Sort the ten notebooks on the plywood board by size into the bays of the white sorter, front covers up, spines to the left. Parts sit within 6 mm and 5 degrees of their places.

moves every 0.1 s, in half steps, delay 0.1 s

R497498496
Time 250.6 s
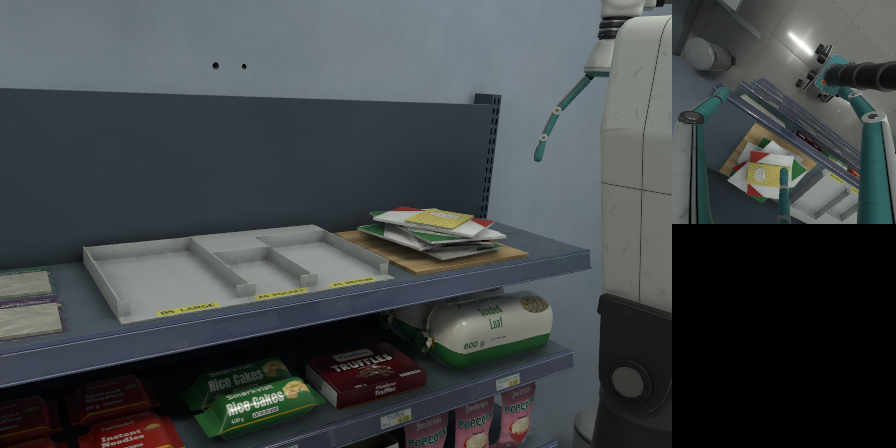C514 R617530503500600499423500437175t500404700i583548700m417548700e701455477

hold
R497500496e506502501
Re507494504
Re509486505
Re508480507
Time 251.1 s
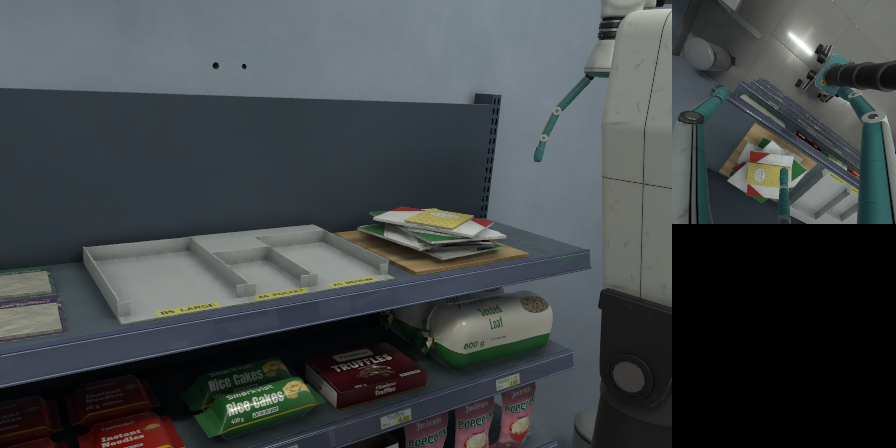C514 R617530503500600499423500437175t500404700i583548700m417548700e701454477

Re506478506
R497496496e506478506
Re505484503
R497496496
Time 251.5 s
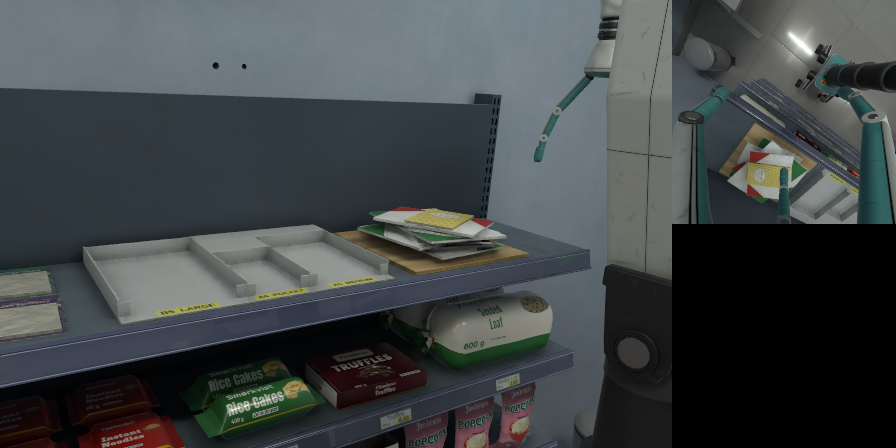C514 R617530503500600499423500437175t500404700i583548700m417548700e701449479

hold
hold
hold
B499502500
B496510500
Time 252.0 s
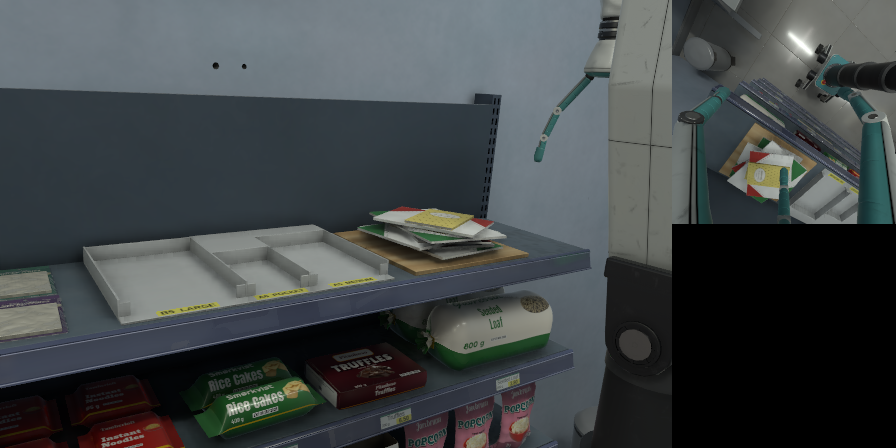C514 R617530503500600499423500437175t500404700i583548700m417548700e701449479

B492521500
B487533500
B483543499
B480551499
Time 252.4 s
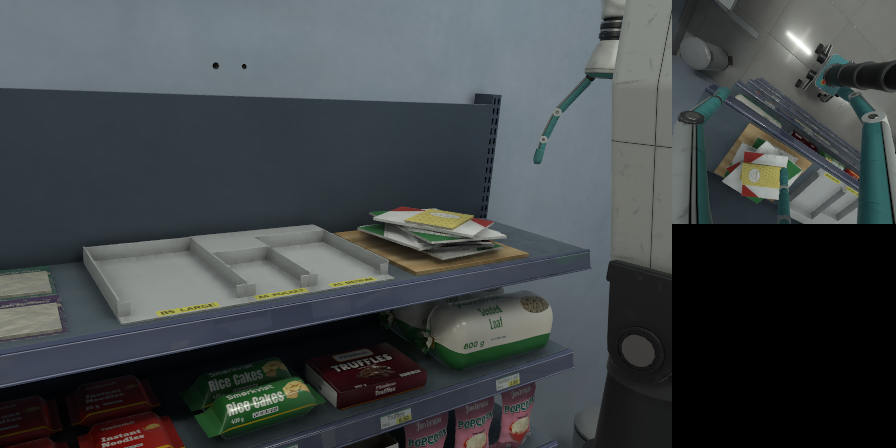C514 R613531494500600499423499437175t500404700i583548700m417548700e694448468

B478555499
R490496497 B477558500
B477558500
R498498503 B478555499
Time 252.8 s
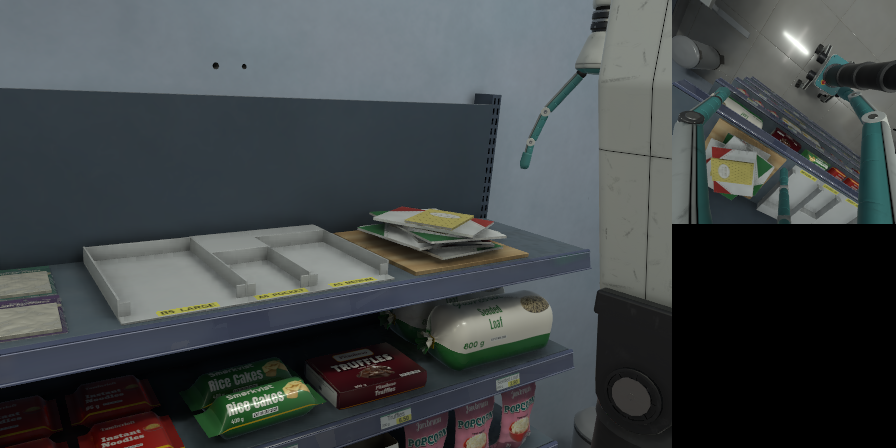C514 R598530469500600499423500437175t500404700i583548700m417548700e680448444

B479550499
B482544499
R506500506 B485536500
R506502506 B490526500
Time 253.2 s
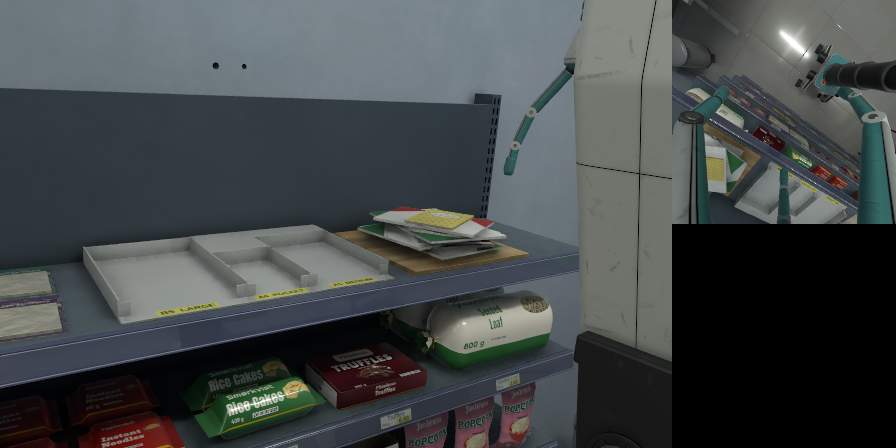C514 R587530449500600500422500437175t500404700i583548700m417548700e671449424

B494515500
hold
hold
hold
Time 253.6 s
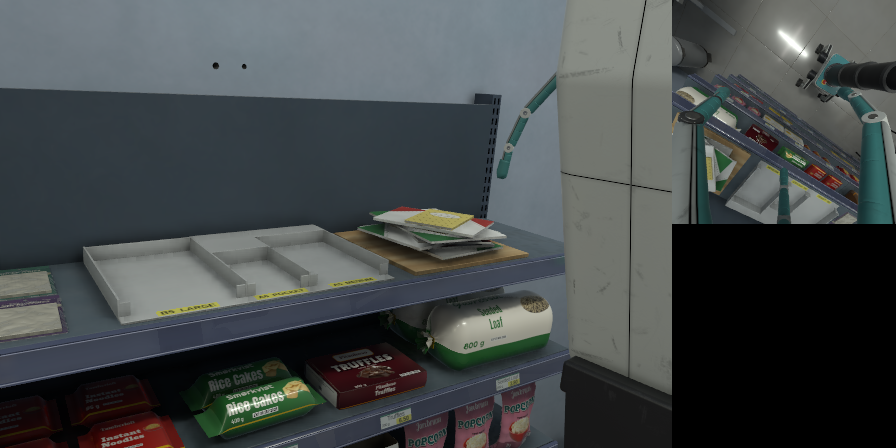C514 R584530444500600500422500437175t500404700i583548700m417548700e670449420

hold
hold
R491494488
hold
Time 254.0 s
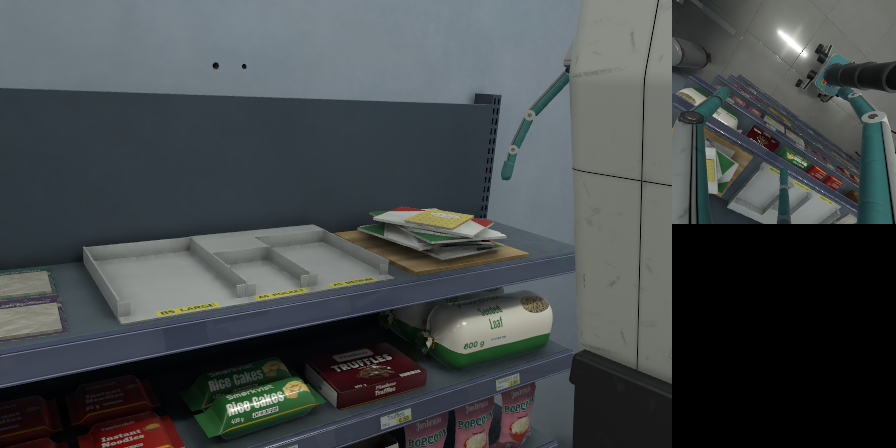C514 R585530445500600499422499437175t500404700i583548700m417548700e669449421

hold
hold
hold
hold
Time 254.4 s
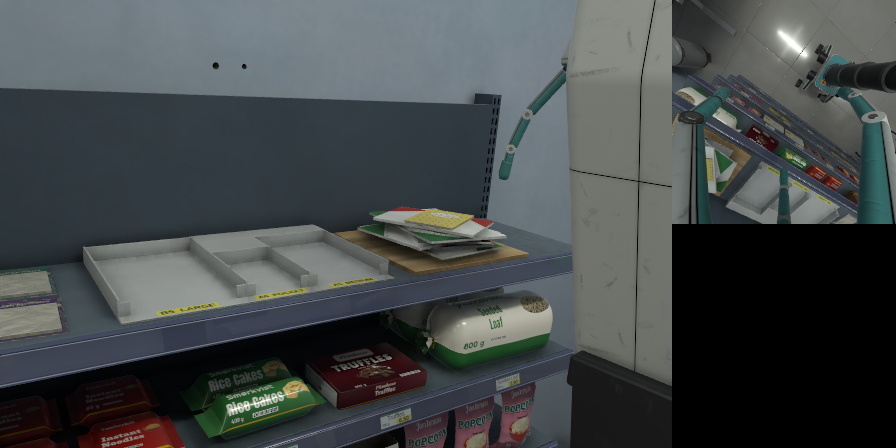C514 R585530444500600499422500437175t500404700i583548700m417548700e669449421

R497498496t500496498i504502498m496502498
Rt500487493i511507493m489507493
Rt500478488i519511487m481511487
Rt500477486i520512485m480512485
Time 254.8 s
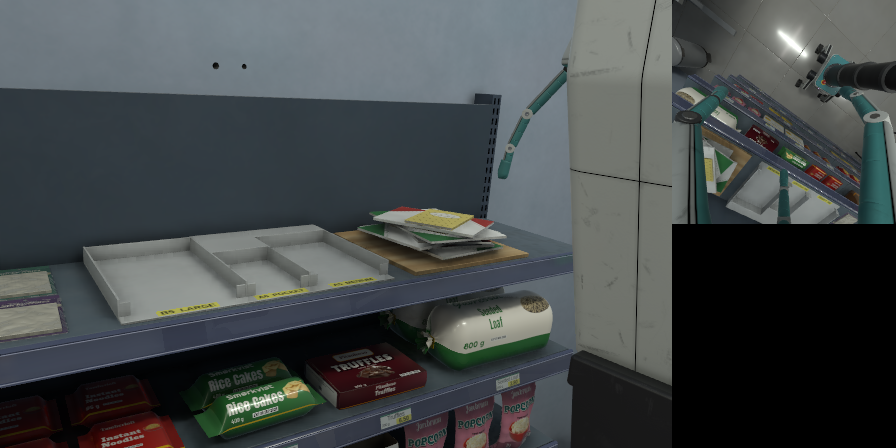C514 R585530445500600499422500437175t500395695i590552696m410552696e669449421

Ri514508489m486508489
Rt500493495i507504494m493504494
hold
hold
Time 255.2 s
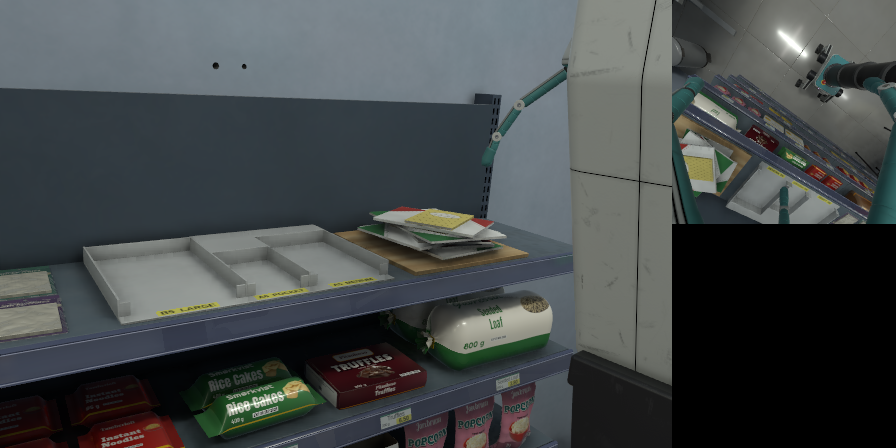C514 R585530445500600499422500437175t500375683i607562682m393562682e669449421

hold
Re511534509
Re514566524
Re515592534
Re510594535
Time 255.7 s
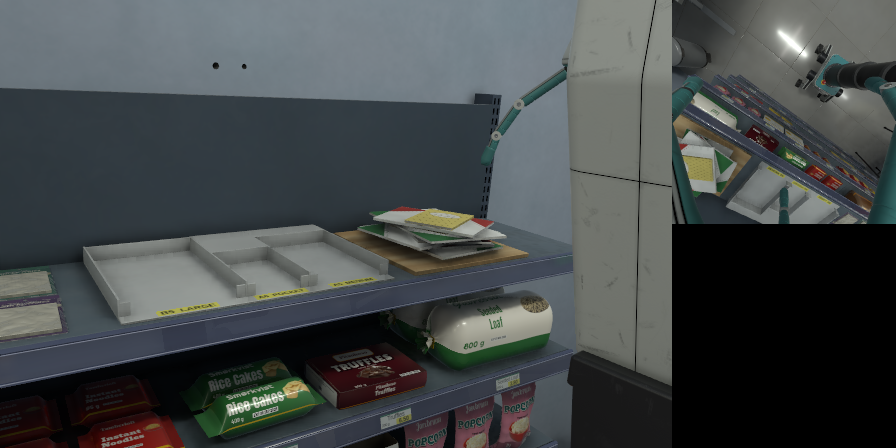C514 R585530444500600499422499437175t500375683i607562682m393562682e671457424

Re506592533
Re501584531
Re498568524
Re495550518
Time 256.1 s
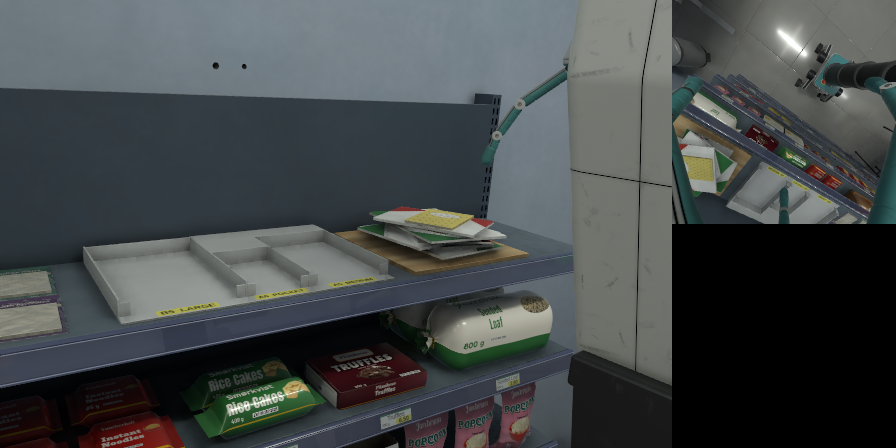C514 R585530445500600499422499437175t500375683i607562682m393562682e671473431

Re496536511
hold
Re505506496
hold
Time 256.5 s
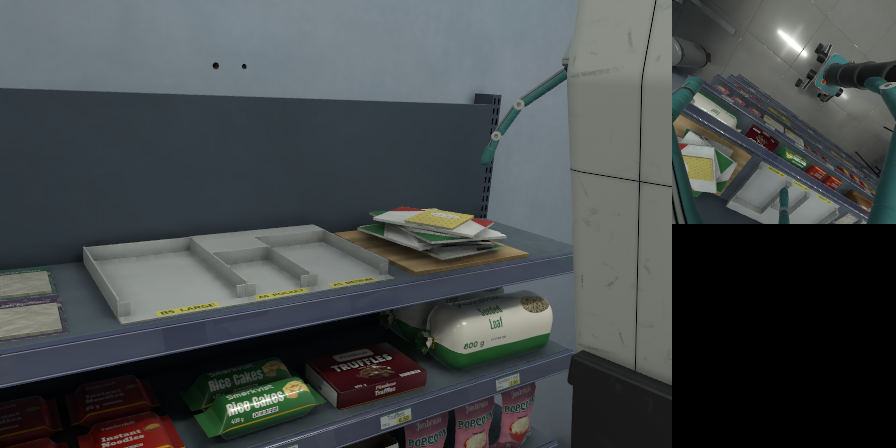C514 R585530445500600499422500437175t500375683i607562682m393562682e669479434

hold
hold
hold
R473496528500498500500t500503501i497498501m503498501
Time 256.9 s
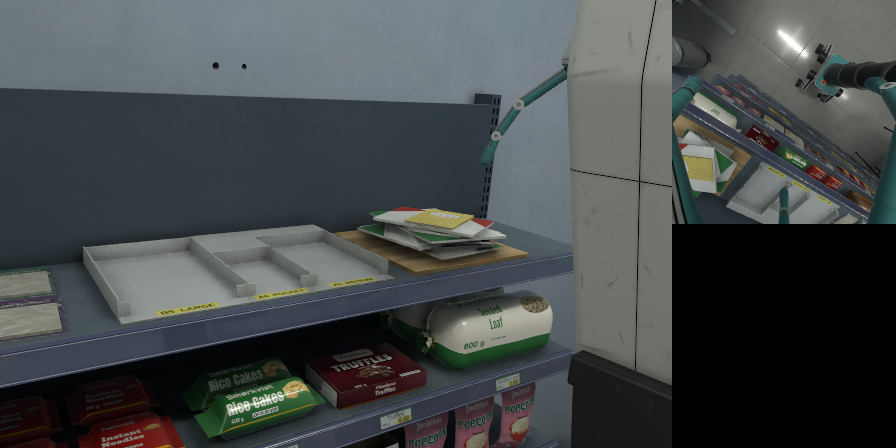C514 R585530445500600499422500437175t500375683i607562682m393562682e669480434

R453496559500490500500t500510504i492495505m508495505
R460500576500458500500t500513507i489494508m511494508
R481504579501422498500t500512508i490494509m510494509
R490506588503394499500t500511508i489494509m511494509
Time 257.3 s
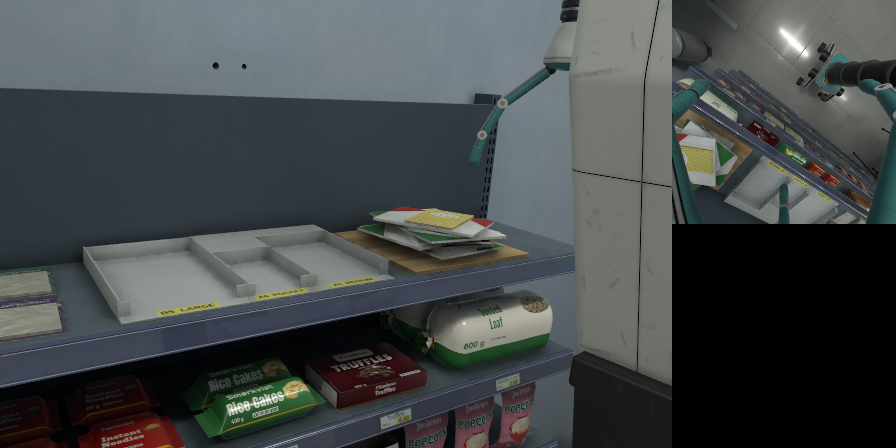C514 R579531454500600499431499427175t500387688i599557688m401557688e660490443

R483510605503380499500t500512508i489493508m511493508e462530531
R467514621502376501500t500513507i488493507m512493507e448530540
R458518628503374499500t500512505i489494505m511494505e445516540
R458516623503374499500t500512502i491495502m509495502e450504536
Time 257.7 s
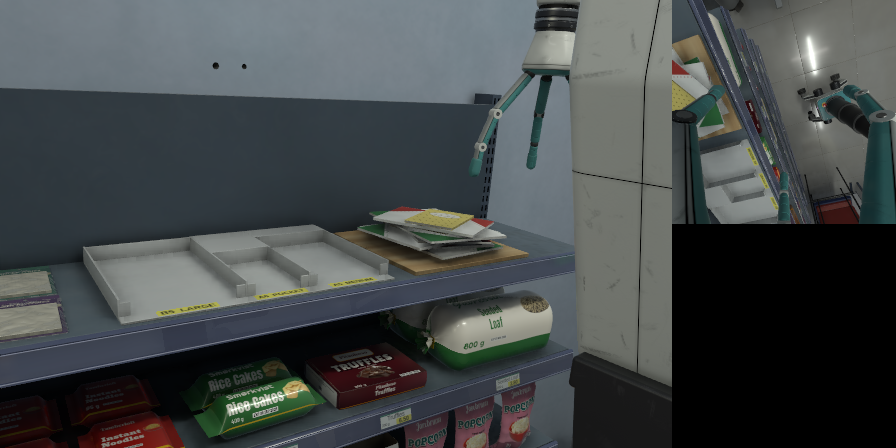C514 R576533472500600498493498400175t500402698i585549698m415549698e651496450

R463516619504372500500t500511501i491495501m509495501e448498535
R462518616504372500500t500512500i490494500m510494500e446492534
R463520615504372500500t500511500i490494500m510494500e448494531
R464520613504372500500t500511500i490494500m510494500
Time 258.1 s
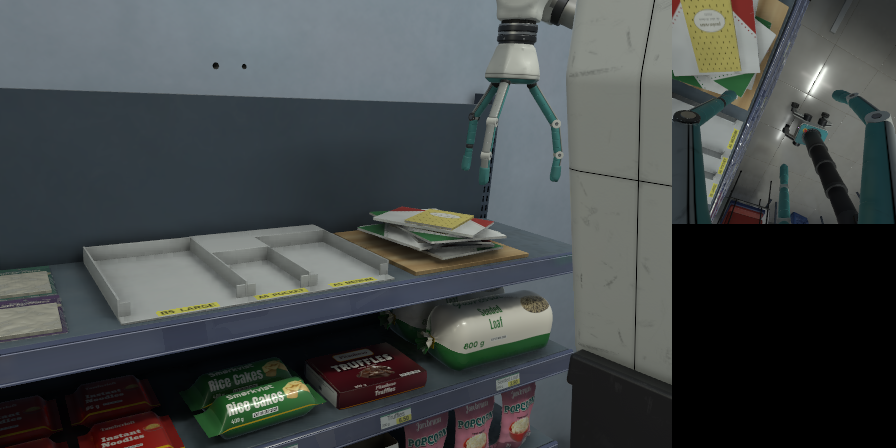C514 R569536493501600498562498422153t500418700i572542700m428542700e641495457

R466520609503372502500t500511500i490494500m510494500
R466520605503372502500t500504500i495497501m505497501
R467522603503372499500t500515500i480489501m520489501
R469524600503372499500t500502500i498499500m502499500
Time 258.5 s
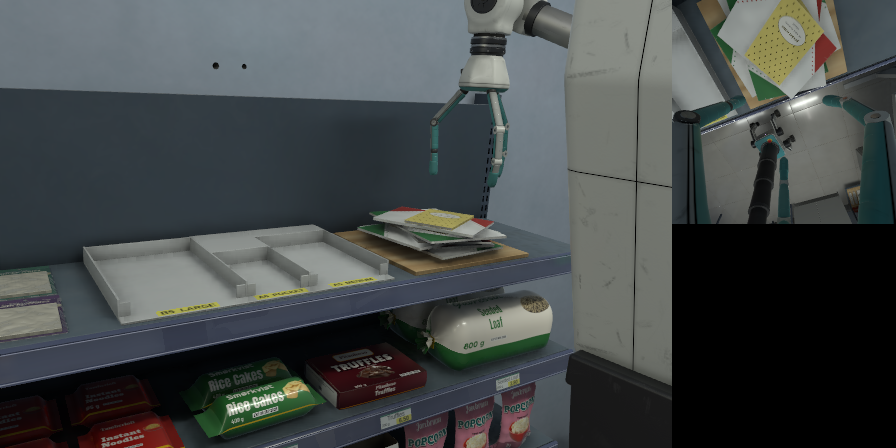C514 R564540512500600498599500485130t500429700i562535700m438535700e629495462

R469526597504374500500t500512500i486492500m514492500
R470526591504374500500t500495500i508504499m492504499
R474528584504376500500
R479528566503394499500m491505499
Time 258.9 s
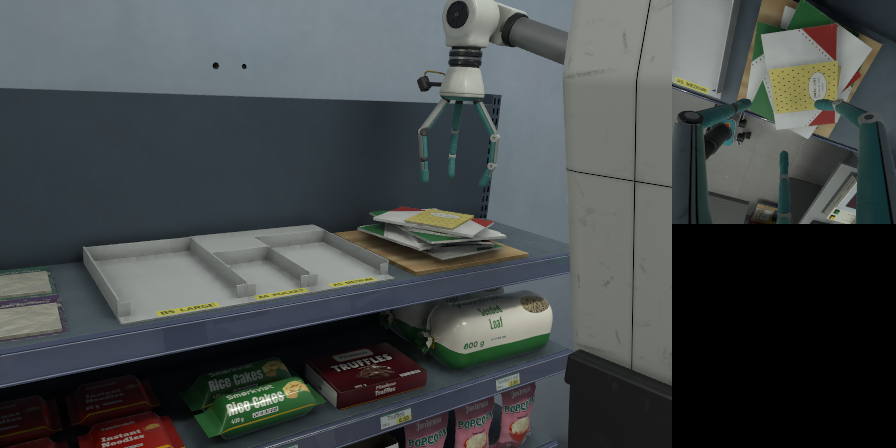C514 R558545529500600499584500555112t500436700i554531700m447531700e616494466

R485526547503418499500
R491516525503450499500
R497508510502474501500
hold
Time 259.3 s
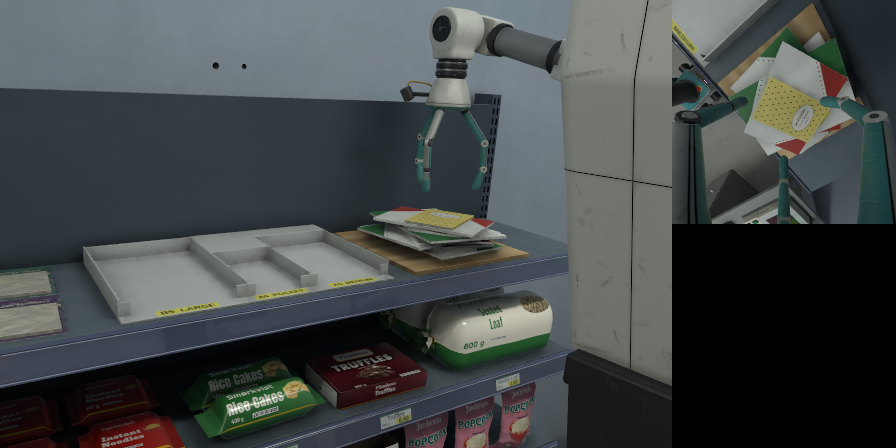C514 R556550537501600499551500586124t500432700i559534700m441534700e610493467

R499498497502498501500
hold
hold
R503510490
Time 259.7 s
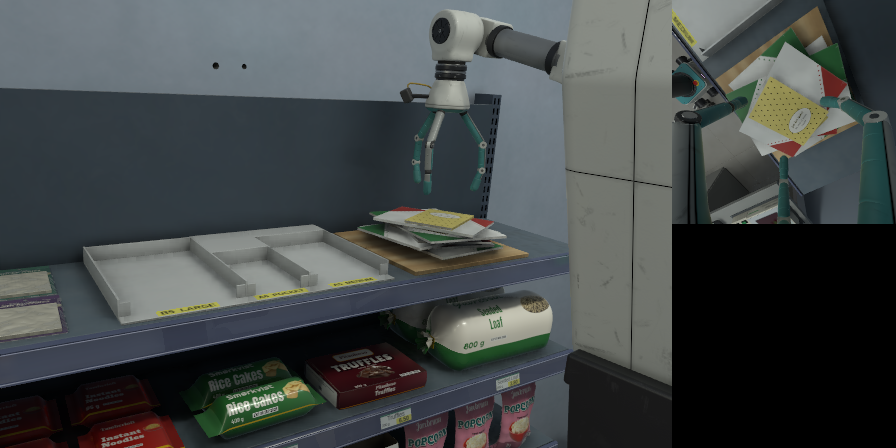C514 R556550537500600500549500587124t500432700i559534700m441534700e610494467

R506524490500502500500
R508546491
R504560493
R501566494
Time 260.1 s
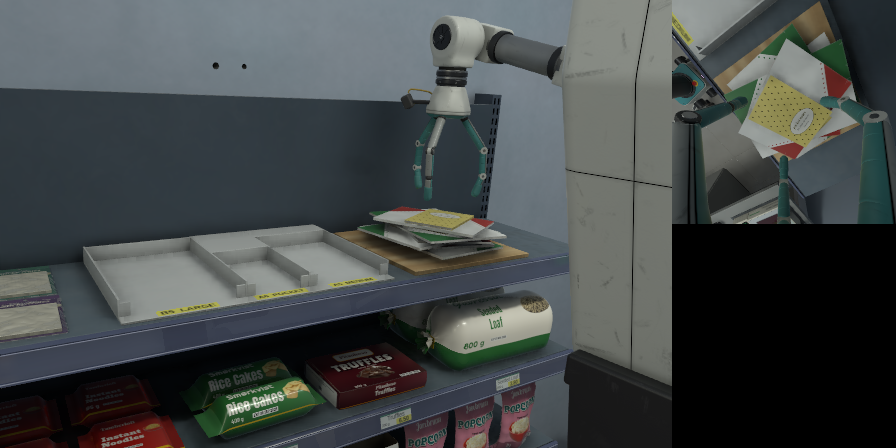C514 R557555537500600500550500587124t500432700i559534700m441534700e612497467

R500562496
R500544496
R499528497502504501500
R496512500502520501500
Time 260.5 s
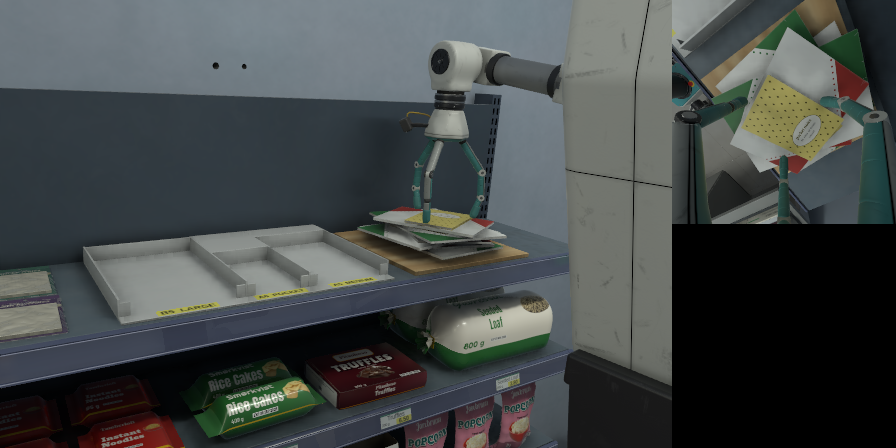C514 R557565536500600500550500586124t500432700i559534700m440534700e613500466

R491502504502538501500
R487498507500552500500
R487498507500558500500
R489498508502570501500
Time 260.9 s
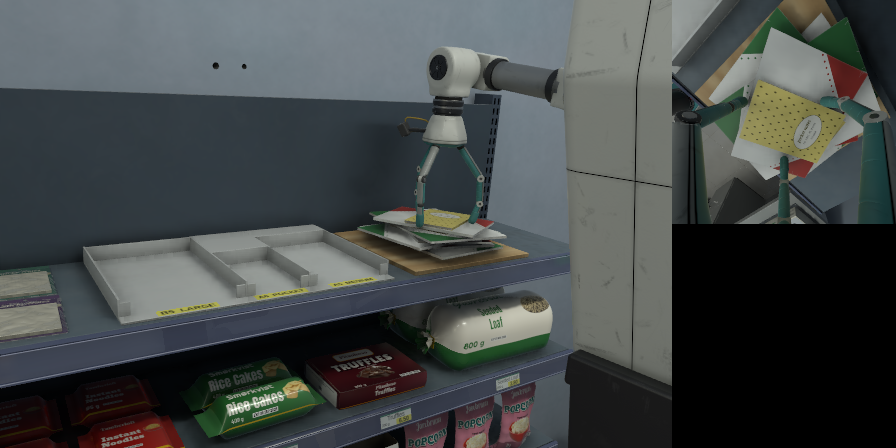C514 R555567538500600500568500574125t500432700i559534700m440535699e610500467

R493498508502582501500
R497498510502590501500
R499498511502592501500
R501498510502594501500t500500499m501498500
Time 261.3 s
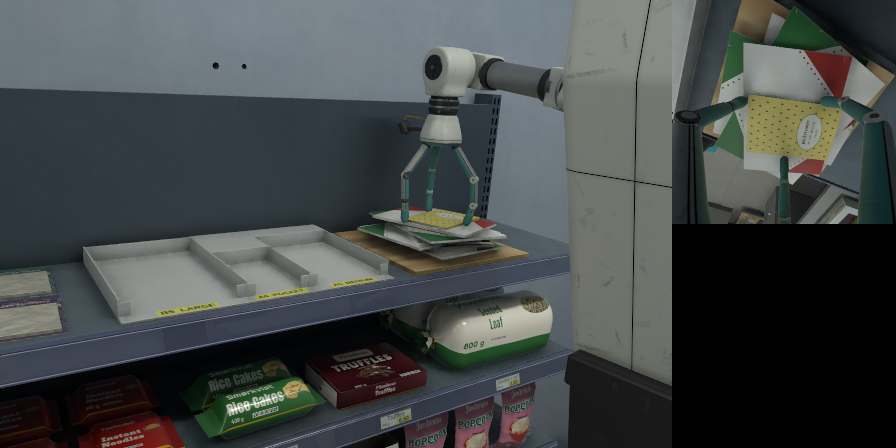C514 R554567540500600500594500535125t500431700i560534700m440535699e607500467

R504498509502594501500
R507498508501594503500i500501500
R507498508502594501500m501498501
R508498507502594501500
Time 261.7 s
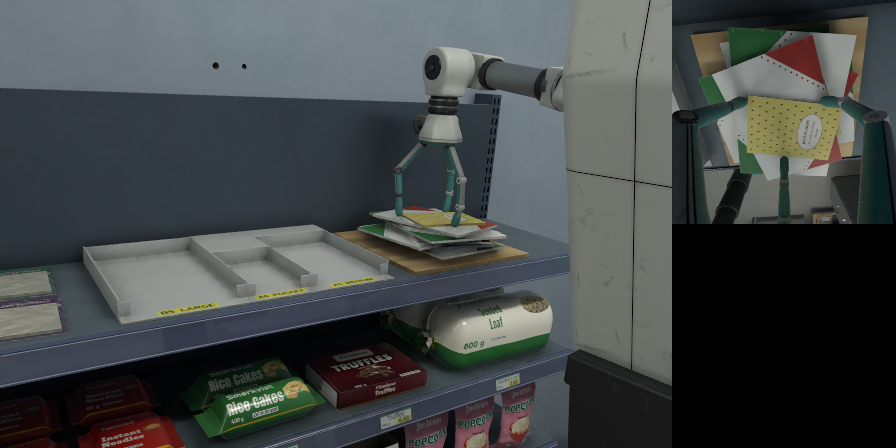C514 R555567542500600500598500481125t500431699i560534700m440535699e605500467

R510498503502594501500i499501500
R520498493502594501500t500500501m502497501
R530498480502594501500
R538498469502594501500
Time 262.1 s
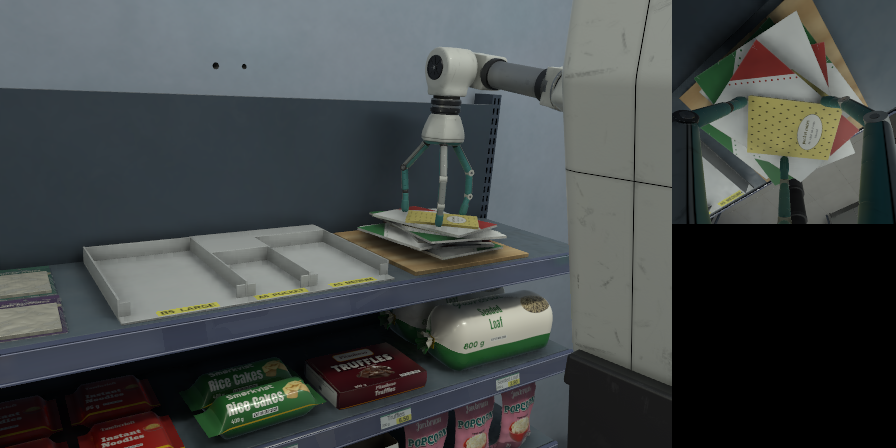C514 R557566543500600500574500432125t500431699i560534700m441535700e607500467

R541500463502594501500m501497500
R540500461502594501500i499500500
R540500458500590500500m500498500
R535500458500564500500
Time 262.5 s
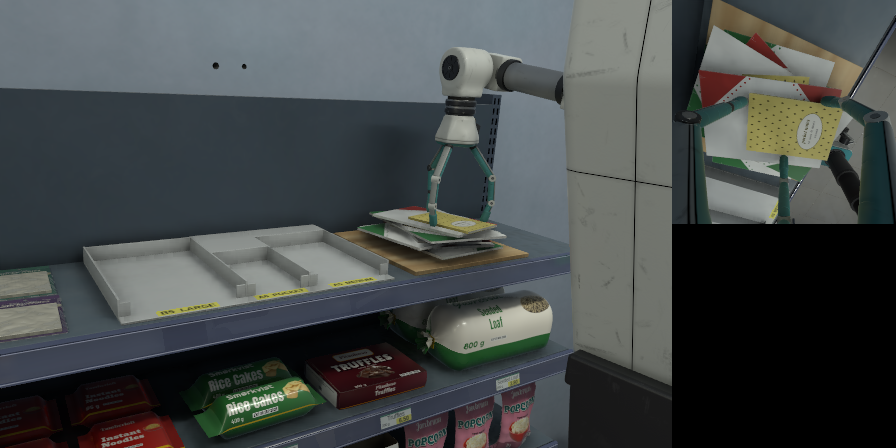C514 R564566538500600500528500404124t500431700i560534700m442533700e618503465

R532500459i498500500m499499500
R530500459500512500500m500501500
R527500460i499500500
R519498470m502503500
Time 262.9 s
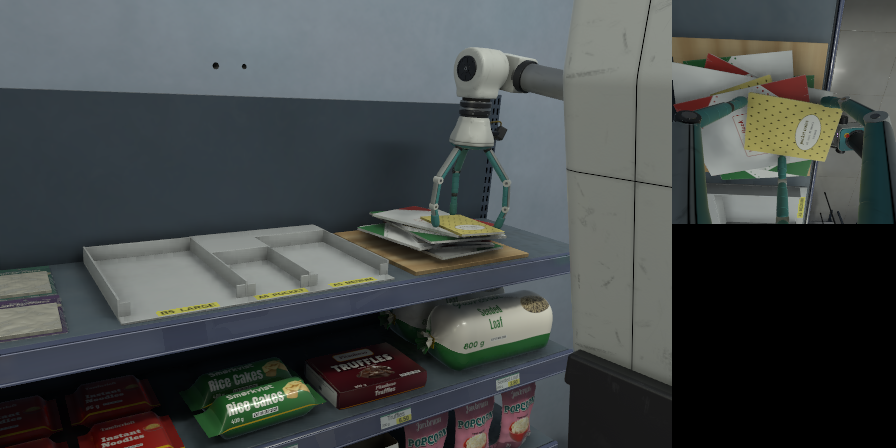C514 R569566532500600500506500400124t500431700i559534699m439531699e627503462

R510496483
R503482490m502503500
R500468496
R500466496
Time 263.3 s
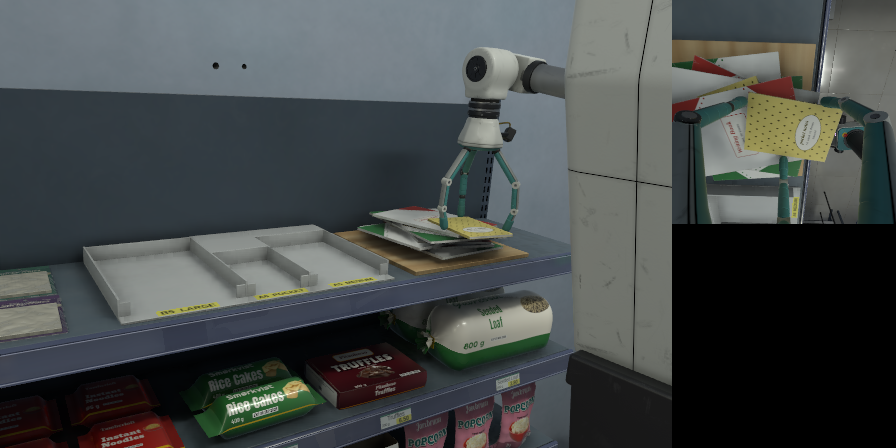C514 R571565529500600500506500400124t500431700i559534699m441535699e630503461

hold
Rm500499500
hold
hold
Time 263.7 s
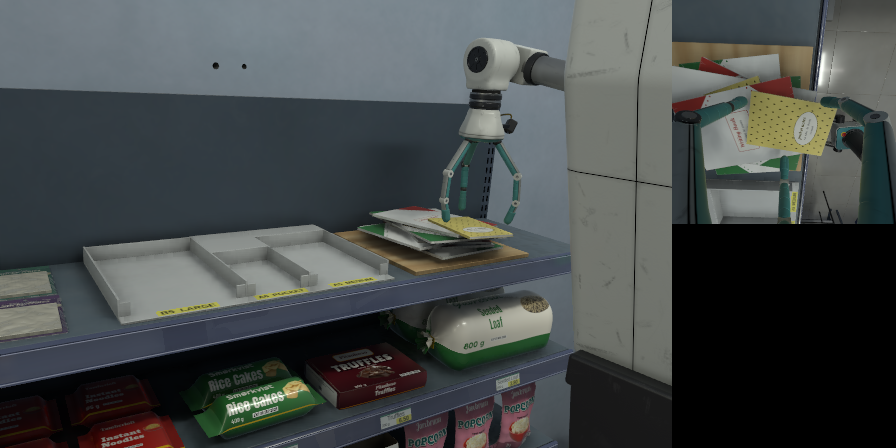C514 R572562529500600500507500400124t500431700i559534699m441534699e629502461

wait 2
R497494494
R498494492
R498494492
hold
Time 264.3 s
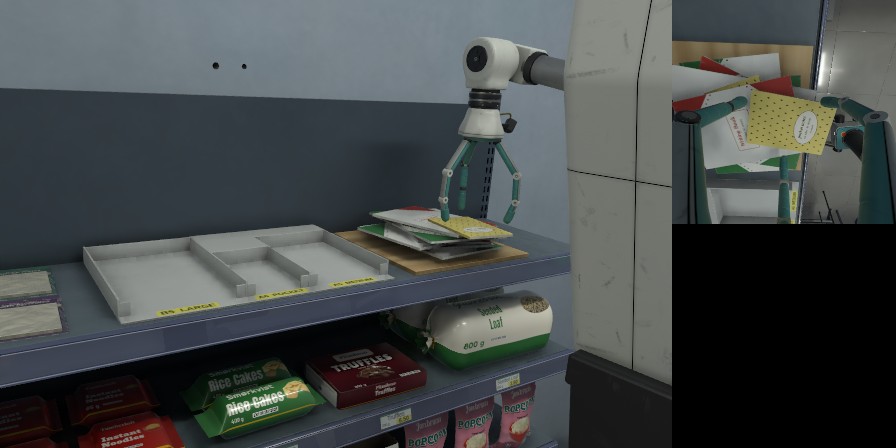C514 R571562528500600500507500400124t500431700i559534699m441534699e630502461

hold
hold
R500468496501508503500t500504499i496497500m505497500
R502442492502514513500t500509499i491494500m510494500
R511430481505514532500t500511500i490494500m511494500
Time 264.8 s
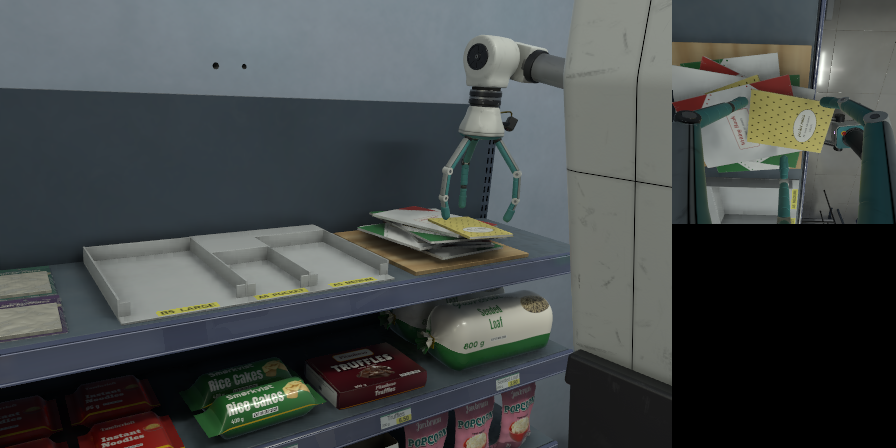C514 R571558528498600501503501400115t500436699i555532699m445531699e631501461

R520438468507508552500t500513500i489494500m511494500
R530456455511498566500t500513500i489494500m511494500
R532470447517490572500t500512500i489494500m511494500
R529484440524484568500t500512500i490494500m510494500
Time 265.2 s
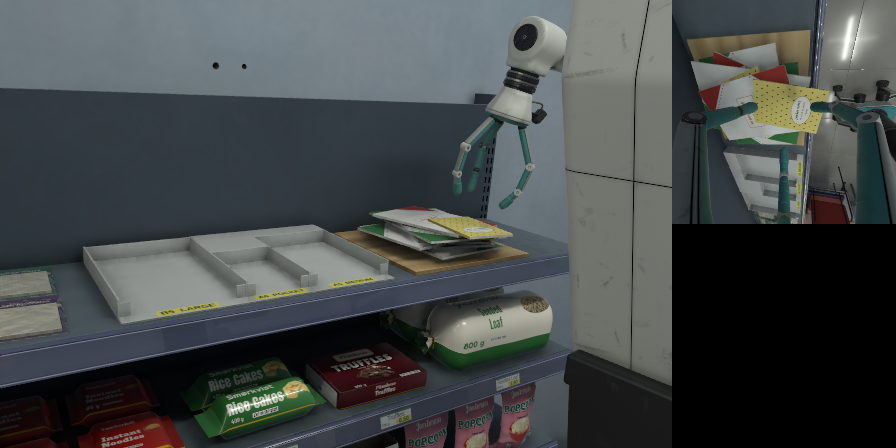C514 R573550523466594506501507400082t500452699i541524699m459524699e653497449

R523492435530480561500t500512500i490494500m510494500
R522502432538480551500t500512500i490494500m510494500e600362382
R525512431546484540500t500512500i490494500m510494500e577384387
R532526431554490530500t500512500i490494500m510494500e568428387
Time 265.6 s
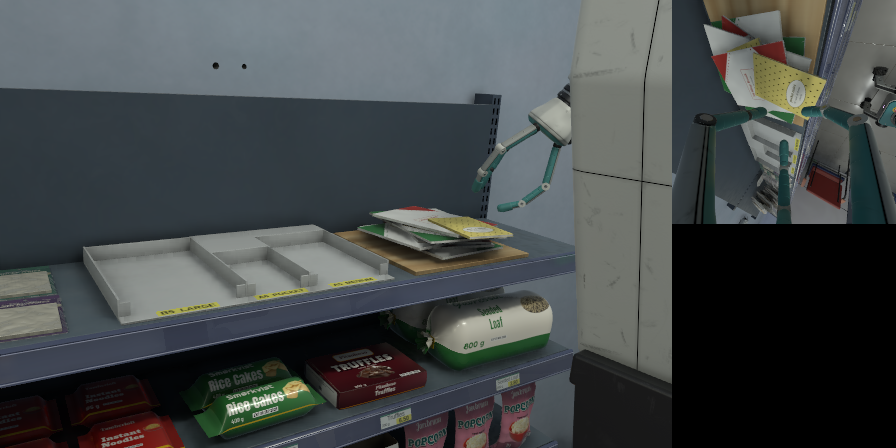C514 R574549513438576517509529405053t500467699i529517699m472516699e672476429

R534536427564496517500t500512500i490494500m510494500
R531544428568502506500t500502500i497499500m502499500
R522548432570510493500t500511497i485492496m514492496
R510550441570518486500t500503500i497498500m502499500
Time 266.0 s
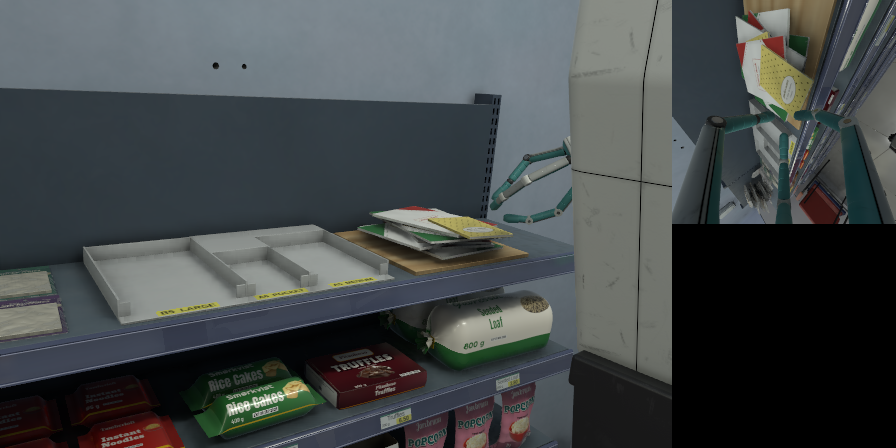C514 R580555503433561543507562422032t500477699i519512699m481511699e683473410

R501550450569524479500t500506499i492495498m508496498
R492548461567528475500t500516495i481489493m519489493
R488546477563530469500t500501500i498499500m501499500
R483544493556530469500t500494502i507504503m493504503e456532608
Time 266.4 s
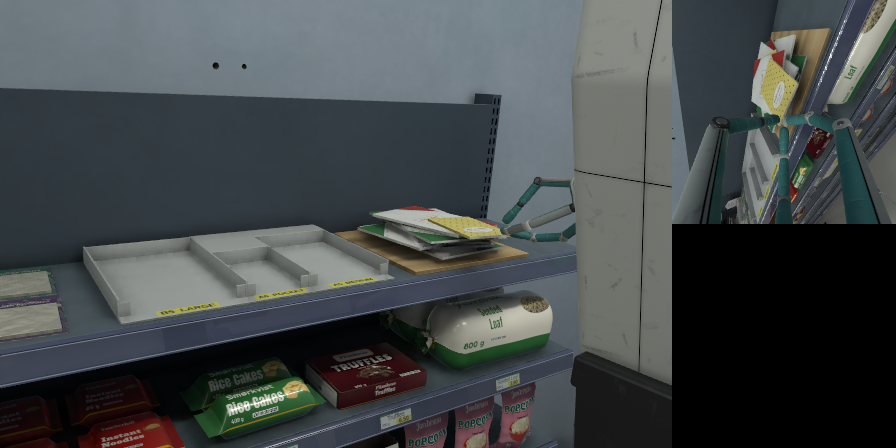C514 R581563498449546573508587451000t500492695i505502695m495502695e685484408

R483542509541524475500t500489504e443528617
R486536517526518482500e448524597
R489522515e466516557
hold
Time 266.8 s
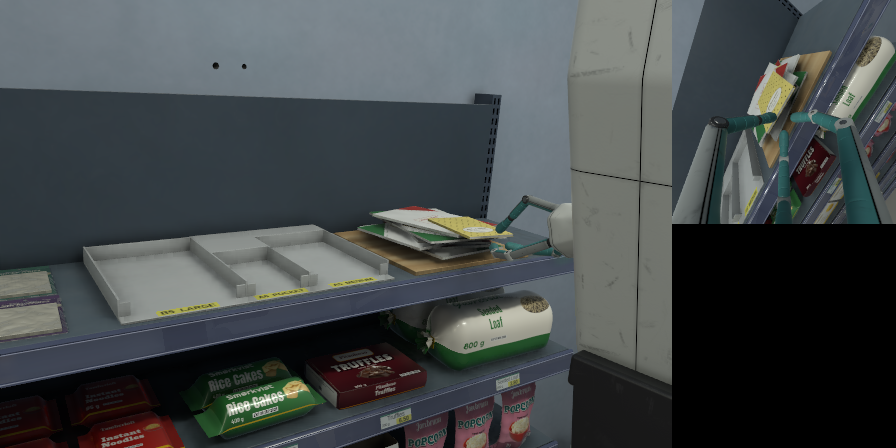C514 R579569502463536585514593467025t500480699i516509699m484510699e676489425

R498500499
hold
hold
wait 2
R499498497
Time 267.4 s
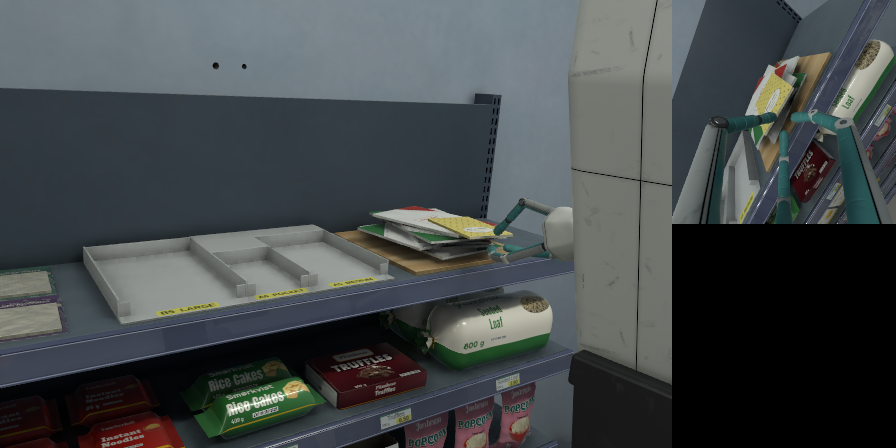C514 R579570502464536586515593467025t500480699i516509699m484510699e675489426

R498498499
hold
R498498499
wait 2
R492498518502500501500
R485498540
R481498547
R480496539
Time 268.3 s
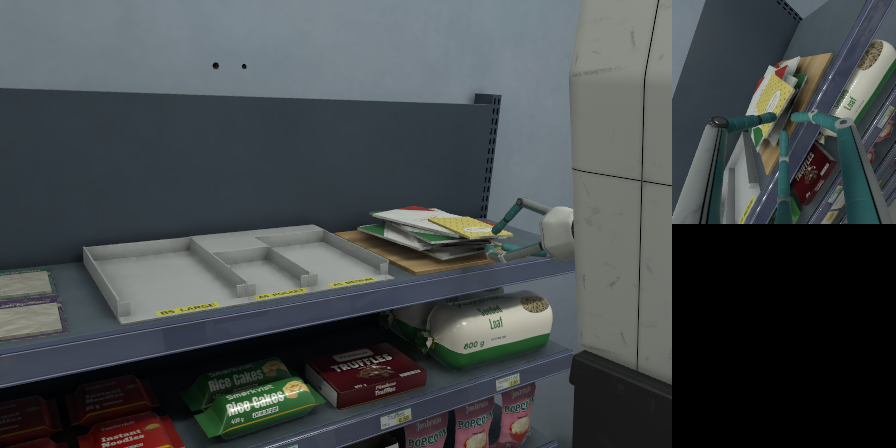C514 R578570506464535586514593467025t500480699i516509699m484510699e673490429

R487492523
R493488508
R497484501
R499480497
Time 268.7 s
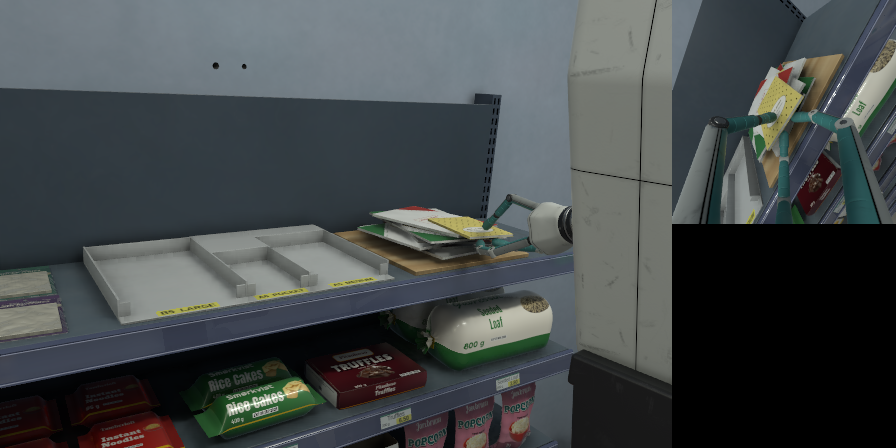C514 R576569511464536586514593467025t500480699i516509699m484510699e673490430

R499482497500498500500
hold
hold
hold
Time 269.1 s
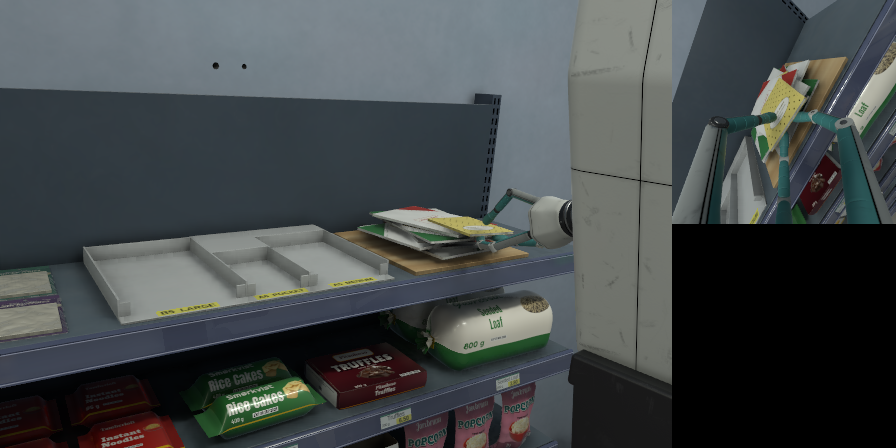C514 R576567511463536586514593467026t500480699i516510699m484510699e673490428

hold
Rt500516496
Rt500519494
Rt500518494
Rt500515495
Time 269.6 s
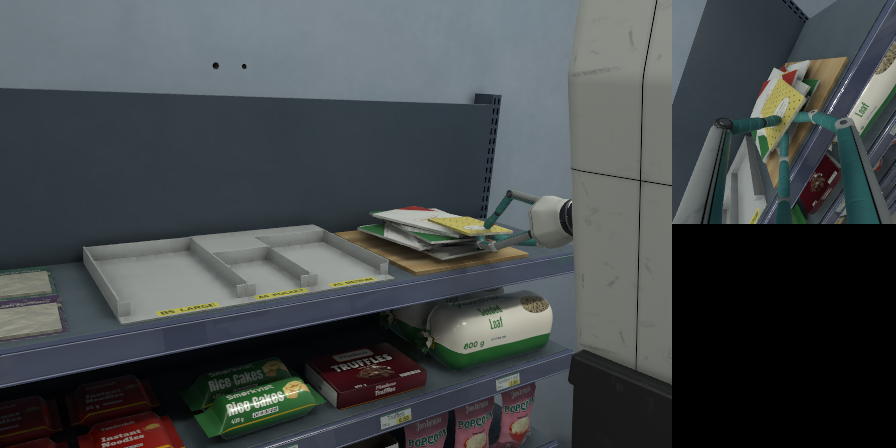C514 R576567511463536586514593467016t500495695i516510699m483510699e674490428

Rt500515495
Rt500515495
Rt500516494
Rt500517493
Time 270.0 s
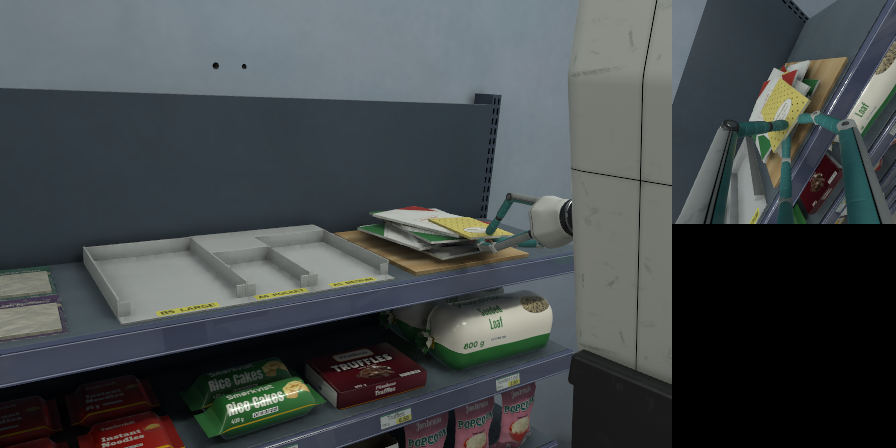C514 R576567511463536586514593467019t500502694i516515700m483515700e674490428

Rt500518491
Rt500519490
hold
hold
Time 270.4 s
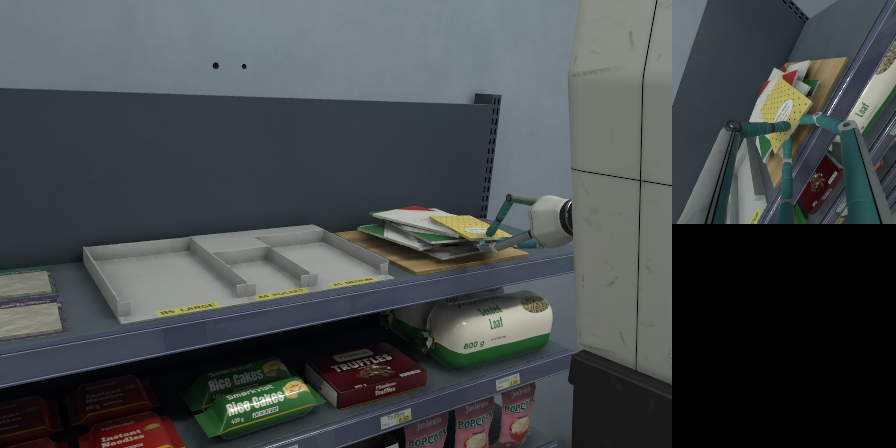C514 R576567511463536586514593467024t500506693i517518700m483517700e674490428

R498484495503500502500
R499470493508500502500
R500456491510500503500
R501450489511500504500
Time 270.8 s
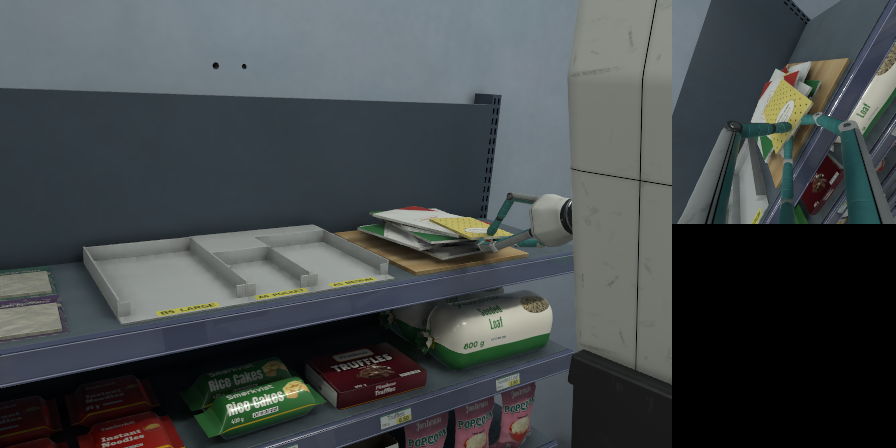C514 R576564510463533587513594469026t500507692i517519700m483519700e674489427

R502462492
hold
R499490497
hold
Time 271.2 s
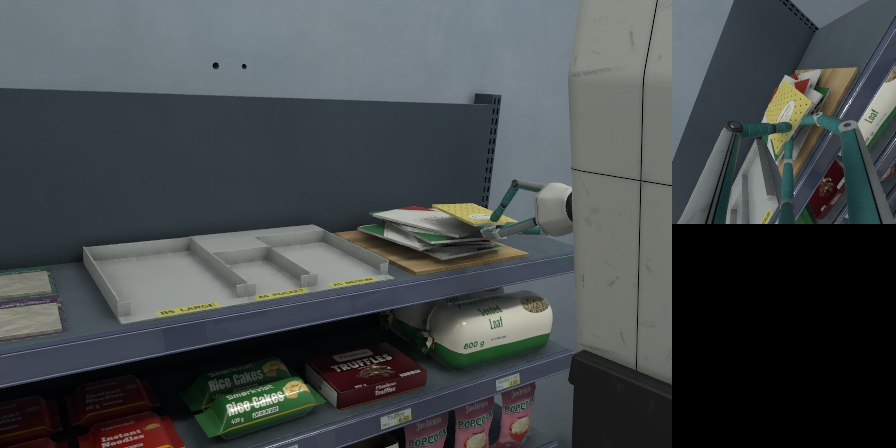C514 R576559510462529588512596473026t500507692i517519700m483519700e676488425

hold
R497496496
R482496495
R456494493502498501500
R423492491502496501500
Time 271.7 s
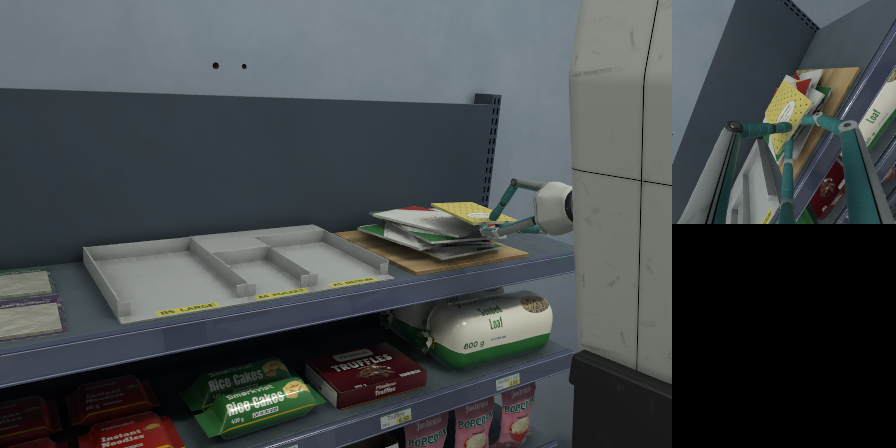C514 R574558509462529588512596474026t500507692i517519700m483519700e674489427

R394490489502494501500
R375490482503492499500
R367490476503490499500
R367494467503488499500
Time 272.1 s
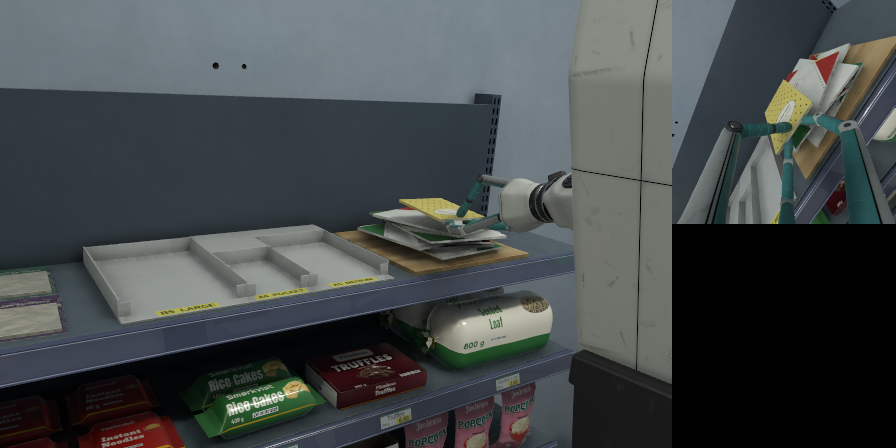C514 R554557507458528586513596475026t500507692i517519700m483519700e664495440

R369494459502486501500e419534567
R373496449502488501500e413532566
R376496442502488501500e406530562
R379500434503490499500
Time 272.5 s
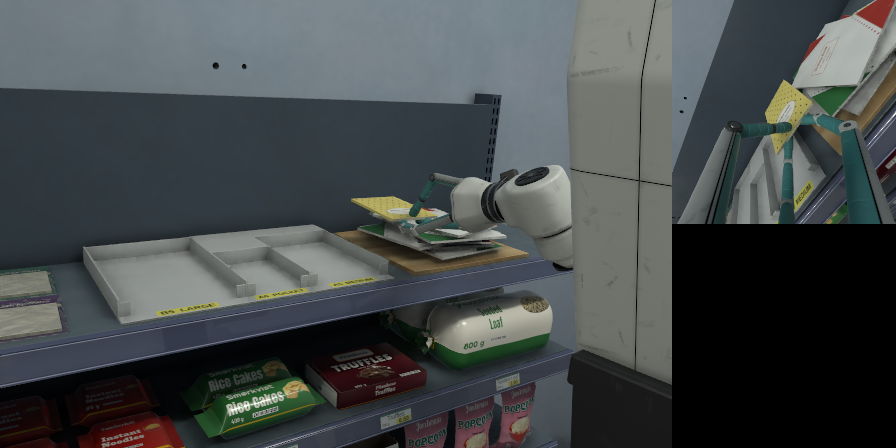C514 R532557500452527583514596477026t500507692i517519700m483519700e648501452

R381502431
R382506429500496500500
R381508431
R380512433498498499500e362544533
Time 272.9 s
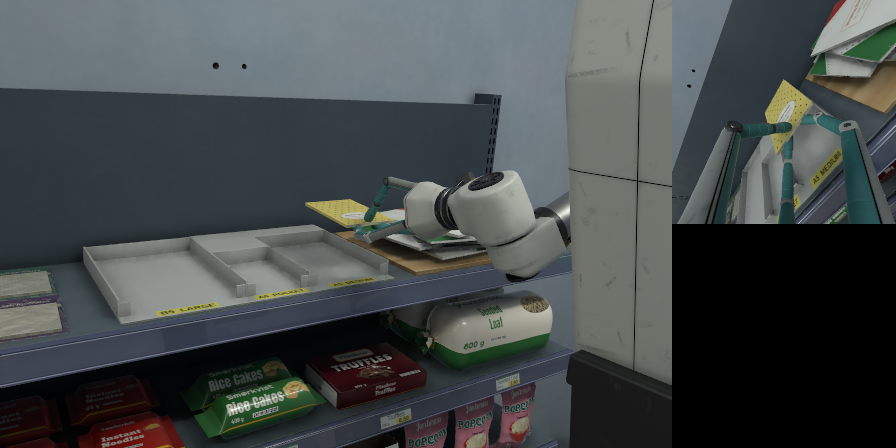C514 R512558488449527582515596478026t500507692i517519700m483519700e627509460

R380514433495500497500
R380518433491500495500
R383524430490500494500
R396528432489500491500e380534497
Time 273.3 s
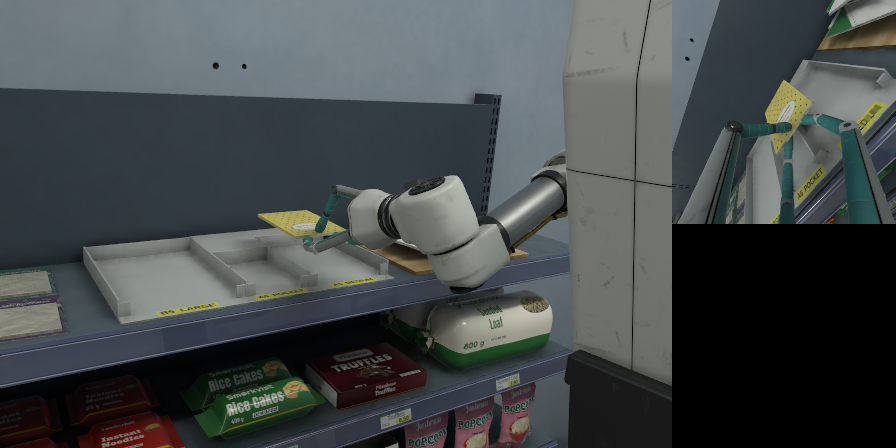C514 R492562478450531580517595474026t500507692i517519700m483519700e602517464

R416528441491500492500e401526493
R442522456
R471512474497500498500
R489504487
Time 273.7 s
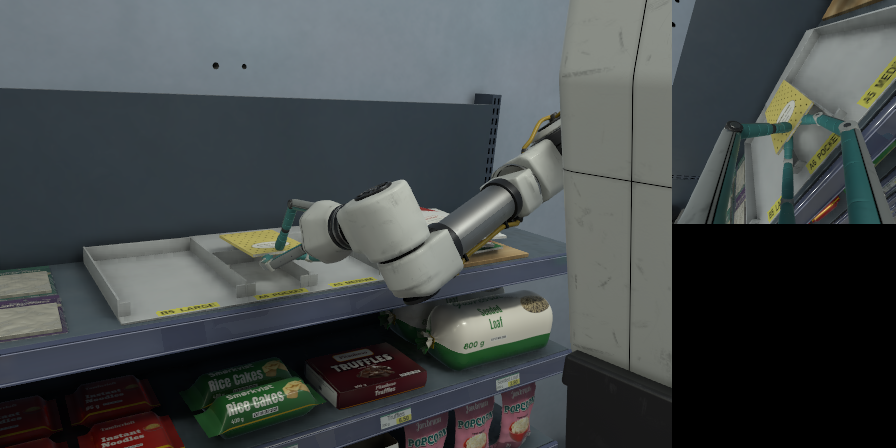C514 R480567470451536579520593470026t500507692i517519700m483519700e588521462

hold
hold
R499510497497500498500
R499522497493500496500
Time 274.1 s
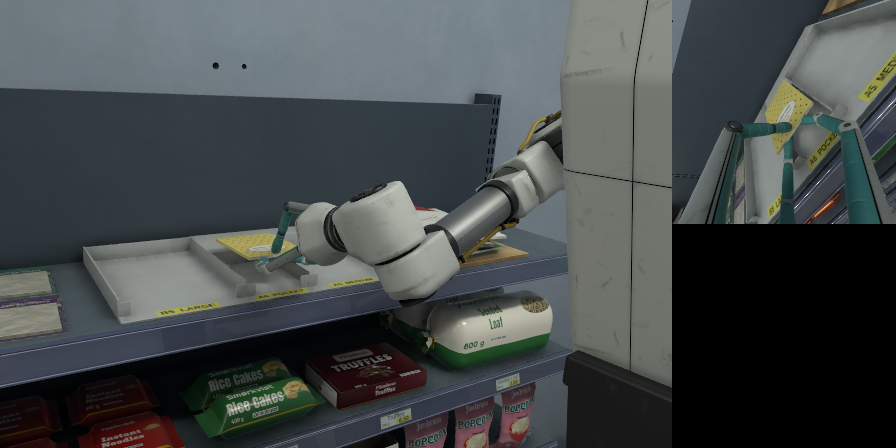C514 R480567469451537579520593469026t500507692i517519700m483519700e588521462

R499532497491500495500
R499536497493500496500
R499534497
R497530496
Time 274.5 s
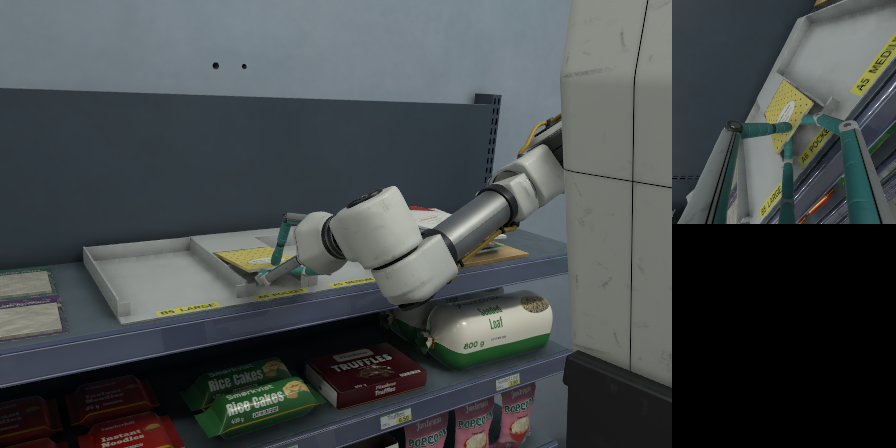C514 R480574469452542577522591465026t500507692i517519700m483519700e588523461

R497520496
R499510497
hold
hold
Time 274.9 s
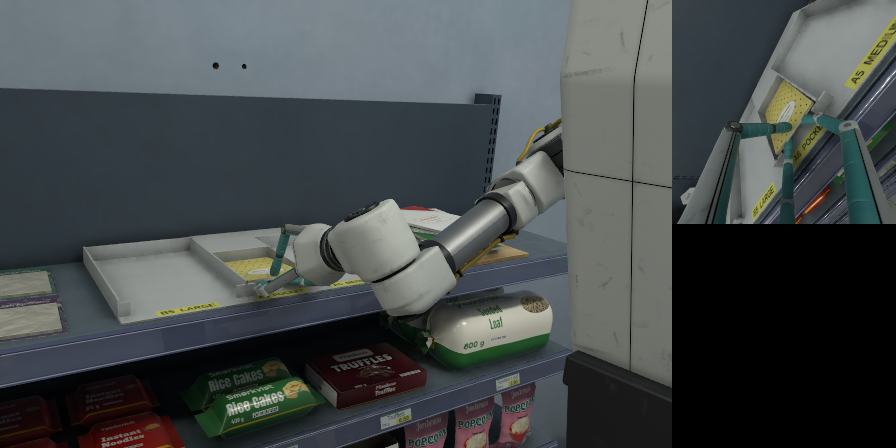C514 R480577469452542577523591465026t500507692i517519700m483519700e588524461

hold
hold
Rt500482506
hold
Rt500479507
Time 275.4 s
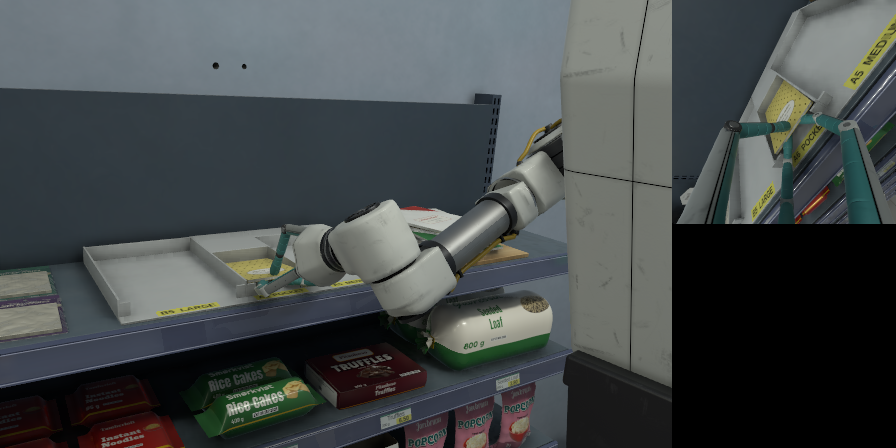C514 R480577469452542577523591465019t500494697i517512700m483512699e588524461

Rt500481505
Rt500486502
Rt500489500
Rt500491498
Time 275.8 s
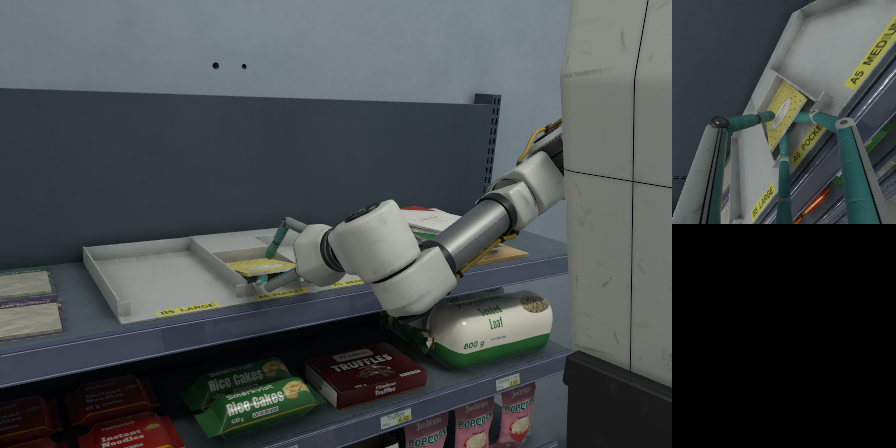C514 R480577469452542577523591465030t500475701i517510700m483510699e588524461

Rt500490499
hold
Rt500497500
hold
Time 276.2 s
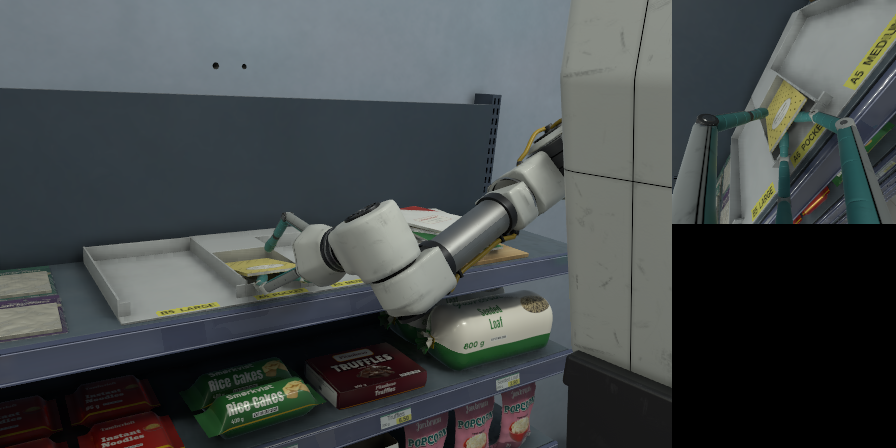C514 R480577469452542577523591465036t500466700i517510700m483510699e588524461

hold
R498502499486500492500
R497506501473500483500
R496502503464500478500e506456517
R497496498461500476500
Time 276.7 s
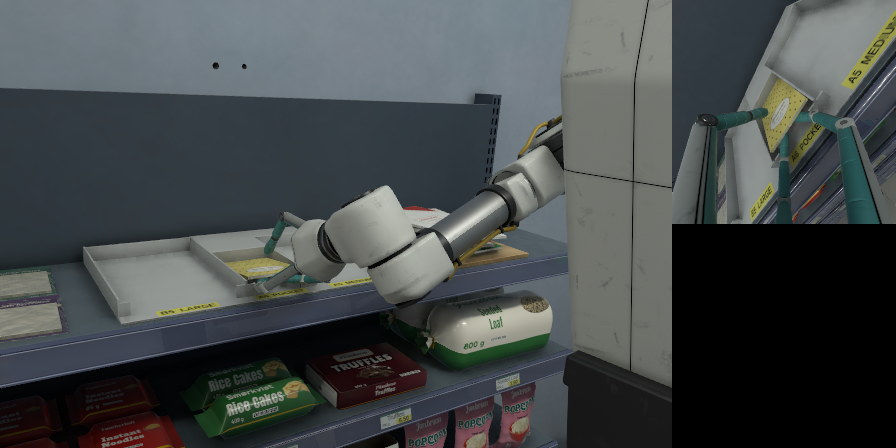C514 R480578470456554572529584455036t500466700i517510699m483510699e588521462

R500492496459500475500
R503490490459500475500
R506492485464500478500
R510492478472500484500
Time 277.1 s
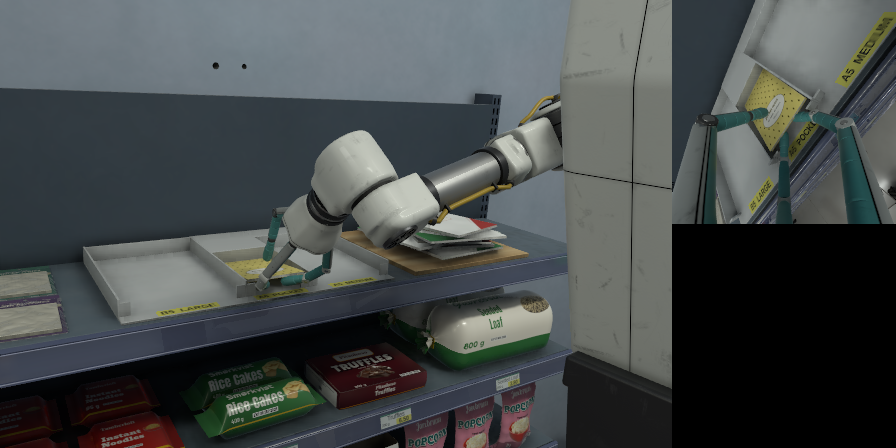C514 R481579468465574557540567437036t500466700i517510699m483510699e588513465

R515494469483500490500
R519496467
R515496474t500502500
Rt500504500
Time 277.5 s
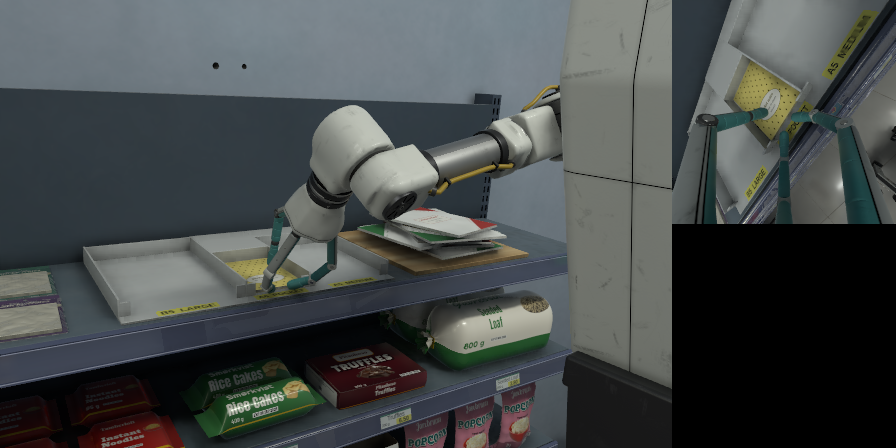C514 R484579463468580551542560432036t500466700i517510699m483510699e588512465

Rt500504500
Rt500503500
hold
Rt500501500
R503482499495510502500t500499500i510505500m491505500
R510454506485532506500t500493500i515508500m486508500
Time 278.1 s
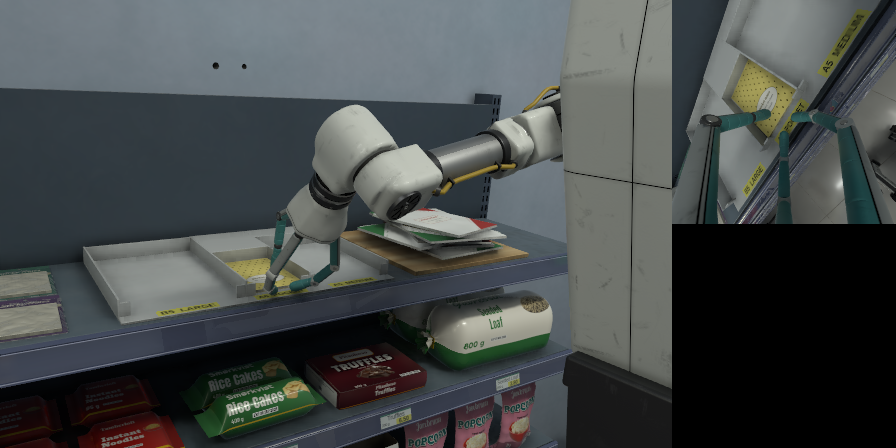C514 R484579463468580551542560432033t500471700i517510699m483510699e588512465

R520432518474560513500t500488500i518510500m482510500
R529426530464586523500t500484500i516510500m483509500
R536432543460604530500t500483500i515509500m484509500e514488503
R544440552461614533500t500483500i515509500m484509500
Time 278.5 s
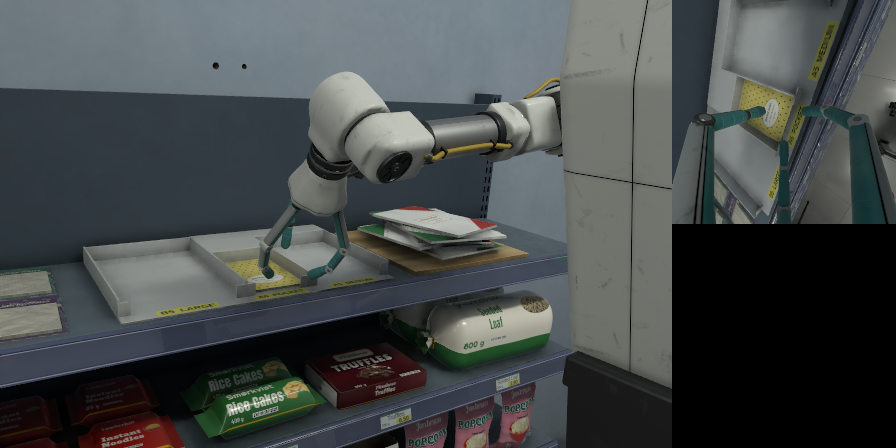C514 R488569466478585547509550414075t500456700i538522700m462522699e589510466

R547448559463618534500t500483500i516509500m485509500
R550456562464620532500t500483500i516509500m485509500
R551460568466622532500t500483500i516509500m485509500
R554464571467622530500t500483500i515509500m485509500e534478505
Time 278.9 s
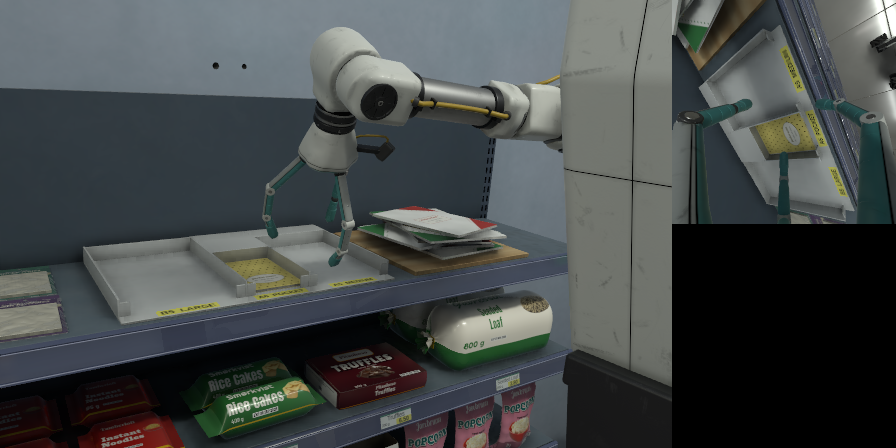C514 R497561476491592537442525423120t500433700i557533700m443533700e593510466

R557466573471624527500t500483500i515509500m485509500e537468507
R558466576472624526500t500483500i515509500m485509500e536470506
R562470578474624522500t500483499i515508499m485509499e532474504
R562474581475626520500m490506499e535470503
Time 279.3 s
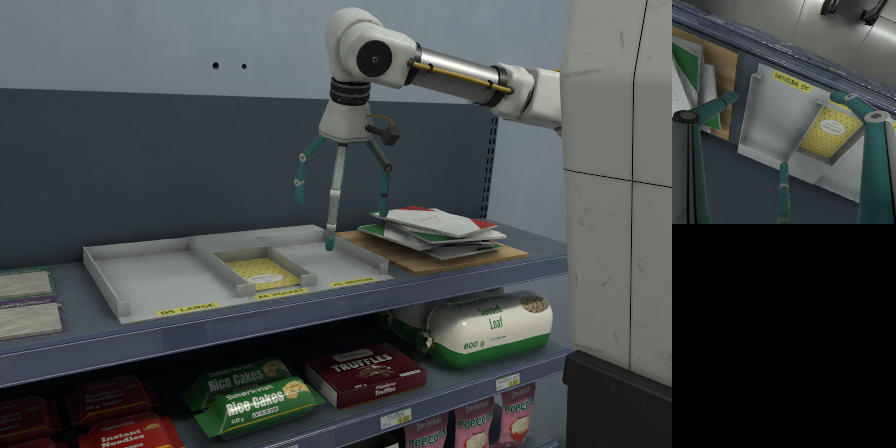C514 R507556489498597524402503479167t500410700i578545700m423545700e598505467

R567476585479626518500i505503499e535468503
R569476589480628516500
R574478592482628513500
R579480597481628510500
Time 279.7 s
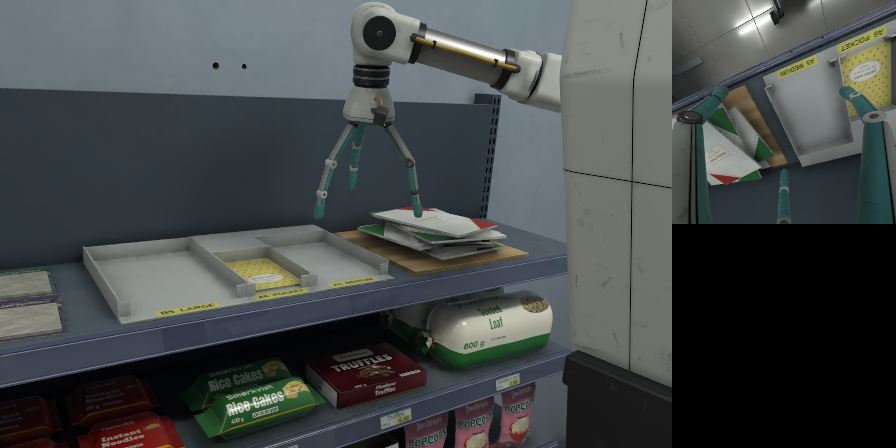C514 R518553503501599510414496551175t500402699i585549699m415549699e603501467

R586484605486626508500
R594486615490622506500
R604490622496614503500e506484501
R610494628499606502500e499480502
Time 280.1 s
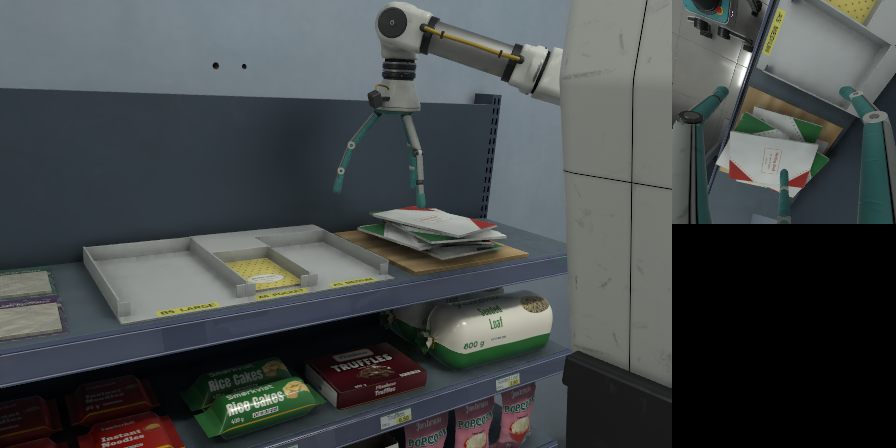C514 R533551521500600500471500596175t500402699i585549699m415549699e605499467

R604502618503588499500
R589506598503560499500
R561506566503534499500
R533502535
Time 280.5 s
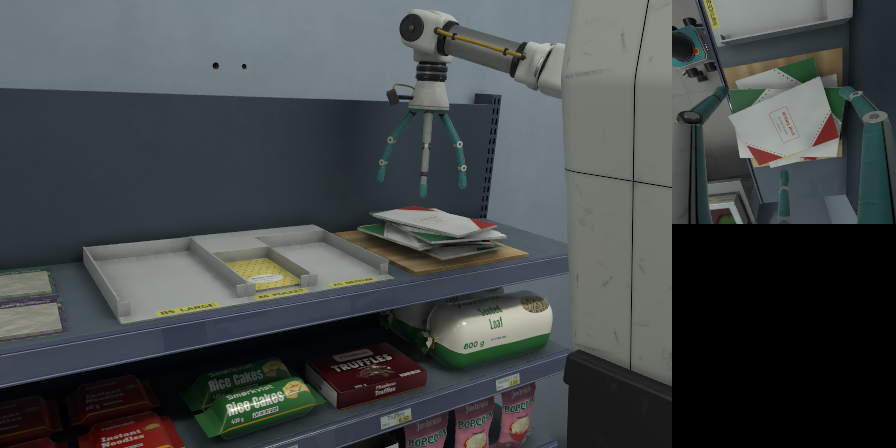C514 R550552541500600499519501598175t500402699i585549699m415549699e603496468

hold
hold
hold
hold
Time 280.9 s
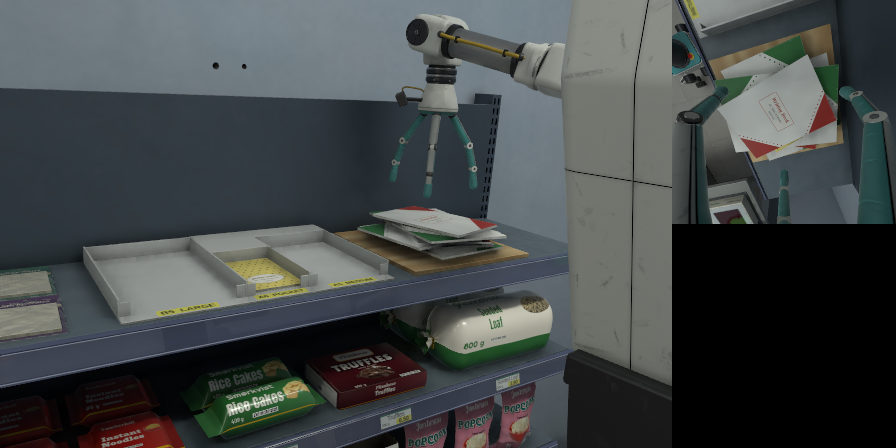C514 R552552544500600500522500597175t500402699i585549699m415549699e603496468

hold
R500498496
hold
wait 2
R499536497500502500500
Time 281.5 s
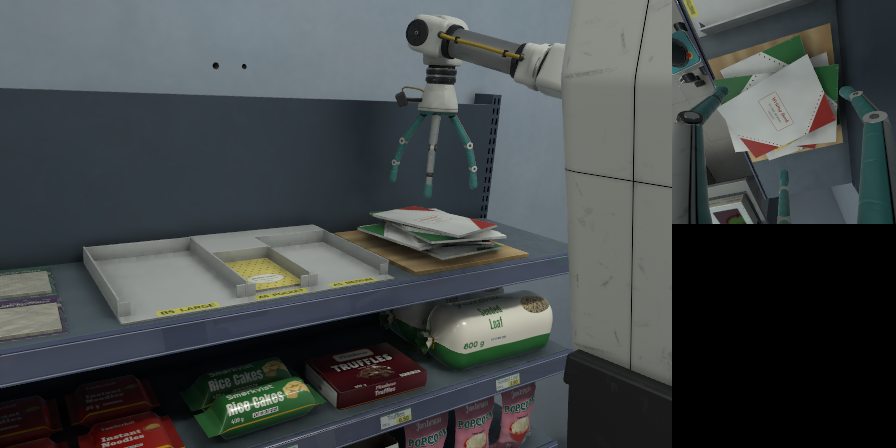C514 R552552545500600500522500597175t500402699i585549699m415549699e603496468

R498572499
R498588499501502498500
R498574499
R499548497
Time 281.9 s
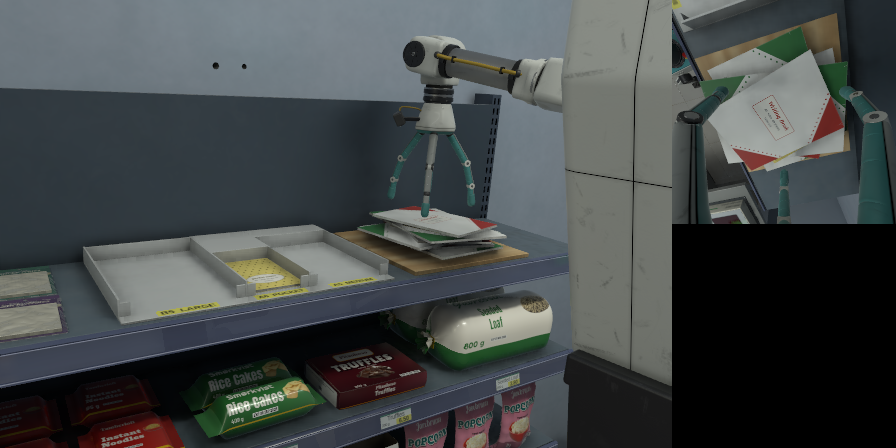C514 R552565545501600500523500597175t500402699i585549699m415549699e602502467

R500528496502504501500
R504512500502520501500
R510504506502538501500e492494502
R515498511500552500500e483492502
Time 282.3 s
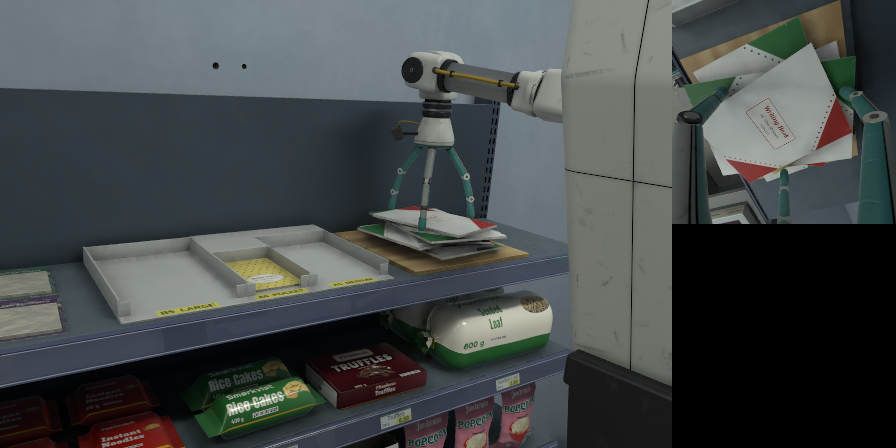C514 R553569546500600500533500595175t500402699i585549699m415550699e602503467

R516496512500558500500m500499500
R515496506500558500500
R516496500502558501500
R522498485502558501500m499498500
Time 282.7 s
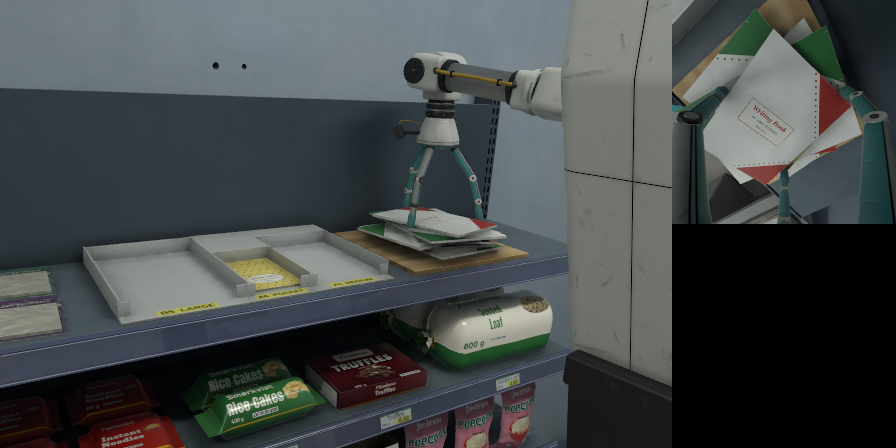C514 R555569548501600500562500579175t500402699i585549699m415550699e601503467

R530496471502554501500m500499500
R531496460502538501500
R531496458t500501500
R526498457
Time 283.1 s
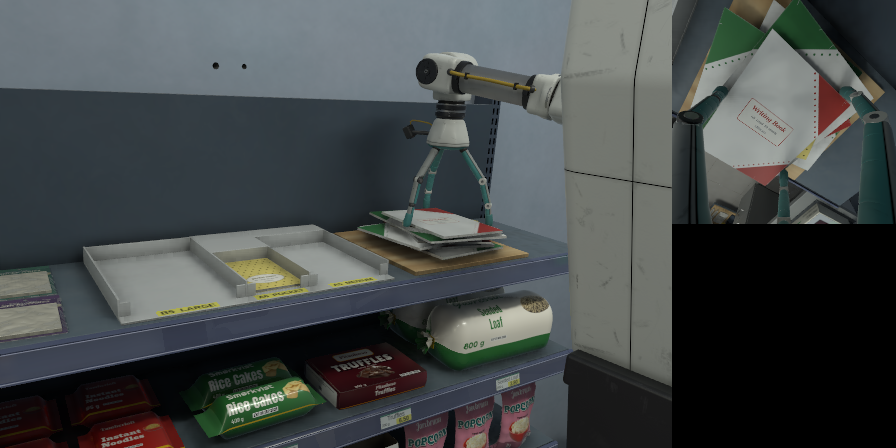C514 R560569543500600501579499561175t500401699i585549699m415549698e611505466

R523498458
R525498459
R524496461
R517496470
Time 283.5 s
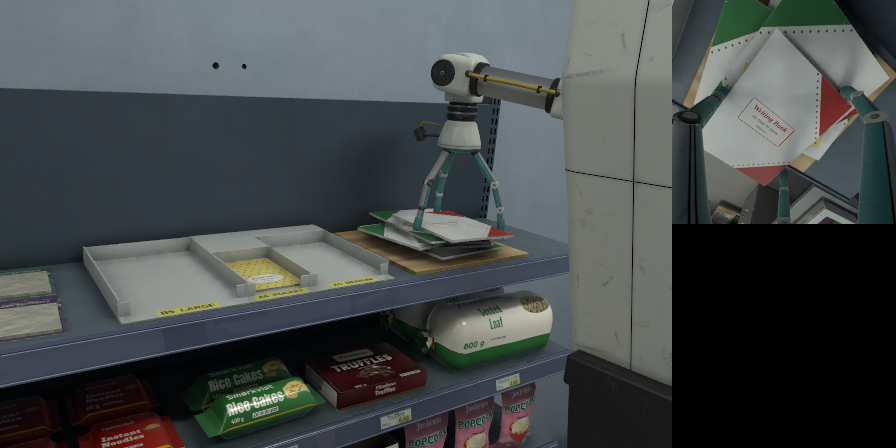C514 R565569537500600501580499561175t500402699i586550698m415549698e621506463

R508494482i499499500
R502480492e498488503
R500466496i498499500
R499466497i499500500
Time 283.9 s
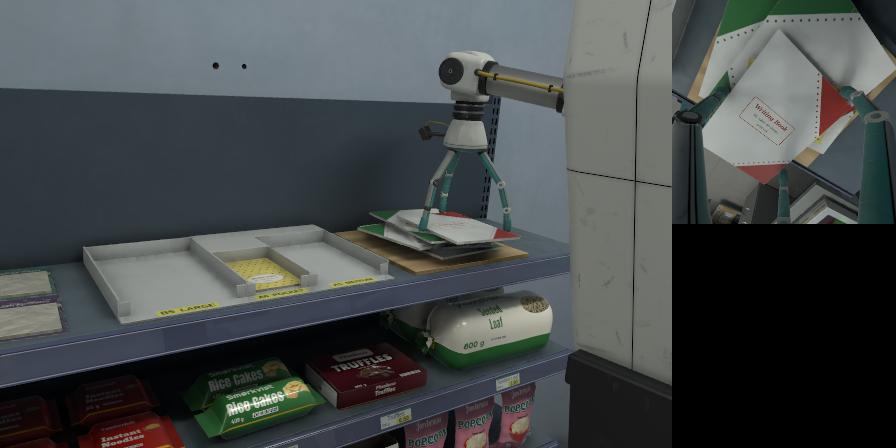C514 R566566536500600501580499561175t500402699i585549698m415549698e623505463

hold
hold
hold
hold
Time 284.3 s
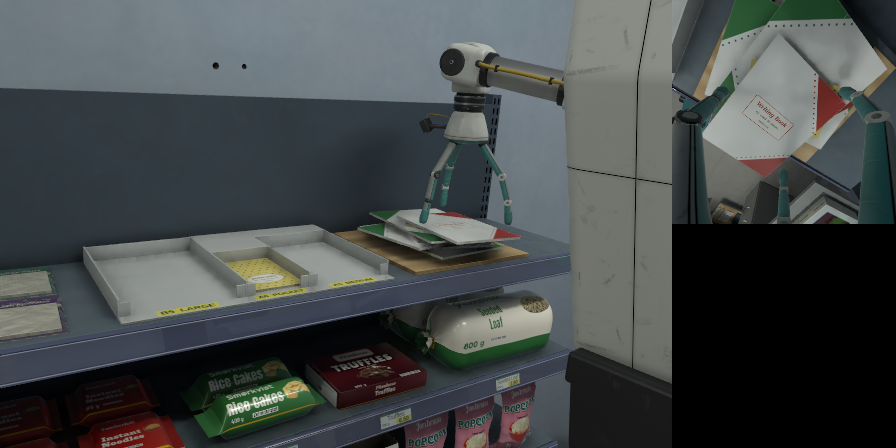C514 R566564536500600501580499561175t500402699i584549698m415549698e623504463

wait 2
R500480496500478500500t500502501i500500501m502499501
R501466494498452499500t500508501i495497501m507496501
R501456489498422499500t500512501i491494501m510495501
R503458483500404500500t500512500i490494500m511494500
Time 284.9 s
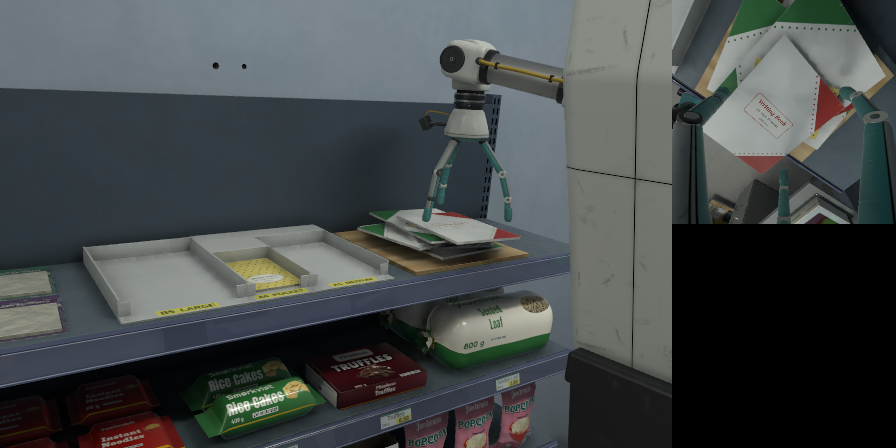C514 R566561535500600500569500573173t500408700i581547699m420546700e623502463

R506464478504394497500t500511500i490494500m510494500
R508474473506390497500t500511500i490494500m510494500
R509482468511390492500t500511500i489494500m510494500e545486486
R511488465515390490500t500511500i490494500m510494500
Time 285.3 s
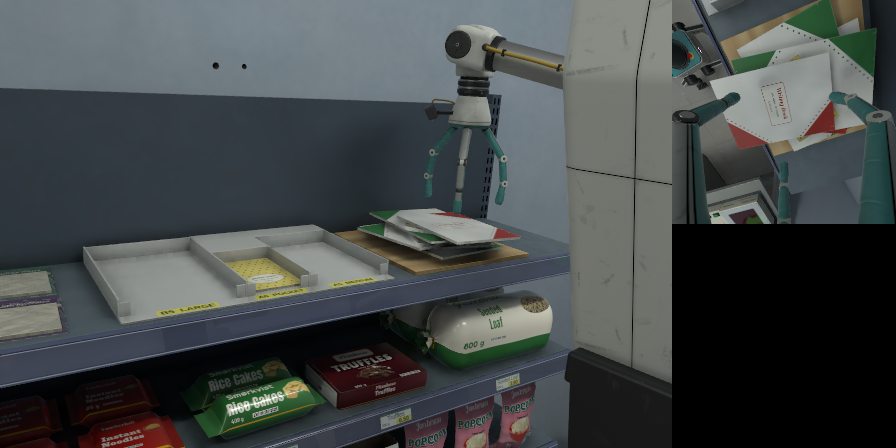C514 R567556532501600503514497599142t500423700i568539700m433538700e628500462

R511490460517390486500t500511500i490494500m510494500
R510494457519392483500t500511500i489494500m510494500
R511496456521392479500t500511500i489494500m510494500
R511498456522394478500t500511500i489494500m510494500
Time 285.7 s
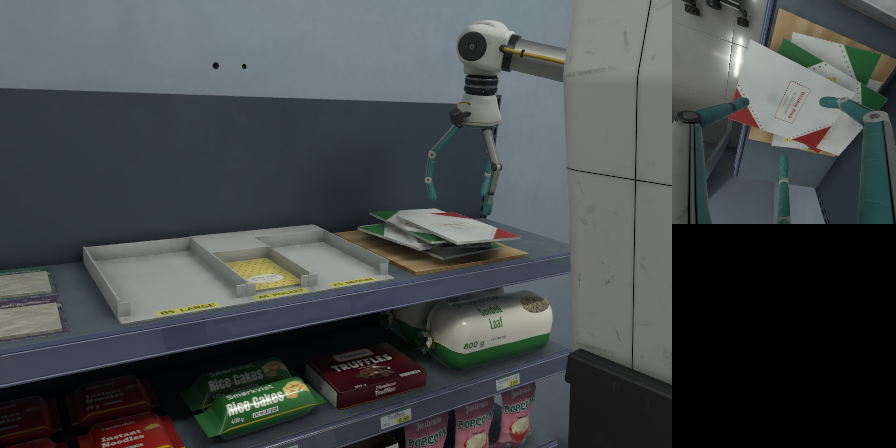C514 R569555527503599515452488587112t500438700i554531699m446531700e638499458

R512500454524394474500t500511500i489494500m510494500
R514504451526396471500t500511500i489494500m510494500
R512506450525396468500t500512500i490494500m511494500
R513508448527398465500t500512500i490494500m511494500
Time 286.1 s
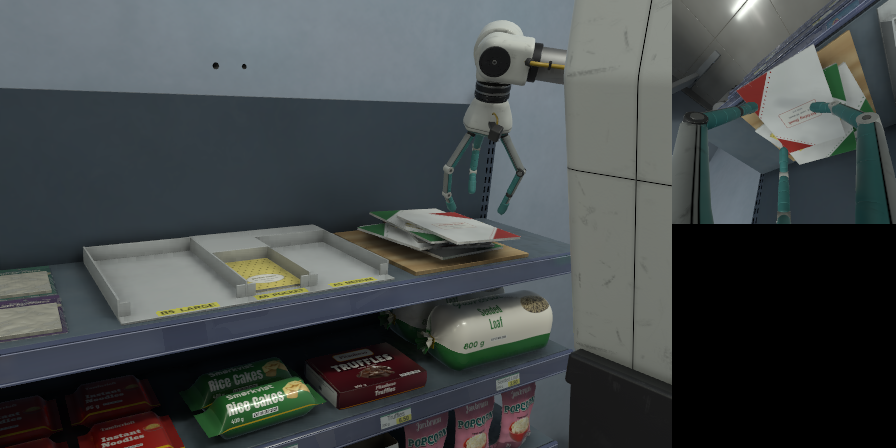C514 R571555521503595532409489541082t500452700i541524699m459524700e649496451

R514508451527400460500t500512500i490494500m511494500
R515510449529400457500t500512500i490494500m510494500
R515512449530402455500t500513500i490494500m511494500
R515514449534404452500t500505499i495497499m505497499
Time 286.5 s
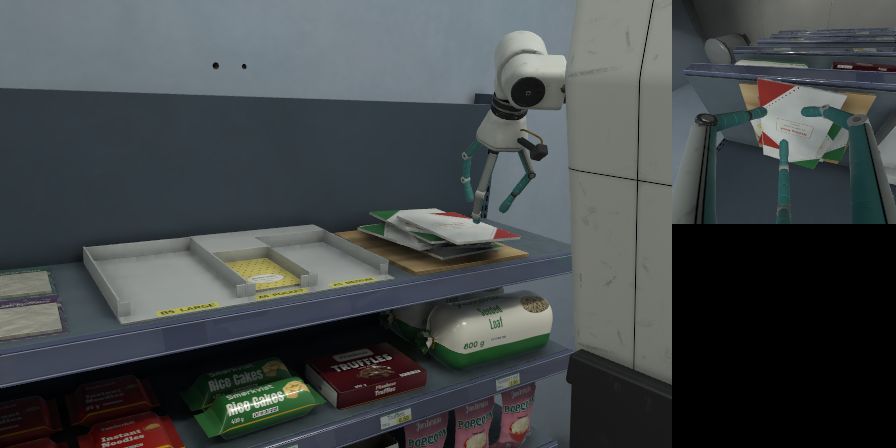C514 R574557515501587549402510483052t500468700i529517699m472516700e659493444

R515514449535408451500t500515496i481489495m519489495
R515516449538410448500t500502500i497498500m502499500
R514520451540412445500t500509498i491495498m509495498
R513522452543414444500t500494502i507504503m493504503
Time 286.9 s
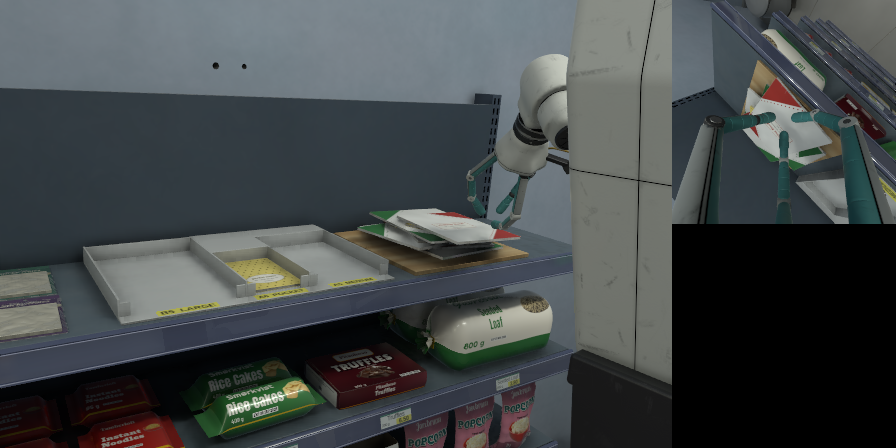C514 R576559508494576565432544442027t500479698i517510698m484509698e668488435

R511524460547416441500t500496501e533466457
R507528467550420443500e525476464
R509534468555428451500
R515540465558436462500m499501500
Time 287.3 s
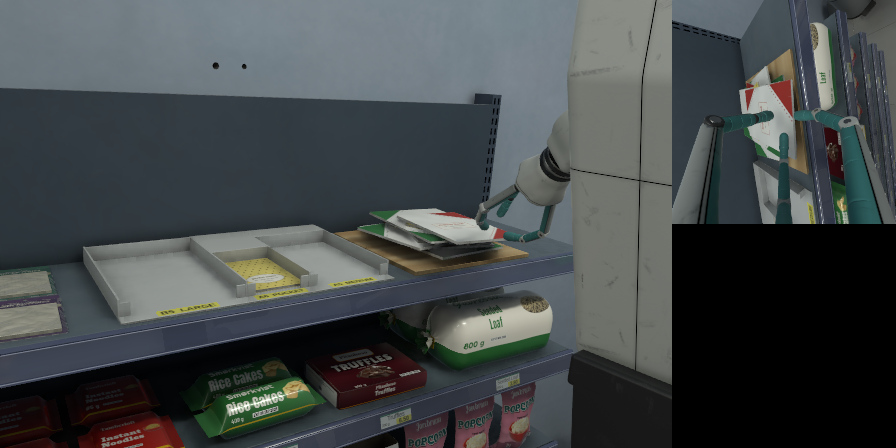C514 R578562503482560578483576438037t500475699i522512700m479512700e672484430

R514546467552444472500
R505548482545454481500
R497540496531468490500
R494524503516482495500
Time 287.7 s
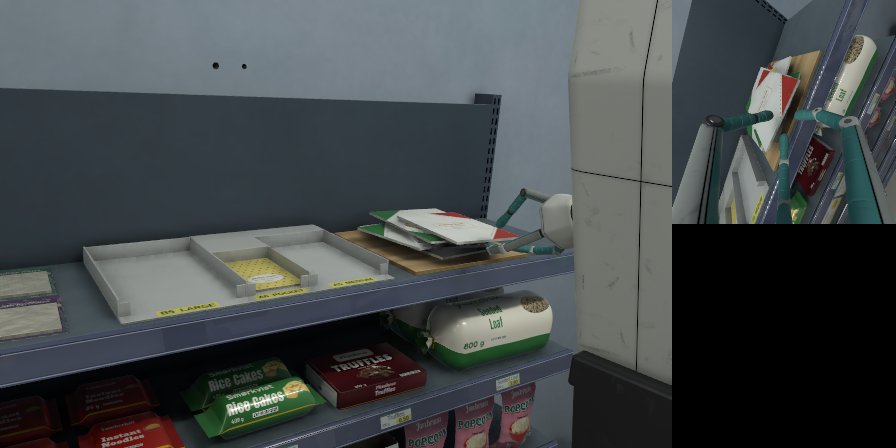C514 R579569500465540585512592462038t500475699i522513700m478513700e673484430

hold
hold
R497496496
hold
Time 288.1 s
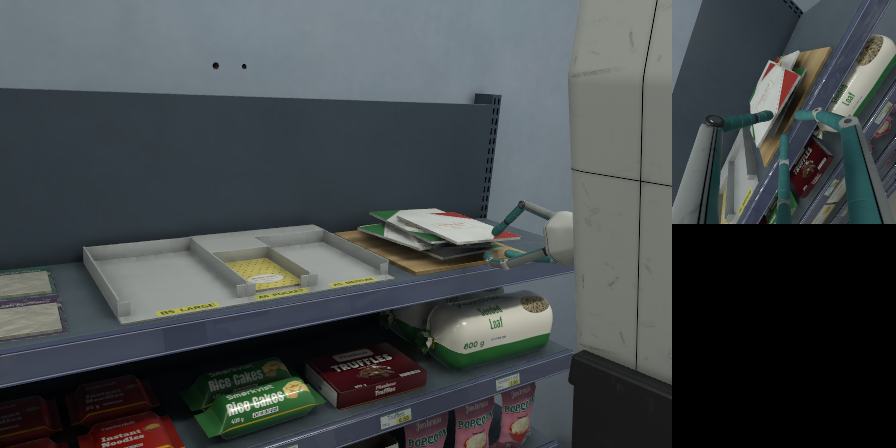C514 R578571501461536585516593467038t500475699i522513700m478513700e672485430

hold
hold
R497496498
hold
R497496498
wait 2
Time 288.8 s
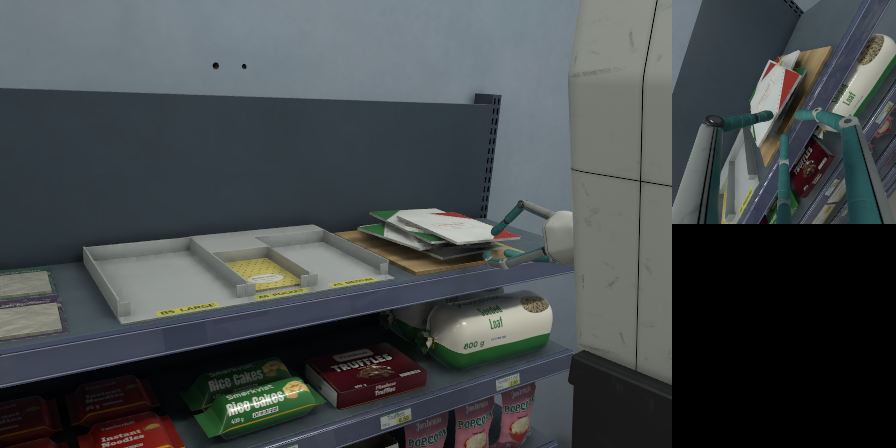C514 R578571501461536585515593467038t500475699i522513700m478513700e672485430

R484496525502498501500
R473496549
R468496558
R476496546
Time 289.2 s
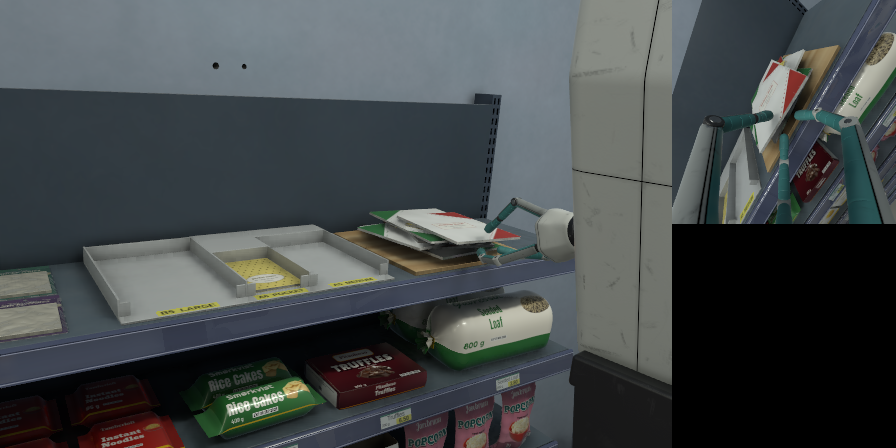C514 R575571507460536585515593468038t500475699i522513700m478513700e671488432

R486492524
R495488509
R498482499
R497476496
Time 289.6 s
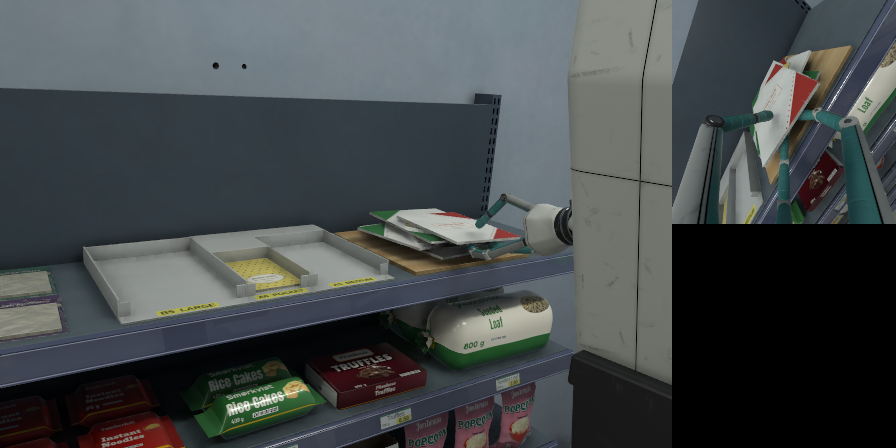C514 R573570511460536585515593468038t500475699i522513700m478513700e670488433

R497480496
hold
hold
R499496497
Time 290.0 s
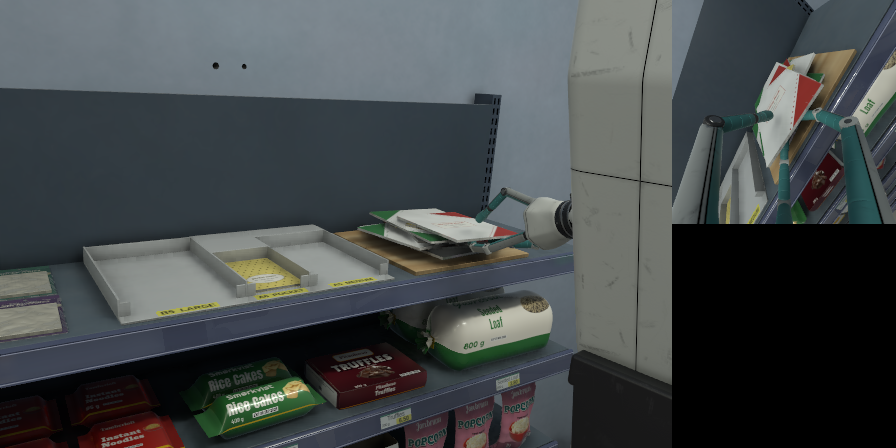C514 R573568511460536585515593468038t500475699i522513700m478513700e671487432

Rm500499500
hold
Rt500512500
Rt500521494
Rt500521494
Rt500521492
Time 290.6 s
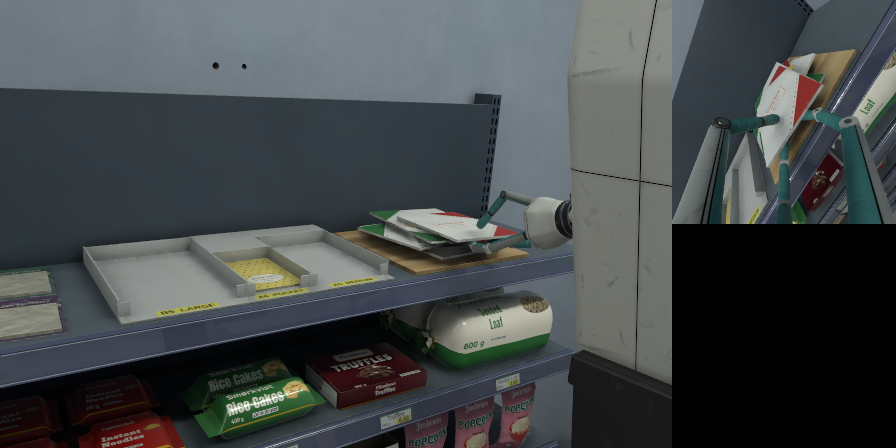C514 R573568511460536585515593468025t500494695i522513700m478513700e671487432

Rt500518493
Rt500518492
Rt500519490
Rt500519489
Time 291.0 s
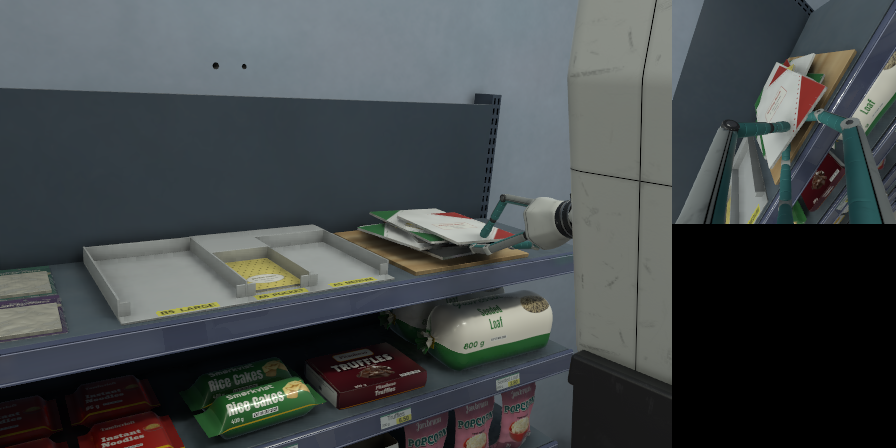C514 R573567511460536585515593468029t500506691i522518700m478517700e671487432

Rt500519489
Rt500518488
Rt500518488i500492499
Rt500518488
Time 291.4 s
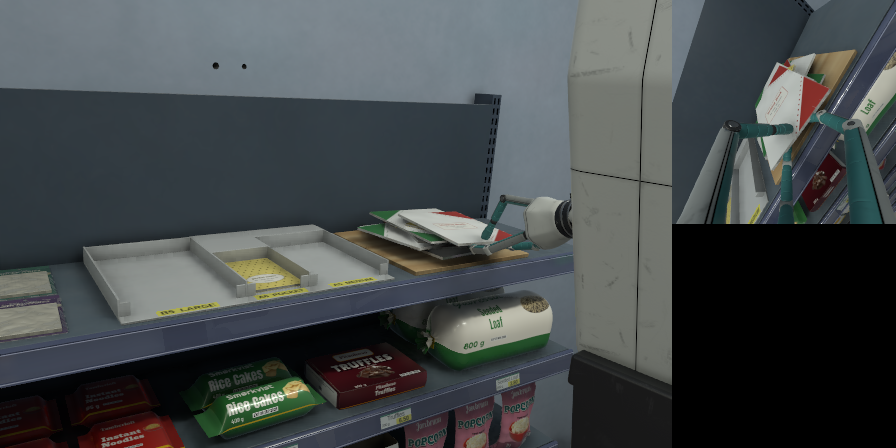C514 R573567511460535585515594468035t500511687i522521700m478520700e671487432

hold
hold
R501484494505500503500
R502470492511500504500
R501456489515500506500
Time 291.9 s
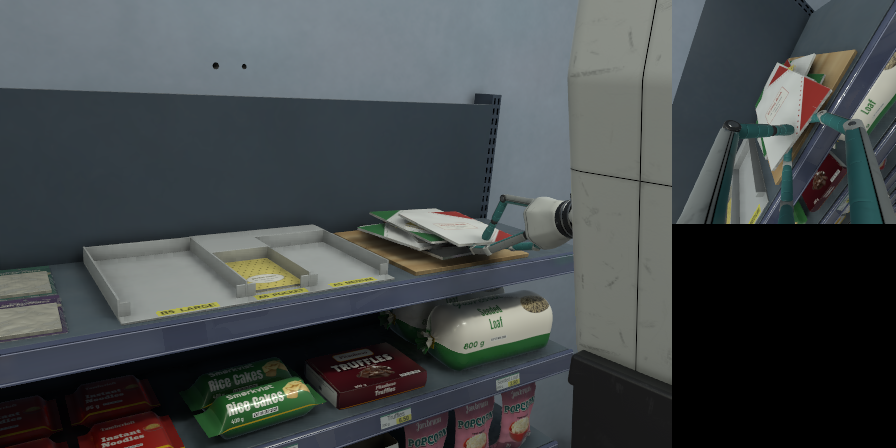C514 R573566510460534585514594469036t500512686i522521700m478521700e671487432

R500450491515500506500
R499460493513500505500
hold
hold
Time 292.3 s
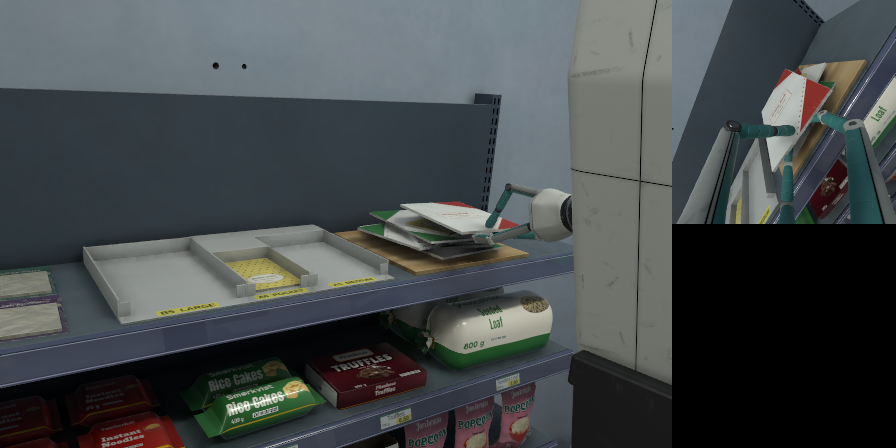C514 R573559510459526587511597476037t500513686i523522700m478522700e672485431

hold
hold
hold
R471492495502498501500
R439490494502496501500
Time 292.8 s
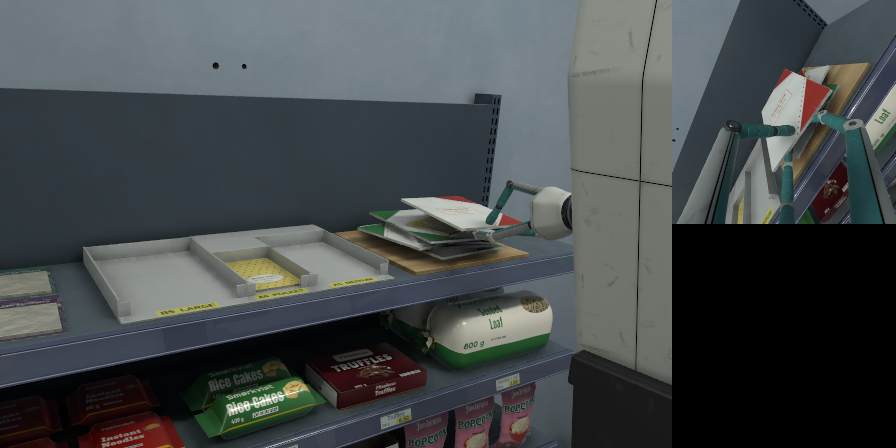C514 R573559510459525588511597477037t500513686i523522700m478522700e672486431

R403488489500492500500
R383488485500488500500
R370488478502486501500
R367492471502486501500
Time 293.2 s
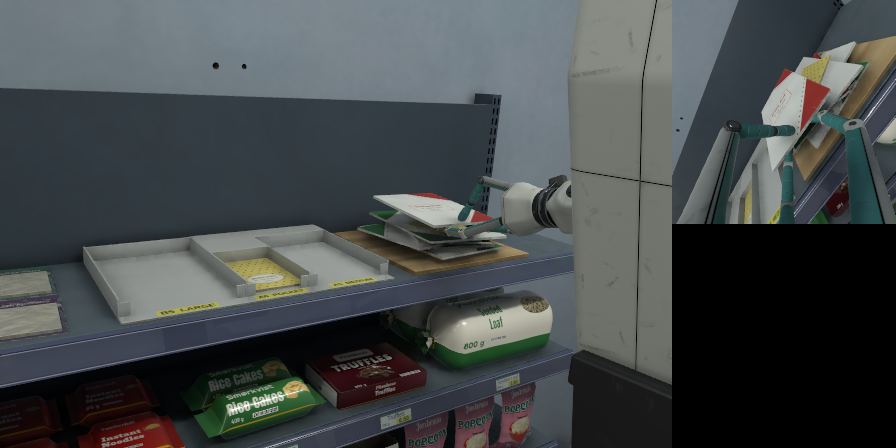C514 R554558508454525585512597478037t500513686i523522700m478522700e665495438

R366496464502486501500
R368500461e428570551
R370504455500494500500
R372510451498496499500
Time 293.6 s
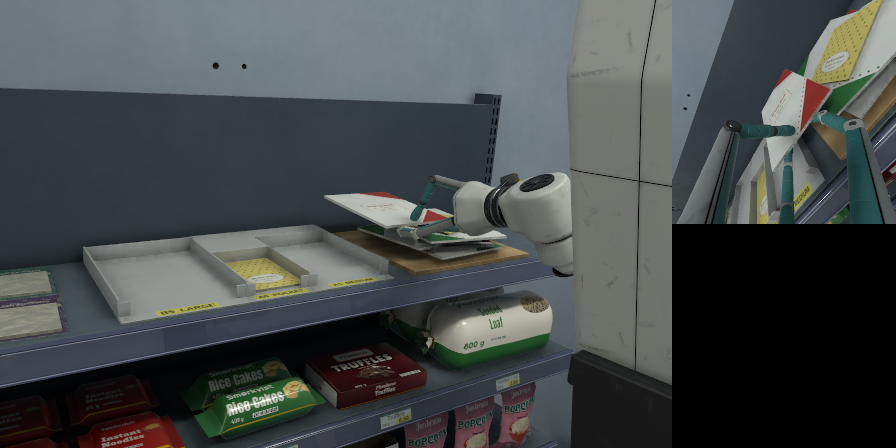C514 R532558502449525582513597479037t500513686i523522700m478522700e653509447

R374518446493498496500
R382526441488500493500
R401528444488500493500
R425530454491500492500
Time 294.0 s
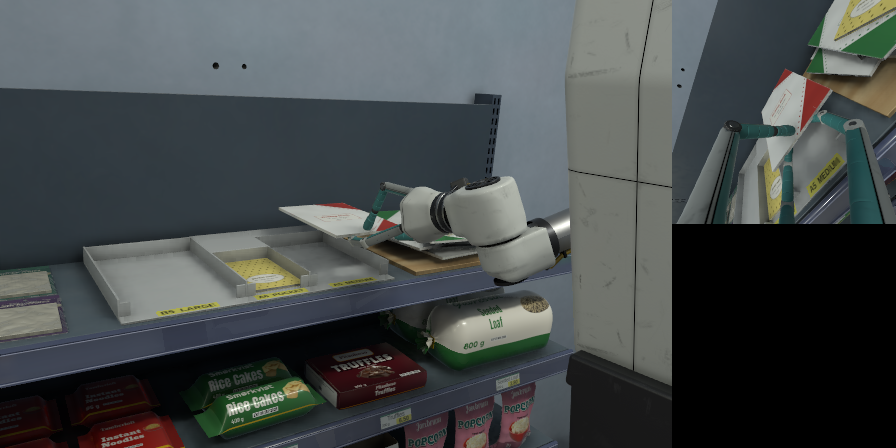C514 R512563493449531580516595474037t500513686i523522700m478522700e634522453

R458520469494500494500
R482510483
hold
hold
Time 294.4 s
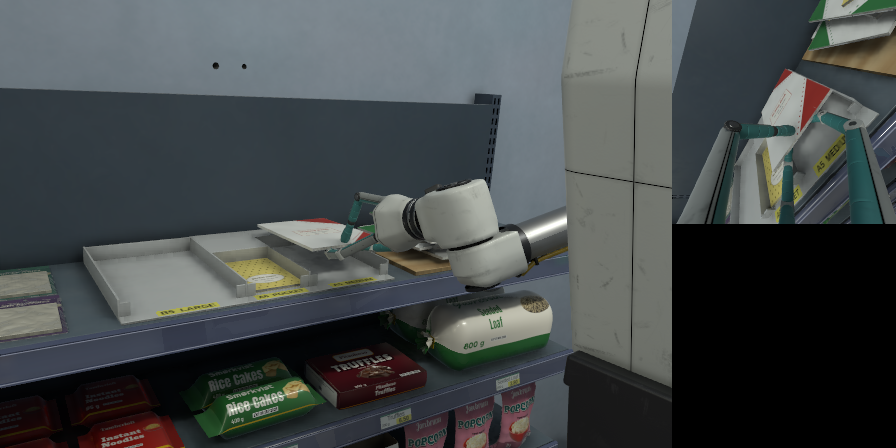C514 R506566489450535579519594471037t500513686i523522700m478522700e628526454

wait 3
R500498496
hold
hold
R499500497500500500500
R497504501498500499500
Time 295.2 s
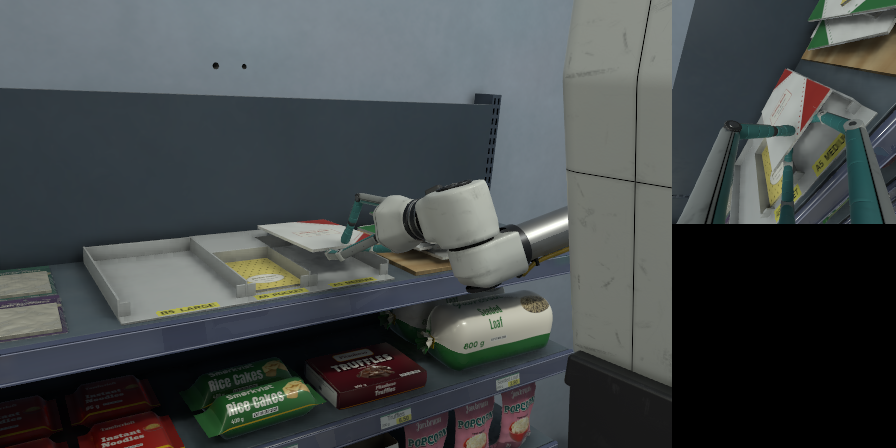C514 R507566489450535579519594471037t500513686i523522700m478522700e628526454

R497516501495500497500
R496526500491500495500
R497534498491500495500
R497536498491500495500
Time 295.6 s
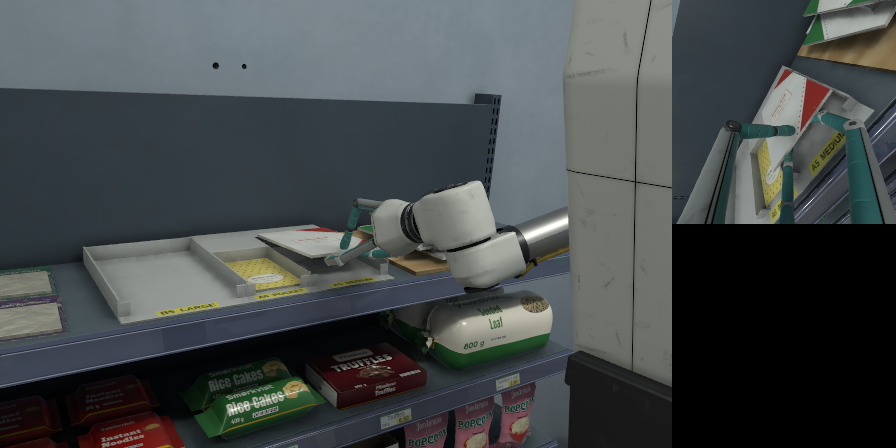C514 R506571490451539578521592467037t500513686i523522700m478522700e628526454

R499534497
R499528497497500498500
R499520497e500498500
R499512497
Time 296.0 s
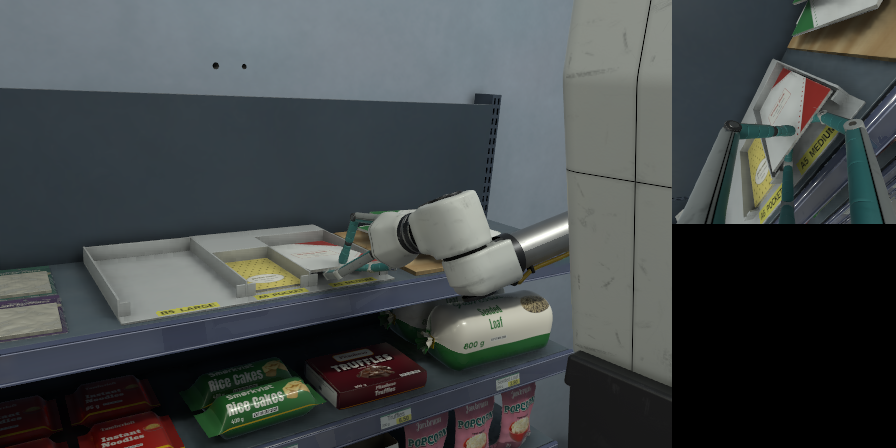C514 R506576490451542576522591464038t500513686i523522700m478522700e627528454

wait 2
Rt500510498
Rt500509499
Rt500508500
Rt500511497
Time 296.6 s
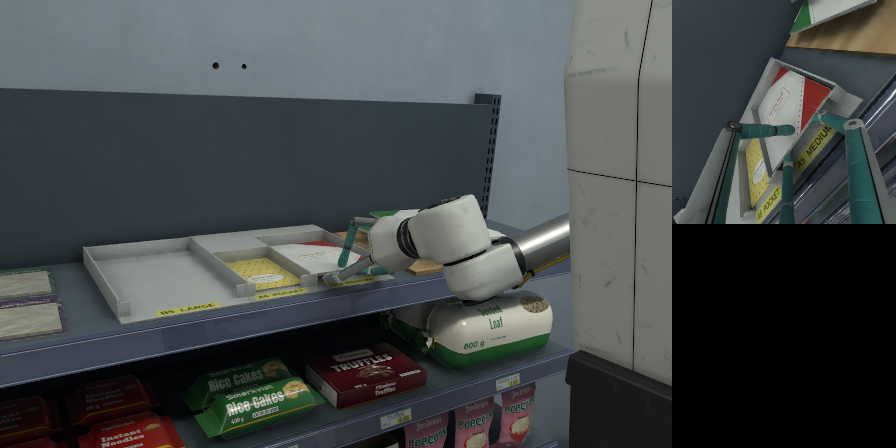C514 R506577490451542577522591464037t500512689i523522700m478522701e627527454

Rt500480509
hold
Rt500479508
Rt500481505
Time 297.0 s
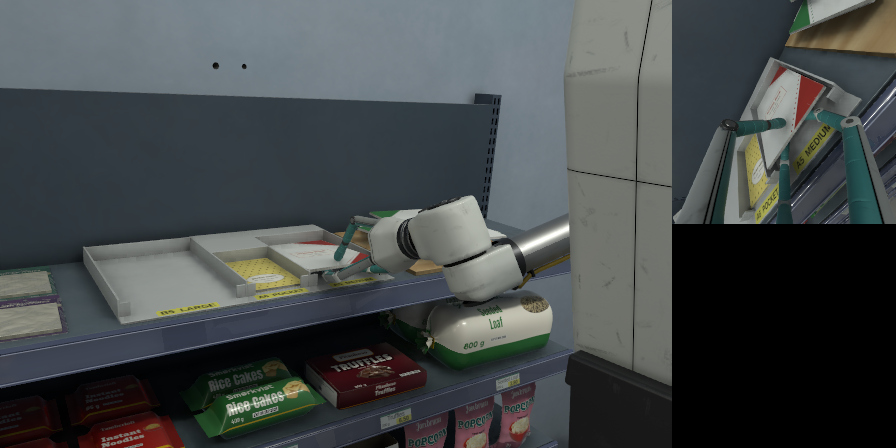C514 R506578490451542576522591464027t500492698i523513699m478513700e627528454

Rt500485502
Rt500488501
Rt500489499
Rt500488500
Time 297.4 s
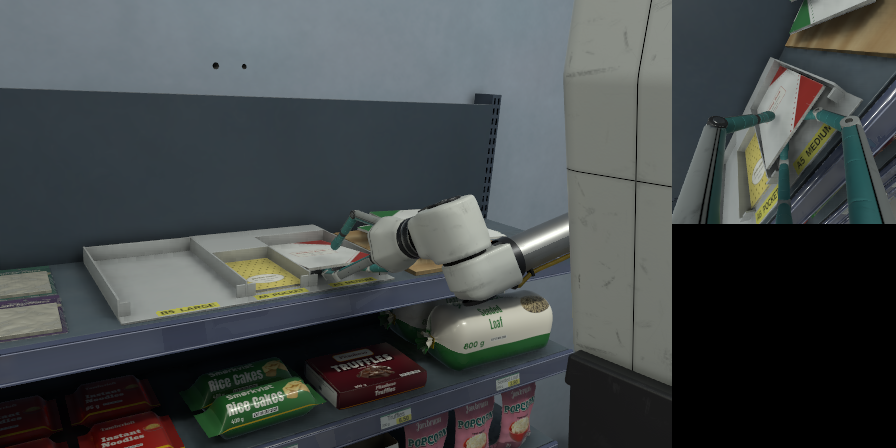C514 R506577490451542576522591464039t500475700i523513699m478513700e627527454

Rt500488500
Rt500489500
hold
Rt500496499
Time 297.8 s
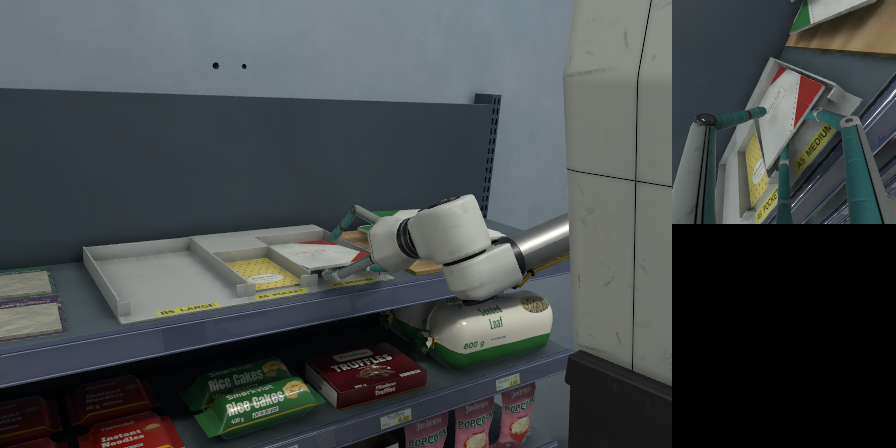C514 R506577490451542576522591464048t500460700i523513699m478513700e627527454

hold
hold
R498502499487500490500
R497506501473500483500
R496502503464500478500
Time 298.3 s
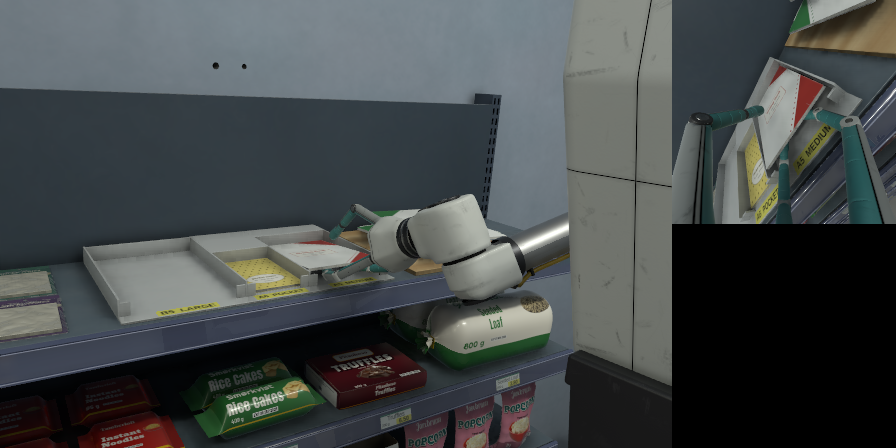C514 R506578490452546575525589461049t500459699i522513699m478513700e626526455

R498498499461500476500
R501494494459500475500
R504492489459500475500
R508494482464500478500
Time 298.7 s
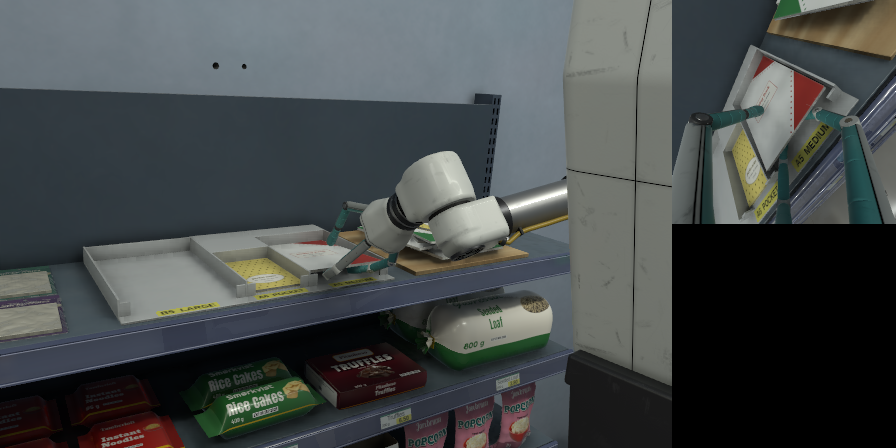C514 R506580490460567562536574443048t500459699i522511699m478511700e623519459

R510494474473500483500
R518496464484500488500
R521496462
R517498470
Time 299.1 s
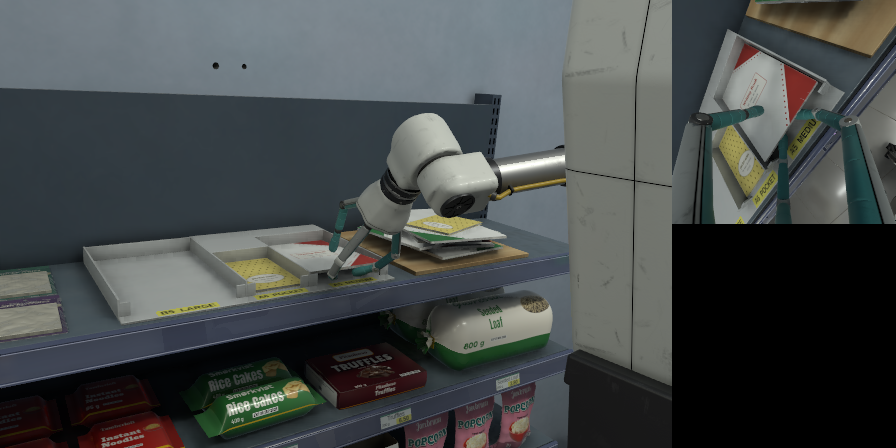C514 R509580485467579551542561433047t500459699i522511699m479510699e623516460

R508498482
hold
R500498496
hold
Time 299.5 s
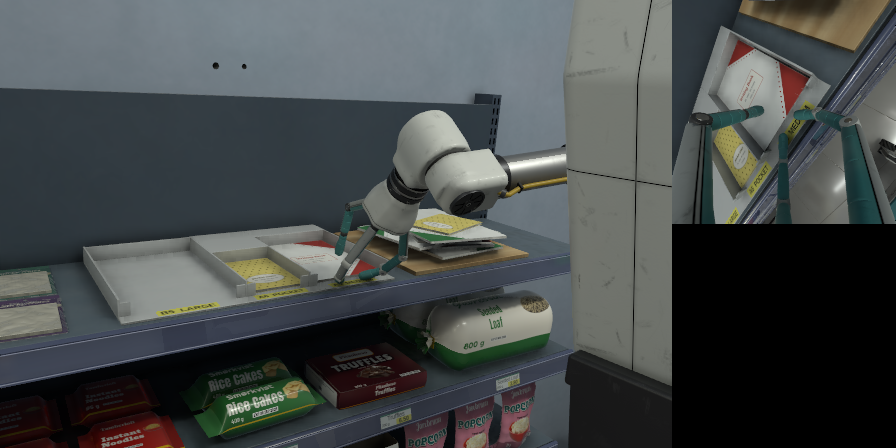C514 R511580482467580551542560432047t500459699i522511699m479511699e623516460

hold
R504466500492518502500t500502501i512509501m485510500
R510434506481538505500t500497500i517511500m478515499
R516412516471566516500t500491500i520512500m477514499
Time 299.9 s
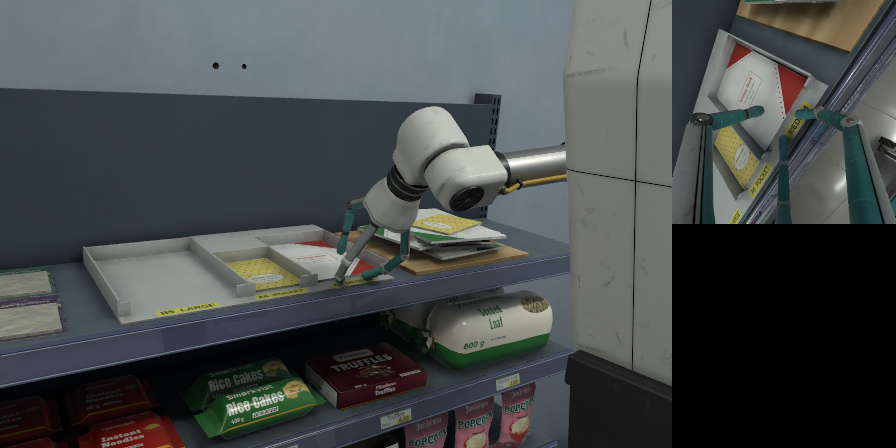C514 R512576483471581550535558426064t500459700i531518700m467519700e622515460

R525414525463588521500t500485500i517510500m484509500e480464516
R531422535460602526500t500483500i515509500m488507500
R536432543459608528500t500483500i515509500m488507500
R538442547462612527500t500487500i512507500m490506500
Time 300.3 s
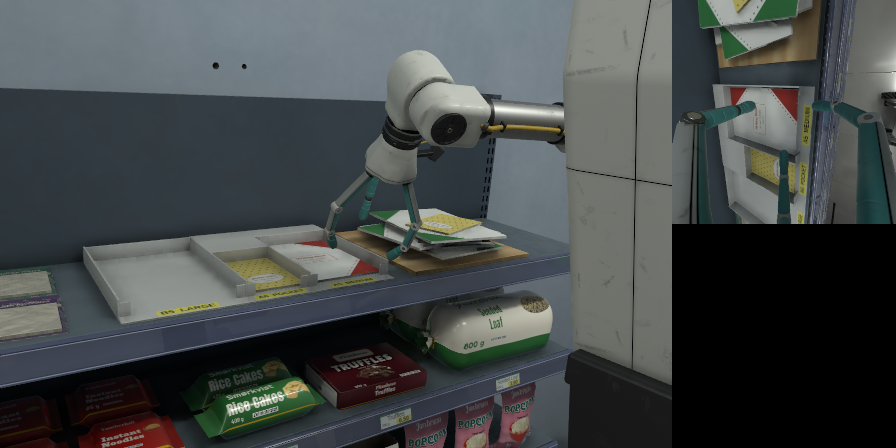C514 R517563488484589543482540410109t500439700i552530700m447531699e619510463

R542450551465614526500m493504500
R543456554466614524500
R546460558468614524500
R546464560469616522500
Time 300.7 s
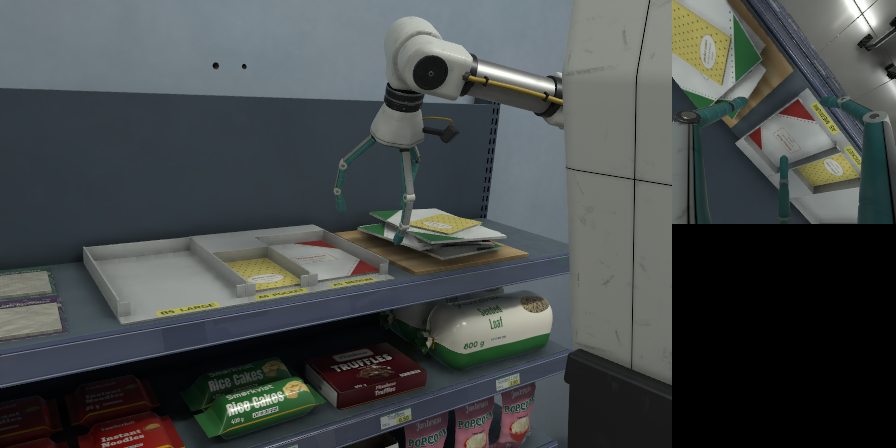C514 R525556497495595530424516437124t500432700i559534700m441534699e617508464

R550468562470616520500e498486503
R552472566474618518500e500480504
R558474569476618514500e506464506
R560478573477618512500e502470505
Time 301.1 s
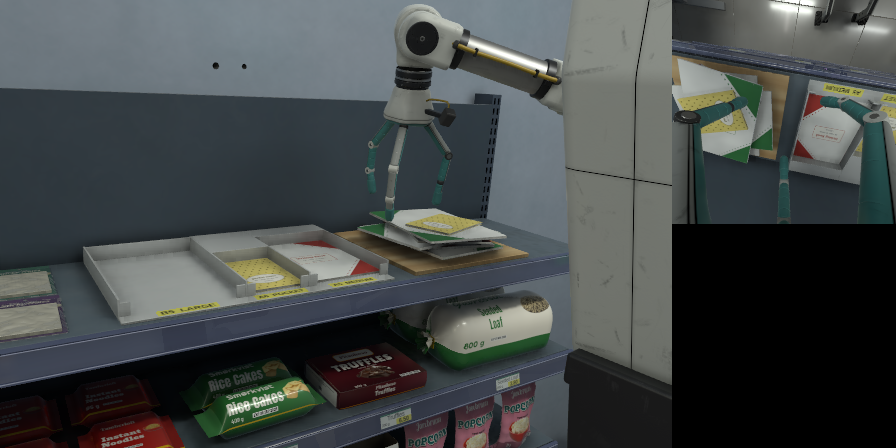C514 R534552508500599514400500498124t500432700i559534700m441534699e616504465

R564480577478618511500e497476505
R571486586482618508500e496484503
R580490595485616506500
R590498605494610503500
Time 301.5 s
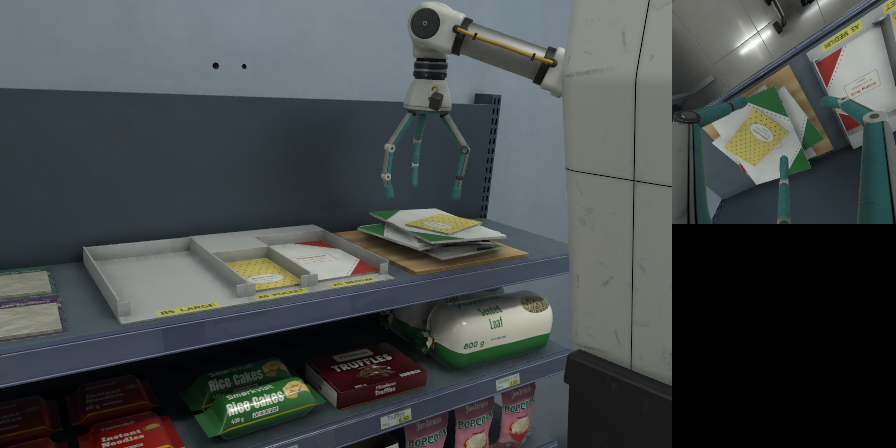C514 R546550522500600501422500563124t500432700i559534700m441534699e616501465

R597504609497600501500
R589514598500574500500
R572518577503548499500
R544514545503524499500
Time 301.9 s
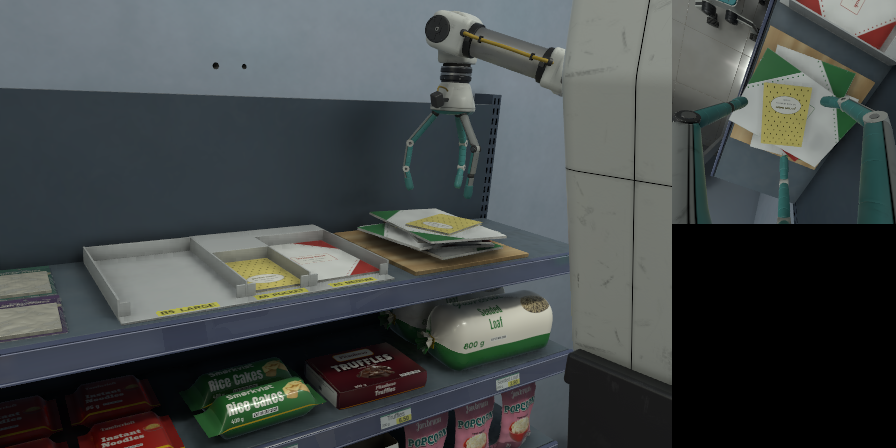C514 R561552539500600498460501592124t500432700i559534700m441534699e613500466

R522504519
hold
R500496496503500499500
hold
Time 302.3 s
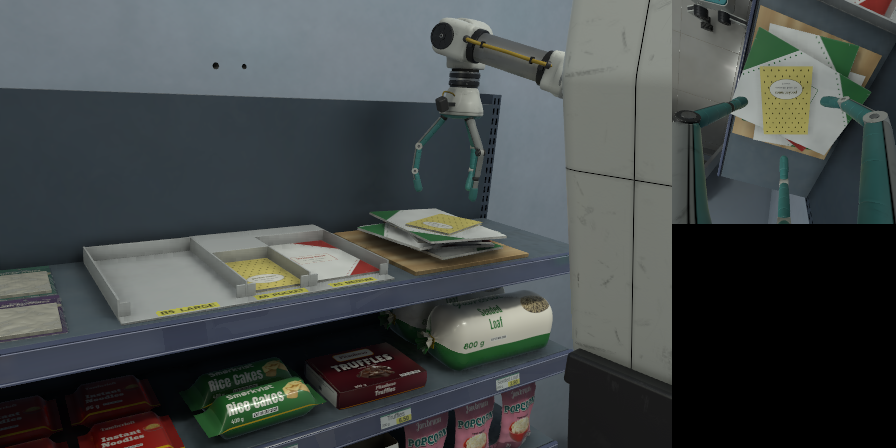C514 R564553542500600499464501593124t500432700i559534700m441534699e613500466

hold
hold
R498534499
R495568502
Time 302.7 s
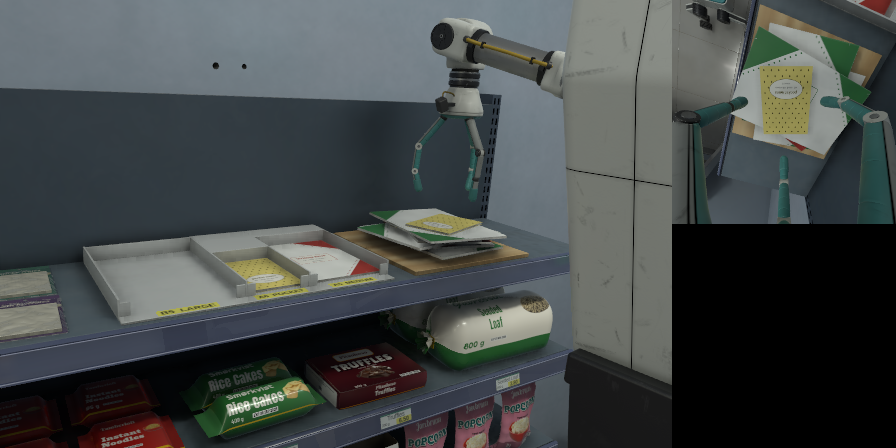C514 R564554542500600500464500593124t500432700i559534700m441534699e613500466

R495584502
R497574501
R499550497
R500528496502498501500
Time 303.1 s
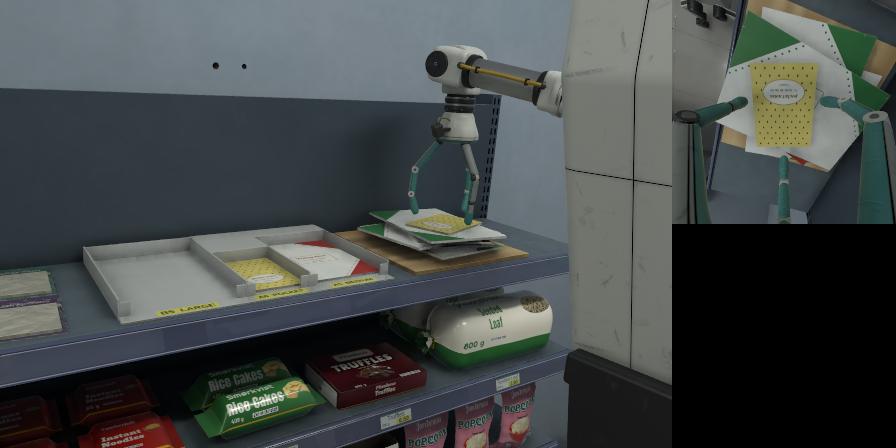C514 R563567543500600499464501593124t500432700i559534700m441534699e612505465

R495512497502482501500e491500504
R490502501500462500500e482494504
R485498503500448500500e476490507
R482498504501440498500
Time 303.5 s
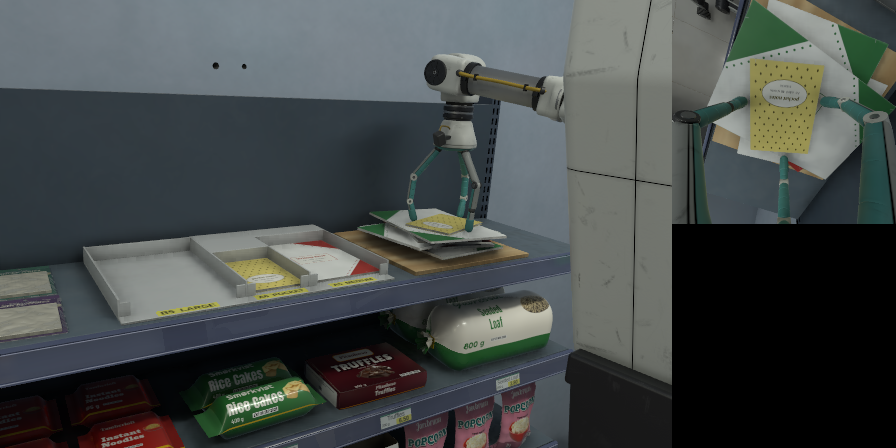C514 R562569544500600500449500586124t500431700i559535700m441534699e611505466

R477498503501434498500
R474498501501426498500
R469498501500420500500
R467498498500418500500
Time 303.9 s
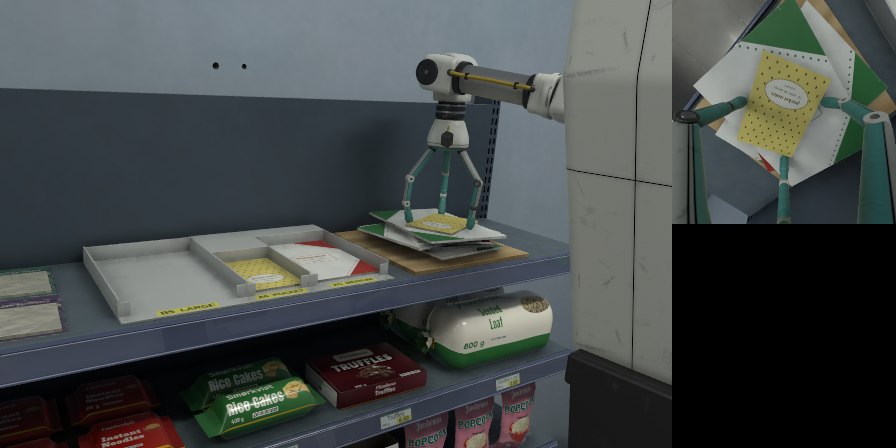C514 R558569545500600500419500558125t500431700i559535700m440534699e607504466

R477498485500418500500i502499500
R486498472501418498500
R498498458501418498500i502498500e534500496
R506498453501418498500i501498500e545498493
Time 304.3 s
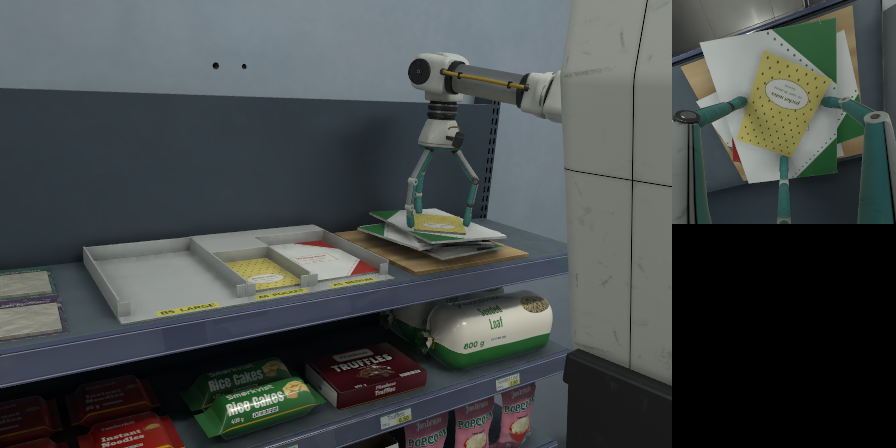C514 R554569542500600500401500514125t500431700i560535699m440534699e608504466

R509500450500418500500
R512500450500422500500
R513500452498444499500
R515500456i501498500
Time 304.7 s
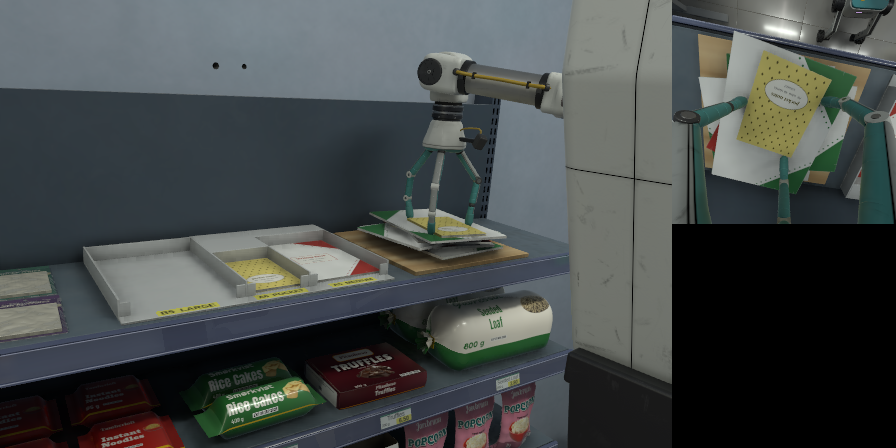C514 R556569534500600500404500471125t500431700i559535699m440535699e617504465

R516500459
R518500460
R518500460
R517500461
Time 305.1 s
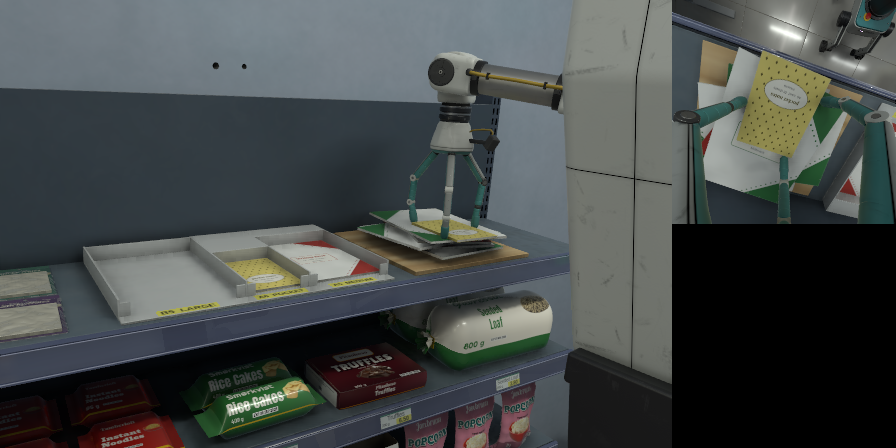C514 R559569528500600500406500466125t500431700i559534699m440535699e624504463

R511500472
R507496483i501499501
R502482492500500500500
R500468496i499501500m502499501
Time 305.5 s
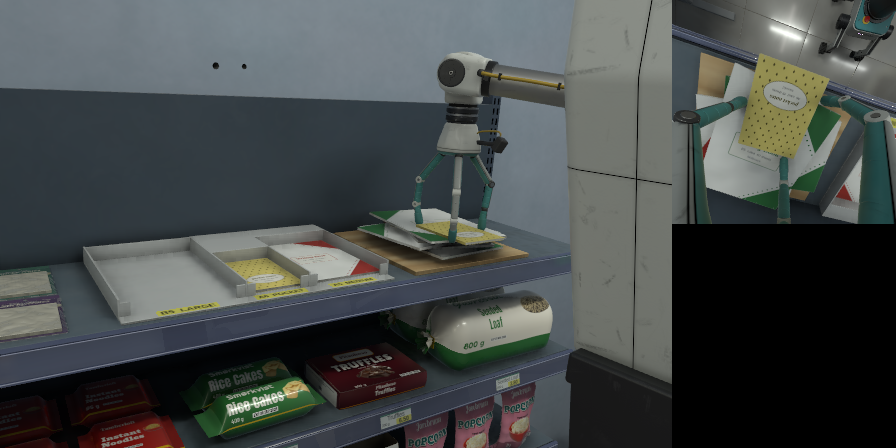C514 R561569525500600500406500466126t500431700i560533700m440535699e628503462

R499466497
hold
hold
hold
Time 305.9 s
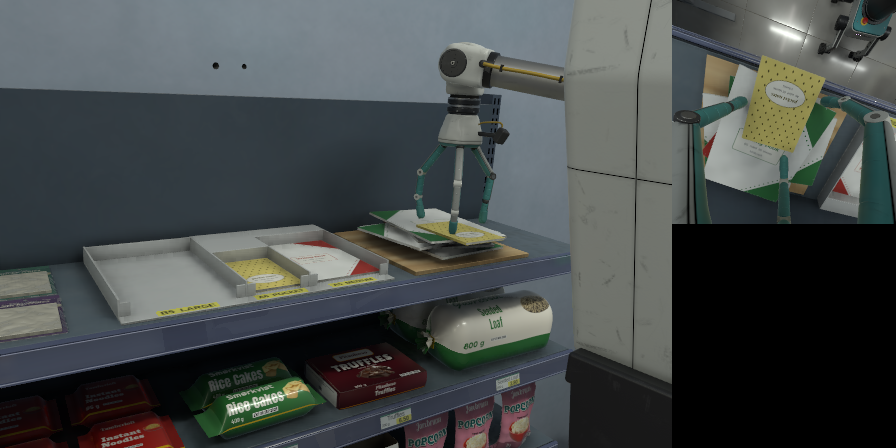C514 R561565525500600500406500466124t500431700i559534699m441534700e627502462

hold
R500472491513484498500t500505500i495497500m504498500
R504450484526466494500t500511500i490494500m509495500
R513442468544442490500t500512500i489494500m509495500
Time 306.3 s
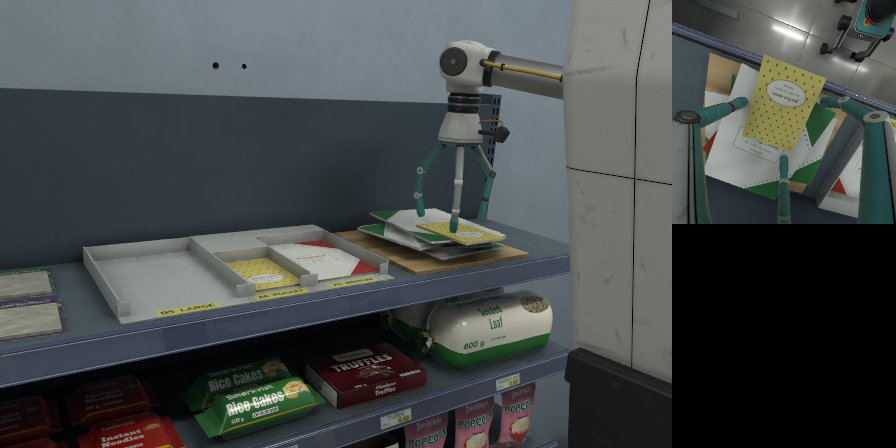C514 R561562525501600506409503459114t500437700i555532699m445532700e630501461

R523454451558424487500t500512500i489494500m510494500
R534476434565412482500t500512500i489494500m510494500
R543494423570410477500t500512500i489494500m510494500
R546508418571410476500t500512500i490494500m510494500
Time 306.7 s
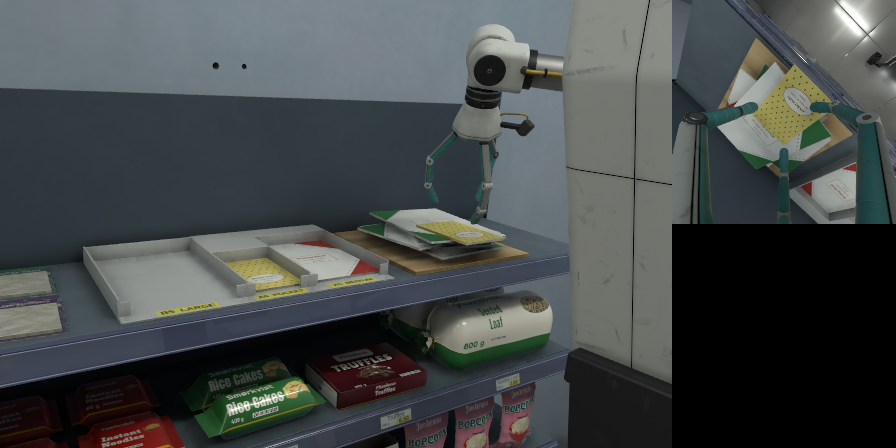C514 R567556519500591542438533429083t500453700i541524699m457524700e650497451

R547520416568414476500t500512500i490494500m510494500
R542526420563420478500t500512500i490494500m511494500
R537530429557430479500t500512500i490494500m511494500e586428404
R531532440555436480500t500512500i490494500m511494500
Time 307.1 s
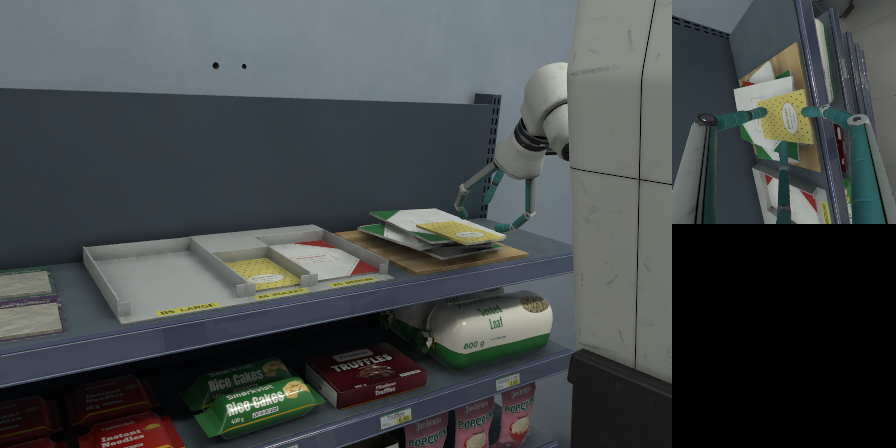C514 R574559509484570570479567429053t500468700i528517699m470517700e669486434

R527540451554440482500t500512500i490494500m511494500
R525546459553442484500t500503499i496498499m505497499
R524552465552444485500t500501500i499500500
R513556480545450489500t500502500i497498500m504498500
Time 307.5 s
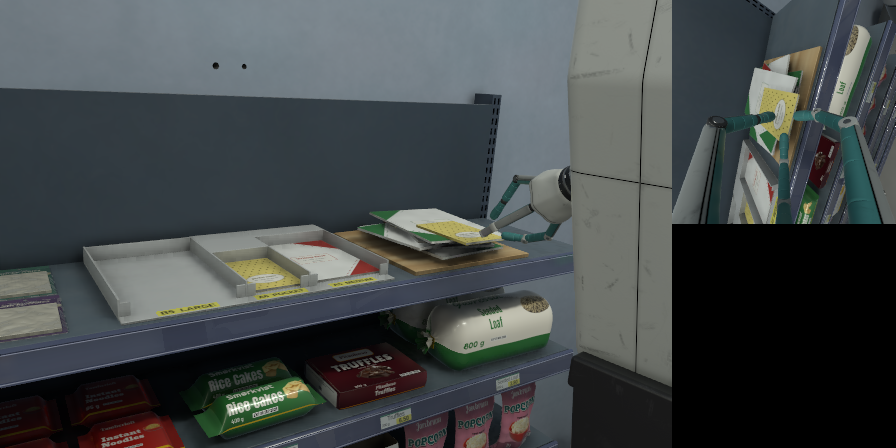C514 R578565503466548581508587451035t500477699i521512699m479512699e675480426

R502558497537458491500t500513497i486492496m515491496
R494544506524472495500t500501500i500499500m501500500
Rt500501500i499499500m502499500
Rt500495502i505503503m495503502
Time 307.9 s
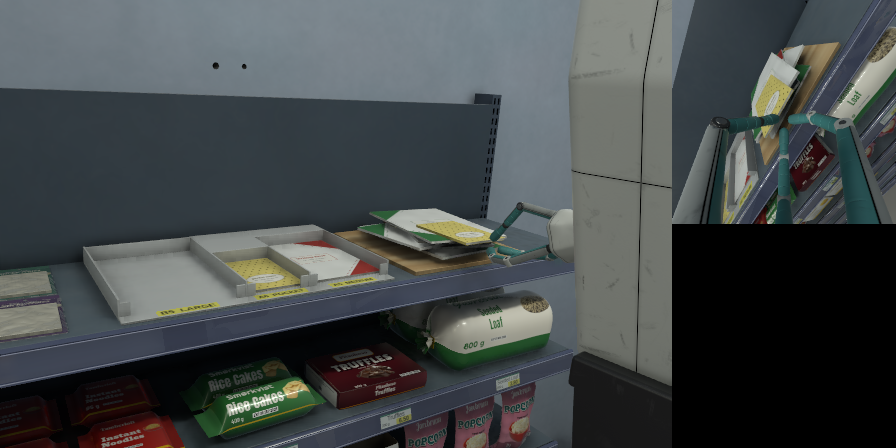C514 R577572503452537580519593469024t500481699i516509698m485509699e674483428

hold
hold
hold
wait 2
R497496498
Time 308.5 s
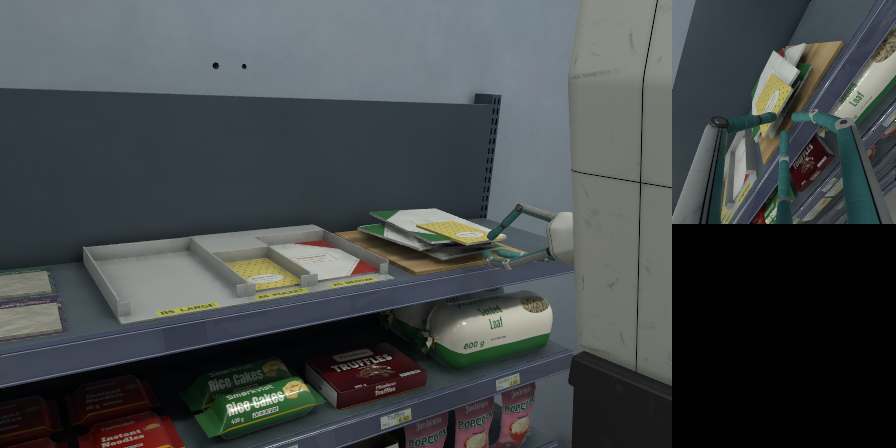C514 R577572504452536580519593469026t500480700i517510700m484510699e674484428

hold
R497496498
hold
R497496496
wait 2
R488498514502500501500
R479498529
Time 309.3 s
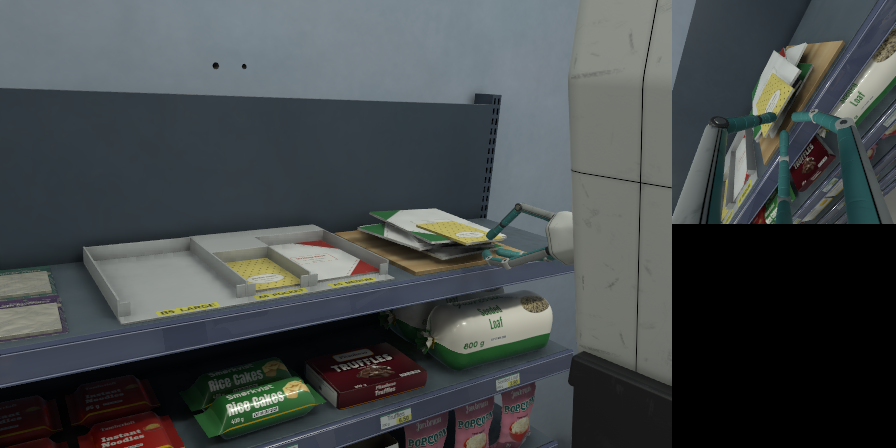C514 R577572504452536580519593469026t500480700i517510700m484510699e674484428

R474498538
R476496535
R485492519
R493488508
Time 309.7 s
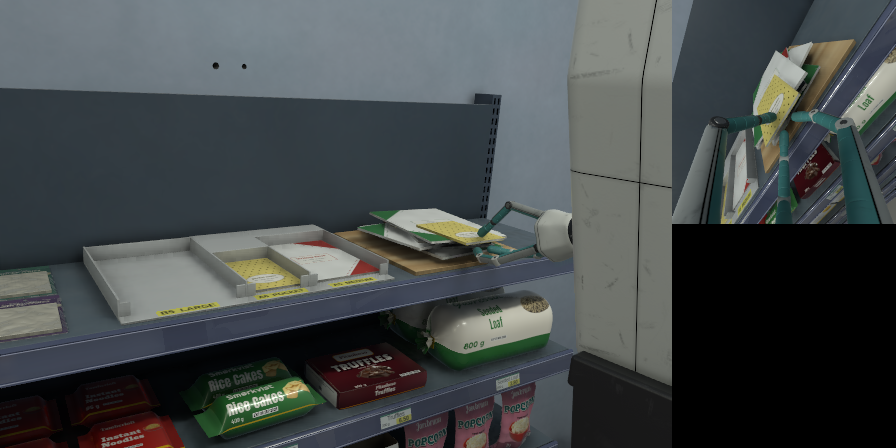C514 R573572510451536580518593470026t500480700i517510700m484510699e672487431

R497482501
R499480497
R497482496
hold
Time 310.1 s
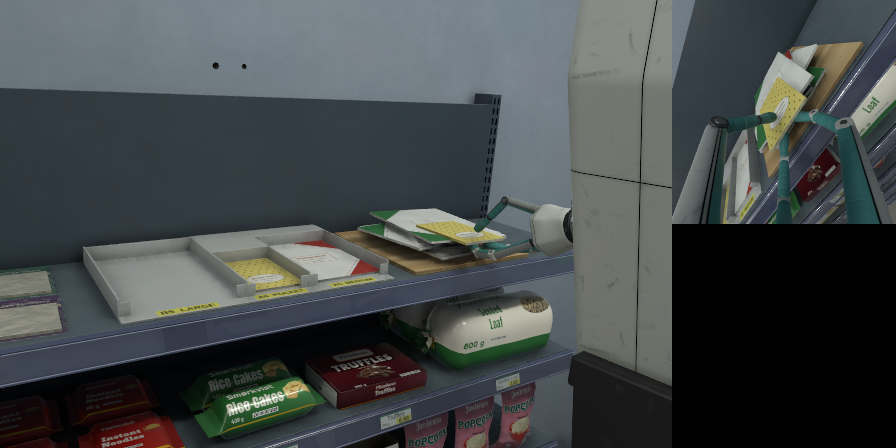C514 R573570511452536580518593470026t500480700i517510700m484510699e672486430

R497494496
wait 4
R500498496
hold
hold
hold
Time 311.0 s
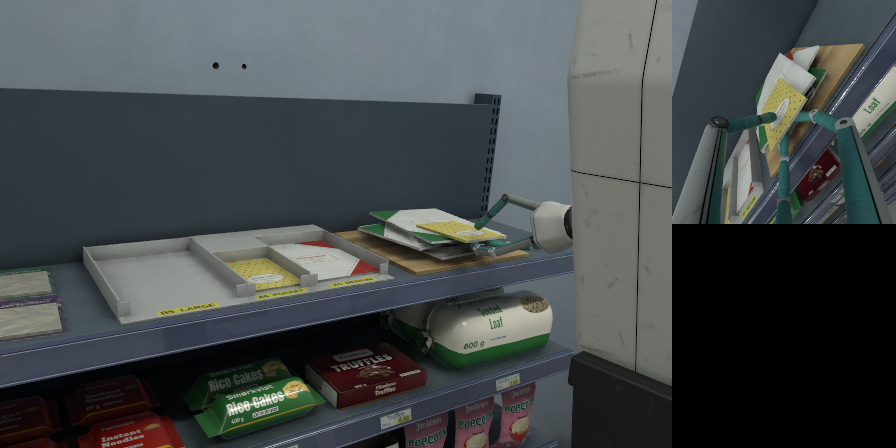C514 R573570510452536580518593470026t500480700i517510700m484510699e672486430

Rt500510500
Rt500519494
Rt500520494
Rt500519493
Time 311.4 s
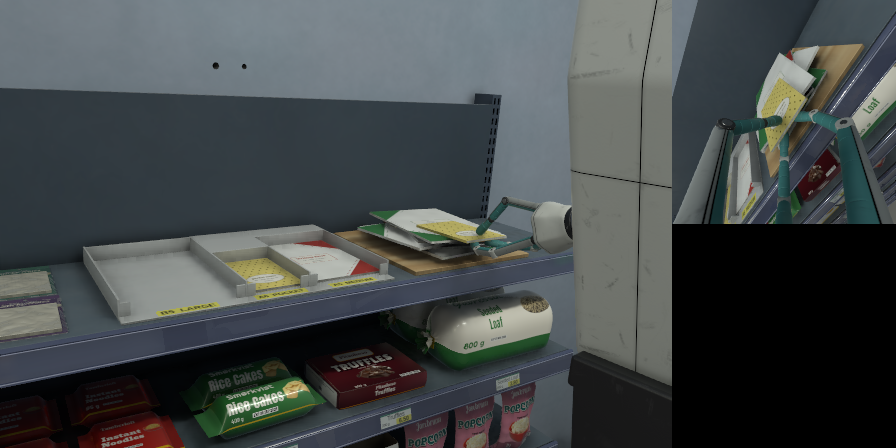C514 R573570510452536580518593470016t500496695i517511700m484511699e672486430

Rt500517494
Rt500518492
Rt500519490
Rt500519490
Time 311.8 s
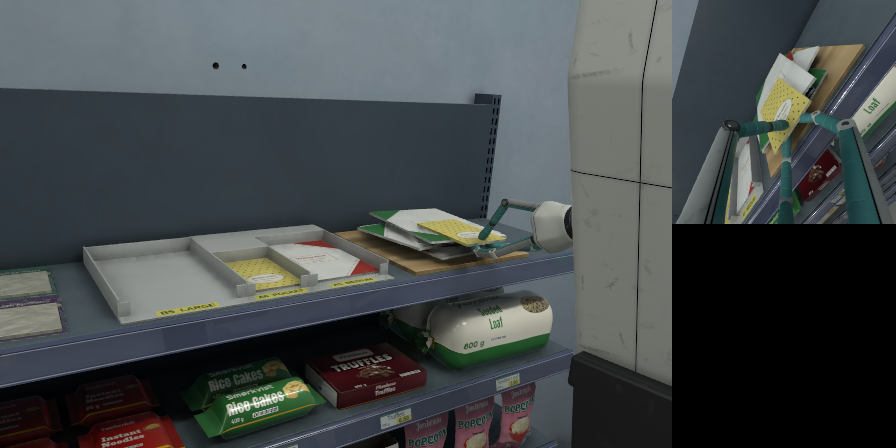C514 R573569510452535580518594470020t500503694i517515700m484516700e672486430

Rt500519489
Rt500519490
hold
hold
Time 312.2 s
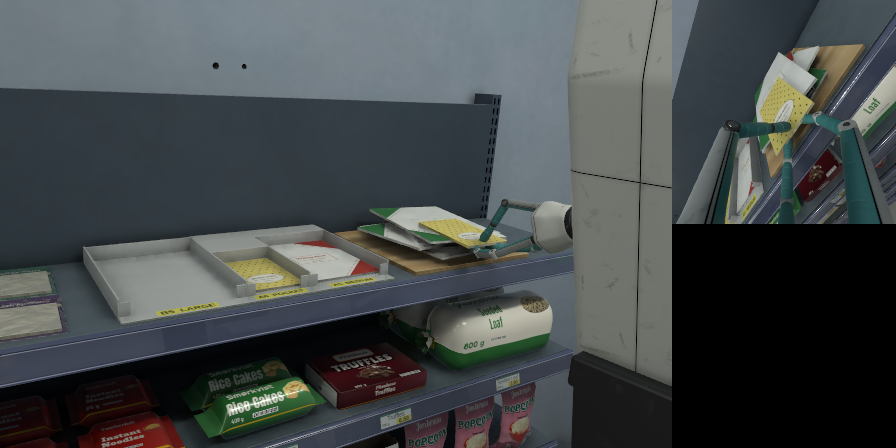C514 R573569510452535580518594470024t500506692i517518700m483517700e672486430

R500484496503500502500
R501470494507500504500
R502456492509500505500
R500450491510500506500
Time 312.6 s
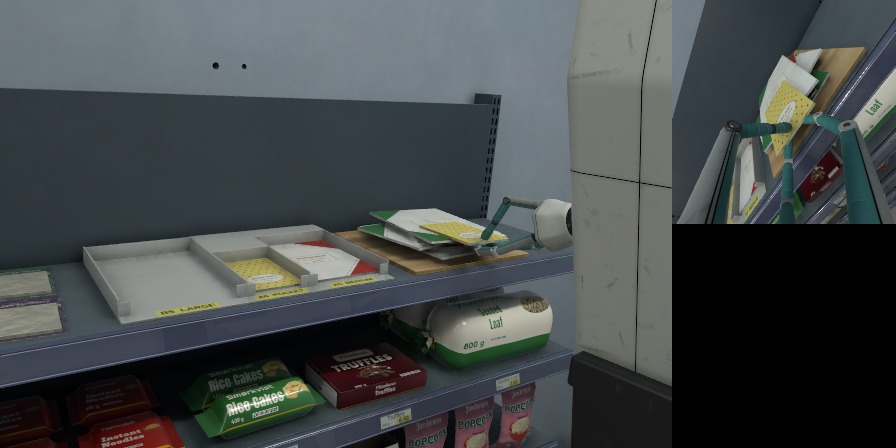C514 R573566510451532581517595472026t500508691i518519701m483519700e673484429

R499460493
R498476495
hold
R499494497
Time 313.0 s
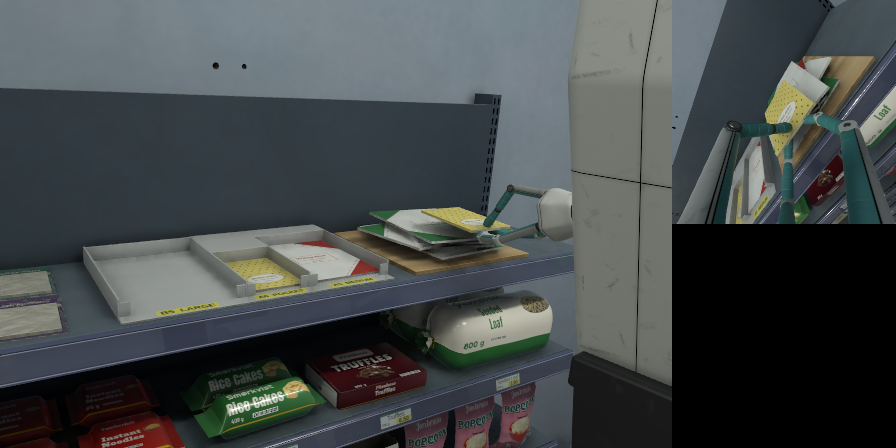C514 R573561510450529582515596475027t500508691i518519701m483519700e674483427

hold
hold
R471494491
R442492486
R407492478
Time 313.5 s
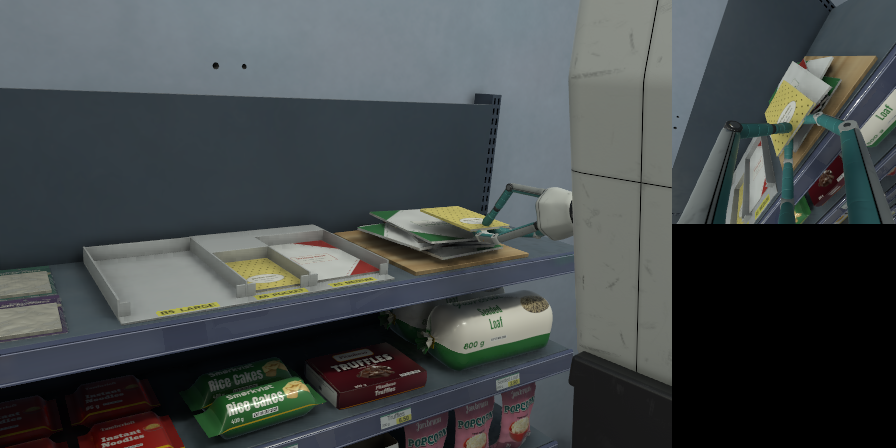C514 R570561509450529582515596475027t500508691i518519701m483519700e673484429

R386492470503500499500
R375492465503498499500
R373490461
R373492456e430576559
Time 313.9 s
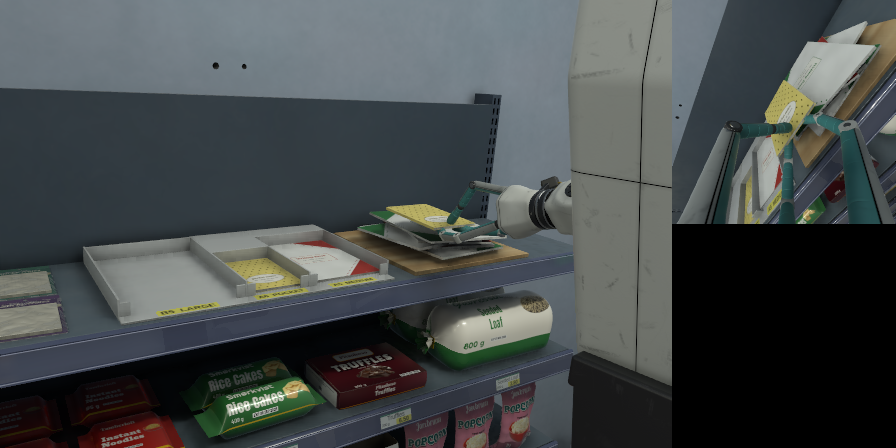C514 R550560504450529582515596476027t500508691i518519701m483519700e665496438

R374494455502500501500e418578560
R374496450e410576558
R376498447502498501500e404574552
R378500443
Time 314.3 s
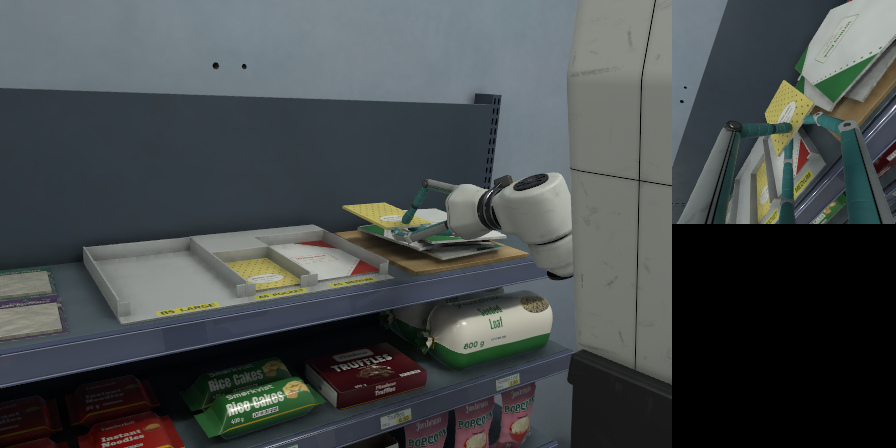C514 R529559496449528582515596477027t500508691i518519701m483519700e649510449

R379500442
R379502442
R380504440
R382506436497500496500e374562521
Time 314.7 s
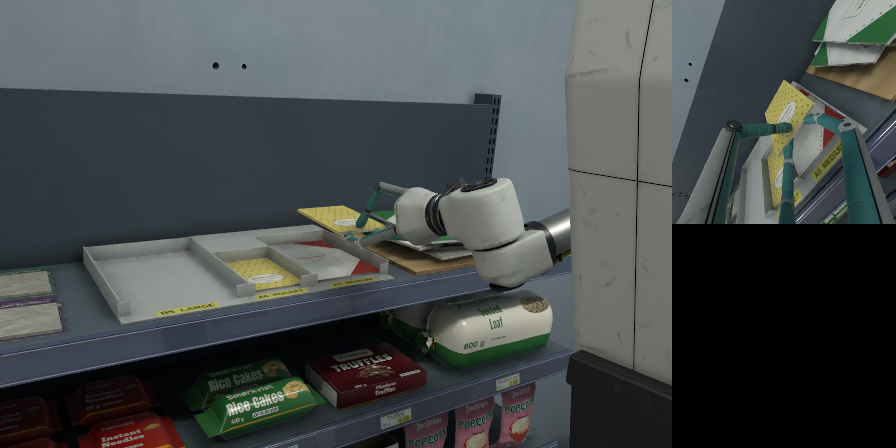C514 R508560487449527581515596477027t500508691i518519701m483519700e629524455

R383510435494500494500e370554515
R385512431491500492500e370546507
R389514431488500493500e375542499
R407516437490500494500
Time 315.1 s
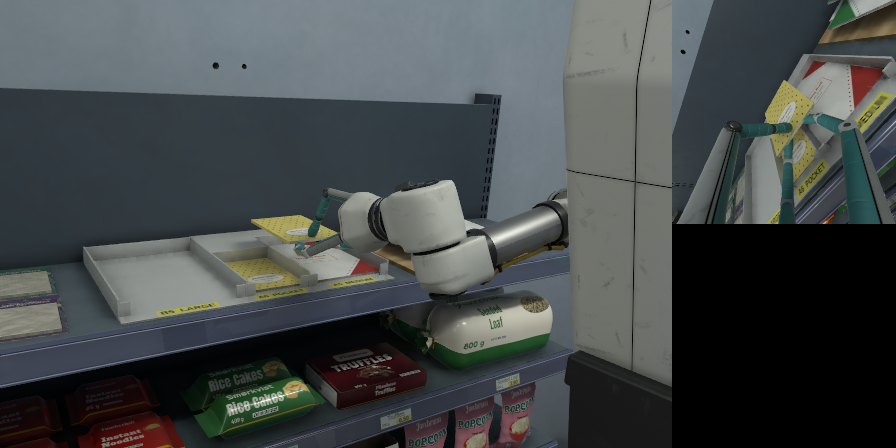C514 R489563476450533580518594472027t500508691i518519701m483519700e606533456

R428516448491500495500
R457510467
R480504482
hold
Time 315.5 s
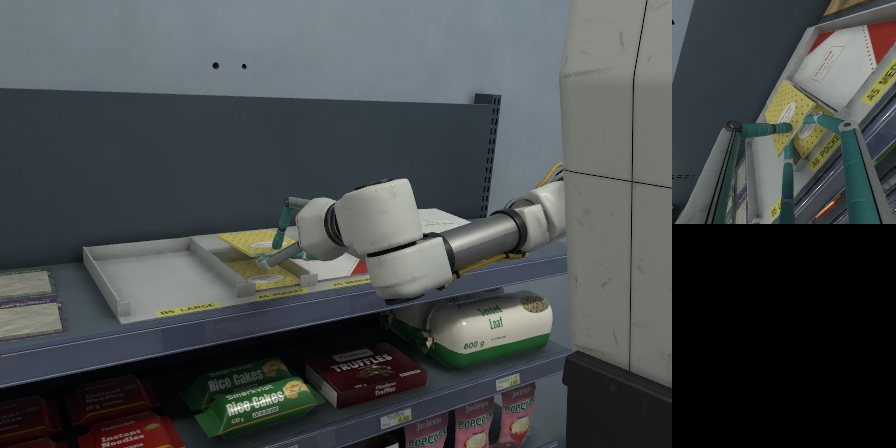C514 R479566470451537579520593469027t500508691i518519701m483519700e594537455

hold
hold
hold
R498496499498500499500
R497496501
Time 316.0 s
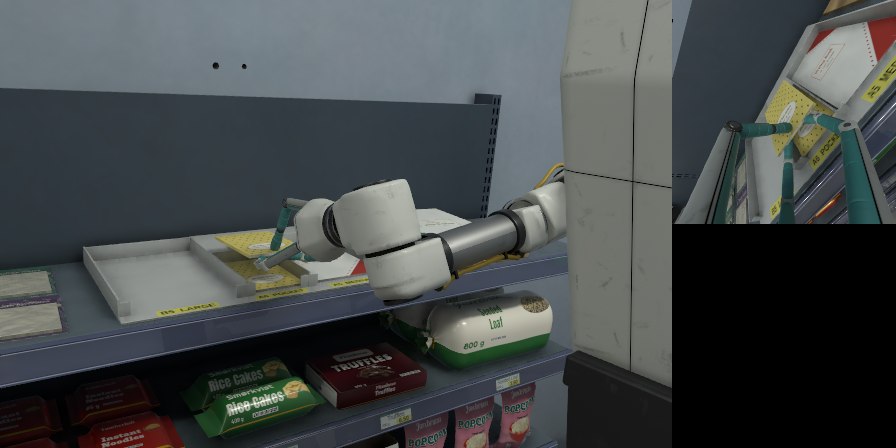C514 R479566469451538578521593468027t500508691i518519701m483519700e594537455

R497508501497502498500
R498522499496502495500
R499534497494500494500
R499536497
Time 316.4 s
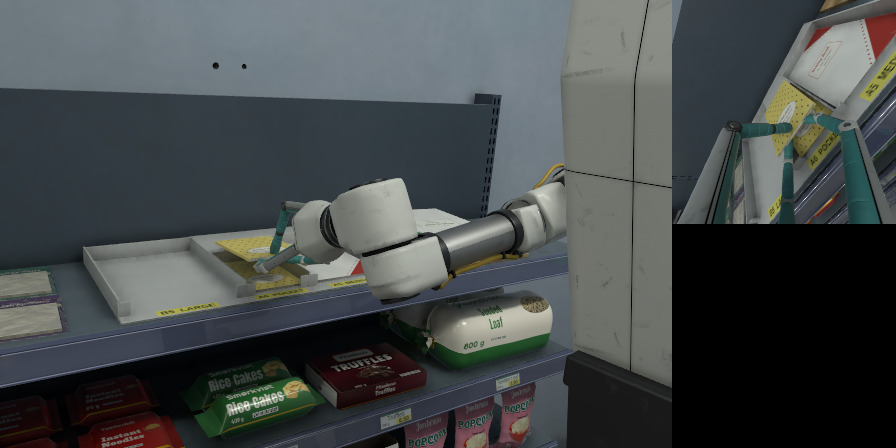C514 R479569470452541578522591466027t500508691i518519701m483519700e594538454

R499534497497500498500
R499530497
R499524497
R499516497
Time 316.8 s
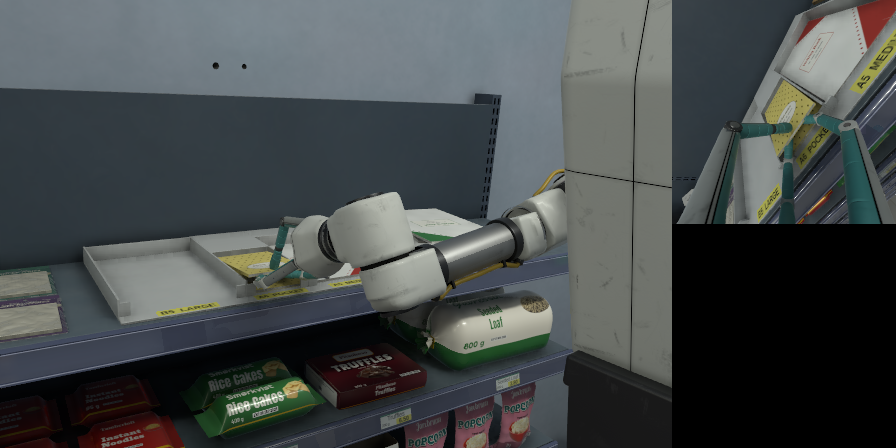C514 R479575470453542577523591464027t500508691i518519701m483519700e594539453

hold
hold
hold
hold
Rt500479508
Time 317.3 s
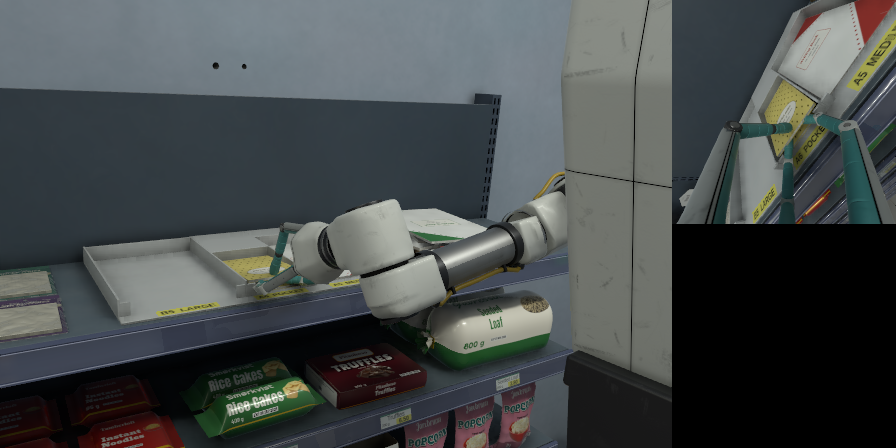C514 R479576470452542577523591464027t500508691i518519701m483519700e594540453

hold
Rt500479507
Rt500482504i501501500m496501501
Rt500486501i501503500
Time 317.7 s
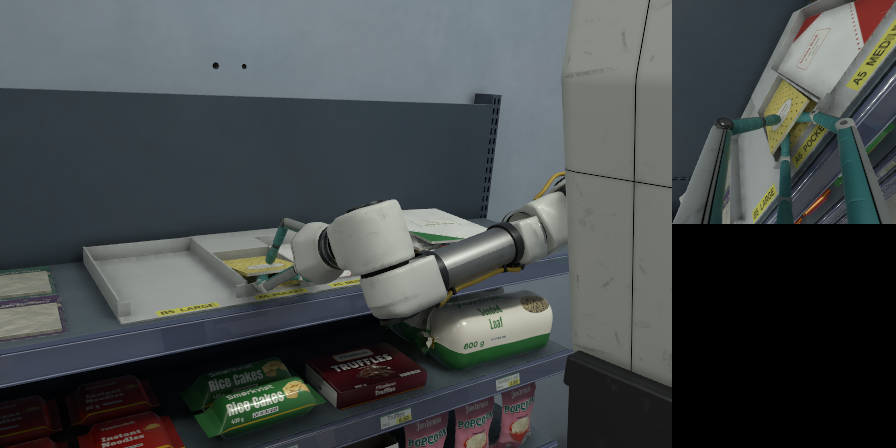C514 R479576470452542577523591464024t500483700i517511700m485511699e594540453

R499498497t500488500m496503501
Rt500489499i502501501m496501501
Rt500488499i500496500m499497500
hold
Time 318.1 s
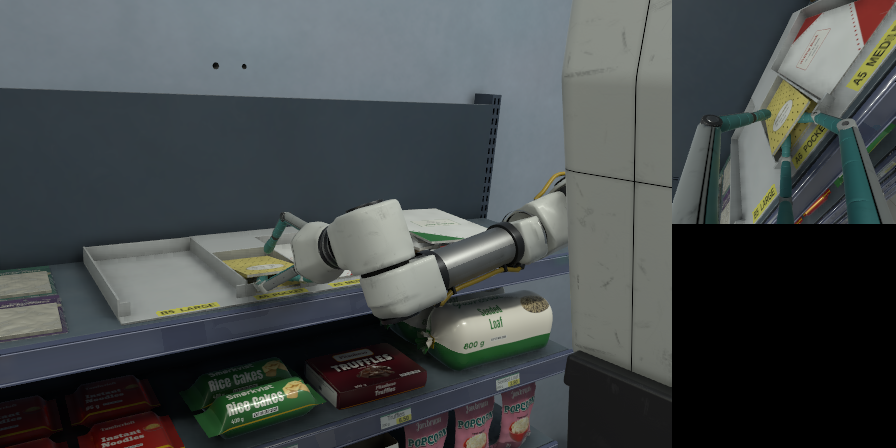C514 R479576470452542577523591464038t500466700i517513700m484513700e594540453

hold
Ri501500500m498499500
Ri501501500
Ri502502500
hold
R498498499493500496500
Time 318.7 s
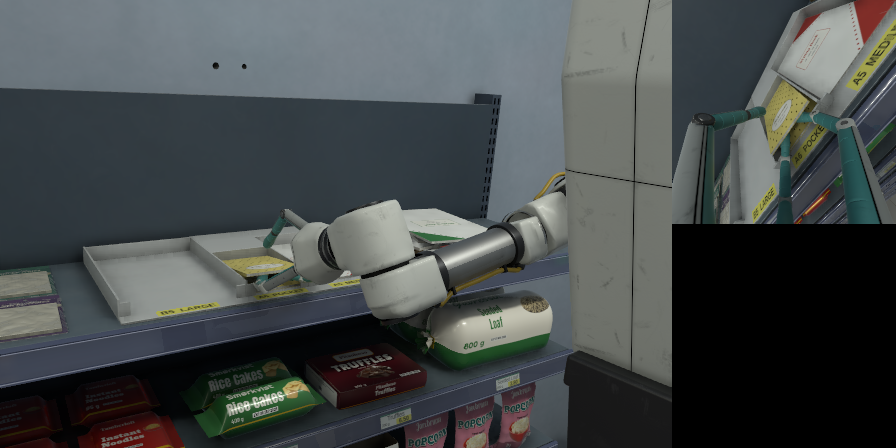C514 R479576470452542577523591464040t500462699i517512700m485512699e594540453

R496502503481500489500
R496502503470500481500
R496498503463500477500
R498494499459500475500
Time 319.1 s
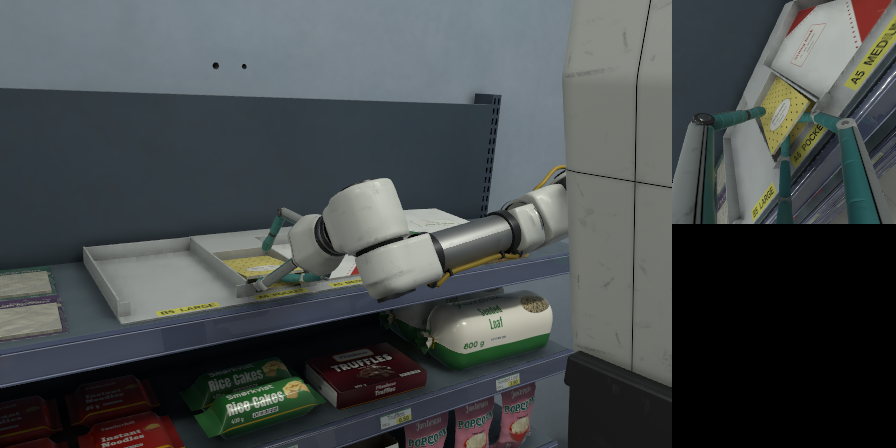C514 R479578470457557570531582452040t500462699i517513700m484511699e593537455

R501492494459500475500
R506490485463500477500
R510492478470500481500
R515494469478500486500
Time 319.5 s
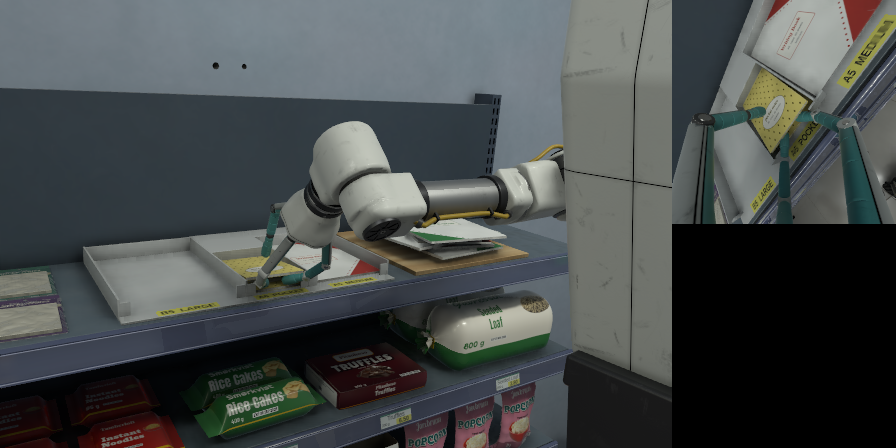C514 R481578468466576555541565436041t500462699i519512700m483511699e591532458

R519496462
R520496465
Rt500504500
R507498488t500507500
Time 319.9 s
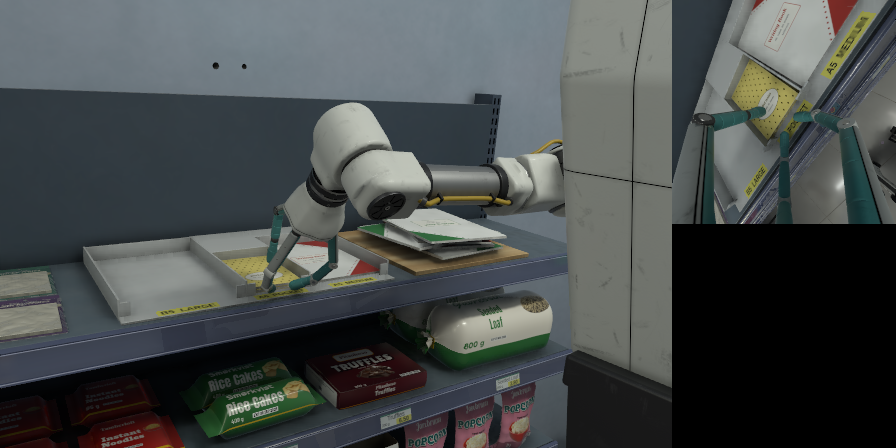C514 R484578463468580551543560433041t500463699i519513700m483511700e591532458

Rt500507500
Rt500505500
hold
R499492497498504499500i507502499m492504500
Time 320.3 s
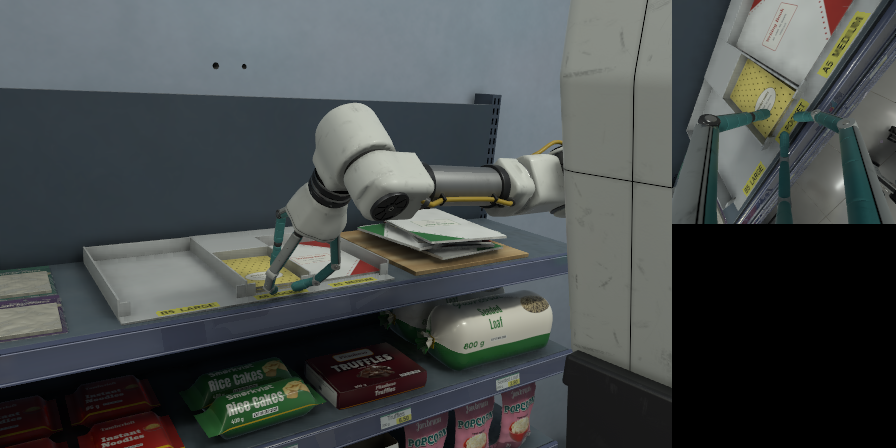C514 R484578463468580551543560433036t500470699i519513700m483511700e591532458

R506472501492518502500t500495500i511505499m487506500e493488505
R512448507483536506500t500489500i515507500m484508500
R523434520474560513500t500485500i516509500m484509500
R534436530468578521500t500483500i516509500m485509500
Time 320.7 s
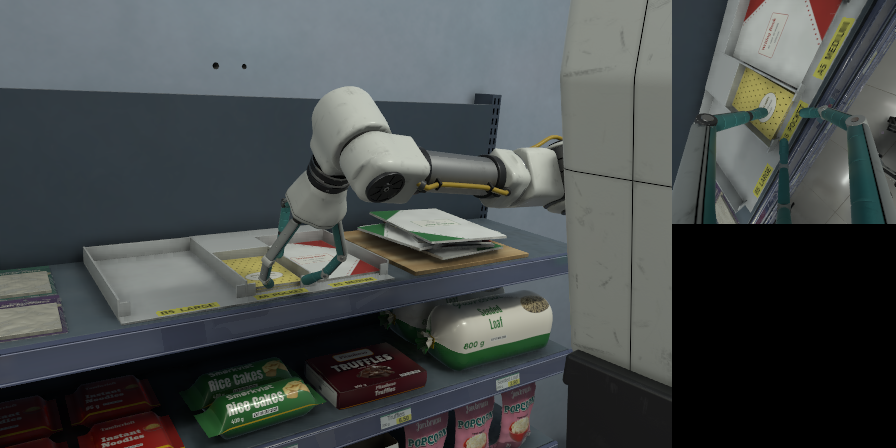C514 R486572464475583550528555421066t500460699i534520700m466519700e588530458

R541444541464590523500t500483500i516509500m484509500e501470514
R545452546466596524500t500483500i515509500m485509500e515432531
R549456552467598523500t500483500i515509500m484509500e531400543
R552460554468598524500t500483500i515509500m485509500e542394540
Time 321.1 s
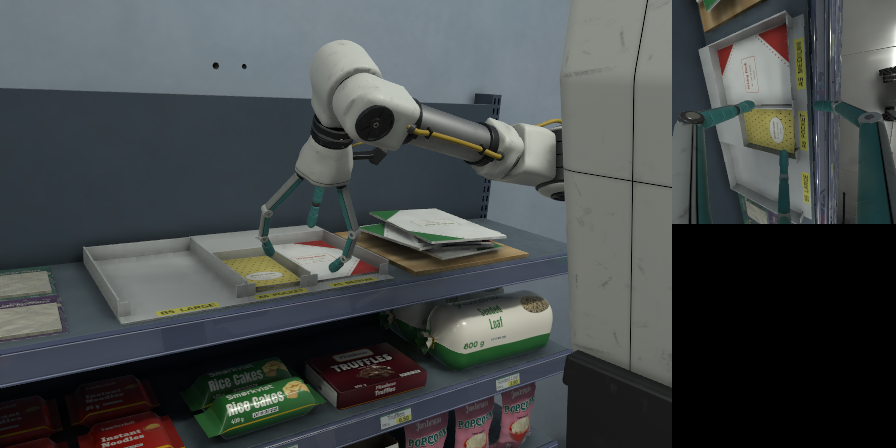C514 R494564472487590542475538411111t500438699i554531700m446531700e589521462

R555464558468598524500t500483500i515509500m485509500e547402531
R558466560471600523500t500483500i515508500m485509500e548428520
R559470563472600521500t500483500i515508500m485509500e547456510
R560474565473602519500t500484500i515508499m485509499e546460508
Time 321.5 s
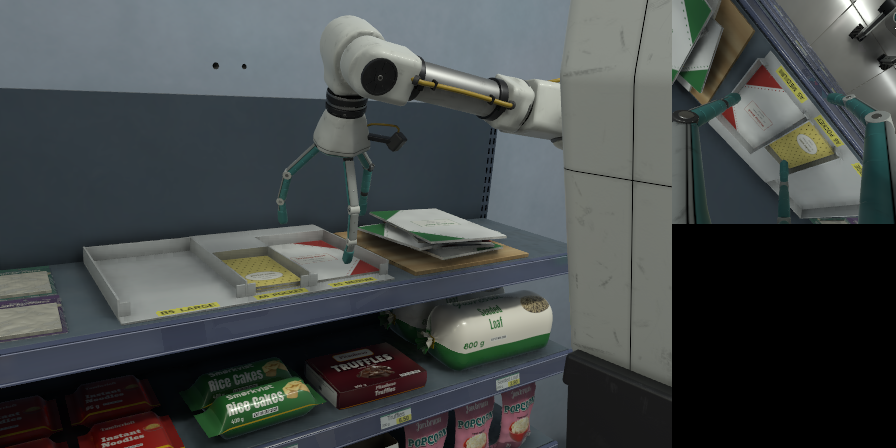C514 R504559481496595530425517436158t500414699i573542700m426543700e596508466

R562476569474602518500t500484497i515509497m485508497e550462505
R566478571477602517500t500484493i515509493m486508493
R569480573478602515500t500483490i515509490m485508490
R573482578479602513500t500486491i512507490m488507490
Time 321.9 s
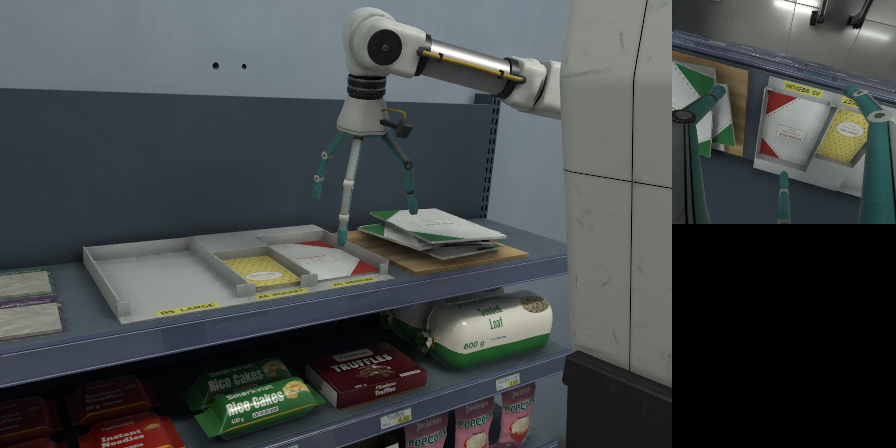C514 R515556493501599516401502489175t500393693i592553693m408553694e604503467

R578484582480602512500
R580488586481602510500
R586490592484600507500t500499499
R591492595488594505500
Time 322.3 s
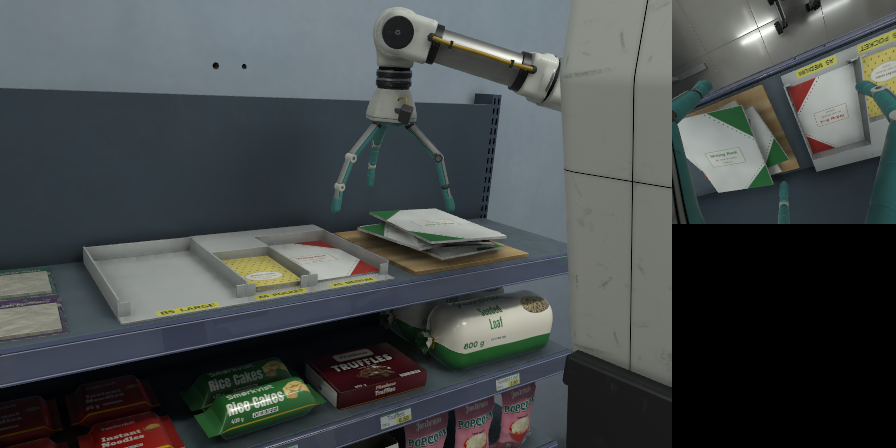C514 R529555507501600503412499547175t500385687i600558687m400557687e610502466

R597496598492584502500
R598500599497574501500e524486498
R599506597500566500500
R598510596503558499500
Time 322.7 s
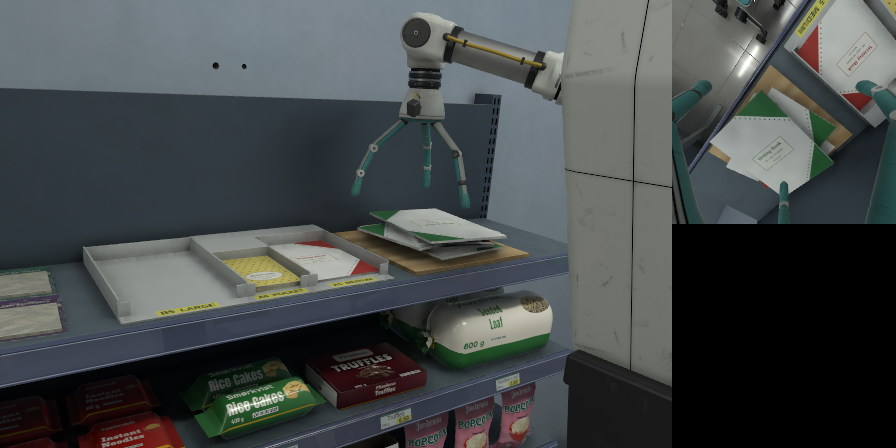C514 R545555525500600499442501582175t500384687i600558687m400557687e614500466

R585512582503540499500
R568512563503524499500
R541508537
hold
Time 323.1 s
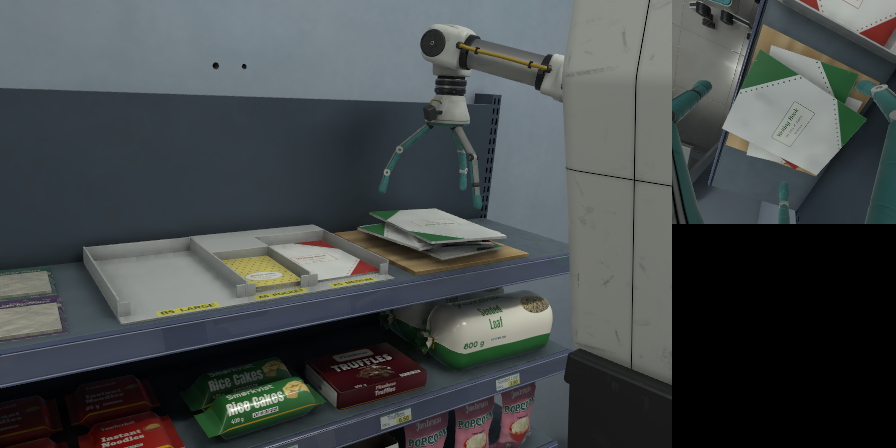C514 R558558537500600499459501591175t500384687i600558687m400557687e615500466

hold
hold
hold
R497508501
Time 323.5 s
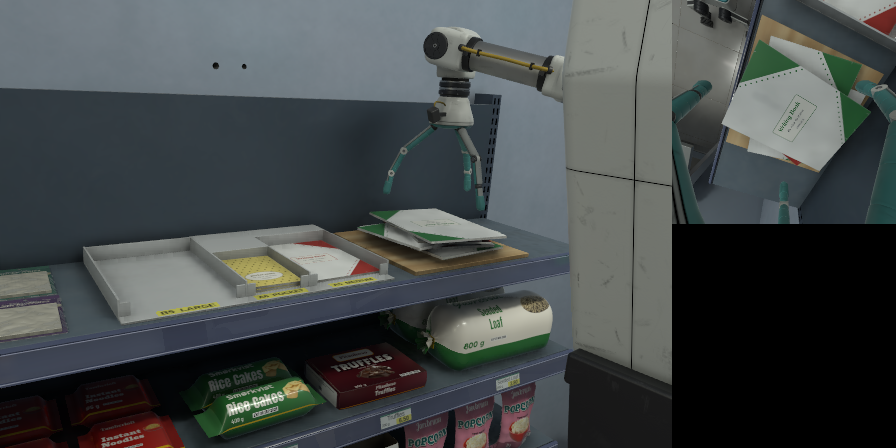C514 R558558538500600500459500591175t500384687i600558687m400557687e615500466

R495522504500502500500
R496544503
R497560501
R499566497
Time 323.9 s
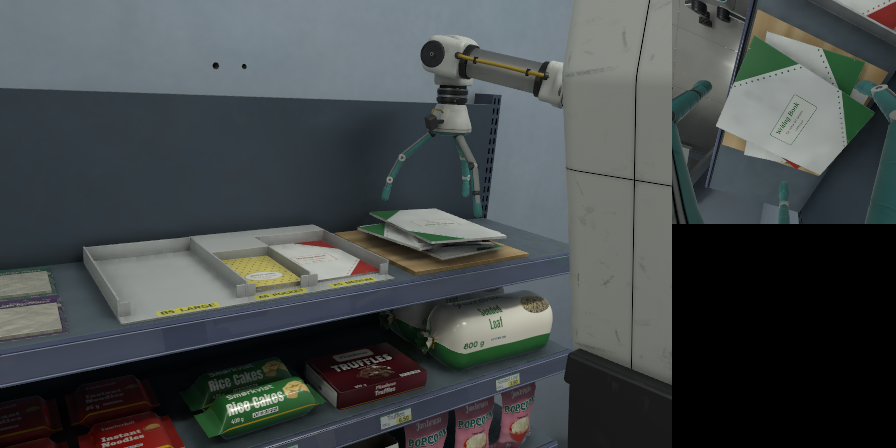C514 R558564539500600500460501592175t500384687i600558687m400557687e614503466

R500560496
R500546496
R500528496
hold
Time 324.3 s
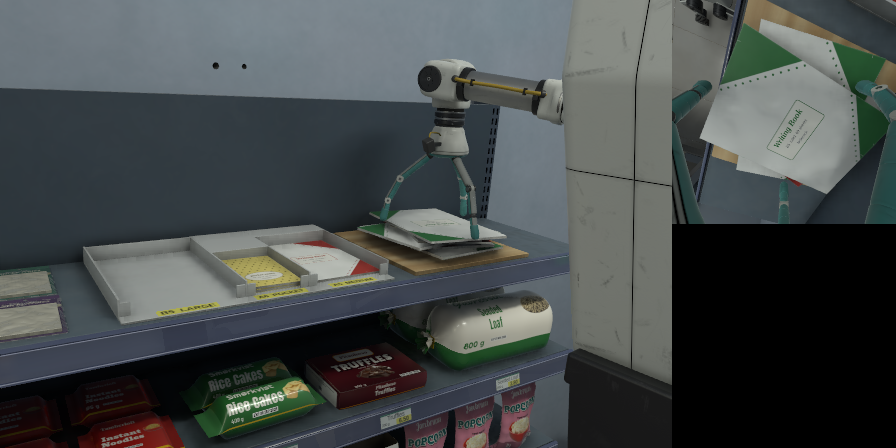C514 R558573539500600500460501592175t500384687i600558687m400557687e614506465

hold
hold
R499498497
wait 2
R509496500500480500500
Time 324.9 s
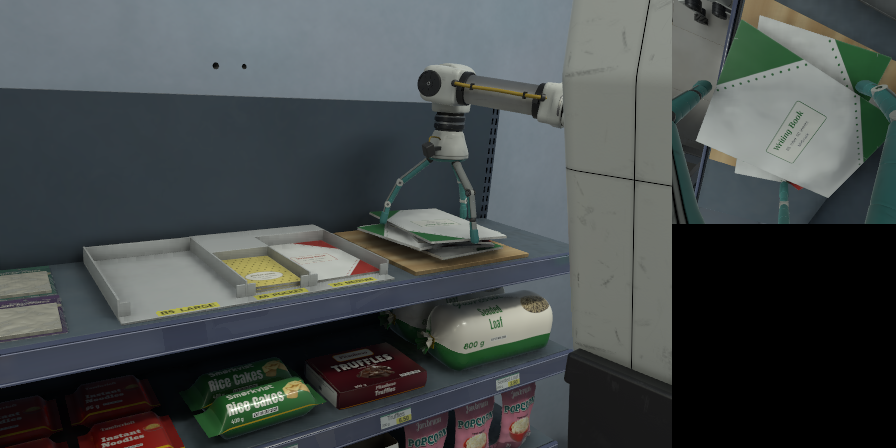C514 R558574539500600500460500592175t500384687i600558687m400557687e614506465

R517496503500460500500
R525496505500446500500e509486500
R527496506500442500500e510488499
R521496507500440500500
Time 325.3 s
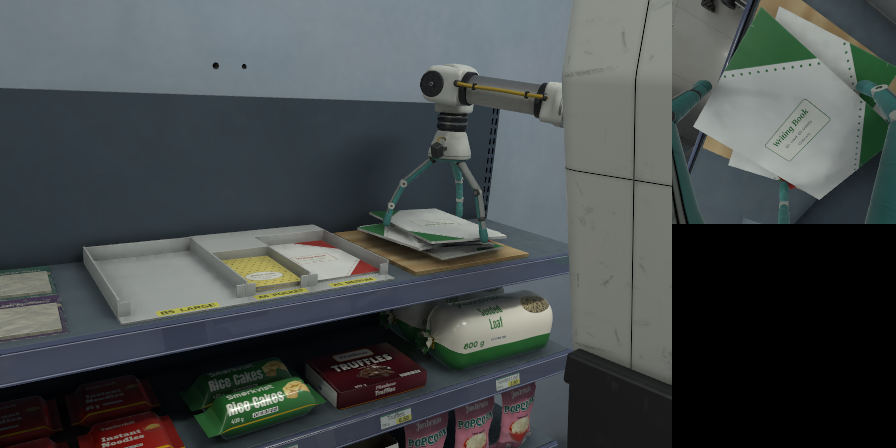C514 R561574540500600500441500581175t500384687i600558687m400557687e615505465

R513496510500436500500
R508496511501434498500
R502496513501434498500
R500496512500434500500
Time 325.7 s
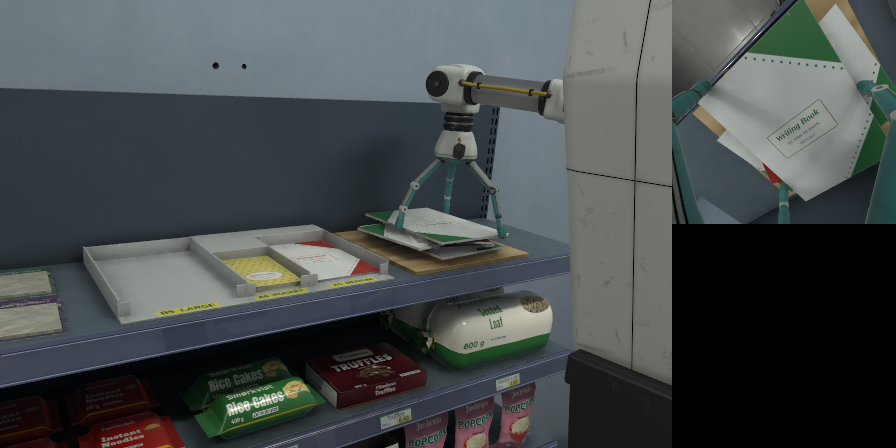C514 R563574542500600500415500553175t500384687i600558687m400558687e615504465

R499496513500432500500
R498496512500432500500
R498498512500432500500
R496496511500434500500
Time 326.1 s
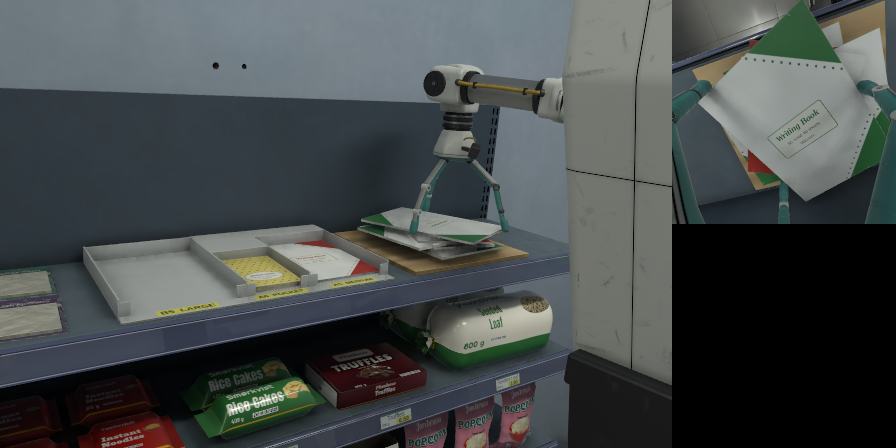C514 R563574545500600500401500517175t500384687i600558686m400558687e611503466

R493496512501434498500i499499501
R491496511501434498500
R490496510500432500500e465488506
R489496508500432500500
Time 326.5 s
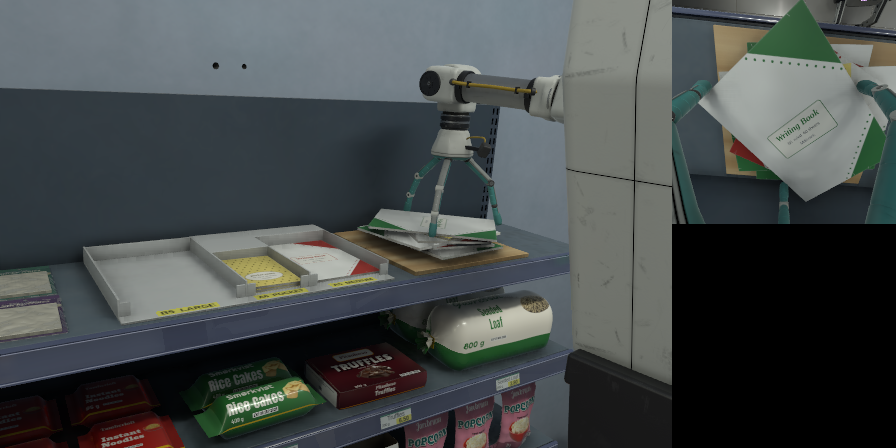C514 R562574548501600500402501478175t500384687i600558687m400558687e607502467

R489496508500432500500
R487496507500434500500
R484498505500434500500
R485498503503434499500
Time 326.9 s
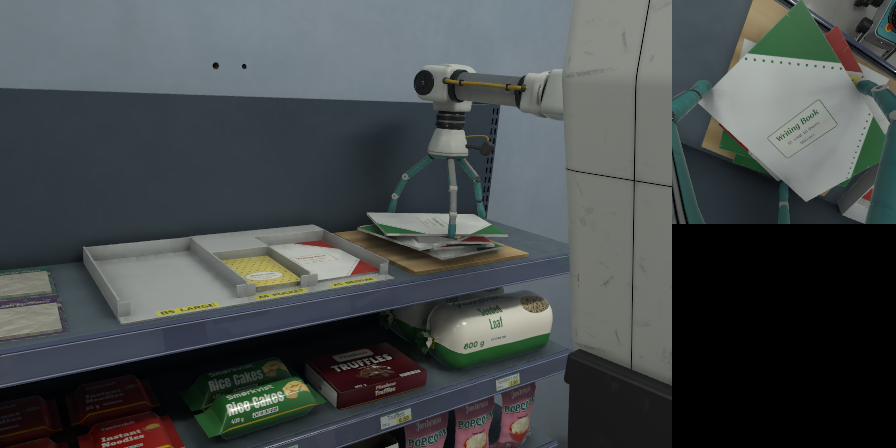C514 R560574550500600499418500442175t500384687i600558687m400558687e602501467

R483498502503432499500
R484496500500432500500
R482496499500432500500i498498501
R483498497500434500500
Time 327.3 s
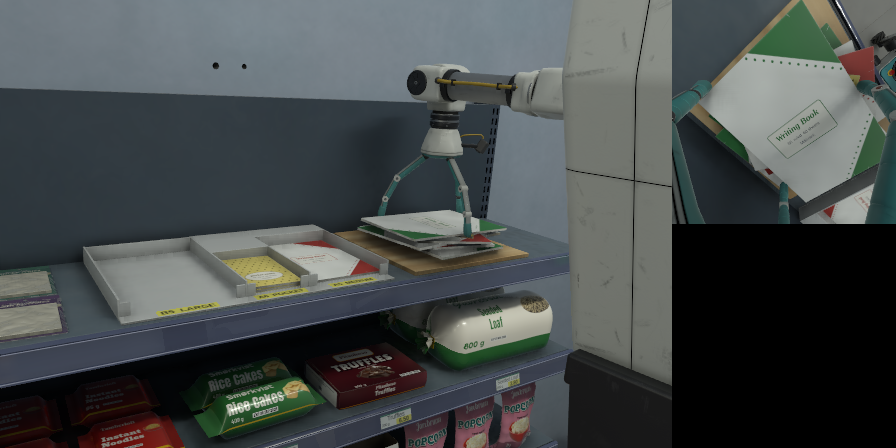C514 R557574551500600500447500415175t500384687i600558687m400558687e598500468

R482498495500432500500
R484496491500432500500
R483496490500432500500
R484496488502434501500e489494503
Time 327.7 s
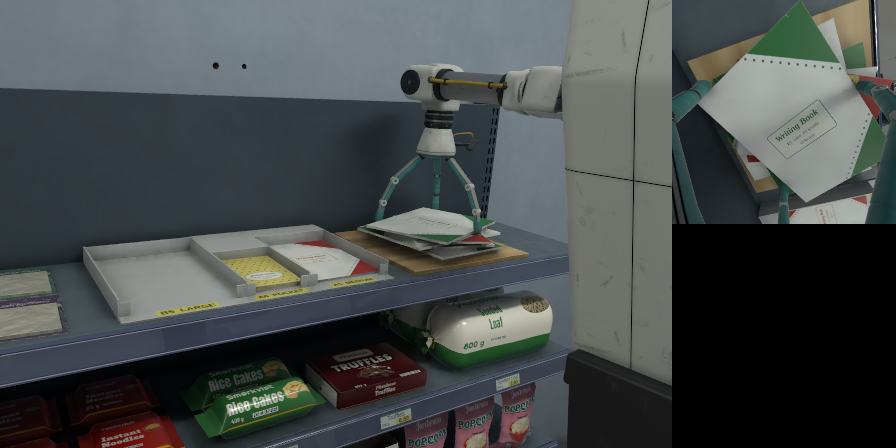C514 R554574551500600499484499401175t500384687i600557687m400558687e595500468

R485496487502434501500e494496503
R484496475502434501500m501500500e515496502
R485498462500436500500i499500500
R490498456500454500500
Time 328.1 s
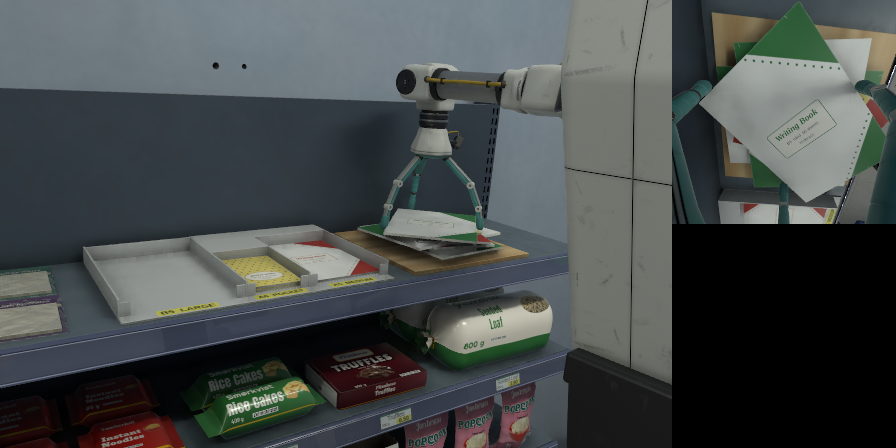C514 R551574549500600500523500403175t500384687i599557687m400558687e599500468

R493498455
R497498457
R497498457i501501500
R498498458
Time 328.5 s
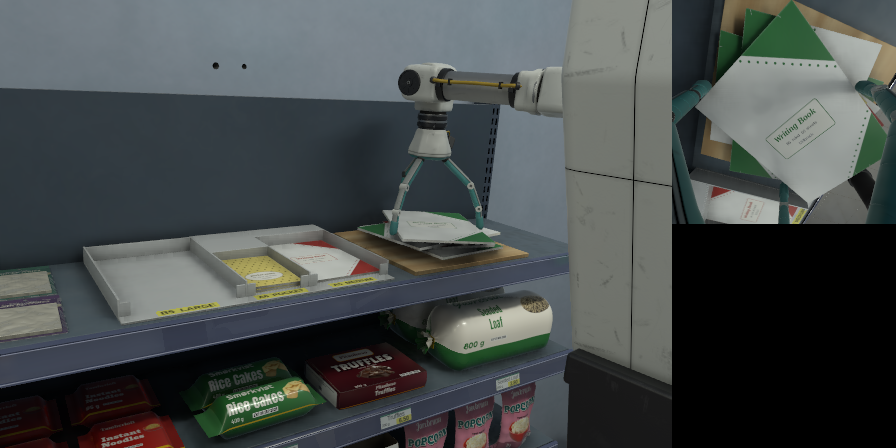C514 R550574543500600501537500407175t500384687i599557687m400558687e606501467

R499496461
R498496471
R498494483t500501501
R498480492i498500501
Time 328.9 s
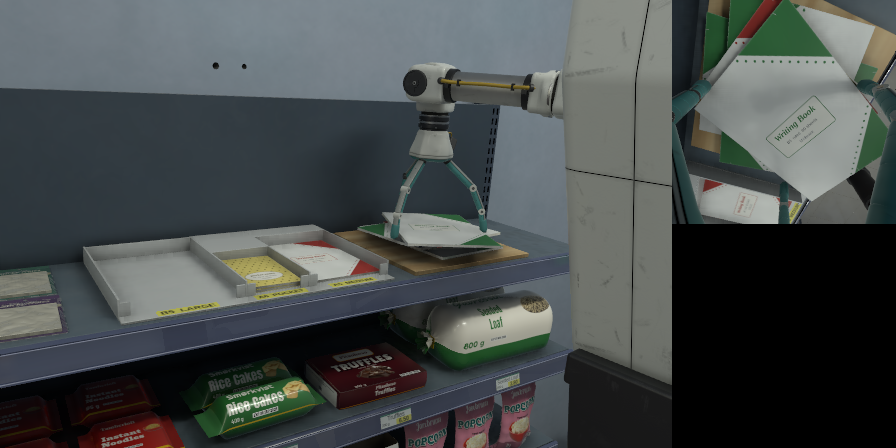C514 R550574537500600500537500407175t500384686i601558686m400558687e611501466

R498466495t500502501
R500466496t500501500
hold
R500490496
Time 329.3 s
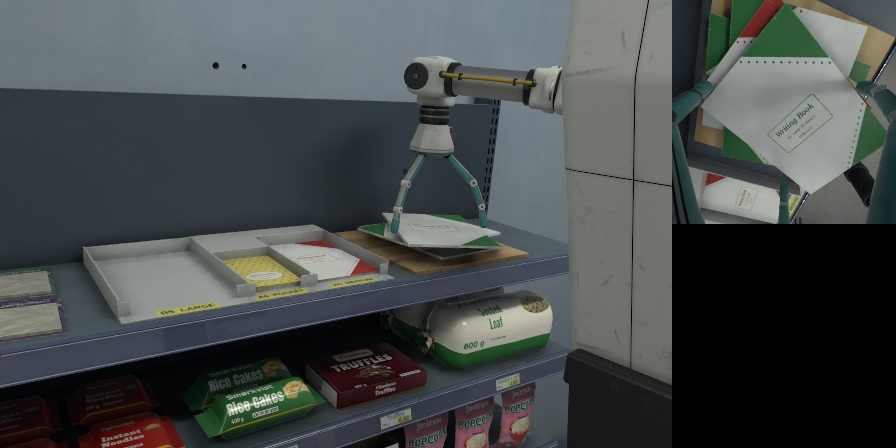C514 R550570537500600500537500407175t500385687i600558687m400558687e611500467

Ri500499500
hold
hold
R500480496501504498500t500505504i495497504m504498504
R500462496501510498500t500511508i490495508m509495508
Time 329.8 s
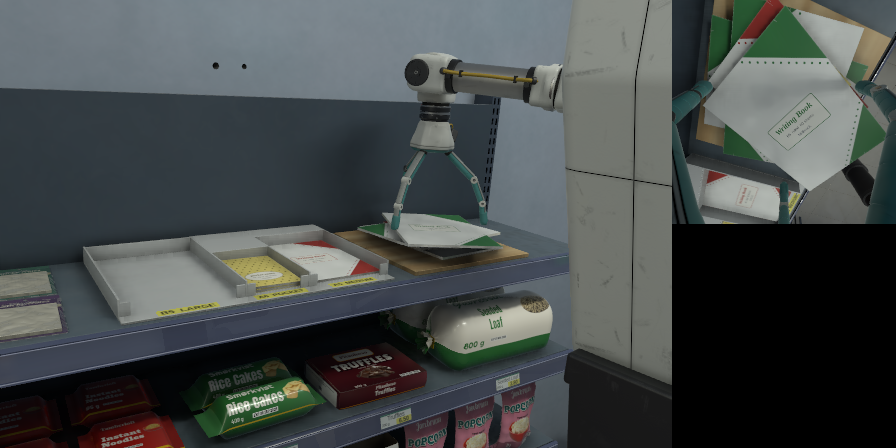C514 R550570537500600500537500407175t500385687i599557687m400558687e611499467

R499442493503518499500t500512508i490494508m510494508
R501432487507526499500t500512508i490494508m511494508
R502430471518530496500t500511505i490494505m510494506
R505436455529532493500t500511503i490494503m509495504
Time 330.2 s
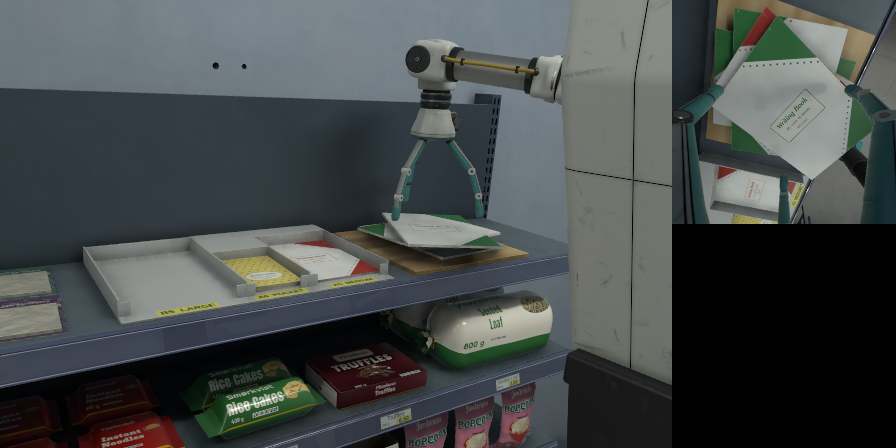C514 R550561536501600503527502404175t500400697i588550697m412551696e613496466

R508452436539532492500t500511501i490495502m509495502
R508466424545530493500t500512500i491495501m509495501
R510484416546526496500t500512500i489494500m511493500
R509494414547522499500t500512500i490494500m510494500e569504475
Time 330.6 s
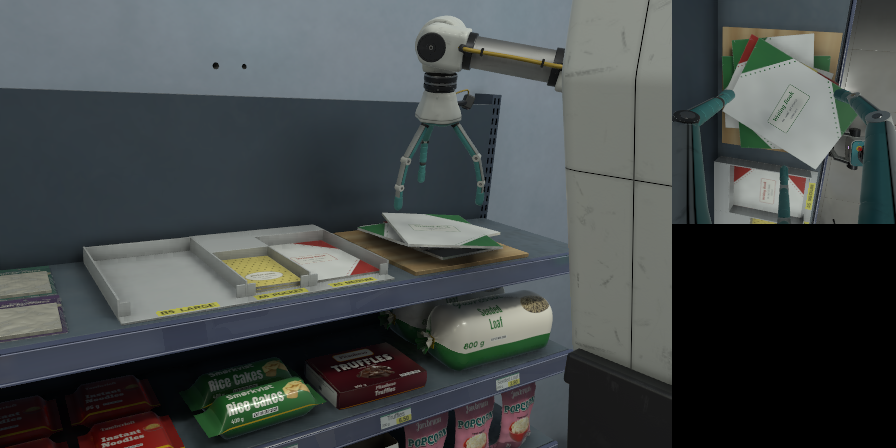C514 R552553528508597525509524403159t500416699i575543700m424544700e626496463

R512506413545518502500t500512500i490494500m510494500
R512512413543516506500t500512500i490494500m510494500
R512518413542512507500t500512500i490494500m510494500
R513522416542508507500t500512500i490494500m510494500
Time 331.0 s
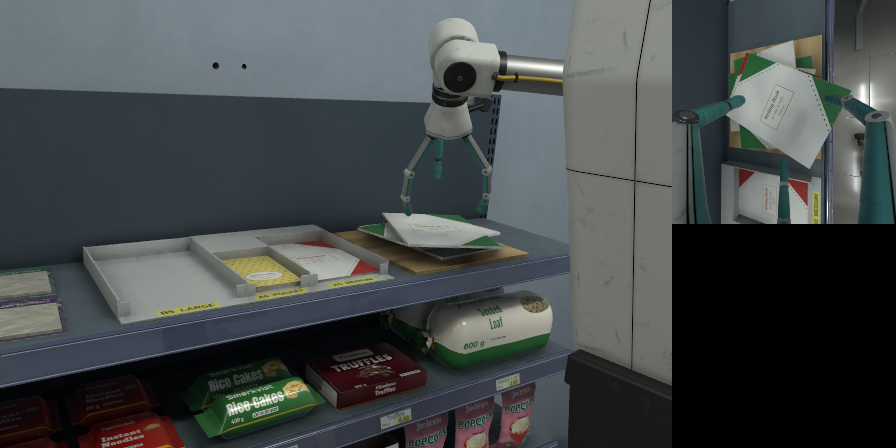C514 R554553516510587548499549413127t500432699i561535700m438536700e636498459

R515526417543506508500t500512500i490494500m510494500
R514530418543502510500t500512500i490494500m511494500
R513536420544498511500t500512500i490494500m510494500
R514540425544494511500t500512500i490494500m511494500
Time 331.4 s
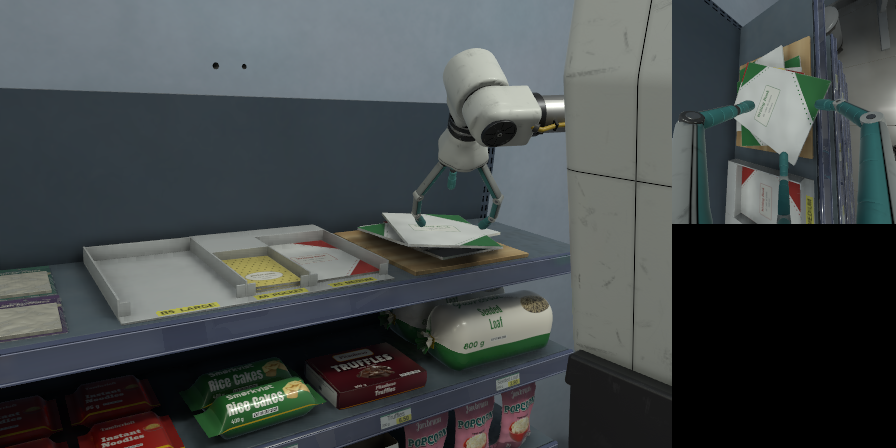C514 R557557504508572569493569428097t500447699i548528699m451528699e642503455

R511548435545488509500t500512500i490494500m510494500
R509554448547482506500t500512500i490494500m510494500
R508562461548474497500t500512500i490494500m510494500
R510564474546470491500t500511500i489494500m511494500
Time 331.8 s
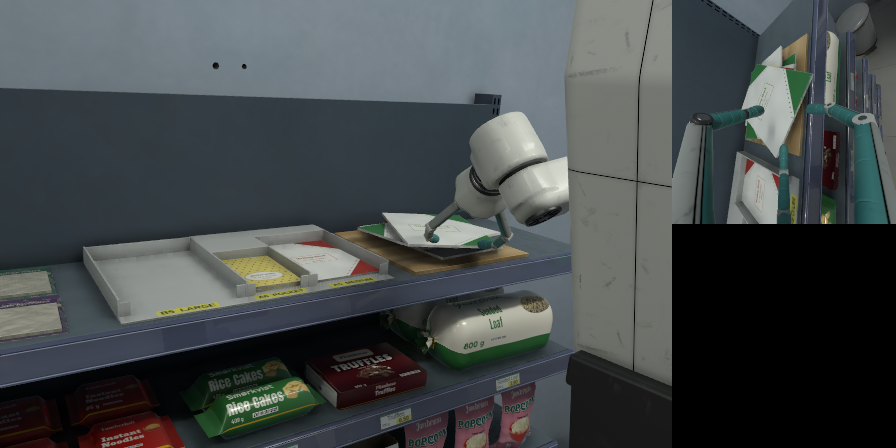C514 R558565495500552585494585448068t500463699i536520700m463521700e645511451

R508552493534476489500t500505500i490495500m511494500
R502538508520484493500t500503500i495498500m505498500
R498520512i499499500
Rt500507498i494496498m506497498
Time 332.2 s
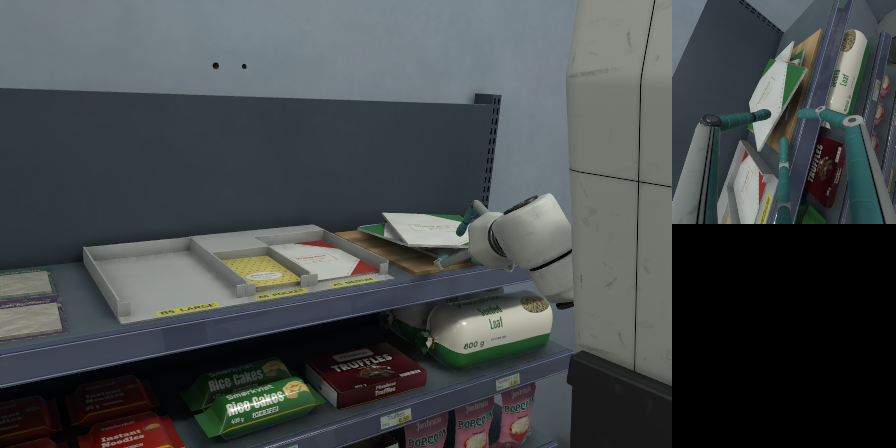C514 R559573495490536593504593464047t500471699i526515700m474515700e647515449

Rt500501500i499499500m502499500
Rt500499500
hold
hold
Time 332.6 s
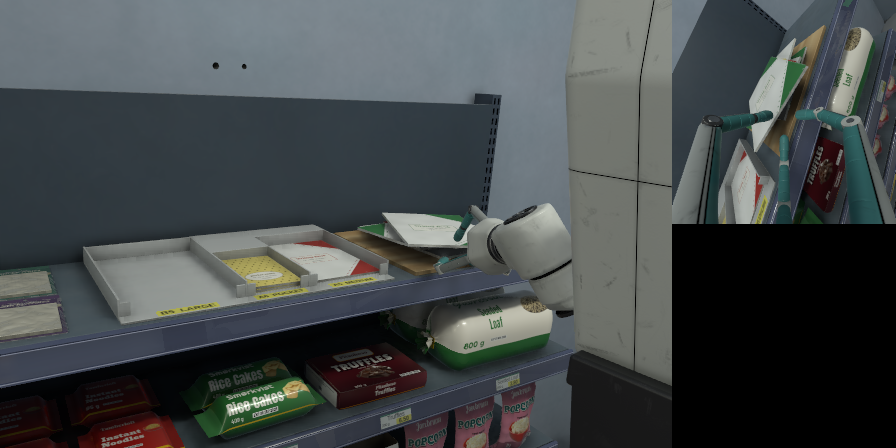C514 R559573496490536593504593465043t500472699i524514699m476514699e647515449

R497496530
R494496561
R493496570500502500500
R495496554
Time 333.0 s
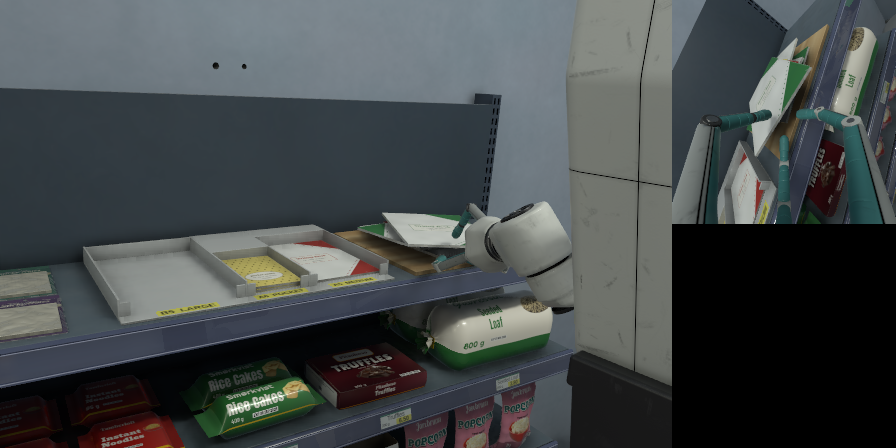C514 R558573502490535593504593465044t500472699i525514699m476514700e647513449

R496492528
R499486511
R498478499e509482500
R499474497
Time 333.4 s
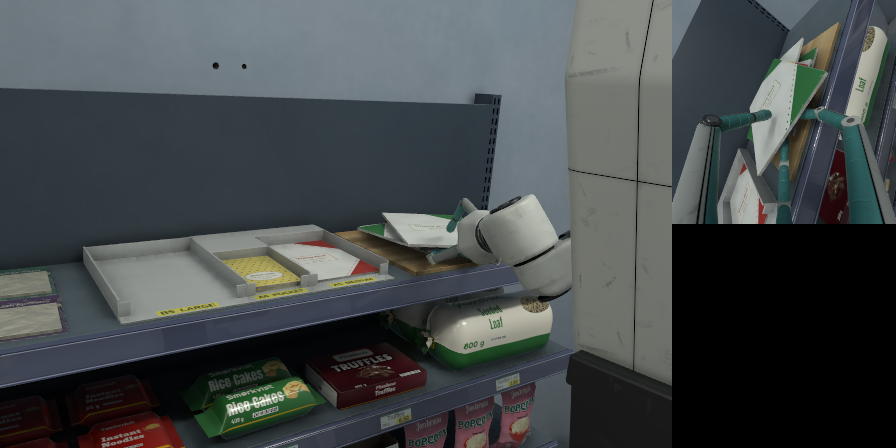C514 R558572508491536593504593464044t500472699i525514699m476514700e647512450

hold
R499488497
hold
hold
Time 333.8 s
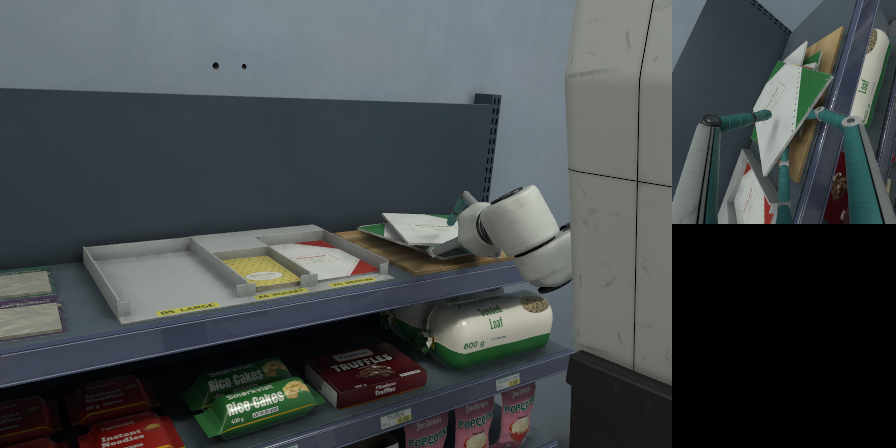C514 R558570508490536593504593464044t500472699i525515700m476515700e647511450

hold
Rt500510501
Rt500521494
Rt500521494
Rt500521493
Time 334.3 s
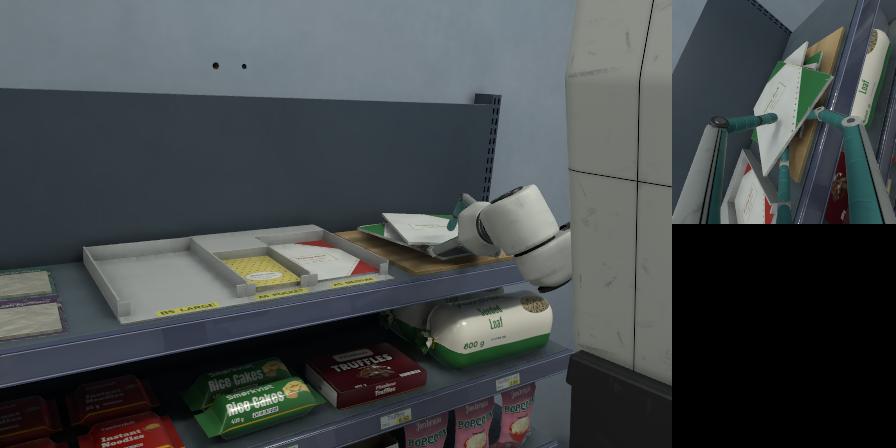C514 R558570508490536593504593464031t500491695i525515700m476515700e647511450

Rt500520491
Rt500519491
Rt500519490
R500496496t500518489
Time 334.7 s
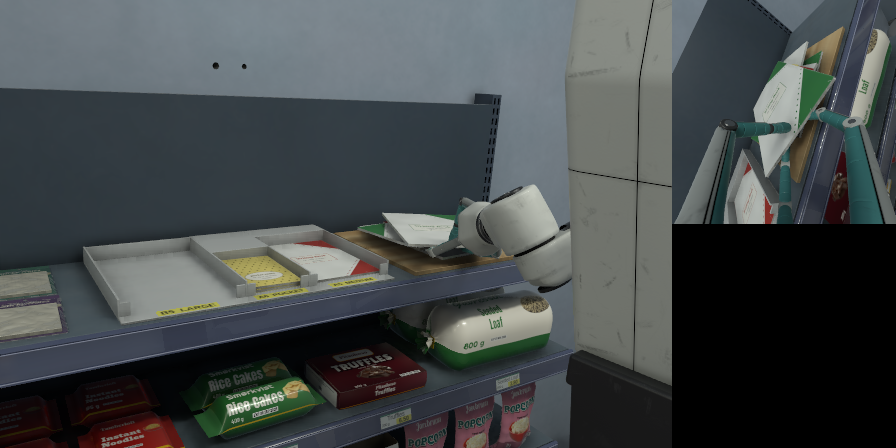C514 R558570508490536593504593464033t500508688i525518700m476518700e647511450

Rt500518489
Rt500518489i499494500
Rt500517489
Rt500517489m500493500
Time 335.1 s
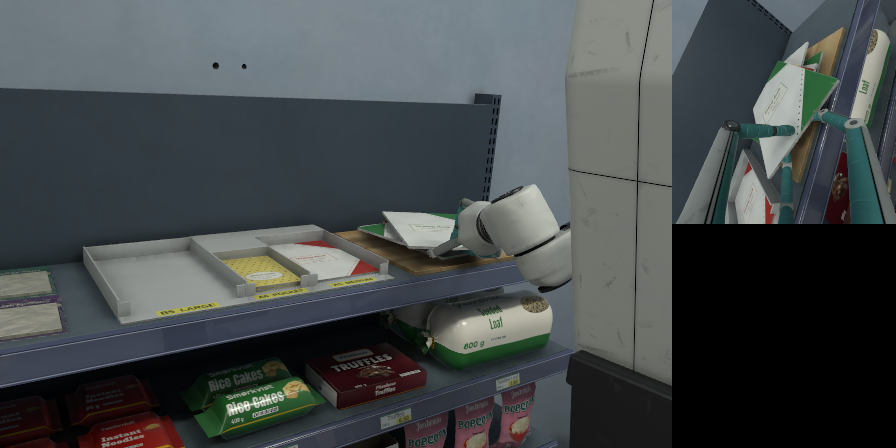C514 R558569508490536593504593465040t500513685i525522700m475522700e647511450

hold
hold
R498484495506500501500
R500470491515500502500
R500458488521500503500
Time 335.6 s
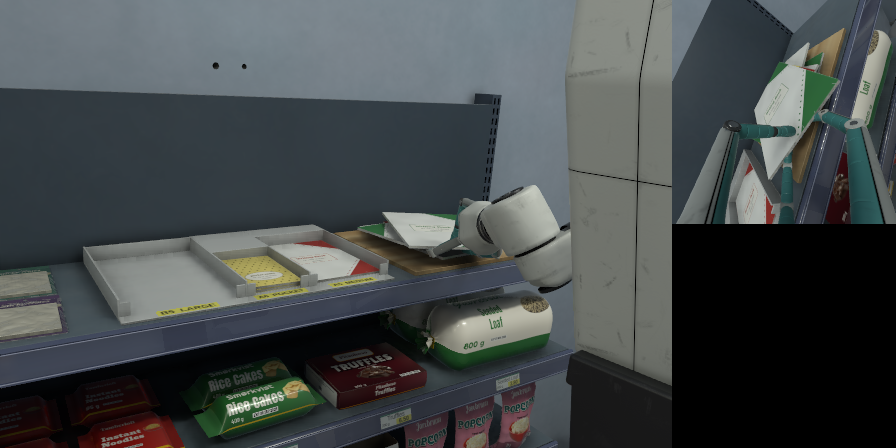C514 R558568507490533594504595468042t500514684i525523700m475523700e647511450

R500454488524500502500
R498462492
R498476495511500501500
hold
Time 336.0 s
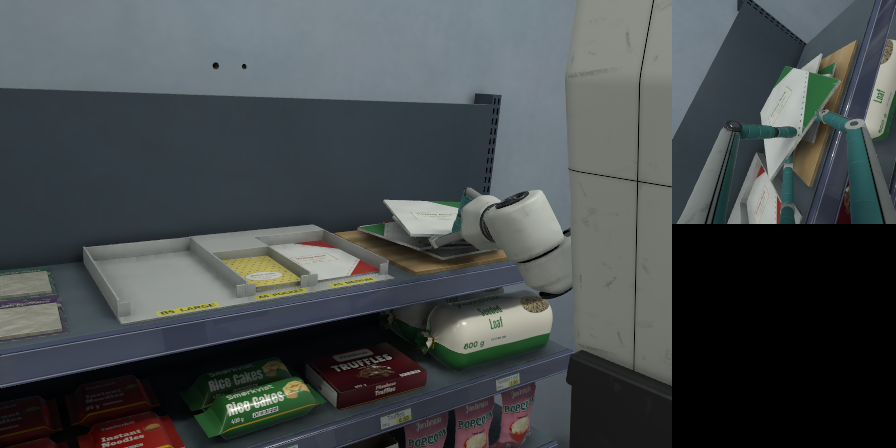C514 R558561506490523597503597477044t500515684i525524700m475524700e647512450

hold
hold
hold
R472496489503496499500
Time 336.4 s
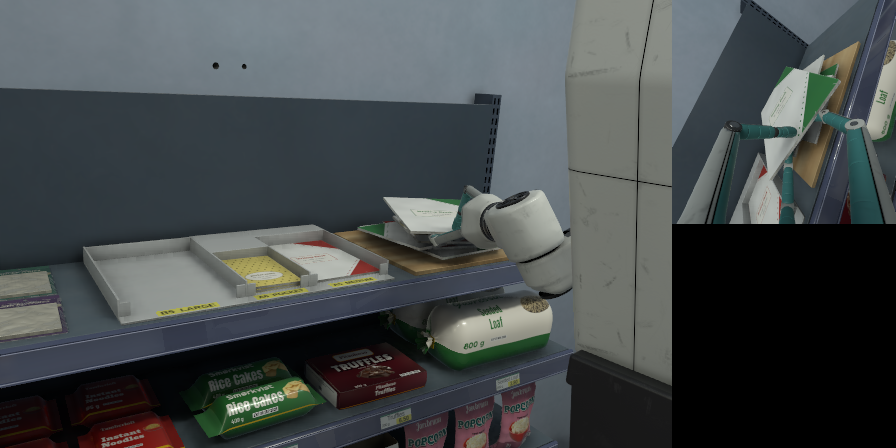C514 R558561507490523597502597478044t500515684i525524700m475524700e647512450

R440494480503490499500
R403492469503482499500
R385490461503476499500e443526523
R375490453502472501500e441524524
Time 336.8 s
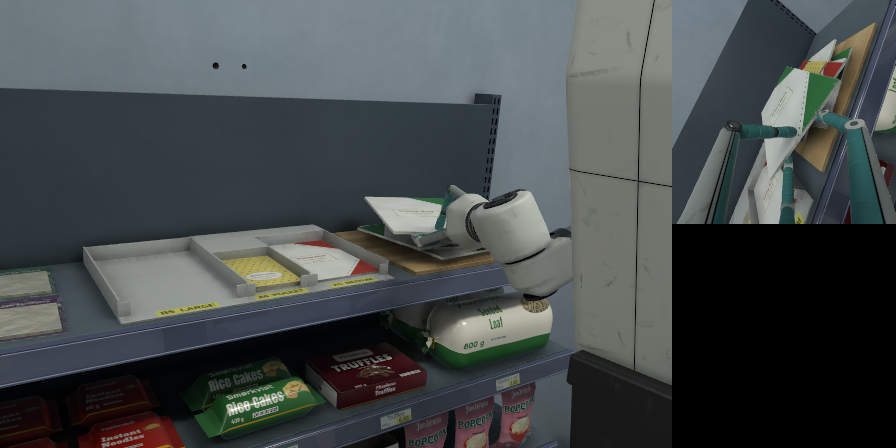C514 R544560503482522596505598479044t500515684i525524700m475524700e640516453

R373490449502468501500e443520521
R372492447502468501500e442522518
R373494445503468499500e442520518
R374496443503468499500
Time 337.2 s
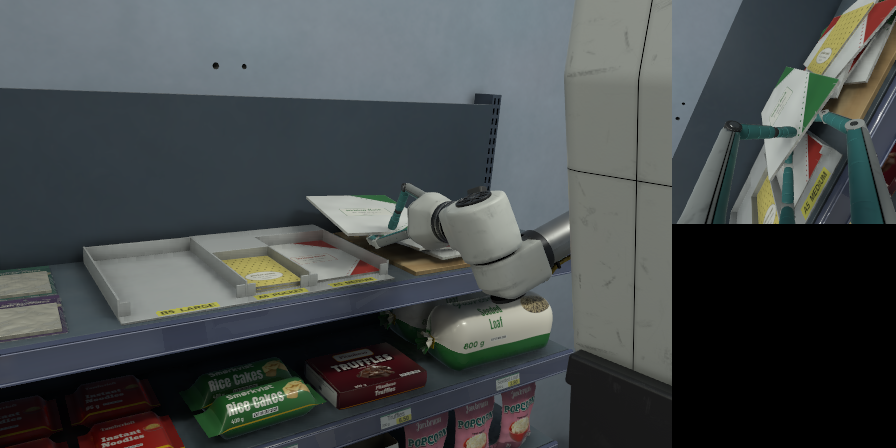C514 R522560494465521591508598480044t500515684i525524700m475524700e628521456

R373496440504470500500
R374498439502474501500
R373498436502478501500e409526511
R371500435
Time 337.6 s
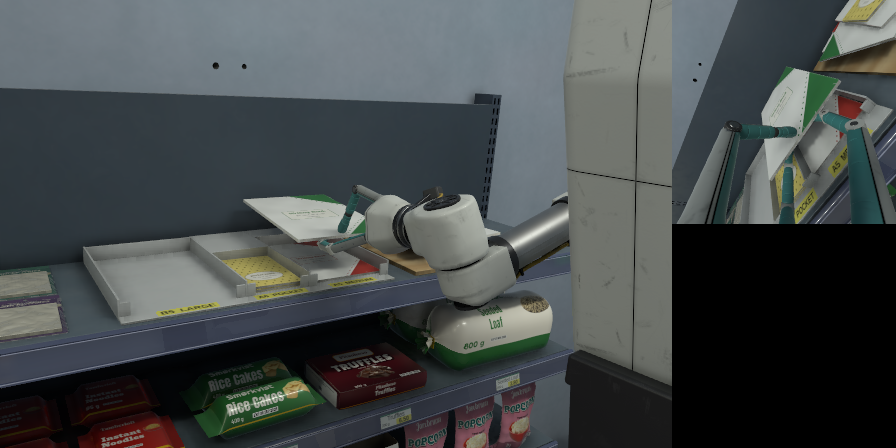C514 R499560484451521585511598482044t500515684i525524700m475524700e614526459

R372502433
R373504429
R374504427498498499500
R376506423497498498500e367532471
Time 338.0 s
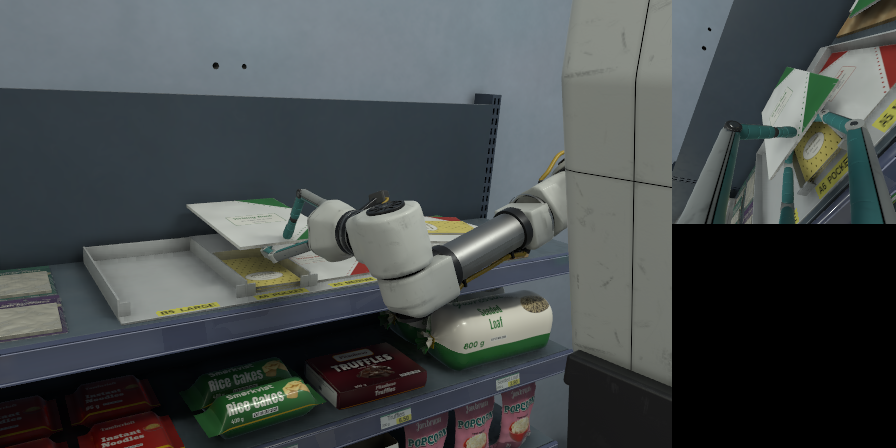C514 R477561473449521583512598483044t500515684i525524700m475524700e591534457

R377508424493500496500e368524465
R378510423491500495500e370522457
R384514421490500494500e378520452
R400516428490498494500
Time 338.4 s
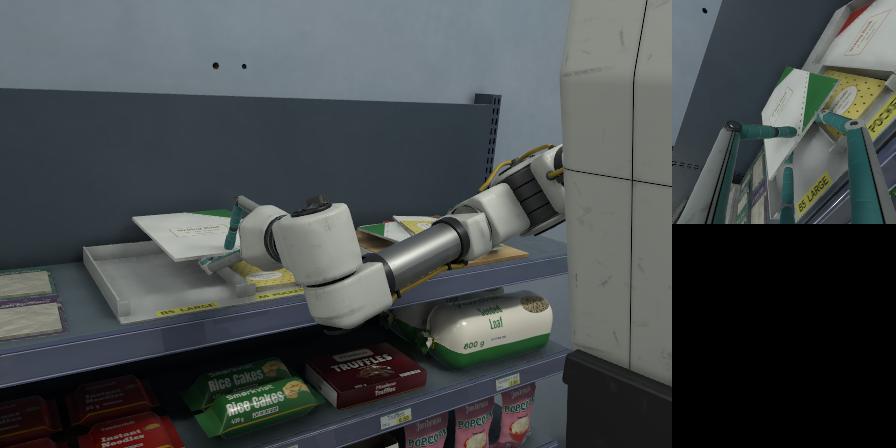C514 R457563460450526582514596478044t500515684i525524700m475524700e568538449

R423516441
R454510463497500498500
R479504479498500499500
hold
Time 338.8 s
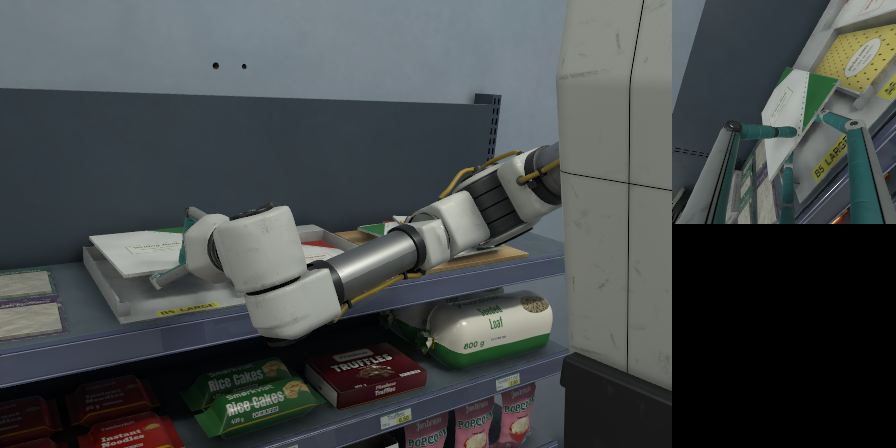C514 R447566453450530581517595475044t500515684i525524700m475524700e557540444

hold
hold
hold
R500496496
R501496494499500502500
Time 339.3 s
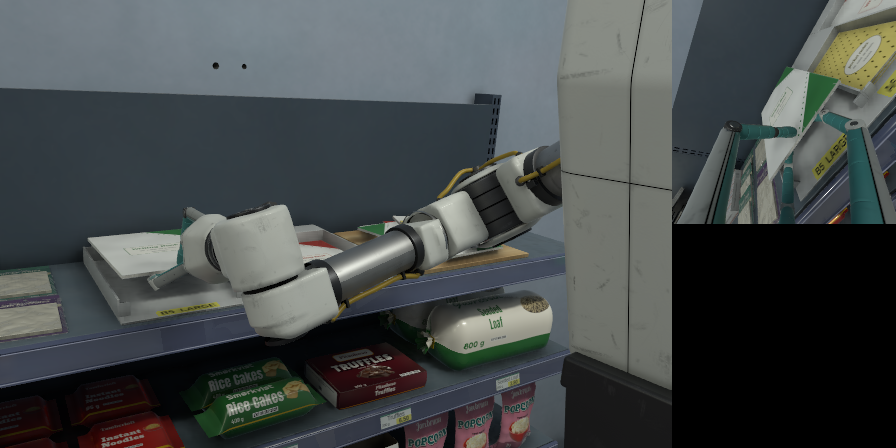C514 R447566452450531581517595474044t500515684i525524700m475524700e557540444

R500508496495500497500
R499522497488500493500
R498534499484500491500
R497536501484500491500
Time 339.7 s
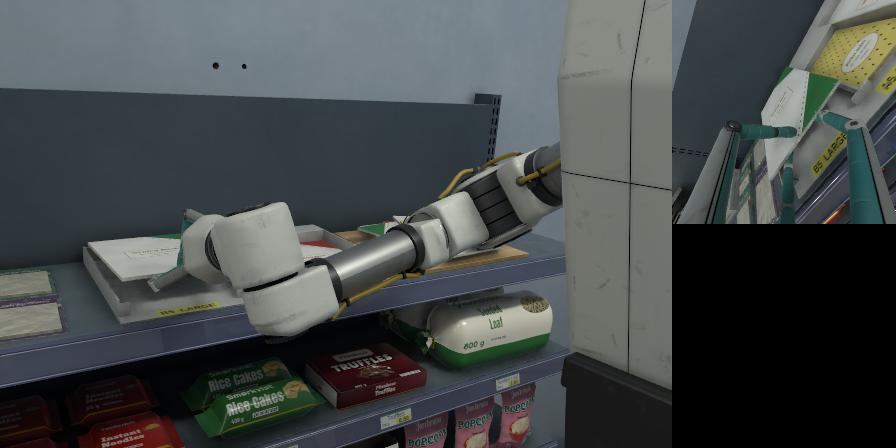C514 R447569452451536580519593470044t500515684i525524700m475524700e558541443

R498534499
R499530497496500495500
R500522496
R500514496
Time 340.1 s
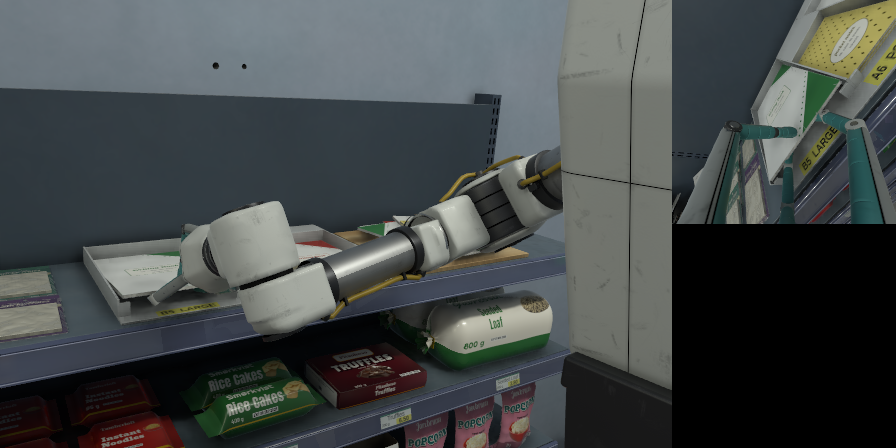C514 R447575453452542577522591465044t500516683i525524700m475524700e558542443

hold
R499508497t500511497
Rt500510498
Rt500510498
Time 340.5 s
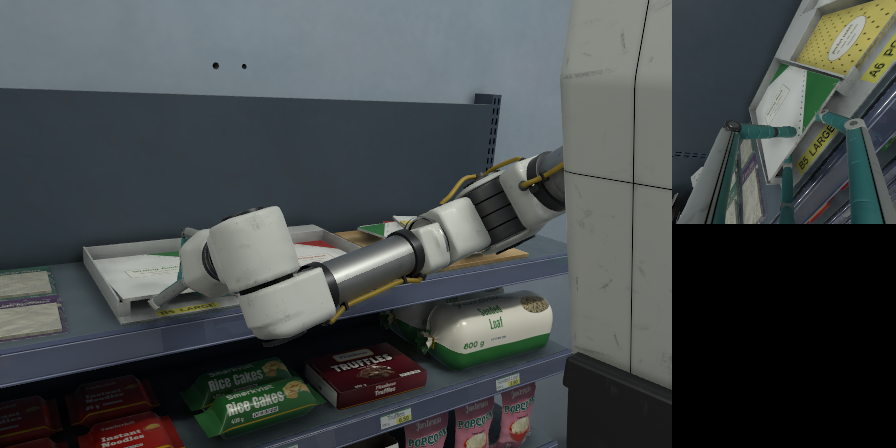C514 R447575452452542577522591465042t500514685i525523700m475522700e558542443

Rt500512495
Rt500514493
Rt500480509
hold
Rt500480509
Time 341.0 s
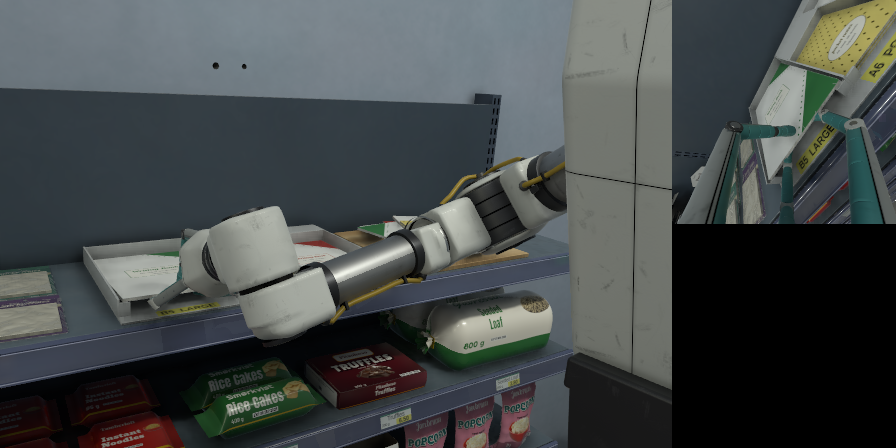C514 R447576452453542577522591465033t500505691i525519701m475519700e558542442

Rt500479507
Rt500481505
Rt500484503
Rt500488500
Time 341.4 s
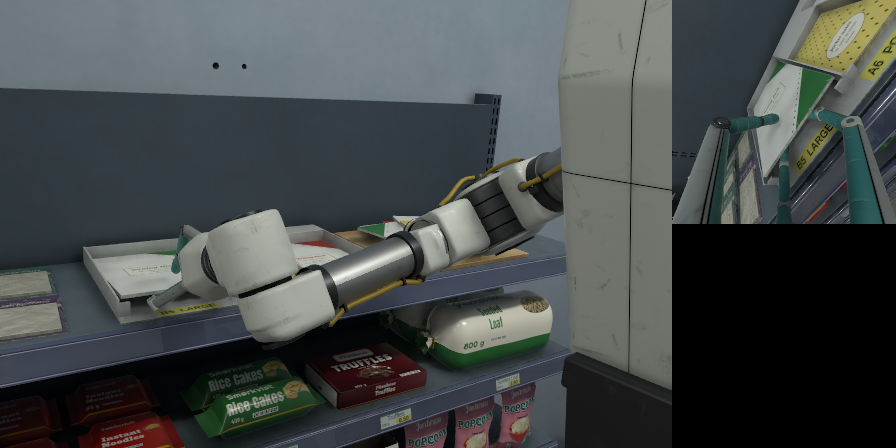C514 R447577452453542577523591465041t500478700i525515700m475515700e558542442

Rt500488499
Rt500488499
Rt500487499
hold
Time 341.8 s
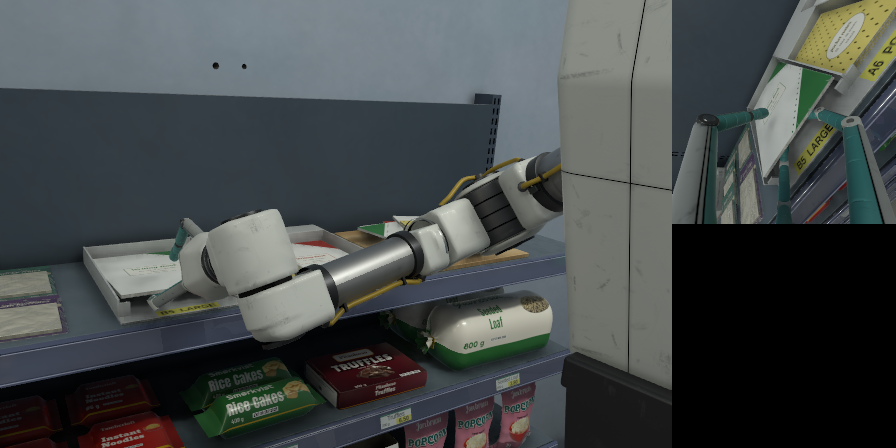C514 R447577452453542577523591465051t500463699i525515700m475515700e558542442

hold
hold
hold
R498502499486500492500
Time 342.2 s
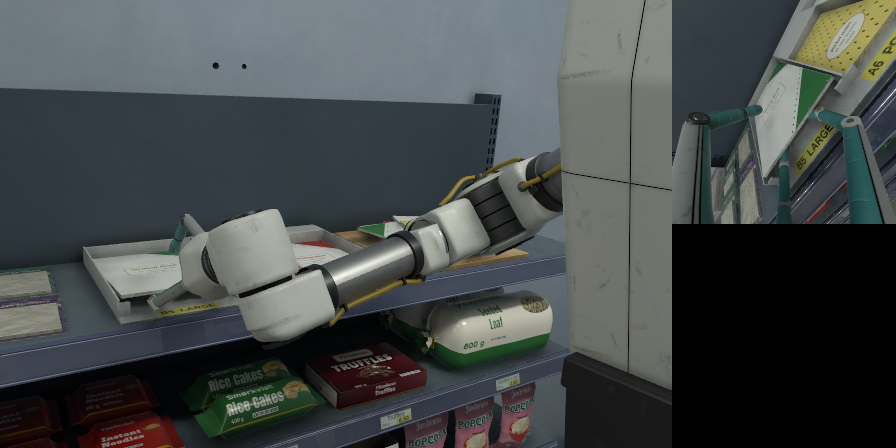C514 R447577452453542577523591464055t500456699i525515700m475515700e558542442

R496506503472502484500
R495502504464502478500
R497496501461500476500
R499492497459500475500
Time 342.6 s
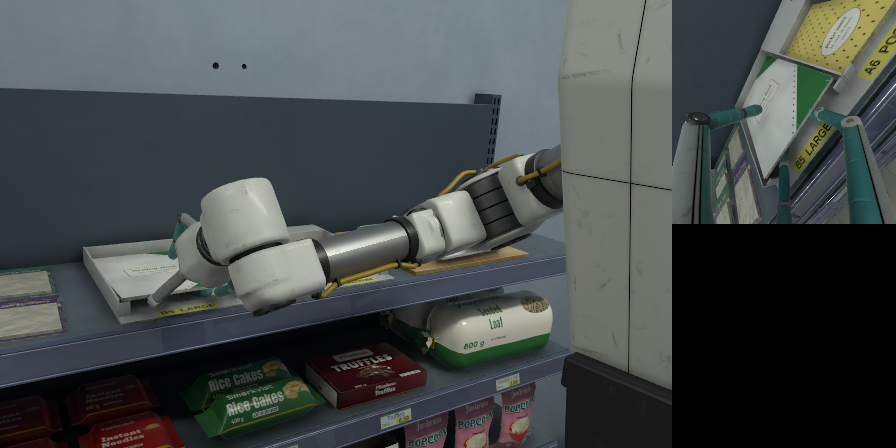C514 R447579453460562567533578447055t500456699i524514700m475515700e557540443

R502492492461500476500
R505492487466500479500
R509494480473500483500
R514496471
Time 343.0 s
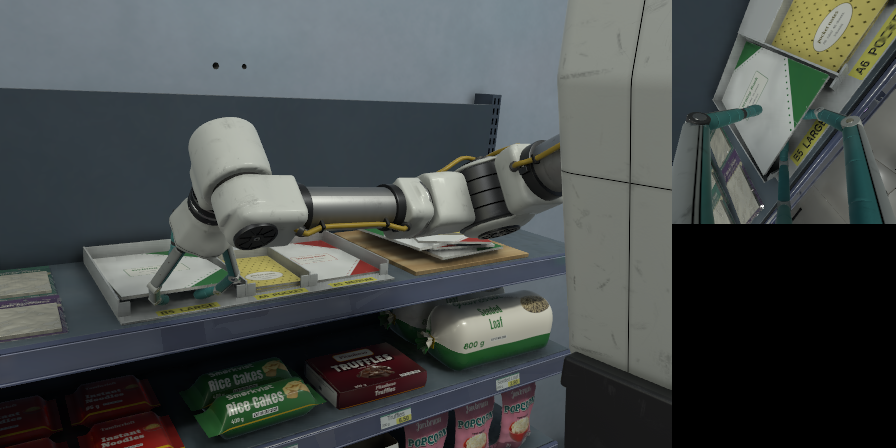C514 R448579451467577555540564434054t500456699i524514700m475514700e555537444

R519496467491500495500
R516498472
R509498484
Rt500504500
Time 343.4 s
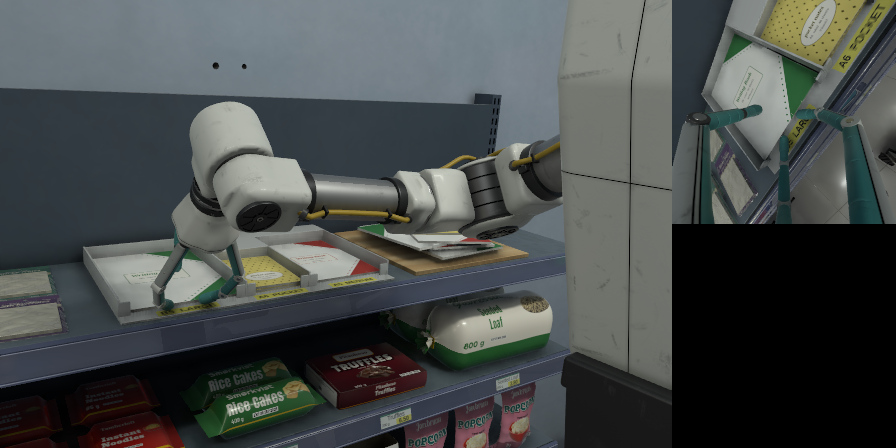C514 R451579446469580552542560432054t500456699i524514700m475514700e555538444

Rt500509501
Rt500510501
hold
R506482501496510500500t500497500i510506500m490506500
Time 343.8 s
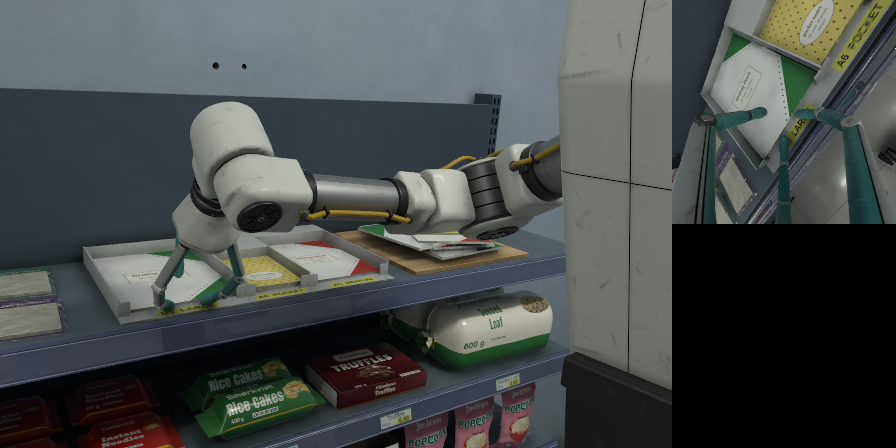C514 R450579446469580552542560432047t500466700i524514700m476514700e555538444

R519454511486530504500t500489500i515508500m485508500
R542430531475556509500t500484500i518510500m482510500
R572422556464578512500t500483500i516509500m484509500e507482516
R593426580458592513500t500483500i516509500m485509500e531456543
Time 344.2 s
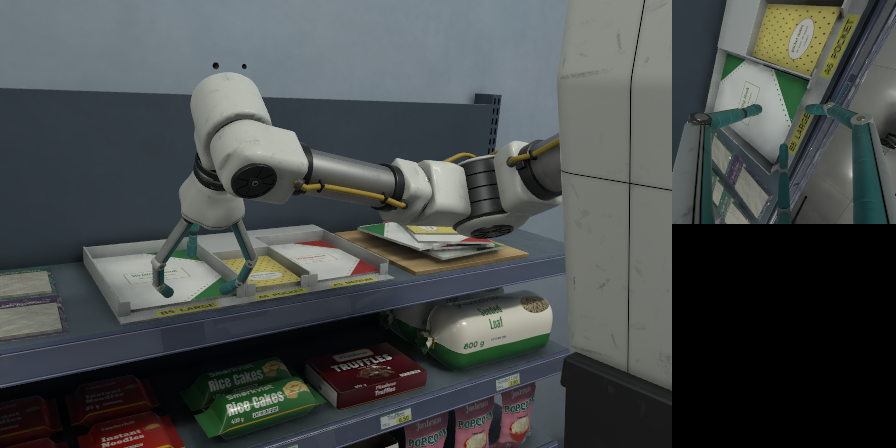C514 R457571451479585548519552417087t500450700i543524700m457525700e554537444

R608434595458594513500t500483500i516509500m485509500e556428568
R614444603461592512500t500487499i512507499m488507499e580410582
R618454605464588512500e598400582
R620460606466584511500t500498500e611392576
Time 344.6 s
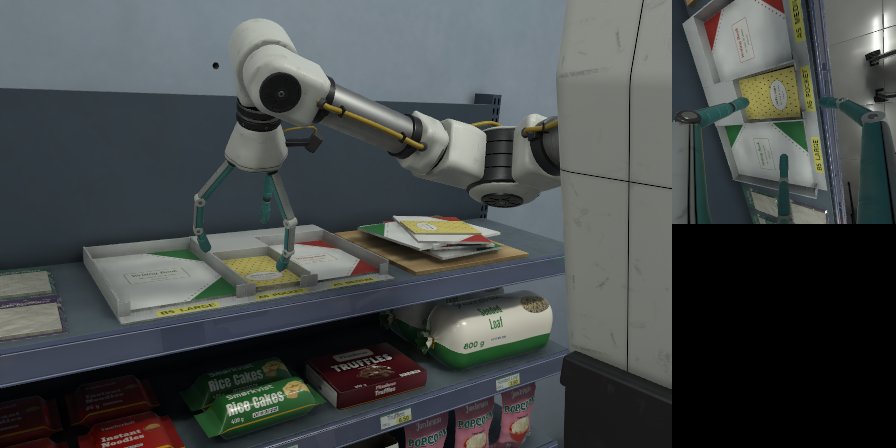C514 R477562467494594534468530410123t500432699i559534699m441534699e566524457

R620464604467580509500e621386566
R620468604469576510500e624382553
R620472606472574509500e619398537
R621474607475568509500e610430520
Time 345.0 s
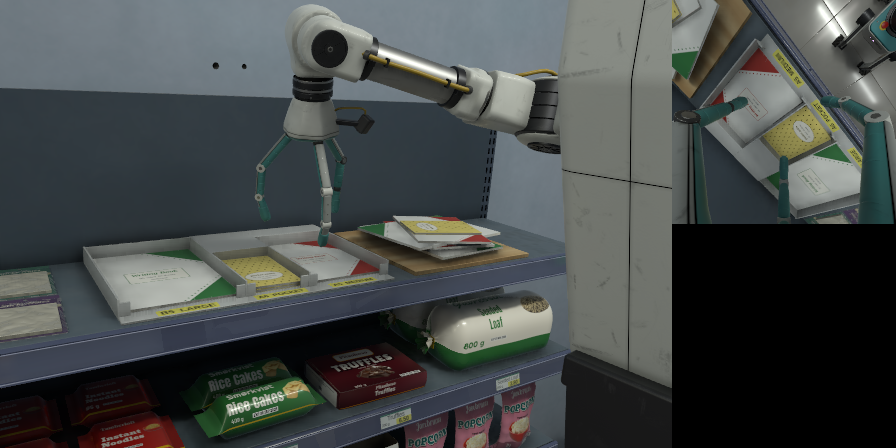C514 R497557485501598517430513430124t500432700i560534699m440534699e587505467

R621478607476564507500e596460508
R622482605478558506500e586476502
R622484605482552504500
R622486605487542502500
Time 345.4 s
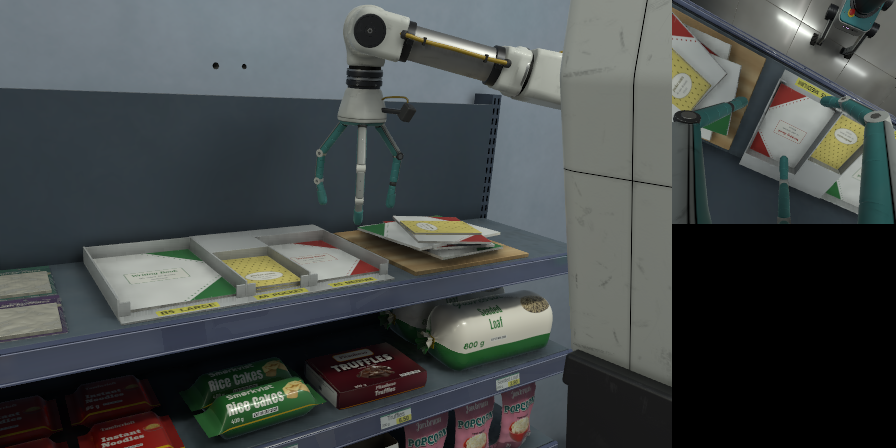C514 R518555503501600504409502458124t500432700i560534699m440534699e602499468

R622488605493532501500
R623492603497522501500
R623494603500518500500
R621498602500514500500
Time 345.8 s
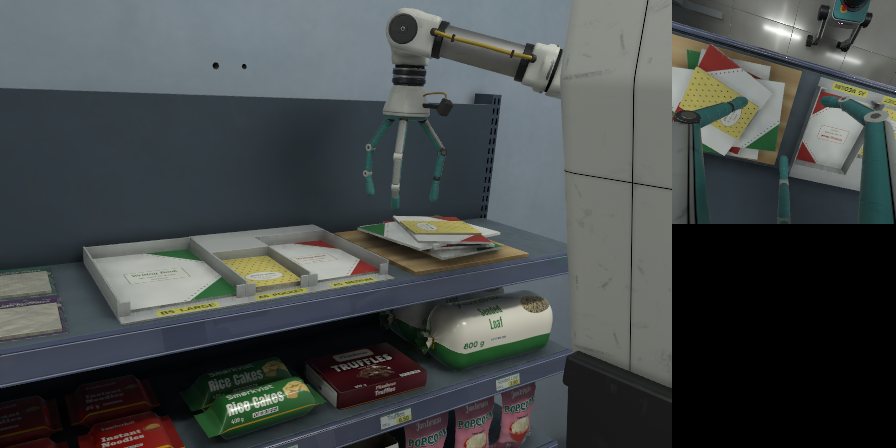C514 R539554521500600500404500473124t500432700i560534699m440534699e611497467

R621500602501512498500e523484497
R613502593503510499500
R597504577
R569504552503504499500
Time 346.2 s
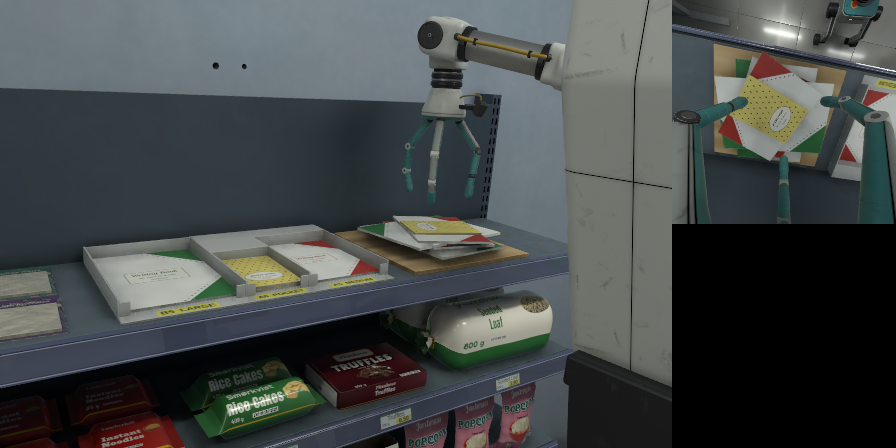C514 R558554538500600499402500479124t500432700i560534699m440534699e615495466

hold
R514498508
hold
hold
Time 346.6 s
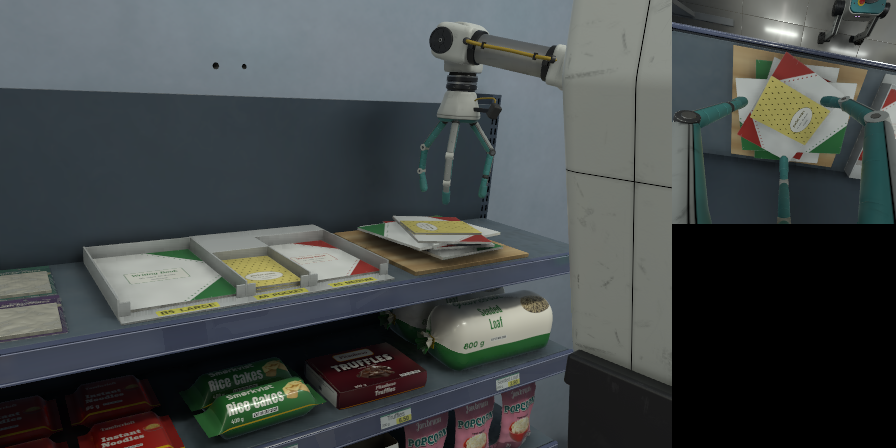C514 R562555542500600500402500480124t500432700i560534699m440534699e615495466

hold
R498536499
R495572502
R496588500
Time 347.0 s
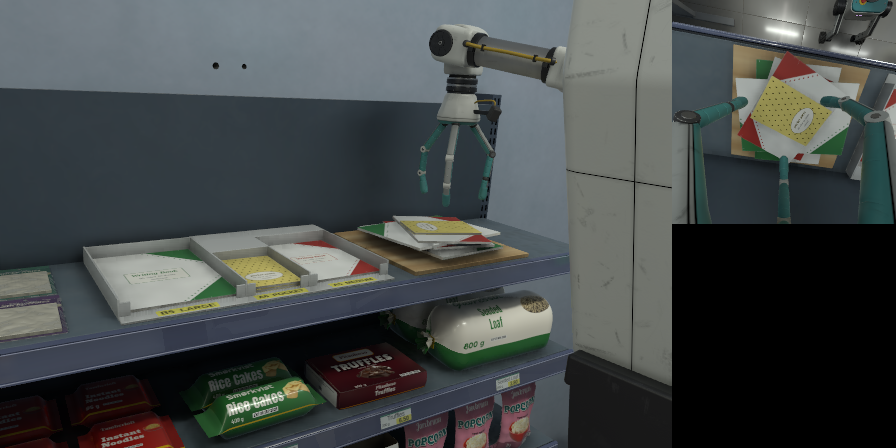C514 R562560542500600500402500480124t500432700i560534699m440534699e615497466

R498576499
R499550497
R499528497500498500500
R497512501500482500500
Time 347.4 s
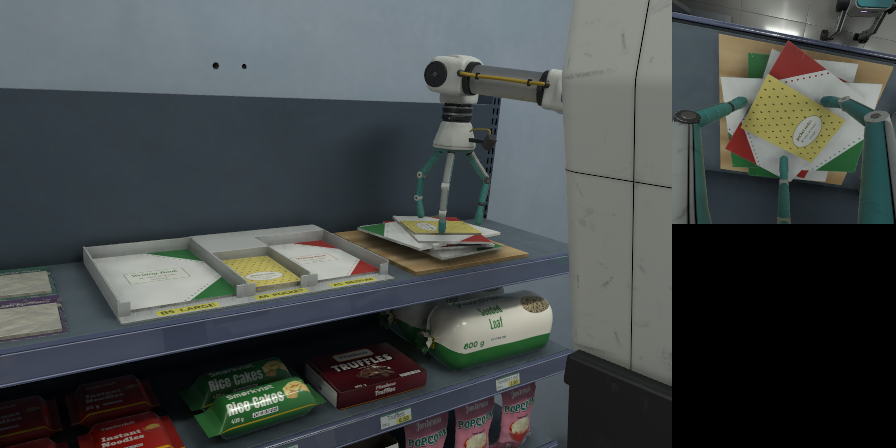C514 R562571543500600500402500480124t500432700i560534699m440534699e614501466

R494502506500462500500
R494498510500448500500
R494498510500440500500
R492498509500430500500e472492505
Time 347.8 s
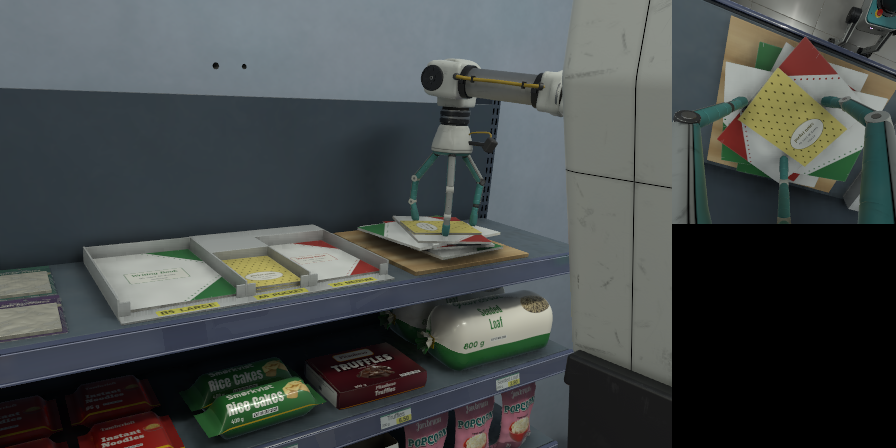C514 R561572545500600499410500456125t500432700i560535699m440534699e611501466

R490496506500418500500i499499501e475490504
R487496502500410500500
R487496499500408500500
R482498483500406500500
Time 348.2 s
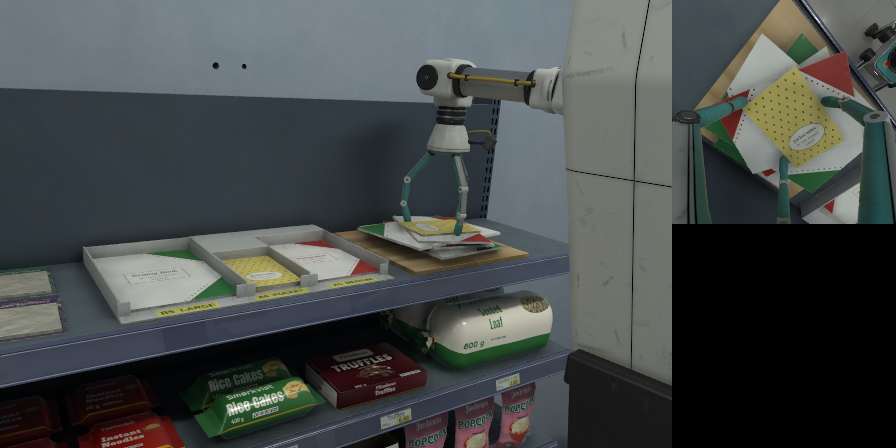C514 R559571546500600499442500418125t500432700i560535700m440534699e608500467

R479498468502406501500
R477498455502406501500
R477498451500406500500m501501501
R476498448500406500500i500499500e525498496
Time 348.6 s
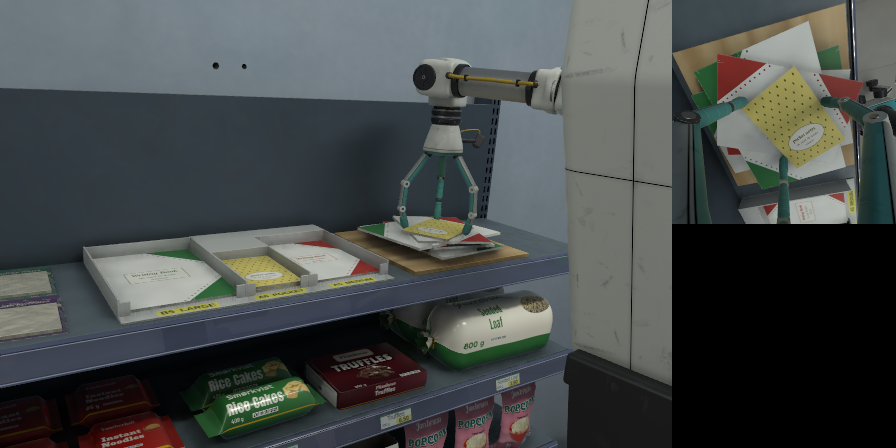C514 R556571541500600500493500400125t500432700i559534700m440534699e612500466

R477498446500412500500e524496498
R482498446500438500500m502500500
R485498448
R488498452500488500500
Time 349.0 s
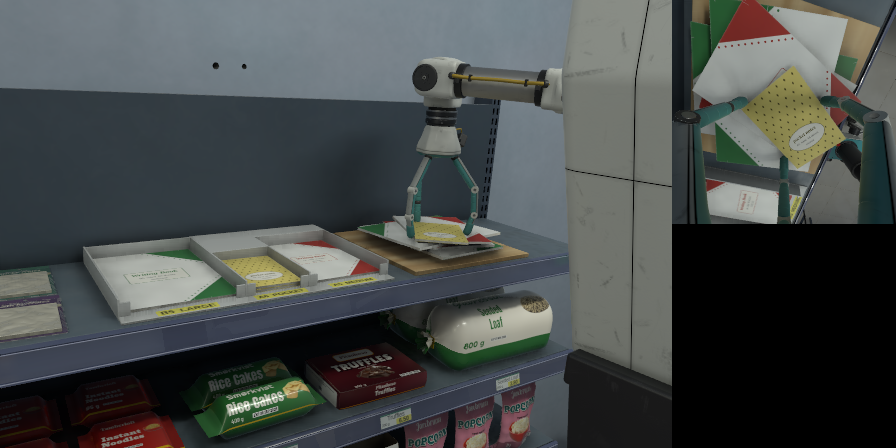C514 R553571532501600501533500406125t500432700i560534700m441534700e617500465

R488498452
R490498453i498500500
R490498456
R493498468i498501500m499500500
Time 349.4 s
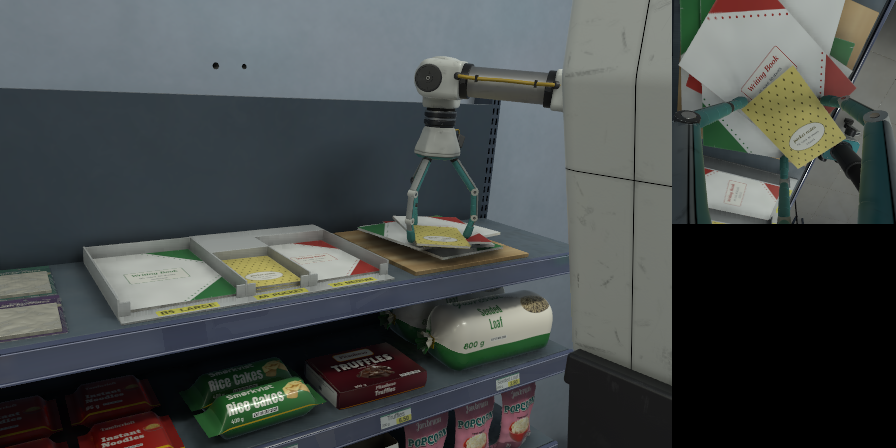C514 R551571525501600501534500406124t500432700i560533700m441534700e621500464

R495496481i498501500
R498480492
R498466495i498501500
R500466496i499500500m501500500
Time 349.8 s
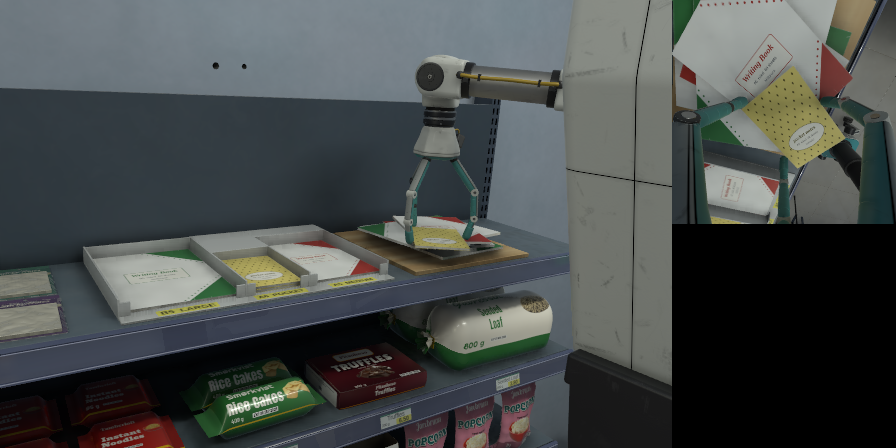C514 R550569523501600500534500406124t500432700i559535699m440534700e621500464

Ri501500500
hold
hold
R499496497
hold
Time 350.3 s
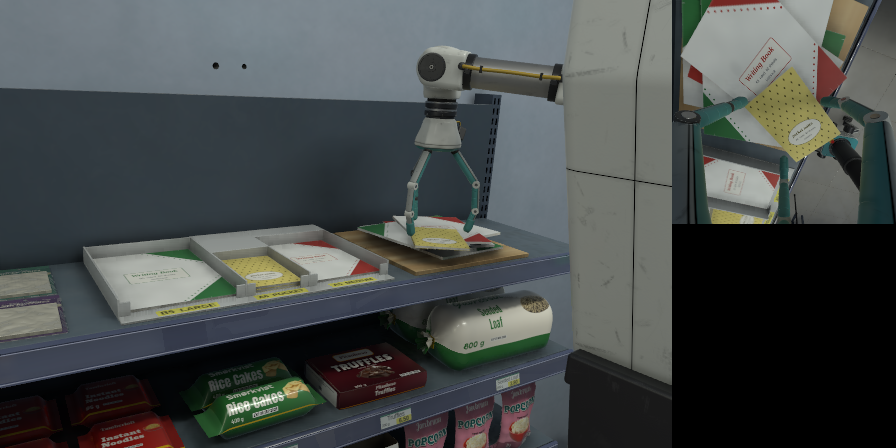C514 R550567523501600500534500406124t500432700i559534699m441534700e621499464

R498484495500508500500t500505500i495497500m505497500
R499464493503522499500t500511500i490494500m509494500
R500448479516536495500t500512500i490494500m510494500
R498446458537546491500t500512500i490494500m510494500
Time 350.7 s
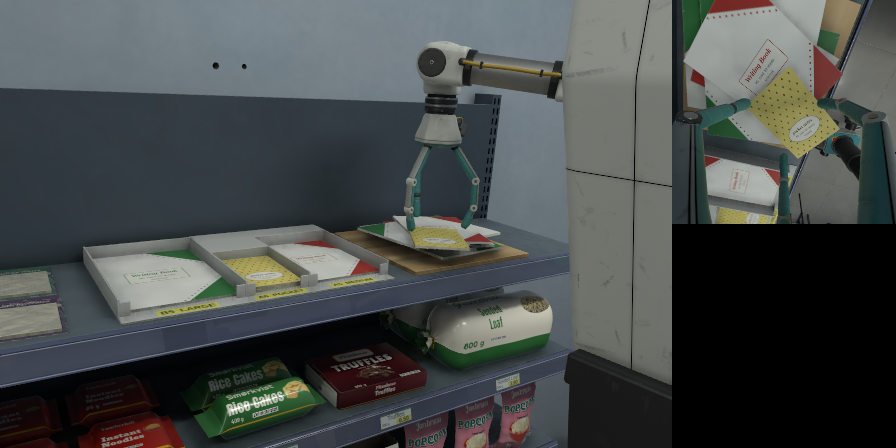C514 R550563523501600503524502403105t500442700i551529699m449529700e622498464

R498460435555548487500t500512500i490494500m510494500
R498480414568546490500t500512500i490494500m510494500
R498502401575540496500t500512500i490494500m511494500
R501520393581534502500t500512500i490494500m511494500
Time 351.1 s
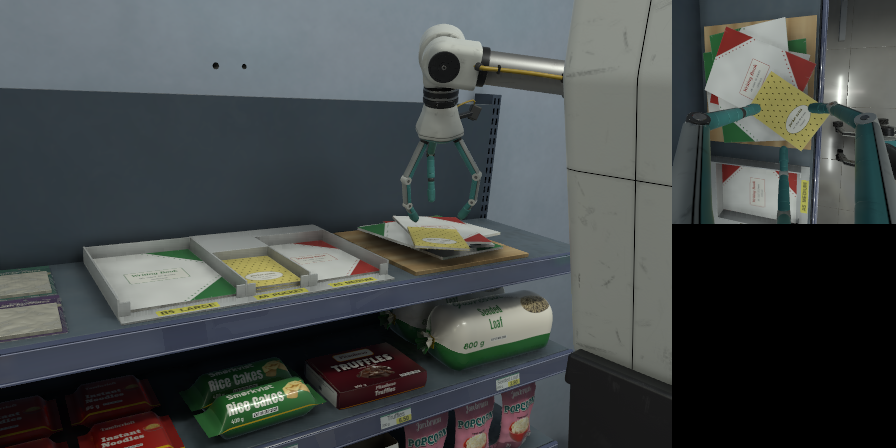C514 R551558513513592536500536407076t500457700i539522699m461522700e630499461

R503532389584524510500t500512500i490494500m511494500e524548481
R503544392586512514500t500512500i490494500m511494500
R504556403583496512500t500512500i490494500m511494500
R505570422580480504500t500512500i489494500m511494500
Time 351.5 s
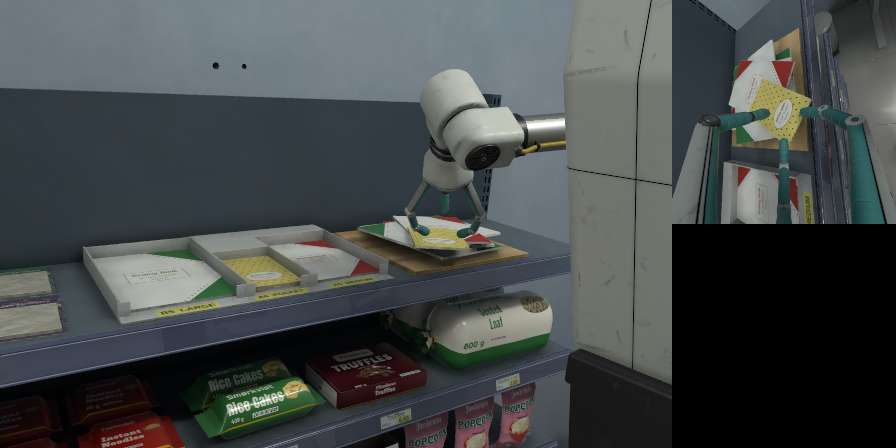C514 R552564499513565575488576436046t500472700i527515700m475515700e632509459

R506572448566474496500t500506500i490495500m504497500
R506566478549474491500t500504500i496498500m504497500
R503546499530482492500t500502499
R500526504t500508498i494496498m509495498
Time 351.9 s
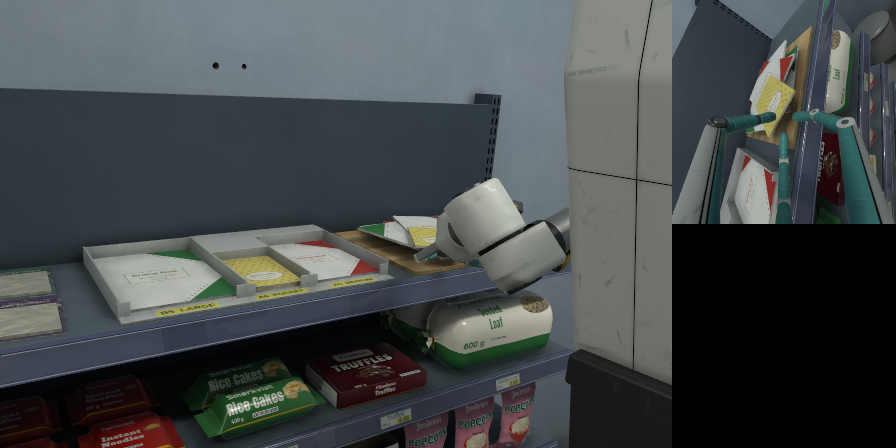C514 R553573494503538592498592462029t500480700i519511700m481510700e632520455

Rt500501500i498499500m502499500
Rt500503499i494497498m505497498
R501498498501500498500t500496501i502501501m497502501
hold
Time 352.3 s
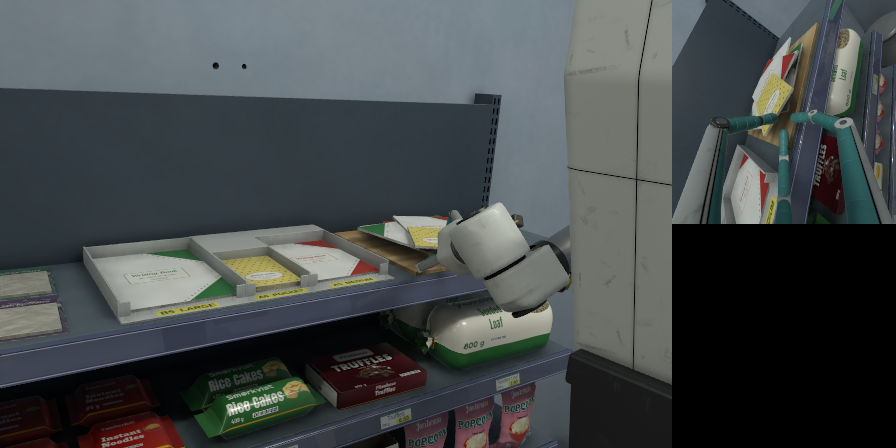C514 R552574495502536593499593464020t500484698i514508698m486508698e631520455

R499498502
R501498519
R501498539
R502498545
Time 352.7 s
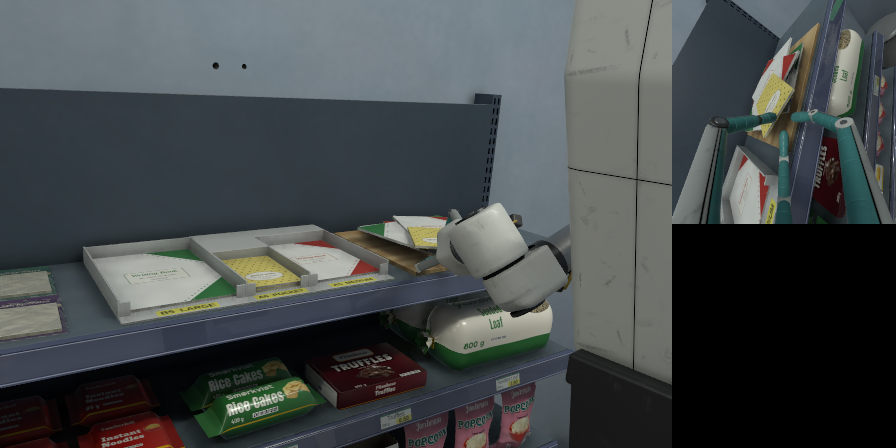C514 R553575498502536593500593464026t500481699i517510699m483510699e632519455

R503496540
R501492523
R499488511
R499482502
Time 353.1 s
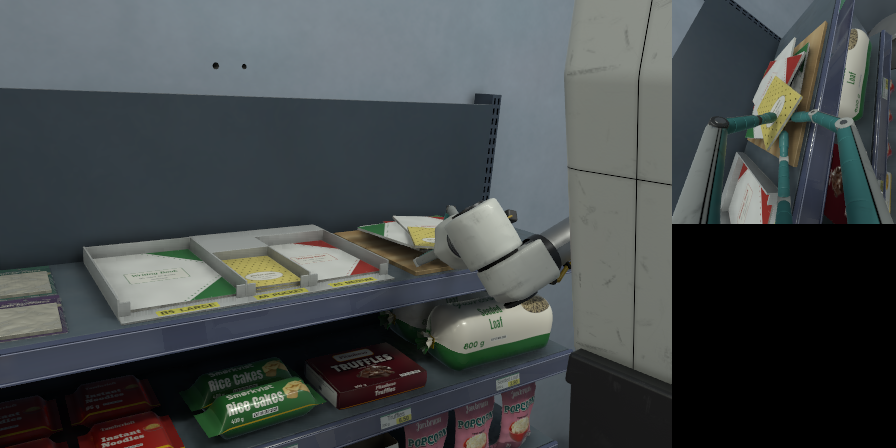C514 R553574504502536593500593464026t500481699i517510699m483510699e633517455

R499480497
R500484496
R500490496
hold
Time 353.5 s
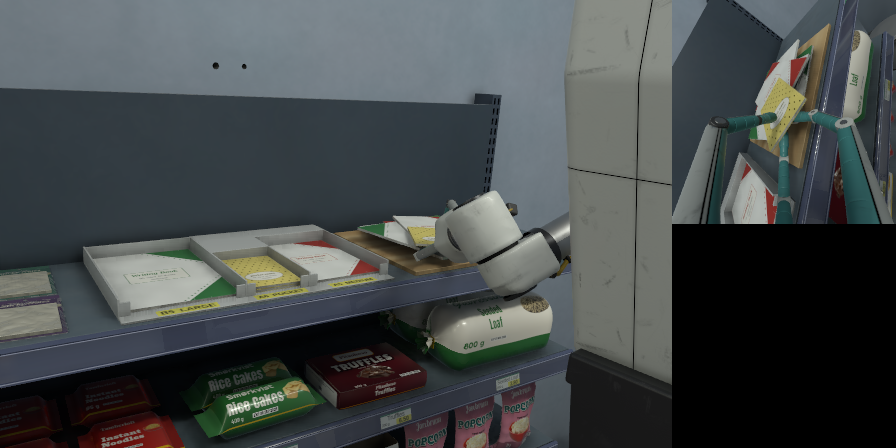C514 R553572504502536593500593464026t500481699i517510699m483510699e634517455

hold
hold
Rt500516497
Rt500519495
Rt500518494
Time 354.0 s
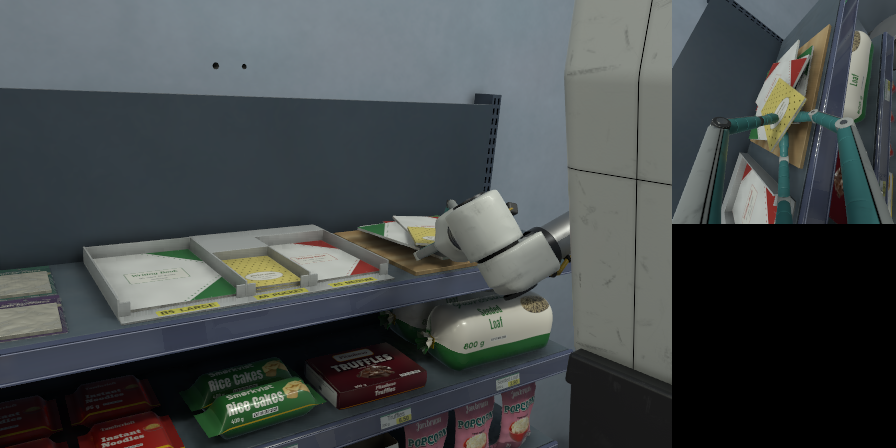C514 R553572504502536593500593464017t500494697i517510699m483510700e634517455

Rt500517494
Rt500518493
Rt500518492
Rt500519490
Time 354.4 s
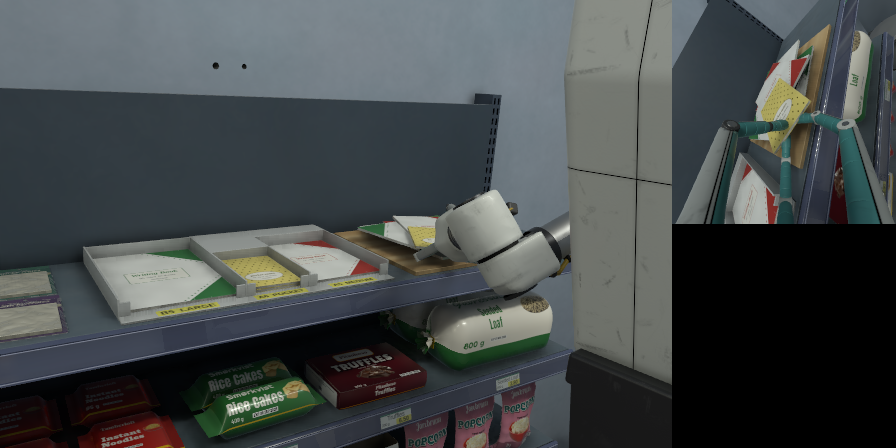C514 R553572504502536593500593464020t500503694i517515700m483515700e634517455

Rt500519490
Rt500519490
Rt500518490i499492499m501493499
hold
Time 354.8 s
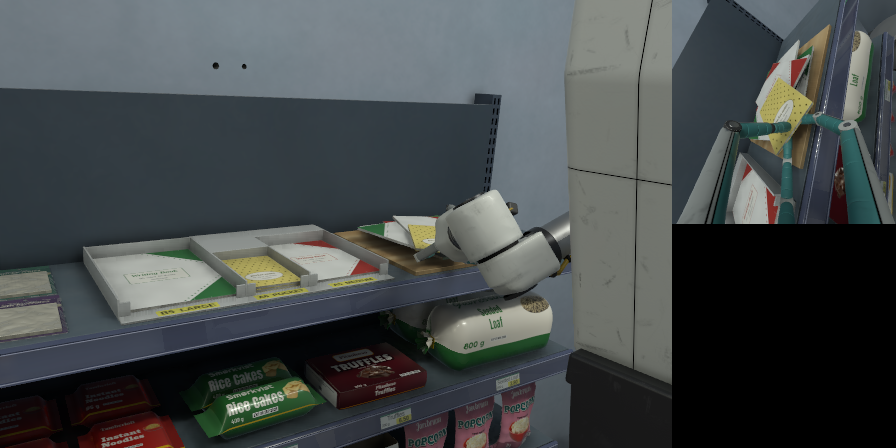C514 R553572504502536593500593464025t500507692i517518700m483518700e634517455

hold
R498484495504500500500e501492503
R499470493509500500500
R499454490512500500500
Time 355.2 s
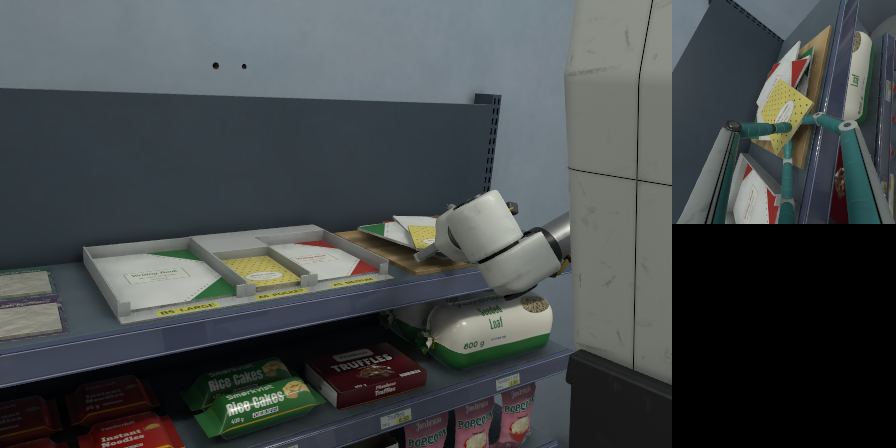C514 R553570504502534594500594466026t500508691i517519700m483519700e634516456

R499450490512502500500
R499462493
R498478495
R499490497503500499500
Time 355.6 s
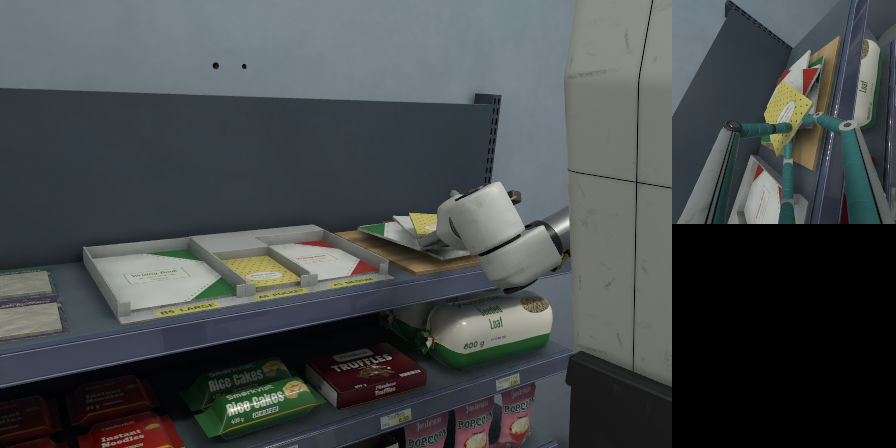C514 R553563503503530595499595470026t500508691i517519700m483519700e633515456

hold
hold
hold
R472494489500490500500
R445490480500480500500
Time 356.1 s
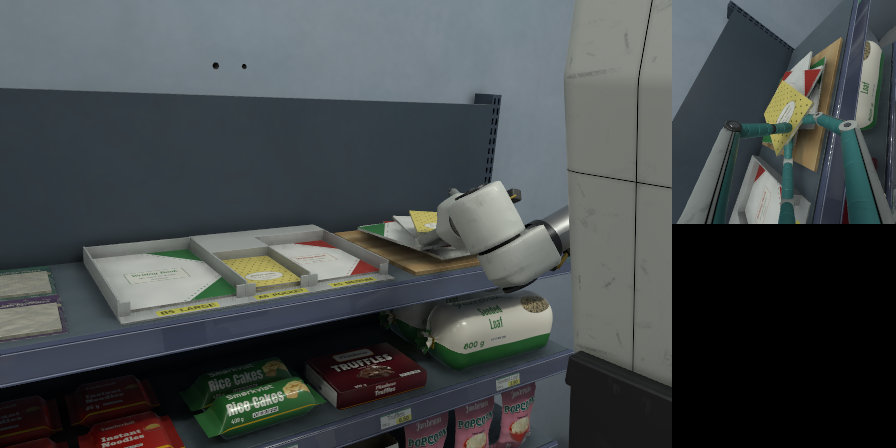C514 R553563503503529596500596471026t500508691i517519700m483519700e633515456

R417488472502468501500
R407488466502460501500
R406490463503454499500e503486504
R407492462503450499500e508480502
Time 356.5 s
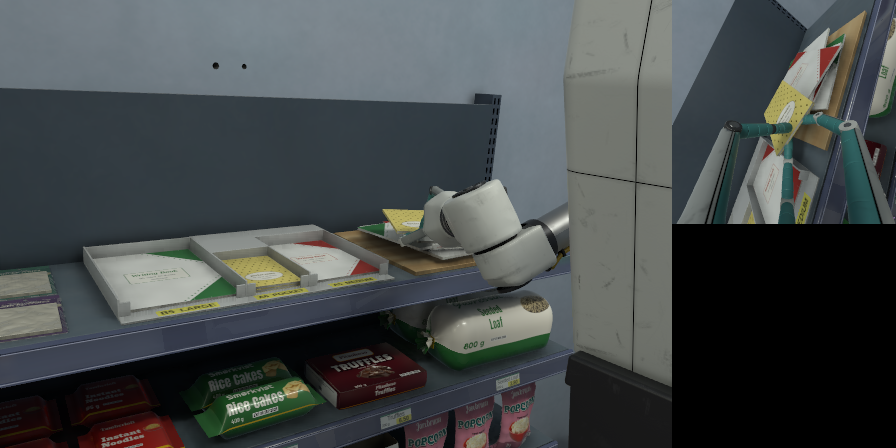C514 R538562499485529595505596472026t500508691i517519700m483519700e631516457

R402494459502450501500
R397494454500452500500
R388496446500458500500
R379496442500468500500
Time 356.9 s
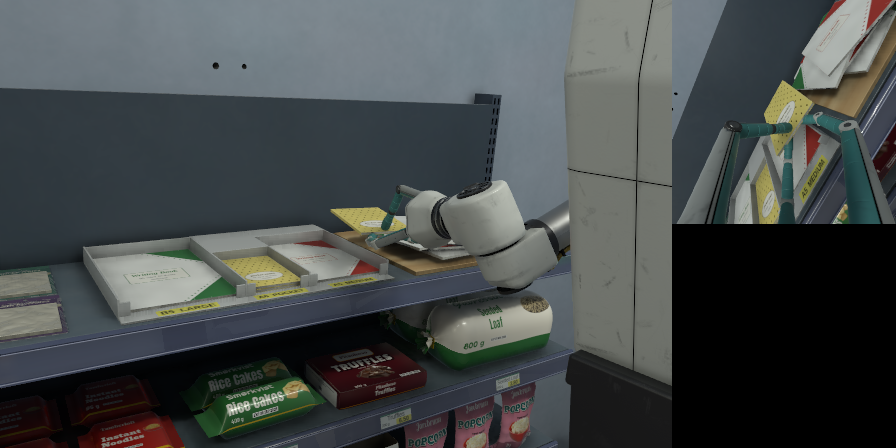C514 R520561492460528587512596475026t500508691i517519700m483519700e628515459

R373500436500480500500e404530520
R371502432498490499500e376534520
R374504427493496496500
R377504424488498493500
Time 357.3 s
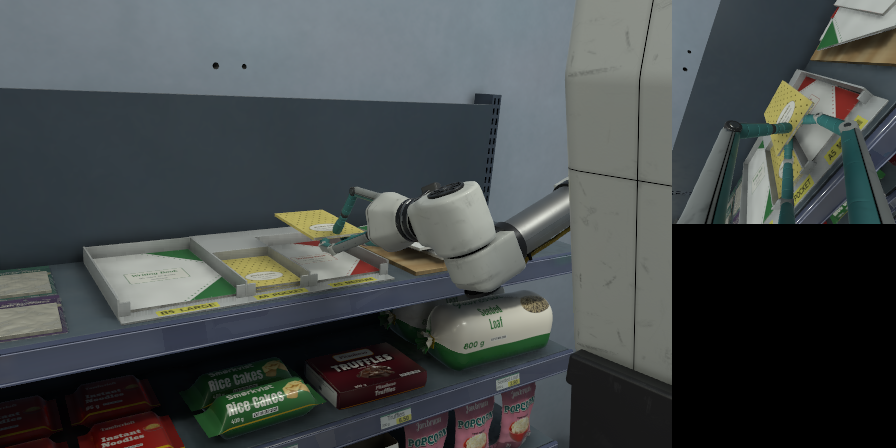C514 R498562481450529582516596476026t500508691i517519700m483519700e608521462

R397506431486500492500
R418506442489500491500
R451506461
hold
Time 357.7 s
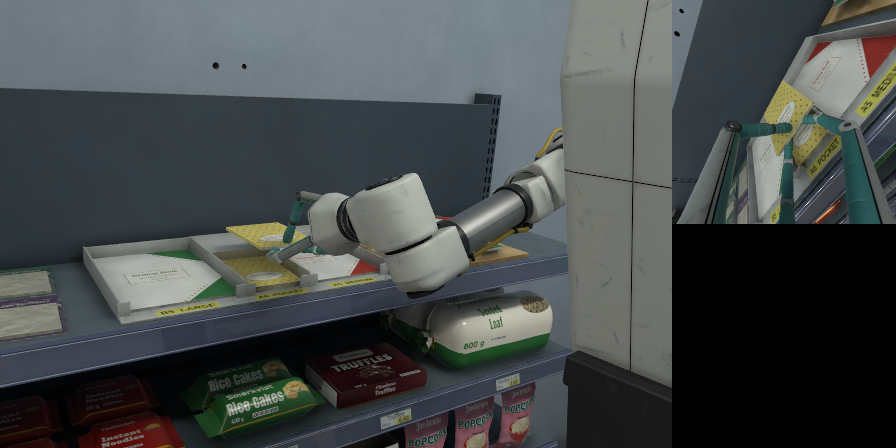C514 R481564470452537579520593469026t500508691i517519700m483519700e590525461

hold
hold
hold
hold
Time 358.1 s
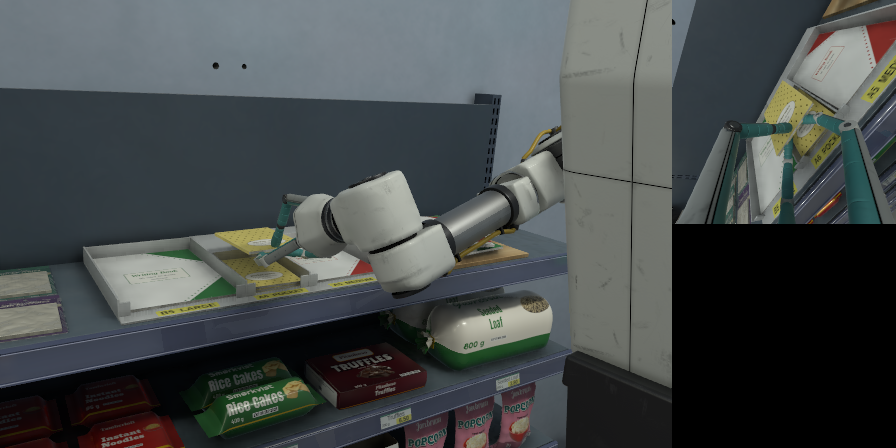C514 R480564469452538579521593468026t500508691i517519700m483519700e589526460

R497496501497500501500
R498498503496502500500
R498508503496502500500
R499522502495500497500
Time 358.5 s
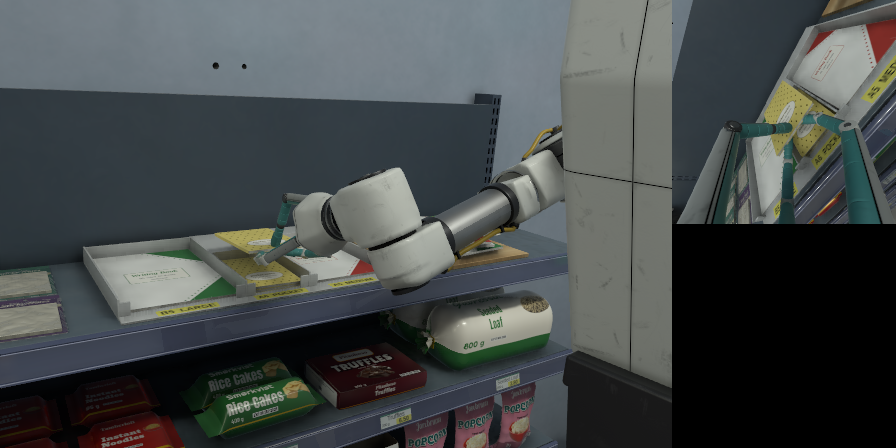C514 R479565470452539578520592466026t500508691i517519700m483519700e589526461

R498534499495500497500
R499538497e504504497
R500536496
R500530496498500499500
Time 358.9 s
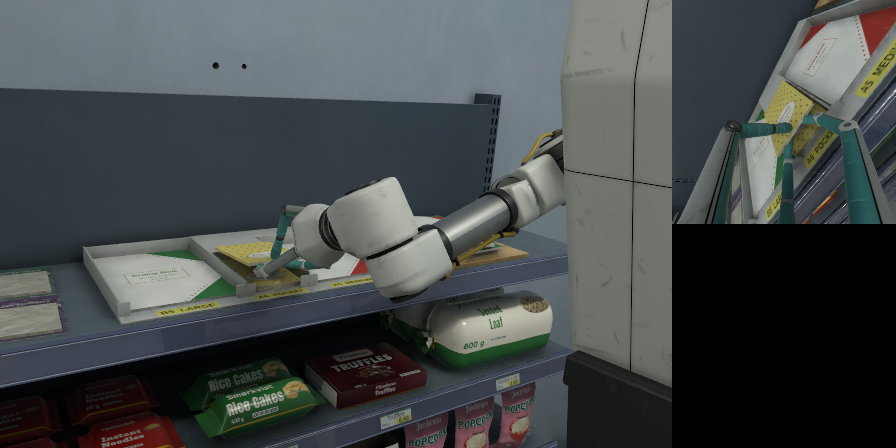C514 R479571470453542578521591464026t500508691i517519700m483519700e589527460

R499524497
R499516497
hold
hold
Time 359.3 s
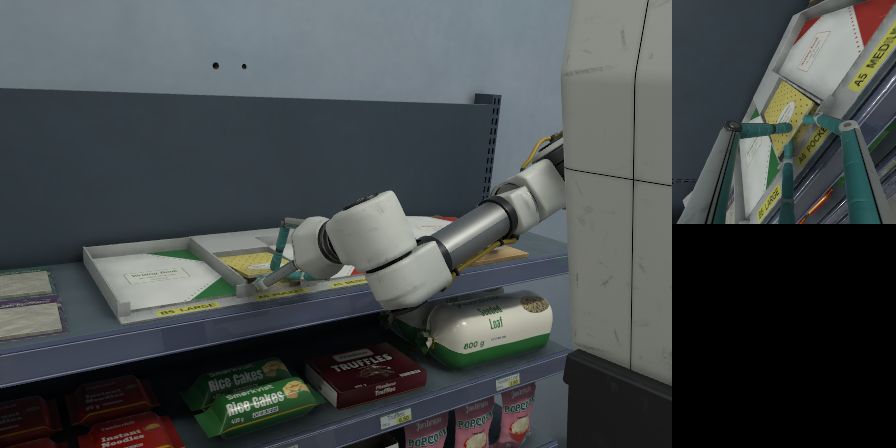C514 R479575470453543577522590463026t500508691i517519700m483519700e589528459

hold
Rt500486506
Rt500481507
Rt500479508
Rt500478506
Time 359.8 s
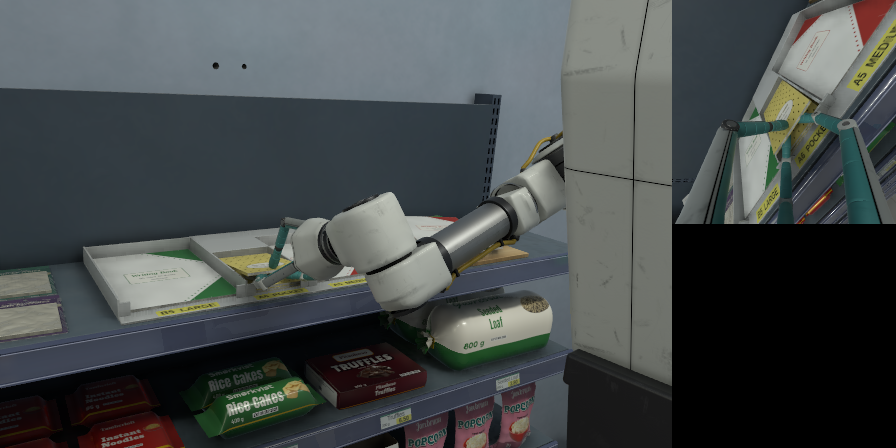C514 R479575470453543577522590463019t500493697i517511699m483511699e589528459

Rt500484503
Rt500488500
Rt500491498
Rt500490499
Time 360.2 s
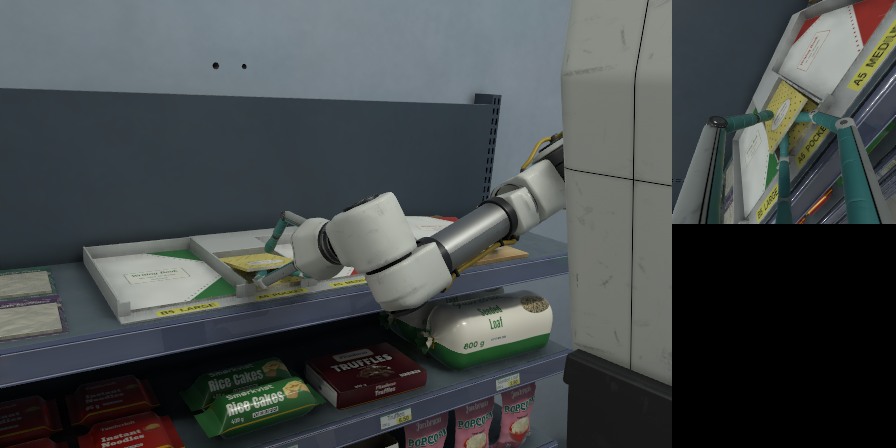C514 R479575470453543577522590463031t500473700i516510699m483510699e589528459

Rt500490499
hold
hold
hold
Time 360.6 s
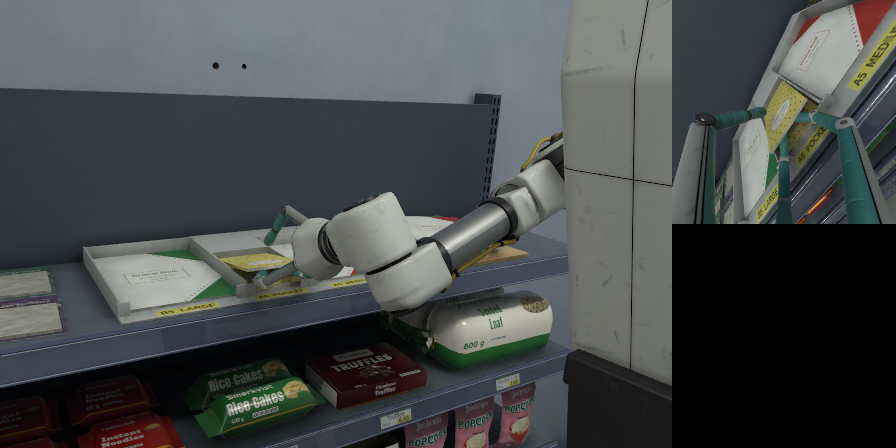C514 R479575470453543577522590463039t500462699i516510699m483510699e589528459

hold
R498502499489500491500
R497506501475500484500
R497502501464500478500
R498496499461500476500
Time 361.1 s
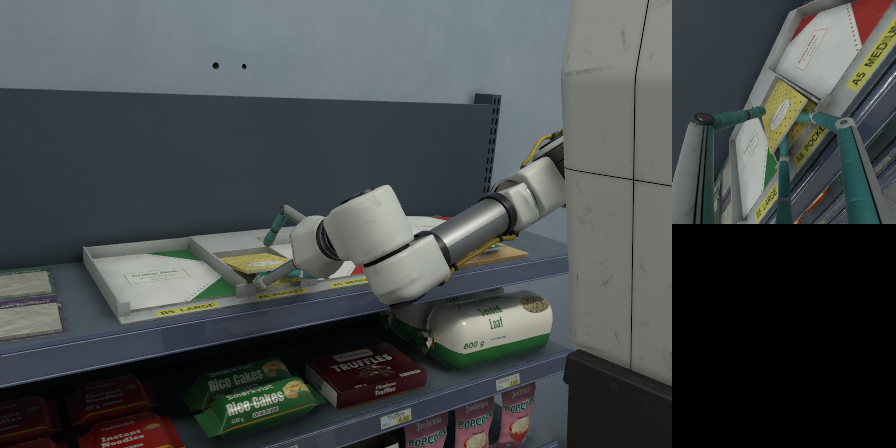C514 R479576470456551573527586456038t500462699i516510699m483510699e589525460

R501492494459500475500
R503490490459500475500
R507492483464500478500
R510492478473500483500
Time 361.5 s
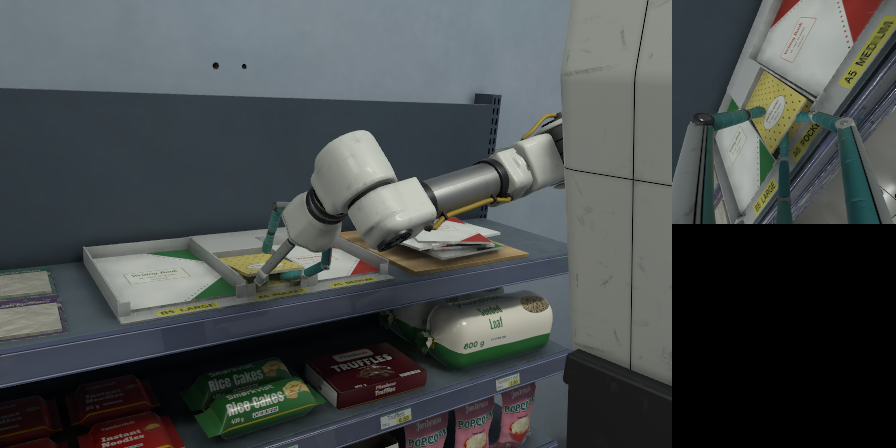C514 R480577469465573559538569438038t500462699i516510699m483510699e588519463

R516494468484500488500
R521496463
R517498470t500502500
Rt500505500
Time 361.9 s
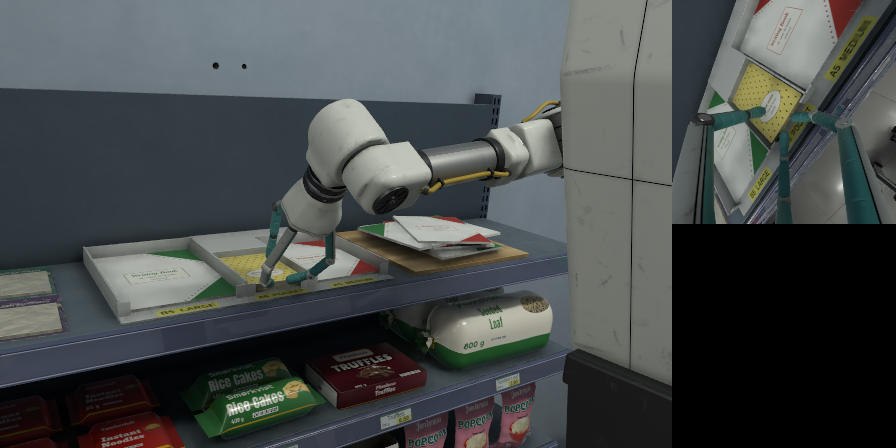C514 R483577464469580552542560432038t500462699i516509699m483510699e589518463

R502498492500500500500t500507500
Rt500506500
Rt500504500
hold
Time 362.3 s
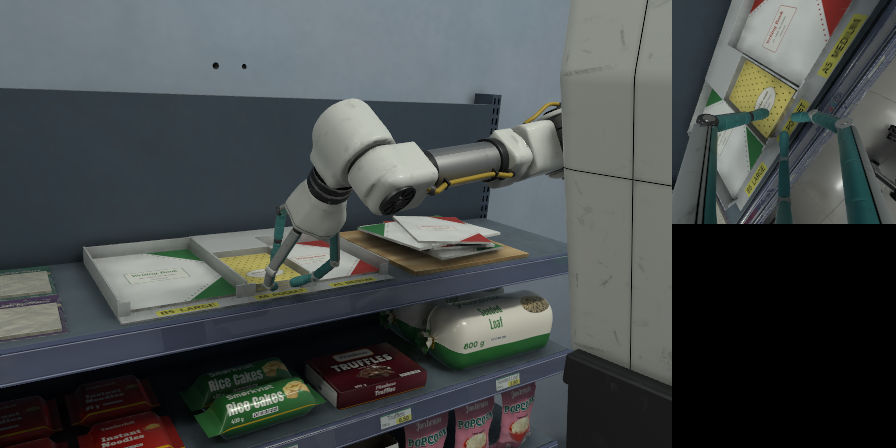C514 R484577463469580551542560432033t500469699i516509699m483510699e589518463

R503484502495510502500t500499500i511506500m489506500
R511462509485530506500t500493500i516509500m484509500
R523444524474556510500t500487500i519511500m481511500
R539440540466578515500t500484500i517510500m483509500
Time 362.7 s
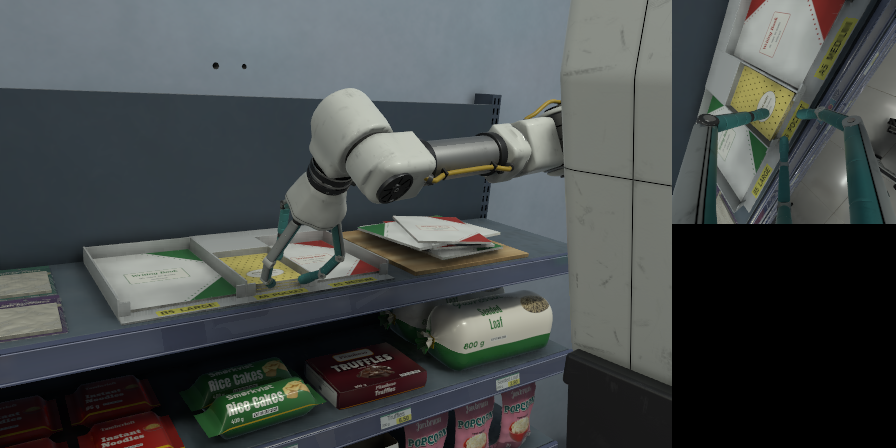C514 R486573464474583550530556422060t500463699i531518699m469518699e588517464

R552442559462592518500t500483500i516509500m484509500e517482507
R561448571461600520500t500483500i516509500m485509500
R565454580461602520500t500483500i515509500m485509500
R570460587461604520500t500483500i515509500m485509500e543474508
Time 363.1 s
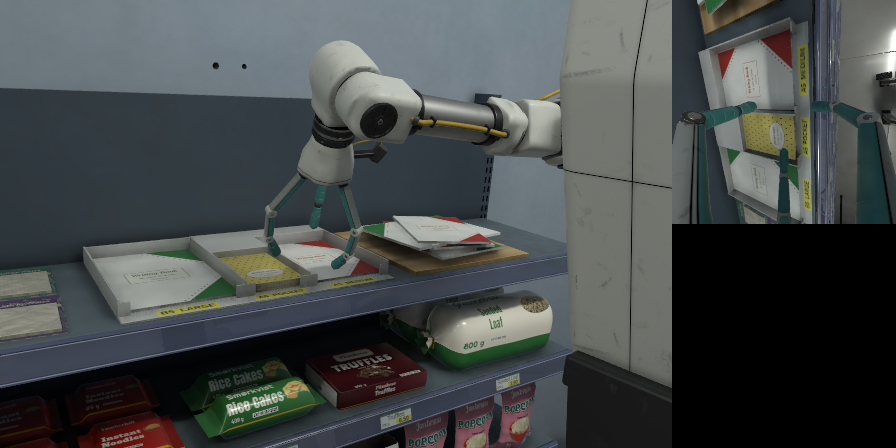C514 R498564477491592537469533411111t500438699i553531700m447531700e592514465

R576464593464604519500t500483500i515509500m485509500e551460510
R581466601465606517500t500483500i515509500m485509500e552460509
R585468607468606516500t500483500i515509500m485509500e550470505
R589472612469604515500t500483500i515509500m485508500e545478502
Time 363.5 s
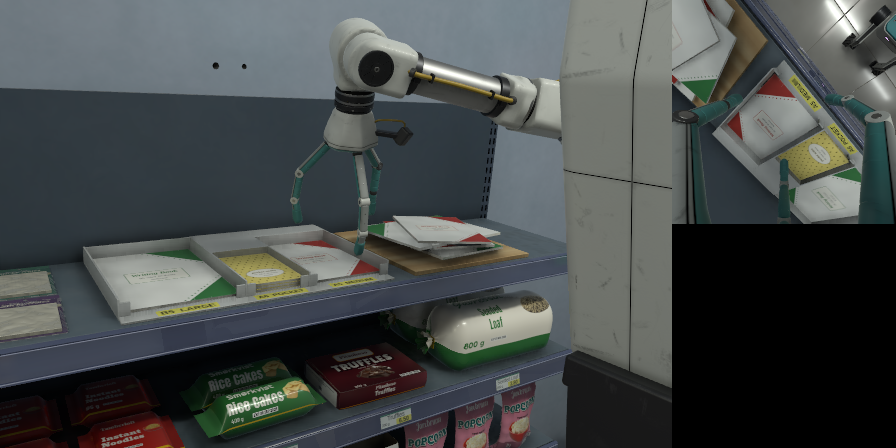C514 R510560491499598522424514437151t500418699i570541700m430541700e600509466

R591476615472602514500t500484499i515508499m485508499
R596478616474598510500i509505499m491505499
R598482616477588508500
R599484615484578505500
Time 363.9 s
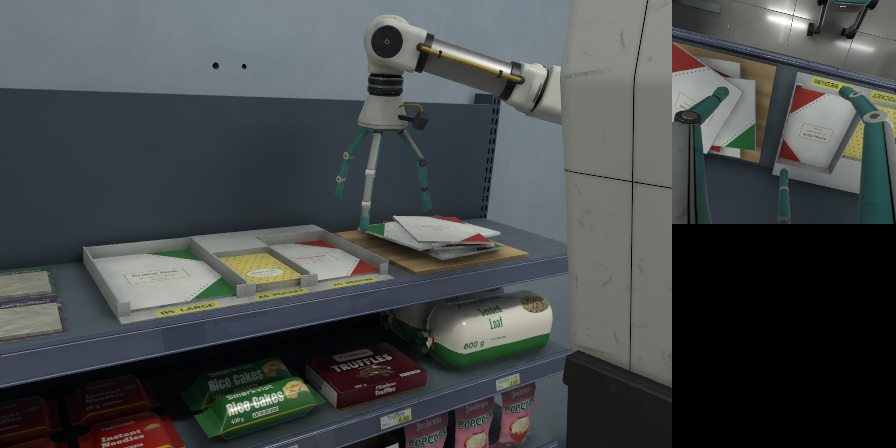C514 R526557511501600505401501488175t500402698i585549699m415549699e606506466

R599488615489564503500
R598490612495552502500
R599496610500542500500
R599498610503536499500e487476507
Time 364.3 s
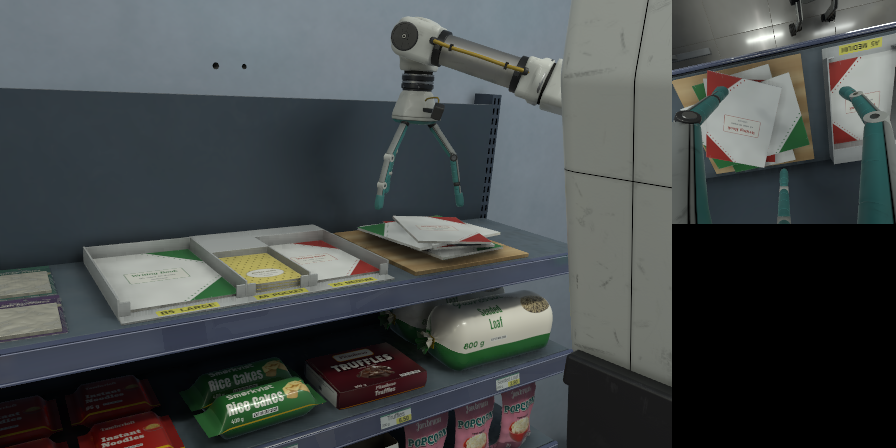C514 R543556530500600499402500522175t500402698i585549699m415549699e606503467

R591502599503528499500e481476505
R578506582503518499500e474478506
R556506556503510499500
R531502531
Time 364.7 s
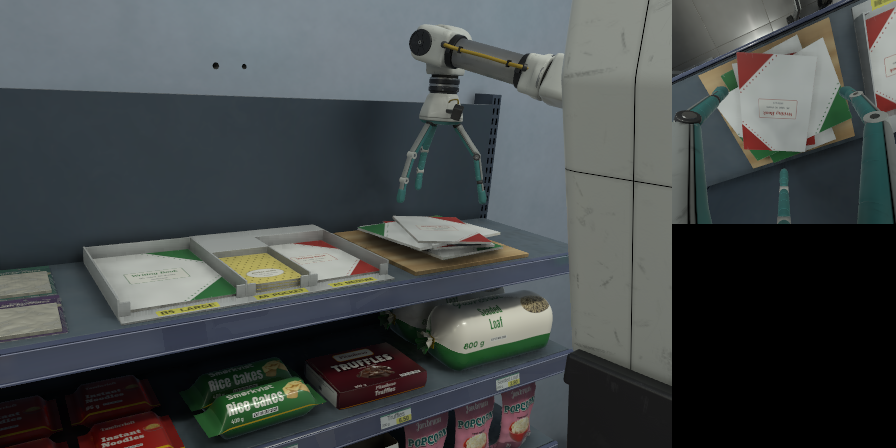C514 R556557546500600499406500534175t500402698i585549699m415549699e603499467

hold
hold
hold
hold
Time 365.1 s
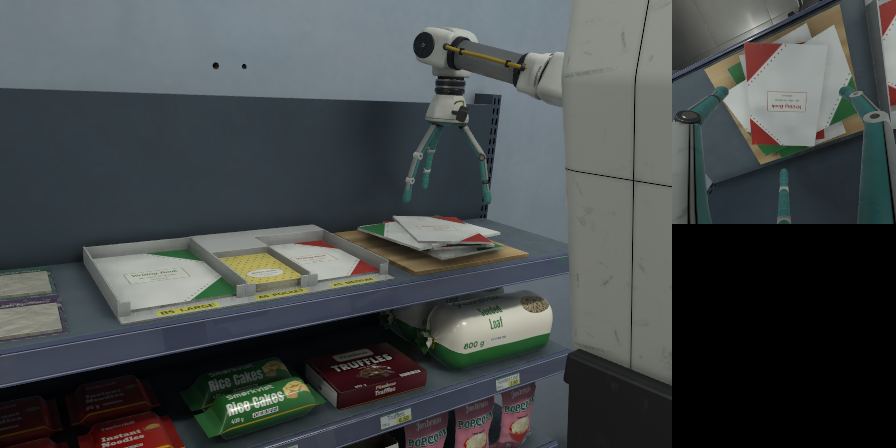C514 R558557548500600500406500535175t500402698i585549699m415549699e603499468

hold
hold
R499496493
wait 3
R499536497500504500500
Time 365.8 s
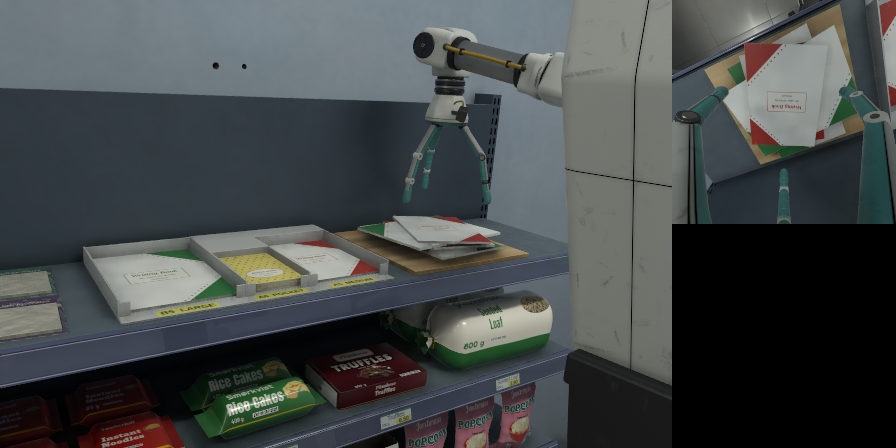C514 R558557548500600500406500535175t500402698i585549699m415549699e603499468

R498570499500506500500
R498586499
R499572497
R500548496
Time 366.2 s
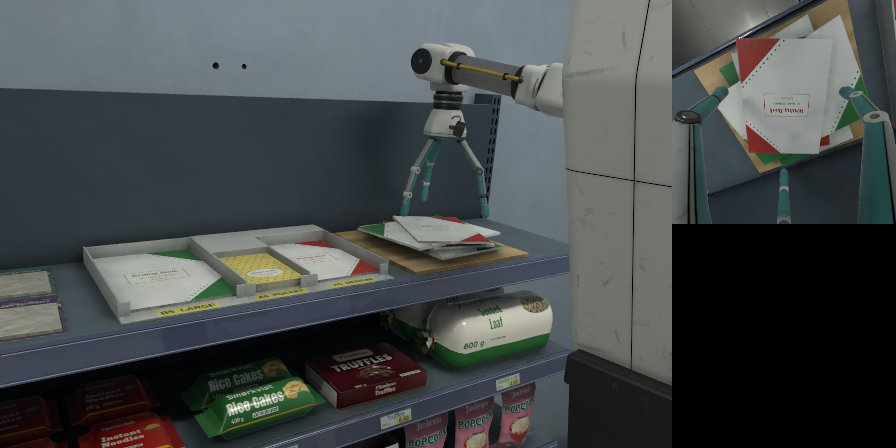C514 R558568548500600499407500537175t500402698i585549699m415549699e602504467

R499528493502498501500
R492512493502480501500
R483504493500462500500
R477498492500448500500
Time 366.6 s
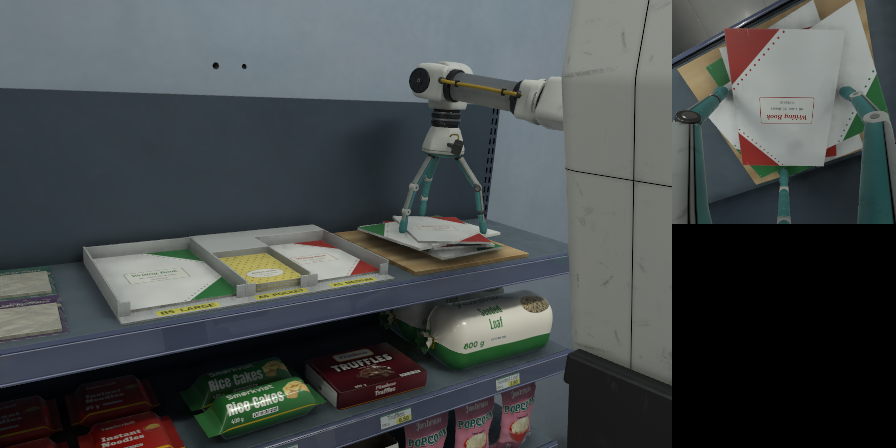C514 R557573548500600500405500532175t500402698i584550699m415549699e602506467

R475498491500444500500
R481498489501442498500i501499500
R487498486501442498500
R493498476501442498500e517496498
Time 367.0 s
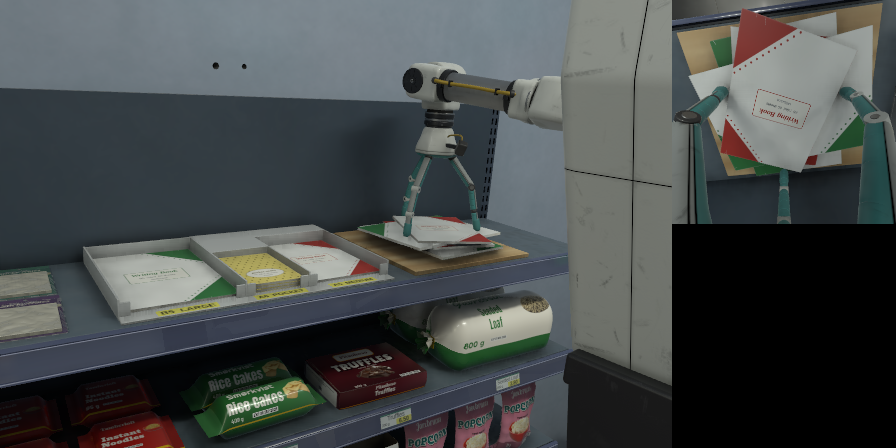C514 R554573547500600500400500500175t500402698i585550699m415549699e600505467

R498498462500446500500
R504498456500462500500i500498500
R507498456i500497500
R507498458
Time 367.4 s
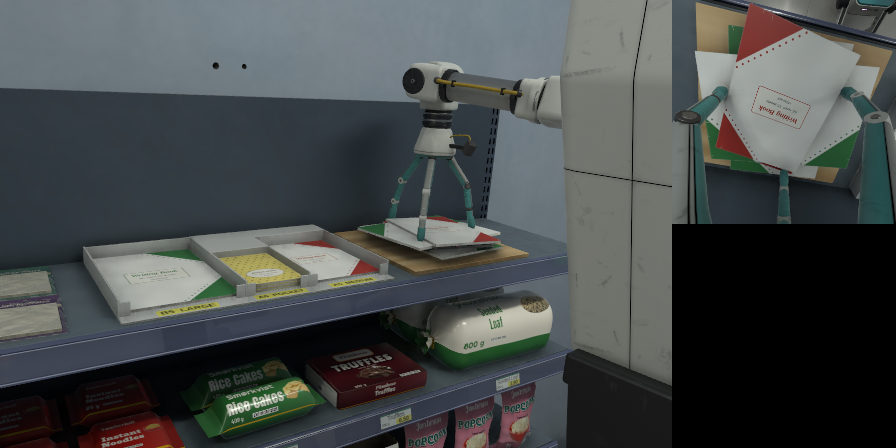C514 R553573542500600500404500473175t500402698i585550698m415549699e607505466

R506498460
R506500460
R507500463i501499500
R505500471
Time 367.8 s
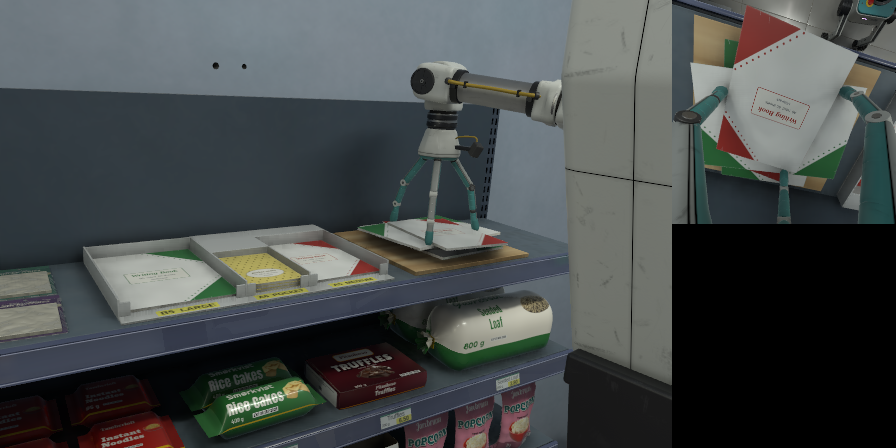C514 R554573536500600500404500471175t500401698i584549698m415549699e614506465

R503496483t500501501
R500482491i501499501
R498466495i500500501
R500466496t500501500i499501500
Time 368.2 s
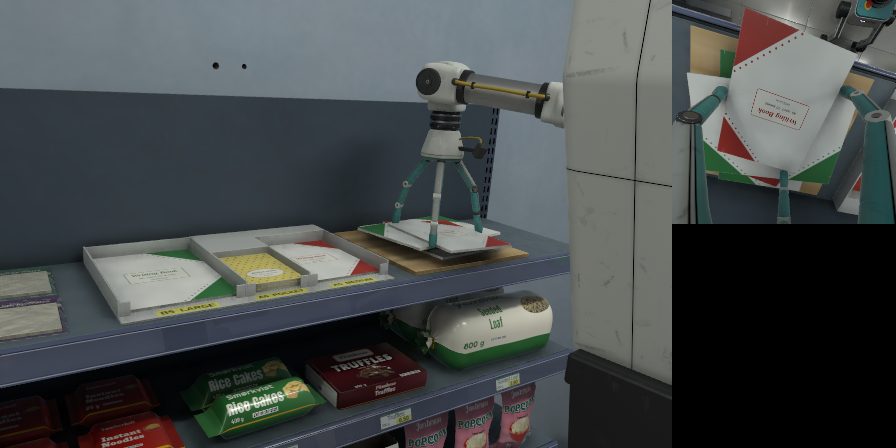C514 R555572534500600500404500471175t500402699i586548699m415549698e616506464

hold
hold
R499494497t500499500
hold
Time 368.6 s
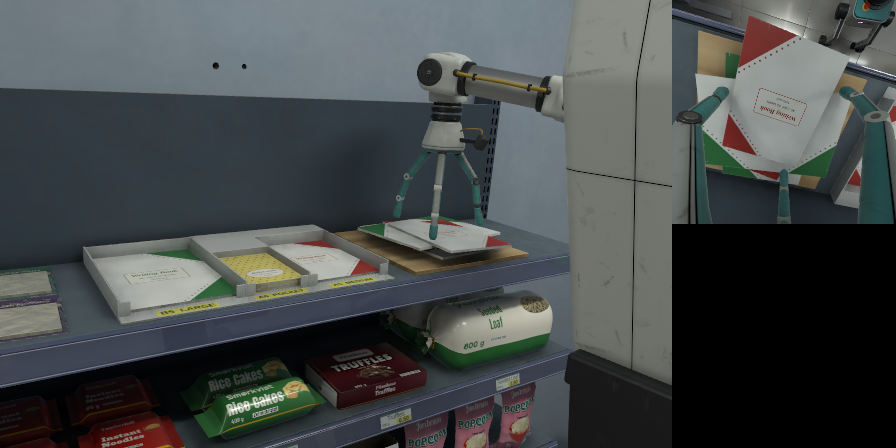C514 R555569534500600500404500471175t500402699i585549698m415549699e616505465

hold
hold
R498476495504492500500t500505501i499499501m503498501
R500454491511484497500t500510501i494496501m508495501
R506436481524466495500t500513500i490495501m510494501
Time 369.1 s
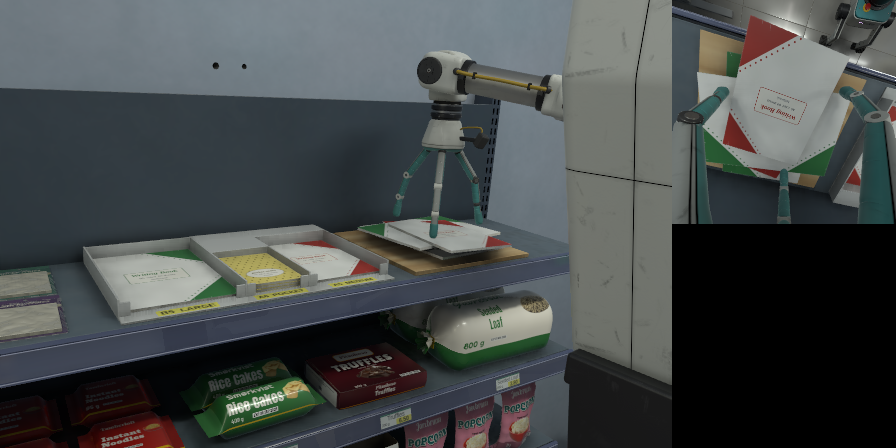C514 R555566534501600502405501468175t500407700i583548699m418547699e617504465

R513434468535452490500t500511499i490494500m511494500
R519446453544442488500t500511500i490494500m510495500
R525464443547438485500t500512500i490494500m510495500
R533480433547436485500t500513500i489494500m510494500
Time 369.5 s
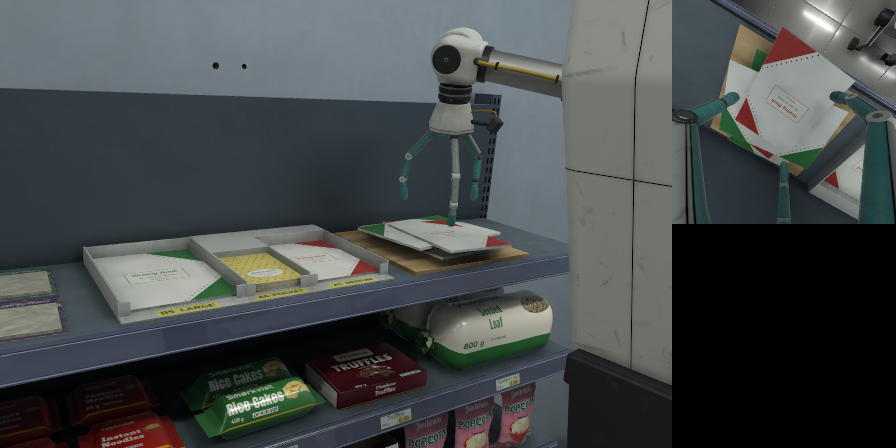C514 R558557530503597526420518443144t500423700i569540700m432539700e631502460

R537494426546436482500t500512500i490494500m510494500
R541504422546436482500t500512500i490494500m510494500
R543512419547436481500t500513500i489494500m510494500
R544520417548438479500t500512500i489494500m510494500
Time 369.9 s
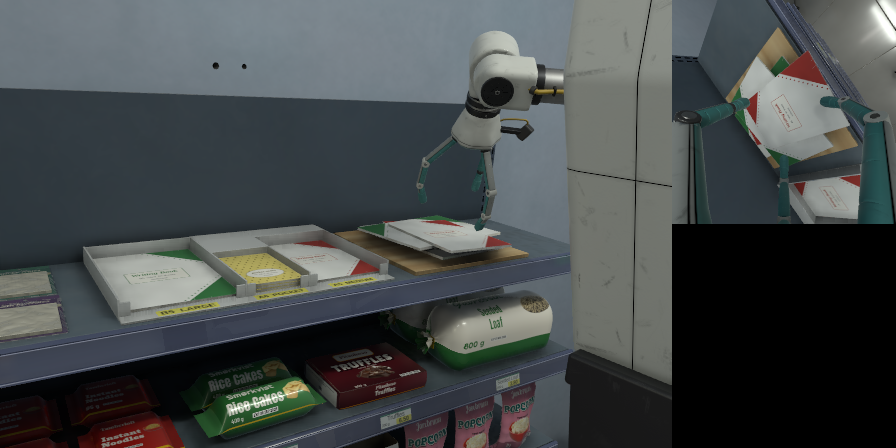C514 R565556520498585552448544427113t500439699i556532699m445532700e652498449

R545526415548440479500t500512500i489494500m510494500
R543532419551440478500t500512500i489494500m510494500
R543538423551440478500t500512500i490494500m510494500
R539544430553440479500t500512500i490494500m510494500
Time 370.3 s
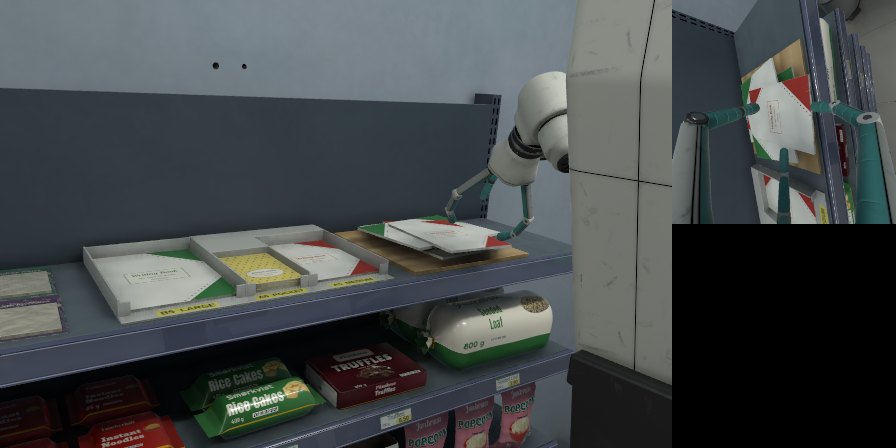C514 R572561509486567573481570432082t500455699i542524699m458524700e668489436

R535552437553442479500t500512500i490494500m510494500
R526562453556442481500t500512500i490494500m511494500
R519570470554444485500t500512500i490494500m511494500
R506568490541454488500t500505500i490494500m511494500
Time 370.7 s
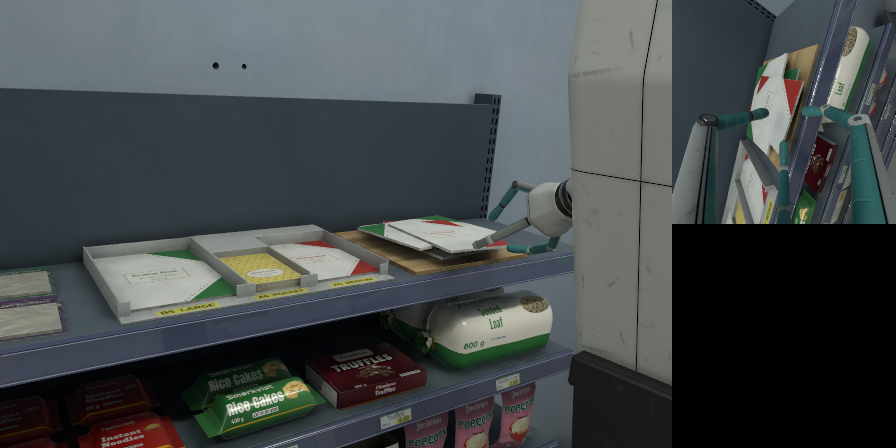C514 R577569502467544583508589456052t500471699i530517700m471517700e672484431

R494554506526470494500t500504500i496498500m505497500
R489530512514484496500i496498500m504497500
Rt500505499i496498499m504497499
Rt500510497i487493496m513493496
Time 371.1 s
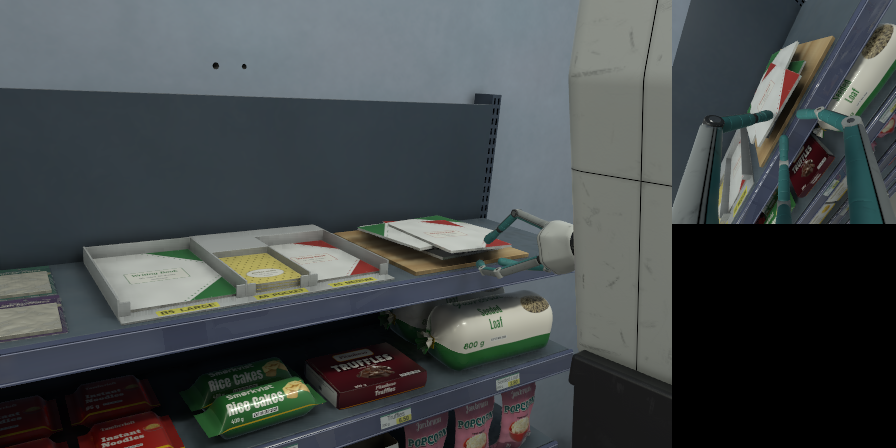C514 R576576503457536583517593468039t500475699i523513699m478513700e670488432

Rt500501500i499499500m502499500
Rt500496501m497502501
hold
hold
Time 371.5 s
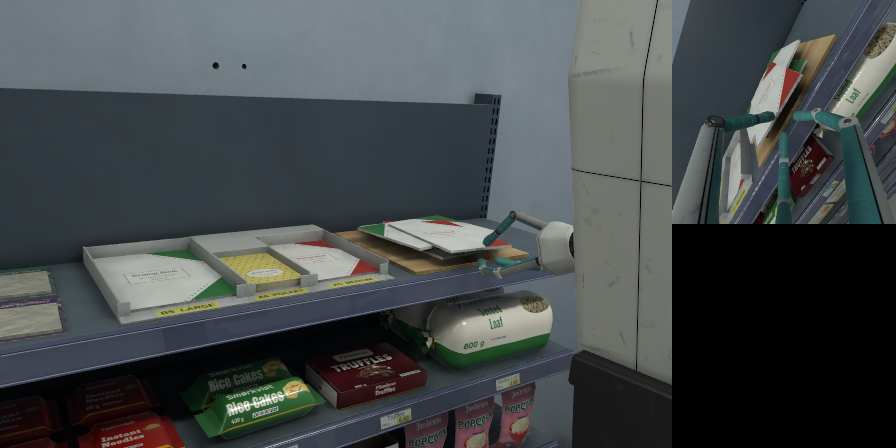C514 R575576503457536583517593468036t500475699i522512699m479512699e670488433

hold
R498496499
R497496501
hold
hold
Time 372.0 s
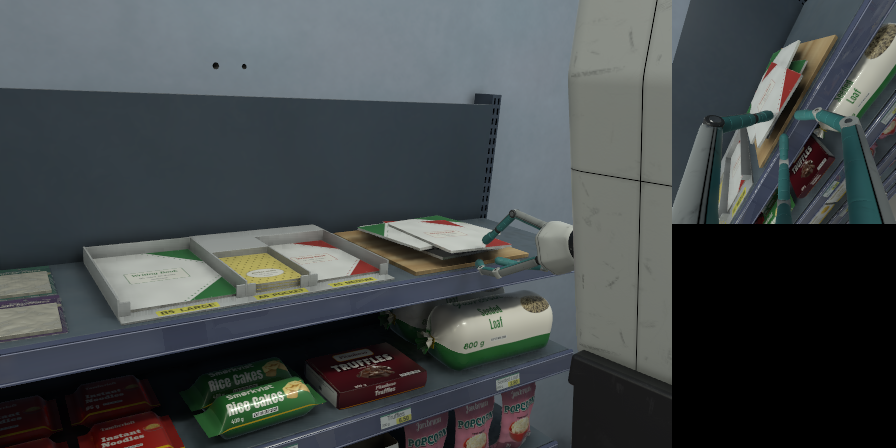C514 R575576504457536583517593468037t500475699i522512699m479512699e670488433

hold
R488496521
R477496545
R473496552
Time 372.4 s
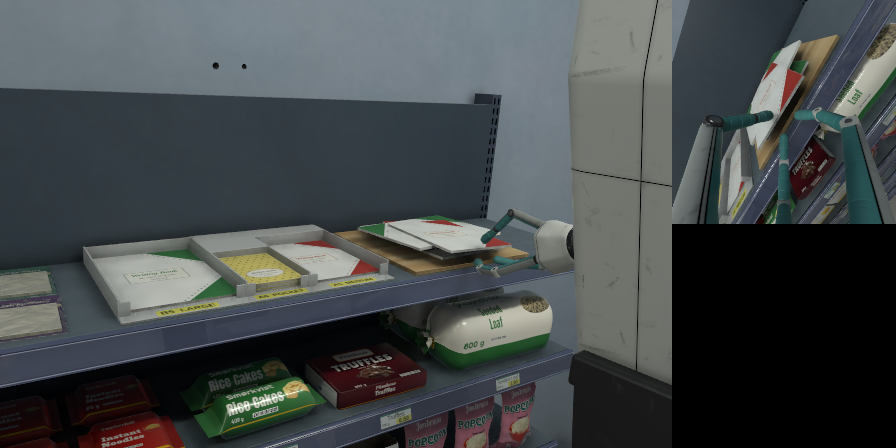C514 R574576507457536583517593469037t500475699i522512699m479512699e670489433

R477496542
R486492522
R493486508
R496480500
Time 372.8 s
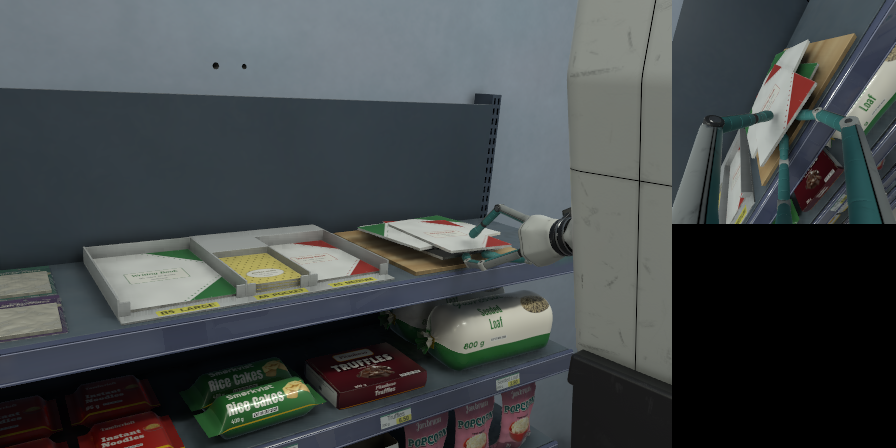C514 R571575513457536583517593468037t500475699i522512699m479512699e668491435

R499476497
R499480497
hold
hold
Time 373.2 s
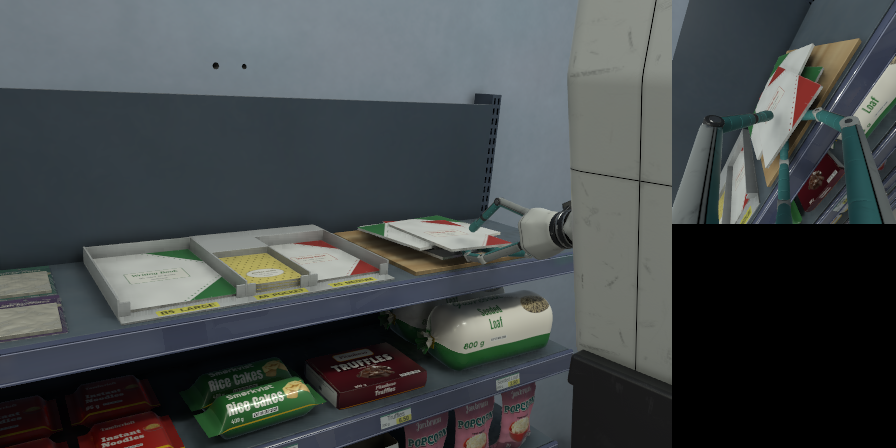C514 R571572513457536583517593468038t500475699i522513699m478513699e669490434

hold
hold
Rt500512500
Rt500521493
Rt500521493
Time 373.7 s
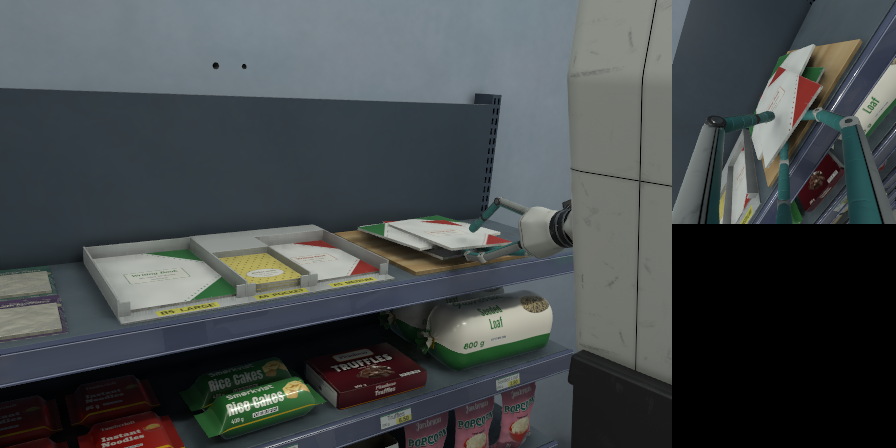C514 R571572513457536583517593468030t500486698i522513699m478513699e669490434

Rt500520492
Rt500516494
Rt500516493
Rt500518491
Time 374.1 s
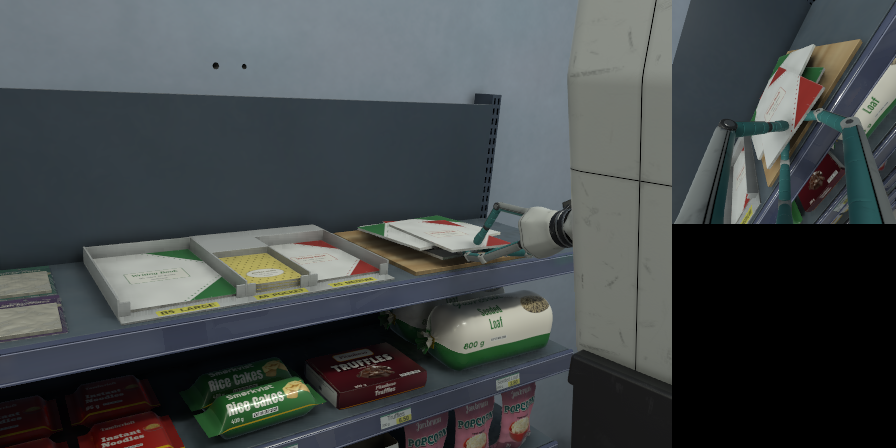C514 R571572513457536583517593468026t500504691i522516700m478516700e669490434

Rt500519489
Rt500518489
Rt500518489i499494500
hold
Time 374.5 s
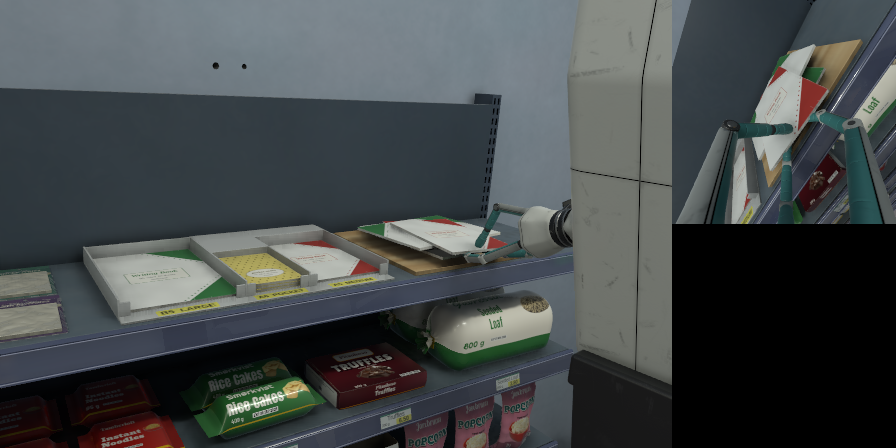C514 R571572513457536583517593468033t500510688i523520700m478519700e669490434

hold
R499484493505498503500
R500470491510498506500
R503456490514500508500
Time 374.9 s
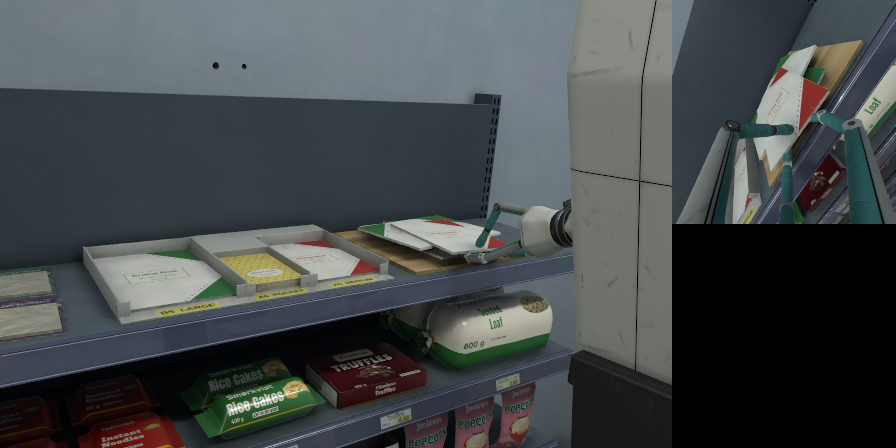C514 R571570513456533584516594471036t500512687i523521700m478521700e669489434

R501452489516500509500
R500462491512500507500
R500478496
hold
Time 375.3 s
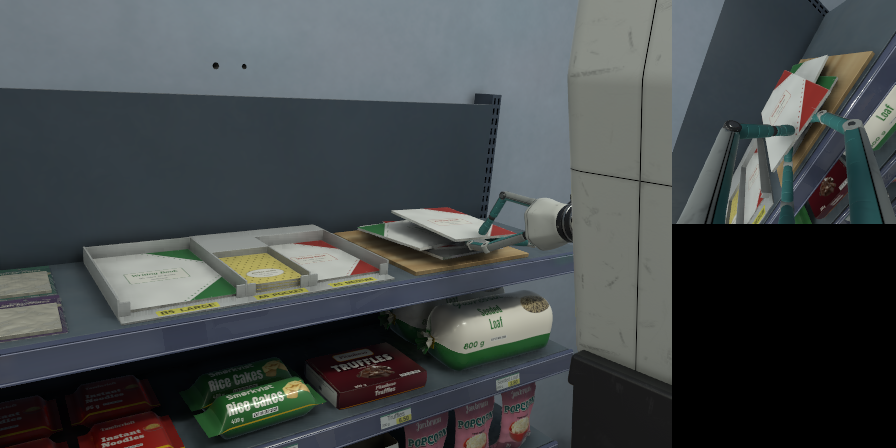C514 R571564512455526585512597477037t500512686i523521700m478522700e670488433

hold
hold
R472492493502498501500
R441490490
R409488483503496502500
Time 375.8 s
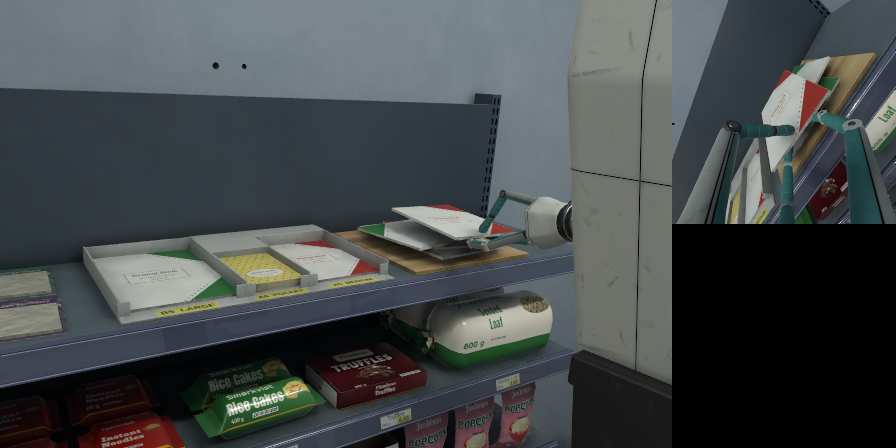C514 R569564512455525585512597477037t500512686i523521700m478522700e669490434

R386488478504494500500
R377488470504492500500
R375488465504492500500e446568543
R376490460502492501500e438562545
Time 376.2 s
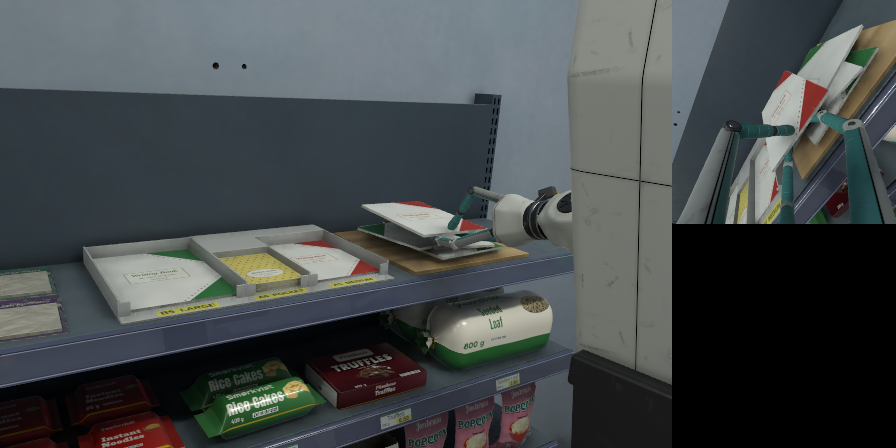C514 R551562508452524584512597479037t500512686i523521700m478522700e662502441

R376494456502492501500e429564545
R376498451
R377500445500498500500
R379502442495500497500
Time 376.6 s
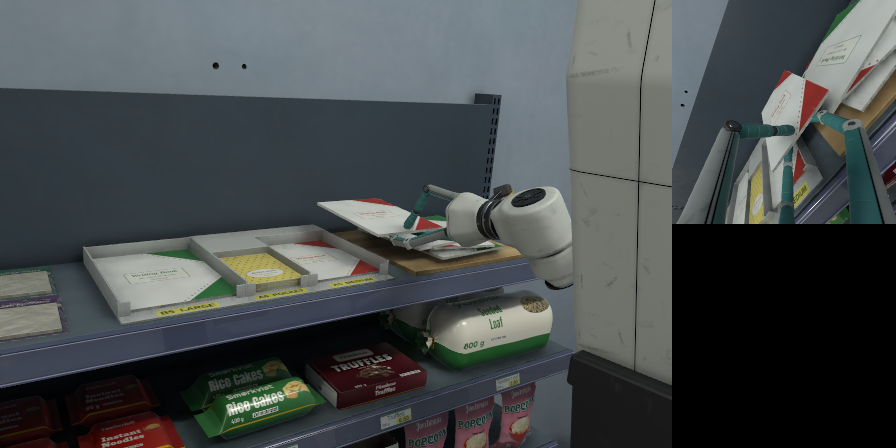C514 R530562501448523582513597480037t500512686i523521700m478522700e648514449

R385502440489500491500
R403504444487500490500
R424506451489500491500
R455504466
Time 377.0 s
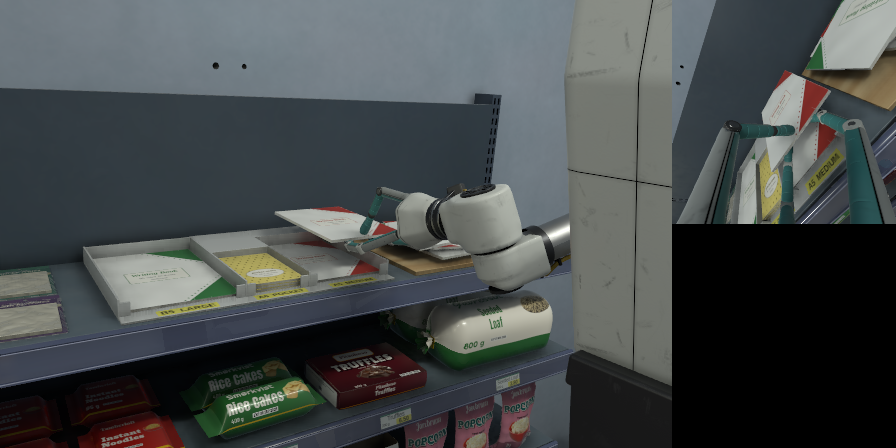C514 R511563492449530581517595475037t500512686i523521700m478522700e632525453

R478500481497500498500
hold
hold
hold
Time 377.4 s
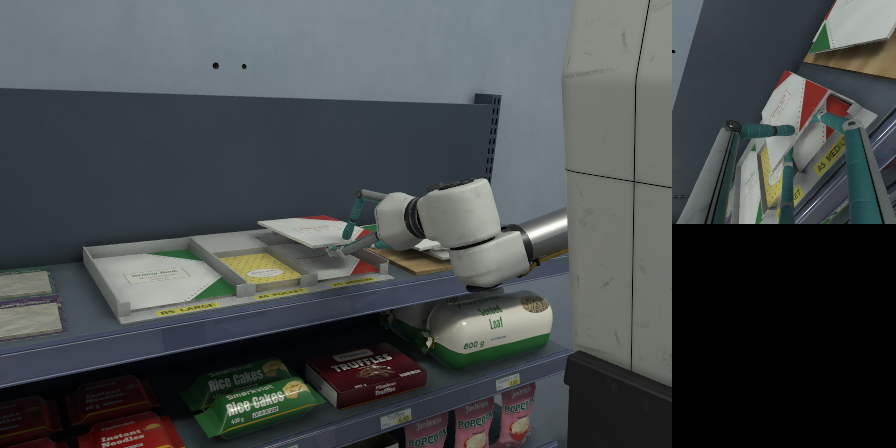C514 R507564489450533580518594472037t500512686i523521700m478522700e629526454

R498514499495500497500
R497530501490500494500
R497542501486500492500
R497542501488500493500e498494503
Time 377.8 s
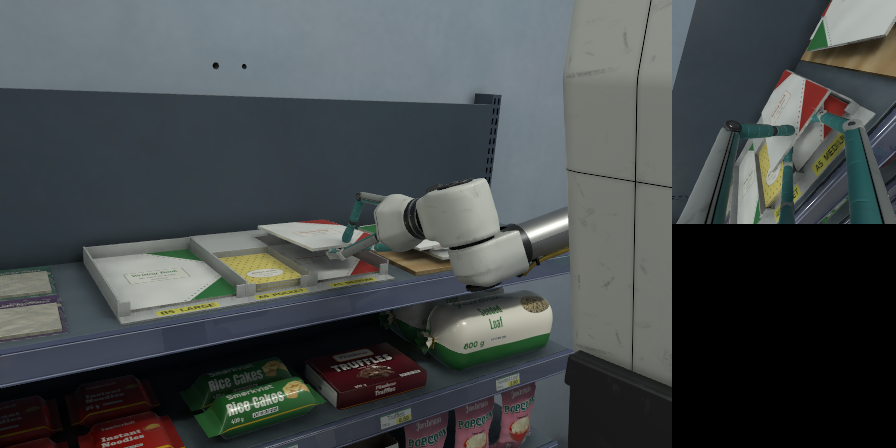C514 R507568489451537579520593469037t500512686i523521700m478522700e628527454

R499536497
R499530497497500498500
R500520496
R500514496
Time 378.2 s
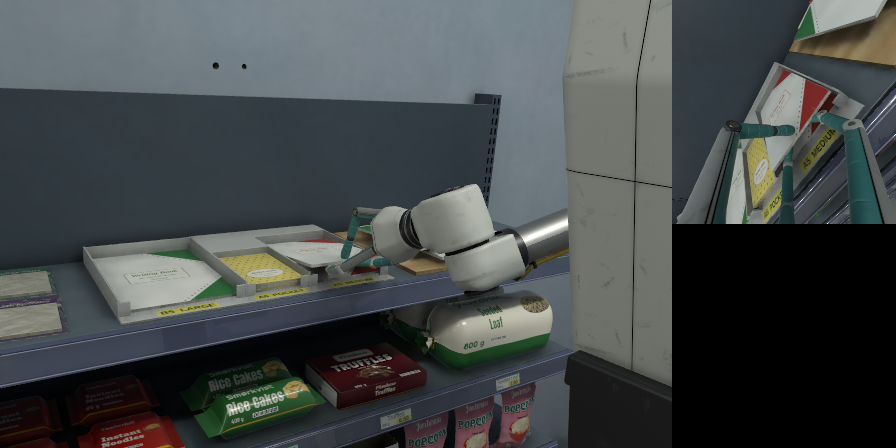C514 R507574490452542577522591465037t500512686i523521700m478521700e627527454

hold
hold
hold
hold
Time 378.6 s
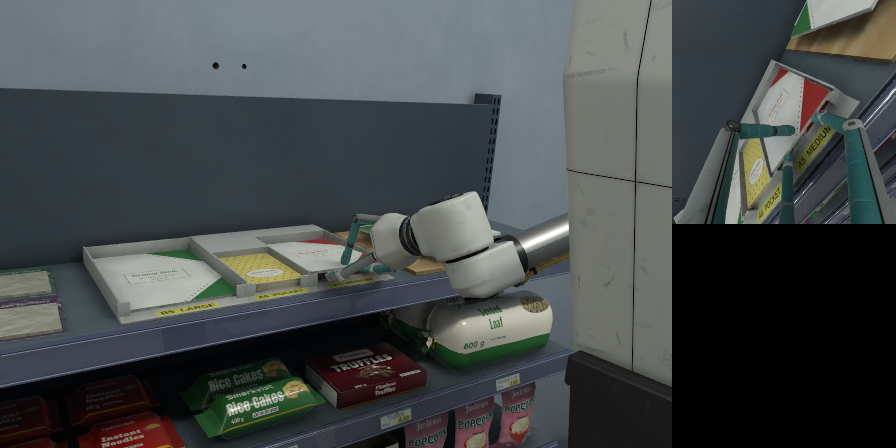C514 R507576489452542577522591465037t500512686i523521700m478521700e627527454

hold
R500500496
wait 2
Rt500490506
Rt500480509
Rt500480508
Rt500479507
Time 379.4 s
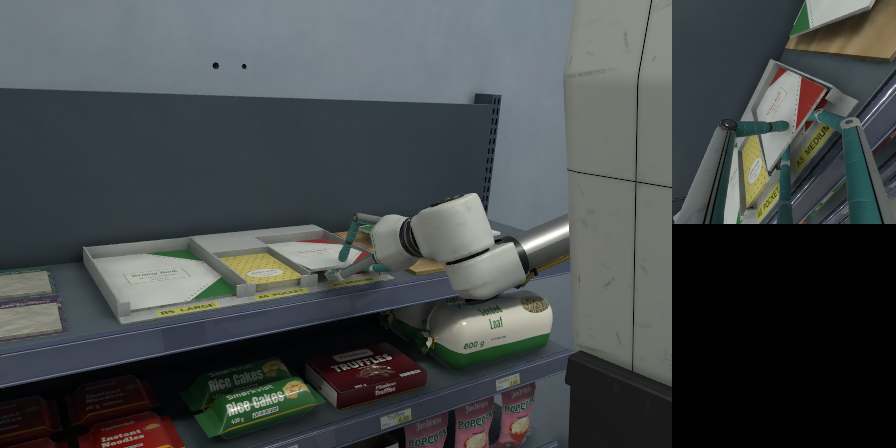C514 R507576489452542577522591464026t500494694i522514700m478514700e627528454

Rt500479506
Rt500482504
Rt500485501
Rt500488499
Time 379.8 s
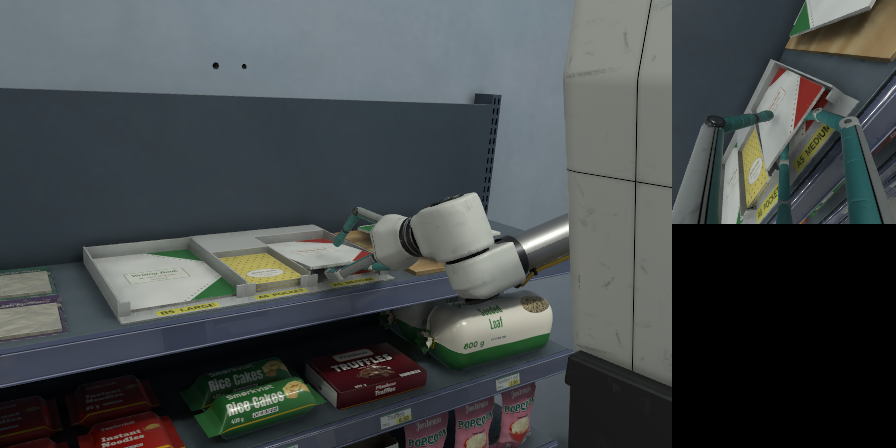C514 R507576489452542577522591464041t500471700i522513700m478513700e627528454

Rt500487499
Rt500487499
Rt500489499
hold
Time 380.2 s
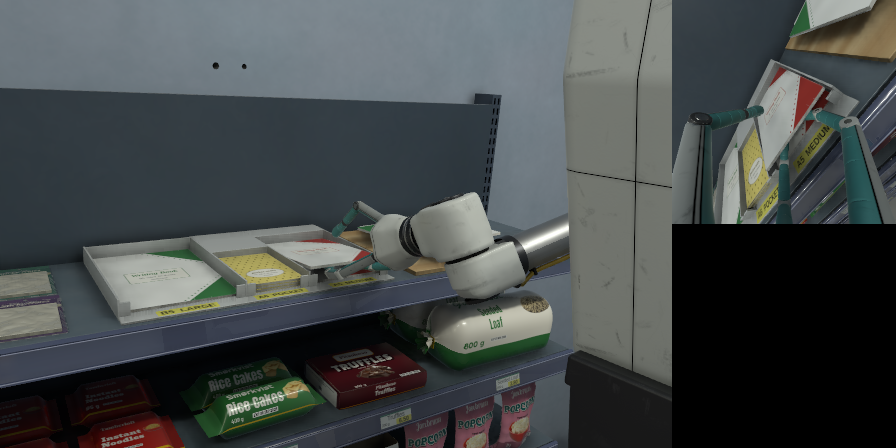C514 R507576489452542577522591464052t500455699i522513700m478513700e627528454

Rt500497500
hold
R498500499494500494500
R497504501480500487500
R496502503468500480500
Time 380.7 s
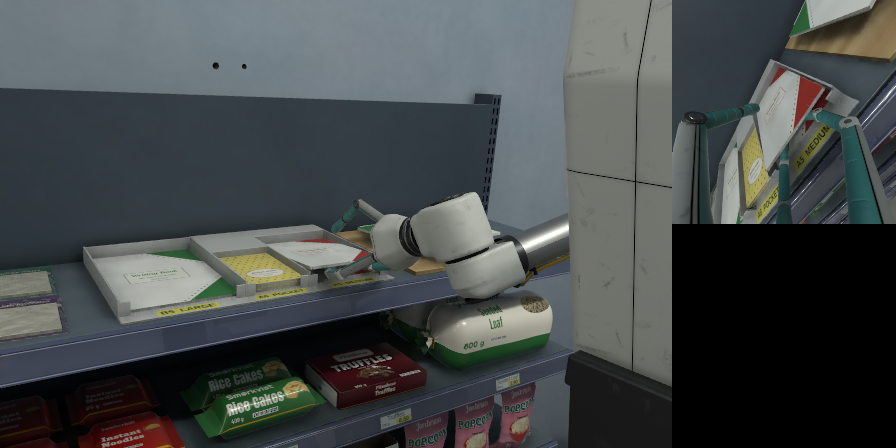C514 R507577489452544576524590463054t500452698i522513700m478513700e627527454

R497498501463500477500
R499494497461500476500
R501492494459500475500
R502492488461500476500
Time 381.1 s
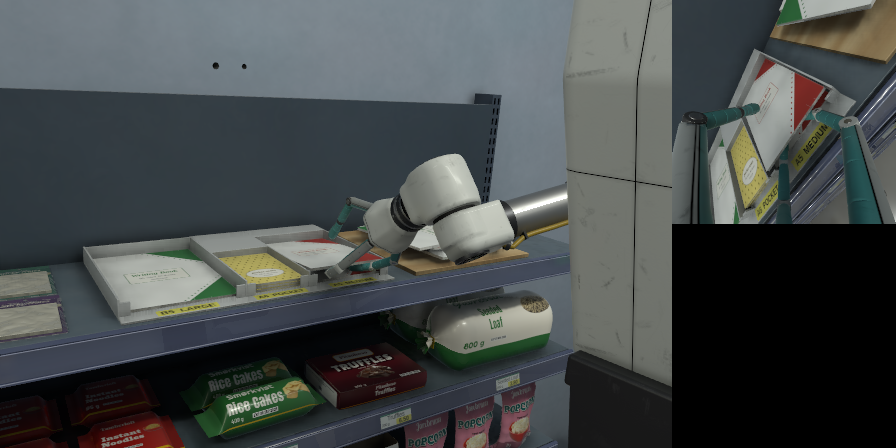C514 R507578490460565565534576445052t500452699i521512700m478512699e624520458

R506494481468500480500
R510496474478500486500
R519498467
R518498469
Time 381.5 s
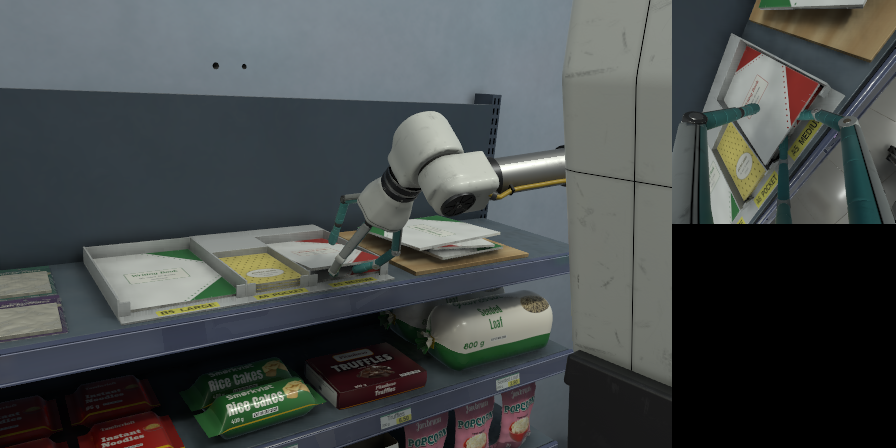C514 R509578486467579552542562433052t500452699i521511700m478511699e623516460

hold
R504496489498500499500t500505500
Rt500512501
Rt500514501
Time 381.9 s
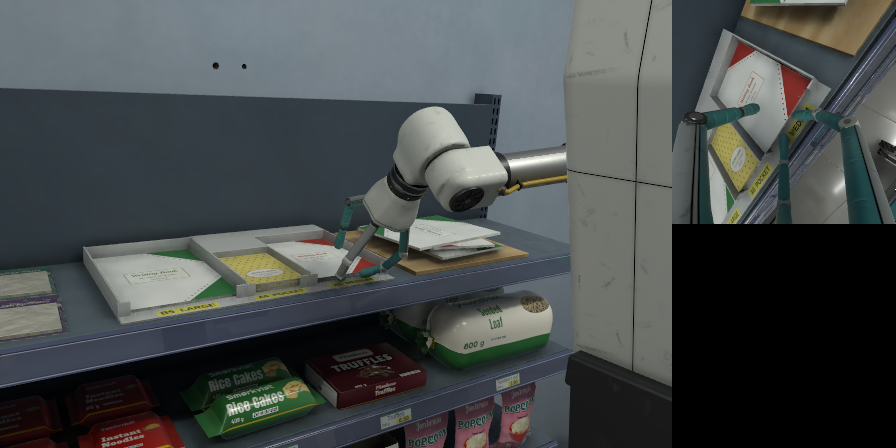C514 R511579483468580551542560432051t500454699i521512700m478512699e624516460

Rt500512501
Rt500507500
Rt500504500
R499488497500502500500t500497500i509505500m492505500
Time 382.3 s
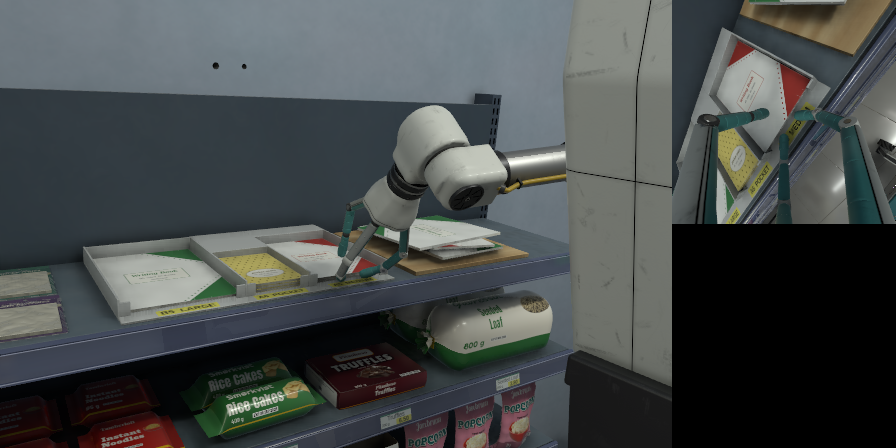C514 R511579483468580551543560432041t500469700i521512700m478512699e624516460

R502468497497508501500t500490500i514508500m487508500
R503444499493514501500t500485500i517510500m483510500
R505424503488522500500t500483500i516509500m484509500
R507414508485528498500t500483500i515509500m484509500
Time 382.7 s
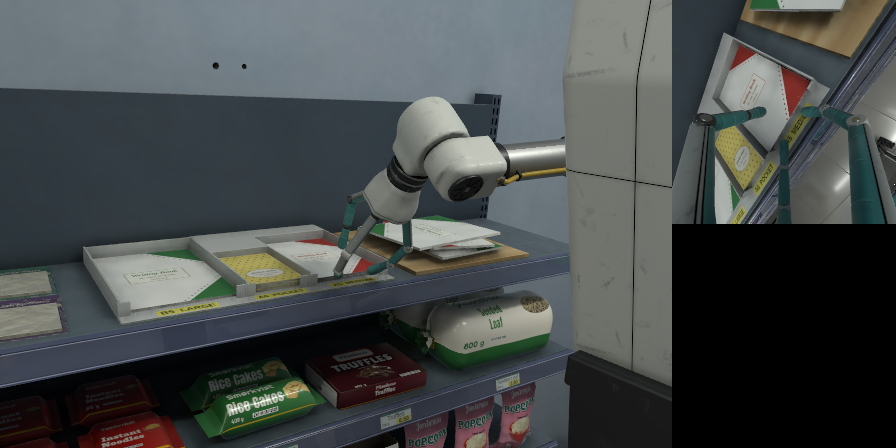C514 R512573483470581550539558429072t500457700i536521700m464521700e622514461

R512410516483532497500t500483500i515509500m485509500
R519412524481534494500t500483500i515509500m485509500
R524416534477536492500t500483500i516509500m485509500e481446517
R528422543473536492500t500483500i516509500m484509500e478446515
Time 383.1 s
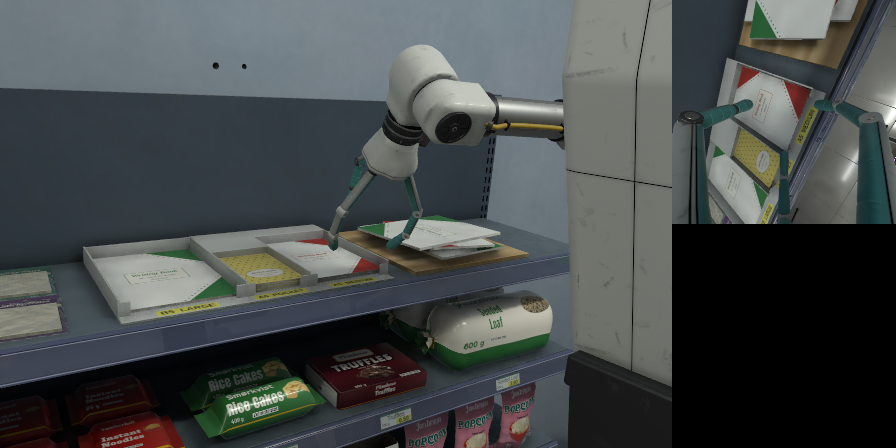C514 R515558487482587545523548416123t500432700i558534700m442534700e618507464

R531428554469538490500t500483500i515509500m484509500
R535438561466536490500t500483500i515508500m485508500
R540448568465534492500t500483499i515508499m485508499
R542460572466530495500t500484496i515508496m486508496
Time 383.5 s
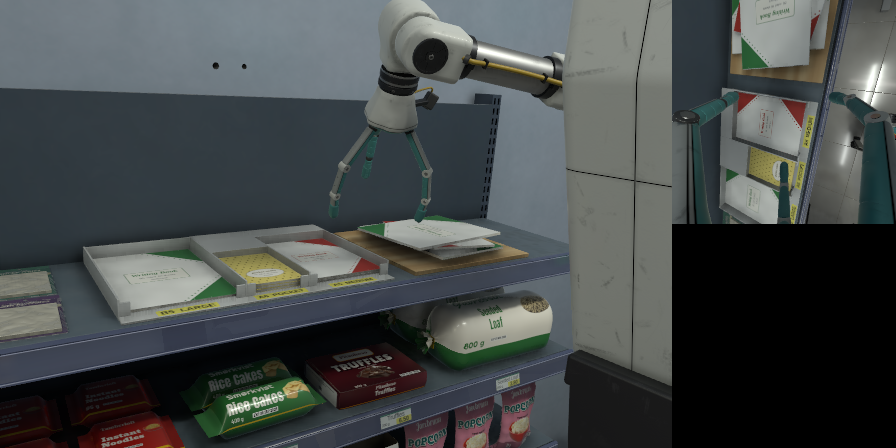C514 R521549495494594532508533406164t500411700i576544700m424544700e614499466

R546470574468528496500t500484493i514508493m486508493
R548482577470522497500t500484490i515509490m485509490
R550490578471518498500t500486491i512507490m487507490
R550500578475512500500i508505493
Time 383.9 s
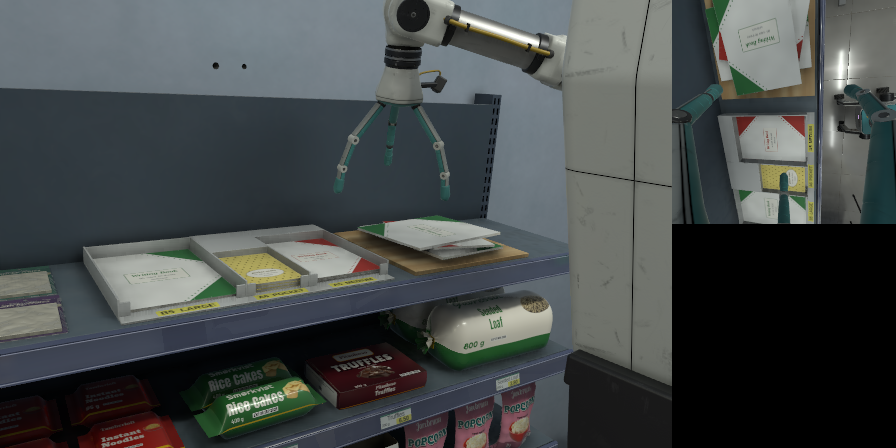C514 R529545508500599514494514401175t500390691i594554692m406554691e612496467

R550508578478506502500
R549514576484496500500m499501499
R548522570491482500500
R547528568497474501500
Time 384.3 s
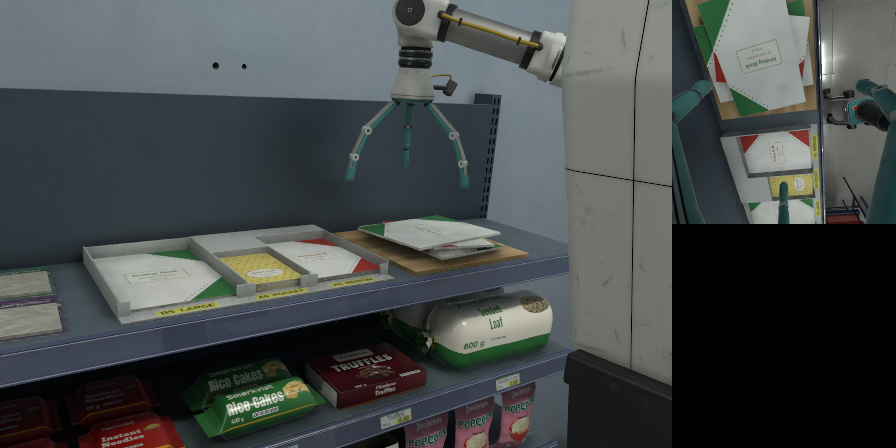C514 R537547521500600500492500400175t500384687i600558687m400557687e610495467

R546534565500470500500
R545542562502470501500
R543550558503474499500
R536550550503480499500
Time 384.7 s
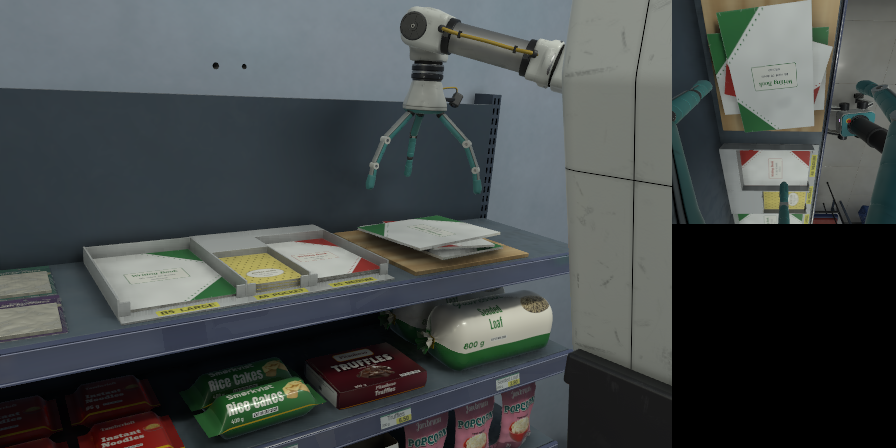C514 R545553532500600499509499400175t500384687i600558687m400558687e609497467

R530546537
R520532522
R510518510
R503504502e497494501
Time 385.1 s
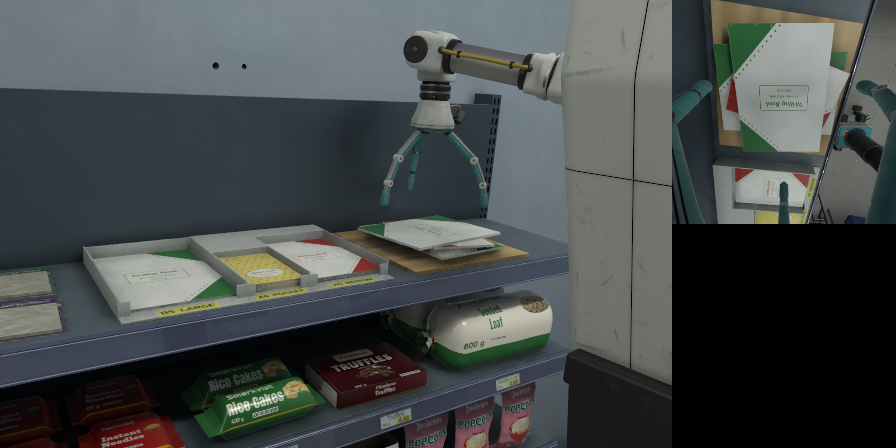C514 R550561539500600500516500401175t500384687i600558687m400558687e608499467

Re497494501
hold
R500496496
hold
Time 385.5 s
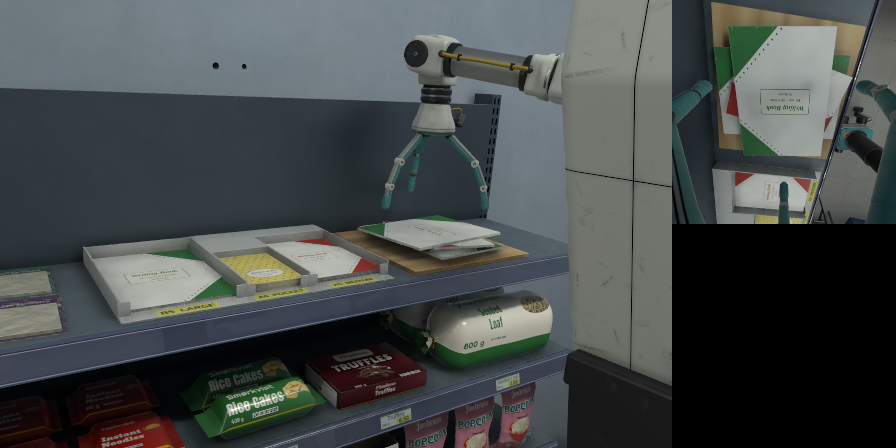C514 R550561539500600500516500401175t500384687i600558687m400558687e608498467

hold
R495508497
R490522497
R490544497
R495560497
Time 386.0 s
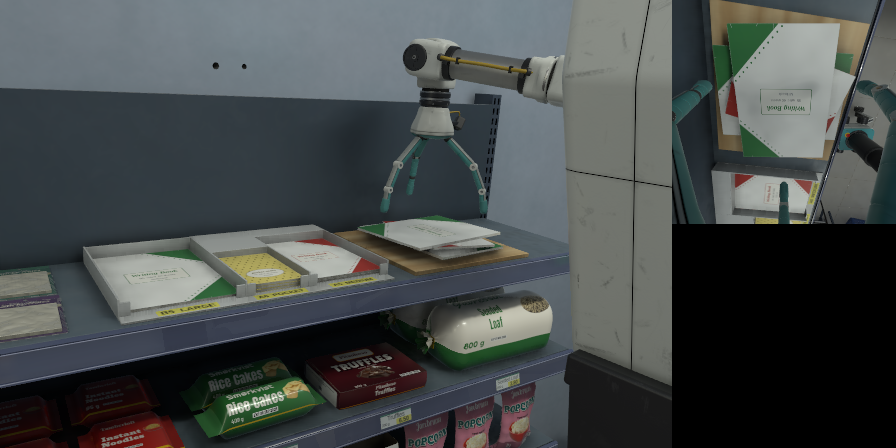C514 R549565540500600500516500401175t500384687i600558687m400558687e607499467

R498566495
R500560496
R500544496
R499528497500502500500
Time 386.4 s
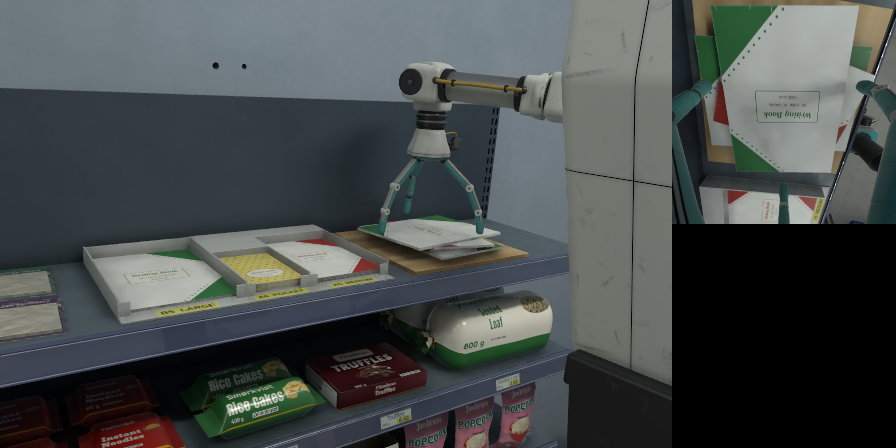C514 R549576540500600500516500401175t500384687i600558687m400558687e607504467

R494512503500520500500
R488504509500538500500
R482498515502552501500
R481496517502558501500
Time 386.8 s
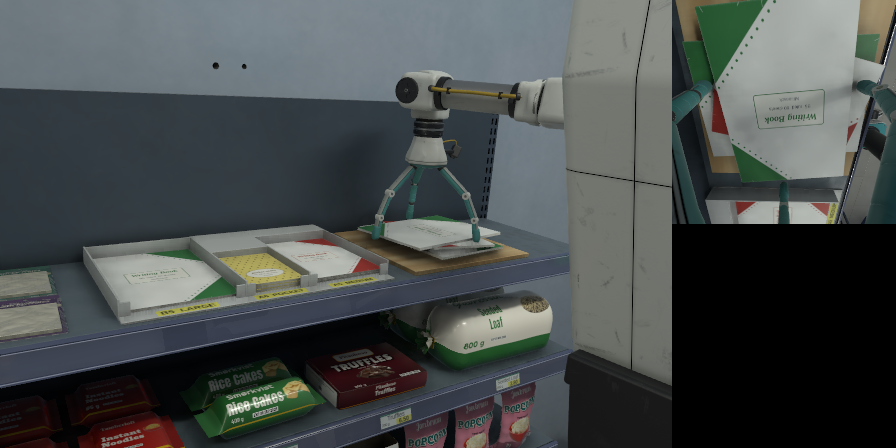C514 R547578541500600500499500400175t500384687i601558686m400558687e603505467

R487496515502560501500
R494496510502562501500
R502496508502564501500
R507498508500564500500i498499501e480496498
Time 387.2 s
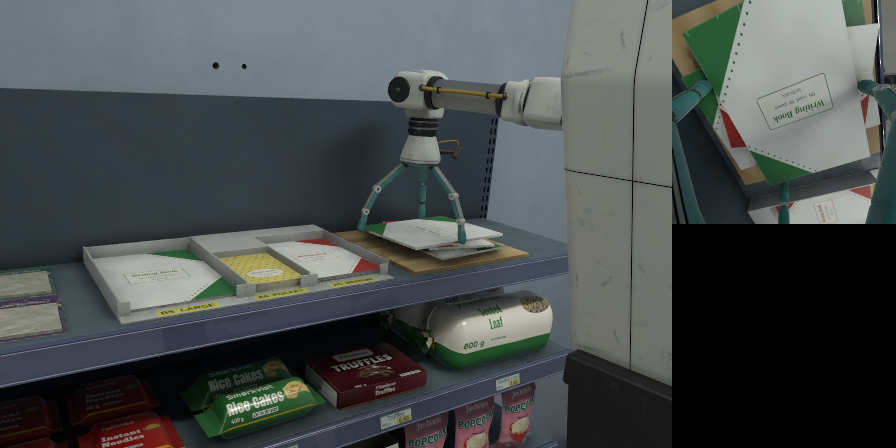C514 R546578544500600500464500407175t500384687i601558686m400558687e598505467

R509498508500564500500
R509496509500564500500
R509496509502564501500t500501500i497499502
R509496508502564501500
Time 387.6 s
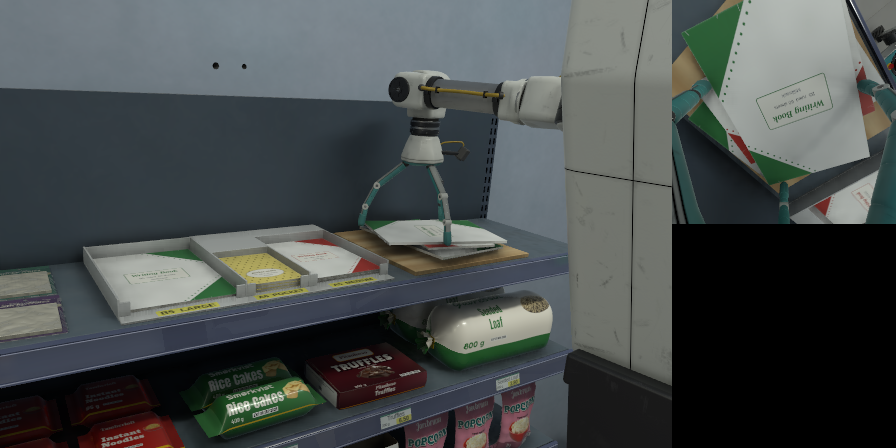C514 R547578547500600500432500427175t500384687i601558686m400558687e596504467

R510498506503564499500
R510498506500564500500
R511498504500564500500t500501501
R513498505502564501500i496499502
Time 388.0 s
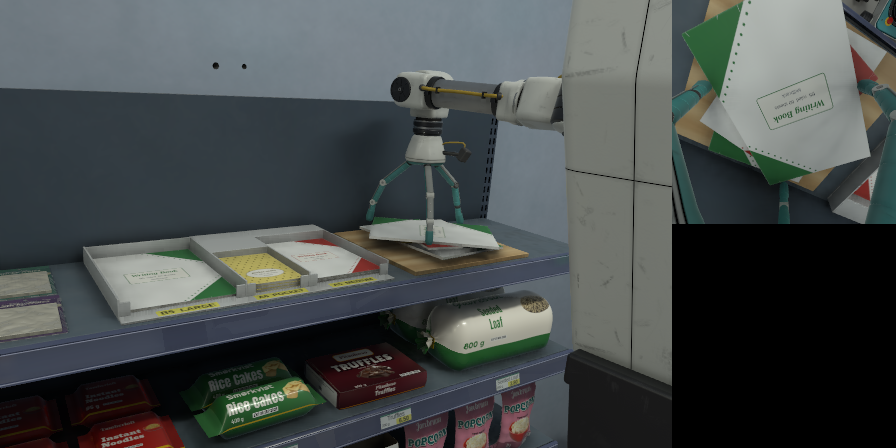C514 R549578548500600499410500457175t500384687i601558687m400558687e594505467

R517498503503564499500
R518496501503566499500
R517496498500566500500e497494501
R518498496500564500500
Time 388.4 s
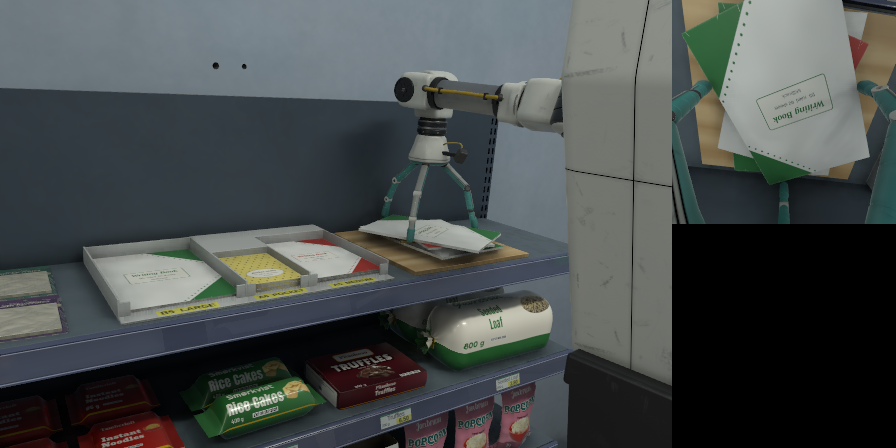C514 R552578550500600500400500493175t500384687i600558687m400558687e595505467

R523496488500564500500
R529498477502560501500
R531498469502544501500
R529496468
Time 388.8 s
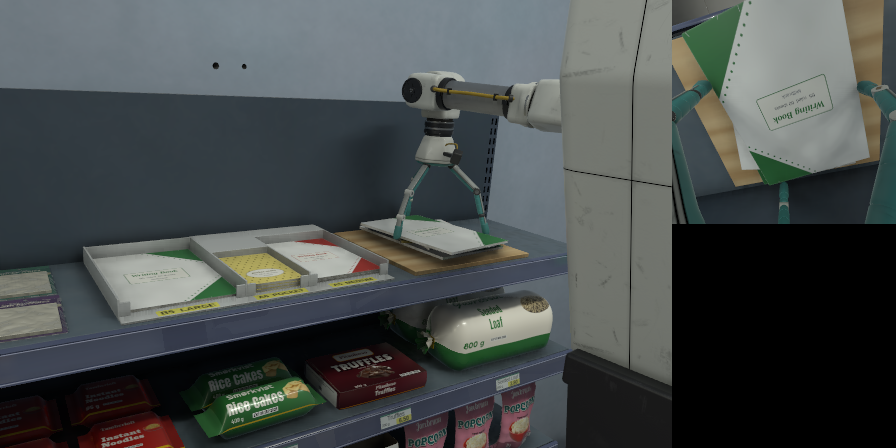C514 R556578548500600500404500527175t500384687i600559687m400558687e603506466

R523498467i497498501
R520496468i498497501
R520498468
R520496468
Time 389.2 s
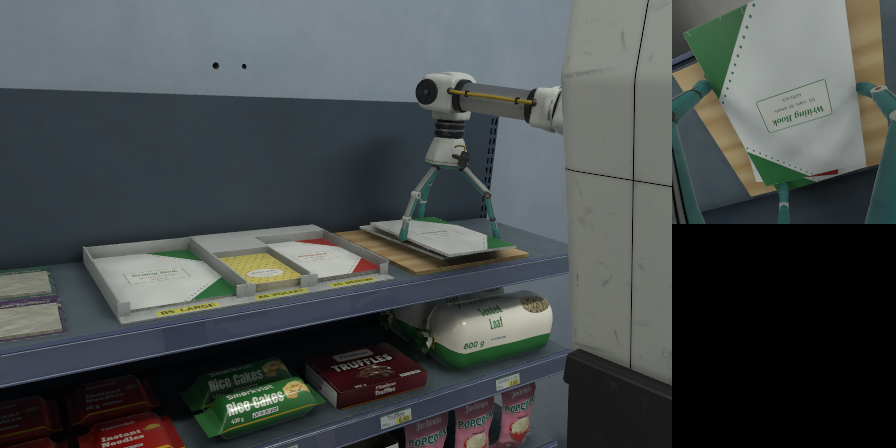C514 R560578543500600501405500531175t500385687i598557687m400558687e612508465

R515496477i500498500
R508494486
R501480494i501499500
R498466495t500501500
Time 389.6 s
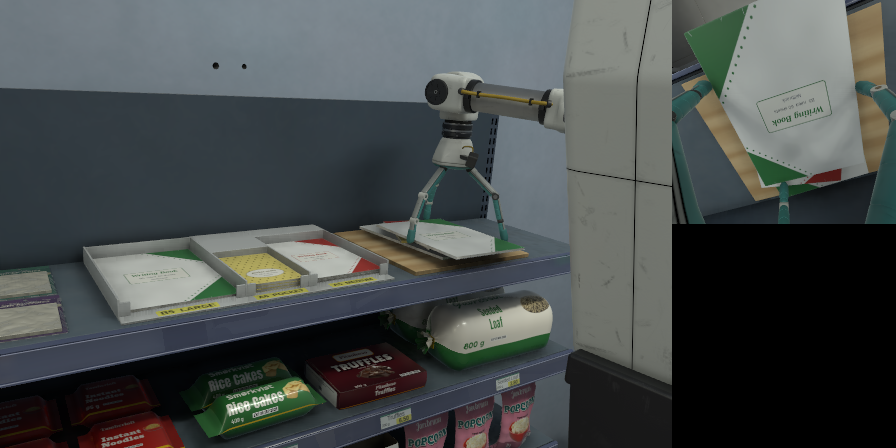C514 R562577540500600500405500531175t500385687i599556687m400558686e616508464

R498466495i501500500
Rt500499500i501501500
R500490496
Rt500499500i500501500
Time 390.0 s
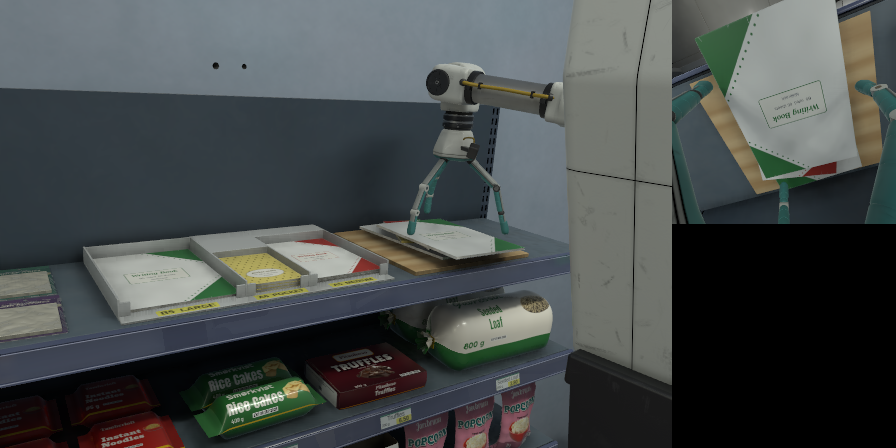C514 R562573540500600500405500531175t500385687i600557687m400558686e616506464

hold
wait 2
R500474496500496500500t500504503i497499502m502499502
R501450494501486498500t500510507i492496506m507496506
R503428486509468496500t500514509i490494509m510494509
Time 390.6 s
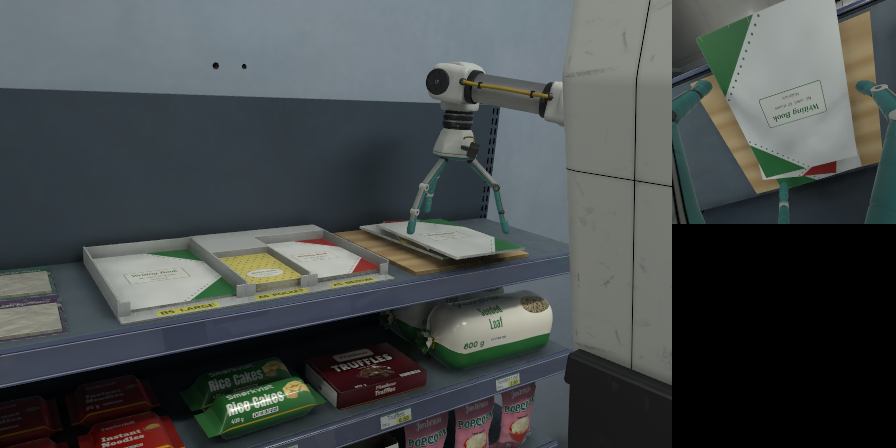C514 R562571540500600500404500529175t500387689i598557688m401557687e616505465

R506422476519448495500t500513508i490494508m510494508
R512430466528434491500t500512505i490494507m510494507
R516446454532428488500t500511503i489493504m511494505
R520464447536426486500t500510501i490494502m510494503
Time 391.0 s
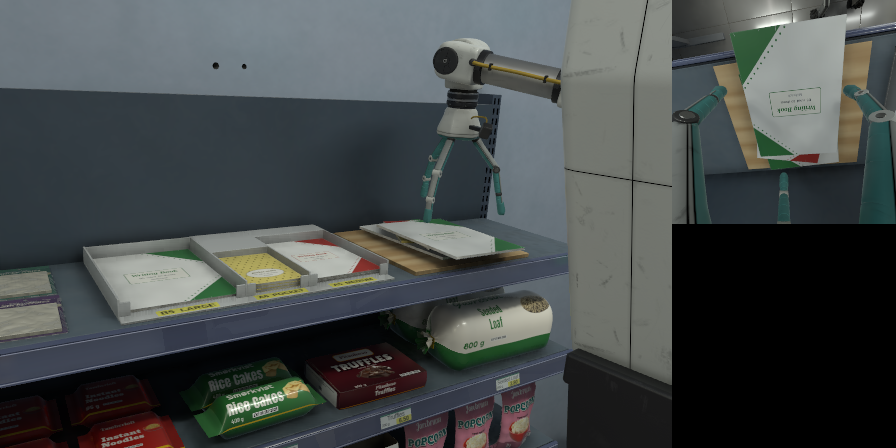C514 R564560538502599512400502500175t500404699i586549698m413550697e627502462

R523478439537424484500t500511501i491495501m508495502
R525490434538424482500t500512500i490495500m509495500
R528496429537426479500t500512500i489494500m510494500
R529502427538428478500t500511500i490494500m510495500
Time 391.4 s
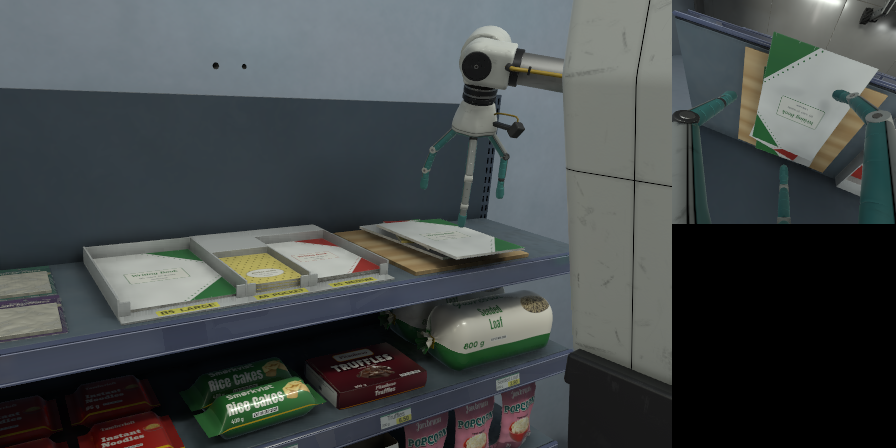C514 R568556530501594535410516459153t500419700i572542700m426542700e646499453

R530508425538428478500t500512500i490494500m510494500
R532516422539430476500t500512500i489494500m510494500
R532518422541430475500t500512500i489494500m510494500
R532524422543432472500t500512500i489494500m510494500
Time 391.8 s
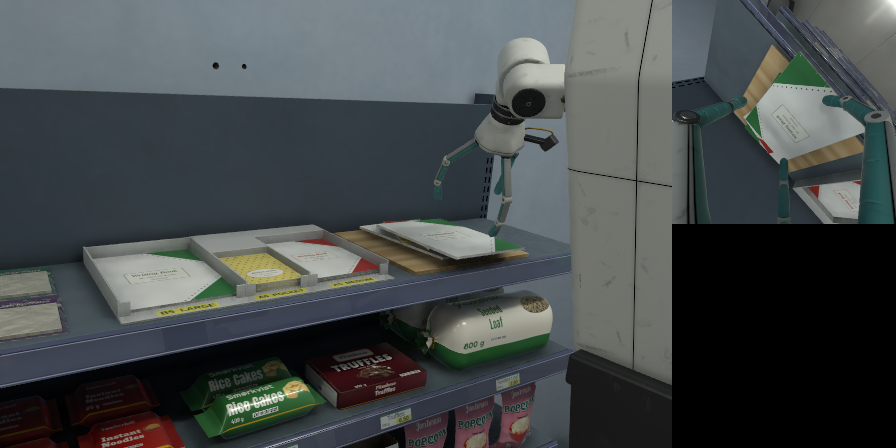C514 R573557520495583555437540433122t500435700i558534699m439535700e662492441

R531528424544432470500t500512500i489494500m510494500
R532532426546434471500t500512500i489494500m510494500e562436422
R530536430548434472500t500512500i490494500m510494500e548438431
R528540433551436471500t500512500i490494500m510494500e536452444
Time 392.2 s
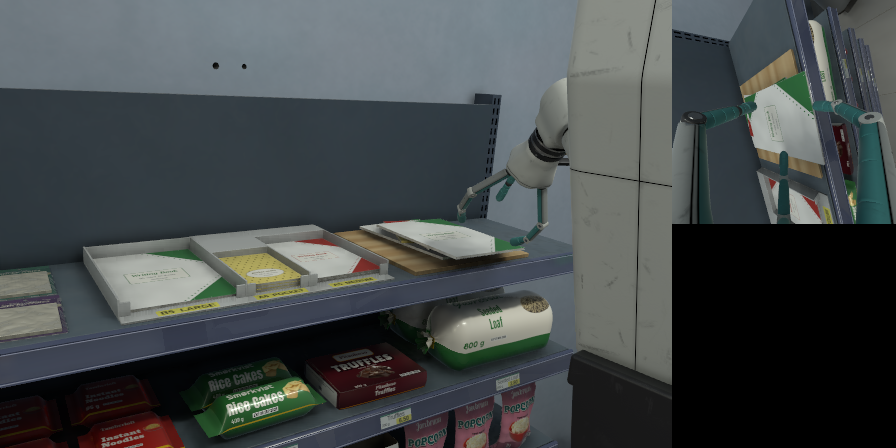C514 R578561509483568571474567430092t500450700i545526699m451528700e673482429

R527548439552438472500t500512500i490494500m511494500
R519558453553440475500t500512500i490494500m511494500
R513566464554442482500t500512500i490494500m511494500
R501566482544452488500t500505500i491494500m511494500
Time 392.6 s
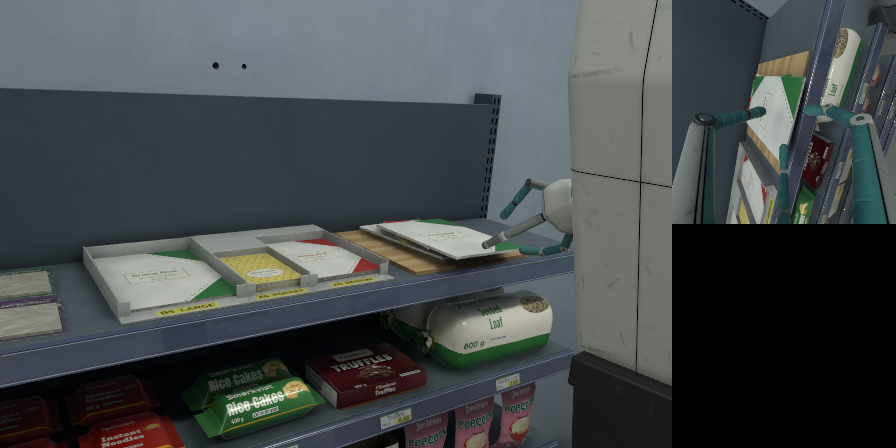C514 R582568501466548581507587451062t500466700i533519699m465520700e675479425

R490556501529466493500t500504500i496497500m509495500
R485534510i496498500m505497500
R488514509507492499500t500504499i497498499m503499499
Rt500501500i498499500m501499500
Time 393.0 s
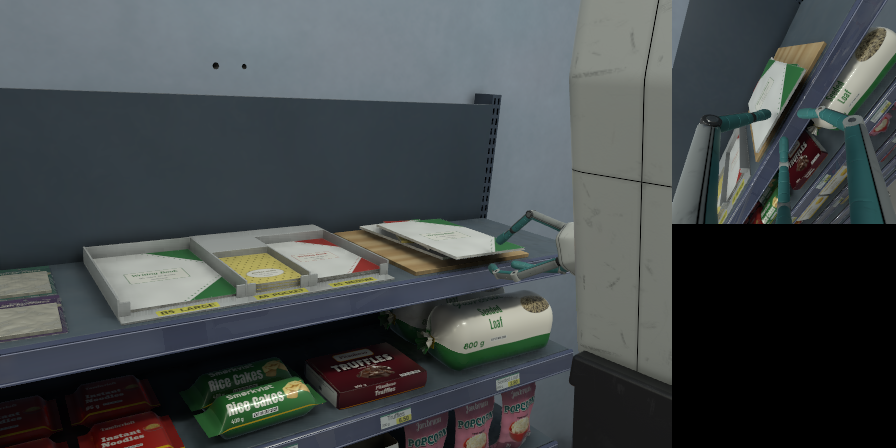C514 R581577501453537580518593468045t500472700i526515699m475515700e673485429

Rt500499500
hold
Rt500499500
hold
hold
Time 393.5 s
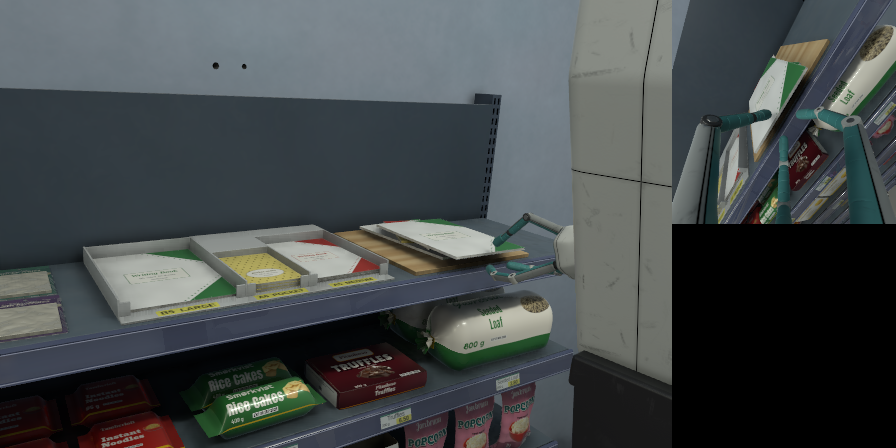C514 R580577502452536580518593469044t500471699i524514699m475514700e673485429

hold
R498496499
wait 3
R482496524
R468496549
R462498556
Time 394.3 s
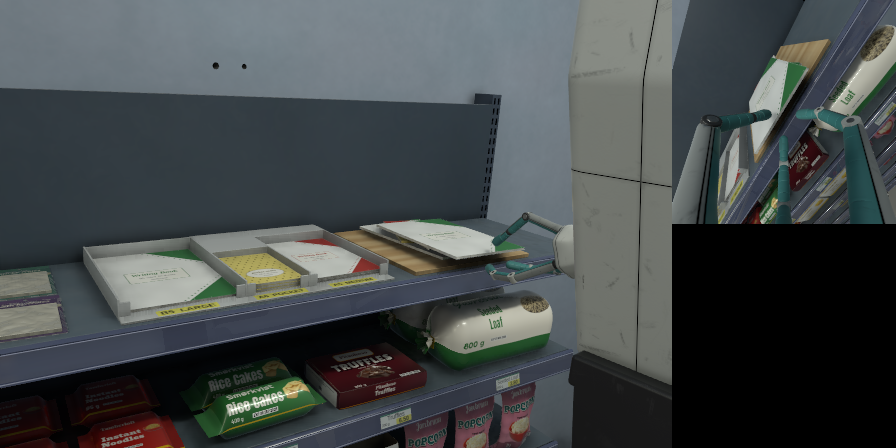C514 R579577504452536580518593470044t500471699i524514699m475514700e672486430

R470498545498500499500
R482494524
R493486508
R497478501
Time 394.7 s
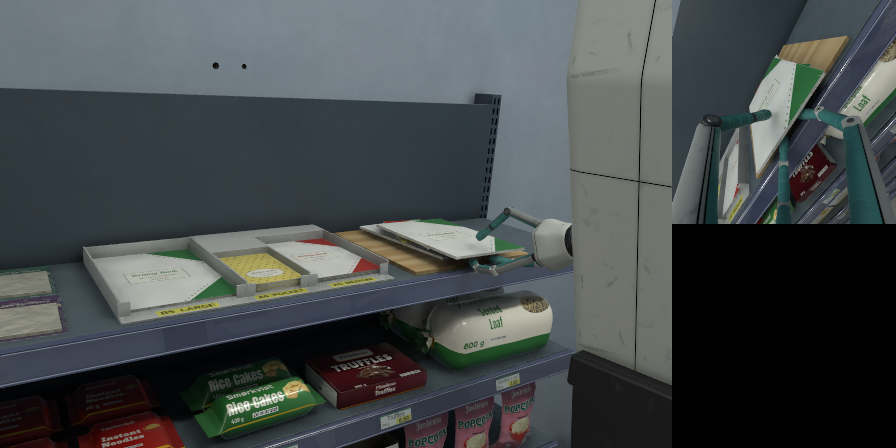C514 R574577511452536580519593469044t500471699i524514699m475514700e671489432

R497474496
R497478496
hold
hold
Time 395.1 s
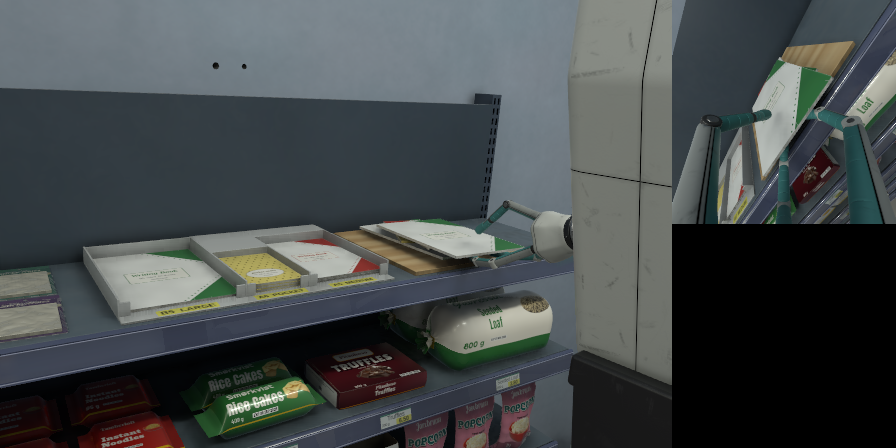C514 R574574512452537580519593469044t500471699i524514700m475514700e671487431

hold
hold
Rt500511501
Rt500521494
Rt500521494
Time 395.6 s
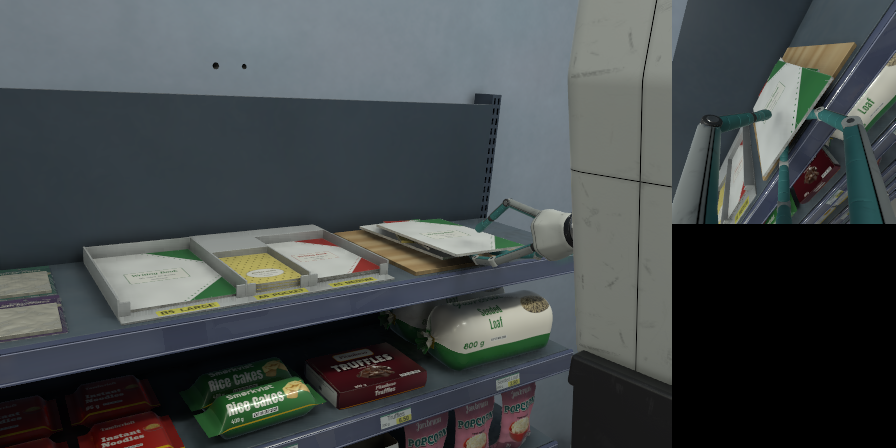C514 R574573512452536580519593469040t500477700i524514700m475514700e671487431

Rt500521493
Rt500520491
Rt500519491
Rt500519490
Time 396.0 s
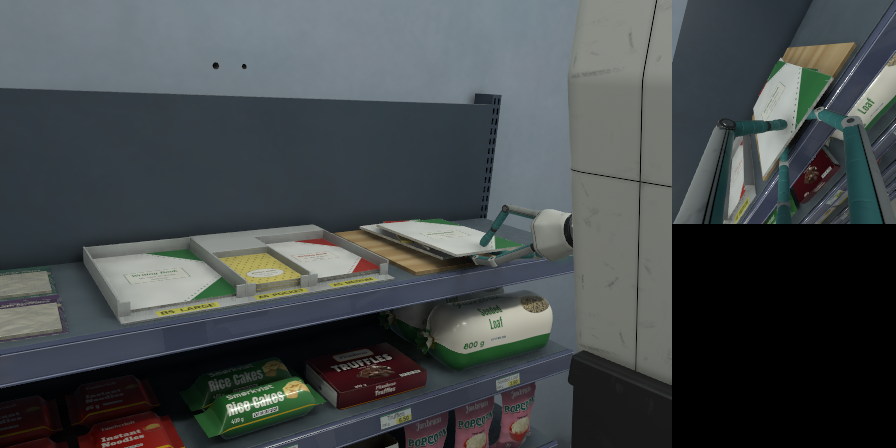C514 R574573512452536580519593469029t500504690i524516700m475516700e671487431

Rt500518489
Rt500518489
Rt500518489
Rt500518488
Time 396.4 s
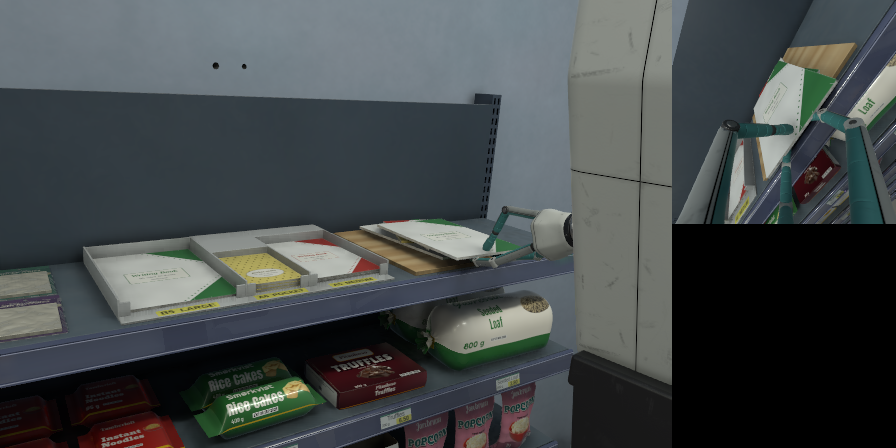C514 R574573512452536580519593469037t500511686i525520700m475520700e671487431

hold
hold
R501486494507500504500
R502472492514500508500
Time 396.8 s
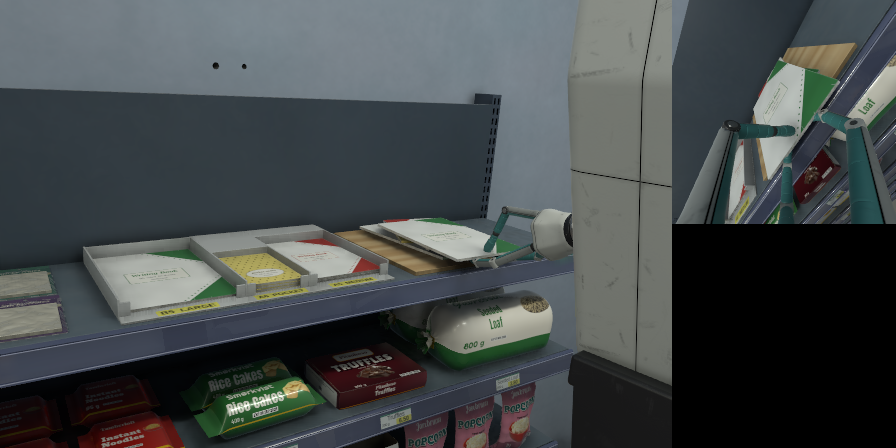C514 R574573512452536580519593469040t500513685i525521700m475522700e671487431

R503458490519500511500
R503450490521500512500
R500460491516500509500
hold
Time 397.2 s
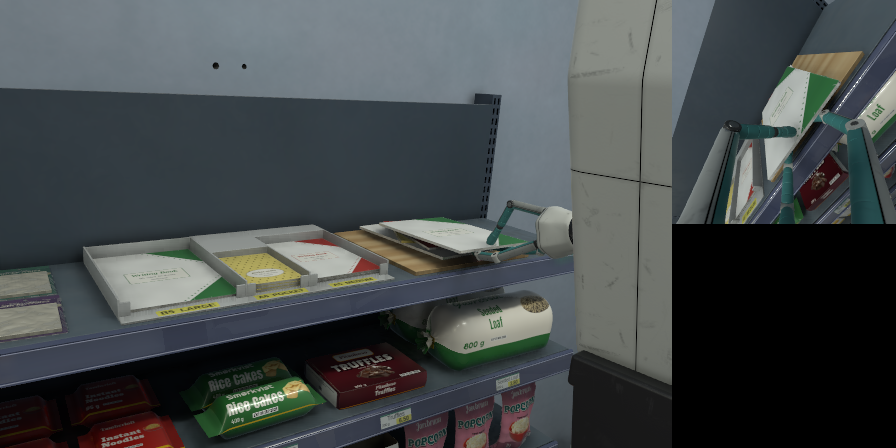C514 R575566511451525583513597478043t500515683i525524700m475523700e672486430

hold
hold
hold
R471494491502500501500
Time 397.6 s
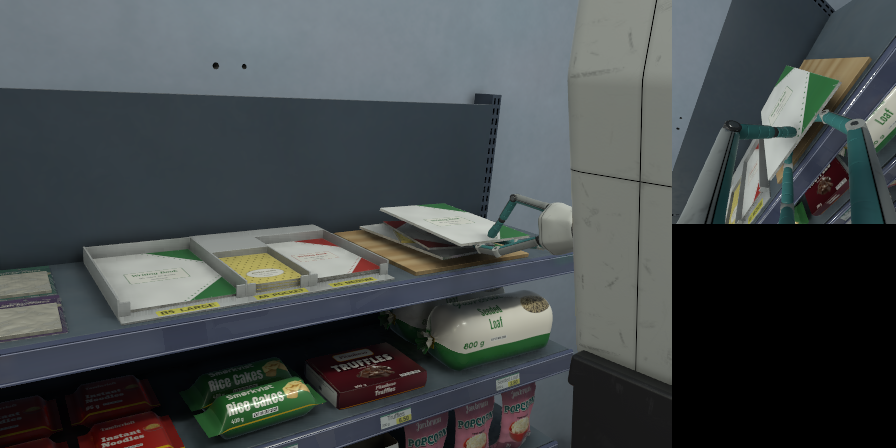C514 R575565511450523584512597480043t500515683i525524700m475523700e672486430

R440492485
R404490476
R384488470502498501500
R373488461
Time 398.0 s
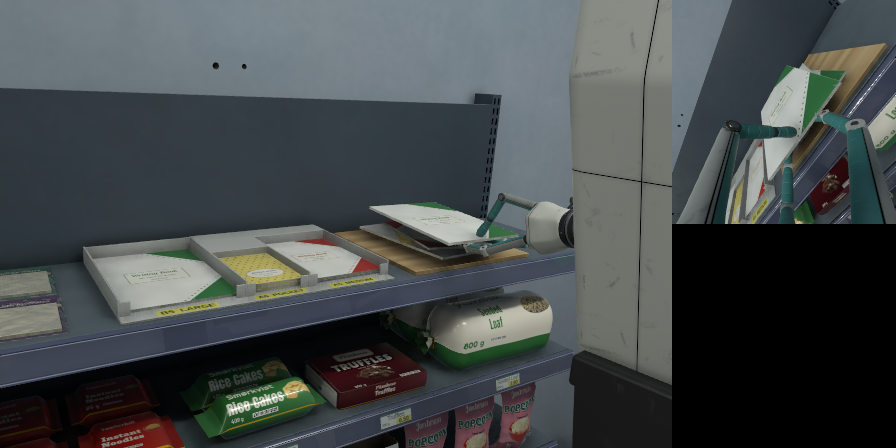C514 R564564508450523584512597481043t500515683i525524700m475523700e668493436

R370488457
R370490455502498501500e429574554
R369490452
R370492450
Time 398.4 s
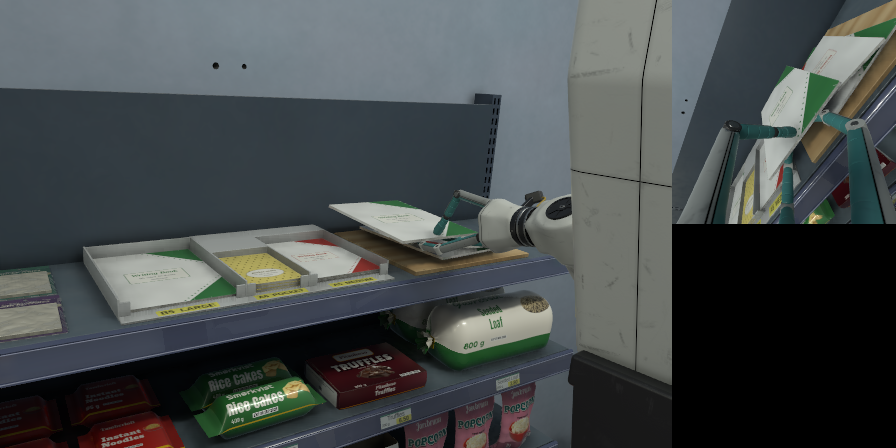C514 R543563502449522583512597481043t500515683i525524700m475523700e656506445

R372492447502498501500
R374492446
R374492446
R374494443503498499500e384566531
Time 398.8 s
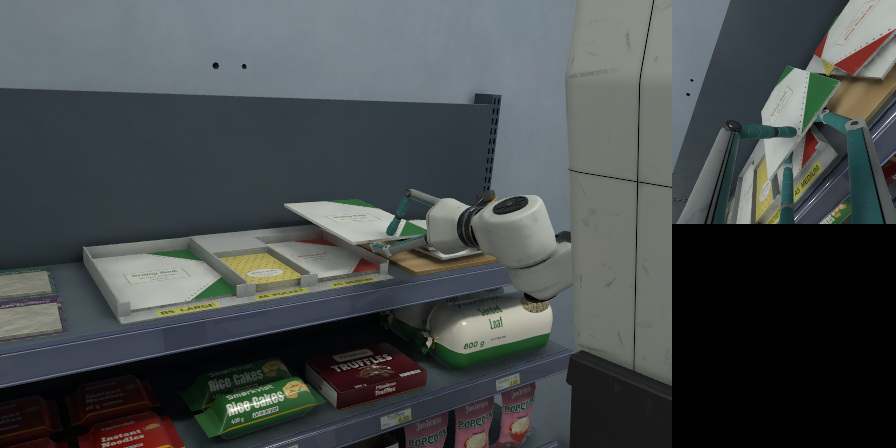C514 R521562494448522583512598482043t500515683i525524700m475523700e638520452

R375494441
R376496440
R377496438
R378496436e371554501
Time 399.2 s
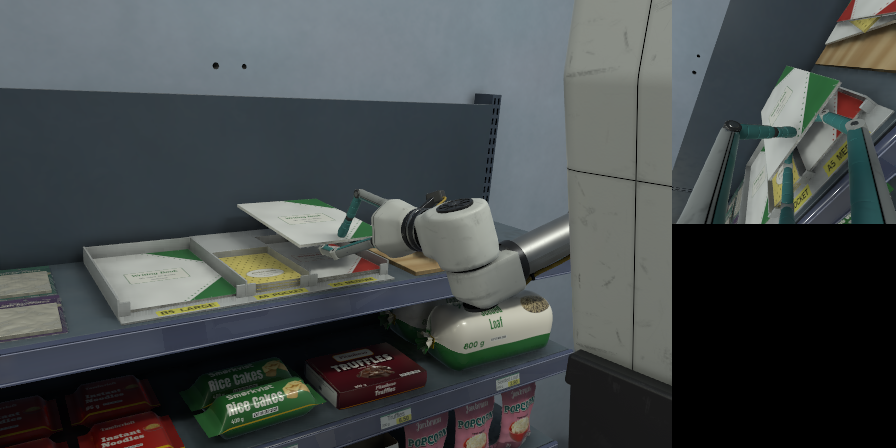C514 R499562484448521583512598482043t500515683i525524700m475524700e616531455

R379498434e369546496
R380498433500500500500
R381498431497500498500
R380496428495500497500
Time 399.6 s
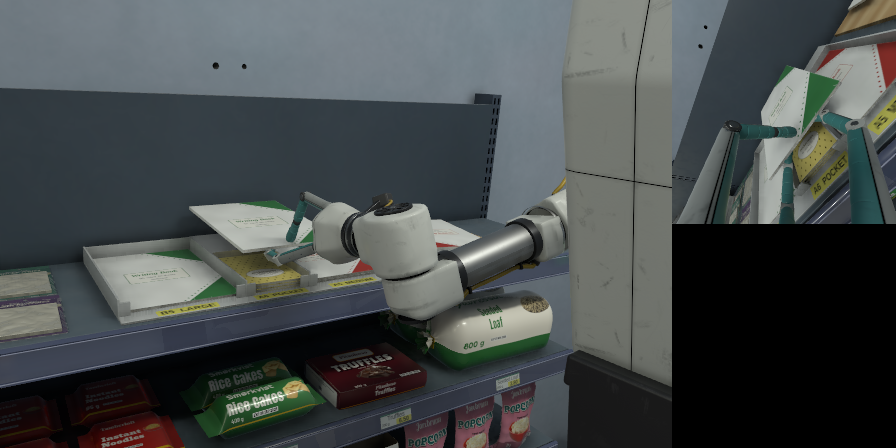C514 R479562474448522583512598482043t500515683i525524700m475524700e593539453

R381498426493500496500
R383502426491498495500e375518462
R388502426491498495500e381510459
R405502433491498495500
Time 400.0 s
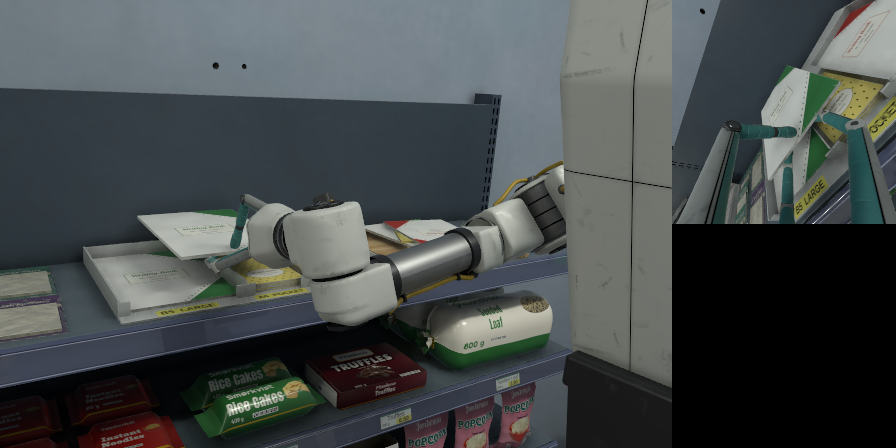C514 R459563462449527581515596478043t500515683i525524700m475524700e571543447

R425500442
R454500463497500498500
hold
R495498493
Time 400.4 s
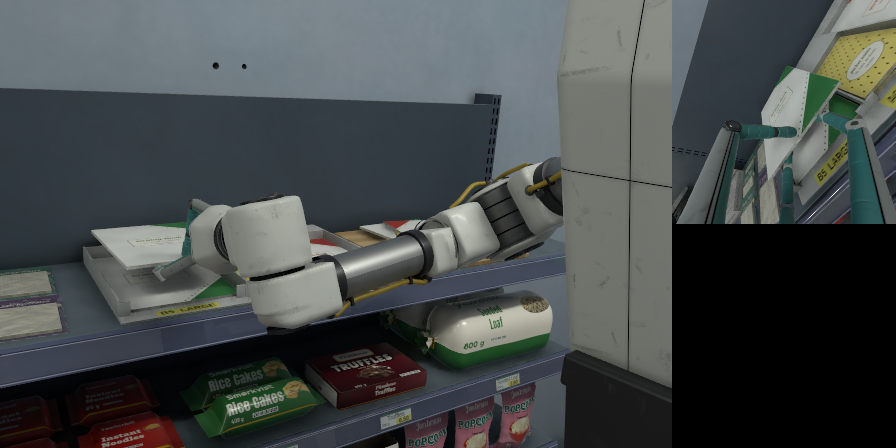C514 R447564453449531580517595474043t500515683i525524700m475524700e560544442

hold
hold
hold
hold
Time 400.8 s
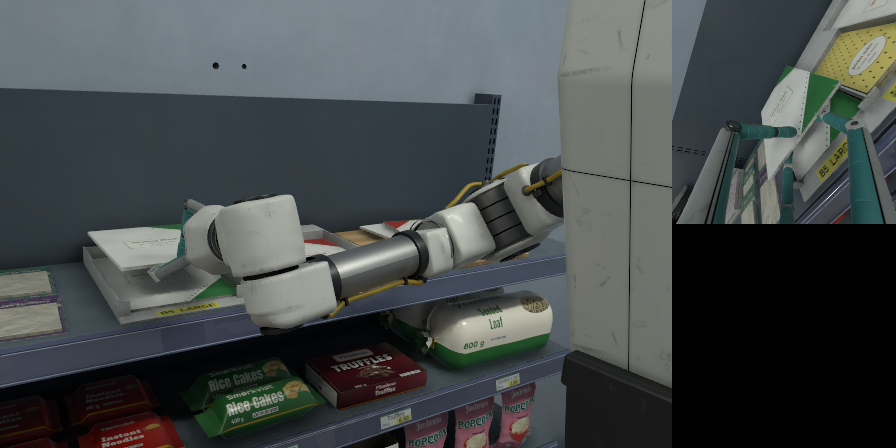C514 R447564453449531580517595474043t500515683i525524700m475524700e560544442

R500498496
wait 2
R499500497
R497506498498500499500
R497518498493500496500
R496528500490500494500
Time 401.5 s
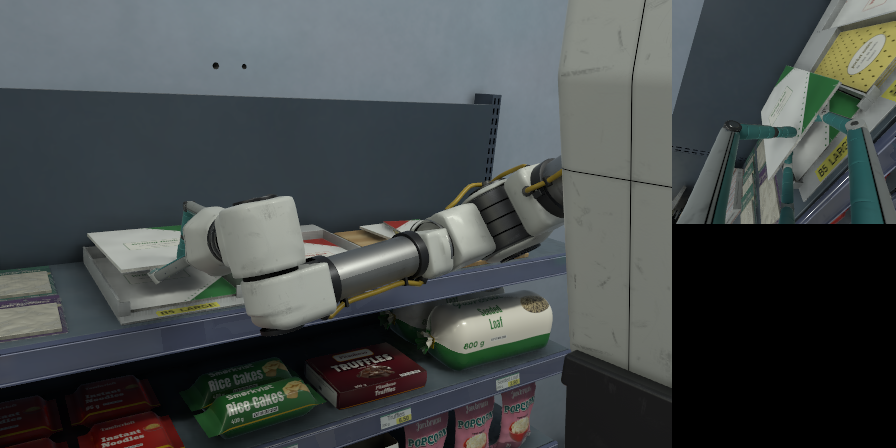C514 R446565453449533580518594472043t500515683i525524700m475524700e560545441

R498536499487500490500
R498538499487500490500
R499534497
R499530497
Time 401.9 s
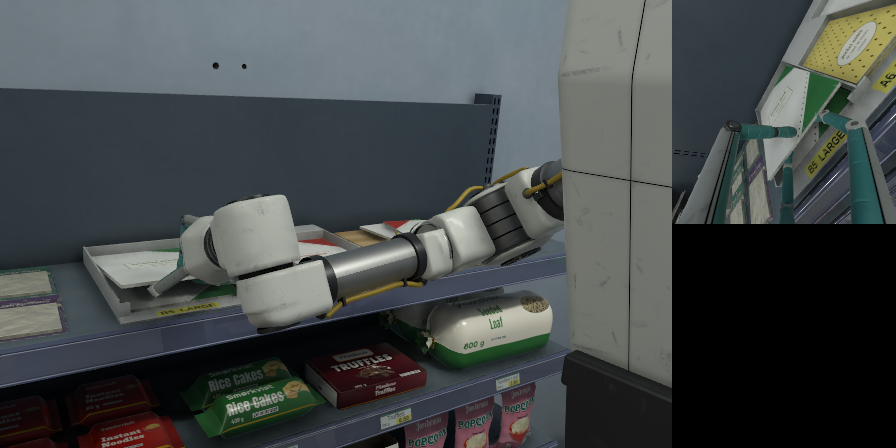C514 R446572453451541577523591466043t500515683i525524700m475523700e561546440

R499520497498500499500
hold
R499502497t500510499
Rt500508501
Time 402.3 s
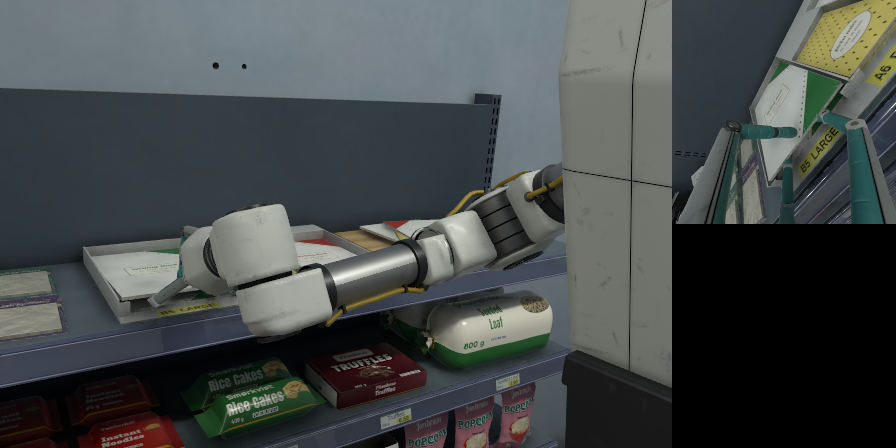C514 R446575453451542577523591465043t500515684i525524700m475523700e561547440

Rt500507501
Rt500511496
Rt500515492
Rt500517489
R499500497
Rt500484509
Rt500480509
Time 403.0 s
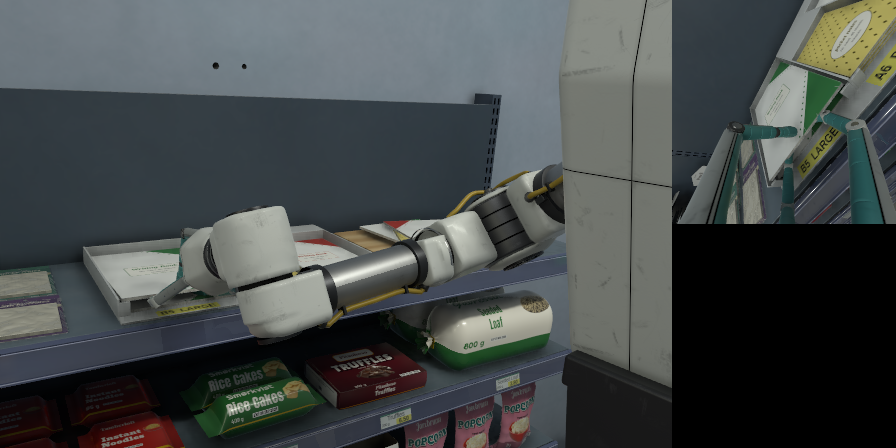C514 R446575454451541577522591465046t500516685i525525700m474525700e561547440

Rt500480509
Rt500479507
Rt500479506
Rt500483504
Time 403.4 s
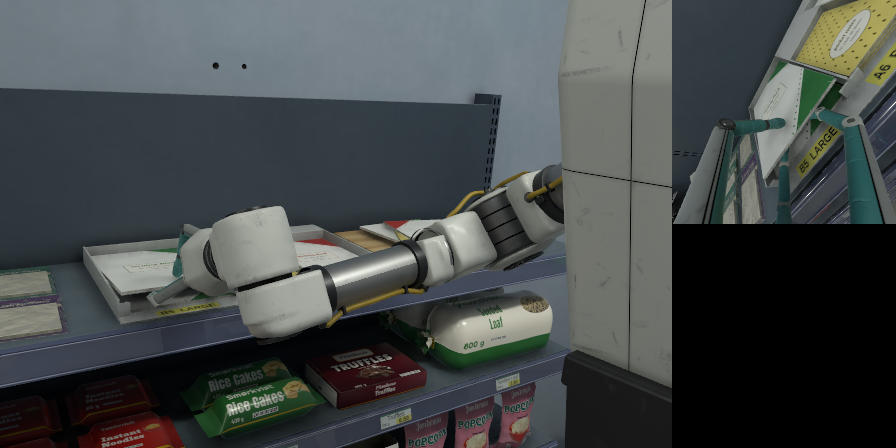C514 R446576453451542577523591465034t500488698i525515700m475515700e561547440

Rt500487501
Rt500488500
Rt500488499
Rt500489499
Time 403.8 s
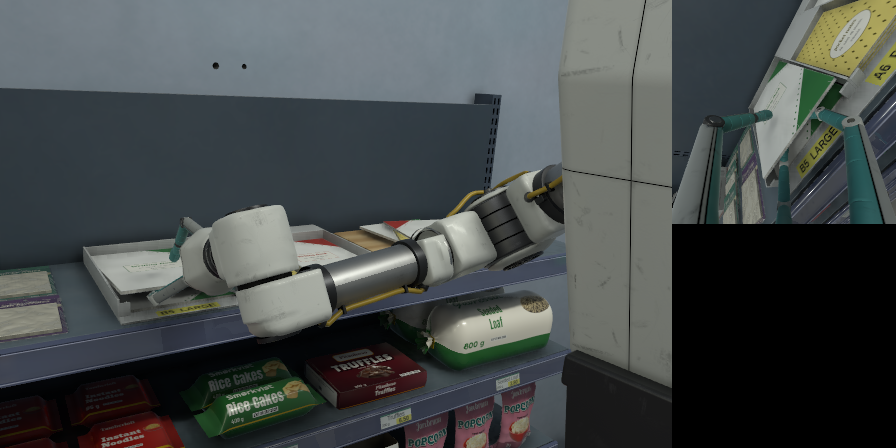C514 R446576453451542577523591465047t500469700i525515700m475515700e561547440

hold
hold
hold
hold
R500502500487500490500
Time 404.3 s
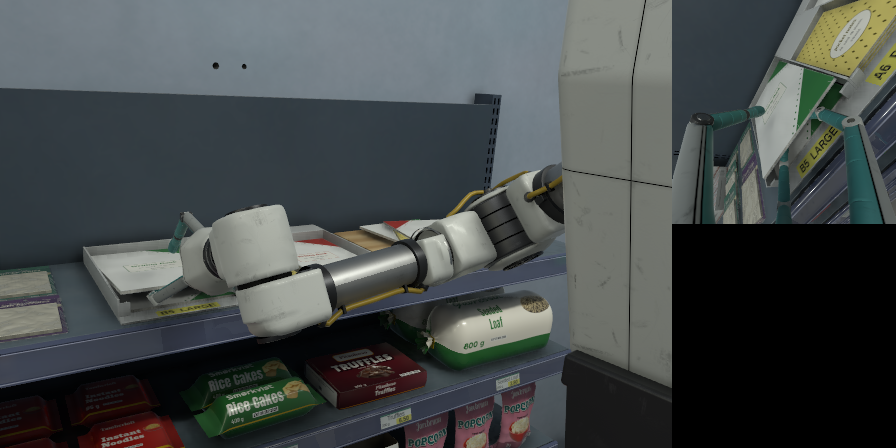C514 R446576453451542577523591465053t500460699i525515700m475515700e561547440

R498504503473500483500
R496500503464500478500
R497496501461500476500
R501494494459500475500
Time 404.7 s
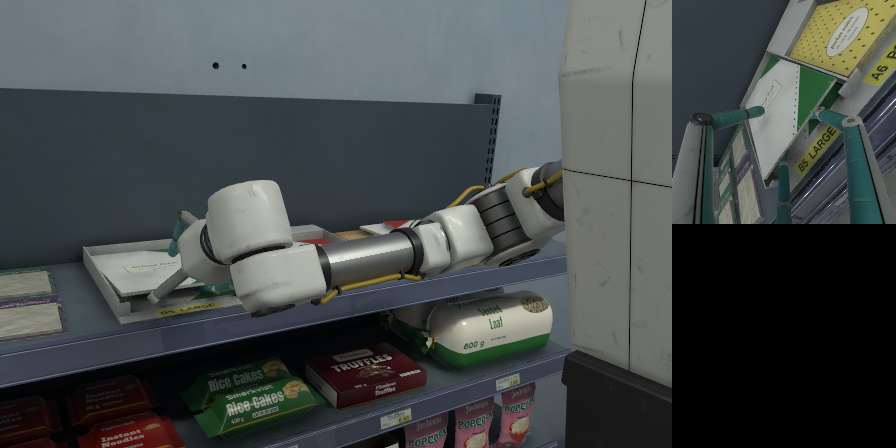C514 R446577454456557569531582452052t500460699i525515700m475514700e559545441

R504492489461500476500
R507494483466500479500
R511494476473500483500
R517496466
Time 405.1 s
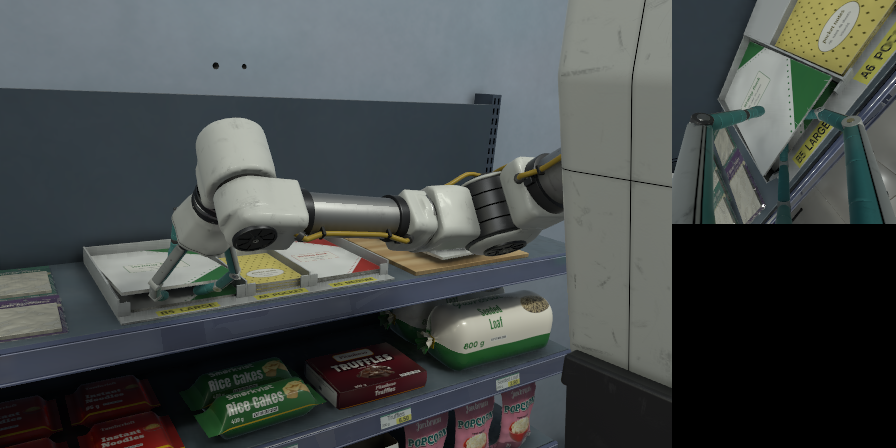C514 R447578452465576555541565436052t500460699i525514700m475514700e556542441

R522496460
R519498467
Rt500501500
Rt500506500
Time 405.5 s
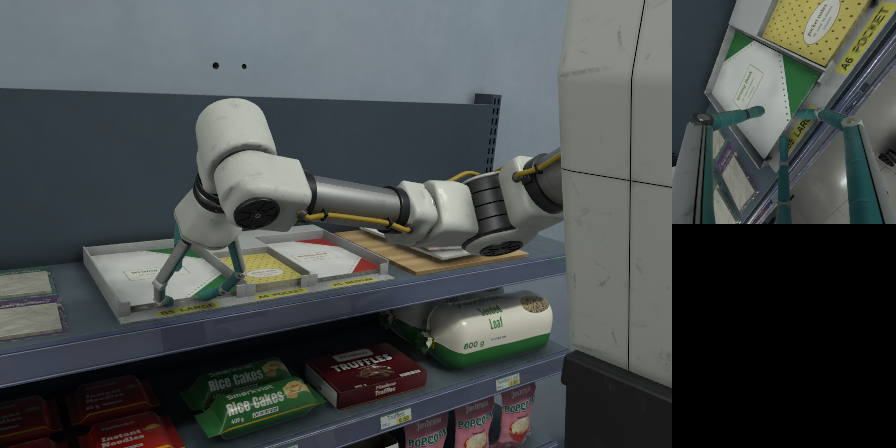C514 R451578446467579551543561433052t500460699i525514700m475514700e557543441

R499498497t500508500
Rt500508500
Rt500505500
R510484503493512501500t500495500i508504500m492505500
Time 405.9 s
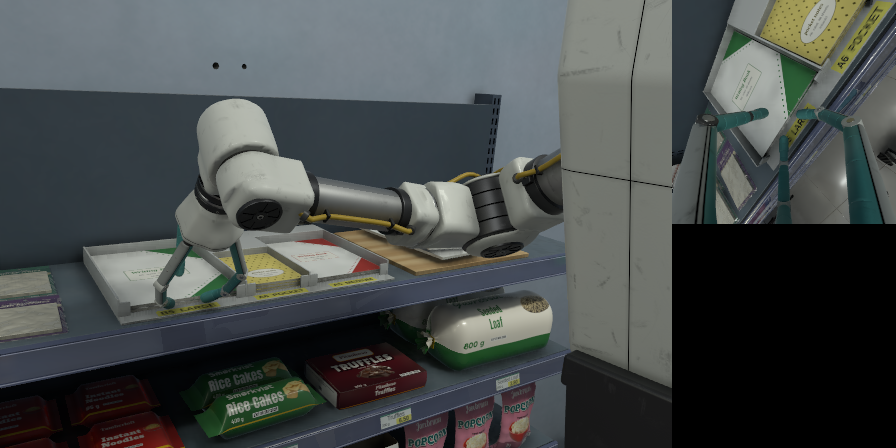C514 R451578446467580551543561433046t500468699i525514700m475514700e556543441

R525460516483536502500t500488500i512507500m488507500
R552440538470558504500t500483500i516509500m484510500
R581434568461576504500t500483500i516509500m484509500e503484515
R605440591457582503500t500483500i516509500m484509500e532458550
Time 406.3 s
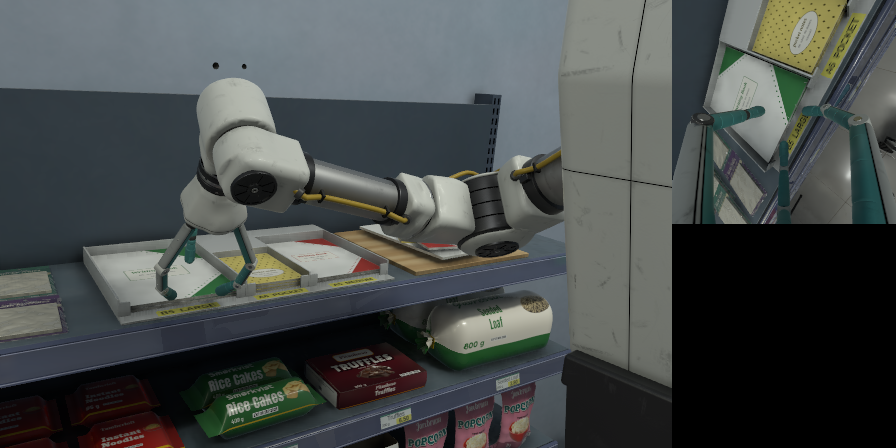C514 R457572450477585548526553419077t500455699i538522700m462522700e555542441

R618446605460580503500t500483500i516509500m485509500e561428580
R624454611461574504500t500483500i515509500m485509500e588410593
R626460612464568503500t500483500i515509500m485509500e607398592
R626466612464564503500t500483500i515509500m485509500e622390585
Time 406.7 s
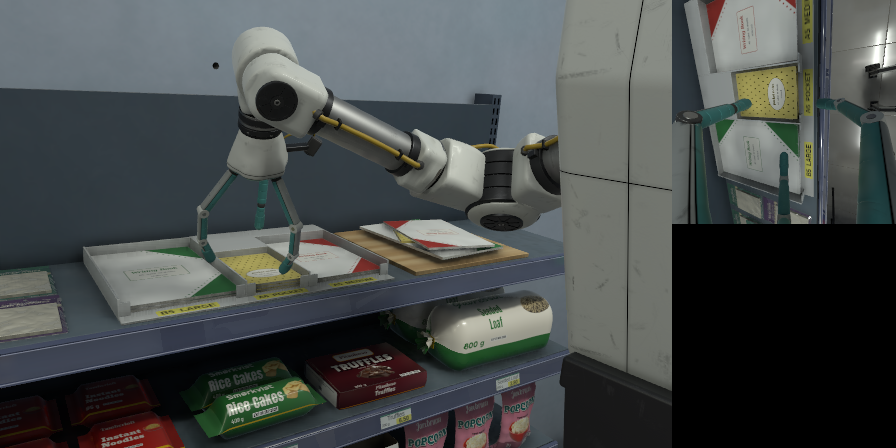C514 R477565467494594533484531406122t500432699i558533700m442534700e568529455

R627472613467560502500t500483500i515509499m485509499e626384573
R627476613469554503500t500483500i515509499m485509499e630380559
R627478613470550504500t500484499i515508499m485508499e626392541
R627478613475544504500m490505499e611420523
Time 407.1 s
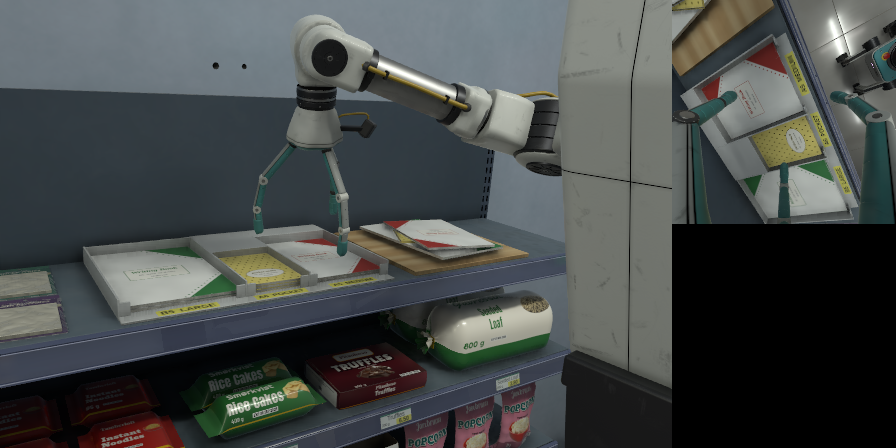C514 R502561488501599513449512415174t500406699i581547699m419547699e590510466

R628482611476538505500
R628486611482528504500
R628488611487518502500
R629492609493508501500
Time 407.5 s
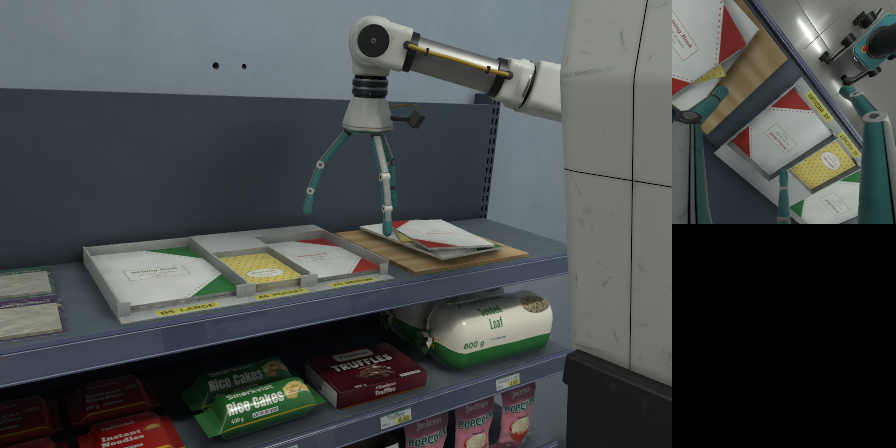C514 R521559505500600502435502424175t500402699i585549699m415549699e605503467

R629494609
R627498608500496500500
R627500608
R619502599501496498500
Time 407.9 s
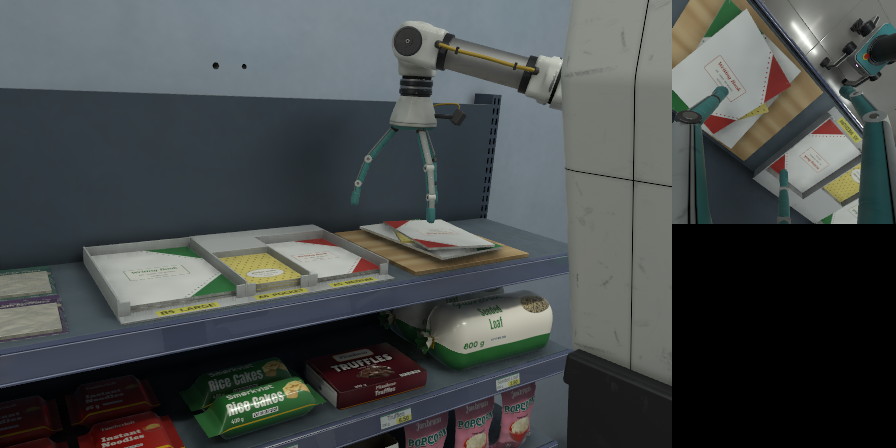C514 R542558524500600499434499425175t500402699i585549699m415549699e613501466

R603506583e512484500
R572506556e504488500
R539500529503498499500
hold
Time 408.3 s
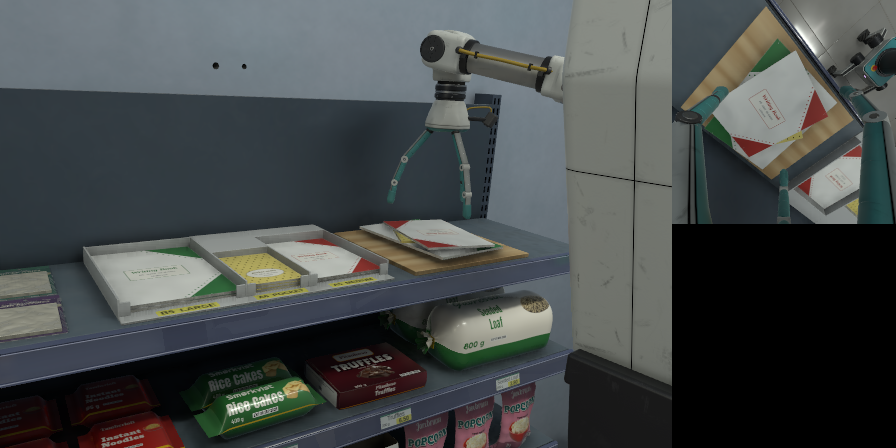C514 R558560538500600499435499424175t500402699i585549699m415549699e615499466

hold
hold
hold
R496510500
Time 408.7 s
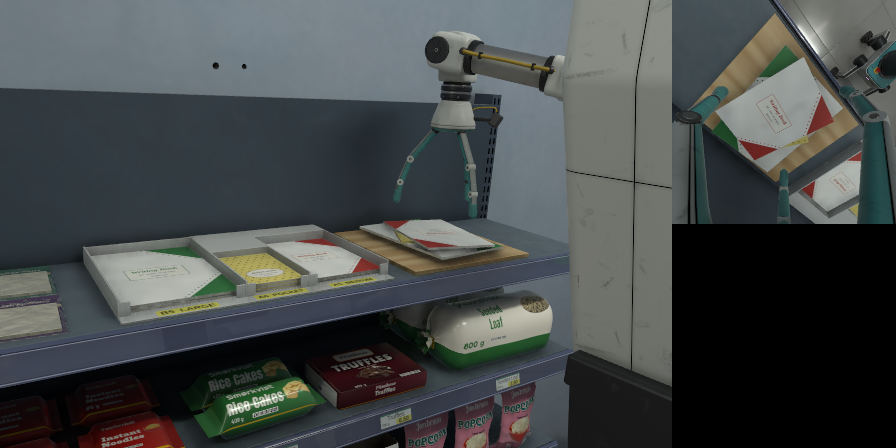C514 R559560539500600500436500423175t500402699i585549699m415549699e616499466

R491524500
R491546500
R494560499
R497566496
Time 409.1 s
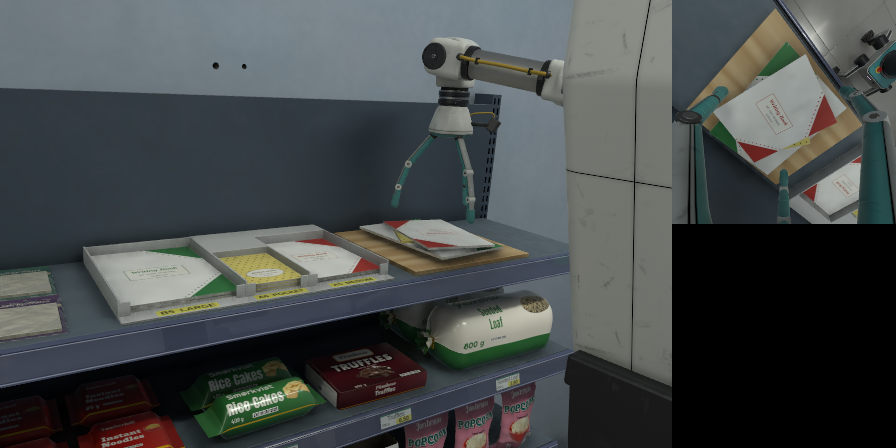C514 R558565539500600500436500424175t500402699i585549699m415549699e614502466

R499560497
R500544496
R500528496
R500512496
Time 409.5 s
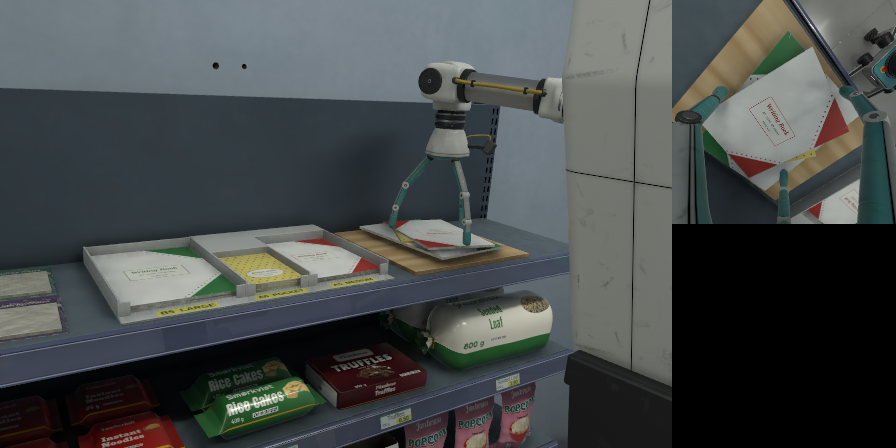C514 R558575539500600499436500423175t500402699i585549699m415549699e614505465

hold
hold
hold
R492498493502520501500
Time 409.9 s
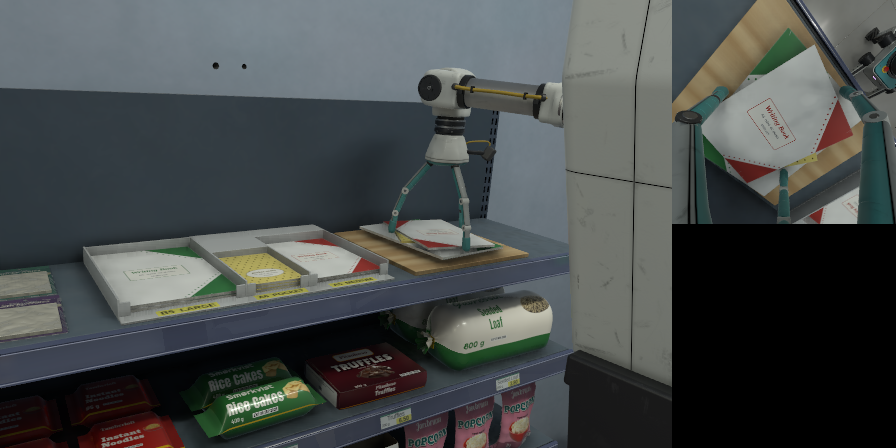C514 R558576539500600500436500423175t500402699i585549699m415549699e614505465

R484498491502540501500
R479496488500554500500
R476496489500560500500
R479496493500566500500
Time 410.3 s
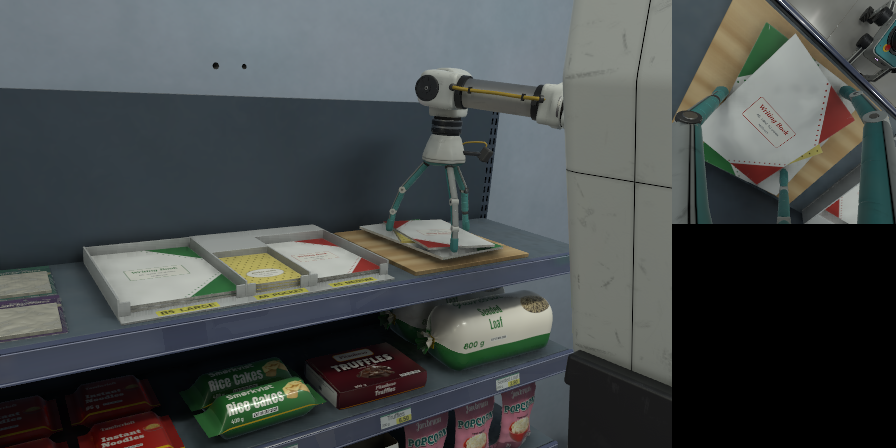C514 R555576538500600500418500443175t500402699i585549699m415549699e613506465

R482498499500570500500
R485496503500574500500e473500503
R485496506500576500500
R487496507503576499500
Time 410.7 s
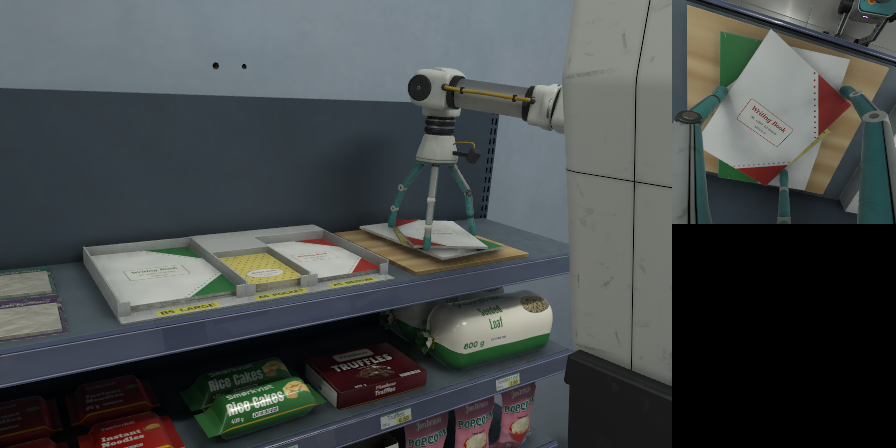C514 R553576539500600500402500482175t500401698i586549699m415549698e609507466

R489496508503576499500
R491496509502576501500
R493496512500578500500
R494496510500578500500
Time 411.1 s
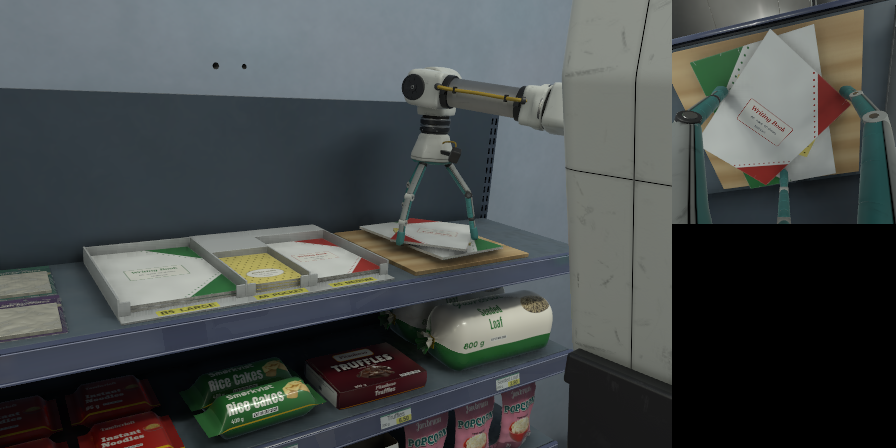C514 R551576541500600500404500526175t500401698i586549699m415549698e605508466

R496496511500576500500t500501500
R498496512502576501500
R500498512502576501500e475494504
R502498513502576501500e476494502
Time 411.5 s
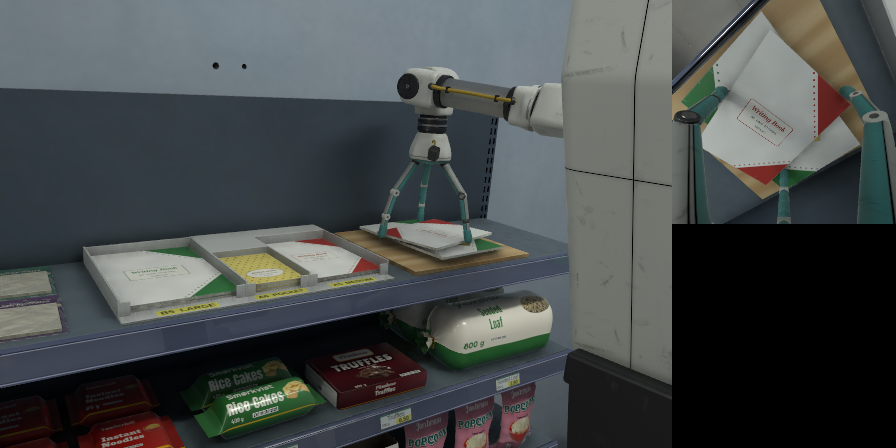C514 R551576544500600500425500566175t500402698i586549699m415549698e601508466

R505496512502576501500t500501501
R505496512502576501500
R506496510501578498500
R509496509501578498500
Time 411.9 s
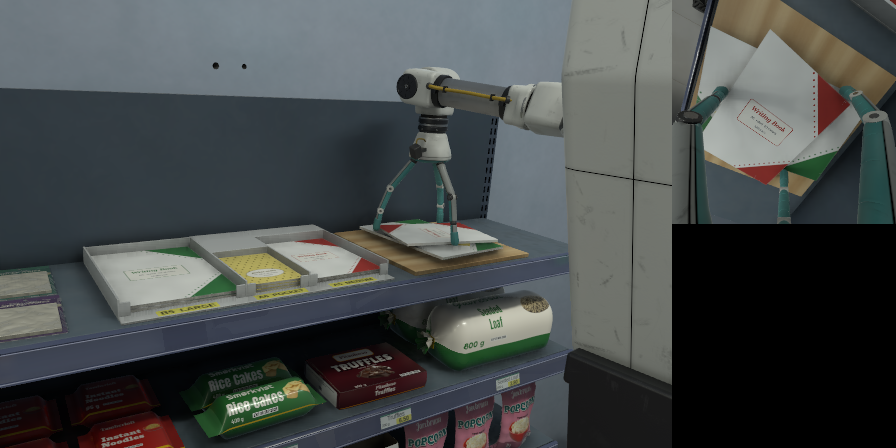C514 R551576547500600500461500592175t500402699i586549699m415549698e598508466

R509496508502576501500
R510496506502576501500
R513496505502576501500
R514498503500578500500
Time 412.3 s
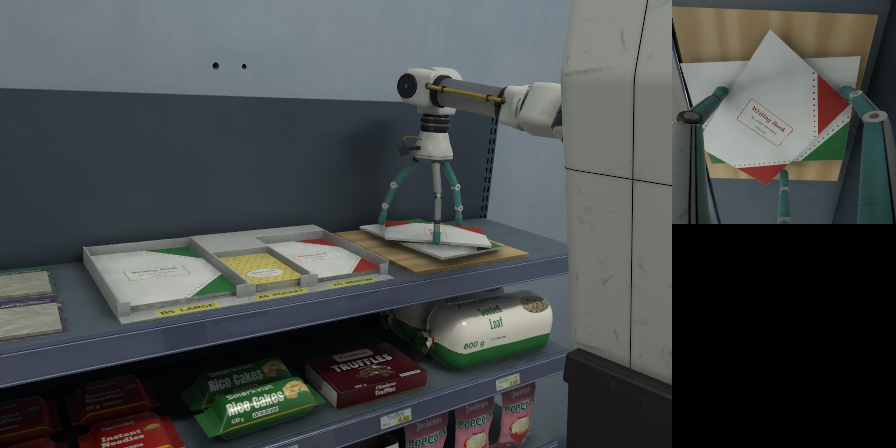C514 R553576549500600500505500600175t500402699i586549699m415549698e596508466

R515498502500578500500t500501500
R516498500501576498500e494498499
R516496495503576499500
R522496485503576499500m501499501
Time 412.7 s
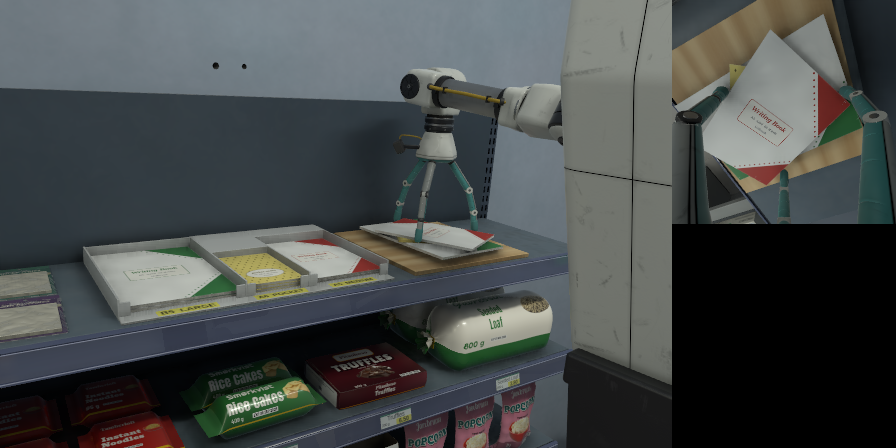C514 R556576550501600500548500588175t500402698i586549699m415550698e596508466

R526496473502572501500
R526498466502552501500
R521498463m501499500
R514498462
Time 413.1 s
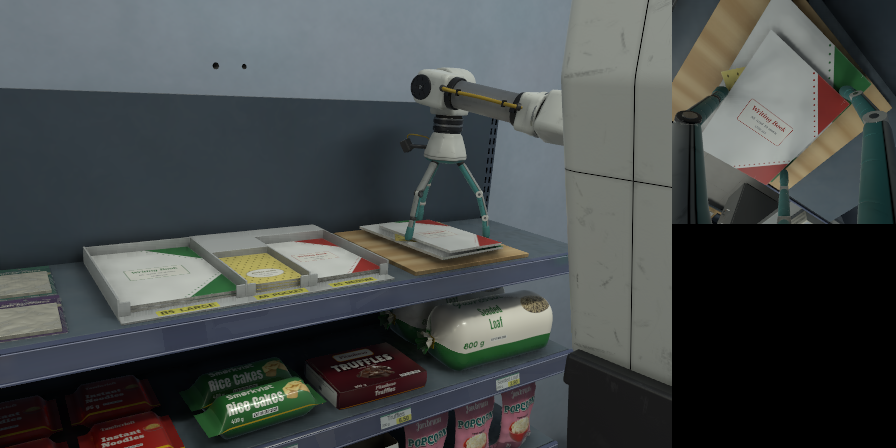C514 R560576546500600501574499568175t500402699i586549699m415549699e605512465

R513496461
R514496462
R514498462
R516496463t500499500i499500500
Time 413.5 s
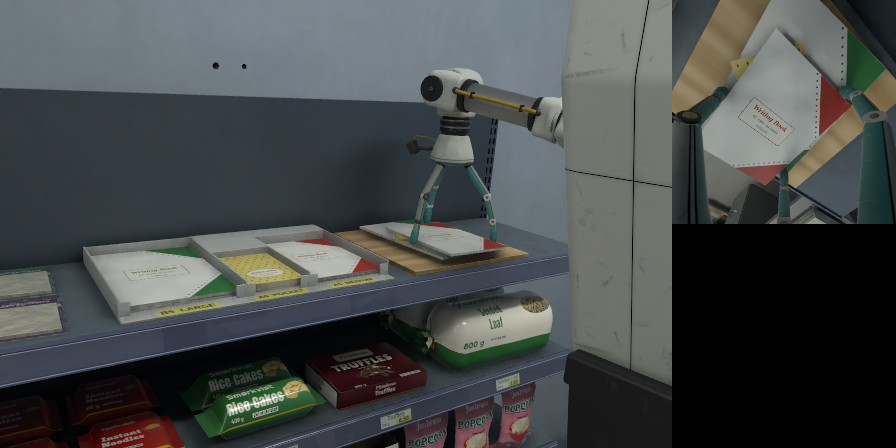C514 R562576540500600501574499567175t500402699i586549699m416549699e613514463

R513498464m499500500
R508496473
R505494482t500501500
R500480491t500501500i499500500
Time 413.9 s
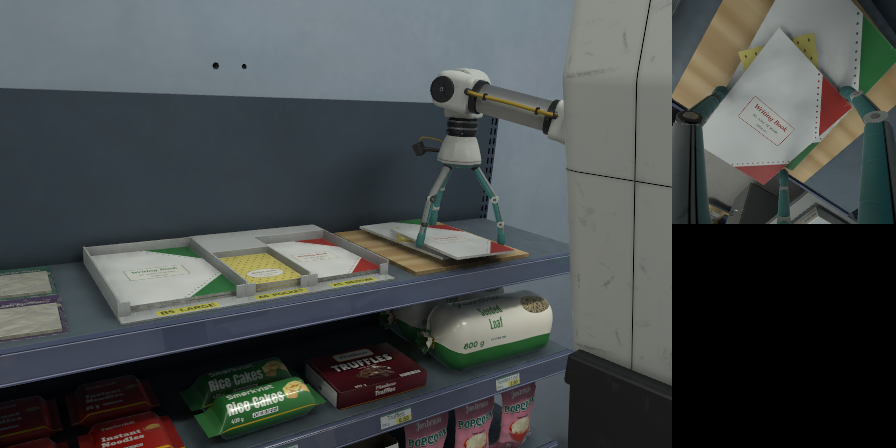C514 R564576536500600501574499567175t500401699i585549699m415549699e619515461

R500466496
R499466497
Re494486506
hold
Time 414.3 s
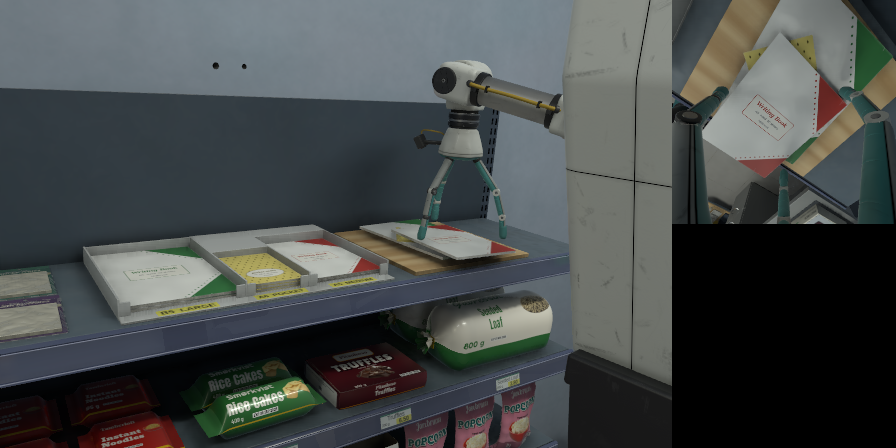C514 R564572536500600501574499567175t500402699i585549699m415549699e618514462

R500496496
hold
hold
R500480496500478500500t500505501i496498501m506497501
R501464494498452499500t500511501i491495501m511494501
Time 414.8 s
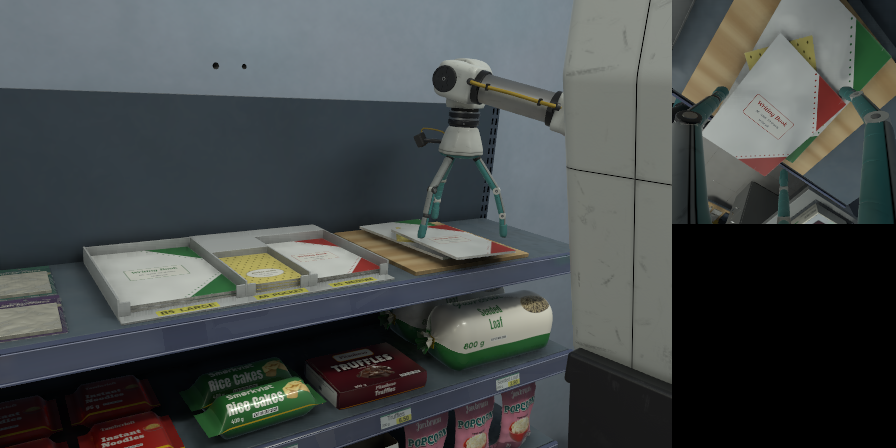C514 R564571536500600501574499567175t500402699i584549699m415549699e619513462

R501454489498424499500t500511501i490494501
R504458484500404500500t500512500i490494500m509495500
R508466477504394497500t500511500i490494500m510494500
R510474474506390497500t500511500i490494500m510494500
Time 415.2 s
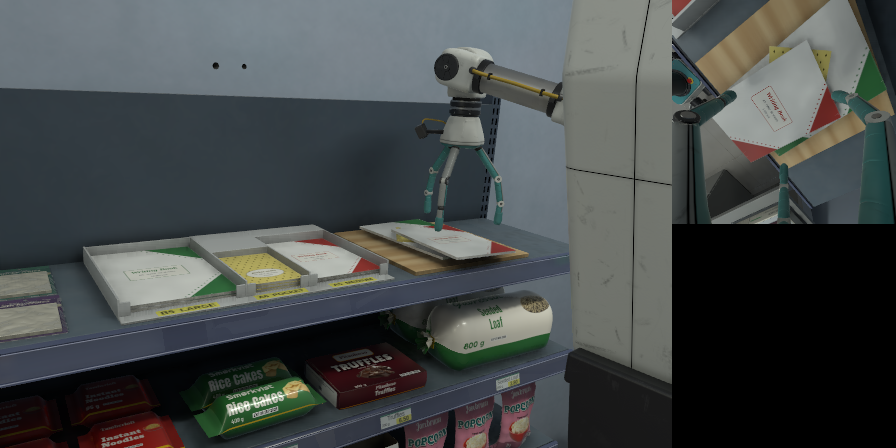C514 R565565535500600501538499593153t500418700i572541700m428542700e621510462

R511482467511390492500t500511500i490494500m510494500
R511486465515392490500t500511500i490494500m510494500e557484484
R513492461518392487500t500511500i490494500m510494500
R514494459520392484500t500511500i490494500m510494500
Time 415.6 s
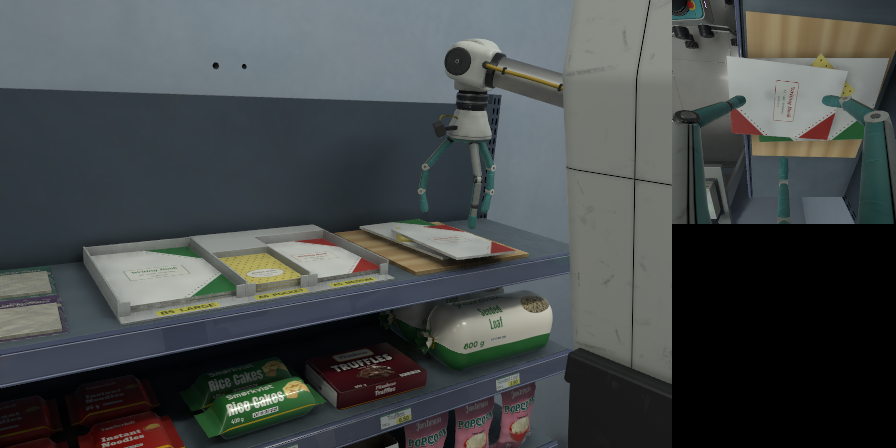C514 R567562531502600509475492596123t500432700i559534700m441534700e631507460

R513498457522392480500t500511500i490494500m510494500
R514500455523394479500t500511500i490494500m510494500
R515502453525396475500t500511500i490494500m510494500
R515502453525396472500t500512500i490494500m510494500
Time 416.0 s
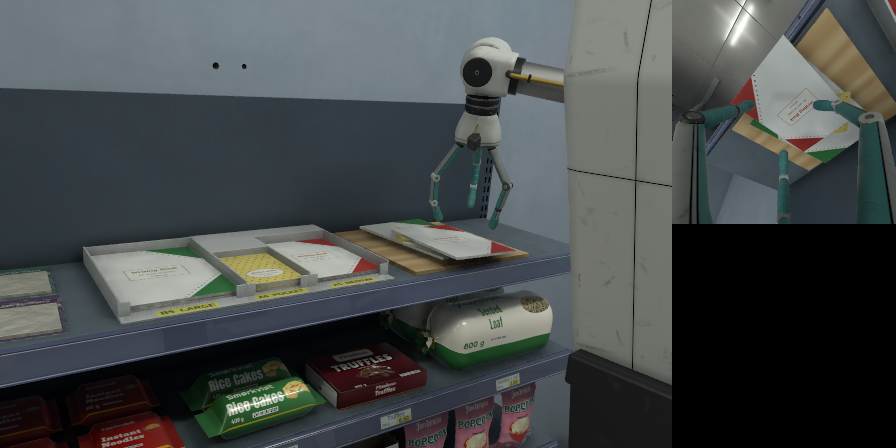C514 R569562525503597524422487561094t500447700i546526700m454526700e643504454

R516504451527396469500t500512500i490494500m511494500
R517506452528398466500t500512500i489494500m511494500
R518510451530400462500t500512500i489494500m511494500
R517510450531402460500t500512500i489494500m511494500
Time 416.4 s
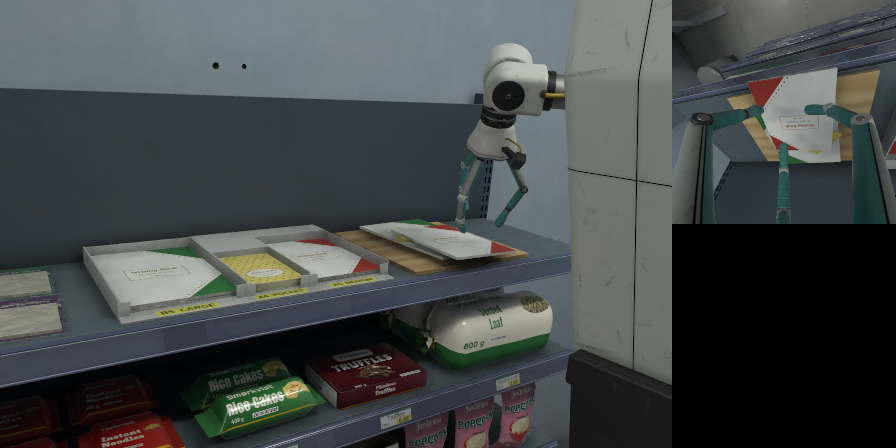C514 R572563519500591541400498504063t500462700i533519700m467519700e655499447

R517512450533404457500t500502500i499499500m502499500
R518514451535406453500t500510498i488493497m512493497
R518516451538408453500t500503500i498499500m502499500
R517518452540410449500t500505500i496498500m504498500
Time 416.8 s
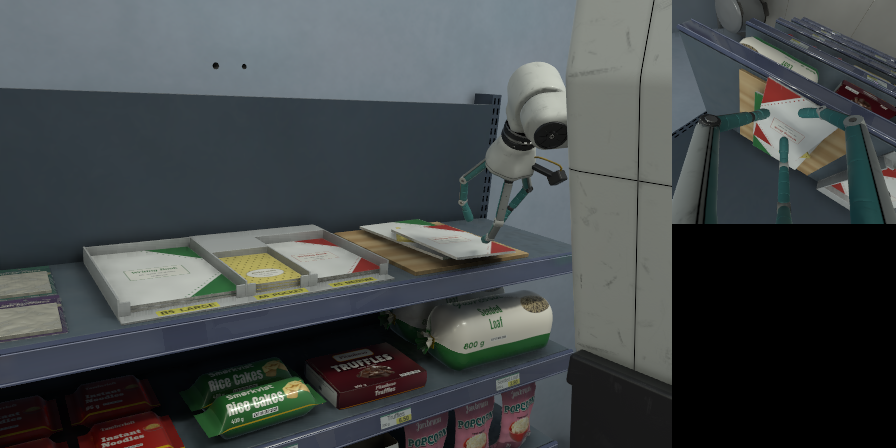C514 R575565513495581558416528453040t500473699i523513698m478513698e665491439

R517520452543412448500t500507498i492495498m508495498
R516522454546414446500t500519494i476487492m524486492
R517524457549418445500t500499501i501501501m499501501
R516528459553420447500t500492503e521464471
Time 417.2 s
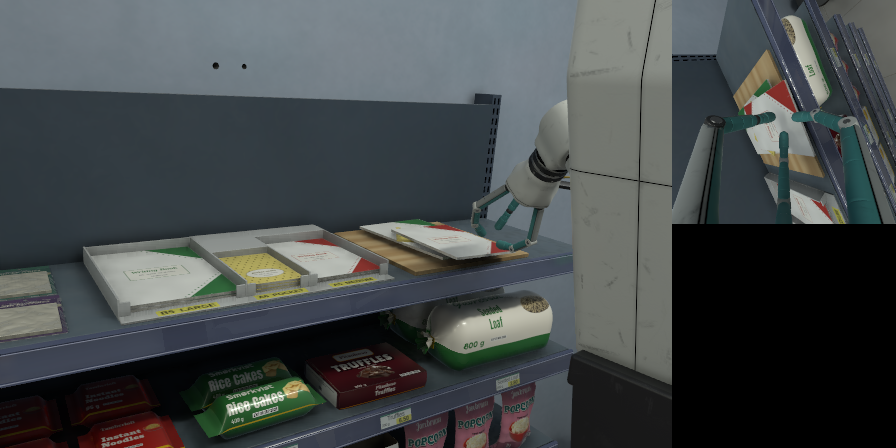C514 R578568507485568572461563433007t500487695i508505694m493504694e670483433

R516534463558426454500m485509505
R514542467561432465500
R508548477555442476500
R499552490543452485500
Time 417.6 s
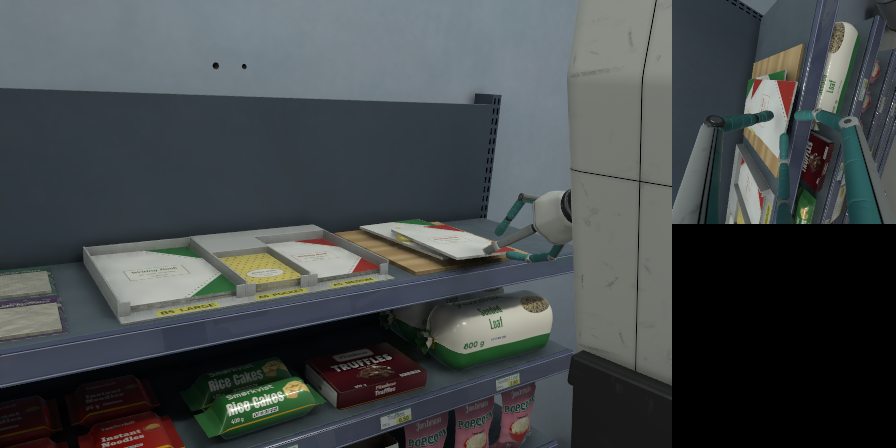C514 R580573502468548582506587451037t500475700i522513700m479512700e672482431

R493540501528468491500
R494522503515482497500
hold
R497498498
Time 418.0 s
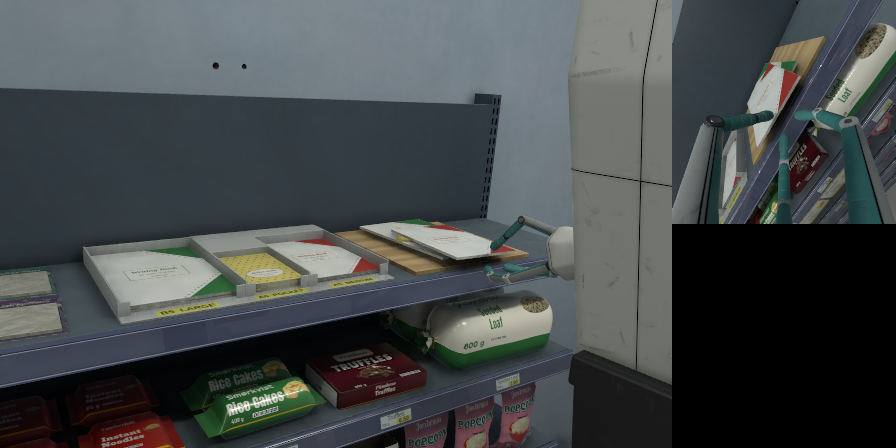C514 R579579502455536582517593468037t500475700i522513700m479513700e671486432

hold
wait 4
R497494498
hold
hold
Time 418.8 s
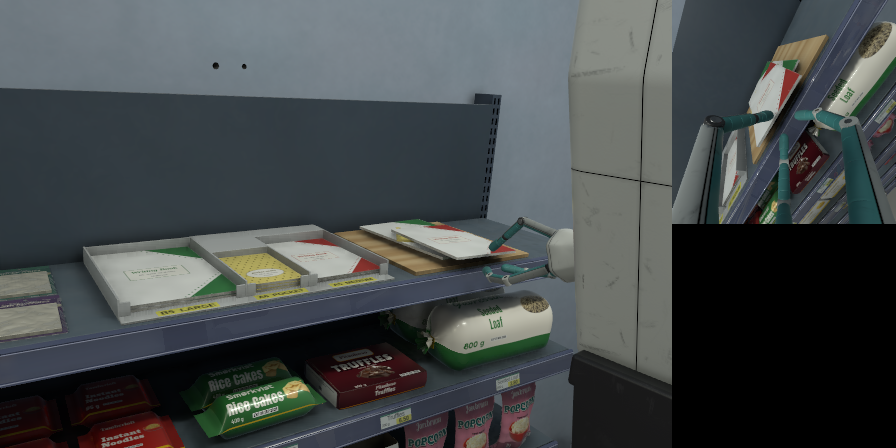C514 R578579502455536582517593468037t500475700i522513700m479513700e671486432

hold
R485496523501500498500
R472496546
R467498555
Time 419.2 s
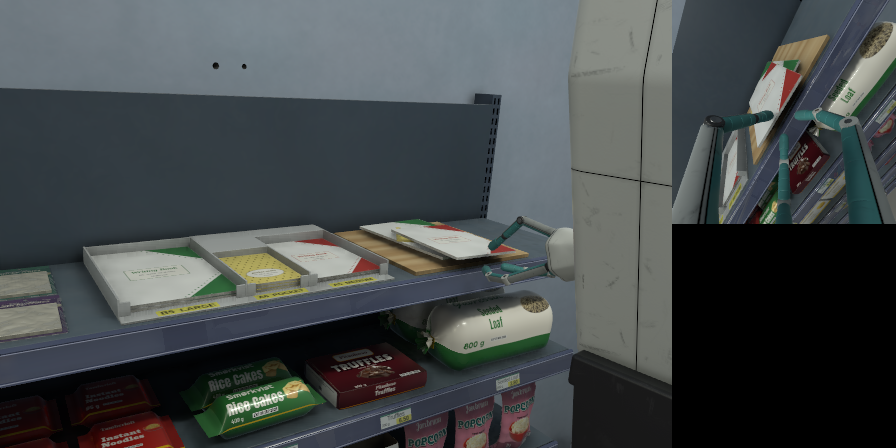C514 R577578504455536582518593469037t500475700i522513700m479513700e670488433

R474498543
R485494523
R493488508
R497480501
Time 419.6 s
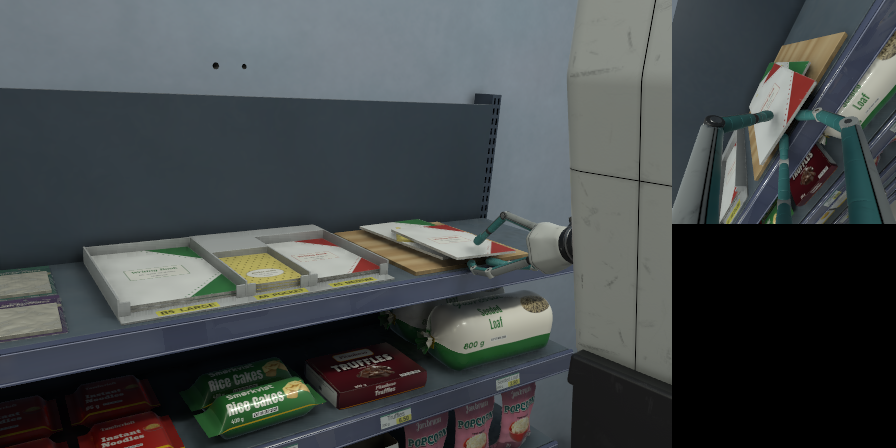C514 R573578512455536582518593469037t500475700i522513700m479513700e669490434

R497474496
hold
R497486496
hold
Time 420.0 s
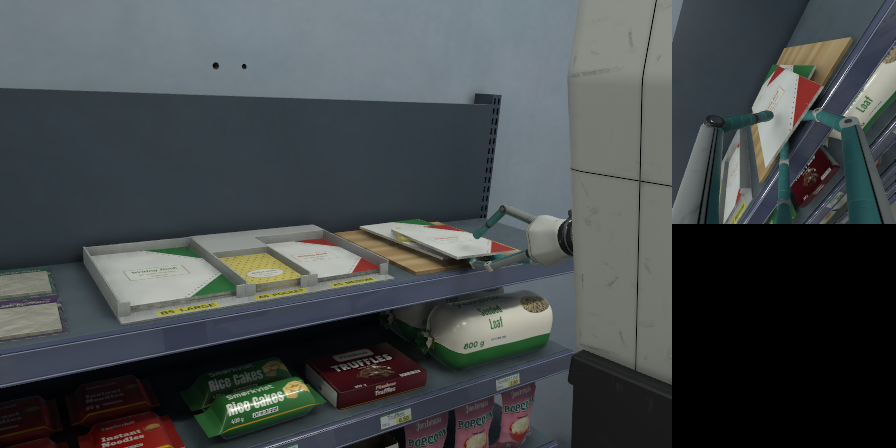C514 R573575512455536582518593469038t500475700i522513700m479513700e669489434

R499496497i500499500
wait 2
Rt500514499
Rt500521494
Rt500521493
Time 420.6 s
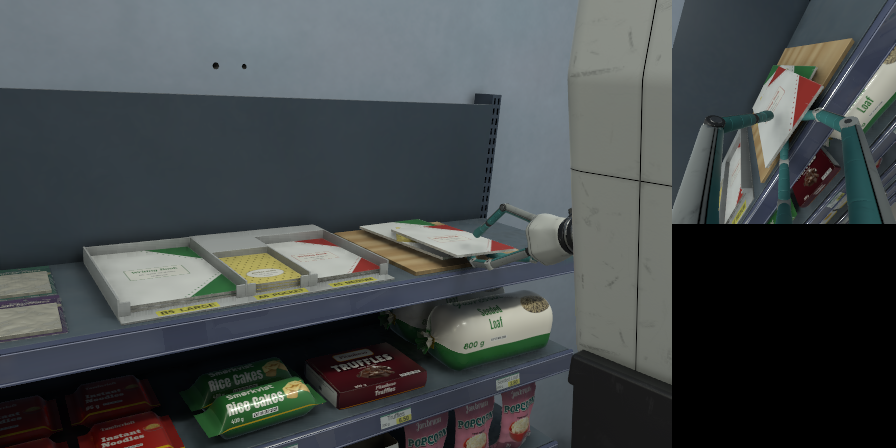C514 R573575512455536582518593469033t500483699i522513700m479513700e669488434

Rt500520492
Rt500518493
Rt500517492
Rt500519490
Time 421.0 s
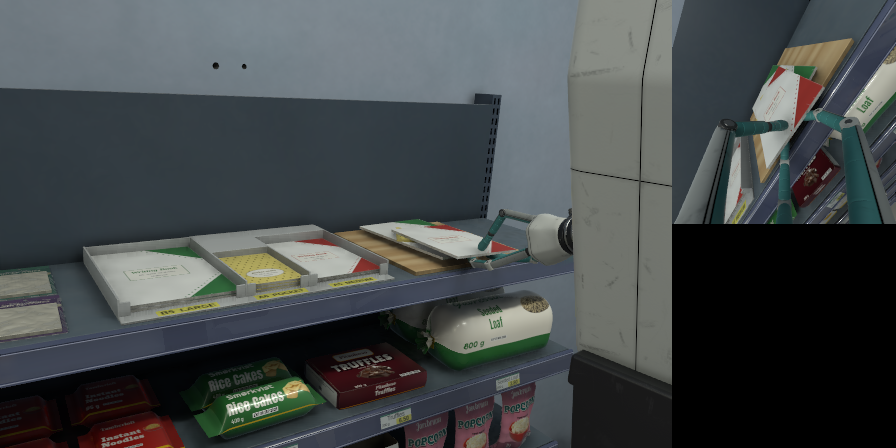C514 R573575512455536582518593469026t500504692i522516700m478516700e669488434

Rt500519489
Rt500518489
Rt500518488
Rt500518488m500492499
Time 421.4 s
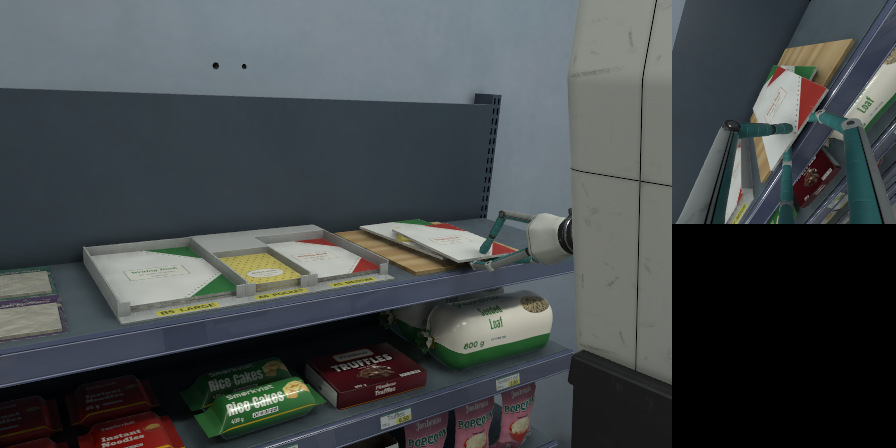C514 R573575512455536582518593469033t500509688i522519700m478520700e669488434

hold
hold
R501480494505500503500
R500464491510500506500
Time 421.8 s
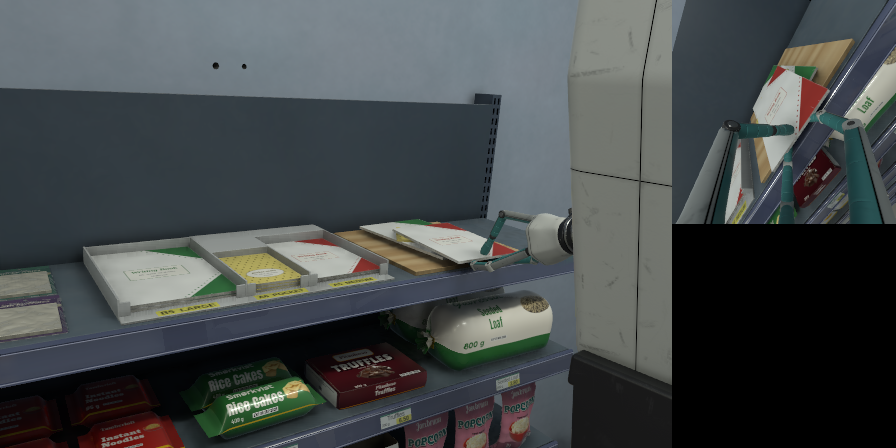C514 R573575512455536582518593469035t500511687i522520700m478521700e670488434

R501446489514500508500
R502440492516500509500
R501454494512500507500
hold
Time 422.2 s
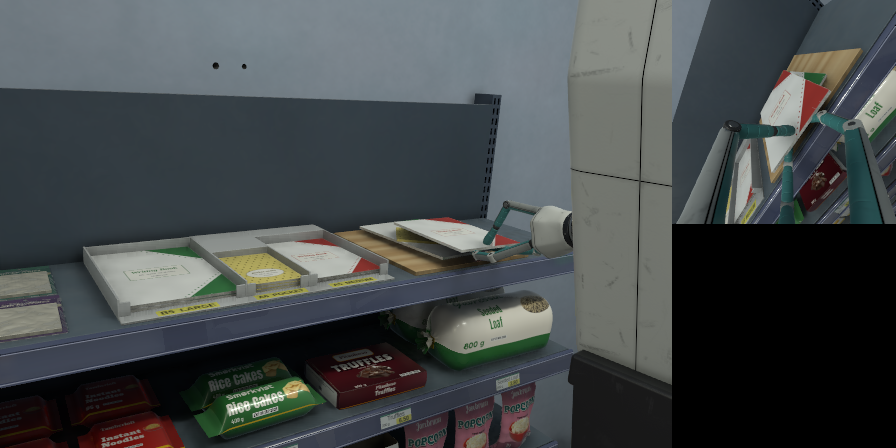C514 R574567511454528584514596476037t500512686i522522700m478521700e671485432

hold
R499494497
hold
hold
hold
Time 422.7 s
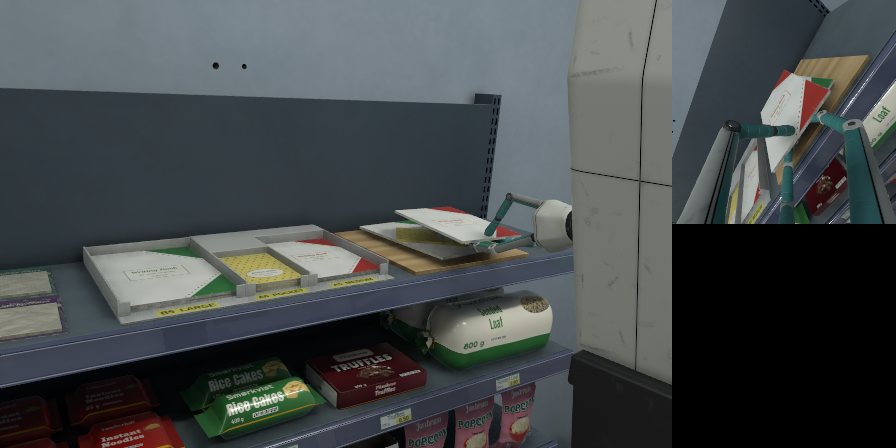C514 R574565511453526584513597477037t500512686i522522700m478521700e671485432

R471492495502498501500
R440486492
R405482486502496501500
R383482480
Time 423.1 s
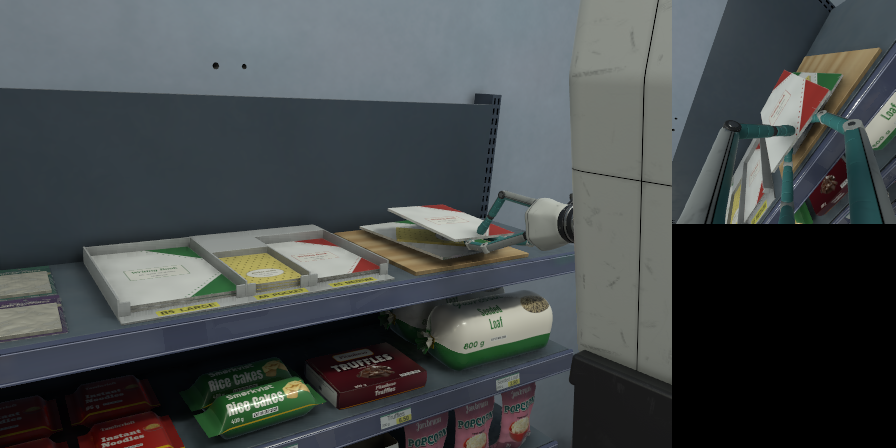C514 R566563510452525584513597478037t500512686i522522700m478522700e669489434

R371484472503496499500
R368486465503496499500
R368488461
R370490457502496501500e429588541
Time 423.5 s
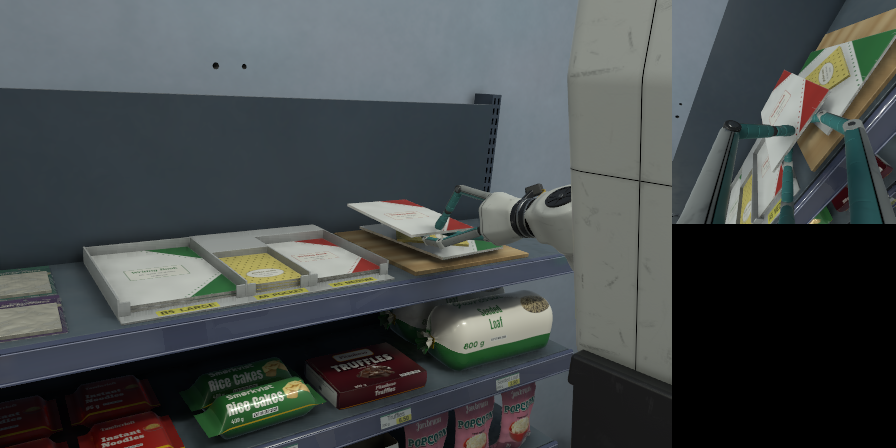C514 R544562506450525583514597479037t500512686i522522700m478522700e660505441

R372494451e420586540
R374496448500498500500
R374500443495498497500
R380502440491500492500
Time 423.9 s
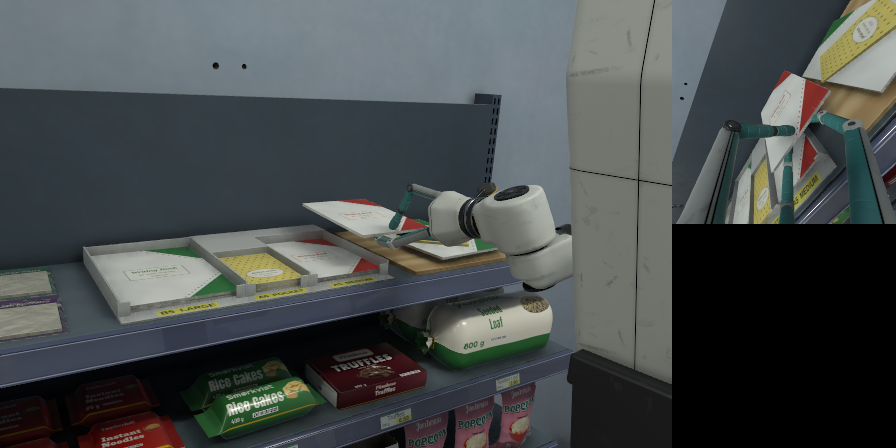C514 R522562498449526582514597478037t500513686i522522700m478522700e645521448

R397504442487500490500
R421504449488500493500
R452502466491500495500
R478498481
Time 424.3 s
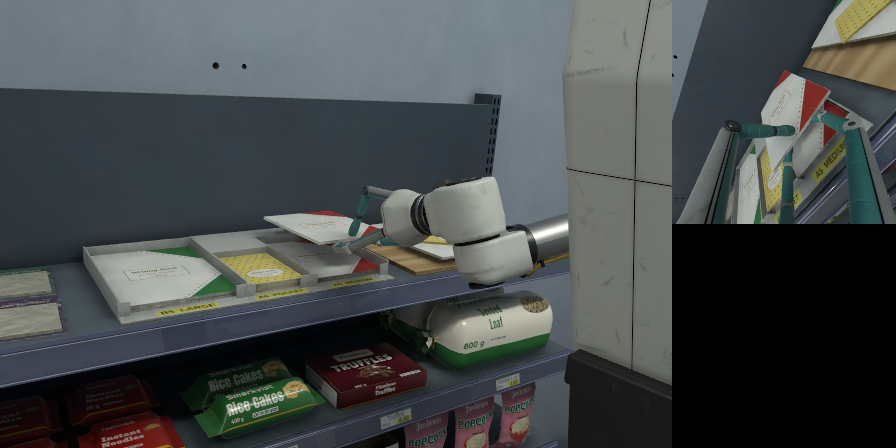C514 R508563489451534580519594472037t500513686i522522700m478522700e630531451

hold
hold
hold
hold
hold
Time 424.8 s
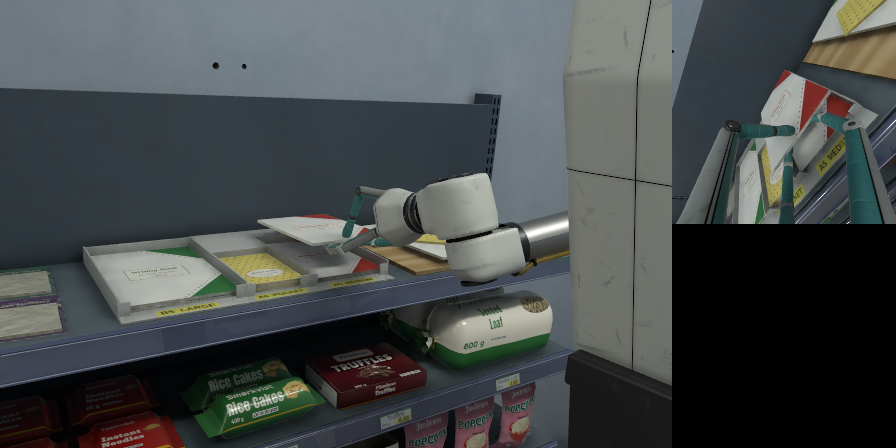C514 R507563489451535580519594471037t500512686i522522700m478522700e629531451

R500498496
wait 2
R500500500500500500500
R498504503498500499500
R498516503495500497500
R497526501493500496500
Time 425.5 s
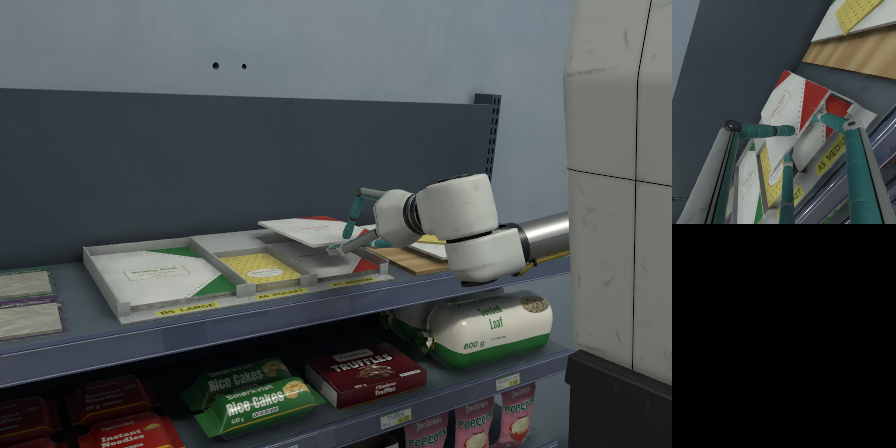C514 R507565489451536579520593470037t500513686i522522700m478522700e629531451

R498534499491500495500
R498538499491500495500
R498534499493500496500
R499530497
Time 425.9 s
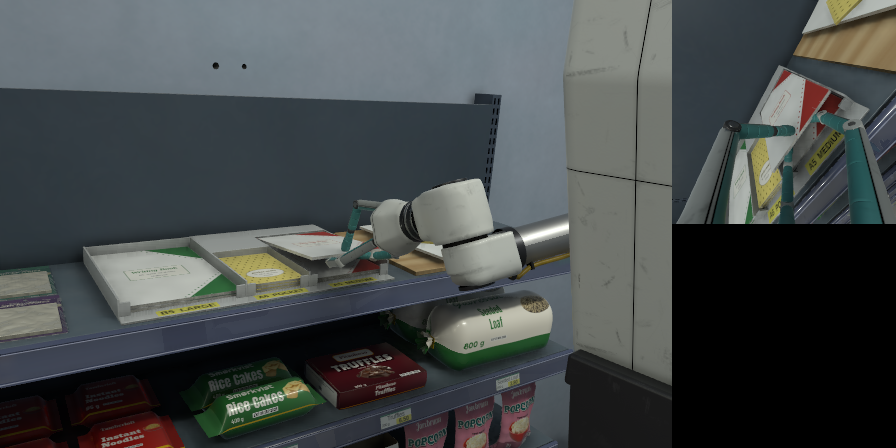C514 R507572490452541577522591465037t500513686i522522700m478522700e629532451

R499520497
R500512496
hold
hold
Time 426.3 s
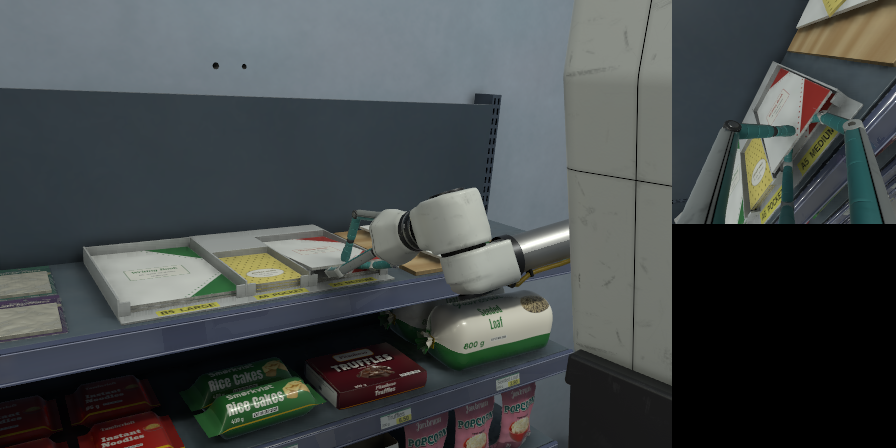C514 R507575490452542577522591464037t500513685i523522700m478521700e629533450

hold
Rt500509499
Rt500507501
Rt500480509
Rt500480509
Rt500480508
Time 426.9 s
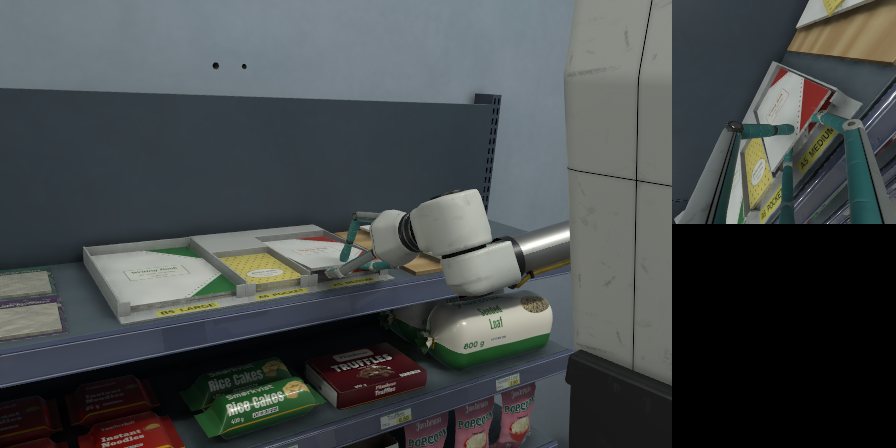C514 R507575490452542577522591465026t500502692i523517700m477516700e629533450

Rt500479507
Rt500484503
Rt500487501
Rt500490499
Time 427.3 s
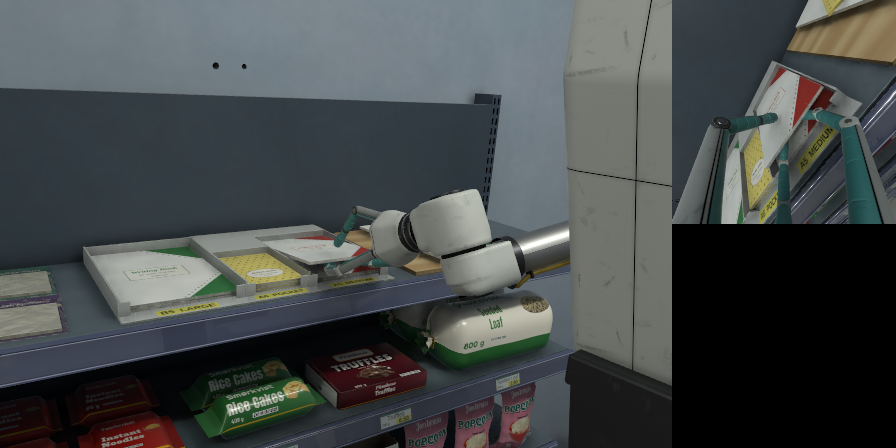C514 R507575490452542577522591464037t500477700i522513700m478513699e629533450

Rt500488499
R499498497t500487499
Rt500487499
Rt500486499
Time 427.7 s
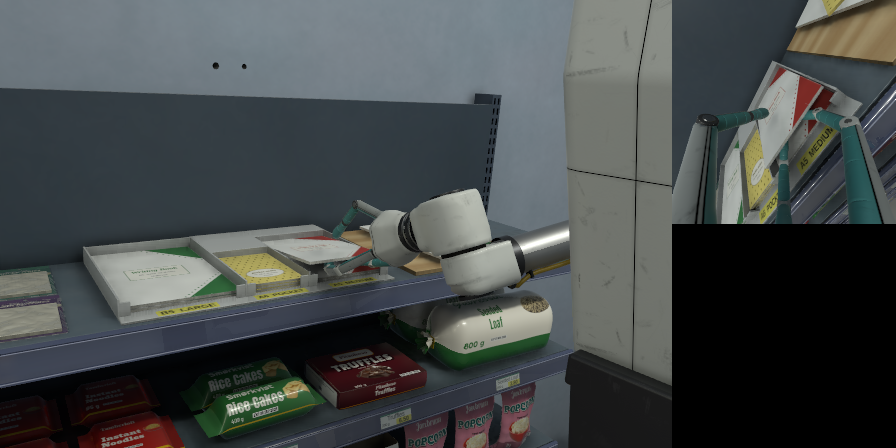C514 R507575490452542577522591464047t500463699i522513700m478513699e629533450

Rt500489499
hold
Rt500498500
R499498497499500497500
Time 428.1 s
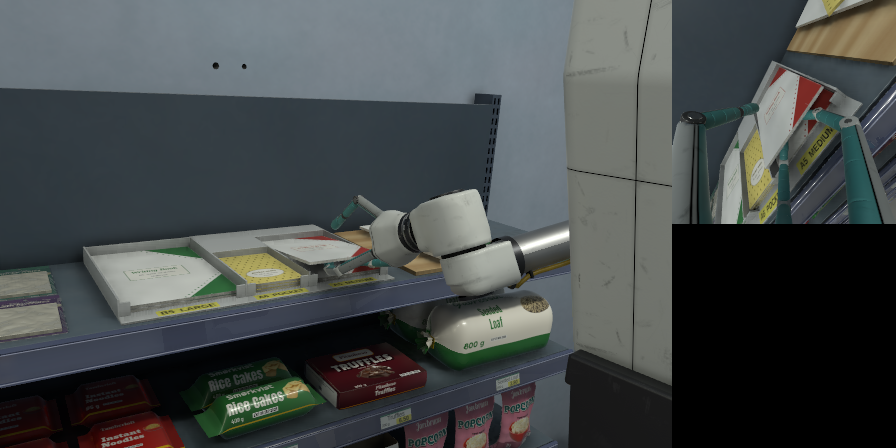C514 R507575490452542577522591464055t500450698i522513700m478513699e629533450

R497502501487500490500e498480512
R496504503475500484500
R496500503464500478500
R498498499461500476500
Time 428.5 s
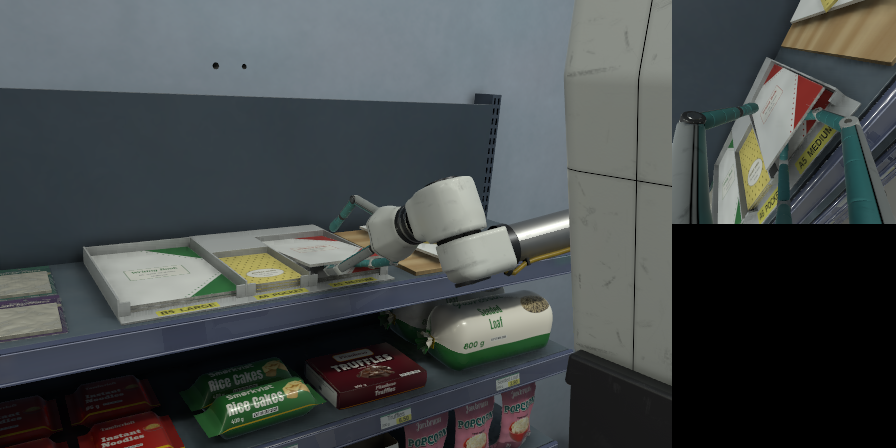C514 R507577490456554572529584454055t500450698i522513700m478512699e627530453

R500492496459500475500
R503492490459500475500
R505492482464500478500
R509494475473500483500
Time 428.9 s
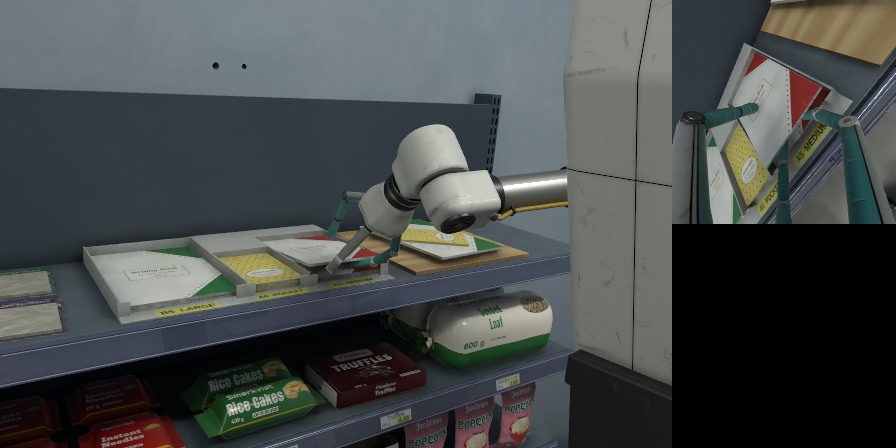C514 R508577489465574557539567437053t500450698i522511700m478511699e623523457

R516496468484500488500
R521496463
R516496472
R509498484t500505500
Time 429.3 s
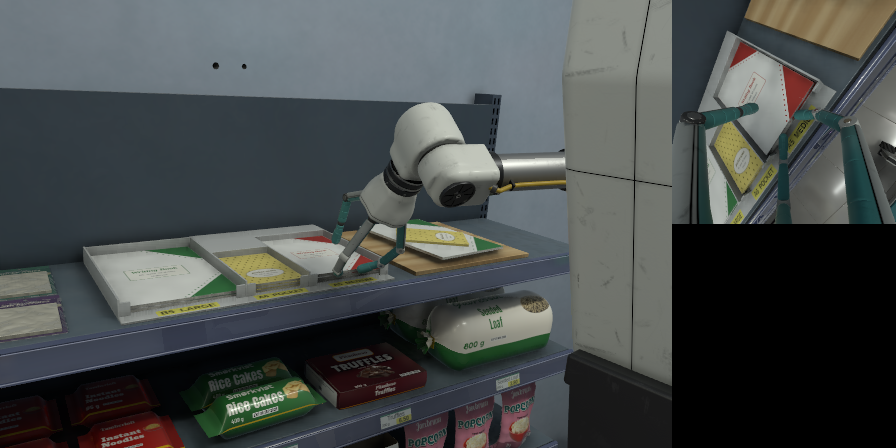C514 R511577483469580552543560433053t500450698i522512700m478511699e623522458

Rt500512501
Rt500513501
Rt500513501
Rt500509500
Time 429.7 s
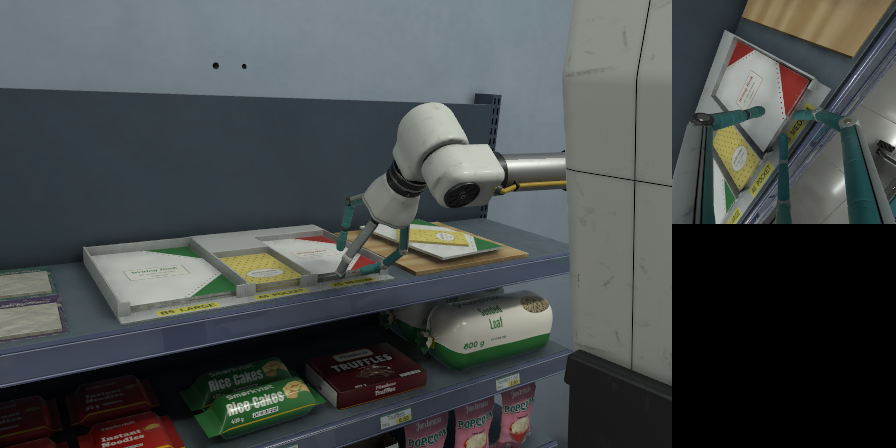C514 R511577483469580551543560432044t500464699i522512700m478511699e623522458

R503484499495512502500t500498501i511507500m489508501
R509462508483534502500t500489500i516510500m484510501
R519442527470558504500t500483500i519511500m481512500
R531432552457582503500t500483500i517510500m483510500
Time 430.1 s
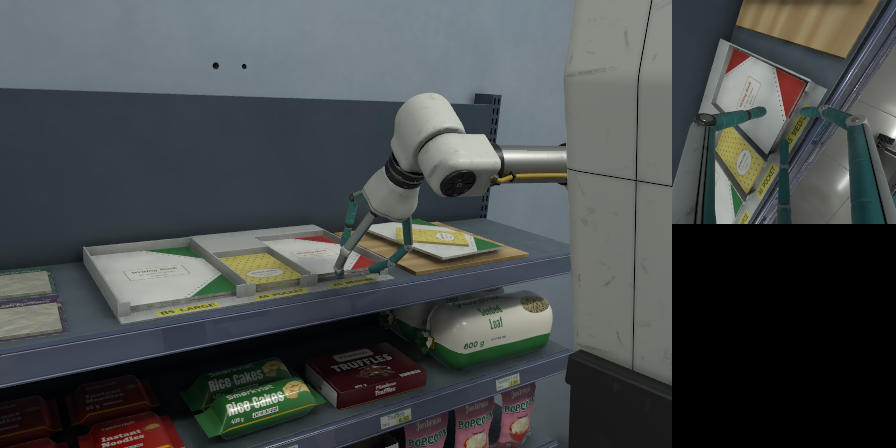C514 R513573485476584549530555422072t500457700i536521700m464521700e620521459

R546434578450596504500t500483500i516509500m484509500
R557438598443602503500t500483500i516509500m484509500
R567446613442600504500t500486500i513507500m487507500
R576452623444594505500
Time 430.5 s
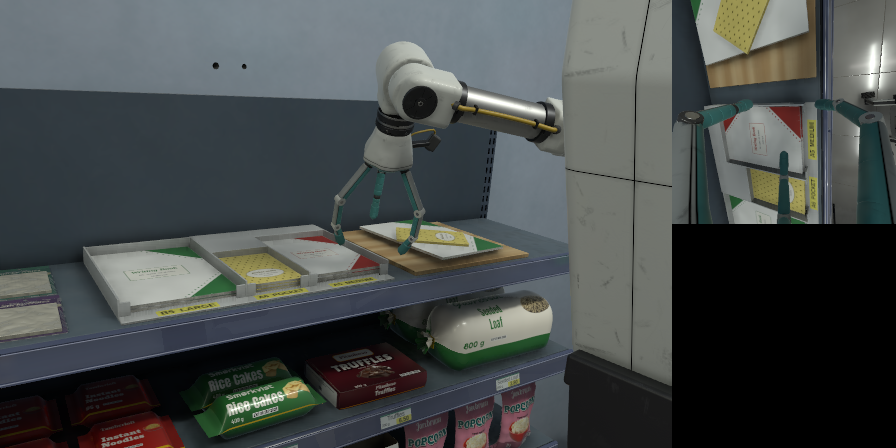C514 R523564500497596529478527406117t500435700i556532700m444532700e613515463

R581460630450580507500
R585468635459564504500
R588478634470540504500
R589488632485516503500
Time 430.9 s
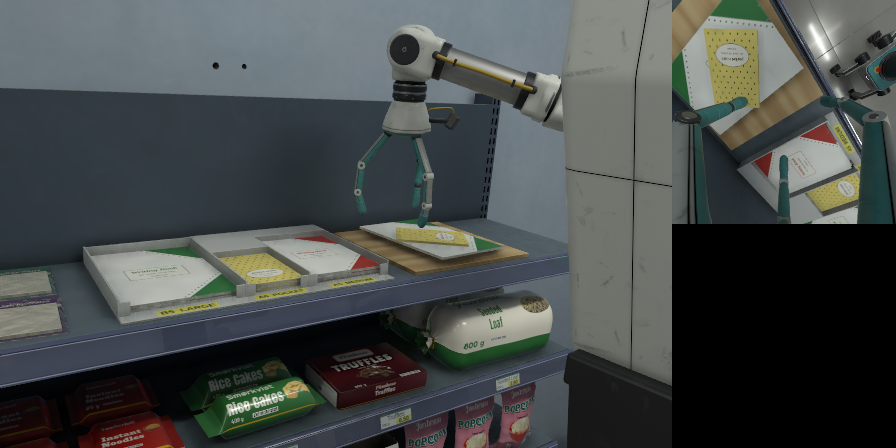C514 R537559521500600502442502419124t500432700i559534700m441534700e608509465

R583498618496500500500
R572506597503494499500e479472509
R551508568504494497500
R530504537
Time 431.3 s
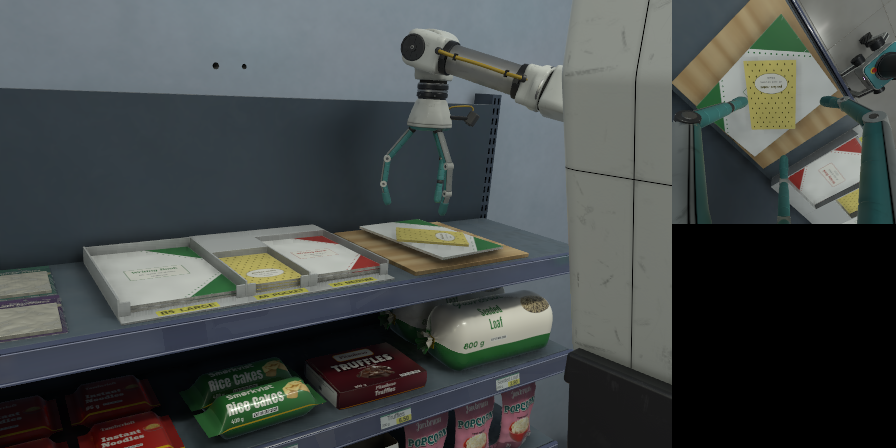C514 R549560539500600499442499419124t500432700i559534700m441534700e605504467

hold
hold
hold
hold
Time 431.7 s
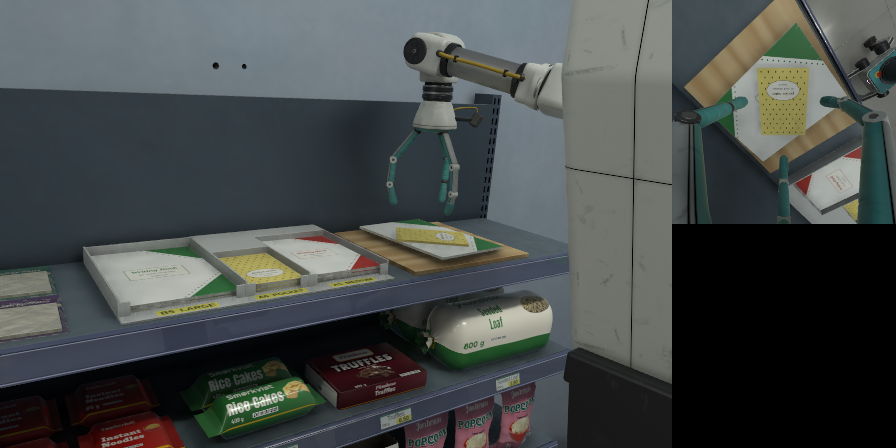C514 R551560541500600500443500418124t500432700i559534700m441534700e604503467

R497508498
R494522499502498501500
R492544498
R495560497
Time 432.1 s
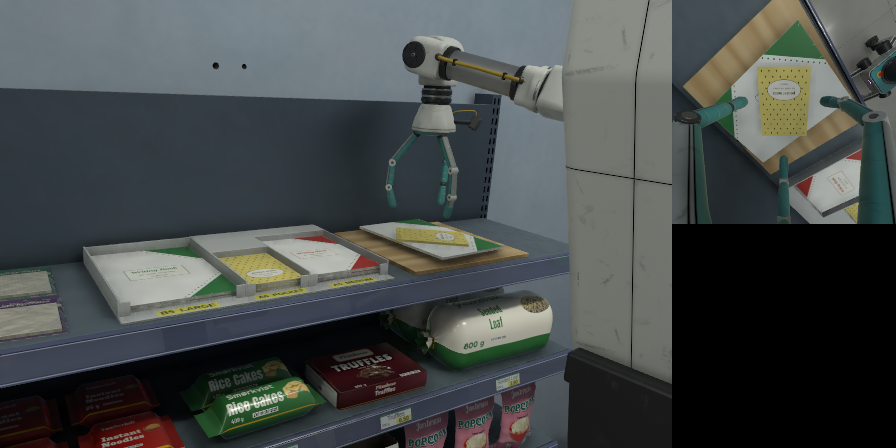C514 R550564542500600500443500418124t500432700i559534700m441534700e604505466

R497566496
R499562497
R499546497
R499528497500504500500
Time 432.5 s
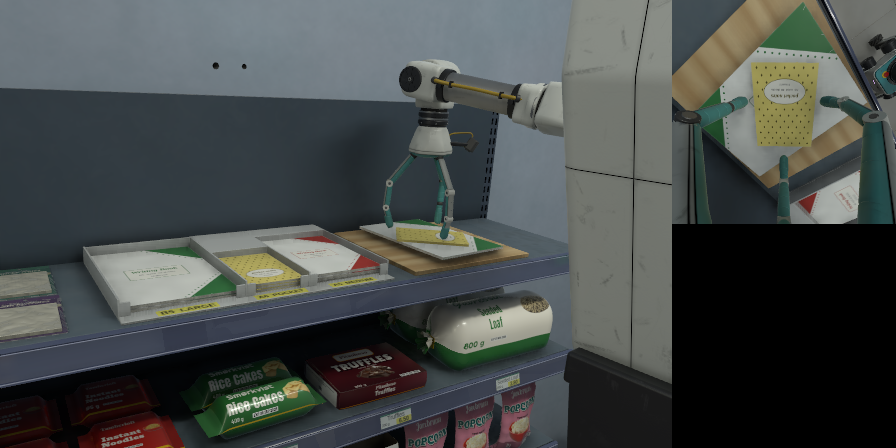C514 R550575542500600500443500418124t500432700i559534700m441534700e604509466

R502512501500520500500
R503502506500538500500
R506500510500552500500
R505498512500558500500i500501500
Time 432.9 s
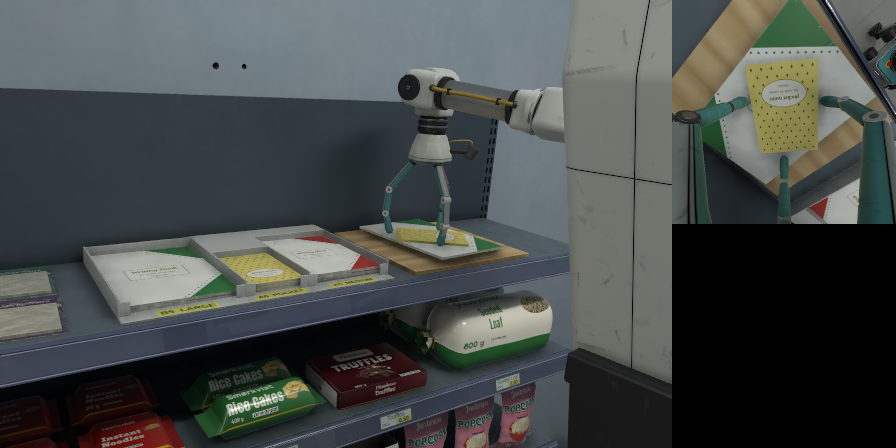C514 R551576543500600500430500429124t500432700i560534700m441535700e602510466

R506498510502568501500
R509498505502576501500m500499500
R518498492503582499500i499501500
R527498476500582500500t500503500i495498500m504498500e538510494
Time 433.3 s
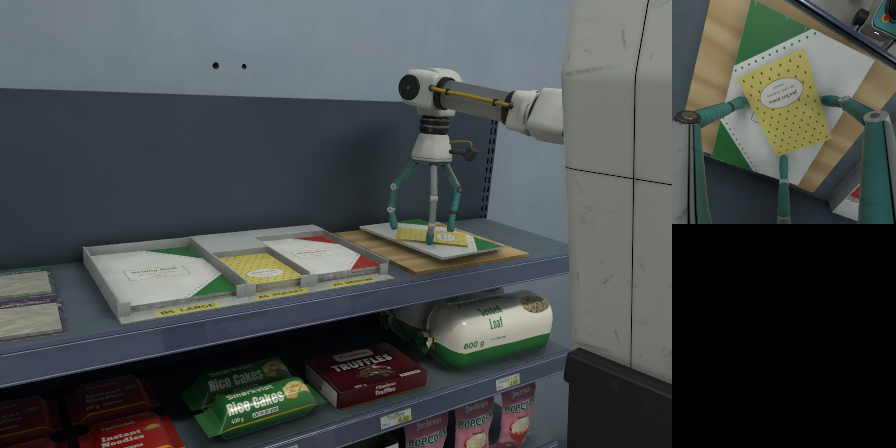C514 R552576545500600500407500463125t500432700i561534700m440534700e601511465

R535498467500584500500t500508500i489495500m510495500
R540498461500584500500t500507500i490495501
R541498459502584501500t500509500i490494501m509495500
R541500456500580500500t500506500
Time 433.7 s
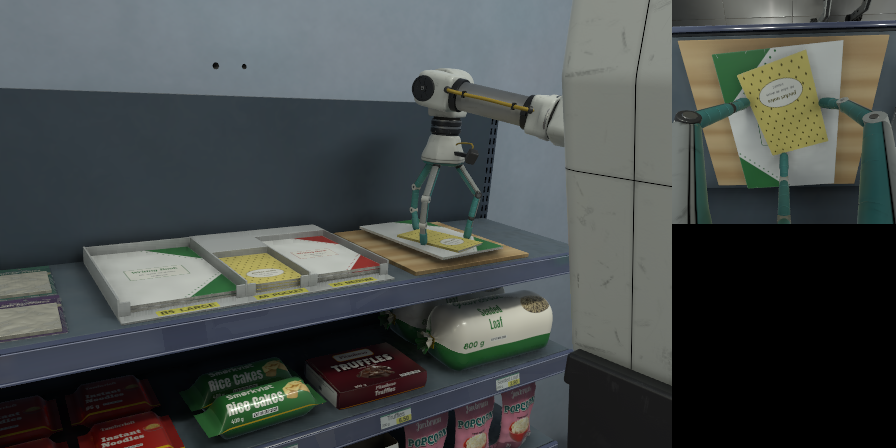C514 R558576539500600500401500511112t500437700i555532700m448530700e612514463

R538500457500556500500t500506500
R533500457500530500500t500504500i496496500m501500500
R531502458t500503500i497496500m499500500
R528502458t500501500i498496500m499500500
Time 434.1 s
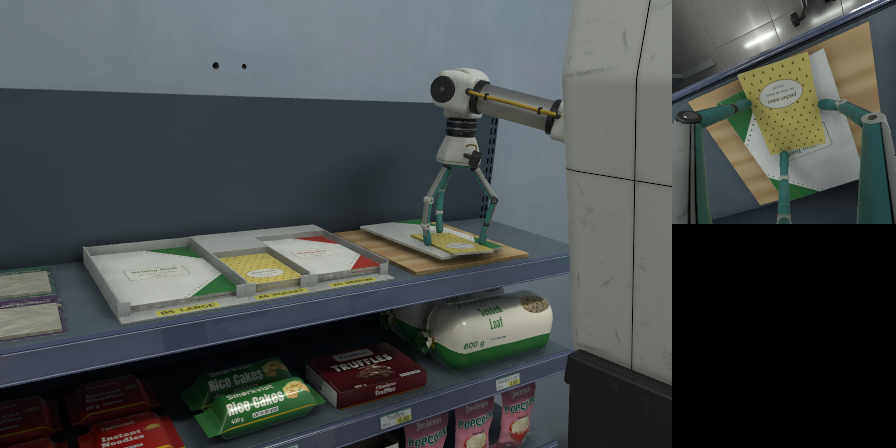C514 R564576533500600501407500536110t500439699i554534700m449530699e622515461

R519502470i498496500m499500500
R511500481m499501500
R503486490i499497500
R501472494t500500501i499498500m499501500
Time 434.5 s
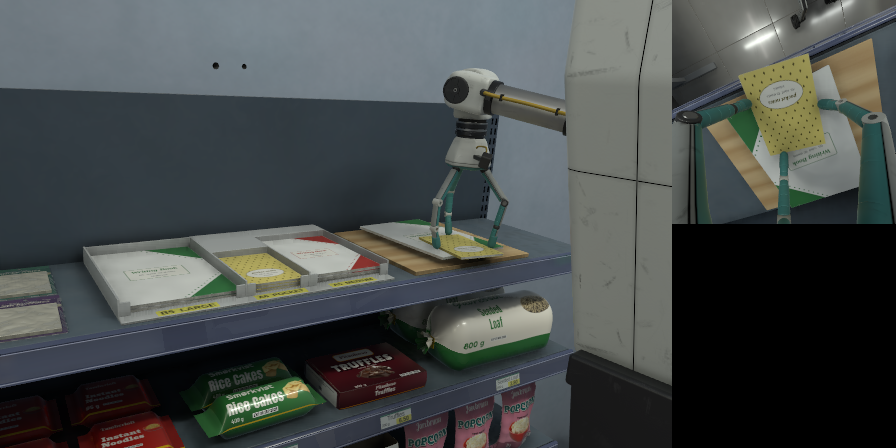C514 R567576530500600501407500536110t500439699i554532700m448530699e626515459

R500470496
Rt500498500i501501500m497501500
Rt500493499i506503500m493504500
R499494497
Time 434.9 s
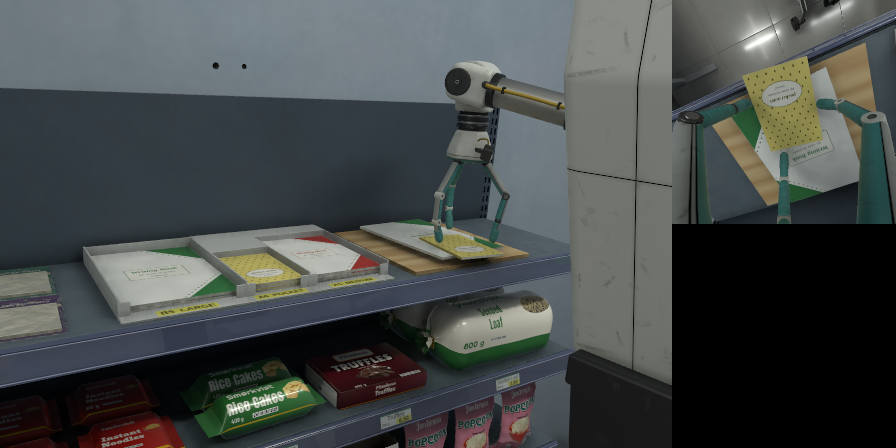C514 R567572529500600501407500536114t500436700i555532700m445532699e626514459

Rt500495500
hold
hold
R499474493504482497500t500504500i498499500m503498500
R502452488509462496500t500509500i493496500m508495500
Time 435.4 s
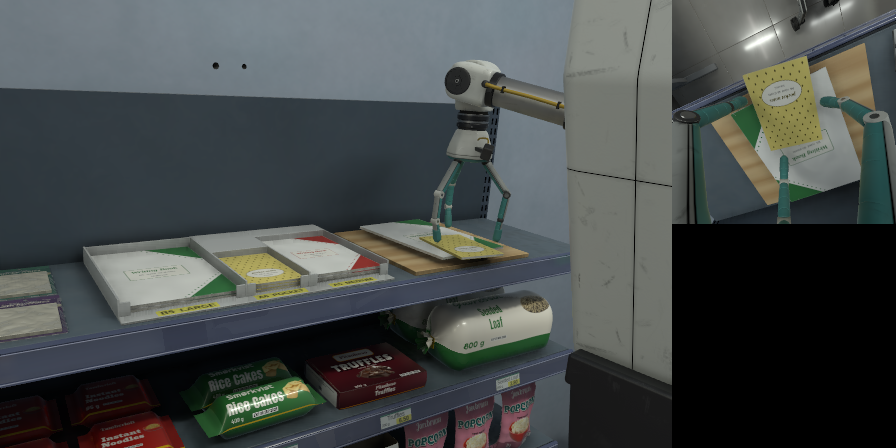C514 R567572530500600501406500535124t500431699i559534700m441534699e626514459

R504444477521438491500t500512500i490494500m511494500
R509454464533418486500t500512500i490494500m511494500
R513470452540408481500t500512500i490494500m511494500
R515484444545404477500t500512500i490494500m511494500
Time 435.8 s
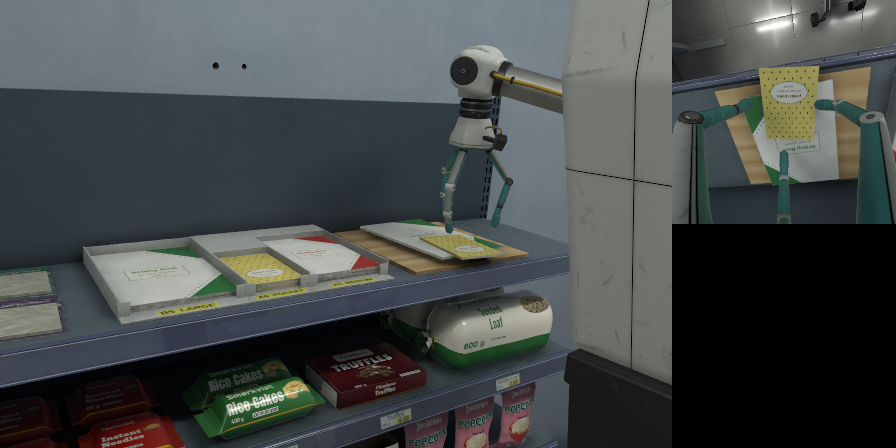C514 R568564527503599515400503499097t500446699i548528700m453527699e637510456

R518496439547404474500t500512500i490494500m510494500
R519504433547404469500t500512500i489494500m510494500
R521510429549406466500t500512500i489494500m510494500
R522516428551408462500t500512500i489494500m510494500
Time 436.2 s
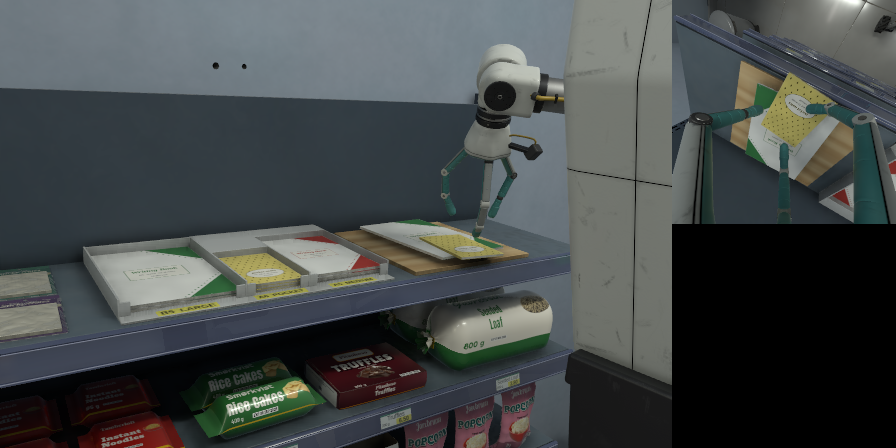C514 R572563520502590544417526450067t500461700i535520700m466520699e654502447

R524524429552412460500t500512500i489494500m510494500
R524528429555414460500t500512500i489494500m510494500
R522534432556418458500t500505500i490494500m510494500
R520538436558420457500t500505500i496497500m504498500
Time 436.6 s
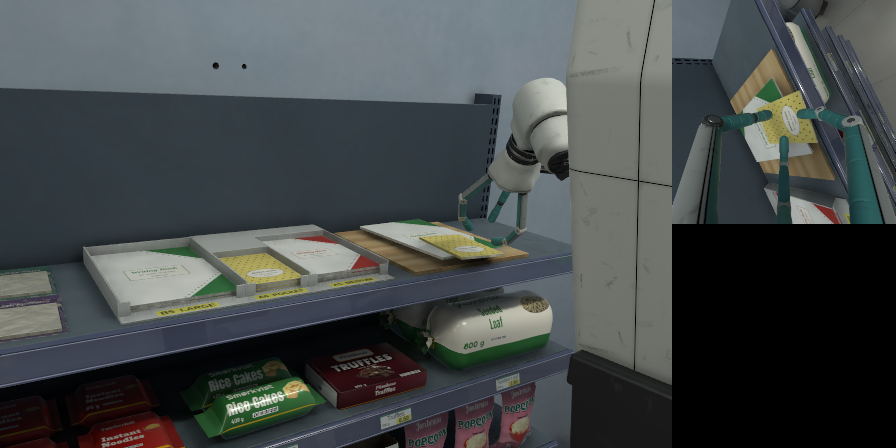C514 R576566511492572569459561432036t500477700i522513700m478513699e667489437

R517546445560426463500t500501500i499500500
R514554455561430468500t500509498i492495497m508496497
R508560470556440474500t500502500i498499500m502499500
R500560488546452482500t500507498i491495497m508495497
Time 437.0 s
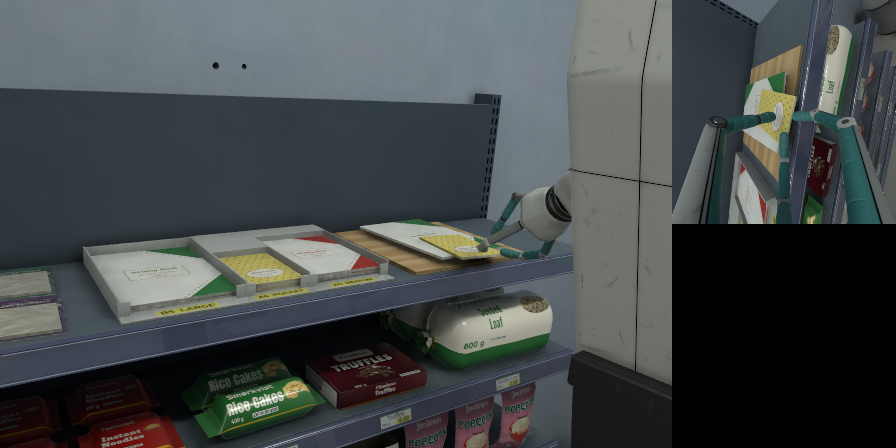C514 R578573504474549583502587450022t500483699i515509698m485509698e669486434

R495548502531468490500t500497501i503502502m497501502
R493526505516482495500
hold
R497500498
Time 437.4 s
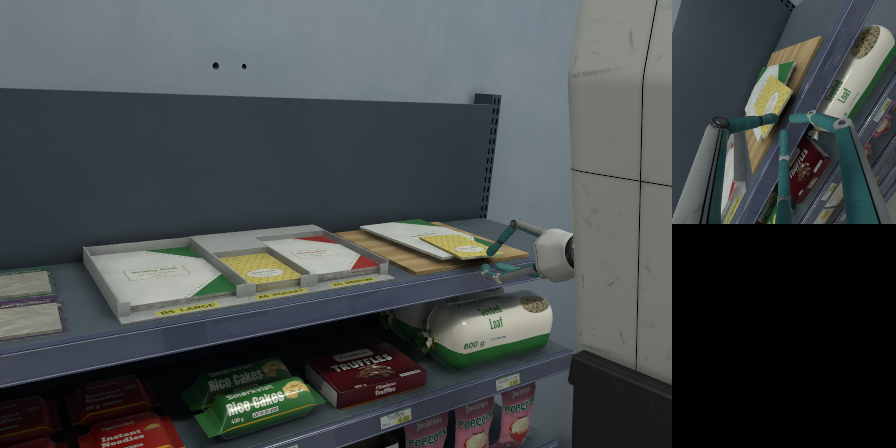C514 R577580504462536585515593467024t500481699i516509700m484509699e668491435

hold
R499496497
R499496497
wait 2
R497496496
hold
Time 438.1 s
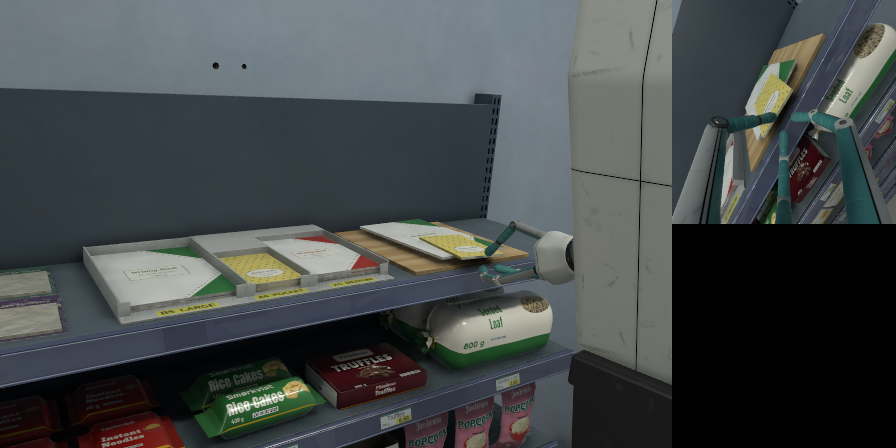C514 R577580504461536585515593467025t500481699i517510700m484509700e668491435

hold
R489494515
R480494532502500501500
R478496540
R480496535
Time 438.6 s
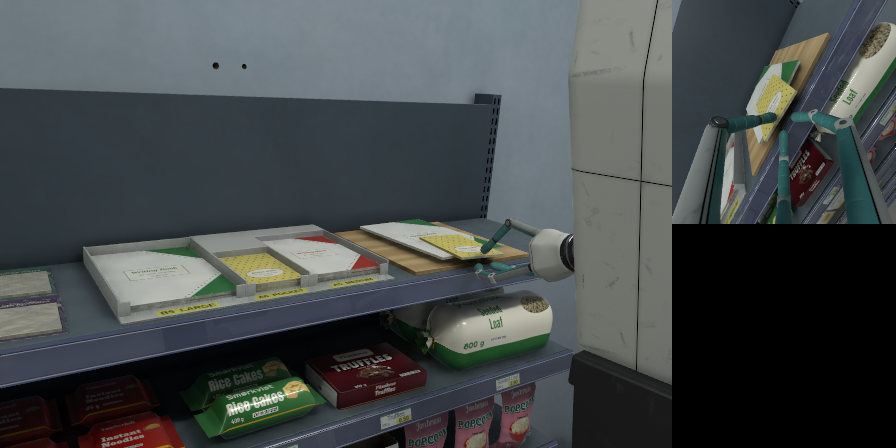C514 R574580508461536585515593468026t500481699i517510700m484509700e668493436

R488492521
R493488508
R497482501
R499480497
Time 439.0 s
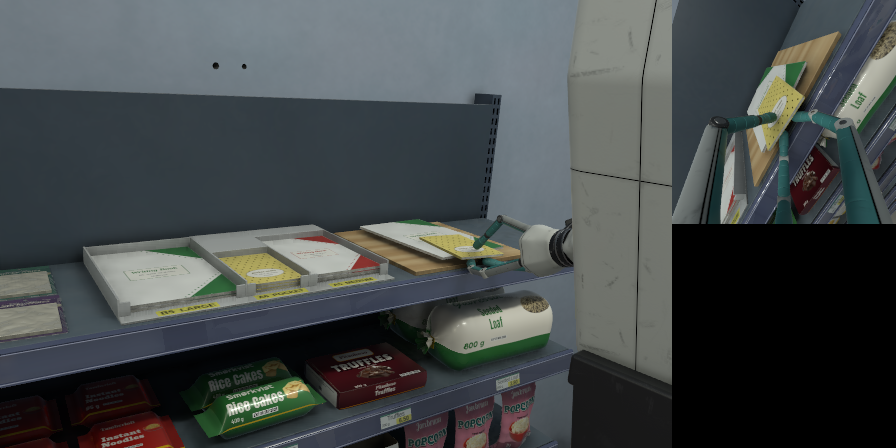C514 R573579511461536585515593468026t500481699i517510700m484509700e667494436

R499482497
hold
hold
hold
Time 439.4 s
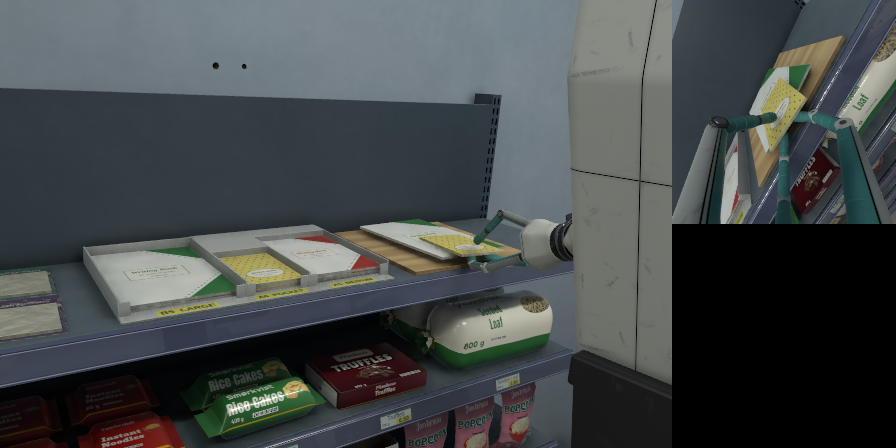C514 R573577511461536585515593468026t500481699i517510700m483510700e668492436

hold
Rt500516497
Rt500519495
Rt500518495
Rt500517494
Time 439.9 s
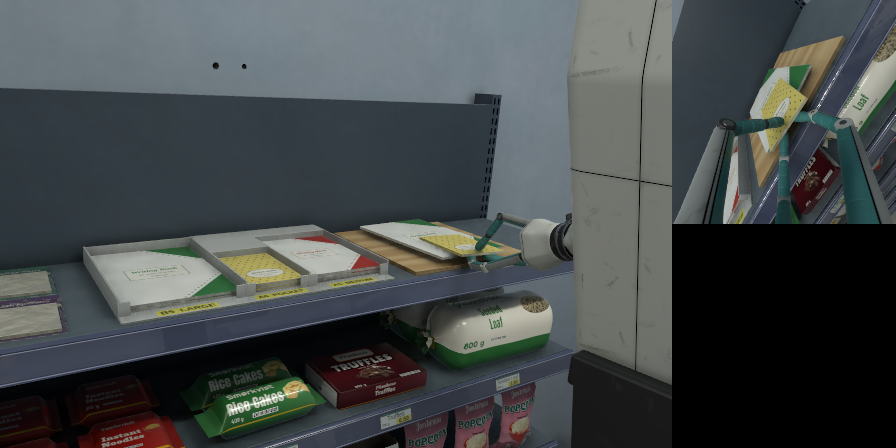C514 R573577511461536585515593468016t500496696i517511700m483511700e668492436

Rt500518492
Rt500520490
Rt500519490
Rt500519489
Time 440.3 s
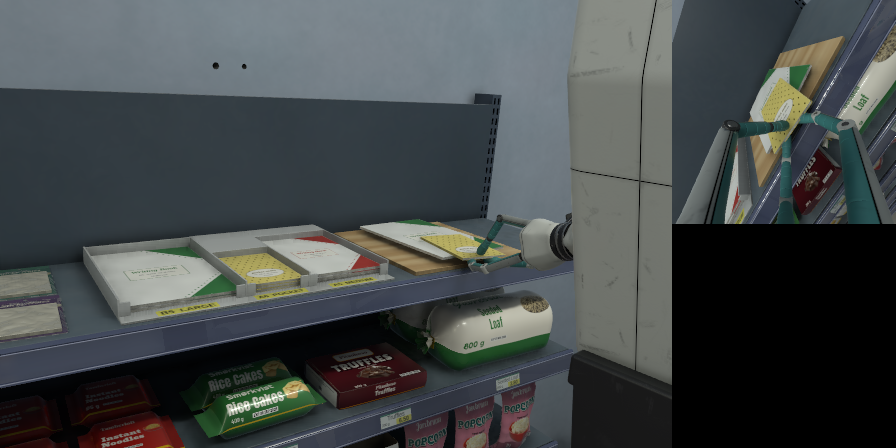C514 R573577511461535585515594468022t500505693i517516701m483516700e668492436

Rt500518490i499493499
Rm501493499
hold
hold
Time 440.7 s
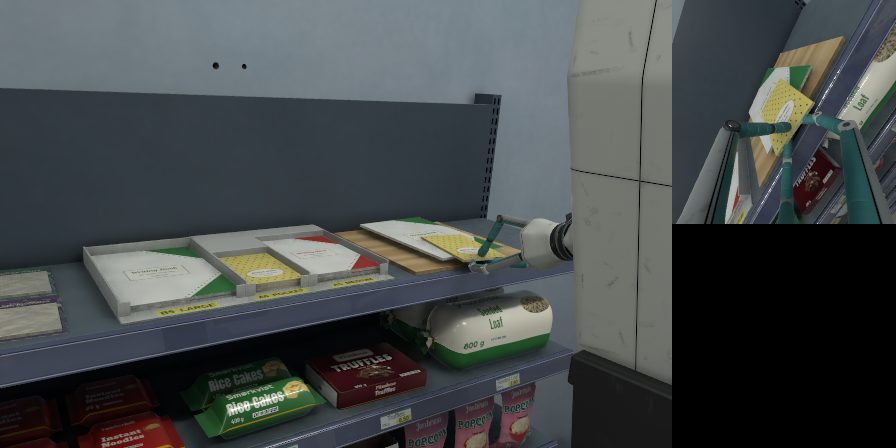C514 R573577511461535585515594468024t500507691i517518701m483517700e668492436

hold
hold
R499500497
hold
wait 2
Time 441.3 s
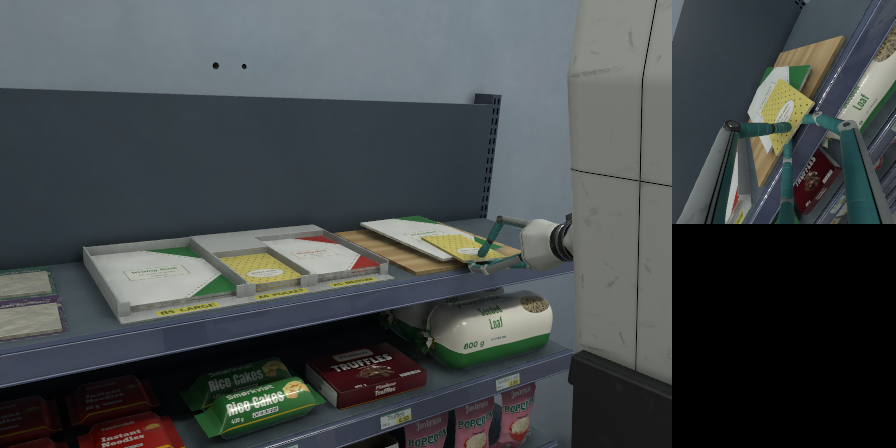C514 R573577511461535585515594468024t500507691i517518701m483517700e668493436

R501478494503500502500
R500456491508500502500
R501434489510500503500
R501428489510500503500
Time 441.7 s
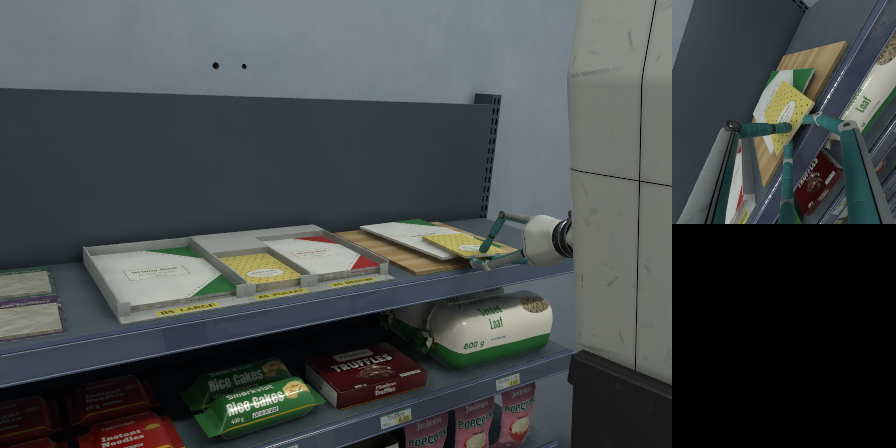C514 R573572511460533586514595471026t500508691i517518701m483518700e668490435

R501444494507500504500
hold
hold
R497496496502500501500
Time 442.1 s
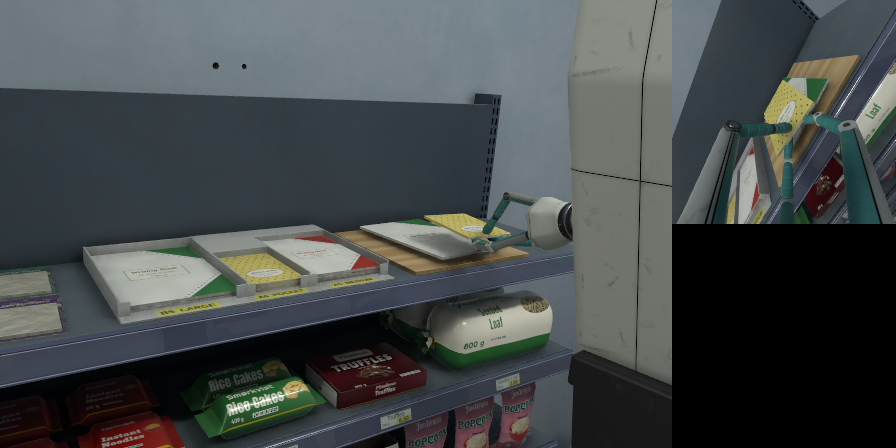C514 R574565510460530587512596473026t500508691i517518701m483518700e669485434

hold
hold
R473492492
R443490484502498501500
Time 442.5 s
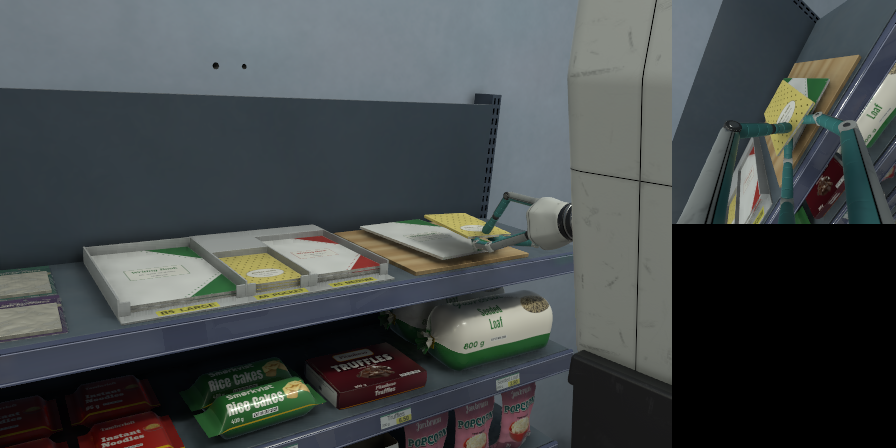C514 R573565510460529587512596473026t500508691i517518701m483518700e669486434

R408486476502496501500
R389484470503492499500
R378484464501492498500
R376486460503490499500e457588528
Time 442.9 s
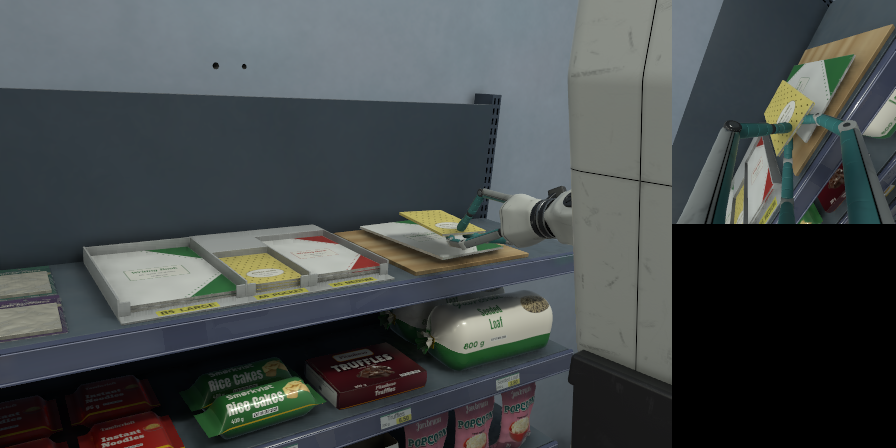C514 R556563506457529586513596475026t500508691i517518701m483518700e665499438

R376488456502490501500
R375490453502490501500
R377490449502492501500
R377492445500492500500
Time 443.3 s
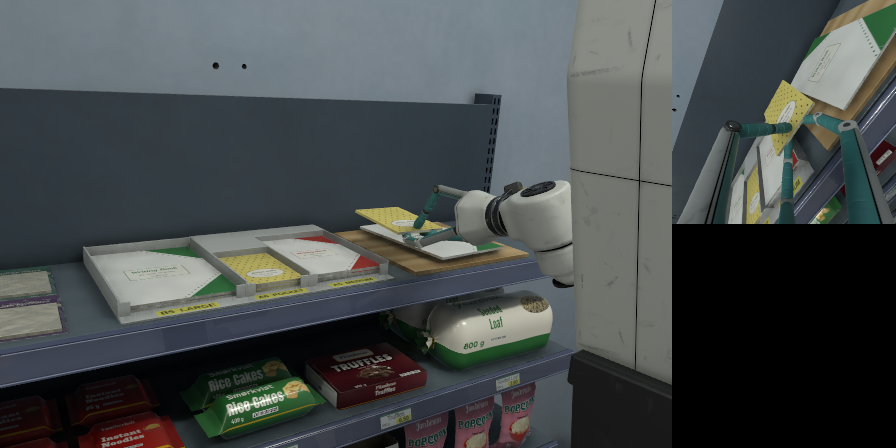C514 R534562499452528583514596476026t500508691i517518701m483518700e654516443

R378494443500494500500
R378494443
R379496442
R381498438500498500500e384580511
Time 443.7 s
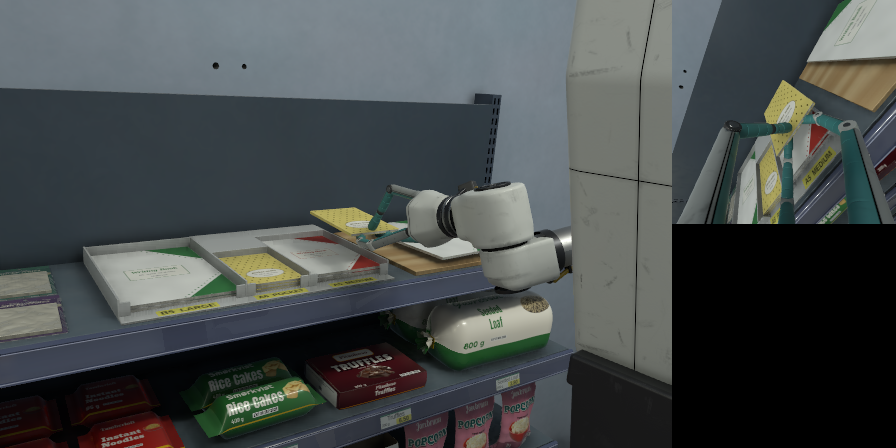C514 R514561490450528582515596476026t500508691i517518701m483518700e637534446

R382500436498498499500
R383500435495498497500
R385500431491500495500
R388500430489500491500
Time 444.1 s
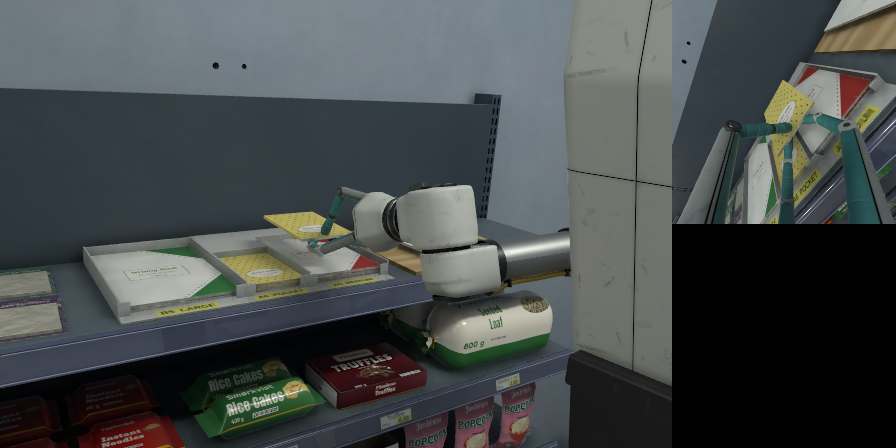C514 R494562479450531581516595474026t500508691i517518701m483518700e615546446

R404502435489500491500
R425504446
R456504464495500497500
hold
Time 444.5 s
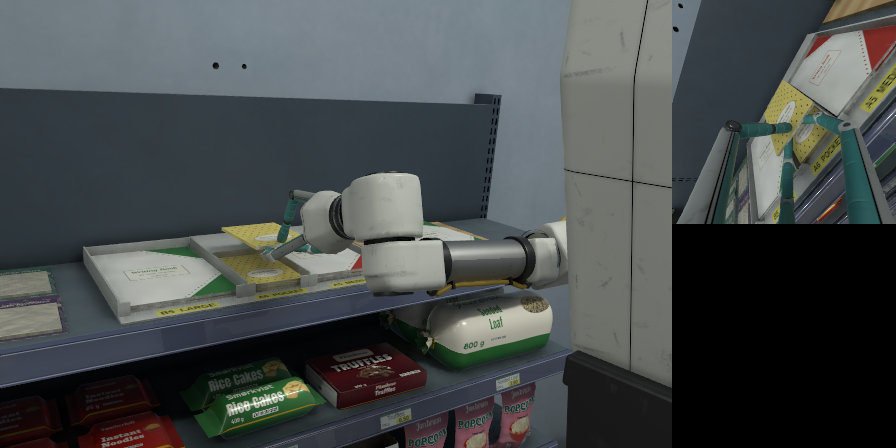C514 R480563470452537579520593469026t500508691i517518701m483518700e597552443

hold
R499496497
hold
hold
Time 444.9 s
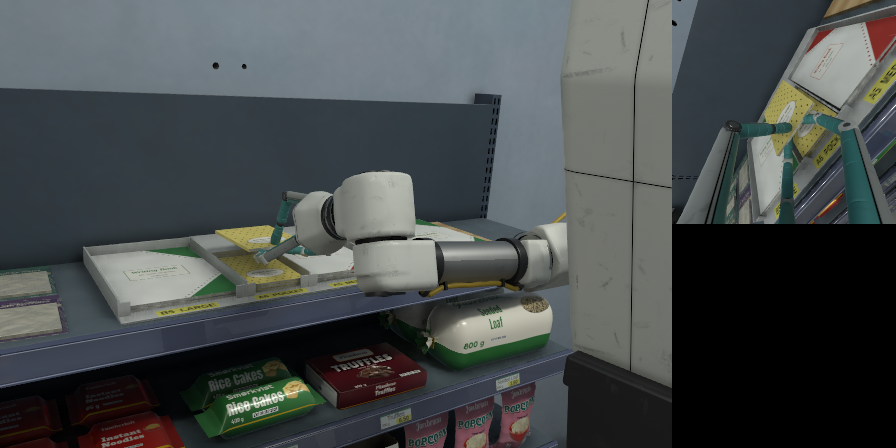C514 R479563469452538579520593468026t500508691i517518701m483518700e596552443

R498496499498500499500
R499498502497500498500
R499508502495500497500
R500522500495500497500
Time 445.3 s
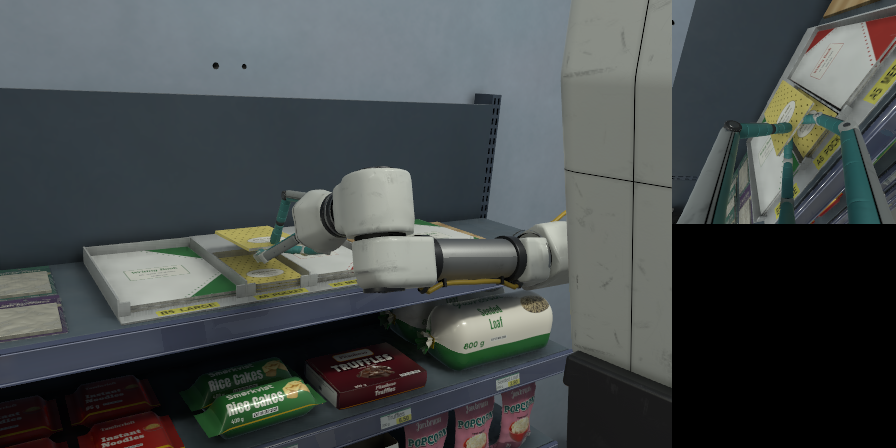C514 R479564470452540578521592467026t500508691i517518701m483518700e596552444

R498532499495500497500
R499536497
R499534497498500499500
R500532496
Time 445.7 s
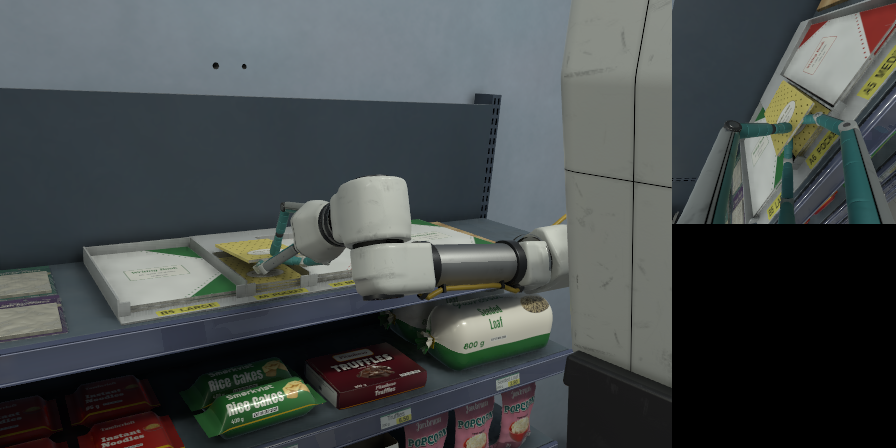C514 R479570470453542577522591464026t500508691i517518701m483518700e597553443

R500524496
R499518497
R499508497
hold
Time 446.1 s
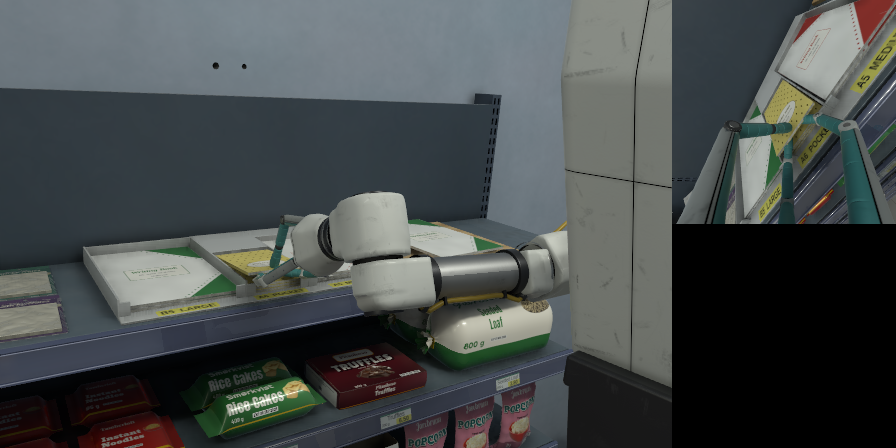C514 R479574470453542577522591464026t500508691i517518701m483518700e598554442

hold
hold
Rt500479508
hold
Rt500479508
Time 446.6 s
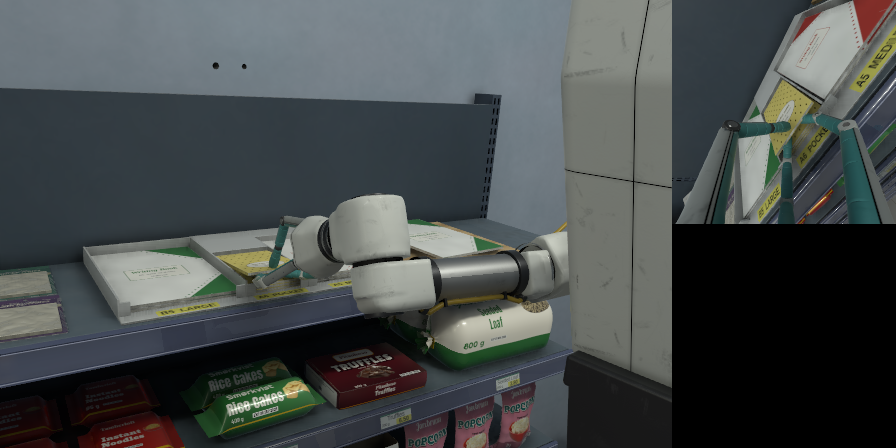C514 R479574470453542577522591464019t500492697i517511700m483511700e598554442

Rt500482504
Rt500487501
Rt500489499
Rt500490499
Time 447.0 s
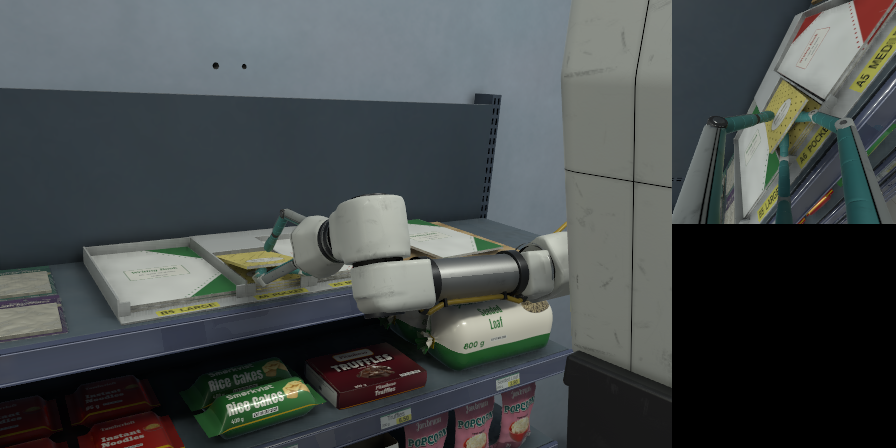C514 R479574470453542577522591464030t500474700i517510700m484510700e598554442

Rt500488499
Rt500490500
hold
Rt500498500
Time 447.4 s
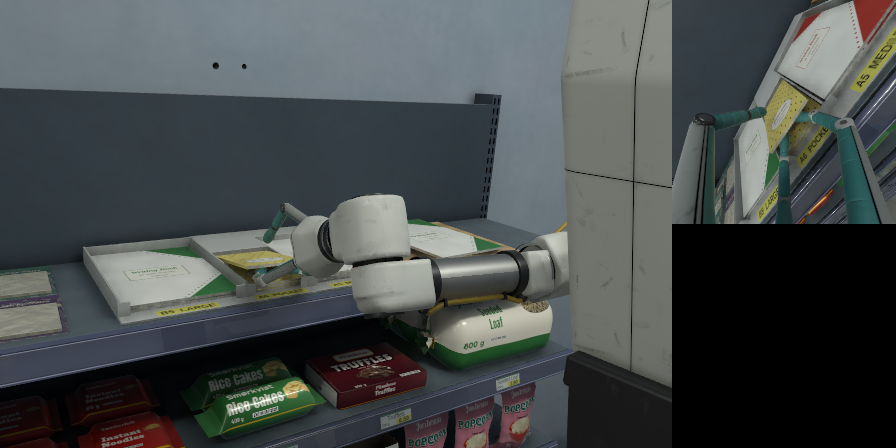C514 R479574470453542577522591464039t500461699i517510700m484510700e598554442

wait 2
R498502499487500490500
R497504501473500483500e483480518
R497500501463500477500
R498494499461500476500
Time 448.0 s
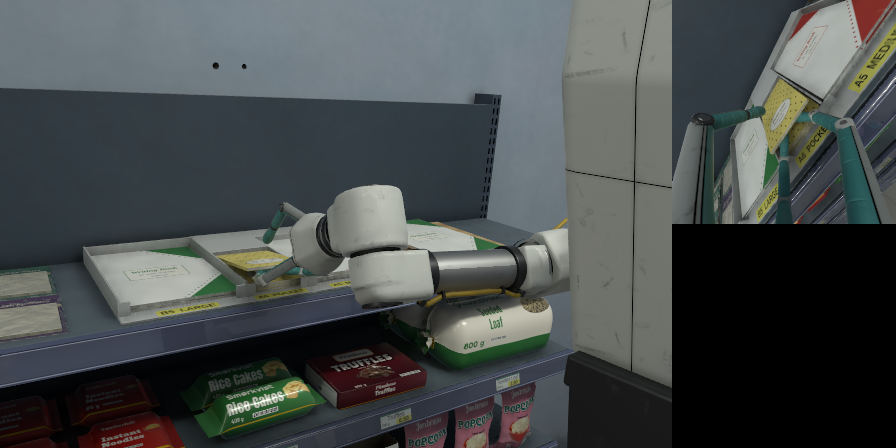C514 R479575470455551573527586456039t500461699i517510700m484510699e595552444

R501492494459500475500
R502490488461500476500
R508492482466500479500
R511492476473500483500
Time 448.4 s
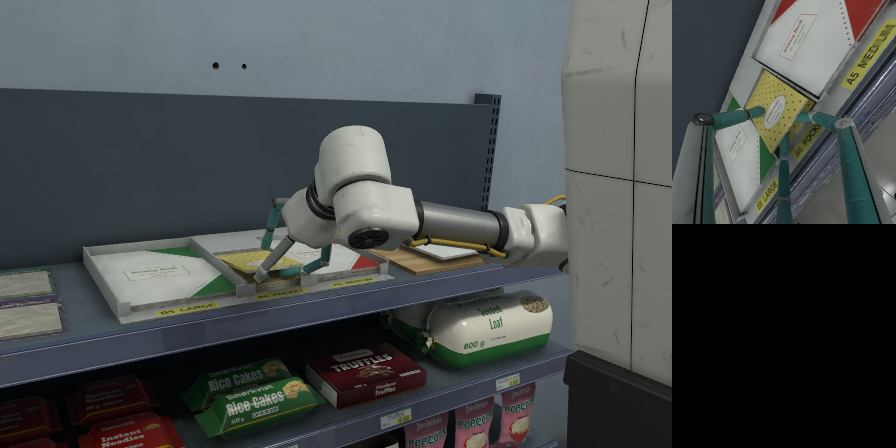C514 R480576469464572559538569438039t500461699i516510700m484510699e590548447

R518494469484500488500
R521494463
R517498470t500502500
Rt500506500
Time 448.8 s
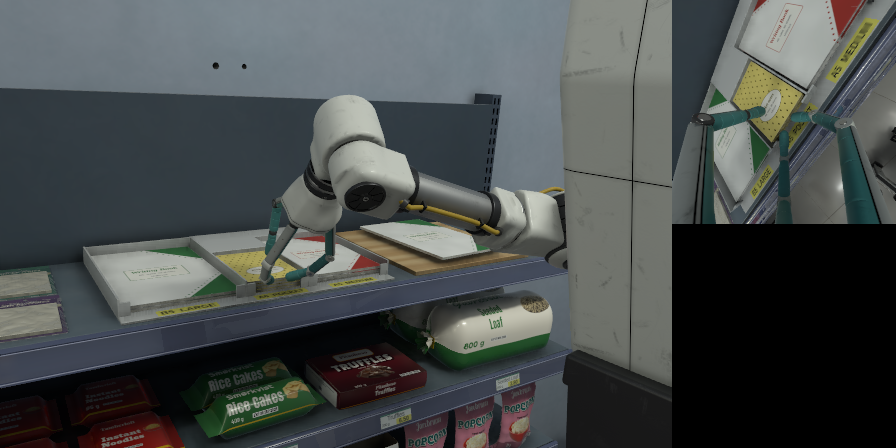C514 R483576464469580552542560432038t500461699i516510700m484510699e589548447

Rt500507500
R500498496t500506500
Rt500504500
hold
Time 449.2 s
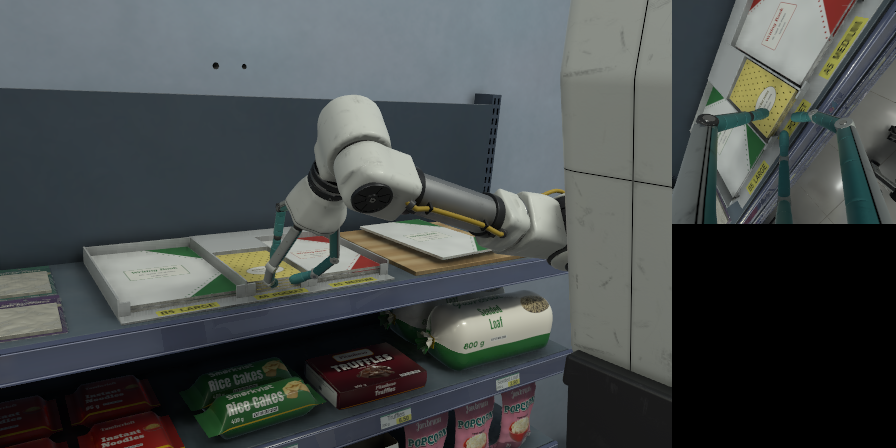C514 R484576462469580552542560432033t500469699i516510700m484510699e589548447

R503486499496508500500t500499500i511506500m489506500
R508468507487524502500t500493500i516509500m484509500
R517454519478544506500t500488500i519511500m481511500
R527448534472562509500t500484500i516510500m483509500
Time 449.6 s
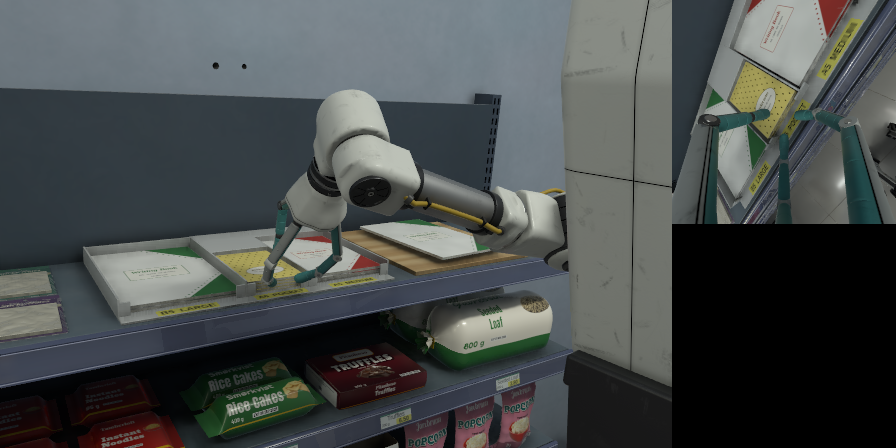C514 R485573463472582550536558427054t500466699i528516700m472516700e586548446

R537450548468572512500t500483500i515509500m485509500e472484509
R545456559468576512500t500483500i515509500m485509500e495450538
R550462570468578512500t500483500i516509500m485509500e516424557
R556468577468580512500t500483500i516509500m484509500e531418559
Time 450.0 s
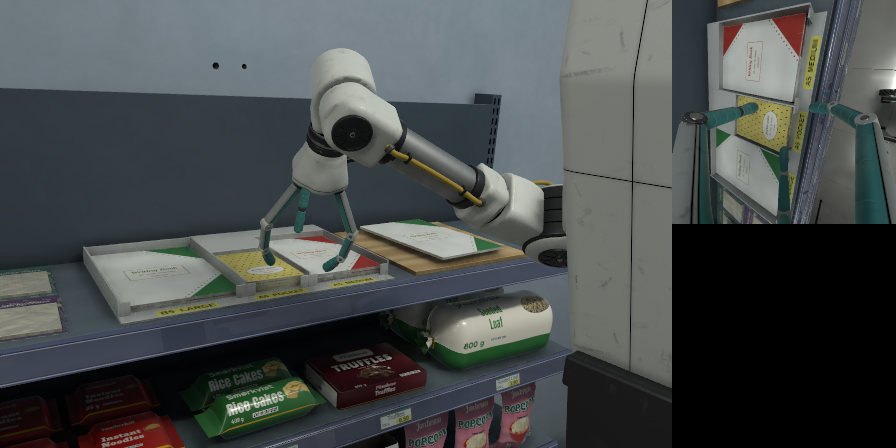C514 R492566471486589543499543410098t500444699i548528700m452528700e583542451

R560472582467582514500t500483500i516509500m484509500e536424550
R562476585467582514500t500483500i515508499m485509499e544424545
R565478589468580512500t500483500i515508499m485508499e552420543
R567480593471578511500t500483500i515509500m485508500e559412542
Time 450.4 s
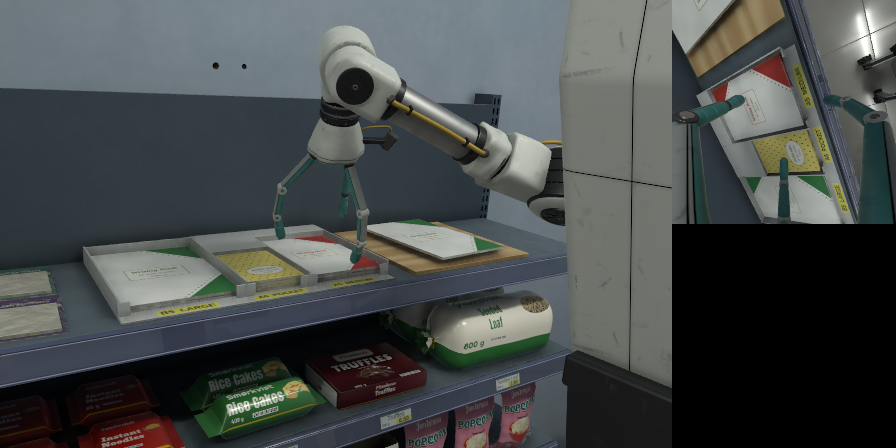C514 R503563485497596529454524415144t500421700i568539700m432539700e589529459

R571484595472574509500t500483499i515509499m485509499e561408539
R570486596475572509500t500484496i514509496m486509496e558408532
R570490596477568508500t500484492i514508492m486508492e554410526
R571492595480564507500t500483489i515508489m485508489e542424519
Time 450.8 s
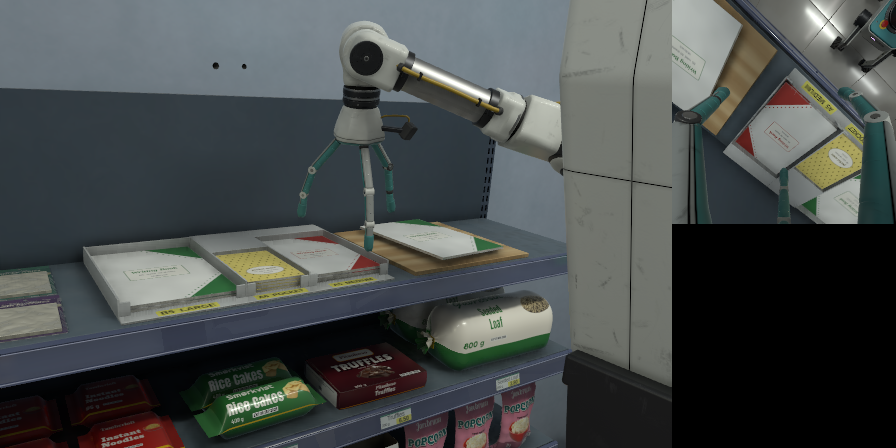C514 R515561501501599513420509440175t500399697i587550697m413550697e598513465

R573494596481558505500i511506491m489506491
R574494594484552505500
R572498593488542505500
R571502590494532503500
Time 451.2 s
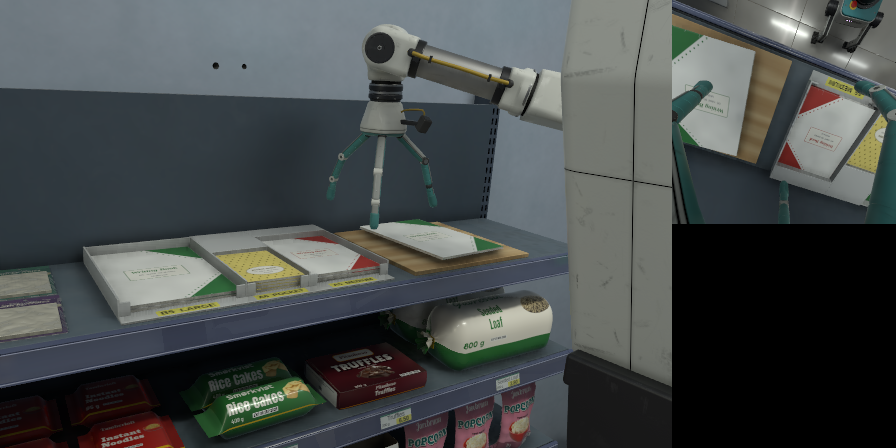C514 R527561517501600501405502469175t500384687i600557687m400557687e602507466

R571504590499524502500
R572506588502518501500
R572508588503516499500
R572512588503514499500
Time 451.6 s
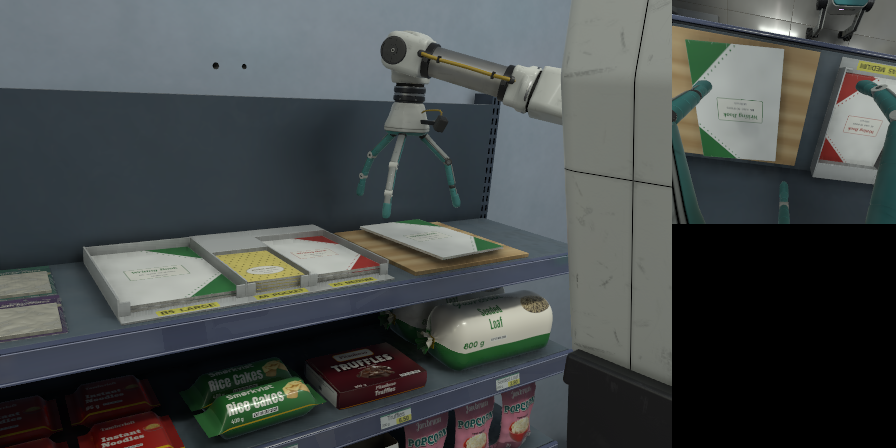C514 R539562533500600499401499483175t500384687i600558687m400558687e601505467

R567514581503512499500
R558514564
R540510543
R523504520
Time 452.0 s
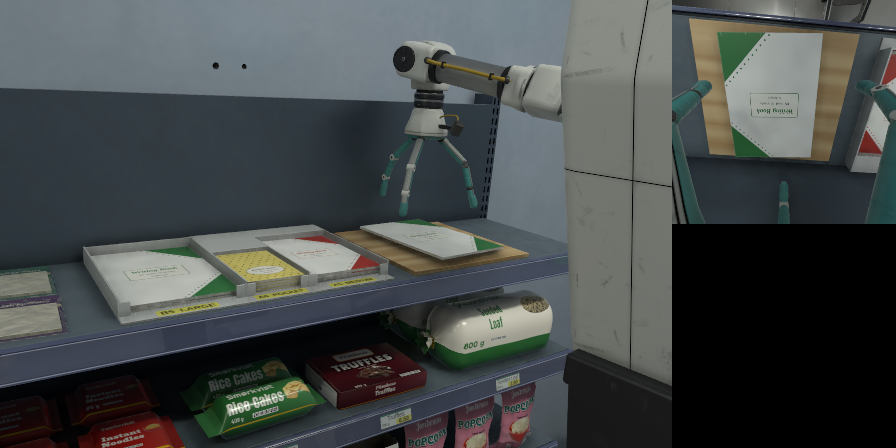C514 R549565546500600499401500490175t500384687i600558687m400558687e597502467

R509500505
R502498497501500498500
hold
hold
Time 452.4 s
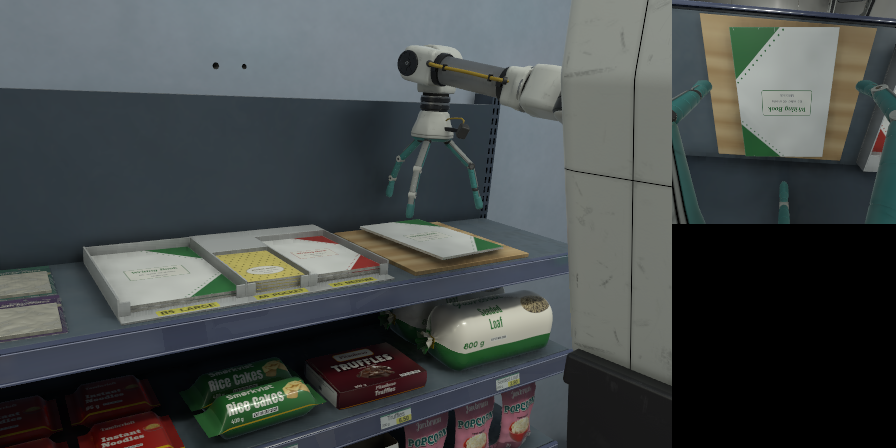C514 R552566549500600500401500490175t500384687i600558687m400558687e596502467

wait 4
R498496495
hold
hold
R497508498
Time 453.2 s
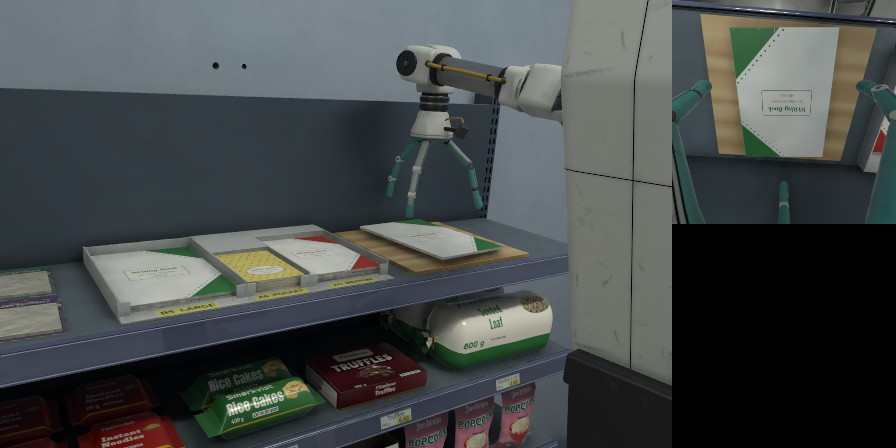C514 R551566549500600500401500490175t500384687i600558687m400558687e596502467

R495522502502500501500
R496544500
R497558498e486518497
R500564496
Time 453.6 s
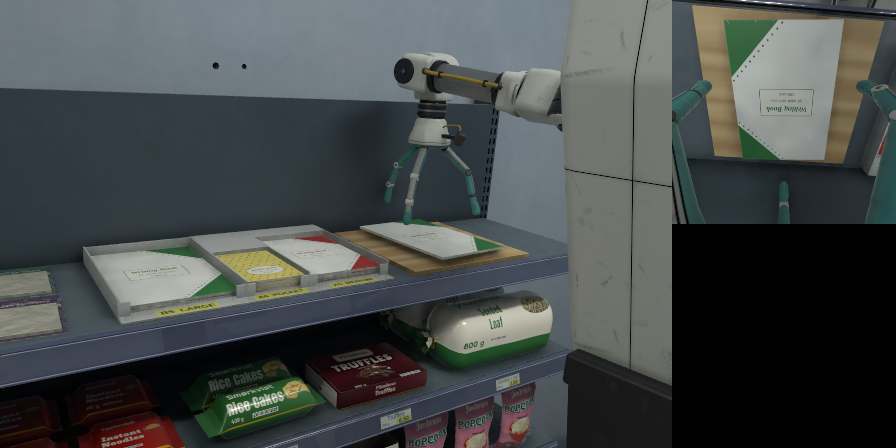C514 R550572549500600500401500490175t500384687i600558687m400558687e594504467

R500560496
R500546496
R500528496500504500500
R507512499500520500500
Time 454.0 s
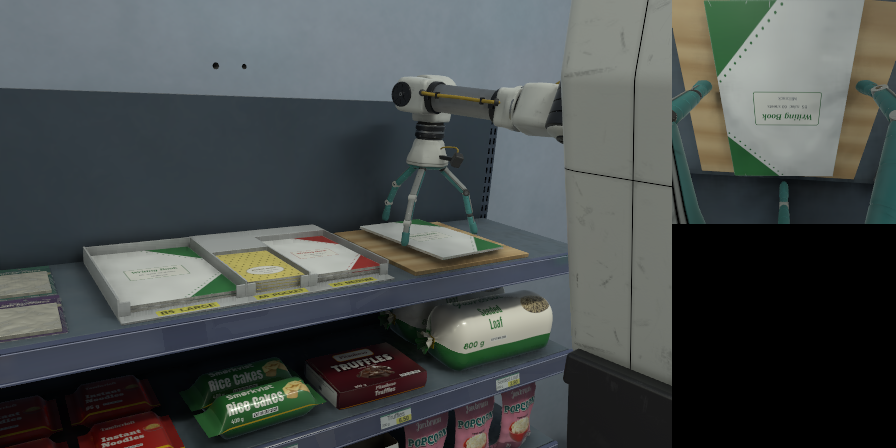C514 R551581550500600500400500490175t500384687i600558687m400558687e593507466

R515502506500538500500
R520498509502552501500
R523496508502556501500
R524496495502548501500
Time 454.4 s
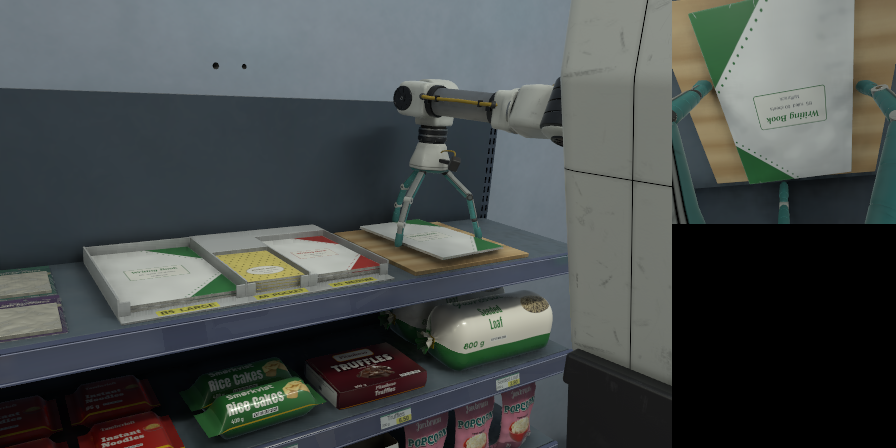C514 R553582552500600500401500516175t500384687i600558687m400558687e592507466

R526496478500534500500
R526496466500520500500
R524496461
R522498460
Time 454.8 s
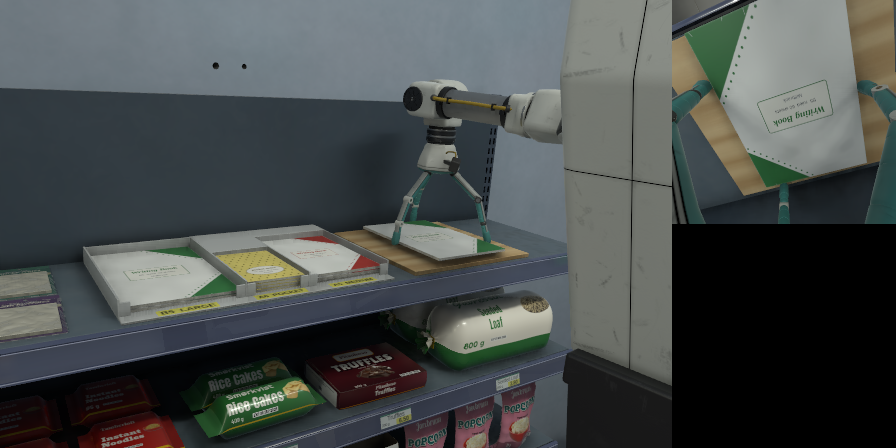C514 R557582548500600500405500531175t500384687i600558687m399558686e601510466

R520496461e555504492
R519496462m501499501
R519496462
R513496473
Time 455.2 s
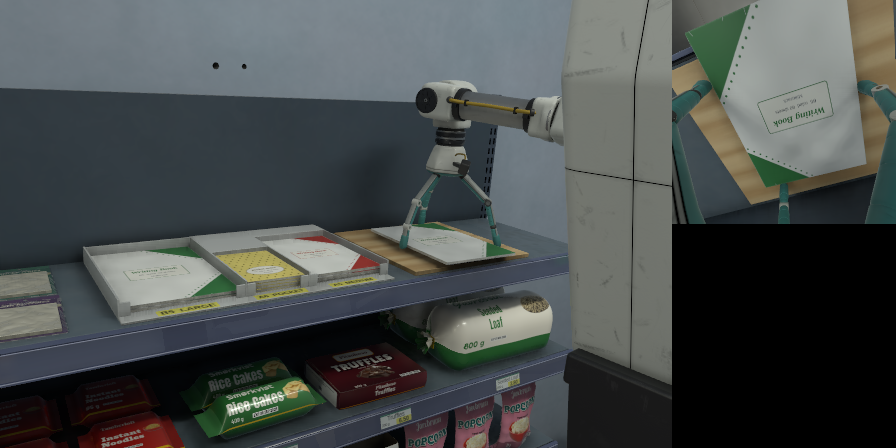C514 R561582543500600500405500531175t500384687i600558687m399558686e612511464

R507494483m502499501
R502480492
R498466495
R500466496
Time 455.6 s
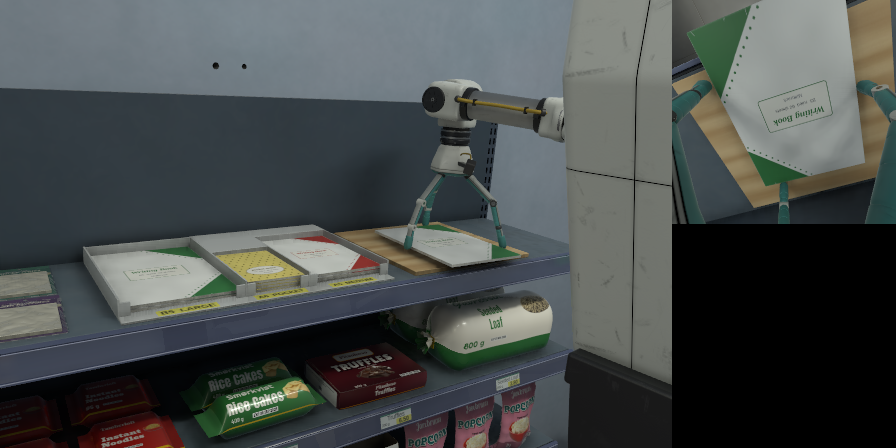C514 R562580541500600500405500531175t500384687i600558687m401557687e614511464

Rm500501500
R500490496
hold
hold
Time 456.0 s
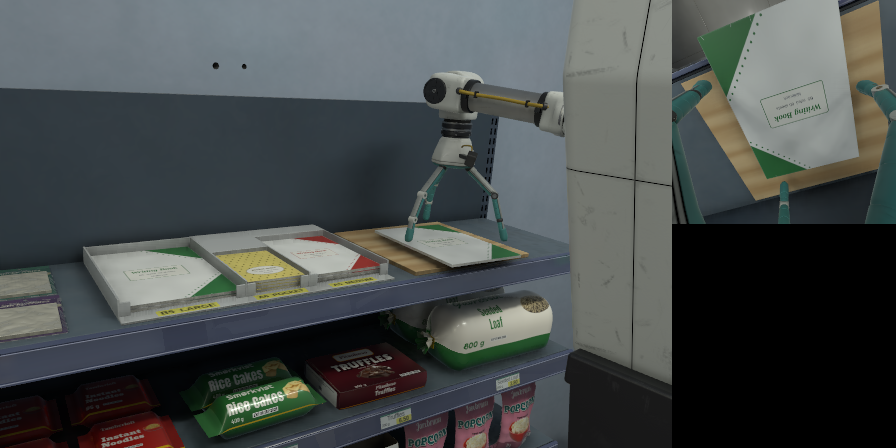C514 R562577541500600500405500531175t500384687i600558687m401558687e614510464

hold
R500474496501494498500t500507505i495497504m505497504
R501450494503486499500t500513509i490494509m510494509
R503428486511468497500t500514509i490494509m510493509
R506422476519450495500t500513508i489494508m510493508
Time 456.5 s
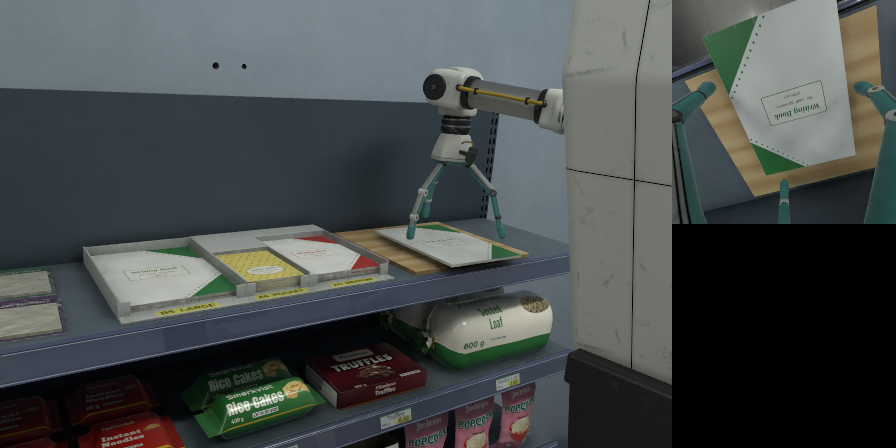C514 R562573541500600501404500527175t500394694i594554692m407555693e616508464

R511432465526436490500t500512504i488493505m511493505
R515446456532428488500t500512502i488493503m512493503
R519466446534426485500t500512500i491495501m510495501
R523476439537424484500t500512500i491495501m509495500
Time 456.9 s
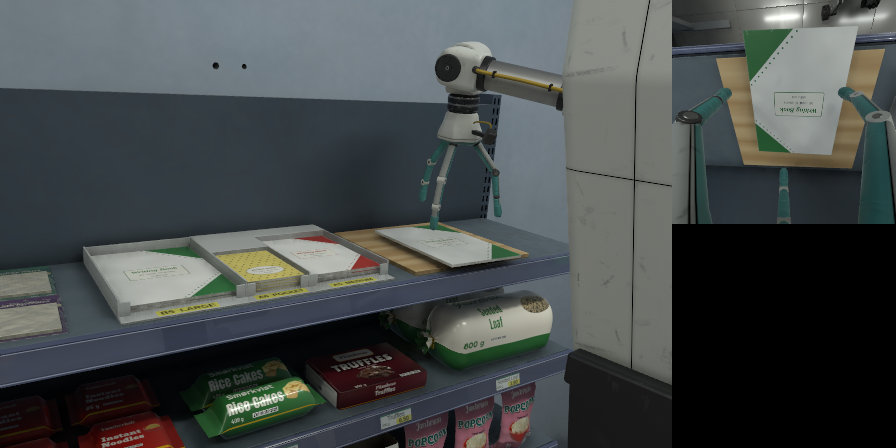C514 R564562537502598518401504490169t500410700i579546699m421545699e630505460

R525488431536426481500t500512500i490494500m510494500
R527496428537426479500t500512500i489493500m511494500
R528504426538426478500t500512500i490494500m511494500
R529510424539428476500t500512500i489494500m511494500
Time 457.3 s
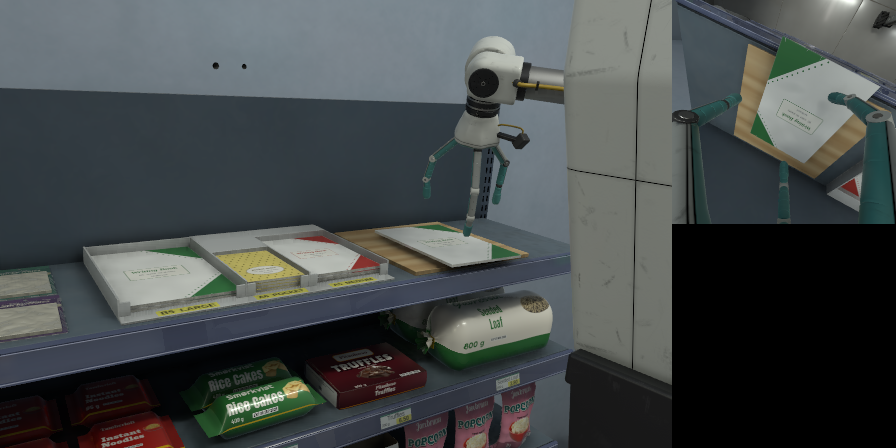C514 R568560528501592540415522452138t500426699i566538699m434538699e649501451

R531514421540430474500t500512500i489494500m511494500
R531518421540430474500t500512500i489494500m511494500
R531522421542432473500t500512500i489494500m511494500
R530526423543432472500t500512500i489494500m511494500
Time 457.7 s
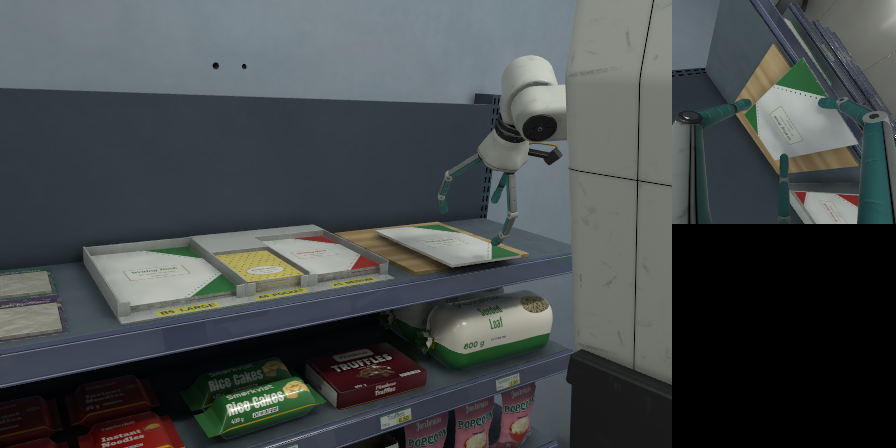C514 R574562517493580560445547431107t500442700i553531699m448531699e664491439

R529530424546434471500t500512500i489494500m511494500
R528534429547436469500t500512500i489494500m510494500
R525540434549436470500t500512500i490494500m510494500e533456454
R524546440551438471500t500512500i490494500m510494500e520474468
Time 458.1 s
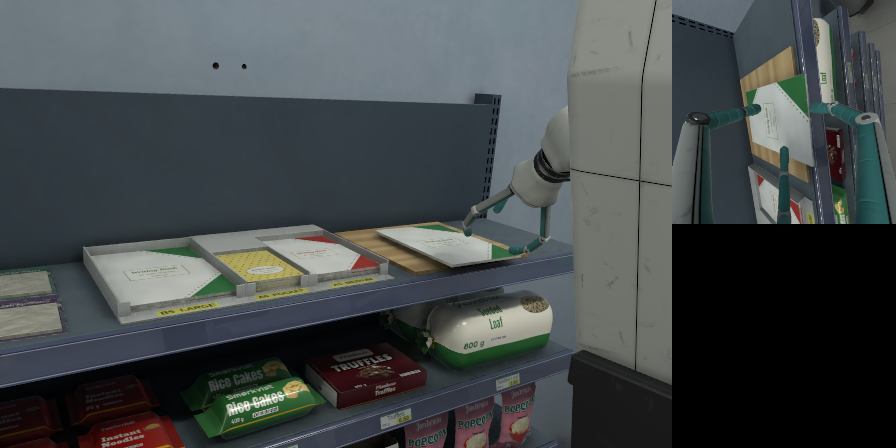C514 R578566507481564575482573434076t500458700i539523699m461523699e672481430

R519556453555440476500t500512500i490494500m510494500
R513566464555442480500t500505500i490494500m510494500
R500564484544452488500t500504500i496497500m504497500
R490552501529466493500i496497500m504498500
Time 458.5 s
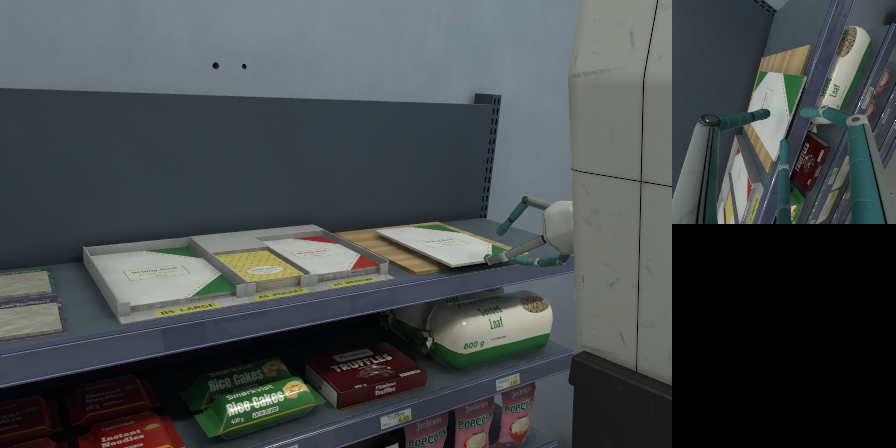C514 R581575501462543582512590459049t500470700i527516699m473516699e672483430

R488532509515482497500t500507498i494496498m506496498
Rt500501500i499499500m501499500
Ri500500501m500500501
Ri502501501m498501501
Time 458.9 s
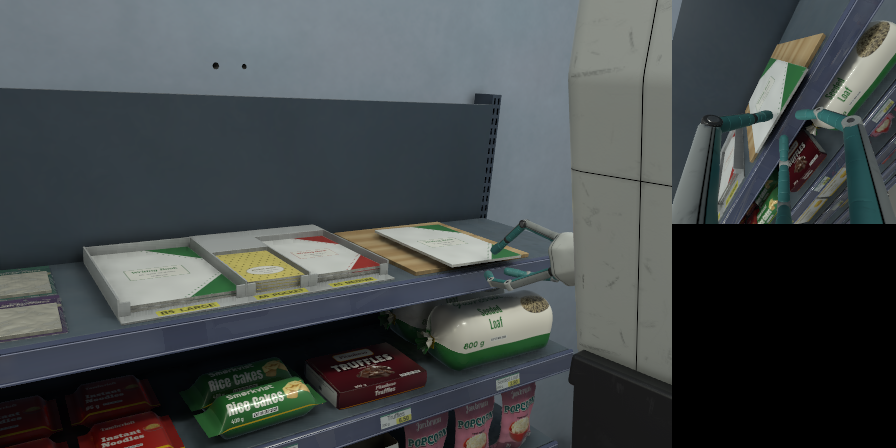C514 R579580502454536581518593469041t500473699i524513699m477513699e671487432

R497496498
hold
hold
hold
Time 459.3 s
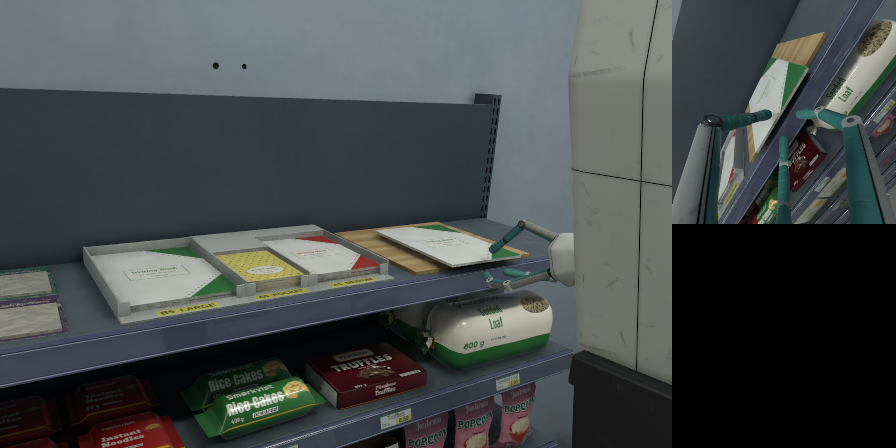C514 R579580502454536581518593469044t500472700i525514699m476514699e671487432

R497496501
hold
hold
hold
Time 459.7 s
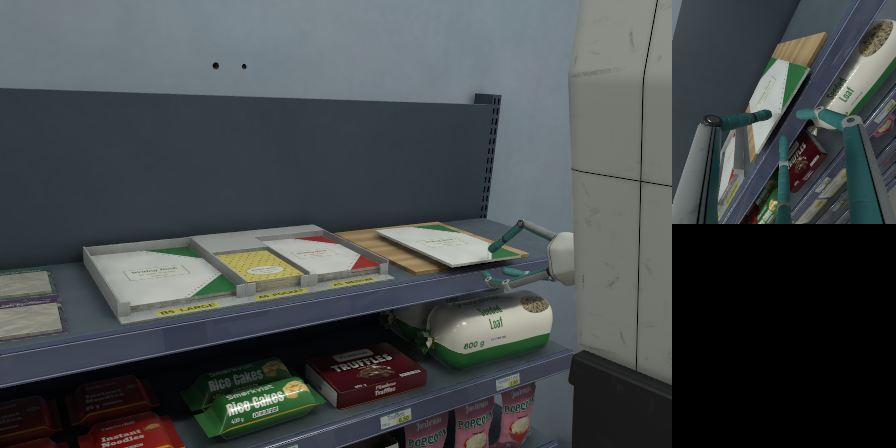C514 R579580502454536581518593469044t500472700i525514699m476514699e671487432

hold
R482496524
R468498549
R464498556
R471496543
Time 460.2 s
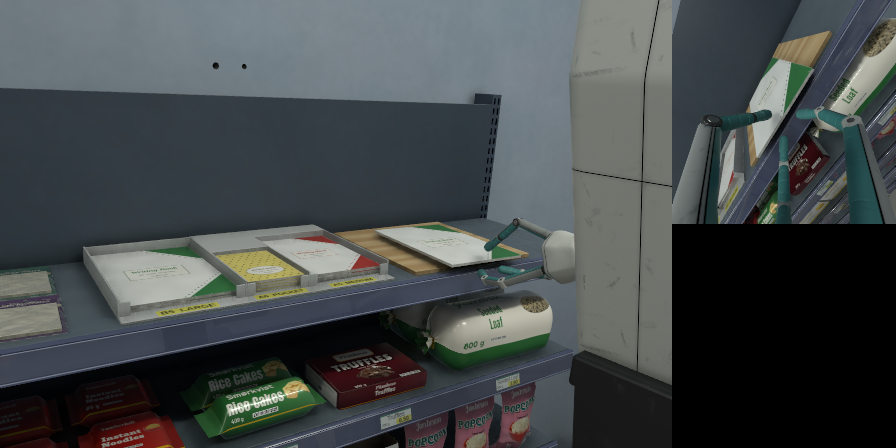C514 R576580507454536581518593469044t500472700i525514699m476514699e669490434

R485492523
R490488513i501502501m499503501
R495486504
R498480499i500502501
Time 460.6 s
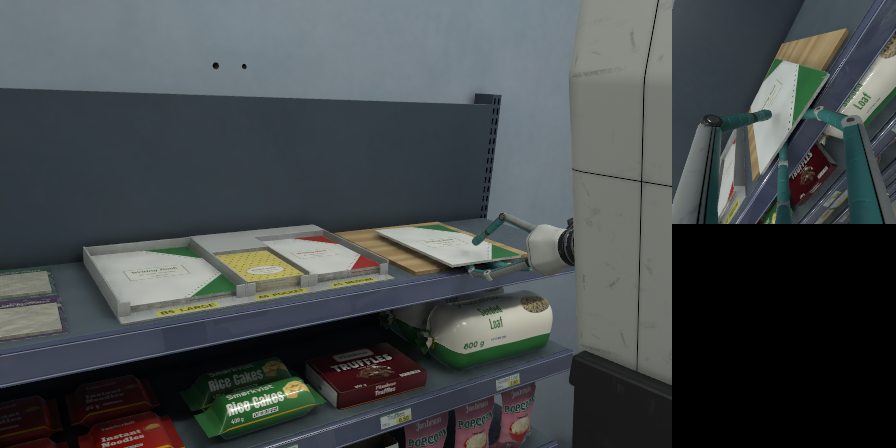C514 R573579512454536581518593469043t500472700i525513699m476514699e669491434

R500482496
hold
Ri500499500m500499500
hold
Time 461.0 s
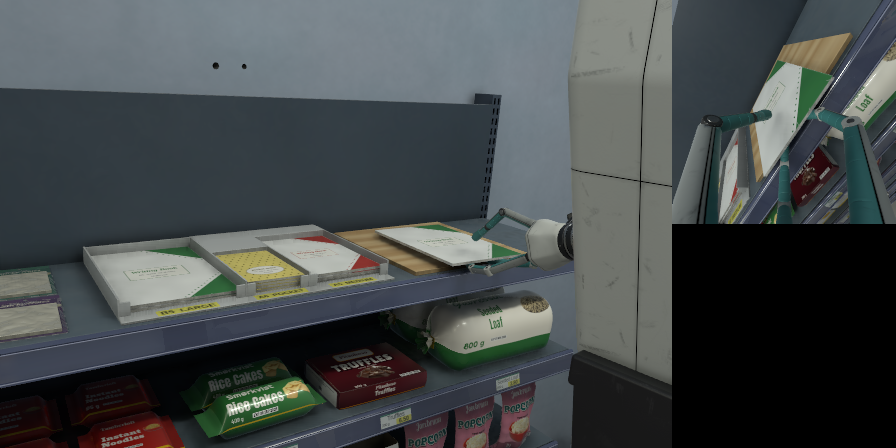C514 R573577512454536581518593469045t500472700i525515700m476515700e669490434

hold
Rm500498500
Ri499499499
hold
R500496496
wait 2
Rt500511500
Rt500521494
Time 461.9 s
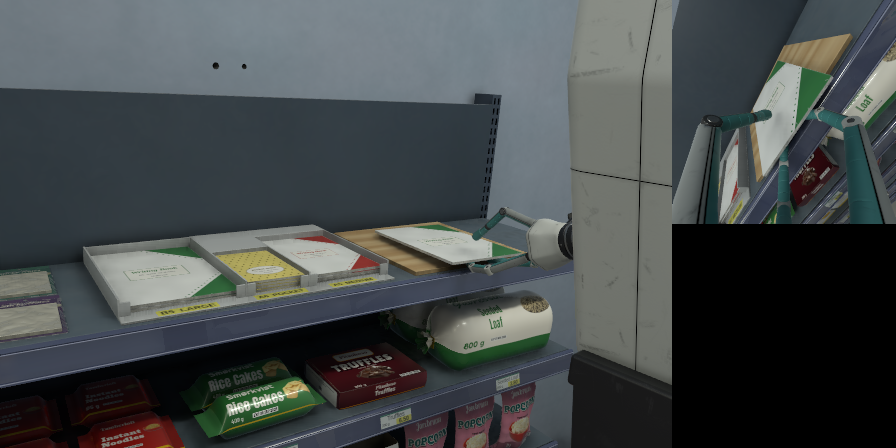C514 R573577512454536581518593469044t500472700i524514699m475514700e669490434

Rt500521494
Rt500521492
Rt500520491
Rt500519491
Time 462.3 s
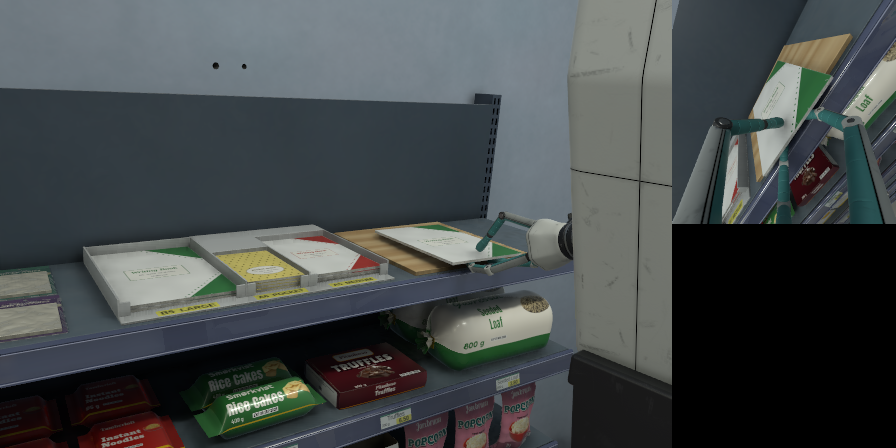C514 R573577512454536581518593469025t500500692i524514699m475514700e669490434

Rt500519490
Rt500518489
Rt500518488i500496500
Rt500518488
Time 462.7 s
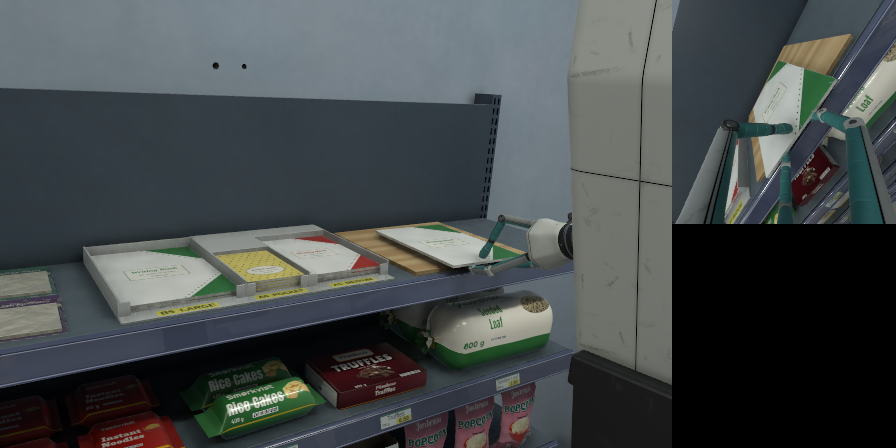C514 R573577512454536581518593469036t500510687i524520699m475519700e669490434

Rt500517489
Ri500493500
hold
hold
R499478493507500504500
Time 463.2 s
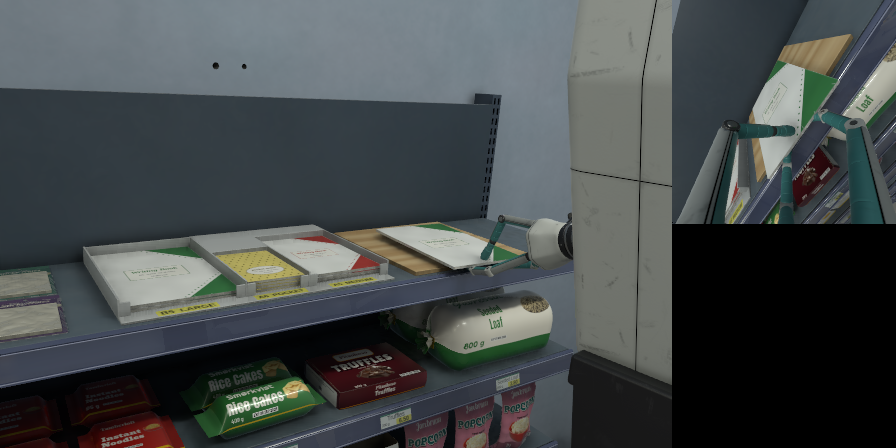C514 R573577512454536581518593469039t500512685i525521700m475521700e669490434

R500456491514500508500
R501436489519500511500
R501428489521500512500
R502444492516500509500
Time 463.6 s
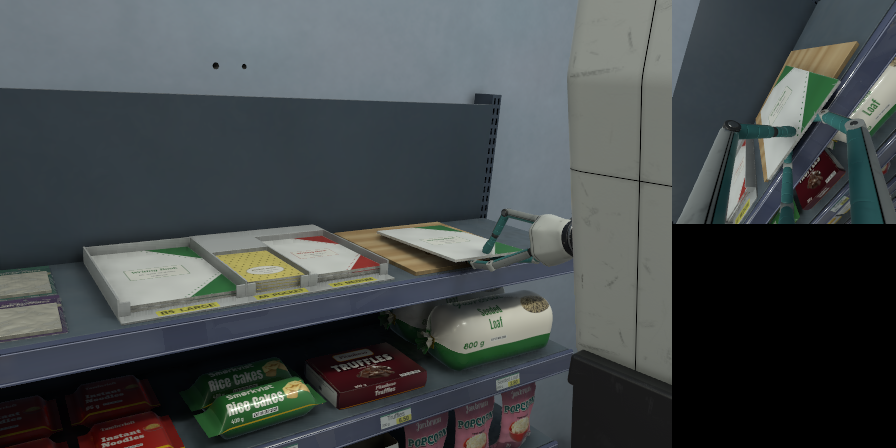C514 R573570511452528583514596476042t500514684i525523700m475523700e670488432

hold
hold
R499494497503500502500
hold
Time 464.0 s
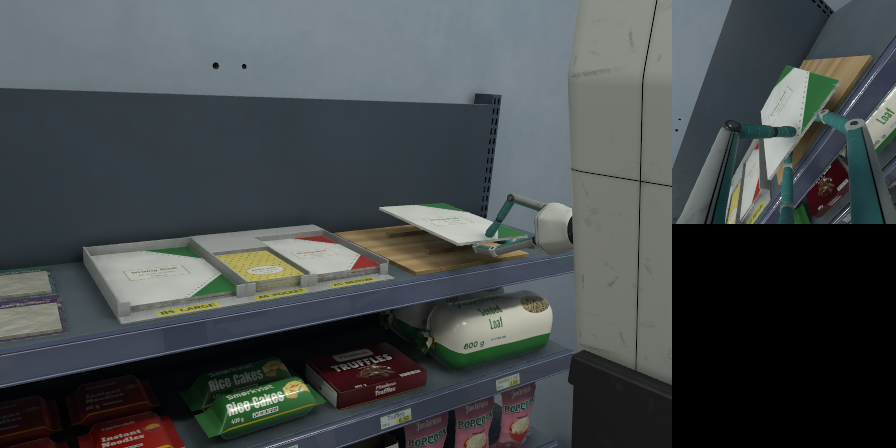C514 R574565511452523585512597480042t500514684i525523700m475523700e671486432

R497496496
hold
hold
R471492491
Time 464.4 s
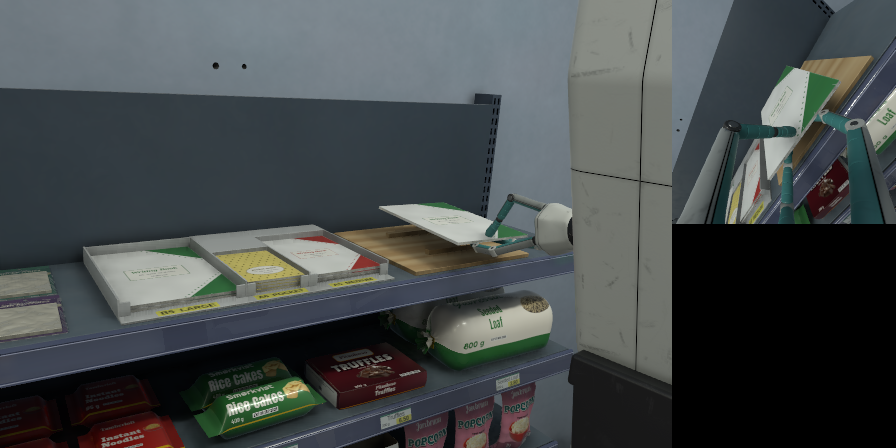C514 R574565511452522585511598481042t500514684i525523700m475523700e671487432

R441490483
R405488472502498501500
R385486468
R375486462
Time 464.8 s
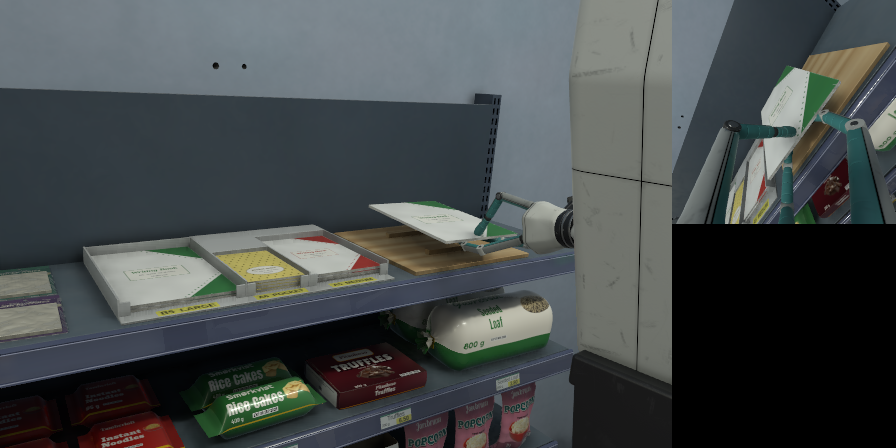C514 R563564508451522584511598481042t500514684i525523700m475523700e667494436

R370486457502498501500
R371488453
R372488451502496501500e427578544
R373488449
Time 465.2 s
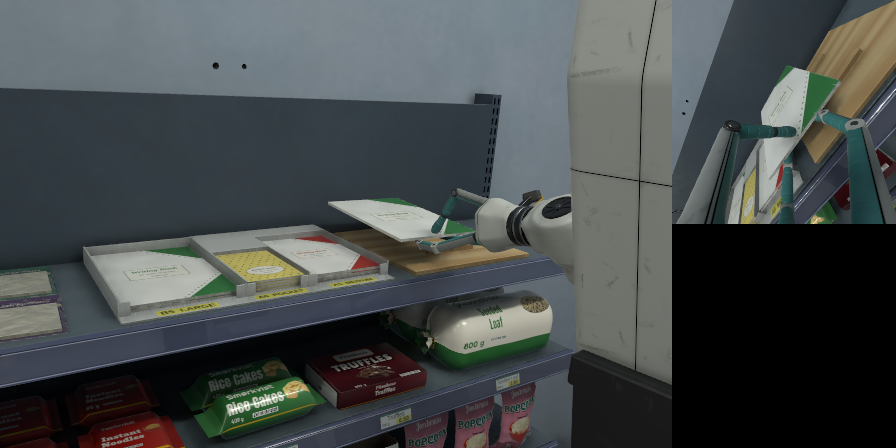C514 R542562502450522584511598482042t500514684i525523700m475523700e656509444

R374490448503496499500
R373492445
R375492444
R375492441502498501500
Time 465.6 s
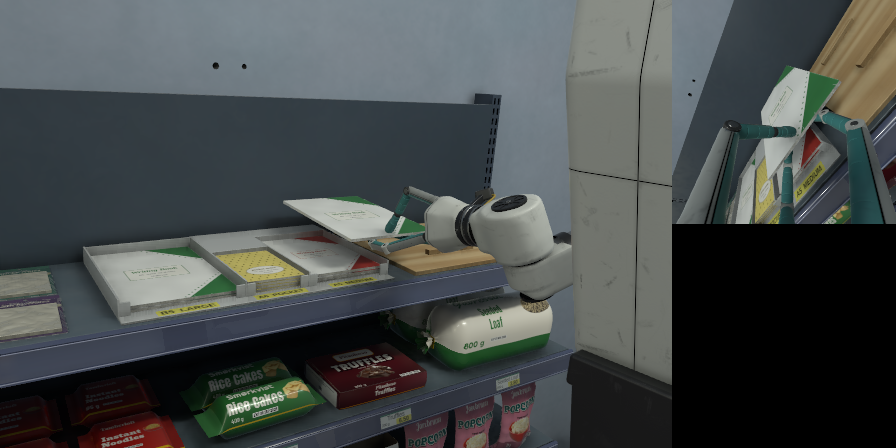C514 R520561493449521583512598482042t500514684i525523700m475523700e639524450

R377492441
R377494438e379564512
R377496438e374558508
R378498436e371552501
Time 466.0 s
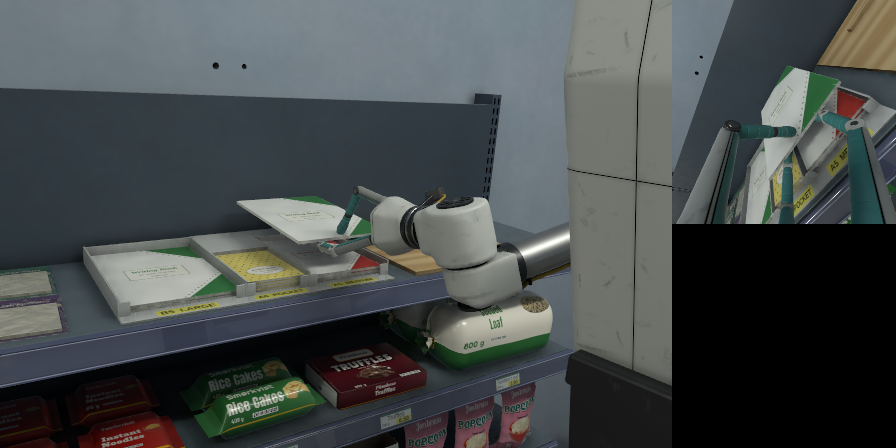C514 R499561484448521583512598483042t500514684i525523700m475523700e617536452

R379496434
R381498431498498499500
R381498431497498498500
R382498429495498497500
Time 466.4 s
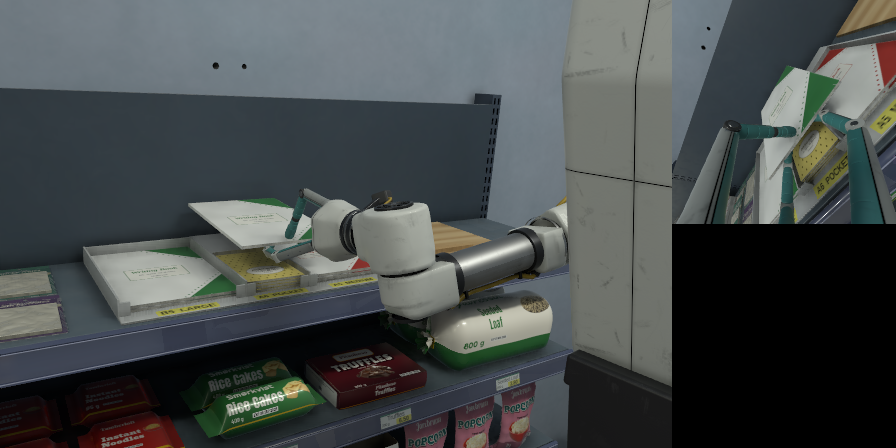C514 R479561473448522583512598482042t500514684i525523700m475523700e595545450

R383498427493500496500
R384500424491500495500e370516462
R389500424491500492500
R405500433492500493500
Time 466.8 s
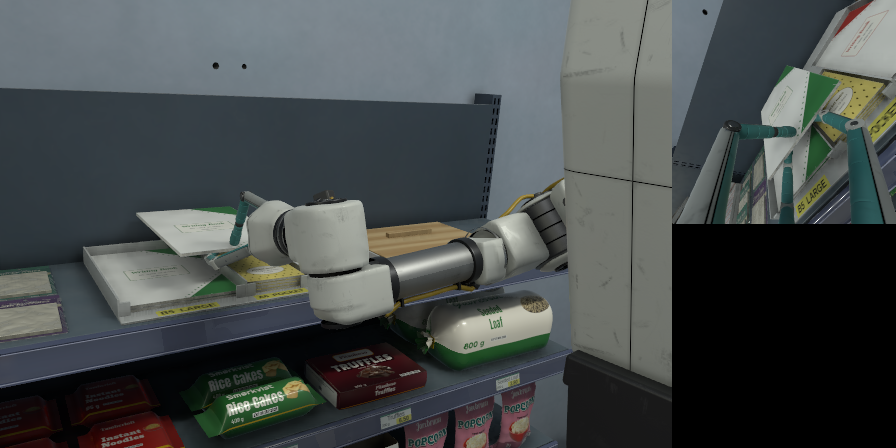C514 R459562461449527582515596478042t500514684i525523700m475523700e572548443

R426502445
R454500463497498498500
hold
hold
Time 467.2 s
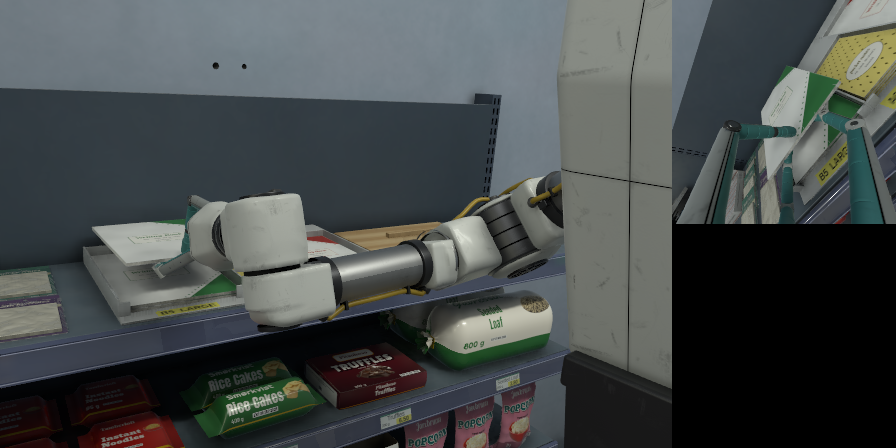C514 R447563453449531580518595474042t500514684i525523700m475523700e561549438

hold
hold
hold
hold
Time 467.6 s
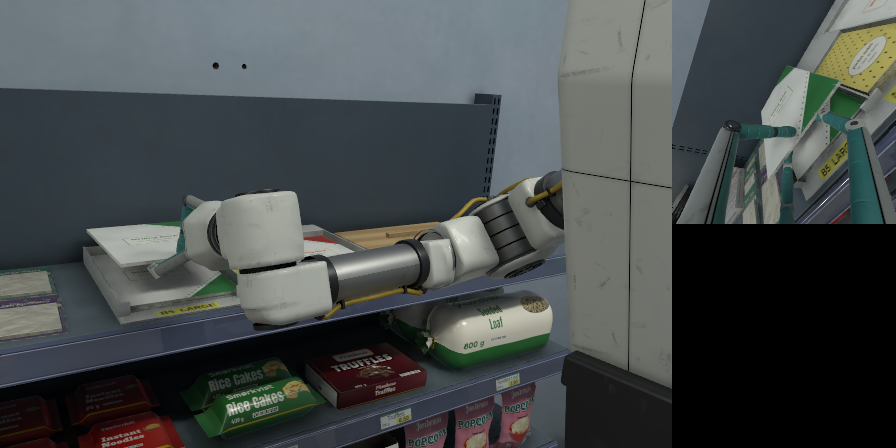C514 R447562453449532580518595474042t500514684i525523700m475523700e562549438

R500500496
hold
hold
hold
R498500499502502501500
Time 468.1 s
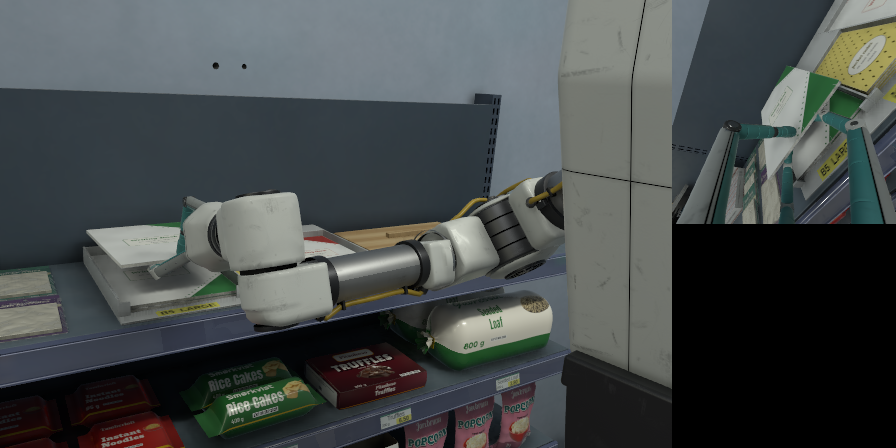C514 R447563453449531580518595474042t500514684i525523700m475523700e562549438

R500506500500502500500
R499516502495502497500
R499528502490502494500
R497536501486500492500
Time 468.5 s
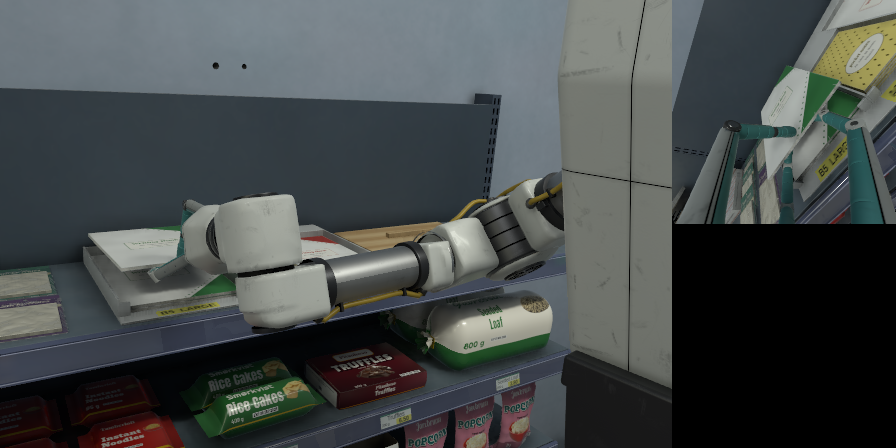C514 R447566453450534580519594471042t500514684i525523700m475523700e562550437

R498540499487500490500
R498536499491500492500
R499530497
R499520497498500499500
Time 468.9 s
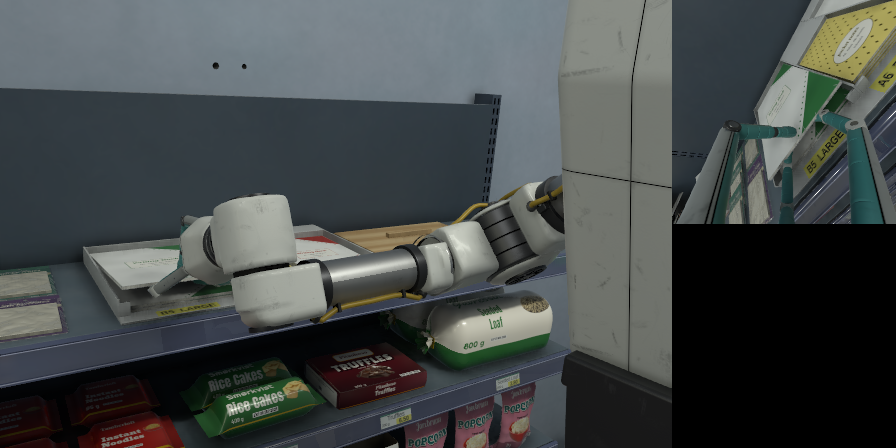C514 R446573454452542577523591465042t500515683i525523700m475523700e562551436

R499512497
Rt500510498
Rt500508500
Rt500508501
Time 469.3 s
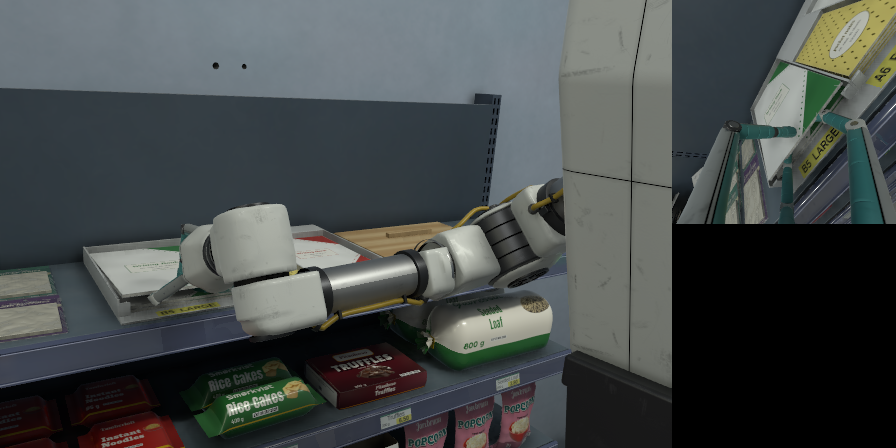C514 R446574453452541577522591465043t500514686i525524700m475523700e562552436

Rt500511497
Rt500514493
Rt500517489
Rt500480509
Rt500480509i499489499m502490499
Rt500480509
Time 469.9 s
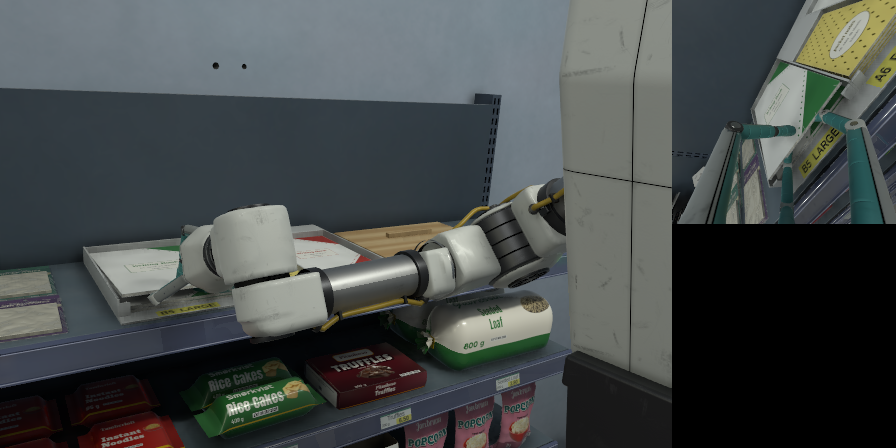C514 R446575454452541577523591465028t500500694i525517700m475516700e562552436

R499496497498500499500t500479507m501497500
Rt500481505
Rt500484503m500499500
Rt500488500
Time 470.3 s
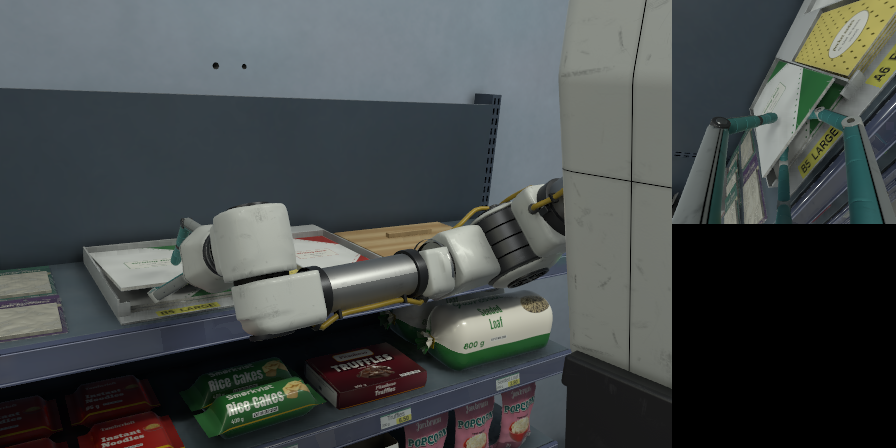C514 R446575454452542577523591465040t500478700i525515700m475514700e562552436

Rt500488499
Rt500488499
Rt500491500
Rt500495500
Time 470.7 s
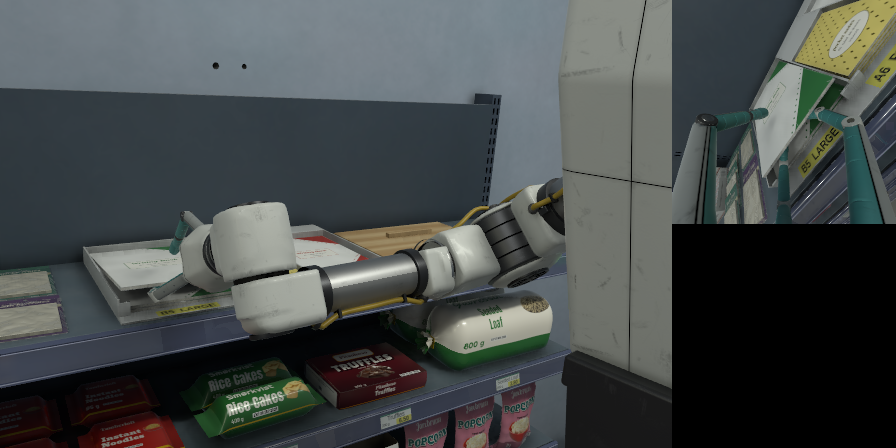C514 R446575454452542577523591465050t500463699i525515700m475514700e562551436

hold
hold
hold
R498502499489500491500
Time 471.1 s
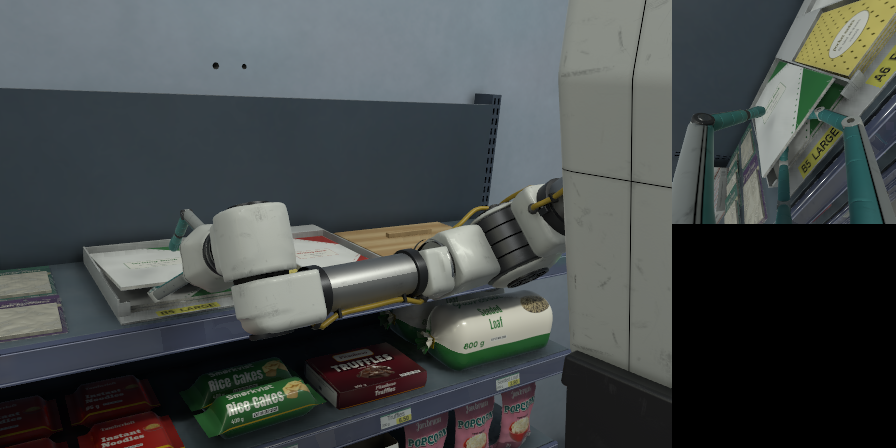C514 R446575454452542577523591465051t500461699i525515700m475514700e562551436

R497504501475500484500
R496500503464500478500
R497496501459500475500
R500494496459500475500
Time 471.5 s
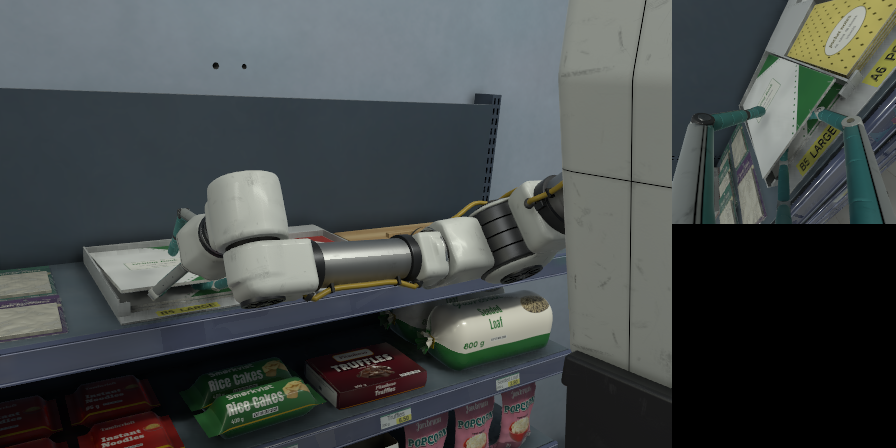C514 R446576454458559568532580450051t500461699i524514700m475513700e560549437

R504492489461500476500
R508494482466500479500
R511494476473500483500
R517496466484500488500
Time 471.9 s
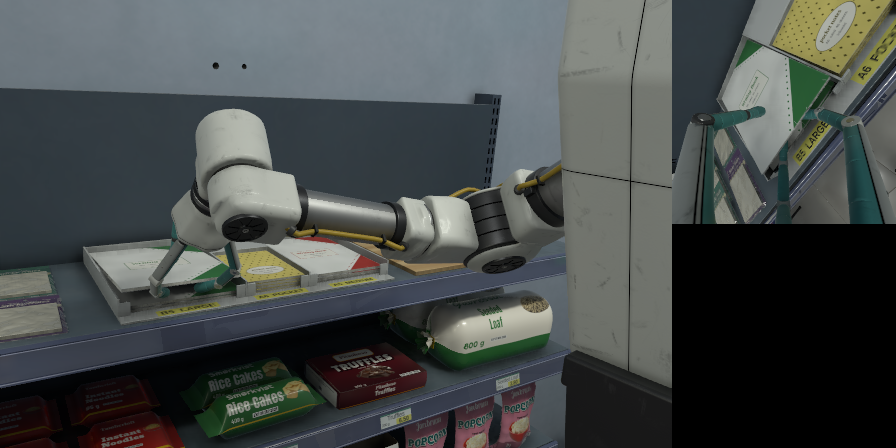C514 R448577451466577554541564435050t500461699i524514699m476513700e556547437

R521496462
R518498469
hold
R504498493500500500500t500505500
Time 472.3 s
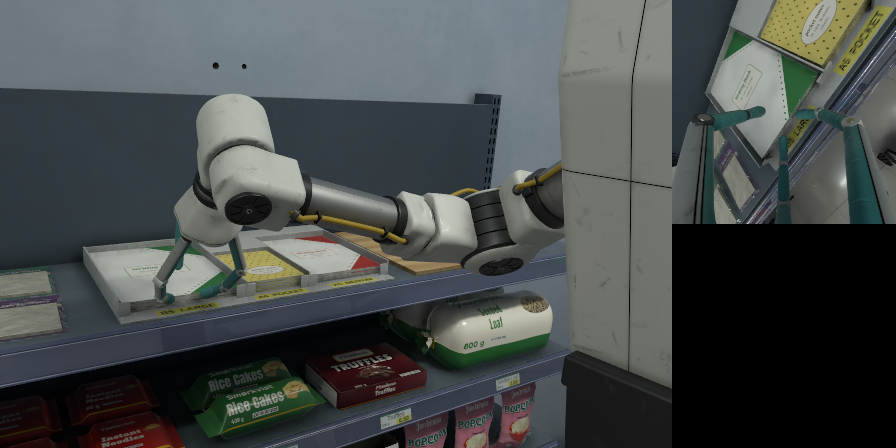C514 R451577446468580551543560433050t500461699i524514699m476513700e556548436

Rt500507500
R499498497t500508500
hold
R502488492t500496500i507505500m492505500
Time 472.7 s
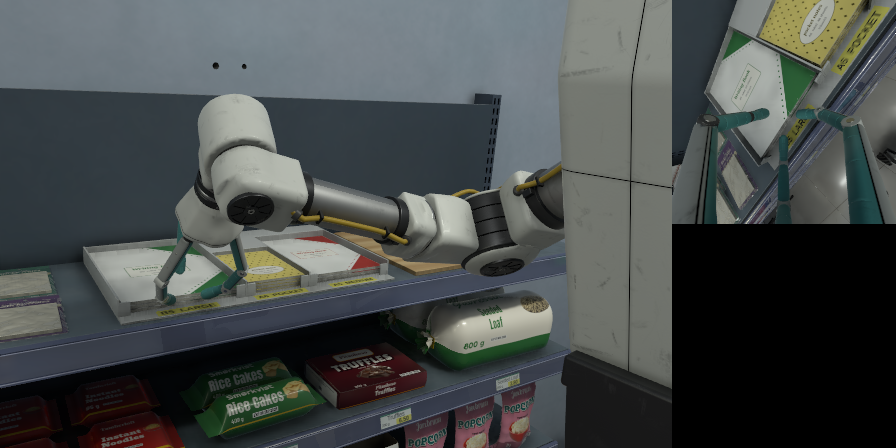C514 R451577446468580551543560433045t500469699i524514699m476513700e556548436

R507468483498500499500t500488500i512507500m488508500
R512442475t500485500i515509500m485509500
R517420470497502498500
R516406472
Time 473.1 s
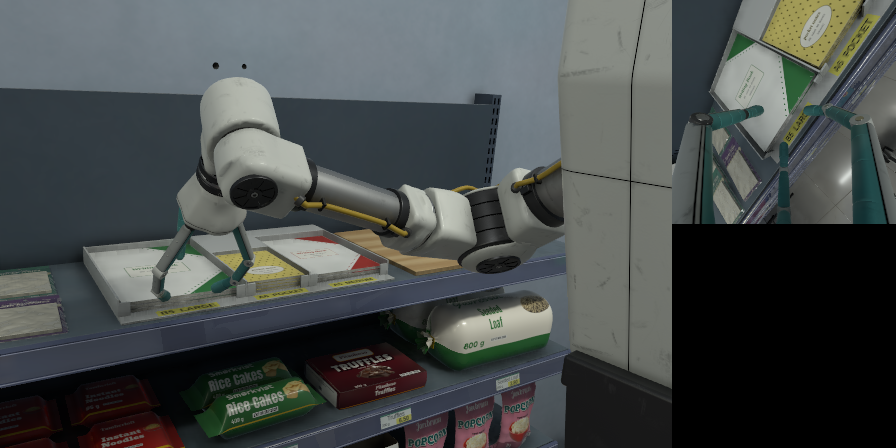C514 R453569443468580550543560432077t500455699i539522700m461522700e554546436

R514398476497502498500e464456514
R508402482e469430535
R505416487e478410552
R505440491499500497500e489420549
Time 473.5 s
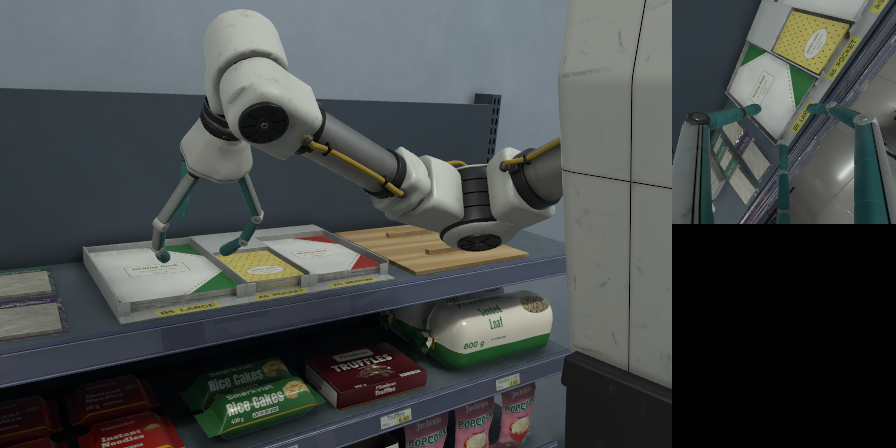C514 R454553440469581549543558431080t500454699i540523699m460523700e549536441

R503466495e495450529
Re499478513
R500494496
hold
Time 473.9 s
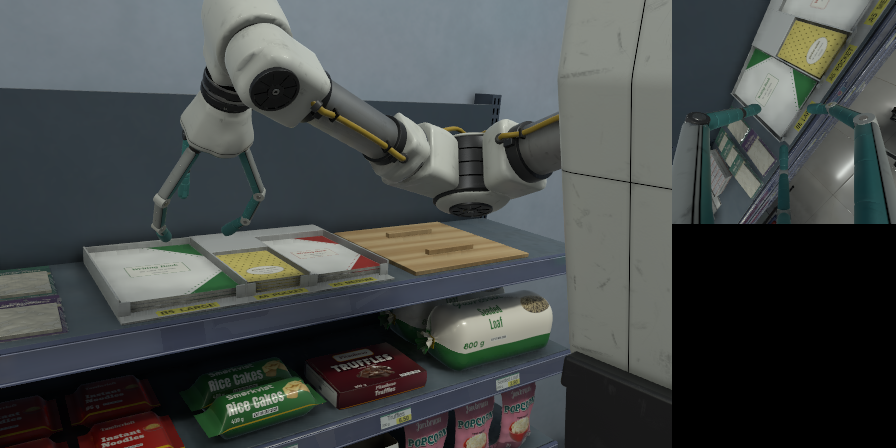C514 R455550440470582549543558431080t500454699i540523699m460523700e548530445

hold
hold
hold
hold
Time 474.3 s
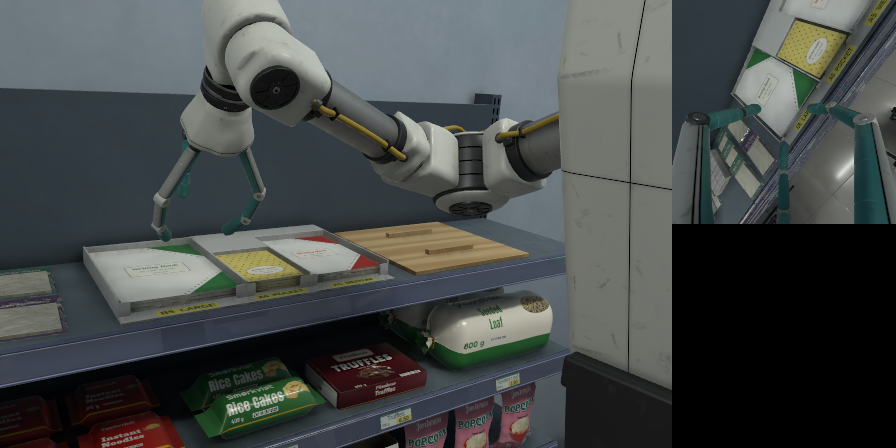C514 R455549440470582549543558431080t500454699i540523699m460523700e548530445

hold
hold
hold
hold
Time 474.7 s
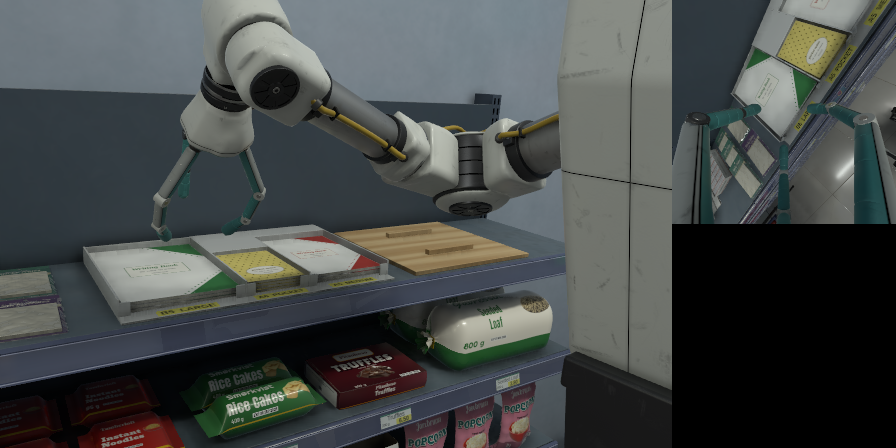C514 R455549440470582549543558431080t500454699i540523699m460523700e548530445

done
